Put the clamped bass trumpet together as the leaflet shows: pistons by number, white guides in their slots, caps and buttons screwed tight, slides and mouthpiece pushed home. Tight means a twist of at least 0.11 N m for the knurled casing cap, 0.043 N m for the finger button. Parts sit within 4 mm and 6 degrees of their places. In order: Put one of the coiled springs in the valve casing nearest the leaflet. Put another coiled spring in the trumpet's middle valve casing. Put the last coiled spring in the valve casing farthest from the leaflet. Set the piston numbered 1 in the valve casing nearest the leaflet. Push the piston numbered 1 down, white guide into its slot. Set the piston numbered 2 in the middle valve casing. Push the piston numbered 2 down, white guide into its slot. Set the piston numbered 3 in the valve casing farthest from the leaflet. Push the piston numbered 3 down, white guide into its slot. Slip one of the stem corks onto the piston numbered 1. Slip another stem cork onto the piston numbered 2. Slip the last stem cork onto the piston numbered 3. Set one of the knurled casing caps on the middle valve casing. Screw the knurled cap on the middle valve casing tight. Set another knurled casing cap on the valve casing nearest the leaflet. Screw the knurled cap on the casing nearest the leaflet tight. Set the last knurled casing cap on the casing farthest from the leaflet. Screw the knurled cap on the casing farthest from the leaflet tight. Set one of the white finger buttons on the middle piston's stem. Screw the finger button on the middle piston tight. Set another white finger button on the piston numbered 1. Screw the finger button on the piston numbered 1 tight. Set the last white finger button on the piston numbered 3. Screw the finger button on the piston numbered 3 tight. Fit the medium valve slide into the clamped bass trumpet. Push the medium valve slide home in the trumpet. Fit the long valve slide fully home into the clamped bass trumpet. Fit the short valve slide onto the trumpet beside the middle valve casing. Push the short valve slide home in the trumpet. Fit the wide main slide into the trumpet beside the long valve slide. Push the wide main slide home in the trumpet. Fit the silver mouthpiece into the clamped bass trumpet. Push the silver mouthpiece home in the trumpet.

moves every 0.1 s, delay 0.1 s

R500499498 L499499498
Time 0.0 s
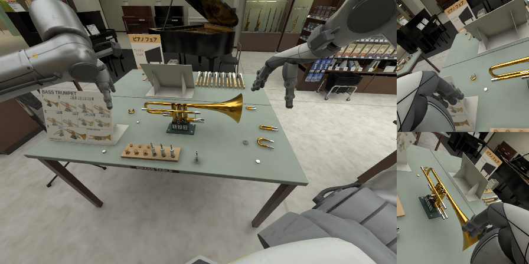C542 R557551352500600500456500590104t509490633i525612635m507613635r489613631e639543307 L426560367500600500544500410104t509510633i525388635m507387635r489387631e378534281

R499497498 L499497498
R499492498e500491500 L500492498e501493501
R499484498e500484500 L500485499e501486501
R500478498e500479500 L499478498e501482501
R500474498e499476501 L499474498e502479502
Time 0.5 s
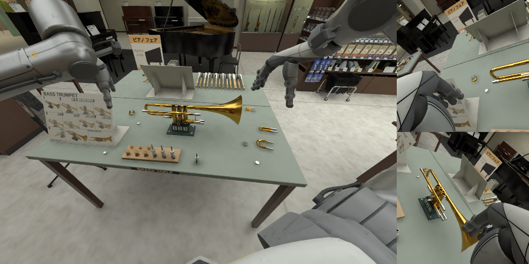C542 R557549352500600500456500590104t509490633i525612635m507613635r489613631e639543307 L426559367500600500544500410104t509510633i525388635m507387635r489387631e378533281

R499474498e499475501 L499474498e502478502
R499479498e500478500 L500479498e501480501
R500480499e500479500 L500480498e501481501
R500479499e500479500 L499479499e501481501
R500479498e500479500 L499479499e501481501
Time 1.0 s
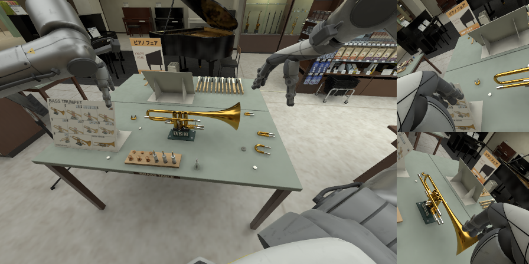C542 R557549352500600500456500590104t509490633i525612635m507613635r489613631e639542307 L426558367500600500544500410104t509510633i525388635m507387635r489387631e378533281

R499480498e500479500 L500481498e501481501
R499479498e500479500 L500480498e501481501
R499481498e500481500 L499481498e501483501
R500482498e500483500 L499483498e501485501
R500484498e500483500 L499484498e501486501
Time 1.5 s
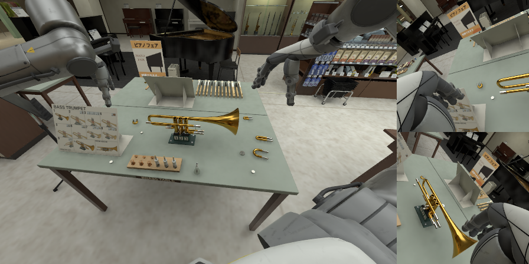C542 R557548352500600500456500590104t509490633i525612635m507613635r489613631e639542307 L426558367500600500544500410104t509510633i525388635m507387635r489387631e378532281

R499485498e500484500 L500485498e500485501
R499489498e501487500 L500489498e500488501
hold
hold
hold
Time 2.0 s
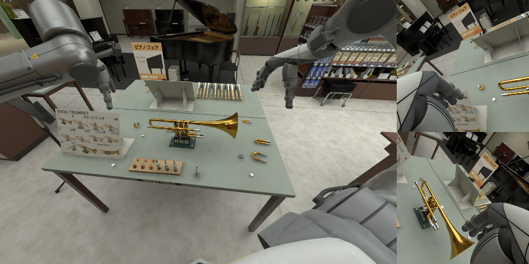C542 R557551352500600500456500590104t509490633i525612635m507613635r489613631e639544307 L426561367500600500544500410104t509510633i525388635m507387635r489387631e378534281

hold
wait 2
Lr500505501
Lr499529498
Li501500500r499563474
Lr500560447
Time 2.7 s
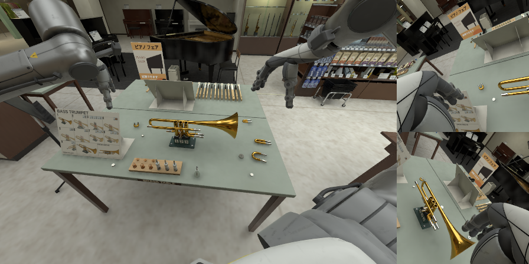C542 R557550352500600500456500590104t509490633i525612635m507613635r489613631e639543307 L426560367500600500544500410104t509510633i525388635m507387635r488398632e378534281

Lr505532450
Lr502507472
Lr500502491
Lr500500494
L498503499t501495501i500503501m500503500
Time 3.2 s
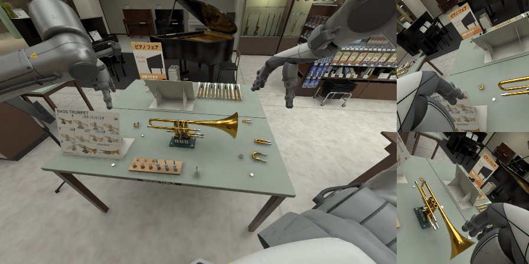C542 R557550352500600500456500590104t509490633i525612635m507613635r489613631e639543307 L426560367500600500544500410104t509510633i526388635m507387635r490458576e378534281

L495513501t501492501i500507501m500506500
L493521502t502490500i500510500m500509500
L491526503500502500500t502490500i500510499m500510500
L491530503501503500500t502490500i500509499m500511500
L490534504501504500500t502490500i500509500m500511500
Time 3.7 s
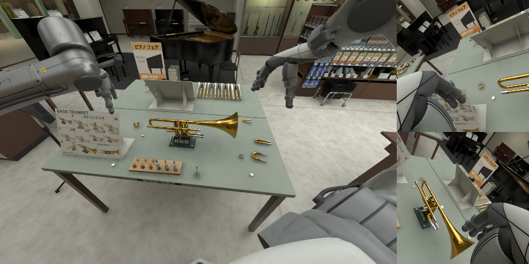C542 R557550352500600500456500590104t509490633i525612635m507613635r489613631e639543307 L424568369500600499543500410084t511498634i526399635m506397635r489457572e376539280

L489537504500506500500t502490500i500510500m500511500
L489537504500507500500t502490500i500510500m500510500e494520494
L490538504501508499500t502490500i500510500m500510500
L490538504501508499500t502491500i500510500m500510500
L490539503500508500500t501491500i500511500m500511500
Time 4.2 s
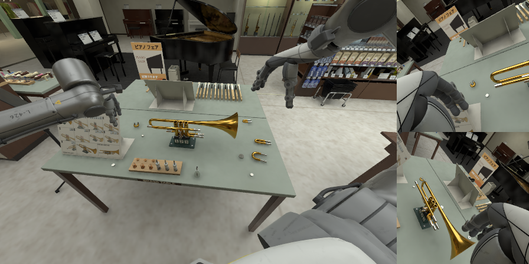C542 R557550352500600500456500590104t509490633i525612635m507613635r489613631e639543307 L419589372500600500532500405052t513483634i526415635m506414635r489457572e372551277

L491538504501509500500t500499500i500501500m500501500
L491538504501509500500t501486497i499507499m500507498r500499498
L491538503500508500500t500501500i500502500m500503500r500499500e499520494
L492538503501508500500t500499500i500504500m500504500e500519495
L492538503501508500500t500494499i500503499m500503499r500501500e501519496
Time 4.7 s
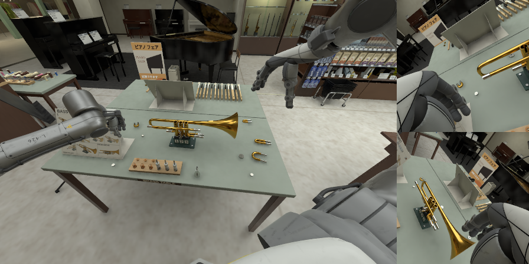C542 R557550352500600500456500590104t509490633i525612635m507613635r489613631e639543307 L414611375500600499516499401028t515470633i525426635m506426634r489456570e371563273

L492539502500508500500t500502500i500499500m501500500r500501500
L493538502501508499500t499502501i500499501m500499501
L493539502501507499500t500491498i499505499m500505499r500500499
L494538502501507500500t500502500i500499500m500500501r500500501
L495539502501506500500t500502501i500499501r500500501
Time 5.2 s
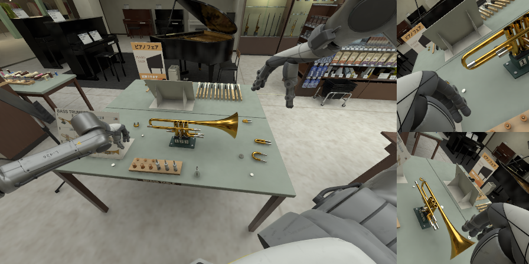C542 R557550352500600500456500590104t509490633i525612635m507613635r489613631e639543307 L410632377500600500501500400027t515470633i525427635m507428635r489457571e372574271

L495539501501505500500i501497501m500497501e508517501
L495538501500505500500
L496537501500504500500
L497535500501503500500
L498531499501502500500
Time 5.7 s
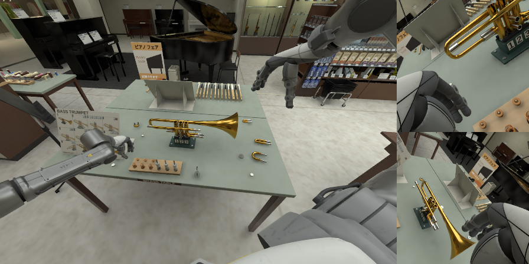C542 R557550352500600500456500590104t509490633i525612635m507613635r489613631e639543307 L407656379500600500490500400030t515472634i526426635m507426635r489457572e378585272

L498526499
L499522499501501500500
L500516499
hold
L499501498500500500500
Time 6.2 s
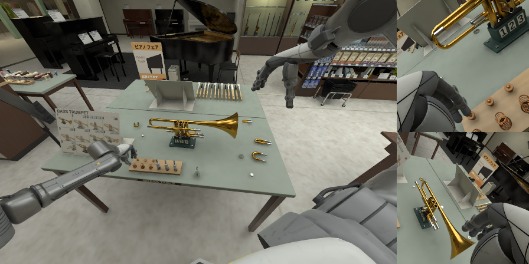C542 R557550352500600500456500590104t509490633i525612635m507613635r489613631e639543307 L407669379500600500488500401030t515472634i526426635m507426635r489457572e381591272

hold
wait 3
L500498498
hold
hold
L499508498
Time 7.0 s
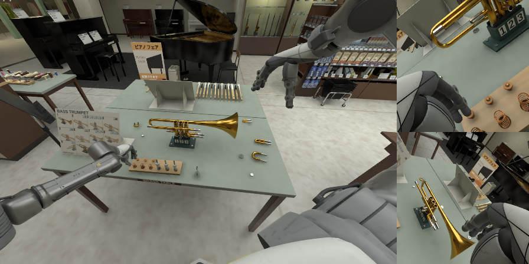C542 R557550352500600500456500590104t509490633i525612635m507613635r489613631e639543307 L407668379500600500488500401030t515472634i526426635m507426635r489457572e381591272

L499517497
L500519498
L500516499
L500509498
hold
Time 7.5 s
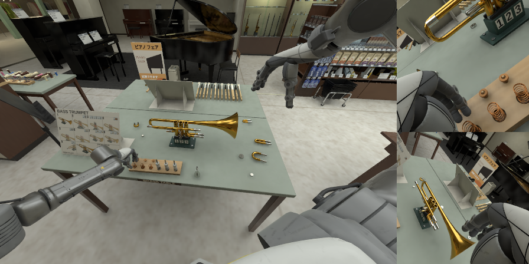C542 R557550352500600500456500590104t509490633i525612635m507613635r489613631e639543307 L407677379500600500488500401030t515472634i526426635m507426635r489457572e385596272

hold
hold
Lt501497500i500502500m500502500
Lt501494500i500505500m500505500
Lt501494500i500505500m500505500
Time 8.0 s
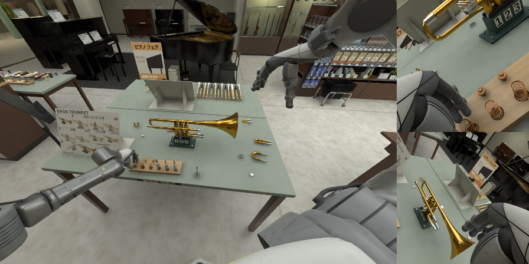C542 R557550352500600500456500590104t509490633i525612635m507613635r489613631e639543307 L407677379500600500488500401027t515471634i526427635m507428636r489457572e385596272

Lt501495500i500505500m500505500
Lt501496500i500505500m500505500
Lt501496500i500505500m500505500
Lt501496500i500506500m500506500
Lt500499500i500502500m500501500
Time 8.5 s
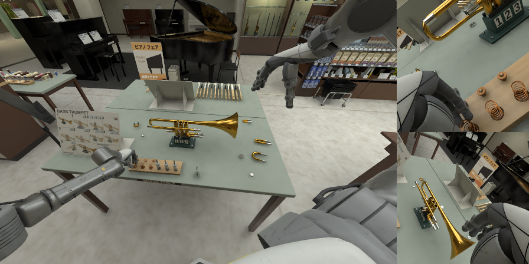C542 R557550352500600500456500590104t509490633i525612635m507613635r489613631e639543307 L407677379500600500488500401013t516464635i526435636m507435636r489457572e385596272

Lt500495498i499502499m500502498r500500499
Lt501490496i499503498m500504497r500500497
Lt501487496i499505498m500505497
Lt501489497r500500497
Lt501490497i499506498r500500497
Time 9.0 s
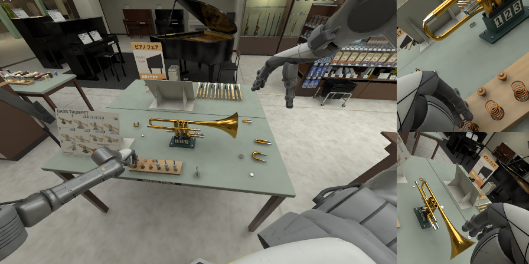C542 R557550352500600500456500590104t509490633i525612635m507613635r489613631e639543307 L407677379500600500488500401011t516463634i526435635m507436635r489457569e385596272

Lt501490497r500500497
Lt501490497r500500497
L500497499t501490497r500499497
L500485499t501490497r500499497e495489503
L499471498t501490497r500499497
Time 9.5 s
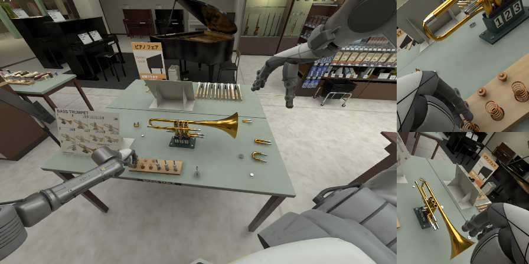C542 R557550352500600500456500590104t509490633i525612635m507613635r489613631e639543307 L407674379500600500488500401010t516463634i526436635m507436635r489456563e384594272

L499459498t501490497
L500450498t501490497r500499498
R500499498 L500444498t501490497
L500442499499500500500t501490497r500498499
L500442499t501490497e488463504
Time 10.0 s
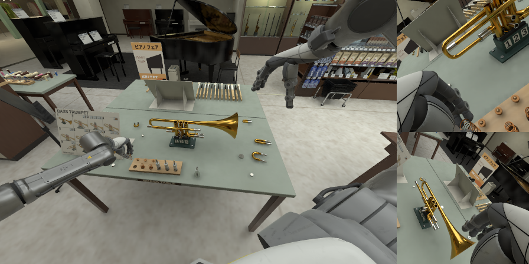C542 R557551352500600500456500590104t509490633i525612635m507613635r489613631e639544307 L407648379500600501488501401010t516463634i526436635m507436635r489454560e375580271

L500441499t501490497e489462503
L500443498t501490497e491465502
L500447498t501490497
L499457499t500490497m500504499
L499468499t500490497
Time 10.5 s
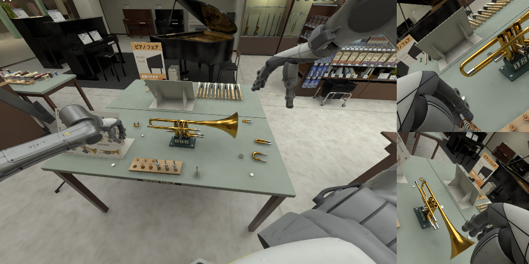C542 R557550352500600500456500590104t509490633i525612635m507613635r489613631e639544307 L407619379500600500488500401010t516463634i526436635m507436635r489453560e369563271

L500483498t500490497
Lt500490497m499505498
Lt500490497
Lt500490497
Lt500490497
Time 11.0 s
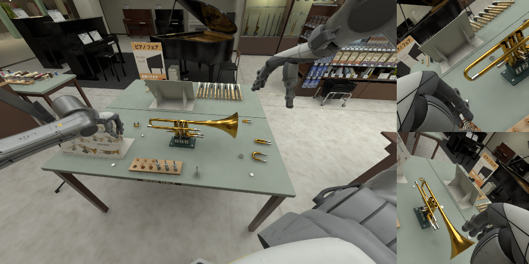C542 R557550352500600500456500590104t509490633i525612635m507613635r489613631e639543307 L407615378500600500488500401010t516463634i526436635m506437635r489453560e369560271

Lt500490497
Lt500490497m500503499 B503500498
Lt500490497 B511500491
Lt500490497 B522499481
Lt500490497 B532499473
Lt500490497 B540499467
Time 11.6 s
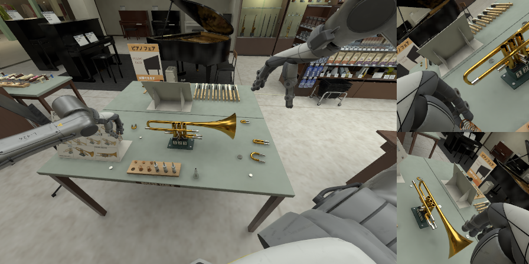C541 R557550353500600500456500590104t509490633i525612635m507613635r489613631e639543309 L406615380500600500488500401010t516462634i526436635m506437635r489453560e369561277

Lt500490497 B544498462
Lt500490497 B545498461
Lt500490497 B544498463
Lt500490497 B539499467
Lt500490497 B530499474
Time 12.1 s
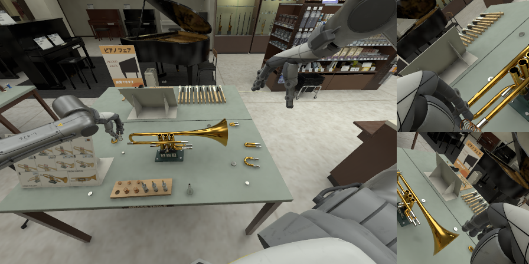C542 R557550352500600500456500590104t509490633i525612635m507613635r489613631e639544306 L407616378500600500488500401010t516462634i526436635m506437635r489453560e369560270

Lt500490497 B519499483
Lt500490497 B509499492
Lt500490497
Lt500490497
Lt500490497
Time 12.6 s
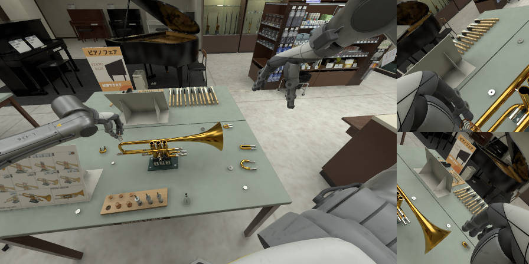C542 R557550351500600500456500590104t509490633i525612635m507613635r489613631e639544306 L407615378500600500488500401010t516462634i526436635m506437635r489453560e369560270

Lt500490497
Lt500490497
Lt499490497
Lt499490497
Lt499490497
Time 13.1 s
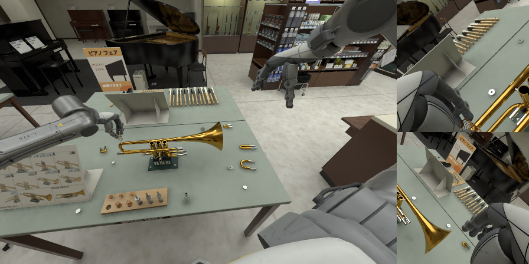C542 R557551352500600499456500590104t509490633i525612635m507613635r489613631e639543306 L407616378500600500488500401010t516462634i526436635m506437635r489453560e369560271

Lt499490497i498507498
L501500499t499490497
L512503502500498500500t499490497
L526506506500496500500t499490497
L539509509500493500500t499490497
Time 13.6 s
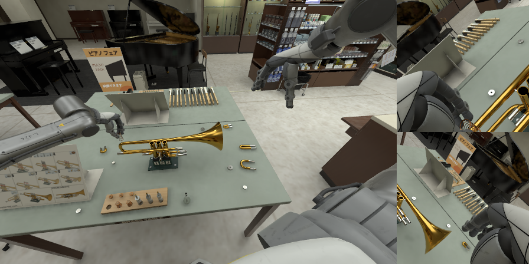C542 R557550352500600500456500590104t509490633i525612635m507613635r489613631e639544307 L409616379500600500489500401010t516463634i526436635m506437635r489453560e370561272

L547511511501491500500t499490497
L549512511501490500500t499490497
L546511510501490500500t499490497e532513527
L535509507501492500500t499490497
L525508505501495500500t499490497
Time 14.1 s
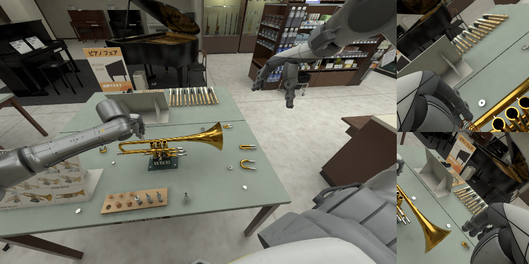C542 R557550352500600500456500590104t509490633i525612635m507613635r489613631e639543307 L435623386500600500507500400010t516463634i526436635m506437635r489453560e386570287

L513512502t499490497
L503516499t499490497
L499512498t498490497
Lt498490497
Lt498490497
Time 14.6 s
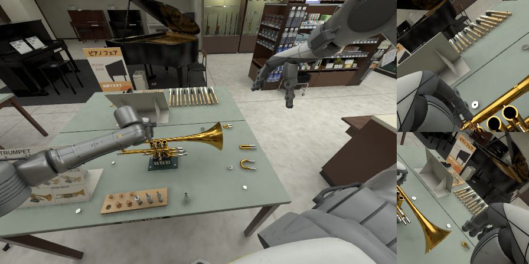C542 R557550352500600500456500590104t509490633i525612635m507613635r489613631e639543307 L440629387500600501510501401010t516463634i526436635m506437635r489453560e390574288

Lt498490497
Lt498490497
L499501499t498490497
L499503500t498490497
L500504501t498490497
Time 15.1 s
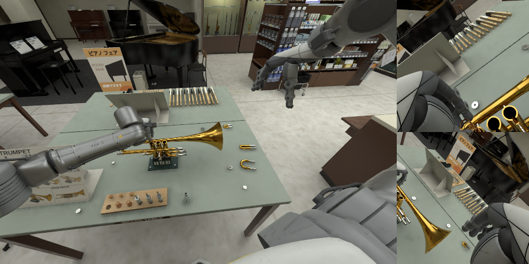C542 R557550352500600500456500590104t509490633i525612635m507613635r489613631e639543307 L439630387500600501510501401010t516463634i526436635m506437635r489453560e390575288

L500504500t498490497
L500505499t498490497
L500504498t498490497
L499502498t498490497
Lt497490497
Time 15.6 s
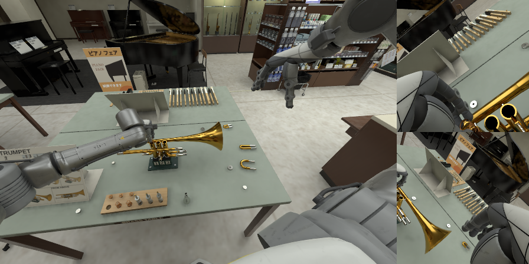C542 R557550352500600500456500590104t509490633i525612635m507613635r489613631e639543307 L440632388500600501510501401010t516463634i526436635m506437635r489453560e391576288

Lt497490497
Lt497490497m501503499
L500500499t497490497
L500508499t497490497
L500514498t497490497
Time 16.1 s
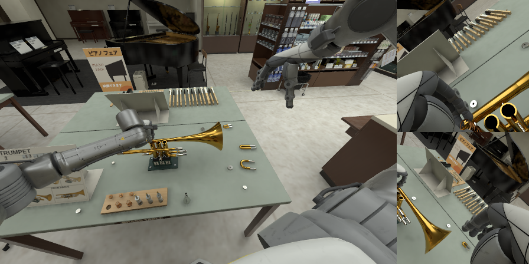C542 R557550352500600500456500590104t509490633i525612635m507613635r489613631e639543307 L440633388500600501510501401010t516463634i526436635m507437635r489453560e391576288

L500510498t497490497
Lt497490497
Lt497490497
Lt497490497
Lt498493498i499505498m500502499
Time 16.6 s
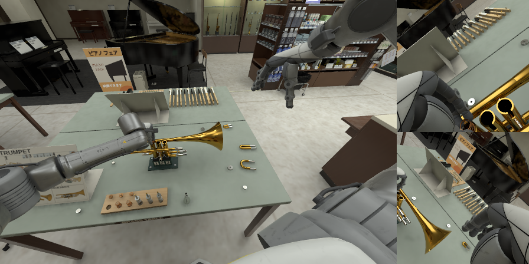C542 R557550352500600500456500590104t509490633i525612635m507613635r489613631e639543307 L440637388500600501510501401010t516463634i526436635m507437635r489453560e392579288

Lt499498500i500501500m500501500
Lt500501500i500499500m500499500
hold
Li500499500m500499500
Lt500501500i500499500m500498500
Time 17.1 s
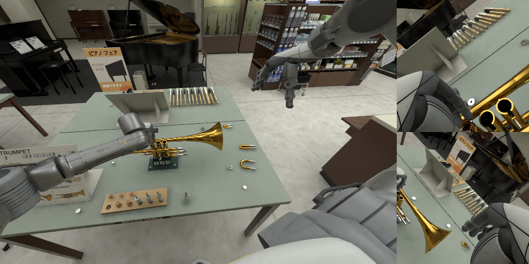C542 R557550352500600500456500590104t509490633i525612635m507613635r489613631e639543307 L440637388500600501510501401014t516465634i526434636m507436635r489453560e392579288

Lt500503500i500496500m500496500
Lt499507500i500494500m500491500r500502504
Lt499505500m500494500r500503507
Lr500503507
Lr500501506
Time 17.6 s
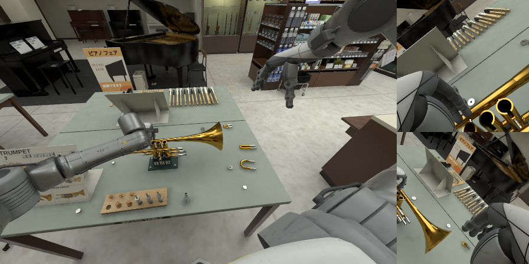C542 R557550352500600500456500590104t509490633i525612635m507613635r489613631e639543307 L440637388500600501510501401027t515471634i526428636m507428635r489456566e392579288

Lr500500504
hold
hold
Lr500500501
hold
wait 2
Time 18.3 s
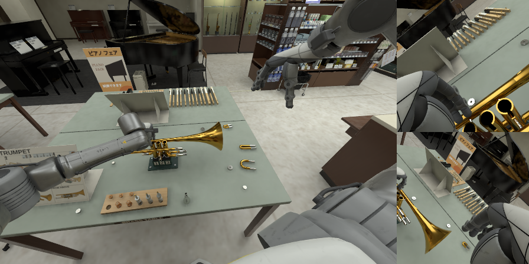C542 R557550352500600500456500590104t509490633i525612635m507613635r489613631e639543307 L440637388500600501510501401027t515471634i526428636m507428635r489457571e391579288

L499484498t500501500i500499500m500499500e499489504
L499471497e495480504
L496473492e492484500
L492484485499502500500t500501500
L485498473499505500500
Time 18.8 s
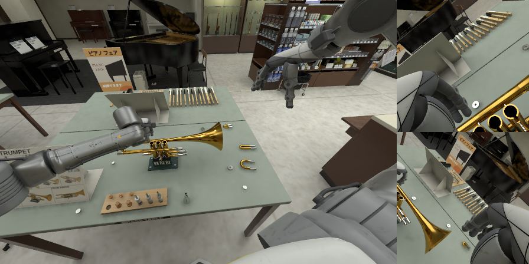C542 R557550352500600500456500590104t509490633i525612635m507613635r489613631e639543307 L438628386500600501510501400029t515472634i526427636m507427635r489457571e388574288

L479512461500508500500
L475520453500510499500
L474524450500511499500
L474526449499512500500e469505456
L475528450499513500500e472502456
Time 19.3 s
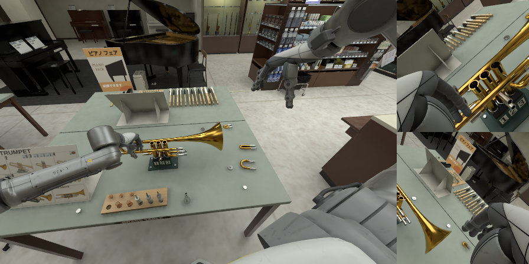C542 R557550352500600500456500590104t509490633i525612635m507613635r489613631e639543307 L427636364500600501493501400029t515472634i526427636m507427635r489457571e373577270

L476529451499512500500e475501456
L475530452499512500500
L475531452499512499500
L476533453500511499500
L478534455500510500500
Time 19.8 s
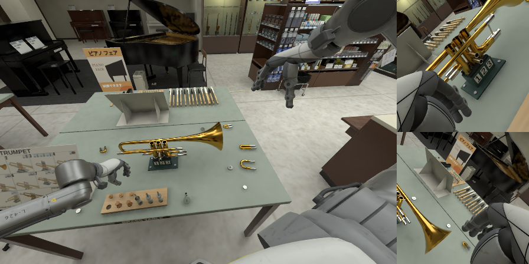C542 R557550352500600500456500590104t509490633i525612635m507613635r489613631e639544307 L414652338500600501470501404029t515472634i526427636m507427635r489457571e359578245

L481534461500509500500
L486531471499506500500
L491524482499503500500
L496514492
L499505497
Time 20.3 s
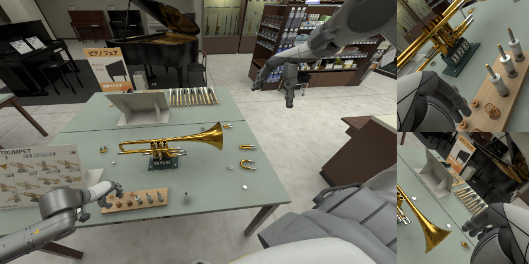C542 R557550352500600500456500590104t509490633i525612635m507613635r489613631e639543307 L406668323500600500459500409029t515472634i526427636m507427635r489457571e356581230

hold
hold
L500507499
L500516499
L500518499
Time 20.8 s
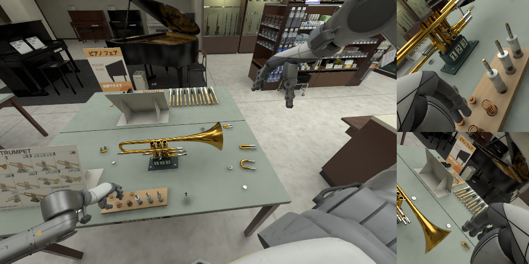C542 R557550352500600500456500590104t509490633i525612635m507613635r489613631e639543307 L406671323500600500459500409029t515472634i526427636m507427635r489457571e357583230

L500514499
L500508499
hold
hold
hold
L500499499t501496500i500505500m500504500
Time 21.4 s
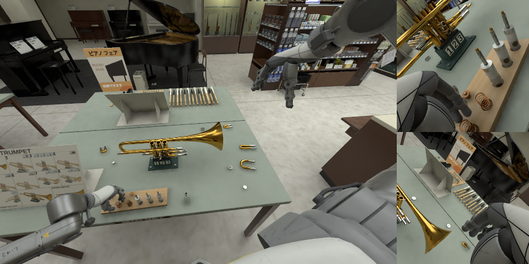C542 R557550352500600500456500590104t509490633i525612635m507613635r489613631e639543307 L406677323500600500459500409029t515472634i526427636m507427635r489457571e359587230

Lt501494500i500506500m500505500
Li500507500m500505500
Lt501496500i500507500m500505500
Lt501496500i500507500m500505500
Lt501496500i500507500m500506500
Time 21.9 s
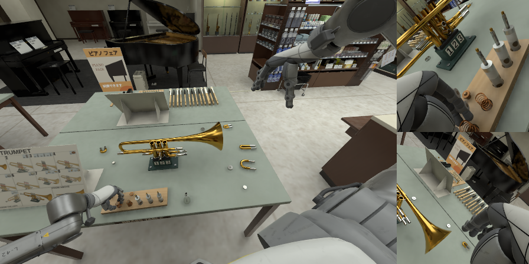C542 R557550352500600500456500590104t509490633i525612635m507613635r489613631e639543307 L406677323500600500459500409014t516466634i526437636m507434636r489457571e359587230

Lt500501500m500503500
Lt500495498i499503498m499502498r500500499
Lt501490497i498503498m499503498r500500497
Lt502486496i498504498m500504498
Lt501488497r500500497
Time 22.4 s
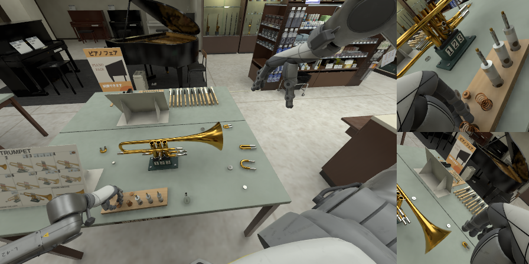C542 R557550352500600500456500590104t509490633i525612635m507613635r489613631e639543307 L406677323500600500459500409011t516465634i526439636m506436635r489457569e359587230

Lt501489497i499507498m500505498r500500497
Lt501489497r500500497
Lt501489497r500500497
Lt500489497r500499497
L500492499t500489497r500499497
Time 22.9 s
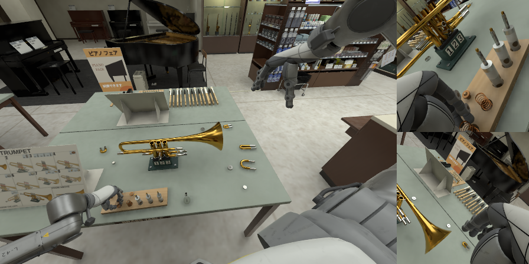C542 R557550352500600500456500590104t509490633i525612635m507613635r489613631e639543307 L406677323500600500459500409011t516464634i526439636m507436635r489456564e359587230

L500479499t500489497r500499497
L502471502t500489497
L506468508t500489497r500499498e495479511
L511467517500498500500t500489497e498482519
L518466528500494500500t500489497r500498499
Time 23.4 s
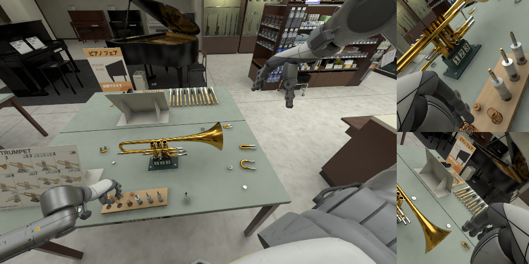C542 R557550352500600500456500590104t509490633i525612635m507613635r489613631e639544307 L408664326500600500460500408011t516464634i526439636m507436635r489455561e356581232

L524465536500489500500t500489497
L527465540500485500500t500489497
L527466541500483500500t500489497
L527467541500483500500t500489497
L528468541500484500500t500489497e524499548
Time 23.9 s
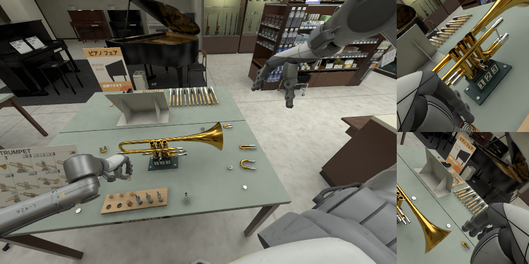C542 R557550352500600500456500590104t509490633i525612635m507613635r489613631e639543307 L421646346500600500484500401011t516464634i526439636m507436635r489453560e362580249

L528468542501484500500t500489497e528495550
L528469543501486501500t500489497
L528471542501489501500t500489497
L528473543501493500500t500489497
L528474543501497500500t500489497
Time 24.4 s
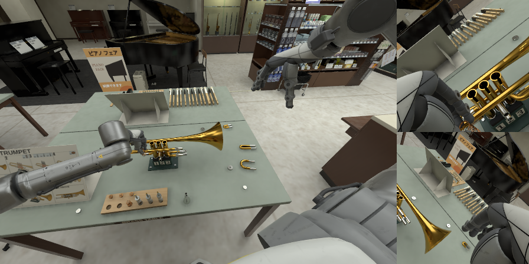C542 R557551352500600500456500590104t509490633i525612635m507613635r489613631e639543307 L438629373501600500510499400011t516464634i526439636m507436635r489453560e381577280

L526480540t500489497e536485537
L522489533t500489497
L515502522t500489497
L506515509t500489497
L500517501501500500500t499489497
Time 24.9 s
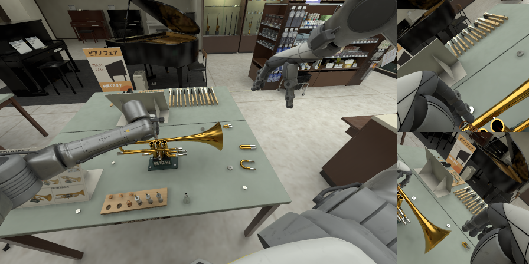C542 R557551352500600500456500590104t509490633i525612635m507613635r489613631e638543307 L448625388500600499510499401011t516464634i526439636m507436635r489453560e394573292

L498509498t499489497
Lt499489497
Lt499489497
Lt499489497
L500500499t499489497
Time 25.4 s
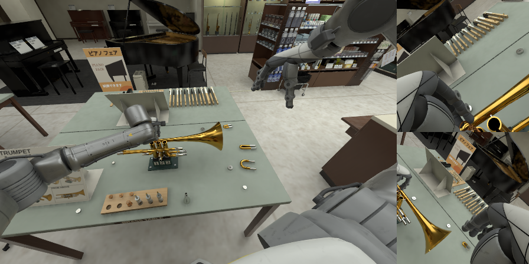C542 R557550352500600500456500590104t509490633i525612635m507613635r489613631e639543307 L448629388500600500511500401011t516464634i526439636m507436635r489453560e395576292

L499502500t499489497
L498504501t499489497
L498504500t499489497
L499504499t499489497
L500505499t499489497
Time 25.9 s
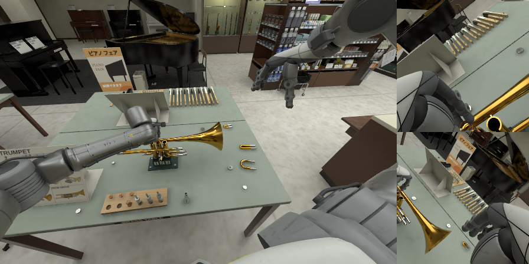C542 R557550352500600500456500590104t509490633i525612635m507613635r489613631e639543307 L448631389500600500511500401011t516464634i526439636m507436635r489453560e396577292

L500504499t499489497
L499502498t499489497
L499500498t499489497
Lt499489497
Lt499489497
L500501499t499489497
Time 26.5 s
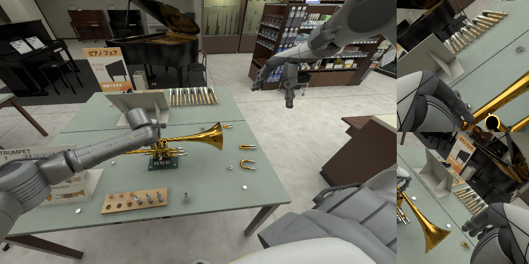C542 R557550352500600500456500590104t509490633i525612635m507613635r489613631e639543307 L448633389500600500511500401011t516464634i526439636m507436635r489453560e396578292

L500508498t499489497
L499514498t499489497
L499509499t499489497
L500502499t498489497
Lt498489497
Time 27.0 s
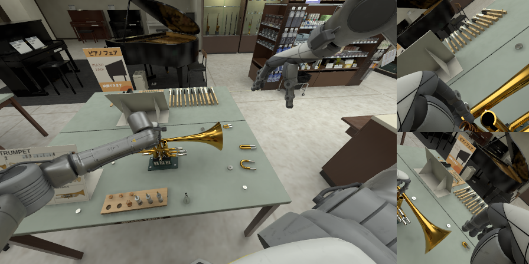C542 R557550352500600500456500590104t509490633i525612635m507613635r489613631e639543307 L448637389500600500511500401011t516464634i526439636m507436635r489453560e397580291

L500499498t498489497i498506498
Lt499492498i499504499m500503499
Lt500498500i500501500m500501500
Lt500501500i501500500m500499500
hold
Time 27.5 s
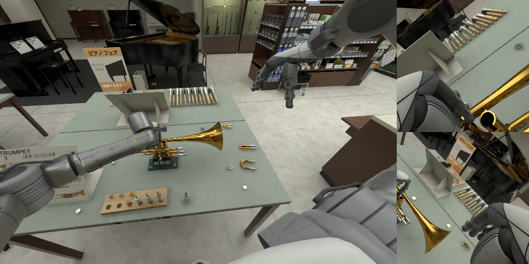C542 R557550352500600500456500590104t509490633i525612635m507613635r489613631e639543307 L448637389500600500511500401012t516465635i526439636m507435636r489453560e397581291

Li500499500m500499500
Lt500501500i499498500m500499500
Lt500503500i499496500m500496500
Lt499506499i499491499m500493499r500502504
Li500491499r500501505
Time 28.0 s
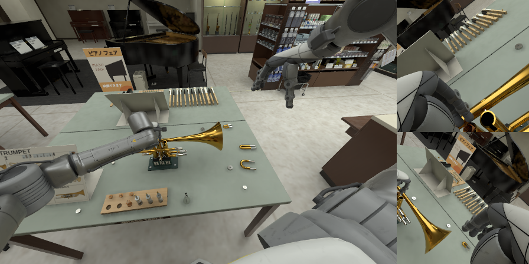C542 R557550352500600500456500590104t509490633i525612635m507613635r489613631e639543307 L448637389500600500511500401021t515469634i526434636m507431635r489454561e397581291

Lt500502500m500497500r500501506
Li500498500r500501506
Lr500501505
Lr500502504
Lr500501502
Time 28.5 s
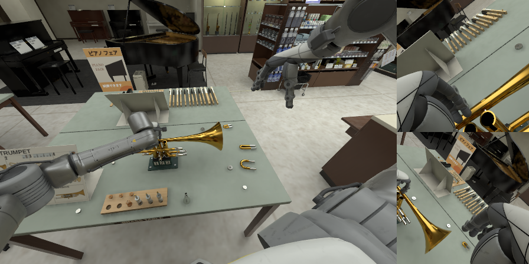C542 R557550352500600500456500590104t509490633i525612635m507613635r489613631e639543307 L448637389500600500511500401027t515471634i526428635m507427635r489456570e397581291

hold
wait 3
L499484498t500501500i500498500m500499500
L499471497e495482504
L497473493i500499500
L493484486500501500500
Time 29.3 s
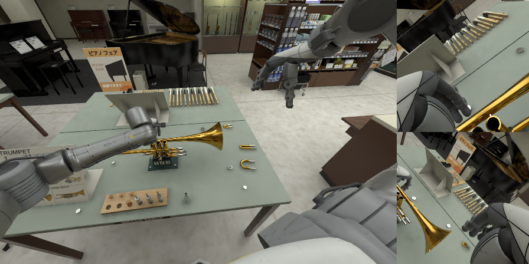C542 R557550352500600500456500590104t509490633i525612635m507613635r489613631e639543307 L447628388500600500511500401029t515472634i526426635m507427635r489457571e394575291

L487499473500504500500
L482512462500508500500
L479521454500510500500
L477525451499512500500e465510461
L477528450499513500500e467507459
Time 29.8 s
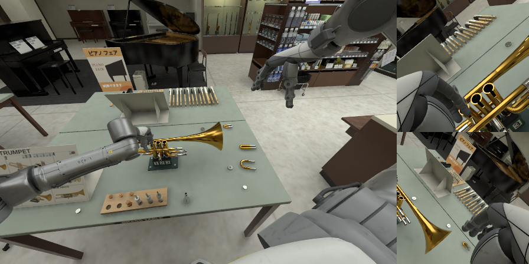C542 R557550352500600500456500590104t509490633i525612635m507613635r489613631e639543307 L440633371500600501498501400029t515472634i526426635m507427635r489457571e382579280

L478529451499513500500
L479530451499513499500
L478531451500513499500
L478532452500513500500
L478533453499512500500
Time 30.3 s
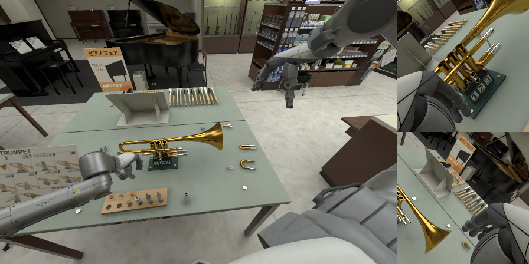C542 R557551352500600500456500590104t509490633i525612635m507613635r489613631e639544307 L428650345500600501474501403029t515472634i526426635m507427635r489457571e366584256

L480533457499511500500
L483533461499509499500e490502469
L487529470500505499500e494504477
L491523481500502500500e499508485
L496513490e501505494
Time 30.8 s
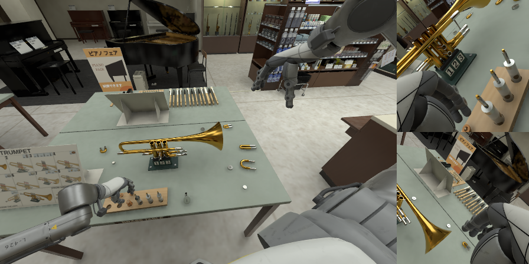C542 R557550352500600500456500590104t509490633i525612635m507613635r489613631e639543307 L419666326500600501459501409029t515472634i526426635m507427635r489457571e359586237

Le501501500
hold
hold
L499508499
L499516499
L500517499
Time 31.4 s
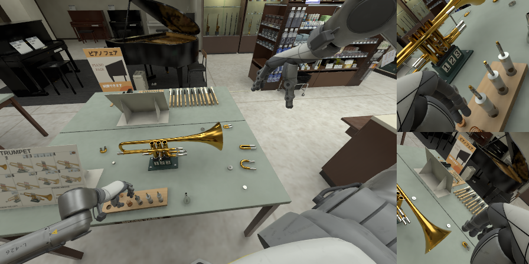C542 R557551352500600500456500590104t509490633i525612635m507613635r489613631e639544307 L418672324500600500459500409029t515472634i526426635m507427635r489457571e361590234

L499514499
L499509499
hold
L501499499
hold
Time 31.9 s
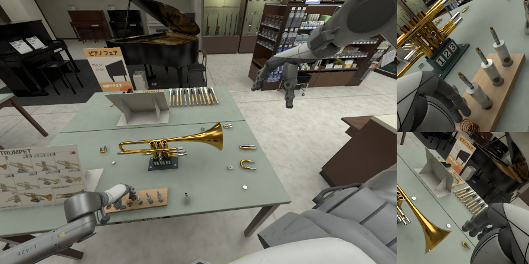C542 R557551352500600500456500590104t509490633i525612635m507613635r489613631e639544307 L418677325500600500459500409029t515472634i526426635m507427635r489457571e362593234

hold
hold
Lt501496500i500503500m500504500
Lt501494500i500505500m500505500
Li500505500m500505500
Lt501496500i500505500m500505500
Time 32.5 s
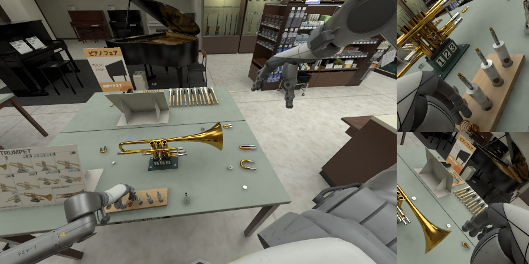C542 R557551352500600500456500590104t509490633i525612635m507613635r489613631e639544307 L418677325500600500459500409020t516467634i526431635m507431635r489457571e362593234

Lt501496500i500505500m500505500
Lt501496500i500505500m500505500
Lt501496500i500505500m500505500
Lt500498499i500501499m500501499
Lt501493498i499502499m500502498r500500499
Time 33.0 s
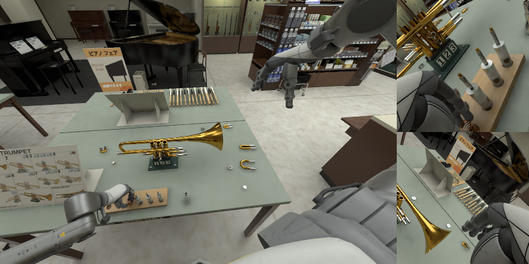C542 R557551352500600500456500590104t509490633i525612635m507613635r489613631e639544307 L418677325500600500459500409012t516465635i526436636m507436636r489457571e362593234

Lt501489496i499504498m499504497r500500497
Lt501488497i499505499m499505498
Lt501489497i499506498r500500497
Lt501490497r500500497
Lt500491497r500500497
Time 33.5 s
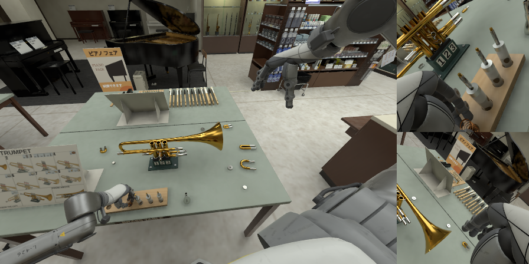C542 R557551352500600500456500590104t509490633i525612635m507613635r489613631e639544307 L418677325500600500459500409010t516462634i526435636m506437635r489456567e362593234

Lt500491497i499507498r500500497
L499491499t500490497r500499497
L499477499t500490497r500499497
L501466503500499500500t500490497
L504461512499497500500t500490497r500499498
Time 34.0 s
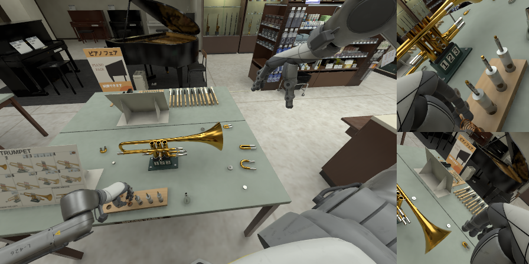C542 R557551352500600500456500590104t509490633i525612635m507613635r489613631e639544307 L418671325500600500459500409010t516462634i526436636m506437635r489455562e361590234

L508458525499495500500t500490497
L513457537500492500500t500490497r500499499e505483536
L518458545500490500500t500490497r500499499
L521460548500490500500t500490497i498507498
L523462548501489500500t500490497
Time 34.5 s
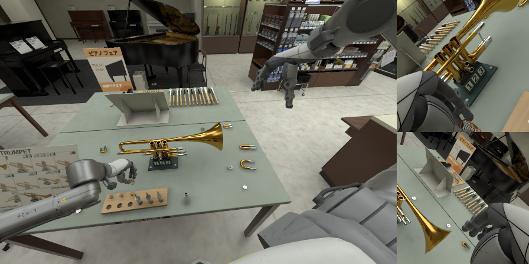C542 R557551352500600500456500590104t509490633i525612635m507613635r489613631e639543307 L425648343500600500472500404010t516462634i526436636m506437635r489454560e362580249

L526464547501489500500t500490497
L528466547501489500500t500490497e530490550
L530469547501488501500t500490497e535489551
L533471547501488501500t499490497e540490549
L536474546501488500500t499490497m501503499
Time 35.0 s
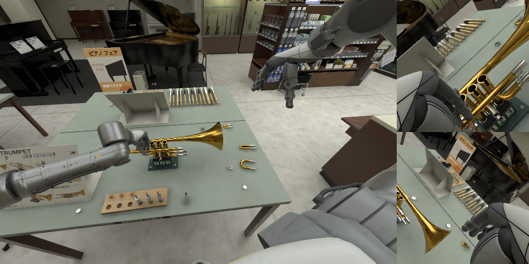C542 R557550352500600500456500590104t509490633i525612635m507613635r489613631e639543307 L440630370500600500493500400010t516462634i526436636m506437635r489454560e376575275

L535480543501489500500t499490497
L532488536501491500500t499490497
L524500524501493501500t499490497
L511514510t499490497
L501518501t499490497e508509502
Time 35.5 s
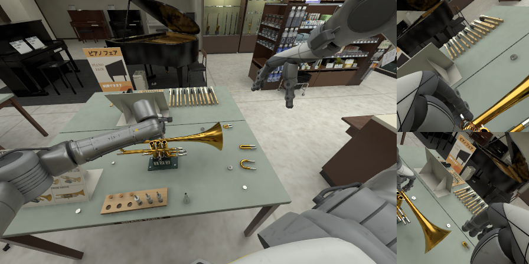C542 R556551352500600500456500590104t509490633i525612635m507613635r489613631e638543306 L456626389499600499510499401010t516463634i526436636m507437635r489454560e400574295

L498510498t499490497
Lt499490497
Lt499490497
Lt499490497
Lt499490497
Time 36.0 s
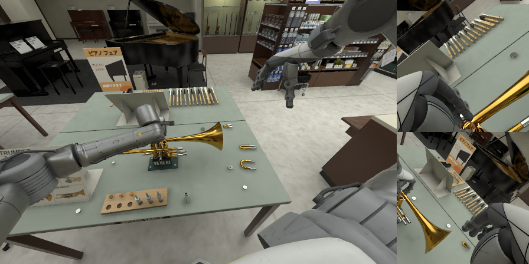C542 R557550352500600500456500590104t509490633i525612635m507613635r489613631e639543307 L456629389499600500510500401010t516463634i526436636m507437635r489454560e400575295

L499500499t499491497
L499502500t499491497
L499503500t499490497
L499504500t499490497
L500504500t499490497
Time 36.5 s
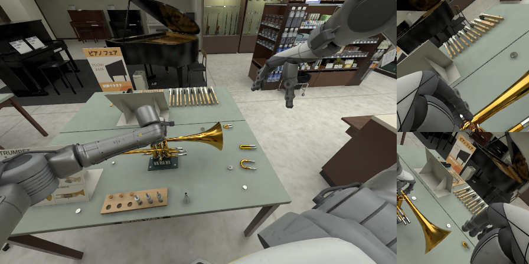C542 R557550352500600500456500590104t509490633i525612635m507613635r489613631e639543307 L456630390500600500510500401010t516463634i526436636m507437635r489454560e401575295

L500505499t499490497
L500505498t499490497
Lt499490497
Lt499490497
L499499499t499490497
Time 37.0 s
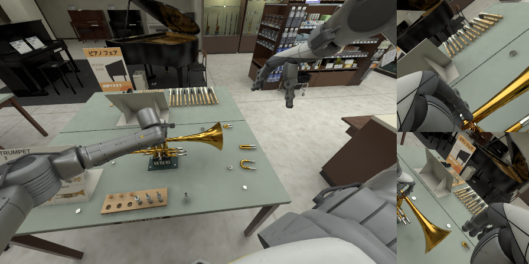C542 R557550352500600500456500590104t509490633i525612635m507613635r489613631e639543307 L457633390499600500510500401010t516463634i526436636m507437635r489454560e402577295

Lt499490497i498507497
Lt499490497
L499506498t499490497
L499514498t499490497
L500512499t499490497
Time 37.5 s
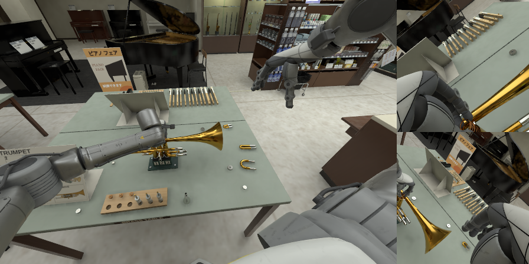C542 R557550352500600500456500590104t509490633i525612635m507613635r489613631e639543307 L456636390499600500510500401010t516463634i525436635m507437635r489454560e402579295

Lt498490497i499507498
Lt498490497m500502499
Lt498490497
Lt499491497i499506498
Lt499496499i499502499m500501500
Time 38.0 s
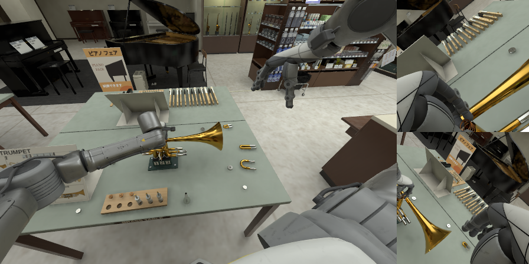C542 R557550352500600500456500590104t509490633i525612635m507613635r489613631e639543307 L456637390499600500510500401010t516463634i526436635m507437635r489454560e403580295

Lt500501500i500499500m500499500
hold
Li500499500m500499500
Lt500501500i500499500m500499500
Lt500502500i500498500m500497500
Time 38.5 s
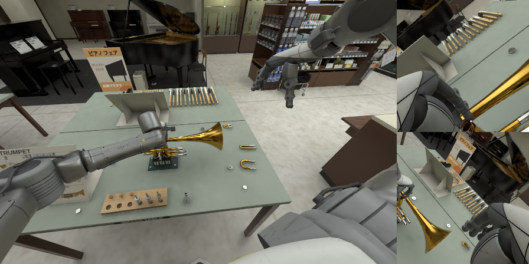C542 R557550352500600500456500590104t509490633i525612635m507613635r489613631e639543307 L456637390499600500510500401014t516466634i526434635m507436635r489454560e403579295

Lt499506500i500494500m500492500r500501502
Lr500501506
Lt500503500r500503507
Lr500502507
Lr500501505
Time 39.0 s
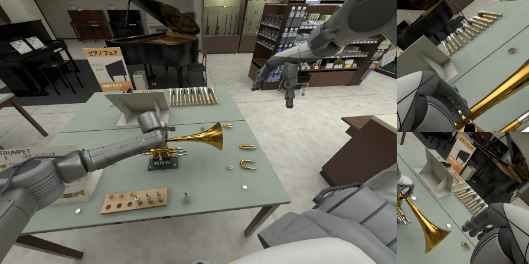C542 R557550352500600500456500590104t509490633i525612635m507613635r489613631e639543307 L456637390500600500510500401026t515471634i526428635m507428635r489456567e403580295

hold
Lr500500502
hold
hold
L499483498t500502500i500498500m500498500
L499468498
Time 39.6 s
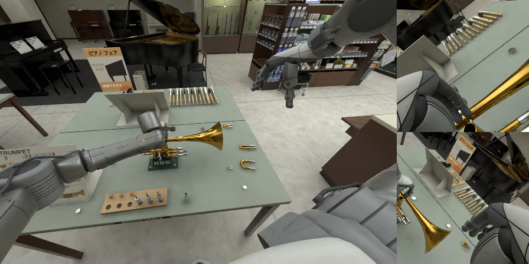C542 R557550352500600500456500590104t509490633i525612635m507613635r489613631e639543307 L456637390499600500510500401027t515471634i526428635m507428635r489457571e403580295

L499468495501504500500t500501500e491481501
L498479491502510501500e487485498
L497489487503517503500
L497496483503524504500
L496501480502528504500
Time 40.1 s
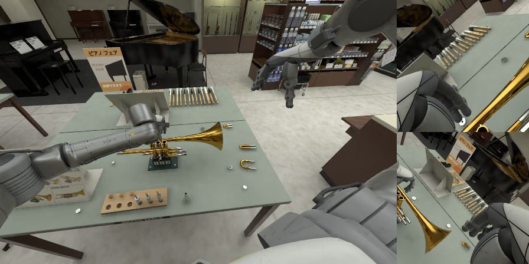C542 R556550352500600500456500590104t509490633i525612635m507613635r489613631e639543307 L456625386496600504491504401030t515472634i526426635m507426635r489457571e395572293

L496504479502530504500
L496506479501530504500e482485490
L496507479500530504500e485479493
L496507479500530504500
L495508479499530505500
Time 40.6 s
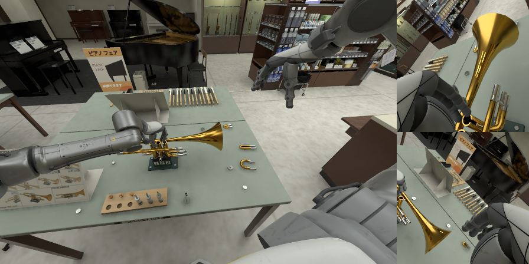C542 R557550352500600500456500590104t509490633i525612635m507613635r489613631e639543307 L454628376492599510439503421030t515472634i526426635m507426635r489457571e384566286

L495508480498531505500
L496507480498531504500
L496508480498530504500
L496509480497530505500
L496509480496531505500
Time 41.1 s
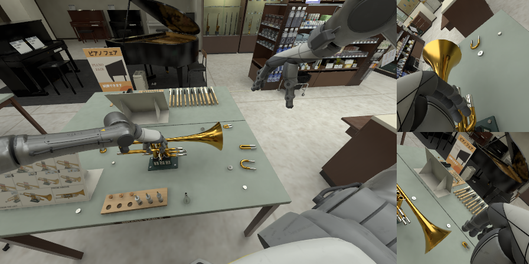C542 R557550352500600500456500590104t509490633i525612635m507613635r489613631e639543307 L451633366489598514406494467030t515472634i526426635m507426635r489457571e382555286

L496509480496531504500
L496509480496530504500
L497509480496530504500
L497510480495531504500
L496510480495531504500
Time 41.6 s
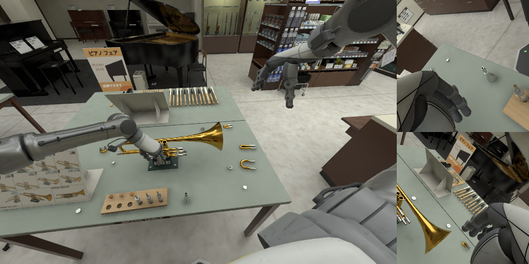C542 R557550352500600500456500590104t509490633i525612635m507613635r489613631e639543307 L449638356489598514404486524030t515472634i526426635m507426635r489457571e385558288

L496510481495530504500e517505512
L496510481495530503500e518504513
L496509481495531503500e518505512
L496510481495530503500e518506512
L496510481495530503500
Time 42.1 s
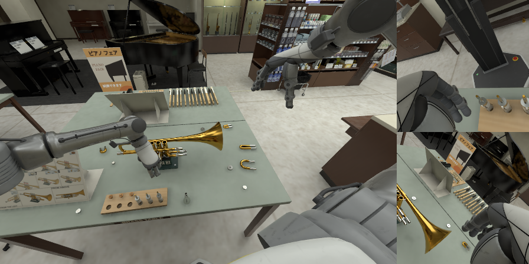C542 R557551352500600500456500590104t509490633i525612635m507613635r489613631e639543307 L447644346491599512434485573030t515472634i526426635m507426635r489457571e391562293

L496510481495531502500
L495510482495531501500
L496510482495530501500e515505508
L496510482495530501500e514504507
L496510482495531500500e512505506
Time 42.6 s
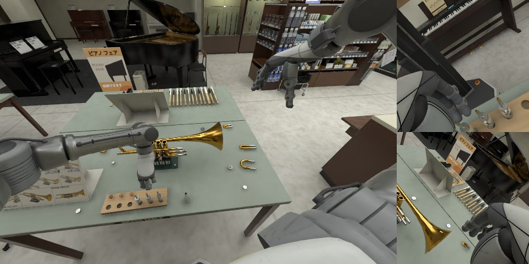C542 R557550352500600500456500590104t509490633i525612635m507613635r489613631e639543307 L445650337495600508485492598030t515472634i526426635m507426635r489457571e397564296

L496511482495530499500e509505504
L496509484496528499500
L496507487497522499500
L497505489497516499500
L499502494498509499500
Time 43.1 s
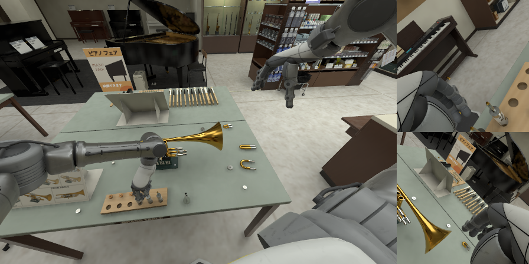C542 R557550352500600500456500590104t509490633i525612635m507613635r489613631e639543307 L443655329500600501534499594030t515472634i526426635m507426635r489457571e400566297

hold
hold
hold
L498516499501499501500
L498531499
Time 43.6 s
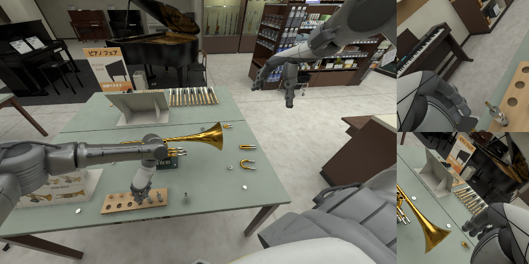C542 R557550352500600500456500590104t509490633i525612635m507613635r489613631e639543307 L443656328500600500538500592030t515472634i526426635m507426635r489457571e401567298

L499533499
L499526499
L499514498
L500504498
hold
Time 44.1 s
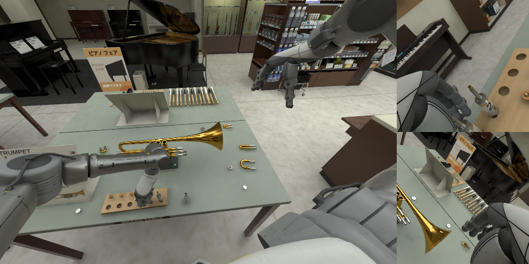C542 R557550352500600500456500590104t509490633i525612635m507613635r489613631e639543307 L443670328500600500538500593030t515472634i526426635m507426635r489457571e404576297

hold
Lt500498500i500502500m500501500
Lt501495500i500505500m500504500
Lt501495500
Lt501496500i500505500m500504500
Lt501496500i500505500m500504500
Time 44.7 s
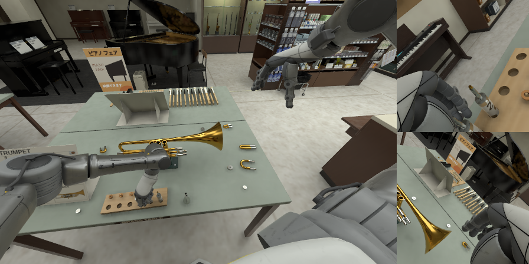C542 R557550352500600500456500590104t509490633i525612635m507613635r489613631e639543307 L443670328500600500538500593022t515468634i526430635m507429635r489457571e404576297

Li500505500m500504500
Lt501496500i500505500m500504500
Lt500500499i500501500m500499500
Lt501493498i499503499m500502499r500500499
Lt501487496i498506498m499505498r500500497
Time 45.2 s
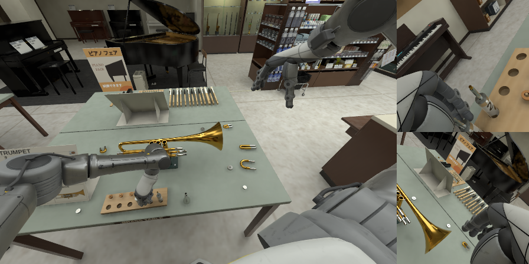C542 R557550352500600500456500590104t509490633i525612635m507613635r489613631e639543307 L443670328500600500538500593015t516466634i526435636m507433635r489457571e404576297

Lt501485496i498507497m499507497
Lt501490497i499506498m500505498r500500497
Lt501490497r500500497
Lt500490497r500500497
Lt500489497r500500497
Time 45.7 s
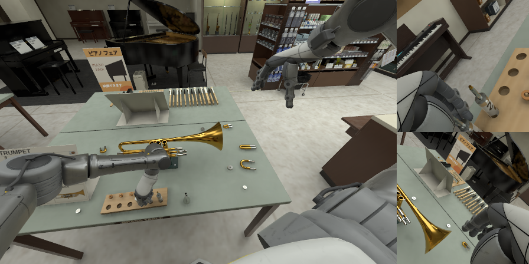C542 R557550352500600500456500590104t509490633i525612635m507613635r489613631e639543307 L443670328500600500538500593013t516464634i526436635m507434635r489457566e404576297

L500496499t500489497i499507498r500499497
L500484499t500488497m500505498r500499497e499488503
L499472499500499500500t500488497e495479504
L499469503501493501500t500487496m499506498r500499498
L499472507501486502500t501485495i498508497m499507497
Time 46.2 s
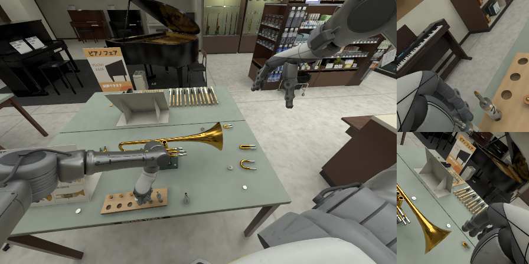C542 R557550352500600500456500590104t509490633i525612635m507613635r489613631e639543307 L443664328500600501537500593013t516464634i526436636m507434635r489456562e403571297

L499475512502478503500t501484495r500499499
L499477516503473503500t501485495r500498499
L499478518503470503500t500485495
L499479519504469502500t500485495e498490501
L499480518504469502500t500485495e496489499
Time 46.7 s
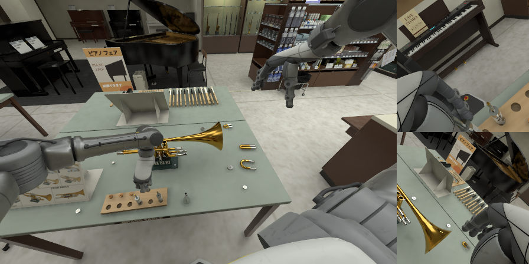C542 R557550352500600500456500590104t509490633i525612635m507613635r489613631e639543307 L442650336493600503496496600012t516463634i526436635m506434635r489453560e400565298

L498480518504469501500t500485495e493490497
L498480518505469500500t500485495e491491497
L498480519505470500500t500485495e490491495
L498481519505470499500t500485495e490491495
L499482519505469499500t500485495e490491495
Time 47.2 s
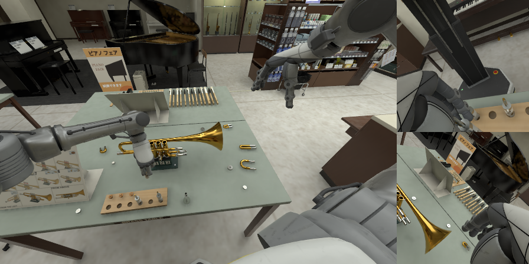C542 R557550352500600500456500590104t509490633i525612635m507613635r489613631e639543307 L442639348488599506437488576012t516463634i526436635m506434635r489453560e394558295

L498482519505469499500t500485495e489490494
L498482518505470498500t500485495
L498482519505470497500t500485495
L498483519505469497500t499485495
L498483519504469497500t499485495e491489494
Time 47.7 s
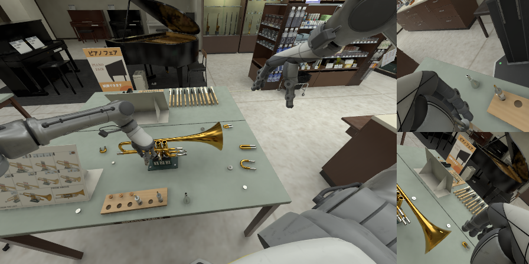C542 R557550352500600500456500590104t509490633i525612635m507613635r489613631e639543307 L441630359487599506407485533012t516463634i526436635m506434635r489453560e389553292

L497484519504470497500t499485495e491486494
L498484519504470497500t499485495
L498484519504469497500t499485495
L498485519504469496500t499485495
L498486519503470496500t499485495e500483499
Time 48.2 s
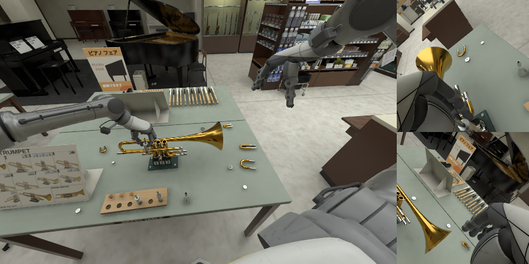C542 R557550352500600500456500590104t509490633i525612635m507613635r489613631e639543307 L440621370489599504404490474012t516463634i526436635m506434635r489453560e384545288

L498487519502470496500t499485495e504481502
L498488519502469496500t499485495e506480503
L498490519501470495500t499485495e509484506
L498492519500471495500t498485495
L497499516500475496500t498485495
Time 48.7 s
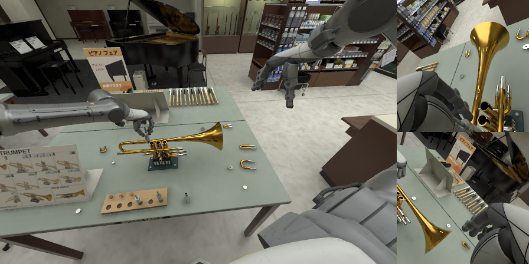C542 R557550352500600500456500590104t509490633i525612635m507613635r489613631e639543307 L440615382496600501434498425012t516463634i526436635m506434635r489453560e386535289

L498506512500480497500t498485495
L499516506500488498500t498485495
L499522501t498485495
L499516499t498485495
L499505498t498485495
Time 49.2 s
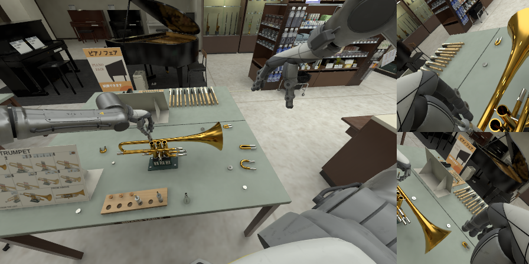C542 R557550352500600500456500590104t509490633i525612635m507613635r489613631e639543307 L439621388501600499460500409012t516463634i526436635m506434635r489453560e389539291

Lt498485495
Lt498485495
L500499498t498485495
Lt498485495
L500499498500499500500t497485495
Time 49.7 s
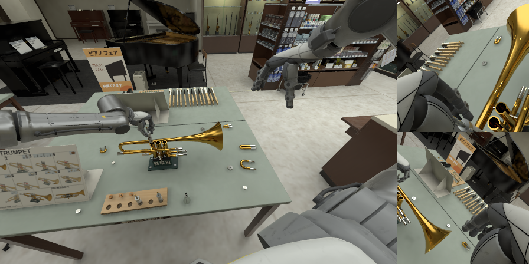C542 R557550352500600500456500590104t509490633i525612635m507613635r489613631e639543307 L439622388501600500459500409012t516463634i526436635m506434635r489453560e389540292

L499499498t497485495
Lt497485495
Lt497485495
L500499498t497485495
Lt497485495
L500499498500501500500t497485495
L500500498500503500500t497485495
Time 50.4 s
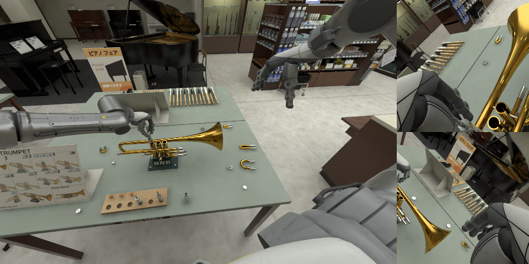C542 R557550352500600500456500590104t509490633i525612635m507613635r489613631e639543307 L439622388501600500460500408012t516463634i526436635m506434635r489453560e389540291

L500500498500504500500t497485495
L501500498500504500500t497485495
L501500498500504500500t496485495
L500500498500504500500t496485495
L500500498500504500500t496485495e505500504
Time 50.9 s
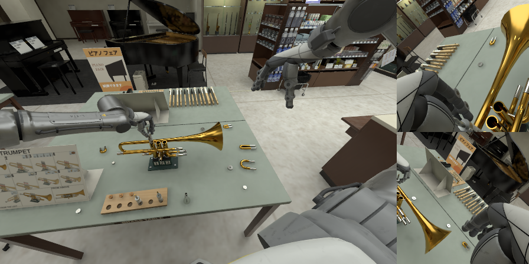C542 R557550352500600500456500590104t509490633i525612635m507613635r489613631e639543307 L439623388501600499454500411012t516463634i526436635m506434635r489453560e389540292

L501500497500504500500t496485495
L501501497500503500500t496485495
L500504498t496485495
L499504498500501500500t496485495
L499504498t496485495
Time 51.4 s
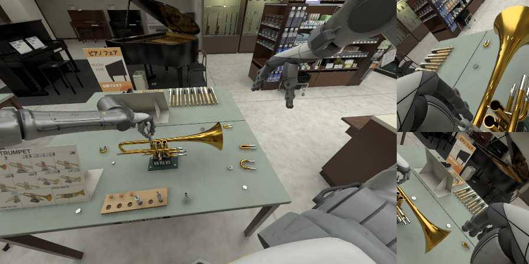C542 R557550352500600500456500590104t509490633i525612635m507613635r489613631e639543307 L440625388501600499449499414012t516463634i526436635m506434635r489453560e390541293

L499504498t496485495
L500503498t496485495
Lt496485495
Lt495485495
Lt495485495
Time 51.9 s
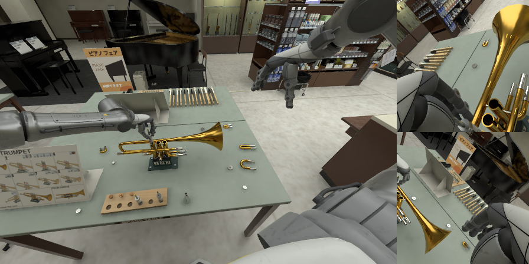C542 R557550352500600500456500590104t509490633i525612635m507613635r489613631e639543307 L440626388501600499448499414012t516464634i526436635m506434634r489453560e390542293

L499505498t495485495
L499516498t495485495
L499525498t495485495m500506498
L499529498t495485494
L499525498t495485494e506515504
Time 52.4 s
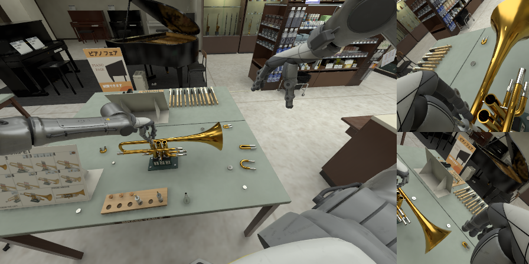C542 R557550352500600500456500590104t509490633i525612635m507613635r489613631e639543307 L439633388501600499448499414012t516464634i526436635m506434634r489453560e391548294

L500515498t495485495
Lt495485495
Lt495485495
Lt495485495
L500499498t495485495
Lt494485495
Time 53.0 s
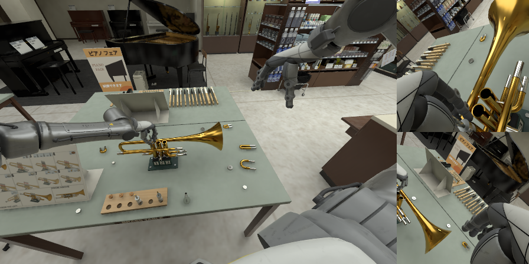C542 R557550352500600500456500590104t509490633i525612635m507613635r489613631e639543307 L440636388500600499448499414012t516464634i526437635m506435634r489453560e392549294

Lt494485495
Lt494484495
L500499498t494485495
Lt494485495
Lt494485495
Lt494485495
Lt495488496i499506498m500504498
L500501498t498495499i500502500m500502500
L499502498t500501500i500499500m500499500
L499502498
Lt500501500i500499500m500499500
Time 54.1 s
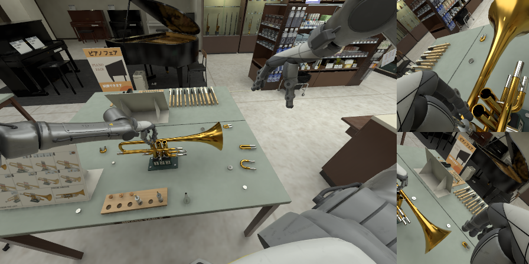C542 R557550352500600500456500590104t509490633i525612635m507613635r489613631e639543307 L439637388501600499448499414015t516466634i526435635m506433635r489453560e392549294

Li500499500m500499500
Lt500502500i500497500m500497500
Lt500502500
Lm500499500
L500499498i500497500r500502504
Lt500501500m500499500r500501505
Lr500501506
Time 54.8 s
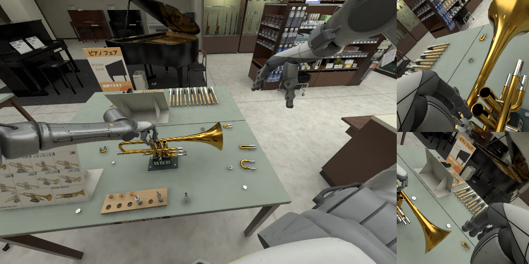C542 R557550352500600500456500590104t509490633i525612635m507613635r489613631e639543307 L439637388500600499448499414021t516468634i526431635m506431635r489454561e392549294

Lr500501506
hold
Lr500501504
Lr500501502
hold
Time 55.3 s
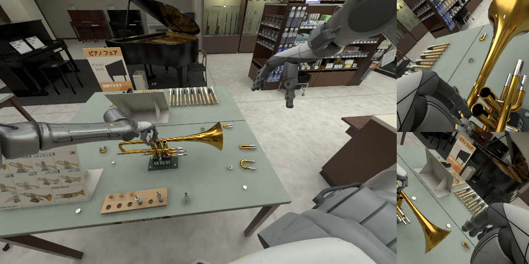C542 R557550352500600500456500590104t509490633i525612635m507613635r489613631e639543307 L439637388500600499448499414023t515469634i526430635m506429635r489456571e392549294

hold
hold
hold
L500498497
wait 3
L500488498
L500477498
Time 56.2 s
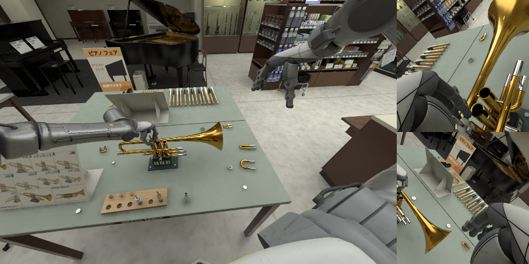C542 R557550352500600500456500590104t509490633i525612635m507613635r489613631e639543307 L440637387500600499448499414023t515469634i526430635m506429635r489456571e392549294

L502471501
L504473504
L506479508
L507486509
L505492506
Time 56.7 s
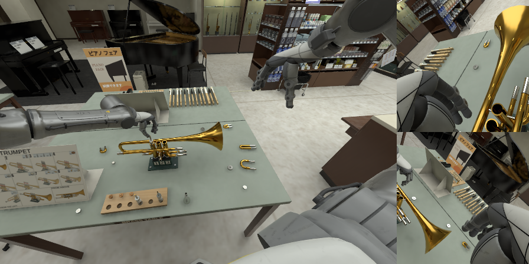C542 R557550352500600500456500590104t509490633i525612635m507613635r489613631e639543307 L442624391501600499448499414023t515469634i526430635m506429635r489456571e392543294

hold
hold
hold
hold
L500500498
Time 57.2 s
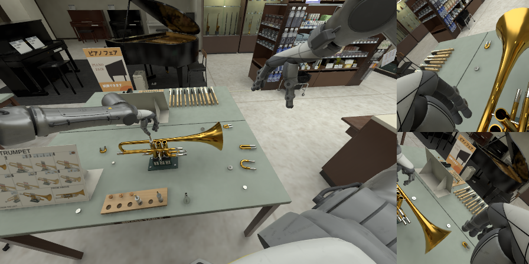C542 R557550352500600500456500590104t509490633i525612635m507613635r489613631e639543307 L442623392501600499448499414023t515469634i526430635m506429635r489456571e394542295

L500502498e504501503
L500504498
L500504498
L499505498
L499507498t500501501
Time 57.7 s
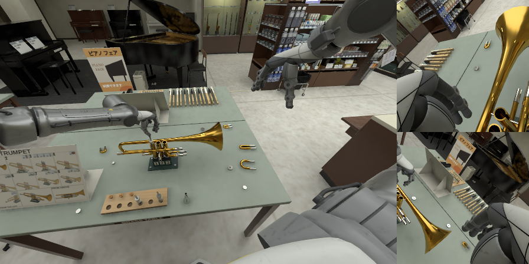C542 R557551352500600500456500590104t509490633i525612635m507613635r489613631e639543307 L442624392500600499448499414023t515469634i526430635m506429635r489456571e394542296

L499508498
L499509499
L499509499
L499509498t500502500
L499509497
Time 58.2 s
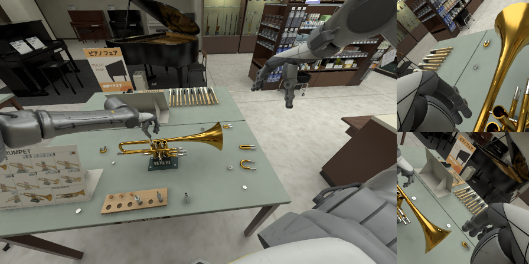C542 R557551352500600500456500590104t509490633i525612635m507613635r489613631e639543307 L442628392500600499448499414024t515469634i526430635m506429635r489456571e395545296

L499509498
L499508498
L499507498t500501501
L499506498
hold
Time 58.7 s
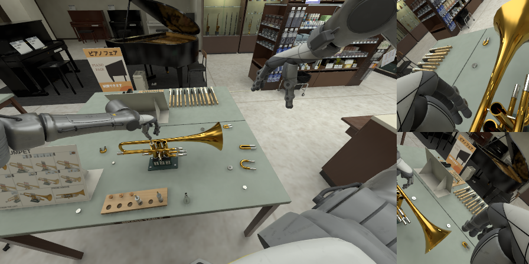C542 R557551352500600500456500590104t509490633i525612635m507613635r489613631e639543307 L442630392500600499448499414024t515470634i526430635m506429635r489456571e395547297

hold
L499500498i500499500
L499487498t499504500i500497500m500497500
L499474497501501500500t499505500e498483498
L499473492502506501500t500503500
L498482485502513503500t500500499
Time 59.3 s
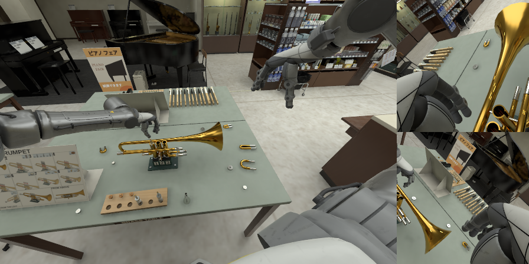C542 R557550352500600500456500590104t509490633i525612635m507613635r489613631e639543306 L442625392500600499448500415029t515473635i526427635m506427635r489456571e394543295

L496492479503520504500
L496500476503526505500t500499500
L496505474502529505500
L496507474501530505500
L497509474500530505500e495516498
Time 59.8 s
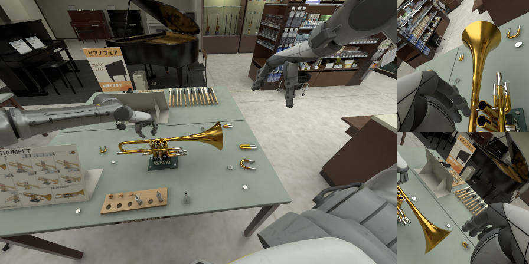C542 R557550352500600500456500590104t509490633i525612635m507613635r489613631e639543307 L440621382493600506419498441030t515473634i526427635m506426635r489456571e387543290

L497510474499531505500e500515500
L497511474498531505500e502515501
L496512474497531505500e505514503
L495512474497531505500e506513504
L496512475496531504500e509511506
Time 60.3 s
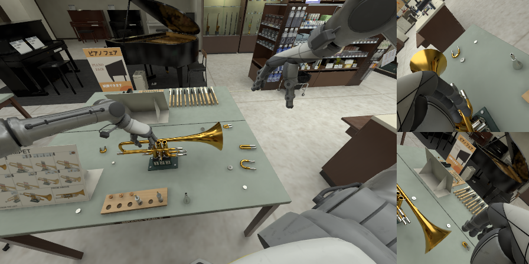C542 R557551352500600500456500590104t509490633i525612635m507613635r489613631e639544307 L438628369488599511401489495030t515472634i526427635m506426635r489456571e385551289

L496514475496530504500e511512509
L496513476496530504500e511510508
L496514474495531504500e511508507
L496513475495531504500e513507509
L496514475495530504500e513508509
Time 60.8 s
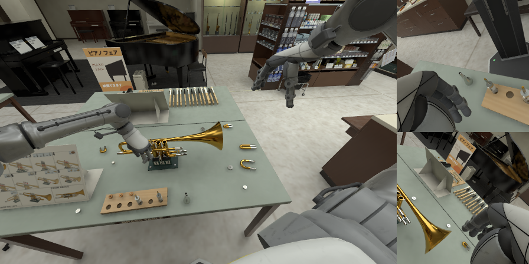C542 R557550352500600500456500590104t509490633i525612635m507613635r489613631e639543307 L436634356488599512415483550030t515472634i526427635m506426635r489456571e388555291

L496514475494530503500e512509507
L496515475494530502500e512509508
L495515476495531502500
L495515476495531501500
L496515476494530500500
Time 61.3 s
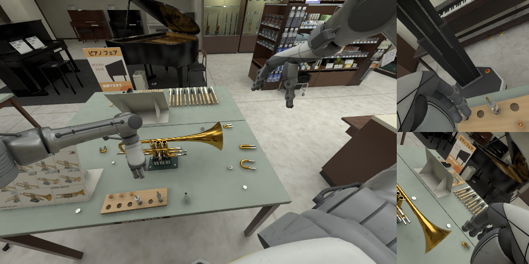C542 R557550352500600500456500590104t509490633i525612635m507613635r489613631e639543307 L434642344490599510458486590030t515472634i526427635m506426635r489456571e391558293

L495515476494530500500e507508503
L495515477495530500500e506506503
L496515478495530499500e504507501
L496514479495528497500e502508500
L496512483496522497500e501505500
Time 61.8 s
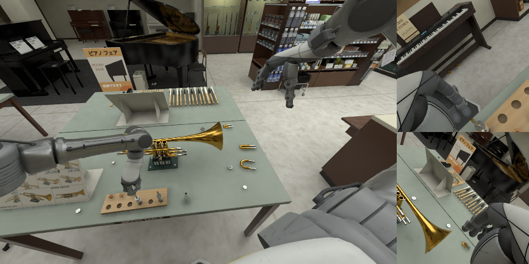C542 R557550352500600500456500590104t509490633i525612635m507613635r489613631e639543307 L432652331497600504519497598030t515472634i526427635m506426635r489456571e393563293

L497509487497516498500e501504500
L499504492498509499500e502505500
Le502504500
L500500499
hold
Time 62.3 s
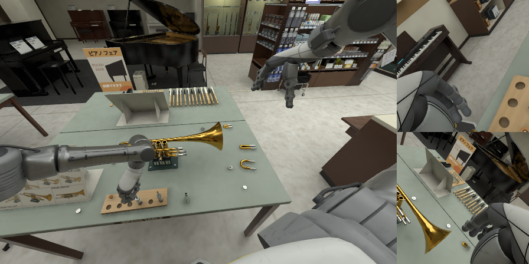C542 R557550352500600500456500590104t509490633i525612635m507613635r489613631e639543307 L431655326500600500538500592030t515472634i526427635m506426635r489456571e393565293

L499501499
L499510499
L499519499
L499524499
L499524499
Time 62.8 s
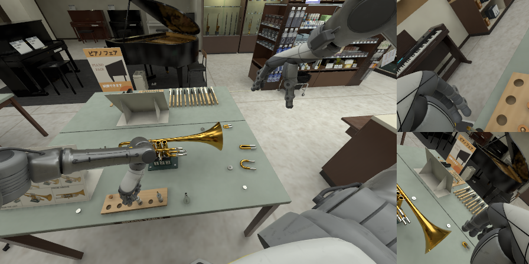C542 R557550352500600500456500590104t509490633i525612635m507613635r489613631e639543307 L431661327500600500538500592030t515472634i526427635m506426635r489456571e394570293

L499520498
L499515498e506509501
L500508498e504505501
L500502499e502500501
hold
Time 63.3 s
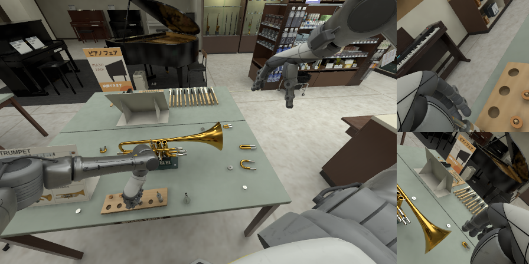C542 R557550352500600500456500590104t509490633i525612635m507613635r489613631e639543307 L431670326500600500538500592030t515472634i526427635m506426635r489456571e396574293

hold
Lt500498500i500501500m500501501
Lt501495500i500505500m500504501
Lt501495500
Lt501495500i500505500m500506500
Lt501496500i500505500m500506500
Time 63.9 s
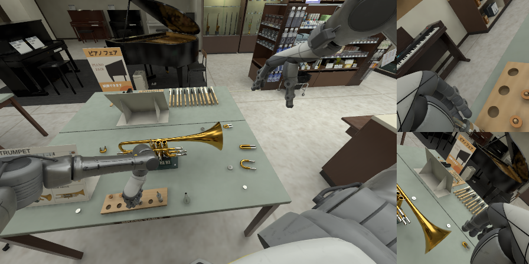C542 R557550352500600500456500590104t509490633i525612635m507613635r489613631e639543307 L431669327500600500538500592021t516468634i526431635m506430636r489456571e396574293

Lt501496500i500505500m500506500
Lt500500499i500505500m500501499
Lt500497499i499502500m500503499
Lt501489497i499503498m500505497r500500498
Lt501485496i499504498m500507497r500500497
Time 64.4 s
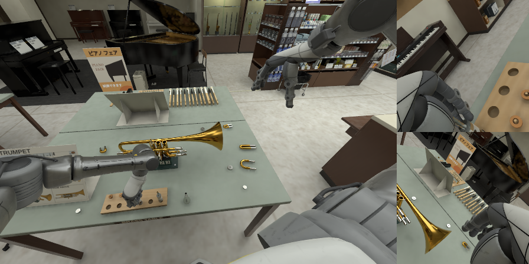C542 R557550352500600500456500590104t509490633i525612635m507613635r489613631e639543307 L431669327500600500538500592016t516467634i526436636m506434636r489456571e396574293

Lt501487496i499505498r500500497
Lt501488497m500506498r500500497
Lt501489497r500500497
Lt501489497r500500497
Lt501489496r500499497
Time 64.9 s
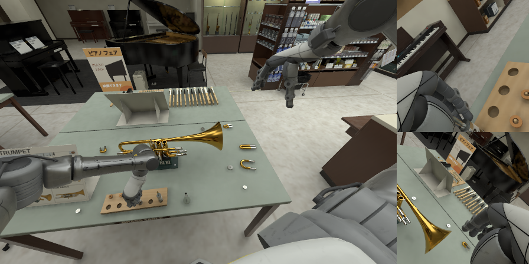C542 R557550352500600500456500590104t509490633i525612635m507613635r489613631e639543307 L431670327500600500538500592013t516464634i526435635m507435636r489456566e396574293

Lt501489496r500499497
Lt501489496r500499497
Lt501489497
L499499499t501489497r500499498
Lt500489497
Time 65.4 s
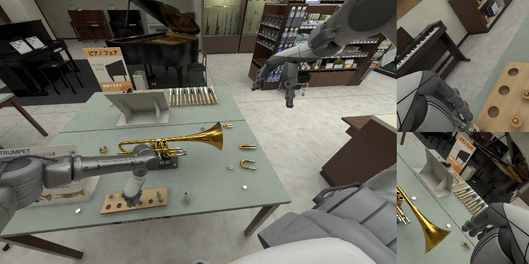C542 R557550352500600500456500590104t509490633i525612635m507613635r489613631e639543307 L431670327500600500538500592013t516465634i526435635m507435636r489455561e396574293

Lt501489497r499498499
Lt500489497
Lt500489497
L500491499t500489497
L500477499t500488497
L500470500501496500500t500488497
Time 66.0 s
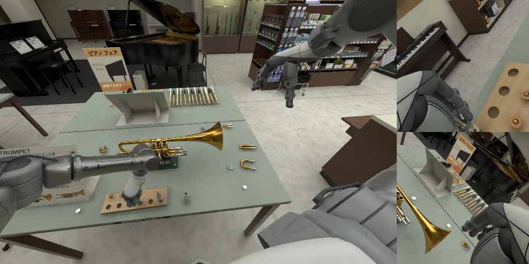C542 R557550352500600500456500590104t509490633i525612635m507613635r489613631e639543307 L431668327500600500538500592013t516465634i526435635m507435636r488453560e396573293

L502472503502490501500t500488496i499506498m500507497
L505475506502483502500t501486496i499507498m500508497
L507477510503476503500t501484495
L508479514504471503500t501484495i498508497m499509496e502488504
L508479515505469503500t501484495e500490502
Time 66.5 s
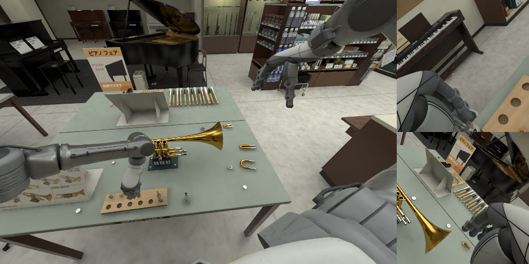C542 R557550352500600500456500590104t509490633i525612635m507613635r489613631e639543307 L433653331495600504509496600013t516464634i526436635m507435636r488453560e393564294

L508479515505470502500t501484495e497491499
L507480515505470501500t501484495e497492500
L507481516505469500500t501484495e495492498
L507481516505469499500t501484495e493492496
L507481517506469499500t501484495e491491494
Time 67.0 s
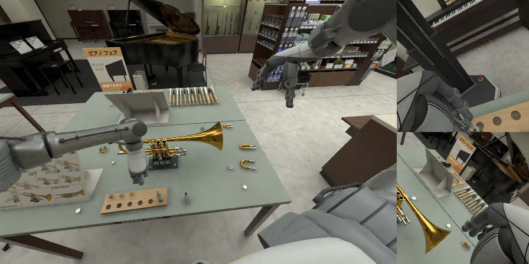C542 R557550352500600500456500590104t509490633i525612635m507613635r489613631e639543307 L437642341488599508452487587012t516464634i526436635m506435635r488453560e390558292

L507481518506469498500t500484495e492492496
L506482518505470498500t500484495e493492496
L506482518505470498500t500484495e491493493
L506482519506469497500t500484495e490492492
L505483519506469496500t500484495e492492495
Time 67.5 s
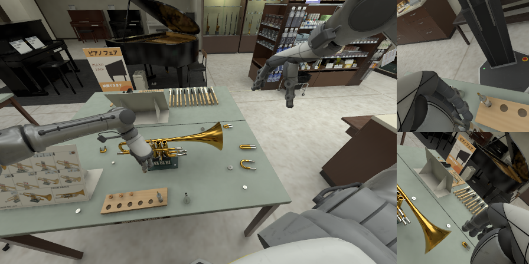C542 R557551352500600500456500590104t509490633i525612635m507613635r489613631e639543307 L441633351485598509412482544012t516464634i526436635m506435635r488453560e385554289

L505483520506470496500t500484495e493492495
L505483521505470496500t500484495e494492495
L505483521505469496500t500484495e495488496
L505486521504469496500t500484495e498489497
L504485522504470495500t500484495e500489500
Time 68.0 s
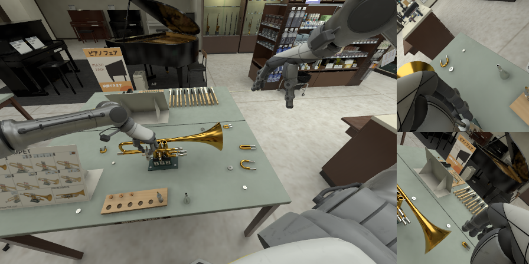C542 R557551352500600500456500590104t509490633i525612635m507613635r489613631e639543307 L444625363486599509402487486012t516464634i526436635m506435635r488453560e382547287

L503485523504470495500t500484495e502486501
L503486523503470495500t500484495
L503486524502469494500t500484495
L503488525501469494500t499484495
L502490526500470494500t499484495
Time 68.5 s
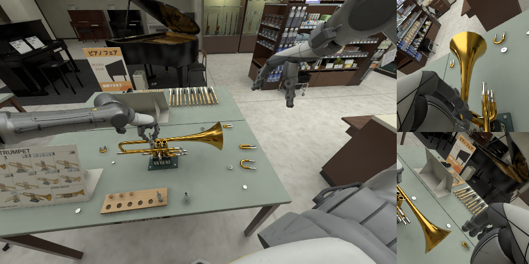C542 R557550352500600500456500590104t509490633i525612635m507613635r489613631e639543307 L446617376491599506421497438012t516464634i526436635m506435635r488453560e384541288

L502494525499472494500t499484495
L501500521499477495500t499484495m500508497
L500509514499484497500t499484495
L499519506500492499500t499484495e508515507
L499520500t499484495
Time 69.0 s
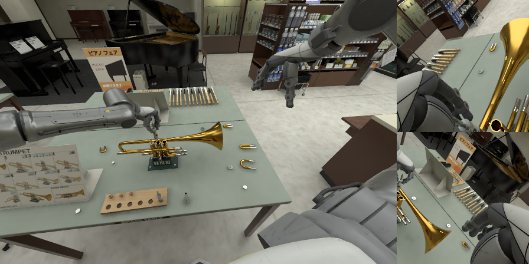C542 R557550352500600500456500590104t509490633i525612635m507613635r489613631e639543307 L447616388500600500457500410013t516464634i526436635m506435635r488453560e389544292

L499510498t499484495
L500502498500500500500t499484495i499507498
Lt499484495
Lt499484495
L500499498501501501500t499484495
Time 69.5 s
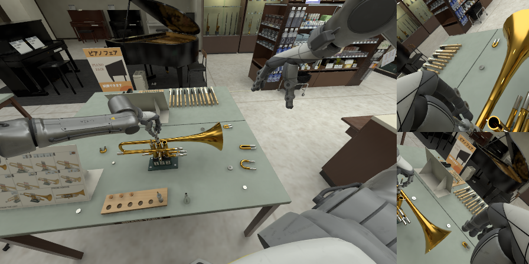C542 R557551352500600500456500590104t509490633i525612635m507613635r489613631e639544307 L448622389501600500459500409012t516464634i526435635m506435636r488453560e390548293

L500499498501502501500t499484495
L500500498501503501500t499484495
L500500498501504501500t499484495
L500501498501504500500t499484495
L500501498501504500500t498485495
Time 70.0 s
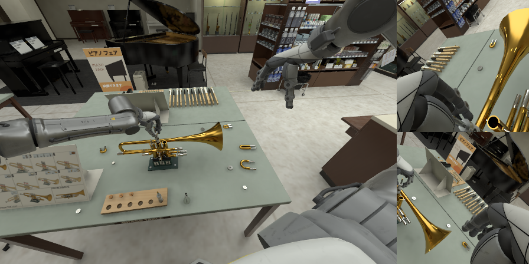C542 R557551352500600500456500590104t509490633i525612635m507613635r489613631e639543307 L448623389499600501455501410012t516464634i526435635m506435636r488453560e390548293

L500502498501503501500t498485495
L500504498t498485495
L500505498t498484495
L500505498t498484495
L499503498t498485495
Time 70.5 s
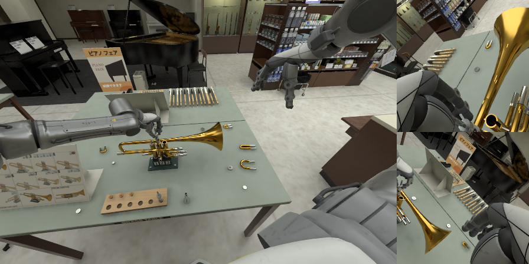C542 R557551352500600500456500590104t509490633i525612635m507613635r489613631e639543307 L448625389498600502452501412012t516464634i526435635m506435636r488453560e391550293

Lt498485495
Lt498485495
Lt498485495
Lt498485495
L500506498t498485495
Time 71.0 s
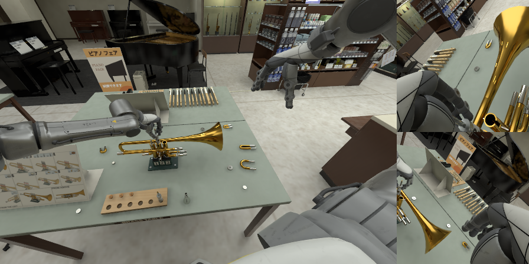C542 R557551352500600500456500590104t509490633i525612635m507613635r489613631e639543307 L448626389498600503452501412012t516464634i526436635m506435636r488453560e391551293

L500517498t498485495
L499526498t498485495
L499529498t498485495
L499523498t498485495
L499513498t498485495
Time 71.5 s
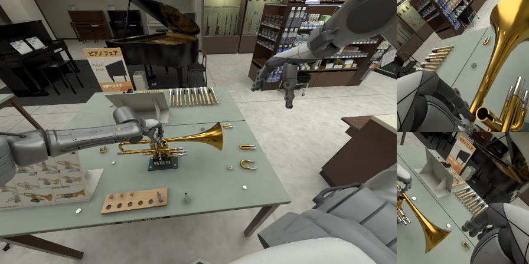C542 R557551352500600500456500590104t509490633i525612635m507613635r489613631e639543307 L448635389498600503452501412012t516464634i526436635m506435635r488453560e392557294

Lt498485495
Lt498484495
Lt498484495
L500499498t498484495
Lt498484495
L500499499t498484495
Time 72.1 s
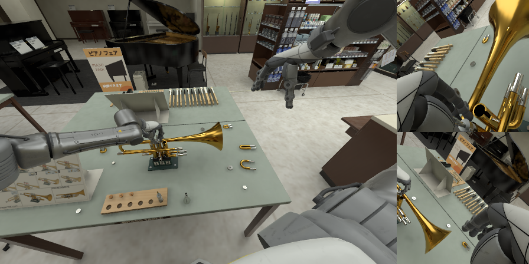C542 R557551352500600500456500590104t509490633i525612635m507613635r489613631e639543307 L448637389498600503452501412012t516464634i526436635m506435636r488453560e392559294

Lt498484495
L500499498t498484495
Lt498484495
Lt497484495
Lt497484495
Lt498489497i499505499m500506498
L500500498t499497499i500501499m500502499
L499501498t500501500i500499500m500499500
L499502498
Li500499500m500499500
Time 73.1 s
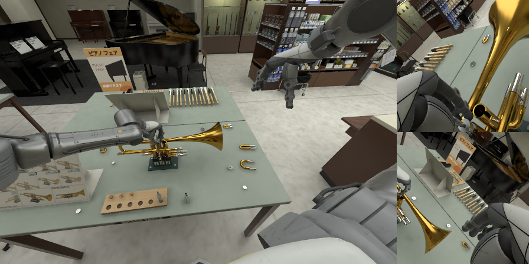C542 R557551352500600500456500590104t509490633i525612635m507613635r489613631e639544307 L448637389498600503452501412016t516466634i526434635m506434636r488453560e392559294

Lt500501500i500499500m500499500
Lt499503500i500496500m500497500
Lt499504500i500496500m500496500
Lt500502500r500501502
Lr500502505
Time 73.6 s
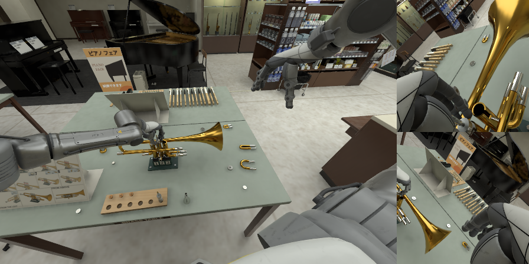C542 R557551352500600500456500590104t509490633i525612635m507613635r489613631e639543307 L448637389498600502452501412023t515469634i526430635m507429636r488453561e392559293

Lr500501506
Li499500500r501501506
Lr501501505
L500498499r500502504
Lr500501503
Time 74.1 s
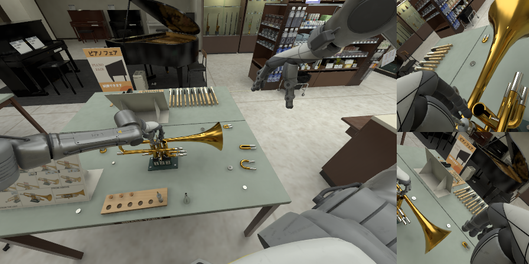C542 R557551352500600500456500590104t509490633i525612635m507613635r489613631e639543307 L448637389498600502452501412023t515469634i525430635m507429636r489456569e392559293

hold
hold
L500488498
L500477498
L501472501
L503473504
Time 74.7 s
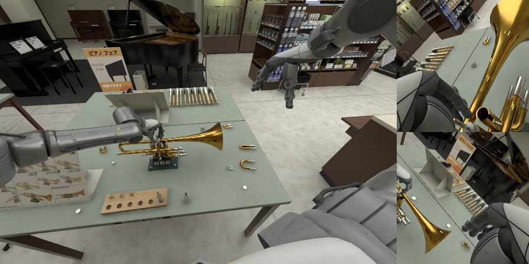C542 R557551352500600500456500590104t509490633i525612635m507613635r489613631e639543307 L448632389498600503452501412023t515469634i525430635m507429636r489456571e391556293

L506478508
L507485509
L505492506
hold
L499499498500500500500
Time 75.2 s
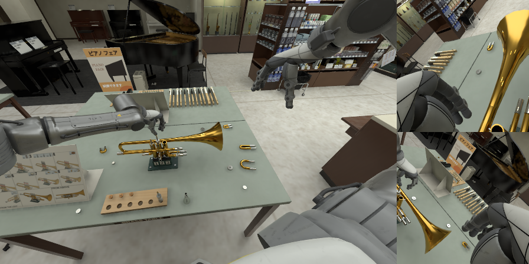C542 R557551352500600500456500590104t509490633i525612635m507613635r489613631e639543306 L451623393498600502452501412023t515469634i525430635m507429636r489456571e394550296

hold
hold
hold
L500502498
L500504498
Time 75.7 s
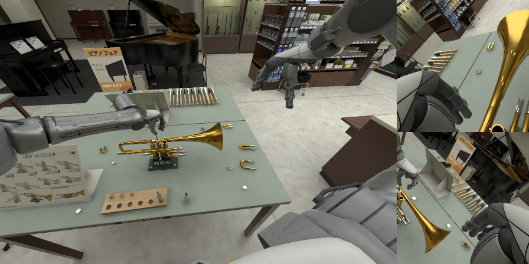C542 R557551352500600500456500590104t509490633i525612635m507613635r489613631e639543307 L451623393498600502452501412023t515469634i525430635m507429636r489456571e395550296

L499505498
L499504498
L499506498t500501500e504501502
L500508498e504502502
L500508499e503507501
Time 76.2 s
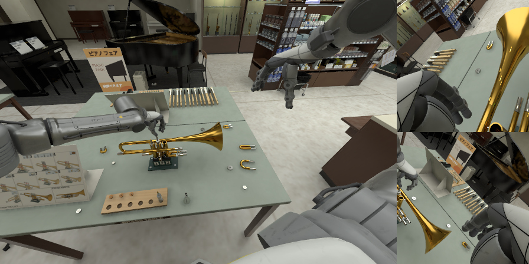C542 R557551352500600500456500590104t509490633i525612635m507613635r489613631e639544307 L450626393498600502452501412023t516468634i525430635m507429636r489456571e395551297

L499508498t500502501e502509501
L499507498e503506502
L499507498
L499508498
L499508498
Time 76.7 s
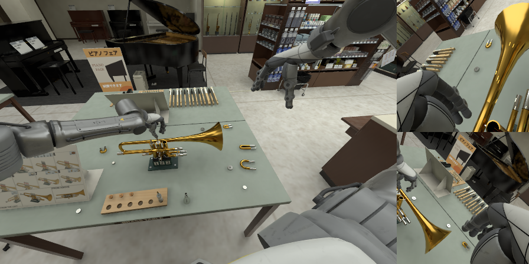C542 R557551352500600500456500590104t509490633i525612635m507613635r489613631e639543307 L450629393498600502452501412023t515469634i525430635m507429636r489456571e396553297

L499507498
L499506498t500502501
hold
hold
hold
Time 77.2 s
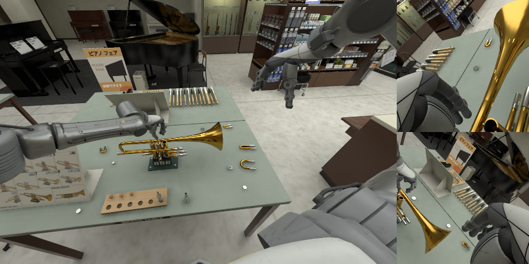C542 R557551352500600500456500590104t509490633i525612635m507613635r489613631e639543307 L450631393498600502452501412024t515469635i525430635m507429636r489456571e396555297

hold
hold
Lt500502500
hold
hold
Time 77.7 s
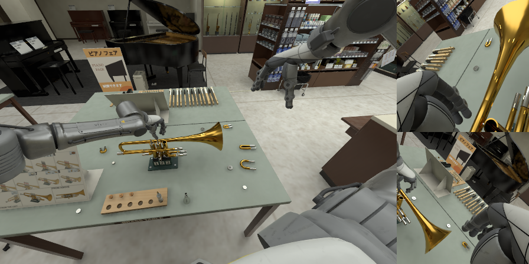C542 R557551352500600500456500590104t509490633i525612635m507613635r489613631e639543307 L450631393498600502452501412024t515469634i525430635m507429636r489456571e396555297

hold
hold
hold
hold
hold
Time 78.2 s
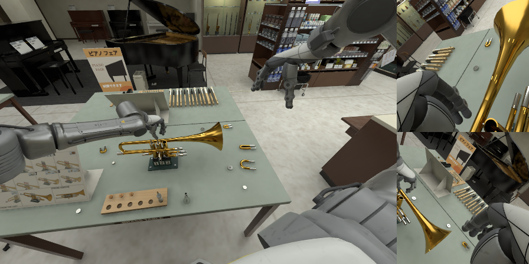C542 R557551352500600500456500590104t509490633i525612635m507613635r489613631e639543307 L450631393498600502452501412024t515469634i525430635m507429636r489456571e396555297

hold
hold
hold
hold
hold
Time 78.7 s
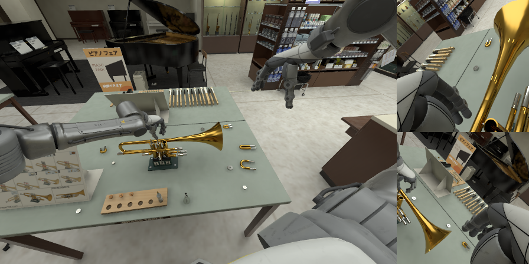C542 R557551352500600500456500590104t509490633i525612635m507613635r489613631e639543307 L450631393498600502452501412024t515469634i525430635m507429636r489456571e396555297

L500488498t499504500i500498500m500498499
L500476497500501500500t499506500i500497500m500497499
L500478493501507501500t500503500i500497500
L501490486502514503500t500499500
L501500480503521505500t500498500
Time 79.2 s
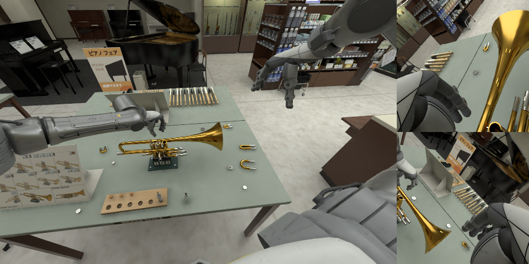C542 R557551352500600500456500590104t509490633i525612635m507613635r489613631e639543307 L451624391497600503445501416031t515474634i525427635m507426635r489456571e394550296

L502504477502527506500
L503507475501530507500
L502508475500530507500
L502509475499530506500
L502510475498531506500e504508502
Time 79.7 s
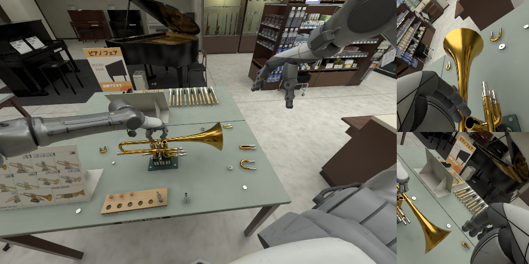C542 R557551352500600500456500590104t509490633i525612635m507613635r489613631e639544307 L451627380488599511411494454030t515472634i525426635m507426635r489456571e390549293

L502510475497531506500
L503510475496531505500
L502511475495530505500
L502511475495530505500
L502511476495531505500
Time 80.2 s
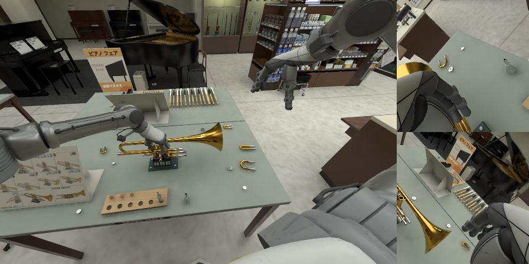C542 R557552352500600500456500590104t509490633i525612635m507613635r489613631e639544307 L453634367485598513402484510030t515472634i525426635m507426635r489456571e392555294

L502511476495531505500e516507509
L502511476494530504500e519505512
L502511476494530504500
L502511476494531503500
L501511476493531503500
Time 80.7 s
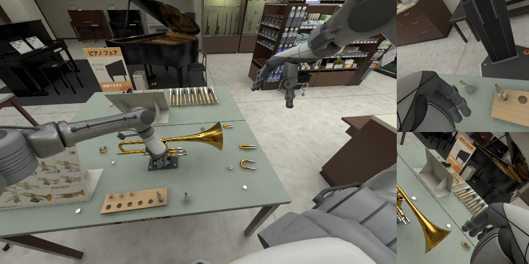C542 R557550352500600500456500590104t509490633i525612635m507613635r489613631e639543307 L454640354486598513429481568030t515472634i525426635m507426635r489456571e400559298

L501512477493530502500e519507508
L501512477494530502500
L501512477494531501500
L501512477494531500500
L501512477494530500500e514507505
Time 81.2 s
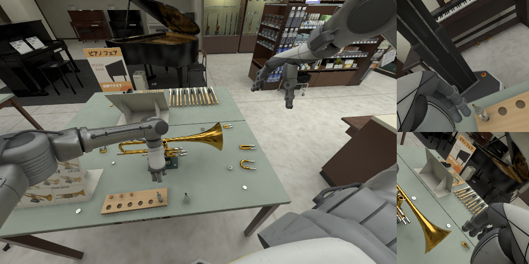C542 R557551352500600500456500590104t509490633i525612635m507613635r489613631e639543307 L455647342491599509479489597030t515472634i525426635m507426635r489456571e406563301

L501512478494530499500e512506504
L501513479494529498500e511508503
L500513480495527497500e508509502
L500511484496522497500
L500509488497516498500
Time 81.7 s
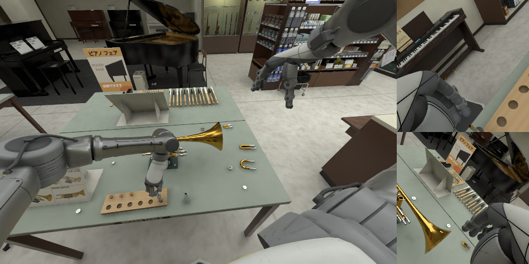C542 R556551352500600500456500590104t509490633i525612635m507613635r489613631e639543307 L455654331499600502530498595030t515472634i525426635m507426635r489456571e410566302

L500504493498509499500
hold
hold
hold
L499516499
L498532498
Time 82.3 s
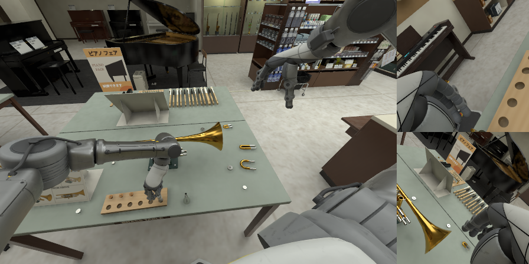C542 R556551352500600500456500590104t509490633i525612635m507613635r489613631e639543307 L456656330500600500538500593030t515472634i525426635m507426635r489456571e411569302

L499534498
L499526499
L500514498
hold
hold
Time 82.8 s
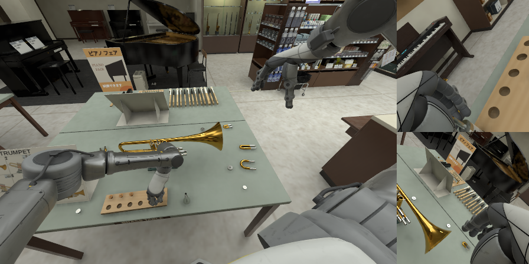C542 R556551352500600500456500590104t509490633i525612635m507613635r489613631e639543307 L455670330500600500538500593030t515472634i525426635m507426635r489456571e414577300

hold
L499499499500500499500t500498500i500501500m500501500
Lt501495500i500505500m500504500
Lt501495500
Lt501495500i500505500m500504500
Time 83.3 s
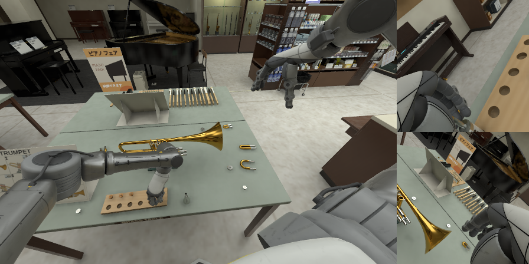C542 R556551352500600500456500590104t509490633i525612635m507613635r489613631e639543307 L455670330501600500538500593026t515470634i525428635m507427635r489456571e414577300

Lt501496500i500505500m500504500
Lt501496500i500505500m500504500
Lt500501500i500503500m500504500
Lt500501500i500500499m500504501
Lt500497499i500502499m500499500
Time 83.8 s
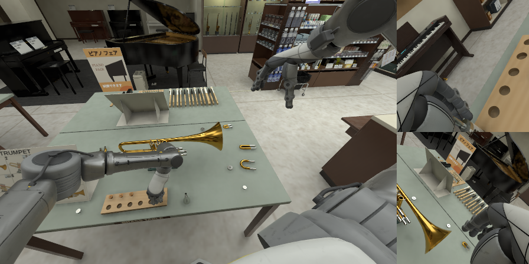C542 R556551352500600500456500590104t509490633i525612635m507613635r489613631e639543307 L455670330500600500538500593016t516466635i526434636m507434635r489456571e414577300

Lt501489498i500504499m500501499r500500499
Lt502484496i499507499m500504498r500500497
Lt501487496i499507498m500505497
Lt501488496i498509497m500506497r500500497
Lt501488496r500500497
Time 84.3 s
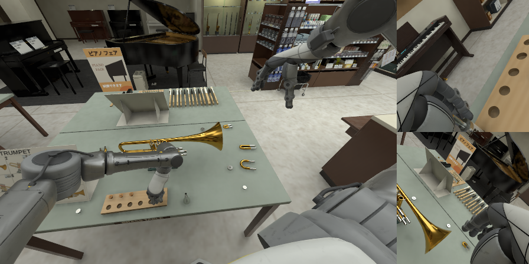C542 R556551352500600500456500590104t509490633i525612635m507613635r489613631e639543307 L455670330500600500538500593013t516463634i526434636m507434635r489456569e414577300

Lt501487496r500500497
Lt501487496r500500497
Lt501486496i498509497r500499497
L500497499t501486496m500506498r500499497
L500485499t501486496r500499497e499489503
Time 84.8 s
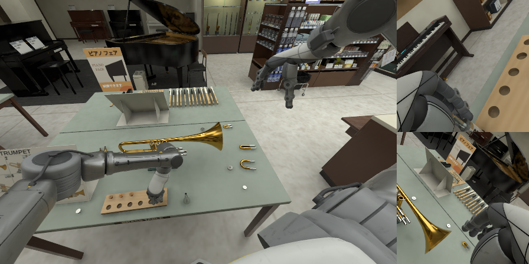C542 R556551352500600500456500590104t509490633i525612635m507613635r489613631e639543307 L455670330500600500538500593013t516464634i526435635m507435635r489456564e414577301

L499474499500499500500t501485495e495480504
L500472501501495501500t501484495i498510497r500499498
L501475504502490502500t501483495m499507497
L500478509503483503500t501483494r500499499
L500480513503476503500t501483494m500509496
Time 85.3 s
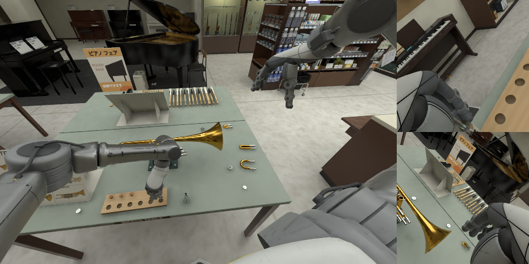C542 R556551352500600500456500590104t509490633i525612635m507613635r489613631e639543307 L456658332498600502527498596012t516463634i525438635m506433635r489454560e410568302

L501480516504472503500t501484495i499506498
L501480517505472503500t501484495
L501481517505471502500t501484495e495489500
L501481516505471501500t501484495e493488499
L500482516505471500500t501484495e490490497
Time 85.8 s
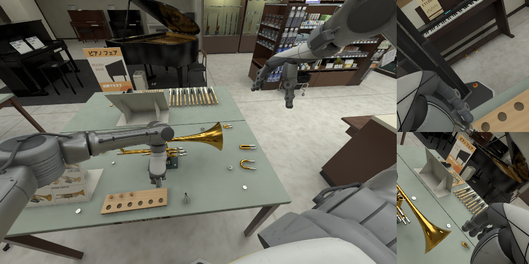C542 R556550352500600500456500590104t509490633i525612635m507613635r489613631e639543307 L456647341490599507475490596011t516463634i525438635m507433635r489454560e407563301

L500482517506471499500t501484495m499510496e488491496
L500482518506471499500t501484495e488492495
L500482518506471498500t501484495e488492495
L500483517505471498500t501484495e487492493
L500483517505471497500t501484495e487492494
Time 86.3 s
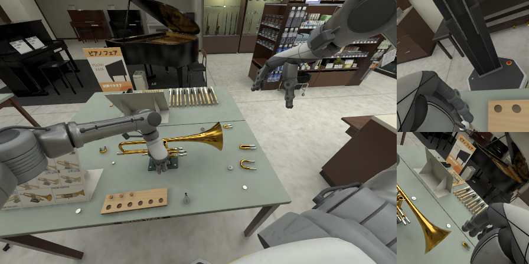C542 R557551352500600500456500590104t509490633i525612635m507613635r489613631e639543307 L456639351486598510432483571011t516463634i525438635m506433635r489454560e401558299

L500483518505471497500t500484495e487491493
L500484518505471497500t500484495e488492493
L499484518505472496500t500485495e489491494
L499484518505472496500t500485495
L499484518505471496500t500485495
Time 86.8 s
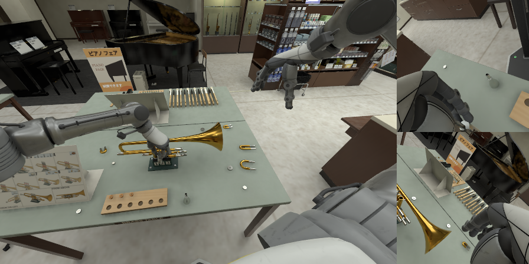C542 R557551352500600500456500590104t509490633i525612635m507613635r489613631e639544307 L456631362485598510404483523011t516463634i525438635m506433635r489454560e394553296

L499485518504471496500t500485495
L500485518504471495500t500485495
L499485518504471495500t500485495e497484498
L499486518503471495500t500485495
L499487519502471495500t500485495
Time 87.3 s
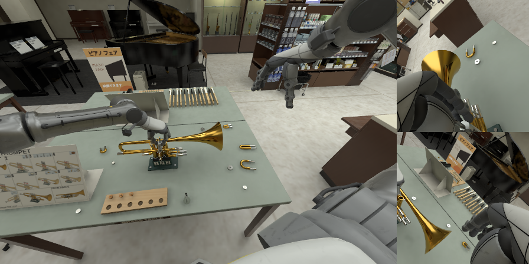C542 R557550352500600500456500590104t509490633i525612635m507613635r489613631e639543307 L456622373488599509406491468011t516463634i525438635m506433635r489454560e390545293

L498488519501471495500t500485495m500511495
L498489519500471495500t500485495
L498490519500471495500t499485495
L499492518500473495500t499485495
L499498515499477495500t499485495
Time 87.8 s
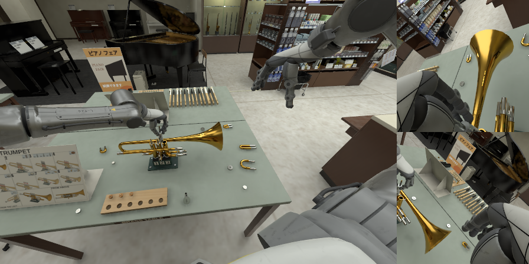C542 R557550352500600500456500590104t509490633i525612635m507613635r489613631e639543307 L456615385495600503441500419011t516463634i525438635m506433635r489454560e393541295

L499504511498482496500t499485495
L498514506499490498500t499485495e507512505
L499520501t499485495e505514505
L499514499501499501500t499485495e504510504
Lt499485495
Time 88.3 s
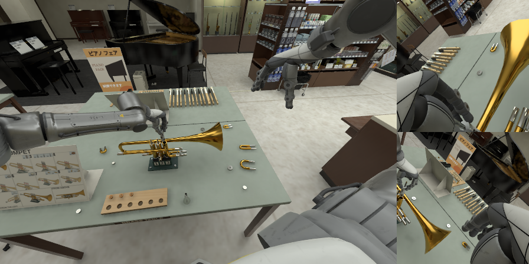C542 R557551352500600500456500590104t509490633i525612635m507613635r489613631e639544307 L456621390500600500460500408011t516463634i525438635m506433635r489454560e395547296

Lt499485495
L500499497t499485495
Lt499485495
L500499498500502499500t499485495
L500499498500504499500t498485495
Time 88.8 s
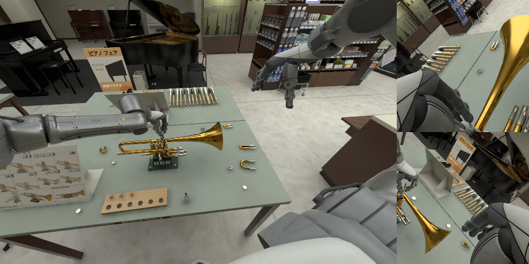C542 R557551352500600500456500590104t509490633i525612635m507613635r489613631e639543307 L456622390500600500460500408011t516463634i525438635m506433635r489454560e395547296

L500500498501504500500t498485495
L500500498501504500500t498485495
L500500498500505499500t498485495
L500499498500505499500t498485495
L500499498500504500500t498485495
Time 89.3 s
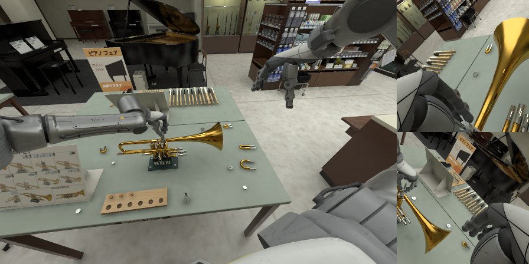C542 R557551352500600500456500590104t509490633i525612635m507613635r489613631e639543307 L456623389501600501453501412011t516463634i525438635m506433635r489454560e395547296

L500499498501504500500t498485495
L500499498501504499500t498485495
L500500498500504499500t498485495
L500500498500504500500t498485495
L501500497500504500500t498485495
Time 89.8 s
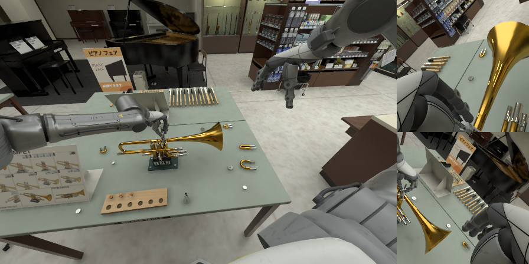C542 R557551352500600500456500590104t509490633i525612635m507613635r489613631e639543307 L456623390502600501446502416011t516463634i525438635m506433635r489454560e395547296

L500499497500504500500t497485495
L500500498500504499500t497485495
L500502498t497485495
L500503498501501500500t497485495
L500504498t497485495
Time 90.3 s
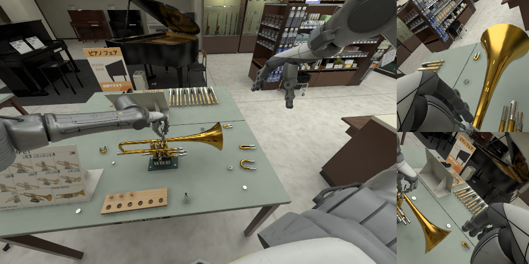C542 R557551352500600500456500590104t509490633i525612635m507613635r489613631e639543307 L457624389502600501441502420011t516463634i525438635m506433635r489454560e395548296

L500505498t497485495
L500505498t497485495
Lt497485495
Lt497485495
L499499499t497485495
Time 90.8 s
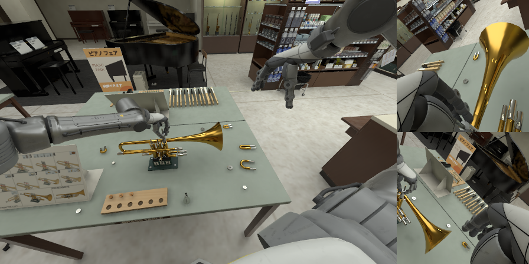C542 R557551352500600500456500590104t509490633i525612635m507613635r489613631e639543307 L457626390502600502440503420011t516463634i525439635m506434635r489454560e396550297

Lt497485495
Lt497485495
Lt496485495
Lt496485495
Lt496485495
L499503498t496485495
L499514498t496485495
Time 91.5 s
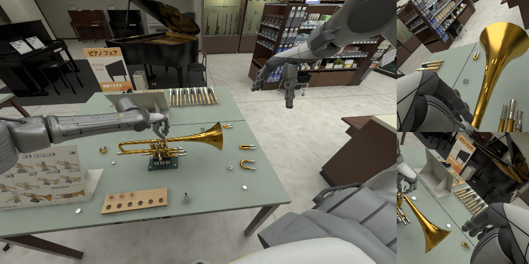C542 R557551352500600500456500590104t509490633i525612635m507613635r489613631e639543307 L457626389502600502440502420011t516463634i525439635m506434635r489454560e396549297

L499525498t496485495
L499530498499501500500t496485495
L499527498t496485495
L499517498t496485495
Lt496485495
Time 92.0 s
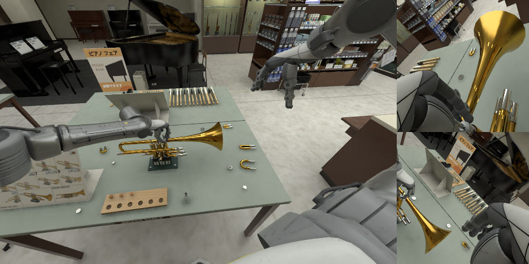C542 R557551352500600500456500590104t509490633i525612635m507613635r489613631e639543307 L457636390502600501440502420011t516464634i525439635m506434635r489454560e397556298

L499503498t496485495i499505498
Lt496484495
L500499498t496484495
Lt496485495
Lt495484495
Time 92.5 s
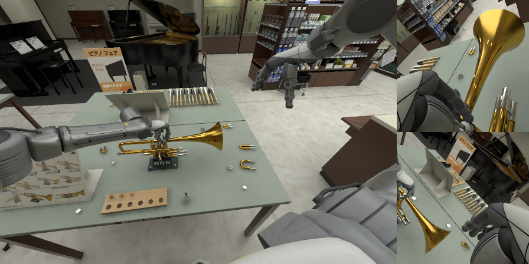C542 R557551352500600500456500590104t509490633i525612635m507613635r489613631e639543307 L457637389502600501440502420011t516464634i525439634m506434635r489454560e398557297

Lt495484495
Lt495484495
L500499498t495484495
Lt495484495
Lt495484495
Lt495484495
Lt497490497i499503499m500506497
L499501498t499498500i500501500m500502500
L499502498t500501500i500499500m500499500
L499502498
Li500499500m500499500
Lt500501500i500499500m500499500
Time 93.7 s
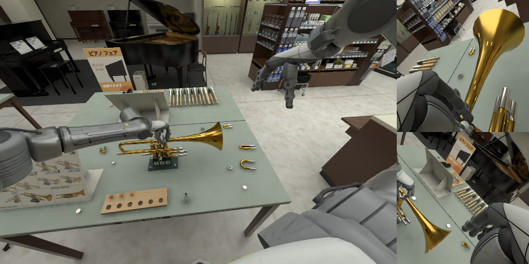C542 R557551352500600500456500590104t509490633i525612635m507613635r489613631e639543307 L457637389502600501440502420015t516466635i526438635m506432635r489454560e397558297

Lt499503500i500496500m500496500
Lt499504500i500495500
Lm500498500
Lt500501500i500497500r500502504
Li500497500m501501500r500503507
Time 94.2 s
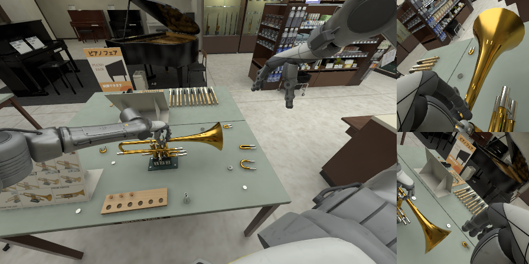C542 R557551352500600500456500590104t509490633i525612635m507613635r489613631e639543307 L457637389502600501440502420023t515470634i526433635m506429635r489454560e397558297

Lr500502508
Li500498501r500501506
Lr500500504
hold
hold
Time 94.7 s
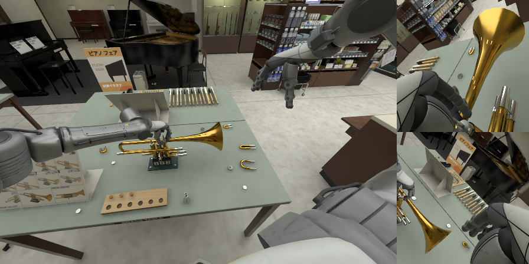C542 R557551352500600500456500590104t509490633i525612635m507613635r489613631e639543307 L457637389502600501440502420024t515470634i526429636m507429635r489457571e397558297

Lr500500501
hold
L500491498
L500480498
L501473500
L503472503
L506477506
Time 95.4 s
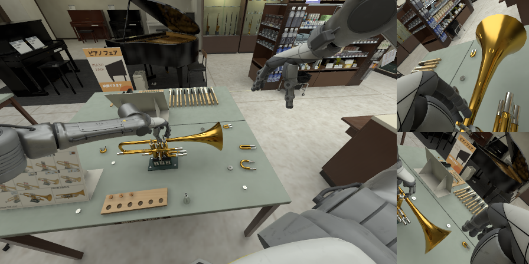C542 R557551352500600500456500590104t509490633i525612635m507613635r489613631e639543307 L457629390502600501440502420024t515470634i526429636m507429635r489457571e397552297

L507484510
L506491508
L502496502
hold
hold
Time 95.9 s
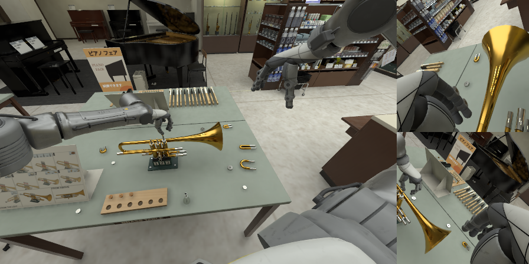C542 R557551352500600500456500590104t509490633i525612635m507613635r489613631e639543306 L459623394502600501440502420024t515470634i526429636m507429635r489457571e400551299

hold
hold
hold
L500502499
L500504498
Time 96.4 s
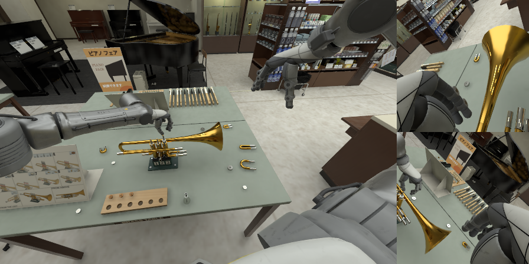C542 R557551352500600500456500590104t509490633i525612635m507613635r489613631e639543307 L459624394502600501440502420024t515470634i526429636m507429635r489457571e400551299

L500505498
L499505498
L499506498e504501501
L500508499e505504502
L500508499
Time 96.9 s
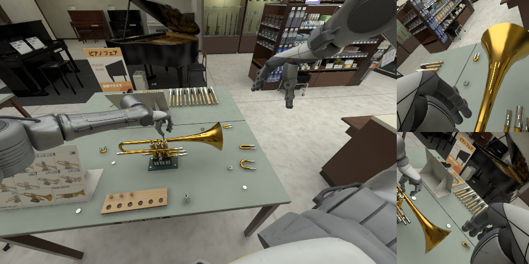C542 R557551352500600500456500590104t509490633i525612635m507613635r489613631e639544307 L459626394502600501440502420023t515469634i526429636m507429635r489457571e401552300

L499508499
L499507499
L499508498
L499508498
L499508498
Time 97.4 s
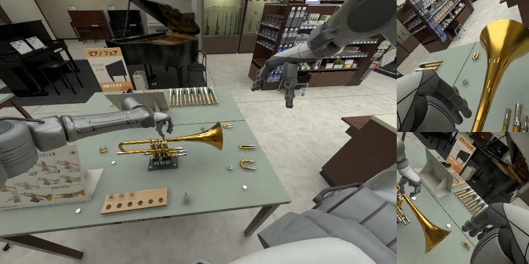C542 R557550352500600500456500590104t509490633i525612635m507613635r489613631e639543307 L460628394502600501440502420024t515469634i526429636m507429635r489457571e401553300

L499507498
hold
hold
L499486498t500501500m500499500
L497471496501499500500t500502500i500499500
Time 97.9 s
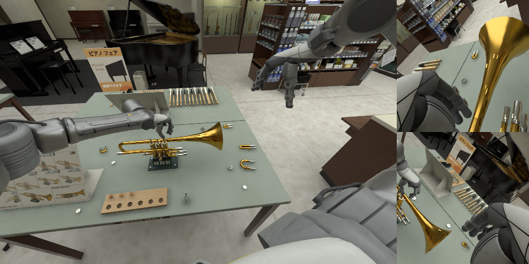C542 R557550352500600500456500590104t509490633i525612635m507613635r489613631e639543307 L459630394502600500440501420024t515469634i526429636m507429635r489457571e401553300

L489468489501497500500e484477492
L479477479500494500500e476479486
L467494470500490500500
L460512463499488500500
L457523461499487499500t500499500
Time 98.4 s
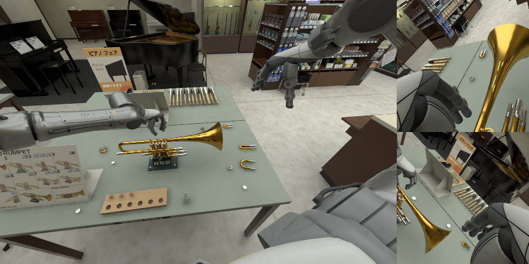C542 R556550352500600500456500590104t509490633i525612635m507613635r489613631e638543307 L448620384501600502449502414026t515471634i526428636m507428635r489457571e384546289

L459528462499487500500
L461531463499488500500
L461532463499488500500
L461533464499488500500
L462534465500488500500e481527466
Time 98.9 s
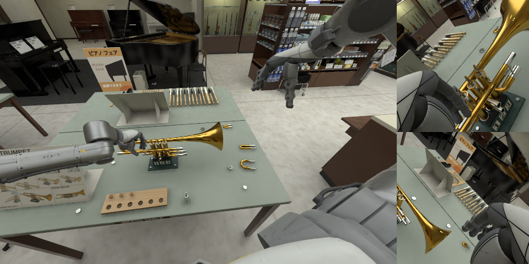C542 R557550352500600500456500590104t509490633i525612635m507613635r489613631e639544307 L429635366501600501469501405026t515470634i526428636m507428635r489457571e370558273

L462536465500488500500
L462536465499488500500
L464536466499488500500
L464537466500488501500
L464537467500489501500
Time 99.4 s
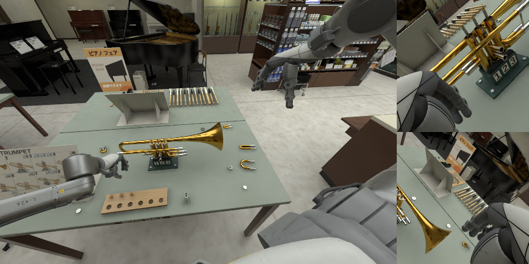C542 R557551352500600500456500590104t509490633i525612635m507613635r489613631e639544307 L407656346501600500494500400026t515470634i526428636m507428635r489457571e360577247

L467534470500490500500e496520470
L474528476500491500500
L482521483500494500500
L490511490500497501500
hold
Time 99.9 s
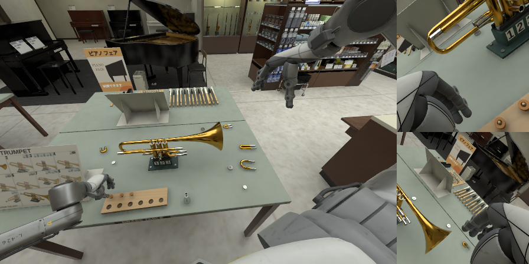C542 R557550352500600500456500590104t509490633i525612635m507613635r489613631e639544307 L393671334501600500509500400026t515470634i526428636m507428635r489457571e359584236

hold
hold
hold
hold
L500508499500500499500
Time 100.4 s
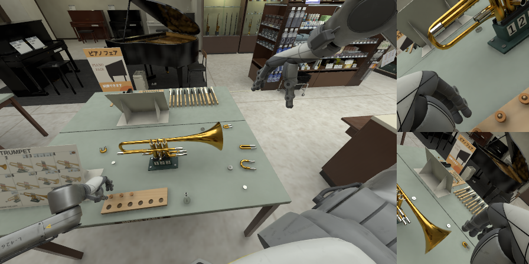C542 R557550352500600500456500590104t509490633i525612635m507613635r489613631e639543307 L392672333500600500510500401026t515470634i526428636m507428635r489457571e359585235

L501516499
L500518499500499500500
L500514499
L500508498
L500502499
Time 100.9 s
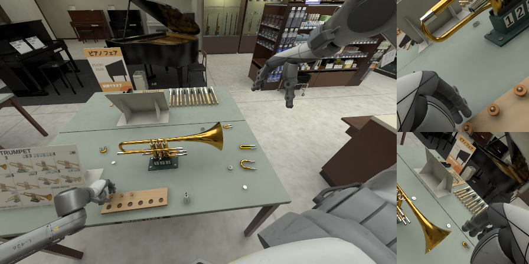C542 R557550352500600500456500590104t509490633i525612635m507613635r489613631e639543307 L392679333500600500511500401026t515470634i526428636m507428635r489457571e361590235

hold
hold
Lt500498500i500503500m500501500
Lt501495500i500506500m500504500
Li500506500m500504500
Lt501496500i500506500m500505500
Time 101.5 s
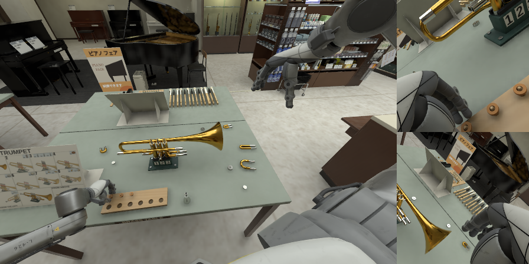C542 R557550352500600500456500590104t509490633i525612635m507613635r489613631e639544307 L392680333500600500511500401021t515468634i526431636m507430635r489457571e361591235

Lt501496500i500506500m500505500
Lt501496500i500506499m500505500
Lt500501500i500503499m500502500
Lt500496498i499502499m500501499r500500499
Lt501490497i499503499m500502498r500500497
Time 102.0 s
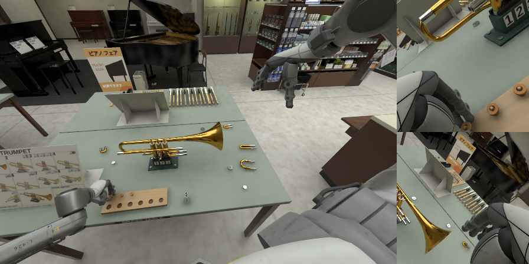C542 R557550352500600500456500590104t509490633i525612635m507613635r489613631e639543307 L393680333500600500511500401012t516465635i526439635m507436635r489457571e361591235

Lt501490497
Lt501492498i499504499r500500497
Lt500493498i499505498m500503499r500500497
Lt500493498r500500497
Lt500493498r500500497
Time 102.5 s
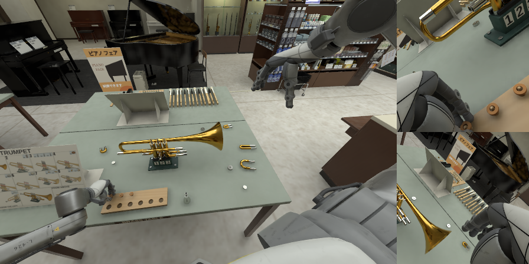C542 R557550352500600500456500590104t509490633i525612635m507613635r489613631e639543307 L393680333500600500511500401010t516463634i526438635m507436635r489457566e361591235

hold
L500497499t500493498i499504499r500499497
L499485499
L500472500e492479503
L505465506t500493498r500499498e493476509
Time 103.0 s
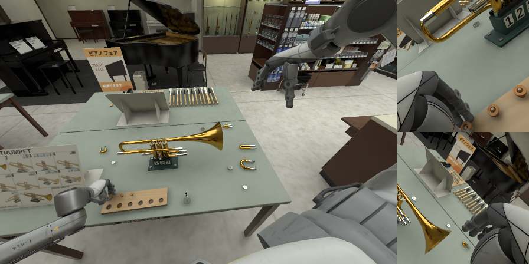C542 R557550352500600500456500590104t509490633i525612635m507613635r489613631e639543307 L392675333500600500511500401010t516463634i526438636m507436635r489456562e360586235

L513464513e497479517
L521462524e501481527
L529459533t500493498r500498499e506482537
L533458537e510482541
L534459538e514483543
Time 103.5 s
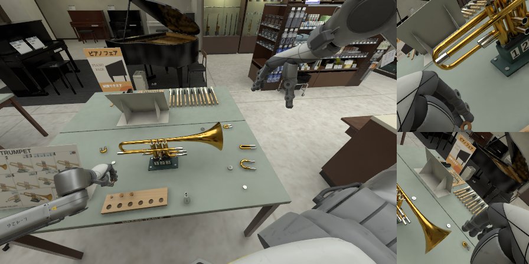C542 R557550352500600500456500590104t509490633i525612635m507613635r489613631e639543307 L401657344501600500511500401010t516463634i526438636m507436635r489454560e360578246

L534461538e518483545
L535462538e521483545
L534463539e524483544
L535464540e528483544
L536466541e532484543
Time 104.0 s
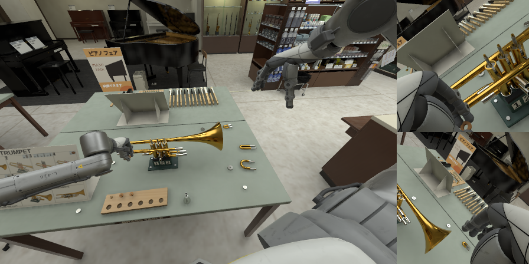C542 R557550352500600500456500590104t509490633i525612635m507613635r489613631e639544307 L420637365501600500511500401010t516463634i526438636m507436635r489453560e369568269

L536470540e535484541
L532478536e534490534
L527489530t500493498e533498529
L515507517t500493498
L504519505t500493498
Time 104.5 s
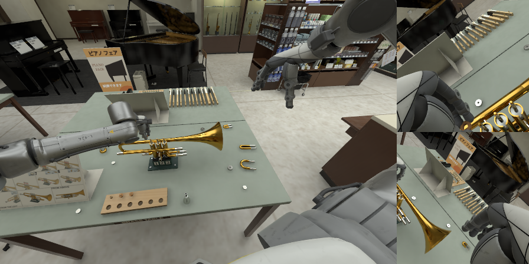C542 R557551352500600500456500590104t509490633i525612635m507613635r489613631e639543307 L438624386500600499511499401010t516463634i526438636m507436635r489453560e387562289

L499516498t500493498
Lt500493498
Lt500493498
Lt500493498
L500500499t500493498
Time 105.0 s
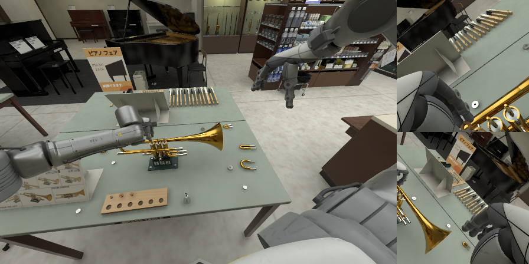C542 R557550352500600500456500590104t509490633i525612635m507613635r489613631e639543307 L440629388500600500511500401010t516463634i526438636m507436635r489453560e389566290

L500502498t500493498
L500504497t500493498
Lt500493498
L499500498t500493498
Lt500493498
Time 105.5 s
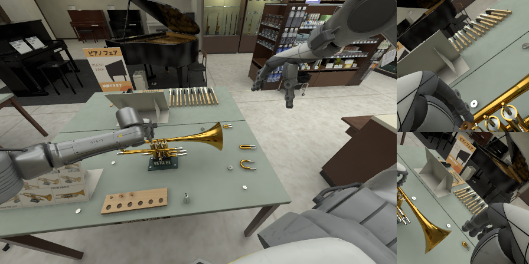C542 R557550352500600500456500590104t509490633i525612635m507613635r489613631e639543307 L440631388500600500511500401010t516463634i526438636m507436635r489453560e389567290

Lt500493498
Lt500493498
Lt500493498
L499500499t500493498
L499502499t500493498
L500503498t500493498
L500503498t500493498
L500503498t500493498
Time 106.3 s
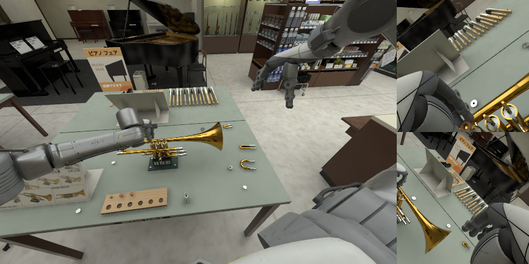C542 R557550352500600500456500590104t509490633i525612635m507613635r489613631e639543307 L440632388500600500511500401010t516463634i526438636m507436635r489453560e390567290

L499502499t500493498
L499500499t500493498
Lt500493498
Lt500493498
Lt500495499i499504499m500502499
Lt500498500i500501500m500501500
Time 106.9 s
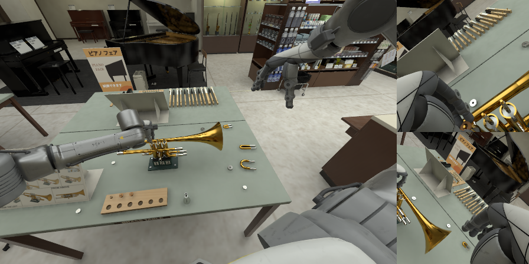C542 R557550352500600500456500590104t509490633i525612635m507613635r489613631e639543307 L440633388500600500511500401010t516463634i526438636m507436635r489453560e390568290

Lt500501500i500499500m500499500
hold
Li500499500m500499500
Lt500501500i500499500m500499500
Lt500503500i500497500m500497500
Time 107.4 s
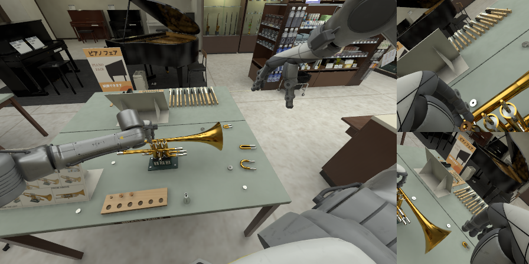C542 R557550352500600500456500590104t509490633i525612635m507613635r489613631e639543307 L440633388500600500511500401013t516464634i526437636m507434635r489453560e390568290

Lt499505500i500493500m500494500r500502503
Li500493500m500495500r500503507
Lm500498500r500503507
Lr500501506
Lr500500505
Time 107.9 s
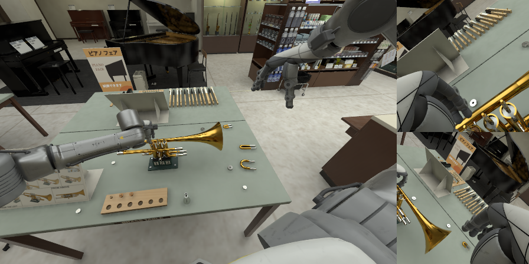C542 R557550352500600500456500590104t509490633i525612635m507613635r489613631e639543307 L440633388500600500511500401024t515469634i526429636m507429635r489456567e390568290

hold
Lr500500502
hold
hold
L499482498t500501500m500499500
L498468496e495479501
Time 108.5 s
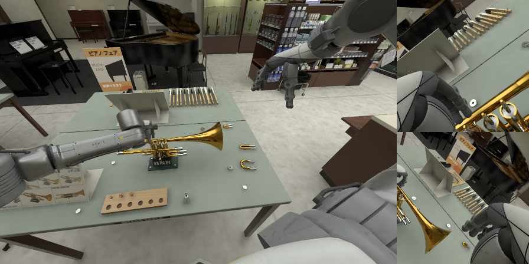C542 R557550352500600500456500590104t509490633i525612635m507613635r489613631e639543307 L440633388500600500511500401025t515470634i526429636m507429635r489456571e390568290

L493473487
L485488476
L477508466
L472525459
L471535456e472519465
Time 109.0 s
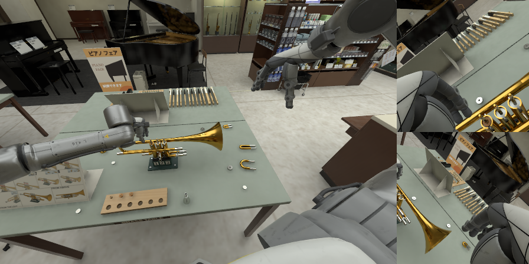C542 R557551352500600500456500590104t509490633i525612635m507613635r489613631e638543307 L434625379500600501511501401026t515470634i526429636m507428635r489456571e380563283

L472539457e475519464
L474541458
L474542459
L474542460
L474543460
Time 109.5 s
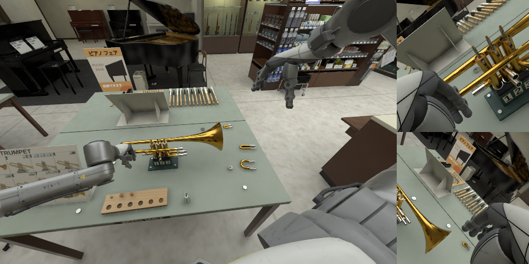C542 R557551352500600500456500590104t509490633i525612635m507613635r489613631e639544307 L417649354500600500511500401026t515471634i526429636m507428635r489456571e365578258

L475543461e490520464
L477541464e492517467
L481533471
L487524479
L493513489
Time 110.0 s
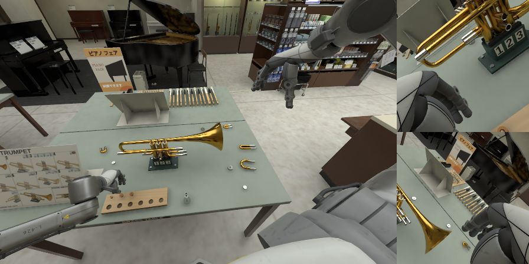C542 R557550352500600500456500590104t509490633i525612635m507613635r489613631e639544307 L407668338500600500511500401026t515471634i526429636m507428635r489456571e362586244

hold
hold
L500499499
L500501499
L500508499
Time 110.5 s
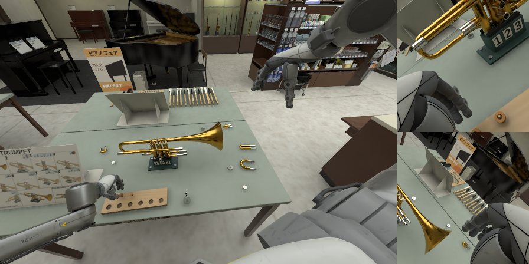C542 R557551352500600500456500590104t509490633i525612635m507613635r489613631e639544307 L405672335500600500511500401026t515471634i526429636m507428635r489456571e362588241

L500515499500501500500
L500517499
L500514499
L499508499
hold
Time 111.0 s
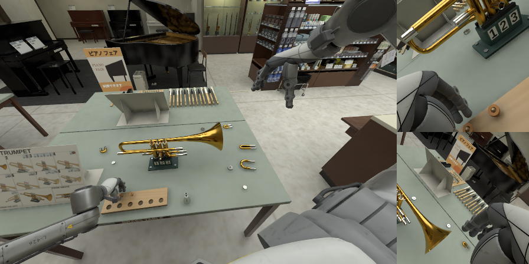C542 R557550352500600500456500590104t509490633i525612635m507613635r489613631e639544307 L405679335500600500510500400026t515471634i526429636m507428635r489456571e364593241

hold
hold
Lt500497500i499505499m500503500
Lt501496500i499507499m500504500
Lt501496500m500504500
Lt501496500i500504500m500504500
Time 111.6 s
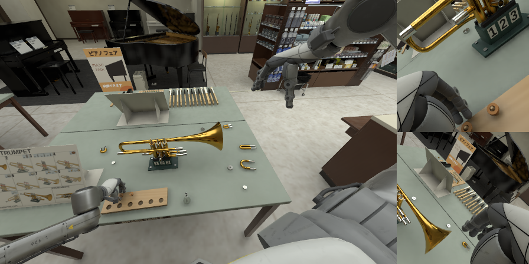C542 R557550352500600500456500590104t509490633i525612635m507613635r489613631e639544307 L405680335500600500510500401020t515468634i525433635m507431635r489456571e364593241

Li500503500m500504500
Lt500497500i500504500m500504500
Lt500499500i500504500m500505500
Lt499500500i500500501m499500500
Lt500495498i500500499m499501499r500500499
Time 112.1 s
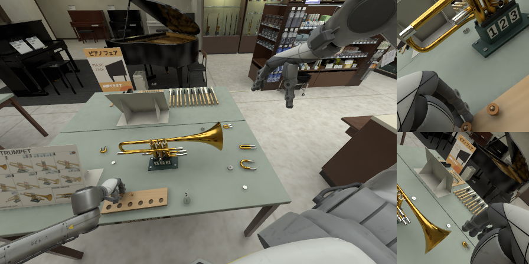C542 R557550352500600500456500590104t509490633i525612635m507613635r489613631e639544307 L405680335500600500510500401012t516466634i526439636m507436636r489456571e364593241

Lt501490497i499502498m500502498r500500497
Lt501491498
Lt500494499i499504499m500503499r500500497
Lt500494499r500500497
Lt500494498r500500497
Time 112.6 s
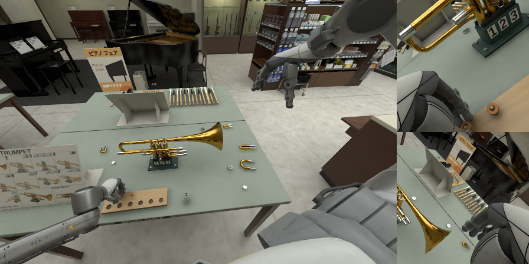C542 R557550352500600500456500590104t509490633i525612635m507613635r489613631e639544307 L405680335500600500510500401010t516463634i525437635m507436635r489456568e364593241

Lt500494498r500500497
L500492498t500494498r500499497
L500478498t500494498r500499497e493484502
L502468502t500494498r500499497e492479506
L507465509t500494498e496480513
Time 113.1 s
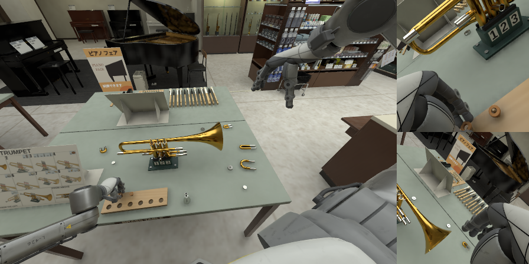C542 R557551352500600500456500590104t509490633i525612635m507613635r489613631e639544307 L405676335500600500510500400010t516463634i525437635m507436635r489455563e363590241

L515463519t499494498r500499498e501481524
L523460529t499494499r500498499e506480535
L529458534t499494499e510479541
L531457537t499494498
L532458538t499493498
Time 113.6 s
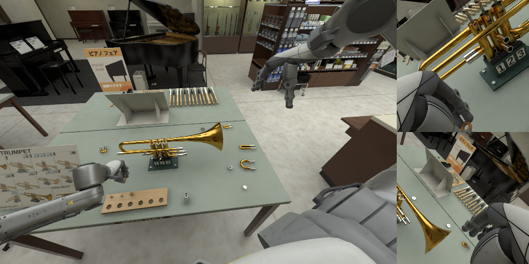C542 R557551352500600500456500590104t509490633i525612635m507613635r489613631e639544307 L416653349500600500510500401010t516463634i525438635m507437635r489453560e365577259

L532459538t499494498
L531461538t499494498e524479542
L532462539t499494498e527479541
L533464540t499494498e531481540
L534466541t499494498e535482539
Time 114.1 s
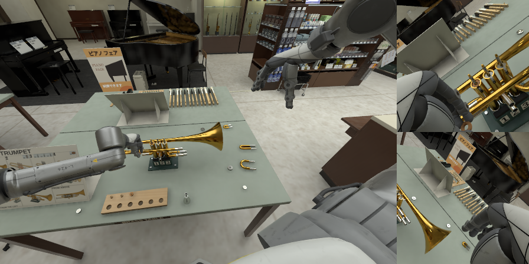C542 R557551352500600500456500590104t509490633i525612635m507613635r489613631e639544307 L434632371501600499510499401010t516463634i525437635m507437635r489453560e379567281

L532473539t499494498e537485536
L528485533t499494498e535493529
L519501523t499494498m500502499e527504518
L508517510t498494498e516513508
L500521501t498494499
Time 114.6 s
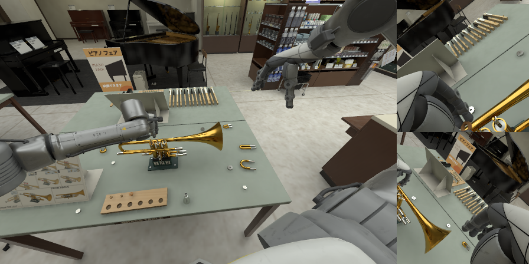C542 R557551352500600500456500590104t509490633i525612635m507613635r489613631e638543307 L447624388500600499510499401010t516463633i525437635m507437635r489453560e393563293

Lt498494499
Lt498493499
L500500498t498493498
Lt498493498
Lt498496499i500503499m501500500r500501501
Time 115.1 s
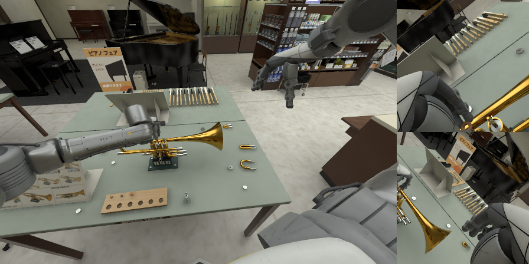C542 R557550352500600500456500590104t509490633i525612635m507613635r489613631e639543307 L448629389500600500510500401010t516463634i525437635m507437634r489453560e395566294

L499499498t498496499
L498501497t498496499m500501500r500501502
L499503497t498496498
Lt498496498
L500500498t498496498
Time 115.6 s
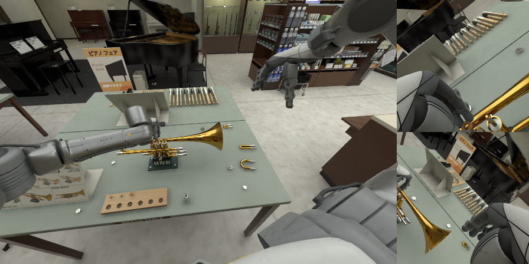C542 R557550352500600500456500590104t509490633i525612635m507613635r489613631e639543307 L448630389500600500510500401011t516464634i526437635m507436635r489454562e394567293

Lt498496499
Lt498496499
Lt498496499r500500501
Lt498495499
L499500498t498495499
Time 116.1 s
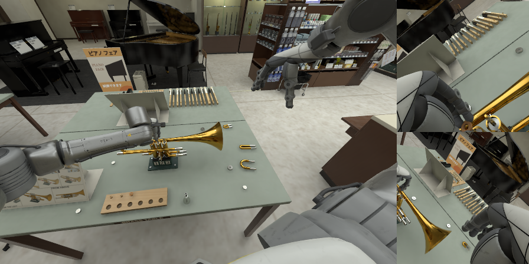C542 R557550352500600500456500590104t509490633i525612635m507613635r489613631e639543307 L448631389500600500510500401011t516464634i526438635m507437635r489454563e394567293

L499502498t498495499
L500503499t498496499
L500503499t498496498
L500503498t498496498
L499502498t498495499
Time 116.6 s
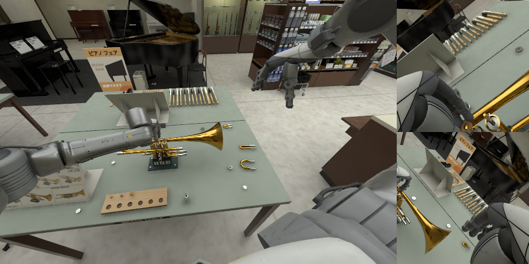C542 R557550352500600500456500590104t509490633i525612635m507613635r489613631e639543307 L448632389500600500510500401011t516464634i526438635m507437635r489454563e394568293

Lt498496499
Lt498496499
Lt498496499
Lt498497499i499502499
Lt499499500i500501500m500501500
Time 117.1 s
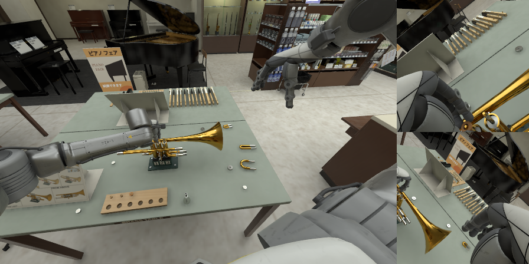C542 R557550352500600500456500590104t509490633i525612635m507613635r489613631e639543307 L448633389500600500510500401011t516464634i526438635m507437635r489454563e394569293

Lt500501500i500499500m500499500
hold
Lt500501500i500499500m500499500
Lt500501500i500498500m500498500
Lt500503500i500496500m500497500
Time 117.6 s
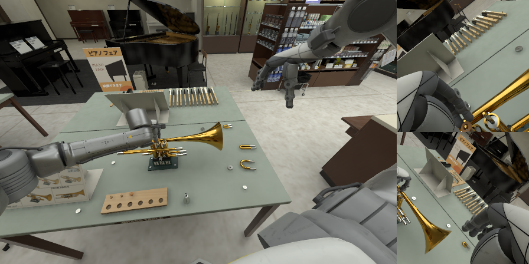C542 R557550352500600500456500590104t509490633i525612635m507613635r489613631e639543307 L448633389500600500510500401014t516466634i526436635m507435635r489454563e394569293

Lt499504500i500493500m500494500r500501502
Lr500502505
Lr500501505
Lr500501505
hold
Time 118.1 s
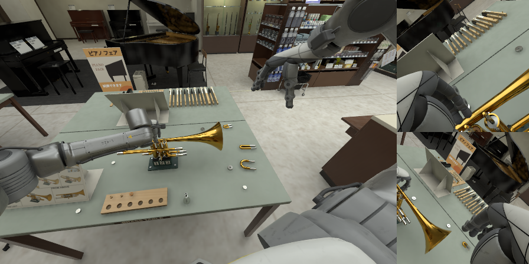C542 R557550352500600500456500590104t509490633i525612635m507613635r489613631e639543307 L448633389500600500510500401024t515470634i526429635m507429635r489456568e394569293

hold
Lr500500501
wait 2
L500483498t500501500i500499500m500499500
L499469496
L493471487e487480495
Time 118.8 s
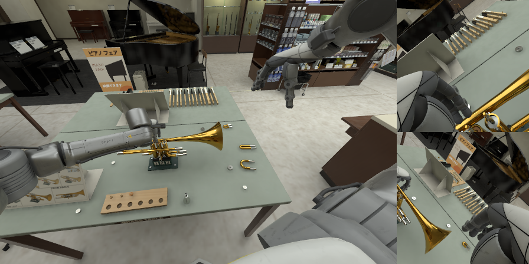C542 R557550352500600500456500590104t509490633i525612635m507613635r489613631e639543307 L448628388500600500510500401025t515470634i526429635m507428635r489456571e393565293

L485484475
L478505463
L473522456
L472533454
L474537455
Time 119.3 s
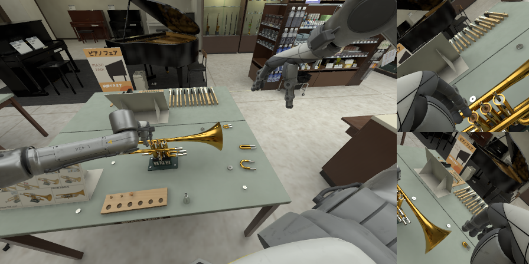C542 R557550352500600500456500590104t509490633i525612635m507613635r489613631e639543307 L438629372500600501510501401026t515471634i526428635m507428635r489456571e377568279

L475540456e477522465
L476542458e480522464
L476543459e483524463
L477544460e486525463
L478544463e490524465
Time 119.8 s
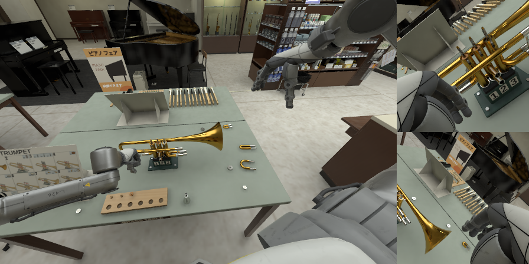C542 R557551352500600500456500590104t509490633i525612635m507613635r489613631e639544307 L425652349500600500510500401026t515471634i526428635m507428635r489456571e366581258

L481544467e494523468
L486538476e498520477
L491528485e501517485
L496515492e502510493
Le501503499
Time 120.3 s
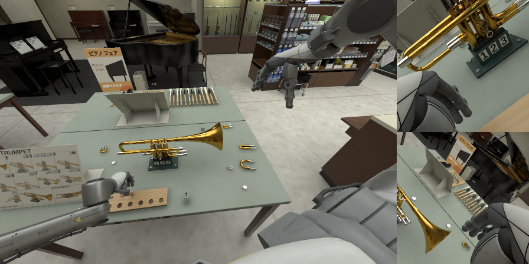C542 R557551352500600500456500590104t509490633i525612635m507613635r489613631e639544307 L417671337500600500510500400026t515471634i526428635m507428635r489456571e365591247

L500500499
hold
L500500499
L500508499501499500500
L500516500
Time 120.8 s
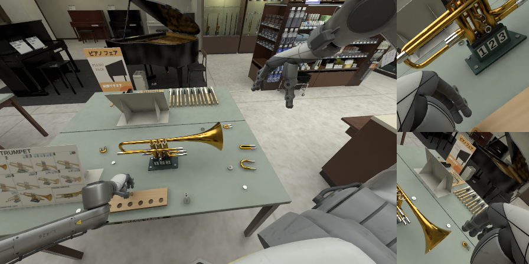C542 R557550352500600500456500590104t509490633i525612635m507613635r489613631e639544307 L417672337500600500510500401026t515471634i526428635m507428635r489456571e365591247

L499517500
L499514499
L500508498e503503502
hold
hold
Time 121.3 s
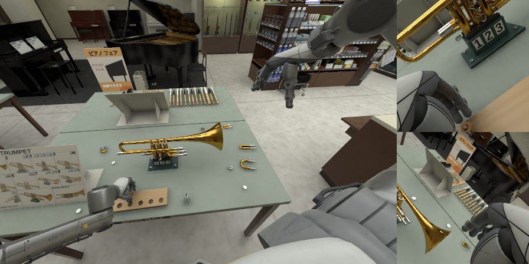C542 R557551352500600500456500590104t509490633i525612635m507613635r489613631e639544307 L417680337500600501511501401026t515471634i526428635m507428635r489456571e368596246

hold
Lt500497500i499503500m500503500
Lt501496500i499505500m500505500
Lt501496500
Lt501497500i500505500m500505500
Lt500497500i500504500m500505500
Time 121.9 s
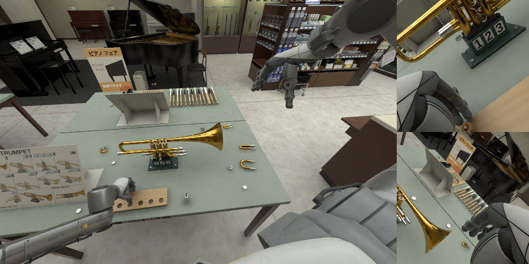C542 R557551352500600500456500590104t509490633i525612635m507613635r489613631e639544307 L417680337500600501511500401018t516467634i525433635m507433635r489456571e368596247

Lt500497500i500505500m500505500
Lt500497500i500505500m500505500
Lt500501500i500505500m500501500
Lt500496499i500501499m500501499
Lt501491497i499501498m499503498r500500497
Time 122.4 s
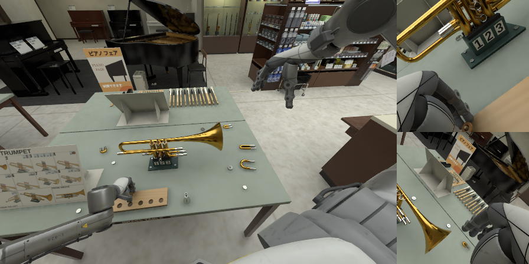C542 R557551352500600500456500590104t509490633i525612635m507613635r489613631e639544307 L417680337500600501511501401012t516466634i526439636m507438636r489456571e368596247

Lt501491498i499501499
Lt501493498i499503499m500503499r500500497
Lt500494499r500500497
Lt500494499i499505499r500500497
Lt500494499r500500497
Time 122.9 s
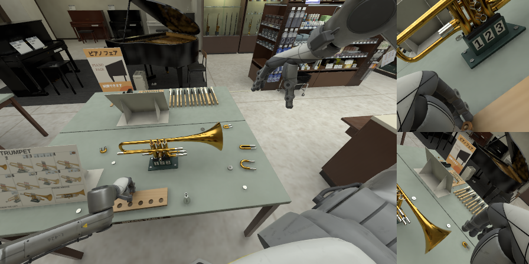C542 R557551352500600500456500590104t509490633i525612635m507613635r489613631e639544307 L417680337500600501511500401010t516464634i525437635m507438635r489456567e368596247

L500492499t500493498r500499497
L500479499t500493498m500504499r500499497
L502469502t500493497m500504498r500499497
L507465509t500493498
L513463518t500493498r500499498e501479524
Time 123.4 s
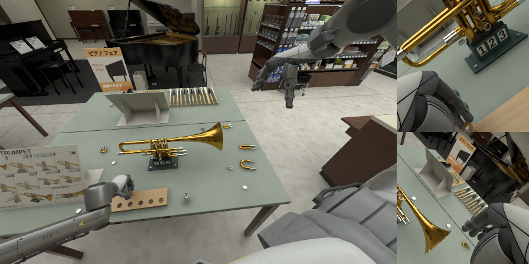C542 R557551352500600500456500590104t509490633i525612635m507613635r489613631e639544307 L418672337500600501511501401010t516464634i525437636m507438635r489455562e366592247

L520459528t500492498e507478535
L525457534t500492498m500503499r499498499e512478540
L528457536t500492498e516478542
L528457537t500492498e520479542
L529458537t500492498e523479541
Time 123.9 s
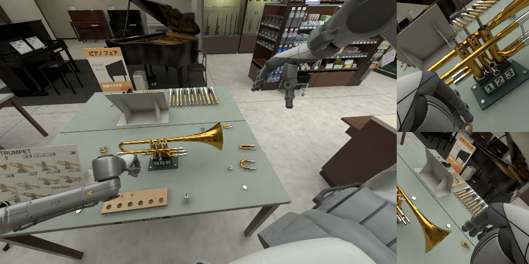C542 R557551352500600500456500590104t509490633i525612635m507613635r489613631e639544307 L430648355500600500511500401010t516464634i525438636m507438635r489453560e372578269

L529460537t500492498e525476540
L529461538t500492498
L530463540t500493498
L531466541t500493498
L529474538t500492498
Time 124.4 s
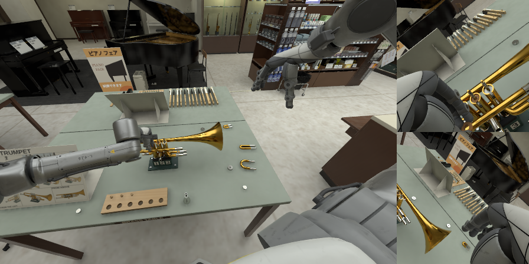C542 R557551352500600500456500590104t509490633i525612635m507613635r489613631e639543307 L445630375500600500511500401010t516464634i525438636m507438635r488453560e384568286

L526486533t500492498e536492526
L517502522t500493498e528499518
L507517509t500493498
L500520501t500493498
L498511498t500492498
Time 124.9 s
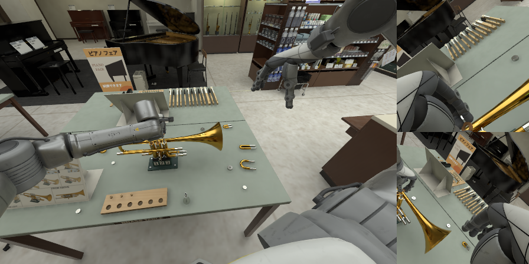C542 R556551352500600500456500590104t509490633i525612635m507613635r489613631e638543306 L456626390500600500511500401010t516464634i525438636m507438635r488453560e399566297

Lt500492498
Lt500492498
Lt500493498
L500500499t500493498
L499502499t500492498
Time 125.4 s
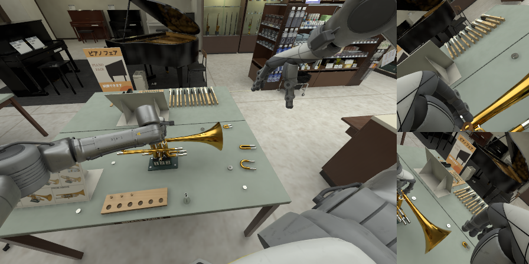C542 R557551352500600500456500590104t509490633i525612635m507613635r489613631e639543307 L456629390500600501511500401010t516464634i525438636m507438635r488453560e400568297

L499503498t500492498
Lt500492498
Lt500493498
Lt500493498
Lt500492498
Lt499492498
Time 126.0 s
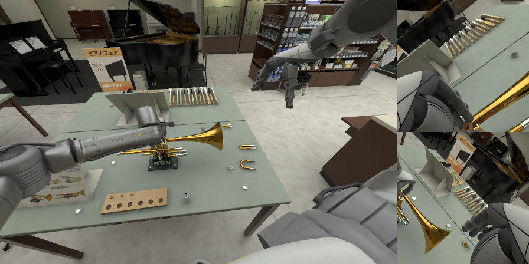C542 R557551352500600500456500590104t509490633i525612635m507613635r489613631e639543307 L456630390500600501511501401010t516464634i525438636m507438635r488453560e400569296

L499500499t499492498
L499501499t499492498m499503499
L499502498t499492498i500504498
L499503498t499493498
L500504498t499493498
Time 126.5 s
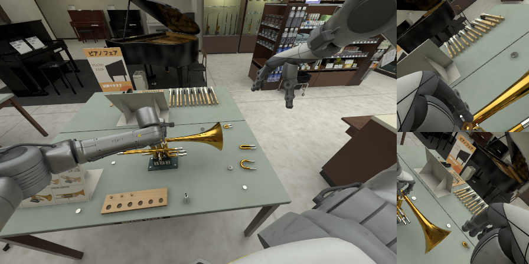C542 R557551352500600500456500590104t509490633i525612635m507613635r489613631e639543307 L456632390500600501511501401009t516464634i526438635m506438635r488453560e400570296

L500503499t499493498
Lt499493498
Lt499493498
Lt499493498
Lt499493498
Lt500496499i499502500m500501500
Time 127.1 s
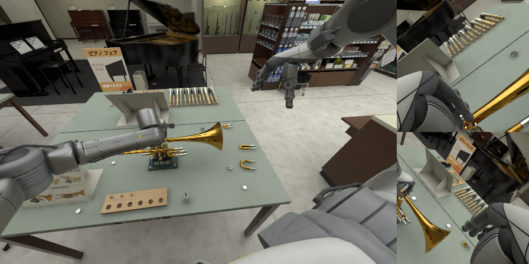C542 R557551352500600500456500590104t509490633i525612635m507613635r489613631e639543307 L456633390500600501511501401009t516464634i526438635m506438635r488453560e400570296

Lt500501500i500501500m500501500
Li500500499m500499500
Li500499500
Lt500501500i500498500m500498500
Li500498500
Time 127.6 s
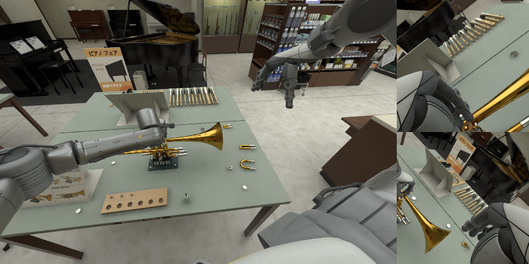C542 R557551352500600500456500590104t509490633i525612635m507613635r489613631e639543307 L456633390500600501511501401012t516465634i526437635m506437636r488453560e400570296

Lt499504500i500495500m500495500
Lt499504500i500494500m500493500r500502505
Lr501503507
Li500497500r501503507
Lr500501506
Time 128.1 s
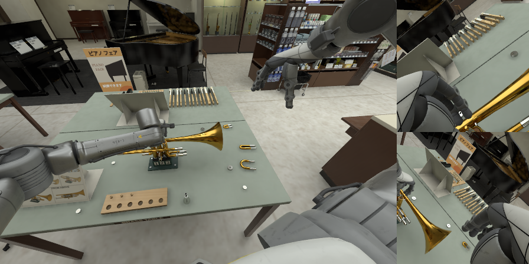C542 R557551352500600500456500590104t509490633i525612635m507613635r489613631e639543307 L456633390500600501511501401024t515470634i526430635m506430636r489456566e400570296

hold
Lr500500503
hold
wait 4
Rm500499500
Ri497500500m499484499r500491501
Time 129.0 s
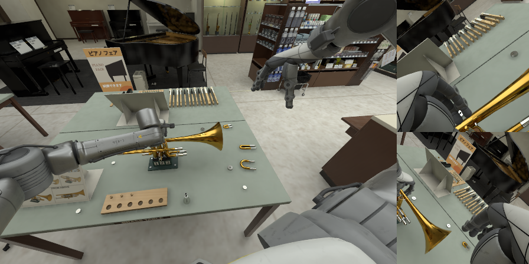C542 R557551352500600500456500590104t509490633i525612635m507613635r489613631e639543307 L456633390500600501511501401025t515470634i526429635m506429636r489456571e400570296

Ri494500500m498457486r499460495
Ri493500499m500442461r500435467
Ri495500499m501456450r500446446
Rm502481463r502476453
Rr501496477
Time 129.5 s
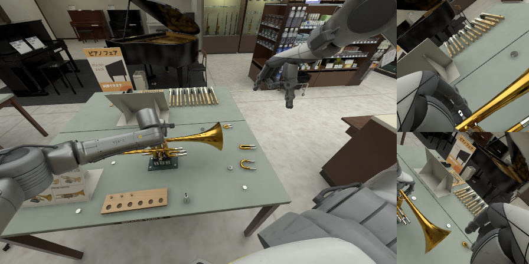C542 R557551352500600500456500590074t509490633i517612634m506549590r489544588e639543307 L456633390500600501511501401025t515470634i526429635m506429636r489456571e400570296

Rm500499495r501499493
Rr500500495
Rm500500499
hold
hold
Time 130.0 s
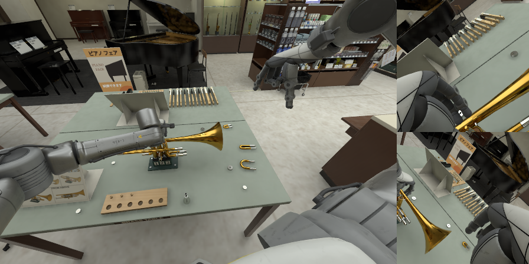C542 R557551352500600500456500590073t509490633i517612634m506547580r489543572e639543307 L456633390500600501511501401025t515470634i526429635m506429636r489456571e400570296

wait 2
R499501499t500502501i499498501 L499496498
R499510503500504500500t501506501i500491502 L499484498
R499522509500508500500t502509501i500487502 L498473497
R498535514500510500500t502510500i500487500 L491471490
R498544516501511500500i500490500 L482475480e476484488
R497550517501512500500i500491499 L469476470500501500500e464482479
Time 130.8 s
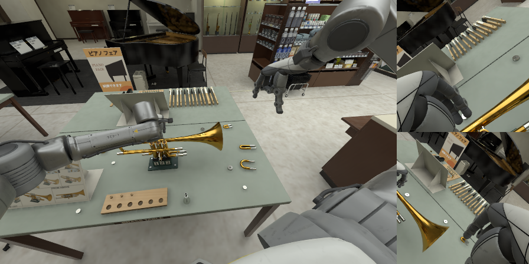C542 R556560356500600499465501594058t510499635i516599636m506547580r489543572e639545306 L455624388500600501511501401025t515470634i526429635m506429636r489456571e397565295

R497552517501511500500t501502499i500490500 L461477462500502500500e457484470
R497554517501509500500t501505500i500490500 L457478458499503500500e455484463
R498555516501508500500t502509500i500495500 L456480457499505500500e456483458
R499556516501507500500t502510500i500495500 L457481457499507500500e459481455
R499556515501505500500t502511500e494516513 L457481457499508500500
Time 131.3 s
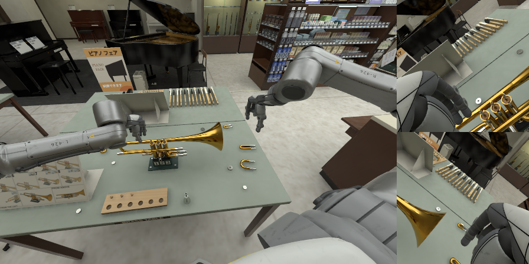C542 R555590367500600499483501599042t512507634i516584635m506547580r489543572e639546307 L435612369500600502506502400025t515470634i526429635m506429636r489456571e374557278

R500557514501503500500t502510500 L456482456499508500500
R499557512501502500500t500508499i501489498m500500499r500500499 L456482456499508500500
R499557510t500497500i500499500m500500501r501500500 L455484456498509500500
R498557510t499497500m500500501e492550503 L455482456499509500500
R499558509t500501501e491550500 L455483456499509499500
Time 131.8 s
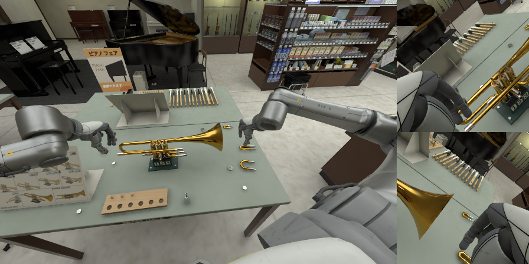C542 R555625375500600499489501599028t513518634i517578635m507547580r490543571e636568311 L409603344500600501489501401025t515470634i526429635m506429636r489456571e354544242

R499558508t501515498i501487497m500500498r499500498e490546498 L455483456499510499500
R499557507t500501500i499501500m500500499r499500500e489542496 L455482457499510500500
R499558505t500499500e488541495 L456483457499509500500
R500556503t499495501m500500501e487538494 L457484458499508500500
R500552502i500502500 L459485460499507500500
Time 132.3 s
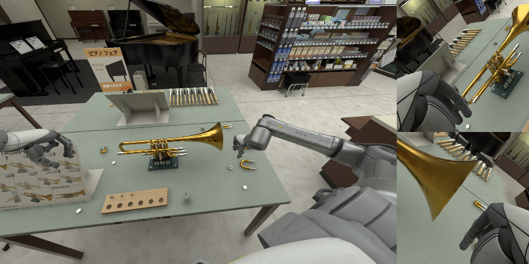C542 R554653379500600499489501599024t514522634i516579635m507547579r489543571e632585310 L388594324500600501473501404025t515470634i526429635m506429636r489456571e352532216

R500542501 L467488467
R500532501 L475492476499502500500
R500517500 L486495487
R500505500501501500500
L500499499500500500500
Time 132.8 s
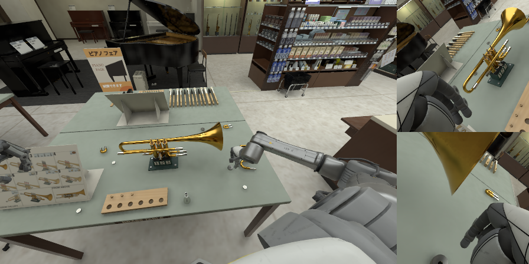C542 R554673381500600500489500599027t514521634i516581635m507547580r489543571e627597308 L373588309500600501466501406025t515470634i526429635m506429636r489456571e354526199

hold
hold
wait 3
R500498498
hold
hold
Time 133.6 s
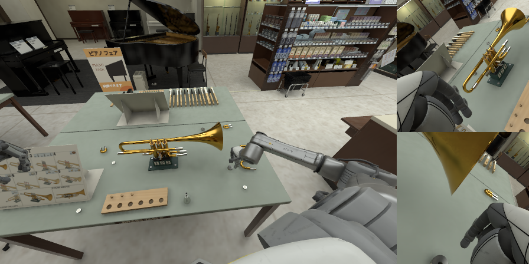C542 R554673380500600500490500599027t514521634i516581635m507547580r489543571e627598307 L373588309500600500466500406025t515470634i526429635m506429636r489456571e354525199

hold
R495512499
R491525498500499500500
R492527498
R497521499e490516496
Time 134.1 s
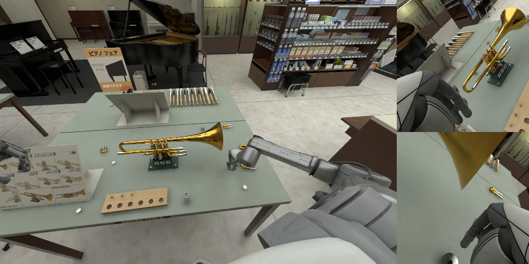C542 R551682380500600500489500599027t514521634i516581635m507547580r489543571e623603307 L373588309500600500466500406025t515470634i526429635m506429636r489456571e354525199

R500512498
R501504498
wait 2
Rt501502500i500499500
Rt501506500i500496500
hold
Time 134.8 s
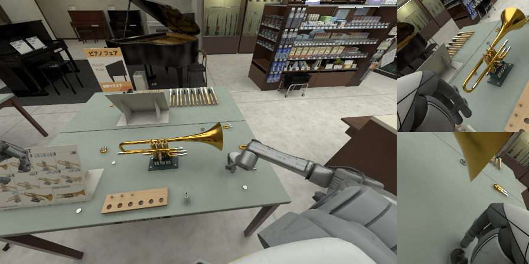C542 R551685380500600500489500599026t514521634i516580635m507547580r489543571e622606306 L373589309500600500466501406025t515470634i526429635m506429636r489456571e354526199

Rt501505500i500496500
Rt501504500i500496500
Rt501504500i500496500
Rt501504500i500496500
Rt501505500i500495500
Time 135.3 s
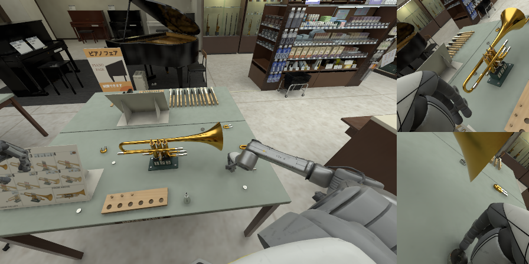C542 R551685380500600500489500599017t515528634i517575635m507547580r489543571e622606306 L373588309500600500466501406025t515470634i526429635m506429636r489456571e354526199

Rt501505500i500495500
Rt500502499i500498499
Rt501506498i501494498m500500499r500500498
Rt500510497i501489497m500500496r500500497
Rt501511497r500500497
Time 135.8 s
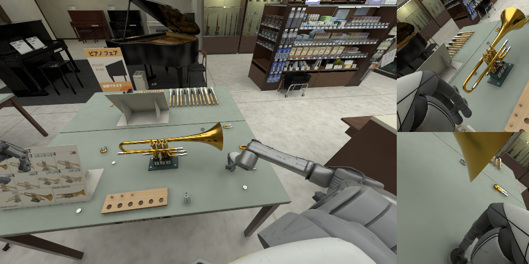C542 R551685380500600500489500599014t515530634i517574635m507547580r489543571e622606306 L373588309500600500466501406025t515470634i526429635m506429636r489456571e354526199

Rt501511498m500500497r500500497
Rt500509498i501492498m500500497r500500497
Rt500508499i501493499m500500497r500500497
Rt500506499i501494499m500500497r500501497
R500497499t500506499i501495499m500500497r500501497
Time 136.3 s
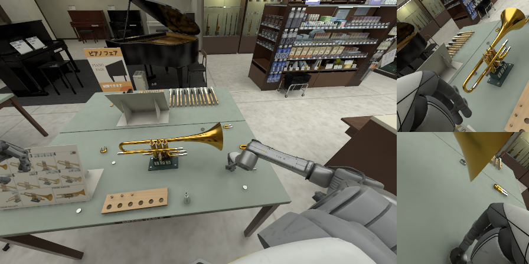C542 R551685380500600500489500599013t515531634i516573635m507547574r489543565e622606306 L373588309500600500466501406025t515470634i526429635m506429636r489456571e354526199

R500486499t500507498i501493498m500500497
R501471500500500501500t500504499i501496499m500501498r500501498
R501459499498500505500t500504499i500496499m500501500r500501500
R500451497496500511500t500505499e518469503
R499445495492499519500t500506498i500494499e523461499
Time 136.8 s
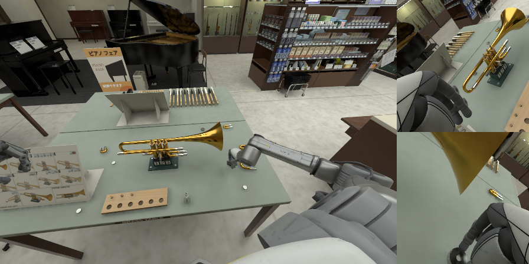C542 R551674380497600499489501599014t515530634i517573635m507548570r489545562e626599307 L373588309500600500466500406025t515470634i526429635m506429636r489456571e354525199

R497441494489498525500t500507498i501493499m500500499r500500499e524456496
R494440495489498528500t500508498i501492498m500500498r500501498e520462493
R491441496489499530500t500508498i502491498m500501498e514477489
R487442497488499530500t500510498i502490498e508496487
R483442497489499529500t500510498i501490498m500500499
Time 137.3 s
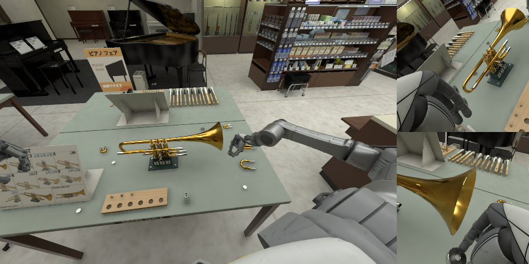C542 R546643376456588481483513598013t515531634i517572635m507548569r489546561e637579304 L373588309500600500466501406025t515470634i526429635m506429636r489456571e354525199

R477445497490499527500t500510498m500500499r500500499
R471447497491499525500t500511497i501489497
R465449499492499521500t500511497
R459452500493499517500t500511497
R453458502496499511500t500511497
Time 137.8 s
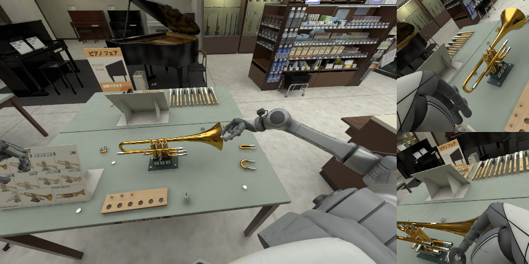C542 R529610375422552466473521594013t515531634i516572635m507549568r489546560e633587306 L372588309500600500466500406025t515470634i526429635m506429636r489456571e354525199

R449463503t500511497
R444470505501500498500t500511497
R440477506504501492500t500511497
R437485508507501485500t500511497
R437492510509501479500t500511497e441477562
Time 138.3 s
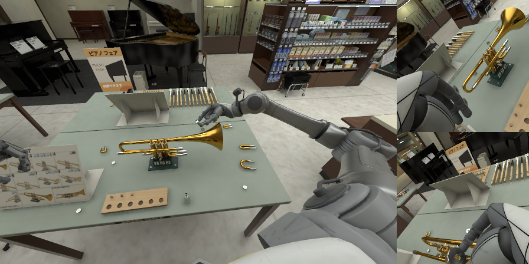C542 R499594377423554465472521594013t515532634i516572635m507549568r489546560e617576332 L373588309500600500466500406025t515470634i526429635m506429636r489456571e354525199

R438500511510502475500t500511497
R439507511512503473500t500511497
R442514511513503471500t499510497
R446520511513502470500t499510497
R450527510513502470500t499511497
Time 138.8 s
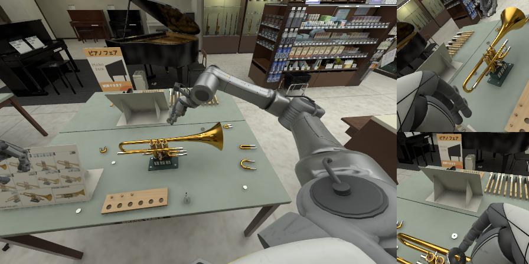C542 R470598383452585479482514597013t515531634i516572635m507549568r489546560e584569354 L373588309500600500466500406025t515470634i526429635m506429636r489456571e355525198

R455535508513502471500t499511498
R463543507511502476500t499511498
R473548505509501481500t499511497e440511496
R487544503506500489500t499511497e464519493
R498534501503500496500t499511497
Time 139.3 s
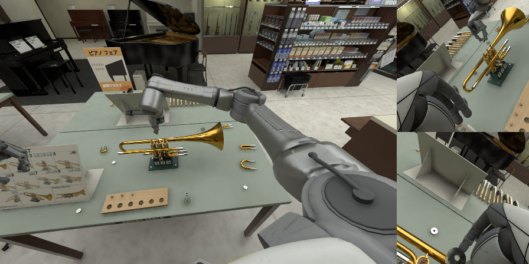C542 R449622389499600498488502599013t515531634i517572635m507549568r489546560e541568360 L373588309500600500466501406025t515470634i526429635m506429636r489456571e356525198

R503519499t499511497
R503507499t499509497i501492498
Rt499505498i501495499
Rt499504499i501496500m500500502r500500502
R501500499t499505499m500499503r500499503
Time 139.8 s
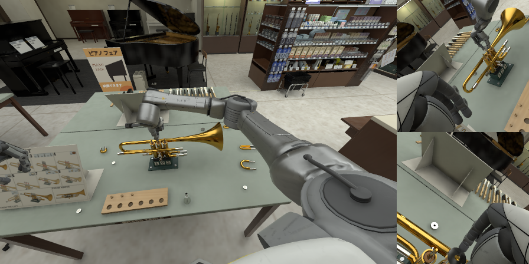C542 R449629389500600500488500599013t515531634i517572635m507549568r489546560e540572359 L373589309500600500466501406025t515470634i526429635m506429636r489456571e355525198

R503505500t498505499m500499503
R504511500t498505499i500495499r500499502
R504512499t498505499m500500501
R502511499t498505499m500500501
R501514499t499505499
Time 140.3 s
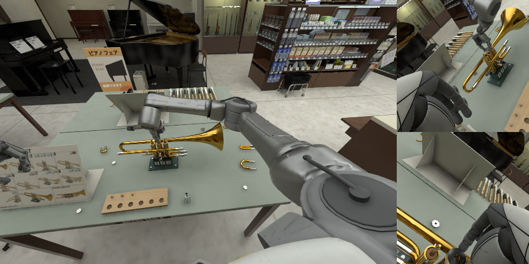C542 R450634389500600500488500599013t515531634i516572636m507548571r489545564e541574358 L373589309500600500466501406025t515470634i526429635m506429636r489456571e355525198

R501515499t499505499
R502510499t499505499
Rt499505499
Rt499506499
R501500500t499507498i501494498
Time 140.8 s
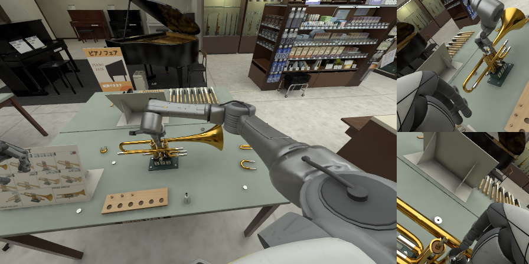C542 R450639389500600500488500599013t515530634i516572636m507547572r489545564e540576358 L373589309500600501466501406025t515470634i526429635m506429636r489456571e355525198

Rt499506499i501495499m500500499r500500499
Rt500502500i500499500m500500499r500500499
Rt500499500i500501500m500500501r500500501
Ri500501500m500500501r500500501
Rt500499500i500501500
Rt500499500i500501500
Rt500497500i500503500
Ri500503500
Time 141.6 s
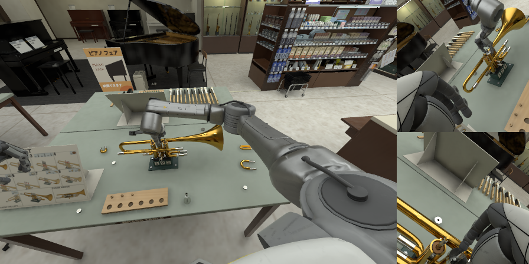C542 R450639389500600500488500599018t515527634i517574635m507547572r489545564e540576358 L373589309500600500466501406025t515470634i526429635m506429636r489456571e355525198

Rt500498500m500500501r500500501
Rm500500504r500499504
Rm500500506r500499505
Rm500500506r500499505
Rm500499503
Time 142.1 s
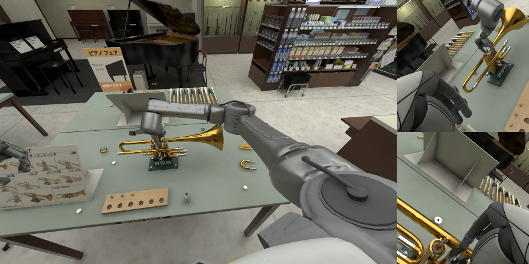C542 R450639389500600500488500599020t514525634i517577635m507547578r489544569e540576358 L373589309500600501466501406025t515470634i526429635m506429636r489456571e355525198

Ri500499500m500500502r500500502
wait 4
R502499499
R503499499
hold
hold
hold
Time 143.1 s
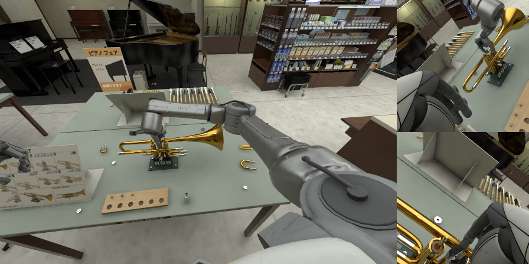C542 R450639389500600500488500599020t514525634i517576635m507547580r489544571e541576358 L373589309500600500466501406025t515470634i526429635m506429636r489456571e355525198

R494501492500501500500
R488503487
R495502492
R505501498
R511501501i500495499m499500501
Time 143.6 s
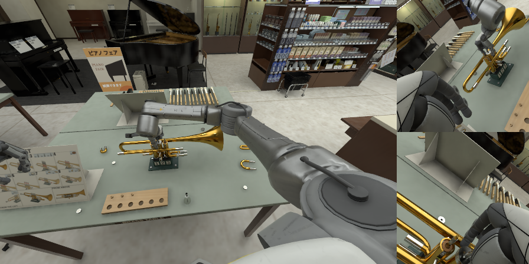C542 R447640386500600500489500599022t514525634i516580636m507547579r489544571e538577357 L373589309500600500466501406025t515470634i526429635m506429636r489456571e356525198

R514500500i500494499
R514500498i500493499
R512500498
R506499509i500492499
R500499521e495502499
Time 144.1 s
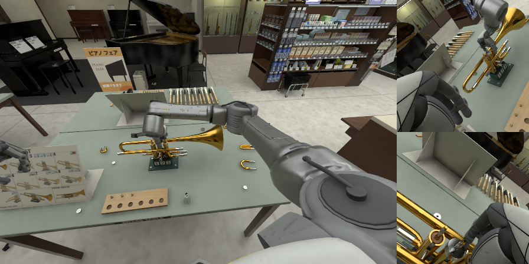C542 R452640388500600500489500599020t514525634i517575635m506547580r489544571e543576358 L373589309500600501466501406025t515470634i526429635m506429636r489456571e355525198

R496499515i500498500
R493500502i500502501
R491499497i499503500
R490499498t501505499
R490499501t501507499
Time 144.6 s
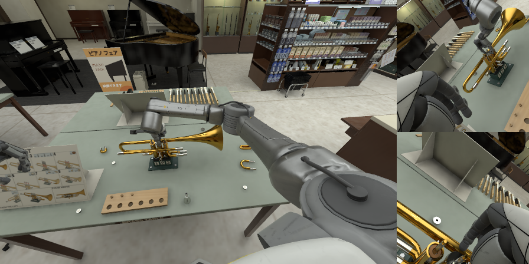C542 R448640392500600500489500599026t513520635i516575635m506547580r489544571e538577357 L373588309500600501466501406025t515470634i526429635m506429636r489456571e355525198

R491499501i500501500
R496499490t502510498
R502499479t502511498
R508499484t501505499
R512501495t500498501m501499500
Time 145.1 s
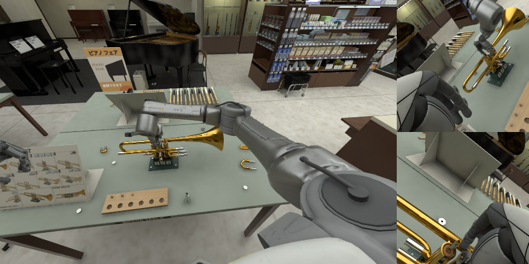C542 R447640386500600500489500599017t515529633i517578635m506547580r489544571e538577357 L373589309500600500466501406025t515470634i526429635m506429636r489456571e355525198

R513501501t499496501
R514501500i499496500
R513500498i500494499
R512499498
R506499510i500493499
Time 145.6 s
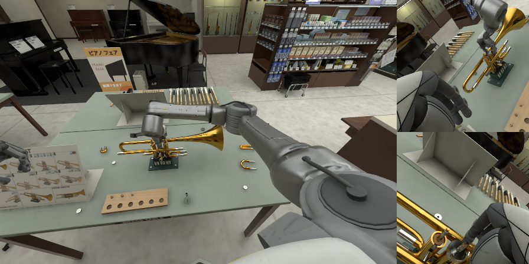C542 R452640387500600500489500599021t514525634i516579636m507547580r489544571e542577357 L373589309500600500466501406025t515470634i526429635m506429636r489456571e355525198

R500499521
R495499515i500499500
R493499502i500502500
R491499497e489505497
R490499498t501505500
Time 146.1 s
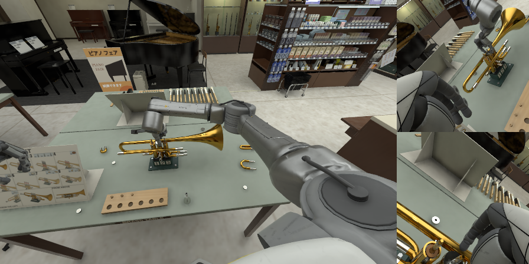C542 R449640392500600500489500599025t513520634i516575635m507547580r489544571e539576357 L373588309500600501466501406025t515470634i526429635m506429636r489456571e355525198

R490499501t501507500
R491499500t502509499
R497500489t502511499
R503499479t502512498
R507499485t501505499
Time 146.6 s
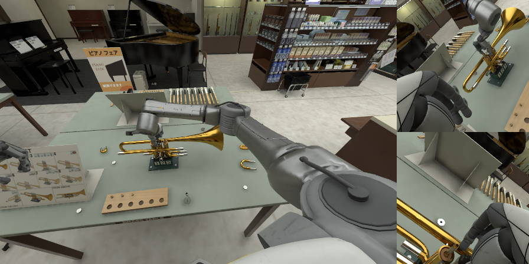C542 R446640389500600500489500599018t515527634i516576635m507547580r489544571e536577357 L373589309500600500466501406025t515470634i526429635m506429636r489456571e356525198

R511500495t500498500m499500501
R513501500t499495501i500498500
R514501500i500496500
R513500498i500494500
R512499498i500493500
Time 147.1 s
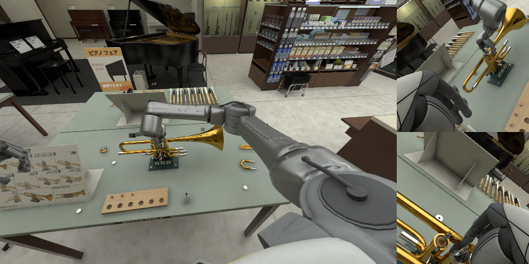C542 R451640387500600500489500599022t514525634i516580636m506547580r489544571e542577357 L373589309500600500466501406025t515470634i526429635m506429636r489456571e355525198

R506499510i500493499
R500499521i500494499
R495499515i500499500
R493499502i500502500
R491499497
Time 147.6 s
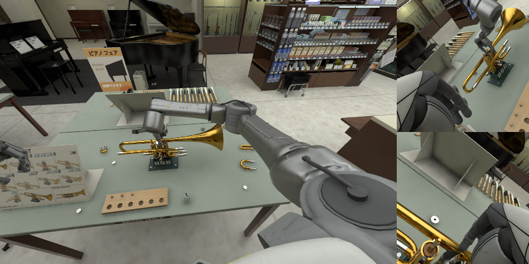C542 R451640392501600500489501599023t514521635i516574635m506547580r489544571e541576358 L373589309500600501466501406025t515470634i526429635m506429636r489456571e355525198

R490499498t501506499
R490499501t501507499
R491499500t502509499
R497499489t502511498e495505498
R503499479t502511498e502508498
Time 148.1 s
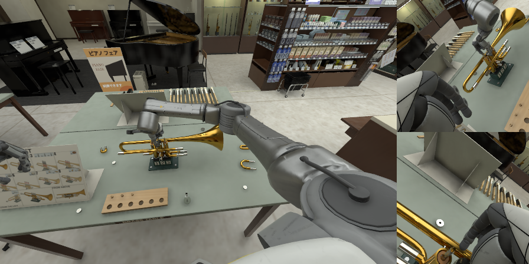C542 R446640391500600500489500599024t514521635i517576635m506547580r489544571e536576357 L373589309500600501466501406025t515470634i526429635m506429636r489456571e355525199

R508499485t501505499e505504500
R511501495t500498501
R512501500t499496501
R513501500i499496500m501500500
R513500498i500494499
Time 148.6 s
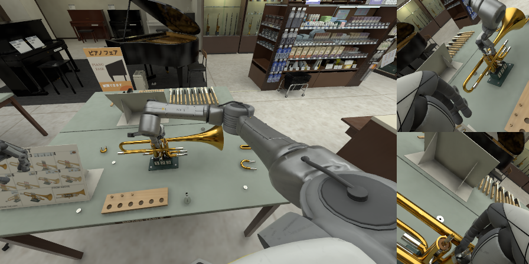C542 R449639387500600500489500599021t515527634i517581636m506547580r489544571e540577357 L373588309500600501466501406025t515470634i526429635m506429636r489456571e355525198

R512499498i500493499
R506499509i500493499
R500499521m499500500
R496499516i500499500
R494499502i500502500
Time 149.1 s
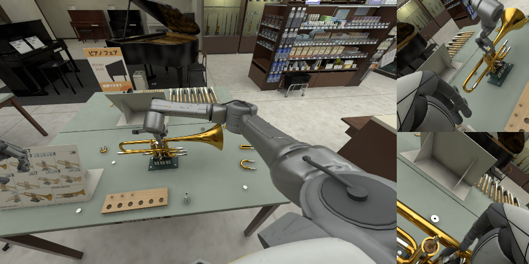C542 R452640392500600500489500599021t514524634i516574635m507547580r489544571e542576358 L373588309500600501466501406025t515470634i526429635m506429636r489456571e355525198

R496499497
Rt501505500
R500499500t501506499
Rt501507499
Rt501508499
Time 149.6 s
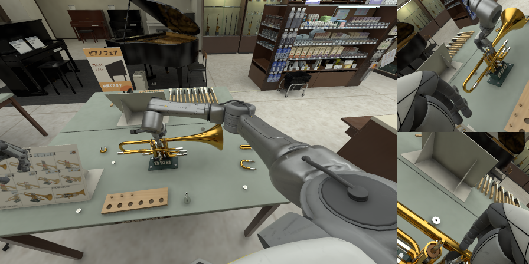C542 R450640392500600500489500599024t514521634i516576635m506547580r489544571e540576358 L373588309500600501466501406025t515470634i526429635m506429636r489456571e355525198

R500499500
R496499499t502509499
R492499500t502510499
R490499502t502511499
R491499501t502513498
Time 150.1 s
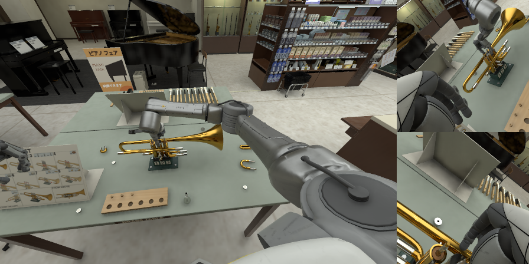C542 R447640392500600500489500599025t513520635i516576635m506547580r489544571e538576358 L373588309500600501466501406025t515470634i526429635m506429636r489456571e355525199

R497500490t503514498
R504499480t503514498e502507498
R508499485e505505499
R511500495t499496501
R513501500t499492501i500498500
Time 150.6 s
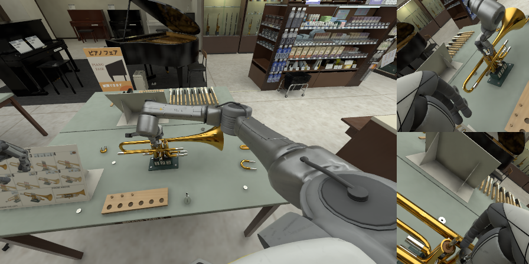C542 R447640386500600500489500599013t516534633i516579635m506547579r489544571e538577357 L373588309500600500466501406025t515470634i526429635m506429636r489456571e355525198

R513501500t499492501m500500501
R513500497i500495500
R512499498i500494499
R507499510i500493499
R501499521i500494499
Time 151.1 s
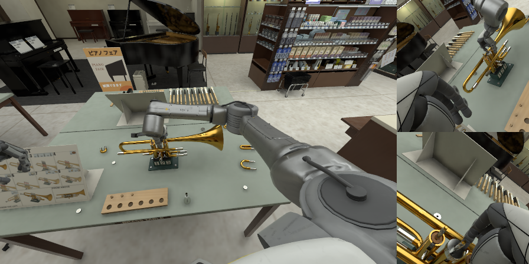C542 R452640387500600500489500599020t514526634i516577635m506547580r489544571e543577358 L373588309500600500466501406025t515470634i526429635m506429636r489456571e355525198

R495499515i500499500
R492499502i500501500
R491499496
R490499498t501505499i500501500
R490499501t501507499
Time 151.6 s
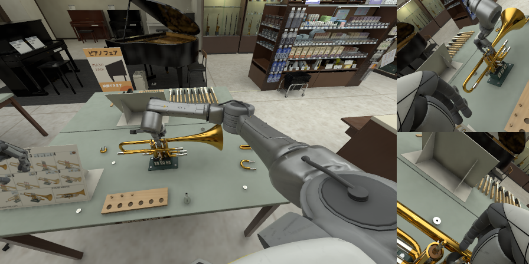C542 R448640392500600500489500599026t513519635i517575635m506547581r489544571e538576358 L373588309500600501466501406025t515470634i526429635m506429636r489456571e355525198

R491499500t502509499
R497499489t502511499
R503499479t502511499e501505499
R507499485t501505499e505506499
R511501495t500498500
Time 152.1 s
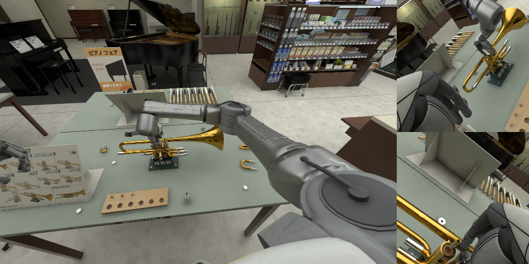C542 R447639386500600500489500599017t515530633i517578635m506547580r489544571e538577357 L373588309500600500466501406025t515470634i526429635m506429636r489456571e355525198

R513501500t499496501i499498500
R514501500
R513500498i499494500
R512500498
R506499510i500493499
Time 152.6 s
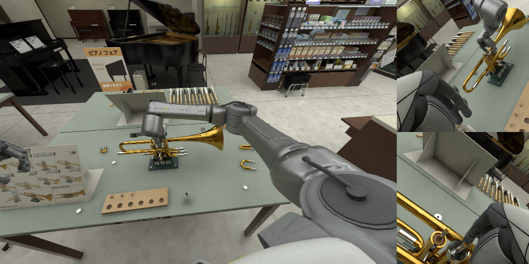C542 R452640387500600500489500599022t514525634i516579636m506547580r489544571e542577357 L373588309500600500466501406025t515470634i526429635m506429636r489456571e355525198

R500499521
R495499515i500499500
R492499502i500502500
R491499497
R490499498t501505499
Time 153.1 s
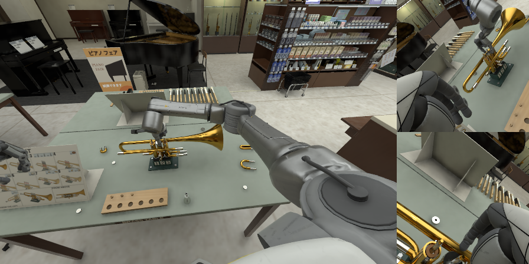C542 R449640392500600500489500599025t513520635i516575635m506547581r489544571e539576358 L373588309500600500466501406025t515470634i526429635m506429636r489456571e355525198

R490499501t501507499
R491499500t502509498
R496499489t502511498
R502499479t502512498
R508499485t501505500
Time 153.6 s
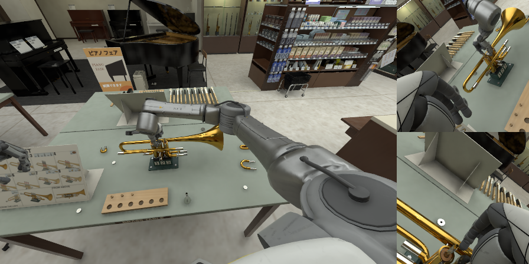C542 R446640389500600500489500599019t515527633i516576635m506548580r489544571e536576357 L373589309500600500466501406025t515470634i526429635m506429636r489456571e355525198

R512501495t500498501m500499500
R513501501t499496501
R514501500e509505500
R514500498t500498500i500495499
R513500498i500494499
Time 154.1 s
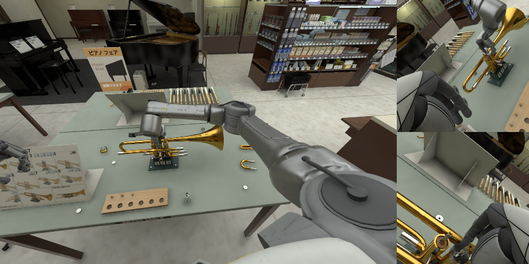C542 R451640387500600500489500599021t515526634i516580636m507547580r489544571e542577357 L373588309500600500466501406025t515470634i526429635m506429636r489456571e355525198

R506499509i500493499
R500499521
R495499515i500499500
R493499502i500502500
R491499497i500502501
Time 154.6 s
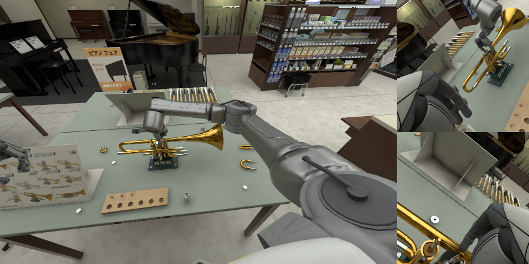C542 R451640392501600500489500599023t514521634i516575635m507547580r489544571e541576358 L373588309500600500466501406025t515470634i526429635m506429636r489456571e355525198

R489499498t501505500
R489499500t501507499
R490499500t502509500
R496499489t502511499
R503499479t502511499
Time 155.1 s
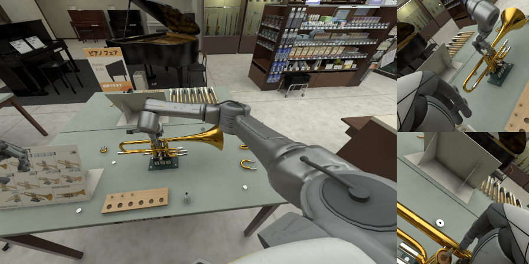C542 R446640391500600500489500599025t514521635i516577636m507547580r489544571e536576357 L373588309500600501466501406025t515470634i526429635m506429636r489456571e355525199

R508499485t501505499
R511500496t500498500
R513501501t499496500m500500501
R514501500i499496499e509505500
R514500497
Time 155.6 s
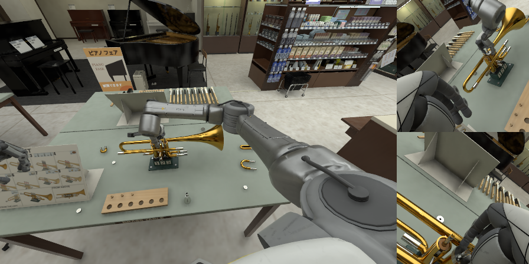C542 R449640387500600500489500599021t515526634i516580636m507547580r489544571e540576358 L373588309500600500466501406025t515470634i526429635m506429636r489456571e356525198

R513499496i500494498
Ri500493498
R503499497i500494499
Ri500494499
hold
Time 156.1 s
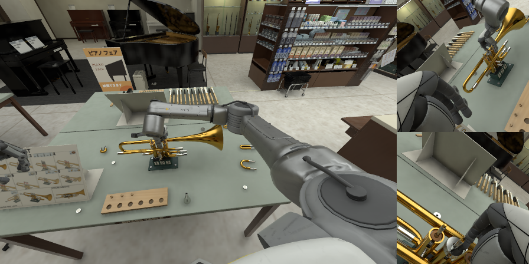C542 R453640386500600500489500599021t514525634i515578635m507547580r489544571e543576358 L373588309500600501466501406025t515470634i526429635m506429636r489456571e355525198

R501499500t500498500i501496499
R500499506i501496500
R498500510500497500500
R496500508500482500500
R494500502500465500500i500502500
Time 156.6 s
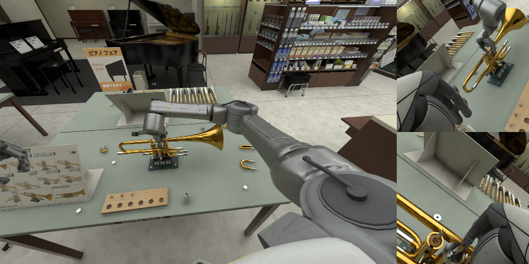C542 R451640389501600500484500599021t514524634i516575635m507547580r489544571e543576358 L373588309500600501466501406025t515470634i526429635m506429636r489456571e355525198

R496499500500458501500i500503500
R498498500500459501500i500503500
R499498500500474501500
R500498499500491502500
R501499499
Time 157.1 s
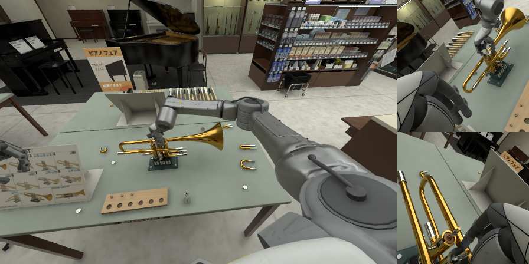C542 R449640389501600501431500572023t514524634i517578635m507547580r489544571e551573359 L373588309500600501466501406025t515470634i526429635m506429636r489456571e355525198

hold
Rt500501500
Rt501504500i500496500
hold
Rt501504500
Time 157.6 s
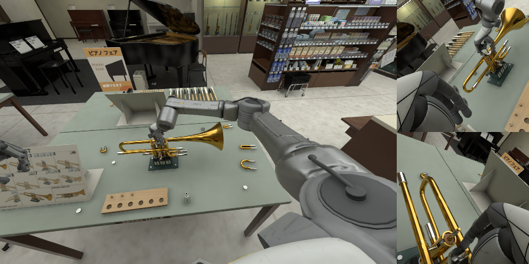C542 R449640389500600500431500572019t515526634i517576635m507547580r489544571e553573359 L373588309500600500466501406025t515470634i526429635m506429636r489456571e355525198

Rt500503500i499496500
hold
Rt500498500i500496500
Rt500505499i501495499
Rt501515496i502486496m500500497r500500497
Rt501514497
Rt501513497m500500496r500500497
Rt501514497i502486497m500500497r500500497
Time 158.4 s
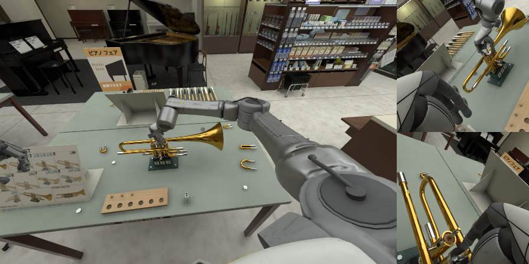C542 R449640389500600500431500572014t515529634i516571635m507547578r489544568e553574359 L373588309500600500466501406025t515470634i526429635m506429636r489456571e355525198

Rt501514497m500500497r500500497
R501499499t500513496i502486496m500500497r500500497
Rt500513497m500500497r500501497
R501499499500503500500t500513497m500500497r500501497
R501499499500518500500t500514496m500500497r500501497e488506498
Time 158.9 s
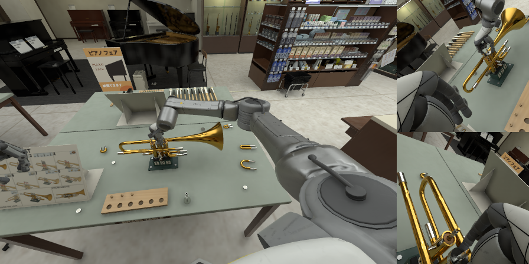C542 R449640389500600500431500572014t515529634i516571635m507547573r489544564e553574359 L373588309500600500466501406025t515470634i526429635m506429636r489456571e355525198

R501499498500534500500t500514496i502487496m500500497
R501499498500542500500t501517495i503484495m500501497r500501498
R501499499501545500500t501520494i503481494
R500498499501545499500t502523493i503478493r500501499
R500499499501545499500t502527491i503476491m500501499
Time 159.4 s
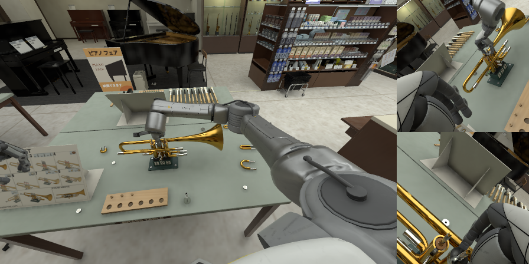C542 R449640389499600499483500598014t515529634i517571635m507548568r489546560e542576358 L373588309500600500466501406025t515470634i526429635m506429636r489456571e355525198

R498499498500544500500t503530489i504475490e449488492
R497498498500542499500t503531489e449476492
R496496500501526499500t503530489
R496497501501510500500t503529490i504475490
Rt503529489
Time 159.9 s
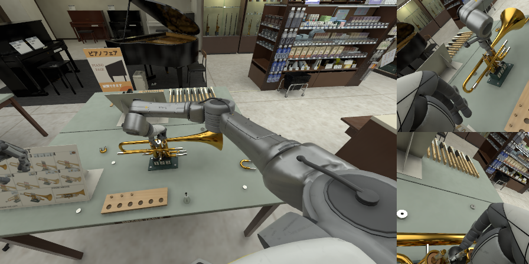C542 R450640389500600500551500586013t515530634i517569635m507549567r489546560e521571355 L373588309500600501466501406025t515470634i526429635m506429636r489456571e355525199

R498497501t503529489
R501499500500500500500t503529489
Rt503529489
R500499500t503529490
Rt503529490i503473489
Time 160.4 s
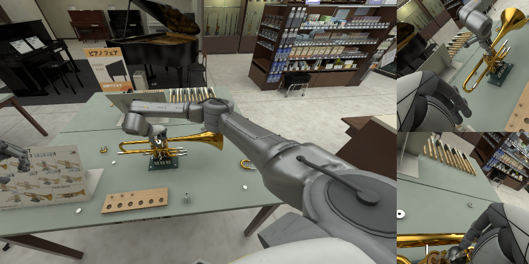C542 R450641389501600500553500585013t515530634i518569635m507549567r489546560e521571355 L373588309500600501466501406025t515470634i526429635m506429636r489456571e355525199

Rt503528490
R502499500500500500500t503529490
Rt503529490
Rt504529490
R501499500t504529490
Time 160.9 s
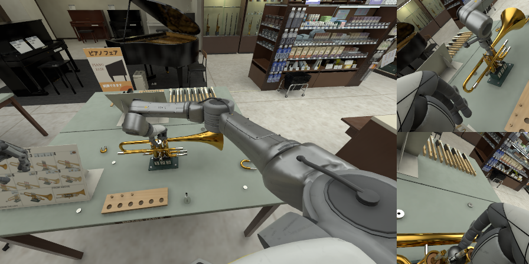C542 R451641389501600500553500585013t515530634i519569635m507549567r489546560e522571355 L373588309500600501466501406025t515470634i526429635m506429636r489456571e355525198

R502499499t504529490
Rt504529490
Rt504528490
Rt504529490
R501499500t503525492i501477491
R499498501t502511497i500490497
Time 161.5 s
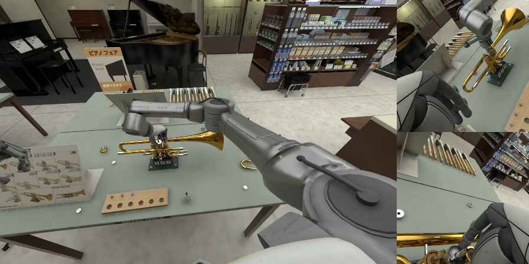C542 R451640388501600500553500585012t515530634i520569635m507549567r489546560e522571355 L373588309500600500466501406025t515470634i526429635m506429636r489456571e355525198

R497497502501500501500t500500499i501500500e492497498
R497498502t500500499i501501500e492494499
R498498501t500501500e494497499
Rt500501500i501500500
Rt500499500i501501500
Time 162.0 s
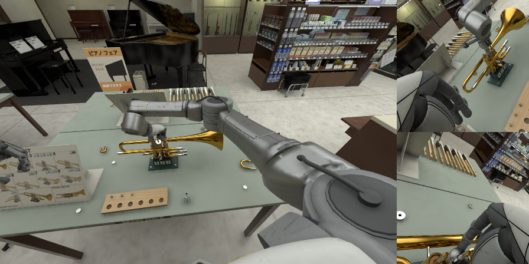C542 R449640389500600500553500585017t515527634i519572635m507549567r489546560e520569355 L373588309500600500466501406025t515470634i526429635m506429636r489456571e355525198

Rt499496500i500505500m500499503r500499502
Rt499495500i498507500m500498507r500499506
Rt499497500i497506500m500498508r500497507
Ri498502500m500499508r500498507
Rt500501500r500499505
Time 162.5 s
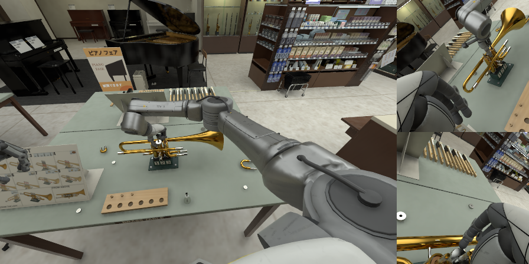C542 R449640389500600500553500585024t514522634i518579635m507547574r489544566e520569354 L373588309500600501466501406025t515470634i526429635m506429636r489456571e355525198

Ri499499500m500501503e496496499
Rm500501502r500500502
hold
R502499499
hold
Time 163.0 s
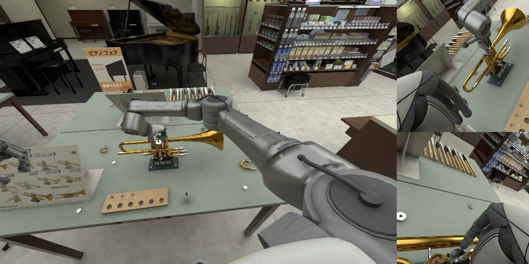C542 R449640389500600500553500585023t514523634i516578635m507547580r489543571e520568355 L373588309500600500466501406025t515470634i526429635m506429636r489456571e355525198

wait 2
R501486499t500498500i500502500
R501472499
R502462500
R502458499t500499500
R501455499
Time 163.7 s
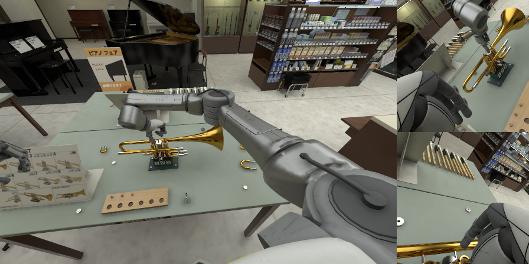C542 R449630389500600501553499585026t514522634i516580635m507547580r489543571e521562356 L373588309500600500466501406025t515470634i526429635m506429636r489456571e355525198

R501455499e498470502
R501462499e497470501
R502472500e498481501
R502485500
hold
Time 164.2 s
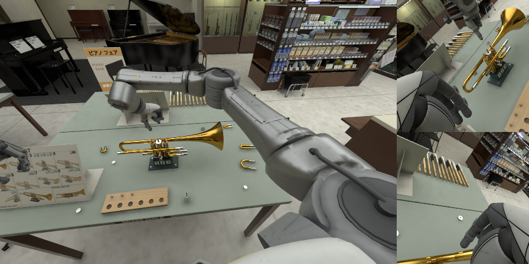C542 R449609389500600501553499585026t514521634i516580635m507547580r489543571e522547358 L373588309500600501466501406025t515470634i526429635m506429636r489456571e355525198

R502500499
hold
hold
hold
B501502499
B504507497
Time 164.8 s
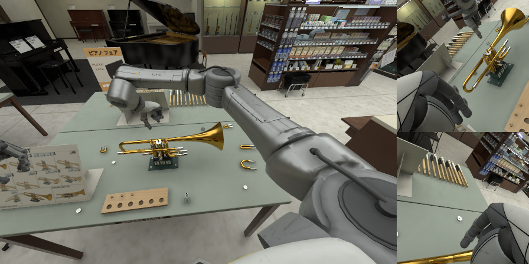C542 R449608389500600500553499585026t514521634i516580635m507547580r489543571e522547358 L373588309500600501466501406025t515470634i526429635m506429636r489456571e355525198

B509513493
B514520490
B519528486
B523534483
B527540480
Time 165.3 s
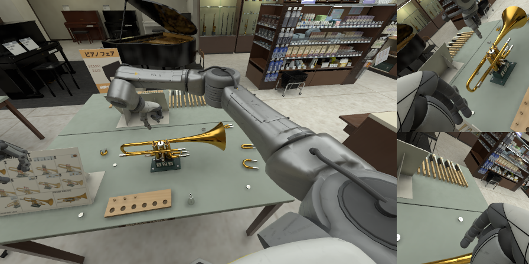C542 R449608389500600500553500585026t514521634i516580635m507547580r489543571e520547358 L372588309500600500466500406025t515470634i526429635m506429636r489456571e354525199

B530544478
B534548475
B536552474
B538555472
B539556471
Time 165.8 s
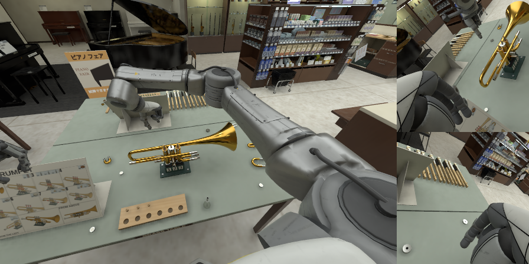C542 R449608389500600500553500585026t514521634i516580635m507547580r489543571e519547358 L373588309500600501466501406025t515470634i526429635m506429636r489456571e351525201

B540557471
B540557471
B539556472
B537554473
B535551474
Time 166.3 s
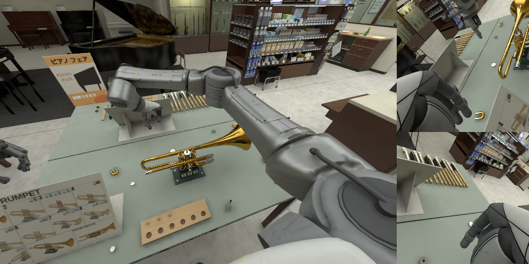C542 R449608389500600500553499585026t514521634i516580635m507547580r489543571e522547358 L373588309500600500466501406025t515470634i526429635m506429636r489456571e356525198

B533548475
B530544478
B527539480
B523532483
B518527487
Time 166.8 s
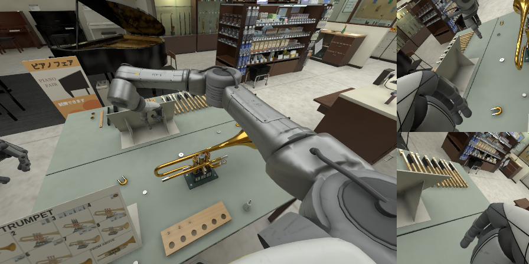C542 R450608389501600500553499585026t514521634i516580635m507547580r489543571e523547358 L374588309501600500466501406025t515470634i526429635m506429636r489456571e356525198

B513520490
B509513493
hold
hold
hold
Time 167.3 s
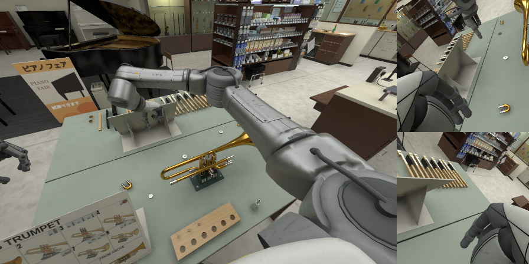C542 R450608389500600500553499585026t514521634i516580635m507547580r489543571e524547358 L374588309500600500466501406025t515470634i526429635m506429636r489456571e357525198

hold
hold
hold
hold
hold
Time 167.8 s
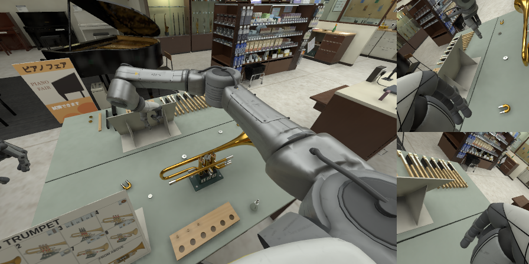C542 R449608389500600500553500585026t514521634i516580635m507547580r489543571e522547358 L373588309500600500466501406025t515470634i526429635m506429636r489456571e355525198

hold
hold
R509512501
R515526503
R522538506500501500500
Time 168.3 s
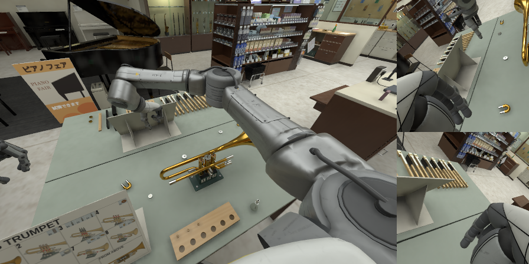C542 R451612390501600500553499585026t514521634i516580635m507547580r489543571e525550359 L373588309500600501466501406025t515470634i526429635m506429636r489456571e355525198

R526544507
R528548506
R528548506500501501500
R528549506
R528548507500501500500e515529498
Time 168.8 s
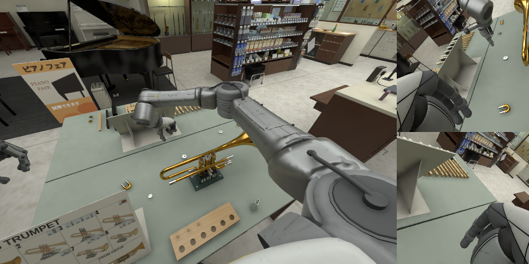C542 R464637393500600500554500584026t514521634i516580635m507547580r489543571e535563360 L373588309500600501466501406025t515470634i526429635m506429636r489456571e355525198

R529549507e515529497
R528549506501501500500e513529495
R527546506
R525543506
R521535504
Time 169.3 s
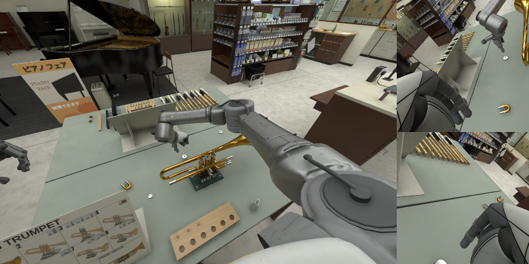C542 R478662397501600500555499583026t514521634i516580635m507547580r489543571e541575358 L373588309500600501466501406025t515470634i526429635m506429636r489456571e355525198

R515525503
R508512501500501501500
hold
hold
hold
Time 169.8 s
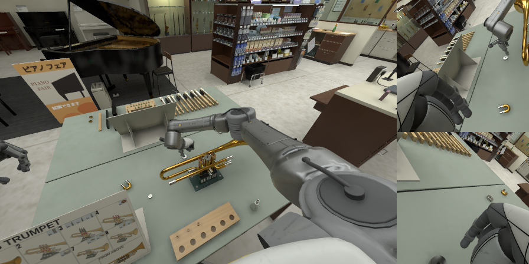C542 R484673399500600500556500583026t514521634i516580635m507547580r489543571e544581356 L373588309500600501466501406025t515470634i526429635m506429636r489456571e355525198

hold
hold
R496511502
R491523504
R492526503500499500500
R497522501
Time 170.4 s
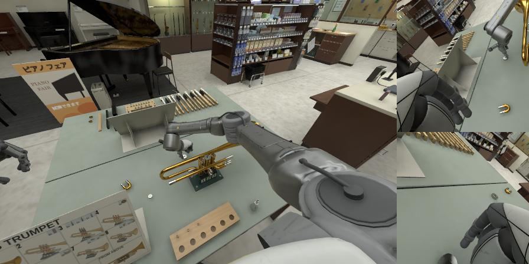C542 R481680400500600500556500583026t514521634i516580635m507547580r489543571e540584355 L373588309500600501466501406025t515470634i526429635m506429636r489456571e355525198

R501513499
R502503499501500500500
hold
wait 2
Ri500501500
Rt501503500i500497500
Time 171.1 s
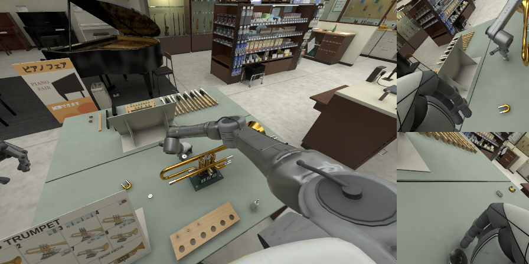C542 R481684400500600501555499583026t514521634i516580635m507547580r489543571e537588353 L373588309500600501466501406025t515470634i526429635m506429636r489456571e355525198

Rt501504500i500496500
hold
Rt501504500i500496500
Ri500496500
Rt501503500i500495500
Rt501503500i500495500
Ri500495500
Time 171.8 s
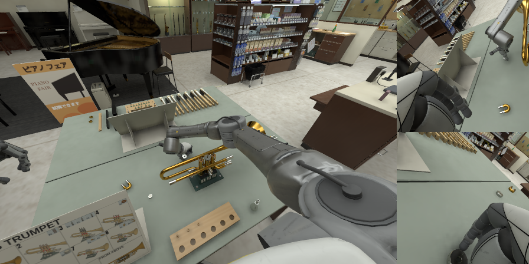C542 R481684400500600501555499583018t515527634i516574635m507547580r489543571e537588353 L373588309500600501466501406025t515470634i526429635m506429636r489456571e355525198

Rt501503500i500495500
Rt499500500i500498499
Rt500504499i501494498m500500499r500500499
Rt500509498i501490497m500500496r500500497
Rt501511497i502489497
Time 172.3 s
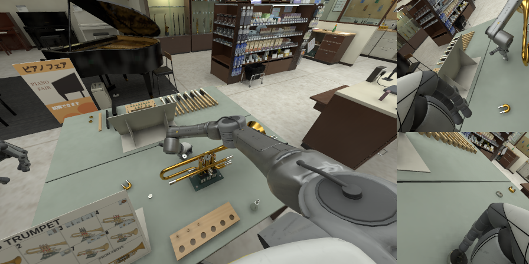C542 R481684400500600501555499583015t515528634i516572635m507547580r489543571e537588353 L373588309500600501466501406025t515470634i526429635m506429636r489456571e355525198

Rt500511498i501490498m500500497r500500497
Rt500511498m500500497r500500497
Rt501510498m500500497r500500497
Rt500510497m500500497r500501497
Rt500510497m500500497r500501497
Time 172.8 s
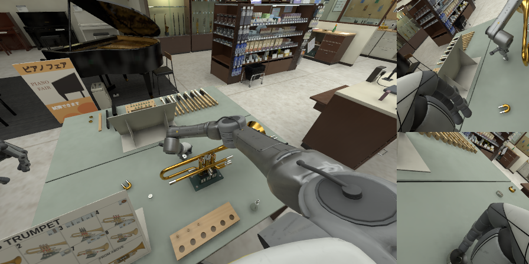C542 R481684400500600501555499583014t515529634i516571635m507548574r489543566e537588353 L373588309500600501466501406025t515470634i526429635m506429636r489456571e355525198

Rt500510497m500500497r500501497
R501492500t500510498m500500497r500501497
R501478500t500510498m500500497
R503464496500498500500t500510498m500501498r500501498
R507456491500493500500t500510498m500501498r500502499
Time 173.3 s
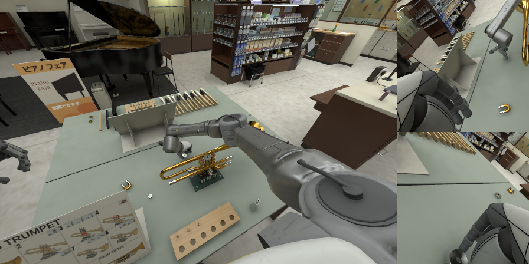C542 R480680400500600501555499583014t515529634i516571635m507548569r489545561e538585354 L373588309500600500466501406025t515470634i526429635m506429636r489456571e355525198

R512450484500486500500t500510497e536470513
R517446476499480500500t500510497
R521445471499475500500t500510497
R522447467499472500500t500510498
R523448465499470499500t500510498
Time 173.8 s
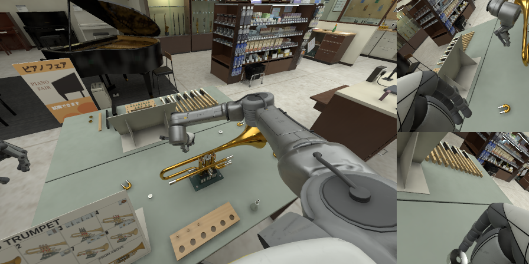C542 R487654390500600502529499596014t515529633i516571635m507549567r489547560e559566360 L373588309500600501466501406025t515470634i526429635m506429636r489456571e355525198

R524449464499469499500t500510498
R525451462499470500500t500510498
R527454460498470500500t500510498
R526465462499474499500t500510498
R523480466499481500500t500510497
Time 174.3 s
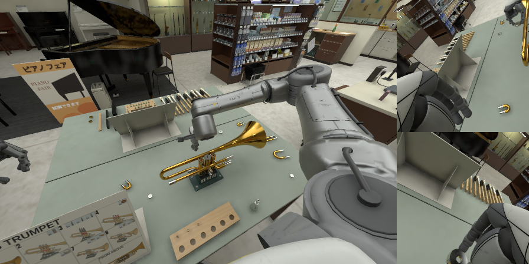C542 R501625369500600502468498595014t515529634i516571635m507549567r489547560e592540353 L373588309500600500466501406025t515470634i526429635m506429636r489456571e355525198

R516500475498489500500t500510497
R508518488499495500500t500510497
R502521497t500510498
R500511499t500510498
R501502499t500510498
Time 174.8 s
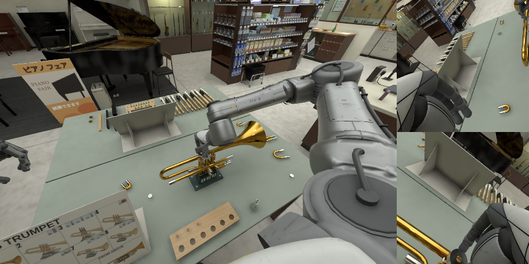C542 R506628361500600501455499589014t515529633i516571635m507549567r489547560e597542351 L373588309500600500466501406025t515470634i526429635m506429636r489456571e355525199

Rt500510498
Rt500510498
Rt500510497
Rt500510497
R500500500t500510497
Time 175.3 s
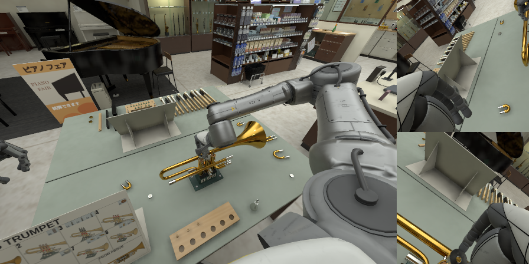C542 R506629361500600501455499589014t515529634i516571635m507549567r489547560e597542351 L373588309500600501466501406025t515470634i526429635m506429636r489456571e355525199

Rt499510498
R500499499t499510498
Rt499510498
Rt499510498
R501500499t499510497
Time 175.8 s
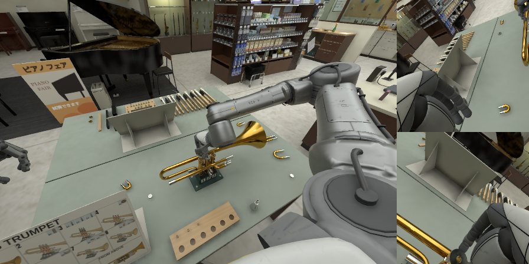C542 R506629361500600501455499589014t515529634i516571635m507549567r489547560e597542351 L373588309500600500466501406025t515470634i526429635m506429636r489456571e355525198

R501506499t499510497
R501511498t499510497
R501512498t499510498
R501512499t499510498
R501514499t499510498
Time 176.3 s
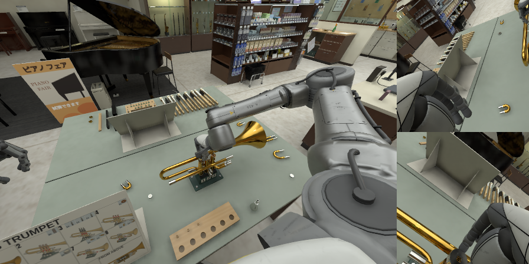C542 R506634360500600501455499589014t515529634i516571635m507549567r489547560e596546352 L373588309500600500466501406025t515470634i526429635m506429636r489456571e355525198

R502515499t499510497
R501510499t499510497
Rt499510497
Rt499510498i502490497
Rt499510498
Rt499507498i501492498
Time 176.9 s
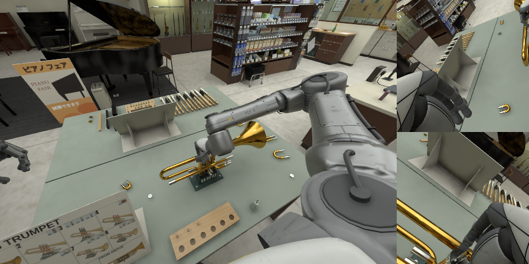C542 R506638360500600501455499589015t515528634i516571635m507549567r489547560e595549352 L373588309500600500466501406025t515470634i526429635m506429636r489456571e355525198

Rt500503500i500498500
Rt500500499i500501500
Rt500499500i500501500
Ri500501500
Rt500499500i500501500
Rt500498500i500502500
hold
Ri500502500m500499503r500499502
Ri500502500m500498507r500498506
Rm500498508r500497507
Rm499499507r500498507
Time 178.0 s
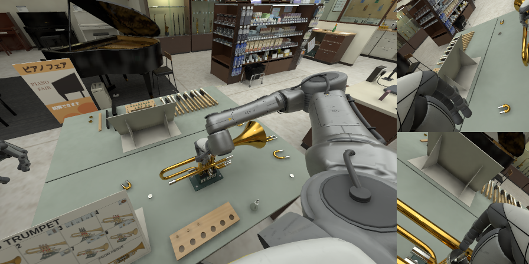C542 R506639360500600501455499589019t515526634i516576635m507547572r489545564e595549352 L373588309500600500466501406025t515470634i526429635m506429636r489456571e355525198

Rm499500505r500499505
Rt500500501
Rm500501502
Rm500501502r500500501
hold
R501499498
R498501490499500500500
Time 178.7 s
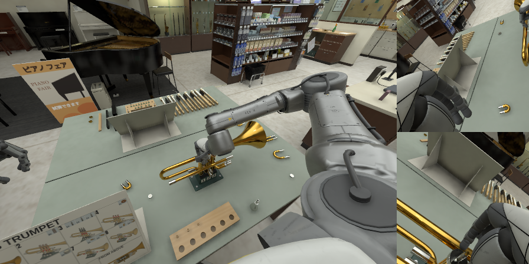C542 R506639360500600501455499589020t514526634i516577635m507547580r489544571e595549352 L373588309500600500466501406025t515470634i526429635m506429636r489456571e355525198

R496502484
R500502491
R505501501i500496500
R510500504i500494500
R512500504i500494499
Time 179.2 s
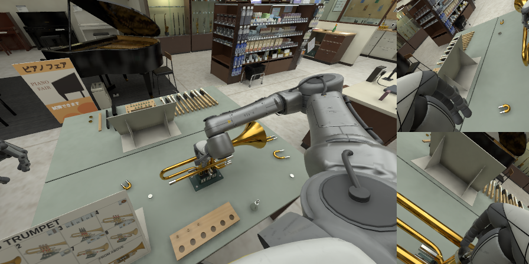C542 R506639357500600500455500589022t514526635i516580636m507547580r489544571e595550352 L373588309500600500466501406025t515470634i526429635m506429636r489456571e355525198

R513500502i500493499
R512500502i500492499
R503500511i501491499e498494501
R493499519i501492498e489496506
R489498512i500499499e489501506
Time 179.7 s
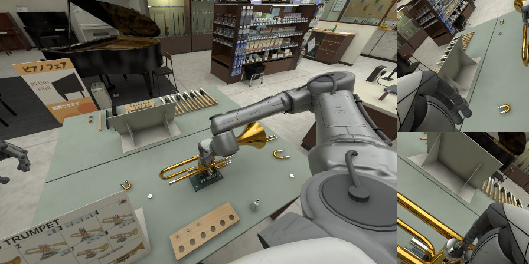C542 R510640361500600500455500589019t514526635i516575636m507547580r489544571e598548351 L373588309500600500466501406025t515470634i526429635m506429636r489456571e355525198

R491499499i500503501
R492499494i499504501
R491499494t501505499
R489499496
R489499496t501508498i500501500
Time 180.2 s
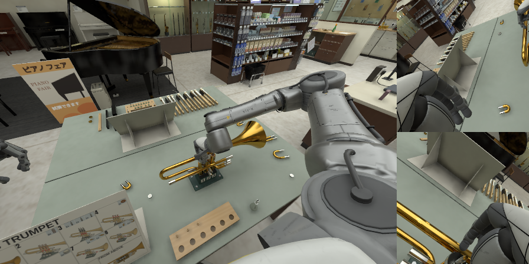C542 R505639362500600500455500589025t513520635i516575635m507547580r489544571e593548353 L373588309500600501466501406025t515470634i526429635m506429636r489456571e354525199

R498499488t502510498
R508499481t502510498
R512499487t501505500
R511500498t500498501
R511500504t499496501
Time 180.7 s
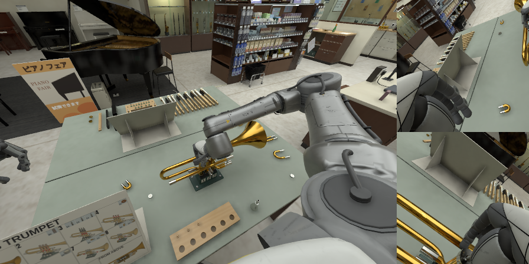C542 R505639357500600500455500589018t515529633i517579636m507547580r489544571e595549353 L373588309500600500466501406025t515470634i526429635m506429636r489456571e355525198

R512500504i499496499
R513500502i500494499
R512500502i500493499
R503500511i500493499
R493499519i500493499
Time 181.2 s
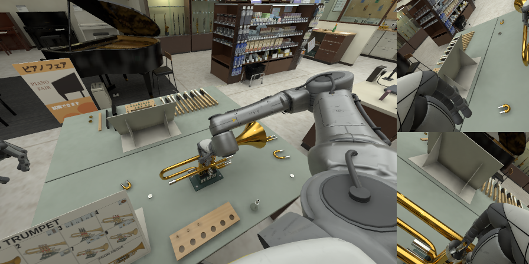C542 R510639359500600500455500589021t514525634i516577635m507547580r489544571e598548350 L373588309500600500466501406025t515470634i526429635m506429636r489456571e355525198

R489499512i500499500
R491500499i500502500
R492499493
R490499493t501505500
R489499496t501506500
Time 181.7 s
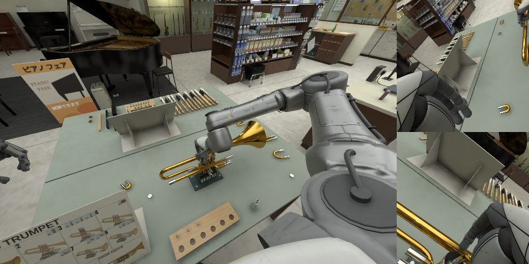C542 R505639362500600500455500589025t514520635i516576635m507547580r489544571e594549353 L373588309500600500466500406025t515470634i526429635m506429636r489456571e355525198

R490499497t502508499
R499499488t502510499
R508499480t502511499e503500499
R512499487t501506499e506496498
R511500499t500499500
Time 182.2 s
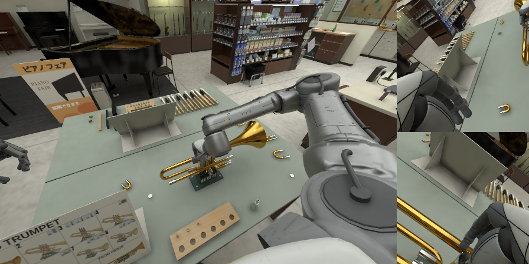C542 R504639357500600500455500589018t515528634i516576635m507547580r489544571e593550353 L373588309500600500466500406025t515470634i526429635m506429636r489456571e355525198

R511501504t499496500
R512501504i499496500
R513500502i500495500
R511500501i500494500
R502499510i500493499
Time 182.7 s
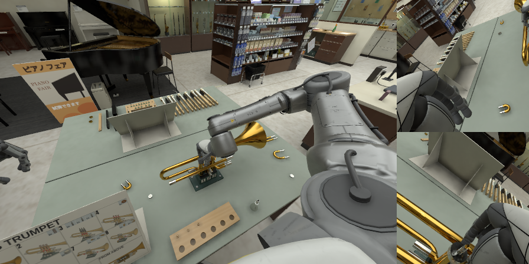C542 R509640359500600500455500589022t514526634i516580636m507547580r489544571e597548351 L373588309500600500466501406025t515470634i526429635m506429636r489456571e355525198

R492499519
R489499512i500499500
R492500499i500501500
R492499494i500502500
R490499493t501505500i500501500
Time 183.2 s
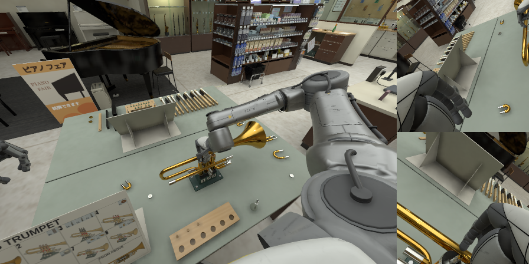C542 R507640363500600500455500589024t514521634i516575635m507547580r489544571e595548352 L373588309500600500466500406025t515470634i526429635m506429636r489456571e355525198

R489499496t501506500
R490499497t502508499
R498499488t502510499
R508499480t502511499
R512499487t501505499
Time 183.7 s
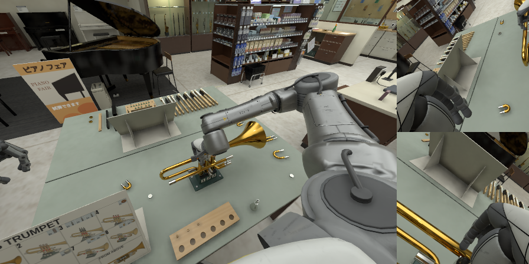C542 R504640359500600500455500589019t515527634i516576635m507547580r489544571e593550353 L373588309500600500466501406025t515470634i526429635m506429636r489456571e355525199

R511500498t500498500
R511500504
R512500504t499497501i499495500
R513500502
R511500502t500499500i500493499
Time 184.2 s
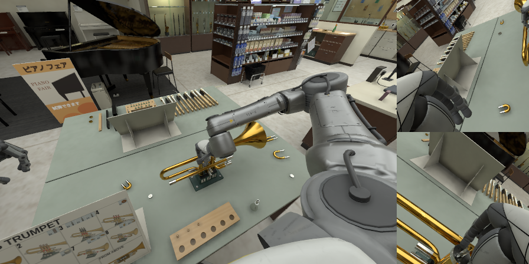C542 R509639358500600500455500589022t515526634i516580636m507547580r489544571e598549351 L373588309500600500466501406025t515470634i526429635m506429636r489456571e355525198

R502500511i500492499
R493499519
R490499512i500499500
R492499499i500502500
hold
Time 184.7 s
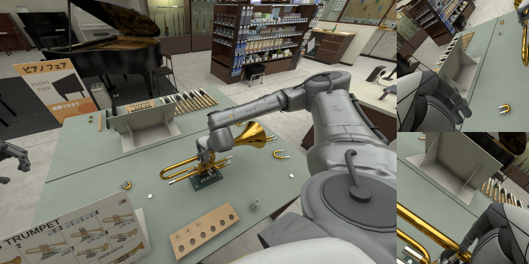C542 R507640364500600500455500589021t514523634i516574635m507547580r489544571e596548352 L373588309500600500466501406025t515470634i526429635m506429636r489456571e355525199

R498499497t501504500
Rt501506500i500501500
hold
Rt501507499
R495499497t501507499
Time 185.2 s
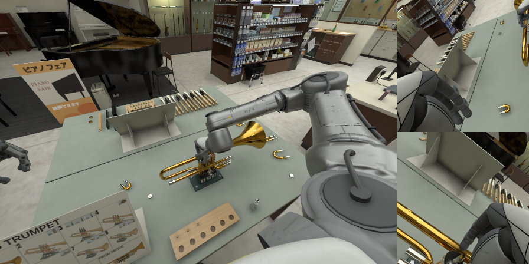C542 R506640363500600500455500589024t514522635i516576635m507547580r489544571e595549352 L373588309500600501466501406025t515470634i526429635m506429636r489456571e355525199

R491499495t502508499
R488499496t502509498
R489499497t502511498e488501507
R498499489t502512498
R508499481t502512498
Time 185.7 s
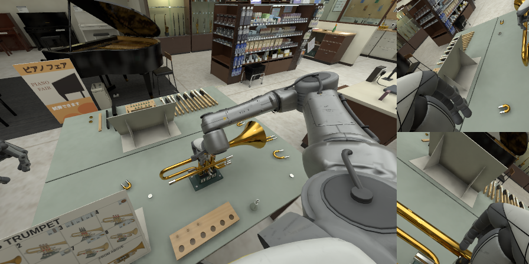C542 R502639361500600500455500589023t514522634i516576635m507547580r489544571e591550354 L373588309500600501466501406025t515470634i526429635m506429636r489456571e355525199

R512499487t502508499
R512500498t500497501
R512501504t499494502
R512500504t499494501
R513500502i499495499
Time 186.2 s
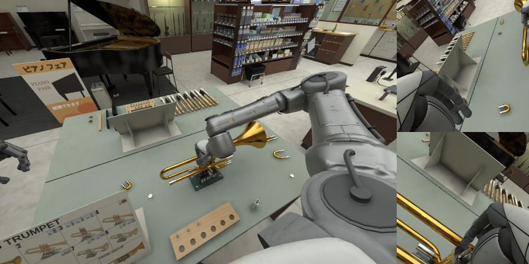C542 R508639358500600500455500589021t515527634i516580636m507547580r489544571e596548352 L373588309500600501466501406025t515470634i526429635m506429636r489456571e355525198

R511500501t500498500i500494499
R503500510i500493499
R493500519
R489499512i500498500
R492499499i500501500
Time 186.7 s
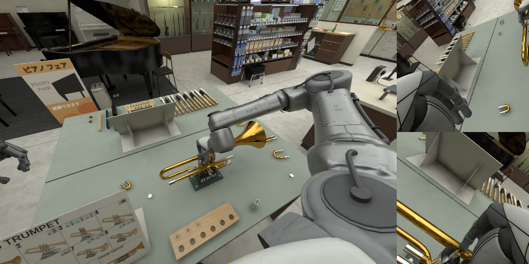C542 R507639364500600500455500589022t514523635i516574635m507547580r489544571e596548352 L373588309500600500466501406025t515470634i526429635m506429636r489456571e355525199

R492499494i500502500
R490499493t501505499
R488499495
R490499497t502508499
R499499488t502510499
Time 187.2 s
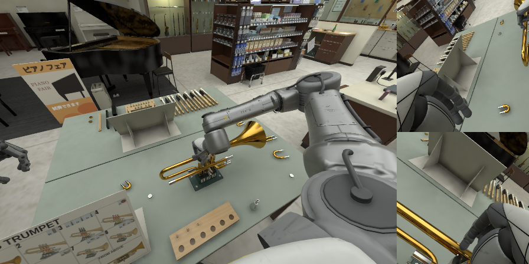C542 R503640361500600500455500589026t513520635i516576635m507547580r489544571e591550354 L373588309500600501466501406025t515470634i526429635m506429636r489456571e355525199

R508499480t502510499
R511499487
R511500499t500498500
R511500504
R512500504t499497501i499496500
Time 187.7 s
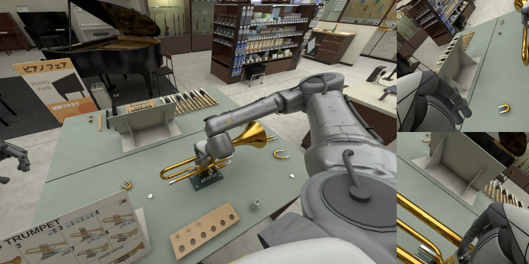C542 R507639358500600500455500589020t515527634i517580636m506547580r489544571e596549352 L373588309500600501466501406025t515470634i526429635m506429636r489456571e355525198

R513500502
R512500502t500499500i500494500
R503500511i500493500e498495501
R492499519i501493499
R489499512i500499499
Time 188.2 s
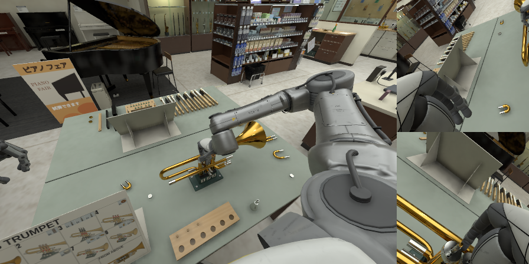C542 R509639362500600500455500589019t514525634i516575636m507547580r489544571e598547351 L373588309500600501466501406025t515470634i526429635m506429636r489456571e354525199

R492499499i500502500
R492499493
R490499493t501505500
R489499496
R490499497t502508500
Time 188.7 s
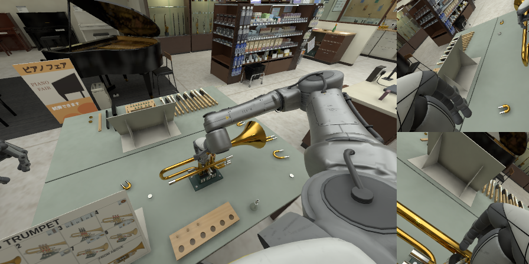C542 R504639362500600500455500589026t513519635i516576636m507547580r489544571e592549354 L373588309500600501466501406025t515470634i526429635m506429636r489456571e354525199

R499500488t502510499
R508500480t502511499
R512500486
R511500498t500498500
R511500504
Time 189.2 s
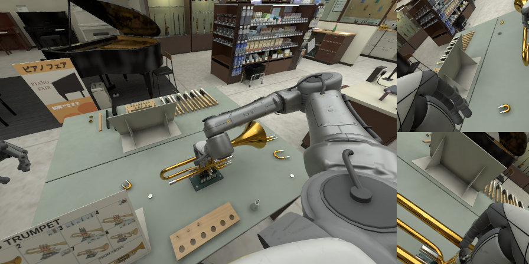C542 R506639357500600500455500589018t515529634i517579636m506547580r489544571e594549353 L373588309500600501466501406025t515470634i526429635m506429636r489456571e355525198

R513501505t499496500i499496499
R514501502
R512500501i500494499
R503499510i500493499
R493499519
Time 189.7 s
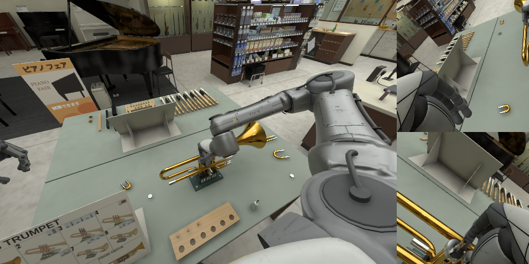C542 R510639359500600500455500589021t514525634i516577635m507547580r489544571e598548350 L373588309500600500466501406025t515470634i526429635m506429636r489456571e355525198

R489499512i500499500
R491500499i500501500
R492499494i500502500
R490499493t501505500
R488499495
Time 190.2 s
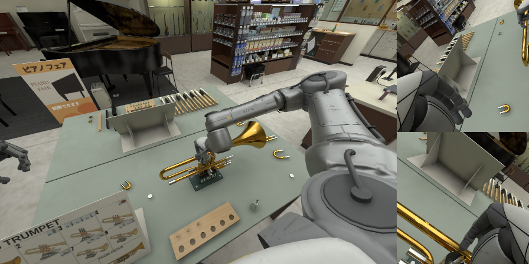C542 R505640362500600500455500589025t514520635i516576635m507547580r489544571e594548352 L373588309500600500466500406025t515470634i526429635m506429636r489456571e354525198

R490499496t502508499
R499499488t502510499
R508499480t502510498
R511499487t501505499
R511500499t500498500e505495499
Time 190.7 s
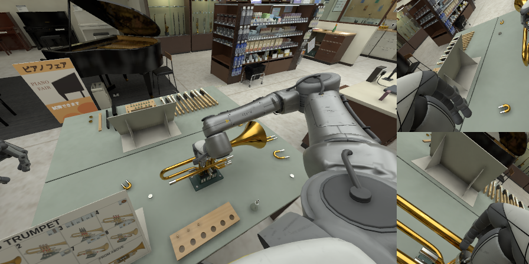C542 R505639357500600500455500589017t515529633i517578635m507547580r489544571e594550353 L373588309500600500466501406025t515470634i526429635m506429636r489456571e355525198

R511500504t499496501
R513501504i499496500
R514500503
R513500500i500493499
Ri500493499
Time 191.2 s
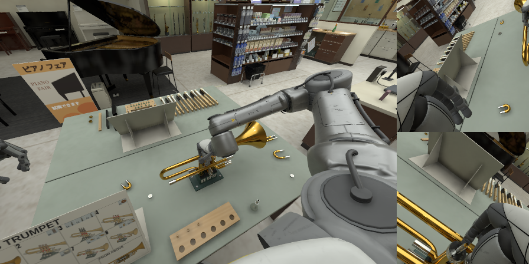C542 R510639359500600500455500589022t514525634i516579636m507547580r489544571e598547350 L373588309500600500466501406025t515470634i526429635m506429636r489456571e355525198

R503499498i500493499
hold
Ri501493499
R500500499t500498500i501495499
R497500504
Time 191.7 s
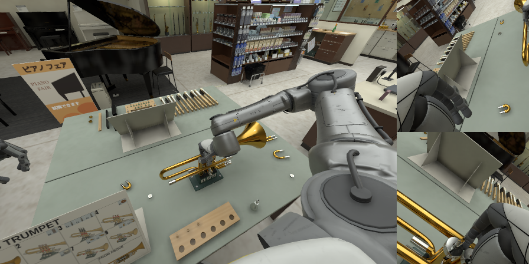C542 R511639359500600500455500590021t514525634i516577635m507547580r489544571e599547350 L373588309500600500466501406025t515470634i526429635m506429636r489456571e355525198

R494500508500497500500
R492499505500482500500i501498500
R492500499500465500500i500502501
R495500496499457500500i500504501
R497499497499459501500e493470501
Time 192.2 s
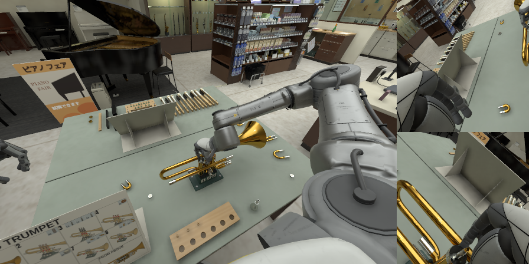C542 R507640360501600500427501569022t514523634i517576635m507547580r489544571e599544350 L373588309500600500466501406025t515470634i526429635m506429636r489456571e355525198

R498497500500475502500
R499497501501491501500
hold
hold
hold
hold
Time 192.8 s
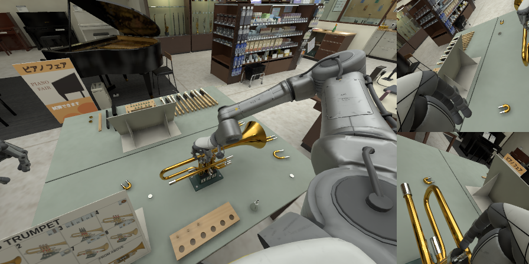C542 R506640360501600500410500543023t514523634i517578636m507547580r489544571e597536350 L373588309500600500466501406025t515470634i526429635m506429636r489456571e355525198

R501500499t501504500i500496500
Rt501506500i499494500
Ri499494500
Rt501505500i500494500
Rt500500499i500497499
Rt501511497i502487496m500500499r500500499
Rt502523493i504476492m500500496r500500497
R501499499t503531489i505469487
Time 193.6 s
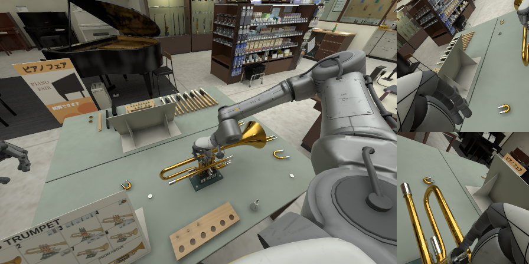C542 R506640360501600500410500543014t515529634i517571635m507547579r489544571e597536350 L373588309500600500466501406025t515470634i526429635m506429636r489456571e355525198

Rt502527491i504473490m500500497r500500497
Rt502522494i501477492m500500497r500500497
Rt502524492i499474490m500500497r500500497
Rt503526491i503472489m500500497r500501497
Rt503527491m500500497r500501497
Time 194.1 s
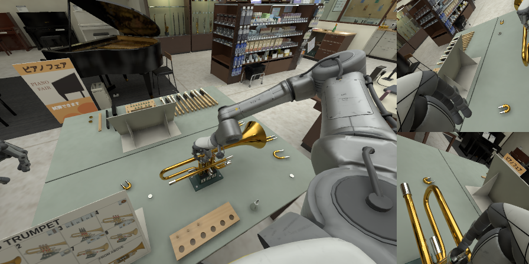C542 R506640360501600500410500543013t515530634i518571635m507547574r489544566e597536350 L373588309500600500466501406025t515470634i526429635m506429636r489456571e355525198

R501500498499510500500t503528490i503471488m500500497r500501497
R501500497499527500500t504529489i501470487m500500497r500501497
R501500498501540500500t504529490m500501497
R501499499502545500500t504529490i504470488r500501498
R500499498501545501500t504529489i499470487r500501499e477526513
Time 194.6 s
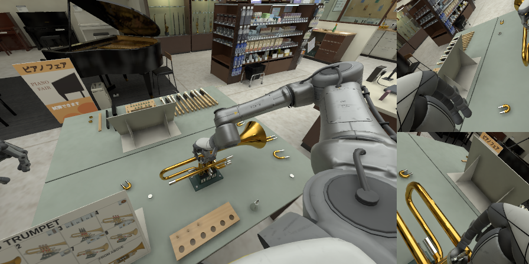C542 R507640360501600499430501571012t515531634i522570636m507548569r489545561e599544350 L373588309500600500466500406025t515470634i526429635m506429636r489456571e355525198

R499500498501545500500
R499500498501545499500
R499500498501545499500
R499500499501535499500
R502501500501517499500
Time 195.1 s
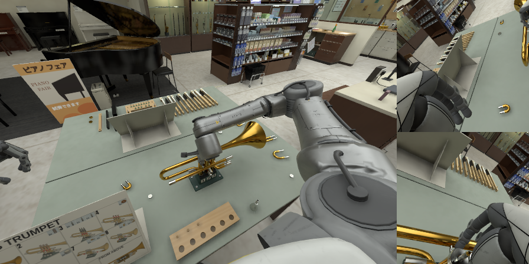C542 R506640360499600499505501600012t515531633i524569635m507548568r489546560e584558357 L373589309500600500466500406025t515470634i526429635m506429636r489456571e355525199

R504501499501505499500
Rt507528490
Rt507528490
R502499500500500500500t508528489i498471487
Rt508528489
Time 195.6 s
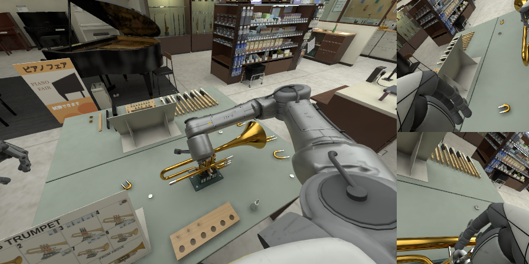C542 R506640360500600500519500598011t516532633i524568635m507548568r489546560e580560358 L373589309500600501466501406025t515470634i526429635m506429636r489456571e355525198

Rt509528490
Rt509529490i502473489
R507499498t509529489
Rt509528489
Rt509528489i500473488
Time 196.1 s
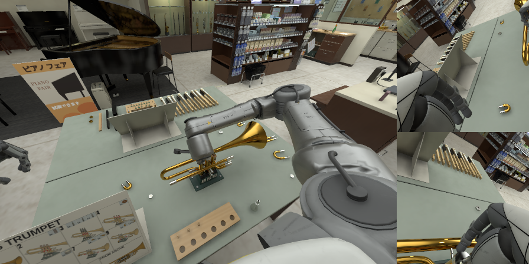C542 R506639360499600500519500598010t516532633i521568635m507548568r489546560e581560358 L373589309500600500466501406025t515470634i526429635m506429636r489456571e356525198

Rt509525491i500473488
R505501500t504511497i494489496
R507501503t499497501i492514505
R510502504500502499500i494515505
Rt499493501
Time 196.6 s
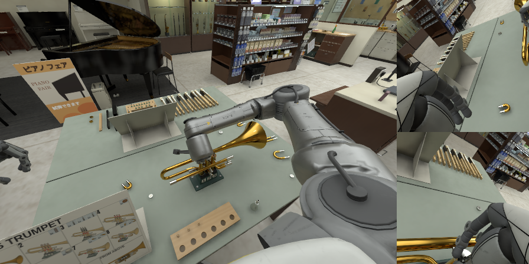C541 R505639360499600500518501598000t517538632i524555631m507548568r489546560e581561358 L373589309501600501466501406025t515470634i526429635m506429636r489456571e356525199

Rt499496500i499516504
Rt499496500i500518505
Rt499493500i500526505m500500502r500499502
Rt499493501i497532506m500499506r500498505
Ri492537505m500500506r500499506
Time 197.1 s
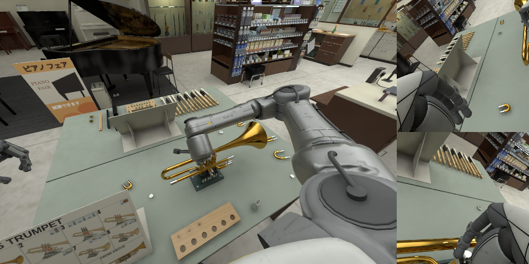C542 R505640360498600499519501598008t515528633i523556630m507548569r489546561e582561358 L374589309501600501466501406025t515470634i526429635m506429636r489456571e357525199

Ri491541504m500500507r500499506
Ri490544503m500500506r500499505
R517502506501502497500i485546501m500499505r500499504
Ri484547500
Ri484548500
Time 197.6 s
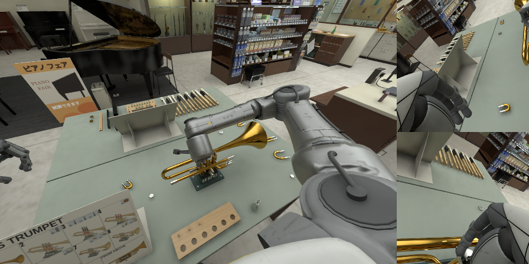C541 R505639359498600499518501598015t514523634i521561631m507547579r489544570e582561359 L374589309501600501466501406025t515470634i526429635m506429636r489456571e357525200

Ri484549500r500500501
Ri483549500
Ri483549499
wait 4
Ri484549499
hold
hold
hold
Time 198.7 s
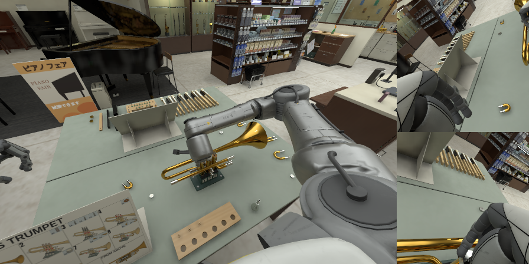C541 R504639359498600499517501599015t514523634i519561632m507547580r489544571e582561359 L375589309501600501466501406025t515470634i526429635m506429636r489456571e358525200

hold
hold
hold
hold
hold
Ri485549499
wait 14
Ri486550500
hold
hold
hold
hold
hold
hold
Ri485550499
R521502506
hold
hold
hold
hold
Ri485549499
hold
hold
hold
hold
hold
Ri484549499
hold
R521499506t500502500i484548499
R521487506t500499500i484551498
R521473506t499497500i484551498
R515462502i493522497
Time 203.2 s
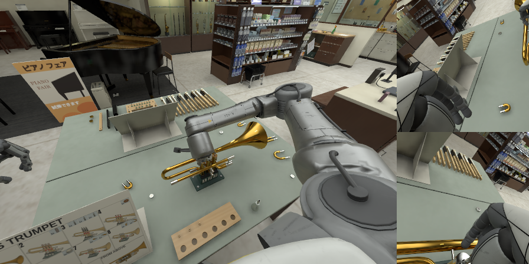C542 R508634360500600500519500598039t514522634i512608633m507547580r489544571e584556357 L374589309500600500466501406025t515470634i526429635m506429636r489456571e356525199

R502458499i503479502
R494455498i504472503
R494455498i504480501
R498463499t500501500
R502474499i501497500
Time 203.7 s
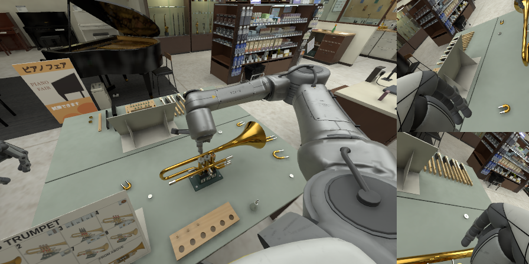C542 R507613360500600500520500598028t514520634i516583635m507547580r489544571e584545357 L373589309501600500466501406025t515470634i526429635m506429636r489456571e356525199

R504486500
hold
hold
hold
hold
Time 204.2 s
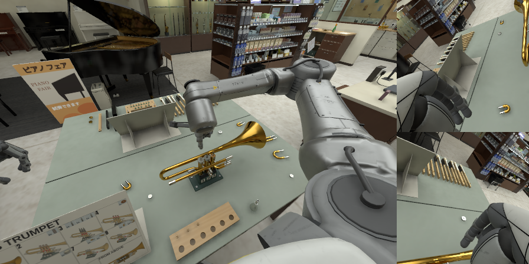C542 R506608360500600500520500598027t514521634i516581635m507547580r489544571e583541357 L373588309500600500466501406025t515470634i526429635m506429636r489456571e355525198

hold
B499497503
B498487511
B496474522
R505500500 B494462533
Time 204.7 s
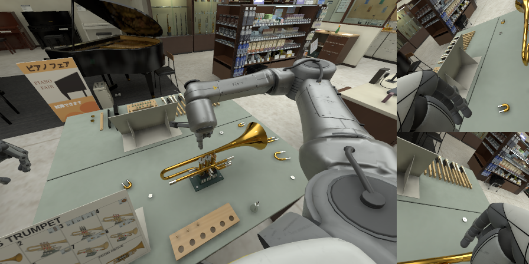C541 R507608360501600500520500598027t514521634i516581635m507547580r489544571e586541357 L374589309501600501466501406025t515470634i526429635m506429636r489456571e357525199

B492452541
B491444547
B491440551
B491439552
B491441551
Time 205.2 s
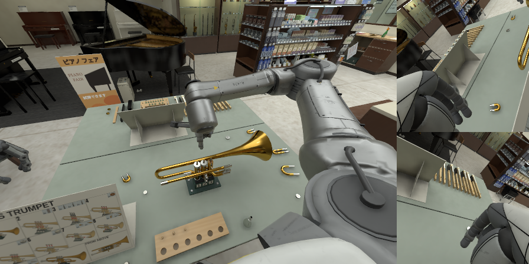C542 R506608360500600500520500598027t514521634i516581635m507547580r489544571e583541357 L373588309500600501466501406025t515470634i526429635m506429636r489456571e354525199

B492446547
B493453540
B494463532
B495475522
B497488511
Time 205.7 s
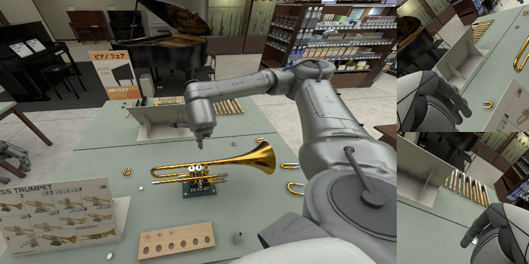C542 R506608360500600500520500598027t514521634i516581635m507547580r489544571e581541356 L372588309500600500466500406025t515470634i526429635m506429636r489456571e352525199

hold
hold
hold
hold
hold
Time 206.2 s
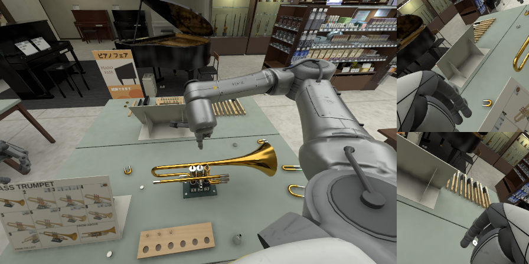C542 R507608360501600500520500598027t514521634i516581635m507547580r489544571e584541357 L373589309501600500466501406025t515470634i526429635m506429636r489456571e356525199

hold
hold
hold
R508507507500502500500
R518515517500503500500
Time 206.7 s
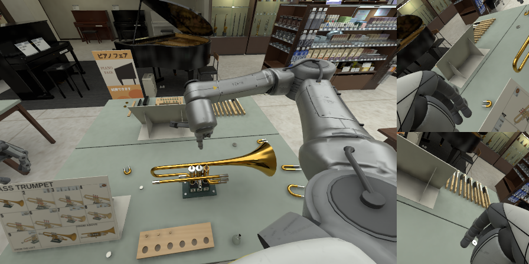C542 R507609360500600500520500598027t514521634i516581635m507547580r489544571e583541357 L373589309500600500466501406025t515470634i526429635m506429636r489456571e355525199

R528524526500505500500
R535531533501506501500
R539536536501507501500
R539537537500507500500
R538537538500506500500
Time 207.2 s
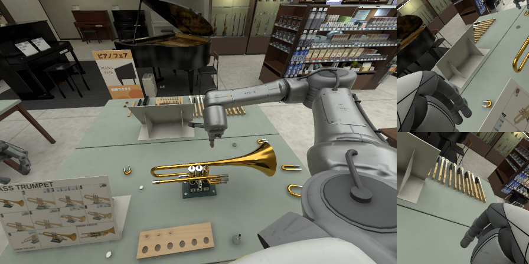C542 R523625377500600500531500595027t514521634i516581635m507547580r489544571e596546351 L373588309500600501466501406025t515470634i526429635m506429636r489456571e355525198

R538537538501505500500
R539537538502505500500
R538537538501504501500
R538537537501503501500
R538537537501503500500
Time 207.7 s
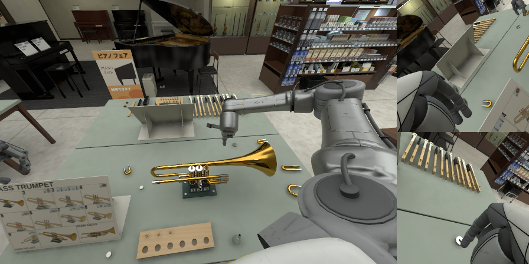C542 R545647400500600499539501592027t514521634i516581635m507547580r489544571e605554346 L373588309500600501466501406025t515470634i526429635m506429636r489456571e355525198

R538538538
R537537538
R537536536
R535534534
R528528528
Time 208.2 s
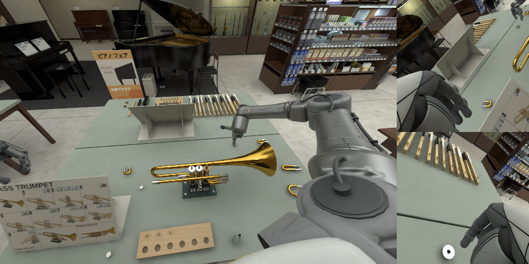C542 R565668421500600499541501591027t514521634i516581635m507547580r489544571e603565346 L373588309500600500466501406025t515470634i526429635m506429636r489456571e355525198

R520520520
R510510510
hold
hold
R499498499
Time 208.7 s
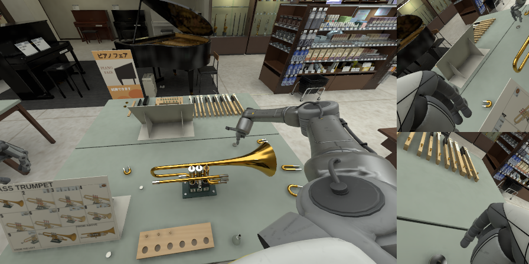C542 R570674426500600499541500591027t514521634i516581635m507547580r489544571e601569346 L373588309500600500466500406025t515470634i526429635m506429636r489456571e355525198

R499501500501500500500
R493511502
R489522503
R491525502
R496521500501500500500
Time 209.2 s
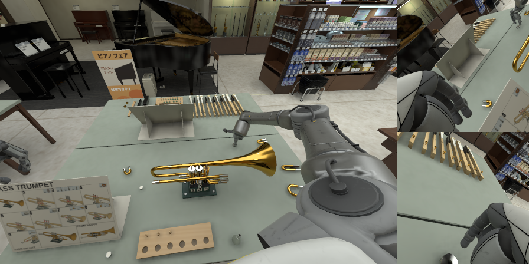C542 R567680428500600500541500591027t514521634i516581635m507547580r489544571e597574348 L373588309500600500466500406025t515470634i526429635m506429636r489456571e354525198

R500511499
R501503498
hold
hold
Rt500501500i500499500
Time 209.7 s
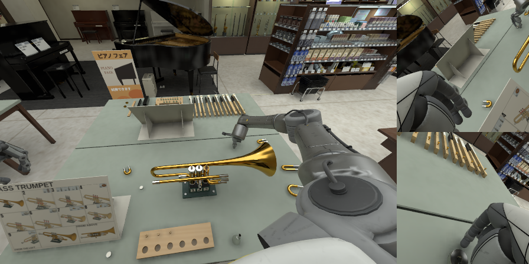C542 R567685428500600501541499591027t514521634i516581635m507547580r489544571e594578348 L373588309500600501466501406025t515470634i526429635m506429636r489456571e355525198

Rt501504500i500496500
Ri500496500
Rt501505500i500496500
Rt501504500i500496500
Rt501504500i500496500
Rt501504500i500495500
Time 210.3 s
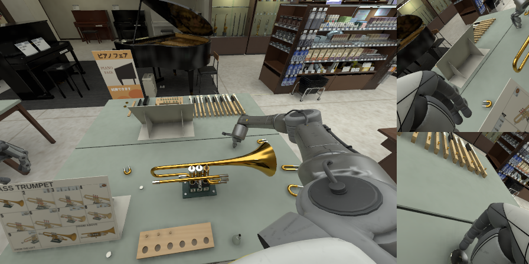C542 R567685428500600501541499591019t515526634i517575635m507547580r489544571e594578348 L373588309500600500466501406025t515470634i526429635m506429636r489456571e355525198

Rt501504500i500495500
Rt501505500i500495500
Rt500502499i500498499
Rt500506498i500494498m500500499r500500498
Rt501510497i501490497m500500496r500500497
Rt501512497i501489497r500500497
Rt501511498m500500497r500500497
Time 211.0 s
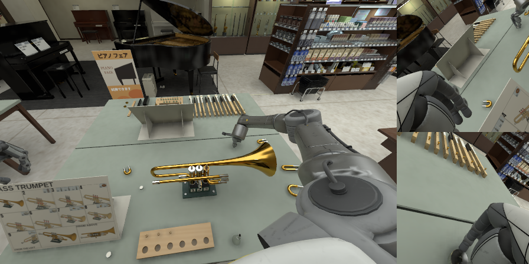C542 R567685428500600501541499591013t515530634i516571635m507547577r489544569e594578348 L373588309500600500466500406025t515470634i526429635m506429636r489456571e355525198

Rt500511498m500500497r500500497
Rt500511498m500500497r500500497
Rt500511497m500500497r500501497
R500498499t500511497m500500497r500501497
R500490499t500511497m500500497r500501497
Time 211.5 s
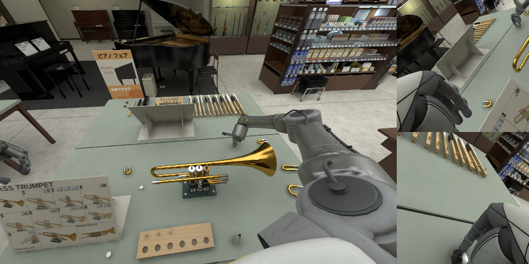C542 R567685428500600501541499591013t515530634i516571635m507547573r489544564e594578348 L373588309500600500466501406025t515470634i526429635m506429636r489456571e355525198

R500481499t500510497m500500497r500501497
R501478499t500510497m500501497
R500481499t500510498r500501498
R500488499t500511498m500501498r500501499
Rt500511498
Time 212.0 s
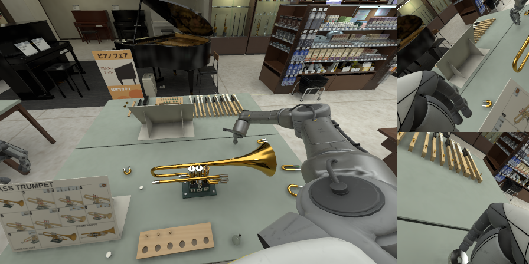C542 R567676428500600501541499591013t515530634i516571635m507548568r489546560e598572348 L373588309500600500466501406025t515470634i526429635m506429636r489456571e355525198

Rt500511497
Rt500511497
Rt500511497 B500501500
Rt500510497 B498508500
Rt499510497 B495521499
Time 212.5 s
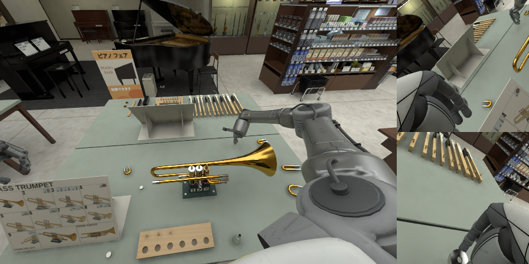C542 R567676428500600501541499591013t515530634i516571635m507548567r489546560e597572348 L373588309500600500466500406025t515470634i526429635m506429636r489456571e354525198

Rt499510497 B491536499
Rt499511498 B489547499
Rt499511498 B487553499
Rt499511498 B487554499
Rt499511497 B488549499
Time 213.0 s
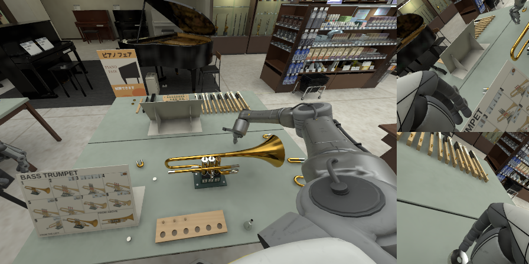C542 R567675428500600501541499591013t515530634i516571635m507548567r489546560e601571350 L372589308500600501466501406025t515470634i526429635m506429636r489456571e358525200

Rt499511497 B491540498
Rt499511497 B494527499
Rt499510497 B497512500
Rt499510497
Rt499511497
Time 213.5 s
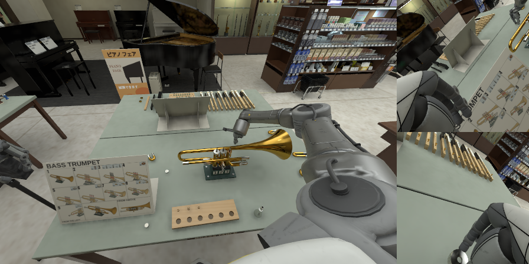C541 R568676429501600501541499591013t515530634i516571635m507548567r489546560e599572349 L373589310501600501466501406025t515470634i526429635m506429636r489456571e356525200

Rt498511497i502490498
Rt498511497
Rt498510497
Rt498510497
Rt498510497
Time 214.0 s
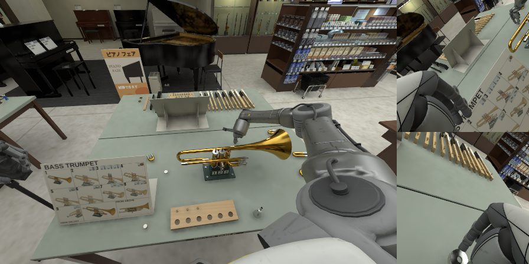C542 R567676428500600501541499591013t515530634i517571635m507548567r489546560e598572348 L373588309500600500466501406025t515470634i526429635m506429636r489456571e355525198

Rt498510497
Rt498510497
R500497498t498510497
R498485494t498510498
R495471489500499500500t498510498
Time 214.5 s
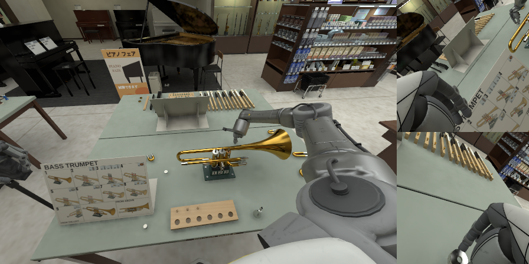C542 R567675427500600501541499591013t515530633i517571635m507548567r489546560e598572347 L373588309500600500466500406025t515470634i526429635m506429636r489456571e354525198

R491460480500496500500t498510498
R487455471500492500500t498511497
R484453465499489500500t498511497
R482455462499486500500t498511497
R481457460499484500500t498511497
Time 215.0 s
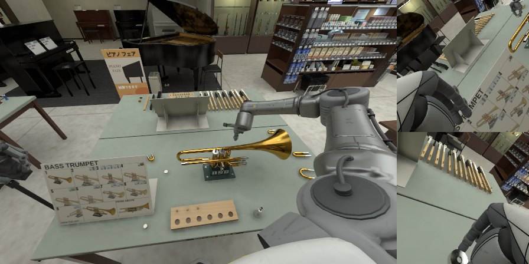C542 R560653414500600502528498596013t515530634i517571635m507548567r489546560e609556343 L373588309500600500466501406025t515470634i526429635m506429636r489456571e355525198

R481459458499484500500t498510497
R480460457499484500500t498510497
R479461455499484500500t498510497
R479464455499485500500t498510498
R479468454498487500500t498510498
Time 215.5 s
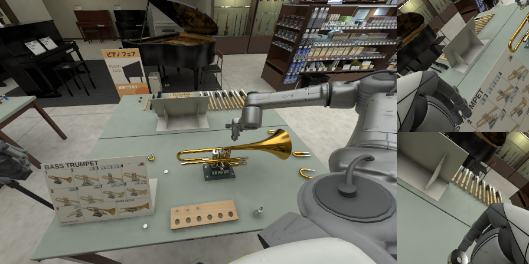C542 R550631392500600502499498600013t515530634i517571635m507548567r489546560e620540334 L373588309500600500466500406025t515470634i526429635m506429636r489456571e354525199

R481477458498492500500t498511498
R484489465t498511497
R490506479499499501500t498511497
R496519492t498511497
R500516498t498510497
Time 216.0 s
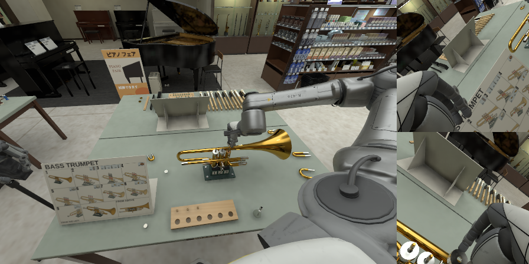C542 R542626375500600501489499599013t515530634i517571635m507548567r489546560e622536331 L373589309500600500466501406025t515470634i526429635m506429636r489456571e355526199

Rt498510497
Rt498510497
Rt498510497
Rt498510497
Rt498510498
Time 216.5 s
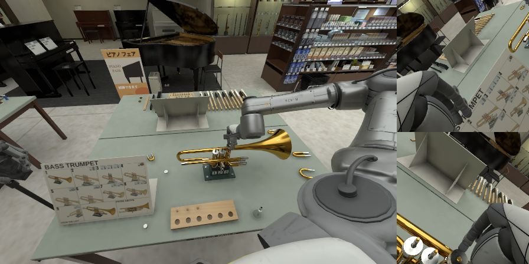C542 R542629375500600501489499599013t515530634i517571635m507548567r489546560e621538332 L373588309500600501466501406025t515470634i526429635m506429636r489456571e355525199

R500503499t498510498
R500509499t498511498
R500512499t498511497
R500512500t498511497
R500512500t498510497
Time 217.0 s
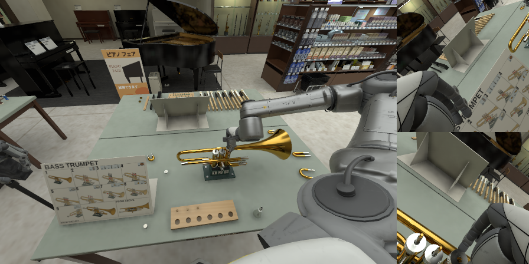C542 R541633375500600500489499599013t515530634i517571635m507548567r489546560e620540333 L373588309500600500466500406025t515470634i526429635m506429636r489456571e354525199

R501515499t498511497e493507507
R501514499t498511497e496506505
Rt497511497
Rt498511497
R501501499t498512497
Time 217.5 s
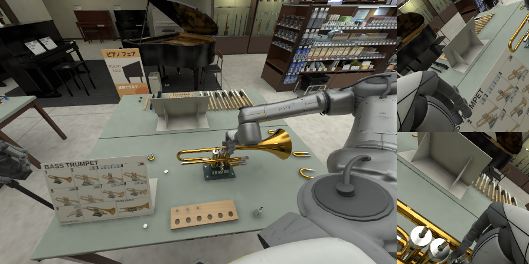C542 R541639375499600501489499599014t515529634i517570635m507548567r489546560e619543335 L373588309500600501466501406025t515470634i526429635m506429636r489456571e355525199

Rt498512497
Rt499507499i501495499
Rt500501500i500499500
Rt500499500i500501500
hold
Rt500499500i500501500
Ri500501500
Rt500498500i500503500
hold
R500499499i500501500
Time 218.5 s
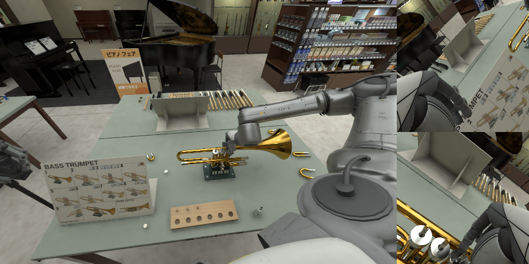C542 R542639375500600501489499599020t514525634i517574635m507548567r489546560e619543335 L373588309500600500466501406025t515470634i526429635m506429636r489456571e355525199

Ri500501500m500499505r500498504
Rm500499506r500497507
Ri499502500m500500506r500497507
Rm500500507r500499506
Rm500500506r500500504
Rm500500502
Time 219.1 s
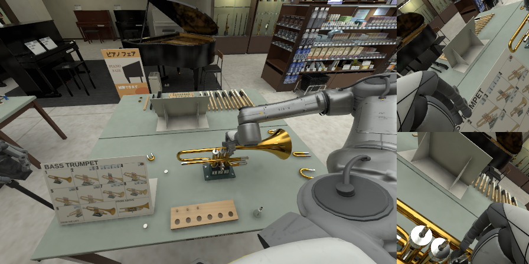C542 R541639375500600501489499599020t514525634i516576635m507547575r489543568e619543335 L373588309500600500466501406025t515470634i526429635m506429636r489456571e355525199

Rm500500502
Rr500500501
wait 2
R495500491
R491502485500500499500
R497502491
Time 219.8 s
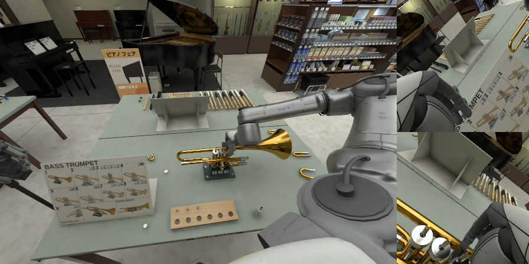C542 R540639373500600501489499599021t514525634i516578635m507547579r489543571e618545336 L373588309500600500466500406025t515470634i526429635m506429636r489456571e354525199

R505500499i501496500
R510500501i501495500m499500501
R513500500i500494499
R514500497m500500501
R512500498i500492499
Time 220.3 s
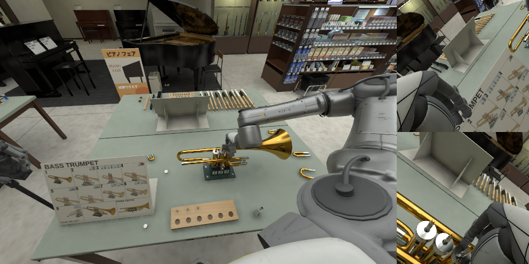C542 R542640372501600501489499599022t514525634i517580636m506547580r489543571e620543334 L373588309500600500466501406025t515470634i526429635m506429636r489456571e355525198

R506499510
R499499521i500493499
R494499515i500499500
R492499502i500503500
R490499497t501504500
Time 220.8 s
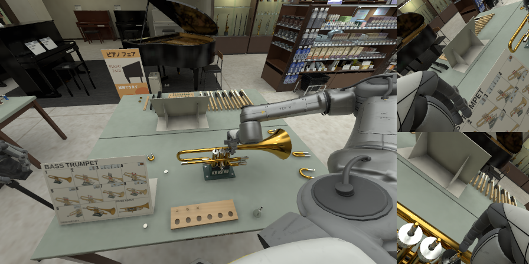C542 R544640378501600500489500599023t514521634i516573635m507547580r489543571e619543335 L373588309500600500466500406025t515470634i526429635m506429636r489456571e354525199

R488499497
R488499500t501507499
R490499500500500500500t502509499
R495499489t502510499
R501499479t502511499
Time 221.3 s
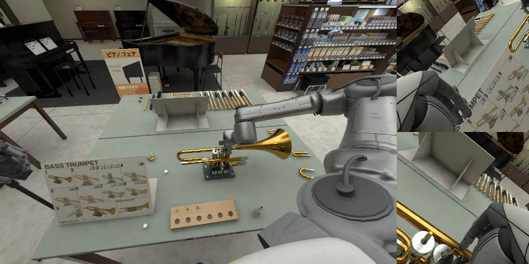C542 R538640377501600500489500599023t514522635i517576635m507547581r489543571e617546338 L373588309500600500466501406025t515470634i526429635m506429636r489456571e355525199

R506499484t501505499
R510500494t500498500
R512501500t499496500
R514501500
R513500498i499495500
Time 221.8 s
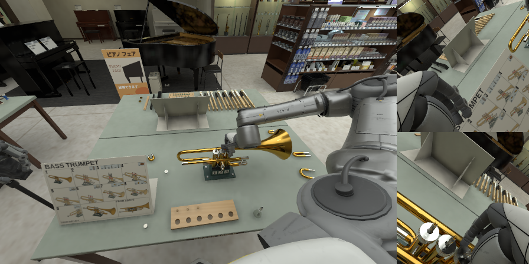C542 R542640372501600500489500599021t515527634i517580636m507547580r489543571e620544334 L373588309500600500466501406025t515470634i526429635m506429636r489456571e355525199

R511499498i499494500
R506499509i500493499
R500499520i501493499
R494499515i500499500
R492500503i500502500
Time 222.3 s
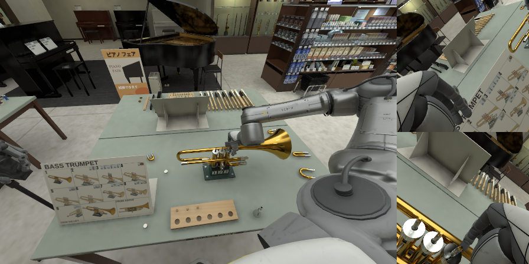C542 R544640378501600500489500599020t514524634i516574635m507547580r489543571e619543335 L373588309500600501466501406025t515470634i526429635m506429636r489456571e354525199

R490499497e492502508
R488499497t501505500
R487499500t501506500
R490499500t502508500
R495499489t502510499
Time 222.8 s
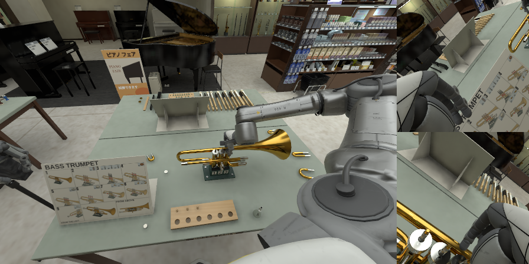C542 R539640377501600500489500599026t513519635i516576635m507547581r489543571e616546338 L373589309500600500466501406025t515470634i526429635m506429636r489456571e354526199

R501500479t502511499
R507500484t501505499
R510500494t500498500
R512501500t499496500
R513501500
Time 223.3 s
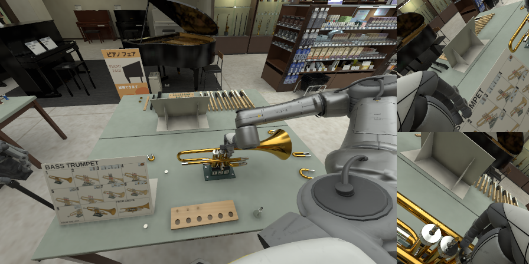C542 R540640372501600501489500599018t515529634i517579636m507547580r489543571e618545336 L373589309500600500466501406025t515470634i526429635m506429636r489456571e355526199

R513500498i500495500
R511500498i500494500
R506499509i500493499
R500499520i500493499
R495499514i500499500
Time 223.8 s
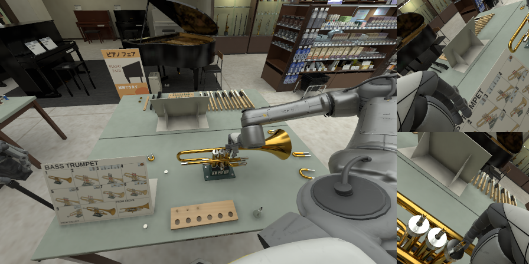C542 R545640374501600500489500599020t514526634i516576635m507547580r489543571e620543333 L373589309500600501466501406025t515470634i526429635m506429636r489456571e354525199

R492500502i500502500
R490499497
R488499497t501505500
R488498500
R489498501t502508499
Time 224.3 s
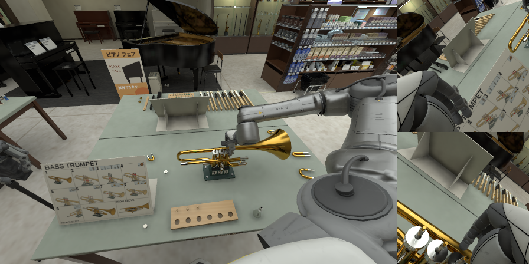C542 R541641377501600500489500599025t514520634i517576635m507547581r489543571e617545336 L373589309500600500466500406025t515470634i526429635m506429636r489456571e354526199

R494499489t502510499
R501499478t502511499
R507499484t501505499
R510500495t500498500
R512501500
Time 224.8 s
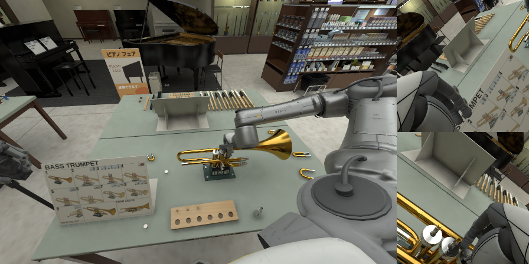C542 R540640372500600501489500599017t515529634i517578635m507547580r489543571e619545336 L373589309500600500466501406025t515470634i526429635m506429636r489456571e355525199

R513501500t499497501
R513500498i500495500
R511500498t500499500i500494500
R506500509i500493500
R500499520
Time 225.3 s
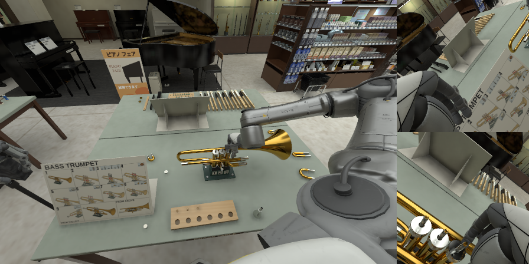C542 R545640372500600500489500599021t514525634i516579636m507547580r489543571e621543333 L373589309500600500466500406025t515470634i526429635m506429636r489456571e354525198

R494499515i500499500
R492499502i500502500
R494499497
Rt501505500
Rt501506500
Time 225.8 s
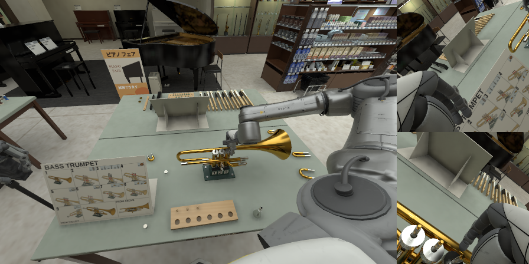C542 R543640377501600500489500599024t514521634i517576636m507547581r489543571e619544335 L373589309500600500466500406025t515470634i526429635m506429636r489456571e354526199

Rt501507500
R498499499t501508499
R494499499
R490499499t502509499
R488499501t502510498
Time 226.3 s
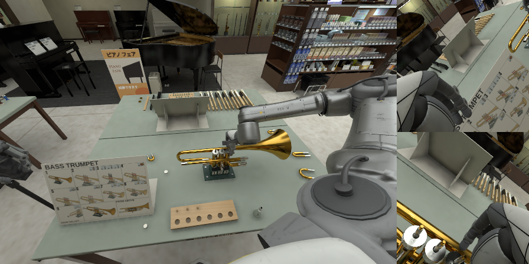C542 R542640377501600500489500599024t514521635i517576636m507547581r489543571e618545336 L373589309500600500466501406025t515470634i526429635m506429636r489456571e354526199

R489499501t502512498e490502509
R495499490t502513498
R502499479t502513498
R507499484
R510500495t499497501
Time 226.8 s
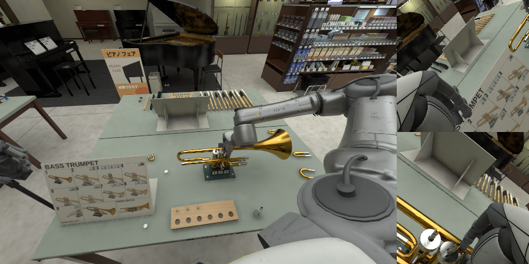C542 R539640372501600500489500599013t516532633i517576636m507547580r489543571e618545336 L373589309500600500466500406025t515470634i526429635m506429636r489456571e355525198

R512501500t499493501
R513501499t499493501i499497499
R513500497
R511500498i500494499
R506500509i500494499
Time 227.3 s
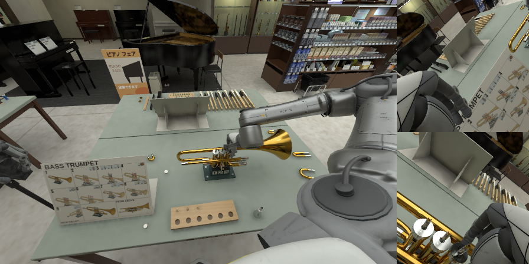C542 R544640372501600500489500599021t515526634i516580636m507547580r489543571e620543334 L373589309500600500466500406025t515470634i526429635m506429636r489456571e355525198

R500499520i500494499
R494499515i500499500
R492499502i500501500
R490499496
R488499497t501505499i500501500
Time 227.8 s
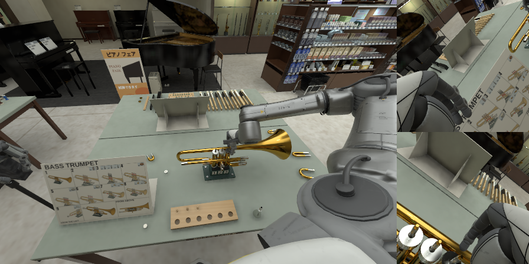C542 R543640377501600500489500599024t514521635i516575635m507547580r489543571e618544335 L373588309500600500466500406025t515470634i526429635m506429636r489456571e354525199

R488499500t501507499
R490499500t502509499
R495499489t502511499
R501499478t502511499
R506499484t501505499
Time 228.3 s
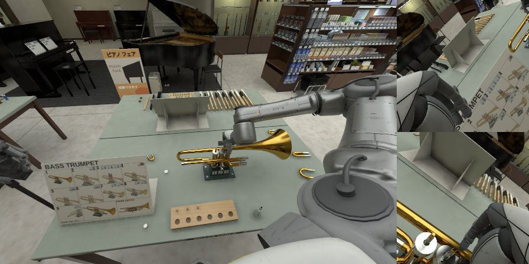C542 R538640375501600500489500599021t514524634i516576635m507547581r489543571e617546337 L373589309500600500466500406025t515470634i526429635m506429636r489456571e355525199

R509501495t500498500
R512501500t499496501
R513501500
R513501498i500495500
R511500498i500494500
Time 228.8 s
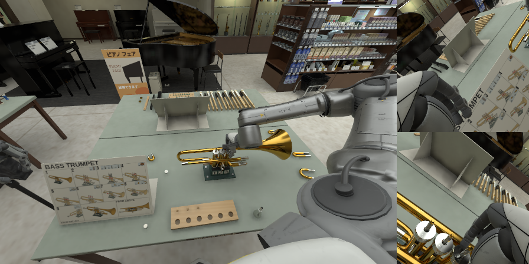C542 R542640372501600500489500599021t514526634i516580636m507547580r489543571e620544334 L373589309500600500466501406025t515470634i526429635m506429636r489456571e355525198

R506499509
R500499520i500494499
R494499514i500499500
R492500502i500501500
R490499497i500502500
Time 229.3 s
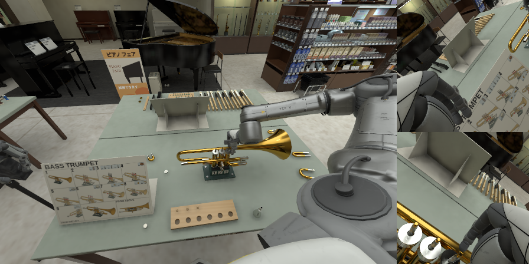C542 R544640378501600500489500599022t514523635i516574635m507547580r489543571e619543335 L373588309500600501466501406025t515470634i526429635m506429636r489456571e354525199

R488499497t501505499
R487498500t501506499
R489498500t502508498
R494499489t502510498
R501499479t502511498
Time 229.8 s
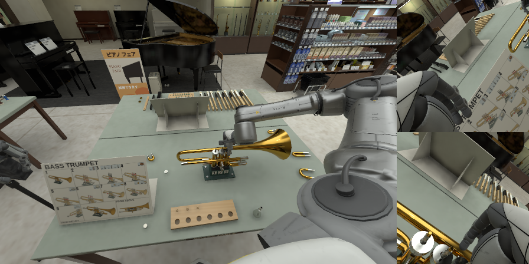C542 R538640377501600500489500599024t514521634i517576635m507547581r489543571e617546338 L373588309500600500466501406025t515470634i526429635m506429636r489456571e355525199

R507499484t501505500
R510500494t500498501
R512501500t499496501
R513501500
R513501497i499495499
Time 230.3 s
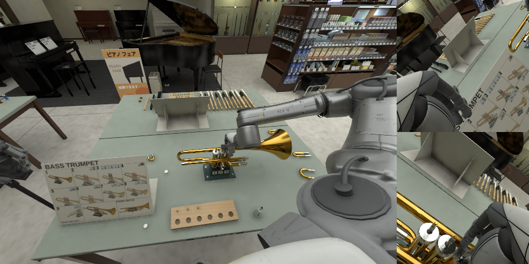C542 R541640372500600501489499599020t515527634i517580636m507547580r489543571e619545335 L373589309500600501466501406025t515470634i526429635m506429636r489456571e355525199

R511500497i499494499
R506499509i500493499
R500499520e494500506
R494499515i500499500e491501509
R492499502i500501500
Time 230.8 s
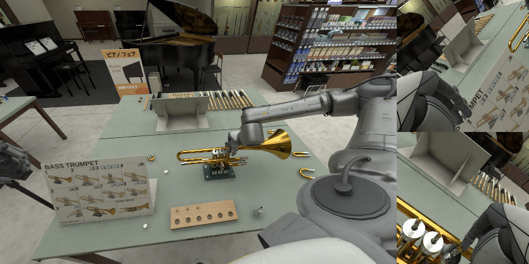C542 R544640378501600500489500599020t514524634i516574635m507547580r489543571e619543335 L373588309500600501466501406025t515470634i526429635m506429636r489456571e354525199

R490499497i500502501
R488499497t501505500
R487499500
R489499500t501508499
R494499489t502510499
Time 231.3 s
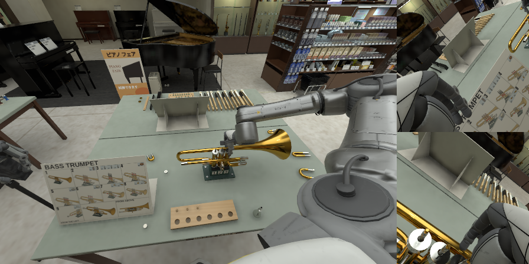C542 R539640377501600500489500599027t513519635i516576636m507547580r489543571e616545338 L373588309500600501466501406025t515470634i526429635m506429636r489456571e354526199

R501499478t502511498
R507499484t501505499
R510500495t500498500
R512501500i500498499
R513501500
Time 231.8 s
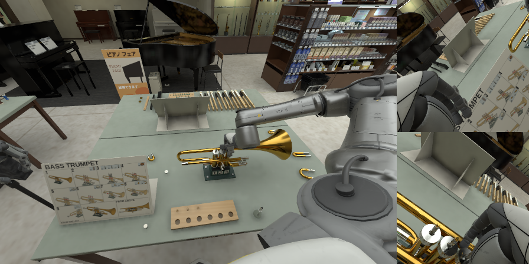C542 R540640372500600501489499599019t515528634i517579636m507547580r489543571e619544335 L373589309500600501466501406025t515470634i526429635m506429636r489456571e355525199

R514501498t500498501i500495499
R512500495i500494499
R507499495i500494499
Ri500493499
hold
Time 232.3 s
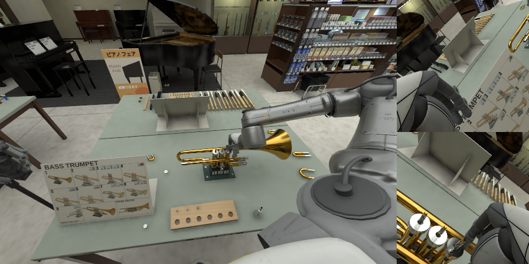C542 R545640372500600500489500599022t514525635i516579636m507547580r489543571e621542333 L373588309500600500466500406025t515470634i526429635m506429636r489456571e354525198

Ri501493499
R500499499t500498500i501495499
R499500504
R497500509500497500500
R494500507500481500500i501498500
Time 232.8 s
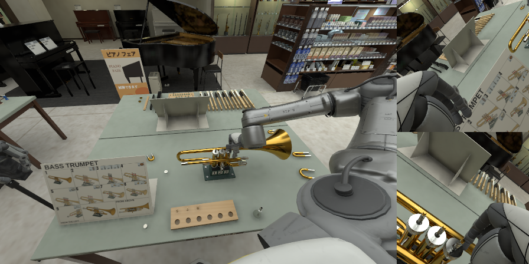C542 R545640373501600500489500599021t514524635i516576635m507547580r489543571e621543333 L373589309500600500466500406025t515470634i526429635m506429636r489456571e354525199

R492500502500465500500i500502501
R494499499500460501500i500504501
R496499498499461501500e498482499
R498498500500473501500e495483503
R500497502501489501500
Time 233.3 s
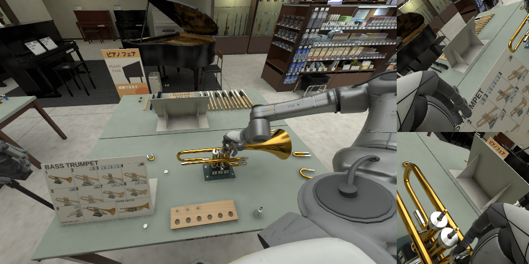C542 R542641374502600499437502578023t514523635i517577636m507547580r489543571e622537331 L373588309500600500466501406025t515470634i526429635m506429636r489456571e354525199

hold
R500499499
R500499499500500501500t500503500i499499500
Rt501506500i499495500
Rt501507500i500494500
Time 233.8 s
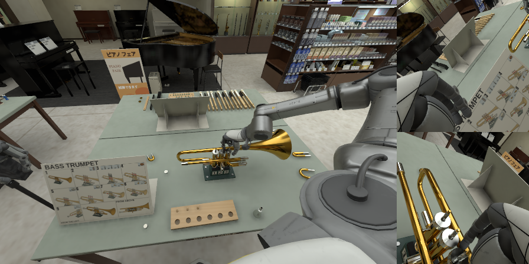C542 R542641375500600500430500571022t514524635i517578636m507547580r489543571e621535331 L373589309500600500466501406025t515470634i526429635m506429636r489456571e354525199

Rt501506500i500494500
Rt500501500i500494500
Rt501509498i501491498m500500499
Rt502521494i503481494m500500497r500501497
Rt503532488i505471488m500500496r500500497
Rt503532488i505471488r500500497
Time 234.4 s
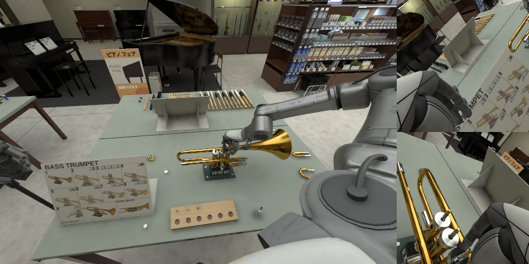C542 R542641375500600500430500571013t515529635i516571636m507547578r489544569e621535331 L373589309500600500466500406025t515470634i526429635m506429636r489456571e354525199

Rt504533488i506470488m500500497r500500497
Rt503532488m500500497r500500497
Rt503532488m500500497r500500497
Rt503533488m500500497r500501497
Rt503533487m500500497r500501497
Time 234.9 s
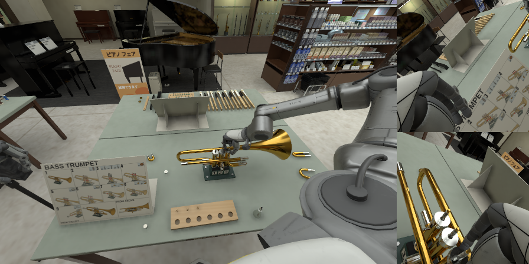C542 R542641375500600500430500571012t515530634i516570635m507547573r489544564e621535331 L373589309500600500466500406025t515470634i526429635m506429636r489456571e354525198

R499499496500511500500t503533487m500500497r500501497
R499499496500526499500t503533487m500500497e502515501
R499498497500536499500t503532488m500501497r500501498
R499498498501541500500t503532488r500502499
R499498498501543500500t503532488
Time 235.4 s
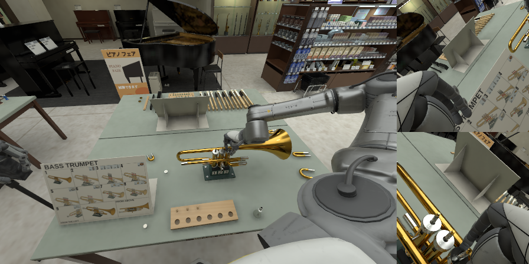C542 R542641375500600500471500596013t515530634i516570635m507548568r489546561e621541333 L373588309500600500466500406025t515470634i526429635m506429636r489456571e354525199

R498498499501545500500t503532488
R497498499500545500500t503532488
R495498499500544499500t503532488e467520529
R494498499501538499500t503532488e466517525
R492498500501521499500t504532488e479509516
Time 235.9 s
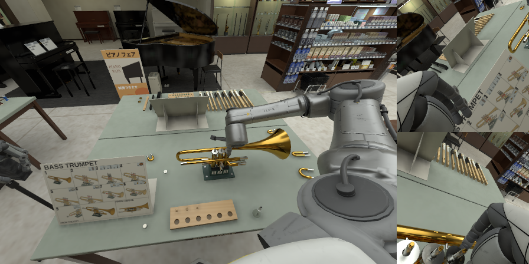C542 R543641374500600499542501591010t515531634i517566634m507548568r489547560e610550342 L372588309500600500466500406025t515470634i526429635m506429636r489456571e353526199

Rt503531488e489504508
Rt503530488
Rt503530488
R498499500500500500500t503529489 B500500500
Rt503529489
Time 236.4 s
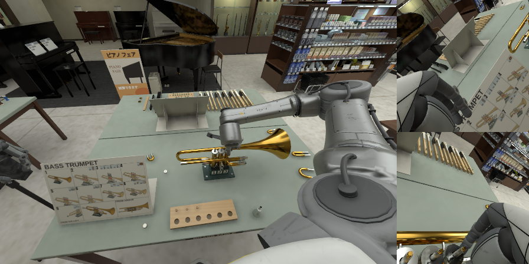C541 R543641374501600499552500586007t516533634i517566634m507548568r489547560e606552346 L372588310500600501466500406025t515470634i526429635m506429636r489456571e353526200

Rt503528489
Rt503528489i505476489
Rt503528489
R492498504t501514496i502487496
R488497506502500501500t500499500i500501500
R486496507502500502500t500498500
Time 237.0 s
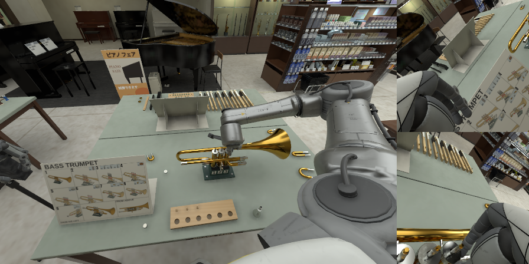C541 R544641373502600498552500585002t516537633i517562634m507548568r489547560e607552345 L372588309500600501466501406025t515470634i526429635m506429636r489456571e353526200

Rt500500499i500500499
hold
Rt501505499i501495499
Rt501503499i501498499m500500501
Rt500498499i501504499m500499505r500498505
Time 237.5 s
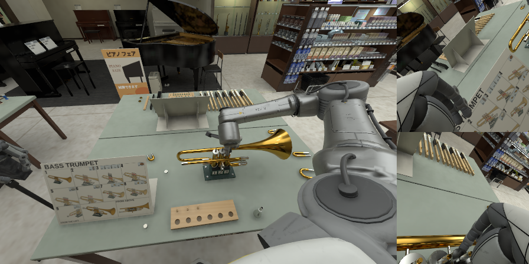C542 R542640374500600500552500585016t515528634i516572635m507548568r489547560e606552345 L373588309500600500466500406025t515470634i526429635m506429636r489456571e355525198

Rt500496499i501506499r500497507
Rt499495499i500507500m499500507r500497507
Rt499497500i499504501m499500507r500499505
R500499499t500499501i500501501m500500506r500500504
Rm500500502
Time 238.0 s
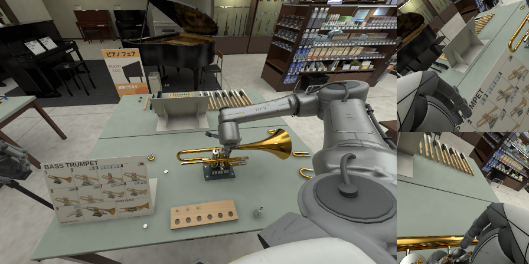C542 R541640375500600500552500585024t514523633i516579635m506547578r489543569e606552345 L373588309500600500466501406025t515470634i526429635m506429636r489456571e355525198

Ri500499500m500500502
R501499499m500500501
hold
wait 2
R501484499
R501469499
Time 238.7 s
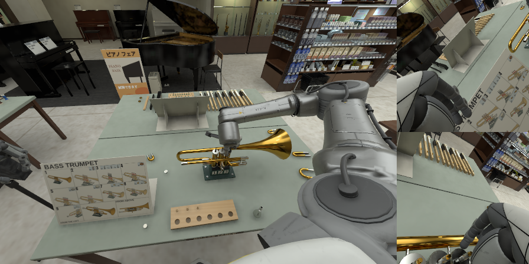C542 R541637375500600500552500585023t514523634i517579635m507547580r489544571e607551345 L373588309500600500466500406025t515470634i526429635m506429636r489456571e355525198

R500466498
R500471499
R501483499
hold
hold
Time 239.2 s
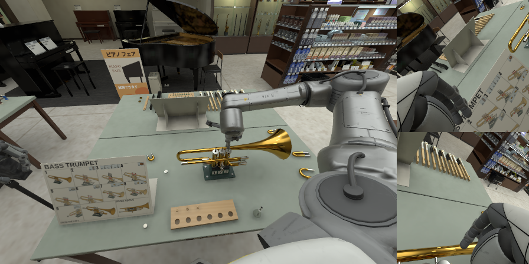C542 R541626375500600500552500585023t514523634i517579635m507547580r489544571e609544344 L373588309500600501466501406025t515470634i526429635m506429636r489456571e355525199

hold
hold
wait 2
R501499498
hold
hold
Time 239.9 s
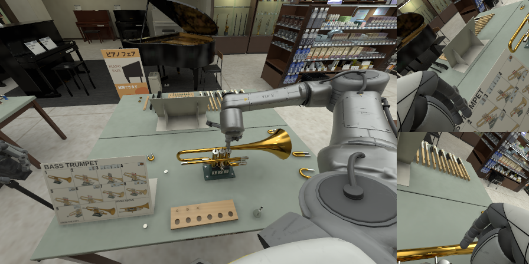C542 R541626374500600500552500585023t514523634i517579635m507547580r489544571e609544344 L373588309500600500466501406025t515470634i526429635m506429636r489456571e355525199

hold
Rt500499500i500501500
Rt498492502i499509502
Rt496480502i499520502
Rt496473499i500525500
Rt497476497i501522497
Ri501513497
hold
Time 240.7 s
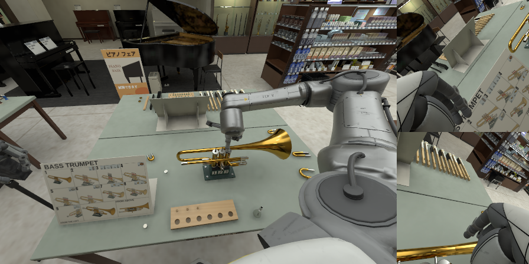C542 R541626374500600500552500585069t509493634i516609635m507547580r489544571e609544343 L373588309500600500466501406025t515470634i526429635m506429636r489456571e355525199

hold
hold
R500488499t501506501i500497501
R500476499t502509501i500493501
R501469499t502511501i500490501
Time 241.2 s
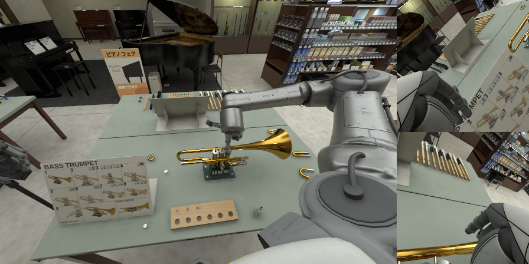C542 R541622374500600500552500585069t509494634i517610635m507547580r489544571e610542343 L373588309500600500466500406025t515470634i526429635m506429636r489456571e355525198

R501468499t502510500i500490500
R500472499t502510498i500491500
R500478499t502510495i500490496
R501488499t502509492i499490493
R501496499t503509490i500490490
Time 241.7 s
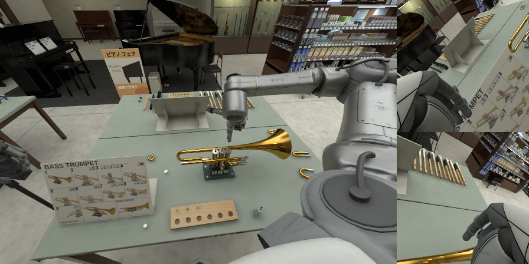C542 R541608374500600500552500585042t512511631i517591633m507547580r489544571e611536341 L373588309500600500466501406025t515470634i526429635m506429636r489456571e355525199

Rt502509493i500491492
Rt502510496i501491495
Ri501491498
Ri500497500
Rt500502500i500497500
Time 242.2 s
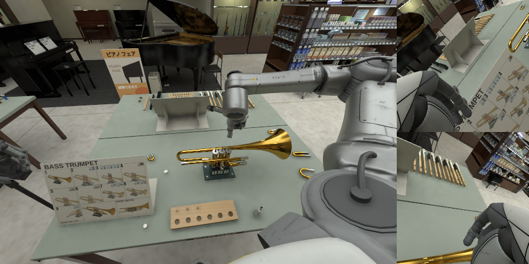C542 R541608374500600500552500585022t515524622i517577623m507547580r489544571e611536341 L373588309500600500466501406025t515470634i526429635m506429636r489456571e355525199

Rt498495503i500496499
Rt499497501i500499500
Rt500502499i500499500 B502502500
Rt501507497i501496499 B508509500
Rt501513497i502489497m500500497r500500497 B516519500
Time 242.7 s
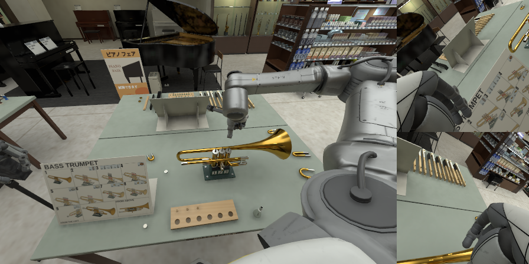C542 R541608374500600500552500585020t515524622i517574623m507547580r489544571e609536341 L372588309500600501466501406025t515470634i526429635m506429636r489456571e353525199

Rt500501500i500501500m500500501r500500501 B524529501
Rm500500501r500500501 B531537502
B536542502
B539545501
B541547501
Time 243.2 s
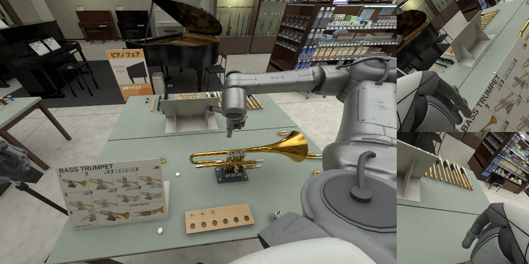C542 R541608375500600500552500585017t516527622i518574623m507547580r489544571e608536342 L372589309500600500466500406025t515470634i526429635m506429636r489456571e351525200

B539546501
B536543502
B532538502
B526530501
B518521500
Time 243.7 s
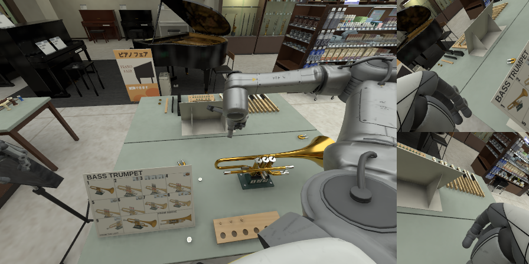C542 R542608374500600500552500585017t516527622i518574623m507547580r489544571e613536340 L373588309501600500466501406025t515470634i526429635m506429636r489456571e356525198

B510511500
hold
hold
hold
hold
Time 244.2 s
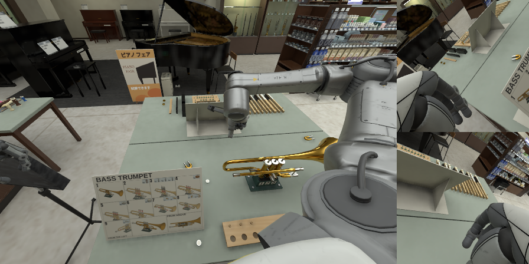C542 R542608374500600500552500585017t516527622i518574623m507547580r489544571e612535340 L373588309500600501466501406025t515470634i526429635m506429636r489456571e355525198

hold
hold
hold
hold
hold
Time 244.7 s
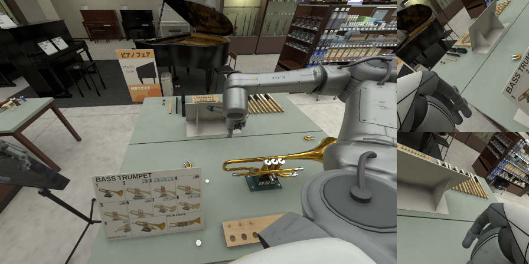C542 R541608374500600500552500585017t516527622i518574623m507547580r489544571e612536340 L373588309500600500466500406025t515470634i526429635m506429636r489456571e355525198

hold
R498495497498504503500
R495492495496509506500
R492498492495515509500
R489508490493520511500
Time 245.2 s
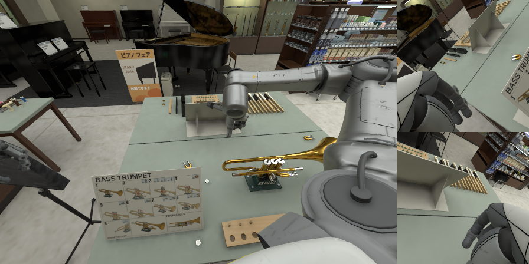C542 R540606373496600497557505582017t516527622i518574623m507547580r489544571e611535340 L373588309500600500466501406025t515470634i526429635m506429636r489456571e355525199

R488517489491523510500
R487522488490525508500
R486526488489526506500
R486528489490526504500
R486531489490526502500
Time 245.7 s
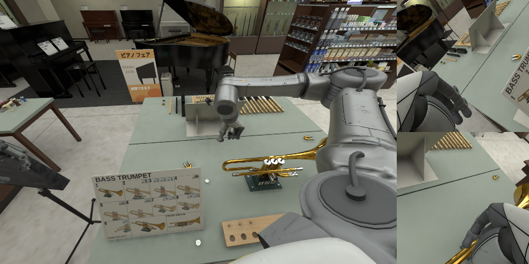C542 R532616367476596488584527547017t516527622i518574623m507547580r489544571e605544346 L373588309500600500466501406025t515470634i526429635m506429636r489456571e355525199

R486533488490527500500
R486535489491527498500
R486536490492527496500
R486536490493527494500
R486537490494527493500
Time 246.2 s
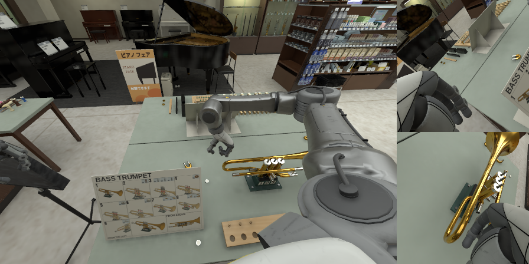C542 R523637361471595486595528489017t516527622i518574623m507547580r489544571e591565353 L373588309500600500466501406025t515470634i526429635m506429636r489456571e355525198

R487538491495526492500
R487538492497526490500
R488539492499526489500
R488539493501526488500
R489539493503525488500
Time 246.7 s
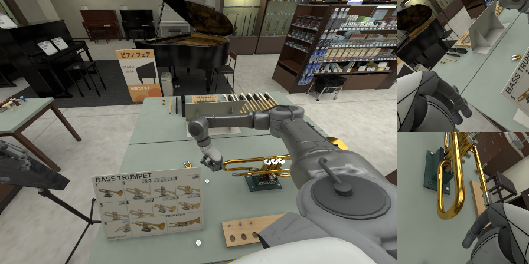C542 R517656357481598490583511446017t516527622i518574623m507547580r489544571e580579353 L373588309500600500466501406025t515470634i526429635m506429636r489456571e355525198

R490538494504522488500
R493534496504517490500
R496526498504511494500
R499514498503505497500
hold
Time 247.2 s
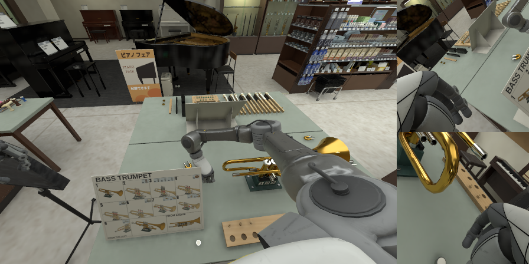C542 R513676355500600499559500420017t516527622i518574623m507547580r489544571e567592351 L373588309500600500466501406025t515470634i526429635m506429636r489456571e355525198

R501499499500500501500
hold
R501501500
R505512503
R508522504
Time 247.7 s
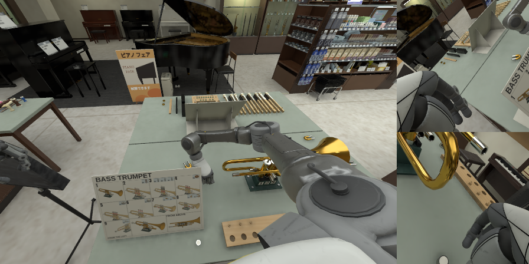C542 R513678356500600500558500419017t516527622i518574623m507547580r489544571e567594350 L373588309500600501466501406025t515470634i526429635m506429636r489456571e355525198

R507524503
R504521501500500500500
R502512499
R501503499
hold
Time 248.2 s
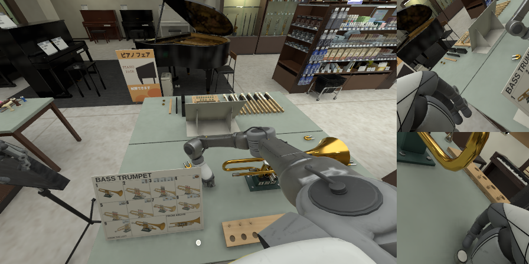C542 R515688357500600499558499419017t516527622i518574623m507547580r489544571e564598348 L373588309500600500466501406025t515470634i526429635m506429636r489456571e355525198

Ri499501501
Rt500501500i499500501
Rt501505501i500496501
hold
Rt501505500i501495500
Rt501506500i501495500
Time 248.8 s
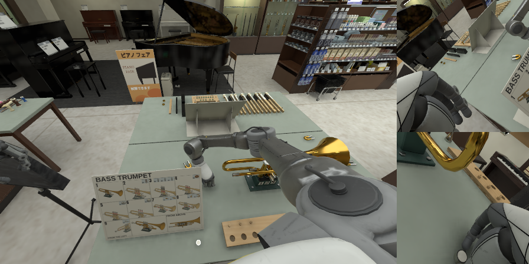C542 R515688357500600500558500419011t516531623i518571624m507547580r489544571e564598349 L373588309500600501466501406025t515470634i526429635m506429636r489456571e355525199

Rt501506500i501495500
Rt501505500i500496500
Rt500501499i500499500
Rt500504498i500496498m500500498r500500498
Rt501507497i501494497m500500496r500500497
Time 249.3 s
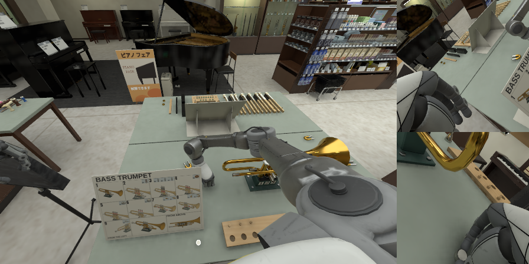C542 R515688357500600500558500419005t517536622i518567623m507547580r489544571e564598349 L373588309500600501466501406025t515470634i526429635m506429636r489456571e355525198

Rt500507498r500500497
Rt500506498i501494498m500500497r500500497
Rt500506498m500500497r500500497
Rt500506498m500500497r500500497
Rt500506498m500500497r500501497
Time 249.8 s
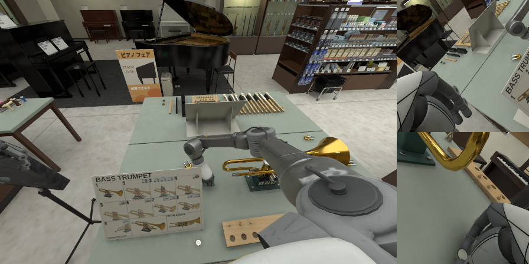C542 R515688357500600500558500419004t517537622i518567623m507547574r489544566e565598349 L373588309500600501466501406025t515470634i526429635m506429636r489456571e355525198

Rt500506498m500500497r500501497
hold
Rt500506498m500500497r500501497
R501500500
Rt500506499m500501498r500501498
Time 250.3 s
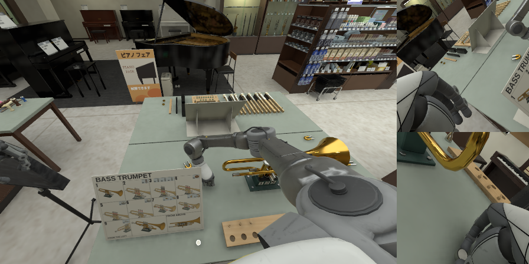C542 R515688357500600500558500419004t517537622i518567623m507547570r489545562e565598349 L373588309500600500466501406025t515470634i526429635m506429636r489456571e355525198

hold
hold
hold
R500486500
R501471500t500506498m500501499r500501500
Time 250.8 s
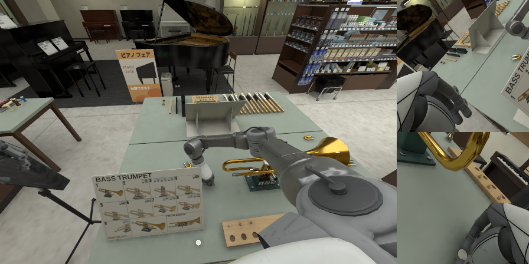C542 R515687357500600500558500419005t517537622i518567623m507548568r489546560e564598349 L373588309500600500466501406025t515470634i526429635m506429636r489456571e355525198

R502459500500500501500t500506498
R504452500500499502500t500506498
R509445501499495505500t500506498
R515441503499491509500t500506498
R522445505499483511500t500506498
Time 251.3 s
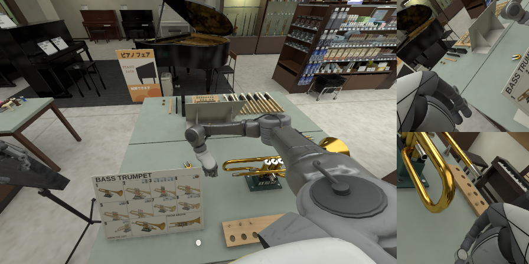C542 R518659358492600500564505423005t517537622i518567623m507549568r489547560e579582353 L373588309500600500466501406025t515470634i526429635m506429636r489456571e355525198

R527452505500476512500t500506498
R528461505502473511500t500506498
R528470504504472510500t500506498
R528476503505472508500t499506498
R527480503506472507500t499506498
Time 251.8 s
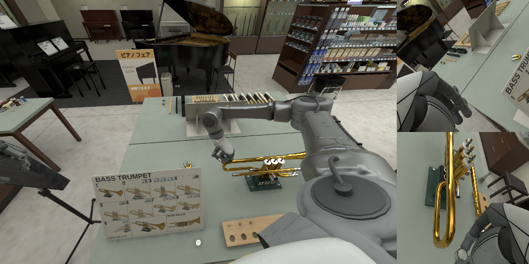C542 R531639361473596496590524463005t517537622i518567623m507549568r489547560e599563349 L373588309500600500466501406025t515470634i526429635m506429636r489456571e355525198

R527483502507472506500t499506498
R528484502508472506500t499506498
R528486501509472505500t499506498
R528487500510472504500t499506498
R528489500510472502500t499506498
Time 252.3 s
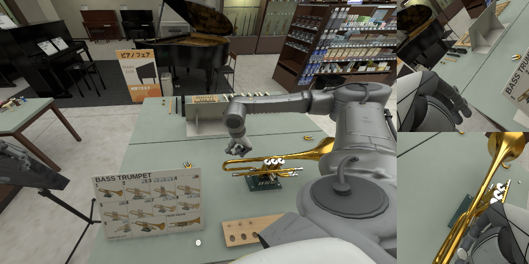C542 R544632362466594495593535513005t517537622i518567623m507549568r489547560e613551340 L373588309500600500466501406025t515470634i526429635m506429636r489456571e355525198

R529490500510472501500t499506499
R529491499510472501500t499506499
R529492498510472500500t499506498
R530492497510472499500t499506498
R530493497511472498500t499506498
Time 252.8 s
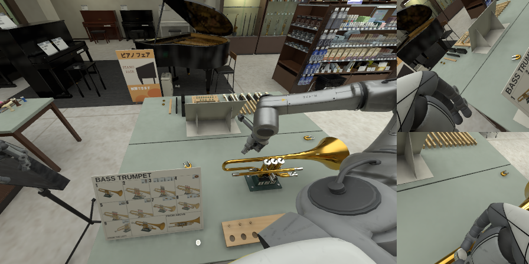C542 R560627362467594494571528565005t517537622i518567623m507549568r489547560e628534322 L373588309500600500466501406025t515470634i526429635m506429636r489456571e354525199

R530494497510473497500t499506498
R531495497509473496500t499506498
R532496496509472494500t499506498
R532497495509472493500t499506498
R532498494507473491500t499506498
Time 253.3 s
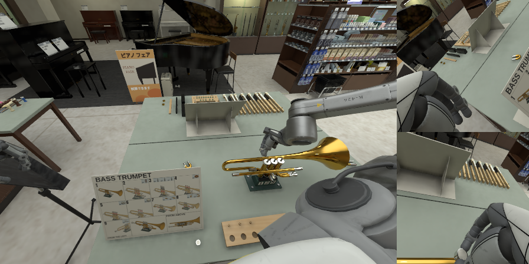C542 R579625361480598497523508597005t517537622i518567623m507549568r489547560e634514300 L373588309500600500466501406025t515470634i526429635m506429636r489456571e354525199

R532499493506475489500t499506498
R530503493504480488500t499506498e500490488
R526507494503486488500t499506498
R515514496502493492500t499506498
R505519498500498497500t499506498
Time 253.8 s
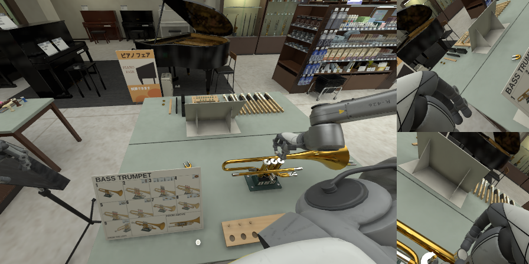C542 R593627359499600500491500600005t517537622i518567623m507549568r489547560e634509295 L372588309500600500466501406025t515470634i526429635m506429636r489456571e354526199

R500514499t499506498
Rt499506498
Rt499506498
Rt499506498
Rt499506498
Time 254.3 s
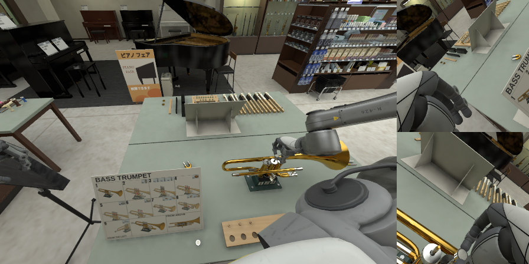C542 R594632358500600500490500600005t517537622i518567623m507549568r489547560e634512297 L373588309500600500466500406025t515470634i526429635m506429636r489456571e354525199

Rt499506498
R500501499t499506498
R501502498t499506498
R501503498t499506498
R500503498t498506498
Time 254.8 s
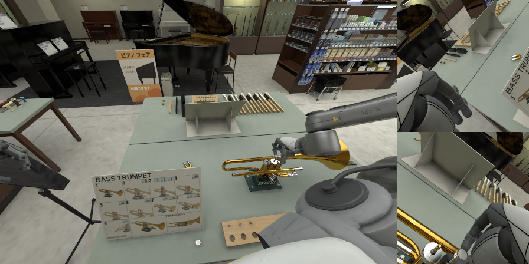C542 R594633358500600500490500600005t517537622i518567623m507549568r489547560e635512298 L372588309500600500466500406025t515470634i526429635m506429636r489456571e354525199

R500502498t498506498
Rt498506498
Rt498506498
Rt498506498
Rt498506498
Rt498506498
Rt498505498
R500500498t498505498
Rt498506498
Rt498506498
Rt498506499
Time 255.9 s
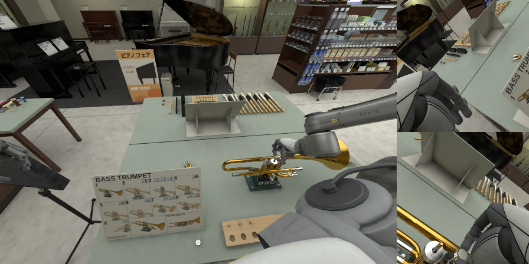C542 R594634358500600500491500600005t517537622i518567623m507549568r489547560e635513298 L373588309500600500466500406025t515470634i526429635m506429636r489456571e354525199

Rt498506499
Rt499504499i501495499
Rt499501499i500498499
Rt500500499i500501500
Rt500499500
Rt500499500i500501500
Rt500499500i500501500
Rt500497500i500503500
Rt499497500i499504500
Rt499496500i499502500m500499503r500499503
Rm500499506r500499505
Rm500500506r500499506
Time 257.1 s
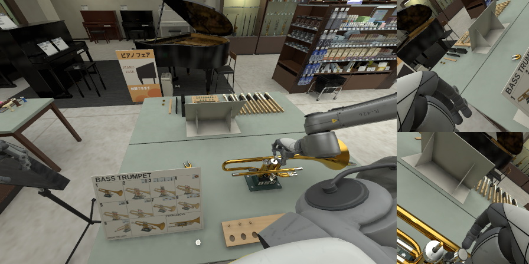C542 R594634358500600500491500600012t517532622i518572623m507549568r489546561e635513298 L373588309500600500466500406025t515470634i526429635m506429636r489456571e354525199

Rt500499500m500500507r500499506
Rm500499506r500499505
Rm500499505r500498504
Rm500500502
Rm500500501
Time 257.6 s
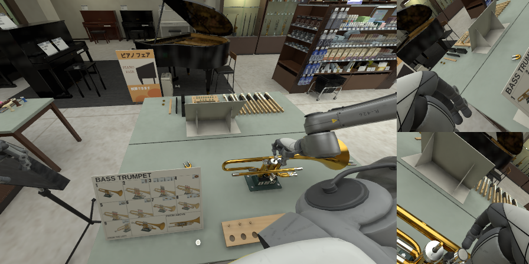C542 R594634358500600500491500600013t516530622i518572623m507547579r489544570e635513298 L373588309500600500466500406025t515470634i526429635m506429636r489456571e354525199

hold
hold
R493501492501499500500m500500501
R489502487
R495502493
R504501500i500499500
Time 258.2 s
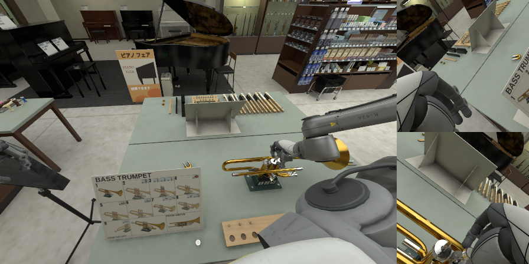C542 R591635355500600501490499599014t516530622i517573624m507547580r489543571e635514299 L373588309500600500466500406025t515470634i526429635m506429636r489456571e354525199

R509500502i500498500
R512499500
R512499497
R510499497
R505499509i501497499
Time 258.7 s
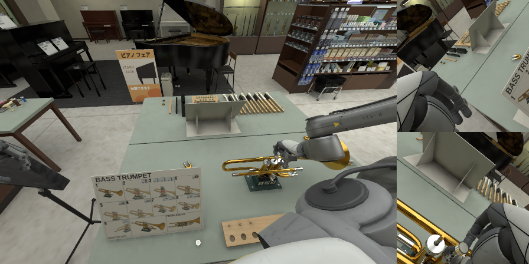C542 R596635355500600501489499599014t516530622i517573624m507547580r489543571e635512297 L373588309500600500466500406025t515470634i526429635m506429636r489456571e354525199

R500499521i501497499
R495499514i500499500
R492500501i500501500
R490499496
R489499497
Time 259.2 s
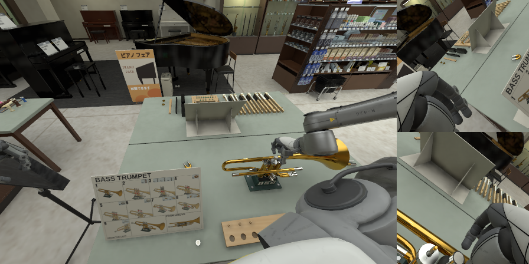C542 R594635360500600500490500599016t516528622i518572623m507547580r489543571e634515300 L372588309500600500466500406025t515470634i526429635m506429636r489456571e354525199

R488499500
R489499500
R495499489t501504499
R501499478t501504499
R506499483t500501500
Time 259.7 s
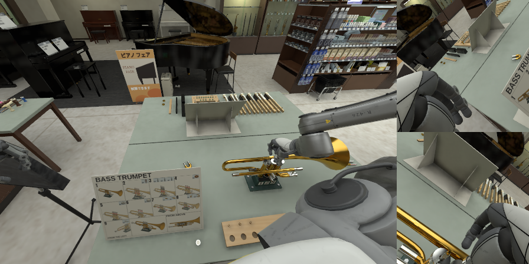C542 R590635357500600501490499599014t516530622i518572623m507547580r489543571e635515300 L373588309500600500466500406025t515470634i526429635m506429636r489456571e354525199

R509499495
R510499502
R511500502t500499500i499498500
R512500498
R510499497
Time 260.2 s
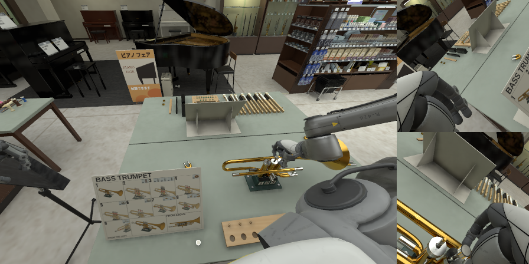C542 R595635355500600501490499599014t516530622i517574624m507547580r489543571e635512298 L373588309500600500466500406025t515470634i526429635m506429636r489456571e354525199

R505499509i500497499
R499499520i500497499
R494499514i500499499
R492500502
R491499496i500501500
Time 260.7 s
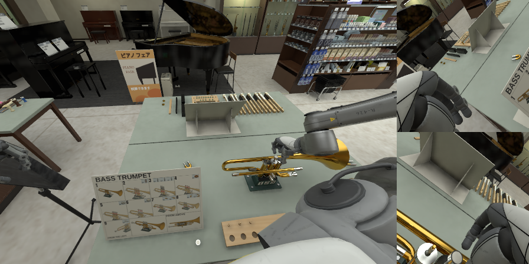C542 R595635361501600500490500599014t516528622i518571623m507547580r489543571e634514300 L372588309500600500466500406025t515470634i526429635m506429636r489456571e354525199

R489499496
R488499500t501503500
R489499501
R495499489
R501499478t501504499
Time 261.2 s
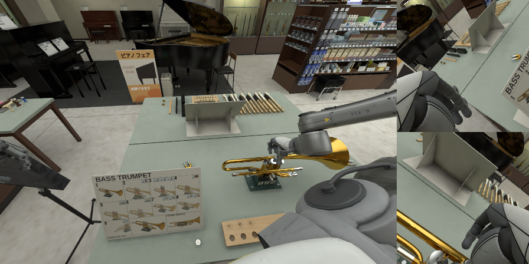C542 R590635359500600501490499599014t516529622i518572623m507547580r489543571e635515301 L372588309500600500466500406025t515470634i526429635m506429636r489456571e354525199

R506499483t500501500
R509499495
R510500501t500499500
R511500501
R512500498i500497500
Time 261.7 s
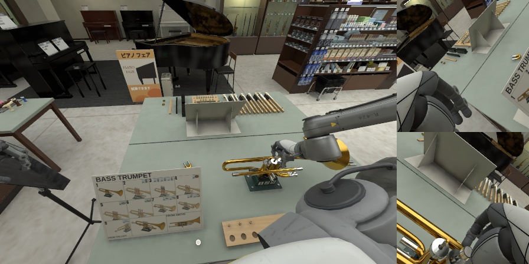C542 R594635356500600501489499599014t516530622i518574624m507547580r489543571e635513299 L373588309500600500466501406025t515470634i526429635m506429636r489456571e354525199

R510500497
R505499509i500496499
R499499521
R495499515i500499500
R492500501i500501500
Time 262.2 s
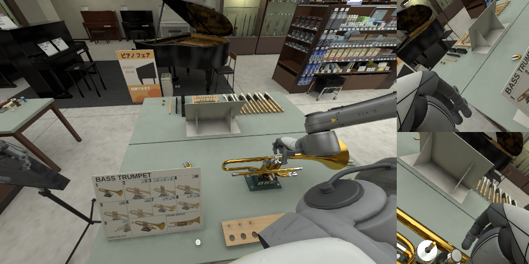C542 R595635361500600500490500599014t516529622i518571623m507547580r489543571e634514300 L372588309500600500466501406025t515470634i526429635m506429636r489456571e354526199

R490499496
R489499497
R489499500
R489499500t501504499
R494499489
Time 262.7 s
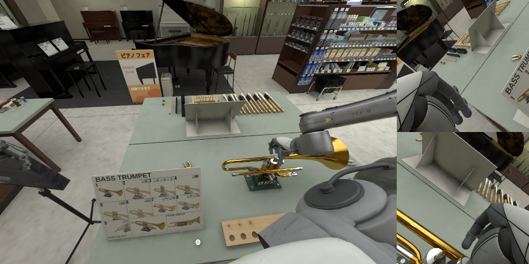C541 R591635361500600501490499599017t516527623i518572623m507547580r489543571e634515302 L372588309500600501466501406025t515470634i526429635m506429636r489456571e354526199

R501499478t501505499
R506499483t500501500
R508499495
R510500501t500498500
R512500501t500499500
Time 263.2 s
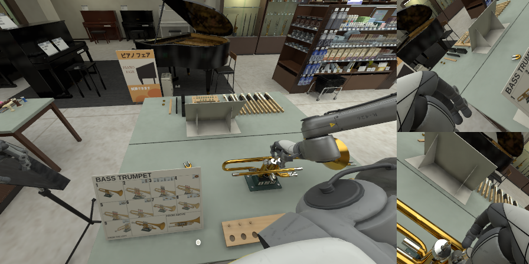C541 R593635356500600501489499599014t516531622i518574624m507547580r489543571e634513300 L373588309500600501466501406025t515470634i526429635m506429636r489456571e354525199

R512500498
R510499497i500497500
R505499509
R499499521i500496500
R495499514i500499500
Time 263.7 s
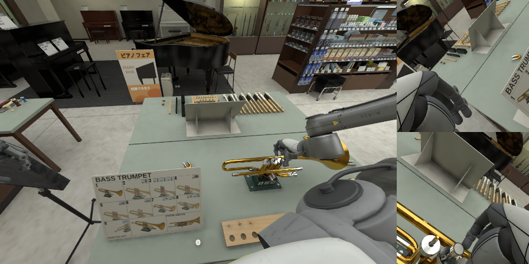C541 R596635359500600501490499599013t516530622i518571624m507547580r489543571e634512299 L373588309500600501466501406025t515470634i526429635m506429636r489456571e354525199

R493500501i500501500
R495499497
Rt500501501
hold
Rt500502500
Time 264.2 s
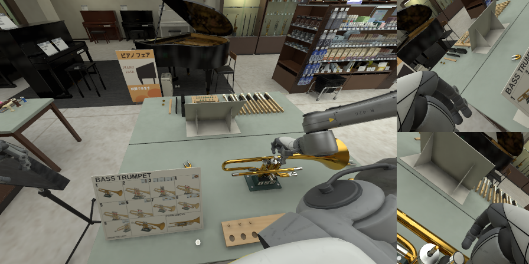C541 R594635361500600501490499599015t516528623i518572624m507547580r489543571e634514301 L372588309500600500466501406025t515470634i526429635m506429636r489456571e354525199

R498500499
R495500498t501503500
R491499498
R489499501t501504499
R490499501t501505499
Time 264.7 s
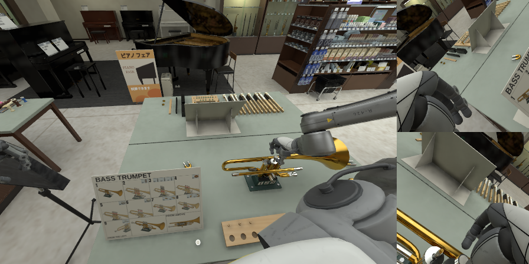C541 R591635361500600501490499599016t516527623i518572624m507547580r489543571e634515302 L372588309500600500466501406025t515470634i526429635m506429636r489456571e354526199

R496500489t501506498
R501500478
R505499483t500501500
R508498496t500498501
R510500501
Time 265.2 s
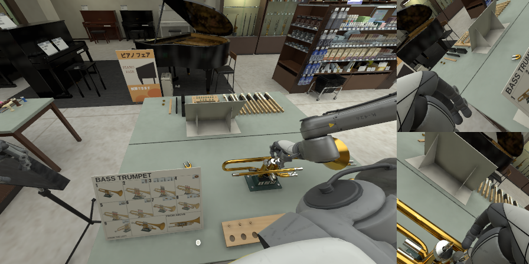C541 R592635355500600501490499599012t517532622i518573624m507547580r489543571e634513300 L373588309500600501466501406025t515470634i526429635m506429636r489456571e354525199

R512500501t500498500
R512500498i500498499
R510500497i500497499
R505499509
R500498521i500497499
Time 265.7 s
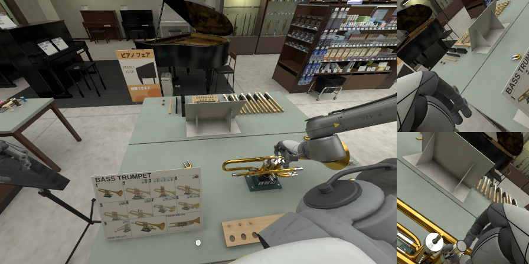C542 R596635357500600501490499599013t516530622i518572624m507547580r489543571e634512299 L373588309500600500466501406025t515470634i526429635m506429636r489456571e354525199

R495499514i500499500
R492500501
R490499496i500501500
R488499497
R488499500
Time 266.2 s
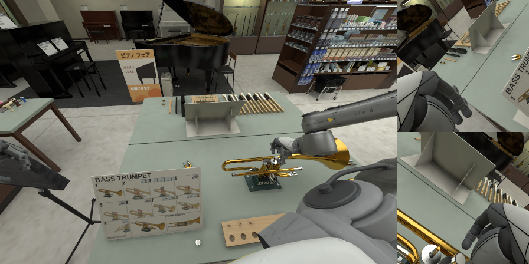C542 R593635360500600501490500599016t516527622i518572624m507547580r489543571e634514301 L372588309500600500466500406025t515470634i526429635m506429636r489456571e354526199

R490499501t501504500
R495499489
R501500477t501504499
R506499483t500501499
R508498496t500499500
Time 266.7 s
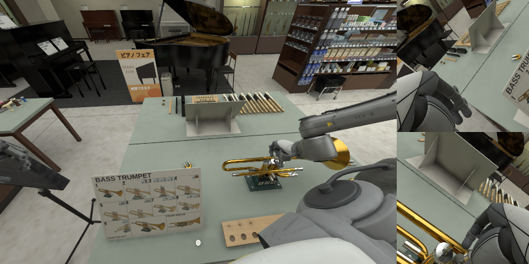C542 R591635355500600501490499599013t516531622i518572623m507547580r489543571e634514300 L373588309500600500466500406025t515470634i526429635m506429636r489456571e354525199

R510500501e502501496
R512500501
R512500498i500497500
R510500497
R505499509i500496499
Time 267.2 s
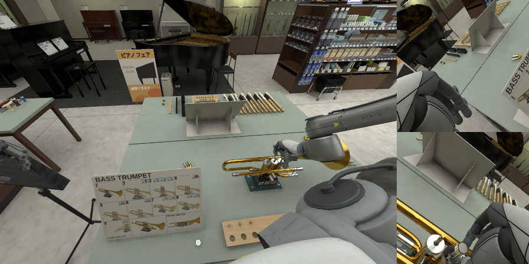C542 R596635355500600501490499599014t516530622i518573624m507547580r489543571e634512298 L373588309500600500466500406025t515470634i526429635m506429636r489456571e354525199

R499499521
R494499515i500499500
R492499501i500501500
R491499495
R489499496
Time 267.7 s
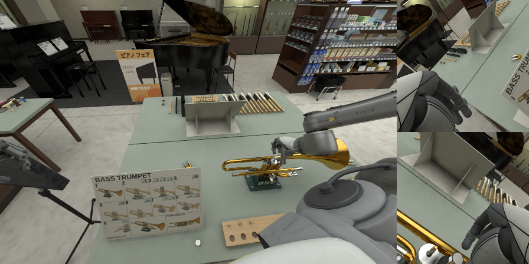C542 R594635360500600500490500599015t516528623i518571624m507547580r489543571e634514300 L372588309500600500466500406025t515470634i526429635m506429636r489456571e354525199

R488499500
R489499501t501503499
R495499490t501504499
R501499478
R505499483t500501500
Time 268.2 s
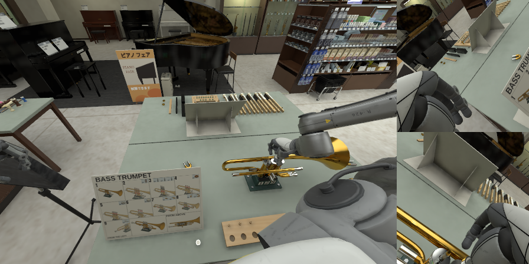C542 R590635356500600501490499599013t516531622i518572623m507547580r489543571e634514300 L373588309500600500466500406025t515470634i526429635m506429636r489456571e354525199

R508499495t500499500
R510500501
R512500501
R512500498
R511500497i500497500
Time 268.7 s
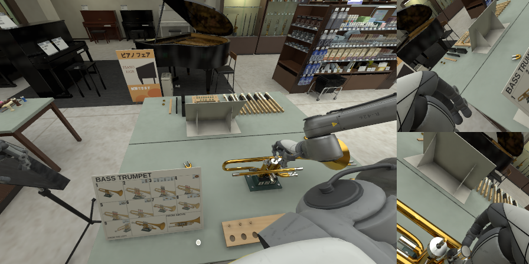C542 R595635356500600501489499599015t516530622i518574624m507547580r489543571e634512299 L373588309500600500466500406025t515470634i526429635m506429636r489456571e355525199

R506499509
R500498521i500496499
R494499514i500499499
R492500501
R490499496i500501500
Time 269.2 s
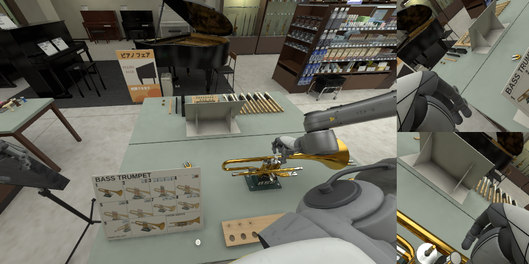C542 R595635361500600500490500599014t516529622i518571623m507547580r489543571e634513300 L372588309500600500466500406025t515470634i526429635m506429636r489456571e354525199

R488499497
R488499500
R490499501t501504500
R495499489
R501499477t501505500
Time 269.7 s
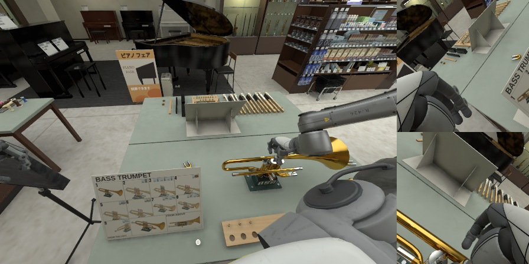C542 R590635359500600501490499599014t516529622i518572623m507547580r489543571e634515301 L372588309500600500466500406025t515470634i526429635m506429636r489456571e354525199

R505499483t500501500
R508499496
R510500501t500499500
R512500501t500499500
R512500498
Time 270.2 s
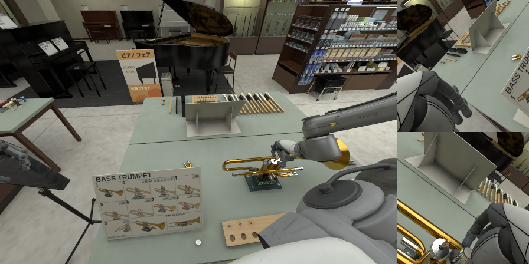C542 R593635356500600501489499599014t516530622i518574624m507547580r489543571e634513300 L373588309500600500466501406025t515470634i526429635m506429636r489456571e355525199

R511500495i500497500
R507499495
Ri500496500
Ri500497499
Ri500497499
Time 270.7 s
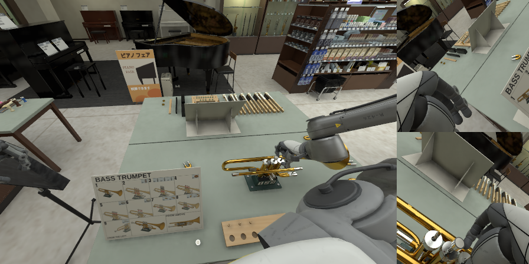C542 R597635355500600501490499599014t516530622i517573624m507547580r489543571e634511298 L372588309500600501466501406025t515470634i526429635m506429636r489456571e354525199

R499500501
R498499512i500497499
R497499522
R495499514i500500499
R493499500i500502500
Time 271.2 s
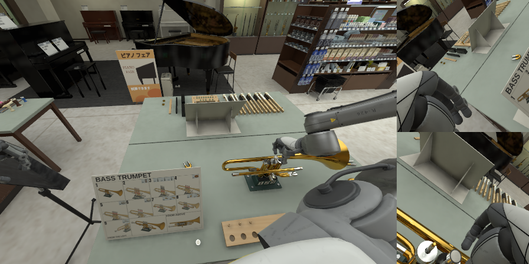C542 R595635361500600500490500599014t516529623i518570623m507547580r489543571e634513301 L372588309500600500466500406025t515470634i526429635m506429636r489456571e354525199

R491499496
R489499497
R488498500
R489499500t501504499
R495499489
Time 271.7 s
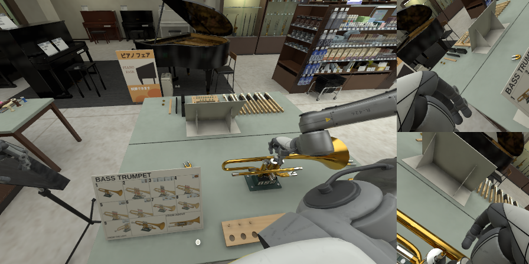C541 R590635361500600501490499599016t516527623i518572623m507547580r489543571e634515302 L372588309500600500466501406025t515470634i526429635m506429636r489456571e354525199

R501499478t501505498
R506499483t500501499
R509499496t500499500
R510500501
R511500501t500499501
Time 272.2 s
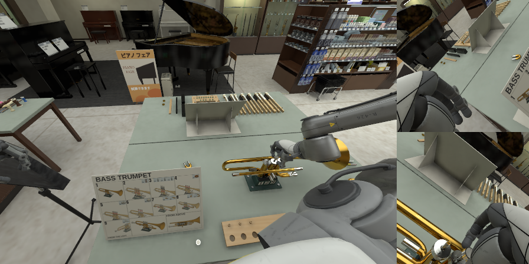C541 R593635356500600501489499599014t516530622i518573624m507547580r489543571e634512300 L373588309500600501466501406025t515470634i526429635m506429636r489456571e354525199

R512500498
R511500497i500497500
R506499508
R499499520i500497499
R494499515
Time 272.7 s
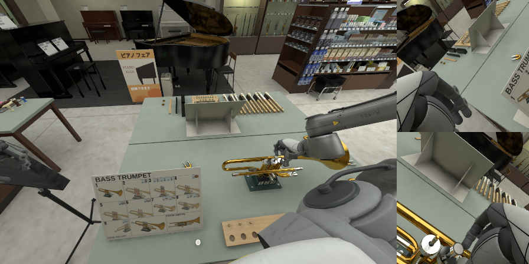C541 R596635359500600501490499599013t516530622i518571624m507547580r489543571e633511300 L373588309500600501466501406025t515470634i526429635m506429636r489456571e354525199

R492499502i500501500
R491499496
R489499496
R488499500
R489499503t501504499
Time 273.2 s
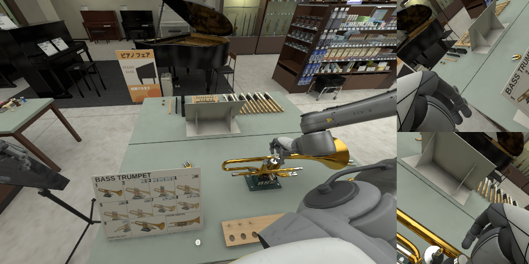C541 R592635360500600501490499599017t516527623i518572624m507547580r489543571e633514302 L372588309500600500466501406025t515470634i526429635m506429636r489456571e354525199

R494499503
Rt501505499
Rt501506499
hold
R501499499t501504499i500502500
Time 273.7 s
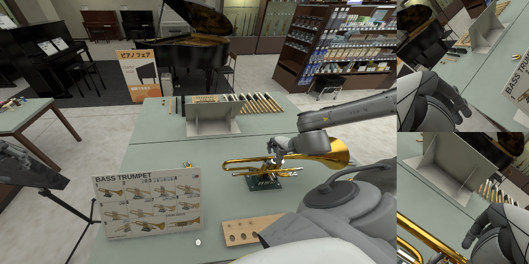C541 R590635361500600501490499599015t516528623i518572624m507547580r489543571e634515303 L373588309500600500466501406025t515470634i526429635m506429636r489456571e354525199

R503500493
R505500488500498500500
R507499491500485500500t500501499
R508499496500473500500t500498500
R507499498499474500500t499497501
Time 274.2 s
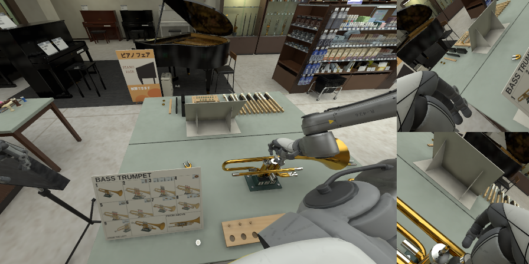C542 R592635358500600501469499595014t516531621i518574624m507547580r489543571e633512300 L373588309500600500466501406025t515470634i526429635m506429636r489456571e354525199

R504500499499479500500
R503499501500482500500
R502499500501484501500t500499500
R501499498500490501500
hold
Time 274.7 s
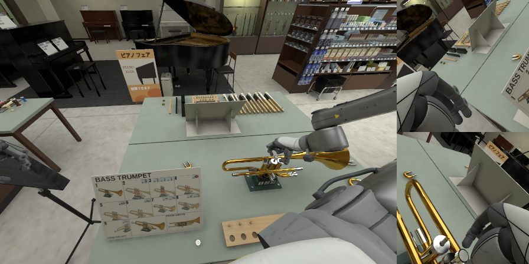C542 R594635358500600500441500581017t516528622i518574624m507547580r489543571e630509304 L373588309500600500466500406025t515470634i526429635m506429636r489456571e354525199

hold
hold
Rt501502500i500498500
Rt501505500i500495500
Rt501505500i500495500
Rt501505500i500495500
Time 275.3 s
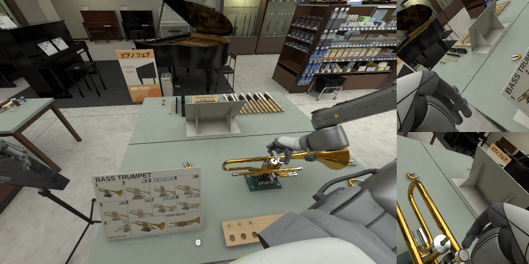C542 R594635358500600500441500581014t516530622i518572624m507547580r489543571e630509304 L373588309500600500466500406025t515470634i526429635m506429636r489456571e354525199

Rt501505500i501495500
Rt501505500i501495500
Rt500500499i500497500
Rt501506498i501494497m500500499r500500499
Rt501513495i502488493m500500496r500500497
Rt502518494i503483491
Rt502517494i503484492m500500496r500500497
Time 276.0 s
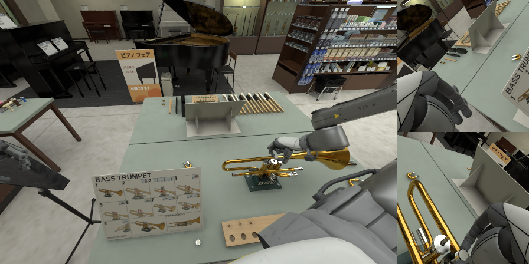C542 R594635358500600500441500581004t517536622i519565623m507547578r489543569e630509304 L373588309500600500466500406025t515470634i526429635m506429636r489456571e354525199

Rt501517494m500500497r500500497
Rt501517494m500500497r500500497
Rt501517494m500500497r500501497
Rt501517494m500500497r500501497
Rt501517494m500500497r500501497
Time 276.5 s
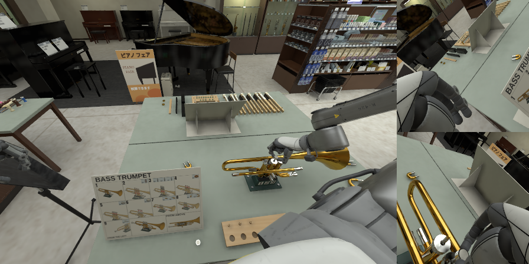C542 R594635358500600500441500581004t517537622i519565623m507547573r489544565e630509304 L372588309500600500466500406025t515470634i526429635m506429636r489456571e354525199

Rt501517494m500500497r500501497
Rt501517493m500501497
R500498498t501517493r500501499
Rt501517494r500502499
Rt501517494
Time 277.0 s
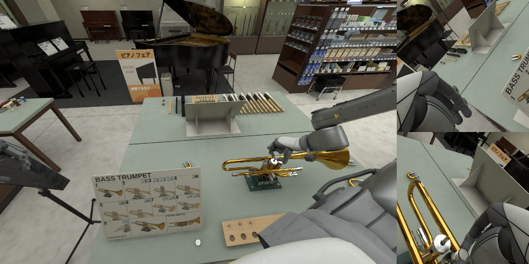C542 R594635358500600500441500581004t517537622i519565623m507548568r489546561e630509304 L372588309500600500466500406025t515470634i526429635m506429636r489456571e354525199

Rt501517494
Rt501517493
R500498498501503500500t501517493
R500498498501509500500t501517493
R501498498500513500500t501517494
R501498498500514500500t501517494e509507490
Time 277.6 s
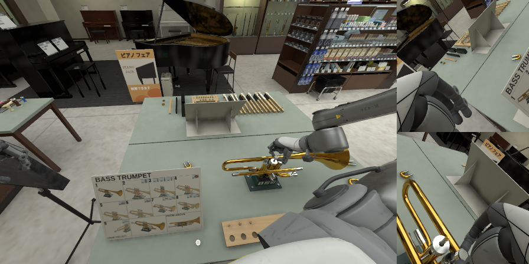C542 R594635358500600500451499587004t517537622i519565623m507548568r489547560e632510301 L372588309500600500466500406025t515470634i526429635m506429636r489456571e354525199

R500499497500514500500t501517493
R500499497500520500500t501517493
R500499498500528500500t501517493
R499498498500533500500t501517494
R499498498500534499500t501517494
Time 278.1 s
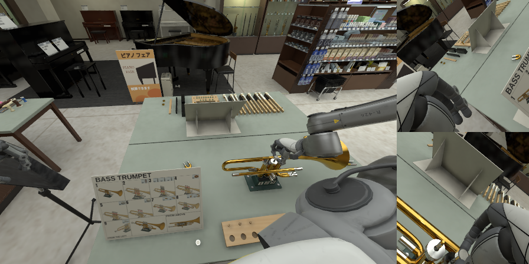C542 R594635358499600500486500599004t517537622i519565623m507548568r489547560e635514298 L372588309500600500466500406025t515470634i526429635m506429636r489456571e354525199

R499499498500534499500t501517493
R499499498500535500500t501517493
R499499498500526500500t501517493
R500499498500512499500t501517493
Rt501517494
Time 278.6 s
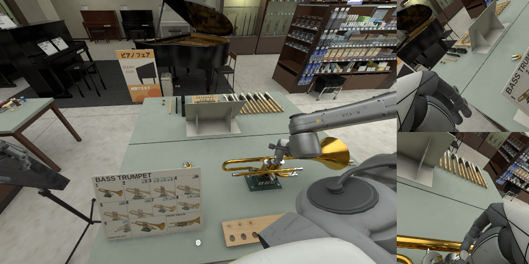C542 R593635358499600501540500592004t517537622i519565623m507548568r489547560e635520304 L373588309500600500466500406025t515470634i526429635m506429636r489456571e354525199

Rt501517494
R501499498t501517494
Rt501516494
Rt501516494
Rt501517494
Rt501517494
Rt500509497i501491496
Rt500501500i500499500
Rt500499500i500501500
hold
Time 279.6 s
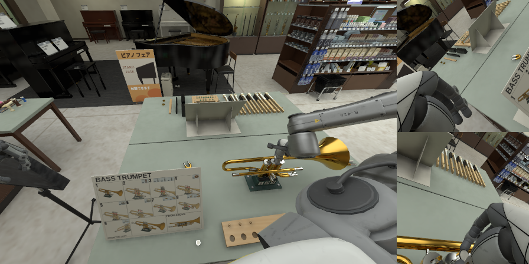C542 R594635358500600500541500591006t517535622i519567624m507548568r489547560e635520305 L373588309500600500466500406025t515470634i526429635m506429636r489456571e354525199

Rt500500499i500500499
Rt500499499i500500499
Rt500498500i500501500
Ri500501500
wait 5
Rm500499504r500498504
R500500500m500500506r500497507
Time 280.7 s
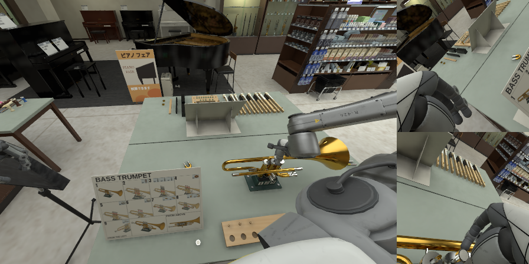C542 R594635358500600500541500591009t517533622i519569623m507548569r489546561e635520305 L373588309500600500466500406025t515470634i526429635m506429636r489456571e354525199

Rt500499500i499500500m500500506r500497507
Rm500500506r500499506
Rm500499505
Ri500501500r500500503
Rt500501500i500499500m499500503
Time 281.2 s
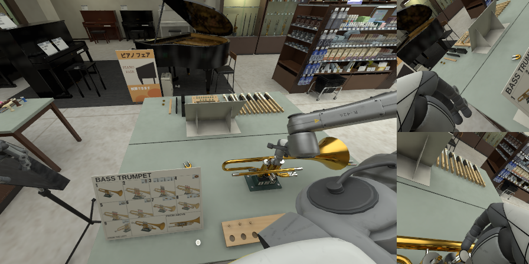C542 R593635358500600500541500591010t517532622i518569623m507547579r489544571e635521305 L373588309500600500466500406025t515470634i526429635m506429636r489456571e354525199

Rt501504500i501496500
hold
Rt500501500i500495500
Rt500501500i500499500
Rt500505499i500495498m500500498r500500498
Rt501509497i502492496m500500496r500500497
Rt501510497i502491496r500500497
Rt501510497i502491496m500500497r500500497
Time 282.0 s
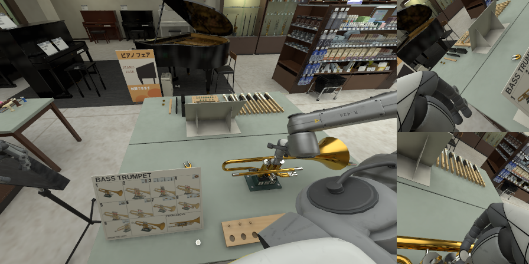C542 R593635358500600500541500591005t517535622i519565623m506547577r489544569e635521305 L373588309500600500466500406025t515470634i526429635m506429636r489456571e354525199

Rt501510497i501491496m500500497r500500497
Rt500507498i500494497m501500497r500500497
Rt500504499i500496498m501500497r500501497
Rt500504499m500500497r500501497
R500499499500499500500t500504499
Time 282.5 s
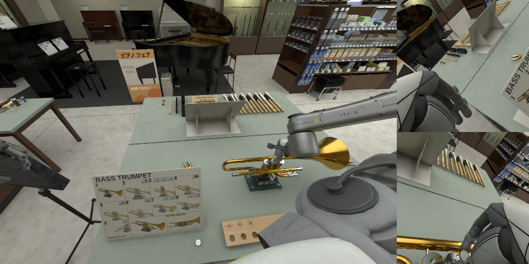C542 R593635358500600500541500591005t517535622i519566623m507547573r489544564e635521305 L373588309500600500466501406025t515470634i526429635m506429636r489456571e354525199

R500499499500493500500m500501498r500501499
R500499499500487500500
R500499499500484500500
R500499499500484500500
R500499499501489500500
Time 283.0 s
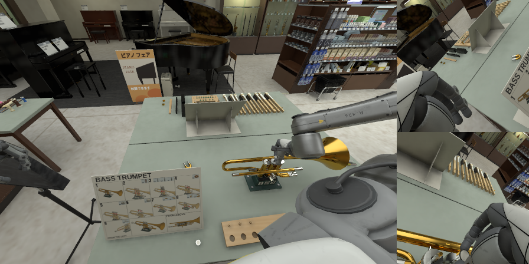C542 R593635358500600500522500597006t517535622i519566623m507548570r489545562e635518302 L373588309500600500466501406025t515470634i526429635m506429636r489456571e354525199

hold
R501499499500507500500
R502499499500516501500
R502499499500512500500t500505499
R501499499500505500500t500506498i500494498
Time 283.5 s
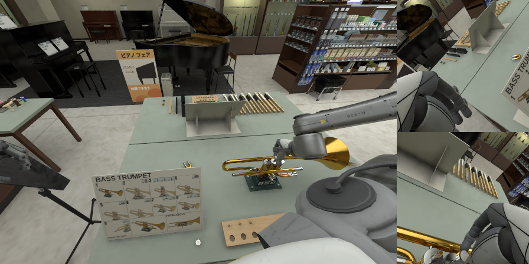C542 R593635358500600500527500596006t517535622i519566623m507548570r489545562e635518303 L373588309500600500466500406025t515470634i526429635m506429636r489456571e354525199

R501500498500501500500t500505499i500496499r500501499
Rt501506498i501495498m500500499
Rt500505498i501495498
R501499499t500502499i500498499
Rt500499500i499500500m500500501r500499501
Ri500501500
Rt500499500i500501500
Rt500499500i500501500
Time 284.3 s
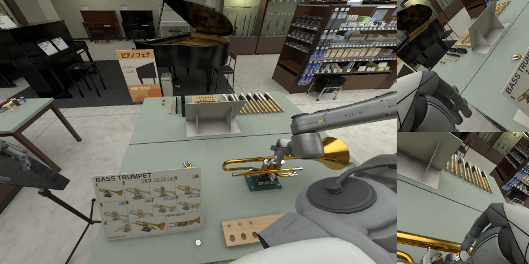C542 R594635358500600500531500595008t517533622i518567624m507548570r489545562e635519303 L373588309500600500466501406025t515470634i526429635m506429636r489456571e354525199

Rt500497500i500503500
Rt499494500i499507500m500499502r500499502
Rt499495500i499506500m500499506r500499505
Rm500500506r500499506
Rm500500506r500499505
Rm500500504r500499504
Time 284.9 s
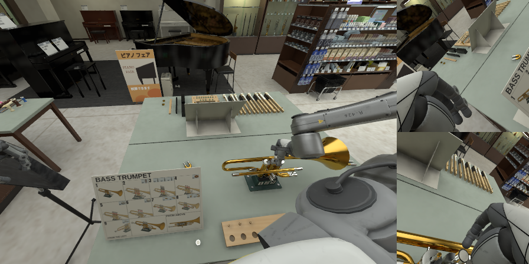C542 R594635358500600500531500595016t516528622i517574624m507547575r489544567e635519303 L373588309500600500466500406025t515470634i526429635m506429636r489456571e354525199

hold
Rm500500502
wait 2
Lt500501500i500499501m500500499
Lt499508502i499489503m500506496
Lt496522502i497475503m499520477
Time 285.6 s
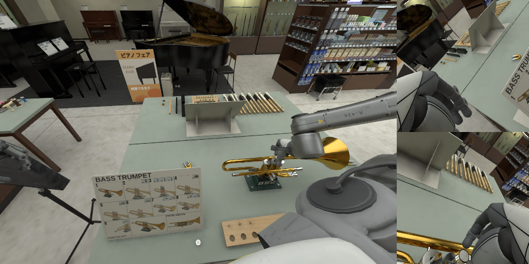C542 R594635358500600500531500595017t516528622i517574624m507547580r489543571e635519303 L373588309500600500466500406028t515472635i526425637m506431634r489456571e354525199

Lt495533499i494468499m500524457
Lt495530497i494472496m501513456
Lt497519497i493484496m501501473
Lm500499488
hold
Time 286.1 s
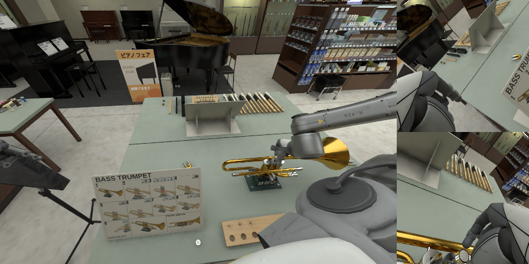C542 R594635358500600500531500595017t516528622i517574624m507547580r489543571e635519303 L373588309500600500466500406073t509509633i517388634m506452582r489456571e354525199

Lm500501498
R500492499
R500476499
R496463502
R488455511
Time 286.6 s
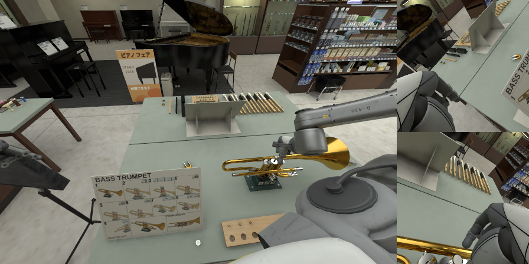C542 R593628358500600500531500595017t516528622i517574624m507547580r489543571e635516300 L373588309500600500466500406073t509510633i516388634m506453580r489456571e354525199

R481454521
R474456529
R473463530
R478473524
R485482515
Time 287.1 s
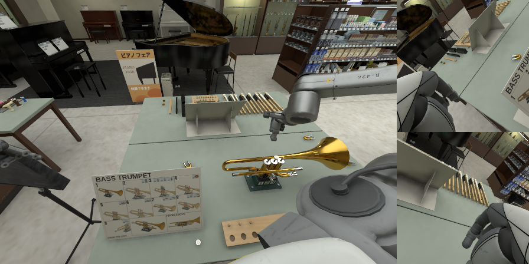C542 R581605372500600500531500595017t516528622i517574624m507547580r489543571e635514300 L373588309500600500466500406074t509510633i516388634m506453580r489456571e354526199

R494491506
hold
hold
hold
B499499500
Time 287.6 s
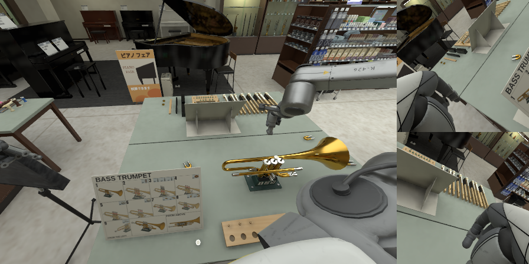C542 R579603374500600500531500595017t516528622i517574624m507547580r489543571e634515301 L373588309500600501466501406074t509510633i516388634m506453580r489456571e354525199

B495495500
B489489500
B482482500
B476476500
B471470500
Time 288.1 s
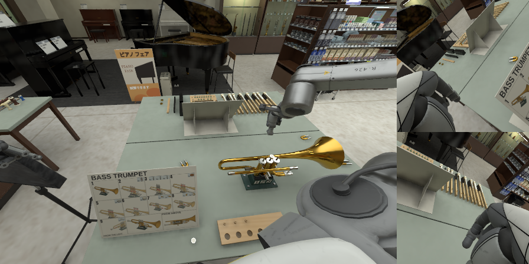C542 R580603373501600500531500595017t516528622i517574624m507547580r489543571e634514301 L373589309501600500466501406074t509510633i516388634m506453580r489456571e354525199

B466465500
B462461499
B458458499
B455455500
B453453500
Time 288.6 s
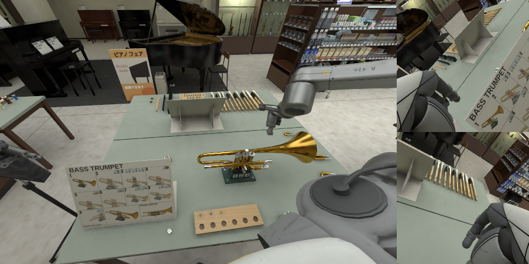C542 R579603374500600500531500595017t516528622i517574624m507547580r489543571e635515300 L373588309500600500466500406074t509510633i516388634m506453580r489456571e355525198

B452451500
B451450499
B452451499
B453453500
B456455500
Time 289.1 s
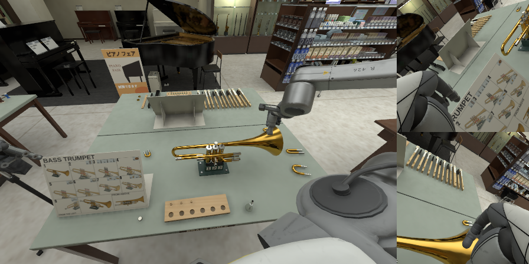C542 R579603374500600500531500595017t516528622i517574624m507547580r489543571e634515301 L372588309500600500466500406074t509510633i516388634m506453580r489456571e354525199

B458458500
B462461500
B466466500
B471471499
B477476499
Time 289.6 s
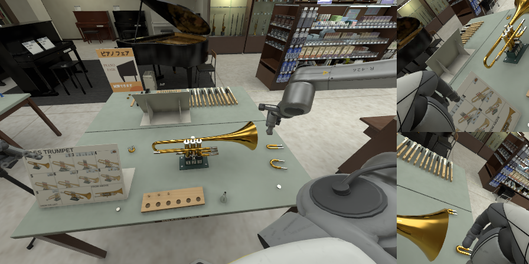C541 R579603374500600500531500595017t516528622i517574624m507547580r489543571e631515303 L372588309500600500466500406074t509510633i516388634m506453580r489456571e351526200

B483482500
B488488500
hold
hold
hold
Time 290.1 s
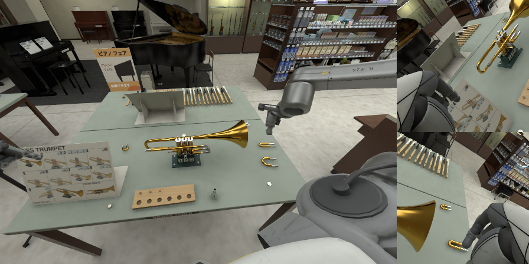C541 R578603374500600500531500595017t516528622i517574624m507547580r489543571e633515302 L372588309500600500466500406074t509510633i516388634m506453580r489456571e353526200

hold
hold
hold
hold
hold
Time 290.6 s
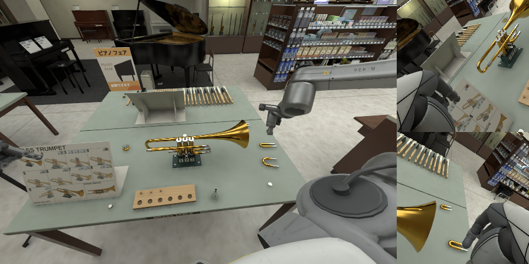C542 R579603374500600500531500595017t516528622i517574624m507547580r489543571e634515301 L373588309500600501466501406074t509510633i516388634m506453580r489456571e354525199

hold
L501508501t500496501i500501501
L504517502t501493501i500504501
L505521502t501490501i500507501
L505523503500501500500t502490500i500509501
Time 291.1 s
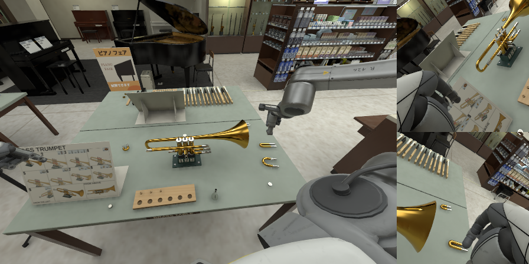C542 R579603374500600500531500595017t516528622i517574624m507547580r489543571e634515301 L374594310500600500466500406064t510503634i516393635m506453580r489456571e353528201

L506526504t502490500i500510500
L506530504t502491497i500510499
L506531505501501500500t502490494i500510496
L507532505t502490491i500510493
L507532504500501500500t502490491i500510490
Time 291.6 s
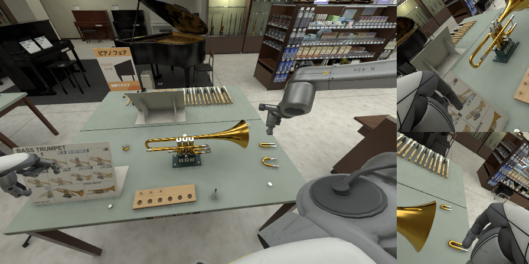C542 R579603374500600500531500595017t516528622i517574624m507547580r489543571e634515301 L377609313501600500465501406040t513487630i516409633m506453580r489456571e352534206

L507532504t502491494i500509492
L507532506t502492497i501509496e497518514
L507532505501501501500i501503499e498519514
L506532505i501504500
L506532505500501500500t500497500i500504500
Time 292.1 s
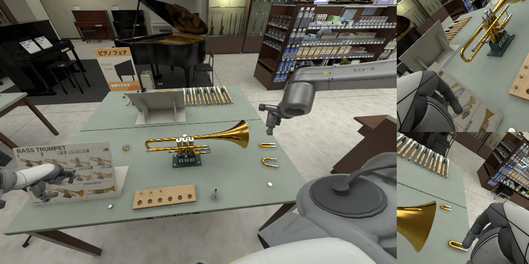C542 R579603374500600500531500595017t516528622i517574624m507547580r489543571e634515301 L380627316500600500463500407022t515475622i517422624m506453580r489456571e350544213

L507532505t498506503i500504499m500500499r500500499
L507532505t500502500i500501500m501500500r500501500
L507532505501501500500t500498499i500501500m500500501r500500501
L506532505t501494498i500502500m500500499r500499500
L506532505t500498500i500501500m499500500r500499500
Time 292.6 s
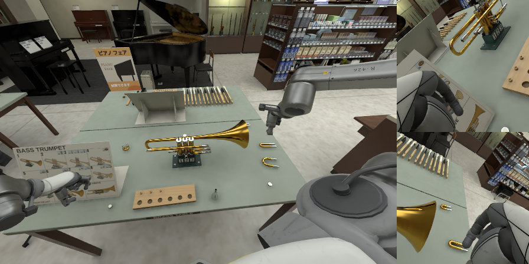C542 R579603374500600500531500595017t516528622i517574624m507547580r489543571e634515301 L384647320501600500461500408019t516474622i517426624m507453580r489456572e351560221

L507532505t500499500i500501500
L507531505501501500500i500499500m500500501r500501500
L506530505
L506530504500501501500
L506529504
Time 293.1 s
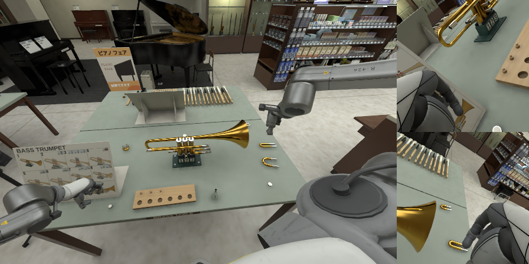C542 R579603374500600500531500595017t516528622i517574624m507547580r489543571e634515301 L388665323500600500460500408018t516473622i517425624m507453580r489457571e354574226

L505524504
L504520503
L503517502501501500500
L503514501
L502508500
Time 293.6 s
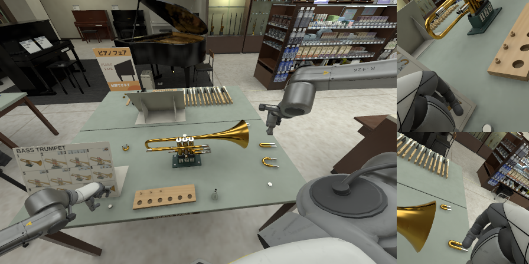C542 R579603374500600500531500595017t516528622i517574624m507547580r489543571e634515301 L390676326500600500459500409018t516473622i517425624m507453580r489457571e357583229

hold
hold
hold
L506511496
L511523493
L509526493
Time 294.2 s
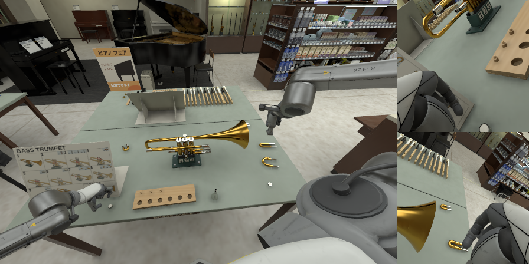C542 R579603374500600500531500595017t516528622i517574624m507547580r489543571e634515301 L392680325500600500459500409018t516473622i517425624m507453580r489457571e359588229

L504521496
L501512498
hold
hold
Lt500498500i500501500
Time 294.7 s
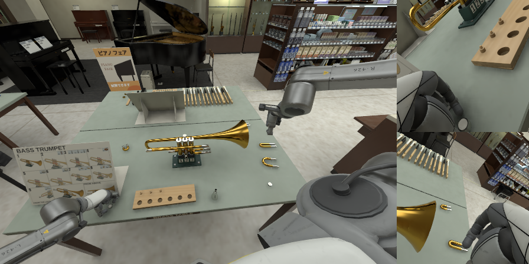C542 R579603374500600500531500595017t516528622i517574624m507547580r489543571e634515301 L393688324500600500459501409018t516473622i518425623m507453580r489457571e361593228

Lt501495500i500504500
hold
Lt501495500i501504500
Lt501495500i501504500
Lt501495500i501504500
Lt501495500i500504500
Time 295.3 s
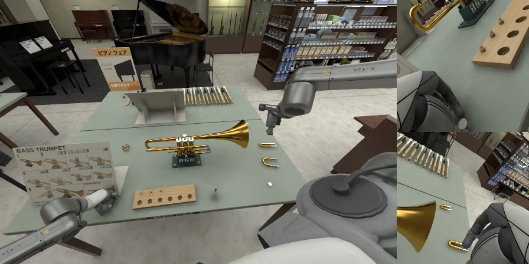C542 R579603374500600500531500595017t516528622i517574624m507547580r489543571e634515301 L393688324500600500459501409007t517465622i519431623m507453580r489457571e361593228

Lt500501500i500501500
Lt500498499i500502499m500500499
Lt500495498i500505498m500500497r500500497
Lt501493498i501506498m500500496
Lt500493498r500500497
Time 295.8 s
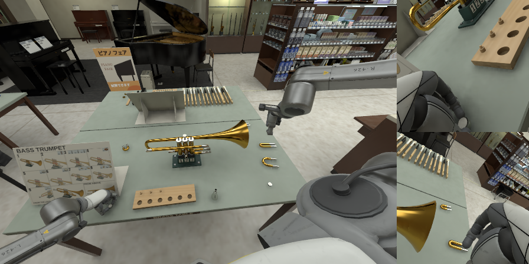C542 R579603374500600500531500595017t516528622i517574624m507547580r489543571e634515301 L393688324500600500459500409005t517464622i518432623m507453578r489457569e361593228

Lt500494498i501506498m500500497r500500497
Lt500495499i500505499m500500497r500500497
Lt500497499i500503499m500500497r500500497
L500497499t500498500i500502500m500500497r500499498
L500486500m500499498e495489502
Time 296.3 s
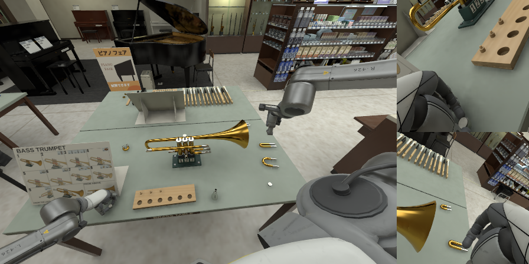C542 R579603374500600500531500595017t516528622i517574624m507547580r489543571e634515301 L393688324500600500459500409005t517464622i518433623m507453573r489457565e361593228

L501473501i501503499m500499500r500498500e492481501
L506464504t500497499r500499500e492480503
L513460509t500497499m500500501e494482508
L524460519499499500500t500497499e499488518
L533462528t500496499i500504498m500500499e504494528
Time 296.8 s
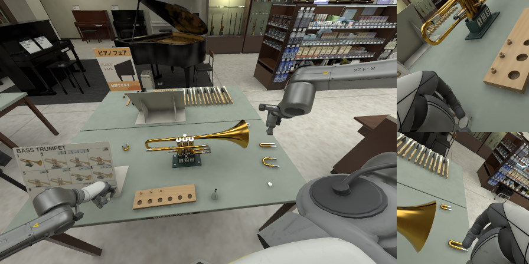C542 R579603374500600500531500595017t516528622i517574624m507547580r489543571e634515301 L399669329500600500460500408005t517464622i519432624m507452573r489455564e358584231

L539465532t500497499r500500499e508498535
L541468534t500497499i500502499e511499539
L542470535t500497499
L542472534t500497499m500500501r500500501
L542473534501498500500t500497499
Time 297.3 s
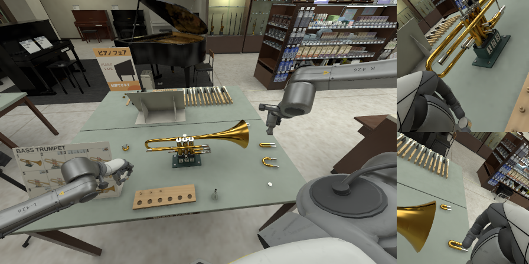C542 R579603374500600500531500595017t516528622i517574624m507547580r489543571e634515301 L421652348500600499460500408005t517464622i518432623m507452572r489455564e364583252

L543474535501495500500t500498499
L543475536501493500500t500497499i501503499
L543476535500490500500t500497499e533501545
L544476535501487500500t499497500e537500544
L544477536501486500500t499497499i500504498
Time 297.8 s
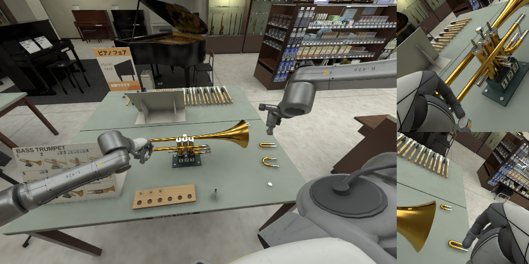C542 R579603374500600500531500595017t516528622i517574624m507547580r489543571e634515300 L445639368500600500475500403005t517464622i519432623m507452573r489455564e381585275

L544478536501485500500t499496499i500505498m500500499r500500499
L544479535501483500500t500495498m500500498r500499498
L543480534501483500500t500494498i501506498m500500497r500499497
L540483532501485500500t500494498m500500497e554489534
L532488526501489501500t500494498r500499498
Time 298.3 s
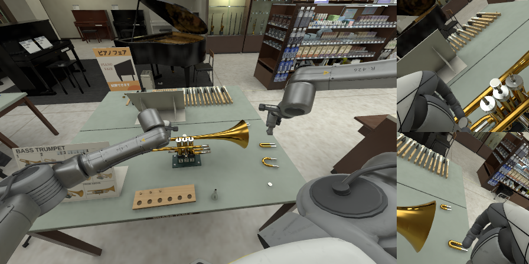C542 R579603373500600500531500595017t516528622i517574624m507547580r489543571e634515300 L469629387501600499504499400005t517464622i518433623m507452570r489454562e408582296

L522494518501494501500t500494498m500499498
L511506509t499494498
L502514502502499500500t499494498
L498512498t499495499
L498504498t499497499i500503499m500500501
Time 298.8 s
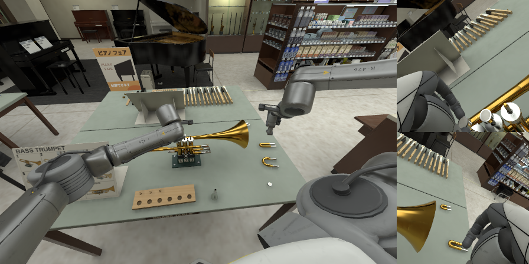C542 R578603373500600500531500595017t516528622i517574624m507547580r489543571e634515300 L475631393500600500511500401005t517463622i518433623m507451568r489453560e417582300

Lt499498500i500502500m500501503r500501502
Lt499497499m500501504r500502503
Lt499497499
L499501497t499497499m500500502r500501502
L499503497t499497499
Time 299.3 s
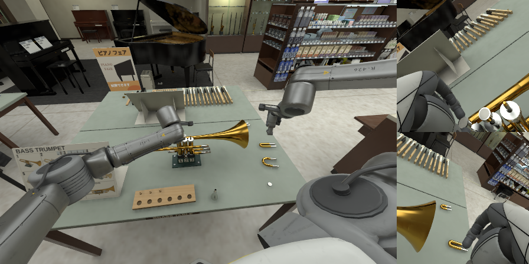C542 R579603373500600500531500595017t516528622i517574624m507547580r489543571e634515300 L475632393500600501511501401005t517464622i518432624m507452572r489455564e417583299

L499503497t499497499r500500501
L500502498t499497499i501503498
L500501498t499498499
Lt499497500
Lt498498499i500503499m500501501
Lt498498500
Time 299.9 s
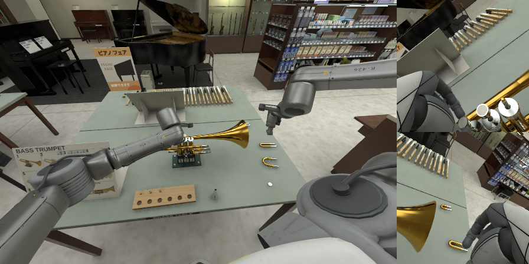C542 R579603373500600500531500595017t516528622i517574624m507547580r489543571e634515300 L475634392500600501511501401006t517464622i519432623m507452573r489455564e417584299

Lt499498500i500502500
Lt500499500i501501500m500499499
Lt500500499i501500500
Lt500501500i500499500
Lt500501500
Lt500502500i500499499
Lt499503500i499497499
hold
Lt499504500i499498500m500501503r500501502
Li500500501m500501505r500501504
Lm500501506r500501505
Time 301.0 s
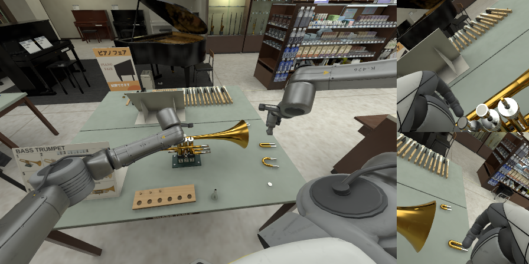C542 R579603373500600500531500595017t516528622i517574624m507547580r489543571e634515300 L475634392500600501511501401012t517468622i518428622m507452573r489456565e417584299

Lm500500504r500500504
hold
Lm500500502
Lr500500501
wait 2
L495501492499500500500
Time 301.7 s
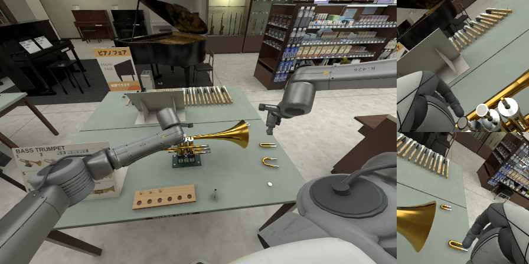C542 R579603373500600500531500595017t516528622i517574624m507547580r489543571e634515300 L475634392500600501511501401013t516470622i518428623m507453580r489456571e417584299

L492502487
L497502492
L504500499
L509499501
L511499500
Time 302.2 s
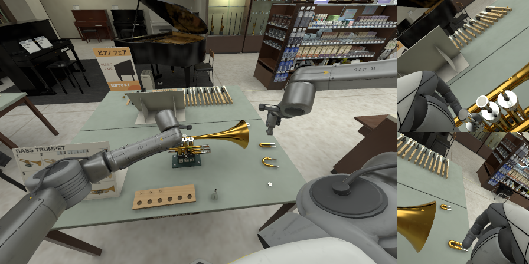C542 R579603373500600500531500595017t516528622i517574624m507547580r489543571e634515300 L474635390500600500511500401014t516470622i517426624m507453580r489456571e417585298

L512499497i500503499
L510499497i500504499
L504499509
L498499521i500502500e517489509
L494498514i500499500
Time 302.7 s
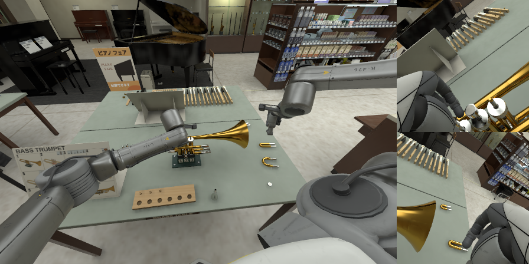C542 R579603373500600500531500595017t516528622i517574624m507547580r489543571e634515301 L478635394500600500510500401013t516470622i518429623m507453580r489456571e422583301

L492498500
L489498495i500499500
L487499496t500499500
L487499500
L489499501t501497500
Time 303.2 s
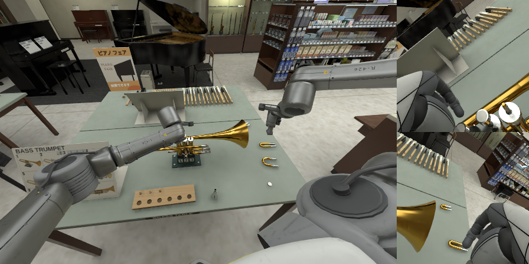C542 R578603373500600500531500595017t516528622i517574624m507547580r489543571e634515301 L474635395500600500511500401015t516472622i518428623m507453580r489456571e419583300

L495499489
L501499476t501496499
L505499483t500499499
L507499496t500501500
L510499501
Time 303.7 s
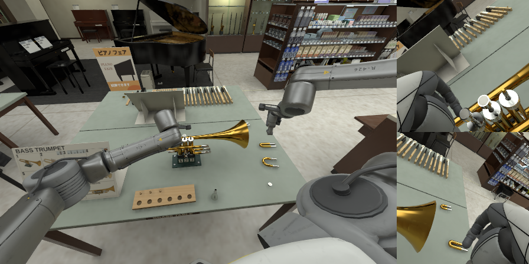C542 R579603373500600500531500595017t516528622i517574624m507547580r489543571e634515300 L473635390500600500511500401013t517469622i518427624m507453580r489456571e415585298

L512499500
L512499497i500503499
L509499497
L503498509i500504499
L498498520i500501500
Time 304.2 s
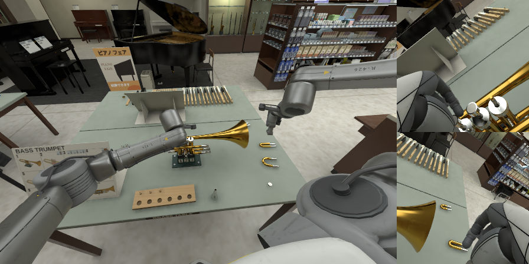C542 R579603373500600500531500595017t516528622i517574624m507547580r489543571e634515300 L478635391500600500510500401013t516470622i518428623m507453580r489456571e420585300

L494499514e509492505
L492499500
L490498495i500499500
L487499496
L487499500
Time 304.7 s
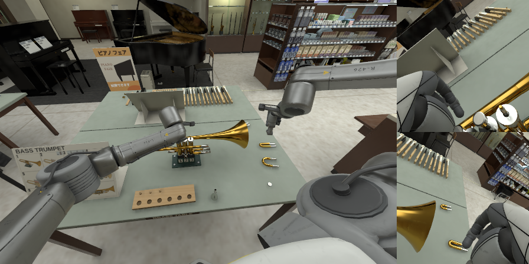C542 R578603373500600500531500595017t516528622i517574624m507547580r489543571e633515300 L475635395500600500511500401015t516472623i518428623m507453580r489456571e419583300

L489499501t501497499
L495499489
L501499476t501496499
L505499483t500499500
L507499496t500501500
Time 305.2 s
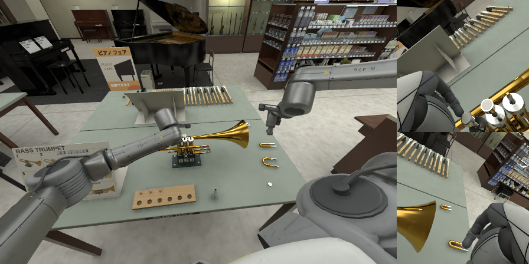C542 R579603373500600500531500595017t516528622i517574624m507547580r489543571e634515300 L472635391500600500511500401013t516470622i518428623m507453580r489456571e415585297

L510499501i500502500
L512499500
L512499497
L509499497i501504499
L503498508e512493506
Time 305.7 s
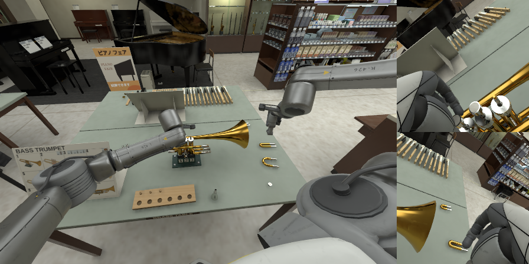C542 R579603373500600500531500595017t516528622i517574624m507547580r489543571e634515300 L477635390500600500511500401014t516470622i517426624m507453580r489456571e418585299

L498498520e517489509
L494499514i500499500
L492500501
L490498495
L487499496t500499501
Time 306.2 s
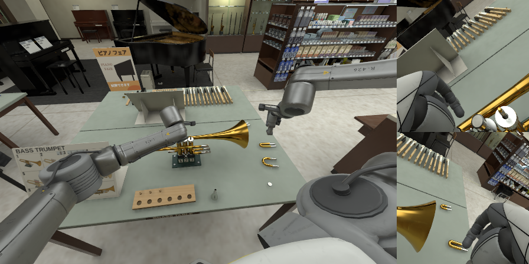C542 R578603373500600500531500595017t516528622i517574624m507547580r489543571e633515300 L477635396500600499510499401014t516471622i518429623m507453580r489456571e421583301

L486499500t500498501
L489499500
L495499488t501496499
L501499477
L505499483t500499499
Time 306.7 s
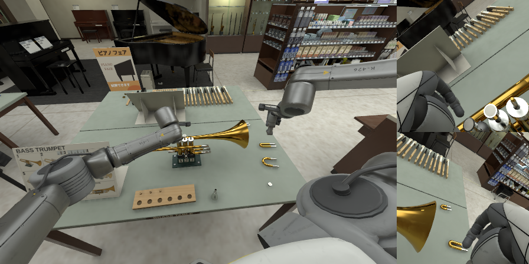C542 R579603373500600500531500595017t516528622i517574624m507547580r489543571e634515300 L472635392500600500511500401013t516470622i518428623m507453580r489456571e415585298

L507499496t500501500
L510499501i500502500
L512499500
L512499497i500503499
L509499497
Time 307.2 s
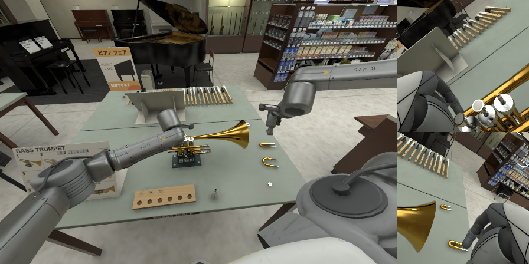C542 R579603373500600500531500595017t516528622i517574624m507547580r489543571e634515300 L477635390500600500511500401014t516470622i518426624m507453580r489456571e419585299

L503498509i500503499e512493506
L498498520e517489509
L494499514i500500501
L493499501i500499500
L494498496
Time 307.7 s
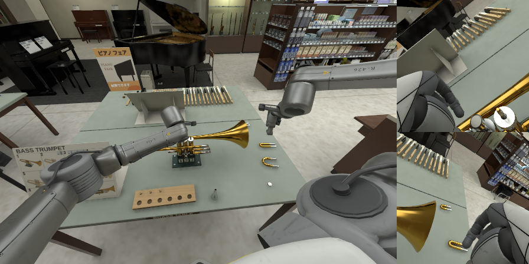C542 R578603373500600500531500595017t516528622i517574624m507547580r489543571e633515300 L477635396500600499510499401014t516471622i518428624m507453580r489456571e421583301

hold
L497499498
hold
Lt500498500
L498499499
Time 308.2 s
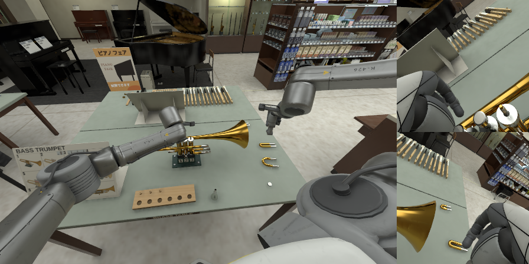C542 R578603373500600500531500595017t516528622i517574624m507547580r489543571e634515301 L476635395500600500511500401015t516471622i518428623m507453580r489456571e421583301

L494499498
L489499498
L487499500
L489499500t501496499
L495499489
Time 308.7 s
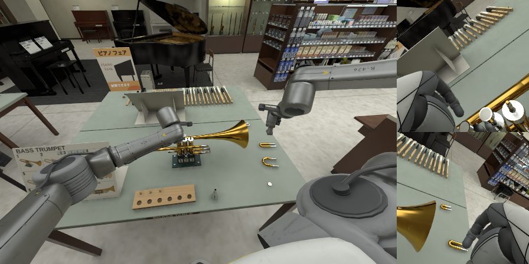C542 R578603374500600500531500595017t516528622i517574624m507547580r489543571e634515301 L473635396500600500511500401015t516472623i518428623m507453580r489456571e418583300

L501499477t501496499
L505499483t500499500
R500498497 L508499496t500501500
L510499501t500502500
L511499500i500503500
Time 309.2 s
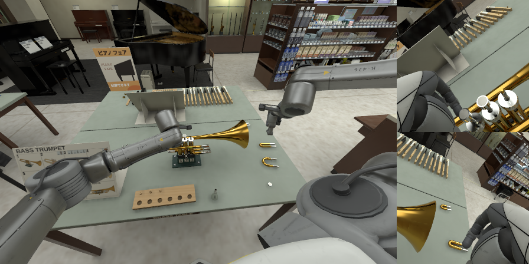C542 R579603373500600500531500595017t516528622i517574624m507547580r489543571e634515300 L474635390500600500511500401013t517469622i517426624m507453580r489456571e416585298

L512499497
L509499497
L504498508i501504499e512493506
L498498520
L494499514i500500499
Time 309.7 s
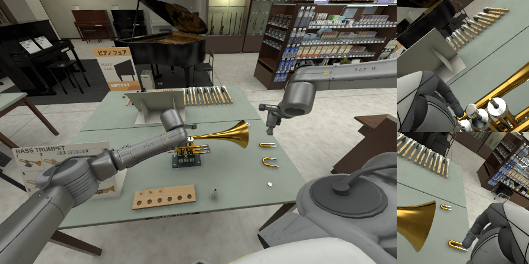C542 R579603373500600500531500595017t516528622i517574624m507547580r489543571e634515300 L478635392500600500511500401013t516470622i518429624m507453580r489456571e420585300

L492500501i500499500
L489499495
L487499496
L487499500
L489499501t500497500
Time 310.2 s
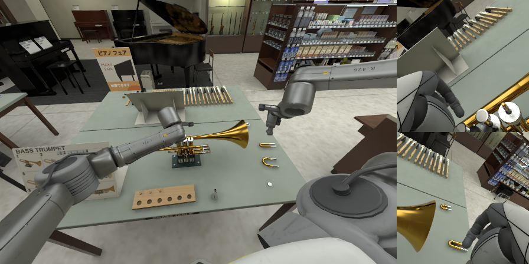C542 R578603373500600500531500595017t516528622i517574624m507547580r489543571e634515301 L474635395500600500511500401015t516472622i518429623m507453580r489456571e419584300

L495499489
L501499476
L504499483
L507498496t500501500
L510499501
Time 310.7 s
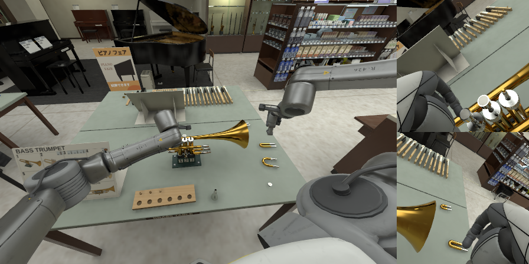C542 R579603373500600500531500595017t516528622i517574624m507547580r489543571e634515300 L473635390500600500511500401013t516470622i518427624m507453580r489456571e415586297

L512499500i500502499e510496505
L512499497i500503499
L509498497
L503498509
L497498520i500501500
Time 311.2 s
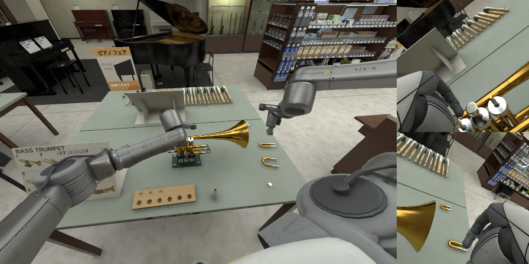C542 R579603373500600500531500595017t516528622i517574624m507547580r489543571e634514300 L478635390500600500511500401014t516471622i518428623m507453580r489456571e419585299

L494499513
L492500501i500499500
L490499496t500499500
L487499496
L486499500
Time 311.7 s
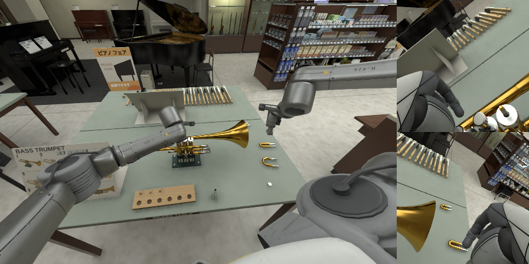C542 R578603373500600500531500595017t516528622i517574624m507547580r489543571e633515300 L475635395500600500511500401016t516472622i518428623m507453580r489456571e419584300

L489499501t501497500
L495499489
L501499476t501496499
L505499482t500499499e494502497
L508499496t500501500
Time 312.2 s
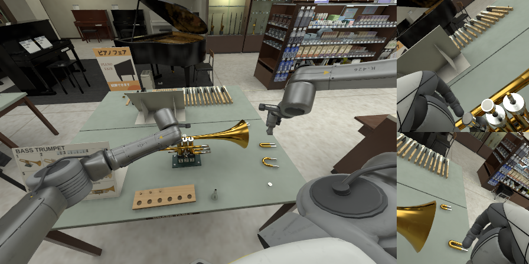C542 R579603373500600500531500595017t516528622i517574624m507547580r489543571e634515300 L473635390500600500510500401013t516469622i518427624m507453580r489456571e414585297

L510499502i500502500
L511499500
L511499497i501503499
L509499497i501504499
L504498508
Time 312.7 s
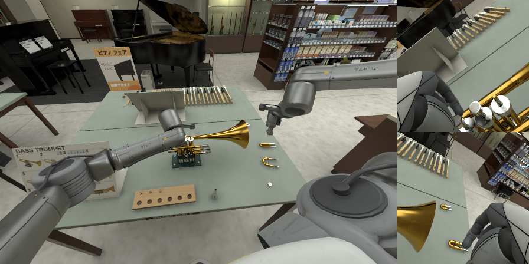C542 R579603373500600500531500595017t516528622i517574624m507547580r489543571e634515300 L477635390500600500511500401014t516470622i517426624m507453580r489456571e418585299

L498498520
L494499514i500499500
L492500501
L489499495i499499500
L487499496
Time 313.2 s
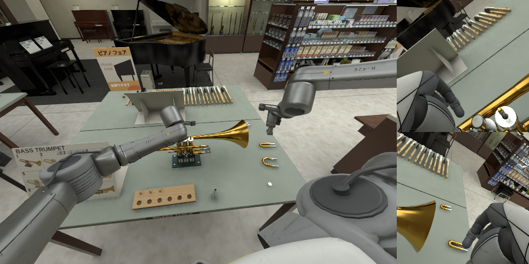C542 R579603373500600500531500595017t516528622i517574624m507547580r489543571e633515300 L477635396500600499510499401014t516471622i518428623m507453580r489456571e421583301

L486499500t500498500
L489499501
L495499489t501497499
L501499476t501497499e485504493
L505499482
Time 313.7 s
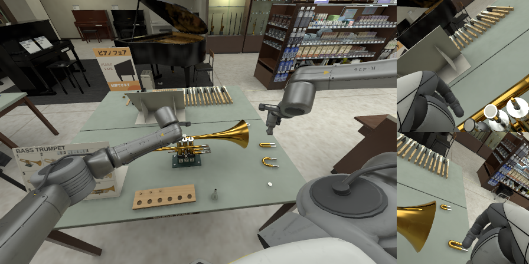C542 R579603373500600500531500595017t516528622i517574624m507547580r489543571e634515300 L472635394500600500510500401014t516471622i518428623m507453580r489456571e417584299

L507498496t500501500
L510499501i500502500
L512499500
L512499497i501504499
L509499495
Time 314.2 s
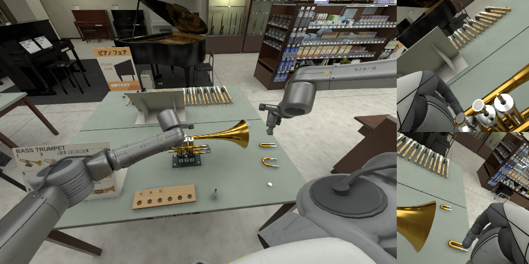C542 R579603373500600500531500595017t516528622i517574624m507547580r489543571e634515300 L477635390500600500511500401015t516470622i517426624m507453580r489456571e418585299

L504499495
Li500502499
hold
L500499499
L500498501
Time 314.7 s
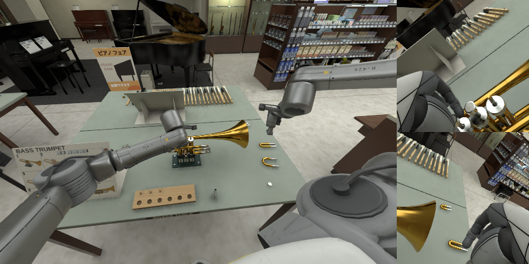C542 R579603373500600500531500595017t516528622i517574624m507547580r489543571e634515300 L479635390500600500510500401013t516471622i518429623m507453580r489456571e419585299

L498498512i500501500
L496498521i500500501
L494499513i500499500
L492499500i500499500
L490499495t500499500
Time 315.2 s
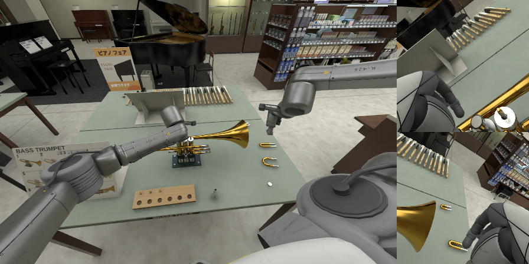C542 R579603373500600500531500595017t516528622i517574624m507547580r489543571e634515300 L477635396500600499510499401014t516471622i518429624m507453580r489456571e422583301

L487499497
L486499500
L489500500t501497500
L495500489
L501499477t501497500e486504493
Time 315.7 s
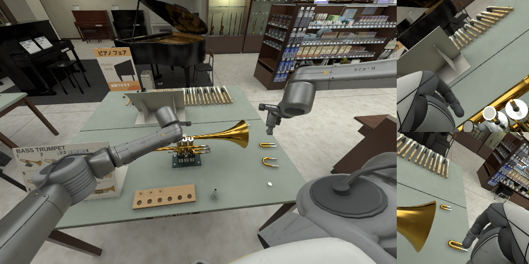C542 R579603374500600500531500595017t516528622i517574624m507547580r489543571e634515301 L472635396500600500511500401015t516472622i518428623m507453580r489456571e418584300

L505498483t500499500
L507498495t500501500
L510499501t500501500
L512500501
L512499497i500503500
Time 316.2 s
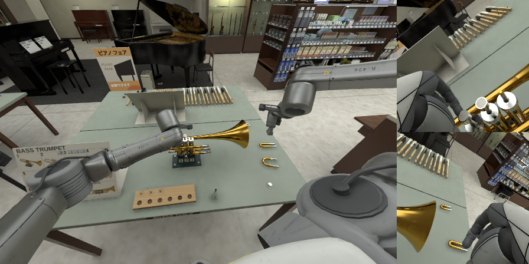C542 R579603373500600500531500595017t516528622i517574624m507547580r489543571e634515300 L475635391500600500511500401014t516470622i517426624m507453580r489456571e417585299

L509498496
L503498508i500503499
L498499521
L494499514i500500499
L492499500i500499500
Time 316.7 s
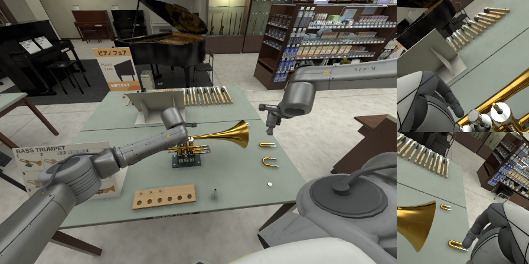C542 R579603373500600500531500595017t516528622i517574624m507547580r489543571e634515301 L478635395500600500511500401013t516470622i518429623m507453580r489456571e423584301

L489499495
L487499497
L487499500
L489499503t501497499
L494499503
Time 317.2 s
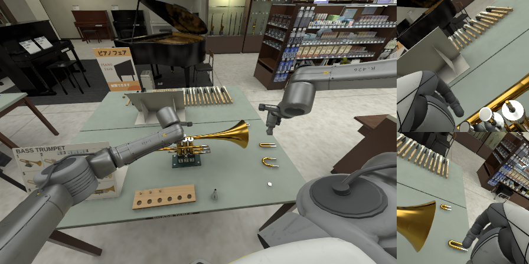C542 R579603373500600500531500595017t516528622i517574624m507547580r489543571e634515301 L473635395500600500511500401016t516473623i518428623m507453580r489456571e419584300

Lt501496499
hold
hold
L500499491t501497499i500498500e495499498
L500499486500498500500
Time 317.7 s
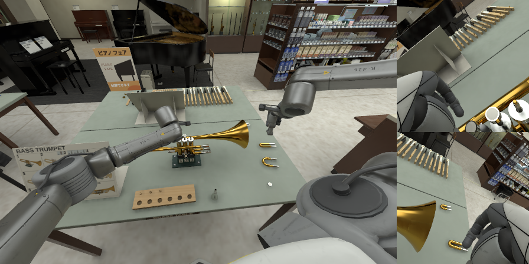C542 R579603373500600500531500595017t516528622i517574624m507547580r489543571e634515300 L472635396500600500510500401015t516472622i518428623m507453580r489456571e419584300

L503499489500486500500t500499500
L507499495500472500500t500502501
L508499498500466500500
L507499498500468500500t500502500
L504499498500480501500e527497506
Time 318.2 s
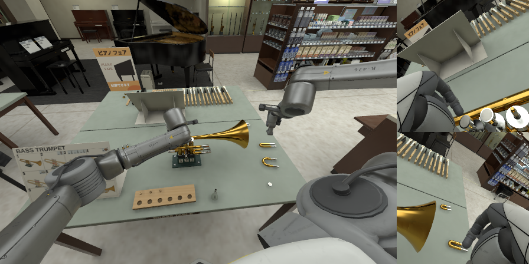C542 R579603373500600500531500595017t516528622i517574624m507547580r489543571e634515300 L474635393501600500543500410015t516471622i518426623m507453580r489456571e426586301

L500498498500492501500t500501500
L498498498
hold
Lt500499500i500501500
Lt501495500i500504500
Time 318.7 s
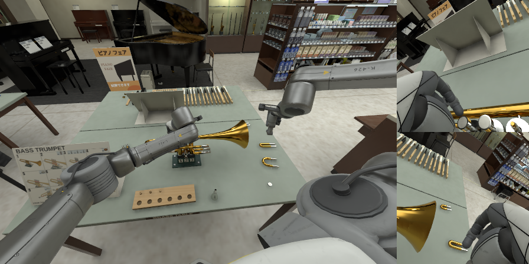C542 R578603373500600500531500595017t516528622i517574624m507547580r489543571e634515300 L475635392500600500559500419016t516472622i518426623m507453580r489456571e432586302

Li500504500
Lt501495500i500505500
Lt501495500i501505500
Lt501495500i501505500
Lt501495500i500502500
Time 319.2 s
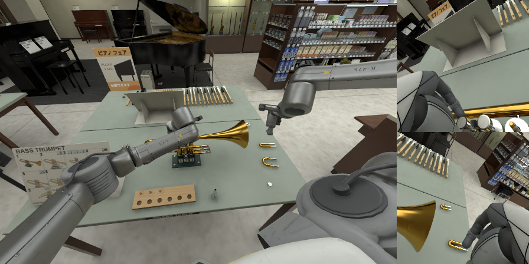C542 R579603373500600500531500595017t516528622i517574624m507547580r489543571e634515300 L475635392500600500559500419007t517466622i518431624m507453580r489456571e432586302

Lt500497499i500503499
Lt501491497i502509496m500500497r500500498
Lt501485494i503516492r500500497
Lt501484494i503517492m500500496r500500497
Lt502483494i503517492m500500497r500500497
Lt502483494m500500497r500500497
Lt502483494m500500497r500500497
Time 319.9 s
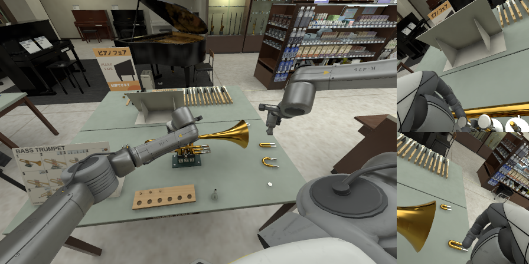C542 R579603373500600500531500595017t516528622i517574624m507547580r489543571e634515300 L475635392500600500559500419003t518462622i520434623m507453575r489456567e432586302

Lt502484494m500500497r500499497
L500499499500503500500t502484494m500500497r500499497
L500498499500515500500t502484494m500500497r500499497
L500498499500528500500t502484494m500500497r500499497
L499499500500534499500t502484494m500499497
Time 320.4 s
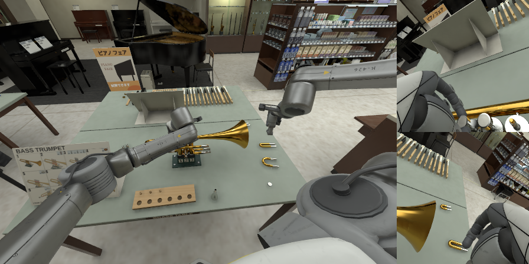C542 R579603373500600500531500595017t516528622i517574624m507547580r489543571e633515300 L475635392500600500546500411003t518462622i521434624m507453570r489455562e426586301

L499498500500534499500e472493495
L500498499501534499500
L500498500501535499500
L500498500500535499500
L499498500500532499500e488482502
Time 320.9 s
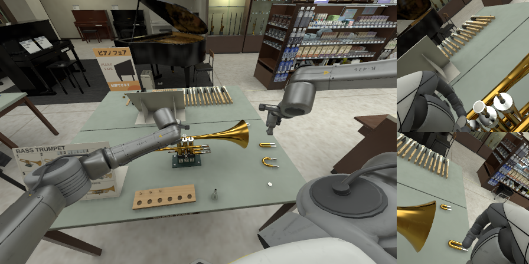C542 R579603373500600500531500595017t516528622i517574624m507547580r489543571e634515300 L475635393500600500489500401003t518463622i521434624m507452568r489454561e415583299

L498498500500520499500
hold
hold
L497498500500500500500
hold
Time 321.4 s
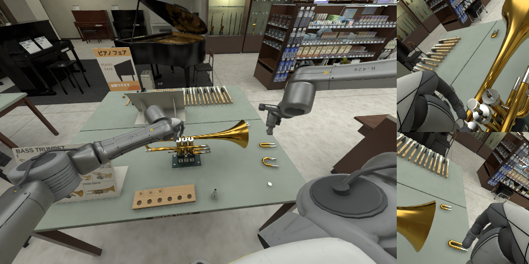C542 R579603374500600500531500595017t516528622i517574624m507547580r489543571e634515301 L475635393500600500459500409002t518462622i521436623m507452568r489454561e410578299

L499499499t503483493i500514493m500499500r500499500
hold
L498499499
hold
Lt503486495i502511495
Lt501494498i501505498
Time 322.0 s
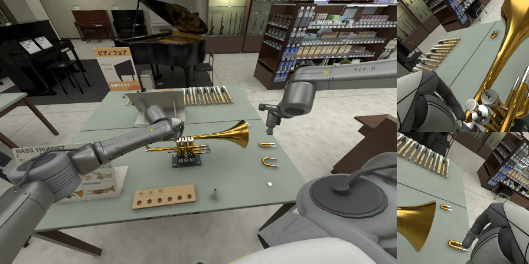C542 R579603373500600500531500595017t516528622i517574624m507547580r489543571e634515300 L476635393500600500459500409002t518462622i519436623m507451568r489453561e410578299

Lt500501500i500501500
Li500500499
Lt500501500i500500499
Li500500499
Lt500501500i500498500
Lt500502500i500497500
Lt500502499
hold
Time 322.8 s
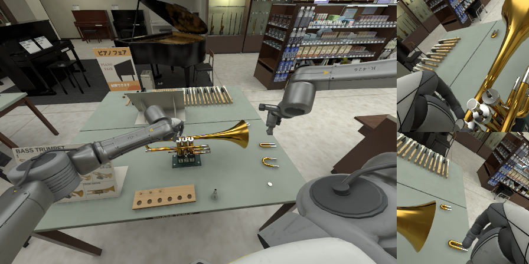C542 R579603373500600500531500595017t516528622i517574624m507547580r489543571e634515300 L476635393500600500459500409008t517466622i518432623m507451568r489453561e411578299

Lt500501500m500501503r500501503
Lm500502507r500502506
Lm500502508r500503507
Lm500500507r500501506
Lm500500505r500501504
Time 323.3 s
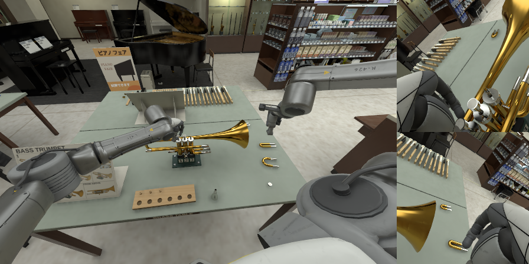C542 R579603373500600500531500595017t516528622i517574624m507547580r489543571e634515300 L475635393500600500459500409009t517467622i518431623m507453575r489456566e411578299

Lr500500503
Lm500500502
Li500500501
Lt501497501i500503501
Lt501496500i500504500
Lt501496500i500505500
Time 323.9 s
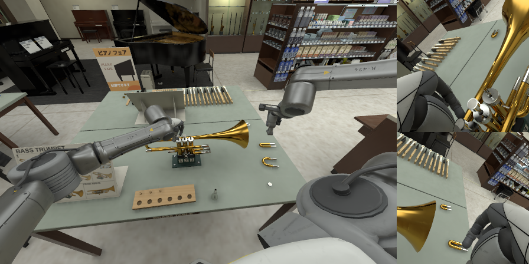C542 R579603373500600500531500595017t516528622i517574624m507547580r489543571e634515300 L476635393500600500459500409007t517466622i518432624m507453580r489456571e411578299

Lt500499499i500502499
Lt500496499i501504498m500500499r500500499
Lt500493498i501507496m500500496r500500497
Lt501491497i502509496
Lt500492497m500500496r500500497
Lt500491498i501508497m500500497r500500497
Lt501492498m500500497r500500497
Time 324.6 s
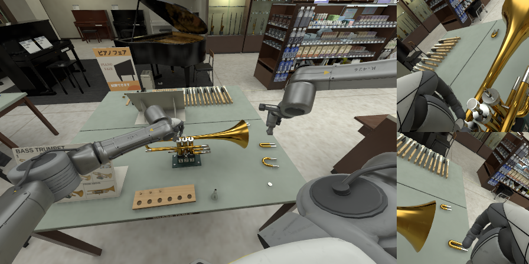C542 R579603373500600500531500595017t516528622i517574624m507547580r489543571e634515300 L476635393500600500459500409003t517464622i519435623m507453575r489456567e411578299

Lt501492498m500500497r500500497
Lt500491497i501509496m500500497r500499497
hold
L496498499500494500500t501491497m500500497r500499497
L493498500500487500500t501491497m500499497
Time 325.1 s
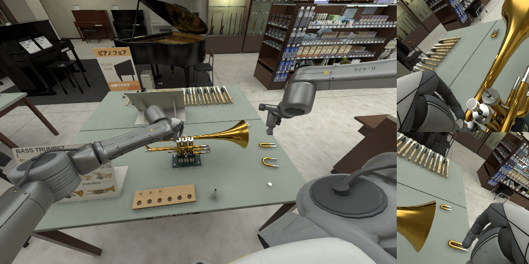C542 R579603373500600500531500595017t516528622i517574624m507547580r489543571e634515300 L475635393500600500460500408003t517463622i518435623m507453571r489455563e411578299

L493498500501483500500t501491497r500499498
L494498500501483500500t501491497m500498499r500498499
L495498500500488500500t501491497
L495498499500495500500t501491497
L495498499500505500500t501491497
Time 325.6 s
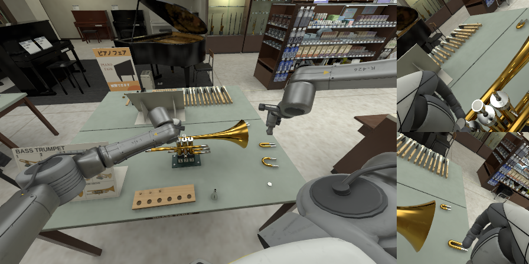C542 R578603373500600500531500595017t516528622i517574624m507547580r489543571e633515300 L474635393500600500483500401005t517464622i518435624m507451568r489453560e412582298

L496499500500514500500t501491497
L496498500501512500500t501491497
L496498500501505500500t501491497
Lt500491497
L497498499t500491497i502509496
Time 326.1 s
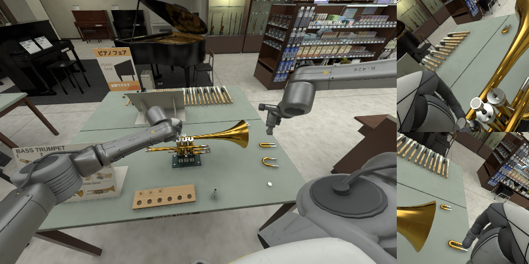C542 R578603373500600500531500595017t516528622i517574624m507547580r489543571e633515300 L474635393500600500469500405005t517464622i518435624m507451568r489453560e411580299

L499499499t500491497
Lt500491498
Lt500491498
Lt500491498
L500499499t500491497
Lt500491497
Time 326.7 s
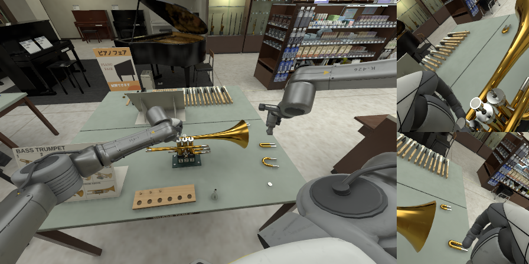C542 R579603373500600500531500595017t516528622i517574624m507547580r489543571e634515300 L475635393500600500469500405005t517464622i519435624m507451568r489453560e411580299

Lt500491497
Lt500491497
Lt500491497
L498498499t500495499i500505498
L497498499t500499500i500501500
L497498499t500501500i500499500
hold
L498498499t500501500i500499500
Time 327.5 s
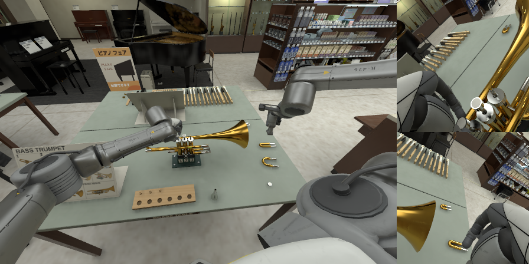C542 R579603373500600500531500595017t516528622i517574624m507547580r489543571e634515300 L474635393500600500469500405007t517466622i519433624m507451568r489453560e411580298

Lt500501500
Lt499504500i500496500
Lt499507500i499492499m500501505r500502505
Lt499505500i499494499m500502508r500503507
Lm500502508r500503507
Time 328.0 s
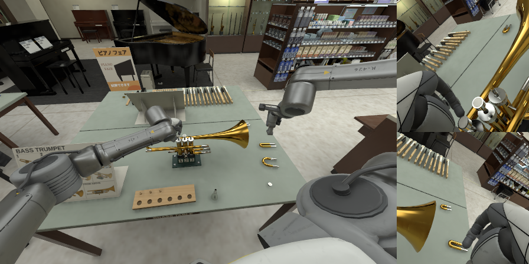C542 R579603373500600500531500595017t516528622i517574624m507547580r489543571e634515300 L474635393500600500469500405016t516472622i518426623m507452573r489455565e411580298

Lm500500506r500501505
Li500501500m500500504r500500504
hold
Lm500500502
hold
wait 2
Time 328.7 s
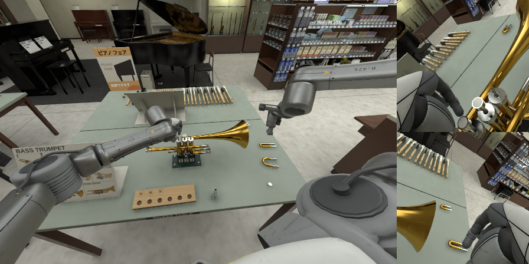C542 R579603373500600500531500595017t516528622i517574624m507547580r489543571e634515300 L474635393500600500469500405016t516472622i518426623m507453580r489456571e411580298

hold
L499498498
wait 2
L500499498
hold
R500500498 L500497498
R504512494500503500500 L499484498
R508527489500508500500 L498470497
R512540484500514500500 L493465493
R516550482500520500500 L485467486
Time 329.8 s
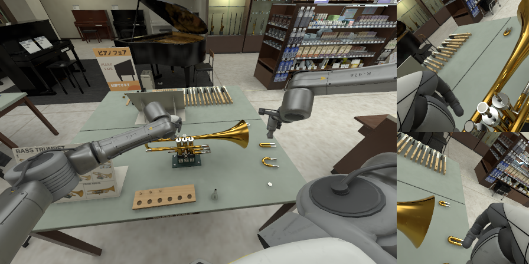C542 R581611371500600500539500592017t516528622i517574624m507547580r489543571e633518304 L474626393500600501469501405016t516472622i518427623m507453580r489456571e408575299

R517554481500524500500 L472470476e466485487
R516554480500526499500 L460473468499501500500e456485479
R516554479500528499500 L453476462e452487472
R517555479500528499500 L451479460e453489467
R518556480500528499500 L451481459e455490463
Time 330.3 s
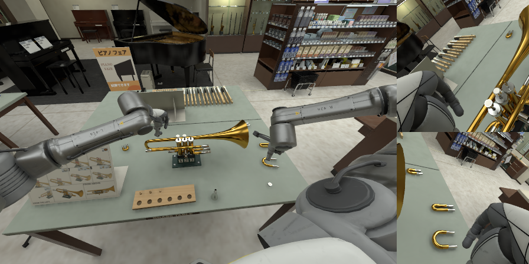C542 R591641361499600500576501564017t516528622i517574624m507547580r489543571e631536318 L455612378500600501469501405016t516472622i518427623m507453580r489456571e384568285

R518555481500528499500 L452483459e458488461
R517554481500527499500 L452484460499501500500e460487457
R516551481500526499500 L450485459e462485453
R513540484500520499500 L450485459
R509529488500514499500 L450486458
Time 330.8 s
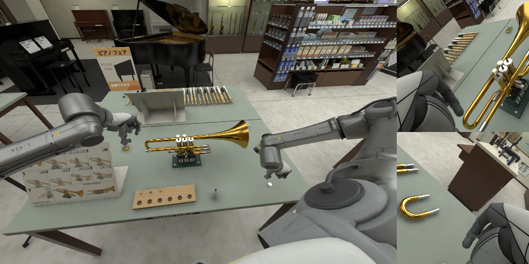C542 R599668352500600500597500523017t516528622i517574624m507547580r489543571e628555324 L432604359500600502468501405016t516472622i518427623m507453580r489456571e366563266

R505515493500507500500 L450486458
R501504497500502500500 L450486458499501500500
R500499499 L450486459
L450488459
L450488459
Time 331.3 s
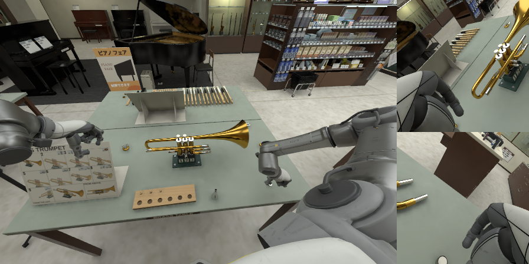C542 R602677349500600500599500510017t516528622i517574624m507547580r489543571e627561326 L406596337500600501467501406016t516472622i518427623m507453580r489456571e352553236

L450488459499501499500
L451488460
L453489462e504472455
L461491468
L472493476
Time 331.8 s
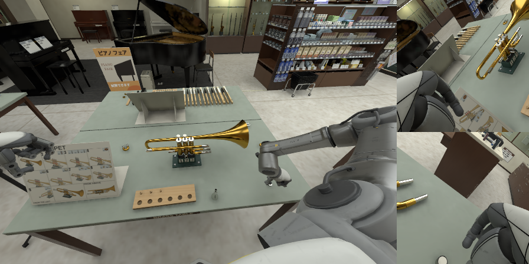C542 R602677350500600500599500511017t516528622i517574624m507547580r489543571e627561326 L380590316501600501466501406016t516472622i518427623m507453580r489456571e351539206

L484496487
hold
hold
hold
hold
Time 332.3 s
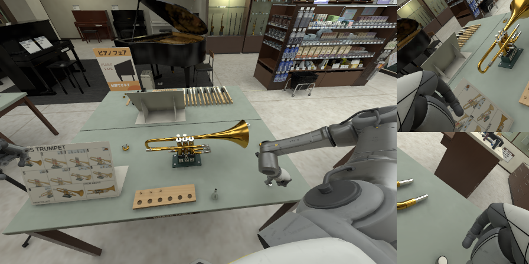C542 R602676350500600500599500511017t516528622i517574624m507547580r489543571e627561326 L372588310501600500466501406016t516472622i518427623m507453580r489456571e352534199

hold
hold
L501500498
hold
hold
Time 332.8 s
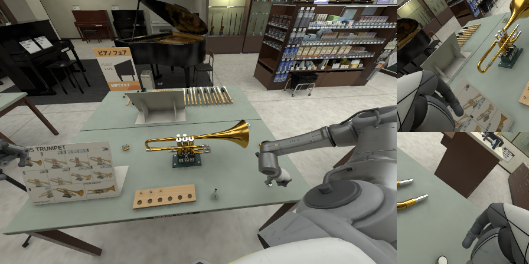C542 R602676350500600500599500511017t516528622i517574624m507547580r489543571e627561326 L372588310501600500466500406016t516472622i518427623m507453580r489456571e352534199

L500499499
hold
R500505502501500500500
R499516507
R499524508
R499524505
R500517501
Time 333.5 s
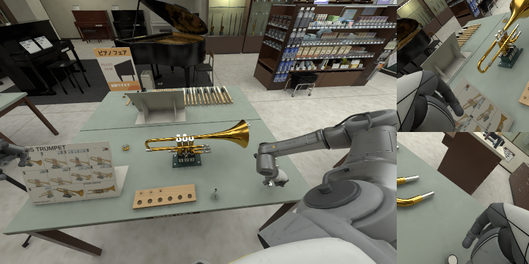C542 R602684353500600500599500511017t516528622i517574624m507547580r489543571e624568327 L372588310501600500466500406016t516472622i518427623m507453580r489456571e352534199

R500508499
hold
hold
hold
Rt500503500i500497500
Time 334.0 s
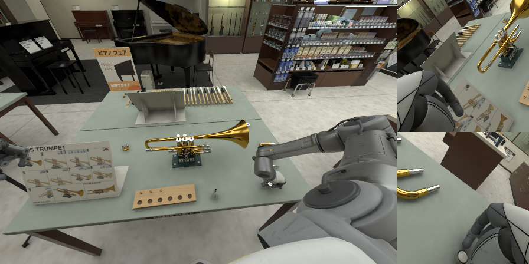C542 R602687353500600501599500511017t516528622i517574623m507547580r489543571e624570328 L372588310501600500466501406016t516472622i518427623m507453580r489456571e353534199

R500499499t501505500i501495500
hold
Rt501505500i501495500
Rt501505500i500495500
Ri500495500
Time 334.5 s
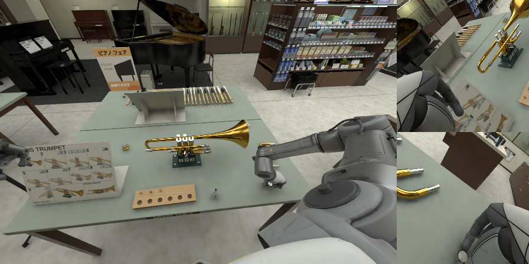C542 R602687353500600501599500511007t517534622i518567624m507547580r489543571e624570328 L372588310501600500466500406016t516472622i518427623m507453580r489456571e352534199

Rt500501500i500499500
Rt500503499i501497498m500500499r500500499
Rt500506498i501494497m500500496r500500497
Rt500507498
Ri501494498m500500496r500500497
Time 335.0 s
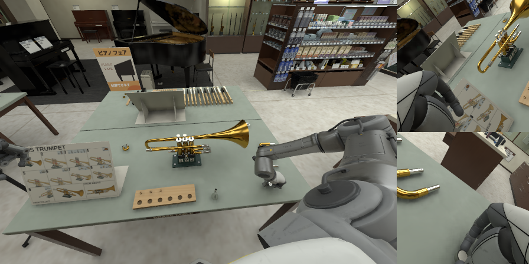C542 R602687353500600500599500511005t517535622i519566623m507547578r489543569e624570328 L372588310501600500466500406016t516472622i518427623m507453580r489456571e352534199

Rt500507498m500500497r500500497
Rt500506498m500500497r500500497
Rt500506498m500500497r500501497
hold
R500493499t500506498m500500497r500501497
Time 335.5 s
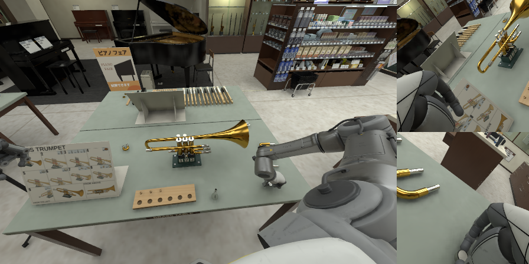C542 R602687353500600500599500511005t517536622i519566623m507547572r489544564e624570328 L372588310501600500466500406016t516472622i518427623m507453580r489456571e352534199

R500479499
R496471501501500499500t500506498m500500497r500501498
R488473503502500499500
R475477508504497498500t500506499m500501498r500501499
R460477514506490496500
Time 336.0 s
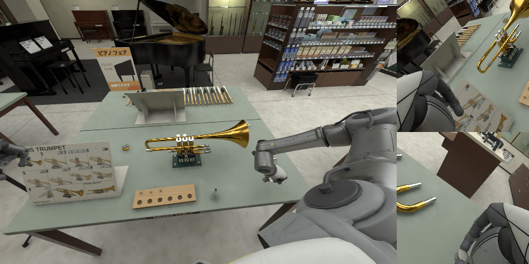C542 R598676354501600503599498511005t517536622i519566623m507547569r489545561e625564328 L372588310501600500466500406016t516472622i518427623m507453580r489456571e352534199

R449476519506484495500e476507523
R445475521505478494500
R443474521504474494500
R443474520502472494500
R444473520501470494500
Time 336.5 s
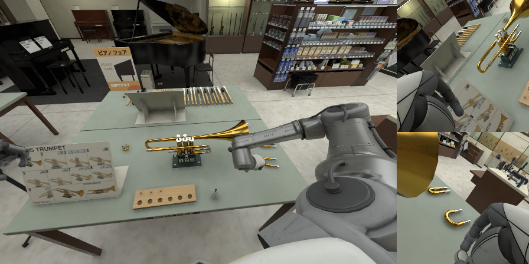C542 R571663365508599514588487547005t517536622i519566623m507548568r489546561e614566338 L372588310501600500466500406016t516472622i518427623m507453580r489456571e353535199

R444473521500470494500t500506498r500501499
R445473521499470495500
R445473521498470496500
R445472521497470496500
R446471521496471497500
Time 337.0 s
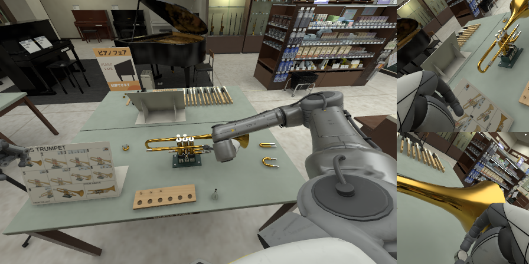C542 R537647378510598516542482589005t517536622i519566623m507548568r489547560e598560350 L372588310501600500466500406016t516472622i518427623m507453580r489456571e353534199

R446471521495472498500
R446471521494473500500
R446471522494475501500
R447471522493479503500
R451474520492486504500
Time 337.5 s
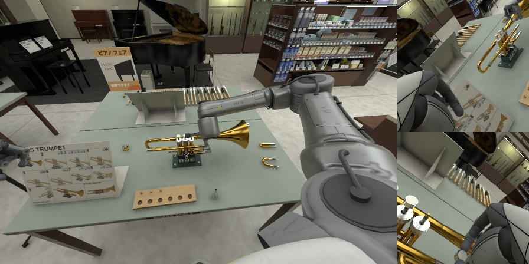C542 R507631390506599508495492600005t517536622i519566623m507548568r489547560e587550356 L372588310501600500466500406016t516472622i518427623m507453580r489456571e353534199

R459482517493493505500
R471494512495498505500
R487511506497500503500
R498517501499501502500
R502510499t500506498
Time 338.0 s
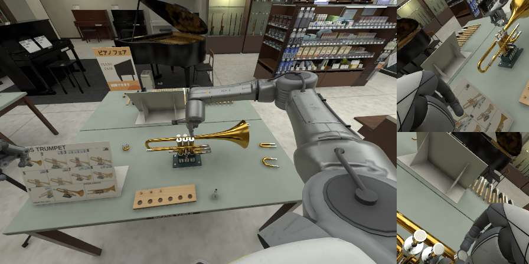C542 R493631395501600500489500599005t517536622i519566623m507548568r489547560e579552358 L372588310501600500466501406016t516472622i518427623m507453580r489456571e353534198

R502503499
hold
hold
R501501499
R502503499
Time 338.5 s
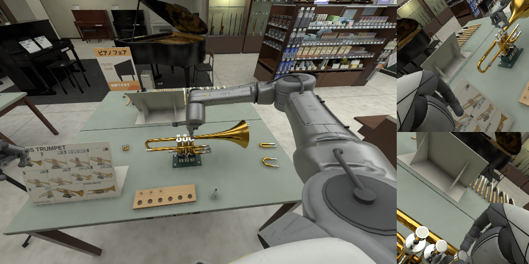C542 R493632395500600500490500599005t517536622i519566623m507548568r489547560e579552358 L372588310501600500466501406016t516472622i518427623m507453580r489456571e353534199

R502503499
R501503499t500506498
R501502499
hold
hold
Rt500503499i500497499
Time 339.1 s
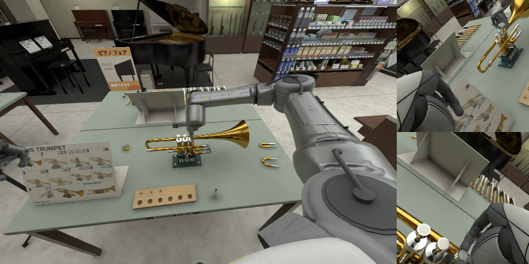C542 R493634395500600501490499599007t517535622i518567624m507548568r489547560e579553359 L372588310501600500466501406016t516472622i518427623m507453580r489456571e353534199

Rt500500501i500499500
Rt500499500i500501500
hold
Rt500499500i500501500
Rt500499500i500501500
Rt499496500i499504500
Ri500504500
Rm500499502r500499502
Ri500501500m500499506r500498506
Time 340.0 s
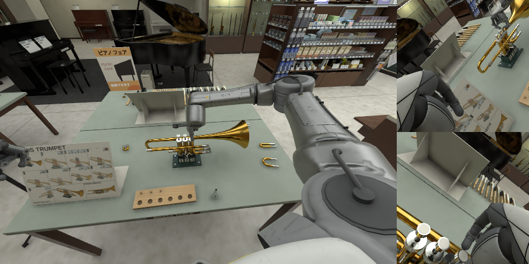C542 R493634395500600500490500599013t516531622i518572624m507548568r489546560e579553358 L372588310501600500466501406016t516472622i518427623m507453580r489456571e353534199

Rm500498508r500497507
Rm500499507r500498507
Rm499500506r500499505
hold
R501498499r500500502
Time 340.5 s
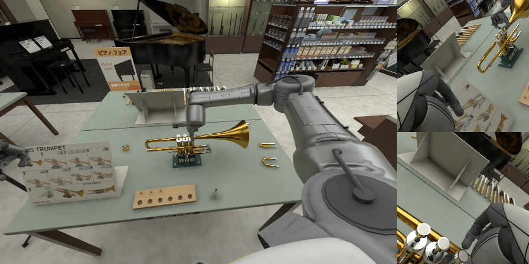C542 R493634395500600500490500599013t516530622i518572623m506546579r489543570e579553358 L372588310501600500466501406016t516472622i518427623m507453580r489456571e353534199

hold
hold
Rt500499500
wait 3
R502500499
hold
hold
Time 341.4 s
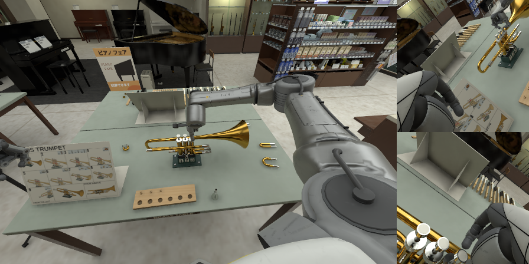C542 R494634395500600500490500599014t516529622i518572624m506546579r489543571e579553358 L372588310501600500466501406016t516472622i518427623m507453580r489456571e353534199

Rm500501501
R501499500
R500499498
R495501492
R491503487
R497502493
R505500500
R510499502
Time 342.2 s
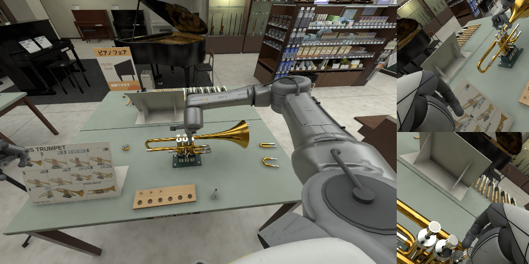C542 R491635392500600501490499599015t516529622i518573624m506547580r489543571e577554359 L372588310501600500466501406016t516472622i518427623m507453580r489456571e353534199

R512500501i499499500
R513500498i499498500
R511499497
R505499510
R499499522i500498499
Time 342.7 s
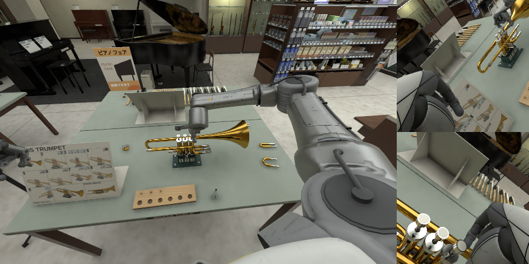C542 R496635392500600500490500599014t516529622i517573624m506547580r489543571e581553357 L372588310501600500466501406016t516472622i518427623m507453580r489456571e353534198

R495499515i500499499
R493499502500500500500
R491499495t500501500
R490498496
R489498500i500500501
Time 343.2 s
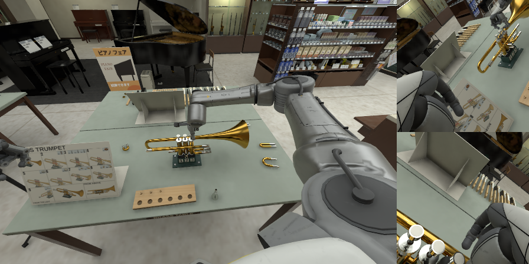C542 R494635397500600500489500599016t516527622i518572623m506547580r489543571e578554358 L372588310501600500466500406016t516472622i518427623m507453580r489456571e353534199

R490499501t501504499
R495499490t501505499
R502499478t501505499i500500499
R508499484t500501500
R510499496t500499500
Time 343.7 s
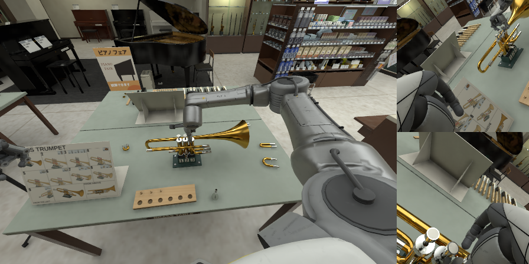C542 R491635393500600500490500599013t516531622i518572624m506547580r489543571e576554359 L372589310501600500466500406016t516472622i518427623m507453580r489456571e353534198

R511499502
R512500501i500498500
R512500498
R510499498
R505499510i500497499
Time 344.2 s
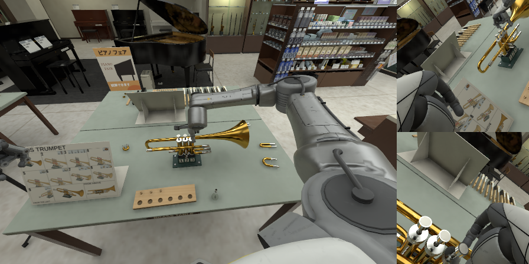C542 R496635392500600500489500599014t516530622i518573624m506547580r489543571e581553357 L372588310501600500466501406016t516472622i518427623m507453580r489456571e353534198

R500499521
R495499515i499500500
R493499502i500501500
R491499495
R489499496
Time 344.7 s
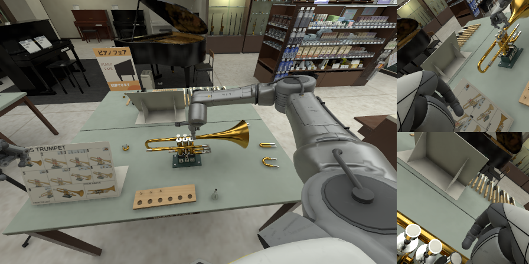C542 R494635398500600500489500599016t516528622i518572623m506547580r489543571e578554358 L372588310501600500466500406016t516472622i518427623m507453580r489456571e353534199

R489499500
R490499501t501504500
R495499490
R502499478t501505499
R508499484t500501499
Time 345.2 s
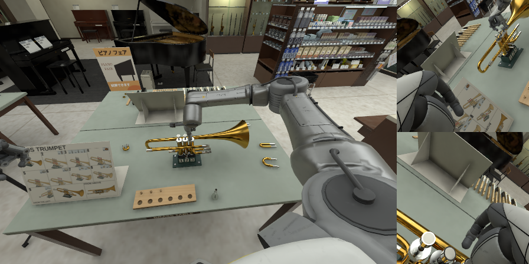C542 R490635396500600500489500599014t516529623i518572623m506547580r489543571e576555359 L372589310501600500466501406016t516472622i518427623m507453580r489456571e353534199

R510499497t500499500
R511499502
R511500501i500499500
R512500498i500498500
R511499497
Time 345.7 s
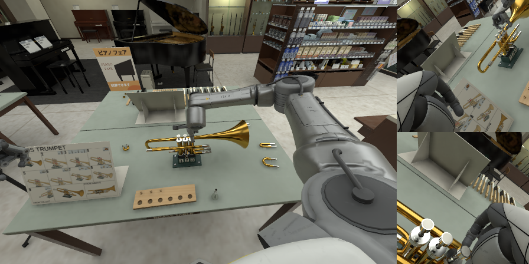C542 R494635393500600500489500599014t516530622i518574624m506547580r489543571e580554358 L372588310501600500466501406016t516472622i518427623m507453580r489456571e353534199

R505499510i500497500
R500499522
R495499515i499500500
R493499501i500501500
R491499495
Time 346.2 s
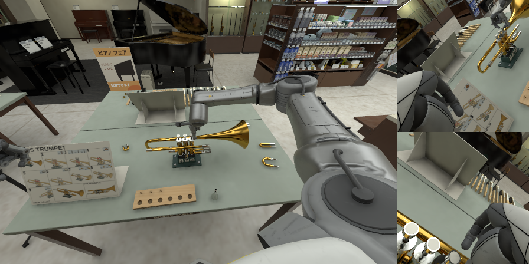C542 R495635398500600500490500599015t516529622i518572624m506547580r489543571e579554358 L372588310501600500466500406016t516472622i518427623m507453580r489456571e353534199

R489499496
R489499500
R490499501t501504499
R496499490
R502499478t501505499
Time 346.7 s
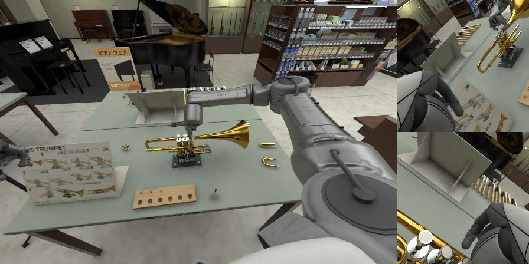C542 R490635398500600500489500599017t516527623i518572624m506547580r489543571e575555360 L372588310501600500466501406016t516472622i518427623m507453580r489456571e353534199

R507499484t500501500
R510499497
R511499502t500499500
R512500501t500499500
R512500498i500498499
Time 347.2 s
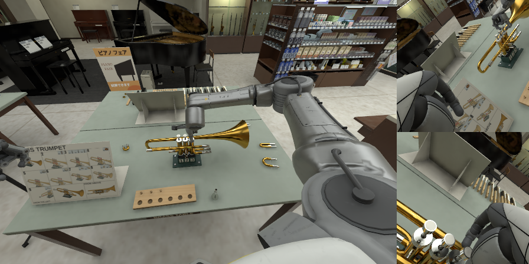C542 R494635393500600500489500599014t516530622i518573624m506547580r489543571e580554358 L372588310501600500466501406016t516472622i518427623m507453580r489456571e353534199

R510499497i499498499
R505499510i499497499
R500499522
R495499515i500499500
R493499501i500501500
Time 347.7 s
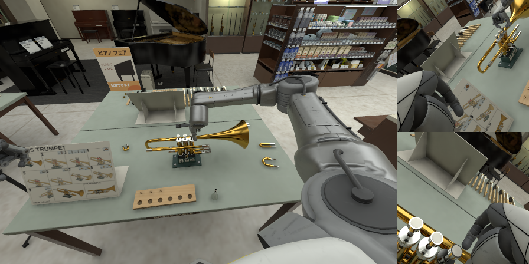C542 R496635397500600500489500599013t516530622i518571623m506547580r489543571e580553358 L372588310501600500466501406016t516472622i518427623m507453580r489456571e353534199

hold
hold
Ri500499500
hold
R499499499t501503500
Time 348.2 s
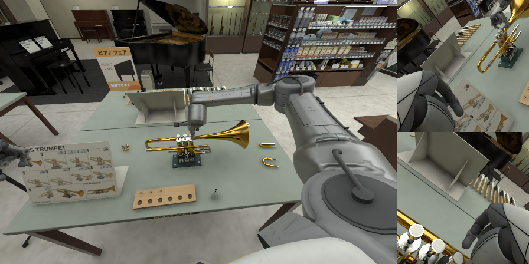C542 R494635398500600500489500599016t516528622i518572624m506547580r489543571e579554358 L372588310501600500466501406016t516472622i518427623m507453580r489456571e353534199

R495499499
R492499499
R490499501t501504499
R490499501t501505499
R496499490t501506499
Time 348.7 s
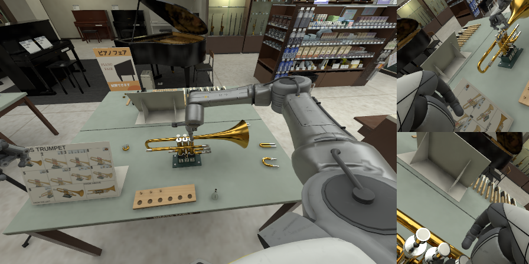C542 R491635398500600500489500599017t516527623i518572624m506547580r489543571e576554359 L372588310501600500466501406016t516472622i518427623m507453580r489456571e353534199

R503499479t501506499
R508499484t500501500
R509499496t500498500
R510500502
R512500501t500498500
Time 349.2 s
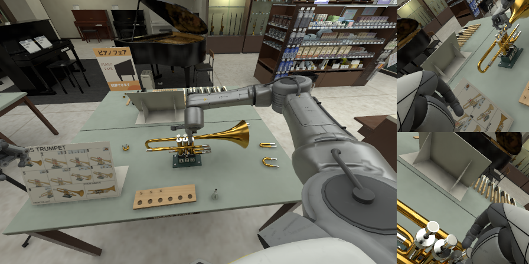C542 R492635392500600501489499599012t517532622i518573624m506547580r489543571e578554359 L372588310501600500466501406016t516472622i518427623m507453580r489456571e353534199

R513500498
R511499498
R506499510i500498499
R500499521
R495499515
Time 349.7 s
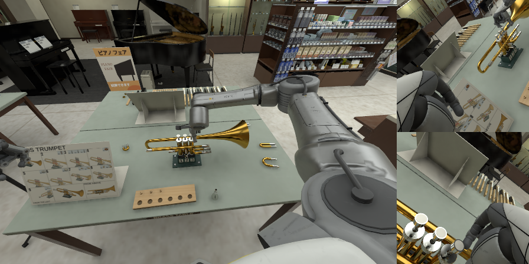C542 R497635395500600500489500599013t516530622i518572624m506547580r489543571e581553358 L372588310501600500466501406016t516472622i518427623m507453580r489456571e353534199

R492499502
R491499495e490500503
R489499496e487499504
R489499500e488503503
R490499501t501504499e489502503
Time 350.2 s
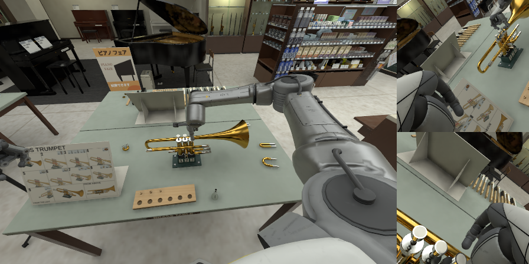C542 R492635397500600500489500599017t516527623i518572623m506547580r489543571e577553359 L372588310501600500466501406016t516472622i518427623m507453580r489456571e353534199

R496499490t501505499e495501501
R502499478t501505499e502502499
R507498484t500501500e505498499
R510500496t500499500
R511499502i500500501
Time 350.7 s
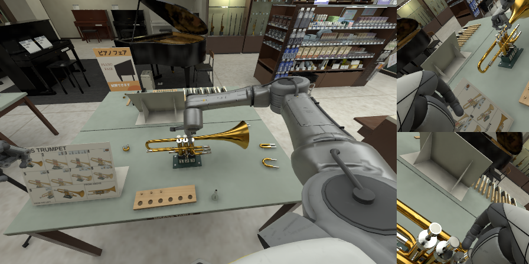C542 R491636392500600501490499599012t516531622i518572623m506547580r489543571e577554359 L372589310501600500466501406016t516472622i518427623m507453580r489456571e353535199

R512500501i500499500
R512500498
R511499498
R506499510i500498499
R500499521
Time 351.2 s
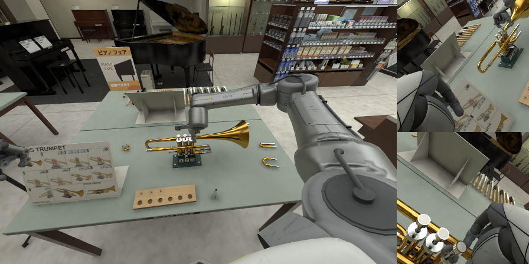C542 R497635393500600500489500599014t516530622i518572624m506547580r489543571e581552358 L372588310501600500466501406016t516472622i518427623m507453580r489456571e353534199

R495499515i500499500
R493499501
R491499496
R489499496
R489499500
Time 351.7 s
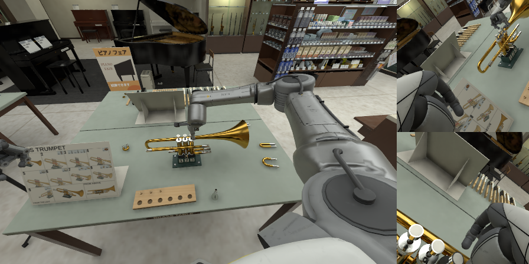C542 R494635398500600500489500599016t516527622i518572624m506547580r489543571e578553358 L372588310501600500466500406016t516472622i518427623m507453580r489456571e353534199

R490499501t501504500
R495499490
R502499478t501505499
R507499484t500501500
R510499497
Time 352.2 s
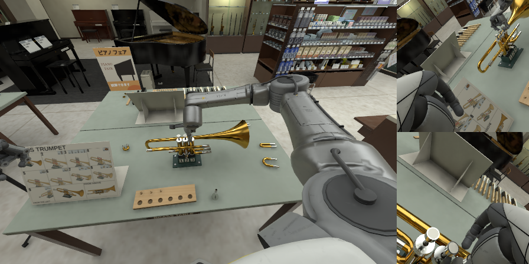C542 R491635392500600500489500599012t516531622i518572624m506547580r489543571e577553359 L372589310501600500466500406016t516472622i518427623m507453580r489456571e353534198

R511499502t500499500
R512500501
R512500498
R511499497
R506499510
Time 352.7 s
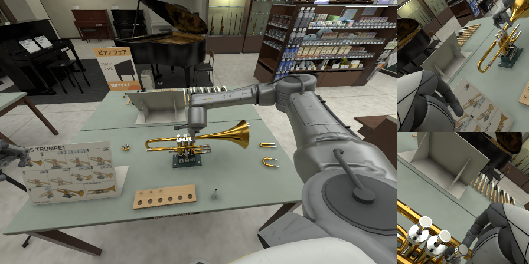C542 R496635392500600500489500599014t516530622i518573624m506547580r489543571e581552358 L372588310501600500466501406016t516472622i518427623m507453580r489456571e353534198

R500499522
R495499515
R493499501
R491499495
R489499496
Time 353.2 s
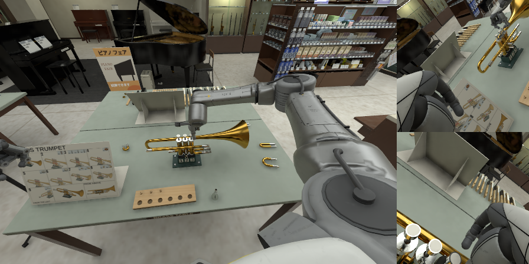C542 R495635398500600500490500599015t516529622i518572624m506547580r489543571e579553358 L372588310501600500466500406016t516472622i518427623m507453580r489456571e353534199

R488499500
R490499501
R496499490t501505499
R502499478
R507499484t500502500
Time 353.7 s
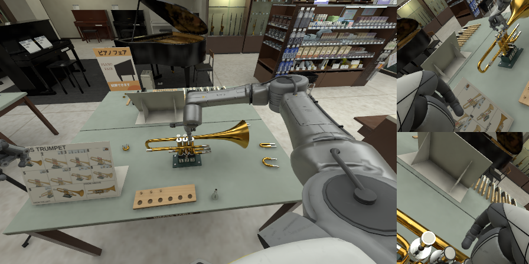C542 R490635396500600500489500599014t516529622i518572624m506547580r489543571e575554359 L372589310501600500466500406016t516472622i518427623m507453580r489456571e353534199

R510499497t500499500
R511499502
R512500501
R512500498
R511499495
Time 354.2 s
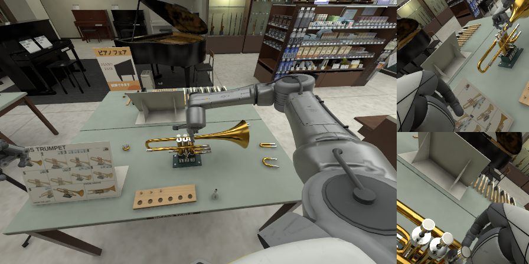C542 R495635393500600500489500599014t516530622i518573624m506547580r489543571e580553358 L372589310501600500466501406016t516472622i518427623m507453580r489456571e353534198

R507499496
R503499498i500497499
hold
hold
hold
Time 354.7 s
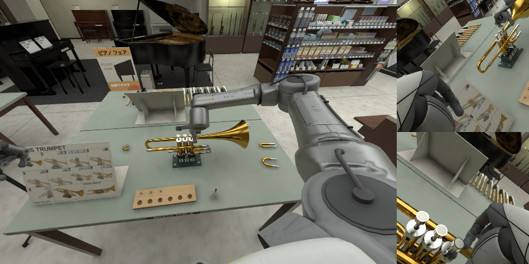C542 R497635392500600500490500599014t516530622i518572624m506547580r489543571e581552358 L372588310501600500466501406016t516472622i518427623m507453580r489456571e353534199

R500499512
R498499523
R496499516i499500500
R493499501i500501500
R491499495
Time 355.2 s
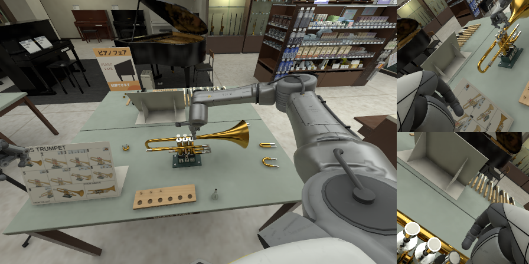C542 R495635398500600500490500599014t516529622i518571623m506547580r489543571e579553358 L372588310501600500466500406016t516472622i518427623m507453580r489456571e353534199

R489498496
R489498501
R490499501t501504500
R496499489
R502499478t501505499
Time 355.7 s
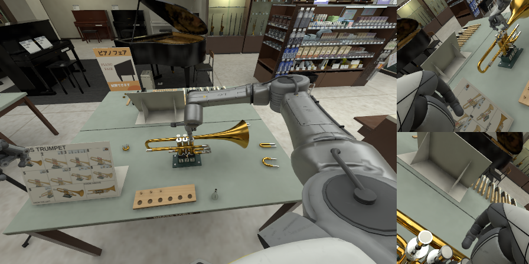C542 R490635398500600500489500599017t516527622i518572623m506547580r489543571e575554360 L372588310501600500466501406016t516472622i518427623m507453580r489456571e353534199

R507499485t500501500
R509499497
R510499502t500499500
R512500501
R513500498i500498500
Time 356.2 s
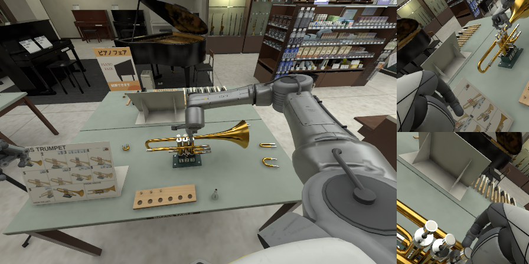C542 R493635393500600500489500599014t516530622i518573624m506547580r489543571e578553359 L372588310501600500466501406016t516472622i518427623m507453580r489456571e353534199

R511499498
R506499510i500497500
R500499521
R495499515i500499500
R493500501
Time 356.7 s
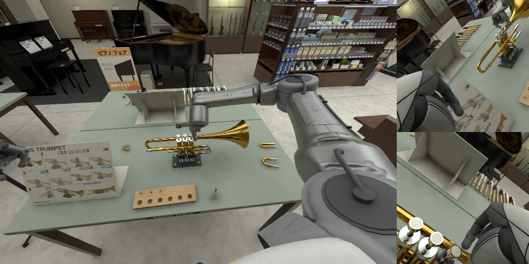C542 R496635397500600500489500599013t516530622i518572624m506547580r489543571e580553358 L372588310501600500466501406016t516472622i518427623m507453580r489456571e353534199

R491499495i500500499
R489499496
R488498500
R489498503t501504500
R494499504i500500501
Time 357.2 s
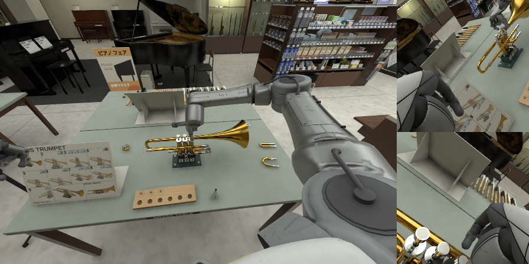C542 R491635398500600500489500599017t516526623i518572623m506547580r489543571e576554359 L372588310501600500466501406016t516472622i518427623m507453580r489456571e353534199

Rt501506499
hold
Rt501507499
R502499499t501505499i499502500
R504499494
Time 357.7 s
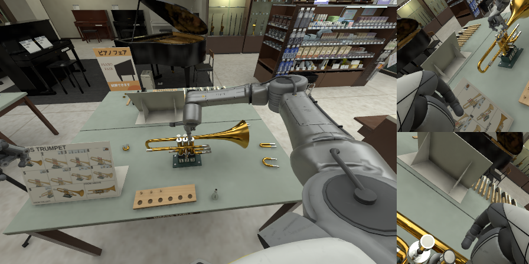C542 R490635398500600500489500599016t516527623i518572624m506547580r489543571e575554360 L372588310501600500466501406016t516472622i518427623m507453580r489456571e353534199

R506499489500498500500t501504498
R508499492500485500500
R509499497500472500500t500498500
R509499499499467500500t499496501
R507499500499468501500
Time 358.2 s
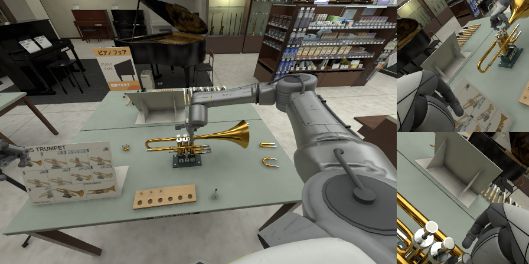C542 R492635395501600500469500595013t517531621i517574624m506547580r489543571e582552358 L372588310501600500466501406016t516472622i518427623m507453580r489456571e353534199

R504499501500479501500
hold
hold
hold
hold
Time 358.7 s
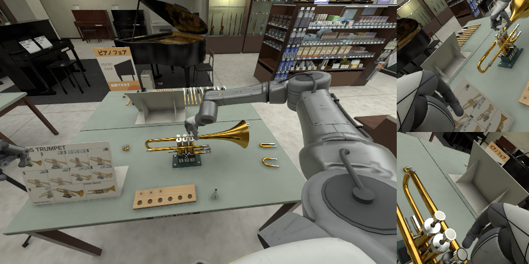C542 R494635396501600500441500581017t516528622i517574624m506547580r489543571e587550356 L372588310501600500466500406016t516472622i518427623m507453580r489456571e353534199

hold
Rt501503500i501496499
Rt501505500i501494499
Rt501505500
Rt501505500i500495500
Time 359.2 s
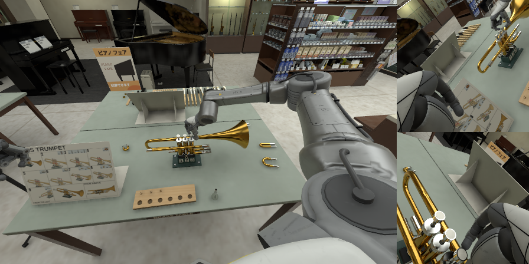C542 R494635396500600500441500581010t517532622i518569623m506547580r489543571e587550356 L372588310501600500466501406016t516472622i518427623m507453580r489456571e353534199

Rt501505500i500496500
Rt501505500i501495500
Rt500499500i500498500
Rt501506498i501494497m500500499r500500499
Rt501513495i502488494m500500496r500500497
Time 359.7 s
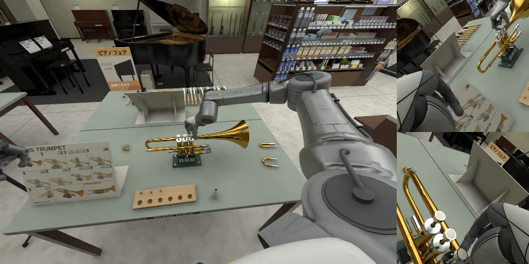C542 R494635396500600500441500581006t517535622i519566624m506547580r489543571e587550356 L372588310501600500466501406016t516472622i518427623m507453580r489456571e353534199

Rt502518493i503484491
Rt502517494i503485492m500500497r500500497
Rt502517494i503485492m500500497r500500497
Rt501516495m500500497r500500497
Rt501516494m500500497r500500497
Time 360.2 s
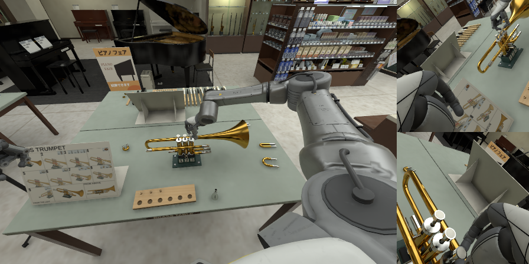C542 R494635396500600500441500581002t518537622i520565623m507547574r489543566e587550355 L372588310501600500466500406016t516472622i518427623m507453580r489456571e353534198

Rt502516494m500500497r500501497
R500499498500508500500t502516494m500500497r500501497
R500499498500521500500t502516494m500500497r500501497
R499498498500531500500t502516494m500500497r500501498
R499498498501535500500t502516494m500501498
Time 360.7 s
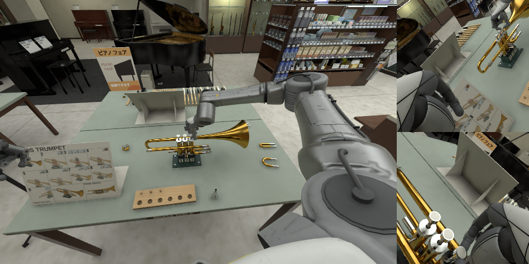C542 R494635395500600499465501594003t518537622i520565623m507547569r489545561e584552357 L372588310501600500466500406016t516472622i518427623m507453580r489456571e353534199

R499498499501536500500t502516494m500501498r500502499
R499498499501535500500t502516494
R498498499501535499500
R498498499500535499500
R498498499500527499500
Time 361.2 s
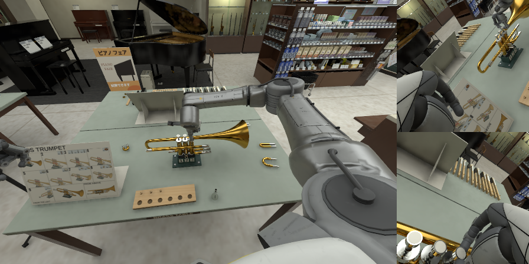C542 R494635395499600500523501597003t518537622i520564622m507548567r489547560e573556360 L372588310501600500466500406016t516472622i518427623m507453580r489456571e353534199

R497498499501514499500
Rt502516494i501487494
R497498501
hold
R500499499500500500500
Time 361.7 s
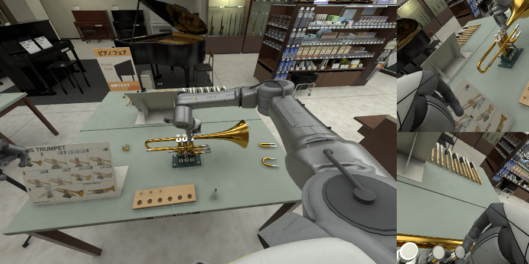C542 R494635395500600500541500591001t518538622i519562622m507548567r489547560e566558361 L372588310501600500466500406016t516472622i518427623m507453580r489456571e352534199

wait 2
R498499500
Rt502513495i502489495
Rt501506498i501495498
Rt500499500i500499500
Ri500501500
hold
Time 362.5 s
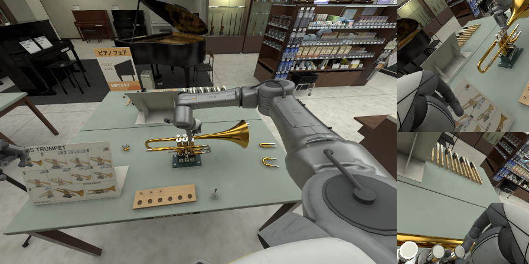C542 R495635394500600500541500591002t518537622i519563622m507548567r489547560e567558361 L372588310501600500466501406016t516472622i518427623m507453580r489456571e353534199

Rt500500499
Rt500499500i500501500
Rt500498500i500502500
Ri500502499
hold
hold
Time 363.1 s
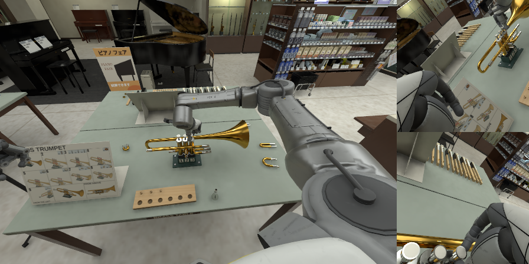C542 R494635394500600500541500591007t517534622i519567622m507548567r489547560e567558361 L372588310501600500466501406016t516472622i518427623m507453580r489456571e353534199

Ri500499500
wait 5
R502499500
hold
R502499499
hold
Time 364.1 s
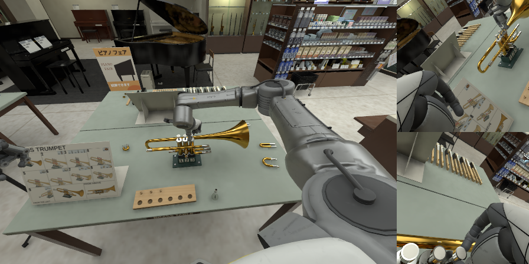C542 R495635394500600500541500591007t517534622i519567622m507548567r489547560e567558361 L372588310501600500466501406016t516472622i518427623m507453580r489456571e353534199

hold
Rt500501501i500500502m500499513r500497511
Rt501504501i500498502
Ri500497501
Rt500500499i500495500
Rt500502499i500498499
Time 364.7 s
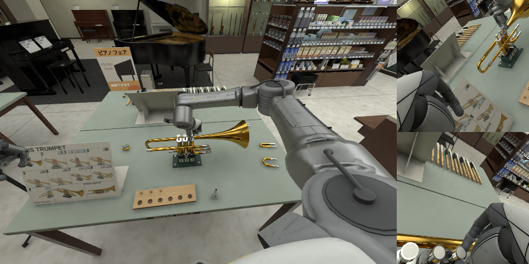C542 R495635394500600500541500591004t517536623i518566624m507547580r489544571e567558361 L372588310501600500466501406016t516472622i518427623m507453580r489456571e353534199

Rt501507498i501495497m500500498r500500499
Rt501511497i501492496m500500496r500500497
Rt501511497i502491496
Rt501510497m500500497r500500497
Rt501510497m500500497r500500497
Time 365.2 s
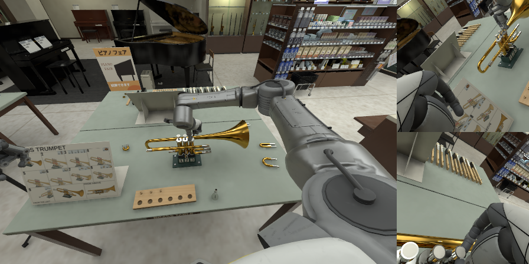C542 R495635394500600500541500591002t518538622i519564623m507547577r489544569e567558361 L372588310501600500466501406016t516472622i518427623m507453580r489456571e353534199

Rt501510497m500500497r500500497
Rt501510497m500500497r500500497
Rt501510496m500500497r500501497
R499498501500498500500t501509496m500500497r500501497
R496497503500491500500t501509496m500500497r500501497
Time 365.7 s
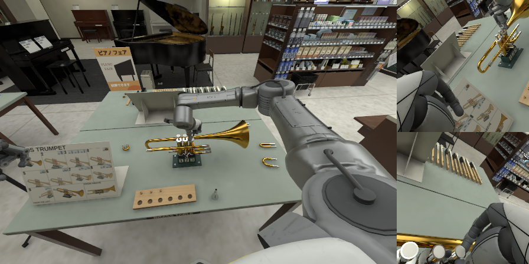C542 R495635394500600500541500591001t518538622i519564623m507547572r489544564e567558361 L372588310501600500466501406016t516472622i518427623m507453580r489456571e353534199

R493496504500485501500t501510497m500501497r500501498
R493496503500483501500
R494497502500484501500
hold
R495498501501499500500
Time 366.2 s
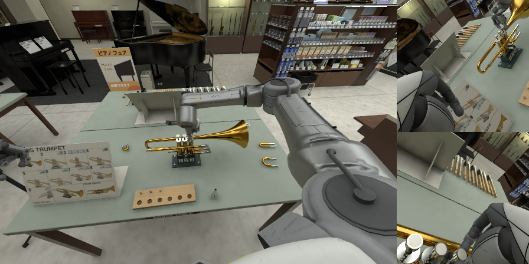C542 R493635396500600500518500598004t517536623i519564624m507548568r489546561e570556360 L372588310501600500466501406016t516472622i518427623m507453580r489456571e352535199

R497498500501509500500
R497498500500515500500
R497498501500510500500t501512495r500501499
hold
hold
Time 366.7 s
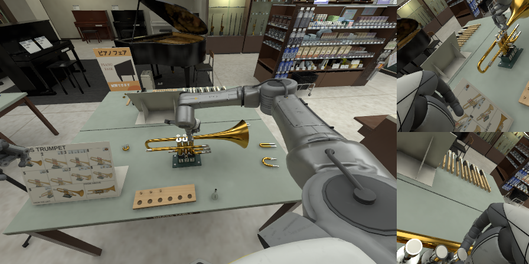C542 R493635396500600500530500595005t517535623i519564623m507548568r489546561e568557361 L372588310501600500466501406016t516472622i518427623m507453580r489456571e353535199

R501499499
hold
R499499500
hold
hold
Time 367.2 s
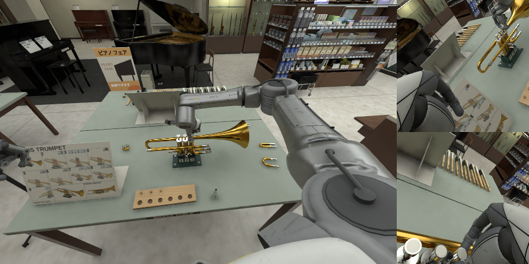C542 R494635395500600500530500595004t517536622i519564623m507548568r489547560e569557361 L372588310501600500466501406016t516472622i518427623m507453580r489456571e353534199

R501499499
hold
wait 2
R501499499
hold
hold
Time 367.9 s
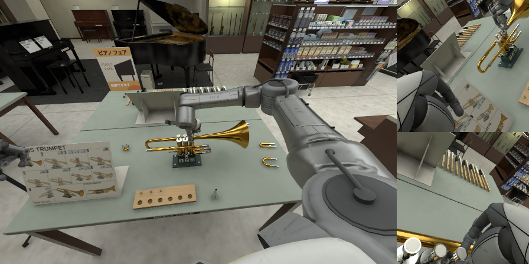C542 R494636395500600500530500595004t517536622i519564623m507548568r489547560e569557360 L372588310501600500466501406016t516472622i518427623m507453580r489456571e353534199

hold
Rt501508498i500495498
R498497501t500502499i500498499
R496496502t500499500i501500500
Ri501500500
Rt500501499i500501499
Rt500501499
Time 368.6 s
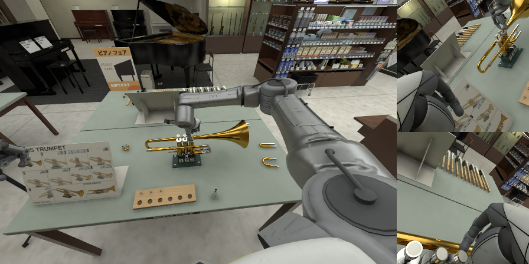C542 R493635396500600500530500595008t517533623i520565624m507548568r489547560e568557361 L372588310501600500466501406016t516472622i518427623m507453580r489456571e353534199

Rt500499499i500503500
Rt499495499i499508500m500499504r500498504
R501499499t499493500m500499506r500497507
Rt499496500m500500506r500497507
Rt500499500m500500507r500499506
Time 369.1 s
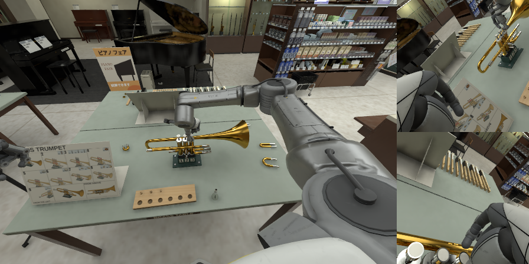C542 R493635396500600500530500595017t516527622i518573623m507547573r489544565e568556361 L372588310501600500466501406016t516472622i518427623m507453580r489456571e353534199

Ri499500501m500500506r500500504
Rr500500503
Rm500500502
Rr500500501
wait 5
R500499499
hold
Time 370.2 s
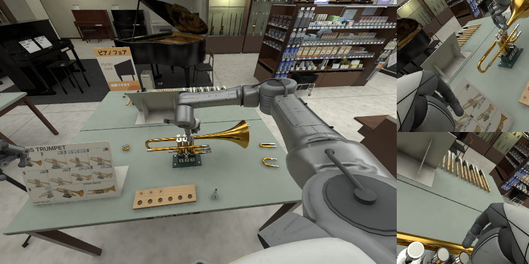C542 R493635395500600500530500595017t516527622i517574624m507547580r489543571e568556361 L372588310501600500466501406016t516472622i518427623m507453580r489456571e353534199

hold
R502497500
R502489500
R501480499
R501477499
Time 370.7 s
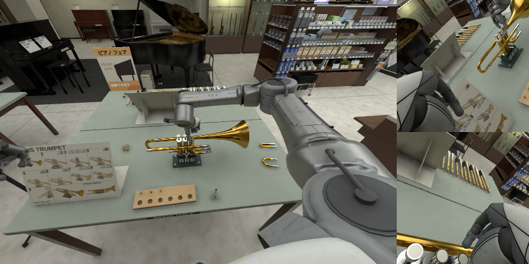C542 R493633396500600500530500595017t516527622i517574624m507547580r489543571e568555361 L372588310501600500466501406016t516472622i518427623m507453580r489456571e353534198

R501480499
R501488499
hold
hold
hold
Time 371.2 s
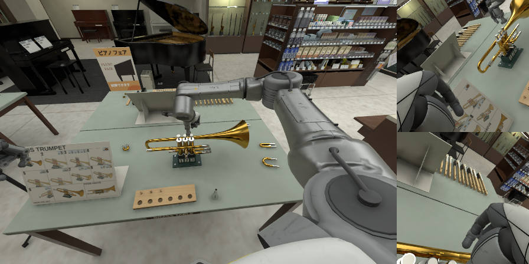C542 R493625396500600500530500595017t516527622i517574624m507547580r489543571e569551361 L372588310501600500466501406016t516472622i518427623m507453580r489456571e353534199

hold
Rt499498504i500505504m500500505
Rt497488510i499517510m499504522
Rt495474512i504529511m498528546
Rt494470507i508529506m499554547
Rt496476500i508519500m501557528
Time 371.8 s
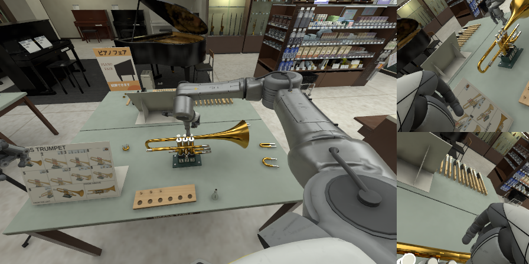C542 R493625395500600500530500595043t513514633i517593635m505553607r489543571e569551361 L372588310501600500466501406016t516472622i518427623m507453580r489456571e353534199

Rm502535507
Rm501516500
hold
Rt500499500
R502498499t501505501i501503499m500498500
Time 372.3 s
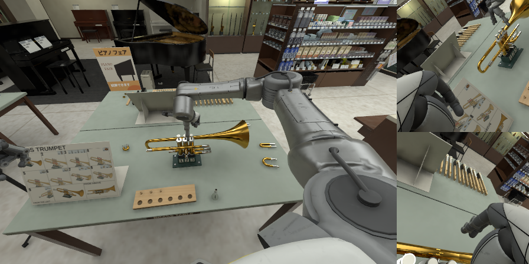C542 R493625395500600500530500595104t509490633i525608636m506612635r489543571e569551361 L372588310501600500466501406016t516472622i518427623m507453580r489456571e353534199

R502488499t501509501i501499499m500494500
R501477499t502511501i501496499m500491500
R501470499t502510500i500494499m500490500
R501468499t502510500i500495498m500489500
R501471499t502510500i500494499m500489500
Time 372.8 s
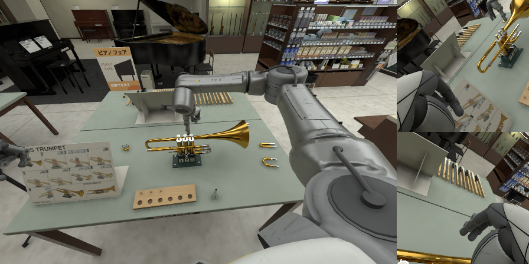C542 R493613395500600500530500595078t511505634i526601636m506599635r489543571e571545360 L372588310501600500466501406016t516472622i518427623m507453580r489456571e353534199

R501478500t502511500i500493500m500489500
R501488500t501504500i500491500m500490500
Rt501503500i500490500m500495500
Rt500503500i500495500m500496500
Ri500495500
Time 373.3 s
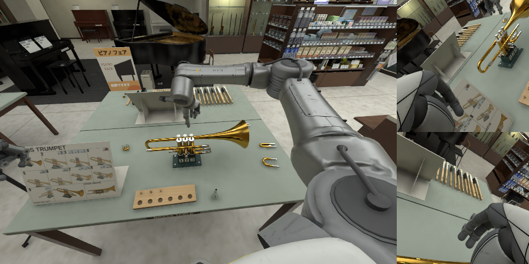C542 R493608395500600500530500595057t513514634i526589635m506587635r489543571e571542360 L372588310501600500466501406016t516472622i518427623m507453580r489456571e353534199

R502499499t500502500i500498500m500498500
Rt500499500i500499500
Rt500501500i500499500m500499500 B503494500
Rm501500500 B508484500
Rt500501500 B514473501
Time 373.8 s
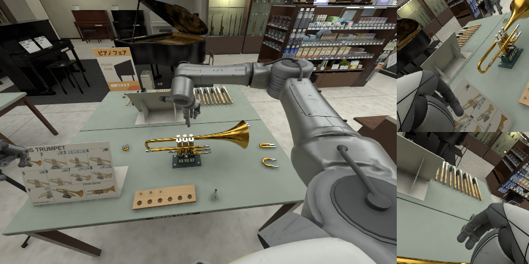C541 R493607396500600501530499595052t513516634i525586635m506584635r489543571e572542361 L372589310501600501466501406016t516472622i518427623m507453580r489456571e354534199

Ri500499500 B519463501
B523454501
B526448501
B529445501
B529444501
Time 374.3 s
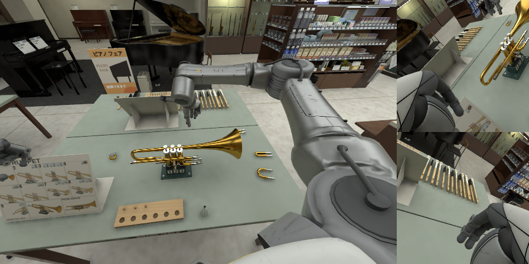C542 R493608396500600500530500595051t513517634i525585635m507584635r489543571e570542357 L373588310501600500466500406016t516472622i518427623m507453580r489456571e351535197

B528445501
B526449501
B523455500
B519462500
B514472501
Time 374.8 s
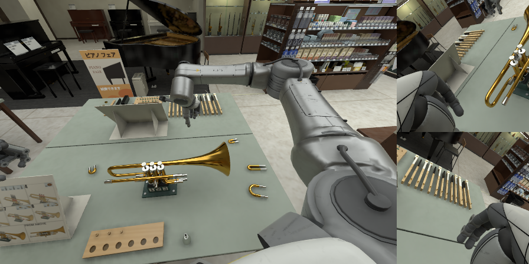C542 R493608395500600500530500595051t513517634i525585635m507584635r489543571e569542357 L372588309501600500466500406016t516472622i518427623m507453580r489456571e351534195

B509483501
hold
hold
hold
hold
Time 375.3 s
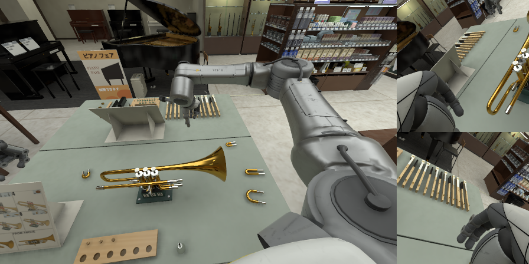C542 R493607395500600500530500595051t513517634i525585635m507584635r489543571e571542360 L372588309501600500466501406016t516472622i518427623m507453580r489456571e353534198

hold
hold
hold
hold
hold
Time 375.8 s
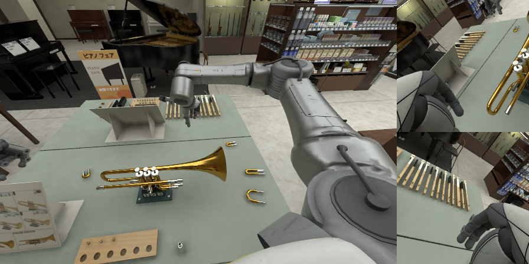C542 R493608395500600500530500595051t513517634i525585635m507584635r489543571e571542360 L372588310501600500466500406016t516472622i518427623m507453580r489456571e353534198

R513510504500499500500
R527523511500498500500
R539533516500497500500
R545538519500496500500
R548540520500495501500
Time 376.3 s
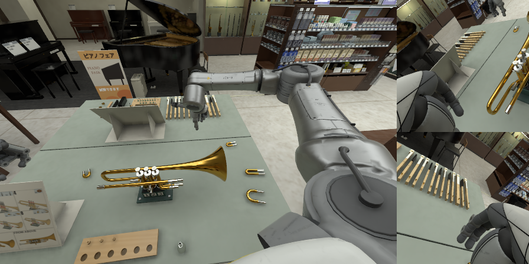C542 R505619401501600500527500596051t513517634i525585635m507584635r489543571e579545358 L372588310501600500466501406016t516472622i518427623m507453580r489456571e353534199

R547540519501495501500 L501499499
R547541519501496500500
R547541519501496500500
R547540519500496501500
R547541520500496501500
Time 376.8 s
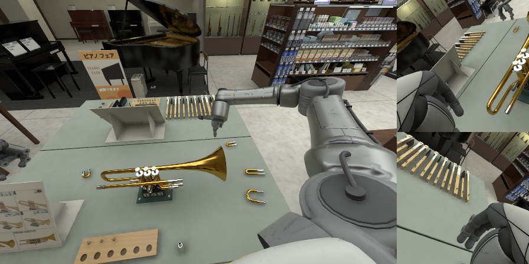C542 R530641412500600500518500598051t513517634i525585635m507584635r489543571e596552352 L372588310501600500466501406016t516472622i518427623m507453580r489456571e353534199

R548541520501496500500
R547540519501495500500
R545539519501495500500
R543538518501496500500
R535531514501497501500
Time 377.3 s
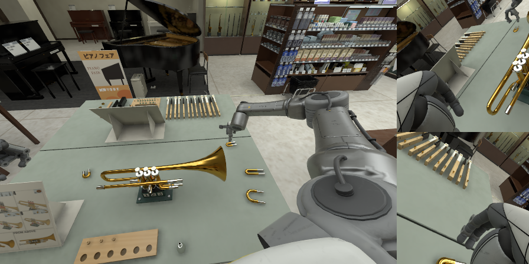C542 R555664423501600499510501600051t513517634i525585635m507584635r489543571e602561347 L372588310501600500466501406016t516472622i518427623m507453580r489456571e353534199

R525522510501498501500
R513510505
R504502501
hold
hold
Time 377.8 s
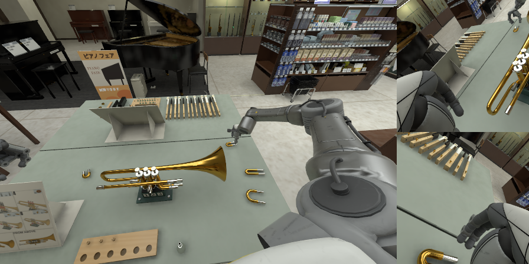C542 R564672427500600500507500600051t513517634i525585635m507584635r489543571e602567346 L372588310501600500466500406016t516472622i518427623m507453580r489456571e353534199

hold
hold
R499499499
hold
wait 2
R497503499500495500500
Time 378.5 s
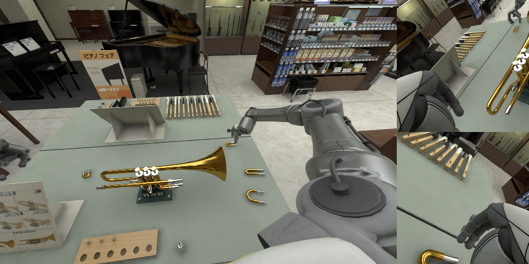C542 R563672427500600500507500600051t513517634i525585635m507584635r489543571e602567346 L372588310501600500466500406016t516472622i518427623m507453580r489456571e353534199

R494508499500490500500
R493512500500487500500
R493512501500485500500
R493513500500486500500
R495513500501488500500
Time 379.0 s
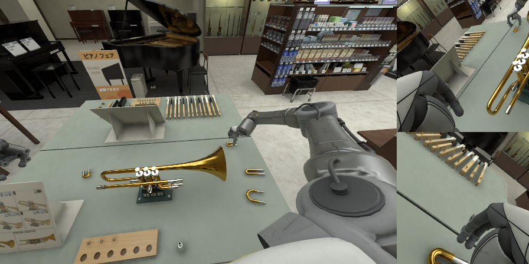C542 R560677428500600499488501599051t513517634i525585635m507584635r489543571e600571347 L372588310501600500466500406016t516472622i518427623m507453580r489456571e353534199

R497516500501493500500
R499518499
R500511498
hold
hold
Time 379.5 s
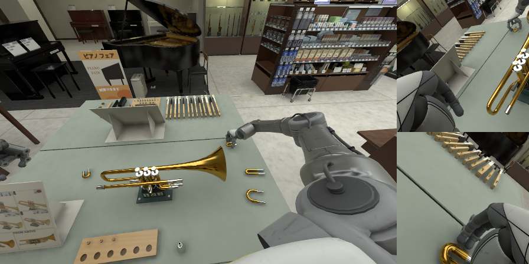C542 R559685429500600500477500597051t513517634i526584635m507584635r489543571e598580345 L372588310501600500466501406016t516472622i518427623m507453580r489456571e353534199

Rm499501500
R500500498500499500500t500501500i500499500m499498500
Rt501505500i500495500m500495500
R500500498500500500500
Ri500495500m500495500
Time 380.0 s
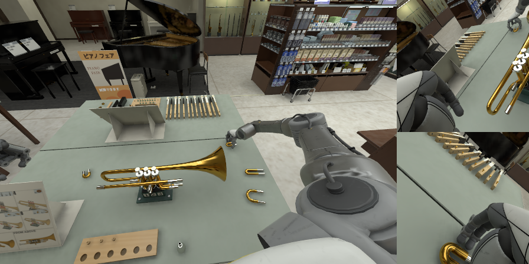C542 R559685429500600500476500597049t513518634i526583635m507582635r489543571e598580345 L372588310501600500466500406016t516472622i518427623m507453580r489456571e353534199

Rt501504500i500495500m500495500
Rt501504500i500495500m500495500
Rt501504500i500495500m500495500
Rt501504500i500495500m500495500
Rt500501500i500495500m500499500
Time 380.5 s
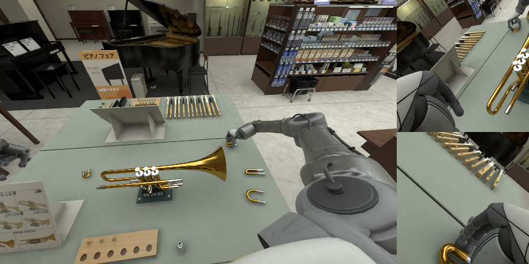C542 R559685429500600500477500597037t514522634i526575635m507575635r489543571e598580345 L372588310501600500466501406016t516472622i518427623m507453580r489456571e353535199

Ri500499500m500499500
Rt501507499i500498499m500497499r500500499
R500501498t501513498i499496499m500494498r500500497
Rt501517496i499494498m500493497
Rt501516497r500500497
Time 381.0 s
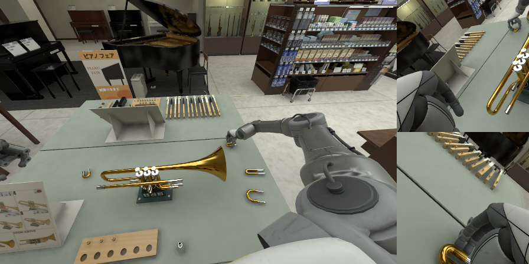C542 R559685429500600500477500597034t514522634i526573635m507573635r489543569e598580345 L372588310501600500466501406016t516472622i518427623m507453580r489456571e353535199

Rt501516497i499493499m499492498r500500497
Rt501515497i499493499r500500497
Rt501515497r500500497
R500498498t501516497r500501497
R500486498t501516497r500501497
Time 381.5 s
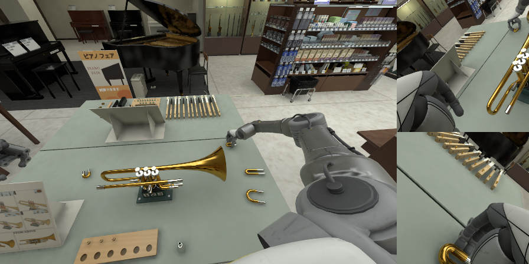C542 R559685428500600500477500597034t514523634i525573635m506572636r489544564e598580345 L372588310501600500466500406016t516472622i518427623m507453580r489456571e353535199

R500471498500501500500t501516497r500501497
R500461495500505500500t501515497r500501498
R501459490499510500500t501515497
R502465485499516500500t501515497r500502499
R503474481500521500500t501515497
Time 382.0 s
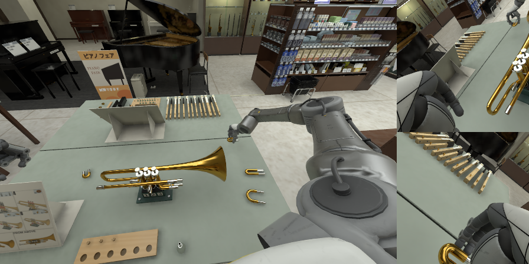C542 R559669426500600500487500599034t514523634i525573635m506573636r489545561e602566346 L372588310501600500466500406016t516472622i518427623m507453580r489456571e353534199

R504481481500523500500t501515497
R504485481500523500500t500515497
R504488480500524500500t500515497
R503491480499524500500t500515497e496497503
R503493479499524500500t500515497
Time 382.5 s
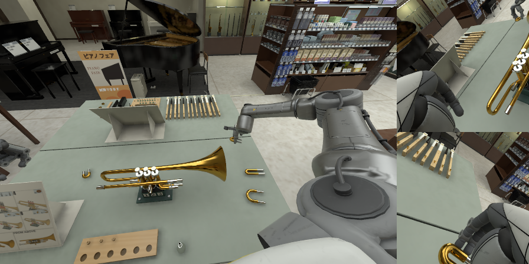C542 R561661416499600501530499596034t514523634i525573635m506572636r489547560e608558344 L372588310501600500466500406016t516472622i518427623m507453580r489456571e353534199

R502493479499524499500t500515497
R503495479499524499500t500515497
R502495479500523500500t500515497
R502496478500523500500t500515497
R503497478499524500500t500515497
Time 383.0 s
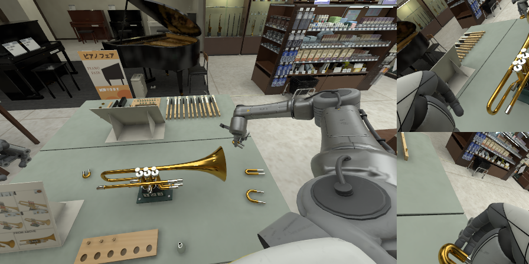C542 R563658404499600501571500571034t514523634i525573635m506572636r489547560e606559345 L372589310501600500466500406016t516472622i518427623m507453580r489456571e353535199

R503498478499524500500t500515497
R502498478499524499500t500515497
R502498478499524499500t500515497
R502498478499524500500t500515497
R502499478499523500500t500515497
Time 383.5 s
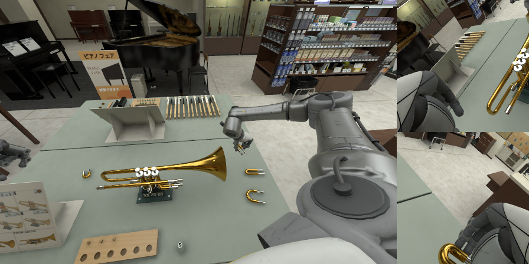C542 R564658393499600501594501533034t514523634i525573635m506572636r489547560e604562346 L372589310501600500466500406016t516472622i518427623m507453580r489456571e353535199

R502499478499523500500t500515497
R502499478499524500500t499515497
R502500477499524500500t499515497
R501500477500524500500t499515497
R501500477500524500500t499515497
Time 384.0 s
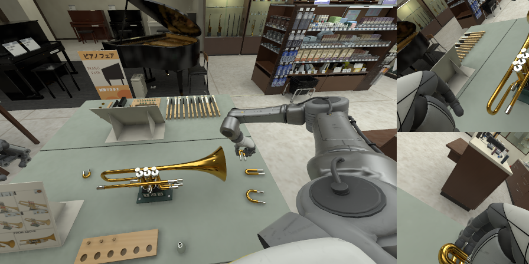C542 R565658382499600501600501494034t514523634i525573635m506572636r489547560e603565346 L372589310501600500466500406016t516472622i518427623m507453580r489456571e353535199

R502500477499524500500t499515497
R502500477499523500500t499515497
R502501477499523501500t499515497
R501501478499523501500t499515497
R502502477499524500500t499515497
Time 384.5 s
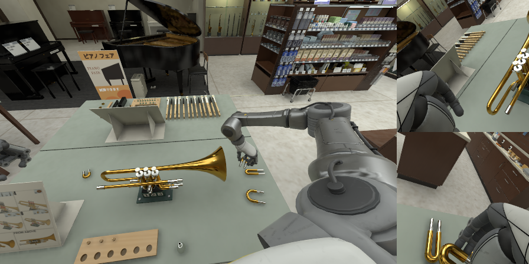C542 R566658369499600501585501448034t514523634i525573635m506572636r489547560e607569343 L372589310501600500466501406016t516472622i518427623m507453580r489456571e353535199

R501501477500524500500t499515497
R501501477500523500500t499515497
R501502477499523500500t499515497m500492497
R501503477499523501500t499515497
R501502477500523501500t499515497
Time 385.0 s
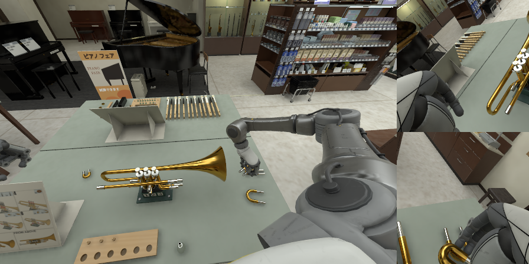C542 R566659358500600501558501418034t514523634i525573635m507572636r489547560e611571339 L372589310501600500466501406016t516472622i518427623m507453580r489456571e353535199

R501502476500523501500t498515497
R500503476500523501500t498515497
R500503476499523501500t498515497
R500503476499523501500t498515497e514495488
R500504476500523500500t498515497e515493487
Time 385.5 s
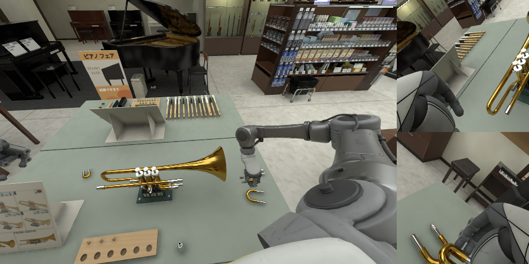C542 R566661346500600500517500401034t514523634i525573635m507572635r489547560e619571332 L372589310501600500466501406016t516472622i518427623m507453580r489456571e353535199

R500504476500523500500t498515497e515496485
R500504476500523501500t498515497
R500505475500523501500t498515497
R500506475500523501500t498515497
R499506475500523501500t498515497
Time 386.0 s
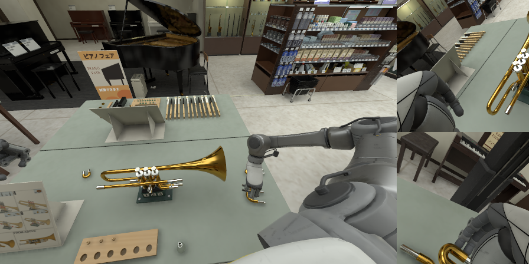C542 R566664333501600500473500404034t514523634i525573635m507572635r489547560e628567324 L372588310501600500466501406016t516472622i518427623m507453580r489456571e352535199

R499507475500523501500t498515497
R499508475501523501500t498515497
R499510474501523501500t498515497
R499512475501522501500t498515497
R499517480500518501500t498515497
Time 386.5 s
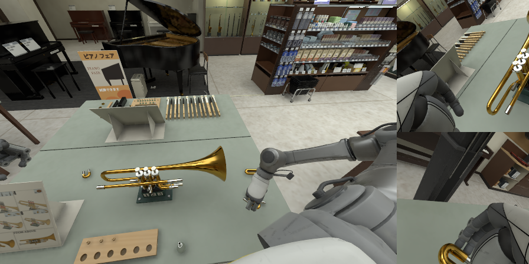C542 R565670319500600501432501427034t514523634i525573635m507572635r489547560e636563312 L372588310501600500466501406016t516472622i518427623m507453580r489456571e352535199

R499522485500512501500t498515497
R499526492501506501500t498515497
R500526496501502500500t498515497
R500516499t498515497
R500505499t498515497
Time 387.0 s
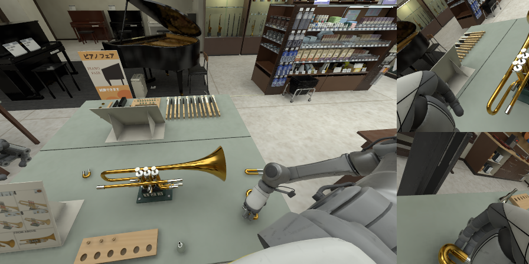C542 R564681315500600500423500436034t514523634i525573635m507572635r489547560e637571309 L372588310501600500466500406016t516472622i518427623m507453580r489456571e352535200

Rt497515497
Rt497515497
Rt497515497m500493497
R500504500t497515497i500494498
R500509500t497515497
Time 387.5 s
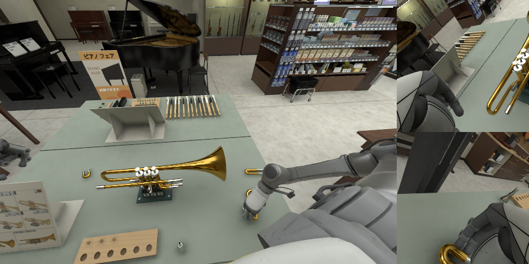C542 R564682315500600501423501436034t514523634i525573635m507572635r489547560e636572309 L372588310501600500466501406016t516472622i518427623m507453580r489456571e352535200

R501507499t497515497
Rt497515497i499494499
Rt497515497
Rt497515497
Rt498512498i500495499m500495498
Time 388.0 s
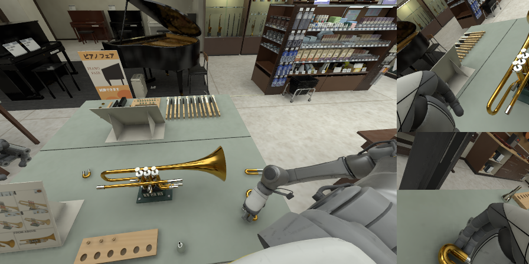C542 R565685315500600501424501436034t514523634i526573635m507572635r489547560e636574309 L372588310501600500466500406016t516472622i518427623m507453580r489456571e352535200

Rt499504500i500498500m500498500
Rt500499500i500501500m500501500
hold
Ri500501500
Rt500499500i500501500m500501500
Rt500497500i500504500m500503500
Rt499494500i500510500m500509500r500499503
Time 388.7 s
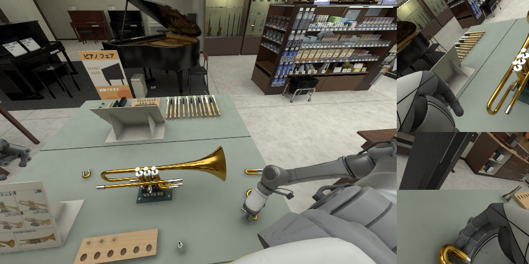C542 R565685315500600501424501436038t514520634i526574635m507575635r489547560e636574309 L372588310501600500466500406016t516472622i518427623m507453580r489456571e352535200

Rt499496500r500499506
Rt500499500r500499506
Rt500502500i499503500r500499506
Ri499500500r500498505
Ri500499500
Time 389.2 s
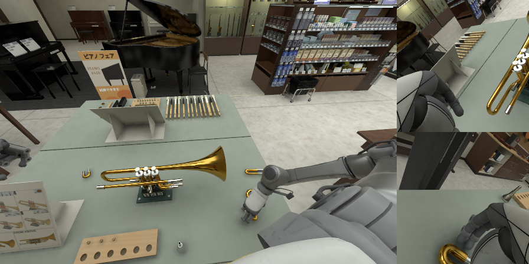C542 R565685315500600501424501436050t513517634i525584635m507583635r489545568e636574309 L372588310501600500466500406016t516472622i518427623m507453580r489456571e352535200

Rt500501500r500499502
hold
R500499499
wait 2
R500483499t500499500i500501500m499502500
R500469499500501500500t499495500i500505500m499505500
R499469499499505500500t499492500i500508500m500508500
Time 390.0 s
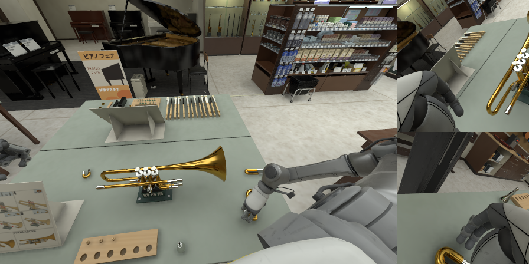C542 R564678315500600501423501436052t513517634i526585636m507585635r489543571e637568309 L372588310501600500466500406016t516472622i518427623m507453580r489456571e352535199

R497476498499511499500t498490500i500510500m500510500
R496483498499520498500t498489500i500511500m500511500
R496489498498526497500t498489500i500511500m500511500
R496493499499529497500t498490499i500510500m500509500
R497495500500530498500m500506500
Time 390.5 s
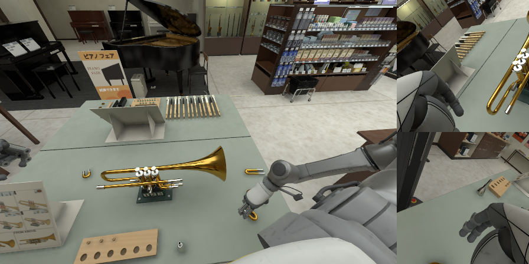C542 R563670314504600498407503464083t511502634i526601636m507601636r489543571e639559308 L372588310501600500466500406016t516472622i518427623m507453580r489456571e352535200

R499497500501531499500
R500498500501531499500t500499500
R501499501502530499500
R502500502502530499500
R504500503503530500500
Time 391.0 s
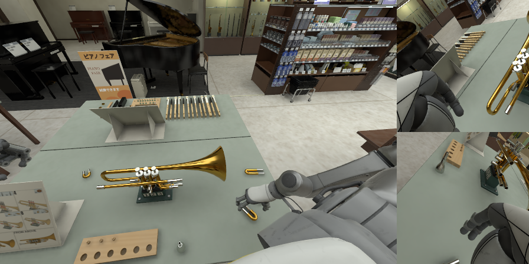C542 R562669315505600496404506527092t510497634i526605636m507605636r489543571e640552306 L372588310501600500466500406016t516472622i518427623m507453580r489456571e352535200

R506501504503530500500e502502498
R508503504503530501500e501507497
R508504505504528502500
R508505504504522502500
R508506504503515502500
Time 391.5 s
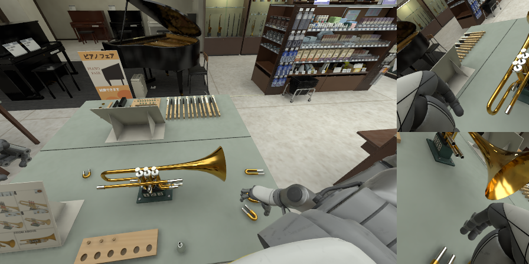C542 R566670318501600498428502570091t510497634i526605636m507605635r489543571e641554304 L372589310501600500466501406016t516472622i518427623m507453580r489456571e352535200

R505504502502508501500
R502501500
hold
hold
R497509496
R494519493500499500500
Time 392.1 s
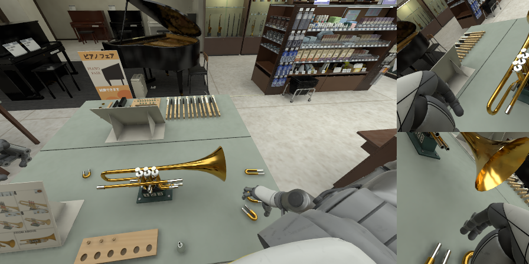C542 R567672319500600500436500577091t510497634i526605636m507605635r489543571e642559302 L372589310501600500466500406016t516472622i518427623m507453580r489456571e352535200

R494524493
R495523494500499500500
R497520496
R499516498
R500508499
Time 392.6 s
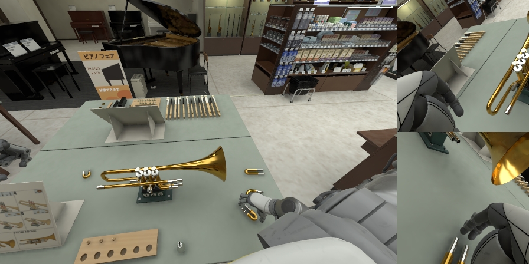C542 R564684317500600500435500576091t510497634i526605636m507605635r489543571e641572300 L372589310501600500466500406016t516472622i518427623m507453580r489456571e352535200

R500502499
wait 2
Rt500502500i500499500m501498500
Rt501505500i500496500m501494500
Ri500496500
Rt501505500i500496500m500494501
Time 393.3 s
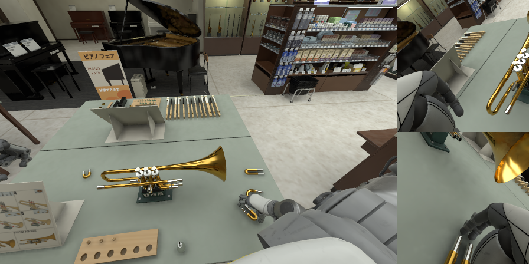C542 R564685317500600501435499576084t510501634i526601636m507602635r489543571e641573299 L372589310501600500466500406016t516472622i518427623m507453580r489456571e352535200

Rt501506500i500496500m500494501
Rt501506500i500496500
Rt501506500i500496499
Rt501506500i500496500m500495500
Rt500501500i499500500m500495500
Rm500495500
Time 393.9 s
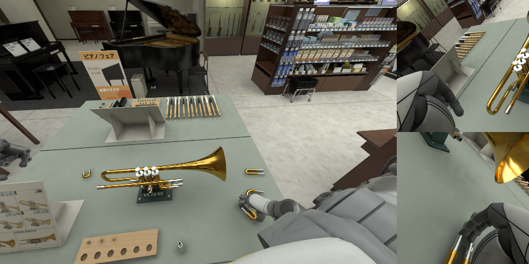C541 R564685317500600501435499576075t511506633i526596635m507599635r489543571e641572300 L372589310501600500466501406016t516472622i518427623m507453580r489456571e352535200

Rm500495500
Rm500495500
Ri501500500m500495500
Rt500506500i500497500m500498500
Rt501516500i500493500m500494500r500500497
Rt502524498i499488500m500490499
Rt501525498i499488500m500488499r500500497
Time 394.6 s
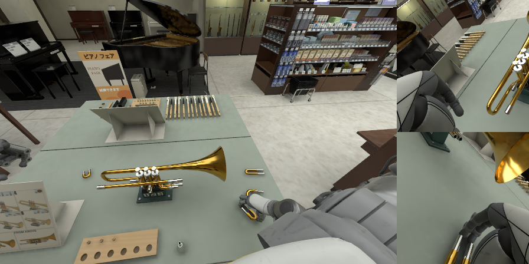C541 R564685317500600501435499576073t512507634i525596635m507596635r489543570e641572300 L372589310501600500466501406016t516472622i518427623m507453580r489456571e352535200

Rt501525498i499486500m500487499r500500497
Rt501525498r500500497
Rt501525497r500500497
Rt501525497r500501497
Rt501526497r500501497 Li500499501
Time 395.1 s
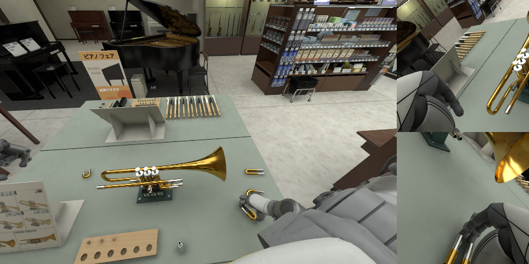C541 R564685317500600500435500576070t512509634i525596635m507595635r489543565e641572300 L372589310501600500466501406016t516472622i518427623m507453580r489456571e352535200

Rt501525497r500501497 Lt499503503i499495505m499500504
Rt501525497r500501498 Lt497513510i501483511m498495524
Rt501525497r500501498 Lt495527512i504471511m498477544
Rt501525497r500501499 Lt494530507i507472505m501443546
Rt501525497r500501499 Lt496524501i503486501m502441528
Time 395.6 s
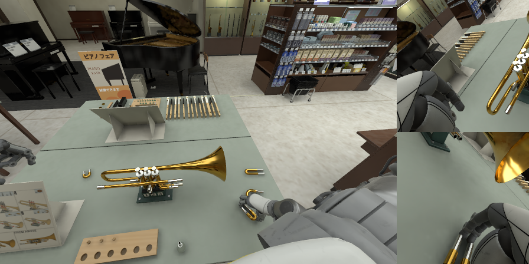C541 R564685317500600501435500576070t512509634i525596635m507595635r489545561e641572300 L372589310501600500466501406056t512492634i521399636m506440618r489456571e352535200

Rt501525497 Li504492499
Rt501525497 Lm501485500
Rt501525497 Lm500495500
R501499499t501525497 L501497500t501497500i500501500m500502500
R501487499t501525497 L505487504504503501500t501493501i500504500m500507500
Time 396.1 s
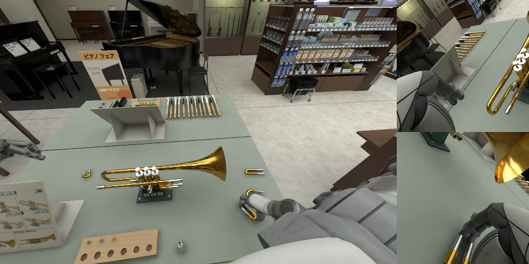C541 R564685317500600501435500576070t512509634i525596635m507595635r489546560e641572300 L372589310501600500466501406104t509510633i525389635m507388635r489456571e352535200

R500474499499499500500t501525497m499487499e501476508 L510479510508507501500t502490501i500506500m500510500
R498472499500495500500t501525497e500473510 L516484516512513503500t502490500i501506499m500511500
R494476499500491500500t501525498 L520495522516519505500t502490500m500511500
R489478499500485500500t501525497 L523505524518522506500t502490500i500506499m500511500
R485479499500479500500t501526497 L524510523519523507500t502490500i500507500m500511500
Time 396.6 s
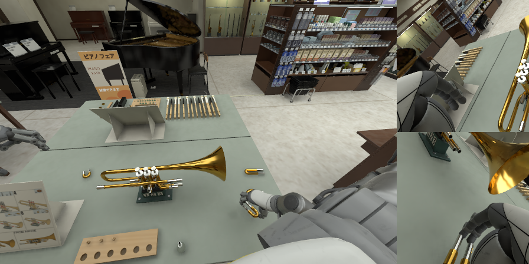C541 R563674317500600500429500571070t512509634i525595635m507595635r489546560e641562303 L378582319498598518449514415079t511496634i526399636m507402635r489456571e351537203

R482478500500476501500t501526497 L524512521518523509500t502490500i500510500m500511500
R482478500500475501500t501526497 L524512519517522511500t502490500i500510500m500510500
R481478500500475500500t501526497 L524513516516522512500t502491500i500511500m500510500
R481478501500475500500t501526497 L523514515515522513500t501491500i500510500m500510500
R482480502499477501500t501526497 L520513513514520513500t501491500i500511500m500505500
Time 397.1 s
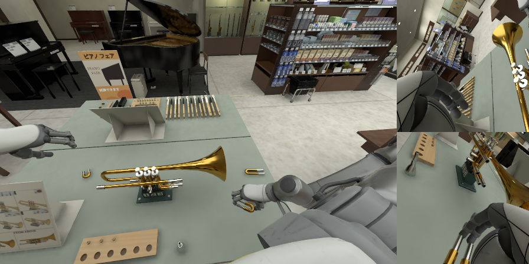C542 R553662317500600501404500530070t512509634i525595635m507595635r489546560e638550311 L392589332495585552413522456044t514479634i526415636m507421635r489456571e350551214

R484483502499480501500t501526497 L518511511512517512500t500498500i500506500m500504500
R485484502500481500500t501526497 L517510509511516512500t500498500i500506500e501511516
R486485501500482500500t501526497 L516509507510515512500i500502500e501509514
R487485502500484500500t501526497 L515508506509513511500t500494499i500504499m500503499r500500499e502512514
R486484502500483500500t501526497 L515509506509513512500t500499500i500502500m500501500r500500501
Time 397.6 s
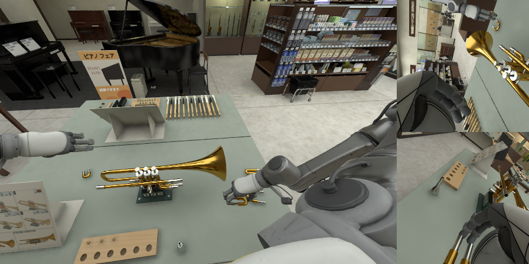C542 R544653318499600500400499492070t512509634i525595635m507595635r489546560e629541322 L402595339496571571401506489031t515473634i526425636m507427635r489456571e351558221

R484483503500480500500t501526497 L518511507511515514500t500499500i500502500m500501500r500500501
R482481504500478500500t501526497e471481529 L520512508512517516500t500495499i499504499m500503499r500500499
R480480505500477500500t501526497e473487525 L521513508513518518500t500500501i499500500m500499500r500501500
R480479506500475499500t501526497e476492522 L522513508514518519500i500499500
R479478506500474499500t501526497e477497521 L523512506515517520500t500503501r500500501
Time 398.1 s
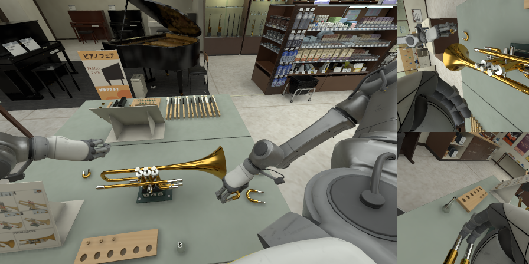C542 R536644320498600501409499458070t512509634i525595635m507595635r489546560e619533333 L411600344501555583403479515023t515469634i525429635m507430635r489456571e352564228

R478478506500475499500t501526497e476499521 L524512505515516521500
R478478506500475499500t501526497e472497522 L524512504516515521500
R477478507500474500500t500526497e467494523 L523512504516515521500
R476478507500475500500t500526497 L523512503517514521500
R477479507500475500500t500526497 L524512502517513520500
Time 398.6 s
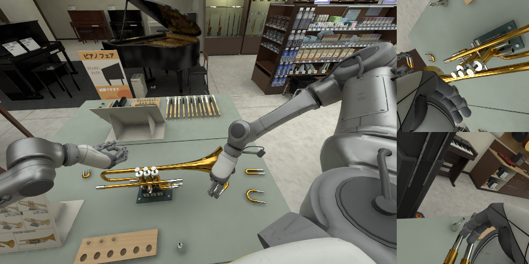C542 R524632324499600501439500420070t512509634i525595635m507595635r489546560e605531344 L424606349512531594428438530028t515472635i525428635m507427635r489457572e355572236

R477479507500475499500t500526497m500488498 L525511500518512520500
R477478508500475499500t500526497 L526511499519511521500
R476478508500475500500t500526497 L526510498521510520500
R476479509500475500500t500526497 L527509496522510519500
R476479509501475500500t500526497 L527508494522508518500
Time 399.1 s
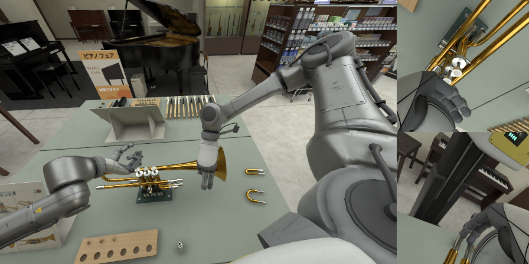C542 R512621328499600500483500401070t512509634i525595635m507595635r489546560e585527353 L439612350526505596464408515028t515472635i525428635m507427635r489456572e362588240

R475479510501475500500t500526497 L527507493522506516500e524545492
R475479511501475499500t500526497 L523505492519505512500e523540490
R475479511501475499500t500526497 L518503492514504509500
R473480512500475500500t500526497e454490503 L510501495508502504500
R473481513500475500500t500526497 L503500498503500501500
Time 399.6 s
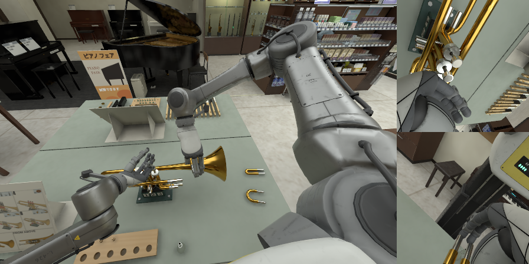C542 R497608335499600500536500407070t512509634i525595635m507595635r489546560e558521358 L453614346540480589491402482028t515472635i525428635m507427635r489456572e373609236

R473481514501475499500t500526497
R472481515501475499500t500526497
R470482516501475500500t500526497e454491493
R468484518501475500500t500526497e453490490
R464487522501475500500t500526497 L501499498
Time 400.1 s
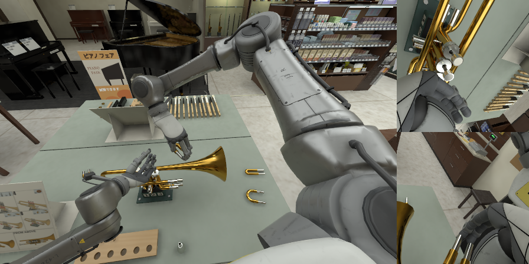C542 R481598344500600499575500434070t512509634i525595635m507595635r489546560e534516355 L454614346540479589492402481028t515472635i525428635m507427635r489456572e374610235

R461494525501476500500t500526497
R463512526501484500500t500526497
R469529523501492500500t500526497
R482535515502497501500t500526497
R495532506t500526497
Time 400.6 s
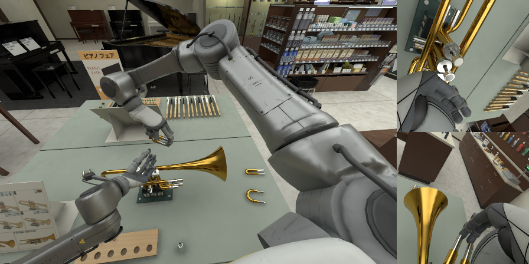C542 R462604357501600498591498459070t512509634i525595635m507595635r489546560e513526352 L454615346540479589491402481028t515472635i525428635m507427635r489456572e375610236

R502519501t500526497
Rt500526497
Rt500526497
Rt500526497
R501500500t500526497
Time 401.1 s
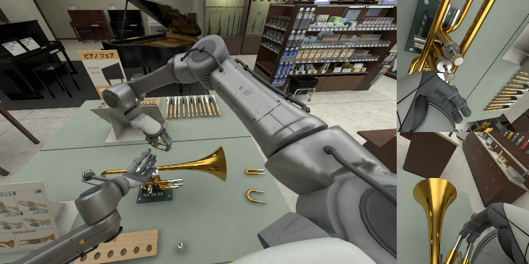C542 R461610358500600500591500459070t512509634i525595635m507595635r489546560e512529352 L454614346540479589491402481028t515472635i525428635m507427635r489456572e374610235

Rt500526497
R502500500t500526497 L502499501
R503500500t500526497 L502499502
Rt500526497
Rt500526497
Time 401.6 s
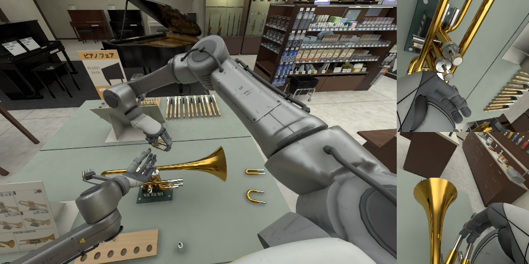C542 R461611358500600500591500459070t512509634i525595635m507595635r489546560e513529352 L454614346540479589491402481028t515472635i525428635m507427635r489456572e374610236

Rt500526497
Rt500526497
Rt500526497 L502499502500501500500
Rt500526497 L505498512501503501500
Rt500526497 L508497520502505502500
Rt500526497 L509496519
Rt500526497 L508496514500501501500
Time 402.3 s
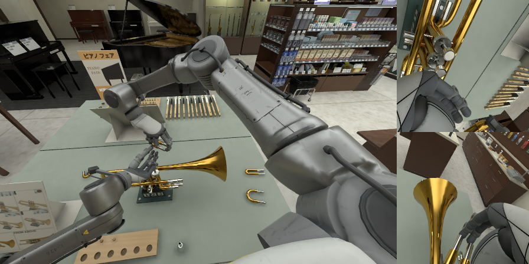C542 R461611358500600500591500459070t512509634i525595635m507595635r489546560e513529352 L456614353544478587492402479028t515472635i525428635m507427635r489456572e375607243

Rt500526497 L505497506
Rt500526497
Rt499526497 L501499498
Rt499526497
Rt499526497
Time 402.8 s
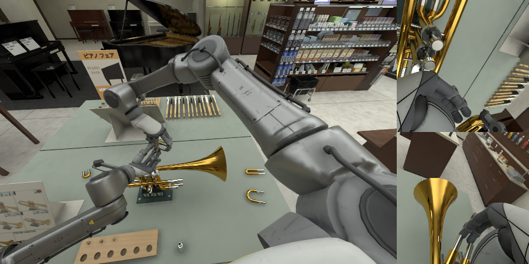C542 R461611358500600500591500459070t512509634i525595635m507595635r489546560e513529352 L457613355545478587492402480028t515472635i525428635m507427635r489456572e375607245

Rt499526497 Lt500497500m500501500
Rt499526497 Lt501494500i500503500m500504500
Rt499526497 Lt501493500i500504500m500505500
Rt499526497 Lt501494500i500504500m500505500
Rt499526497 Lt501495500i500504500m500505500
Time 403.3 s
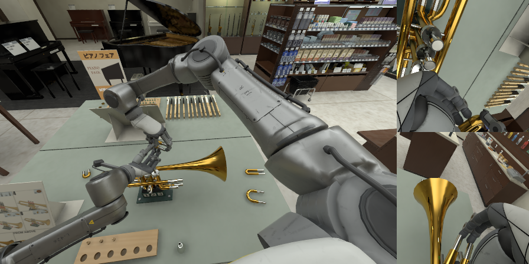C542 R461611358500600500591500459070t512509634i525595635m507595635r489546560e513529352 L457613355545478587492402480018t516465635i525431635m507431635r489456572e375607245

Rt499526497 Lt501495500i500504500m500505500
Rt499526497 Lt501495500i500504500m500501500
Rt499526497 Lt500498499i500501500m500502499
Rt499526497 Lt501487495i499505498m499507497r500500498
Rt499526497 Lt502477491i498510496m499512495r500500497
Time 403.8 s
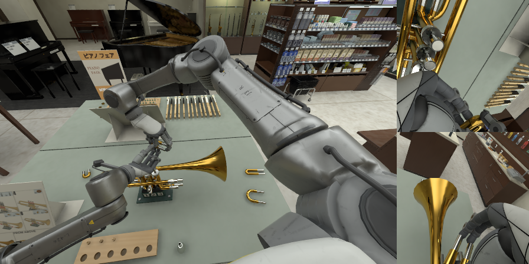C542 R461611358500600500591500459070t512509634i525595635m507594635r489546560e513529352 L457613355545478587492402480012t516462635i526434636m507434636r489456571e375607245

Rt499526497 Lt503471488i498513495m499514493r500500497
Rt499526497 Lt503472488r500500497
Rt499526497i500487500 Lt503473488r500500497
Rt499526497 Lt503473489m499514494r500500497
Rt499526497 Lt503473489r500500497
Rt499526497 Lt503473489r500499497
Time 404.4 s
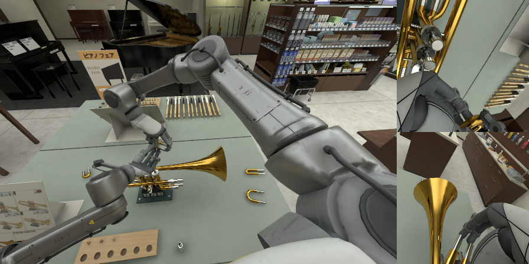C542 R461611358500600500591500459070t512509634i526595635m507594635r489546560e512529352 L457613355545478587492402480009t517460634i525435635m507435635r489456566e375607245

Rt499526497i499487500 Lt502473488r500499497
Rt499526497 Lt502473488r500499497
Rt499526497 L501499498t502473488r500499498
Rt499526497 Lt502473488
Rt499526497 Lt502474488r500498499
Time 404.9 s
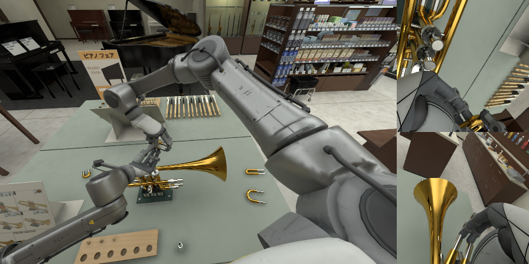C542 R461611358500600500591500459070t512509634i526595635m507595635r489546560e512529352 L457613355545478587492402480009t517460634i526435635m507435635r489455561e375607245

Rt499526497 Lt502474488
Rt499526497 Lt502474488
Rt499517499i499491500m500492499 Lt502474489m499514493
Rt500504500i500498500m500498500 Lt502474489
Rt500499500i500501500m500501500 Lt502474489
Lt502474489
Ri500501500m500501500 Lt502474489
Rt500499500i500501500m500501500 Lt502474489
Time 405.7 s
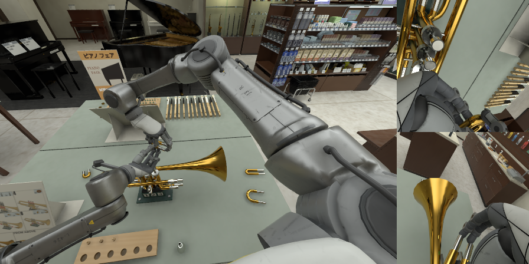C542 R461611358500600500591500459074t511506634i525597635m507596635r489546560e513529352 L457613355545478587492402480009t517460634i526435635m507435635r489453560e375607245

Rt500497500i500504500m500504500 Lt502474489
Rt499492500i500507500m500507500r500498504 Lt502474489
Rt499491500i500508500m500508500r500497507 Lt502474489
Rt499494500i500504500m500505500r500497507 Lt502474489
Rm500501500r500499506 Lt501474489
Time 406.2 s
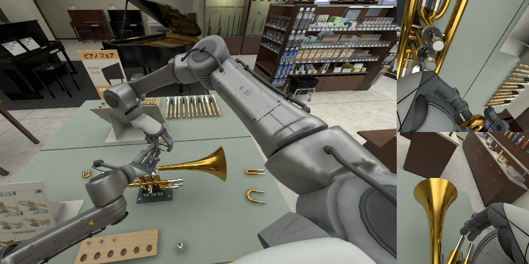C542 R461611358500600500591500459091t510498634i526606635m507604635r489544565e513529352 L457613355545478587492402480009t517460634i526435635m507435635r489453560e375607245

Ri500499500r500500504 Lt501474489
Rt500501500i500499500 Lt501474489
Lt501474489i498513495
Rr500500501 Lt501474489
Lt501474489
Lt501474489
Lt501474489
Lt501474489
Lt501474489
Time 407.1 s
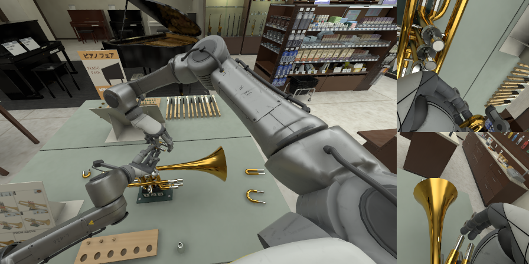C542 R461611358500600500591500459091t510498634i525605635m507605635r489543571e513529352 L457613355545478587492402480009t517460634i526435635m507435635r489453560e375607245

Lt501474489
Lt501474489
Lt501474489
R502498498 Lt501474489
Lt501474489
R501498499 Lt501474489
Lt501474489
Lt501474489
Lt501474489
R502489499 Lt501474489
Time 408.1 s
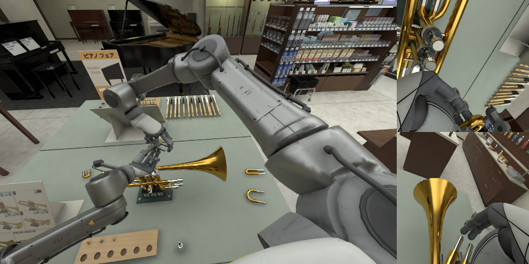C542 R461610358500600500591500459091t510498634i525605635m507605635r489543571e513529352 L457613355545478587492402480009t517460634i526435635m507435635r489453560e375607245

R502475499 Lt501474489
R500470498500502500500 Lt500474489
R497473498500505500500 Lt500474489
R491482497500512501500 Lt500474489
R485492497500519502500e492506498 Lt500474489
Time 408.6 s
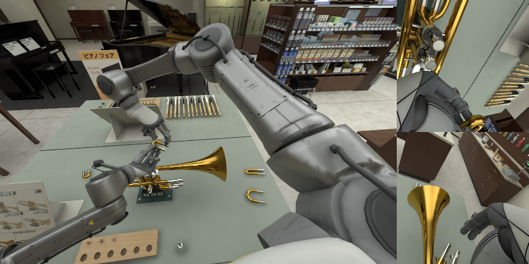C542 R460599358500600500589500454091t510498634i526605635m507605635r489543571e514523351 L457613355545478587492402480009t517460634i526435635m507435635r489453560e375607245

R482498496499524502500e491512499 L501500500t500474489
R480500495499528502500e493514500 Lt500474489
R480502494499529502500e495517502 Lt500474489
R480504494500529502500e497518503 Lt500474489
R480505494499529501500e498515501 Lt500474489
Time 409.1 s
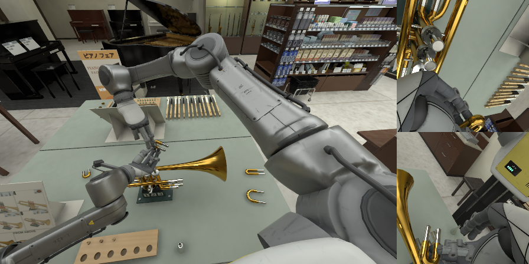C542 R449598355497600500556501417091t510498634i526605635m507605635r489543571e511528351 L457613355545478587492402480009t517460634i526435635m507435635r489453560e376607245

R480505494499529501500e500515502 Lt500474489
R480505494499529501500e503513503 Lt500475489
R480506494499530501500 L501499499t500475489
R481507494499530501500 L499496491501498500500t500475489
R481507493499529501500 L496492481502495499500t500474489
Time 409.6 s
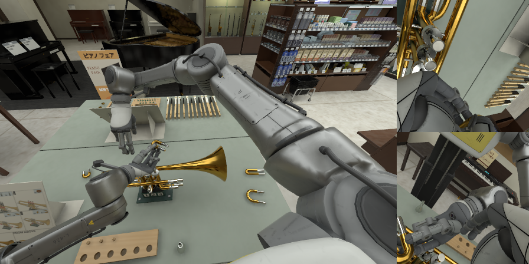C542 R436602352497600500498500400091t510498634i526605635m507605635r489543571e513534353 L457612353544478587493402479009t517460634i526435635m507435635r489453560e375607243

R481508493499529501500 L490499468504491498500t500474490
R481509493499529501500 L484512457505487498500t500474490e517539443
R481509492499529500500 L479523453505485497500t500474489e524542430
R482509492500529500500 L477529453504485497500t500474489e527535426
R483511493500529500500 L474533456502486498500t500474489e527525427
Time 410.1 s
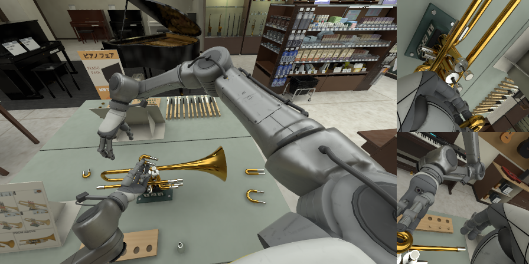C542 R425607349499600500446499416091t510498634i526605635m507605635r489543571e517535355 L446620333522471593494404472009t517460634i526435635m507435635r489453560e383624214

R484512494500528500500 L471535460501486498500t500474489e526517431
R486513495500523500500 L469537464500487498500t500474489e524509438
R490513496500517500500 L466538467498488499500t500474489e522504446
R495509497500510500500 L463539473496489500500t500474489
R499504498 L461539481496490500500t499474489
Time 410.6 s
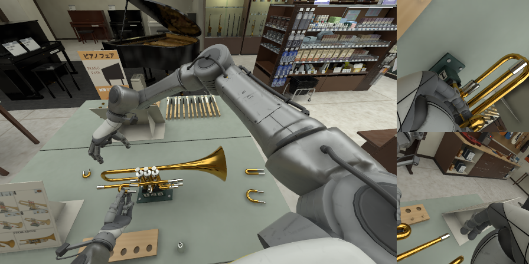C542 R418613347500600500420500441091t510498634i526605635m507605635r489543571e516534355 L429638315502473596498404473009t517460634i526435635m507435635r489453560e393628186

L461539493495492500500t499474489
L463540506494494501500t499474489
L471535518494496501500t499474489
L482526526496497500500t499474489
R502499500 L492513529t499474489
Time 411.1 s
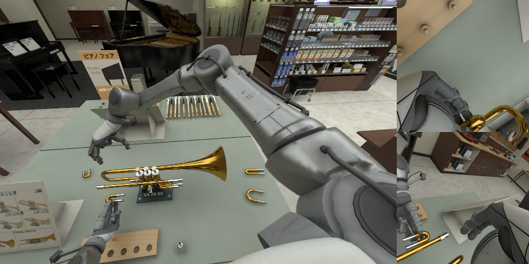C542 R417614347500600500419500442091t510498634i526605635m507605635r489543571e516535355 L409659318491481598501402481009t517460634i526435635m507435635r489453560e396628182

L497502529t499474489
L498495528t499474489
L498493527t499474489e493500530
L500495518t499474489
L501498507t499474489
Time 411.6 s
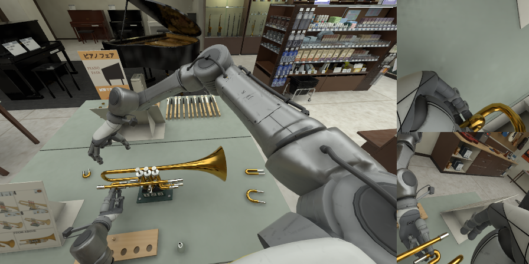C542 R417614347500600500419500441091t510498634i526605635m507605635r489543571e516534355 L407660333490482598501402482009t517460634i526435635m507435635r489453560e393631197

Lt499474489
Lt499474489
Lt499474489
L504499499500500502500t499474489
L508499498501500504500t499474489
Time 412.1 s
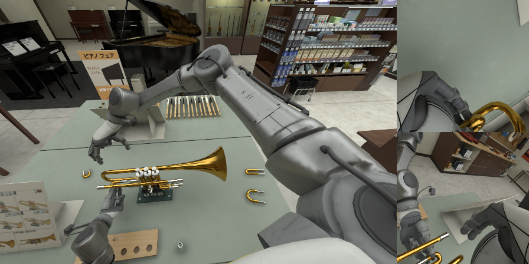C542 R417614347500600500419500441091t510498634i526605635m507605635r489543571e516534355 L407660334490482598502402482009t517460634i526435635m507435635r489453560e393631199

L507499498t499474489
L504499499t499474489
Lt499475489
Lt499475489
Lt499475489
Lt499475489
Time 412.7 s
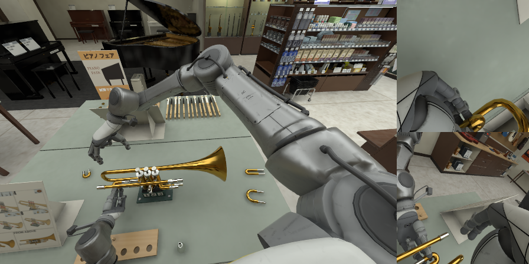C542 R417614347500600500419500441091t510498634i526605635m507605635r489543571e516534355 L409660333491481598504402481009t517460634i526435635m507435635r489453560e395632199

Lt498475490
L501498500t498475490
Lt498475490
L501499500t498475490
Lt498474490
Lt498474490
L502499500t498474489
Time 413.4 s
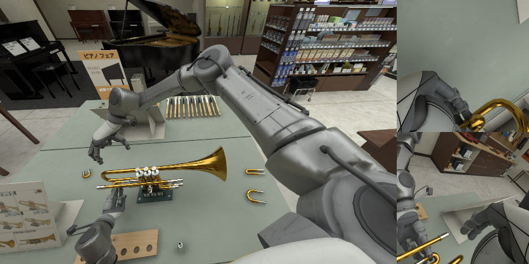C542 R417614347500600500419500441091t510498634i526605635m507605635r489543571e516534355 L409660334491481598504402481009t517461634i526435635m507436635r489453560e395632199

L504499500501500501500t498474489
L506499500t498474489
L507500500t498474489
L508500500t498474489
L507499500t498474489
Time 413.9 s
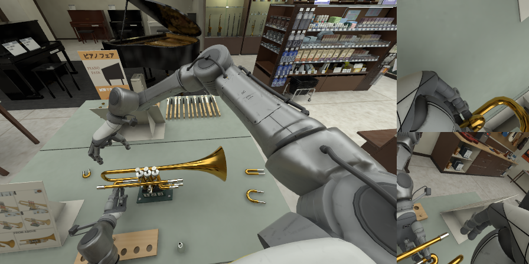C542 R417614347500600500419500441091t510498634i526605635m507605635r489543571e516534355 L410660334491480598505402481009t517460634i526435635m507436635r489453560e396633199

L508499500t498474489
L508498501t498475489
L507498501t498475489
Lt498475489
Lt498475490
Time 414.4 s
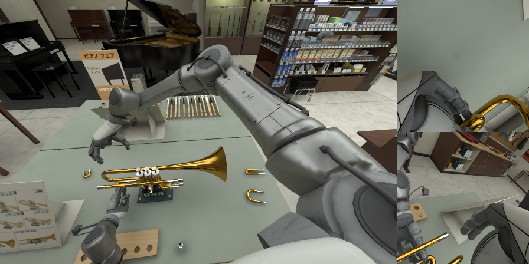C542 R418614347500600500419500441091t510498634i526605635m507605635r489543571e517534355 L413660334490480598505402481009t517460634i526435635m507436635r489453560e398634200

Lt498475490m499513494
Lt498481493i498510497m499510496
L503499500t499493498i499503499m500504499
L502499499t500501500i500499500m500499500
L501499499
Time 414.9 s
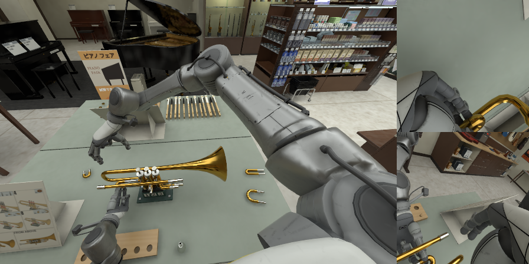C542 R418614347500600500419500441091t510498634i526605635m507605635r489543571e517534355 L413660334491480598505402481011t517462634i526434635m507435635r489453560e398634200

L500500500i500499500
L494500502501501500500t500500499m500499500
L487499503501501499500t500502500i500497500m500497500
L483498503501500498500t499508500i500493500m500494500r500501503
L484498503500500498500i500493500m500496500r500503506
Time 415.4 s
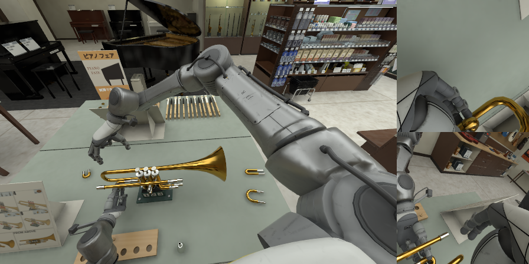C542 R417614347500600500419500441091t510498634i526605635m507605635r489543571e516535355 L408660335491479597504402480016t516464634i526431635m507432635r489453560e396633200

L491498502500500499500t499505500i500496500r500503507
Li500501500m500499500r500502507
hold
Li500502500r500500503
Lt500498500m500502500
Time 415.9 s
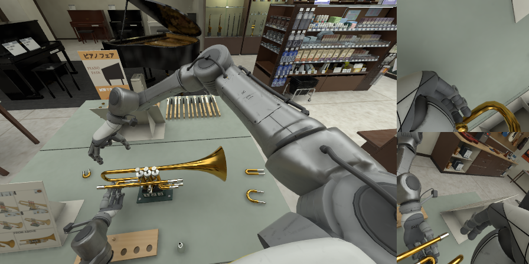C542 R417614347500600500419500441091t510498634i526605635m507605635r489543571e516534355 L405660336491479597502402479026t515470634i526428635m507428635r489457570e394631200

Lt501496500i500503500m500505500r500500501
Lt501496500i500504500
Lt501496500i500504500m500505500
Lt501497500i500504500m500500499
Lt500497500i500504500
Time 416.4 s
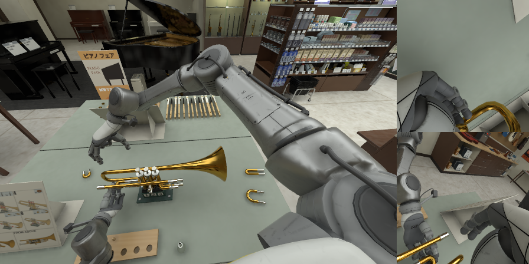C542 R417614347500600500419500441091t510498634i526605635m507605635r489543571e516534355 L405660336491479597502402479016t516465634i526433635m507433635r489457571e394631200

Lt500497500i500504500m500498500
Lt501497500i500504500
Lt501497500i500504500
Lt501497500i500504500
Lt500497500i500505500
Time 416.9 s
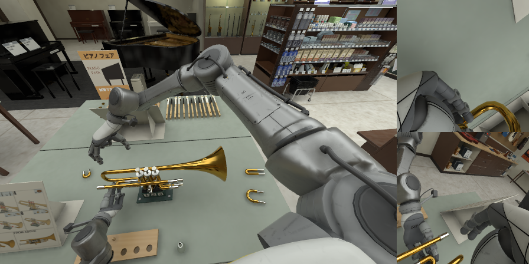C542 R417614347500600500419500441091t510498634i526605635m507605635r489543571e516534355 L405660336491479597502402479009t517461634i526439635m507431635r489457571e394631200

Lt500497500i500505500
Lt500497500i500505500
Lt501496500
Lt500496499i499502499m499503499
Lt501488495i498505497m499508497r500500497
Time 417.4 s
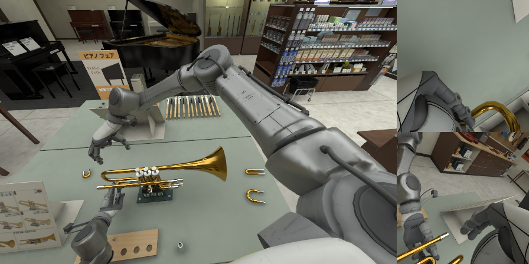C542 R417614347500600500419500441091t510498634i526605635m507605635r489543571e516534355 L405660336491479597502402479003t517457634i526445635m507430636r489457571e394631200

Lt501490496
Lt501490496i499505498m500508497r500500497
Lt500490496r500500497
Lt500489496r500500497
Lt500488496r500500497
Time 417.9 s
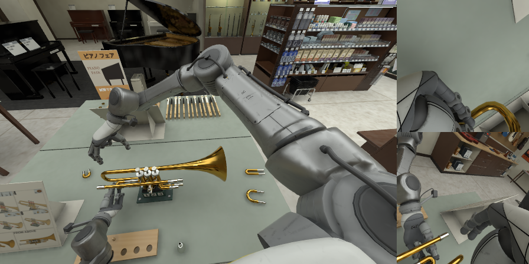C542 R417614347500600500419500441091t510498634i526605635m507605635r489543571e516534355 L405660336491479597502402479001t518456633i525446634m507432635r489457567e394631200

Lt500488496i498505498m500508497r500499497
L503498500t500487495r500499497
L505497500t500487495i498506498m499509497r500499497
L507495501t500486494i499507497
L508496501t501483493i498508497m499511496r500499498
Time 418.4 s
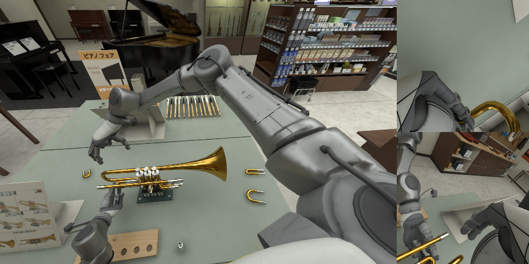C542 R418614347500600500419500441091t510498634i526605635m507605635r489543571e517534355 L406659336490479597503402480000t518455633i525446635m507432635r489455562e394631201

L510497501t501480492i498509496m500512495
L512498501t501478490i497510495m500514494r500498499
L512498502t501477489i497511495
L512498502t501477489
L512498502t501477489
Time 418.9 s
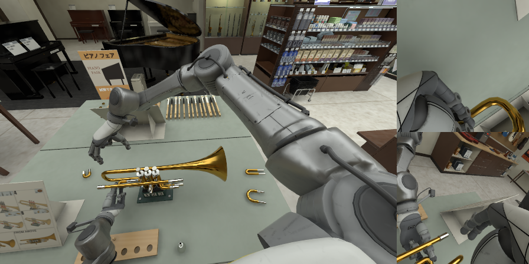C542 R418614347500600500419500441091t510498634i526605635m507605635r489543571e517534355 L408659336490479597503402480000t518455633i525446634m507432635r489453560e395632201

L511498502t501477490
L511498502t501477490
L512498502t501477490
L512498502t501477490
L512498502t501477490
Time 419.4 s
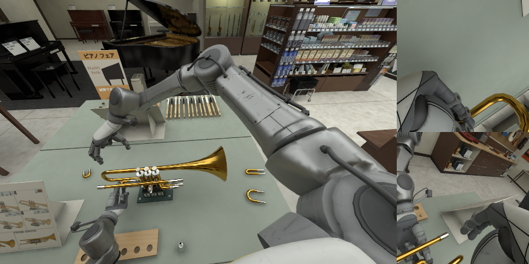C542 R418614347500600500419500441091t510498634i526605635m507605635r489543571e517534355 L411659336490480597503402480000t518455633i525446635m507432635r489453560e396633202

L511498502t501477490
L511498502t501477490
L514498502t501477490e508506503
L514498502t503476489e508506503
L514498502t503476489e505503504
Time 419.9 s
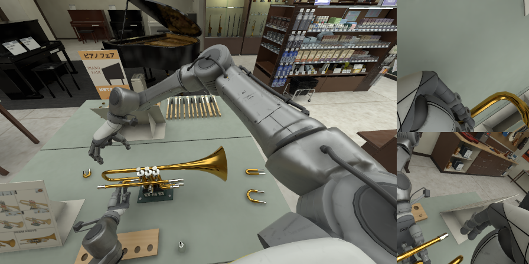C542 R418614347500600500419500441091t510498634i526605635m507605635r489543571e518534355 L414659337490480597503402480000t518455633i525446635m508432635r489453560e399634203

Lt503476489
Lt503476489
Lt503476489
L510499502t501487495i499506497m499507497
L504499501t500499500i499500500m500501500
L501499501t500501500i500499500m500499500
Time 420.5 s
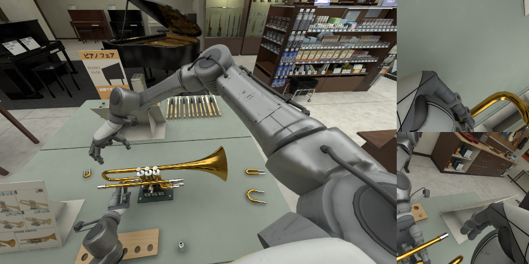C542 R418614347500600500419500441091t510498634i526605635m507605635r489543571e518534355 L413659337490480597503402480001t518456634i525446634m507432635r489453560e399634202

L501500501
L502501501t500500499i500498500m500499500
L502502501t500500499m500499500
Lt499504500i501493501m500495500
L503501500t498510500i502483501m500492500r500502505
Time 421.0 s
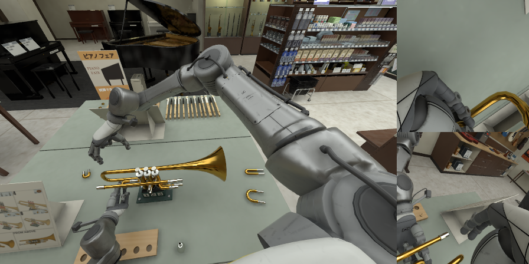C542 R418614347500600500419500441091t510498634i526605635m507605635r489543571e516535355 L412660337491479597503402479005t517459634i525446634m508430635r489453560e397634202

Lt498513500i501480500
Lt499509500i499487500m499497500r500501506
Lt499503501i499497501m499501500r500501506
Lr500501505
Lt500499500m500503500r500501504
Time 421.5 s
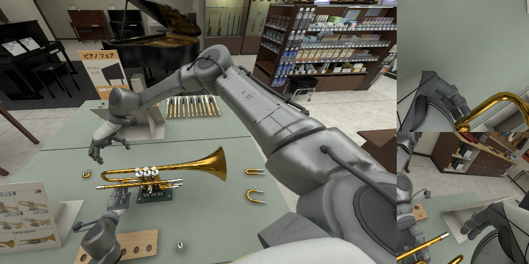C542 R417614347500600500419500441091t510498634i526605635m507605635r489543571e516534355 L412660337491479597502402479031t515472634i525426635m507422635r489455568e397634201

Li500501500m500503500
L501499499m500503500
Lm500503500
hold
hold
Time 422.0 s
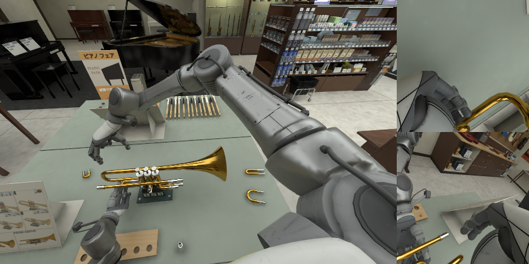C542 R417614347500600500419500441091t510498634i526605635m507605635r489543571e516534355 L412660336491479597502402479027t515471634i525428636m507427635r489456571e397634201

Rm499499500
Rt500498500i498502500m499485498
Rt499495500i494505500m498457481
Rt499494499i492506499m499451461
Rt499495499i493504499m501464451
hold
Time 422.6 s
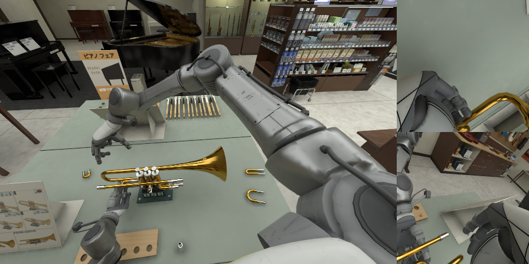C542 R417614347500600500419500441077t509493634i520610635m505561614r489543571e516534355 L412660336491479597502402479026t515471634i525428636m507428635r489456571e398634201

Ri499501500
Rm500499496
hold
R510498500500499500500t501506501i500497501m500500499 L501501491
R525496503500497500500t502510501i500494501 L503504477
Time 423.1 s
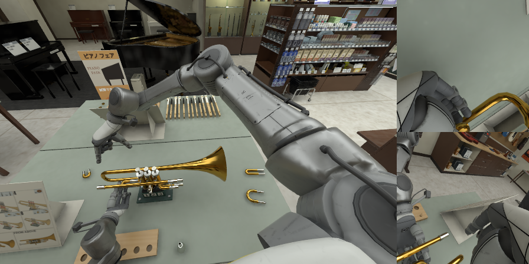C542 R417614347500600500419500441073t509490633i516611635m506547581r489543571e516534355 L412660336491479597502402479026t515471634i525428636m507428635r489456571e398634201

R542494505500494500500t502512501i500491501 L505506465
R556493507500491500500t502511500i500490500 L505505461
R563494509500489500500t502510497i500491499 L498498461504500504500
R565495510500489500500t502510494i499491496 L487485461509500509500
R566497509499489499500t503510491i500491493 L476475461511499513500e541502450
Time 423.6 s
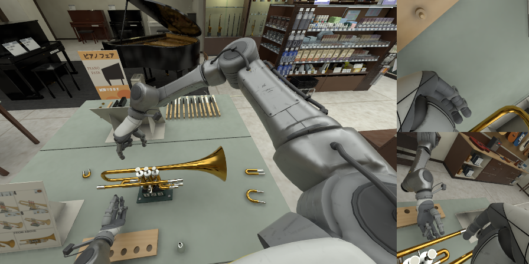C542 R440612351500600501427500432049t511507633i517597636m506547580r489543571e536531360 L412662319491477597504403478026t515471634i525428636m507428635r489456571e402633184

R566498509499488499500i500490490 L470467462512499514500
R566499509500488499500t501504495i500496495e545496498 L466464463511500513500
R566500509500488499500t501502497i500496495 L464463464509500511500
R565501510499488499500 L463461465507499509500
R565504510499489498500t499500502i500498500 L462460467506499507500
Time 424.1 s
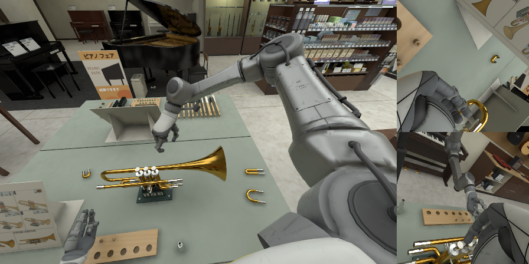C542 R475611356499600501443500418032t514518623i516584626m506547580r489543571e564529360 L396644299499459591525411461026t515471634i525428636m507428635r489456571e427633162

R564505509500489498500t500505502i501494499m500500498r500501498 L460460468504499504500
R564506509500488499500t500501499i500500499m500501500r500501500 L460459468
R565507509499488499500t500502500i500498499m501500500 L460459468501500499500
R565510509499489499500t500499498i499503500m500500501r500500501e532500487 L460460468499500497500
R564513509500489499500t500499499 L460461468496499494500
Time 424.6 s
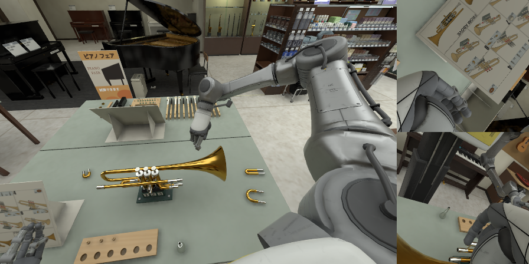C542 R510614362499600500462500408028t515520623i517581623m507547580r489544571e587530354 L375623282501456590530415457026t515471634i525428636m507428635r489456571e420622148

R563515509500489498500 L459462468494499492500
R563518509500489498500 L458464469492500489500
R562521509500490499500 L459469469490500486500
R560524509500490499500 L466479474490500486500
R559528509500490499500e511507494 L475493482491500488500
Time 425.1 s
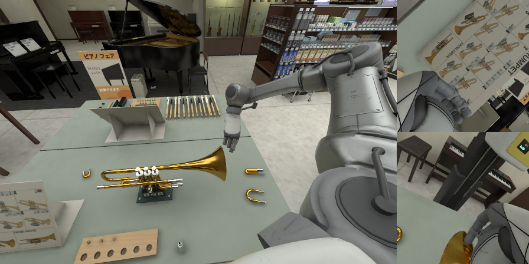C541 R544623367499600500480500402029t515519622i516582623m506547580r489544571e602532347 L352604265494469595514405470026t515471634i525428636m507428635r489456571e399586133

R556534508501491499500 L485502489494499492500
R552539508501492499500 L493503495
R547545507500493499500
R541551506500495499500 L501499499
R532555504501496499500
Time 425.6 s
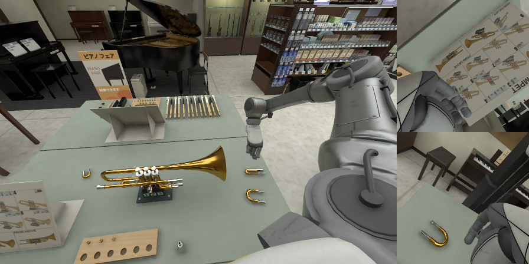C541 R573643372500600499496499400029t515519622i516582623m506547580r489544571e607540345 L344603260490480597502402480026t515471634i525428636m507428635r489456571e393573132

R523557503
R515552502
R508541500e487529507
R502527499
R500511499
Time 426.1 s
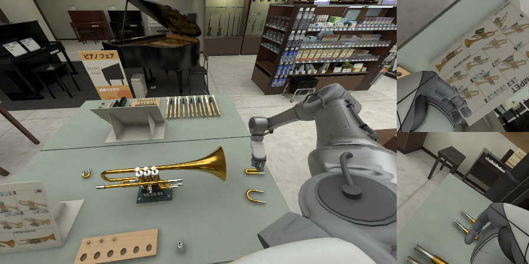C542 R584671373500600499499499400029t515519622i516582623m506547580r489544571e602558348 L344603260490479597502402480026t515471634i525428636m507428635r489456571e393573132

R500502499
hold
hold
hold
hold
R499499500
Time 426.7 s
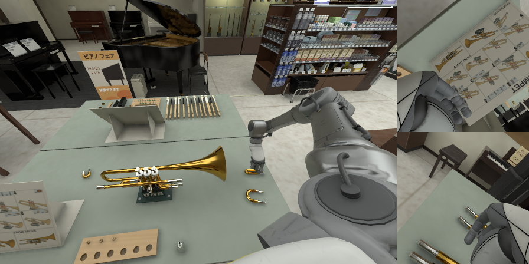C542 R584674373500600500500500400029t515519622i516582623m506547580r489544571e601560348 L344603260490479597502402479026t515471634i525428636m507428635r489456571e393573132

hold
hold
hold
R504509499500499500500
R508519498
R508524498500499500500
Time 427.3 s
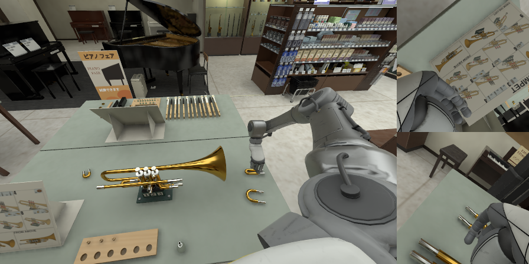C541 R584675373500600500500500400029t515519622i516582623m506547580r489544571e601562349 L344603260490479597502402479026t515471634i525428636m507428635r489456571e394573132

R506524499
R504521499501499500500
R502516499
R500508499
R501502498
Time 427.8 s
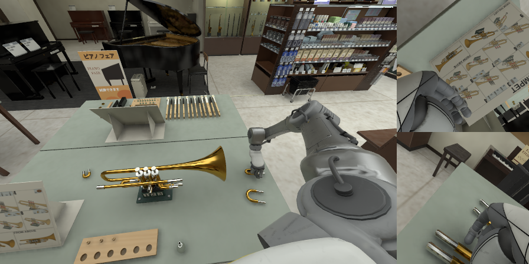C542 R587687373500600500502500400029t515519622i516582623m506547580r489544571e597572348 L344603260490479597502402479026t515471634i525428636m507428635r489456571e393573132

hold
R501500499
Rt500501500i500499501
Rt501504500i501496501
hold
Rt501504500i501495500
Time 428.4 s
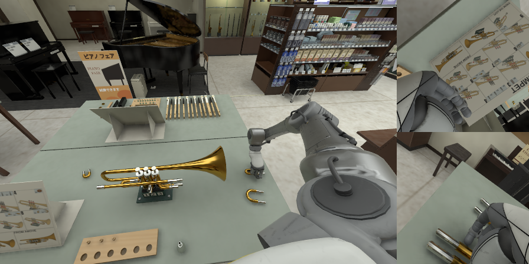C541 R587688373500600500502500400026t515522622i517580624m506547580r489544571e597572348 L344603260490479597502402479026t515471634i525428636m507428635r489456571e394573132

Rt500504500i500495500
Rt501504500i500495500
Rt500500499i500499500
Rt500507499i501493498m500500498r500500499
Rt501514497i503486495m500500496r500500497
Rt501519495i503481493
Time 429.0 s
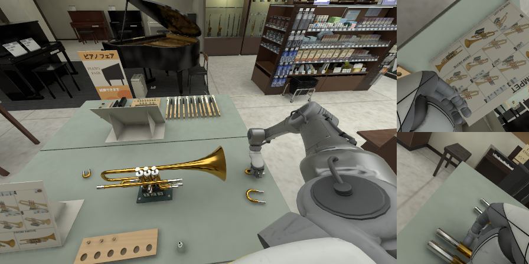C541 R587688373500600500502500400020t516525622i517575623m506547579r489544570e597572348 L344603260490479597502402479026t515471634i525428636m507428635r489456571e393573132

Rt501518495i503482493m500500497r500500497
Rt501519495i503481493m500500497r500500497
Rt501519495m500500497r500500497
Rt501519495m500500497r500500497
Rt501519495m500500497r500501497
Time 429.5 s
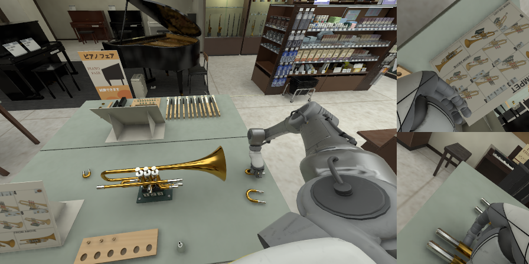C541 R587688373500600500502500400018t516526622i518574623m507547573r489544565e597572348 L344603260490479597502402479026t515471634i525428636m507428635r489456571e393573132

Rt501519495m500500497r500501497
Rt501519495m500500497r500501497
Rt501519495m500501497r500501498
R501500499t501519495
Rt501519495r500501499
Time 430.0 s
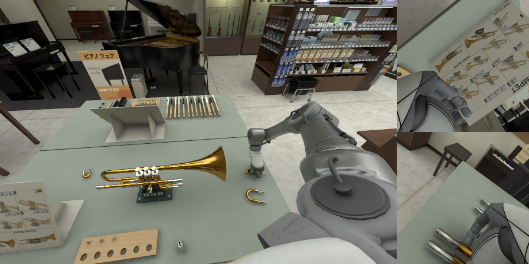C541 R587688373500600500502500400019t516526622i518574623m507548568r489546561e597572348 L344603260490479597502402479026t515471634i525428636m507428635r489456571e394573132

Rt501520495
Rt501520495
Rt501520495
R501492499t501519494
R501477499t501519494
R500462499t501519494
R499452499t501519495
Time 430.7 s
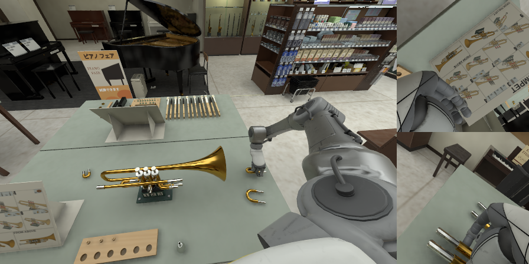C542 R587681373500600501502501400019t516526622i518575623m507548568r489546560e599568348 L344603260490479597502402479026t515471634i525428636m507428635r489456571e393573132

R500452499t501519495
R500460499t501519495
R500474499t501519494
R500488500t501519494
Rt501519494
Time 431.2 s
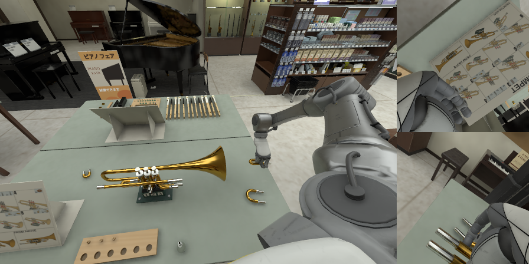C541 R587662373500600501502501400019t516526622i518574623m507548568r489546560e607551346 L344603260490479597502402479026t515471634i525428636m507428635r489456571e393573132

Rt501519495
Rt501519495
Rt501519495 B497499500
Rt501519494 B489496500
Rt502519494 B477491500
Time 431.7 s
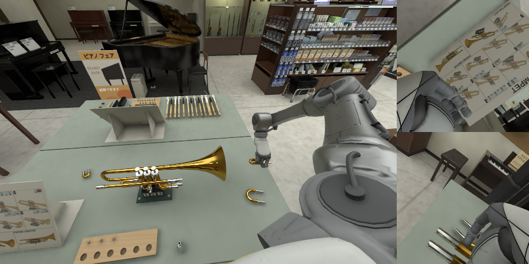C542 R587662372501600500502500400019t516526622i518574623m507548568r489546560e607551345 L345604260490480597502402480026t515471634i525428636m507428635r489456571e394573132

Rt502519494 B466486500
Rt501519495 B456482499
Rt501519495 B449479499
Rt501519495 B444478500
Rt502519494 B442477500
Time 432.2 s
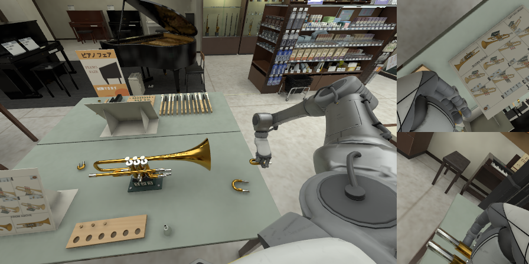C542 R587662372500600500502500400019t516526622i518574623m507548568r489546560e607551345 L345603259490479597502402479026t515471634i525428636m507428635r489456571e394573132

Rt502519494 B443477500
Rt502519494 B447478500
Rt502519495 B452481500
Rt502519495 B460484499
Rt502519495 B470488499
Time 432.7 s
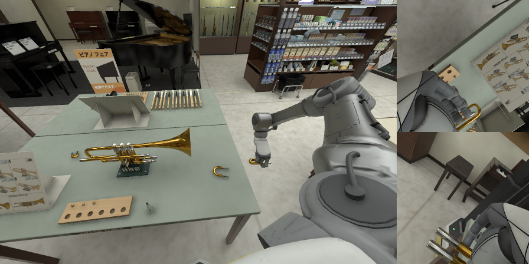C541 R586662373500600500502500400019t516526622i518574623m507548568r489546560e604551348 L344603260490479597502402479026t515471634i525428636m507428635r489456571e391573135

Rt502519494 B482492500
Rt502519494 B493497500
R497500502t502519494
Rt502519495
Rt502519495
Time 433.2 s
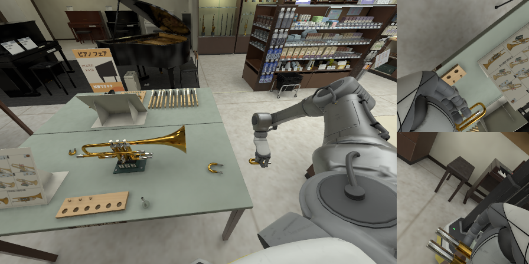C542 R587662373500600500502500400019t516526622i518575623m507548568r489546560e606551346 L344603260490479597502402480026t515471634i525428636m507428635r489456571e393573132

Rt502519495
Rt502519494
Rt502519494
Rt502519494
Rt502519495
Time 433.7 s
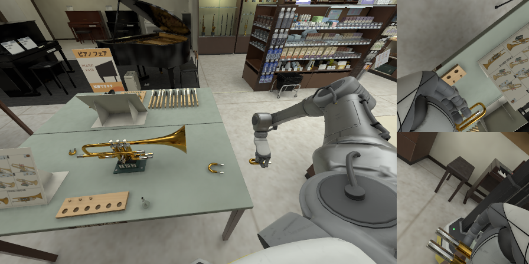C541 R587662373500600500502500400019t516526622i518575623m507548568r489546560e606551346 L344603260490479597502402479026t515471634i525428636m507428635r489456571e393573132

Rt502519495
R498497498500499500500t502519495 L503500500501501501500t500501500m500499500
R486491496500493500500t502519494 L514501506502507505500
R472485494500486500500t502519494 L525503515503514510500
R459480492500480500500t502519494 L535506524503520513500
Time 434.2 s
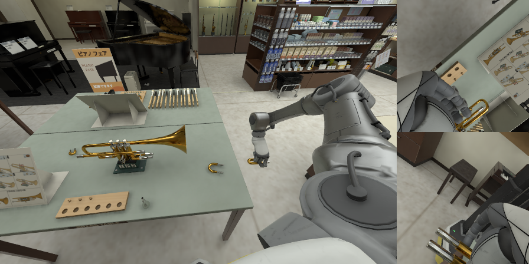C541 R582660372500600500509500400019t516526622i518574623m507548568r489546560e605550346 L348604262499477597506403477028t515471634i525428636m507427635r489456571e393576133

R451476490500476500500t502519495 L542507530502524513500
R448475489499475500500t502519495 L547506533500524512500
R448475489499475500500t502519495e467486517 L550505533498522511500e471497525
R449476489499475500500t502519494 L552504534496519509500
R449476490500475500500t502520494 L552503535495516506500
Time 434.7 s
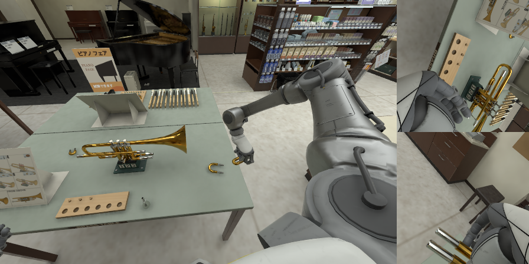C542 R556647367500600501552500415019t516526622i518574623m507548568r489546560e594542353 L375608279542480589516406471028t515471634i525428636m507427635r489456571e387586143

R449477490500475500500t502519494 L552503536494513504500
R449477489499475500500t502519494 L552503536493510502500
R450478489499475500500t502519494 L551502535492506499500
R451479490500476500500t502519495e452488509 L549501534492502497500e463479561
R453479490500476500500t502519495 L548501533492499494500e474499561
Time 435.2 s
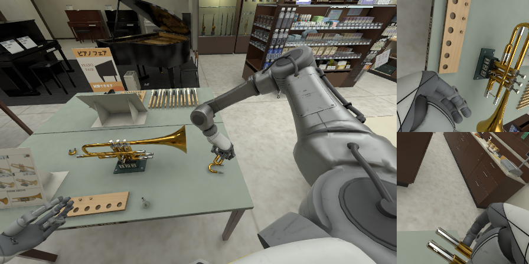C542 R525634361500600500588500452019t516526622i518575623m507548568r489546560e567534360 L407610301558491581513403480028t515471634i525428636m507427635r489456571e362574173

R454479490499477500500t502519495 L547501533492496492500e489531557
R452479489499476500500t502519494 L546500536493492491500e503556557
R451480489500475500500t502519494 L544499539494488490500e515568560
R450480489500475501500t502519494 L535497536495489492500
R450480489500475501500t502519494 L524497529497493495500
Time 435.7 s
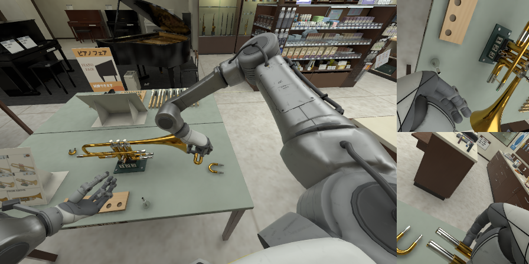C542 R501624356501600500600499493019t516526622i518574623m507548568r489546560e547529361 L428611320545490589499401490028t515471634i525428636m507427635r489456571e362595197

R450480489500475500500t502519495 L514498517498497498500
R449480489500475500500t502519495 L506498505499499499500
R449481489500475501500t502519495
R450482488500475501500t502519494
R450483490500474501500t502520494e462488482
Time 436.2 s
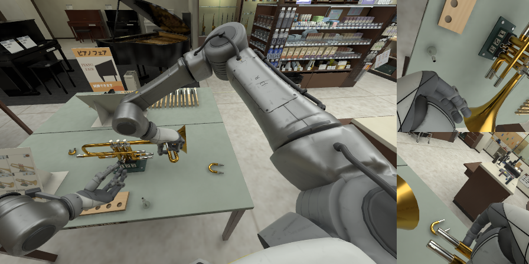C542 R470613350501600499590499544019t516526622i518574623m507548568r489546560e518522353 L432610326541491591496400492028t515471634i525428636m507427635r489456571e367605209

R450484491500474501500t502519494
R450486490500475501500t502519494
R450489490501475501500t502519494
R452493490501475502500t502519494
R454497490500476502500t502519495
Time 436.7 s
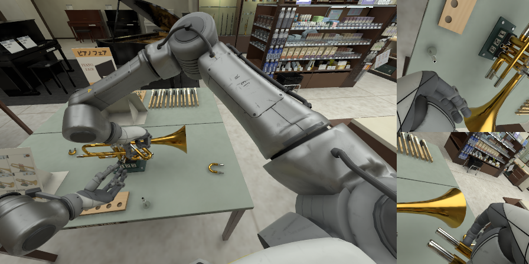C542 R444607345502600500563499578019t516526622i518575623m507548568r489546560e503518344 L432610326541491591496400492028t515471634i525428636m507427635r489456571e367605209

R464505493500481501500t502519495
R477514496500487501500t502519495
R489513498500493502500t502519494
Rt502520494
Rt502519494
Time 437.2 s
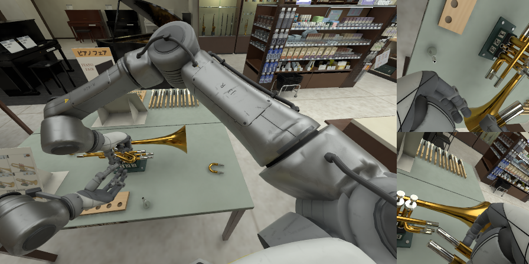C542 R430611342501600499540500592019t516526622i518575623m507548568r489546560e493521338 L432610326541491591496400492028t515471634i525428636m507427635r489456571e368605209

R503499500t502519494
Rt502519494
Rt502519494
Rt502519495
R502499500t502519495
Rt502519495
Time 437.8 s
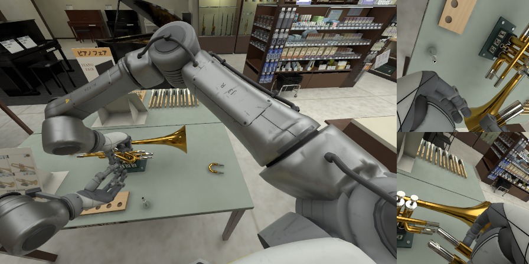C542 R430611342500600500540500592019t516526622i518575623m507548568r489546560e494521338 L432610326541491591496400492028t515471634i525428636m507427635r489456571e367605209

Rt502519494
Rt502520494
Rt502520494
R502499500t502519494 L503500503
Rt502519494 L507501512500500501500
Rt502519494 L510501519501500502500
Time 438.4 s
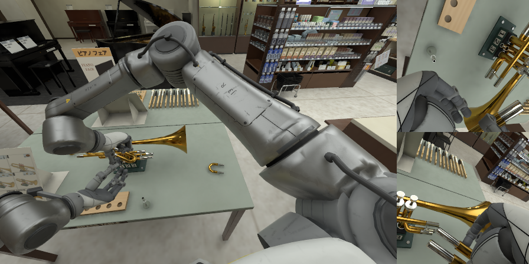C542 R430611342500600500540500591019t516526622i518575623m507548568r489546560e494521339 L433610328541491591496400492028t515471634i525428636m507427635r489456571e368605210

Rt502519494 L511499519
Rt502519494 L508499514
Rt502519495 L504498506
Rt502519495
Rt502519495
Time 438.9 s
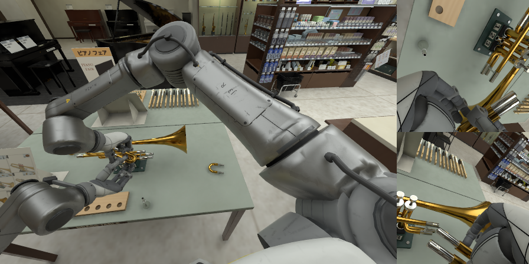C542 R430611342500600500540500591019t516526622i518574623m507548568r489546560e494521338 L436610335541491591498400491028t515471634i525428636m507427635r489456571e370609219

Rt502519494
Rt502520494
Rt502519494
Rt502519494 L503500500
Rt502519494
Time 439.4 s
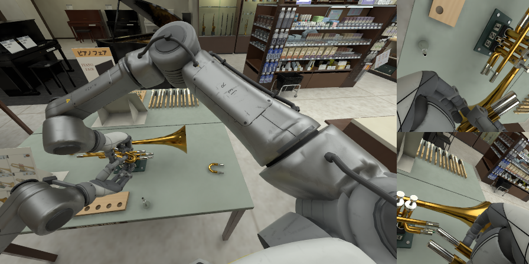C542 R430611342500600500540500591019t516526622i518575623m507548568r489546560e494521338 L436610335541491591498400491028t515471634i525428636m507427635r489456571e371609219

Rt502519494
Rt502519494 L502499499
Rt502519495
Rt502519495 L502499500i500502500m500501500
Rt502519494 Lt501496500i500505500m500505500
Rt502519494 Li500506500
Rt502519494 Lt501496500i500506500m500505500
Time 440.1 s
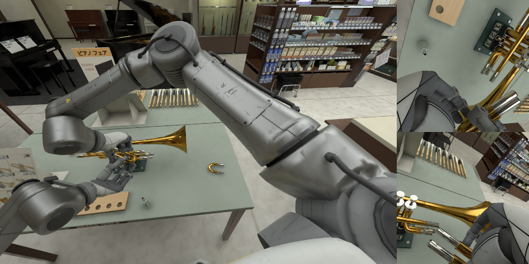C542 R430611342500600500540500591019t516526622i518574623m507548568r489546560e494521338 L436611335541491591498400491023t515469634i525431636m507430635r489456571e371609220

Rt502519494 Lt501497501i500506500m500505500
Rt502519494 Lt500497501i500506500m500505500
Rt502519495 Lt501496500i500507500m500505500
Rt502519495 Lt501494500i500501500m500505500
Rt502519495 Lt500498500i500500499m500506500
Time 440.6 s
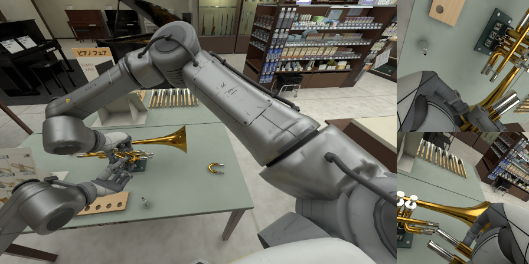C542 R430611342500600500540500591019t516526622i518575623m507548568r489546560e494521339 L436611335541491591498400491012t516466635i526438637m507437636r489456571e371609220

Rt502519494 Lt501490497i499508497m500504498r500500499
Rt502519494 Lt502479493i497514496m499508495r500500497
Rt502519494 Lt504469487i496518493m499512492
Rt502519495 Lt503470488m499513493r500500497
Rt502519495 Lt503470488i497518493r500500497
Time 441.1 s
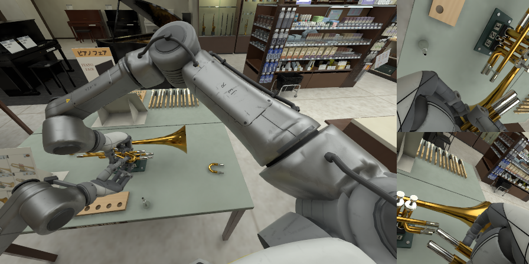C542 R430611342500600499540500591019t516526622i518575623m507548568r489546560e494521339 L436611335541491591498400491009t516464635i526439636m507439635r489456569e371609220

Rt502519495 Lt503470488r500500497
Rt502519494 Lt503470488r500500497
Rt502519494 Lt503470488i494517493r500499497
Rt502519495 Lt503470488r500499497
Rt502519495 Lt503470488r500499497
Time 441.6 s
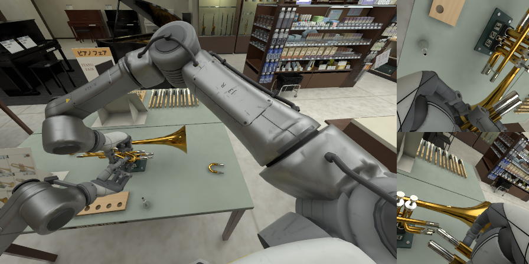C542 R430611342500600499540500591019t516526622i518575623m507548568r489546560e494521339 L436611335541491591498400491008t516464635i527440636m507439635r489456564e371609220

Rt502519495 Lt503470488
Rt502519495 L501498498t503470488r500499498
Rt502519495 Lt503470488
Rt502519494 Lt503470488r500499499
Rt502519494 Lt503470488
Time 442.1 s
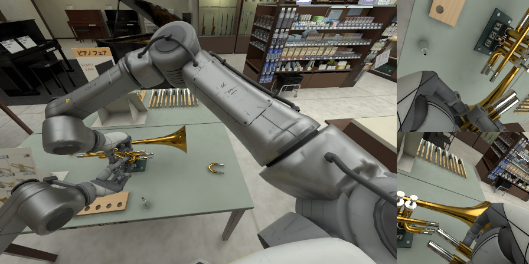C542 R430611342500600499541500591019t516526622i518574623m507548568r489546560e494521338 L436610335541491591498400491008t516464635i526439637m507439635r489454560e371609220

Rt502519494 Lt503470488
Rt501512497i502488496 Lt503470488
Rt500502500i500498500 Lt503470488
Rt500499500i500501500 Lt503470488
Lt503470488
Ri500501500 Lt503470488
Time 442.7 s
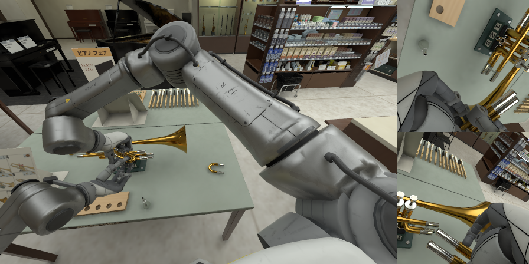C542 R430611342500600500540500591022t515524622i518576623m507548568r489546560e494521338 L436610335541491591498400491008t516464635i526439636m507439635r489454560e371609219

Rt500499500i500501500 Lt503470488
Rt499497500i499504500 Lt503470488
Rt499492502i499507501m500499505r500498504 Lt503470488
Rt498490504i499509504m500499506r500499506 Lt503470488
Rt499495503m500500506r500499506 Lt503470488
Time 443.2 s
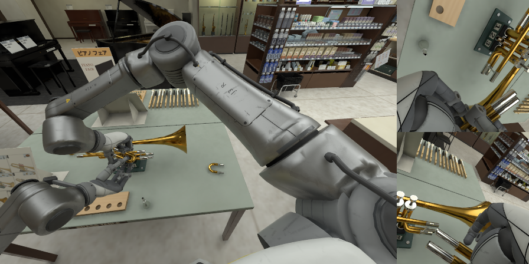C542 R430611342500600500540500591030t514518623i517582624m507547571r489545563e494521338 L436610335541491591498400491008t516464635i526440636m507439635r489454560e371609219

Rm500500507r500499506 Lt503470488
Rt500500501m500500506r500499505 Lt503470488
Lt503470488
Lt503470488
Lt503470488
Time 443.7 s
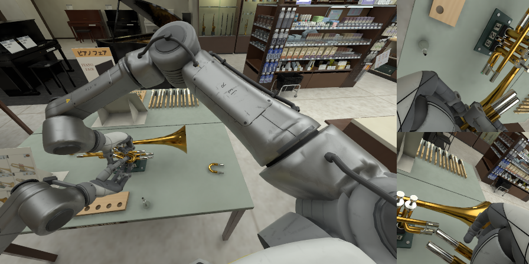C542 R430611342500600500540500591036t513515626i516587627m507547580r489544571e494521339 L436610335541491591498400491008t516464635i526440636m507439635r489454560e371609219

Lt502470488
Lt502470488
Lt502470487
Lt502470487
Lt502470488
Lt502470488
R502493499 Lt502470488
R502479499 Lt502470488
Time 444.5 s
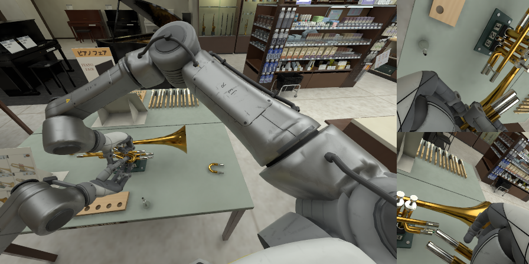C542 R430611342500600500540500591036t513515626i516587627m507547580r489544571e494521339 L436610335541491591498400491008t516464635i526439636m507439635r489454560e371609219

R502470502 Lt502470488
R504473508 Lt502470488
R508486518 Lt502470488
R514505533 Lt502470488
R518520544 Lt502470488
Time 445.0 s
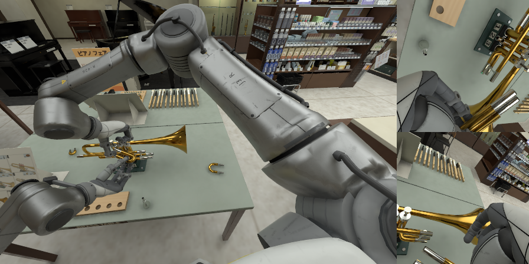C542 R431600347500600500540500592036t513515626i516587627m507547580r489544571e498515340 L436610335541491591498400491008t516464635i526439636m507439635r489454560e371609220

R519527549 Lt502470488m499512494
R520530550501501500500 L503498500501501499500t502470488
R519530547 L504495501505504496500t502470488
R517527542 L507496503510506493500t502470488
R514522533 L512506505515507488500t502470488
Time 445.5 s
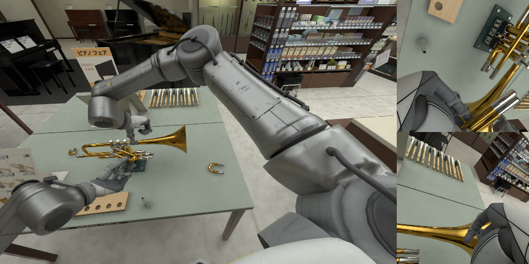C542 R440615372501600499541500591036t513515626i516587627m507547580r489544571e507525348 L437609335543487589495401488008t516464635i526439636m507439635r489454560e370609218

R510515522 L514515508517506486500t502470488e505507493
R505507510 L513519508514503488500t501470488
R503501502 L512519509510500491500t501470488
L513521509508499492500t501470488e481469538
L512521508508499492500t501470488e478459550
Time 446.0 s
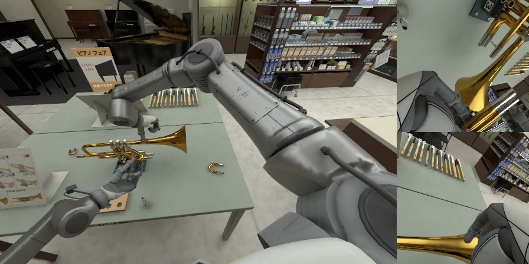C542 R444622383500600500541500591036t513515626i516587627m507547580r489544571e510530351 L444617340543455578471411465008t516464635i526440636m507439635r489454560e370608222

L513530512506497492500t501470488e502493538
L523542519503493492500t501470488e532536523
L527547522498489494500t501470488e551557508
L526543521493486498500t501470488e566567490
L522538519490485501500t501470488e567558488
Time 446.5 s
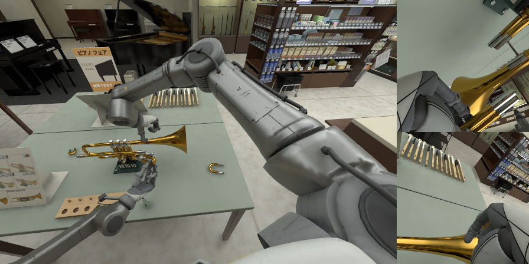C542 R444622382500600500541500591036t513515626i516587627m507547580r489544571e510530351 L452634348528445579464418455008t516464635i526440636m507439635r489454560e380617232

L517533517488486503500t501470488e548534505
L514531518487486505500t501470488e528512523
L513532519486485507500t501470488
L514532522483484509500t501470488
L515532525481483511500t501470488
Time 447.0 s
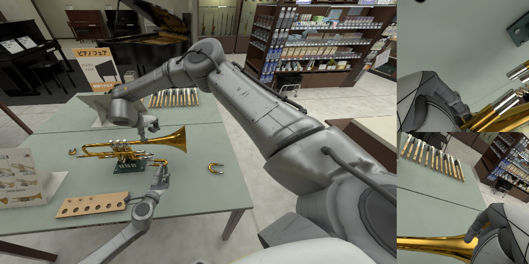C542 R444622383500600500541500591036t513515626i516587627m507547580r489544571e510530351 L459654359509463593481408465008t516463635i526440636m507439635r489454560e402633238

L514528528482486511500t501470488
L510523529486490509500t501470488e533492544
L504512530491494505500t501470488e523488537
L499502530t501470488
L498497529t501470488
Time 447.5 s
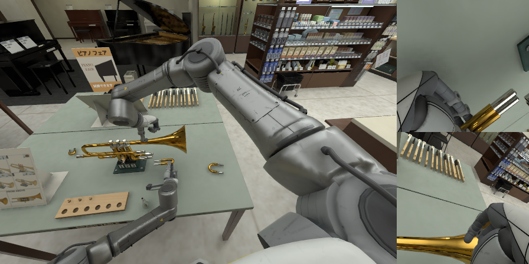C542 R444622382500600500541500591036t513515626i516587627m507547580r489544571e509530351 L463669377491489599504401489008t516463635i526440636m507439635r489454560e419629262

L498495526t501470488
L499496516t500470488
Lt500470488m499512495
Lt500470488
Lt500470488
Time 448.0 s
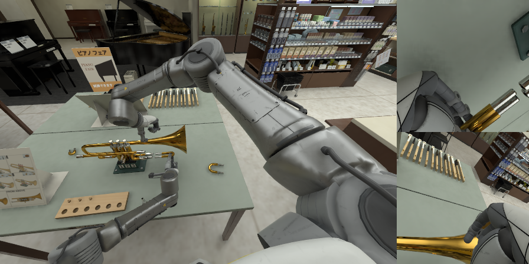C542 R444622382500600500541500591036t513515626i516587627m507547580r489544571e510530351 L462668386491490599503401490008t516463635i526439636m507439635r489454560e422626267

Lt500470488m499512494
Lt500470488
R500499499 Lt500470488
R499499498 Lt500470488
L499498499t500470488
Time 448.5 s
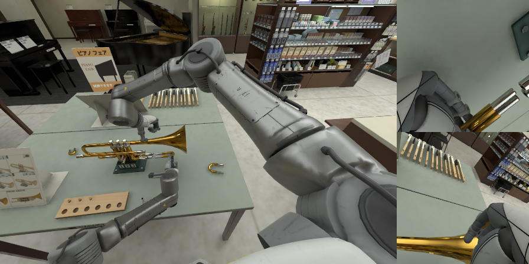C542 R444622382500600500541500591036t513515626i516587627m507547580r489544571e510530351 L462668386491490599503401490008t516463635i526439636m507439635r489454560e422626267

Lt500470488
L500499499t500470488
Lt500470488
L499499498501501501500t500470488
L496499498501502502500t500471488
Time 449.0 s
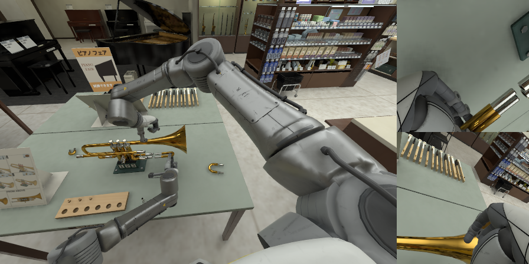C542 R443622382500600500541500591036t513515626i516587627m507547580r489544571e509530351 L462668386491490599503401490008t516464635i526439636m507439635r489454560e422626267

L495499498501502502500t500471488
L497499498t500470488
Lt500470488
Lt500471488
Lt499471488
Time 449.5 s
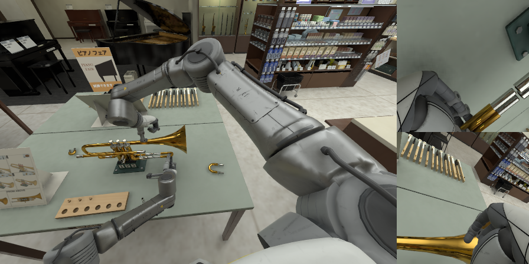C542 R443622382500600500541500591036t513515626i516587627m507547580r489544571e509530351 L460668385494488599505401489008t516464635i526440636m507439635r489454560e420626266

L499499499t499471488i497517493
L497498499t499470488
L495498499t499470488
L494498499t499470488i495515494
L494499499t499470488i495515494
L492499499500500500500t499470488
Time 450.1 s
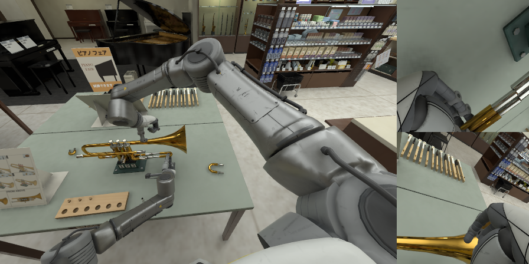C542 R443622382500600500541500591036t513515626i516587627m507547580r489544571e509530351 L459668385494488599505401489008t516464635i527440636m507439635r489454560e419626266

L491499499t499470488i497516494
L489500499t499470488
L499499499500500500500t499470487
Lt499470487
L499499499t499470488
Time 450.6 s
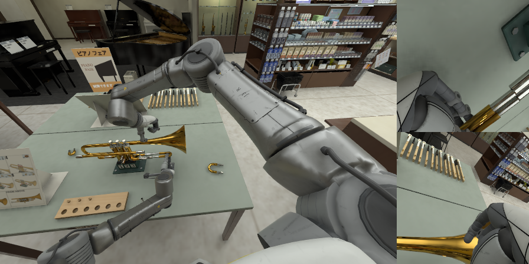C542 R443622382500600500541500591036t513515626i516587627m507547580r489544571e509530351 L458668385495488599505401489008t516464635i527440636m507439635r489454560e417626266

Lt499470488
Lt499470488
L498499499500499500500t499470488
L498500499t499470488
L501501500501499500500t499470487
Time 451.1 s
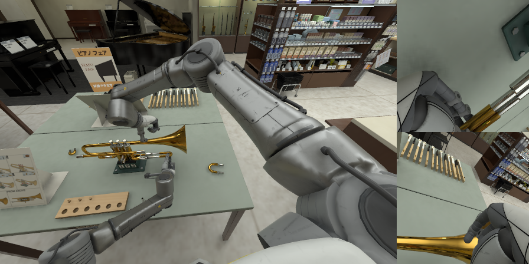C542 R443622382500600500541500591036t513515626i516587627m507547580r489544571e509530351 L459668385495488599505401489008t516464635i527440636m507439635r489454560e418626266

L504500500501498500500t499470487
Lt499470488
L502499499t499471488
Lt499471488
L501499499t499471488
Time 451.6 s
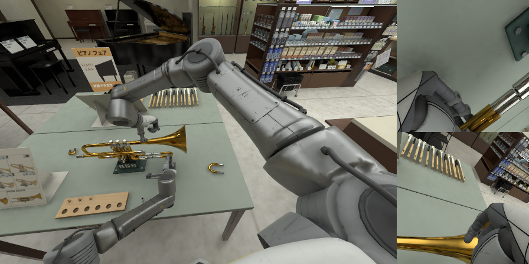C542 R443622382500600500541500591036t513515626i516587627m507547580r489544571e509530351 L460668386493488599505401488008t516464634i527440637m507439635r489454560e420626266

Lt499471488
Lt499471488
Lt499471488
L501499499t499471488
Lt499471488
Lt499471488
Lt499471488
Lt499471488
L500498499500501499500t499471488
L500498499500503498500t499471488i496516493
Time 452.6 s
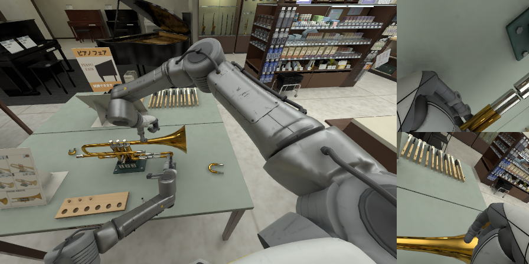C542 R443622382500600500541500591036t513515626i516587627m507547580r489544571e509530351 L460668386493488599505401488008t516464634i527440637m507439635r489454560e420626266

L500498499500504498500t499471488
L500498498500504498500t499470488
Lt499470488i495514494
Lt500470488
Lt500470488i495515494
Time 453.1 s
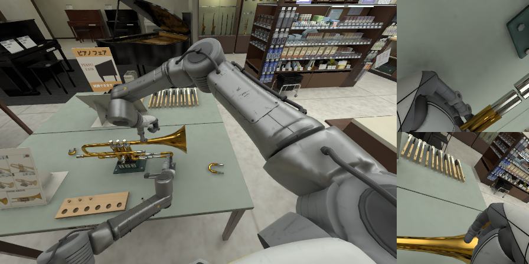C542 R444622382500600500541500591036t513515626i516587627m507547580r489544571e509530351 L460668385498488599501401488008t516464634i527441636m507439635r489454560e417626265

Lt500470488
Lt500470488
L498499499t500470488
L496499499t500470488
L495499499501501499500t500470488
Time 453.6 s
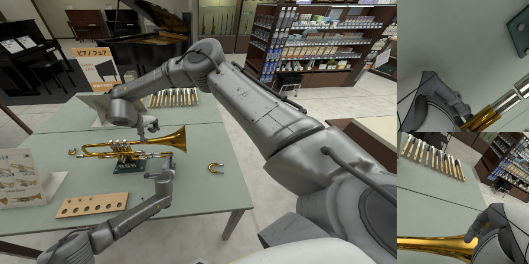C542 R443622382500600500541500591036t513515626i516587627m507547580r489544571e509530351 L460668385498488599501401488008t516464634i527441636m507439635r489454560e417626265

L495499499t500470488
L494499499t500470488
L494499499t500470488
L493499498t500470488
L492499498t500470488
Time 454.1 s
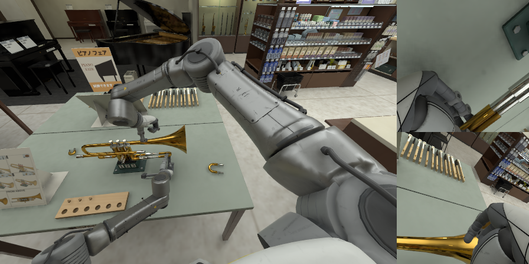C542 R443622382500600500541500591036t513515626i516587627m507547580r489544571e509530351 L457668385499487599500401487008t516464634i527441636m507439635r489454560e415625265

Lt500470488i495516493
Lt500470488
Lt500470488
Lt500470488
L497500499t500483495i497509497m500507497
L498500499t500498500i500501500m500501500
L499499499t500501500i500499500m500499500
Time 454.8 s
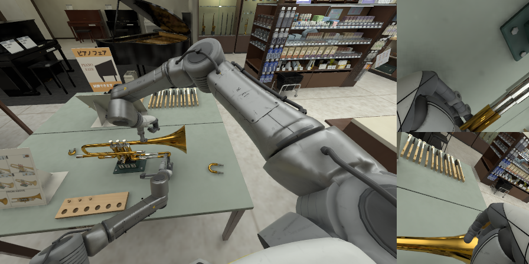C542 R443622382500600500541500591036t513515626i516587627m507547580r489544571e509530351 L456668385499487599500401487008t516464635i527441636m507439635r489454560e414625264

hold
L502498500500499500500t500500499i500499499m500499499
L506497502499497500500i500499500m500499500
L510497503498496500500t499504500i500495500m500495500
L511498503498496500500t499506500i499490500m500491500r500502505
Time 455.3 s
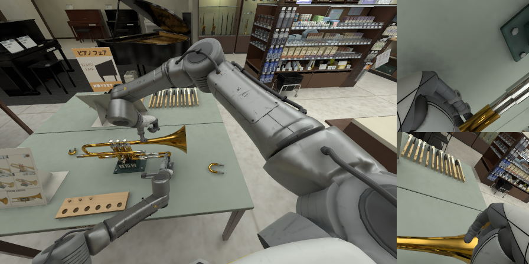C542 R444622382500600500541500591036t513515626i516587627m507547580r489544571e510530351 L457668386497488599500401488012t516466634i527438636m507437635r489454560e416625265

L511498503498496500500i499490499m499490499r500503507
L510498503498496500500t500502500m500496500r500503507
L508498502499496500500t500499500i500498500r500501506
L504498501
Li499501500
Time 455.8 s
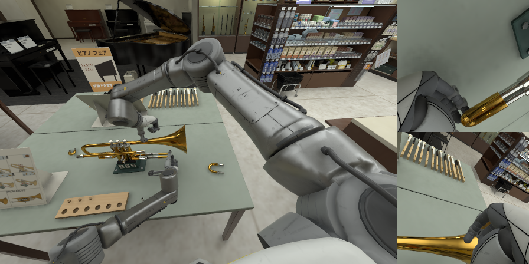C542 R443622382500600500541500591036t513515626i516587627m507547580r489544571e509530351 L462667388490491599501400491028t515471634i526427636m507427635r489457569e423625269

Li499502500
Lr500500501
Lt501496500m500503500
Lt501494500m500505500
Lm500505500
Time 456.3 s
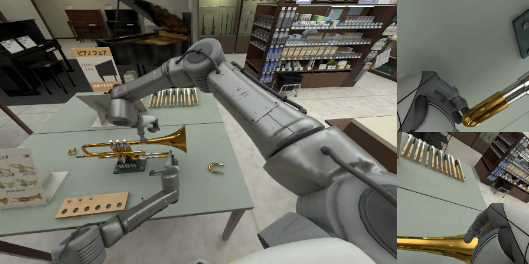C542 R443622382500600500541500591036t513515626i516587627m507547580r489544571e509530351 L462667388489491599501400491025t515469634i526428636m507429635r489457571e424625269

Lt501495500m500505500
Lt501495500m500505500
Lm500505500
Lt501496500m500505500
Lt501496500m500506500
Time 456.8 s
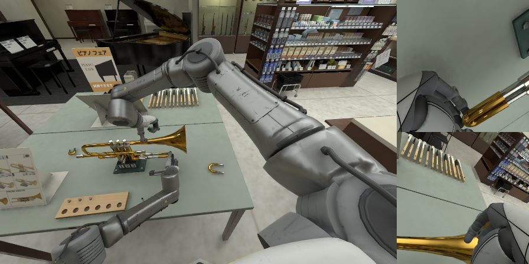C542 R443622382500600500541500591036t513515626i516587627m507547580r489544571e509530351 L462667388489491599501400491012t517461634i525428636m507437636r489457571e424625269

Lt501496500m500506500
Lt501496500m500505499
Lt500498499i500504499m500502499
Lt501490496i499508498m499504497r500499498
Lt502484493i499511497m499506496r500500497
Lt501485494m499506497r500500497
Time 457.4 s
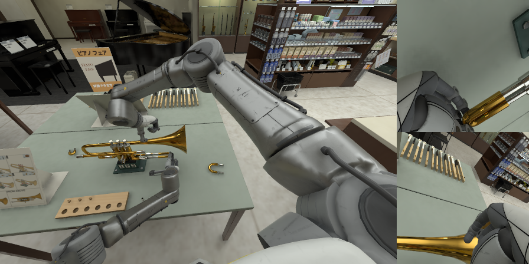C542 R443622382500600500541500591036t513515626i516587627m507547580r489544571e509530351 L462667388489491599501400491003t517456634i526429636m507445635r489457571e424625269

Lt500491497i499508498m500503499r500500497
Lt500491497r500500497
Lt500491497r500500497
Lt501490497r500500497
Lt501490497r500499497
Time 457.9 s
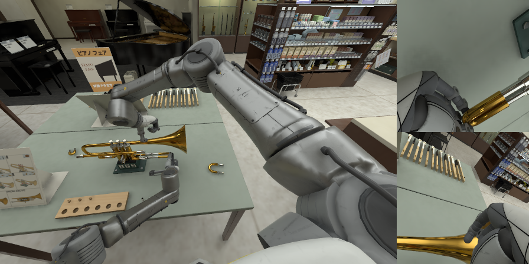C542 R443622382500600500541500591036t513515626i516587627m507547580r489544571e509530351 L462667388489491599501400491001t518455634i526429636m507447633r489457566e424625269

Lt501490496i499509498r500499497
Lt501490496
L499499499t501490496r500499498
Lt501490497
Lt501490497r500498499
Lt501487495i498510497m500504498
Lt501484493i498512496m499505497
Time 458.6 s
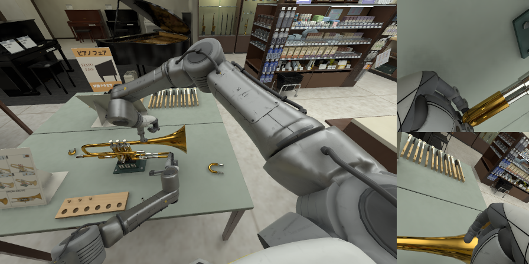C542 R443622382500600500541500591036t513515626i516587627m507547580r489544571e509530351 L462667388489491599501400491000t518455634i526430636m507447633r489453560e423625269

Lt502480491i498514495m499507496
L497498499t502478490i498515495m499508496
L495497499t503476489i497517495m499508496
L493497498t502476489
L491498498t502476489m500506496
L490499498t502477489i498518494
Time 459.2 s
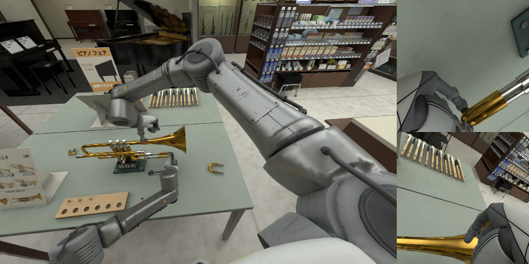C542 R443622382500600500541500591036t513515626i516587627m507547580r489544571e509530351 L461667388489491599501400491000t518453633i525429636m504453631r489453560e422625269

L492499498t502479490m501503498
L491499498t501481491
L489499499t501481491
L488499499t501480491i497517494m500501500
L487500499t501480491
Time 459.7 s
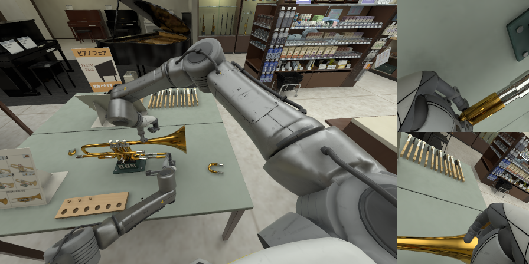C542 R443622382500600500541500591036t513515626i516587627m507547580r489544571e509530351 L458667388489491599500400491000t518451633i527431636m506455629r489453560e419625268

L487500499t501480491
L486500499t501479490i496517494
L485500499t502477489i496515495m500501499
L484501499t502477489
L484501499t502477489
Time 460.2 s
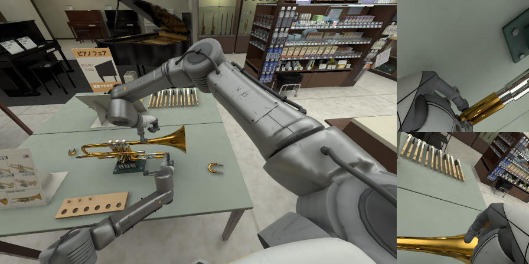C542 R443622382500600500541500591036t513515626i516587627m507547580r489544571e508530351 L456666387490491599500400491000t518451633i527431635m506456629r489453560e417625267

L483501499t502478489m500501500
L482502499t502478489
L481502499t502477489
L481502499t502477489
L482502499t502477489
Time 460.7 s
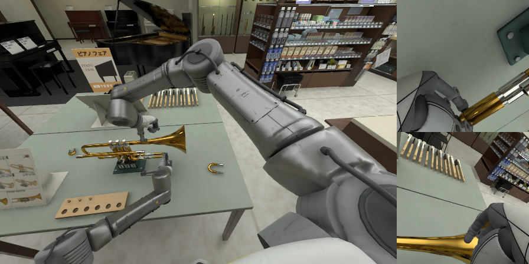C542 R443622383500600500541500591036t513515626i516587627m507547580r489544571e508531351 L453666387490491599500400491000t518451633i526431635m505456629r489453560e415624267

Lt502477489
Lt502477489
Lt502477489
Lt502477489
L490503500t501486494i498509498
L495503500t500498499i500502500
L498503500t500501500i500499500m500499500
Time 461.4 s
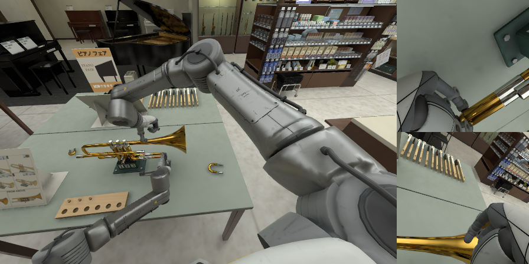C542 R443622383500600500541500591036t513515626i516587627m507547580r489544571e508531351 L452666387489491599500400491000t518452633i526432636m505457629r489453560e415624267

L498503500
L498503500i500498500m500497501
L498504500t500499500i500498500m500496502
L498504500t500502499i500495500m500492502
Lt498510500i500493500m500480505r500502504
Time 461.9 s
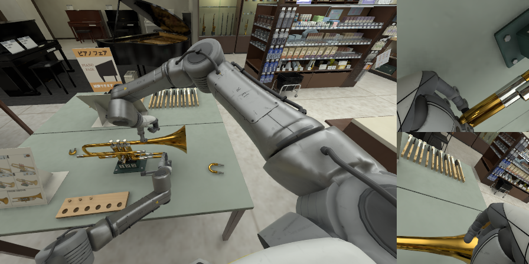C542 R443622383500600500541500591036t513515626i516587627m507547580r489544571e509531351 L453667388489491599501400491000t518455634i526430636m505458628r489453560e416625267

Lt497516500i500491500m501470507r500503507
Li499495500m501468508r500503507
L496501499t499507501m502466507r500501506
Li500501500m502486503r500500504
Lt500499500i500502500m500503501
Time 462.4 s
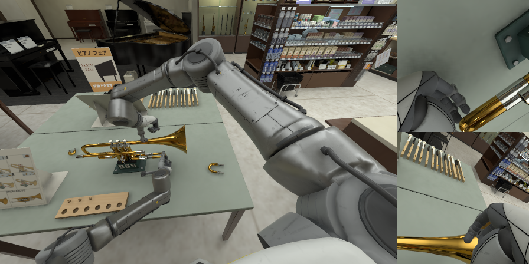C542 R443622382500600500541500591036t513515626i516587627m507547580r489544571e509530350 L452668387489491599501400491033t515471634i525421636m507423635r489457569e416625267

Li500503500m500511500
Li500503500
Li500503500
Li500503500m500502500
Li500503500
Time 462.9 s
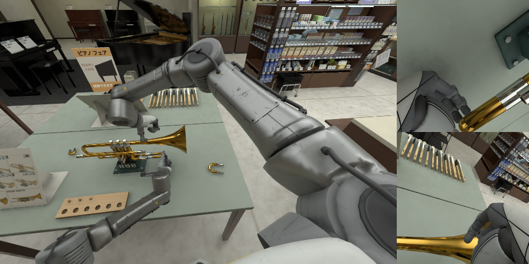C542 R443622382500600500541500591036t513515626i516587627m507547580r489544571e509530351 L452668387489491599501400491028t515470634i526425636m507428636r489457571e416625267

Li500503500
hold
hold
L501499499
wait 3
Rt500499501i500502502m500500503
Rt498493505i502510506m499503519
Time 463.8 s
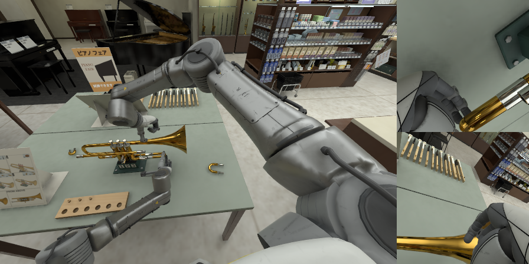C542 R443622382500600500541500591036t513515626i516587627m507547580r489544571e509530351 L453668387489491599501400491025t515470634i526428636m507429636r489457571e417625267

Rt497484508i504519508m499520542
Rt496480506i507519505m500546549
Rt497484501i507513500m501555533
Ri505505499m501538511
Rm501523500
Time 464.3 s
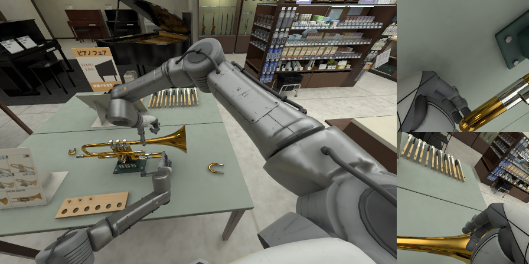C542 R443622382500600500541500591096t509492634i524611635m506598636r489544571e509530351 L453668387489491599501400491025t515470634i526428636m507429636r489457571e417625267

hold
hold
R501488499t500503501i500497501m500499500 L502501483
R501476499t501507501i500493501m500494500 L504502467
R500469498t502510500i500490500m500491500 L504501462500500499500
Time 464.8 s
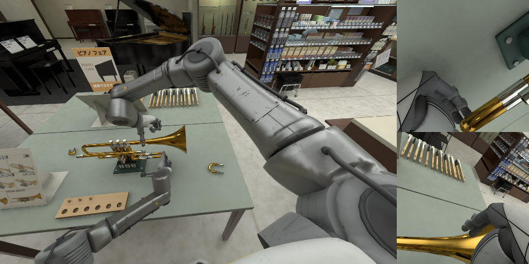C542 R444620382500600500541500591104t509491633i526612635m507612635r489544571e510529350 L453668384489491599501400491025t515470634i526428636m507429636r489457571e415626264

R500466497t502511500i500490500m500489500 L501499464499500498500
R501471499t502509500i500491500m500489500 L489492470496499492500
R501479500t501509500i500490500m500489500 L477483475493498485500
R500489500t502510500i500489500m500490500 L468476475490497479500
Rt500501500i500501500m500499500 L461471474488496475500
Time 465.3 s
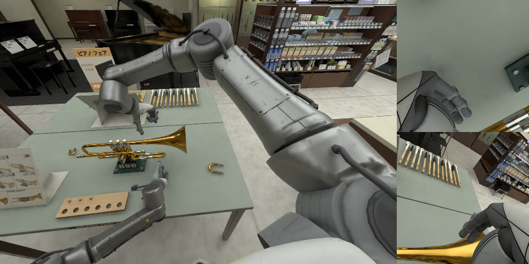C542 R444605382500600500541500591073t511507634i525595636m507595635r489544571e512520350 L449666367487499599488401498025t515470634i526428636m507429636r489456571e403627252

Rt500508500i500497500m500496500r500500499 L459468473487494473500
Rt500501500i500498500m500498500r500499501 L459468474487493473500
Rt501504500m500495500 L460468475488491473500
Rt500502500m500498500r500500501 L460468476488489473500
Rt501514499i500494500m500494499r500501498 L460469477488488474500
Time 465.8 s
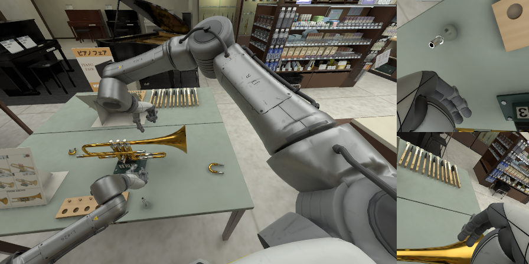C542 R444604382500600500541500591059t513514634i525589636m507589635r489543571e513520350 L427652353483530594442420515025t515470634i526428636m507429636r489456571e376611239

Rt500500499i500499500m500499500r500501500 L460469477489487474500e468460474
Rt499497500i500499500 L460469477489486475500e473461473
Rr500499501 L460469478489484475500
L460469479489483476500
R502499499 L460470478488482477500
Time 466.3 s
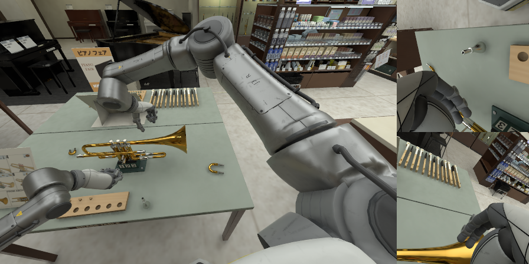C542 R444604382500600500541500591055t513516634i525587636m507586635r489544571e513520350 L405637339481557580409459508025t515470634i526428636m507429636r489456571e360590223

L460470478488481478500
L460470479489480479500
L459471479489478480500
L459471479488478481500
L460471479488478483500
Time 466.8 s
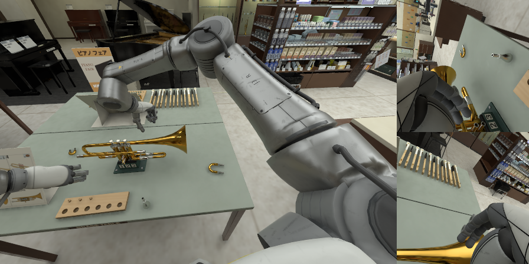C542 R444604382500600500541500591055t513515634i525587636m507587635r489543571e514520350 L381621325484581556404501473025t515470634i526428636m507429636r489456571e353566205

L460472479487477484500
L459473479487476485500
L459473479487476487500
L459473478486475488500
L459473478486475489500
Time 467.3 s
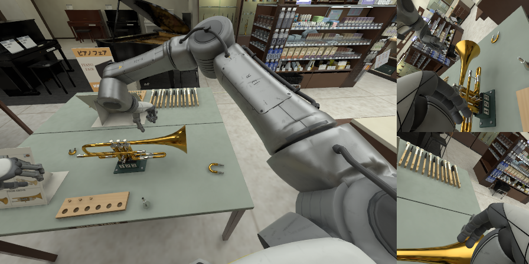C542 R444604383500600500541500591055t513515634i525587636m507587635r489543571e514520350 L360609314491594532425514436025t515470634i526428636m507429636r489457571e352554197

L460475479486476491500
L461477480486477493500e501480501
L468484484488481495500e500488504
L477490488491487497500
L489496493495493499500
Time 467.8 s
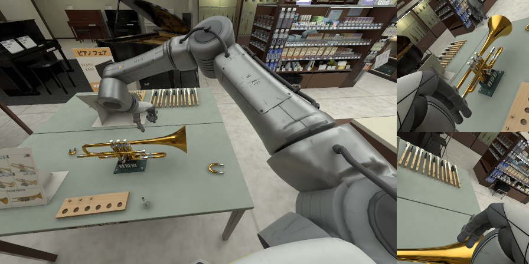C542 R444604383500600500541500591055t513515634i525587636m507587635r489543571e514520350 L339597302500600505461504408025t515470634i526428636m507429636r489457571e353542194

L498498497
hold
hold
hold
hold
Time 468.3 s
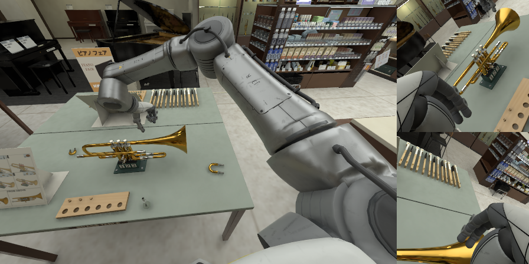C542 R444604383500600500541500591055t513515634i525587636m507587635r489543571e514520350 L335596300501600500467500406025t515470634i526428636m507429636r489457571e353541195

R502499500 L502499500
R503499500 L502499501
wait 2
L502499499
hold
B500501499
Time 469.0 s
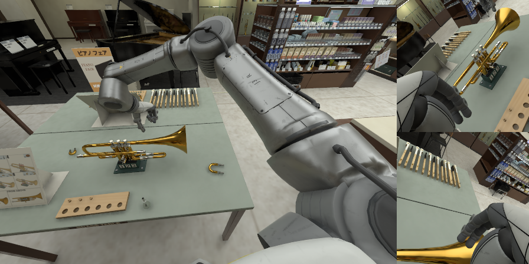C542 R444604383500600500541500591055t513515634i525587636m507587635r489543571e514520350 L336596301501600500467500406025t515470634i526428636m507429636r489456571e353542195

B502504498
B504509497
B506514497
B508518496
B510523494
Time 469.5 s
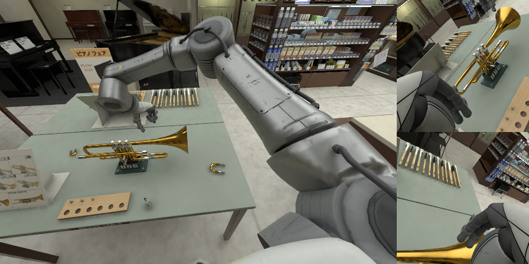C542 R444604383500600500541500591055t513515634i525587636m507587635r489543571e514520350 L335596301500600500467500406025t515470634i526428636m507429636r489457571e354542195

B512528492
B514532491
B516535491
B518539490
B519543489
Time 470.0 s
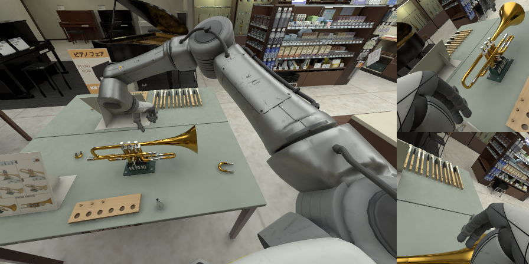C542 R444604383500600500541500591055t513515634i525587636m507587635r489543571e513520350 L335596301501600500467500406025t515470634i526428636m507429636r489456571e353542195

B520546487
B522549486
B524552486
B525555486
B525557485
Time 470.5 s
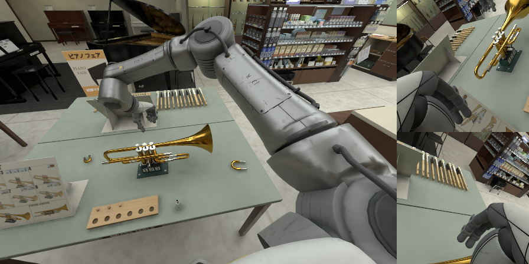C542 R444604383500600500541500591055t513515634i525587636m507587635r489543571e516520351 L335596301501600500467500406025t515470634i526428636m507429636r489456571e356542194

B526558484
B527560484
B528561484
B528562483
B528562483
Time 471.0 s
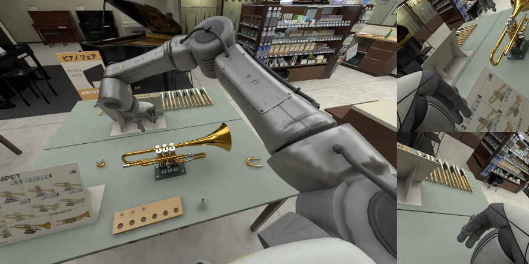C542 R444604383500600500541500591055t513515634i525587636m507587635r489543571e517520351 L335596301501600500467500406025t515470634i526428636m507429636r489456571e357542194

B528562483
B528562484
B528562484
B528561484
B527560484
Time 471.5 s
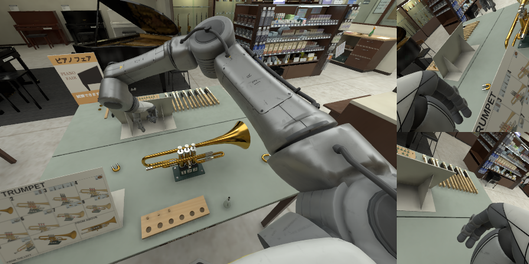C542 R444604383500600500541500591055t513515634i525587636m507587635r489543571e514520351 L336596301501600500467500406025t515470634i526428636m507429636r489456571e353542195

B526558484
B525556485
B524554486
B523550486
B522548487
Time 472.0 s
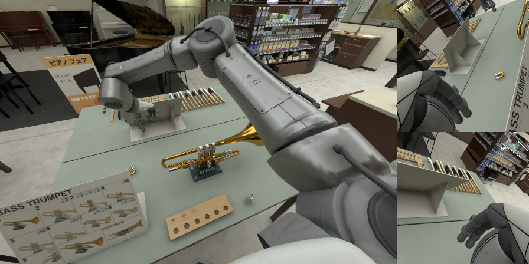C542 R445604383500600500541500591055t513515634i525587636m507587635r489543571e515520351 L336597301501600500467501406025t515470634i526428636m507429636r489456571e354542195

B520545488
B518541489
B517537490
B515534491
B513530492
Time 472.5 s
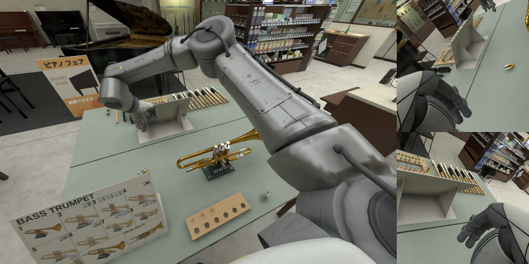C542 R445604383500600500541500591055t513515634i525587636m507587635r489543571e516520351 L336597301501600500467501406025t515470634i526428636m507429636r489456571e356542194

B511526493
B509521494
B507516496
B506512497
B503507498
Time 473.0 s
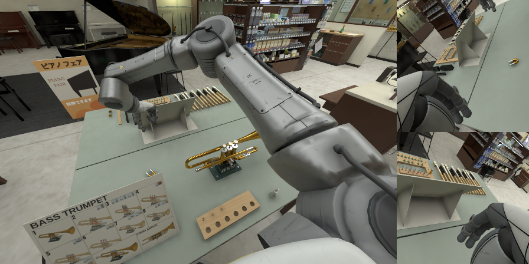C542 R445604383500600500541500591055t513515634i525587636m507587635r489543571e515520351 L336597301501600500467500406025t515470634i526428636m507429636r489456571e354542195

hold
hold
hold
R501501499 L502501499
R500508500e496512499 L500508500e499513505
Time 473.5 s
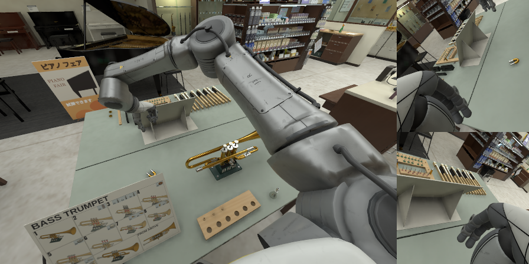C542 R444604383500600500541500591055t513515634i525587636m507587635r489543571e514520351 L336596301500600500467500406025t515470634i526428636m507429636r489456571e353542195

R500516500e497520500 L500516500e499521504
R501522499e497524500 L501522500e499524504
R502524499e497525500 L502524499e499524503
R503523499e497526500 L503522499e499525503
R503520499e498524500 L502519499e499525504
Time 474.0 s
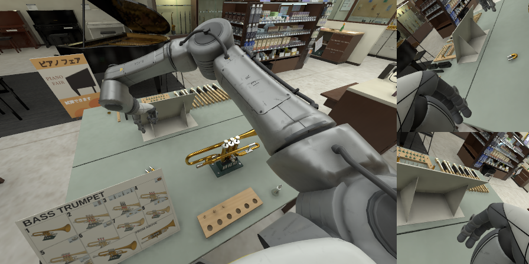C542 R444606383501600500541500591055t513515634i525587636m507587635r489543571e514520350 L336599301501600500467500406025t515470634i526428636m507429636r489456571e353541195

R502519499e497523500 L501518499e499524504
R501517500e497521499 L501517499e499522504
R501518500e497523499 L502518499e499523504
R502517499e498523499 L502516500e499524504
R502511499e499518499 L502510500e499520504
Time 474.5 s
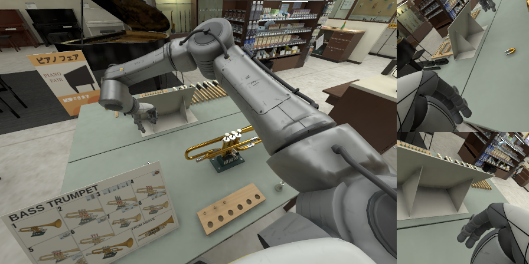C542 R444606383500600500541500591055t513515634i525587636m507587635r489543571e514519351 L336598301501600500467500406025t515470634i526428636m507429636r489456571e353541195

L502503499
hold
R502499499
hold
hold
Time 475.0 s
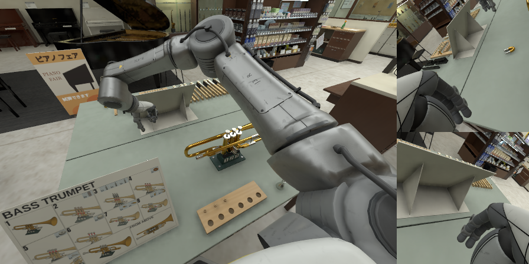C542 R444604383500600500541500591055t513515634i525587636m507587635r489543571e514520351 L336596301501600500467501406025t515470634i526428636m507429636r489456571e353542195

R499513494500504500500
R497527487500508500500
R495539482500512500500
R495546480500514500500
R494550478500515500500
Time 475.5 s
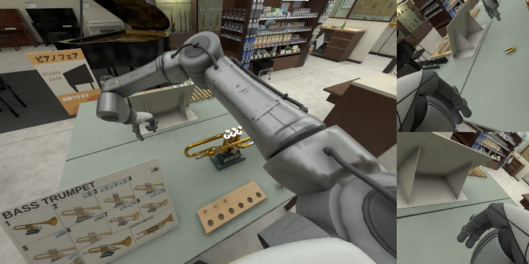C542 R442617377500600500553500584055t513515634i525587636m507587635r489543571e508527349 L336596301501600500467500406025t515470634i526428636m507429636r489457571e353542195

R494550478501515500500
R494548479501514501500
R495544481500513501500
R497535485500510500500
R498526489500507500500
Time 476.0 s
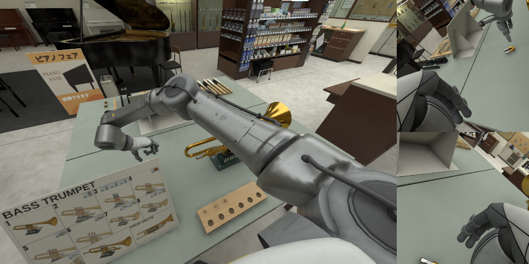C542 R439643366500600500574500567055t513515634i525587636m507587635r489543571e495548344 L336596301501600500467500406025t515470634i526428636m507429636r489456571e354541195

R500513494500504501500
hold
hold
hold
hold
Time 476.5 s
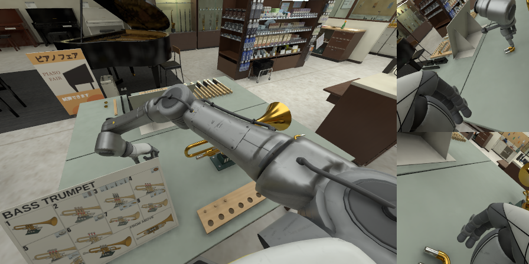C542 R438649365500600500577500564055t513515634i525587636m507587635r489543571e492555341 L336596301501600500467500406025t515470634i526428636m507429636r489456571e353541195

hold
R500499500
hold
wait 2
R500505502500495500500
R499512505501490500500
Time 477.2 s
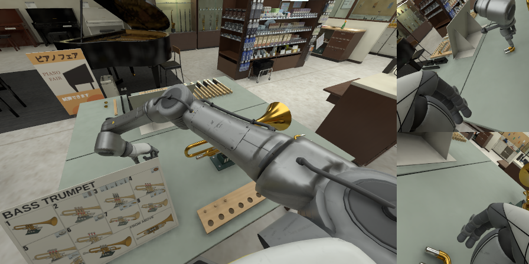C542 R438649365500600500577500564055t513515634i525587636m507587635r489543571e492555341 L336596301501600500467500406025t515470634i526428636m507429636r489456571e353542195

R498517507501487500500
R498519506500487500500
R499520504500492500500
R500519501
R502512499501499501500
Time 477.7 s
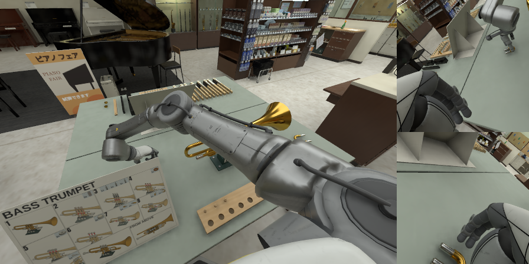C542 R436659368501600500563499578055t513515634i525587636m507587635r489543571e491562339 L336596301501600500467500406025t515470634i526428636m507429636r489456571e353542195

R502503499
R502501499500500500500
L501499500
hold
Rt500502500i500498499m500498500
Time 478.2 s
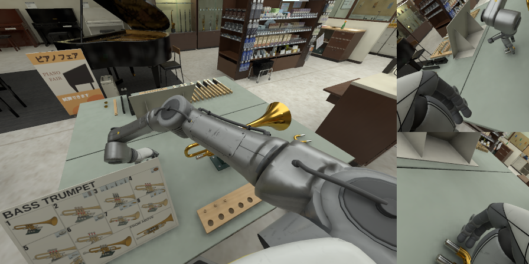C542 R436661368500600501563499578055t513515634i525587636m507587635r489543571e491562339 L336596301501600500467500406025t515470634i526428636m507429636r489456571e353542195

Rt501506500i500495500m500495500
Ri500495500
Rt501505500i500495500m500495500
R502501500t501505500i500495500m500495500
Ri500495500m500495500
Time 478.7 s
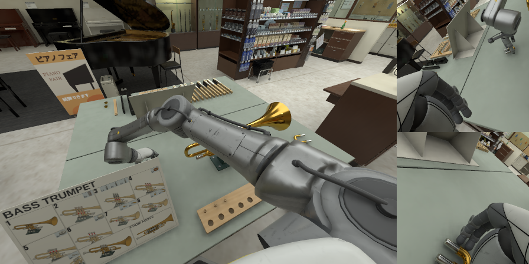C542 R436661368500600500563500578047t513517634i525581635m507581635r489543571e491562340 L336596301501600500467501406025t515470634i526428636m507429636r489457571e353542195

Ri500495500m500495500
Rt501505500i500495500m500495500
Rt501505500i500495500m500495500
Rt501506500i500495500m500495500
Rt500501500i500497500m500501500
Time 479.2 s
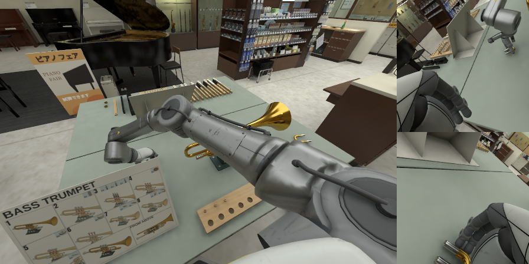C542 R436661368500600501563500578039t513518634i526574636m507573636r489543571e491562340 L336596301501600500467501406025t515470634i526428636m507429636r489456571e353542195

Rt501508499i500497499m500498499r500500499
Rt501514498i499495499m500496498r500500497
Rt502518497i499493498m500493498r500500497
Rt501517497r500500497
Rt501517497i499492498m500493498r500500497
Rt501517497r500500497
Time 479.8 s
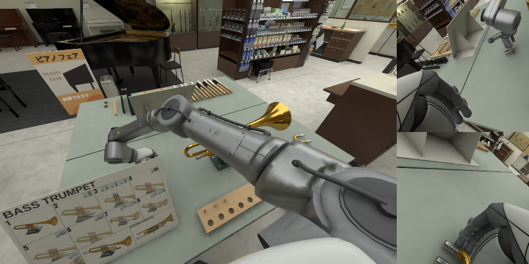C542 R436661368500600500563500578037t514520634i526573635m507573635r489543568e491562340 L336596301501600500467501406025t515470634i526428636m507429636r489456571e353542196

Rt501517497r500500497
Rt501517497r500501497
R502499500t501517497r500501497
R502487500t501517497r500501497
R501472499t501517497r500501498
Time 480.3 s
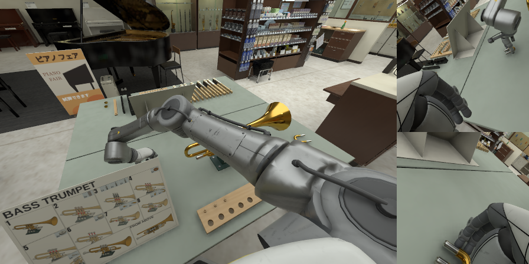C542 R436660368500600500563500578037t514520634i526573635m507573635r489544563e492561340 L336596301501600500467500406025t515470634i526428636m507429636r489457571e353542195

R501458499t501517497
R502450498t501517497r500502499
R502444499t501517497
R501441500t501517497
R501440500t501517497
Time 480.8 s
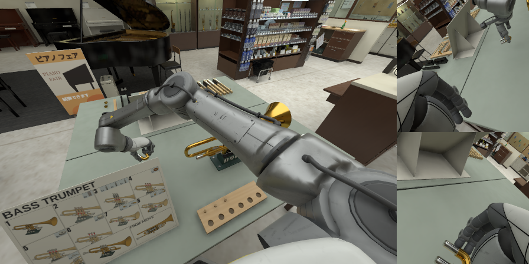C542 R436639368500600501563499578036t514520634i526573635m507573635r489546560e495545344 L336596301501600500467501406025t515470634i526428636m507429636r489456571e353542195

R501441499t501517497
R501444499t501517497
R502448499t501517497
R502458499t501517497
R501470499t501517497
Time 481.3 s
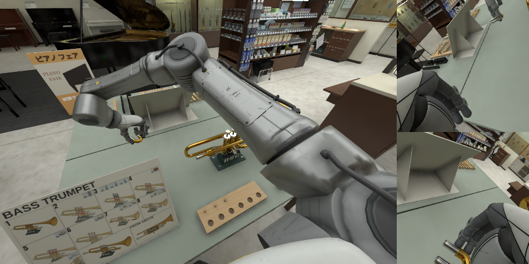C542 R436608368500600501563499578036t514520634i526573635m507573635r489546560e500525344 L336596301501600500467500406025t515470634i526428636m507429636r489456571e353542195

R501484500t501517497
Rt501517497
Rt501517497
R502499499t501517497
Rt501517497 B500500499
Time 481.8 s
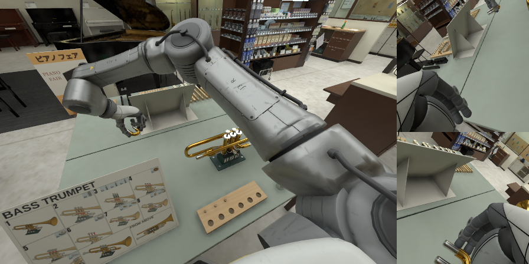C542 R436600368501600501563499578036t514520634i526573635m507573635r489546560e501520344 L336596301501600500467500406025t515470634i526428636m507429636r489456571e353542195

Rt501517497 B497495491
Rt501517497 B492487476
Rt501517497 B486478459
Rt501517497 B482470446
Rt501517497 B479465438
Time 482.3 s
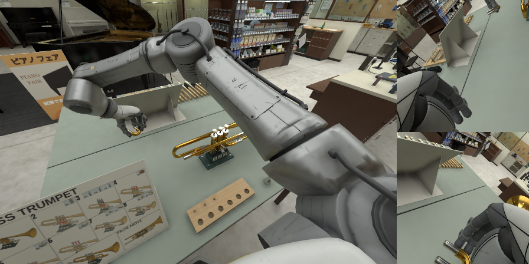C542 R437600368501600501563499578036t514520634i526573635m507573635r489546560e499520344 L337597301501600500467501406025t515470634i526428636m507429636r489457571e354541192

Rt501517497 B477464435
Rt501517497 B478466437
Rt501517497 B481470444
Rt501517497 B485476455
Rt501517497 B490484471
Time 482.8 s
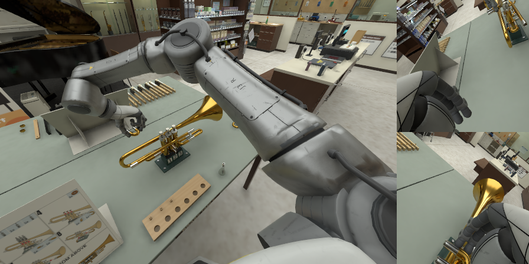C542 R435600367500600501563499578036t514520634i526573635m507573635r489546560e496520343 L335596300500600500467500406025t515470634i526428636m507429636r489456571e351541192

Rt501517497 B496493487
Rt501517497
Rt501517497
Rt501517497
Rt501517497
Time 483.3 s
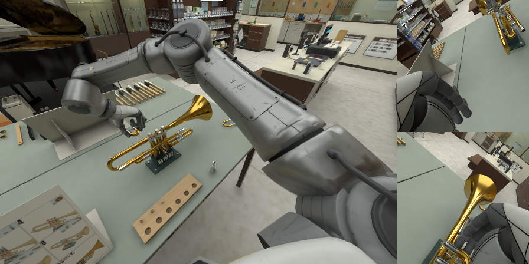C542 R436600368501600501563499578036t514520634i526573635m507573635r489546560e502520344 L336597301501600500467501406025t515470634i526428636m507429636r489456571e354542195

Rt501517497
Rt501517497
Rt501517497
Rt501517497
Rt501517497
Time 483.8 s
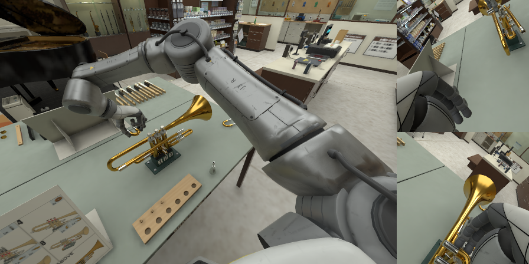C542 R436600368500600501563499578036t514520634i526573635m507573635r489546560e501520344 L335596301501600500467500406025t515470634i526428636m507429636r489456571e353542195

R503497499t501517497 L504496500t500499500i500502500m500502500
R509489497497500503500t501517497 L513485503499502503500t501496500i500505500m500506500
R515481495494500506500t501517497 L523474508499504506500i500505500
R524486494490501510500t501517497 L540472515498507510500t501496501i500504500
R530496491486501514500t501517497 L554476519497510513500t499500500i500501500
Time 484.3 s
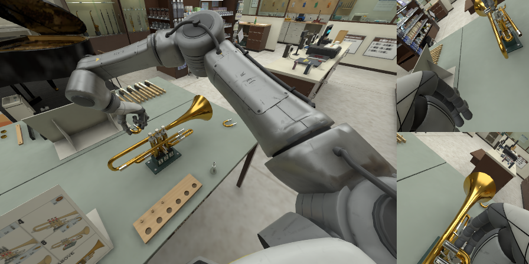C542 R440595366494600495563508578036t514520634i526573635m507573635r489546560e507517346 L342590304495600499463497407017t516467634i526433636m507434636r489456571e354540196

R533505490484501515500t501517497 L561483522497513514500t500493498i499505499m499504498r500500499
R533509490483502515500t501517497 L562488523497515513500t500498500i500501500m499500500r500500501
R531513490483502515500t501517497 L562493521496517513500m500499500r500500501
R531516490483501515500t501517497 L563497520495518513500e499510555
R531518489482501516500t501517497 L564500520495520513500e502508558
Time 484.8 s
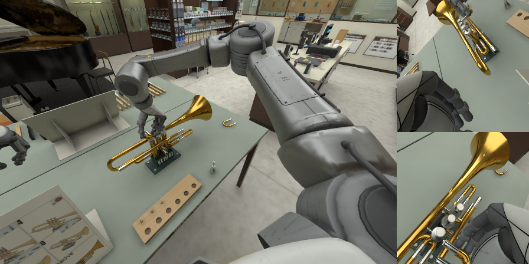C542 R456600359465587465556550566036t514520634i526573635m507573635r489546560e544524359 L377583316466594498440476423013t516464635i526435635m507435635r489457572e351544218

R532520490482501516500t501517497 L565502519495522513500
R532522491483501515500t501517497 L565505518495523513500
R530523491483501515500t501517497 L564507517494523513500
R528525492482500516500t501517497 L563510516494524513500
R528526492482500516500t501517497 L562512515494525513500
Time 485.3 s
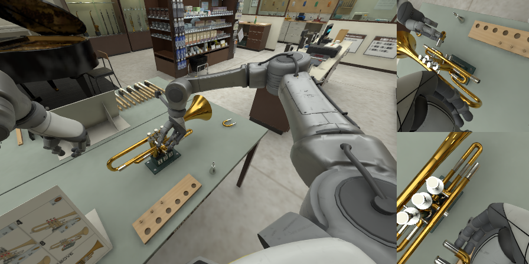C542 R469610353445562444540579547036t514520634i526573635m507573635r489546560e568538360 L406585326446584507424454454013t516464635i526435636m507435635r489456572e356546246

R527528493483501516500t501517497 L561515513494526513500
R525530494483501515500t501517497 L560517511495526513500
R522532496483501515500t501517497 L558519510496526514500
R518534498483501515500t501517497 L555522509496527514500
R512535503484500514500t501517497e508547487 L552524508497527514500
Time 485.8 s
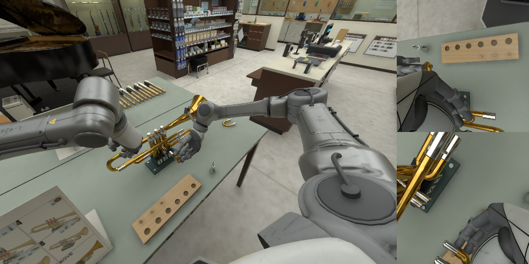C542 R482626350431519430512598514036t514520634i526573635m507573635r489546560e592567351 L441595335433567532430429502013t516464635i526435636m507435635r489456572e380549285

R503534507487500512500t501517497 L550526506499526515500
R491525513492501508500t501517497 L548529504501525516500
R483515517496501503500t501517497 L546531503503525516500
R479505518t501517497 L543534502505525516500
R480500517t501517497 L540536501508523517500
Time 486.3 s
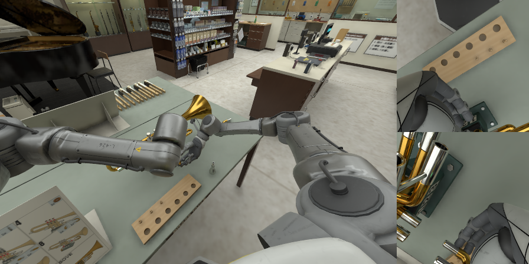C542 R477637358430500428500600500036t514521634i526573635m507573635r489546560e584582350 L468611340438545565463411526013t516464635i526435636m507435635r489456572e408554302

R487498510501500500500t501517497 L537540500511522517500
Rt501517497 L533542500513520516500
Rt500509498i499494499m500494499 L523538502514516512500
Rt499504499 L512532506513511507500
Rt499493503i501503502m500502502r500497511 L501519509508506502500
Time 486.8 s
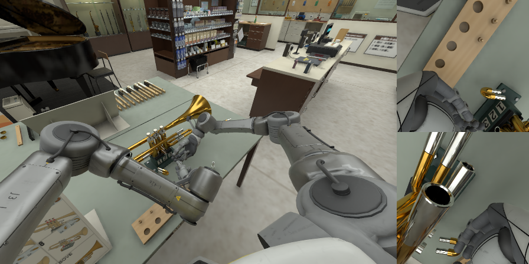C542 R474636361430500428500600500011t517538631i525564634m507564633r489546560e579583351 L483629342454514588495401513013t516464635i526435636m507435635r489456572e428562308

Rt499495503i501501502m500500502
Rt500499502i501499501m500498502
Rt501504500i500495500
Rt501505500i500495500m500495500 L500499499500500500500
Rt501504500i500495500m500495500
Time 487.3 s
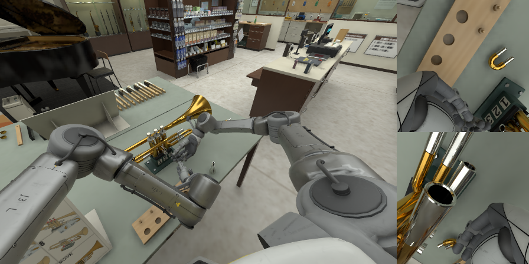C542 R474637361430500428500600500009t516536634i525562635m507562636r489543571e580582351 L483632345457510590496400509013t516464635i526435636m507435635r489456572e430565308

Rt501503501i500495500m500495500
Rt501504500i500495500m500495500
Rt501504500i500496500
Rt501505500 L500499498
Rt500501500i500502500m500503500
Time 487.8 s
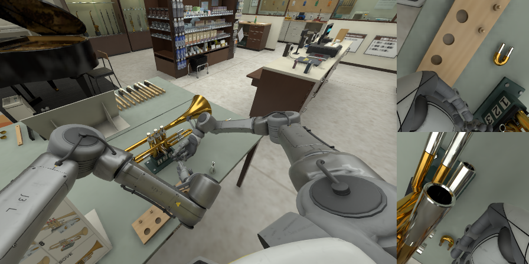C542 R474637361430500428500600500000t517542634i526555636m507555636r489543571e580582351 L483632345457510590496400509013t516464635i526435636m507435635r489456572e430565308

R507499497t499497500i500507500m500507500 L503493491
R518499494t499493500i500510500m500510500 L507486482
R521498491505500500500t498490500i500511500m500511500 L504482481497499497500
R518498489511499501500t498489500i500511500m500511500 L495481486493497492500
R509498488519498501500t498489500i500511500m500511500 L482478492489494486500
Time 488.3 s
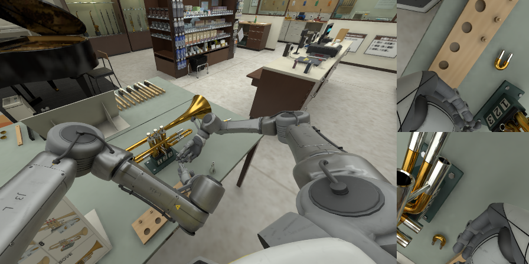C542 R481636359430504429500600506016t516535634i526567635m507567635r489543571e586581350 L484627339457514589492401512013t516464635i526435636m507435635r489456572e430563308

R500499488526496501500t498489500i500511500m500511500 L473475495486492481500
R493498488529494502500t498489500i500511500m500511500 L467473496485489478500
R490498488530493502500t498489500i500511500m500511500 L464472497484486477500
R489499488530491502500 L463472497485484478500
R488499489530490501500 L463472496487482478500
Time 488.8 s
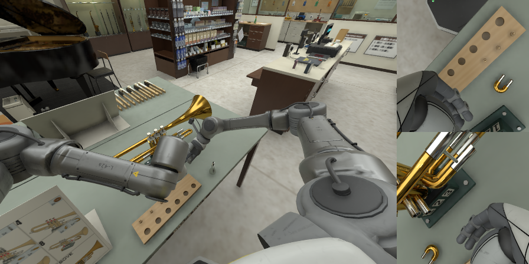C542 R480638353436537432493584553051t513517635i526585636m507585635r489544571e594571349 L469615336454554571453418532013t516464635i526435636m507435635r489456572e402557299

R486499489529488500500e483478512 L461472496488480479500
R484499488528486500500 L459472496489478480500
R483501488528485499500 L457474495490477481500
R483501489527484498500 L457473494491476482500
R482501490526483497500 L457473493492474484500
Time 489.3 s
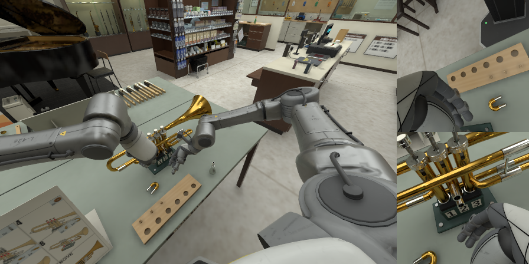C542 R473640348451569447474546585056t513515635i526587635m507587635r489544571e586562355 L448601332459583539416449519013t516464635i526435636m507435635r489456572e376552280

R481502490526482496500 L456473492492473485500
R480503489525480495500 L455474491493472486500
R480503489524479494500 L453474490494472488500
R480504489522479492500 L452474489495471489500
R480504490521478491500 L452474488496471490500
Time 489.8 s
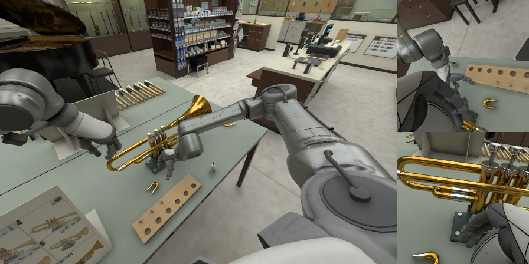C542 R463643344474592471444510582056t513515635i526587635m507587635r489544571e571561359 L424588327472595509406474477013t516464635i526435636m507435635r489456572e360547256

R479505490519478490500 L451474486497471492500
R479507490518478490500e453488504 L450473485498470493500
R483508492514482491500 L448474483499470493500
R488509495510486492500 L447474482501470493500e495480449
R493506497506492495500 L447474480503471494500
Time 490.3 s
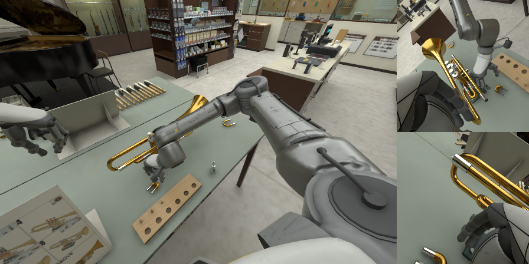C542 R454647341497600497417500556056t513515635i526587635m507587635r489544571e549556362 L397573318488599494430487429013t516464635i526435636m507435635r489456572e353538229

R498502498503497498500 L449475478504472494500
R502500499 L456481480505477495500
L467489483506484496500
L481495490504491498500
L494498496
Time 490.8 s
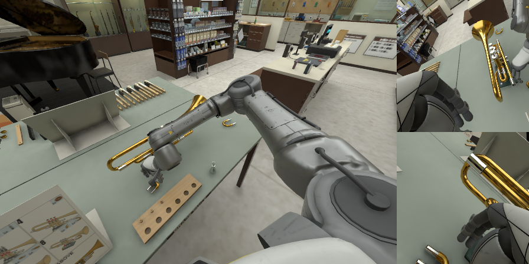C542 R453648341501600501415500552056t513515635i526587635m507587635r489544571e543556362 L373564309500600500465500406013t516464635i526435636m507435635r489456572e354529201

L501499500
hold
hold
hold
L501499498
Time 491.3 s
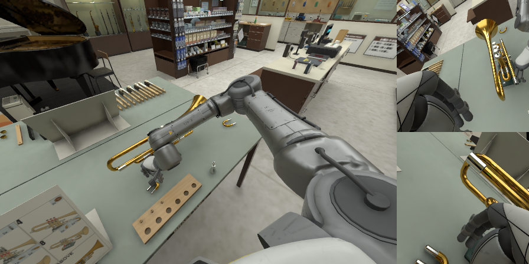C542 R453648341501600501415500552056t513515635i526587635m507587635r489544571e543556362 L372564308500600500466500406013t516464635i526435636m507435635r489456572e354528199

R501499499 L501499498
hold
hold
R498513492499500501500
R495527487
R496529490
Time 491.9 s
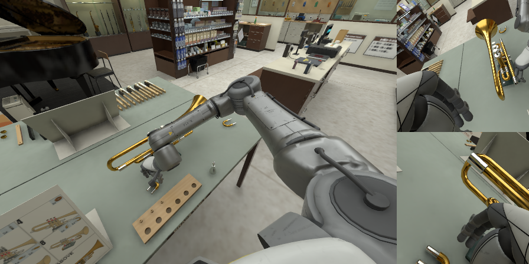C542 R452650339500600500415500552056t513515635i526587635m507587635r489544571e542558362 L372564308500600500466500406013t516464635i526435636m507435635r489456572e354528199

R498524495
R501514498
hold
R502501499t500500499
hold
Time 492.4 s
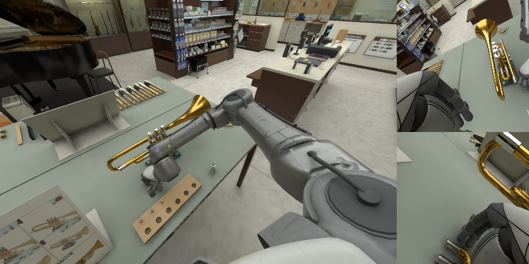C542 R450660337500600500415500552055t513515634i526587635m507587635r489544571e540566360 L372564308500600500466500406013t516464635i526435636m507435635r489456572e354528199

Rt501504500i500498500m500498500
Rt501505500i500495500m500495500
hold
Rt501504500i500495500m500495500
Rt501504500i500495500m500495500
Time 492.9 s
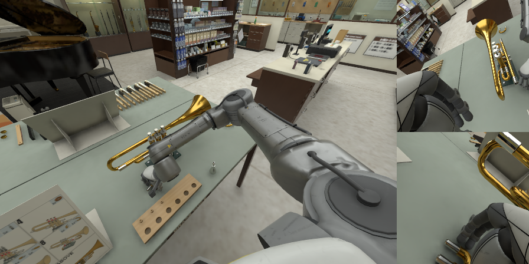C542 R450660337500600500415500552049t513518634i526584636m507582635r489544571e540567360 L372564308500600500466500406013t516464635i526435636m507435635r489456572e354528199

Ri500495500
Rt501504500i500495500m500495500
Rt501504500i500494500m500496500
Ri500494500m500495500
Rt500499500i500494500m500501500
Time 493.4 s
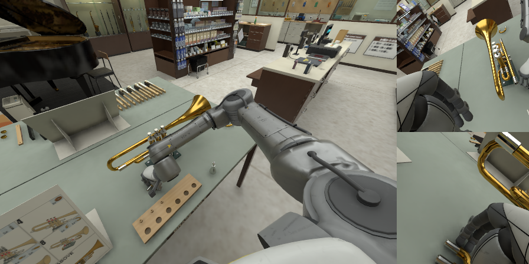C542 R450660337499600500415500552041t514521634i526579636m507577635r489544571e540567360 L372564308500600500466500406013t516464635i526435636m507435635r489456572e354528199

Ri500494500
Ri500493500
Rt500502500i499497499m500499500
Rt501509499i499496499m500496499r500500499
Rt501515498i499494498m500494498r500500497
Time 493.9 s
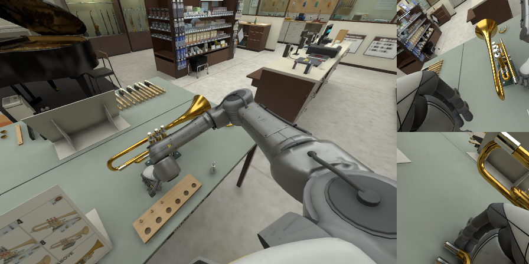C542 R450660337499600500415499552040t513519634i526575636m507577635r489544571e540567360 L372564308500600500466500406013t516464635i526435636m507435635r489456572e354528199

Rt501516497i499492498m500494498
Rt501515497r500500497
Rt501515497i499491498m500493498r500500497
Rt501514497r500500497
Rt501514497r500500497
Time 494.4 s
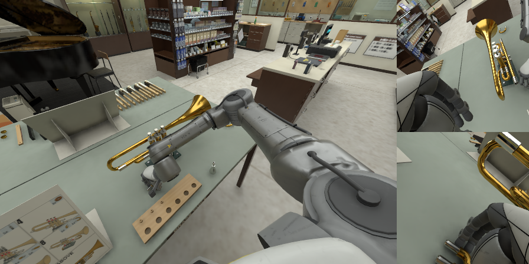C542 R450660337499600500415500552036t514522634i526575636m507575635r489544567e540567360 L372564308500600500466500406013t516464635i526435636m507435635r489456572e354528199

Rt501515497r500501497
R502499499t501515497r500501497
R502487499t501515497r500501497
R502474499500501500500t501515497r500501498
R503472500498503502500t501515497
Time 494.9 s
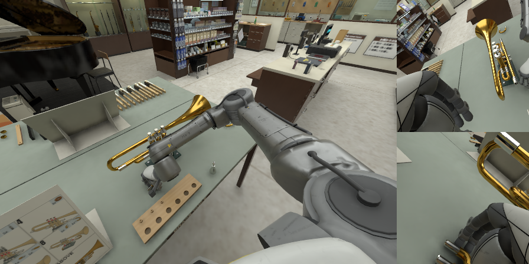C542 R451659337500600500415500552036t514522634i526574635m507575635r489545562e540565360 L372564308500600500466500406013t516464635i526435636m507435635r489456572e354528199

R506480502496506504500t501515497r500502499 L502498498
R509485504493510506500t501515497
R513489505490514507500t501515497
R514491506488517508500t501515497
R515492506487517509500t501515497
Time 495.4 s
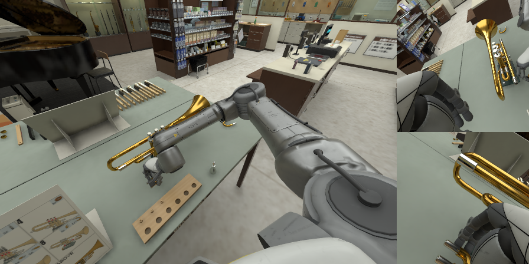C542 R454648338491599490424499565036t514522634i526574635m507575635r489547560e550562362 L372564308500600500466500406013t516464635i526435636m507435635r489456572e354528199

R515493506486517508500t501515497
R514494505485517507500t501515497
R514494506485516506500t501515497
R514495506484516506500t501515497 L503498500
R514495506483515505500t501515497 L511490504499503504500
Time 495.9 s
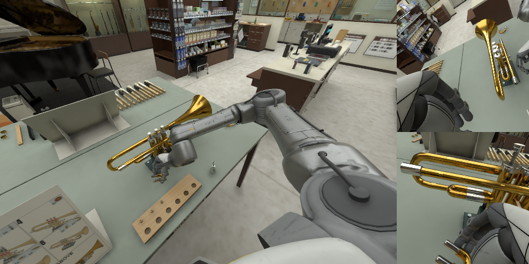C542 R460644341471591471448511585036t514522634i526574635m507575635r489547560e566566360 L372564308500600500466500406013t516464635i526435636m507435635r489456572e354528199

R514495506483515504500t501515497 L522484510498507508500
R514495507482514504500t501515497 L538492518497514512500
R514496507481513504500t501515497 L550505523496519515500
R514497507481513503500t501515497 L555516524496523516500e499510562
R514496506481513502500t501515497 L555522522497525516500e504509562
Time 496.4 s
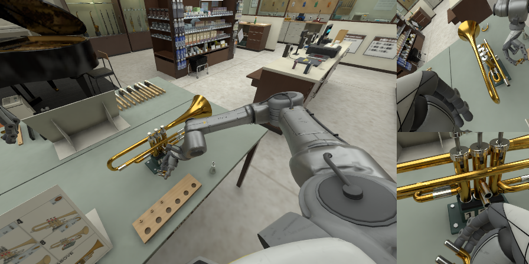C542 R466641344454575453470537588036t514522634i526574635m507575635r489547560e579567357 L386561315483599497449489414013t516464635i526435636m507435635r489456572e352531216

R513496505480511501500t501515497 L553524518497526515500
R513497505479510501500t501515497 L551526516496526514500
R512497506479510501500t501515497 L549527515497526513500
R512497505479510501500t501515497 L548529514497527513500
R512497505478508500500t501515497 L547529513497527513500
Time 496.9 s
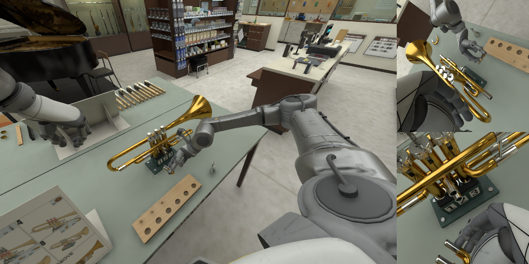C542 R472639346441553439488568572036t514522634i526574635m507575635r489547560e588568353 L413575326456590506422465448013t516464635i526435636m507435635r489456572e357537248

R512497505478507500500t501515497 L545529511497526512500
R511498505478506500500t501515497 L544530510498526513500
R510498505477506499500t501515497 L543530509499526513500
R509498505477505499500t501515497 L543531507500526514500
R509499505477503499500t500515497 L542532506500526515500
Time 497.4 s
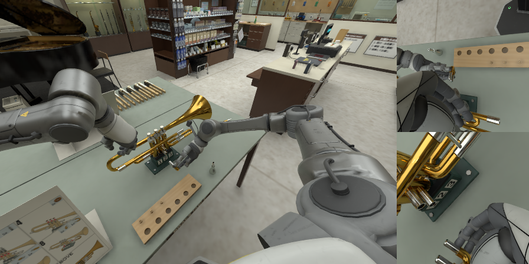C542 R478637350432526431497592539036t514522634i526574635m507575635r489547560e593575349 L437591334443577527419442492013t516464635i526435636m507435635r489456572e372544275

R507500506479502499500t500515497 L541532506501525515500
R504500507482502499500t500515497 L539532505503524516500
R498501509487501499500t500515497 L539533504505524517500
R491501511492500500500t500515497 L539534503506523517500
R484500515t500515497 L538535502508522518500
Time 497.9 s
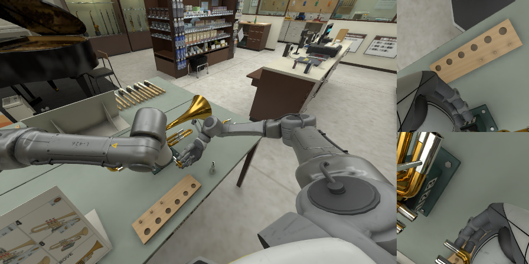C542 R480637354430502429500600504036t514522634i526574635m507575635r489547560e589583348 L459609339441557557445420523013t516464635i526435636m507435635r489456572e394551295

R481499517t500515497e473502510 L536535501510520519500
R487499510t500515497 L534534501513518519500
R495499502t500515497 L532533502514515517500
Rt500515497 L525528503513511513500
Rt500515497 L515521505511508510500
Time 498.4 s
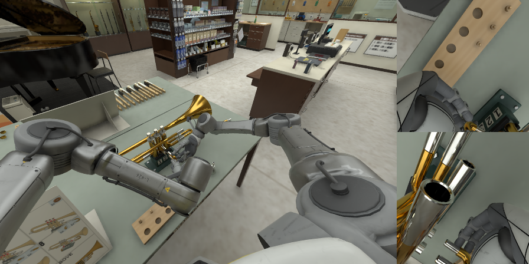C542 R474637360430500429499600500036t514522634i526574635m507575635r489547560e581584350 L479627342452523585486403518013t516464635i526435636m507435635r489456572e423560307

Rt500515497 L501512512506504505500
R499499499500500499500t500515497 L492505517502501501500
Rt500515497 L491501512
Rt500515497
Rt500515497
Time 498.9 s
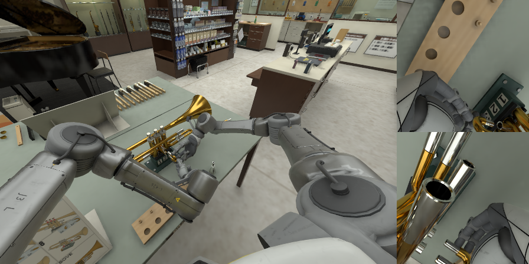C542 R474637361430501429500600501036t514522634i526574635m507575635r489547560e581584351 L481633349456509589496400508013t516464635i526435636m507435635r489456572e430563308

Rt500515497
Rt500515497 L500499499
Rt500515497
R498499499t500515497 L498500499
R498499499t500515497 L498500499
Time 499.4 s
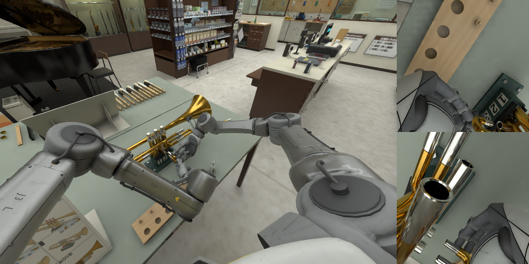C542 R474637361430501429500600501036t514522634i526574635m507575635r489547560e580584351 L481632349456510590496400509013t516464635i526435636m507435635r489456572e429563308

Rt500515497
R499499498t500515497 L499499499
Rt500515497
Rt500515497
R499499500t500515497 L498499500
R496499502t500515497 L493499503
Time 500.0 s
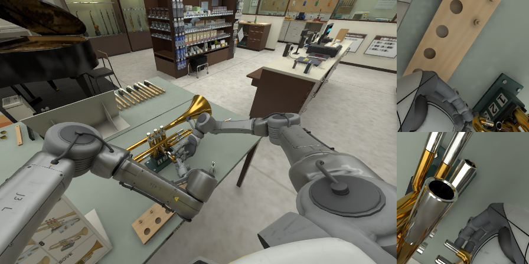C542 R473637361430501429500600501036t514522634i526574635m507575635r489547560e580584351 L481633349456510590496400509013t516464635i526435636m507435635r489456572e429563308

R493500504500501501500t500515497 L488499507500501499500
R492500504t500515497 L486499508
R493500503501501500500t500515497 L489499507
R496499502501501500500t500515497 L494499503
Rt500515497
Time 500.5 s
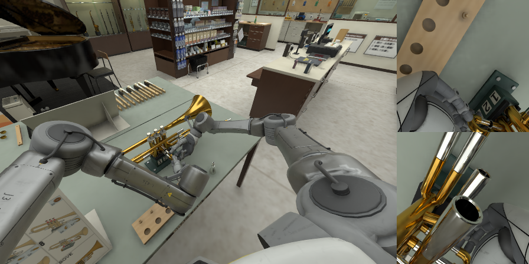C542 R470637363429500430499600501036t514522634i526574635m507575635r489547560e577585351 L476633353457510590495401509013t516464635i526435636m507435635r489456572e424561307

Rt500515497
Rt500515497
Rt500515497 L499499499
Rt500515497
R499499499t500515497 L498499500
R498498500t500515497 L498499501
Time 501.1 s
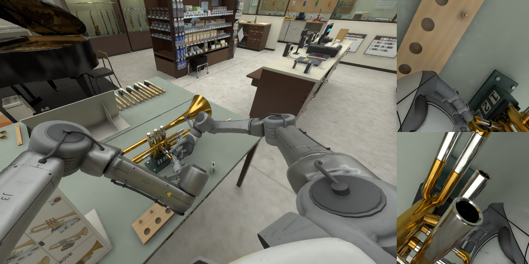C542 R470637363429500430499600501036t514522634i526574635m507575635r489547560e577585351 L475633353457510590495401509013t516464635i526435636m507435635r489456572e424561307

R497498501t500515497 L497499501
R497499501t500515497 L496499501
R497499501t500515497 L496499502
R497499501t500515497 L496499503
Rt500515497 L495499503
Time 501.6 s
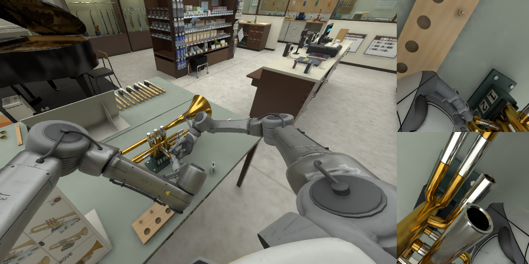C542 R469637364429500430499600501036t514522634i526574635m507575635r489547560e575585352 L474633355457510590495401509013t516464635i526435636m507435635r489456572e423561307

R498499500t500515497 L495500503
Rt500515497 L495500503
R498499500t500515497 L495499503
R498499500t500515497 L494499504m500499501
R498499500t500515497 L495499504m500498502
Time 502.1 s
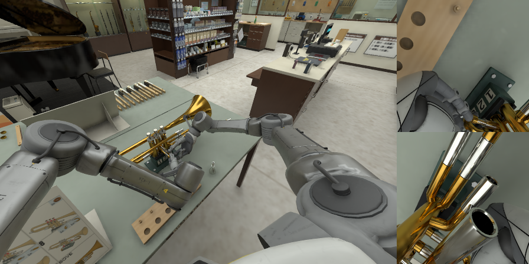C542 R468637365429500430499600501036t514522634i526574635m507575635r489547560e574585352 L472633357457510590495401509012t516464635i526435636m507437634r489456572e421560307

Rt500515497 Lm500496503
Rt500515497 Lm501495503
Rt500515497m499494499
Rt500515497 Lm501493504
Rt500508499i499496499m500497499
Rt500499500i500499500m501500500 Lm501492504
Ri500501500m501501500
Lm501491505
Rt500499500i500501500m500501500 Li499500499m501490505
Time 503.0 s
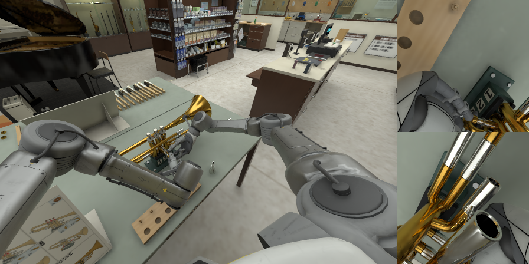C542 R468637366429500430499600501040t514520634i526576636m507576635r489547560e574585352 L471633357458511590495401509012t516464635i526435636m507438634r489456572e420560307

Ri500501500m500501500
Rt499496500i500505500m500506500 Lm501490504
Rt499493500i499512500m500509500r500498505 Li500501500m501489505
Rt499495500i499510500m500508500
Rt500498500i499505500r500499506 Li500502500m501489504
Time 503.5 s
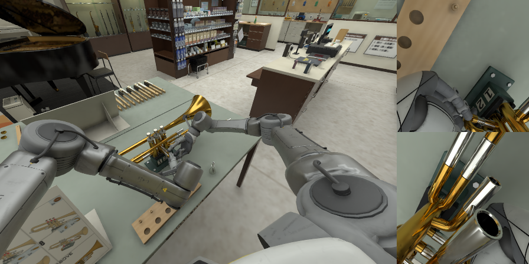C542 R468637365429500430499600501053t513515634i526585636m507584635r489545563e574585352 L471633357458511590495401509013t516464635i525434635m507436635r489456572e420560307

Rt500501500r500499506 Lm501489504
Rt500501500
Rr500499503
hold
Lm501489503
Rr500500501 Li500499500
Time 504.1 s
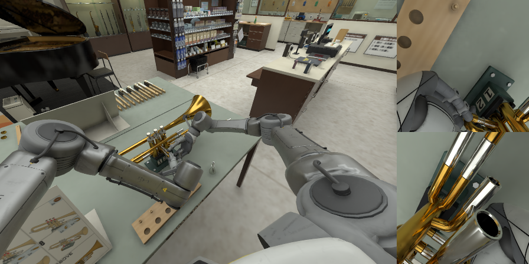C542 R468637365429500430499600501056t513515634i525587636m507586635r489544571e574585352 L471633358458510590495401509013t516464635i525436635m507435636r489456572e420560307

hold
R499499500
L495500503m501492504
L491500506
R504499503 L488499509i500500501
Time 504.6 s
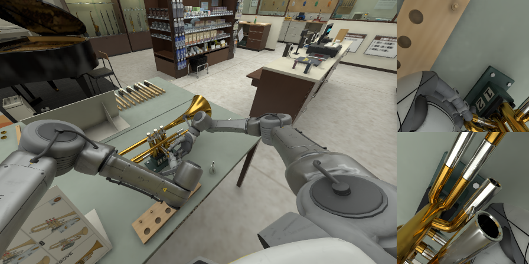C542 R468637366429500430499600501056t513515634i525587636m507586635r489544571e573585352 L471633358458511590495401509013t516464635i525435635m507434635r489456572e420560307

R513500512 L487500511
R519500518 L487501511i500498501
R520500518 L487501511
R514499513 L488500510i500497501
R505499506 Li500496501m502488505
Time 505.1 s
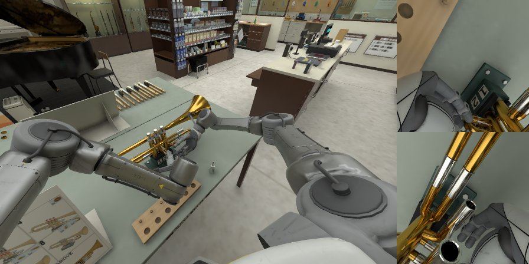C542 R476637374429500430499600501056t513515634i525587636m507586635r489544572e575585353 L468633361458511590494401510010t516464635i525437635m506437634r489456572e417559306

Li500495501m502487506
hold
Lm502487506
Li500497501m503486507
hold
R498501501 Lm503485507
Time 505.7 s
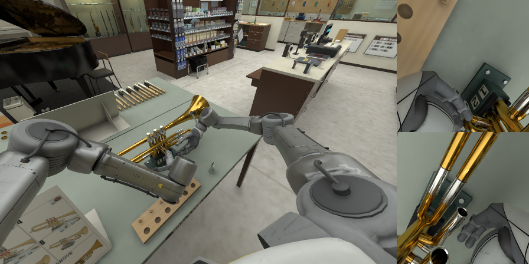C541 R476637375429500430499600501056t513515634i525587636m507586635r489544572e574585353 L467633362459512590494401510012t516464635i526434636m507437634r489456572e416559307

hold
Lm503484508
hold
Lm503483508
R500498500 L491500507t500501500i499498500m503481507
R509487502 L499500499t499505500i499494500m503477507e509499503
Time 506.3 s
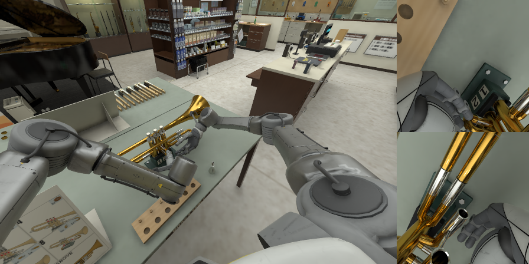C541 R476637375429500430499600501056t513515634i525587636m507586635r489544572e574585353 L467633361459512590494401510013t516464635i526433636m507437634r489456572e416559307

R519472503499501500500 L508500488t499508500i499491500m503472506e514501504
R528458504 L513500479t498510499i499489499m502467503e513505503
R534449503 L514497476t498511499i500491499m499488497
R536444502 L509496482t498511500i501492500m498503496
R535443503 Lt498511500i501492500m498506497
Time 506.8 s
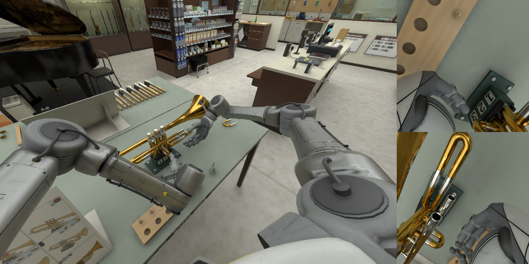C542 R492615377428500431499600501056t513515634i525587636m507586635r489544572e591571350 L473632352458510590495401509049t514478634i525418635m508409637r489456572e422560307

R533445505499499500500e521469495 Lt498511500i500491500m499500498
R532444505e519468494 Lt498511500i500490500m499494499
R531443504e517471493 Lt498511500i500490500m500491500
R531443504e513473495 Lt498510500i500490500m500490500
R530444504500499501500e511474495
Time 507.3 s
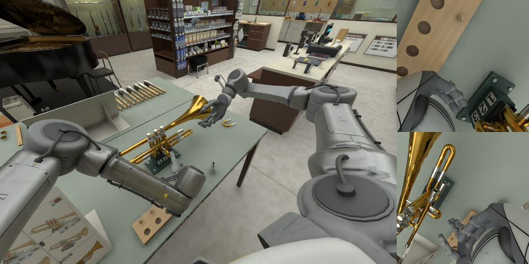C542 R510585380428500431500600500056t513515634i525587636m507586635r489544572e603553346 L473633352457510590495401509077t511496634i526403635m507403636r489456572e422560307

R527446503
R521456502501499501500
R515469502
R508483500
hold
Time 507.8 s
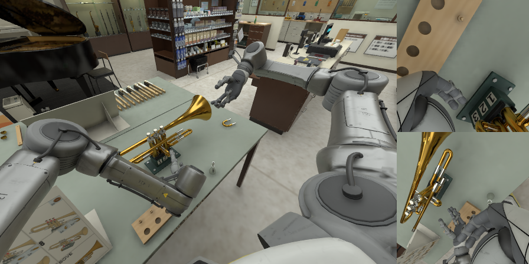C542 R521565382428500431499600501056t513515634i525587636m507586635r489544572e607544344 L473632352457510590495401509083t510499634i526400635m507399635r489456572e422560307

hold
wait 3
R500498497 L500499498
hold
L500499498
hold
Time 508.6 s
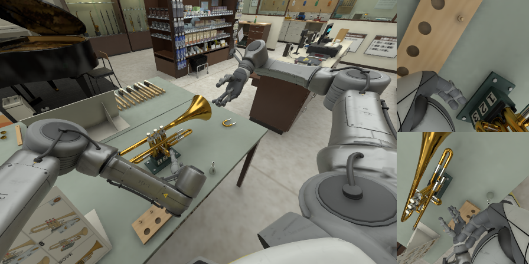C542 R521565381428500430499600501056t513515634i525587636m507586635r489544572e608544343 L473632352457510590495401509083t510499634i526400635m507399635r489456572e422560307

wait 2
B500498501
B500494502
B500489503
B501484504
B501479506
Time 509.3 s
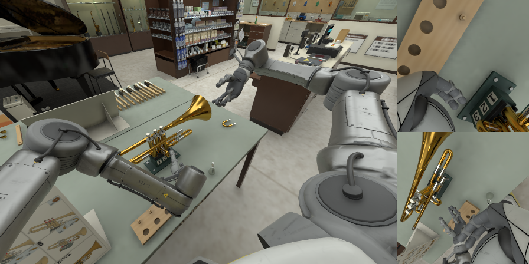C542 R521565381428500430499600501056t513515634i525587636m507586635r489544572e609544344 L474632352457510590495401509083t510499634i526400635m507399635r489456572e424560308

B501475507
B501471509
B501466510
B502462511
B502458512
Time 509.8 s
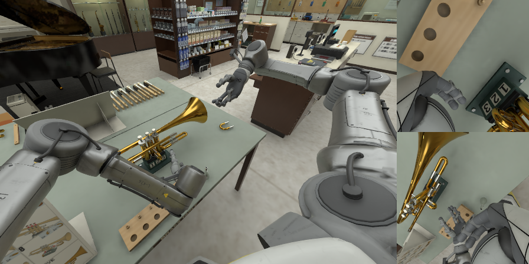C542 R521565381428500430499600501056t513515634i525587636m507586635r489544572e608544344 L474632352457510590495401509083t510499634i526400635m507399635r489456572e423560307

B502454513
B502451514
B502448515
B503446516
B503443516
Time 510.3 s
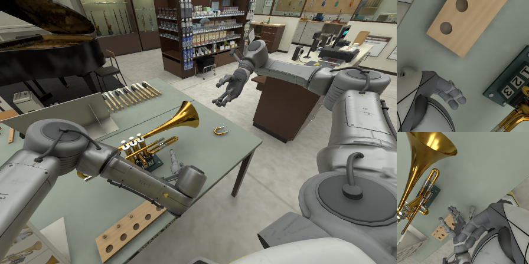C542 R521565381428500430499600501056t513515634i525587636m507586635r489544572e608544343 L474632352457510590495401509083t510499634i526400635m507399635r489456572e422560307

B503441517
B503439518
B503438518
B503438518
B503437518
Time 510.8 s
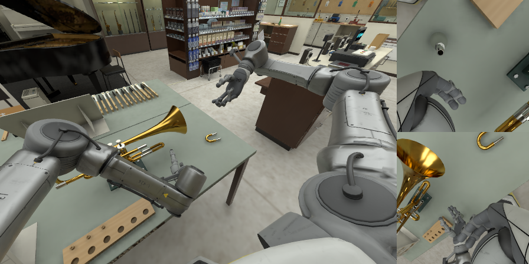C542 R521565381428500430499600501056t513515634i525587636m507586635r489544572e608544343 L473632352457510590495401509083t510499634i526400635m507399635r489456572e422560307

B503436518
B503437518
B503438518
B503439518
B503440517
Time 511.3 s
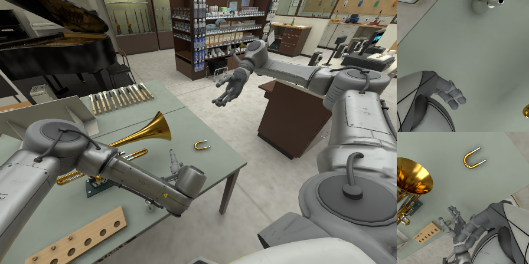C542 R521565381428500430499600501056t513515634i525587636m507586635r489544572e607544343 L473632352457510590495401509083t510499634i526400635m507399635r489456572e422560307

B503442517
B502444516
B502447515
B502450515
B502453514
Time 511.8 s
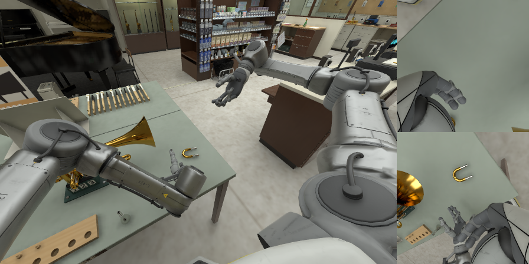C542 R521565381428500430499600501056t513515634i525587636m507586635r489544572e607544343 L473632352457510590495401509083t510499634i526400635m507399635r489456572e421560307

B502456513
B502459511
B502463510
B502468509
B501472509
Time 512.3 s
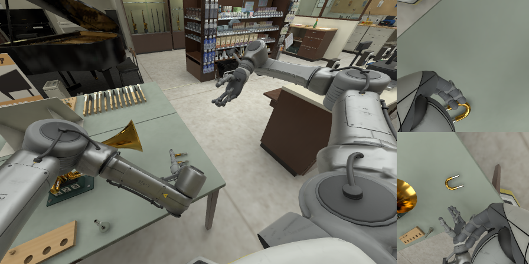C542 R520565381428500430499600501056t513515634i525587636m507586635r489544572e607544343 L473632352457510590495401509083t510499634i526400635m507399635r489456572e421560307

B501477507
B501482505
B500486504
B500491503
B500496501
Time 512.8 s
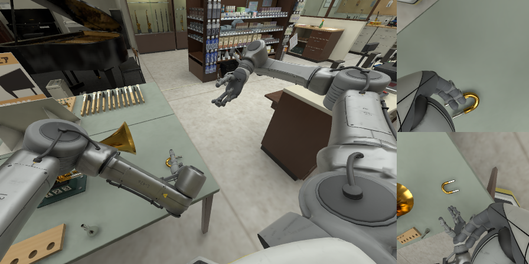C542 R520565381428500430499600501056t513515634i525587636m507586635r489544572e607544343 L473632352457510590495401509083t510499634i526400635m507399635r489456572e421560306

hold
hold
hold
hold
hold
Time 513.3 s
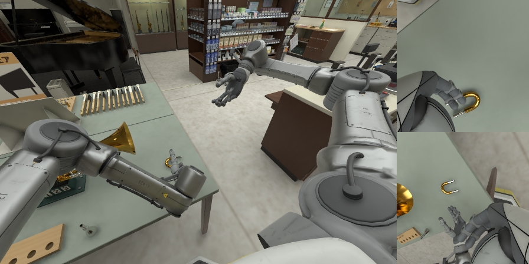C542 R521565381428500430499600501056t513515634i525587636m507586635r489544572e608544343 L473632352457510590495401509083t510499634i526400635m507399635r489456572e422560307

hold
hold
hold
L498499500500499492500
L498499503499498482500
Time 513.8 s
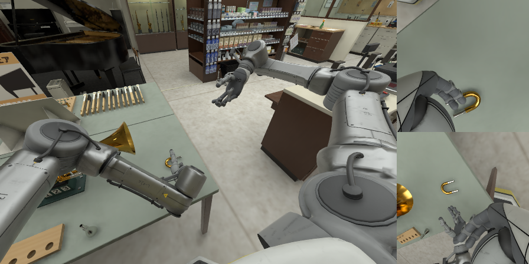C542 R521565381428500430499600501056t513515634i525587636m507586635r489544572e608544343 L473632352457511590494401509083t510499634i526400635m507399635r489456572e420560306

L496499505499496475500
L495500505499494472500
L495500506498493470500
L496500507498492470500
L495500506498490470500
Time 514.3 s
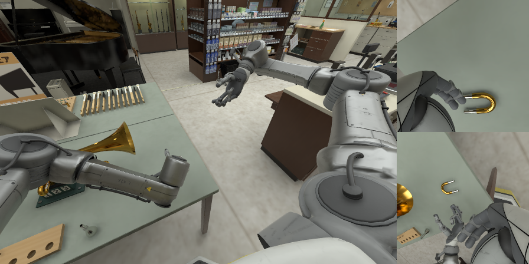C542 R521565381428500430499600501056t513515634i525587636m507586635r489544572e608544343 L472633355458532585451413509084t510499634i526399635m507399635r489456572e404565299

L495500506498489470500
L495501507498487471500
L494501507498486473500
L494501507498485473500
L495501507497483474500
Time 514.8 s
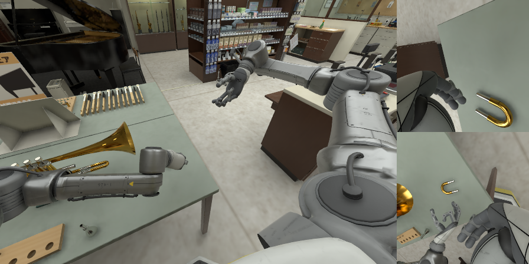C542 R521565381428500430499600501056t513515634i525587636m507586635r489544572e608544343 L470635359465559573411456493084t510499634i526399635m507399635r489456572e388582283

L495501507496482475500
L496502507496481476500
L495502507496480477500
L495502507495479478500
L495502507494477479500
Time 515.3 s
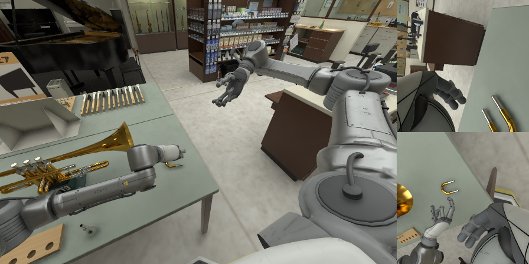C542 R521565381428500430499600501056t513515634i525587636m507586635r489544572e608544343 L468637363473578557407494464084t510499634i526399635m507399635r489456572e388596275

L495503507494476481500
L496503507493476482500
L495503507493476483500e519521496
L495504507492475485500
L495504507491474486500
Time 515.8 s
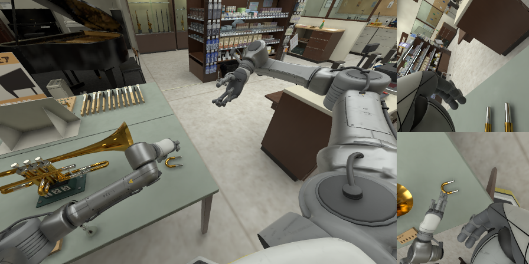C542 R521565381428500430499600501056t513515634i525587636m507586635r489544572e608544343 L465640367485593533438517423084t510499634i526399635m507399635r489456572e398612269

L496505508491473488500
L496506508490473489500
L496506507489474491500e526505511
L496507506489475492500e516494516
L497509505492479495500e511493515
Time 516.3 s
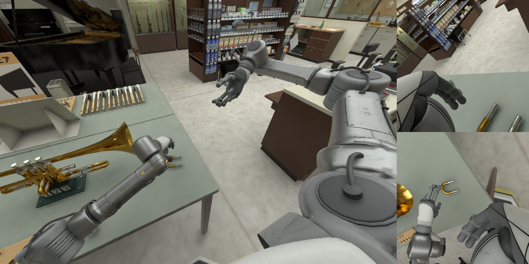C542 R521565381428500430499600501056t513515634i525587636m507586635r489544572e608544343 L463644370496599510482510402084t510499634i526399635m507399635r489456572e409618271

L498509504494485497500
L498505501497493499500
L500500499499498500500
L500499498
hold
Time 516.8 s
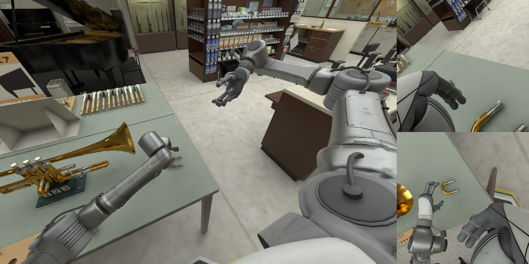C542 R521565381428500430499600501056t513515634i525587636m507586635r489544572e608544343 L463647372500600500506500400084t510499634i526399635m507399635r489456572e414616275

L500501499
L505508499500496500500
L511517499501493500500
L513522500501492500500
L511522500501493500500
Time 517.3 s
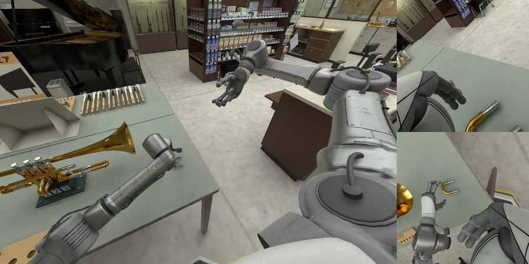C542 R521565381428500430499600501056t513515634i525587636m507586635r489544572e608544343 L466653372500600500513500401084t510499634i526399635m507399635r489456572e420619275

L506520499
L501517498500499501500
L499508499
hold
hold
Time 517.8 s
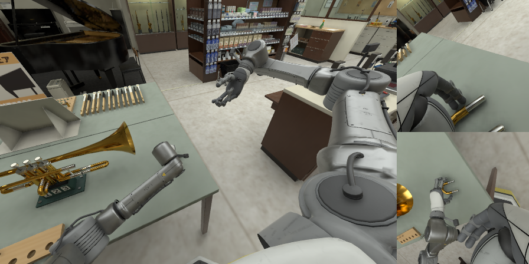C542 R521565381428500430499600501056t513515634i525587636m507586635r489544572e608544343 L468661372499600501518501402083t510499634i526399635m507399635r489456572e423622274

Li500502500m500502500
L499501498t501497500i500505500m500505500
Li500505500
Lt501496500i500505500m500505501
Lt501496500i500505500m500505501
Lt501496500i500505500m500505500
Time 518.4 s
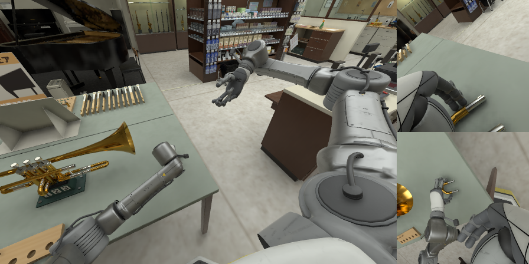C542 R521565381428500430499600501056t513515634i525587636m507586635r489544572e608544344 L468661372499600501518501402076t511497634i525406635m507403635r489456572e423622274

Lt501496500i500505500
Lt501495500i500505500m500505500
Li500505500m500505500
Lt500499500i500501500m500505500
Lm500505500
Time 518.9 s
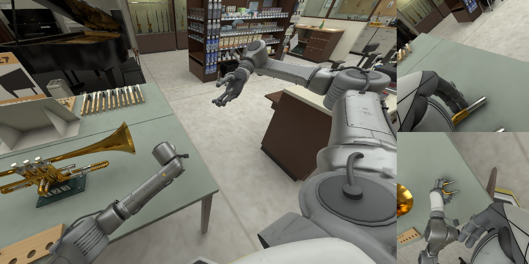C542 R521565381428500430499600501056t513515634i525587636m507586635r489544572e608544344 L468661372499600501518501402068t511493634i526410635m507409635r489456572e423622274

Lm500501500
Lt500493500i500503500m500502500r500500499
Lt501487500i500505500m500504500r500500497
Lt501483499i499508499m500507499
Lt501484499r500500497
Lt501484499i499509499m500508499r500500497
Lt501484499r500500497
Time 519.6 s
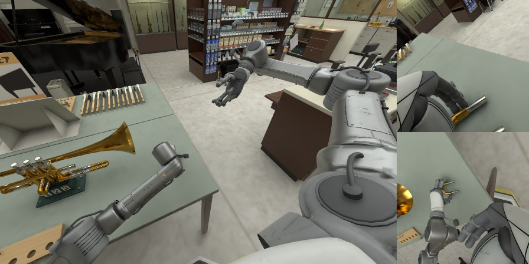C542 R521565381428500430499600501056t513515634i525587636m507586635r489544572e607544344 L468661372499600501518501402065t512492634i526411635m507410635r489456568e423622274

Lt501484499r500500497
Rt500502500i500498500m499498500 L500498499t501484499r500499497
Rt501505500i500495500m499495500 L500487499t501484499r500499497
Ri500495500m500495500 L499474498t501484499r500499497
Rt501504500i500494500m500495500 L494472494501502501500t500484499e489491504
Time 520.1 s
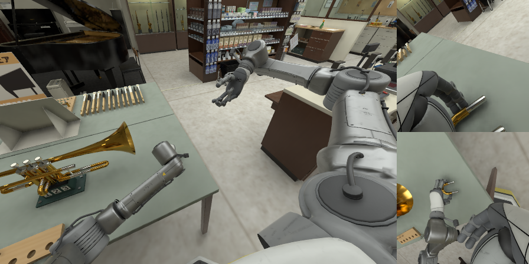C542 R521565381428500430499600501051t513517634i525585636m507584635r489544572e608544343 L468659372500600500518500402064t512492634i526411635m507411635r489456563e423621274

Rt501504500i500494500m500495500 L490478490502506502500t500484499r500499498
Ri500494500m500495500 L486486487504511504500t500484499m499508499
Rt501504500i500494500m500495500 L483491485505516506500t500484499r499498499
Rt501504500i500494500m500495500 L482493485506519507500t500484499
Rt501504500i500494499m500495500 L483494485506520507500t500484499
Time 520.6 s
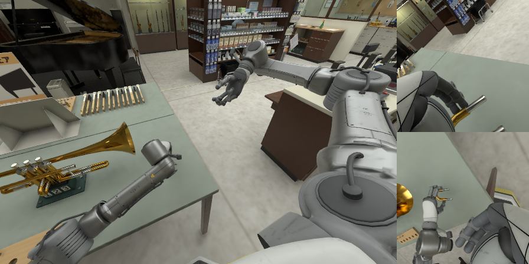C542 R521565381428500430499600501037t514523634i525575636m507576635r489544572e608544343 L462649368494600507502507400064t512492634i526411635m507411635r489454560e411619271

Rt501504500i500494499m500495500 L484495485506520508500t500484499
Rt501504500i500495500m500495500 L484495486506519509500t500484499
Rt501504500i500496500m500495500 L484495486506519509500t500484499e466484488
Rt501504500i500496500m500495500 L484495486505520509500t500484499e466481489
Rt501504500i500495500m500495500 L484495487505519510500t500484499e470481489
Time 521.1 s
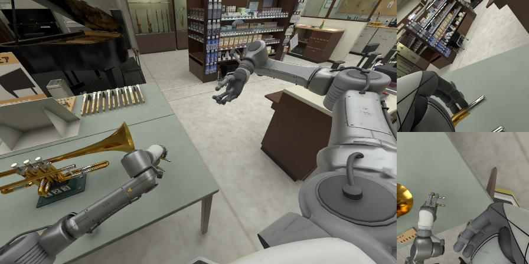C542 R521565381428500430499600501022t515529634i525567635m507568635r489544572e608544343 L453646361483596523464515408064t512492634i525411635m507411635r488453560e393614262

Rt501504500i500496500m500495500 L484495487505519511500t500484499
Rt501504500i500495500m500495500 L484495487504519511500t500484499
Rt501504500i500495500m500495500 L484496487504519512500t500484499
Rt501504500i500495500m500495500 L484496488504518512500t500484499
Rt501504500i500495500m500495500 L484496488503517513500t500484499
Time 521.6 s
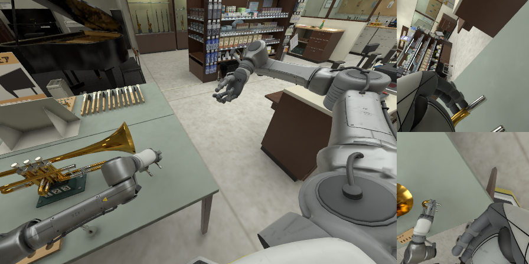C542 R521565381428500430499600501008t516535634i526559636m507560635r489544572e608544343 L444644355474588539430511429064t512492634i525411635m507411635r488453560e378603256

Rt501504500 L484495488503517514500t500484499
Rt501504501 L484495488503517514500t499484499
Rt501504501 L484496488503516514500t499484499
Rt501505500 L484495488503516515500t499484499
Ri500499499m500498499 L484495489502516516500t499484499
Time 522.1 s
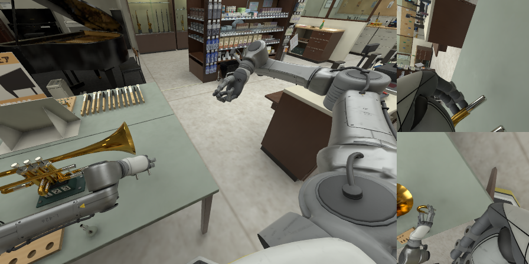C542 R521565381428500430499600501000t517541635i526555636m507555635r489544572e608544343 L436642350467577554411494455064t512492634i525411635m507411635r488453560e367589252

R498498498t501512495i498494497m500495497r500500498 L484496489502515516500t499484499i500508500
R489496495503502503500t502520492i497490496m499491495r500500497 L484496489502514516500t499484499
R477495490507504507500t501513495i498493498m499494497r500500497 L484496488502514517500t499484499
R464503484511506512500t500503499i499497499m500499500r500500497 L484495488502513518500t499484499
R454513481514508515500t500501499i500499499m500501500r500500497 L484495489502512518500t499484499
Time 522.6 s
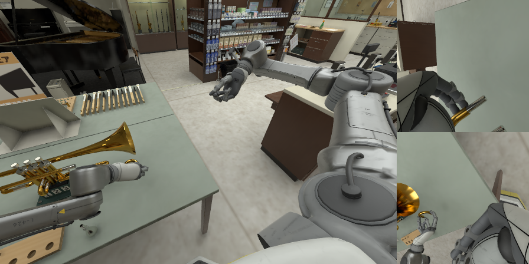C542 R514564379426499433492599508000t518546634i526555636m506552634r489544568e611545342 L426639344462561569409463483064t512492634i526411635m507411635r488453560e360572250

R450521480517510515500m500501500r500500497 L483496490502512519500t499484499
R449526479518511515500r500501497e505522496 L483496490502511519500t499484499
R449528478519512514500r500501499e500525499 L484496490502510519500t499484499
R450530478520512512500m500499500e494528503 L483495490502509520500t499484499
R452531478520512511500i499498500e489528506 L483495490502509521500t499484499
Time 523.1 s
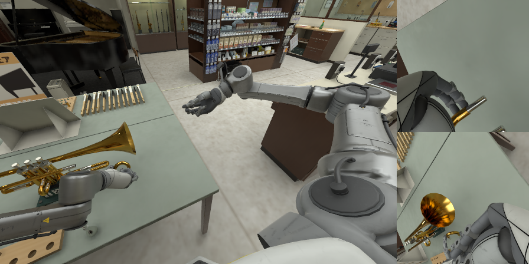C542 R489576370417497445472588538000t518544634i526555635m506553634r489545564e613555340 L418637340460546579424435498064t512492634i526411635m507411635r488453560e358564250

R454531478519511510500t500503500i499497500e483525510 L484496490502508520500t499484499
R463524482516509507500i499497499 L487496493502505516500t499484499
R472517486512507505500 L491498494502503512500t499484499
R478515488510506504500 L492497495501503510500t499484499
R479515488510505503500t500503499 L492497495501503510500t499484499
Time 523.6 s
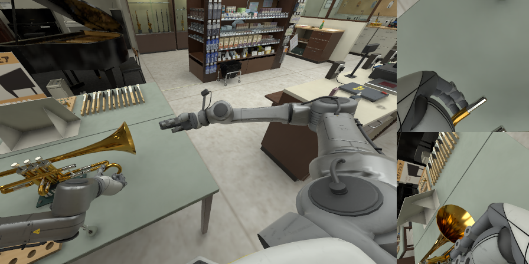C542 R466590361408498460468565569000t517544634i526555635m506553635r489545565e603563347 L410634336458528586450413504064t512492634i526411635m507411635r488453560e358559250

R476515486510505503500e459459526 L492497495501502511500t499484499e501494505
R474517487512506503500e453470525 L490498495501502512500t499484499
R474520488513507502500t500503499e451490521 L489497495502502512500t499484499
R471525486514508501500t500503499e449510517 L489497494502503514500t499484499
R464530482518509501500t500503499e440526515 L486496494502503518500t499484499
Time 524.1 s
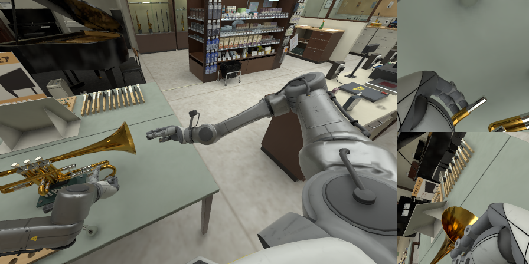C542 R452600355405499470473546585000t518544634i526555635m506553635r489545565e579552358 L405632334458516589471404504064t512492634i526411635m507411635r488453560e358557251

R458535479521510502500t500503499 L485496495503502519500t498484499m500508498
R454539477521510501500t500503499 L486498496503501517500t498484499
R454537477520510500500t500503499 L487497503502500512500t498484499
R456537478519509498500t500503499e433544487 L488499513501500506500t498484499m500508499
R460534481516508498500t500503499e438535483 L489499522t498484499
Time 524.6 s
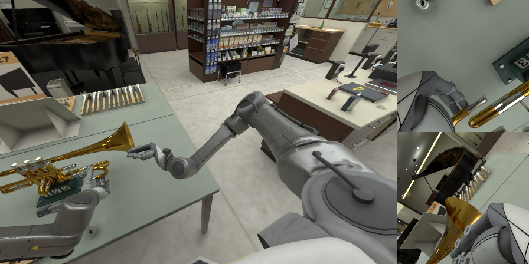C542 R429620345401506486487510599000t518544634i526555635m506553635r489545565e543576358 L397630334458501591499400501064t512492634i526411635m507411635r488453560e360559254

R466527486511506498500t500503499e453528483 L489499525500500501500t498484499
R473520495505504498500t500503499e469520486 L491499521t498484499
R479510506t500503499 L497499511t498484499
R485502511t500503499 Lt498484499
R493499506500500499500t500503499 Lt498484499
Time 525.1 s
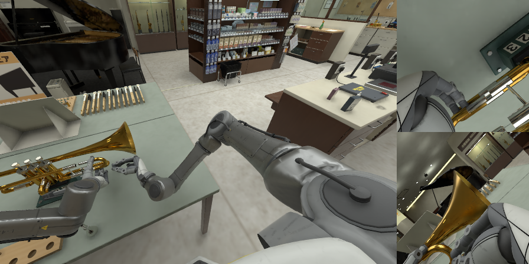C542 R414630343401510495494496600000t518544634i526555635m506553635r489545565e528584352 L392631344458500591501400500064t512492634i526411635m507411635r488453560e361557257

Rt500503499 L501498499t499484499
Rt500503499 Lt499484499
Rt500503499 Lt499484499
Rt500503499 Lt499484499
Rt500503499 Lt499484499
R503499500t500503499 L502499500t499484499
Rt500503499 Lt499484499
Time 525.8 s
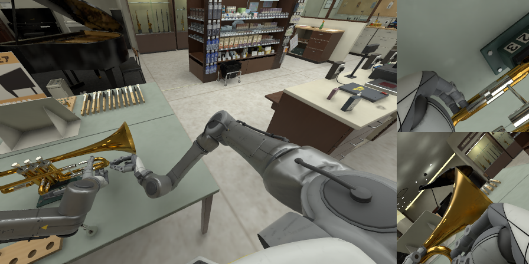C542 R412631345401511495494496600000t518544634i526555635m506553635r489545565e527584352 L392631344458500591500400500064t512492634i526411635m507411635r488453560e361557257

R503499500t500503499 L502499500t499484499
R502499500t500503499 Lt499484499
Rt500503499 Lt499484499i499509499
Rt500503499 Lt499484499
R498498500t500503499 L500499499500499500500t499484499
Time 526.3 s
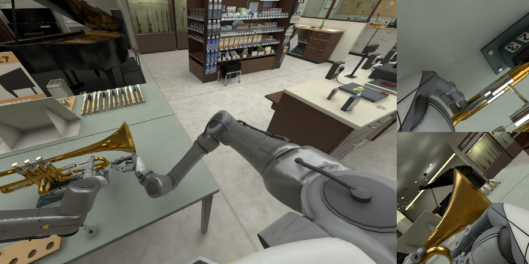C542 R412631345401511495494496600000t518544634i526555635m506553635r489545565e527584352 L393631344458500591500400500064t512492634i526412635m507411635r488453560e361557257

R492498502500500501500t500503499 L499499499500498499500t499484499
R488497504t500503499 L497499498501498499500t499484499i499508500
R487497504t500503499 L496499497501498499500t499484499
R491497502t500503499 L497499498500498500500t499484499
R497498500t500503499 L500499499500499500500t499484499
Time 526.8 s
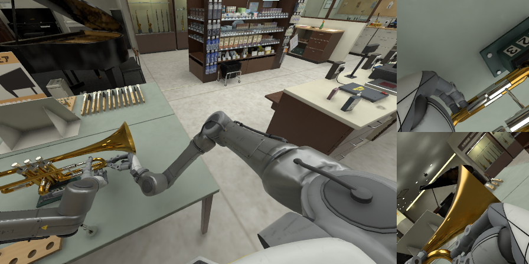C542 R406630347401510495494496600000t518544634i526555635m506553635r489545565e524584351 L390631343455500589499400500064t512492634i526411636m507411635r488453560e361557256

Rt500503499 Lt499484499
Rt500503499 Lt499484499
Rt500503499 Lt499484499
R500499500t500503499 L501499499500499500500t499484499
R498499501t500503499 L499499498t499484499
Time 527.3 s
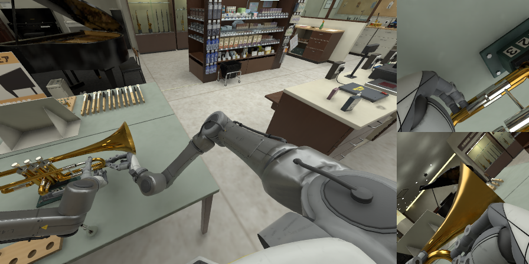C542 R406630347401510495494496600000t518544634i526555635m506553635r489545565e523584351 L390631343454500589499400500064t512492634i526411636m507411635r488453560e361558256

R497498501t500503499 L499499498500499501500t499484499
R497498501t500503499 L498499498t499484499
R496499501t500503499 L498499498t499484499
R496499501t500503499 Lt499484499
R496499502t500503499 L499498498t499484499
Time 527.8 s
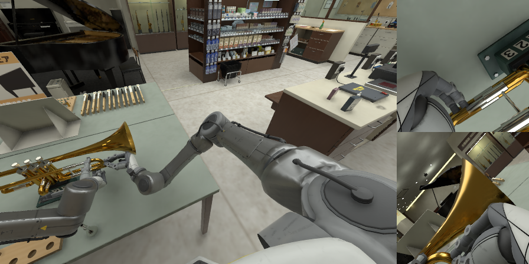C542 R404630347401510495494496600000t518544634i526555635m506553635r489545565e522584350 L389631343454500589499400500064t512492634i526411636m507411635r488453560e360558255

R496499501t500503499 L498498498t499484499
R496498499t500503499 L497499498t499484499
R495498498t500503499 L497499497t499484499
R495499498t500503499 L496499497t499484499
R496499497t500503499 L496499497t499484499
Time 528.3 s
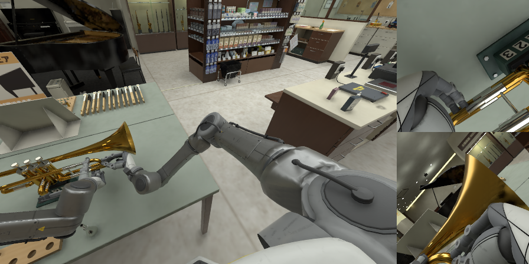C542 R401630348401510495494496600000t517544634i526555635m506552634r489545565e519584349 L388631342454500589499400500064t512492634i525411636m507411635r488453560e360557254

R496499497t500506498i499495499m500498500r500500501 L496499497t499484499
R496499497t500506498r500499502 L497499497t499484499
Rt500506498 Lt499484499
R498499497t500506498 Lt499484499
Rt500506498 Lt498484499
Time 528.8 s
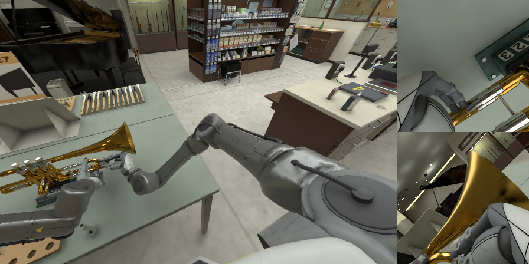C542 R399630347401510495494496600000t518544634i526554636m506551634r489544567e518584348 L387631342454500589499400500064t512492634i525411636m507411635r488453560e359557253

Rt500506498 L499499498t498484499
R498499498t500504499 Lt498484499
R496500497t500503499i499497499m500501500r500501499 L498499497t498484499
R495500496 L497499497t498484499
R495499496t500504499 L497499497t498484499
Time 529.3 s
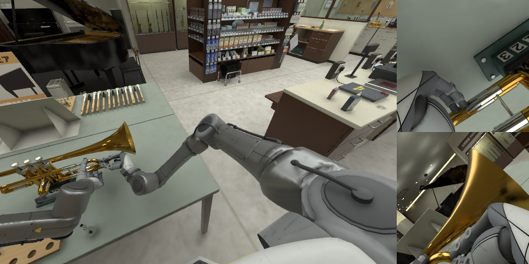C542 R398630347401510495495496600000t517544634i526554636m506551634r489545566e517585348 L386631341454500589499400500064t512492634i525411636m507411635r488453560e359557253

Rt500504499m500500501 Lt498484499
Rt500504499 Lt498484499
Rt500504499 Lt498484499
Rt500504499 Lt498484499
Rt500504499 Lt498484499
Rt500504499 Lt498484499
Rt500504499 Lt498484499i500509499
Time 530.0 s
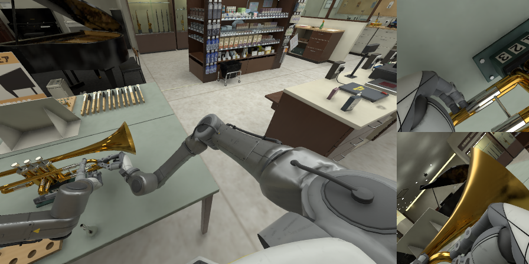C542 R398630347401510495494496600000t517544634i526554636m506551634r489545566e517585348 L386631341453500588499400500064t512492634i526411636m507411635r488453560e359557252

Rt500504499 Lt498484499
Lt498484499
Lt498484499
Lt498484499
Lt498484499
Lt498484499
Lt498484499
Lt498484499
Lt498484499
Lt498484499
Lt498484499
Lt498484499
Lt498484499
Lt498484499
Lt498484499
Lt498484499
Lt498484499
Lt498484499
Lt498484499
Lt498484499
Lt498484499
Lt498484499
Lt498484499
Lt498484499
Lt498484499
Lt498484499
Lt498484499
Lt498484499
Lt498484499
Lt498489500i500506500m500505499
Lt499497500i500502500m500502500
Lt500501500i500499500m500499500
hold
Rm500501501 Li500499500m500499500
Rt501503498m500501500 Lt500501500i500499500m500499500
Lt499503500i500497500m500497500
Lt499506500i500492500m500492500r500502504
Lt499506500i500491500m500491500r500501505
Rt500504500 Lt500503500r501501506
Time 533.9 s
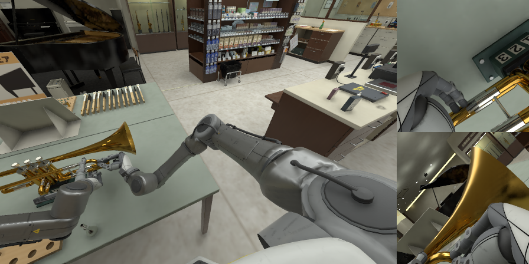C542 R397629347401510495495496600000t517544634i526554636m506551634r489545566e517585348 L386631341453500588499400500075t511497634i526406636m507405635r488454561e359557252

Lr501501506
Rt500504499 Lt500499500
Rt500504499 Lr500502504
Lr500501502
hold
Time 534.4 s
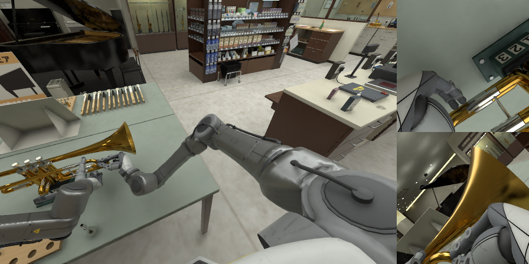C542 R397629347401510495494496600000t517544634i526554636m506551634r489545566e517585348 L386631341453500588500400500084t510499634i526400636m507399635r489456571e359557253

hold
L500499499
hold
R499500498
R495500496
R490500494 L502499497
R487499492t500503499 L507499487
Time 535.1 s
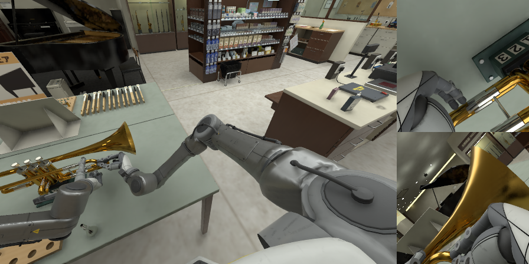C542 R396630347401510495495496600000t517544634i526555636m506551634r489545566e515585347 L385631341453500588500400500083t510499634i526400636m507399635r489456571e358557252

R484499489t500506498i498494498m500499500 L512500477
R480499488t500506498r500499501 L513500473e498504495
R479500488t500506498 L510500476e499503497
R485500492t500506498 L505500486
Rt500506498
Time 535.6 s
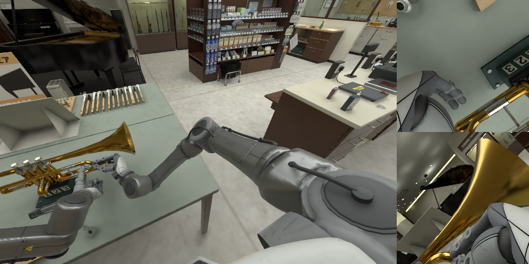C542 R392629344401509496495496600000t517544634i526555636m506549632r489544567e511587345 L391631330453500589500400500083t510499634i526400636m507399635r489456571e357559250

hold
hold
hold
hold
L497500498
L496501498
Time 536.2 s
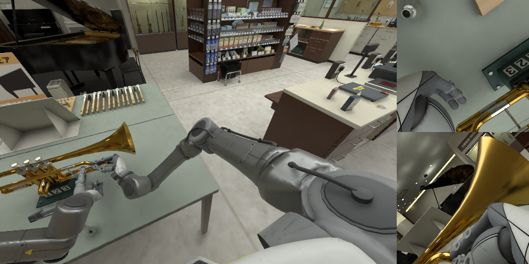C542 R391630344401509496495496600000t517544634i526554636m506549632r489544567e511587345 L391631330453500588500400500083t510499634i526400636m507399635r489456571e357559250

hold
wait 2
Li499499500m499501500
Lt500502500i498497500m499512499
Lt499506500i495493500m498538483
Lt499509500i493491499m499546462
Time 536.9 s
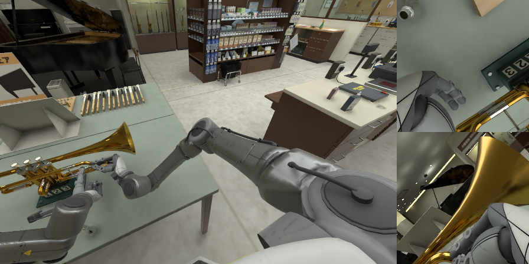C542 R391630344401509496495496600000t517544634i526554636m506549632r489544567e511587345 L390631330453500588500400500083t510499634i525398636m507403635r489456571e356559249

Lt499508499i493493498m501535450
L498500498i496496499
Lm501504485
Lt500501500m500501496
hold
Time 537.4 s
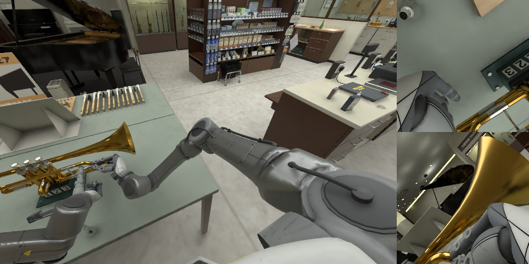C542 R391630344401509496495496600000t517544634i526554636m506549632r489544567e511587345 L390631330453500588500400500073t509509633i517387634m507452582r489456571e356559249

R497500497 L498500499499500499500t501494501i500503501
R510500503 L498499499497499497500t502490501i500507501
R524499506 L499499499495498495500t502489500i500509501
R535495503t500506498i499498499m500501500r500500501e525491515 L501498499494498495500t502490500i500510500
R540490495t501507498e527489515 L503499499492498494500t501491500i499509500
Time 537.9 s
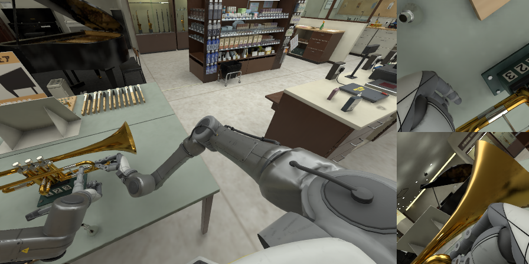C542 R400630346401510495495496600000t517544634i526553636m506551634r489544567e520584350 L391632330452507587494400505058t511499634i517397636m506453581r489456571e358555249

R543483486t501509497i499497498m500499499r500501500e528489514 L502503497490497492500t502490500i500510500
R546477483t501510496i499496498m500498499r500500499 L501506496489497491500t502489500i500510500
R550473486t501511496 L500507495489497490500t502490500i500510500
R554471492t501512496m500497499r500500499 L501506496489496489500t502490500i500510500
R556470499t501511496m500498499r500501497 L502506495488496489500t502491500i500511500
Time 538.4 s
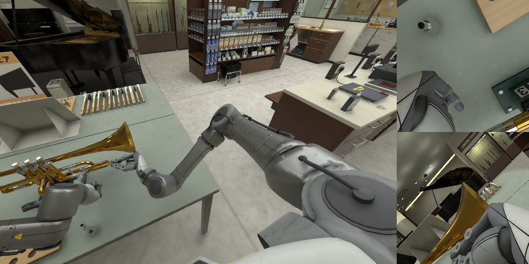C542 R421620340401511495495496600000t518544634i525553635m506551634r489544567e534578356 L390635328451528582480404521036t513484634i516411636m506453581r489456571e357549249

R557469505t500502499i500501500m500502501 L503505494488496489500t501493500i500511500
R556470510t500501499e553468507 L503505492488496489500t501493500i500505500
R556471513t500502499r500500501e556464503 L503504491488496488500t500499500i500505500
R555472516t501503499e559464497 L502503491488496488500t500498500i499504500
R555473519e562463491 L502503491488495489500i500504499
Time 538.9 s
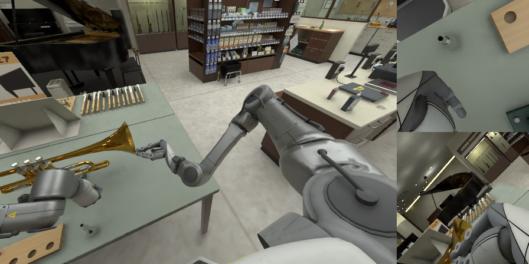C542 R450605344401511495495496600000t517543634i525552635m506552634r489545564e562562361 L391640324454556569458418539019t515473634i517424636m507453580r489456571e357541249

R555473522e564460485 L504502490488495489500t501489498i501512497m500500498r500500498e504492506
R554474524e563460478 L505501489488496489500t500499500i500501500m501500500r500500501e507482510
R553475525i501502500e561461471 L503500488488496489500t500496499i500503499m500500499r500500501e508479511
R553476526e558464465 L503500487487496489500t499504501i499495501m500500501
R551476528e553468461 L505499486487496489500
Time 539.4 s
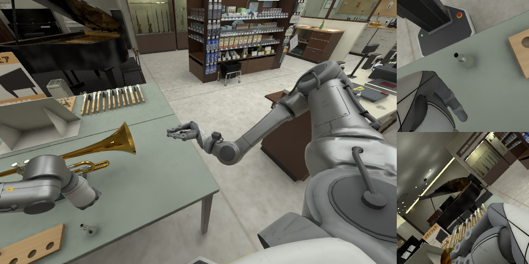C542 R482589358401510495494496600000t517543634i526552635m506553634r489545565e603537347 L393642317465580549438441551010t515469633i517431634m507453579r489456571e360530252

R550478529e547474459 L505498485487496489500
R550478531e540477459 L505497484487495489500t500501500
R550479531e531480462 L506496483487496489500
R549480532t501503499 L506495482487497489500
R548481533 L506494482487497490500
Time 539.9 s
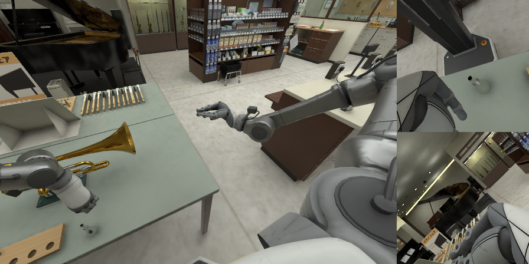C542 R507579373401510495494496600000t517543634i526552635m506553634r489545565e621526328 L396641309479593529425465556015t515471634i516428635m507453580r489456571e360529252

R548482534 L507493481487497491500
R548484535 L507493482488497491500
R548486536 L506493483490498492500
R547489536 L505493485492499494500e500500500
R545493536i501503500 L505493486493500495500
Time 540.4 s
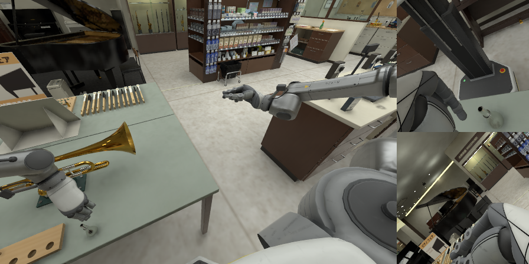C542 R537570395401510495494496600000t517543634i526552635m506553634r489545565e630522315 L401637299496600506418493557015t515472634i516428635m507453580r489456571e358531250

R538499531t501502499i501503500 L504493489495500496500
R526508521 L502497494497500498500
R513511511e490501515
R504506503
R500500499
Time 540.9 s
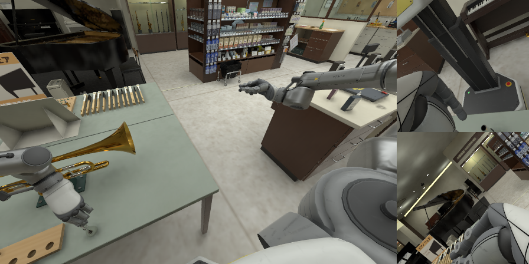C542 R552572408401510494494496600000t517542634i526552635m506553634r489545565e627523319 L403635295500600500418500557015t515472634i516428635m507453580r489456571e358531250

L499499498
hold
hold
R498499499i500502500
R497499499 L501499499
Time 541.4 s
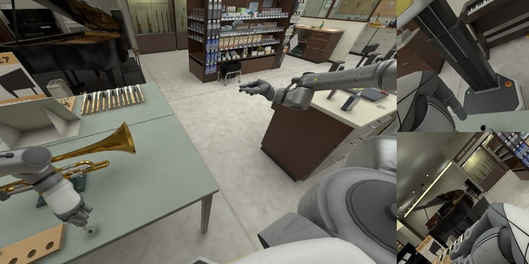C542 R552572408401510495494496600000t517542634i526552635m506553634r489545565e627522320 L403635295500600500418500557015t515472634i516428635m507453580r489456571e358531250

R497498498 L501499499
hold
hold
Ri501503500 L495511492
Ri501503500 L490521487
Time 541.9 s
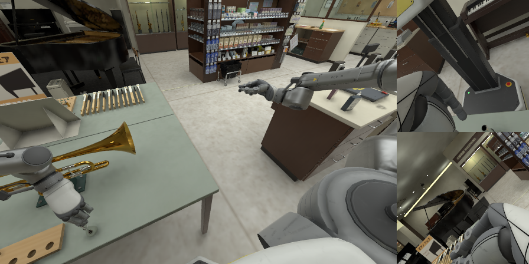C542 R552572408401510495494496600000t517542634i525552635m506553634r489545565e627522320 L403635295500600500418500557015t515472634i516428635m507453580r489456571e358532250

Ri501503500 L492524489
Ri501503500 L496521495501500500500e500511504
Ri501503500 L499512498
Ri501503500 L500503499
Ri501503500
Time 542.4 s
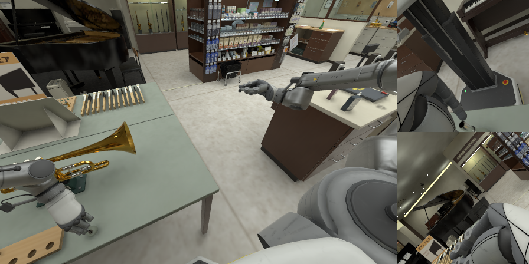C542 R552572408401510495494496600000t517542634i526552635m506553634r489545565e627522319 L400646292501600500418500557015t515472634i516428635m507453580r489456571e357537250

Ri501503500
Ri501503500
hold
Lt501497500i500502500
Lt501495500i500504500
hold
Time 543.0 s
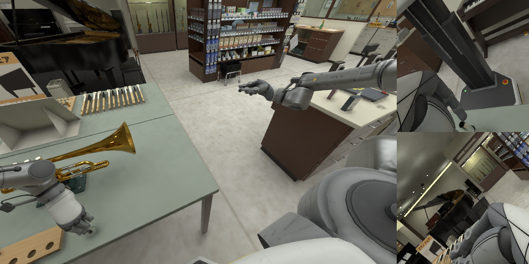C542 R552572408401510495494496600000t517542634i526552635m506553634r489545565e627522320 L400646292500600500418500557013t515470634i516429635m507453580r489456571e357537250

Lt500496500i500504500
Lt500497500i500504500
Lt500497500i500504500
Lt501497500i501504500
Ri500502500 Lt501497500i501504500
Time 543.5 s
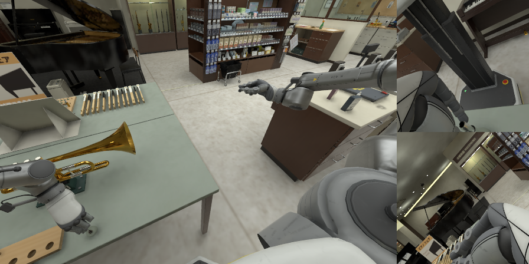C542 R552572408401510495494496600000t517542634i526552635m506553634r489545565e627522320 L400646292500600500418500557003t516464634i517435635m507453580r489456571e357537250

Lt500497500i500504500
Lt501497500i499500500
Lt500498499i500503499
Lt501492497i502510496m500500498r500500498
Ri501503500 Lt501486495i503516494m500500496r500500497
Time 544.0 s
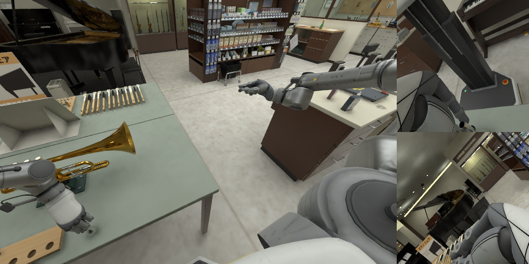C542 R552572408401510495494496600000t517542634i525552635m506553634r489545565e627522320 L400646292500600500418500557001t517462634i517437636m507453580r489456571e357537250

Ri501503500 Lt501484495i503516494r500500497
Lt501484495m500500497r500500497
Lt501485495m500500497r500500497
Lt501485494m500500497r500500497
Lt501485494m500500497r500500497
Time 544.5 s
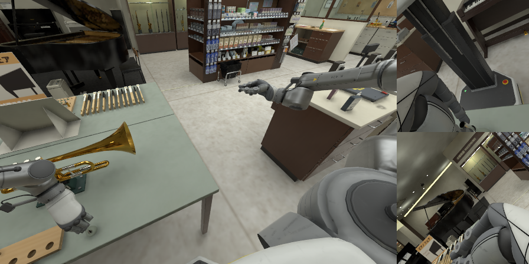C542 R552572408401510495494496600000t517542634i525552635m506553634r489545565e627522320 L400646292500600500418500557000t517461634i518439635m507453574r489456566e357537250

Lt501485495m500500497r500499497
L500493499t501485495m500500497r500499497
L500481499t501485495m500500497r500499497
L500468498t501485495m500500497r500499498
L500458498t501485495m500499498e500476489
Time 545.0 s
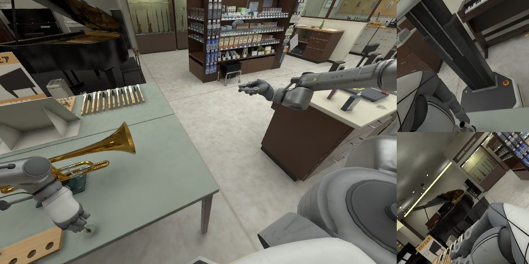C542 R552572408401510495494496600000t517542634i525552635m506553634r489545565e627522319 L400638292500600501418500557000t517461634i518439635m507453569r489455561e357533247

L499452498t501485495m500499498r499498499e502472489
L500449499t501485495e502473487
L500449499t501485495e502476485
L499451499t501485495e503478487
L499458499t501485495e503483490
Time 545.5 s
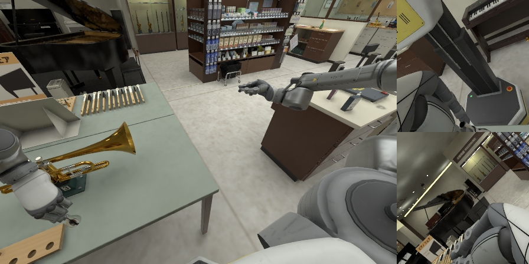C542 R552573408401510495494496600000t517542634i525552635m506553634r489545565e627522320 L400614292500600501418499557000t517461634i518439635m507452568r488453560e357520240

L500468499t501485495e502488493
L500480499t501485495e502493498
L499491499t501485495
Lt501485495
Lt501485495
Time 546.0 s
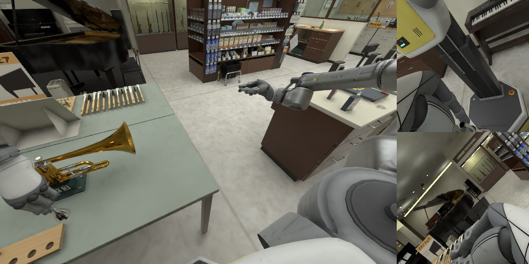C542 R552572408401510495494496600000t517542634i525552635m506553634r489545565e627522320 L400602292500600501418500557000t517461634i518439635m507452568r488453560e358514235

Lt501485494
Lt501485494 B500502500
Lt501485495 B502508500
Lt501485495 B504516500
Lt501485495 B505525500
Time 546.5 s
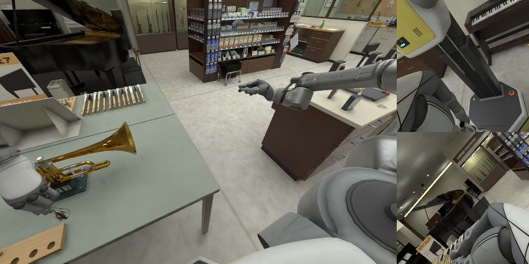C542 R551573408401509495494496600000t517542634i525552635m506553634r489545565e626522320 L400601292500600500418500557000t517461633i518439635m507452568r488453560e358514235

Lt502485495 B507533500
R497497497500500500500 Lt502485495 B509541500
Lt502485495 B510548499
Lt502485495 B511553499
Lt502485495 B512558500
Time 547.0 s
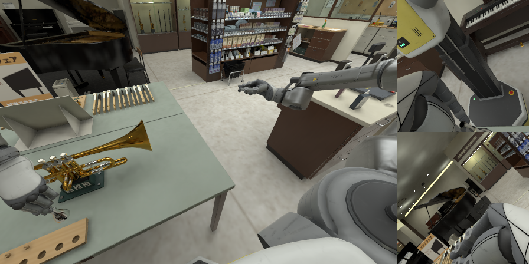C542 R551572408401510495494496600000t517542634i525552635m506553634r489545565e629522320 L400602292500600500418500557000t517461634i518439635m507452568r488453560e361514235

R499499498 Lt502485495 B513562500
Lt502485495 B514565500
Lt502485495 B515567500
B515568500
B514568499
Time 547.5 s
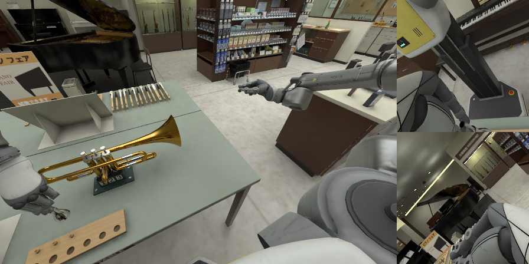C542 R551572408401510495494496600000t517542634i525552635m506553634r489545565e627522320 L400602292500600500418500557000t517461634i518439635m507452568r488453560e358514235

Ri501502500 B514566499
B514563500
B513560500
B511556500
B510550500
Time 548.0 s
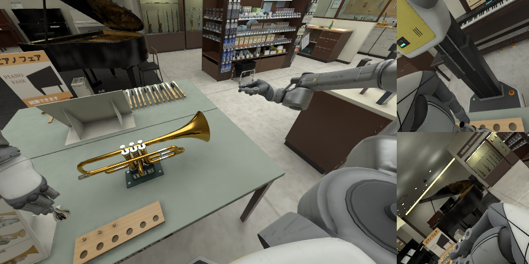C542 R552572408401510495494496600000t517542634i526552635m506553634r489545565e630522321 L400602292501600500418500557000t517461634i518439635m507452568r488453560e362514236

B509543500
B508536500
B506528500
B504520500
B503511500
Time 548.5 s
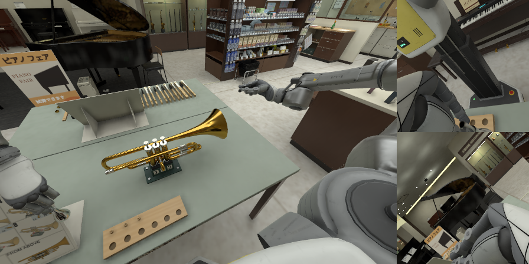C542 R552572408401510495494496600000t517542634i526552635m506553634r489545565e629522320 L401602292501600501418500557000t517461634i518439635m507452568r488453560e360514236

hold
hold
hold
hold
hold
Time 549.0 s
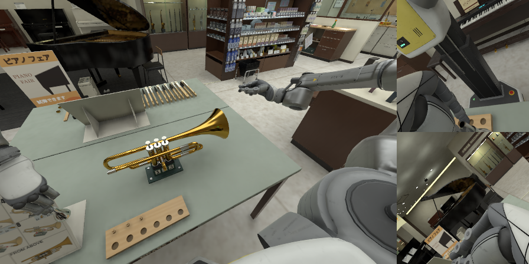C542 R551573408401509495494496600000t517542634i526552635m506553634r489545565e626522319 L400602292500600500418500557000t517461634i518439635m507452568r488453560e358514235

hold
hold
hold
hold
R487501490t500502499i501504501m501501500 L508495506501495503500
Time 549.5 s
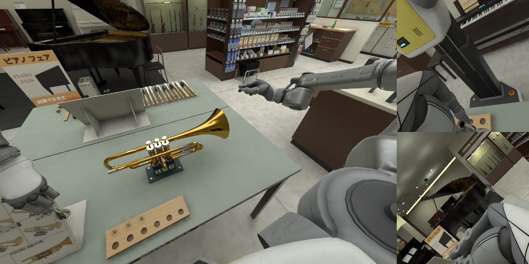C542 R552572408401510495494496600000t517542634i526552635m506553634r489545565e627522320 L400602292500600500418500557000t517461634i518439635m507452568r488453560e358514235

R471503482t499495500i502510501m501508501r500499502 L516491514503489505500
R460506475500499500500t498486501i502520502m501516501r500499505 L524487522504484506500
R454507470500498501500t497482501i501521501m500520501r500499506 L529485528505480506500e511483515
R450508469499497501500t498487500i500516500m500515500 L532483531506478506500e514480517
R450509469499496501500i499507499 L534482533506477504500e515481518
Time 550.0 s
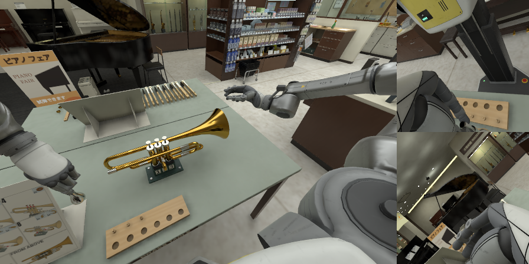C542 R530576395401509493492497600032t514526634i527575637m507573635r489544571e625524322 L413595305488599505405487529000t517461634i518439635m507452568r488453560e363507242

R449508469499495502500t500499500i499502499 L535482535506477502500e517481520
R449508469499494503500i499500499 L535482535506477501500e519480522
R449509469499494503500 L534482536506477500500e522479522
R449508469499494503500t500501500i499499500e474511530 L535482537506477498500e526477523
R449508470498494502500 L536482537505477497500e530477525
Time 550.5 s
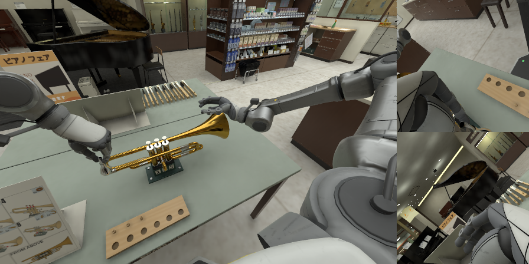C542 R502581378402504482482498598035t514525634i526576635m507576635r489544571e615529335 L432586326483598507402484485000t517461634i518439635m507452568r488453560e375495253

R449508470498494502500 L536481538504477495500e535476526
R450508470499495502500 L536482539503477494500e539477526
R454506472499496502500 L535483540502477493500e541480527
R463505478 L534484539500478492500e539486527
R472503484500499500500 L533486537499481491500e535493526
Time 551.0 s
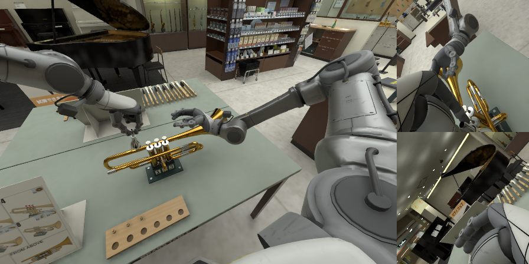C542 R479585364403500474474501597034t514525634i525576636m507576635r489544571e602536347 L449579345490599504414493449000t517461634i518439635m507452568r488453560e392484264

R485501490 L527492530499487492500
L519496522499492494500
L509498511500496496500
hold
hold
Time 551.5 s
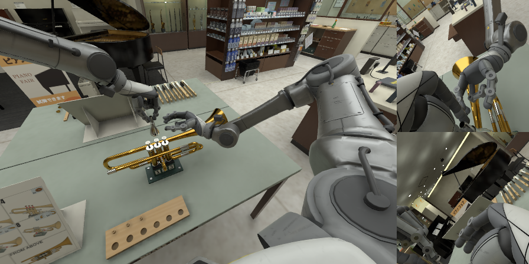C542 R473586361403500474474501597034t514525634i525576636m507576635r489544571e596539350 L460576358500600500425500434000t517461634i518439635m507452568r488453560e403484274

hold
hold
hold
hold
hold
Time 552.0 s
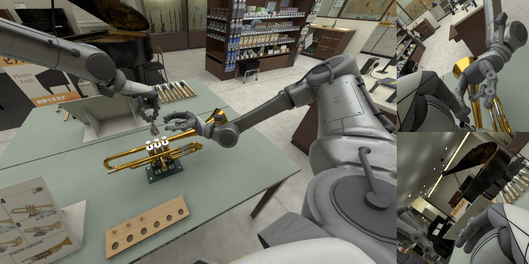C542 R473586362403500474474501597034t514525634i525576636m507576635r489544571e596539350 L460576358500600500425500434000t517461634i518439635m507452568r488453560e403484274

R500499498
hold
L500499498
hold
R494499497500500501500
R486499494
R479500492499500501500
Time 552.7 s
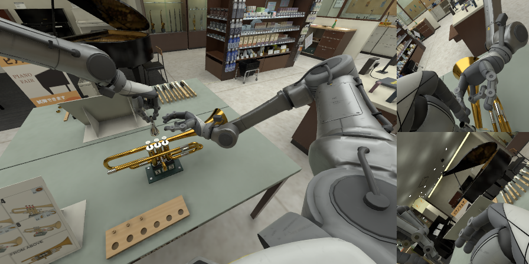C542 R471586361404499474474500596034t514525634i525576636m507576635r489544571e594540352 L460576358500600500425500434000t517461634i518439635m507452568r488453560e403484274

R477499491499500501500
R480499491499500501500
R484499493
R490498495
R495498497
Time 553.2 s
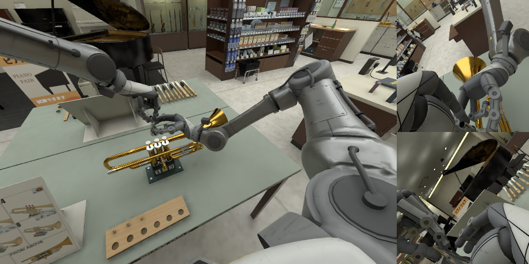C542 R462586358404498474474502596034t514525634i525576636m507576635r489544571e587544355 L460576358500600500425500434000t517461634i518439635m507452568r488453560e403484274

R499499498
hold
hold
Rt501504500i500495500m500497500
Rt501505500i500494500m500495500
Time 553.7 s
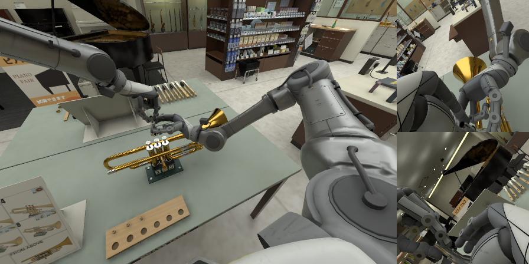C542 R461586358404498474474502596034t514525634i525575636m507576635r489544571e586544355 L460576358500600500425500434000t517461634i518439635m507452568r488453560e403484274

Rt501505500i500494500
Rt501504500i500494500m500495500
Rt501504500i500494500m500495500
Rt501504500i500494500m500495500
Rt501504500i500494500m500495500
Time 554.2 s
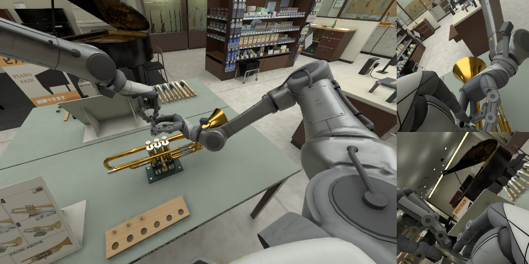C542 R462586358404498474474502596017t516533634i526564636m507568636r489544571e586544355 L460576358500600500425500434000t517461634i518439635m507452568r488453560e403484274

Rt500499500i500493500m499500500
R499499498t501508498i499496498m499496498r500500499
Rt502517495i498493497m499493497r500500497
Rt502520494i498492496m500492497
Rt501518494m500492496r500500497
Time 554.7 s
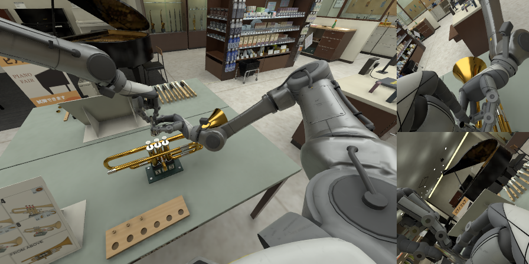C542 R461586358404498474474502596013t516535634i525562636m506566635r489544569e586544355 L460576358500600500425500434000t517461634i518439635m507452568r488453560e403484274

Rt501518494i499490496m500490496r500500497
Rt501517494r500500497
Rt501517495m499491497r500500497
Rt501517495r500501497
Rt501519493i497489496m499490496r500501497
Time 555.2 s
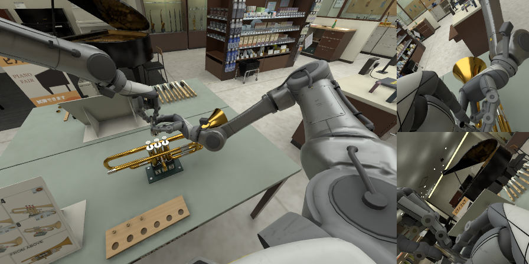C542 R461586358404498474474502596013t516535634i526562635m507566635r489544565e586544355 L460576358500600500425500434000t517461634i518439635m507452568r488453560e403484274

Rt501520493r500501497 Lt502492498i501507498
Rt501520493 Lt500501500i500501500
Rt501519494r500501498 Li500499500
Rt501519494
Rt501519494r500501499 Lt500500499
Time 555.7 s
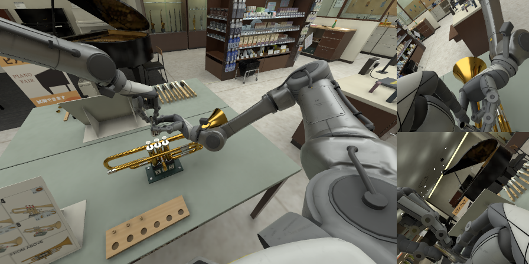C542 R461586358404498474474502596012t516535634i525562635m507566635r489546561e586544355 L460576358500600500425500434002t516463634i518437636m507452568r488453560e403484274

Rt501519493 Lt500501500i500499500
Rt501516495i499491497m499492497 Lt499505500i499495500m500500501
Rt500514495i499492497m500493497 Lt499508500i499490499m500500502r500502505
Rt500514495 Li499493500m500501508r500501505
Rt500515495 Lt499504500i499496500m500501505r501501506
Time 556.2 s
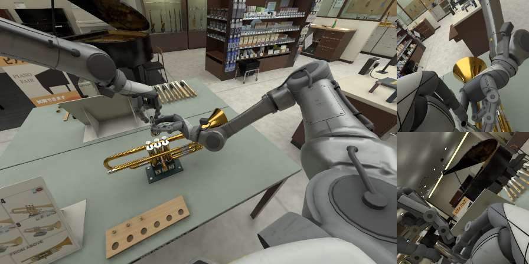C542 R461586358404498474474502596013t516535634i526561635m507566635r489546560e586544355 L460576358500600500425500434012t515468634i517429635m507452569r488454563e403484274

Rt500515496i498493498 Lm500500507r501501505
Rt500515496 Lm500500502r500501505
Rt500515496 Lm500500502r500502504
Rt500515495 Lm499500502
Rt500515495
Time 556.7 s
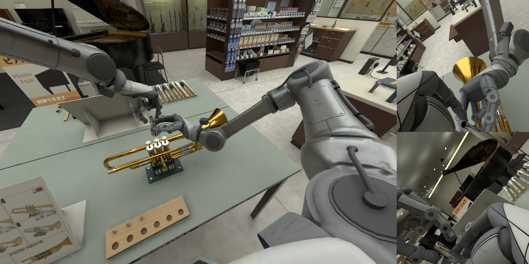C542 R461586358404498474474502596013t516535634i525561636m508565635r489546560e586544355 L460576358500600500425500434015t515471634i517427635m507453576r489456571e403484274

Rt500515495 Lm500500502
Rt500515495 Lm500500502
Rt500515495 Lm500500502
Rt500515495
Rt500515496
Rt500515496
Rt500515495
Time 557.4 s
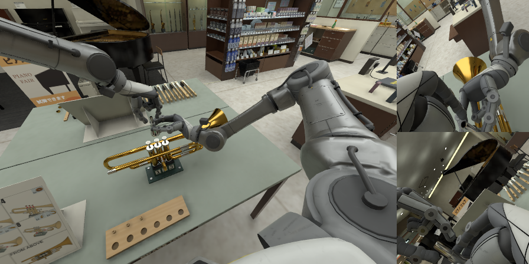C542 R461586358404498474474502596013t516535634i525561636m508565635r489546560e586544355 L460576358500600500425500434015t515471634i517427635m507453580r489457571e403484274

Rt500515495
Rt500515495i499493497 L499498497
Rt500515495
Rt500515496
Rt500515496
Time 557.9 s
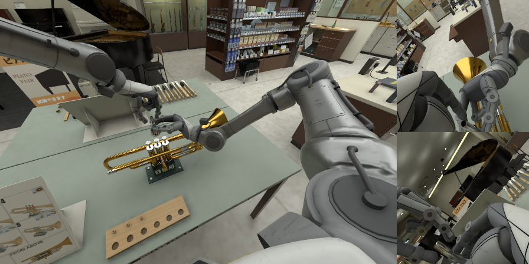C542 R461586358404498474474502596012t516535634i525561635m508566635r489546560e586544355 L460576357500600500425500434015t515471634i517427635m507453580r489457571e403484274

Rt500515496
Rt500515496 L500497498
Rt500515496 L500487498
Rt500515495 L500477498
Rt500515495 L499474498
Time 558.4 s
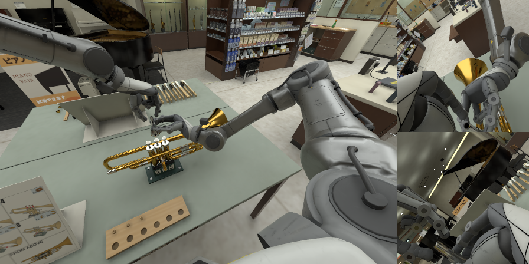C542 R461586358404498474474502596012t516535634i525561635m508566635r489546560e586544355 L460571357500600501425501434015t515471634i517427635m507453580r489457571e402483272

Rt499515495 L499477498e498498496
Rt499515495 L500486498
Rt499515495
Rt499515496
Rt499515496
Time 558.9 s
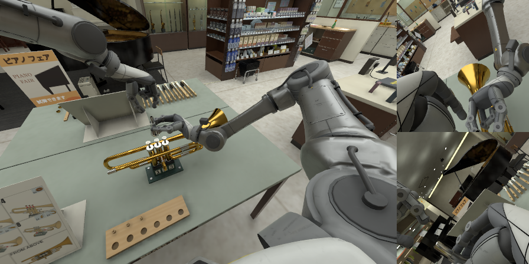C542 R461586358404498474474502596012t516535634i525561635m508566635r489546560e586544355 L460564357500600500425500434015t515471634i517427635m507453580r489457571e401481270

Rt499515495 L499499498
Rt499515495 Lt499504502i500494502m500500505
Rt499515495 Lt497516503i500481503m499496523
Rt499515495 Lt495528501i503471501m498474545
Rt499515495 Lt495532498i507471498m499450547
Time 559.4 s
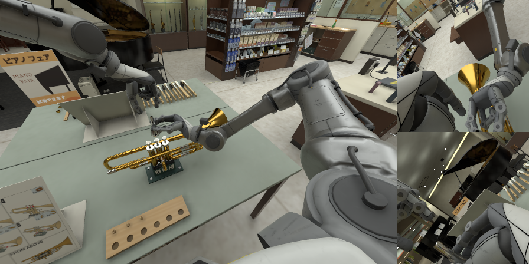C542 R461586358404498474474502596012t516535634i525561635m508565635r489546560e586544355 L460564357500600500425500434033t513482636i517413638m506452597r489457571e401481270

Rt499515495i499494498 Lt497523496i507480496m501442528
Rt499515495 Li506491498m502464508
Rt499515495 Li503497499m501481500
Rt499515496 Lt500501500
R498499497499500500500t499515496 L499497498t500497501i500502501m500503500
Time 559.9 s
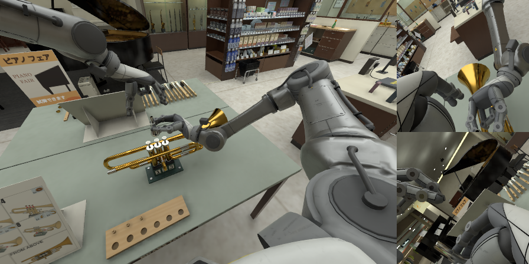C542 R461586358404498474474502596012t516535634i526561635m508566635r489546560e586544355 L460565357500600500425500434104t509510633i525389635m506389635r489457571e401481270

R490499493495501500500t499515496 L493488496503498497500t501493501i500502500m500505500
R480499488490503499500t499515495e480501508 L485480494508495493500m500505500
R472502481484505496500t499515495 L474480491511492489500i500503500m500505500
R469506478480508494500t499515495 L466486489512489485500t501497500i500503500m500505500
R469509478478510494500t499517494i499493497m499492497 L463493488512486482500t501496500m500505500
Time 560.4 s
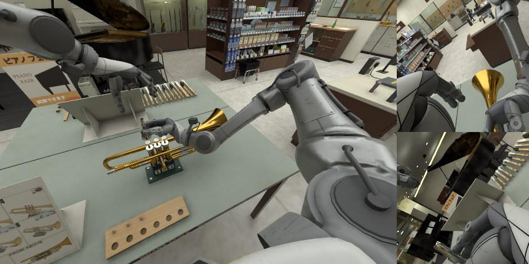C542 R452587352402497480479521596012t516535634i526561635m508566635r489546560e578544358 L453557356512598513432518429092t510503634i525394636m506396635r489457571e394479261

R472510479477510494500t499519493i499491497 L462498489510485481500i500503499m500505500
R475510479477511493500t500521493i498490497m499490496 L462502489508486480500t501497500m500505500
R476509479477512493500t500521493 L460505489506486479500t501496500i501503500m500505500
R476509479478513494500t500520493 L458508488503487478500i501505500m501505500
R476509479478514494500t499520493 L457510488500488477500t501496500i500506500m501505500
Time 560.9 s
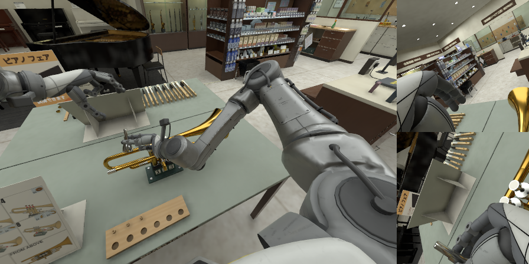C542 R437593342400505502505564577012t516536634i526561636m507566635r489546560e551546362 L431558351543582536471551419077t511496634i526400636m507404635r489457571e372490239

R478509479478514494500t499520493i498490496 L457512488498488476500t501496500m500505500
R480508479479515495500t499520493 L458514488496489477500t501496500i500505500m500505500
R482508480480516496500t499517495i499492497m499491497 L459516488492490477500t501496500i500506500m500505500
R482509481480516496500t498514496i499494498m499493498 L459517489489491478500t501496500i500505500m500505500
R483509482481517497500t498514496m499493497 L459519489487492479500t501496500i500505500m500505500e482559474
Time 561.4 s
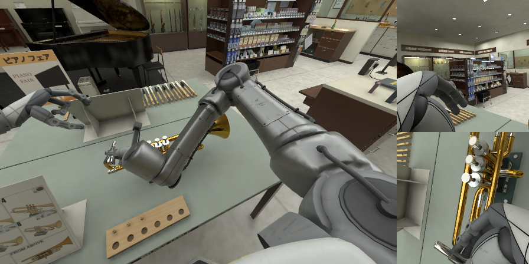C542 R427599333404518523527585545012t516535634i526561636m507566636r489546560e532546360 L410564346565564540507547412064t512491634i526408635m507412635r489457571e357515225

R484508482482518498500t498514496 L461520488485493480500t501496500i500505500m500505500e489546481
R484508482482519498500t498514495 L463520489483494481500t501496500i500505500m500505500e494531488
R485509481483520498500t498515495 L466520490481495483500t501496500i500505500m500505500e497520494
R486509482484521499500t498514495 L469520490479496485500t501496500i500505500m500505500e498514500
R487509483485522500500t498514496 L471521490477497487500t501496500i500505500m500505500e499508505
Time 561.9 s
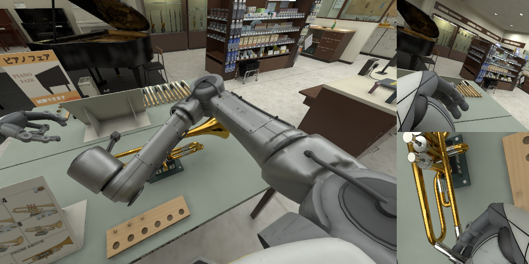C542 R418605324418534547540592502012t516535634i526562636m507566635r489546560e512552354 L389575340581549531529511405050t513484634i526416635m507420635r489457571e352536214

R487509484487522501500t498514496 L473521490476497489500t501496500i500505500m500505500e500501509
R487510484489523501500t498514496e471514481 L475521490476497491500t501496500i500505500m500505500e500498513
R487510485490524501500t498514496 L478520491475497492500t501496500i500505500m500505500
R487511486492523501500t498514495 L480520491474498493500t501496500i500505500m500505500
R489512489494522501500t498514495 L482521491474498495500t501496500i500505500m500505500
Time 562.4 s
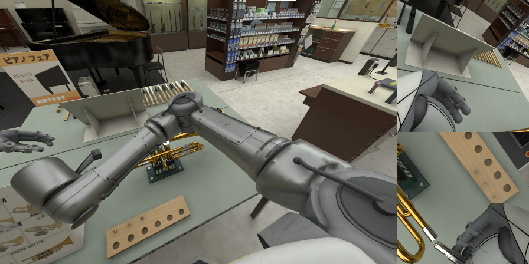C542 R411612317444546569531589466012t516535634i526562636m507566635r489546560e497560344 L375587334590541514532461414036t514478634i526424635m507428635r489457571e352537218

R490512494496519501500t498514496 L485521491474498496500t501496500i500505500m500505500
R490514505498512500500t498514496 L489521491474498497500t501496500i500505500m500505500
R490516515500506499500t498514496 L491521491474498498500t501496500i500505500m500505500
R490515521t498516494i498492497m499492496 L494522491473498499500t501496500i500505500m500505500e505502533
R491513521t499519494i498491497m499491496 L498523491473498500500t501496500i500505500m500505500e506503535
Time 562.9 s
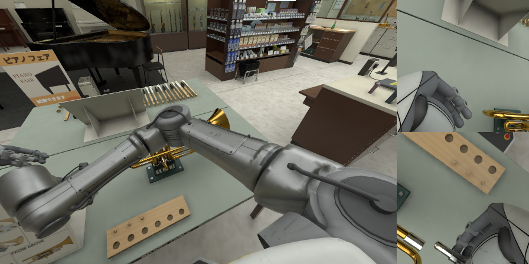C542 R405621320464550579522587455012t516535634i526562636m507566635r489546560e488566336 L367599328593537499530422445022t515472634i526432635m507436636r489457571e353538229

R496507513t499521493m499490496 L503524490474498501500t501496500i500505500m500505500e507504531
R500501504t499520493i498490496 L508525488474498501500t501496501i500505500m500506500e508505530
R502498499500500501500t498517494i499491496m500491496 L516525488475498501500t501496501i500505500m500505500
Rt497513496i499493497m500492497 L525526488477498502500t501495500i500505500
Rt497513496 L533525488482499502500t501493500i500506500
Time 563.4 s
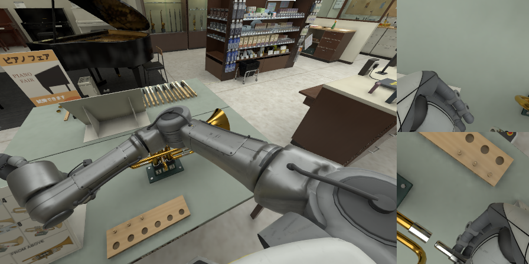C542 R403623324463550579521587455012t516536634i526561635m507566635r489546560e489568335 L371613321594533487532406489008t516466635i526440636m507444636r489457571e356539244

Rt497514496 L538521489488500501500t501494500
Rt497514496 L535515491494500501500t501494500
Rt497514495 L528509494t501494500
Rt497514495 L516504496t500497500i500501500m500501500
Rt497514495 Lt500495498i499503499m500503499r500500499
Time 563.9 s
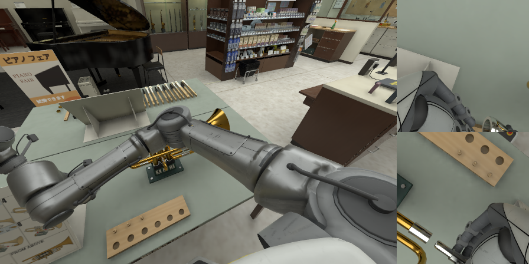C542 R403623324463550579521587455012t516535634i526561635m507566635r489546560e488568335 L387623317593532483533406505000t517457635i526444636m507445636r489457571e357540246

R501499500t497514496 Lt501491497i499505498m499505498r500500497
Rt497514496i499494498 Lt502485494i498508497m499507496r500500497
Rt497514496 Lt501491497i499504498m500503498r500500497
Rt497514496 Lt500497499i499502499m500500499r500500497
R502498499t497514496 L503498500t500498499r500500497
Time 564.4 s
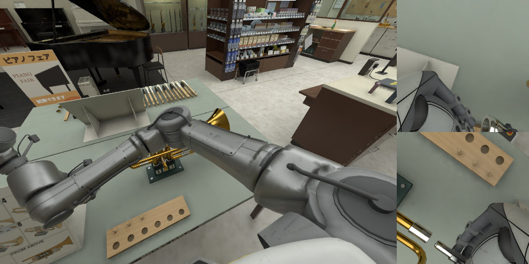C542 R403623324463550579521587455012t516535634i526562635m507566635r489546560e488568335 L387623317593532483533406504000t518454634i526445635m507447635r489457567e357540246

R503498499t497514495 Lm500501500r500499498
Rt497514495 L503499500t500497499m500501500
Rt497514495 Lt500497499r500499500
Rt497514496 Lt500497499
Rt497514496
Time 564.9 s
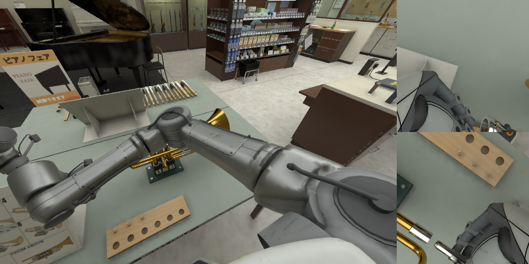C542 R403623324463550579521587455012t516535634i526562635m507566635r489546560e489568336 L388623317593532483533406504000t518456634i526445635m507447635r489456565e357540246

R503499500500499500500t497514496 L503498501
R506499501500498501500t497514495 L508498504
R507499502499497501500t497514495 L511499506
R505499501499498501500t497514495
Rt497514496
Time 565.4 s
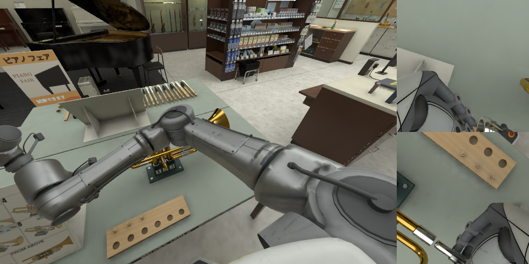C542 R405623325461550577522586455012t516535634i526562635m507566635r489546560e491568337 L390623319593532483533406504000t518456634i526445635m507447635r489456565e357540248

Rt497514496
Rt497514496
Rt497514495
Rt497514495
Rt497514495
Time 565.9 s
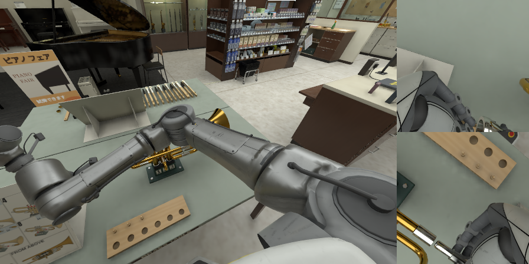C542 R405623325460550577522586455012t516535634i526562635m507566635r489546560e491568338 L390623319593532483533406504000t518456634i526445635m507447635r489456565e357541248

R502499500t497514496
Rt497514496
R501498500t497514496
Rt497514495
Rt497514495
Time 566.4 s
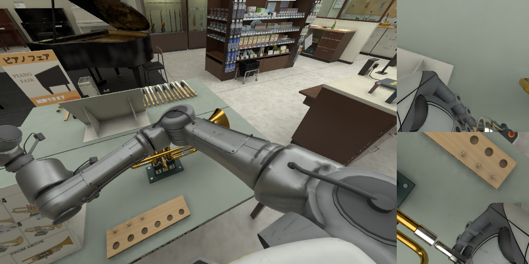C542 R405623325460550577522586455012t516535634i526562635m507566635r489546560e491568338 L390623319593532483533406504000t518456634i526445635m507447635r489456565e357541248

R503499500t497514496 L503498500
R505499500t497514496m499492496 L505498501
R506499500t497514496 L506498501
R505498501t497514495 L506498501
R504498501t497514496 L506499502e503499507
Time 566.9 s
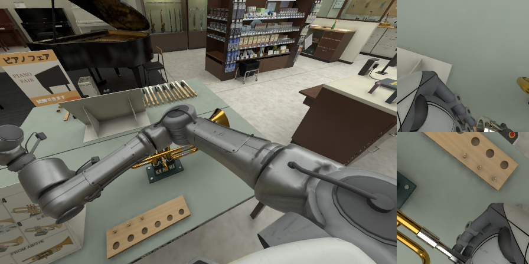C542 R406623325460550577522587455012t516535634i526562635m507566635r489546560e492568338 L392622319593532482533406504000t518456634i526445635m507447635r489456565e358540248

R504499500t496514496 L506499502
R504499501t496514496 L506499502
R504499501t497516495i499493498m500491497 L507499501
R505499501t497518494i498492498m499490496 L507498502
R506499501t497520493i498491497 L508498502
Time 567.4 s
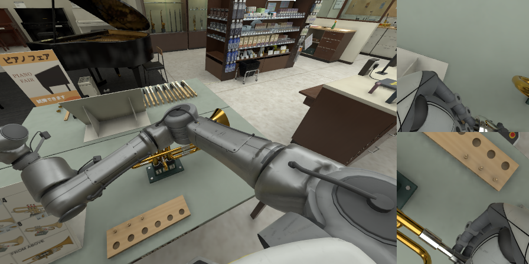C542 R408623326460550577522587455012t516535634i526561635m507565635r489546560e494568340 L394622321593532483533406504000t518456634i526445635m507447635r489456565e359539250

R505499501t497520493 L509498502
R505498501t497521493i498491497m500489495 L510498503
R505498501t497521493 L511498503t500497499
Rt497517494i499492497m500490496 Lt501491497i499505498m500503498
R503499500500499501500t496514496i499493498m499492497 Lt501485495i498508497m499506497r500499499
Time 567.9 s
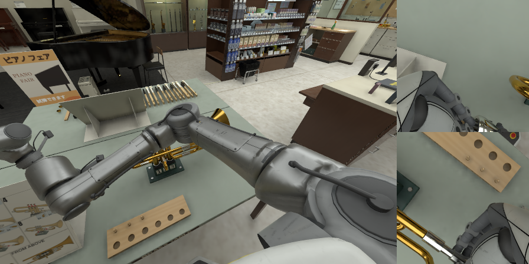C542 R409623327461550577522586455011t516536634i525561636m508565635r489546560e495568341 L396622322593532483534406505000t518455634i525445636m507447635r489456565e359539251

Rt496514496 Lt501484494i498509496m499506496r500499497
Rt496514496 Lt501485494
Rt497511496i499495498m499494497 Lt501483493i497511495m500507496r500499497
Rt499504499i500498499m500498499 Lt502478489i496514494m500509495
Rt500499500i500501500m501500500 Lt502477489i496515494
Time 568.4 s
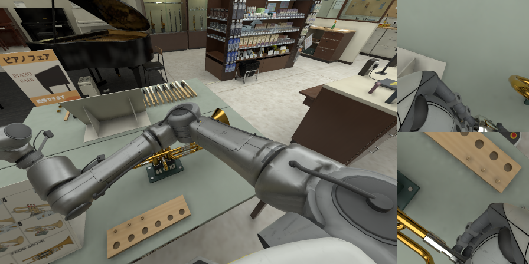C542 R409623327460550577522587455013t516535634i526561636m507566635r489546560e496568341 L396622322593533483534406505000t518452633i526444636m507449633r489454561e359539251

Rm500501500 Lt502477489m498509495
Rt500499500i500501500 Lt502478489r500500499
Ri500501500m500501500 Lt503486493i496511495m497504498r500499498
Rt500497500i500503500m500503500 Lt501495498i498506498m498499501r500499498
Rt499493500i500508500m500506500r500499503 Lt500503500i499502499m499496502r500499498
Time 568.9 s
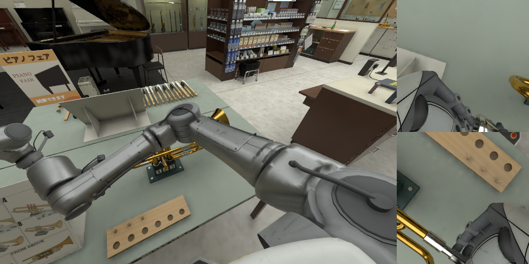C542 R409623327460550577521587455017t516533634i526564636m508568636r489546560e496568341 L396623322593533483534406505000t518451632i526444636m506450633r489453559e359539251

Rt499491500i500512499m499509499r500498506 Lr500501501
Rt499491500i500512500m499509500r500497507 Lr500502504
Rt499495500i500508500m500505500r500499506 Lr500502505
Rt500498500r500500505 Lr500501504
Li499505499
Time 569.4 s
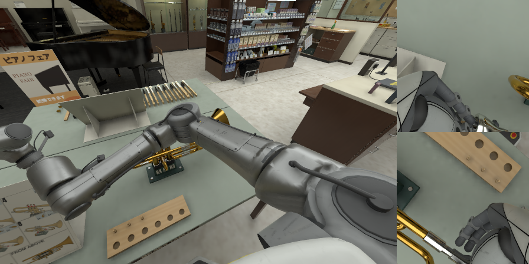C542 R409623327460550577521587455040t514523634i526578636m507579636r489544568e495568341 L396623322593533483534406505000t518453632i526442636m506448634r489455563e359539251

Rr500500502
Li499505498m500497501r500500501
Li499505498
R503498500
Lm500499501
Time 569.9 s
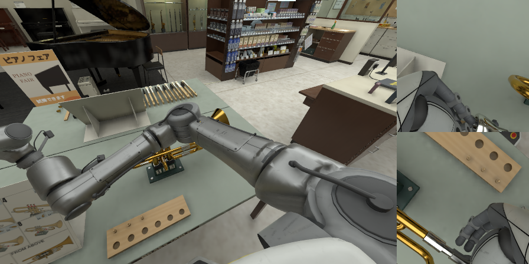C542 R409623327459550577522587455040t514522634i526579636m507579636r489544571e496568341 L396623322593533483534406505000t518454632i526442636m506446634r489455565e359539251

Li499506498
hold
L507498502
L510498503
R503498498 L514497504t500499500
R508493490 L517497506m500501500
R512486481 L519497507
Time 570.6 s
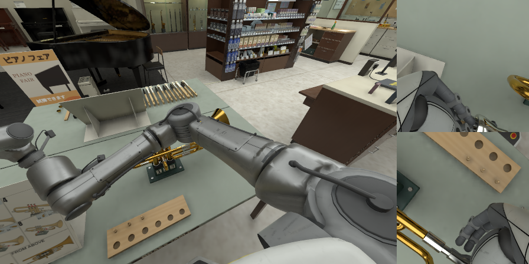C542 R410622325459550577522587455040t514522634i526579636m507579636r489544571e496568341 L398623323593533483534406505000t518454633i526443636m506446635r489455565e360539252

R514484478 L521497507
R513486481 L522497507t500494499i499506498m501503499
R509491489 L520498506t501484495i498511496m500507496
Lt503475489i496515493m499511493r500500498
Lt503476488r500499497
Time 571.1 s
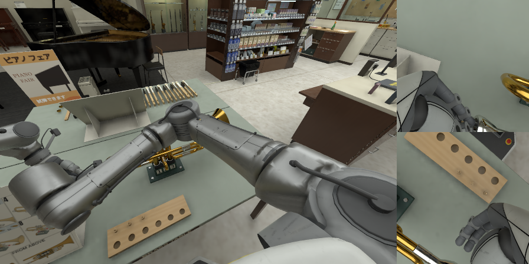C541 R415617317459550577522587455040t514522634i526579636m507579636r489544571e495566342 L401623325593533483534406505000t518452633i525444636m507449634r489455565e361539254

Lt502477489
Lt502477489r500499498
Lt502477489r500499498
R504499500 Lt502477489
Lt502477489
R504499500 Lt502477489
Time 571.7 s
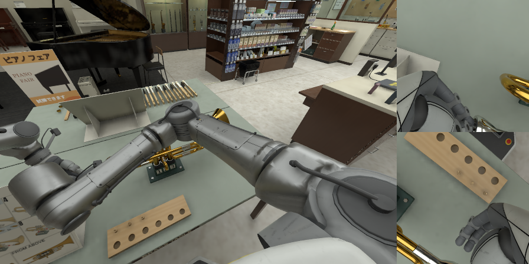C541 R415617317460550577522587455040t514522634i526579636m507579636r489544571e496566341 L401622325593533483534406505000t518451633i524444636m508449633r489453560e361539254

Lt502477489
Lt502477489
Lt502477489
R508493505497502502500 L507498500t501483492i498512495m498505497r500501501
R518484513492505505500 L493497496t498505499i502492500m500489501r500502504
R529475523487509509500 L475492495501501500500t494531502i503471501m500465503r500503507
R536469529483514512500 L460484498503501502500t494536503i501466500m501462503r500501506e498496494
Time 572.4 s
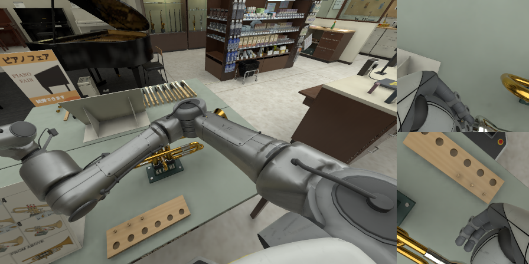C542 R421611322461556574511582444040t514522634i526579636m507579636r489544571e504566347 L394621323593533483534406504009t517459633i526433636m508436635r489456565e358540251

R540466532480517514500 L454475498509503506500t495532501i499475499m499475501r500501506e497486488
R543466534479518514500 L454466494516506511500i499488499m499487499r500500505
R545465534479519513500e567509517 L458461489520509516500t499507499i500496499
R546465532480520512500 L465460487522511518500r500500501
R547467532480522511500 L469462486521513518500
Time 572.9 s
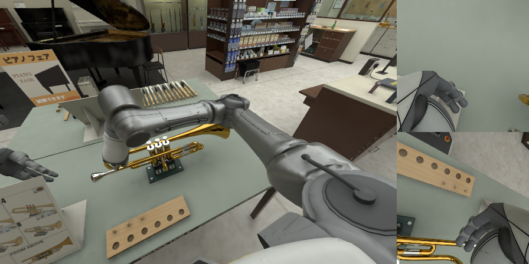C542 R441595338467572562474556421040t514522634i526579636m507579636r489544571e533569358 L372606320583554484550417477068t512491634i526407635m507406636r489456572e356530239

R547468532480523510500 L472465486520514518500
R546469532481523509500 L474467487519515518500
R546470531481524508500 L475467486517516518500
R546470530482525507500 L476467485516517518500
R547471529483526506500 L478469485515518518500
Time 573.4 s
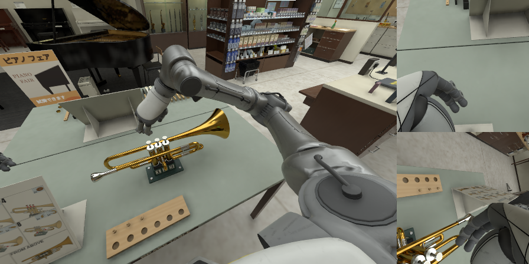C542 R466579354476586545433519428040t514522634i526579636m507579636r489544571e566569359 L355589313554583489560453436069t512492634i526406635m507406636r489456571e354522215

R547472528483526505500 L479471484513519519500
R547474527483527504500e539490488 L480471485512520519500
R547476526484527502500 L480474485510520519500
R547477526485527501500 L481477485508519519500
R547479524486528500500 L484483487506517517500
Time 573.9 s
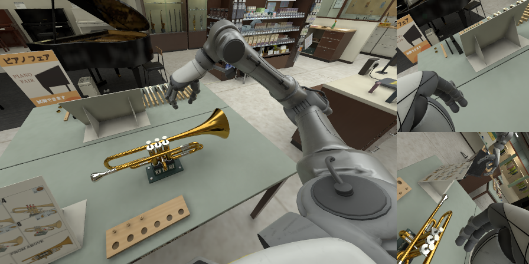C542 R494564370488597522404494472040t514522634i526579636m507579636r489544571e596562351 L339573305514599497538492408069t512492634i526406635m507406636r489456571e357519195

R547481523487528499500 L489491489504514513500
R547486522488528498500 L493496493502508508500
R546493521488527496500 L497499497501503503500
R538503517490523496500 L500500499500501501500
R526515511494515497500
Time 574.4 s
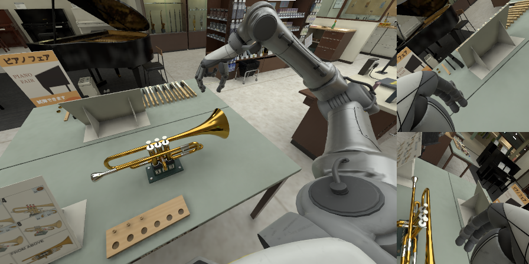C542 R516558381497600504402497520040t514522634i526579636m507579636r489544571e609553343 L335571302500600501525500403069t512492634i526406635m507406636r489456571e358519190

R515517505497508498500 L501499500
R506509501
hold
hold
R500499498
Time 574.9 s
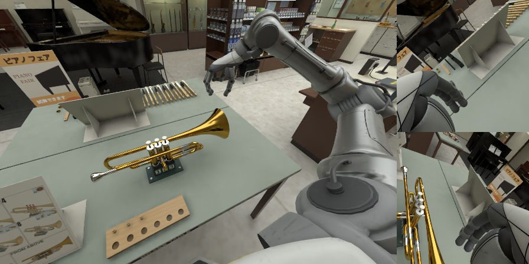C542 R522564383500600500405500531040t514522634i526579636m507579636r489544571e615553339 L335571302500600500525500403069t512492634i526406635m507406636r489456571e358519190

hold
hold
R499500498
hold
hold
hold
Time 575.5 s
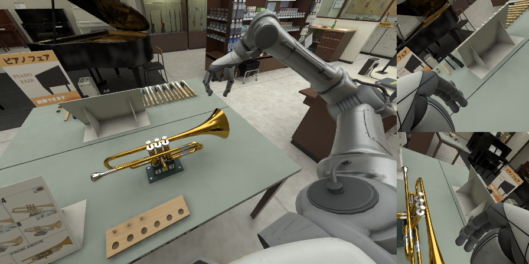C542 R521564383500600500405500531040t514522634i526579636m507579636r489544571e614553339 L335571302500600500525500403069t512492634i526406635m507406636r489456571e358519190

hold
hold
hold
hold
hold
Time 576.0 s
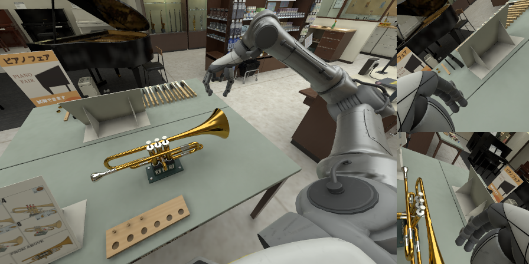C542 R521564383500600500405500531040t514522634i526579636m507579636r489544571e614553339 L335571302500600500525500403069t512492634i526406635m507406636r489456571e358519190

hold
hold
hold
hold
hold
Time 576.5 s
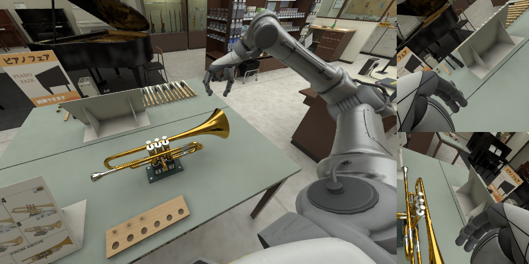C542 R521564383500600500405500531040t514522634i526579636m507579636r489544571e615553339 L335571302500600500525500403069t512492634i526406635m507406636r489456571e358519190

done
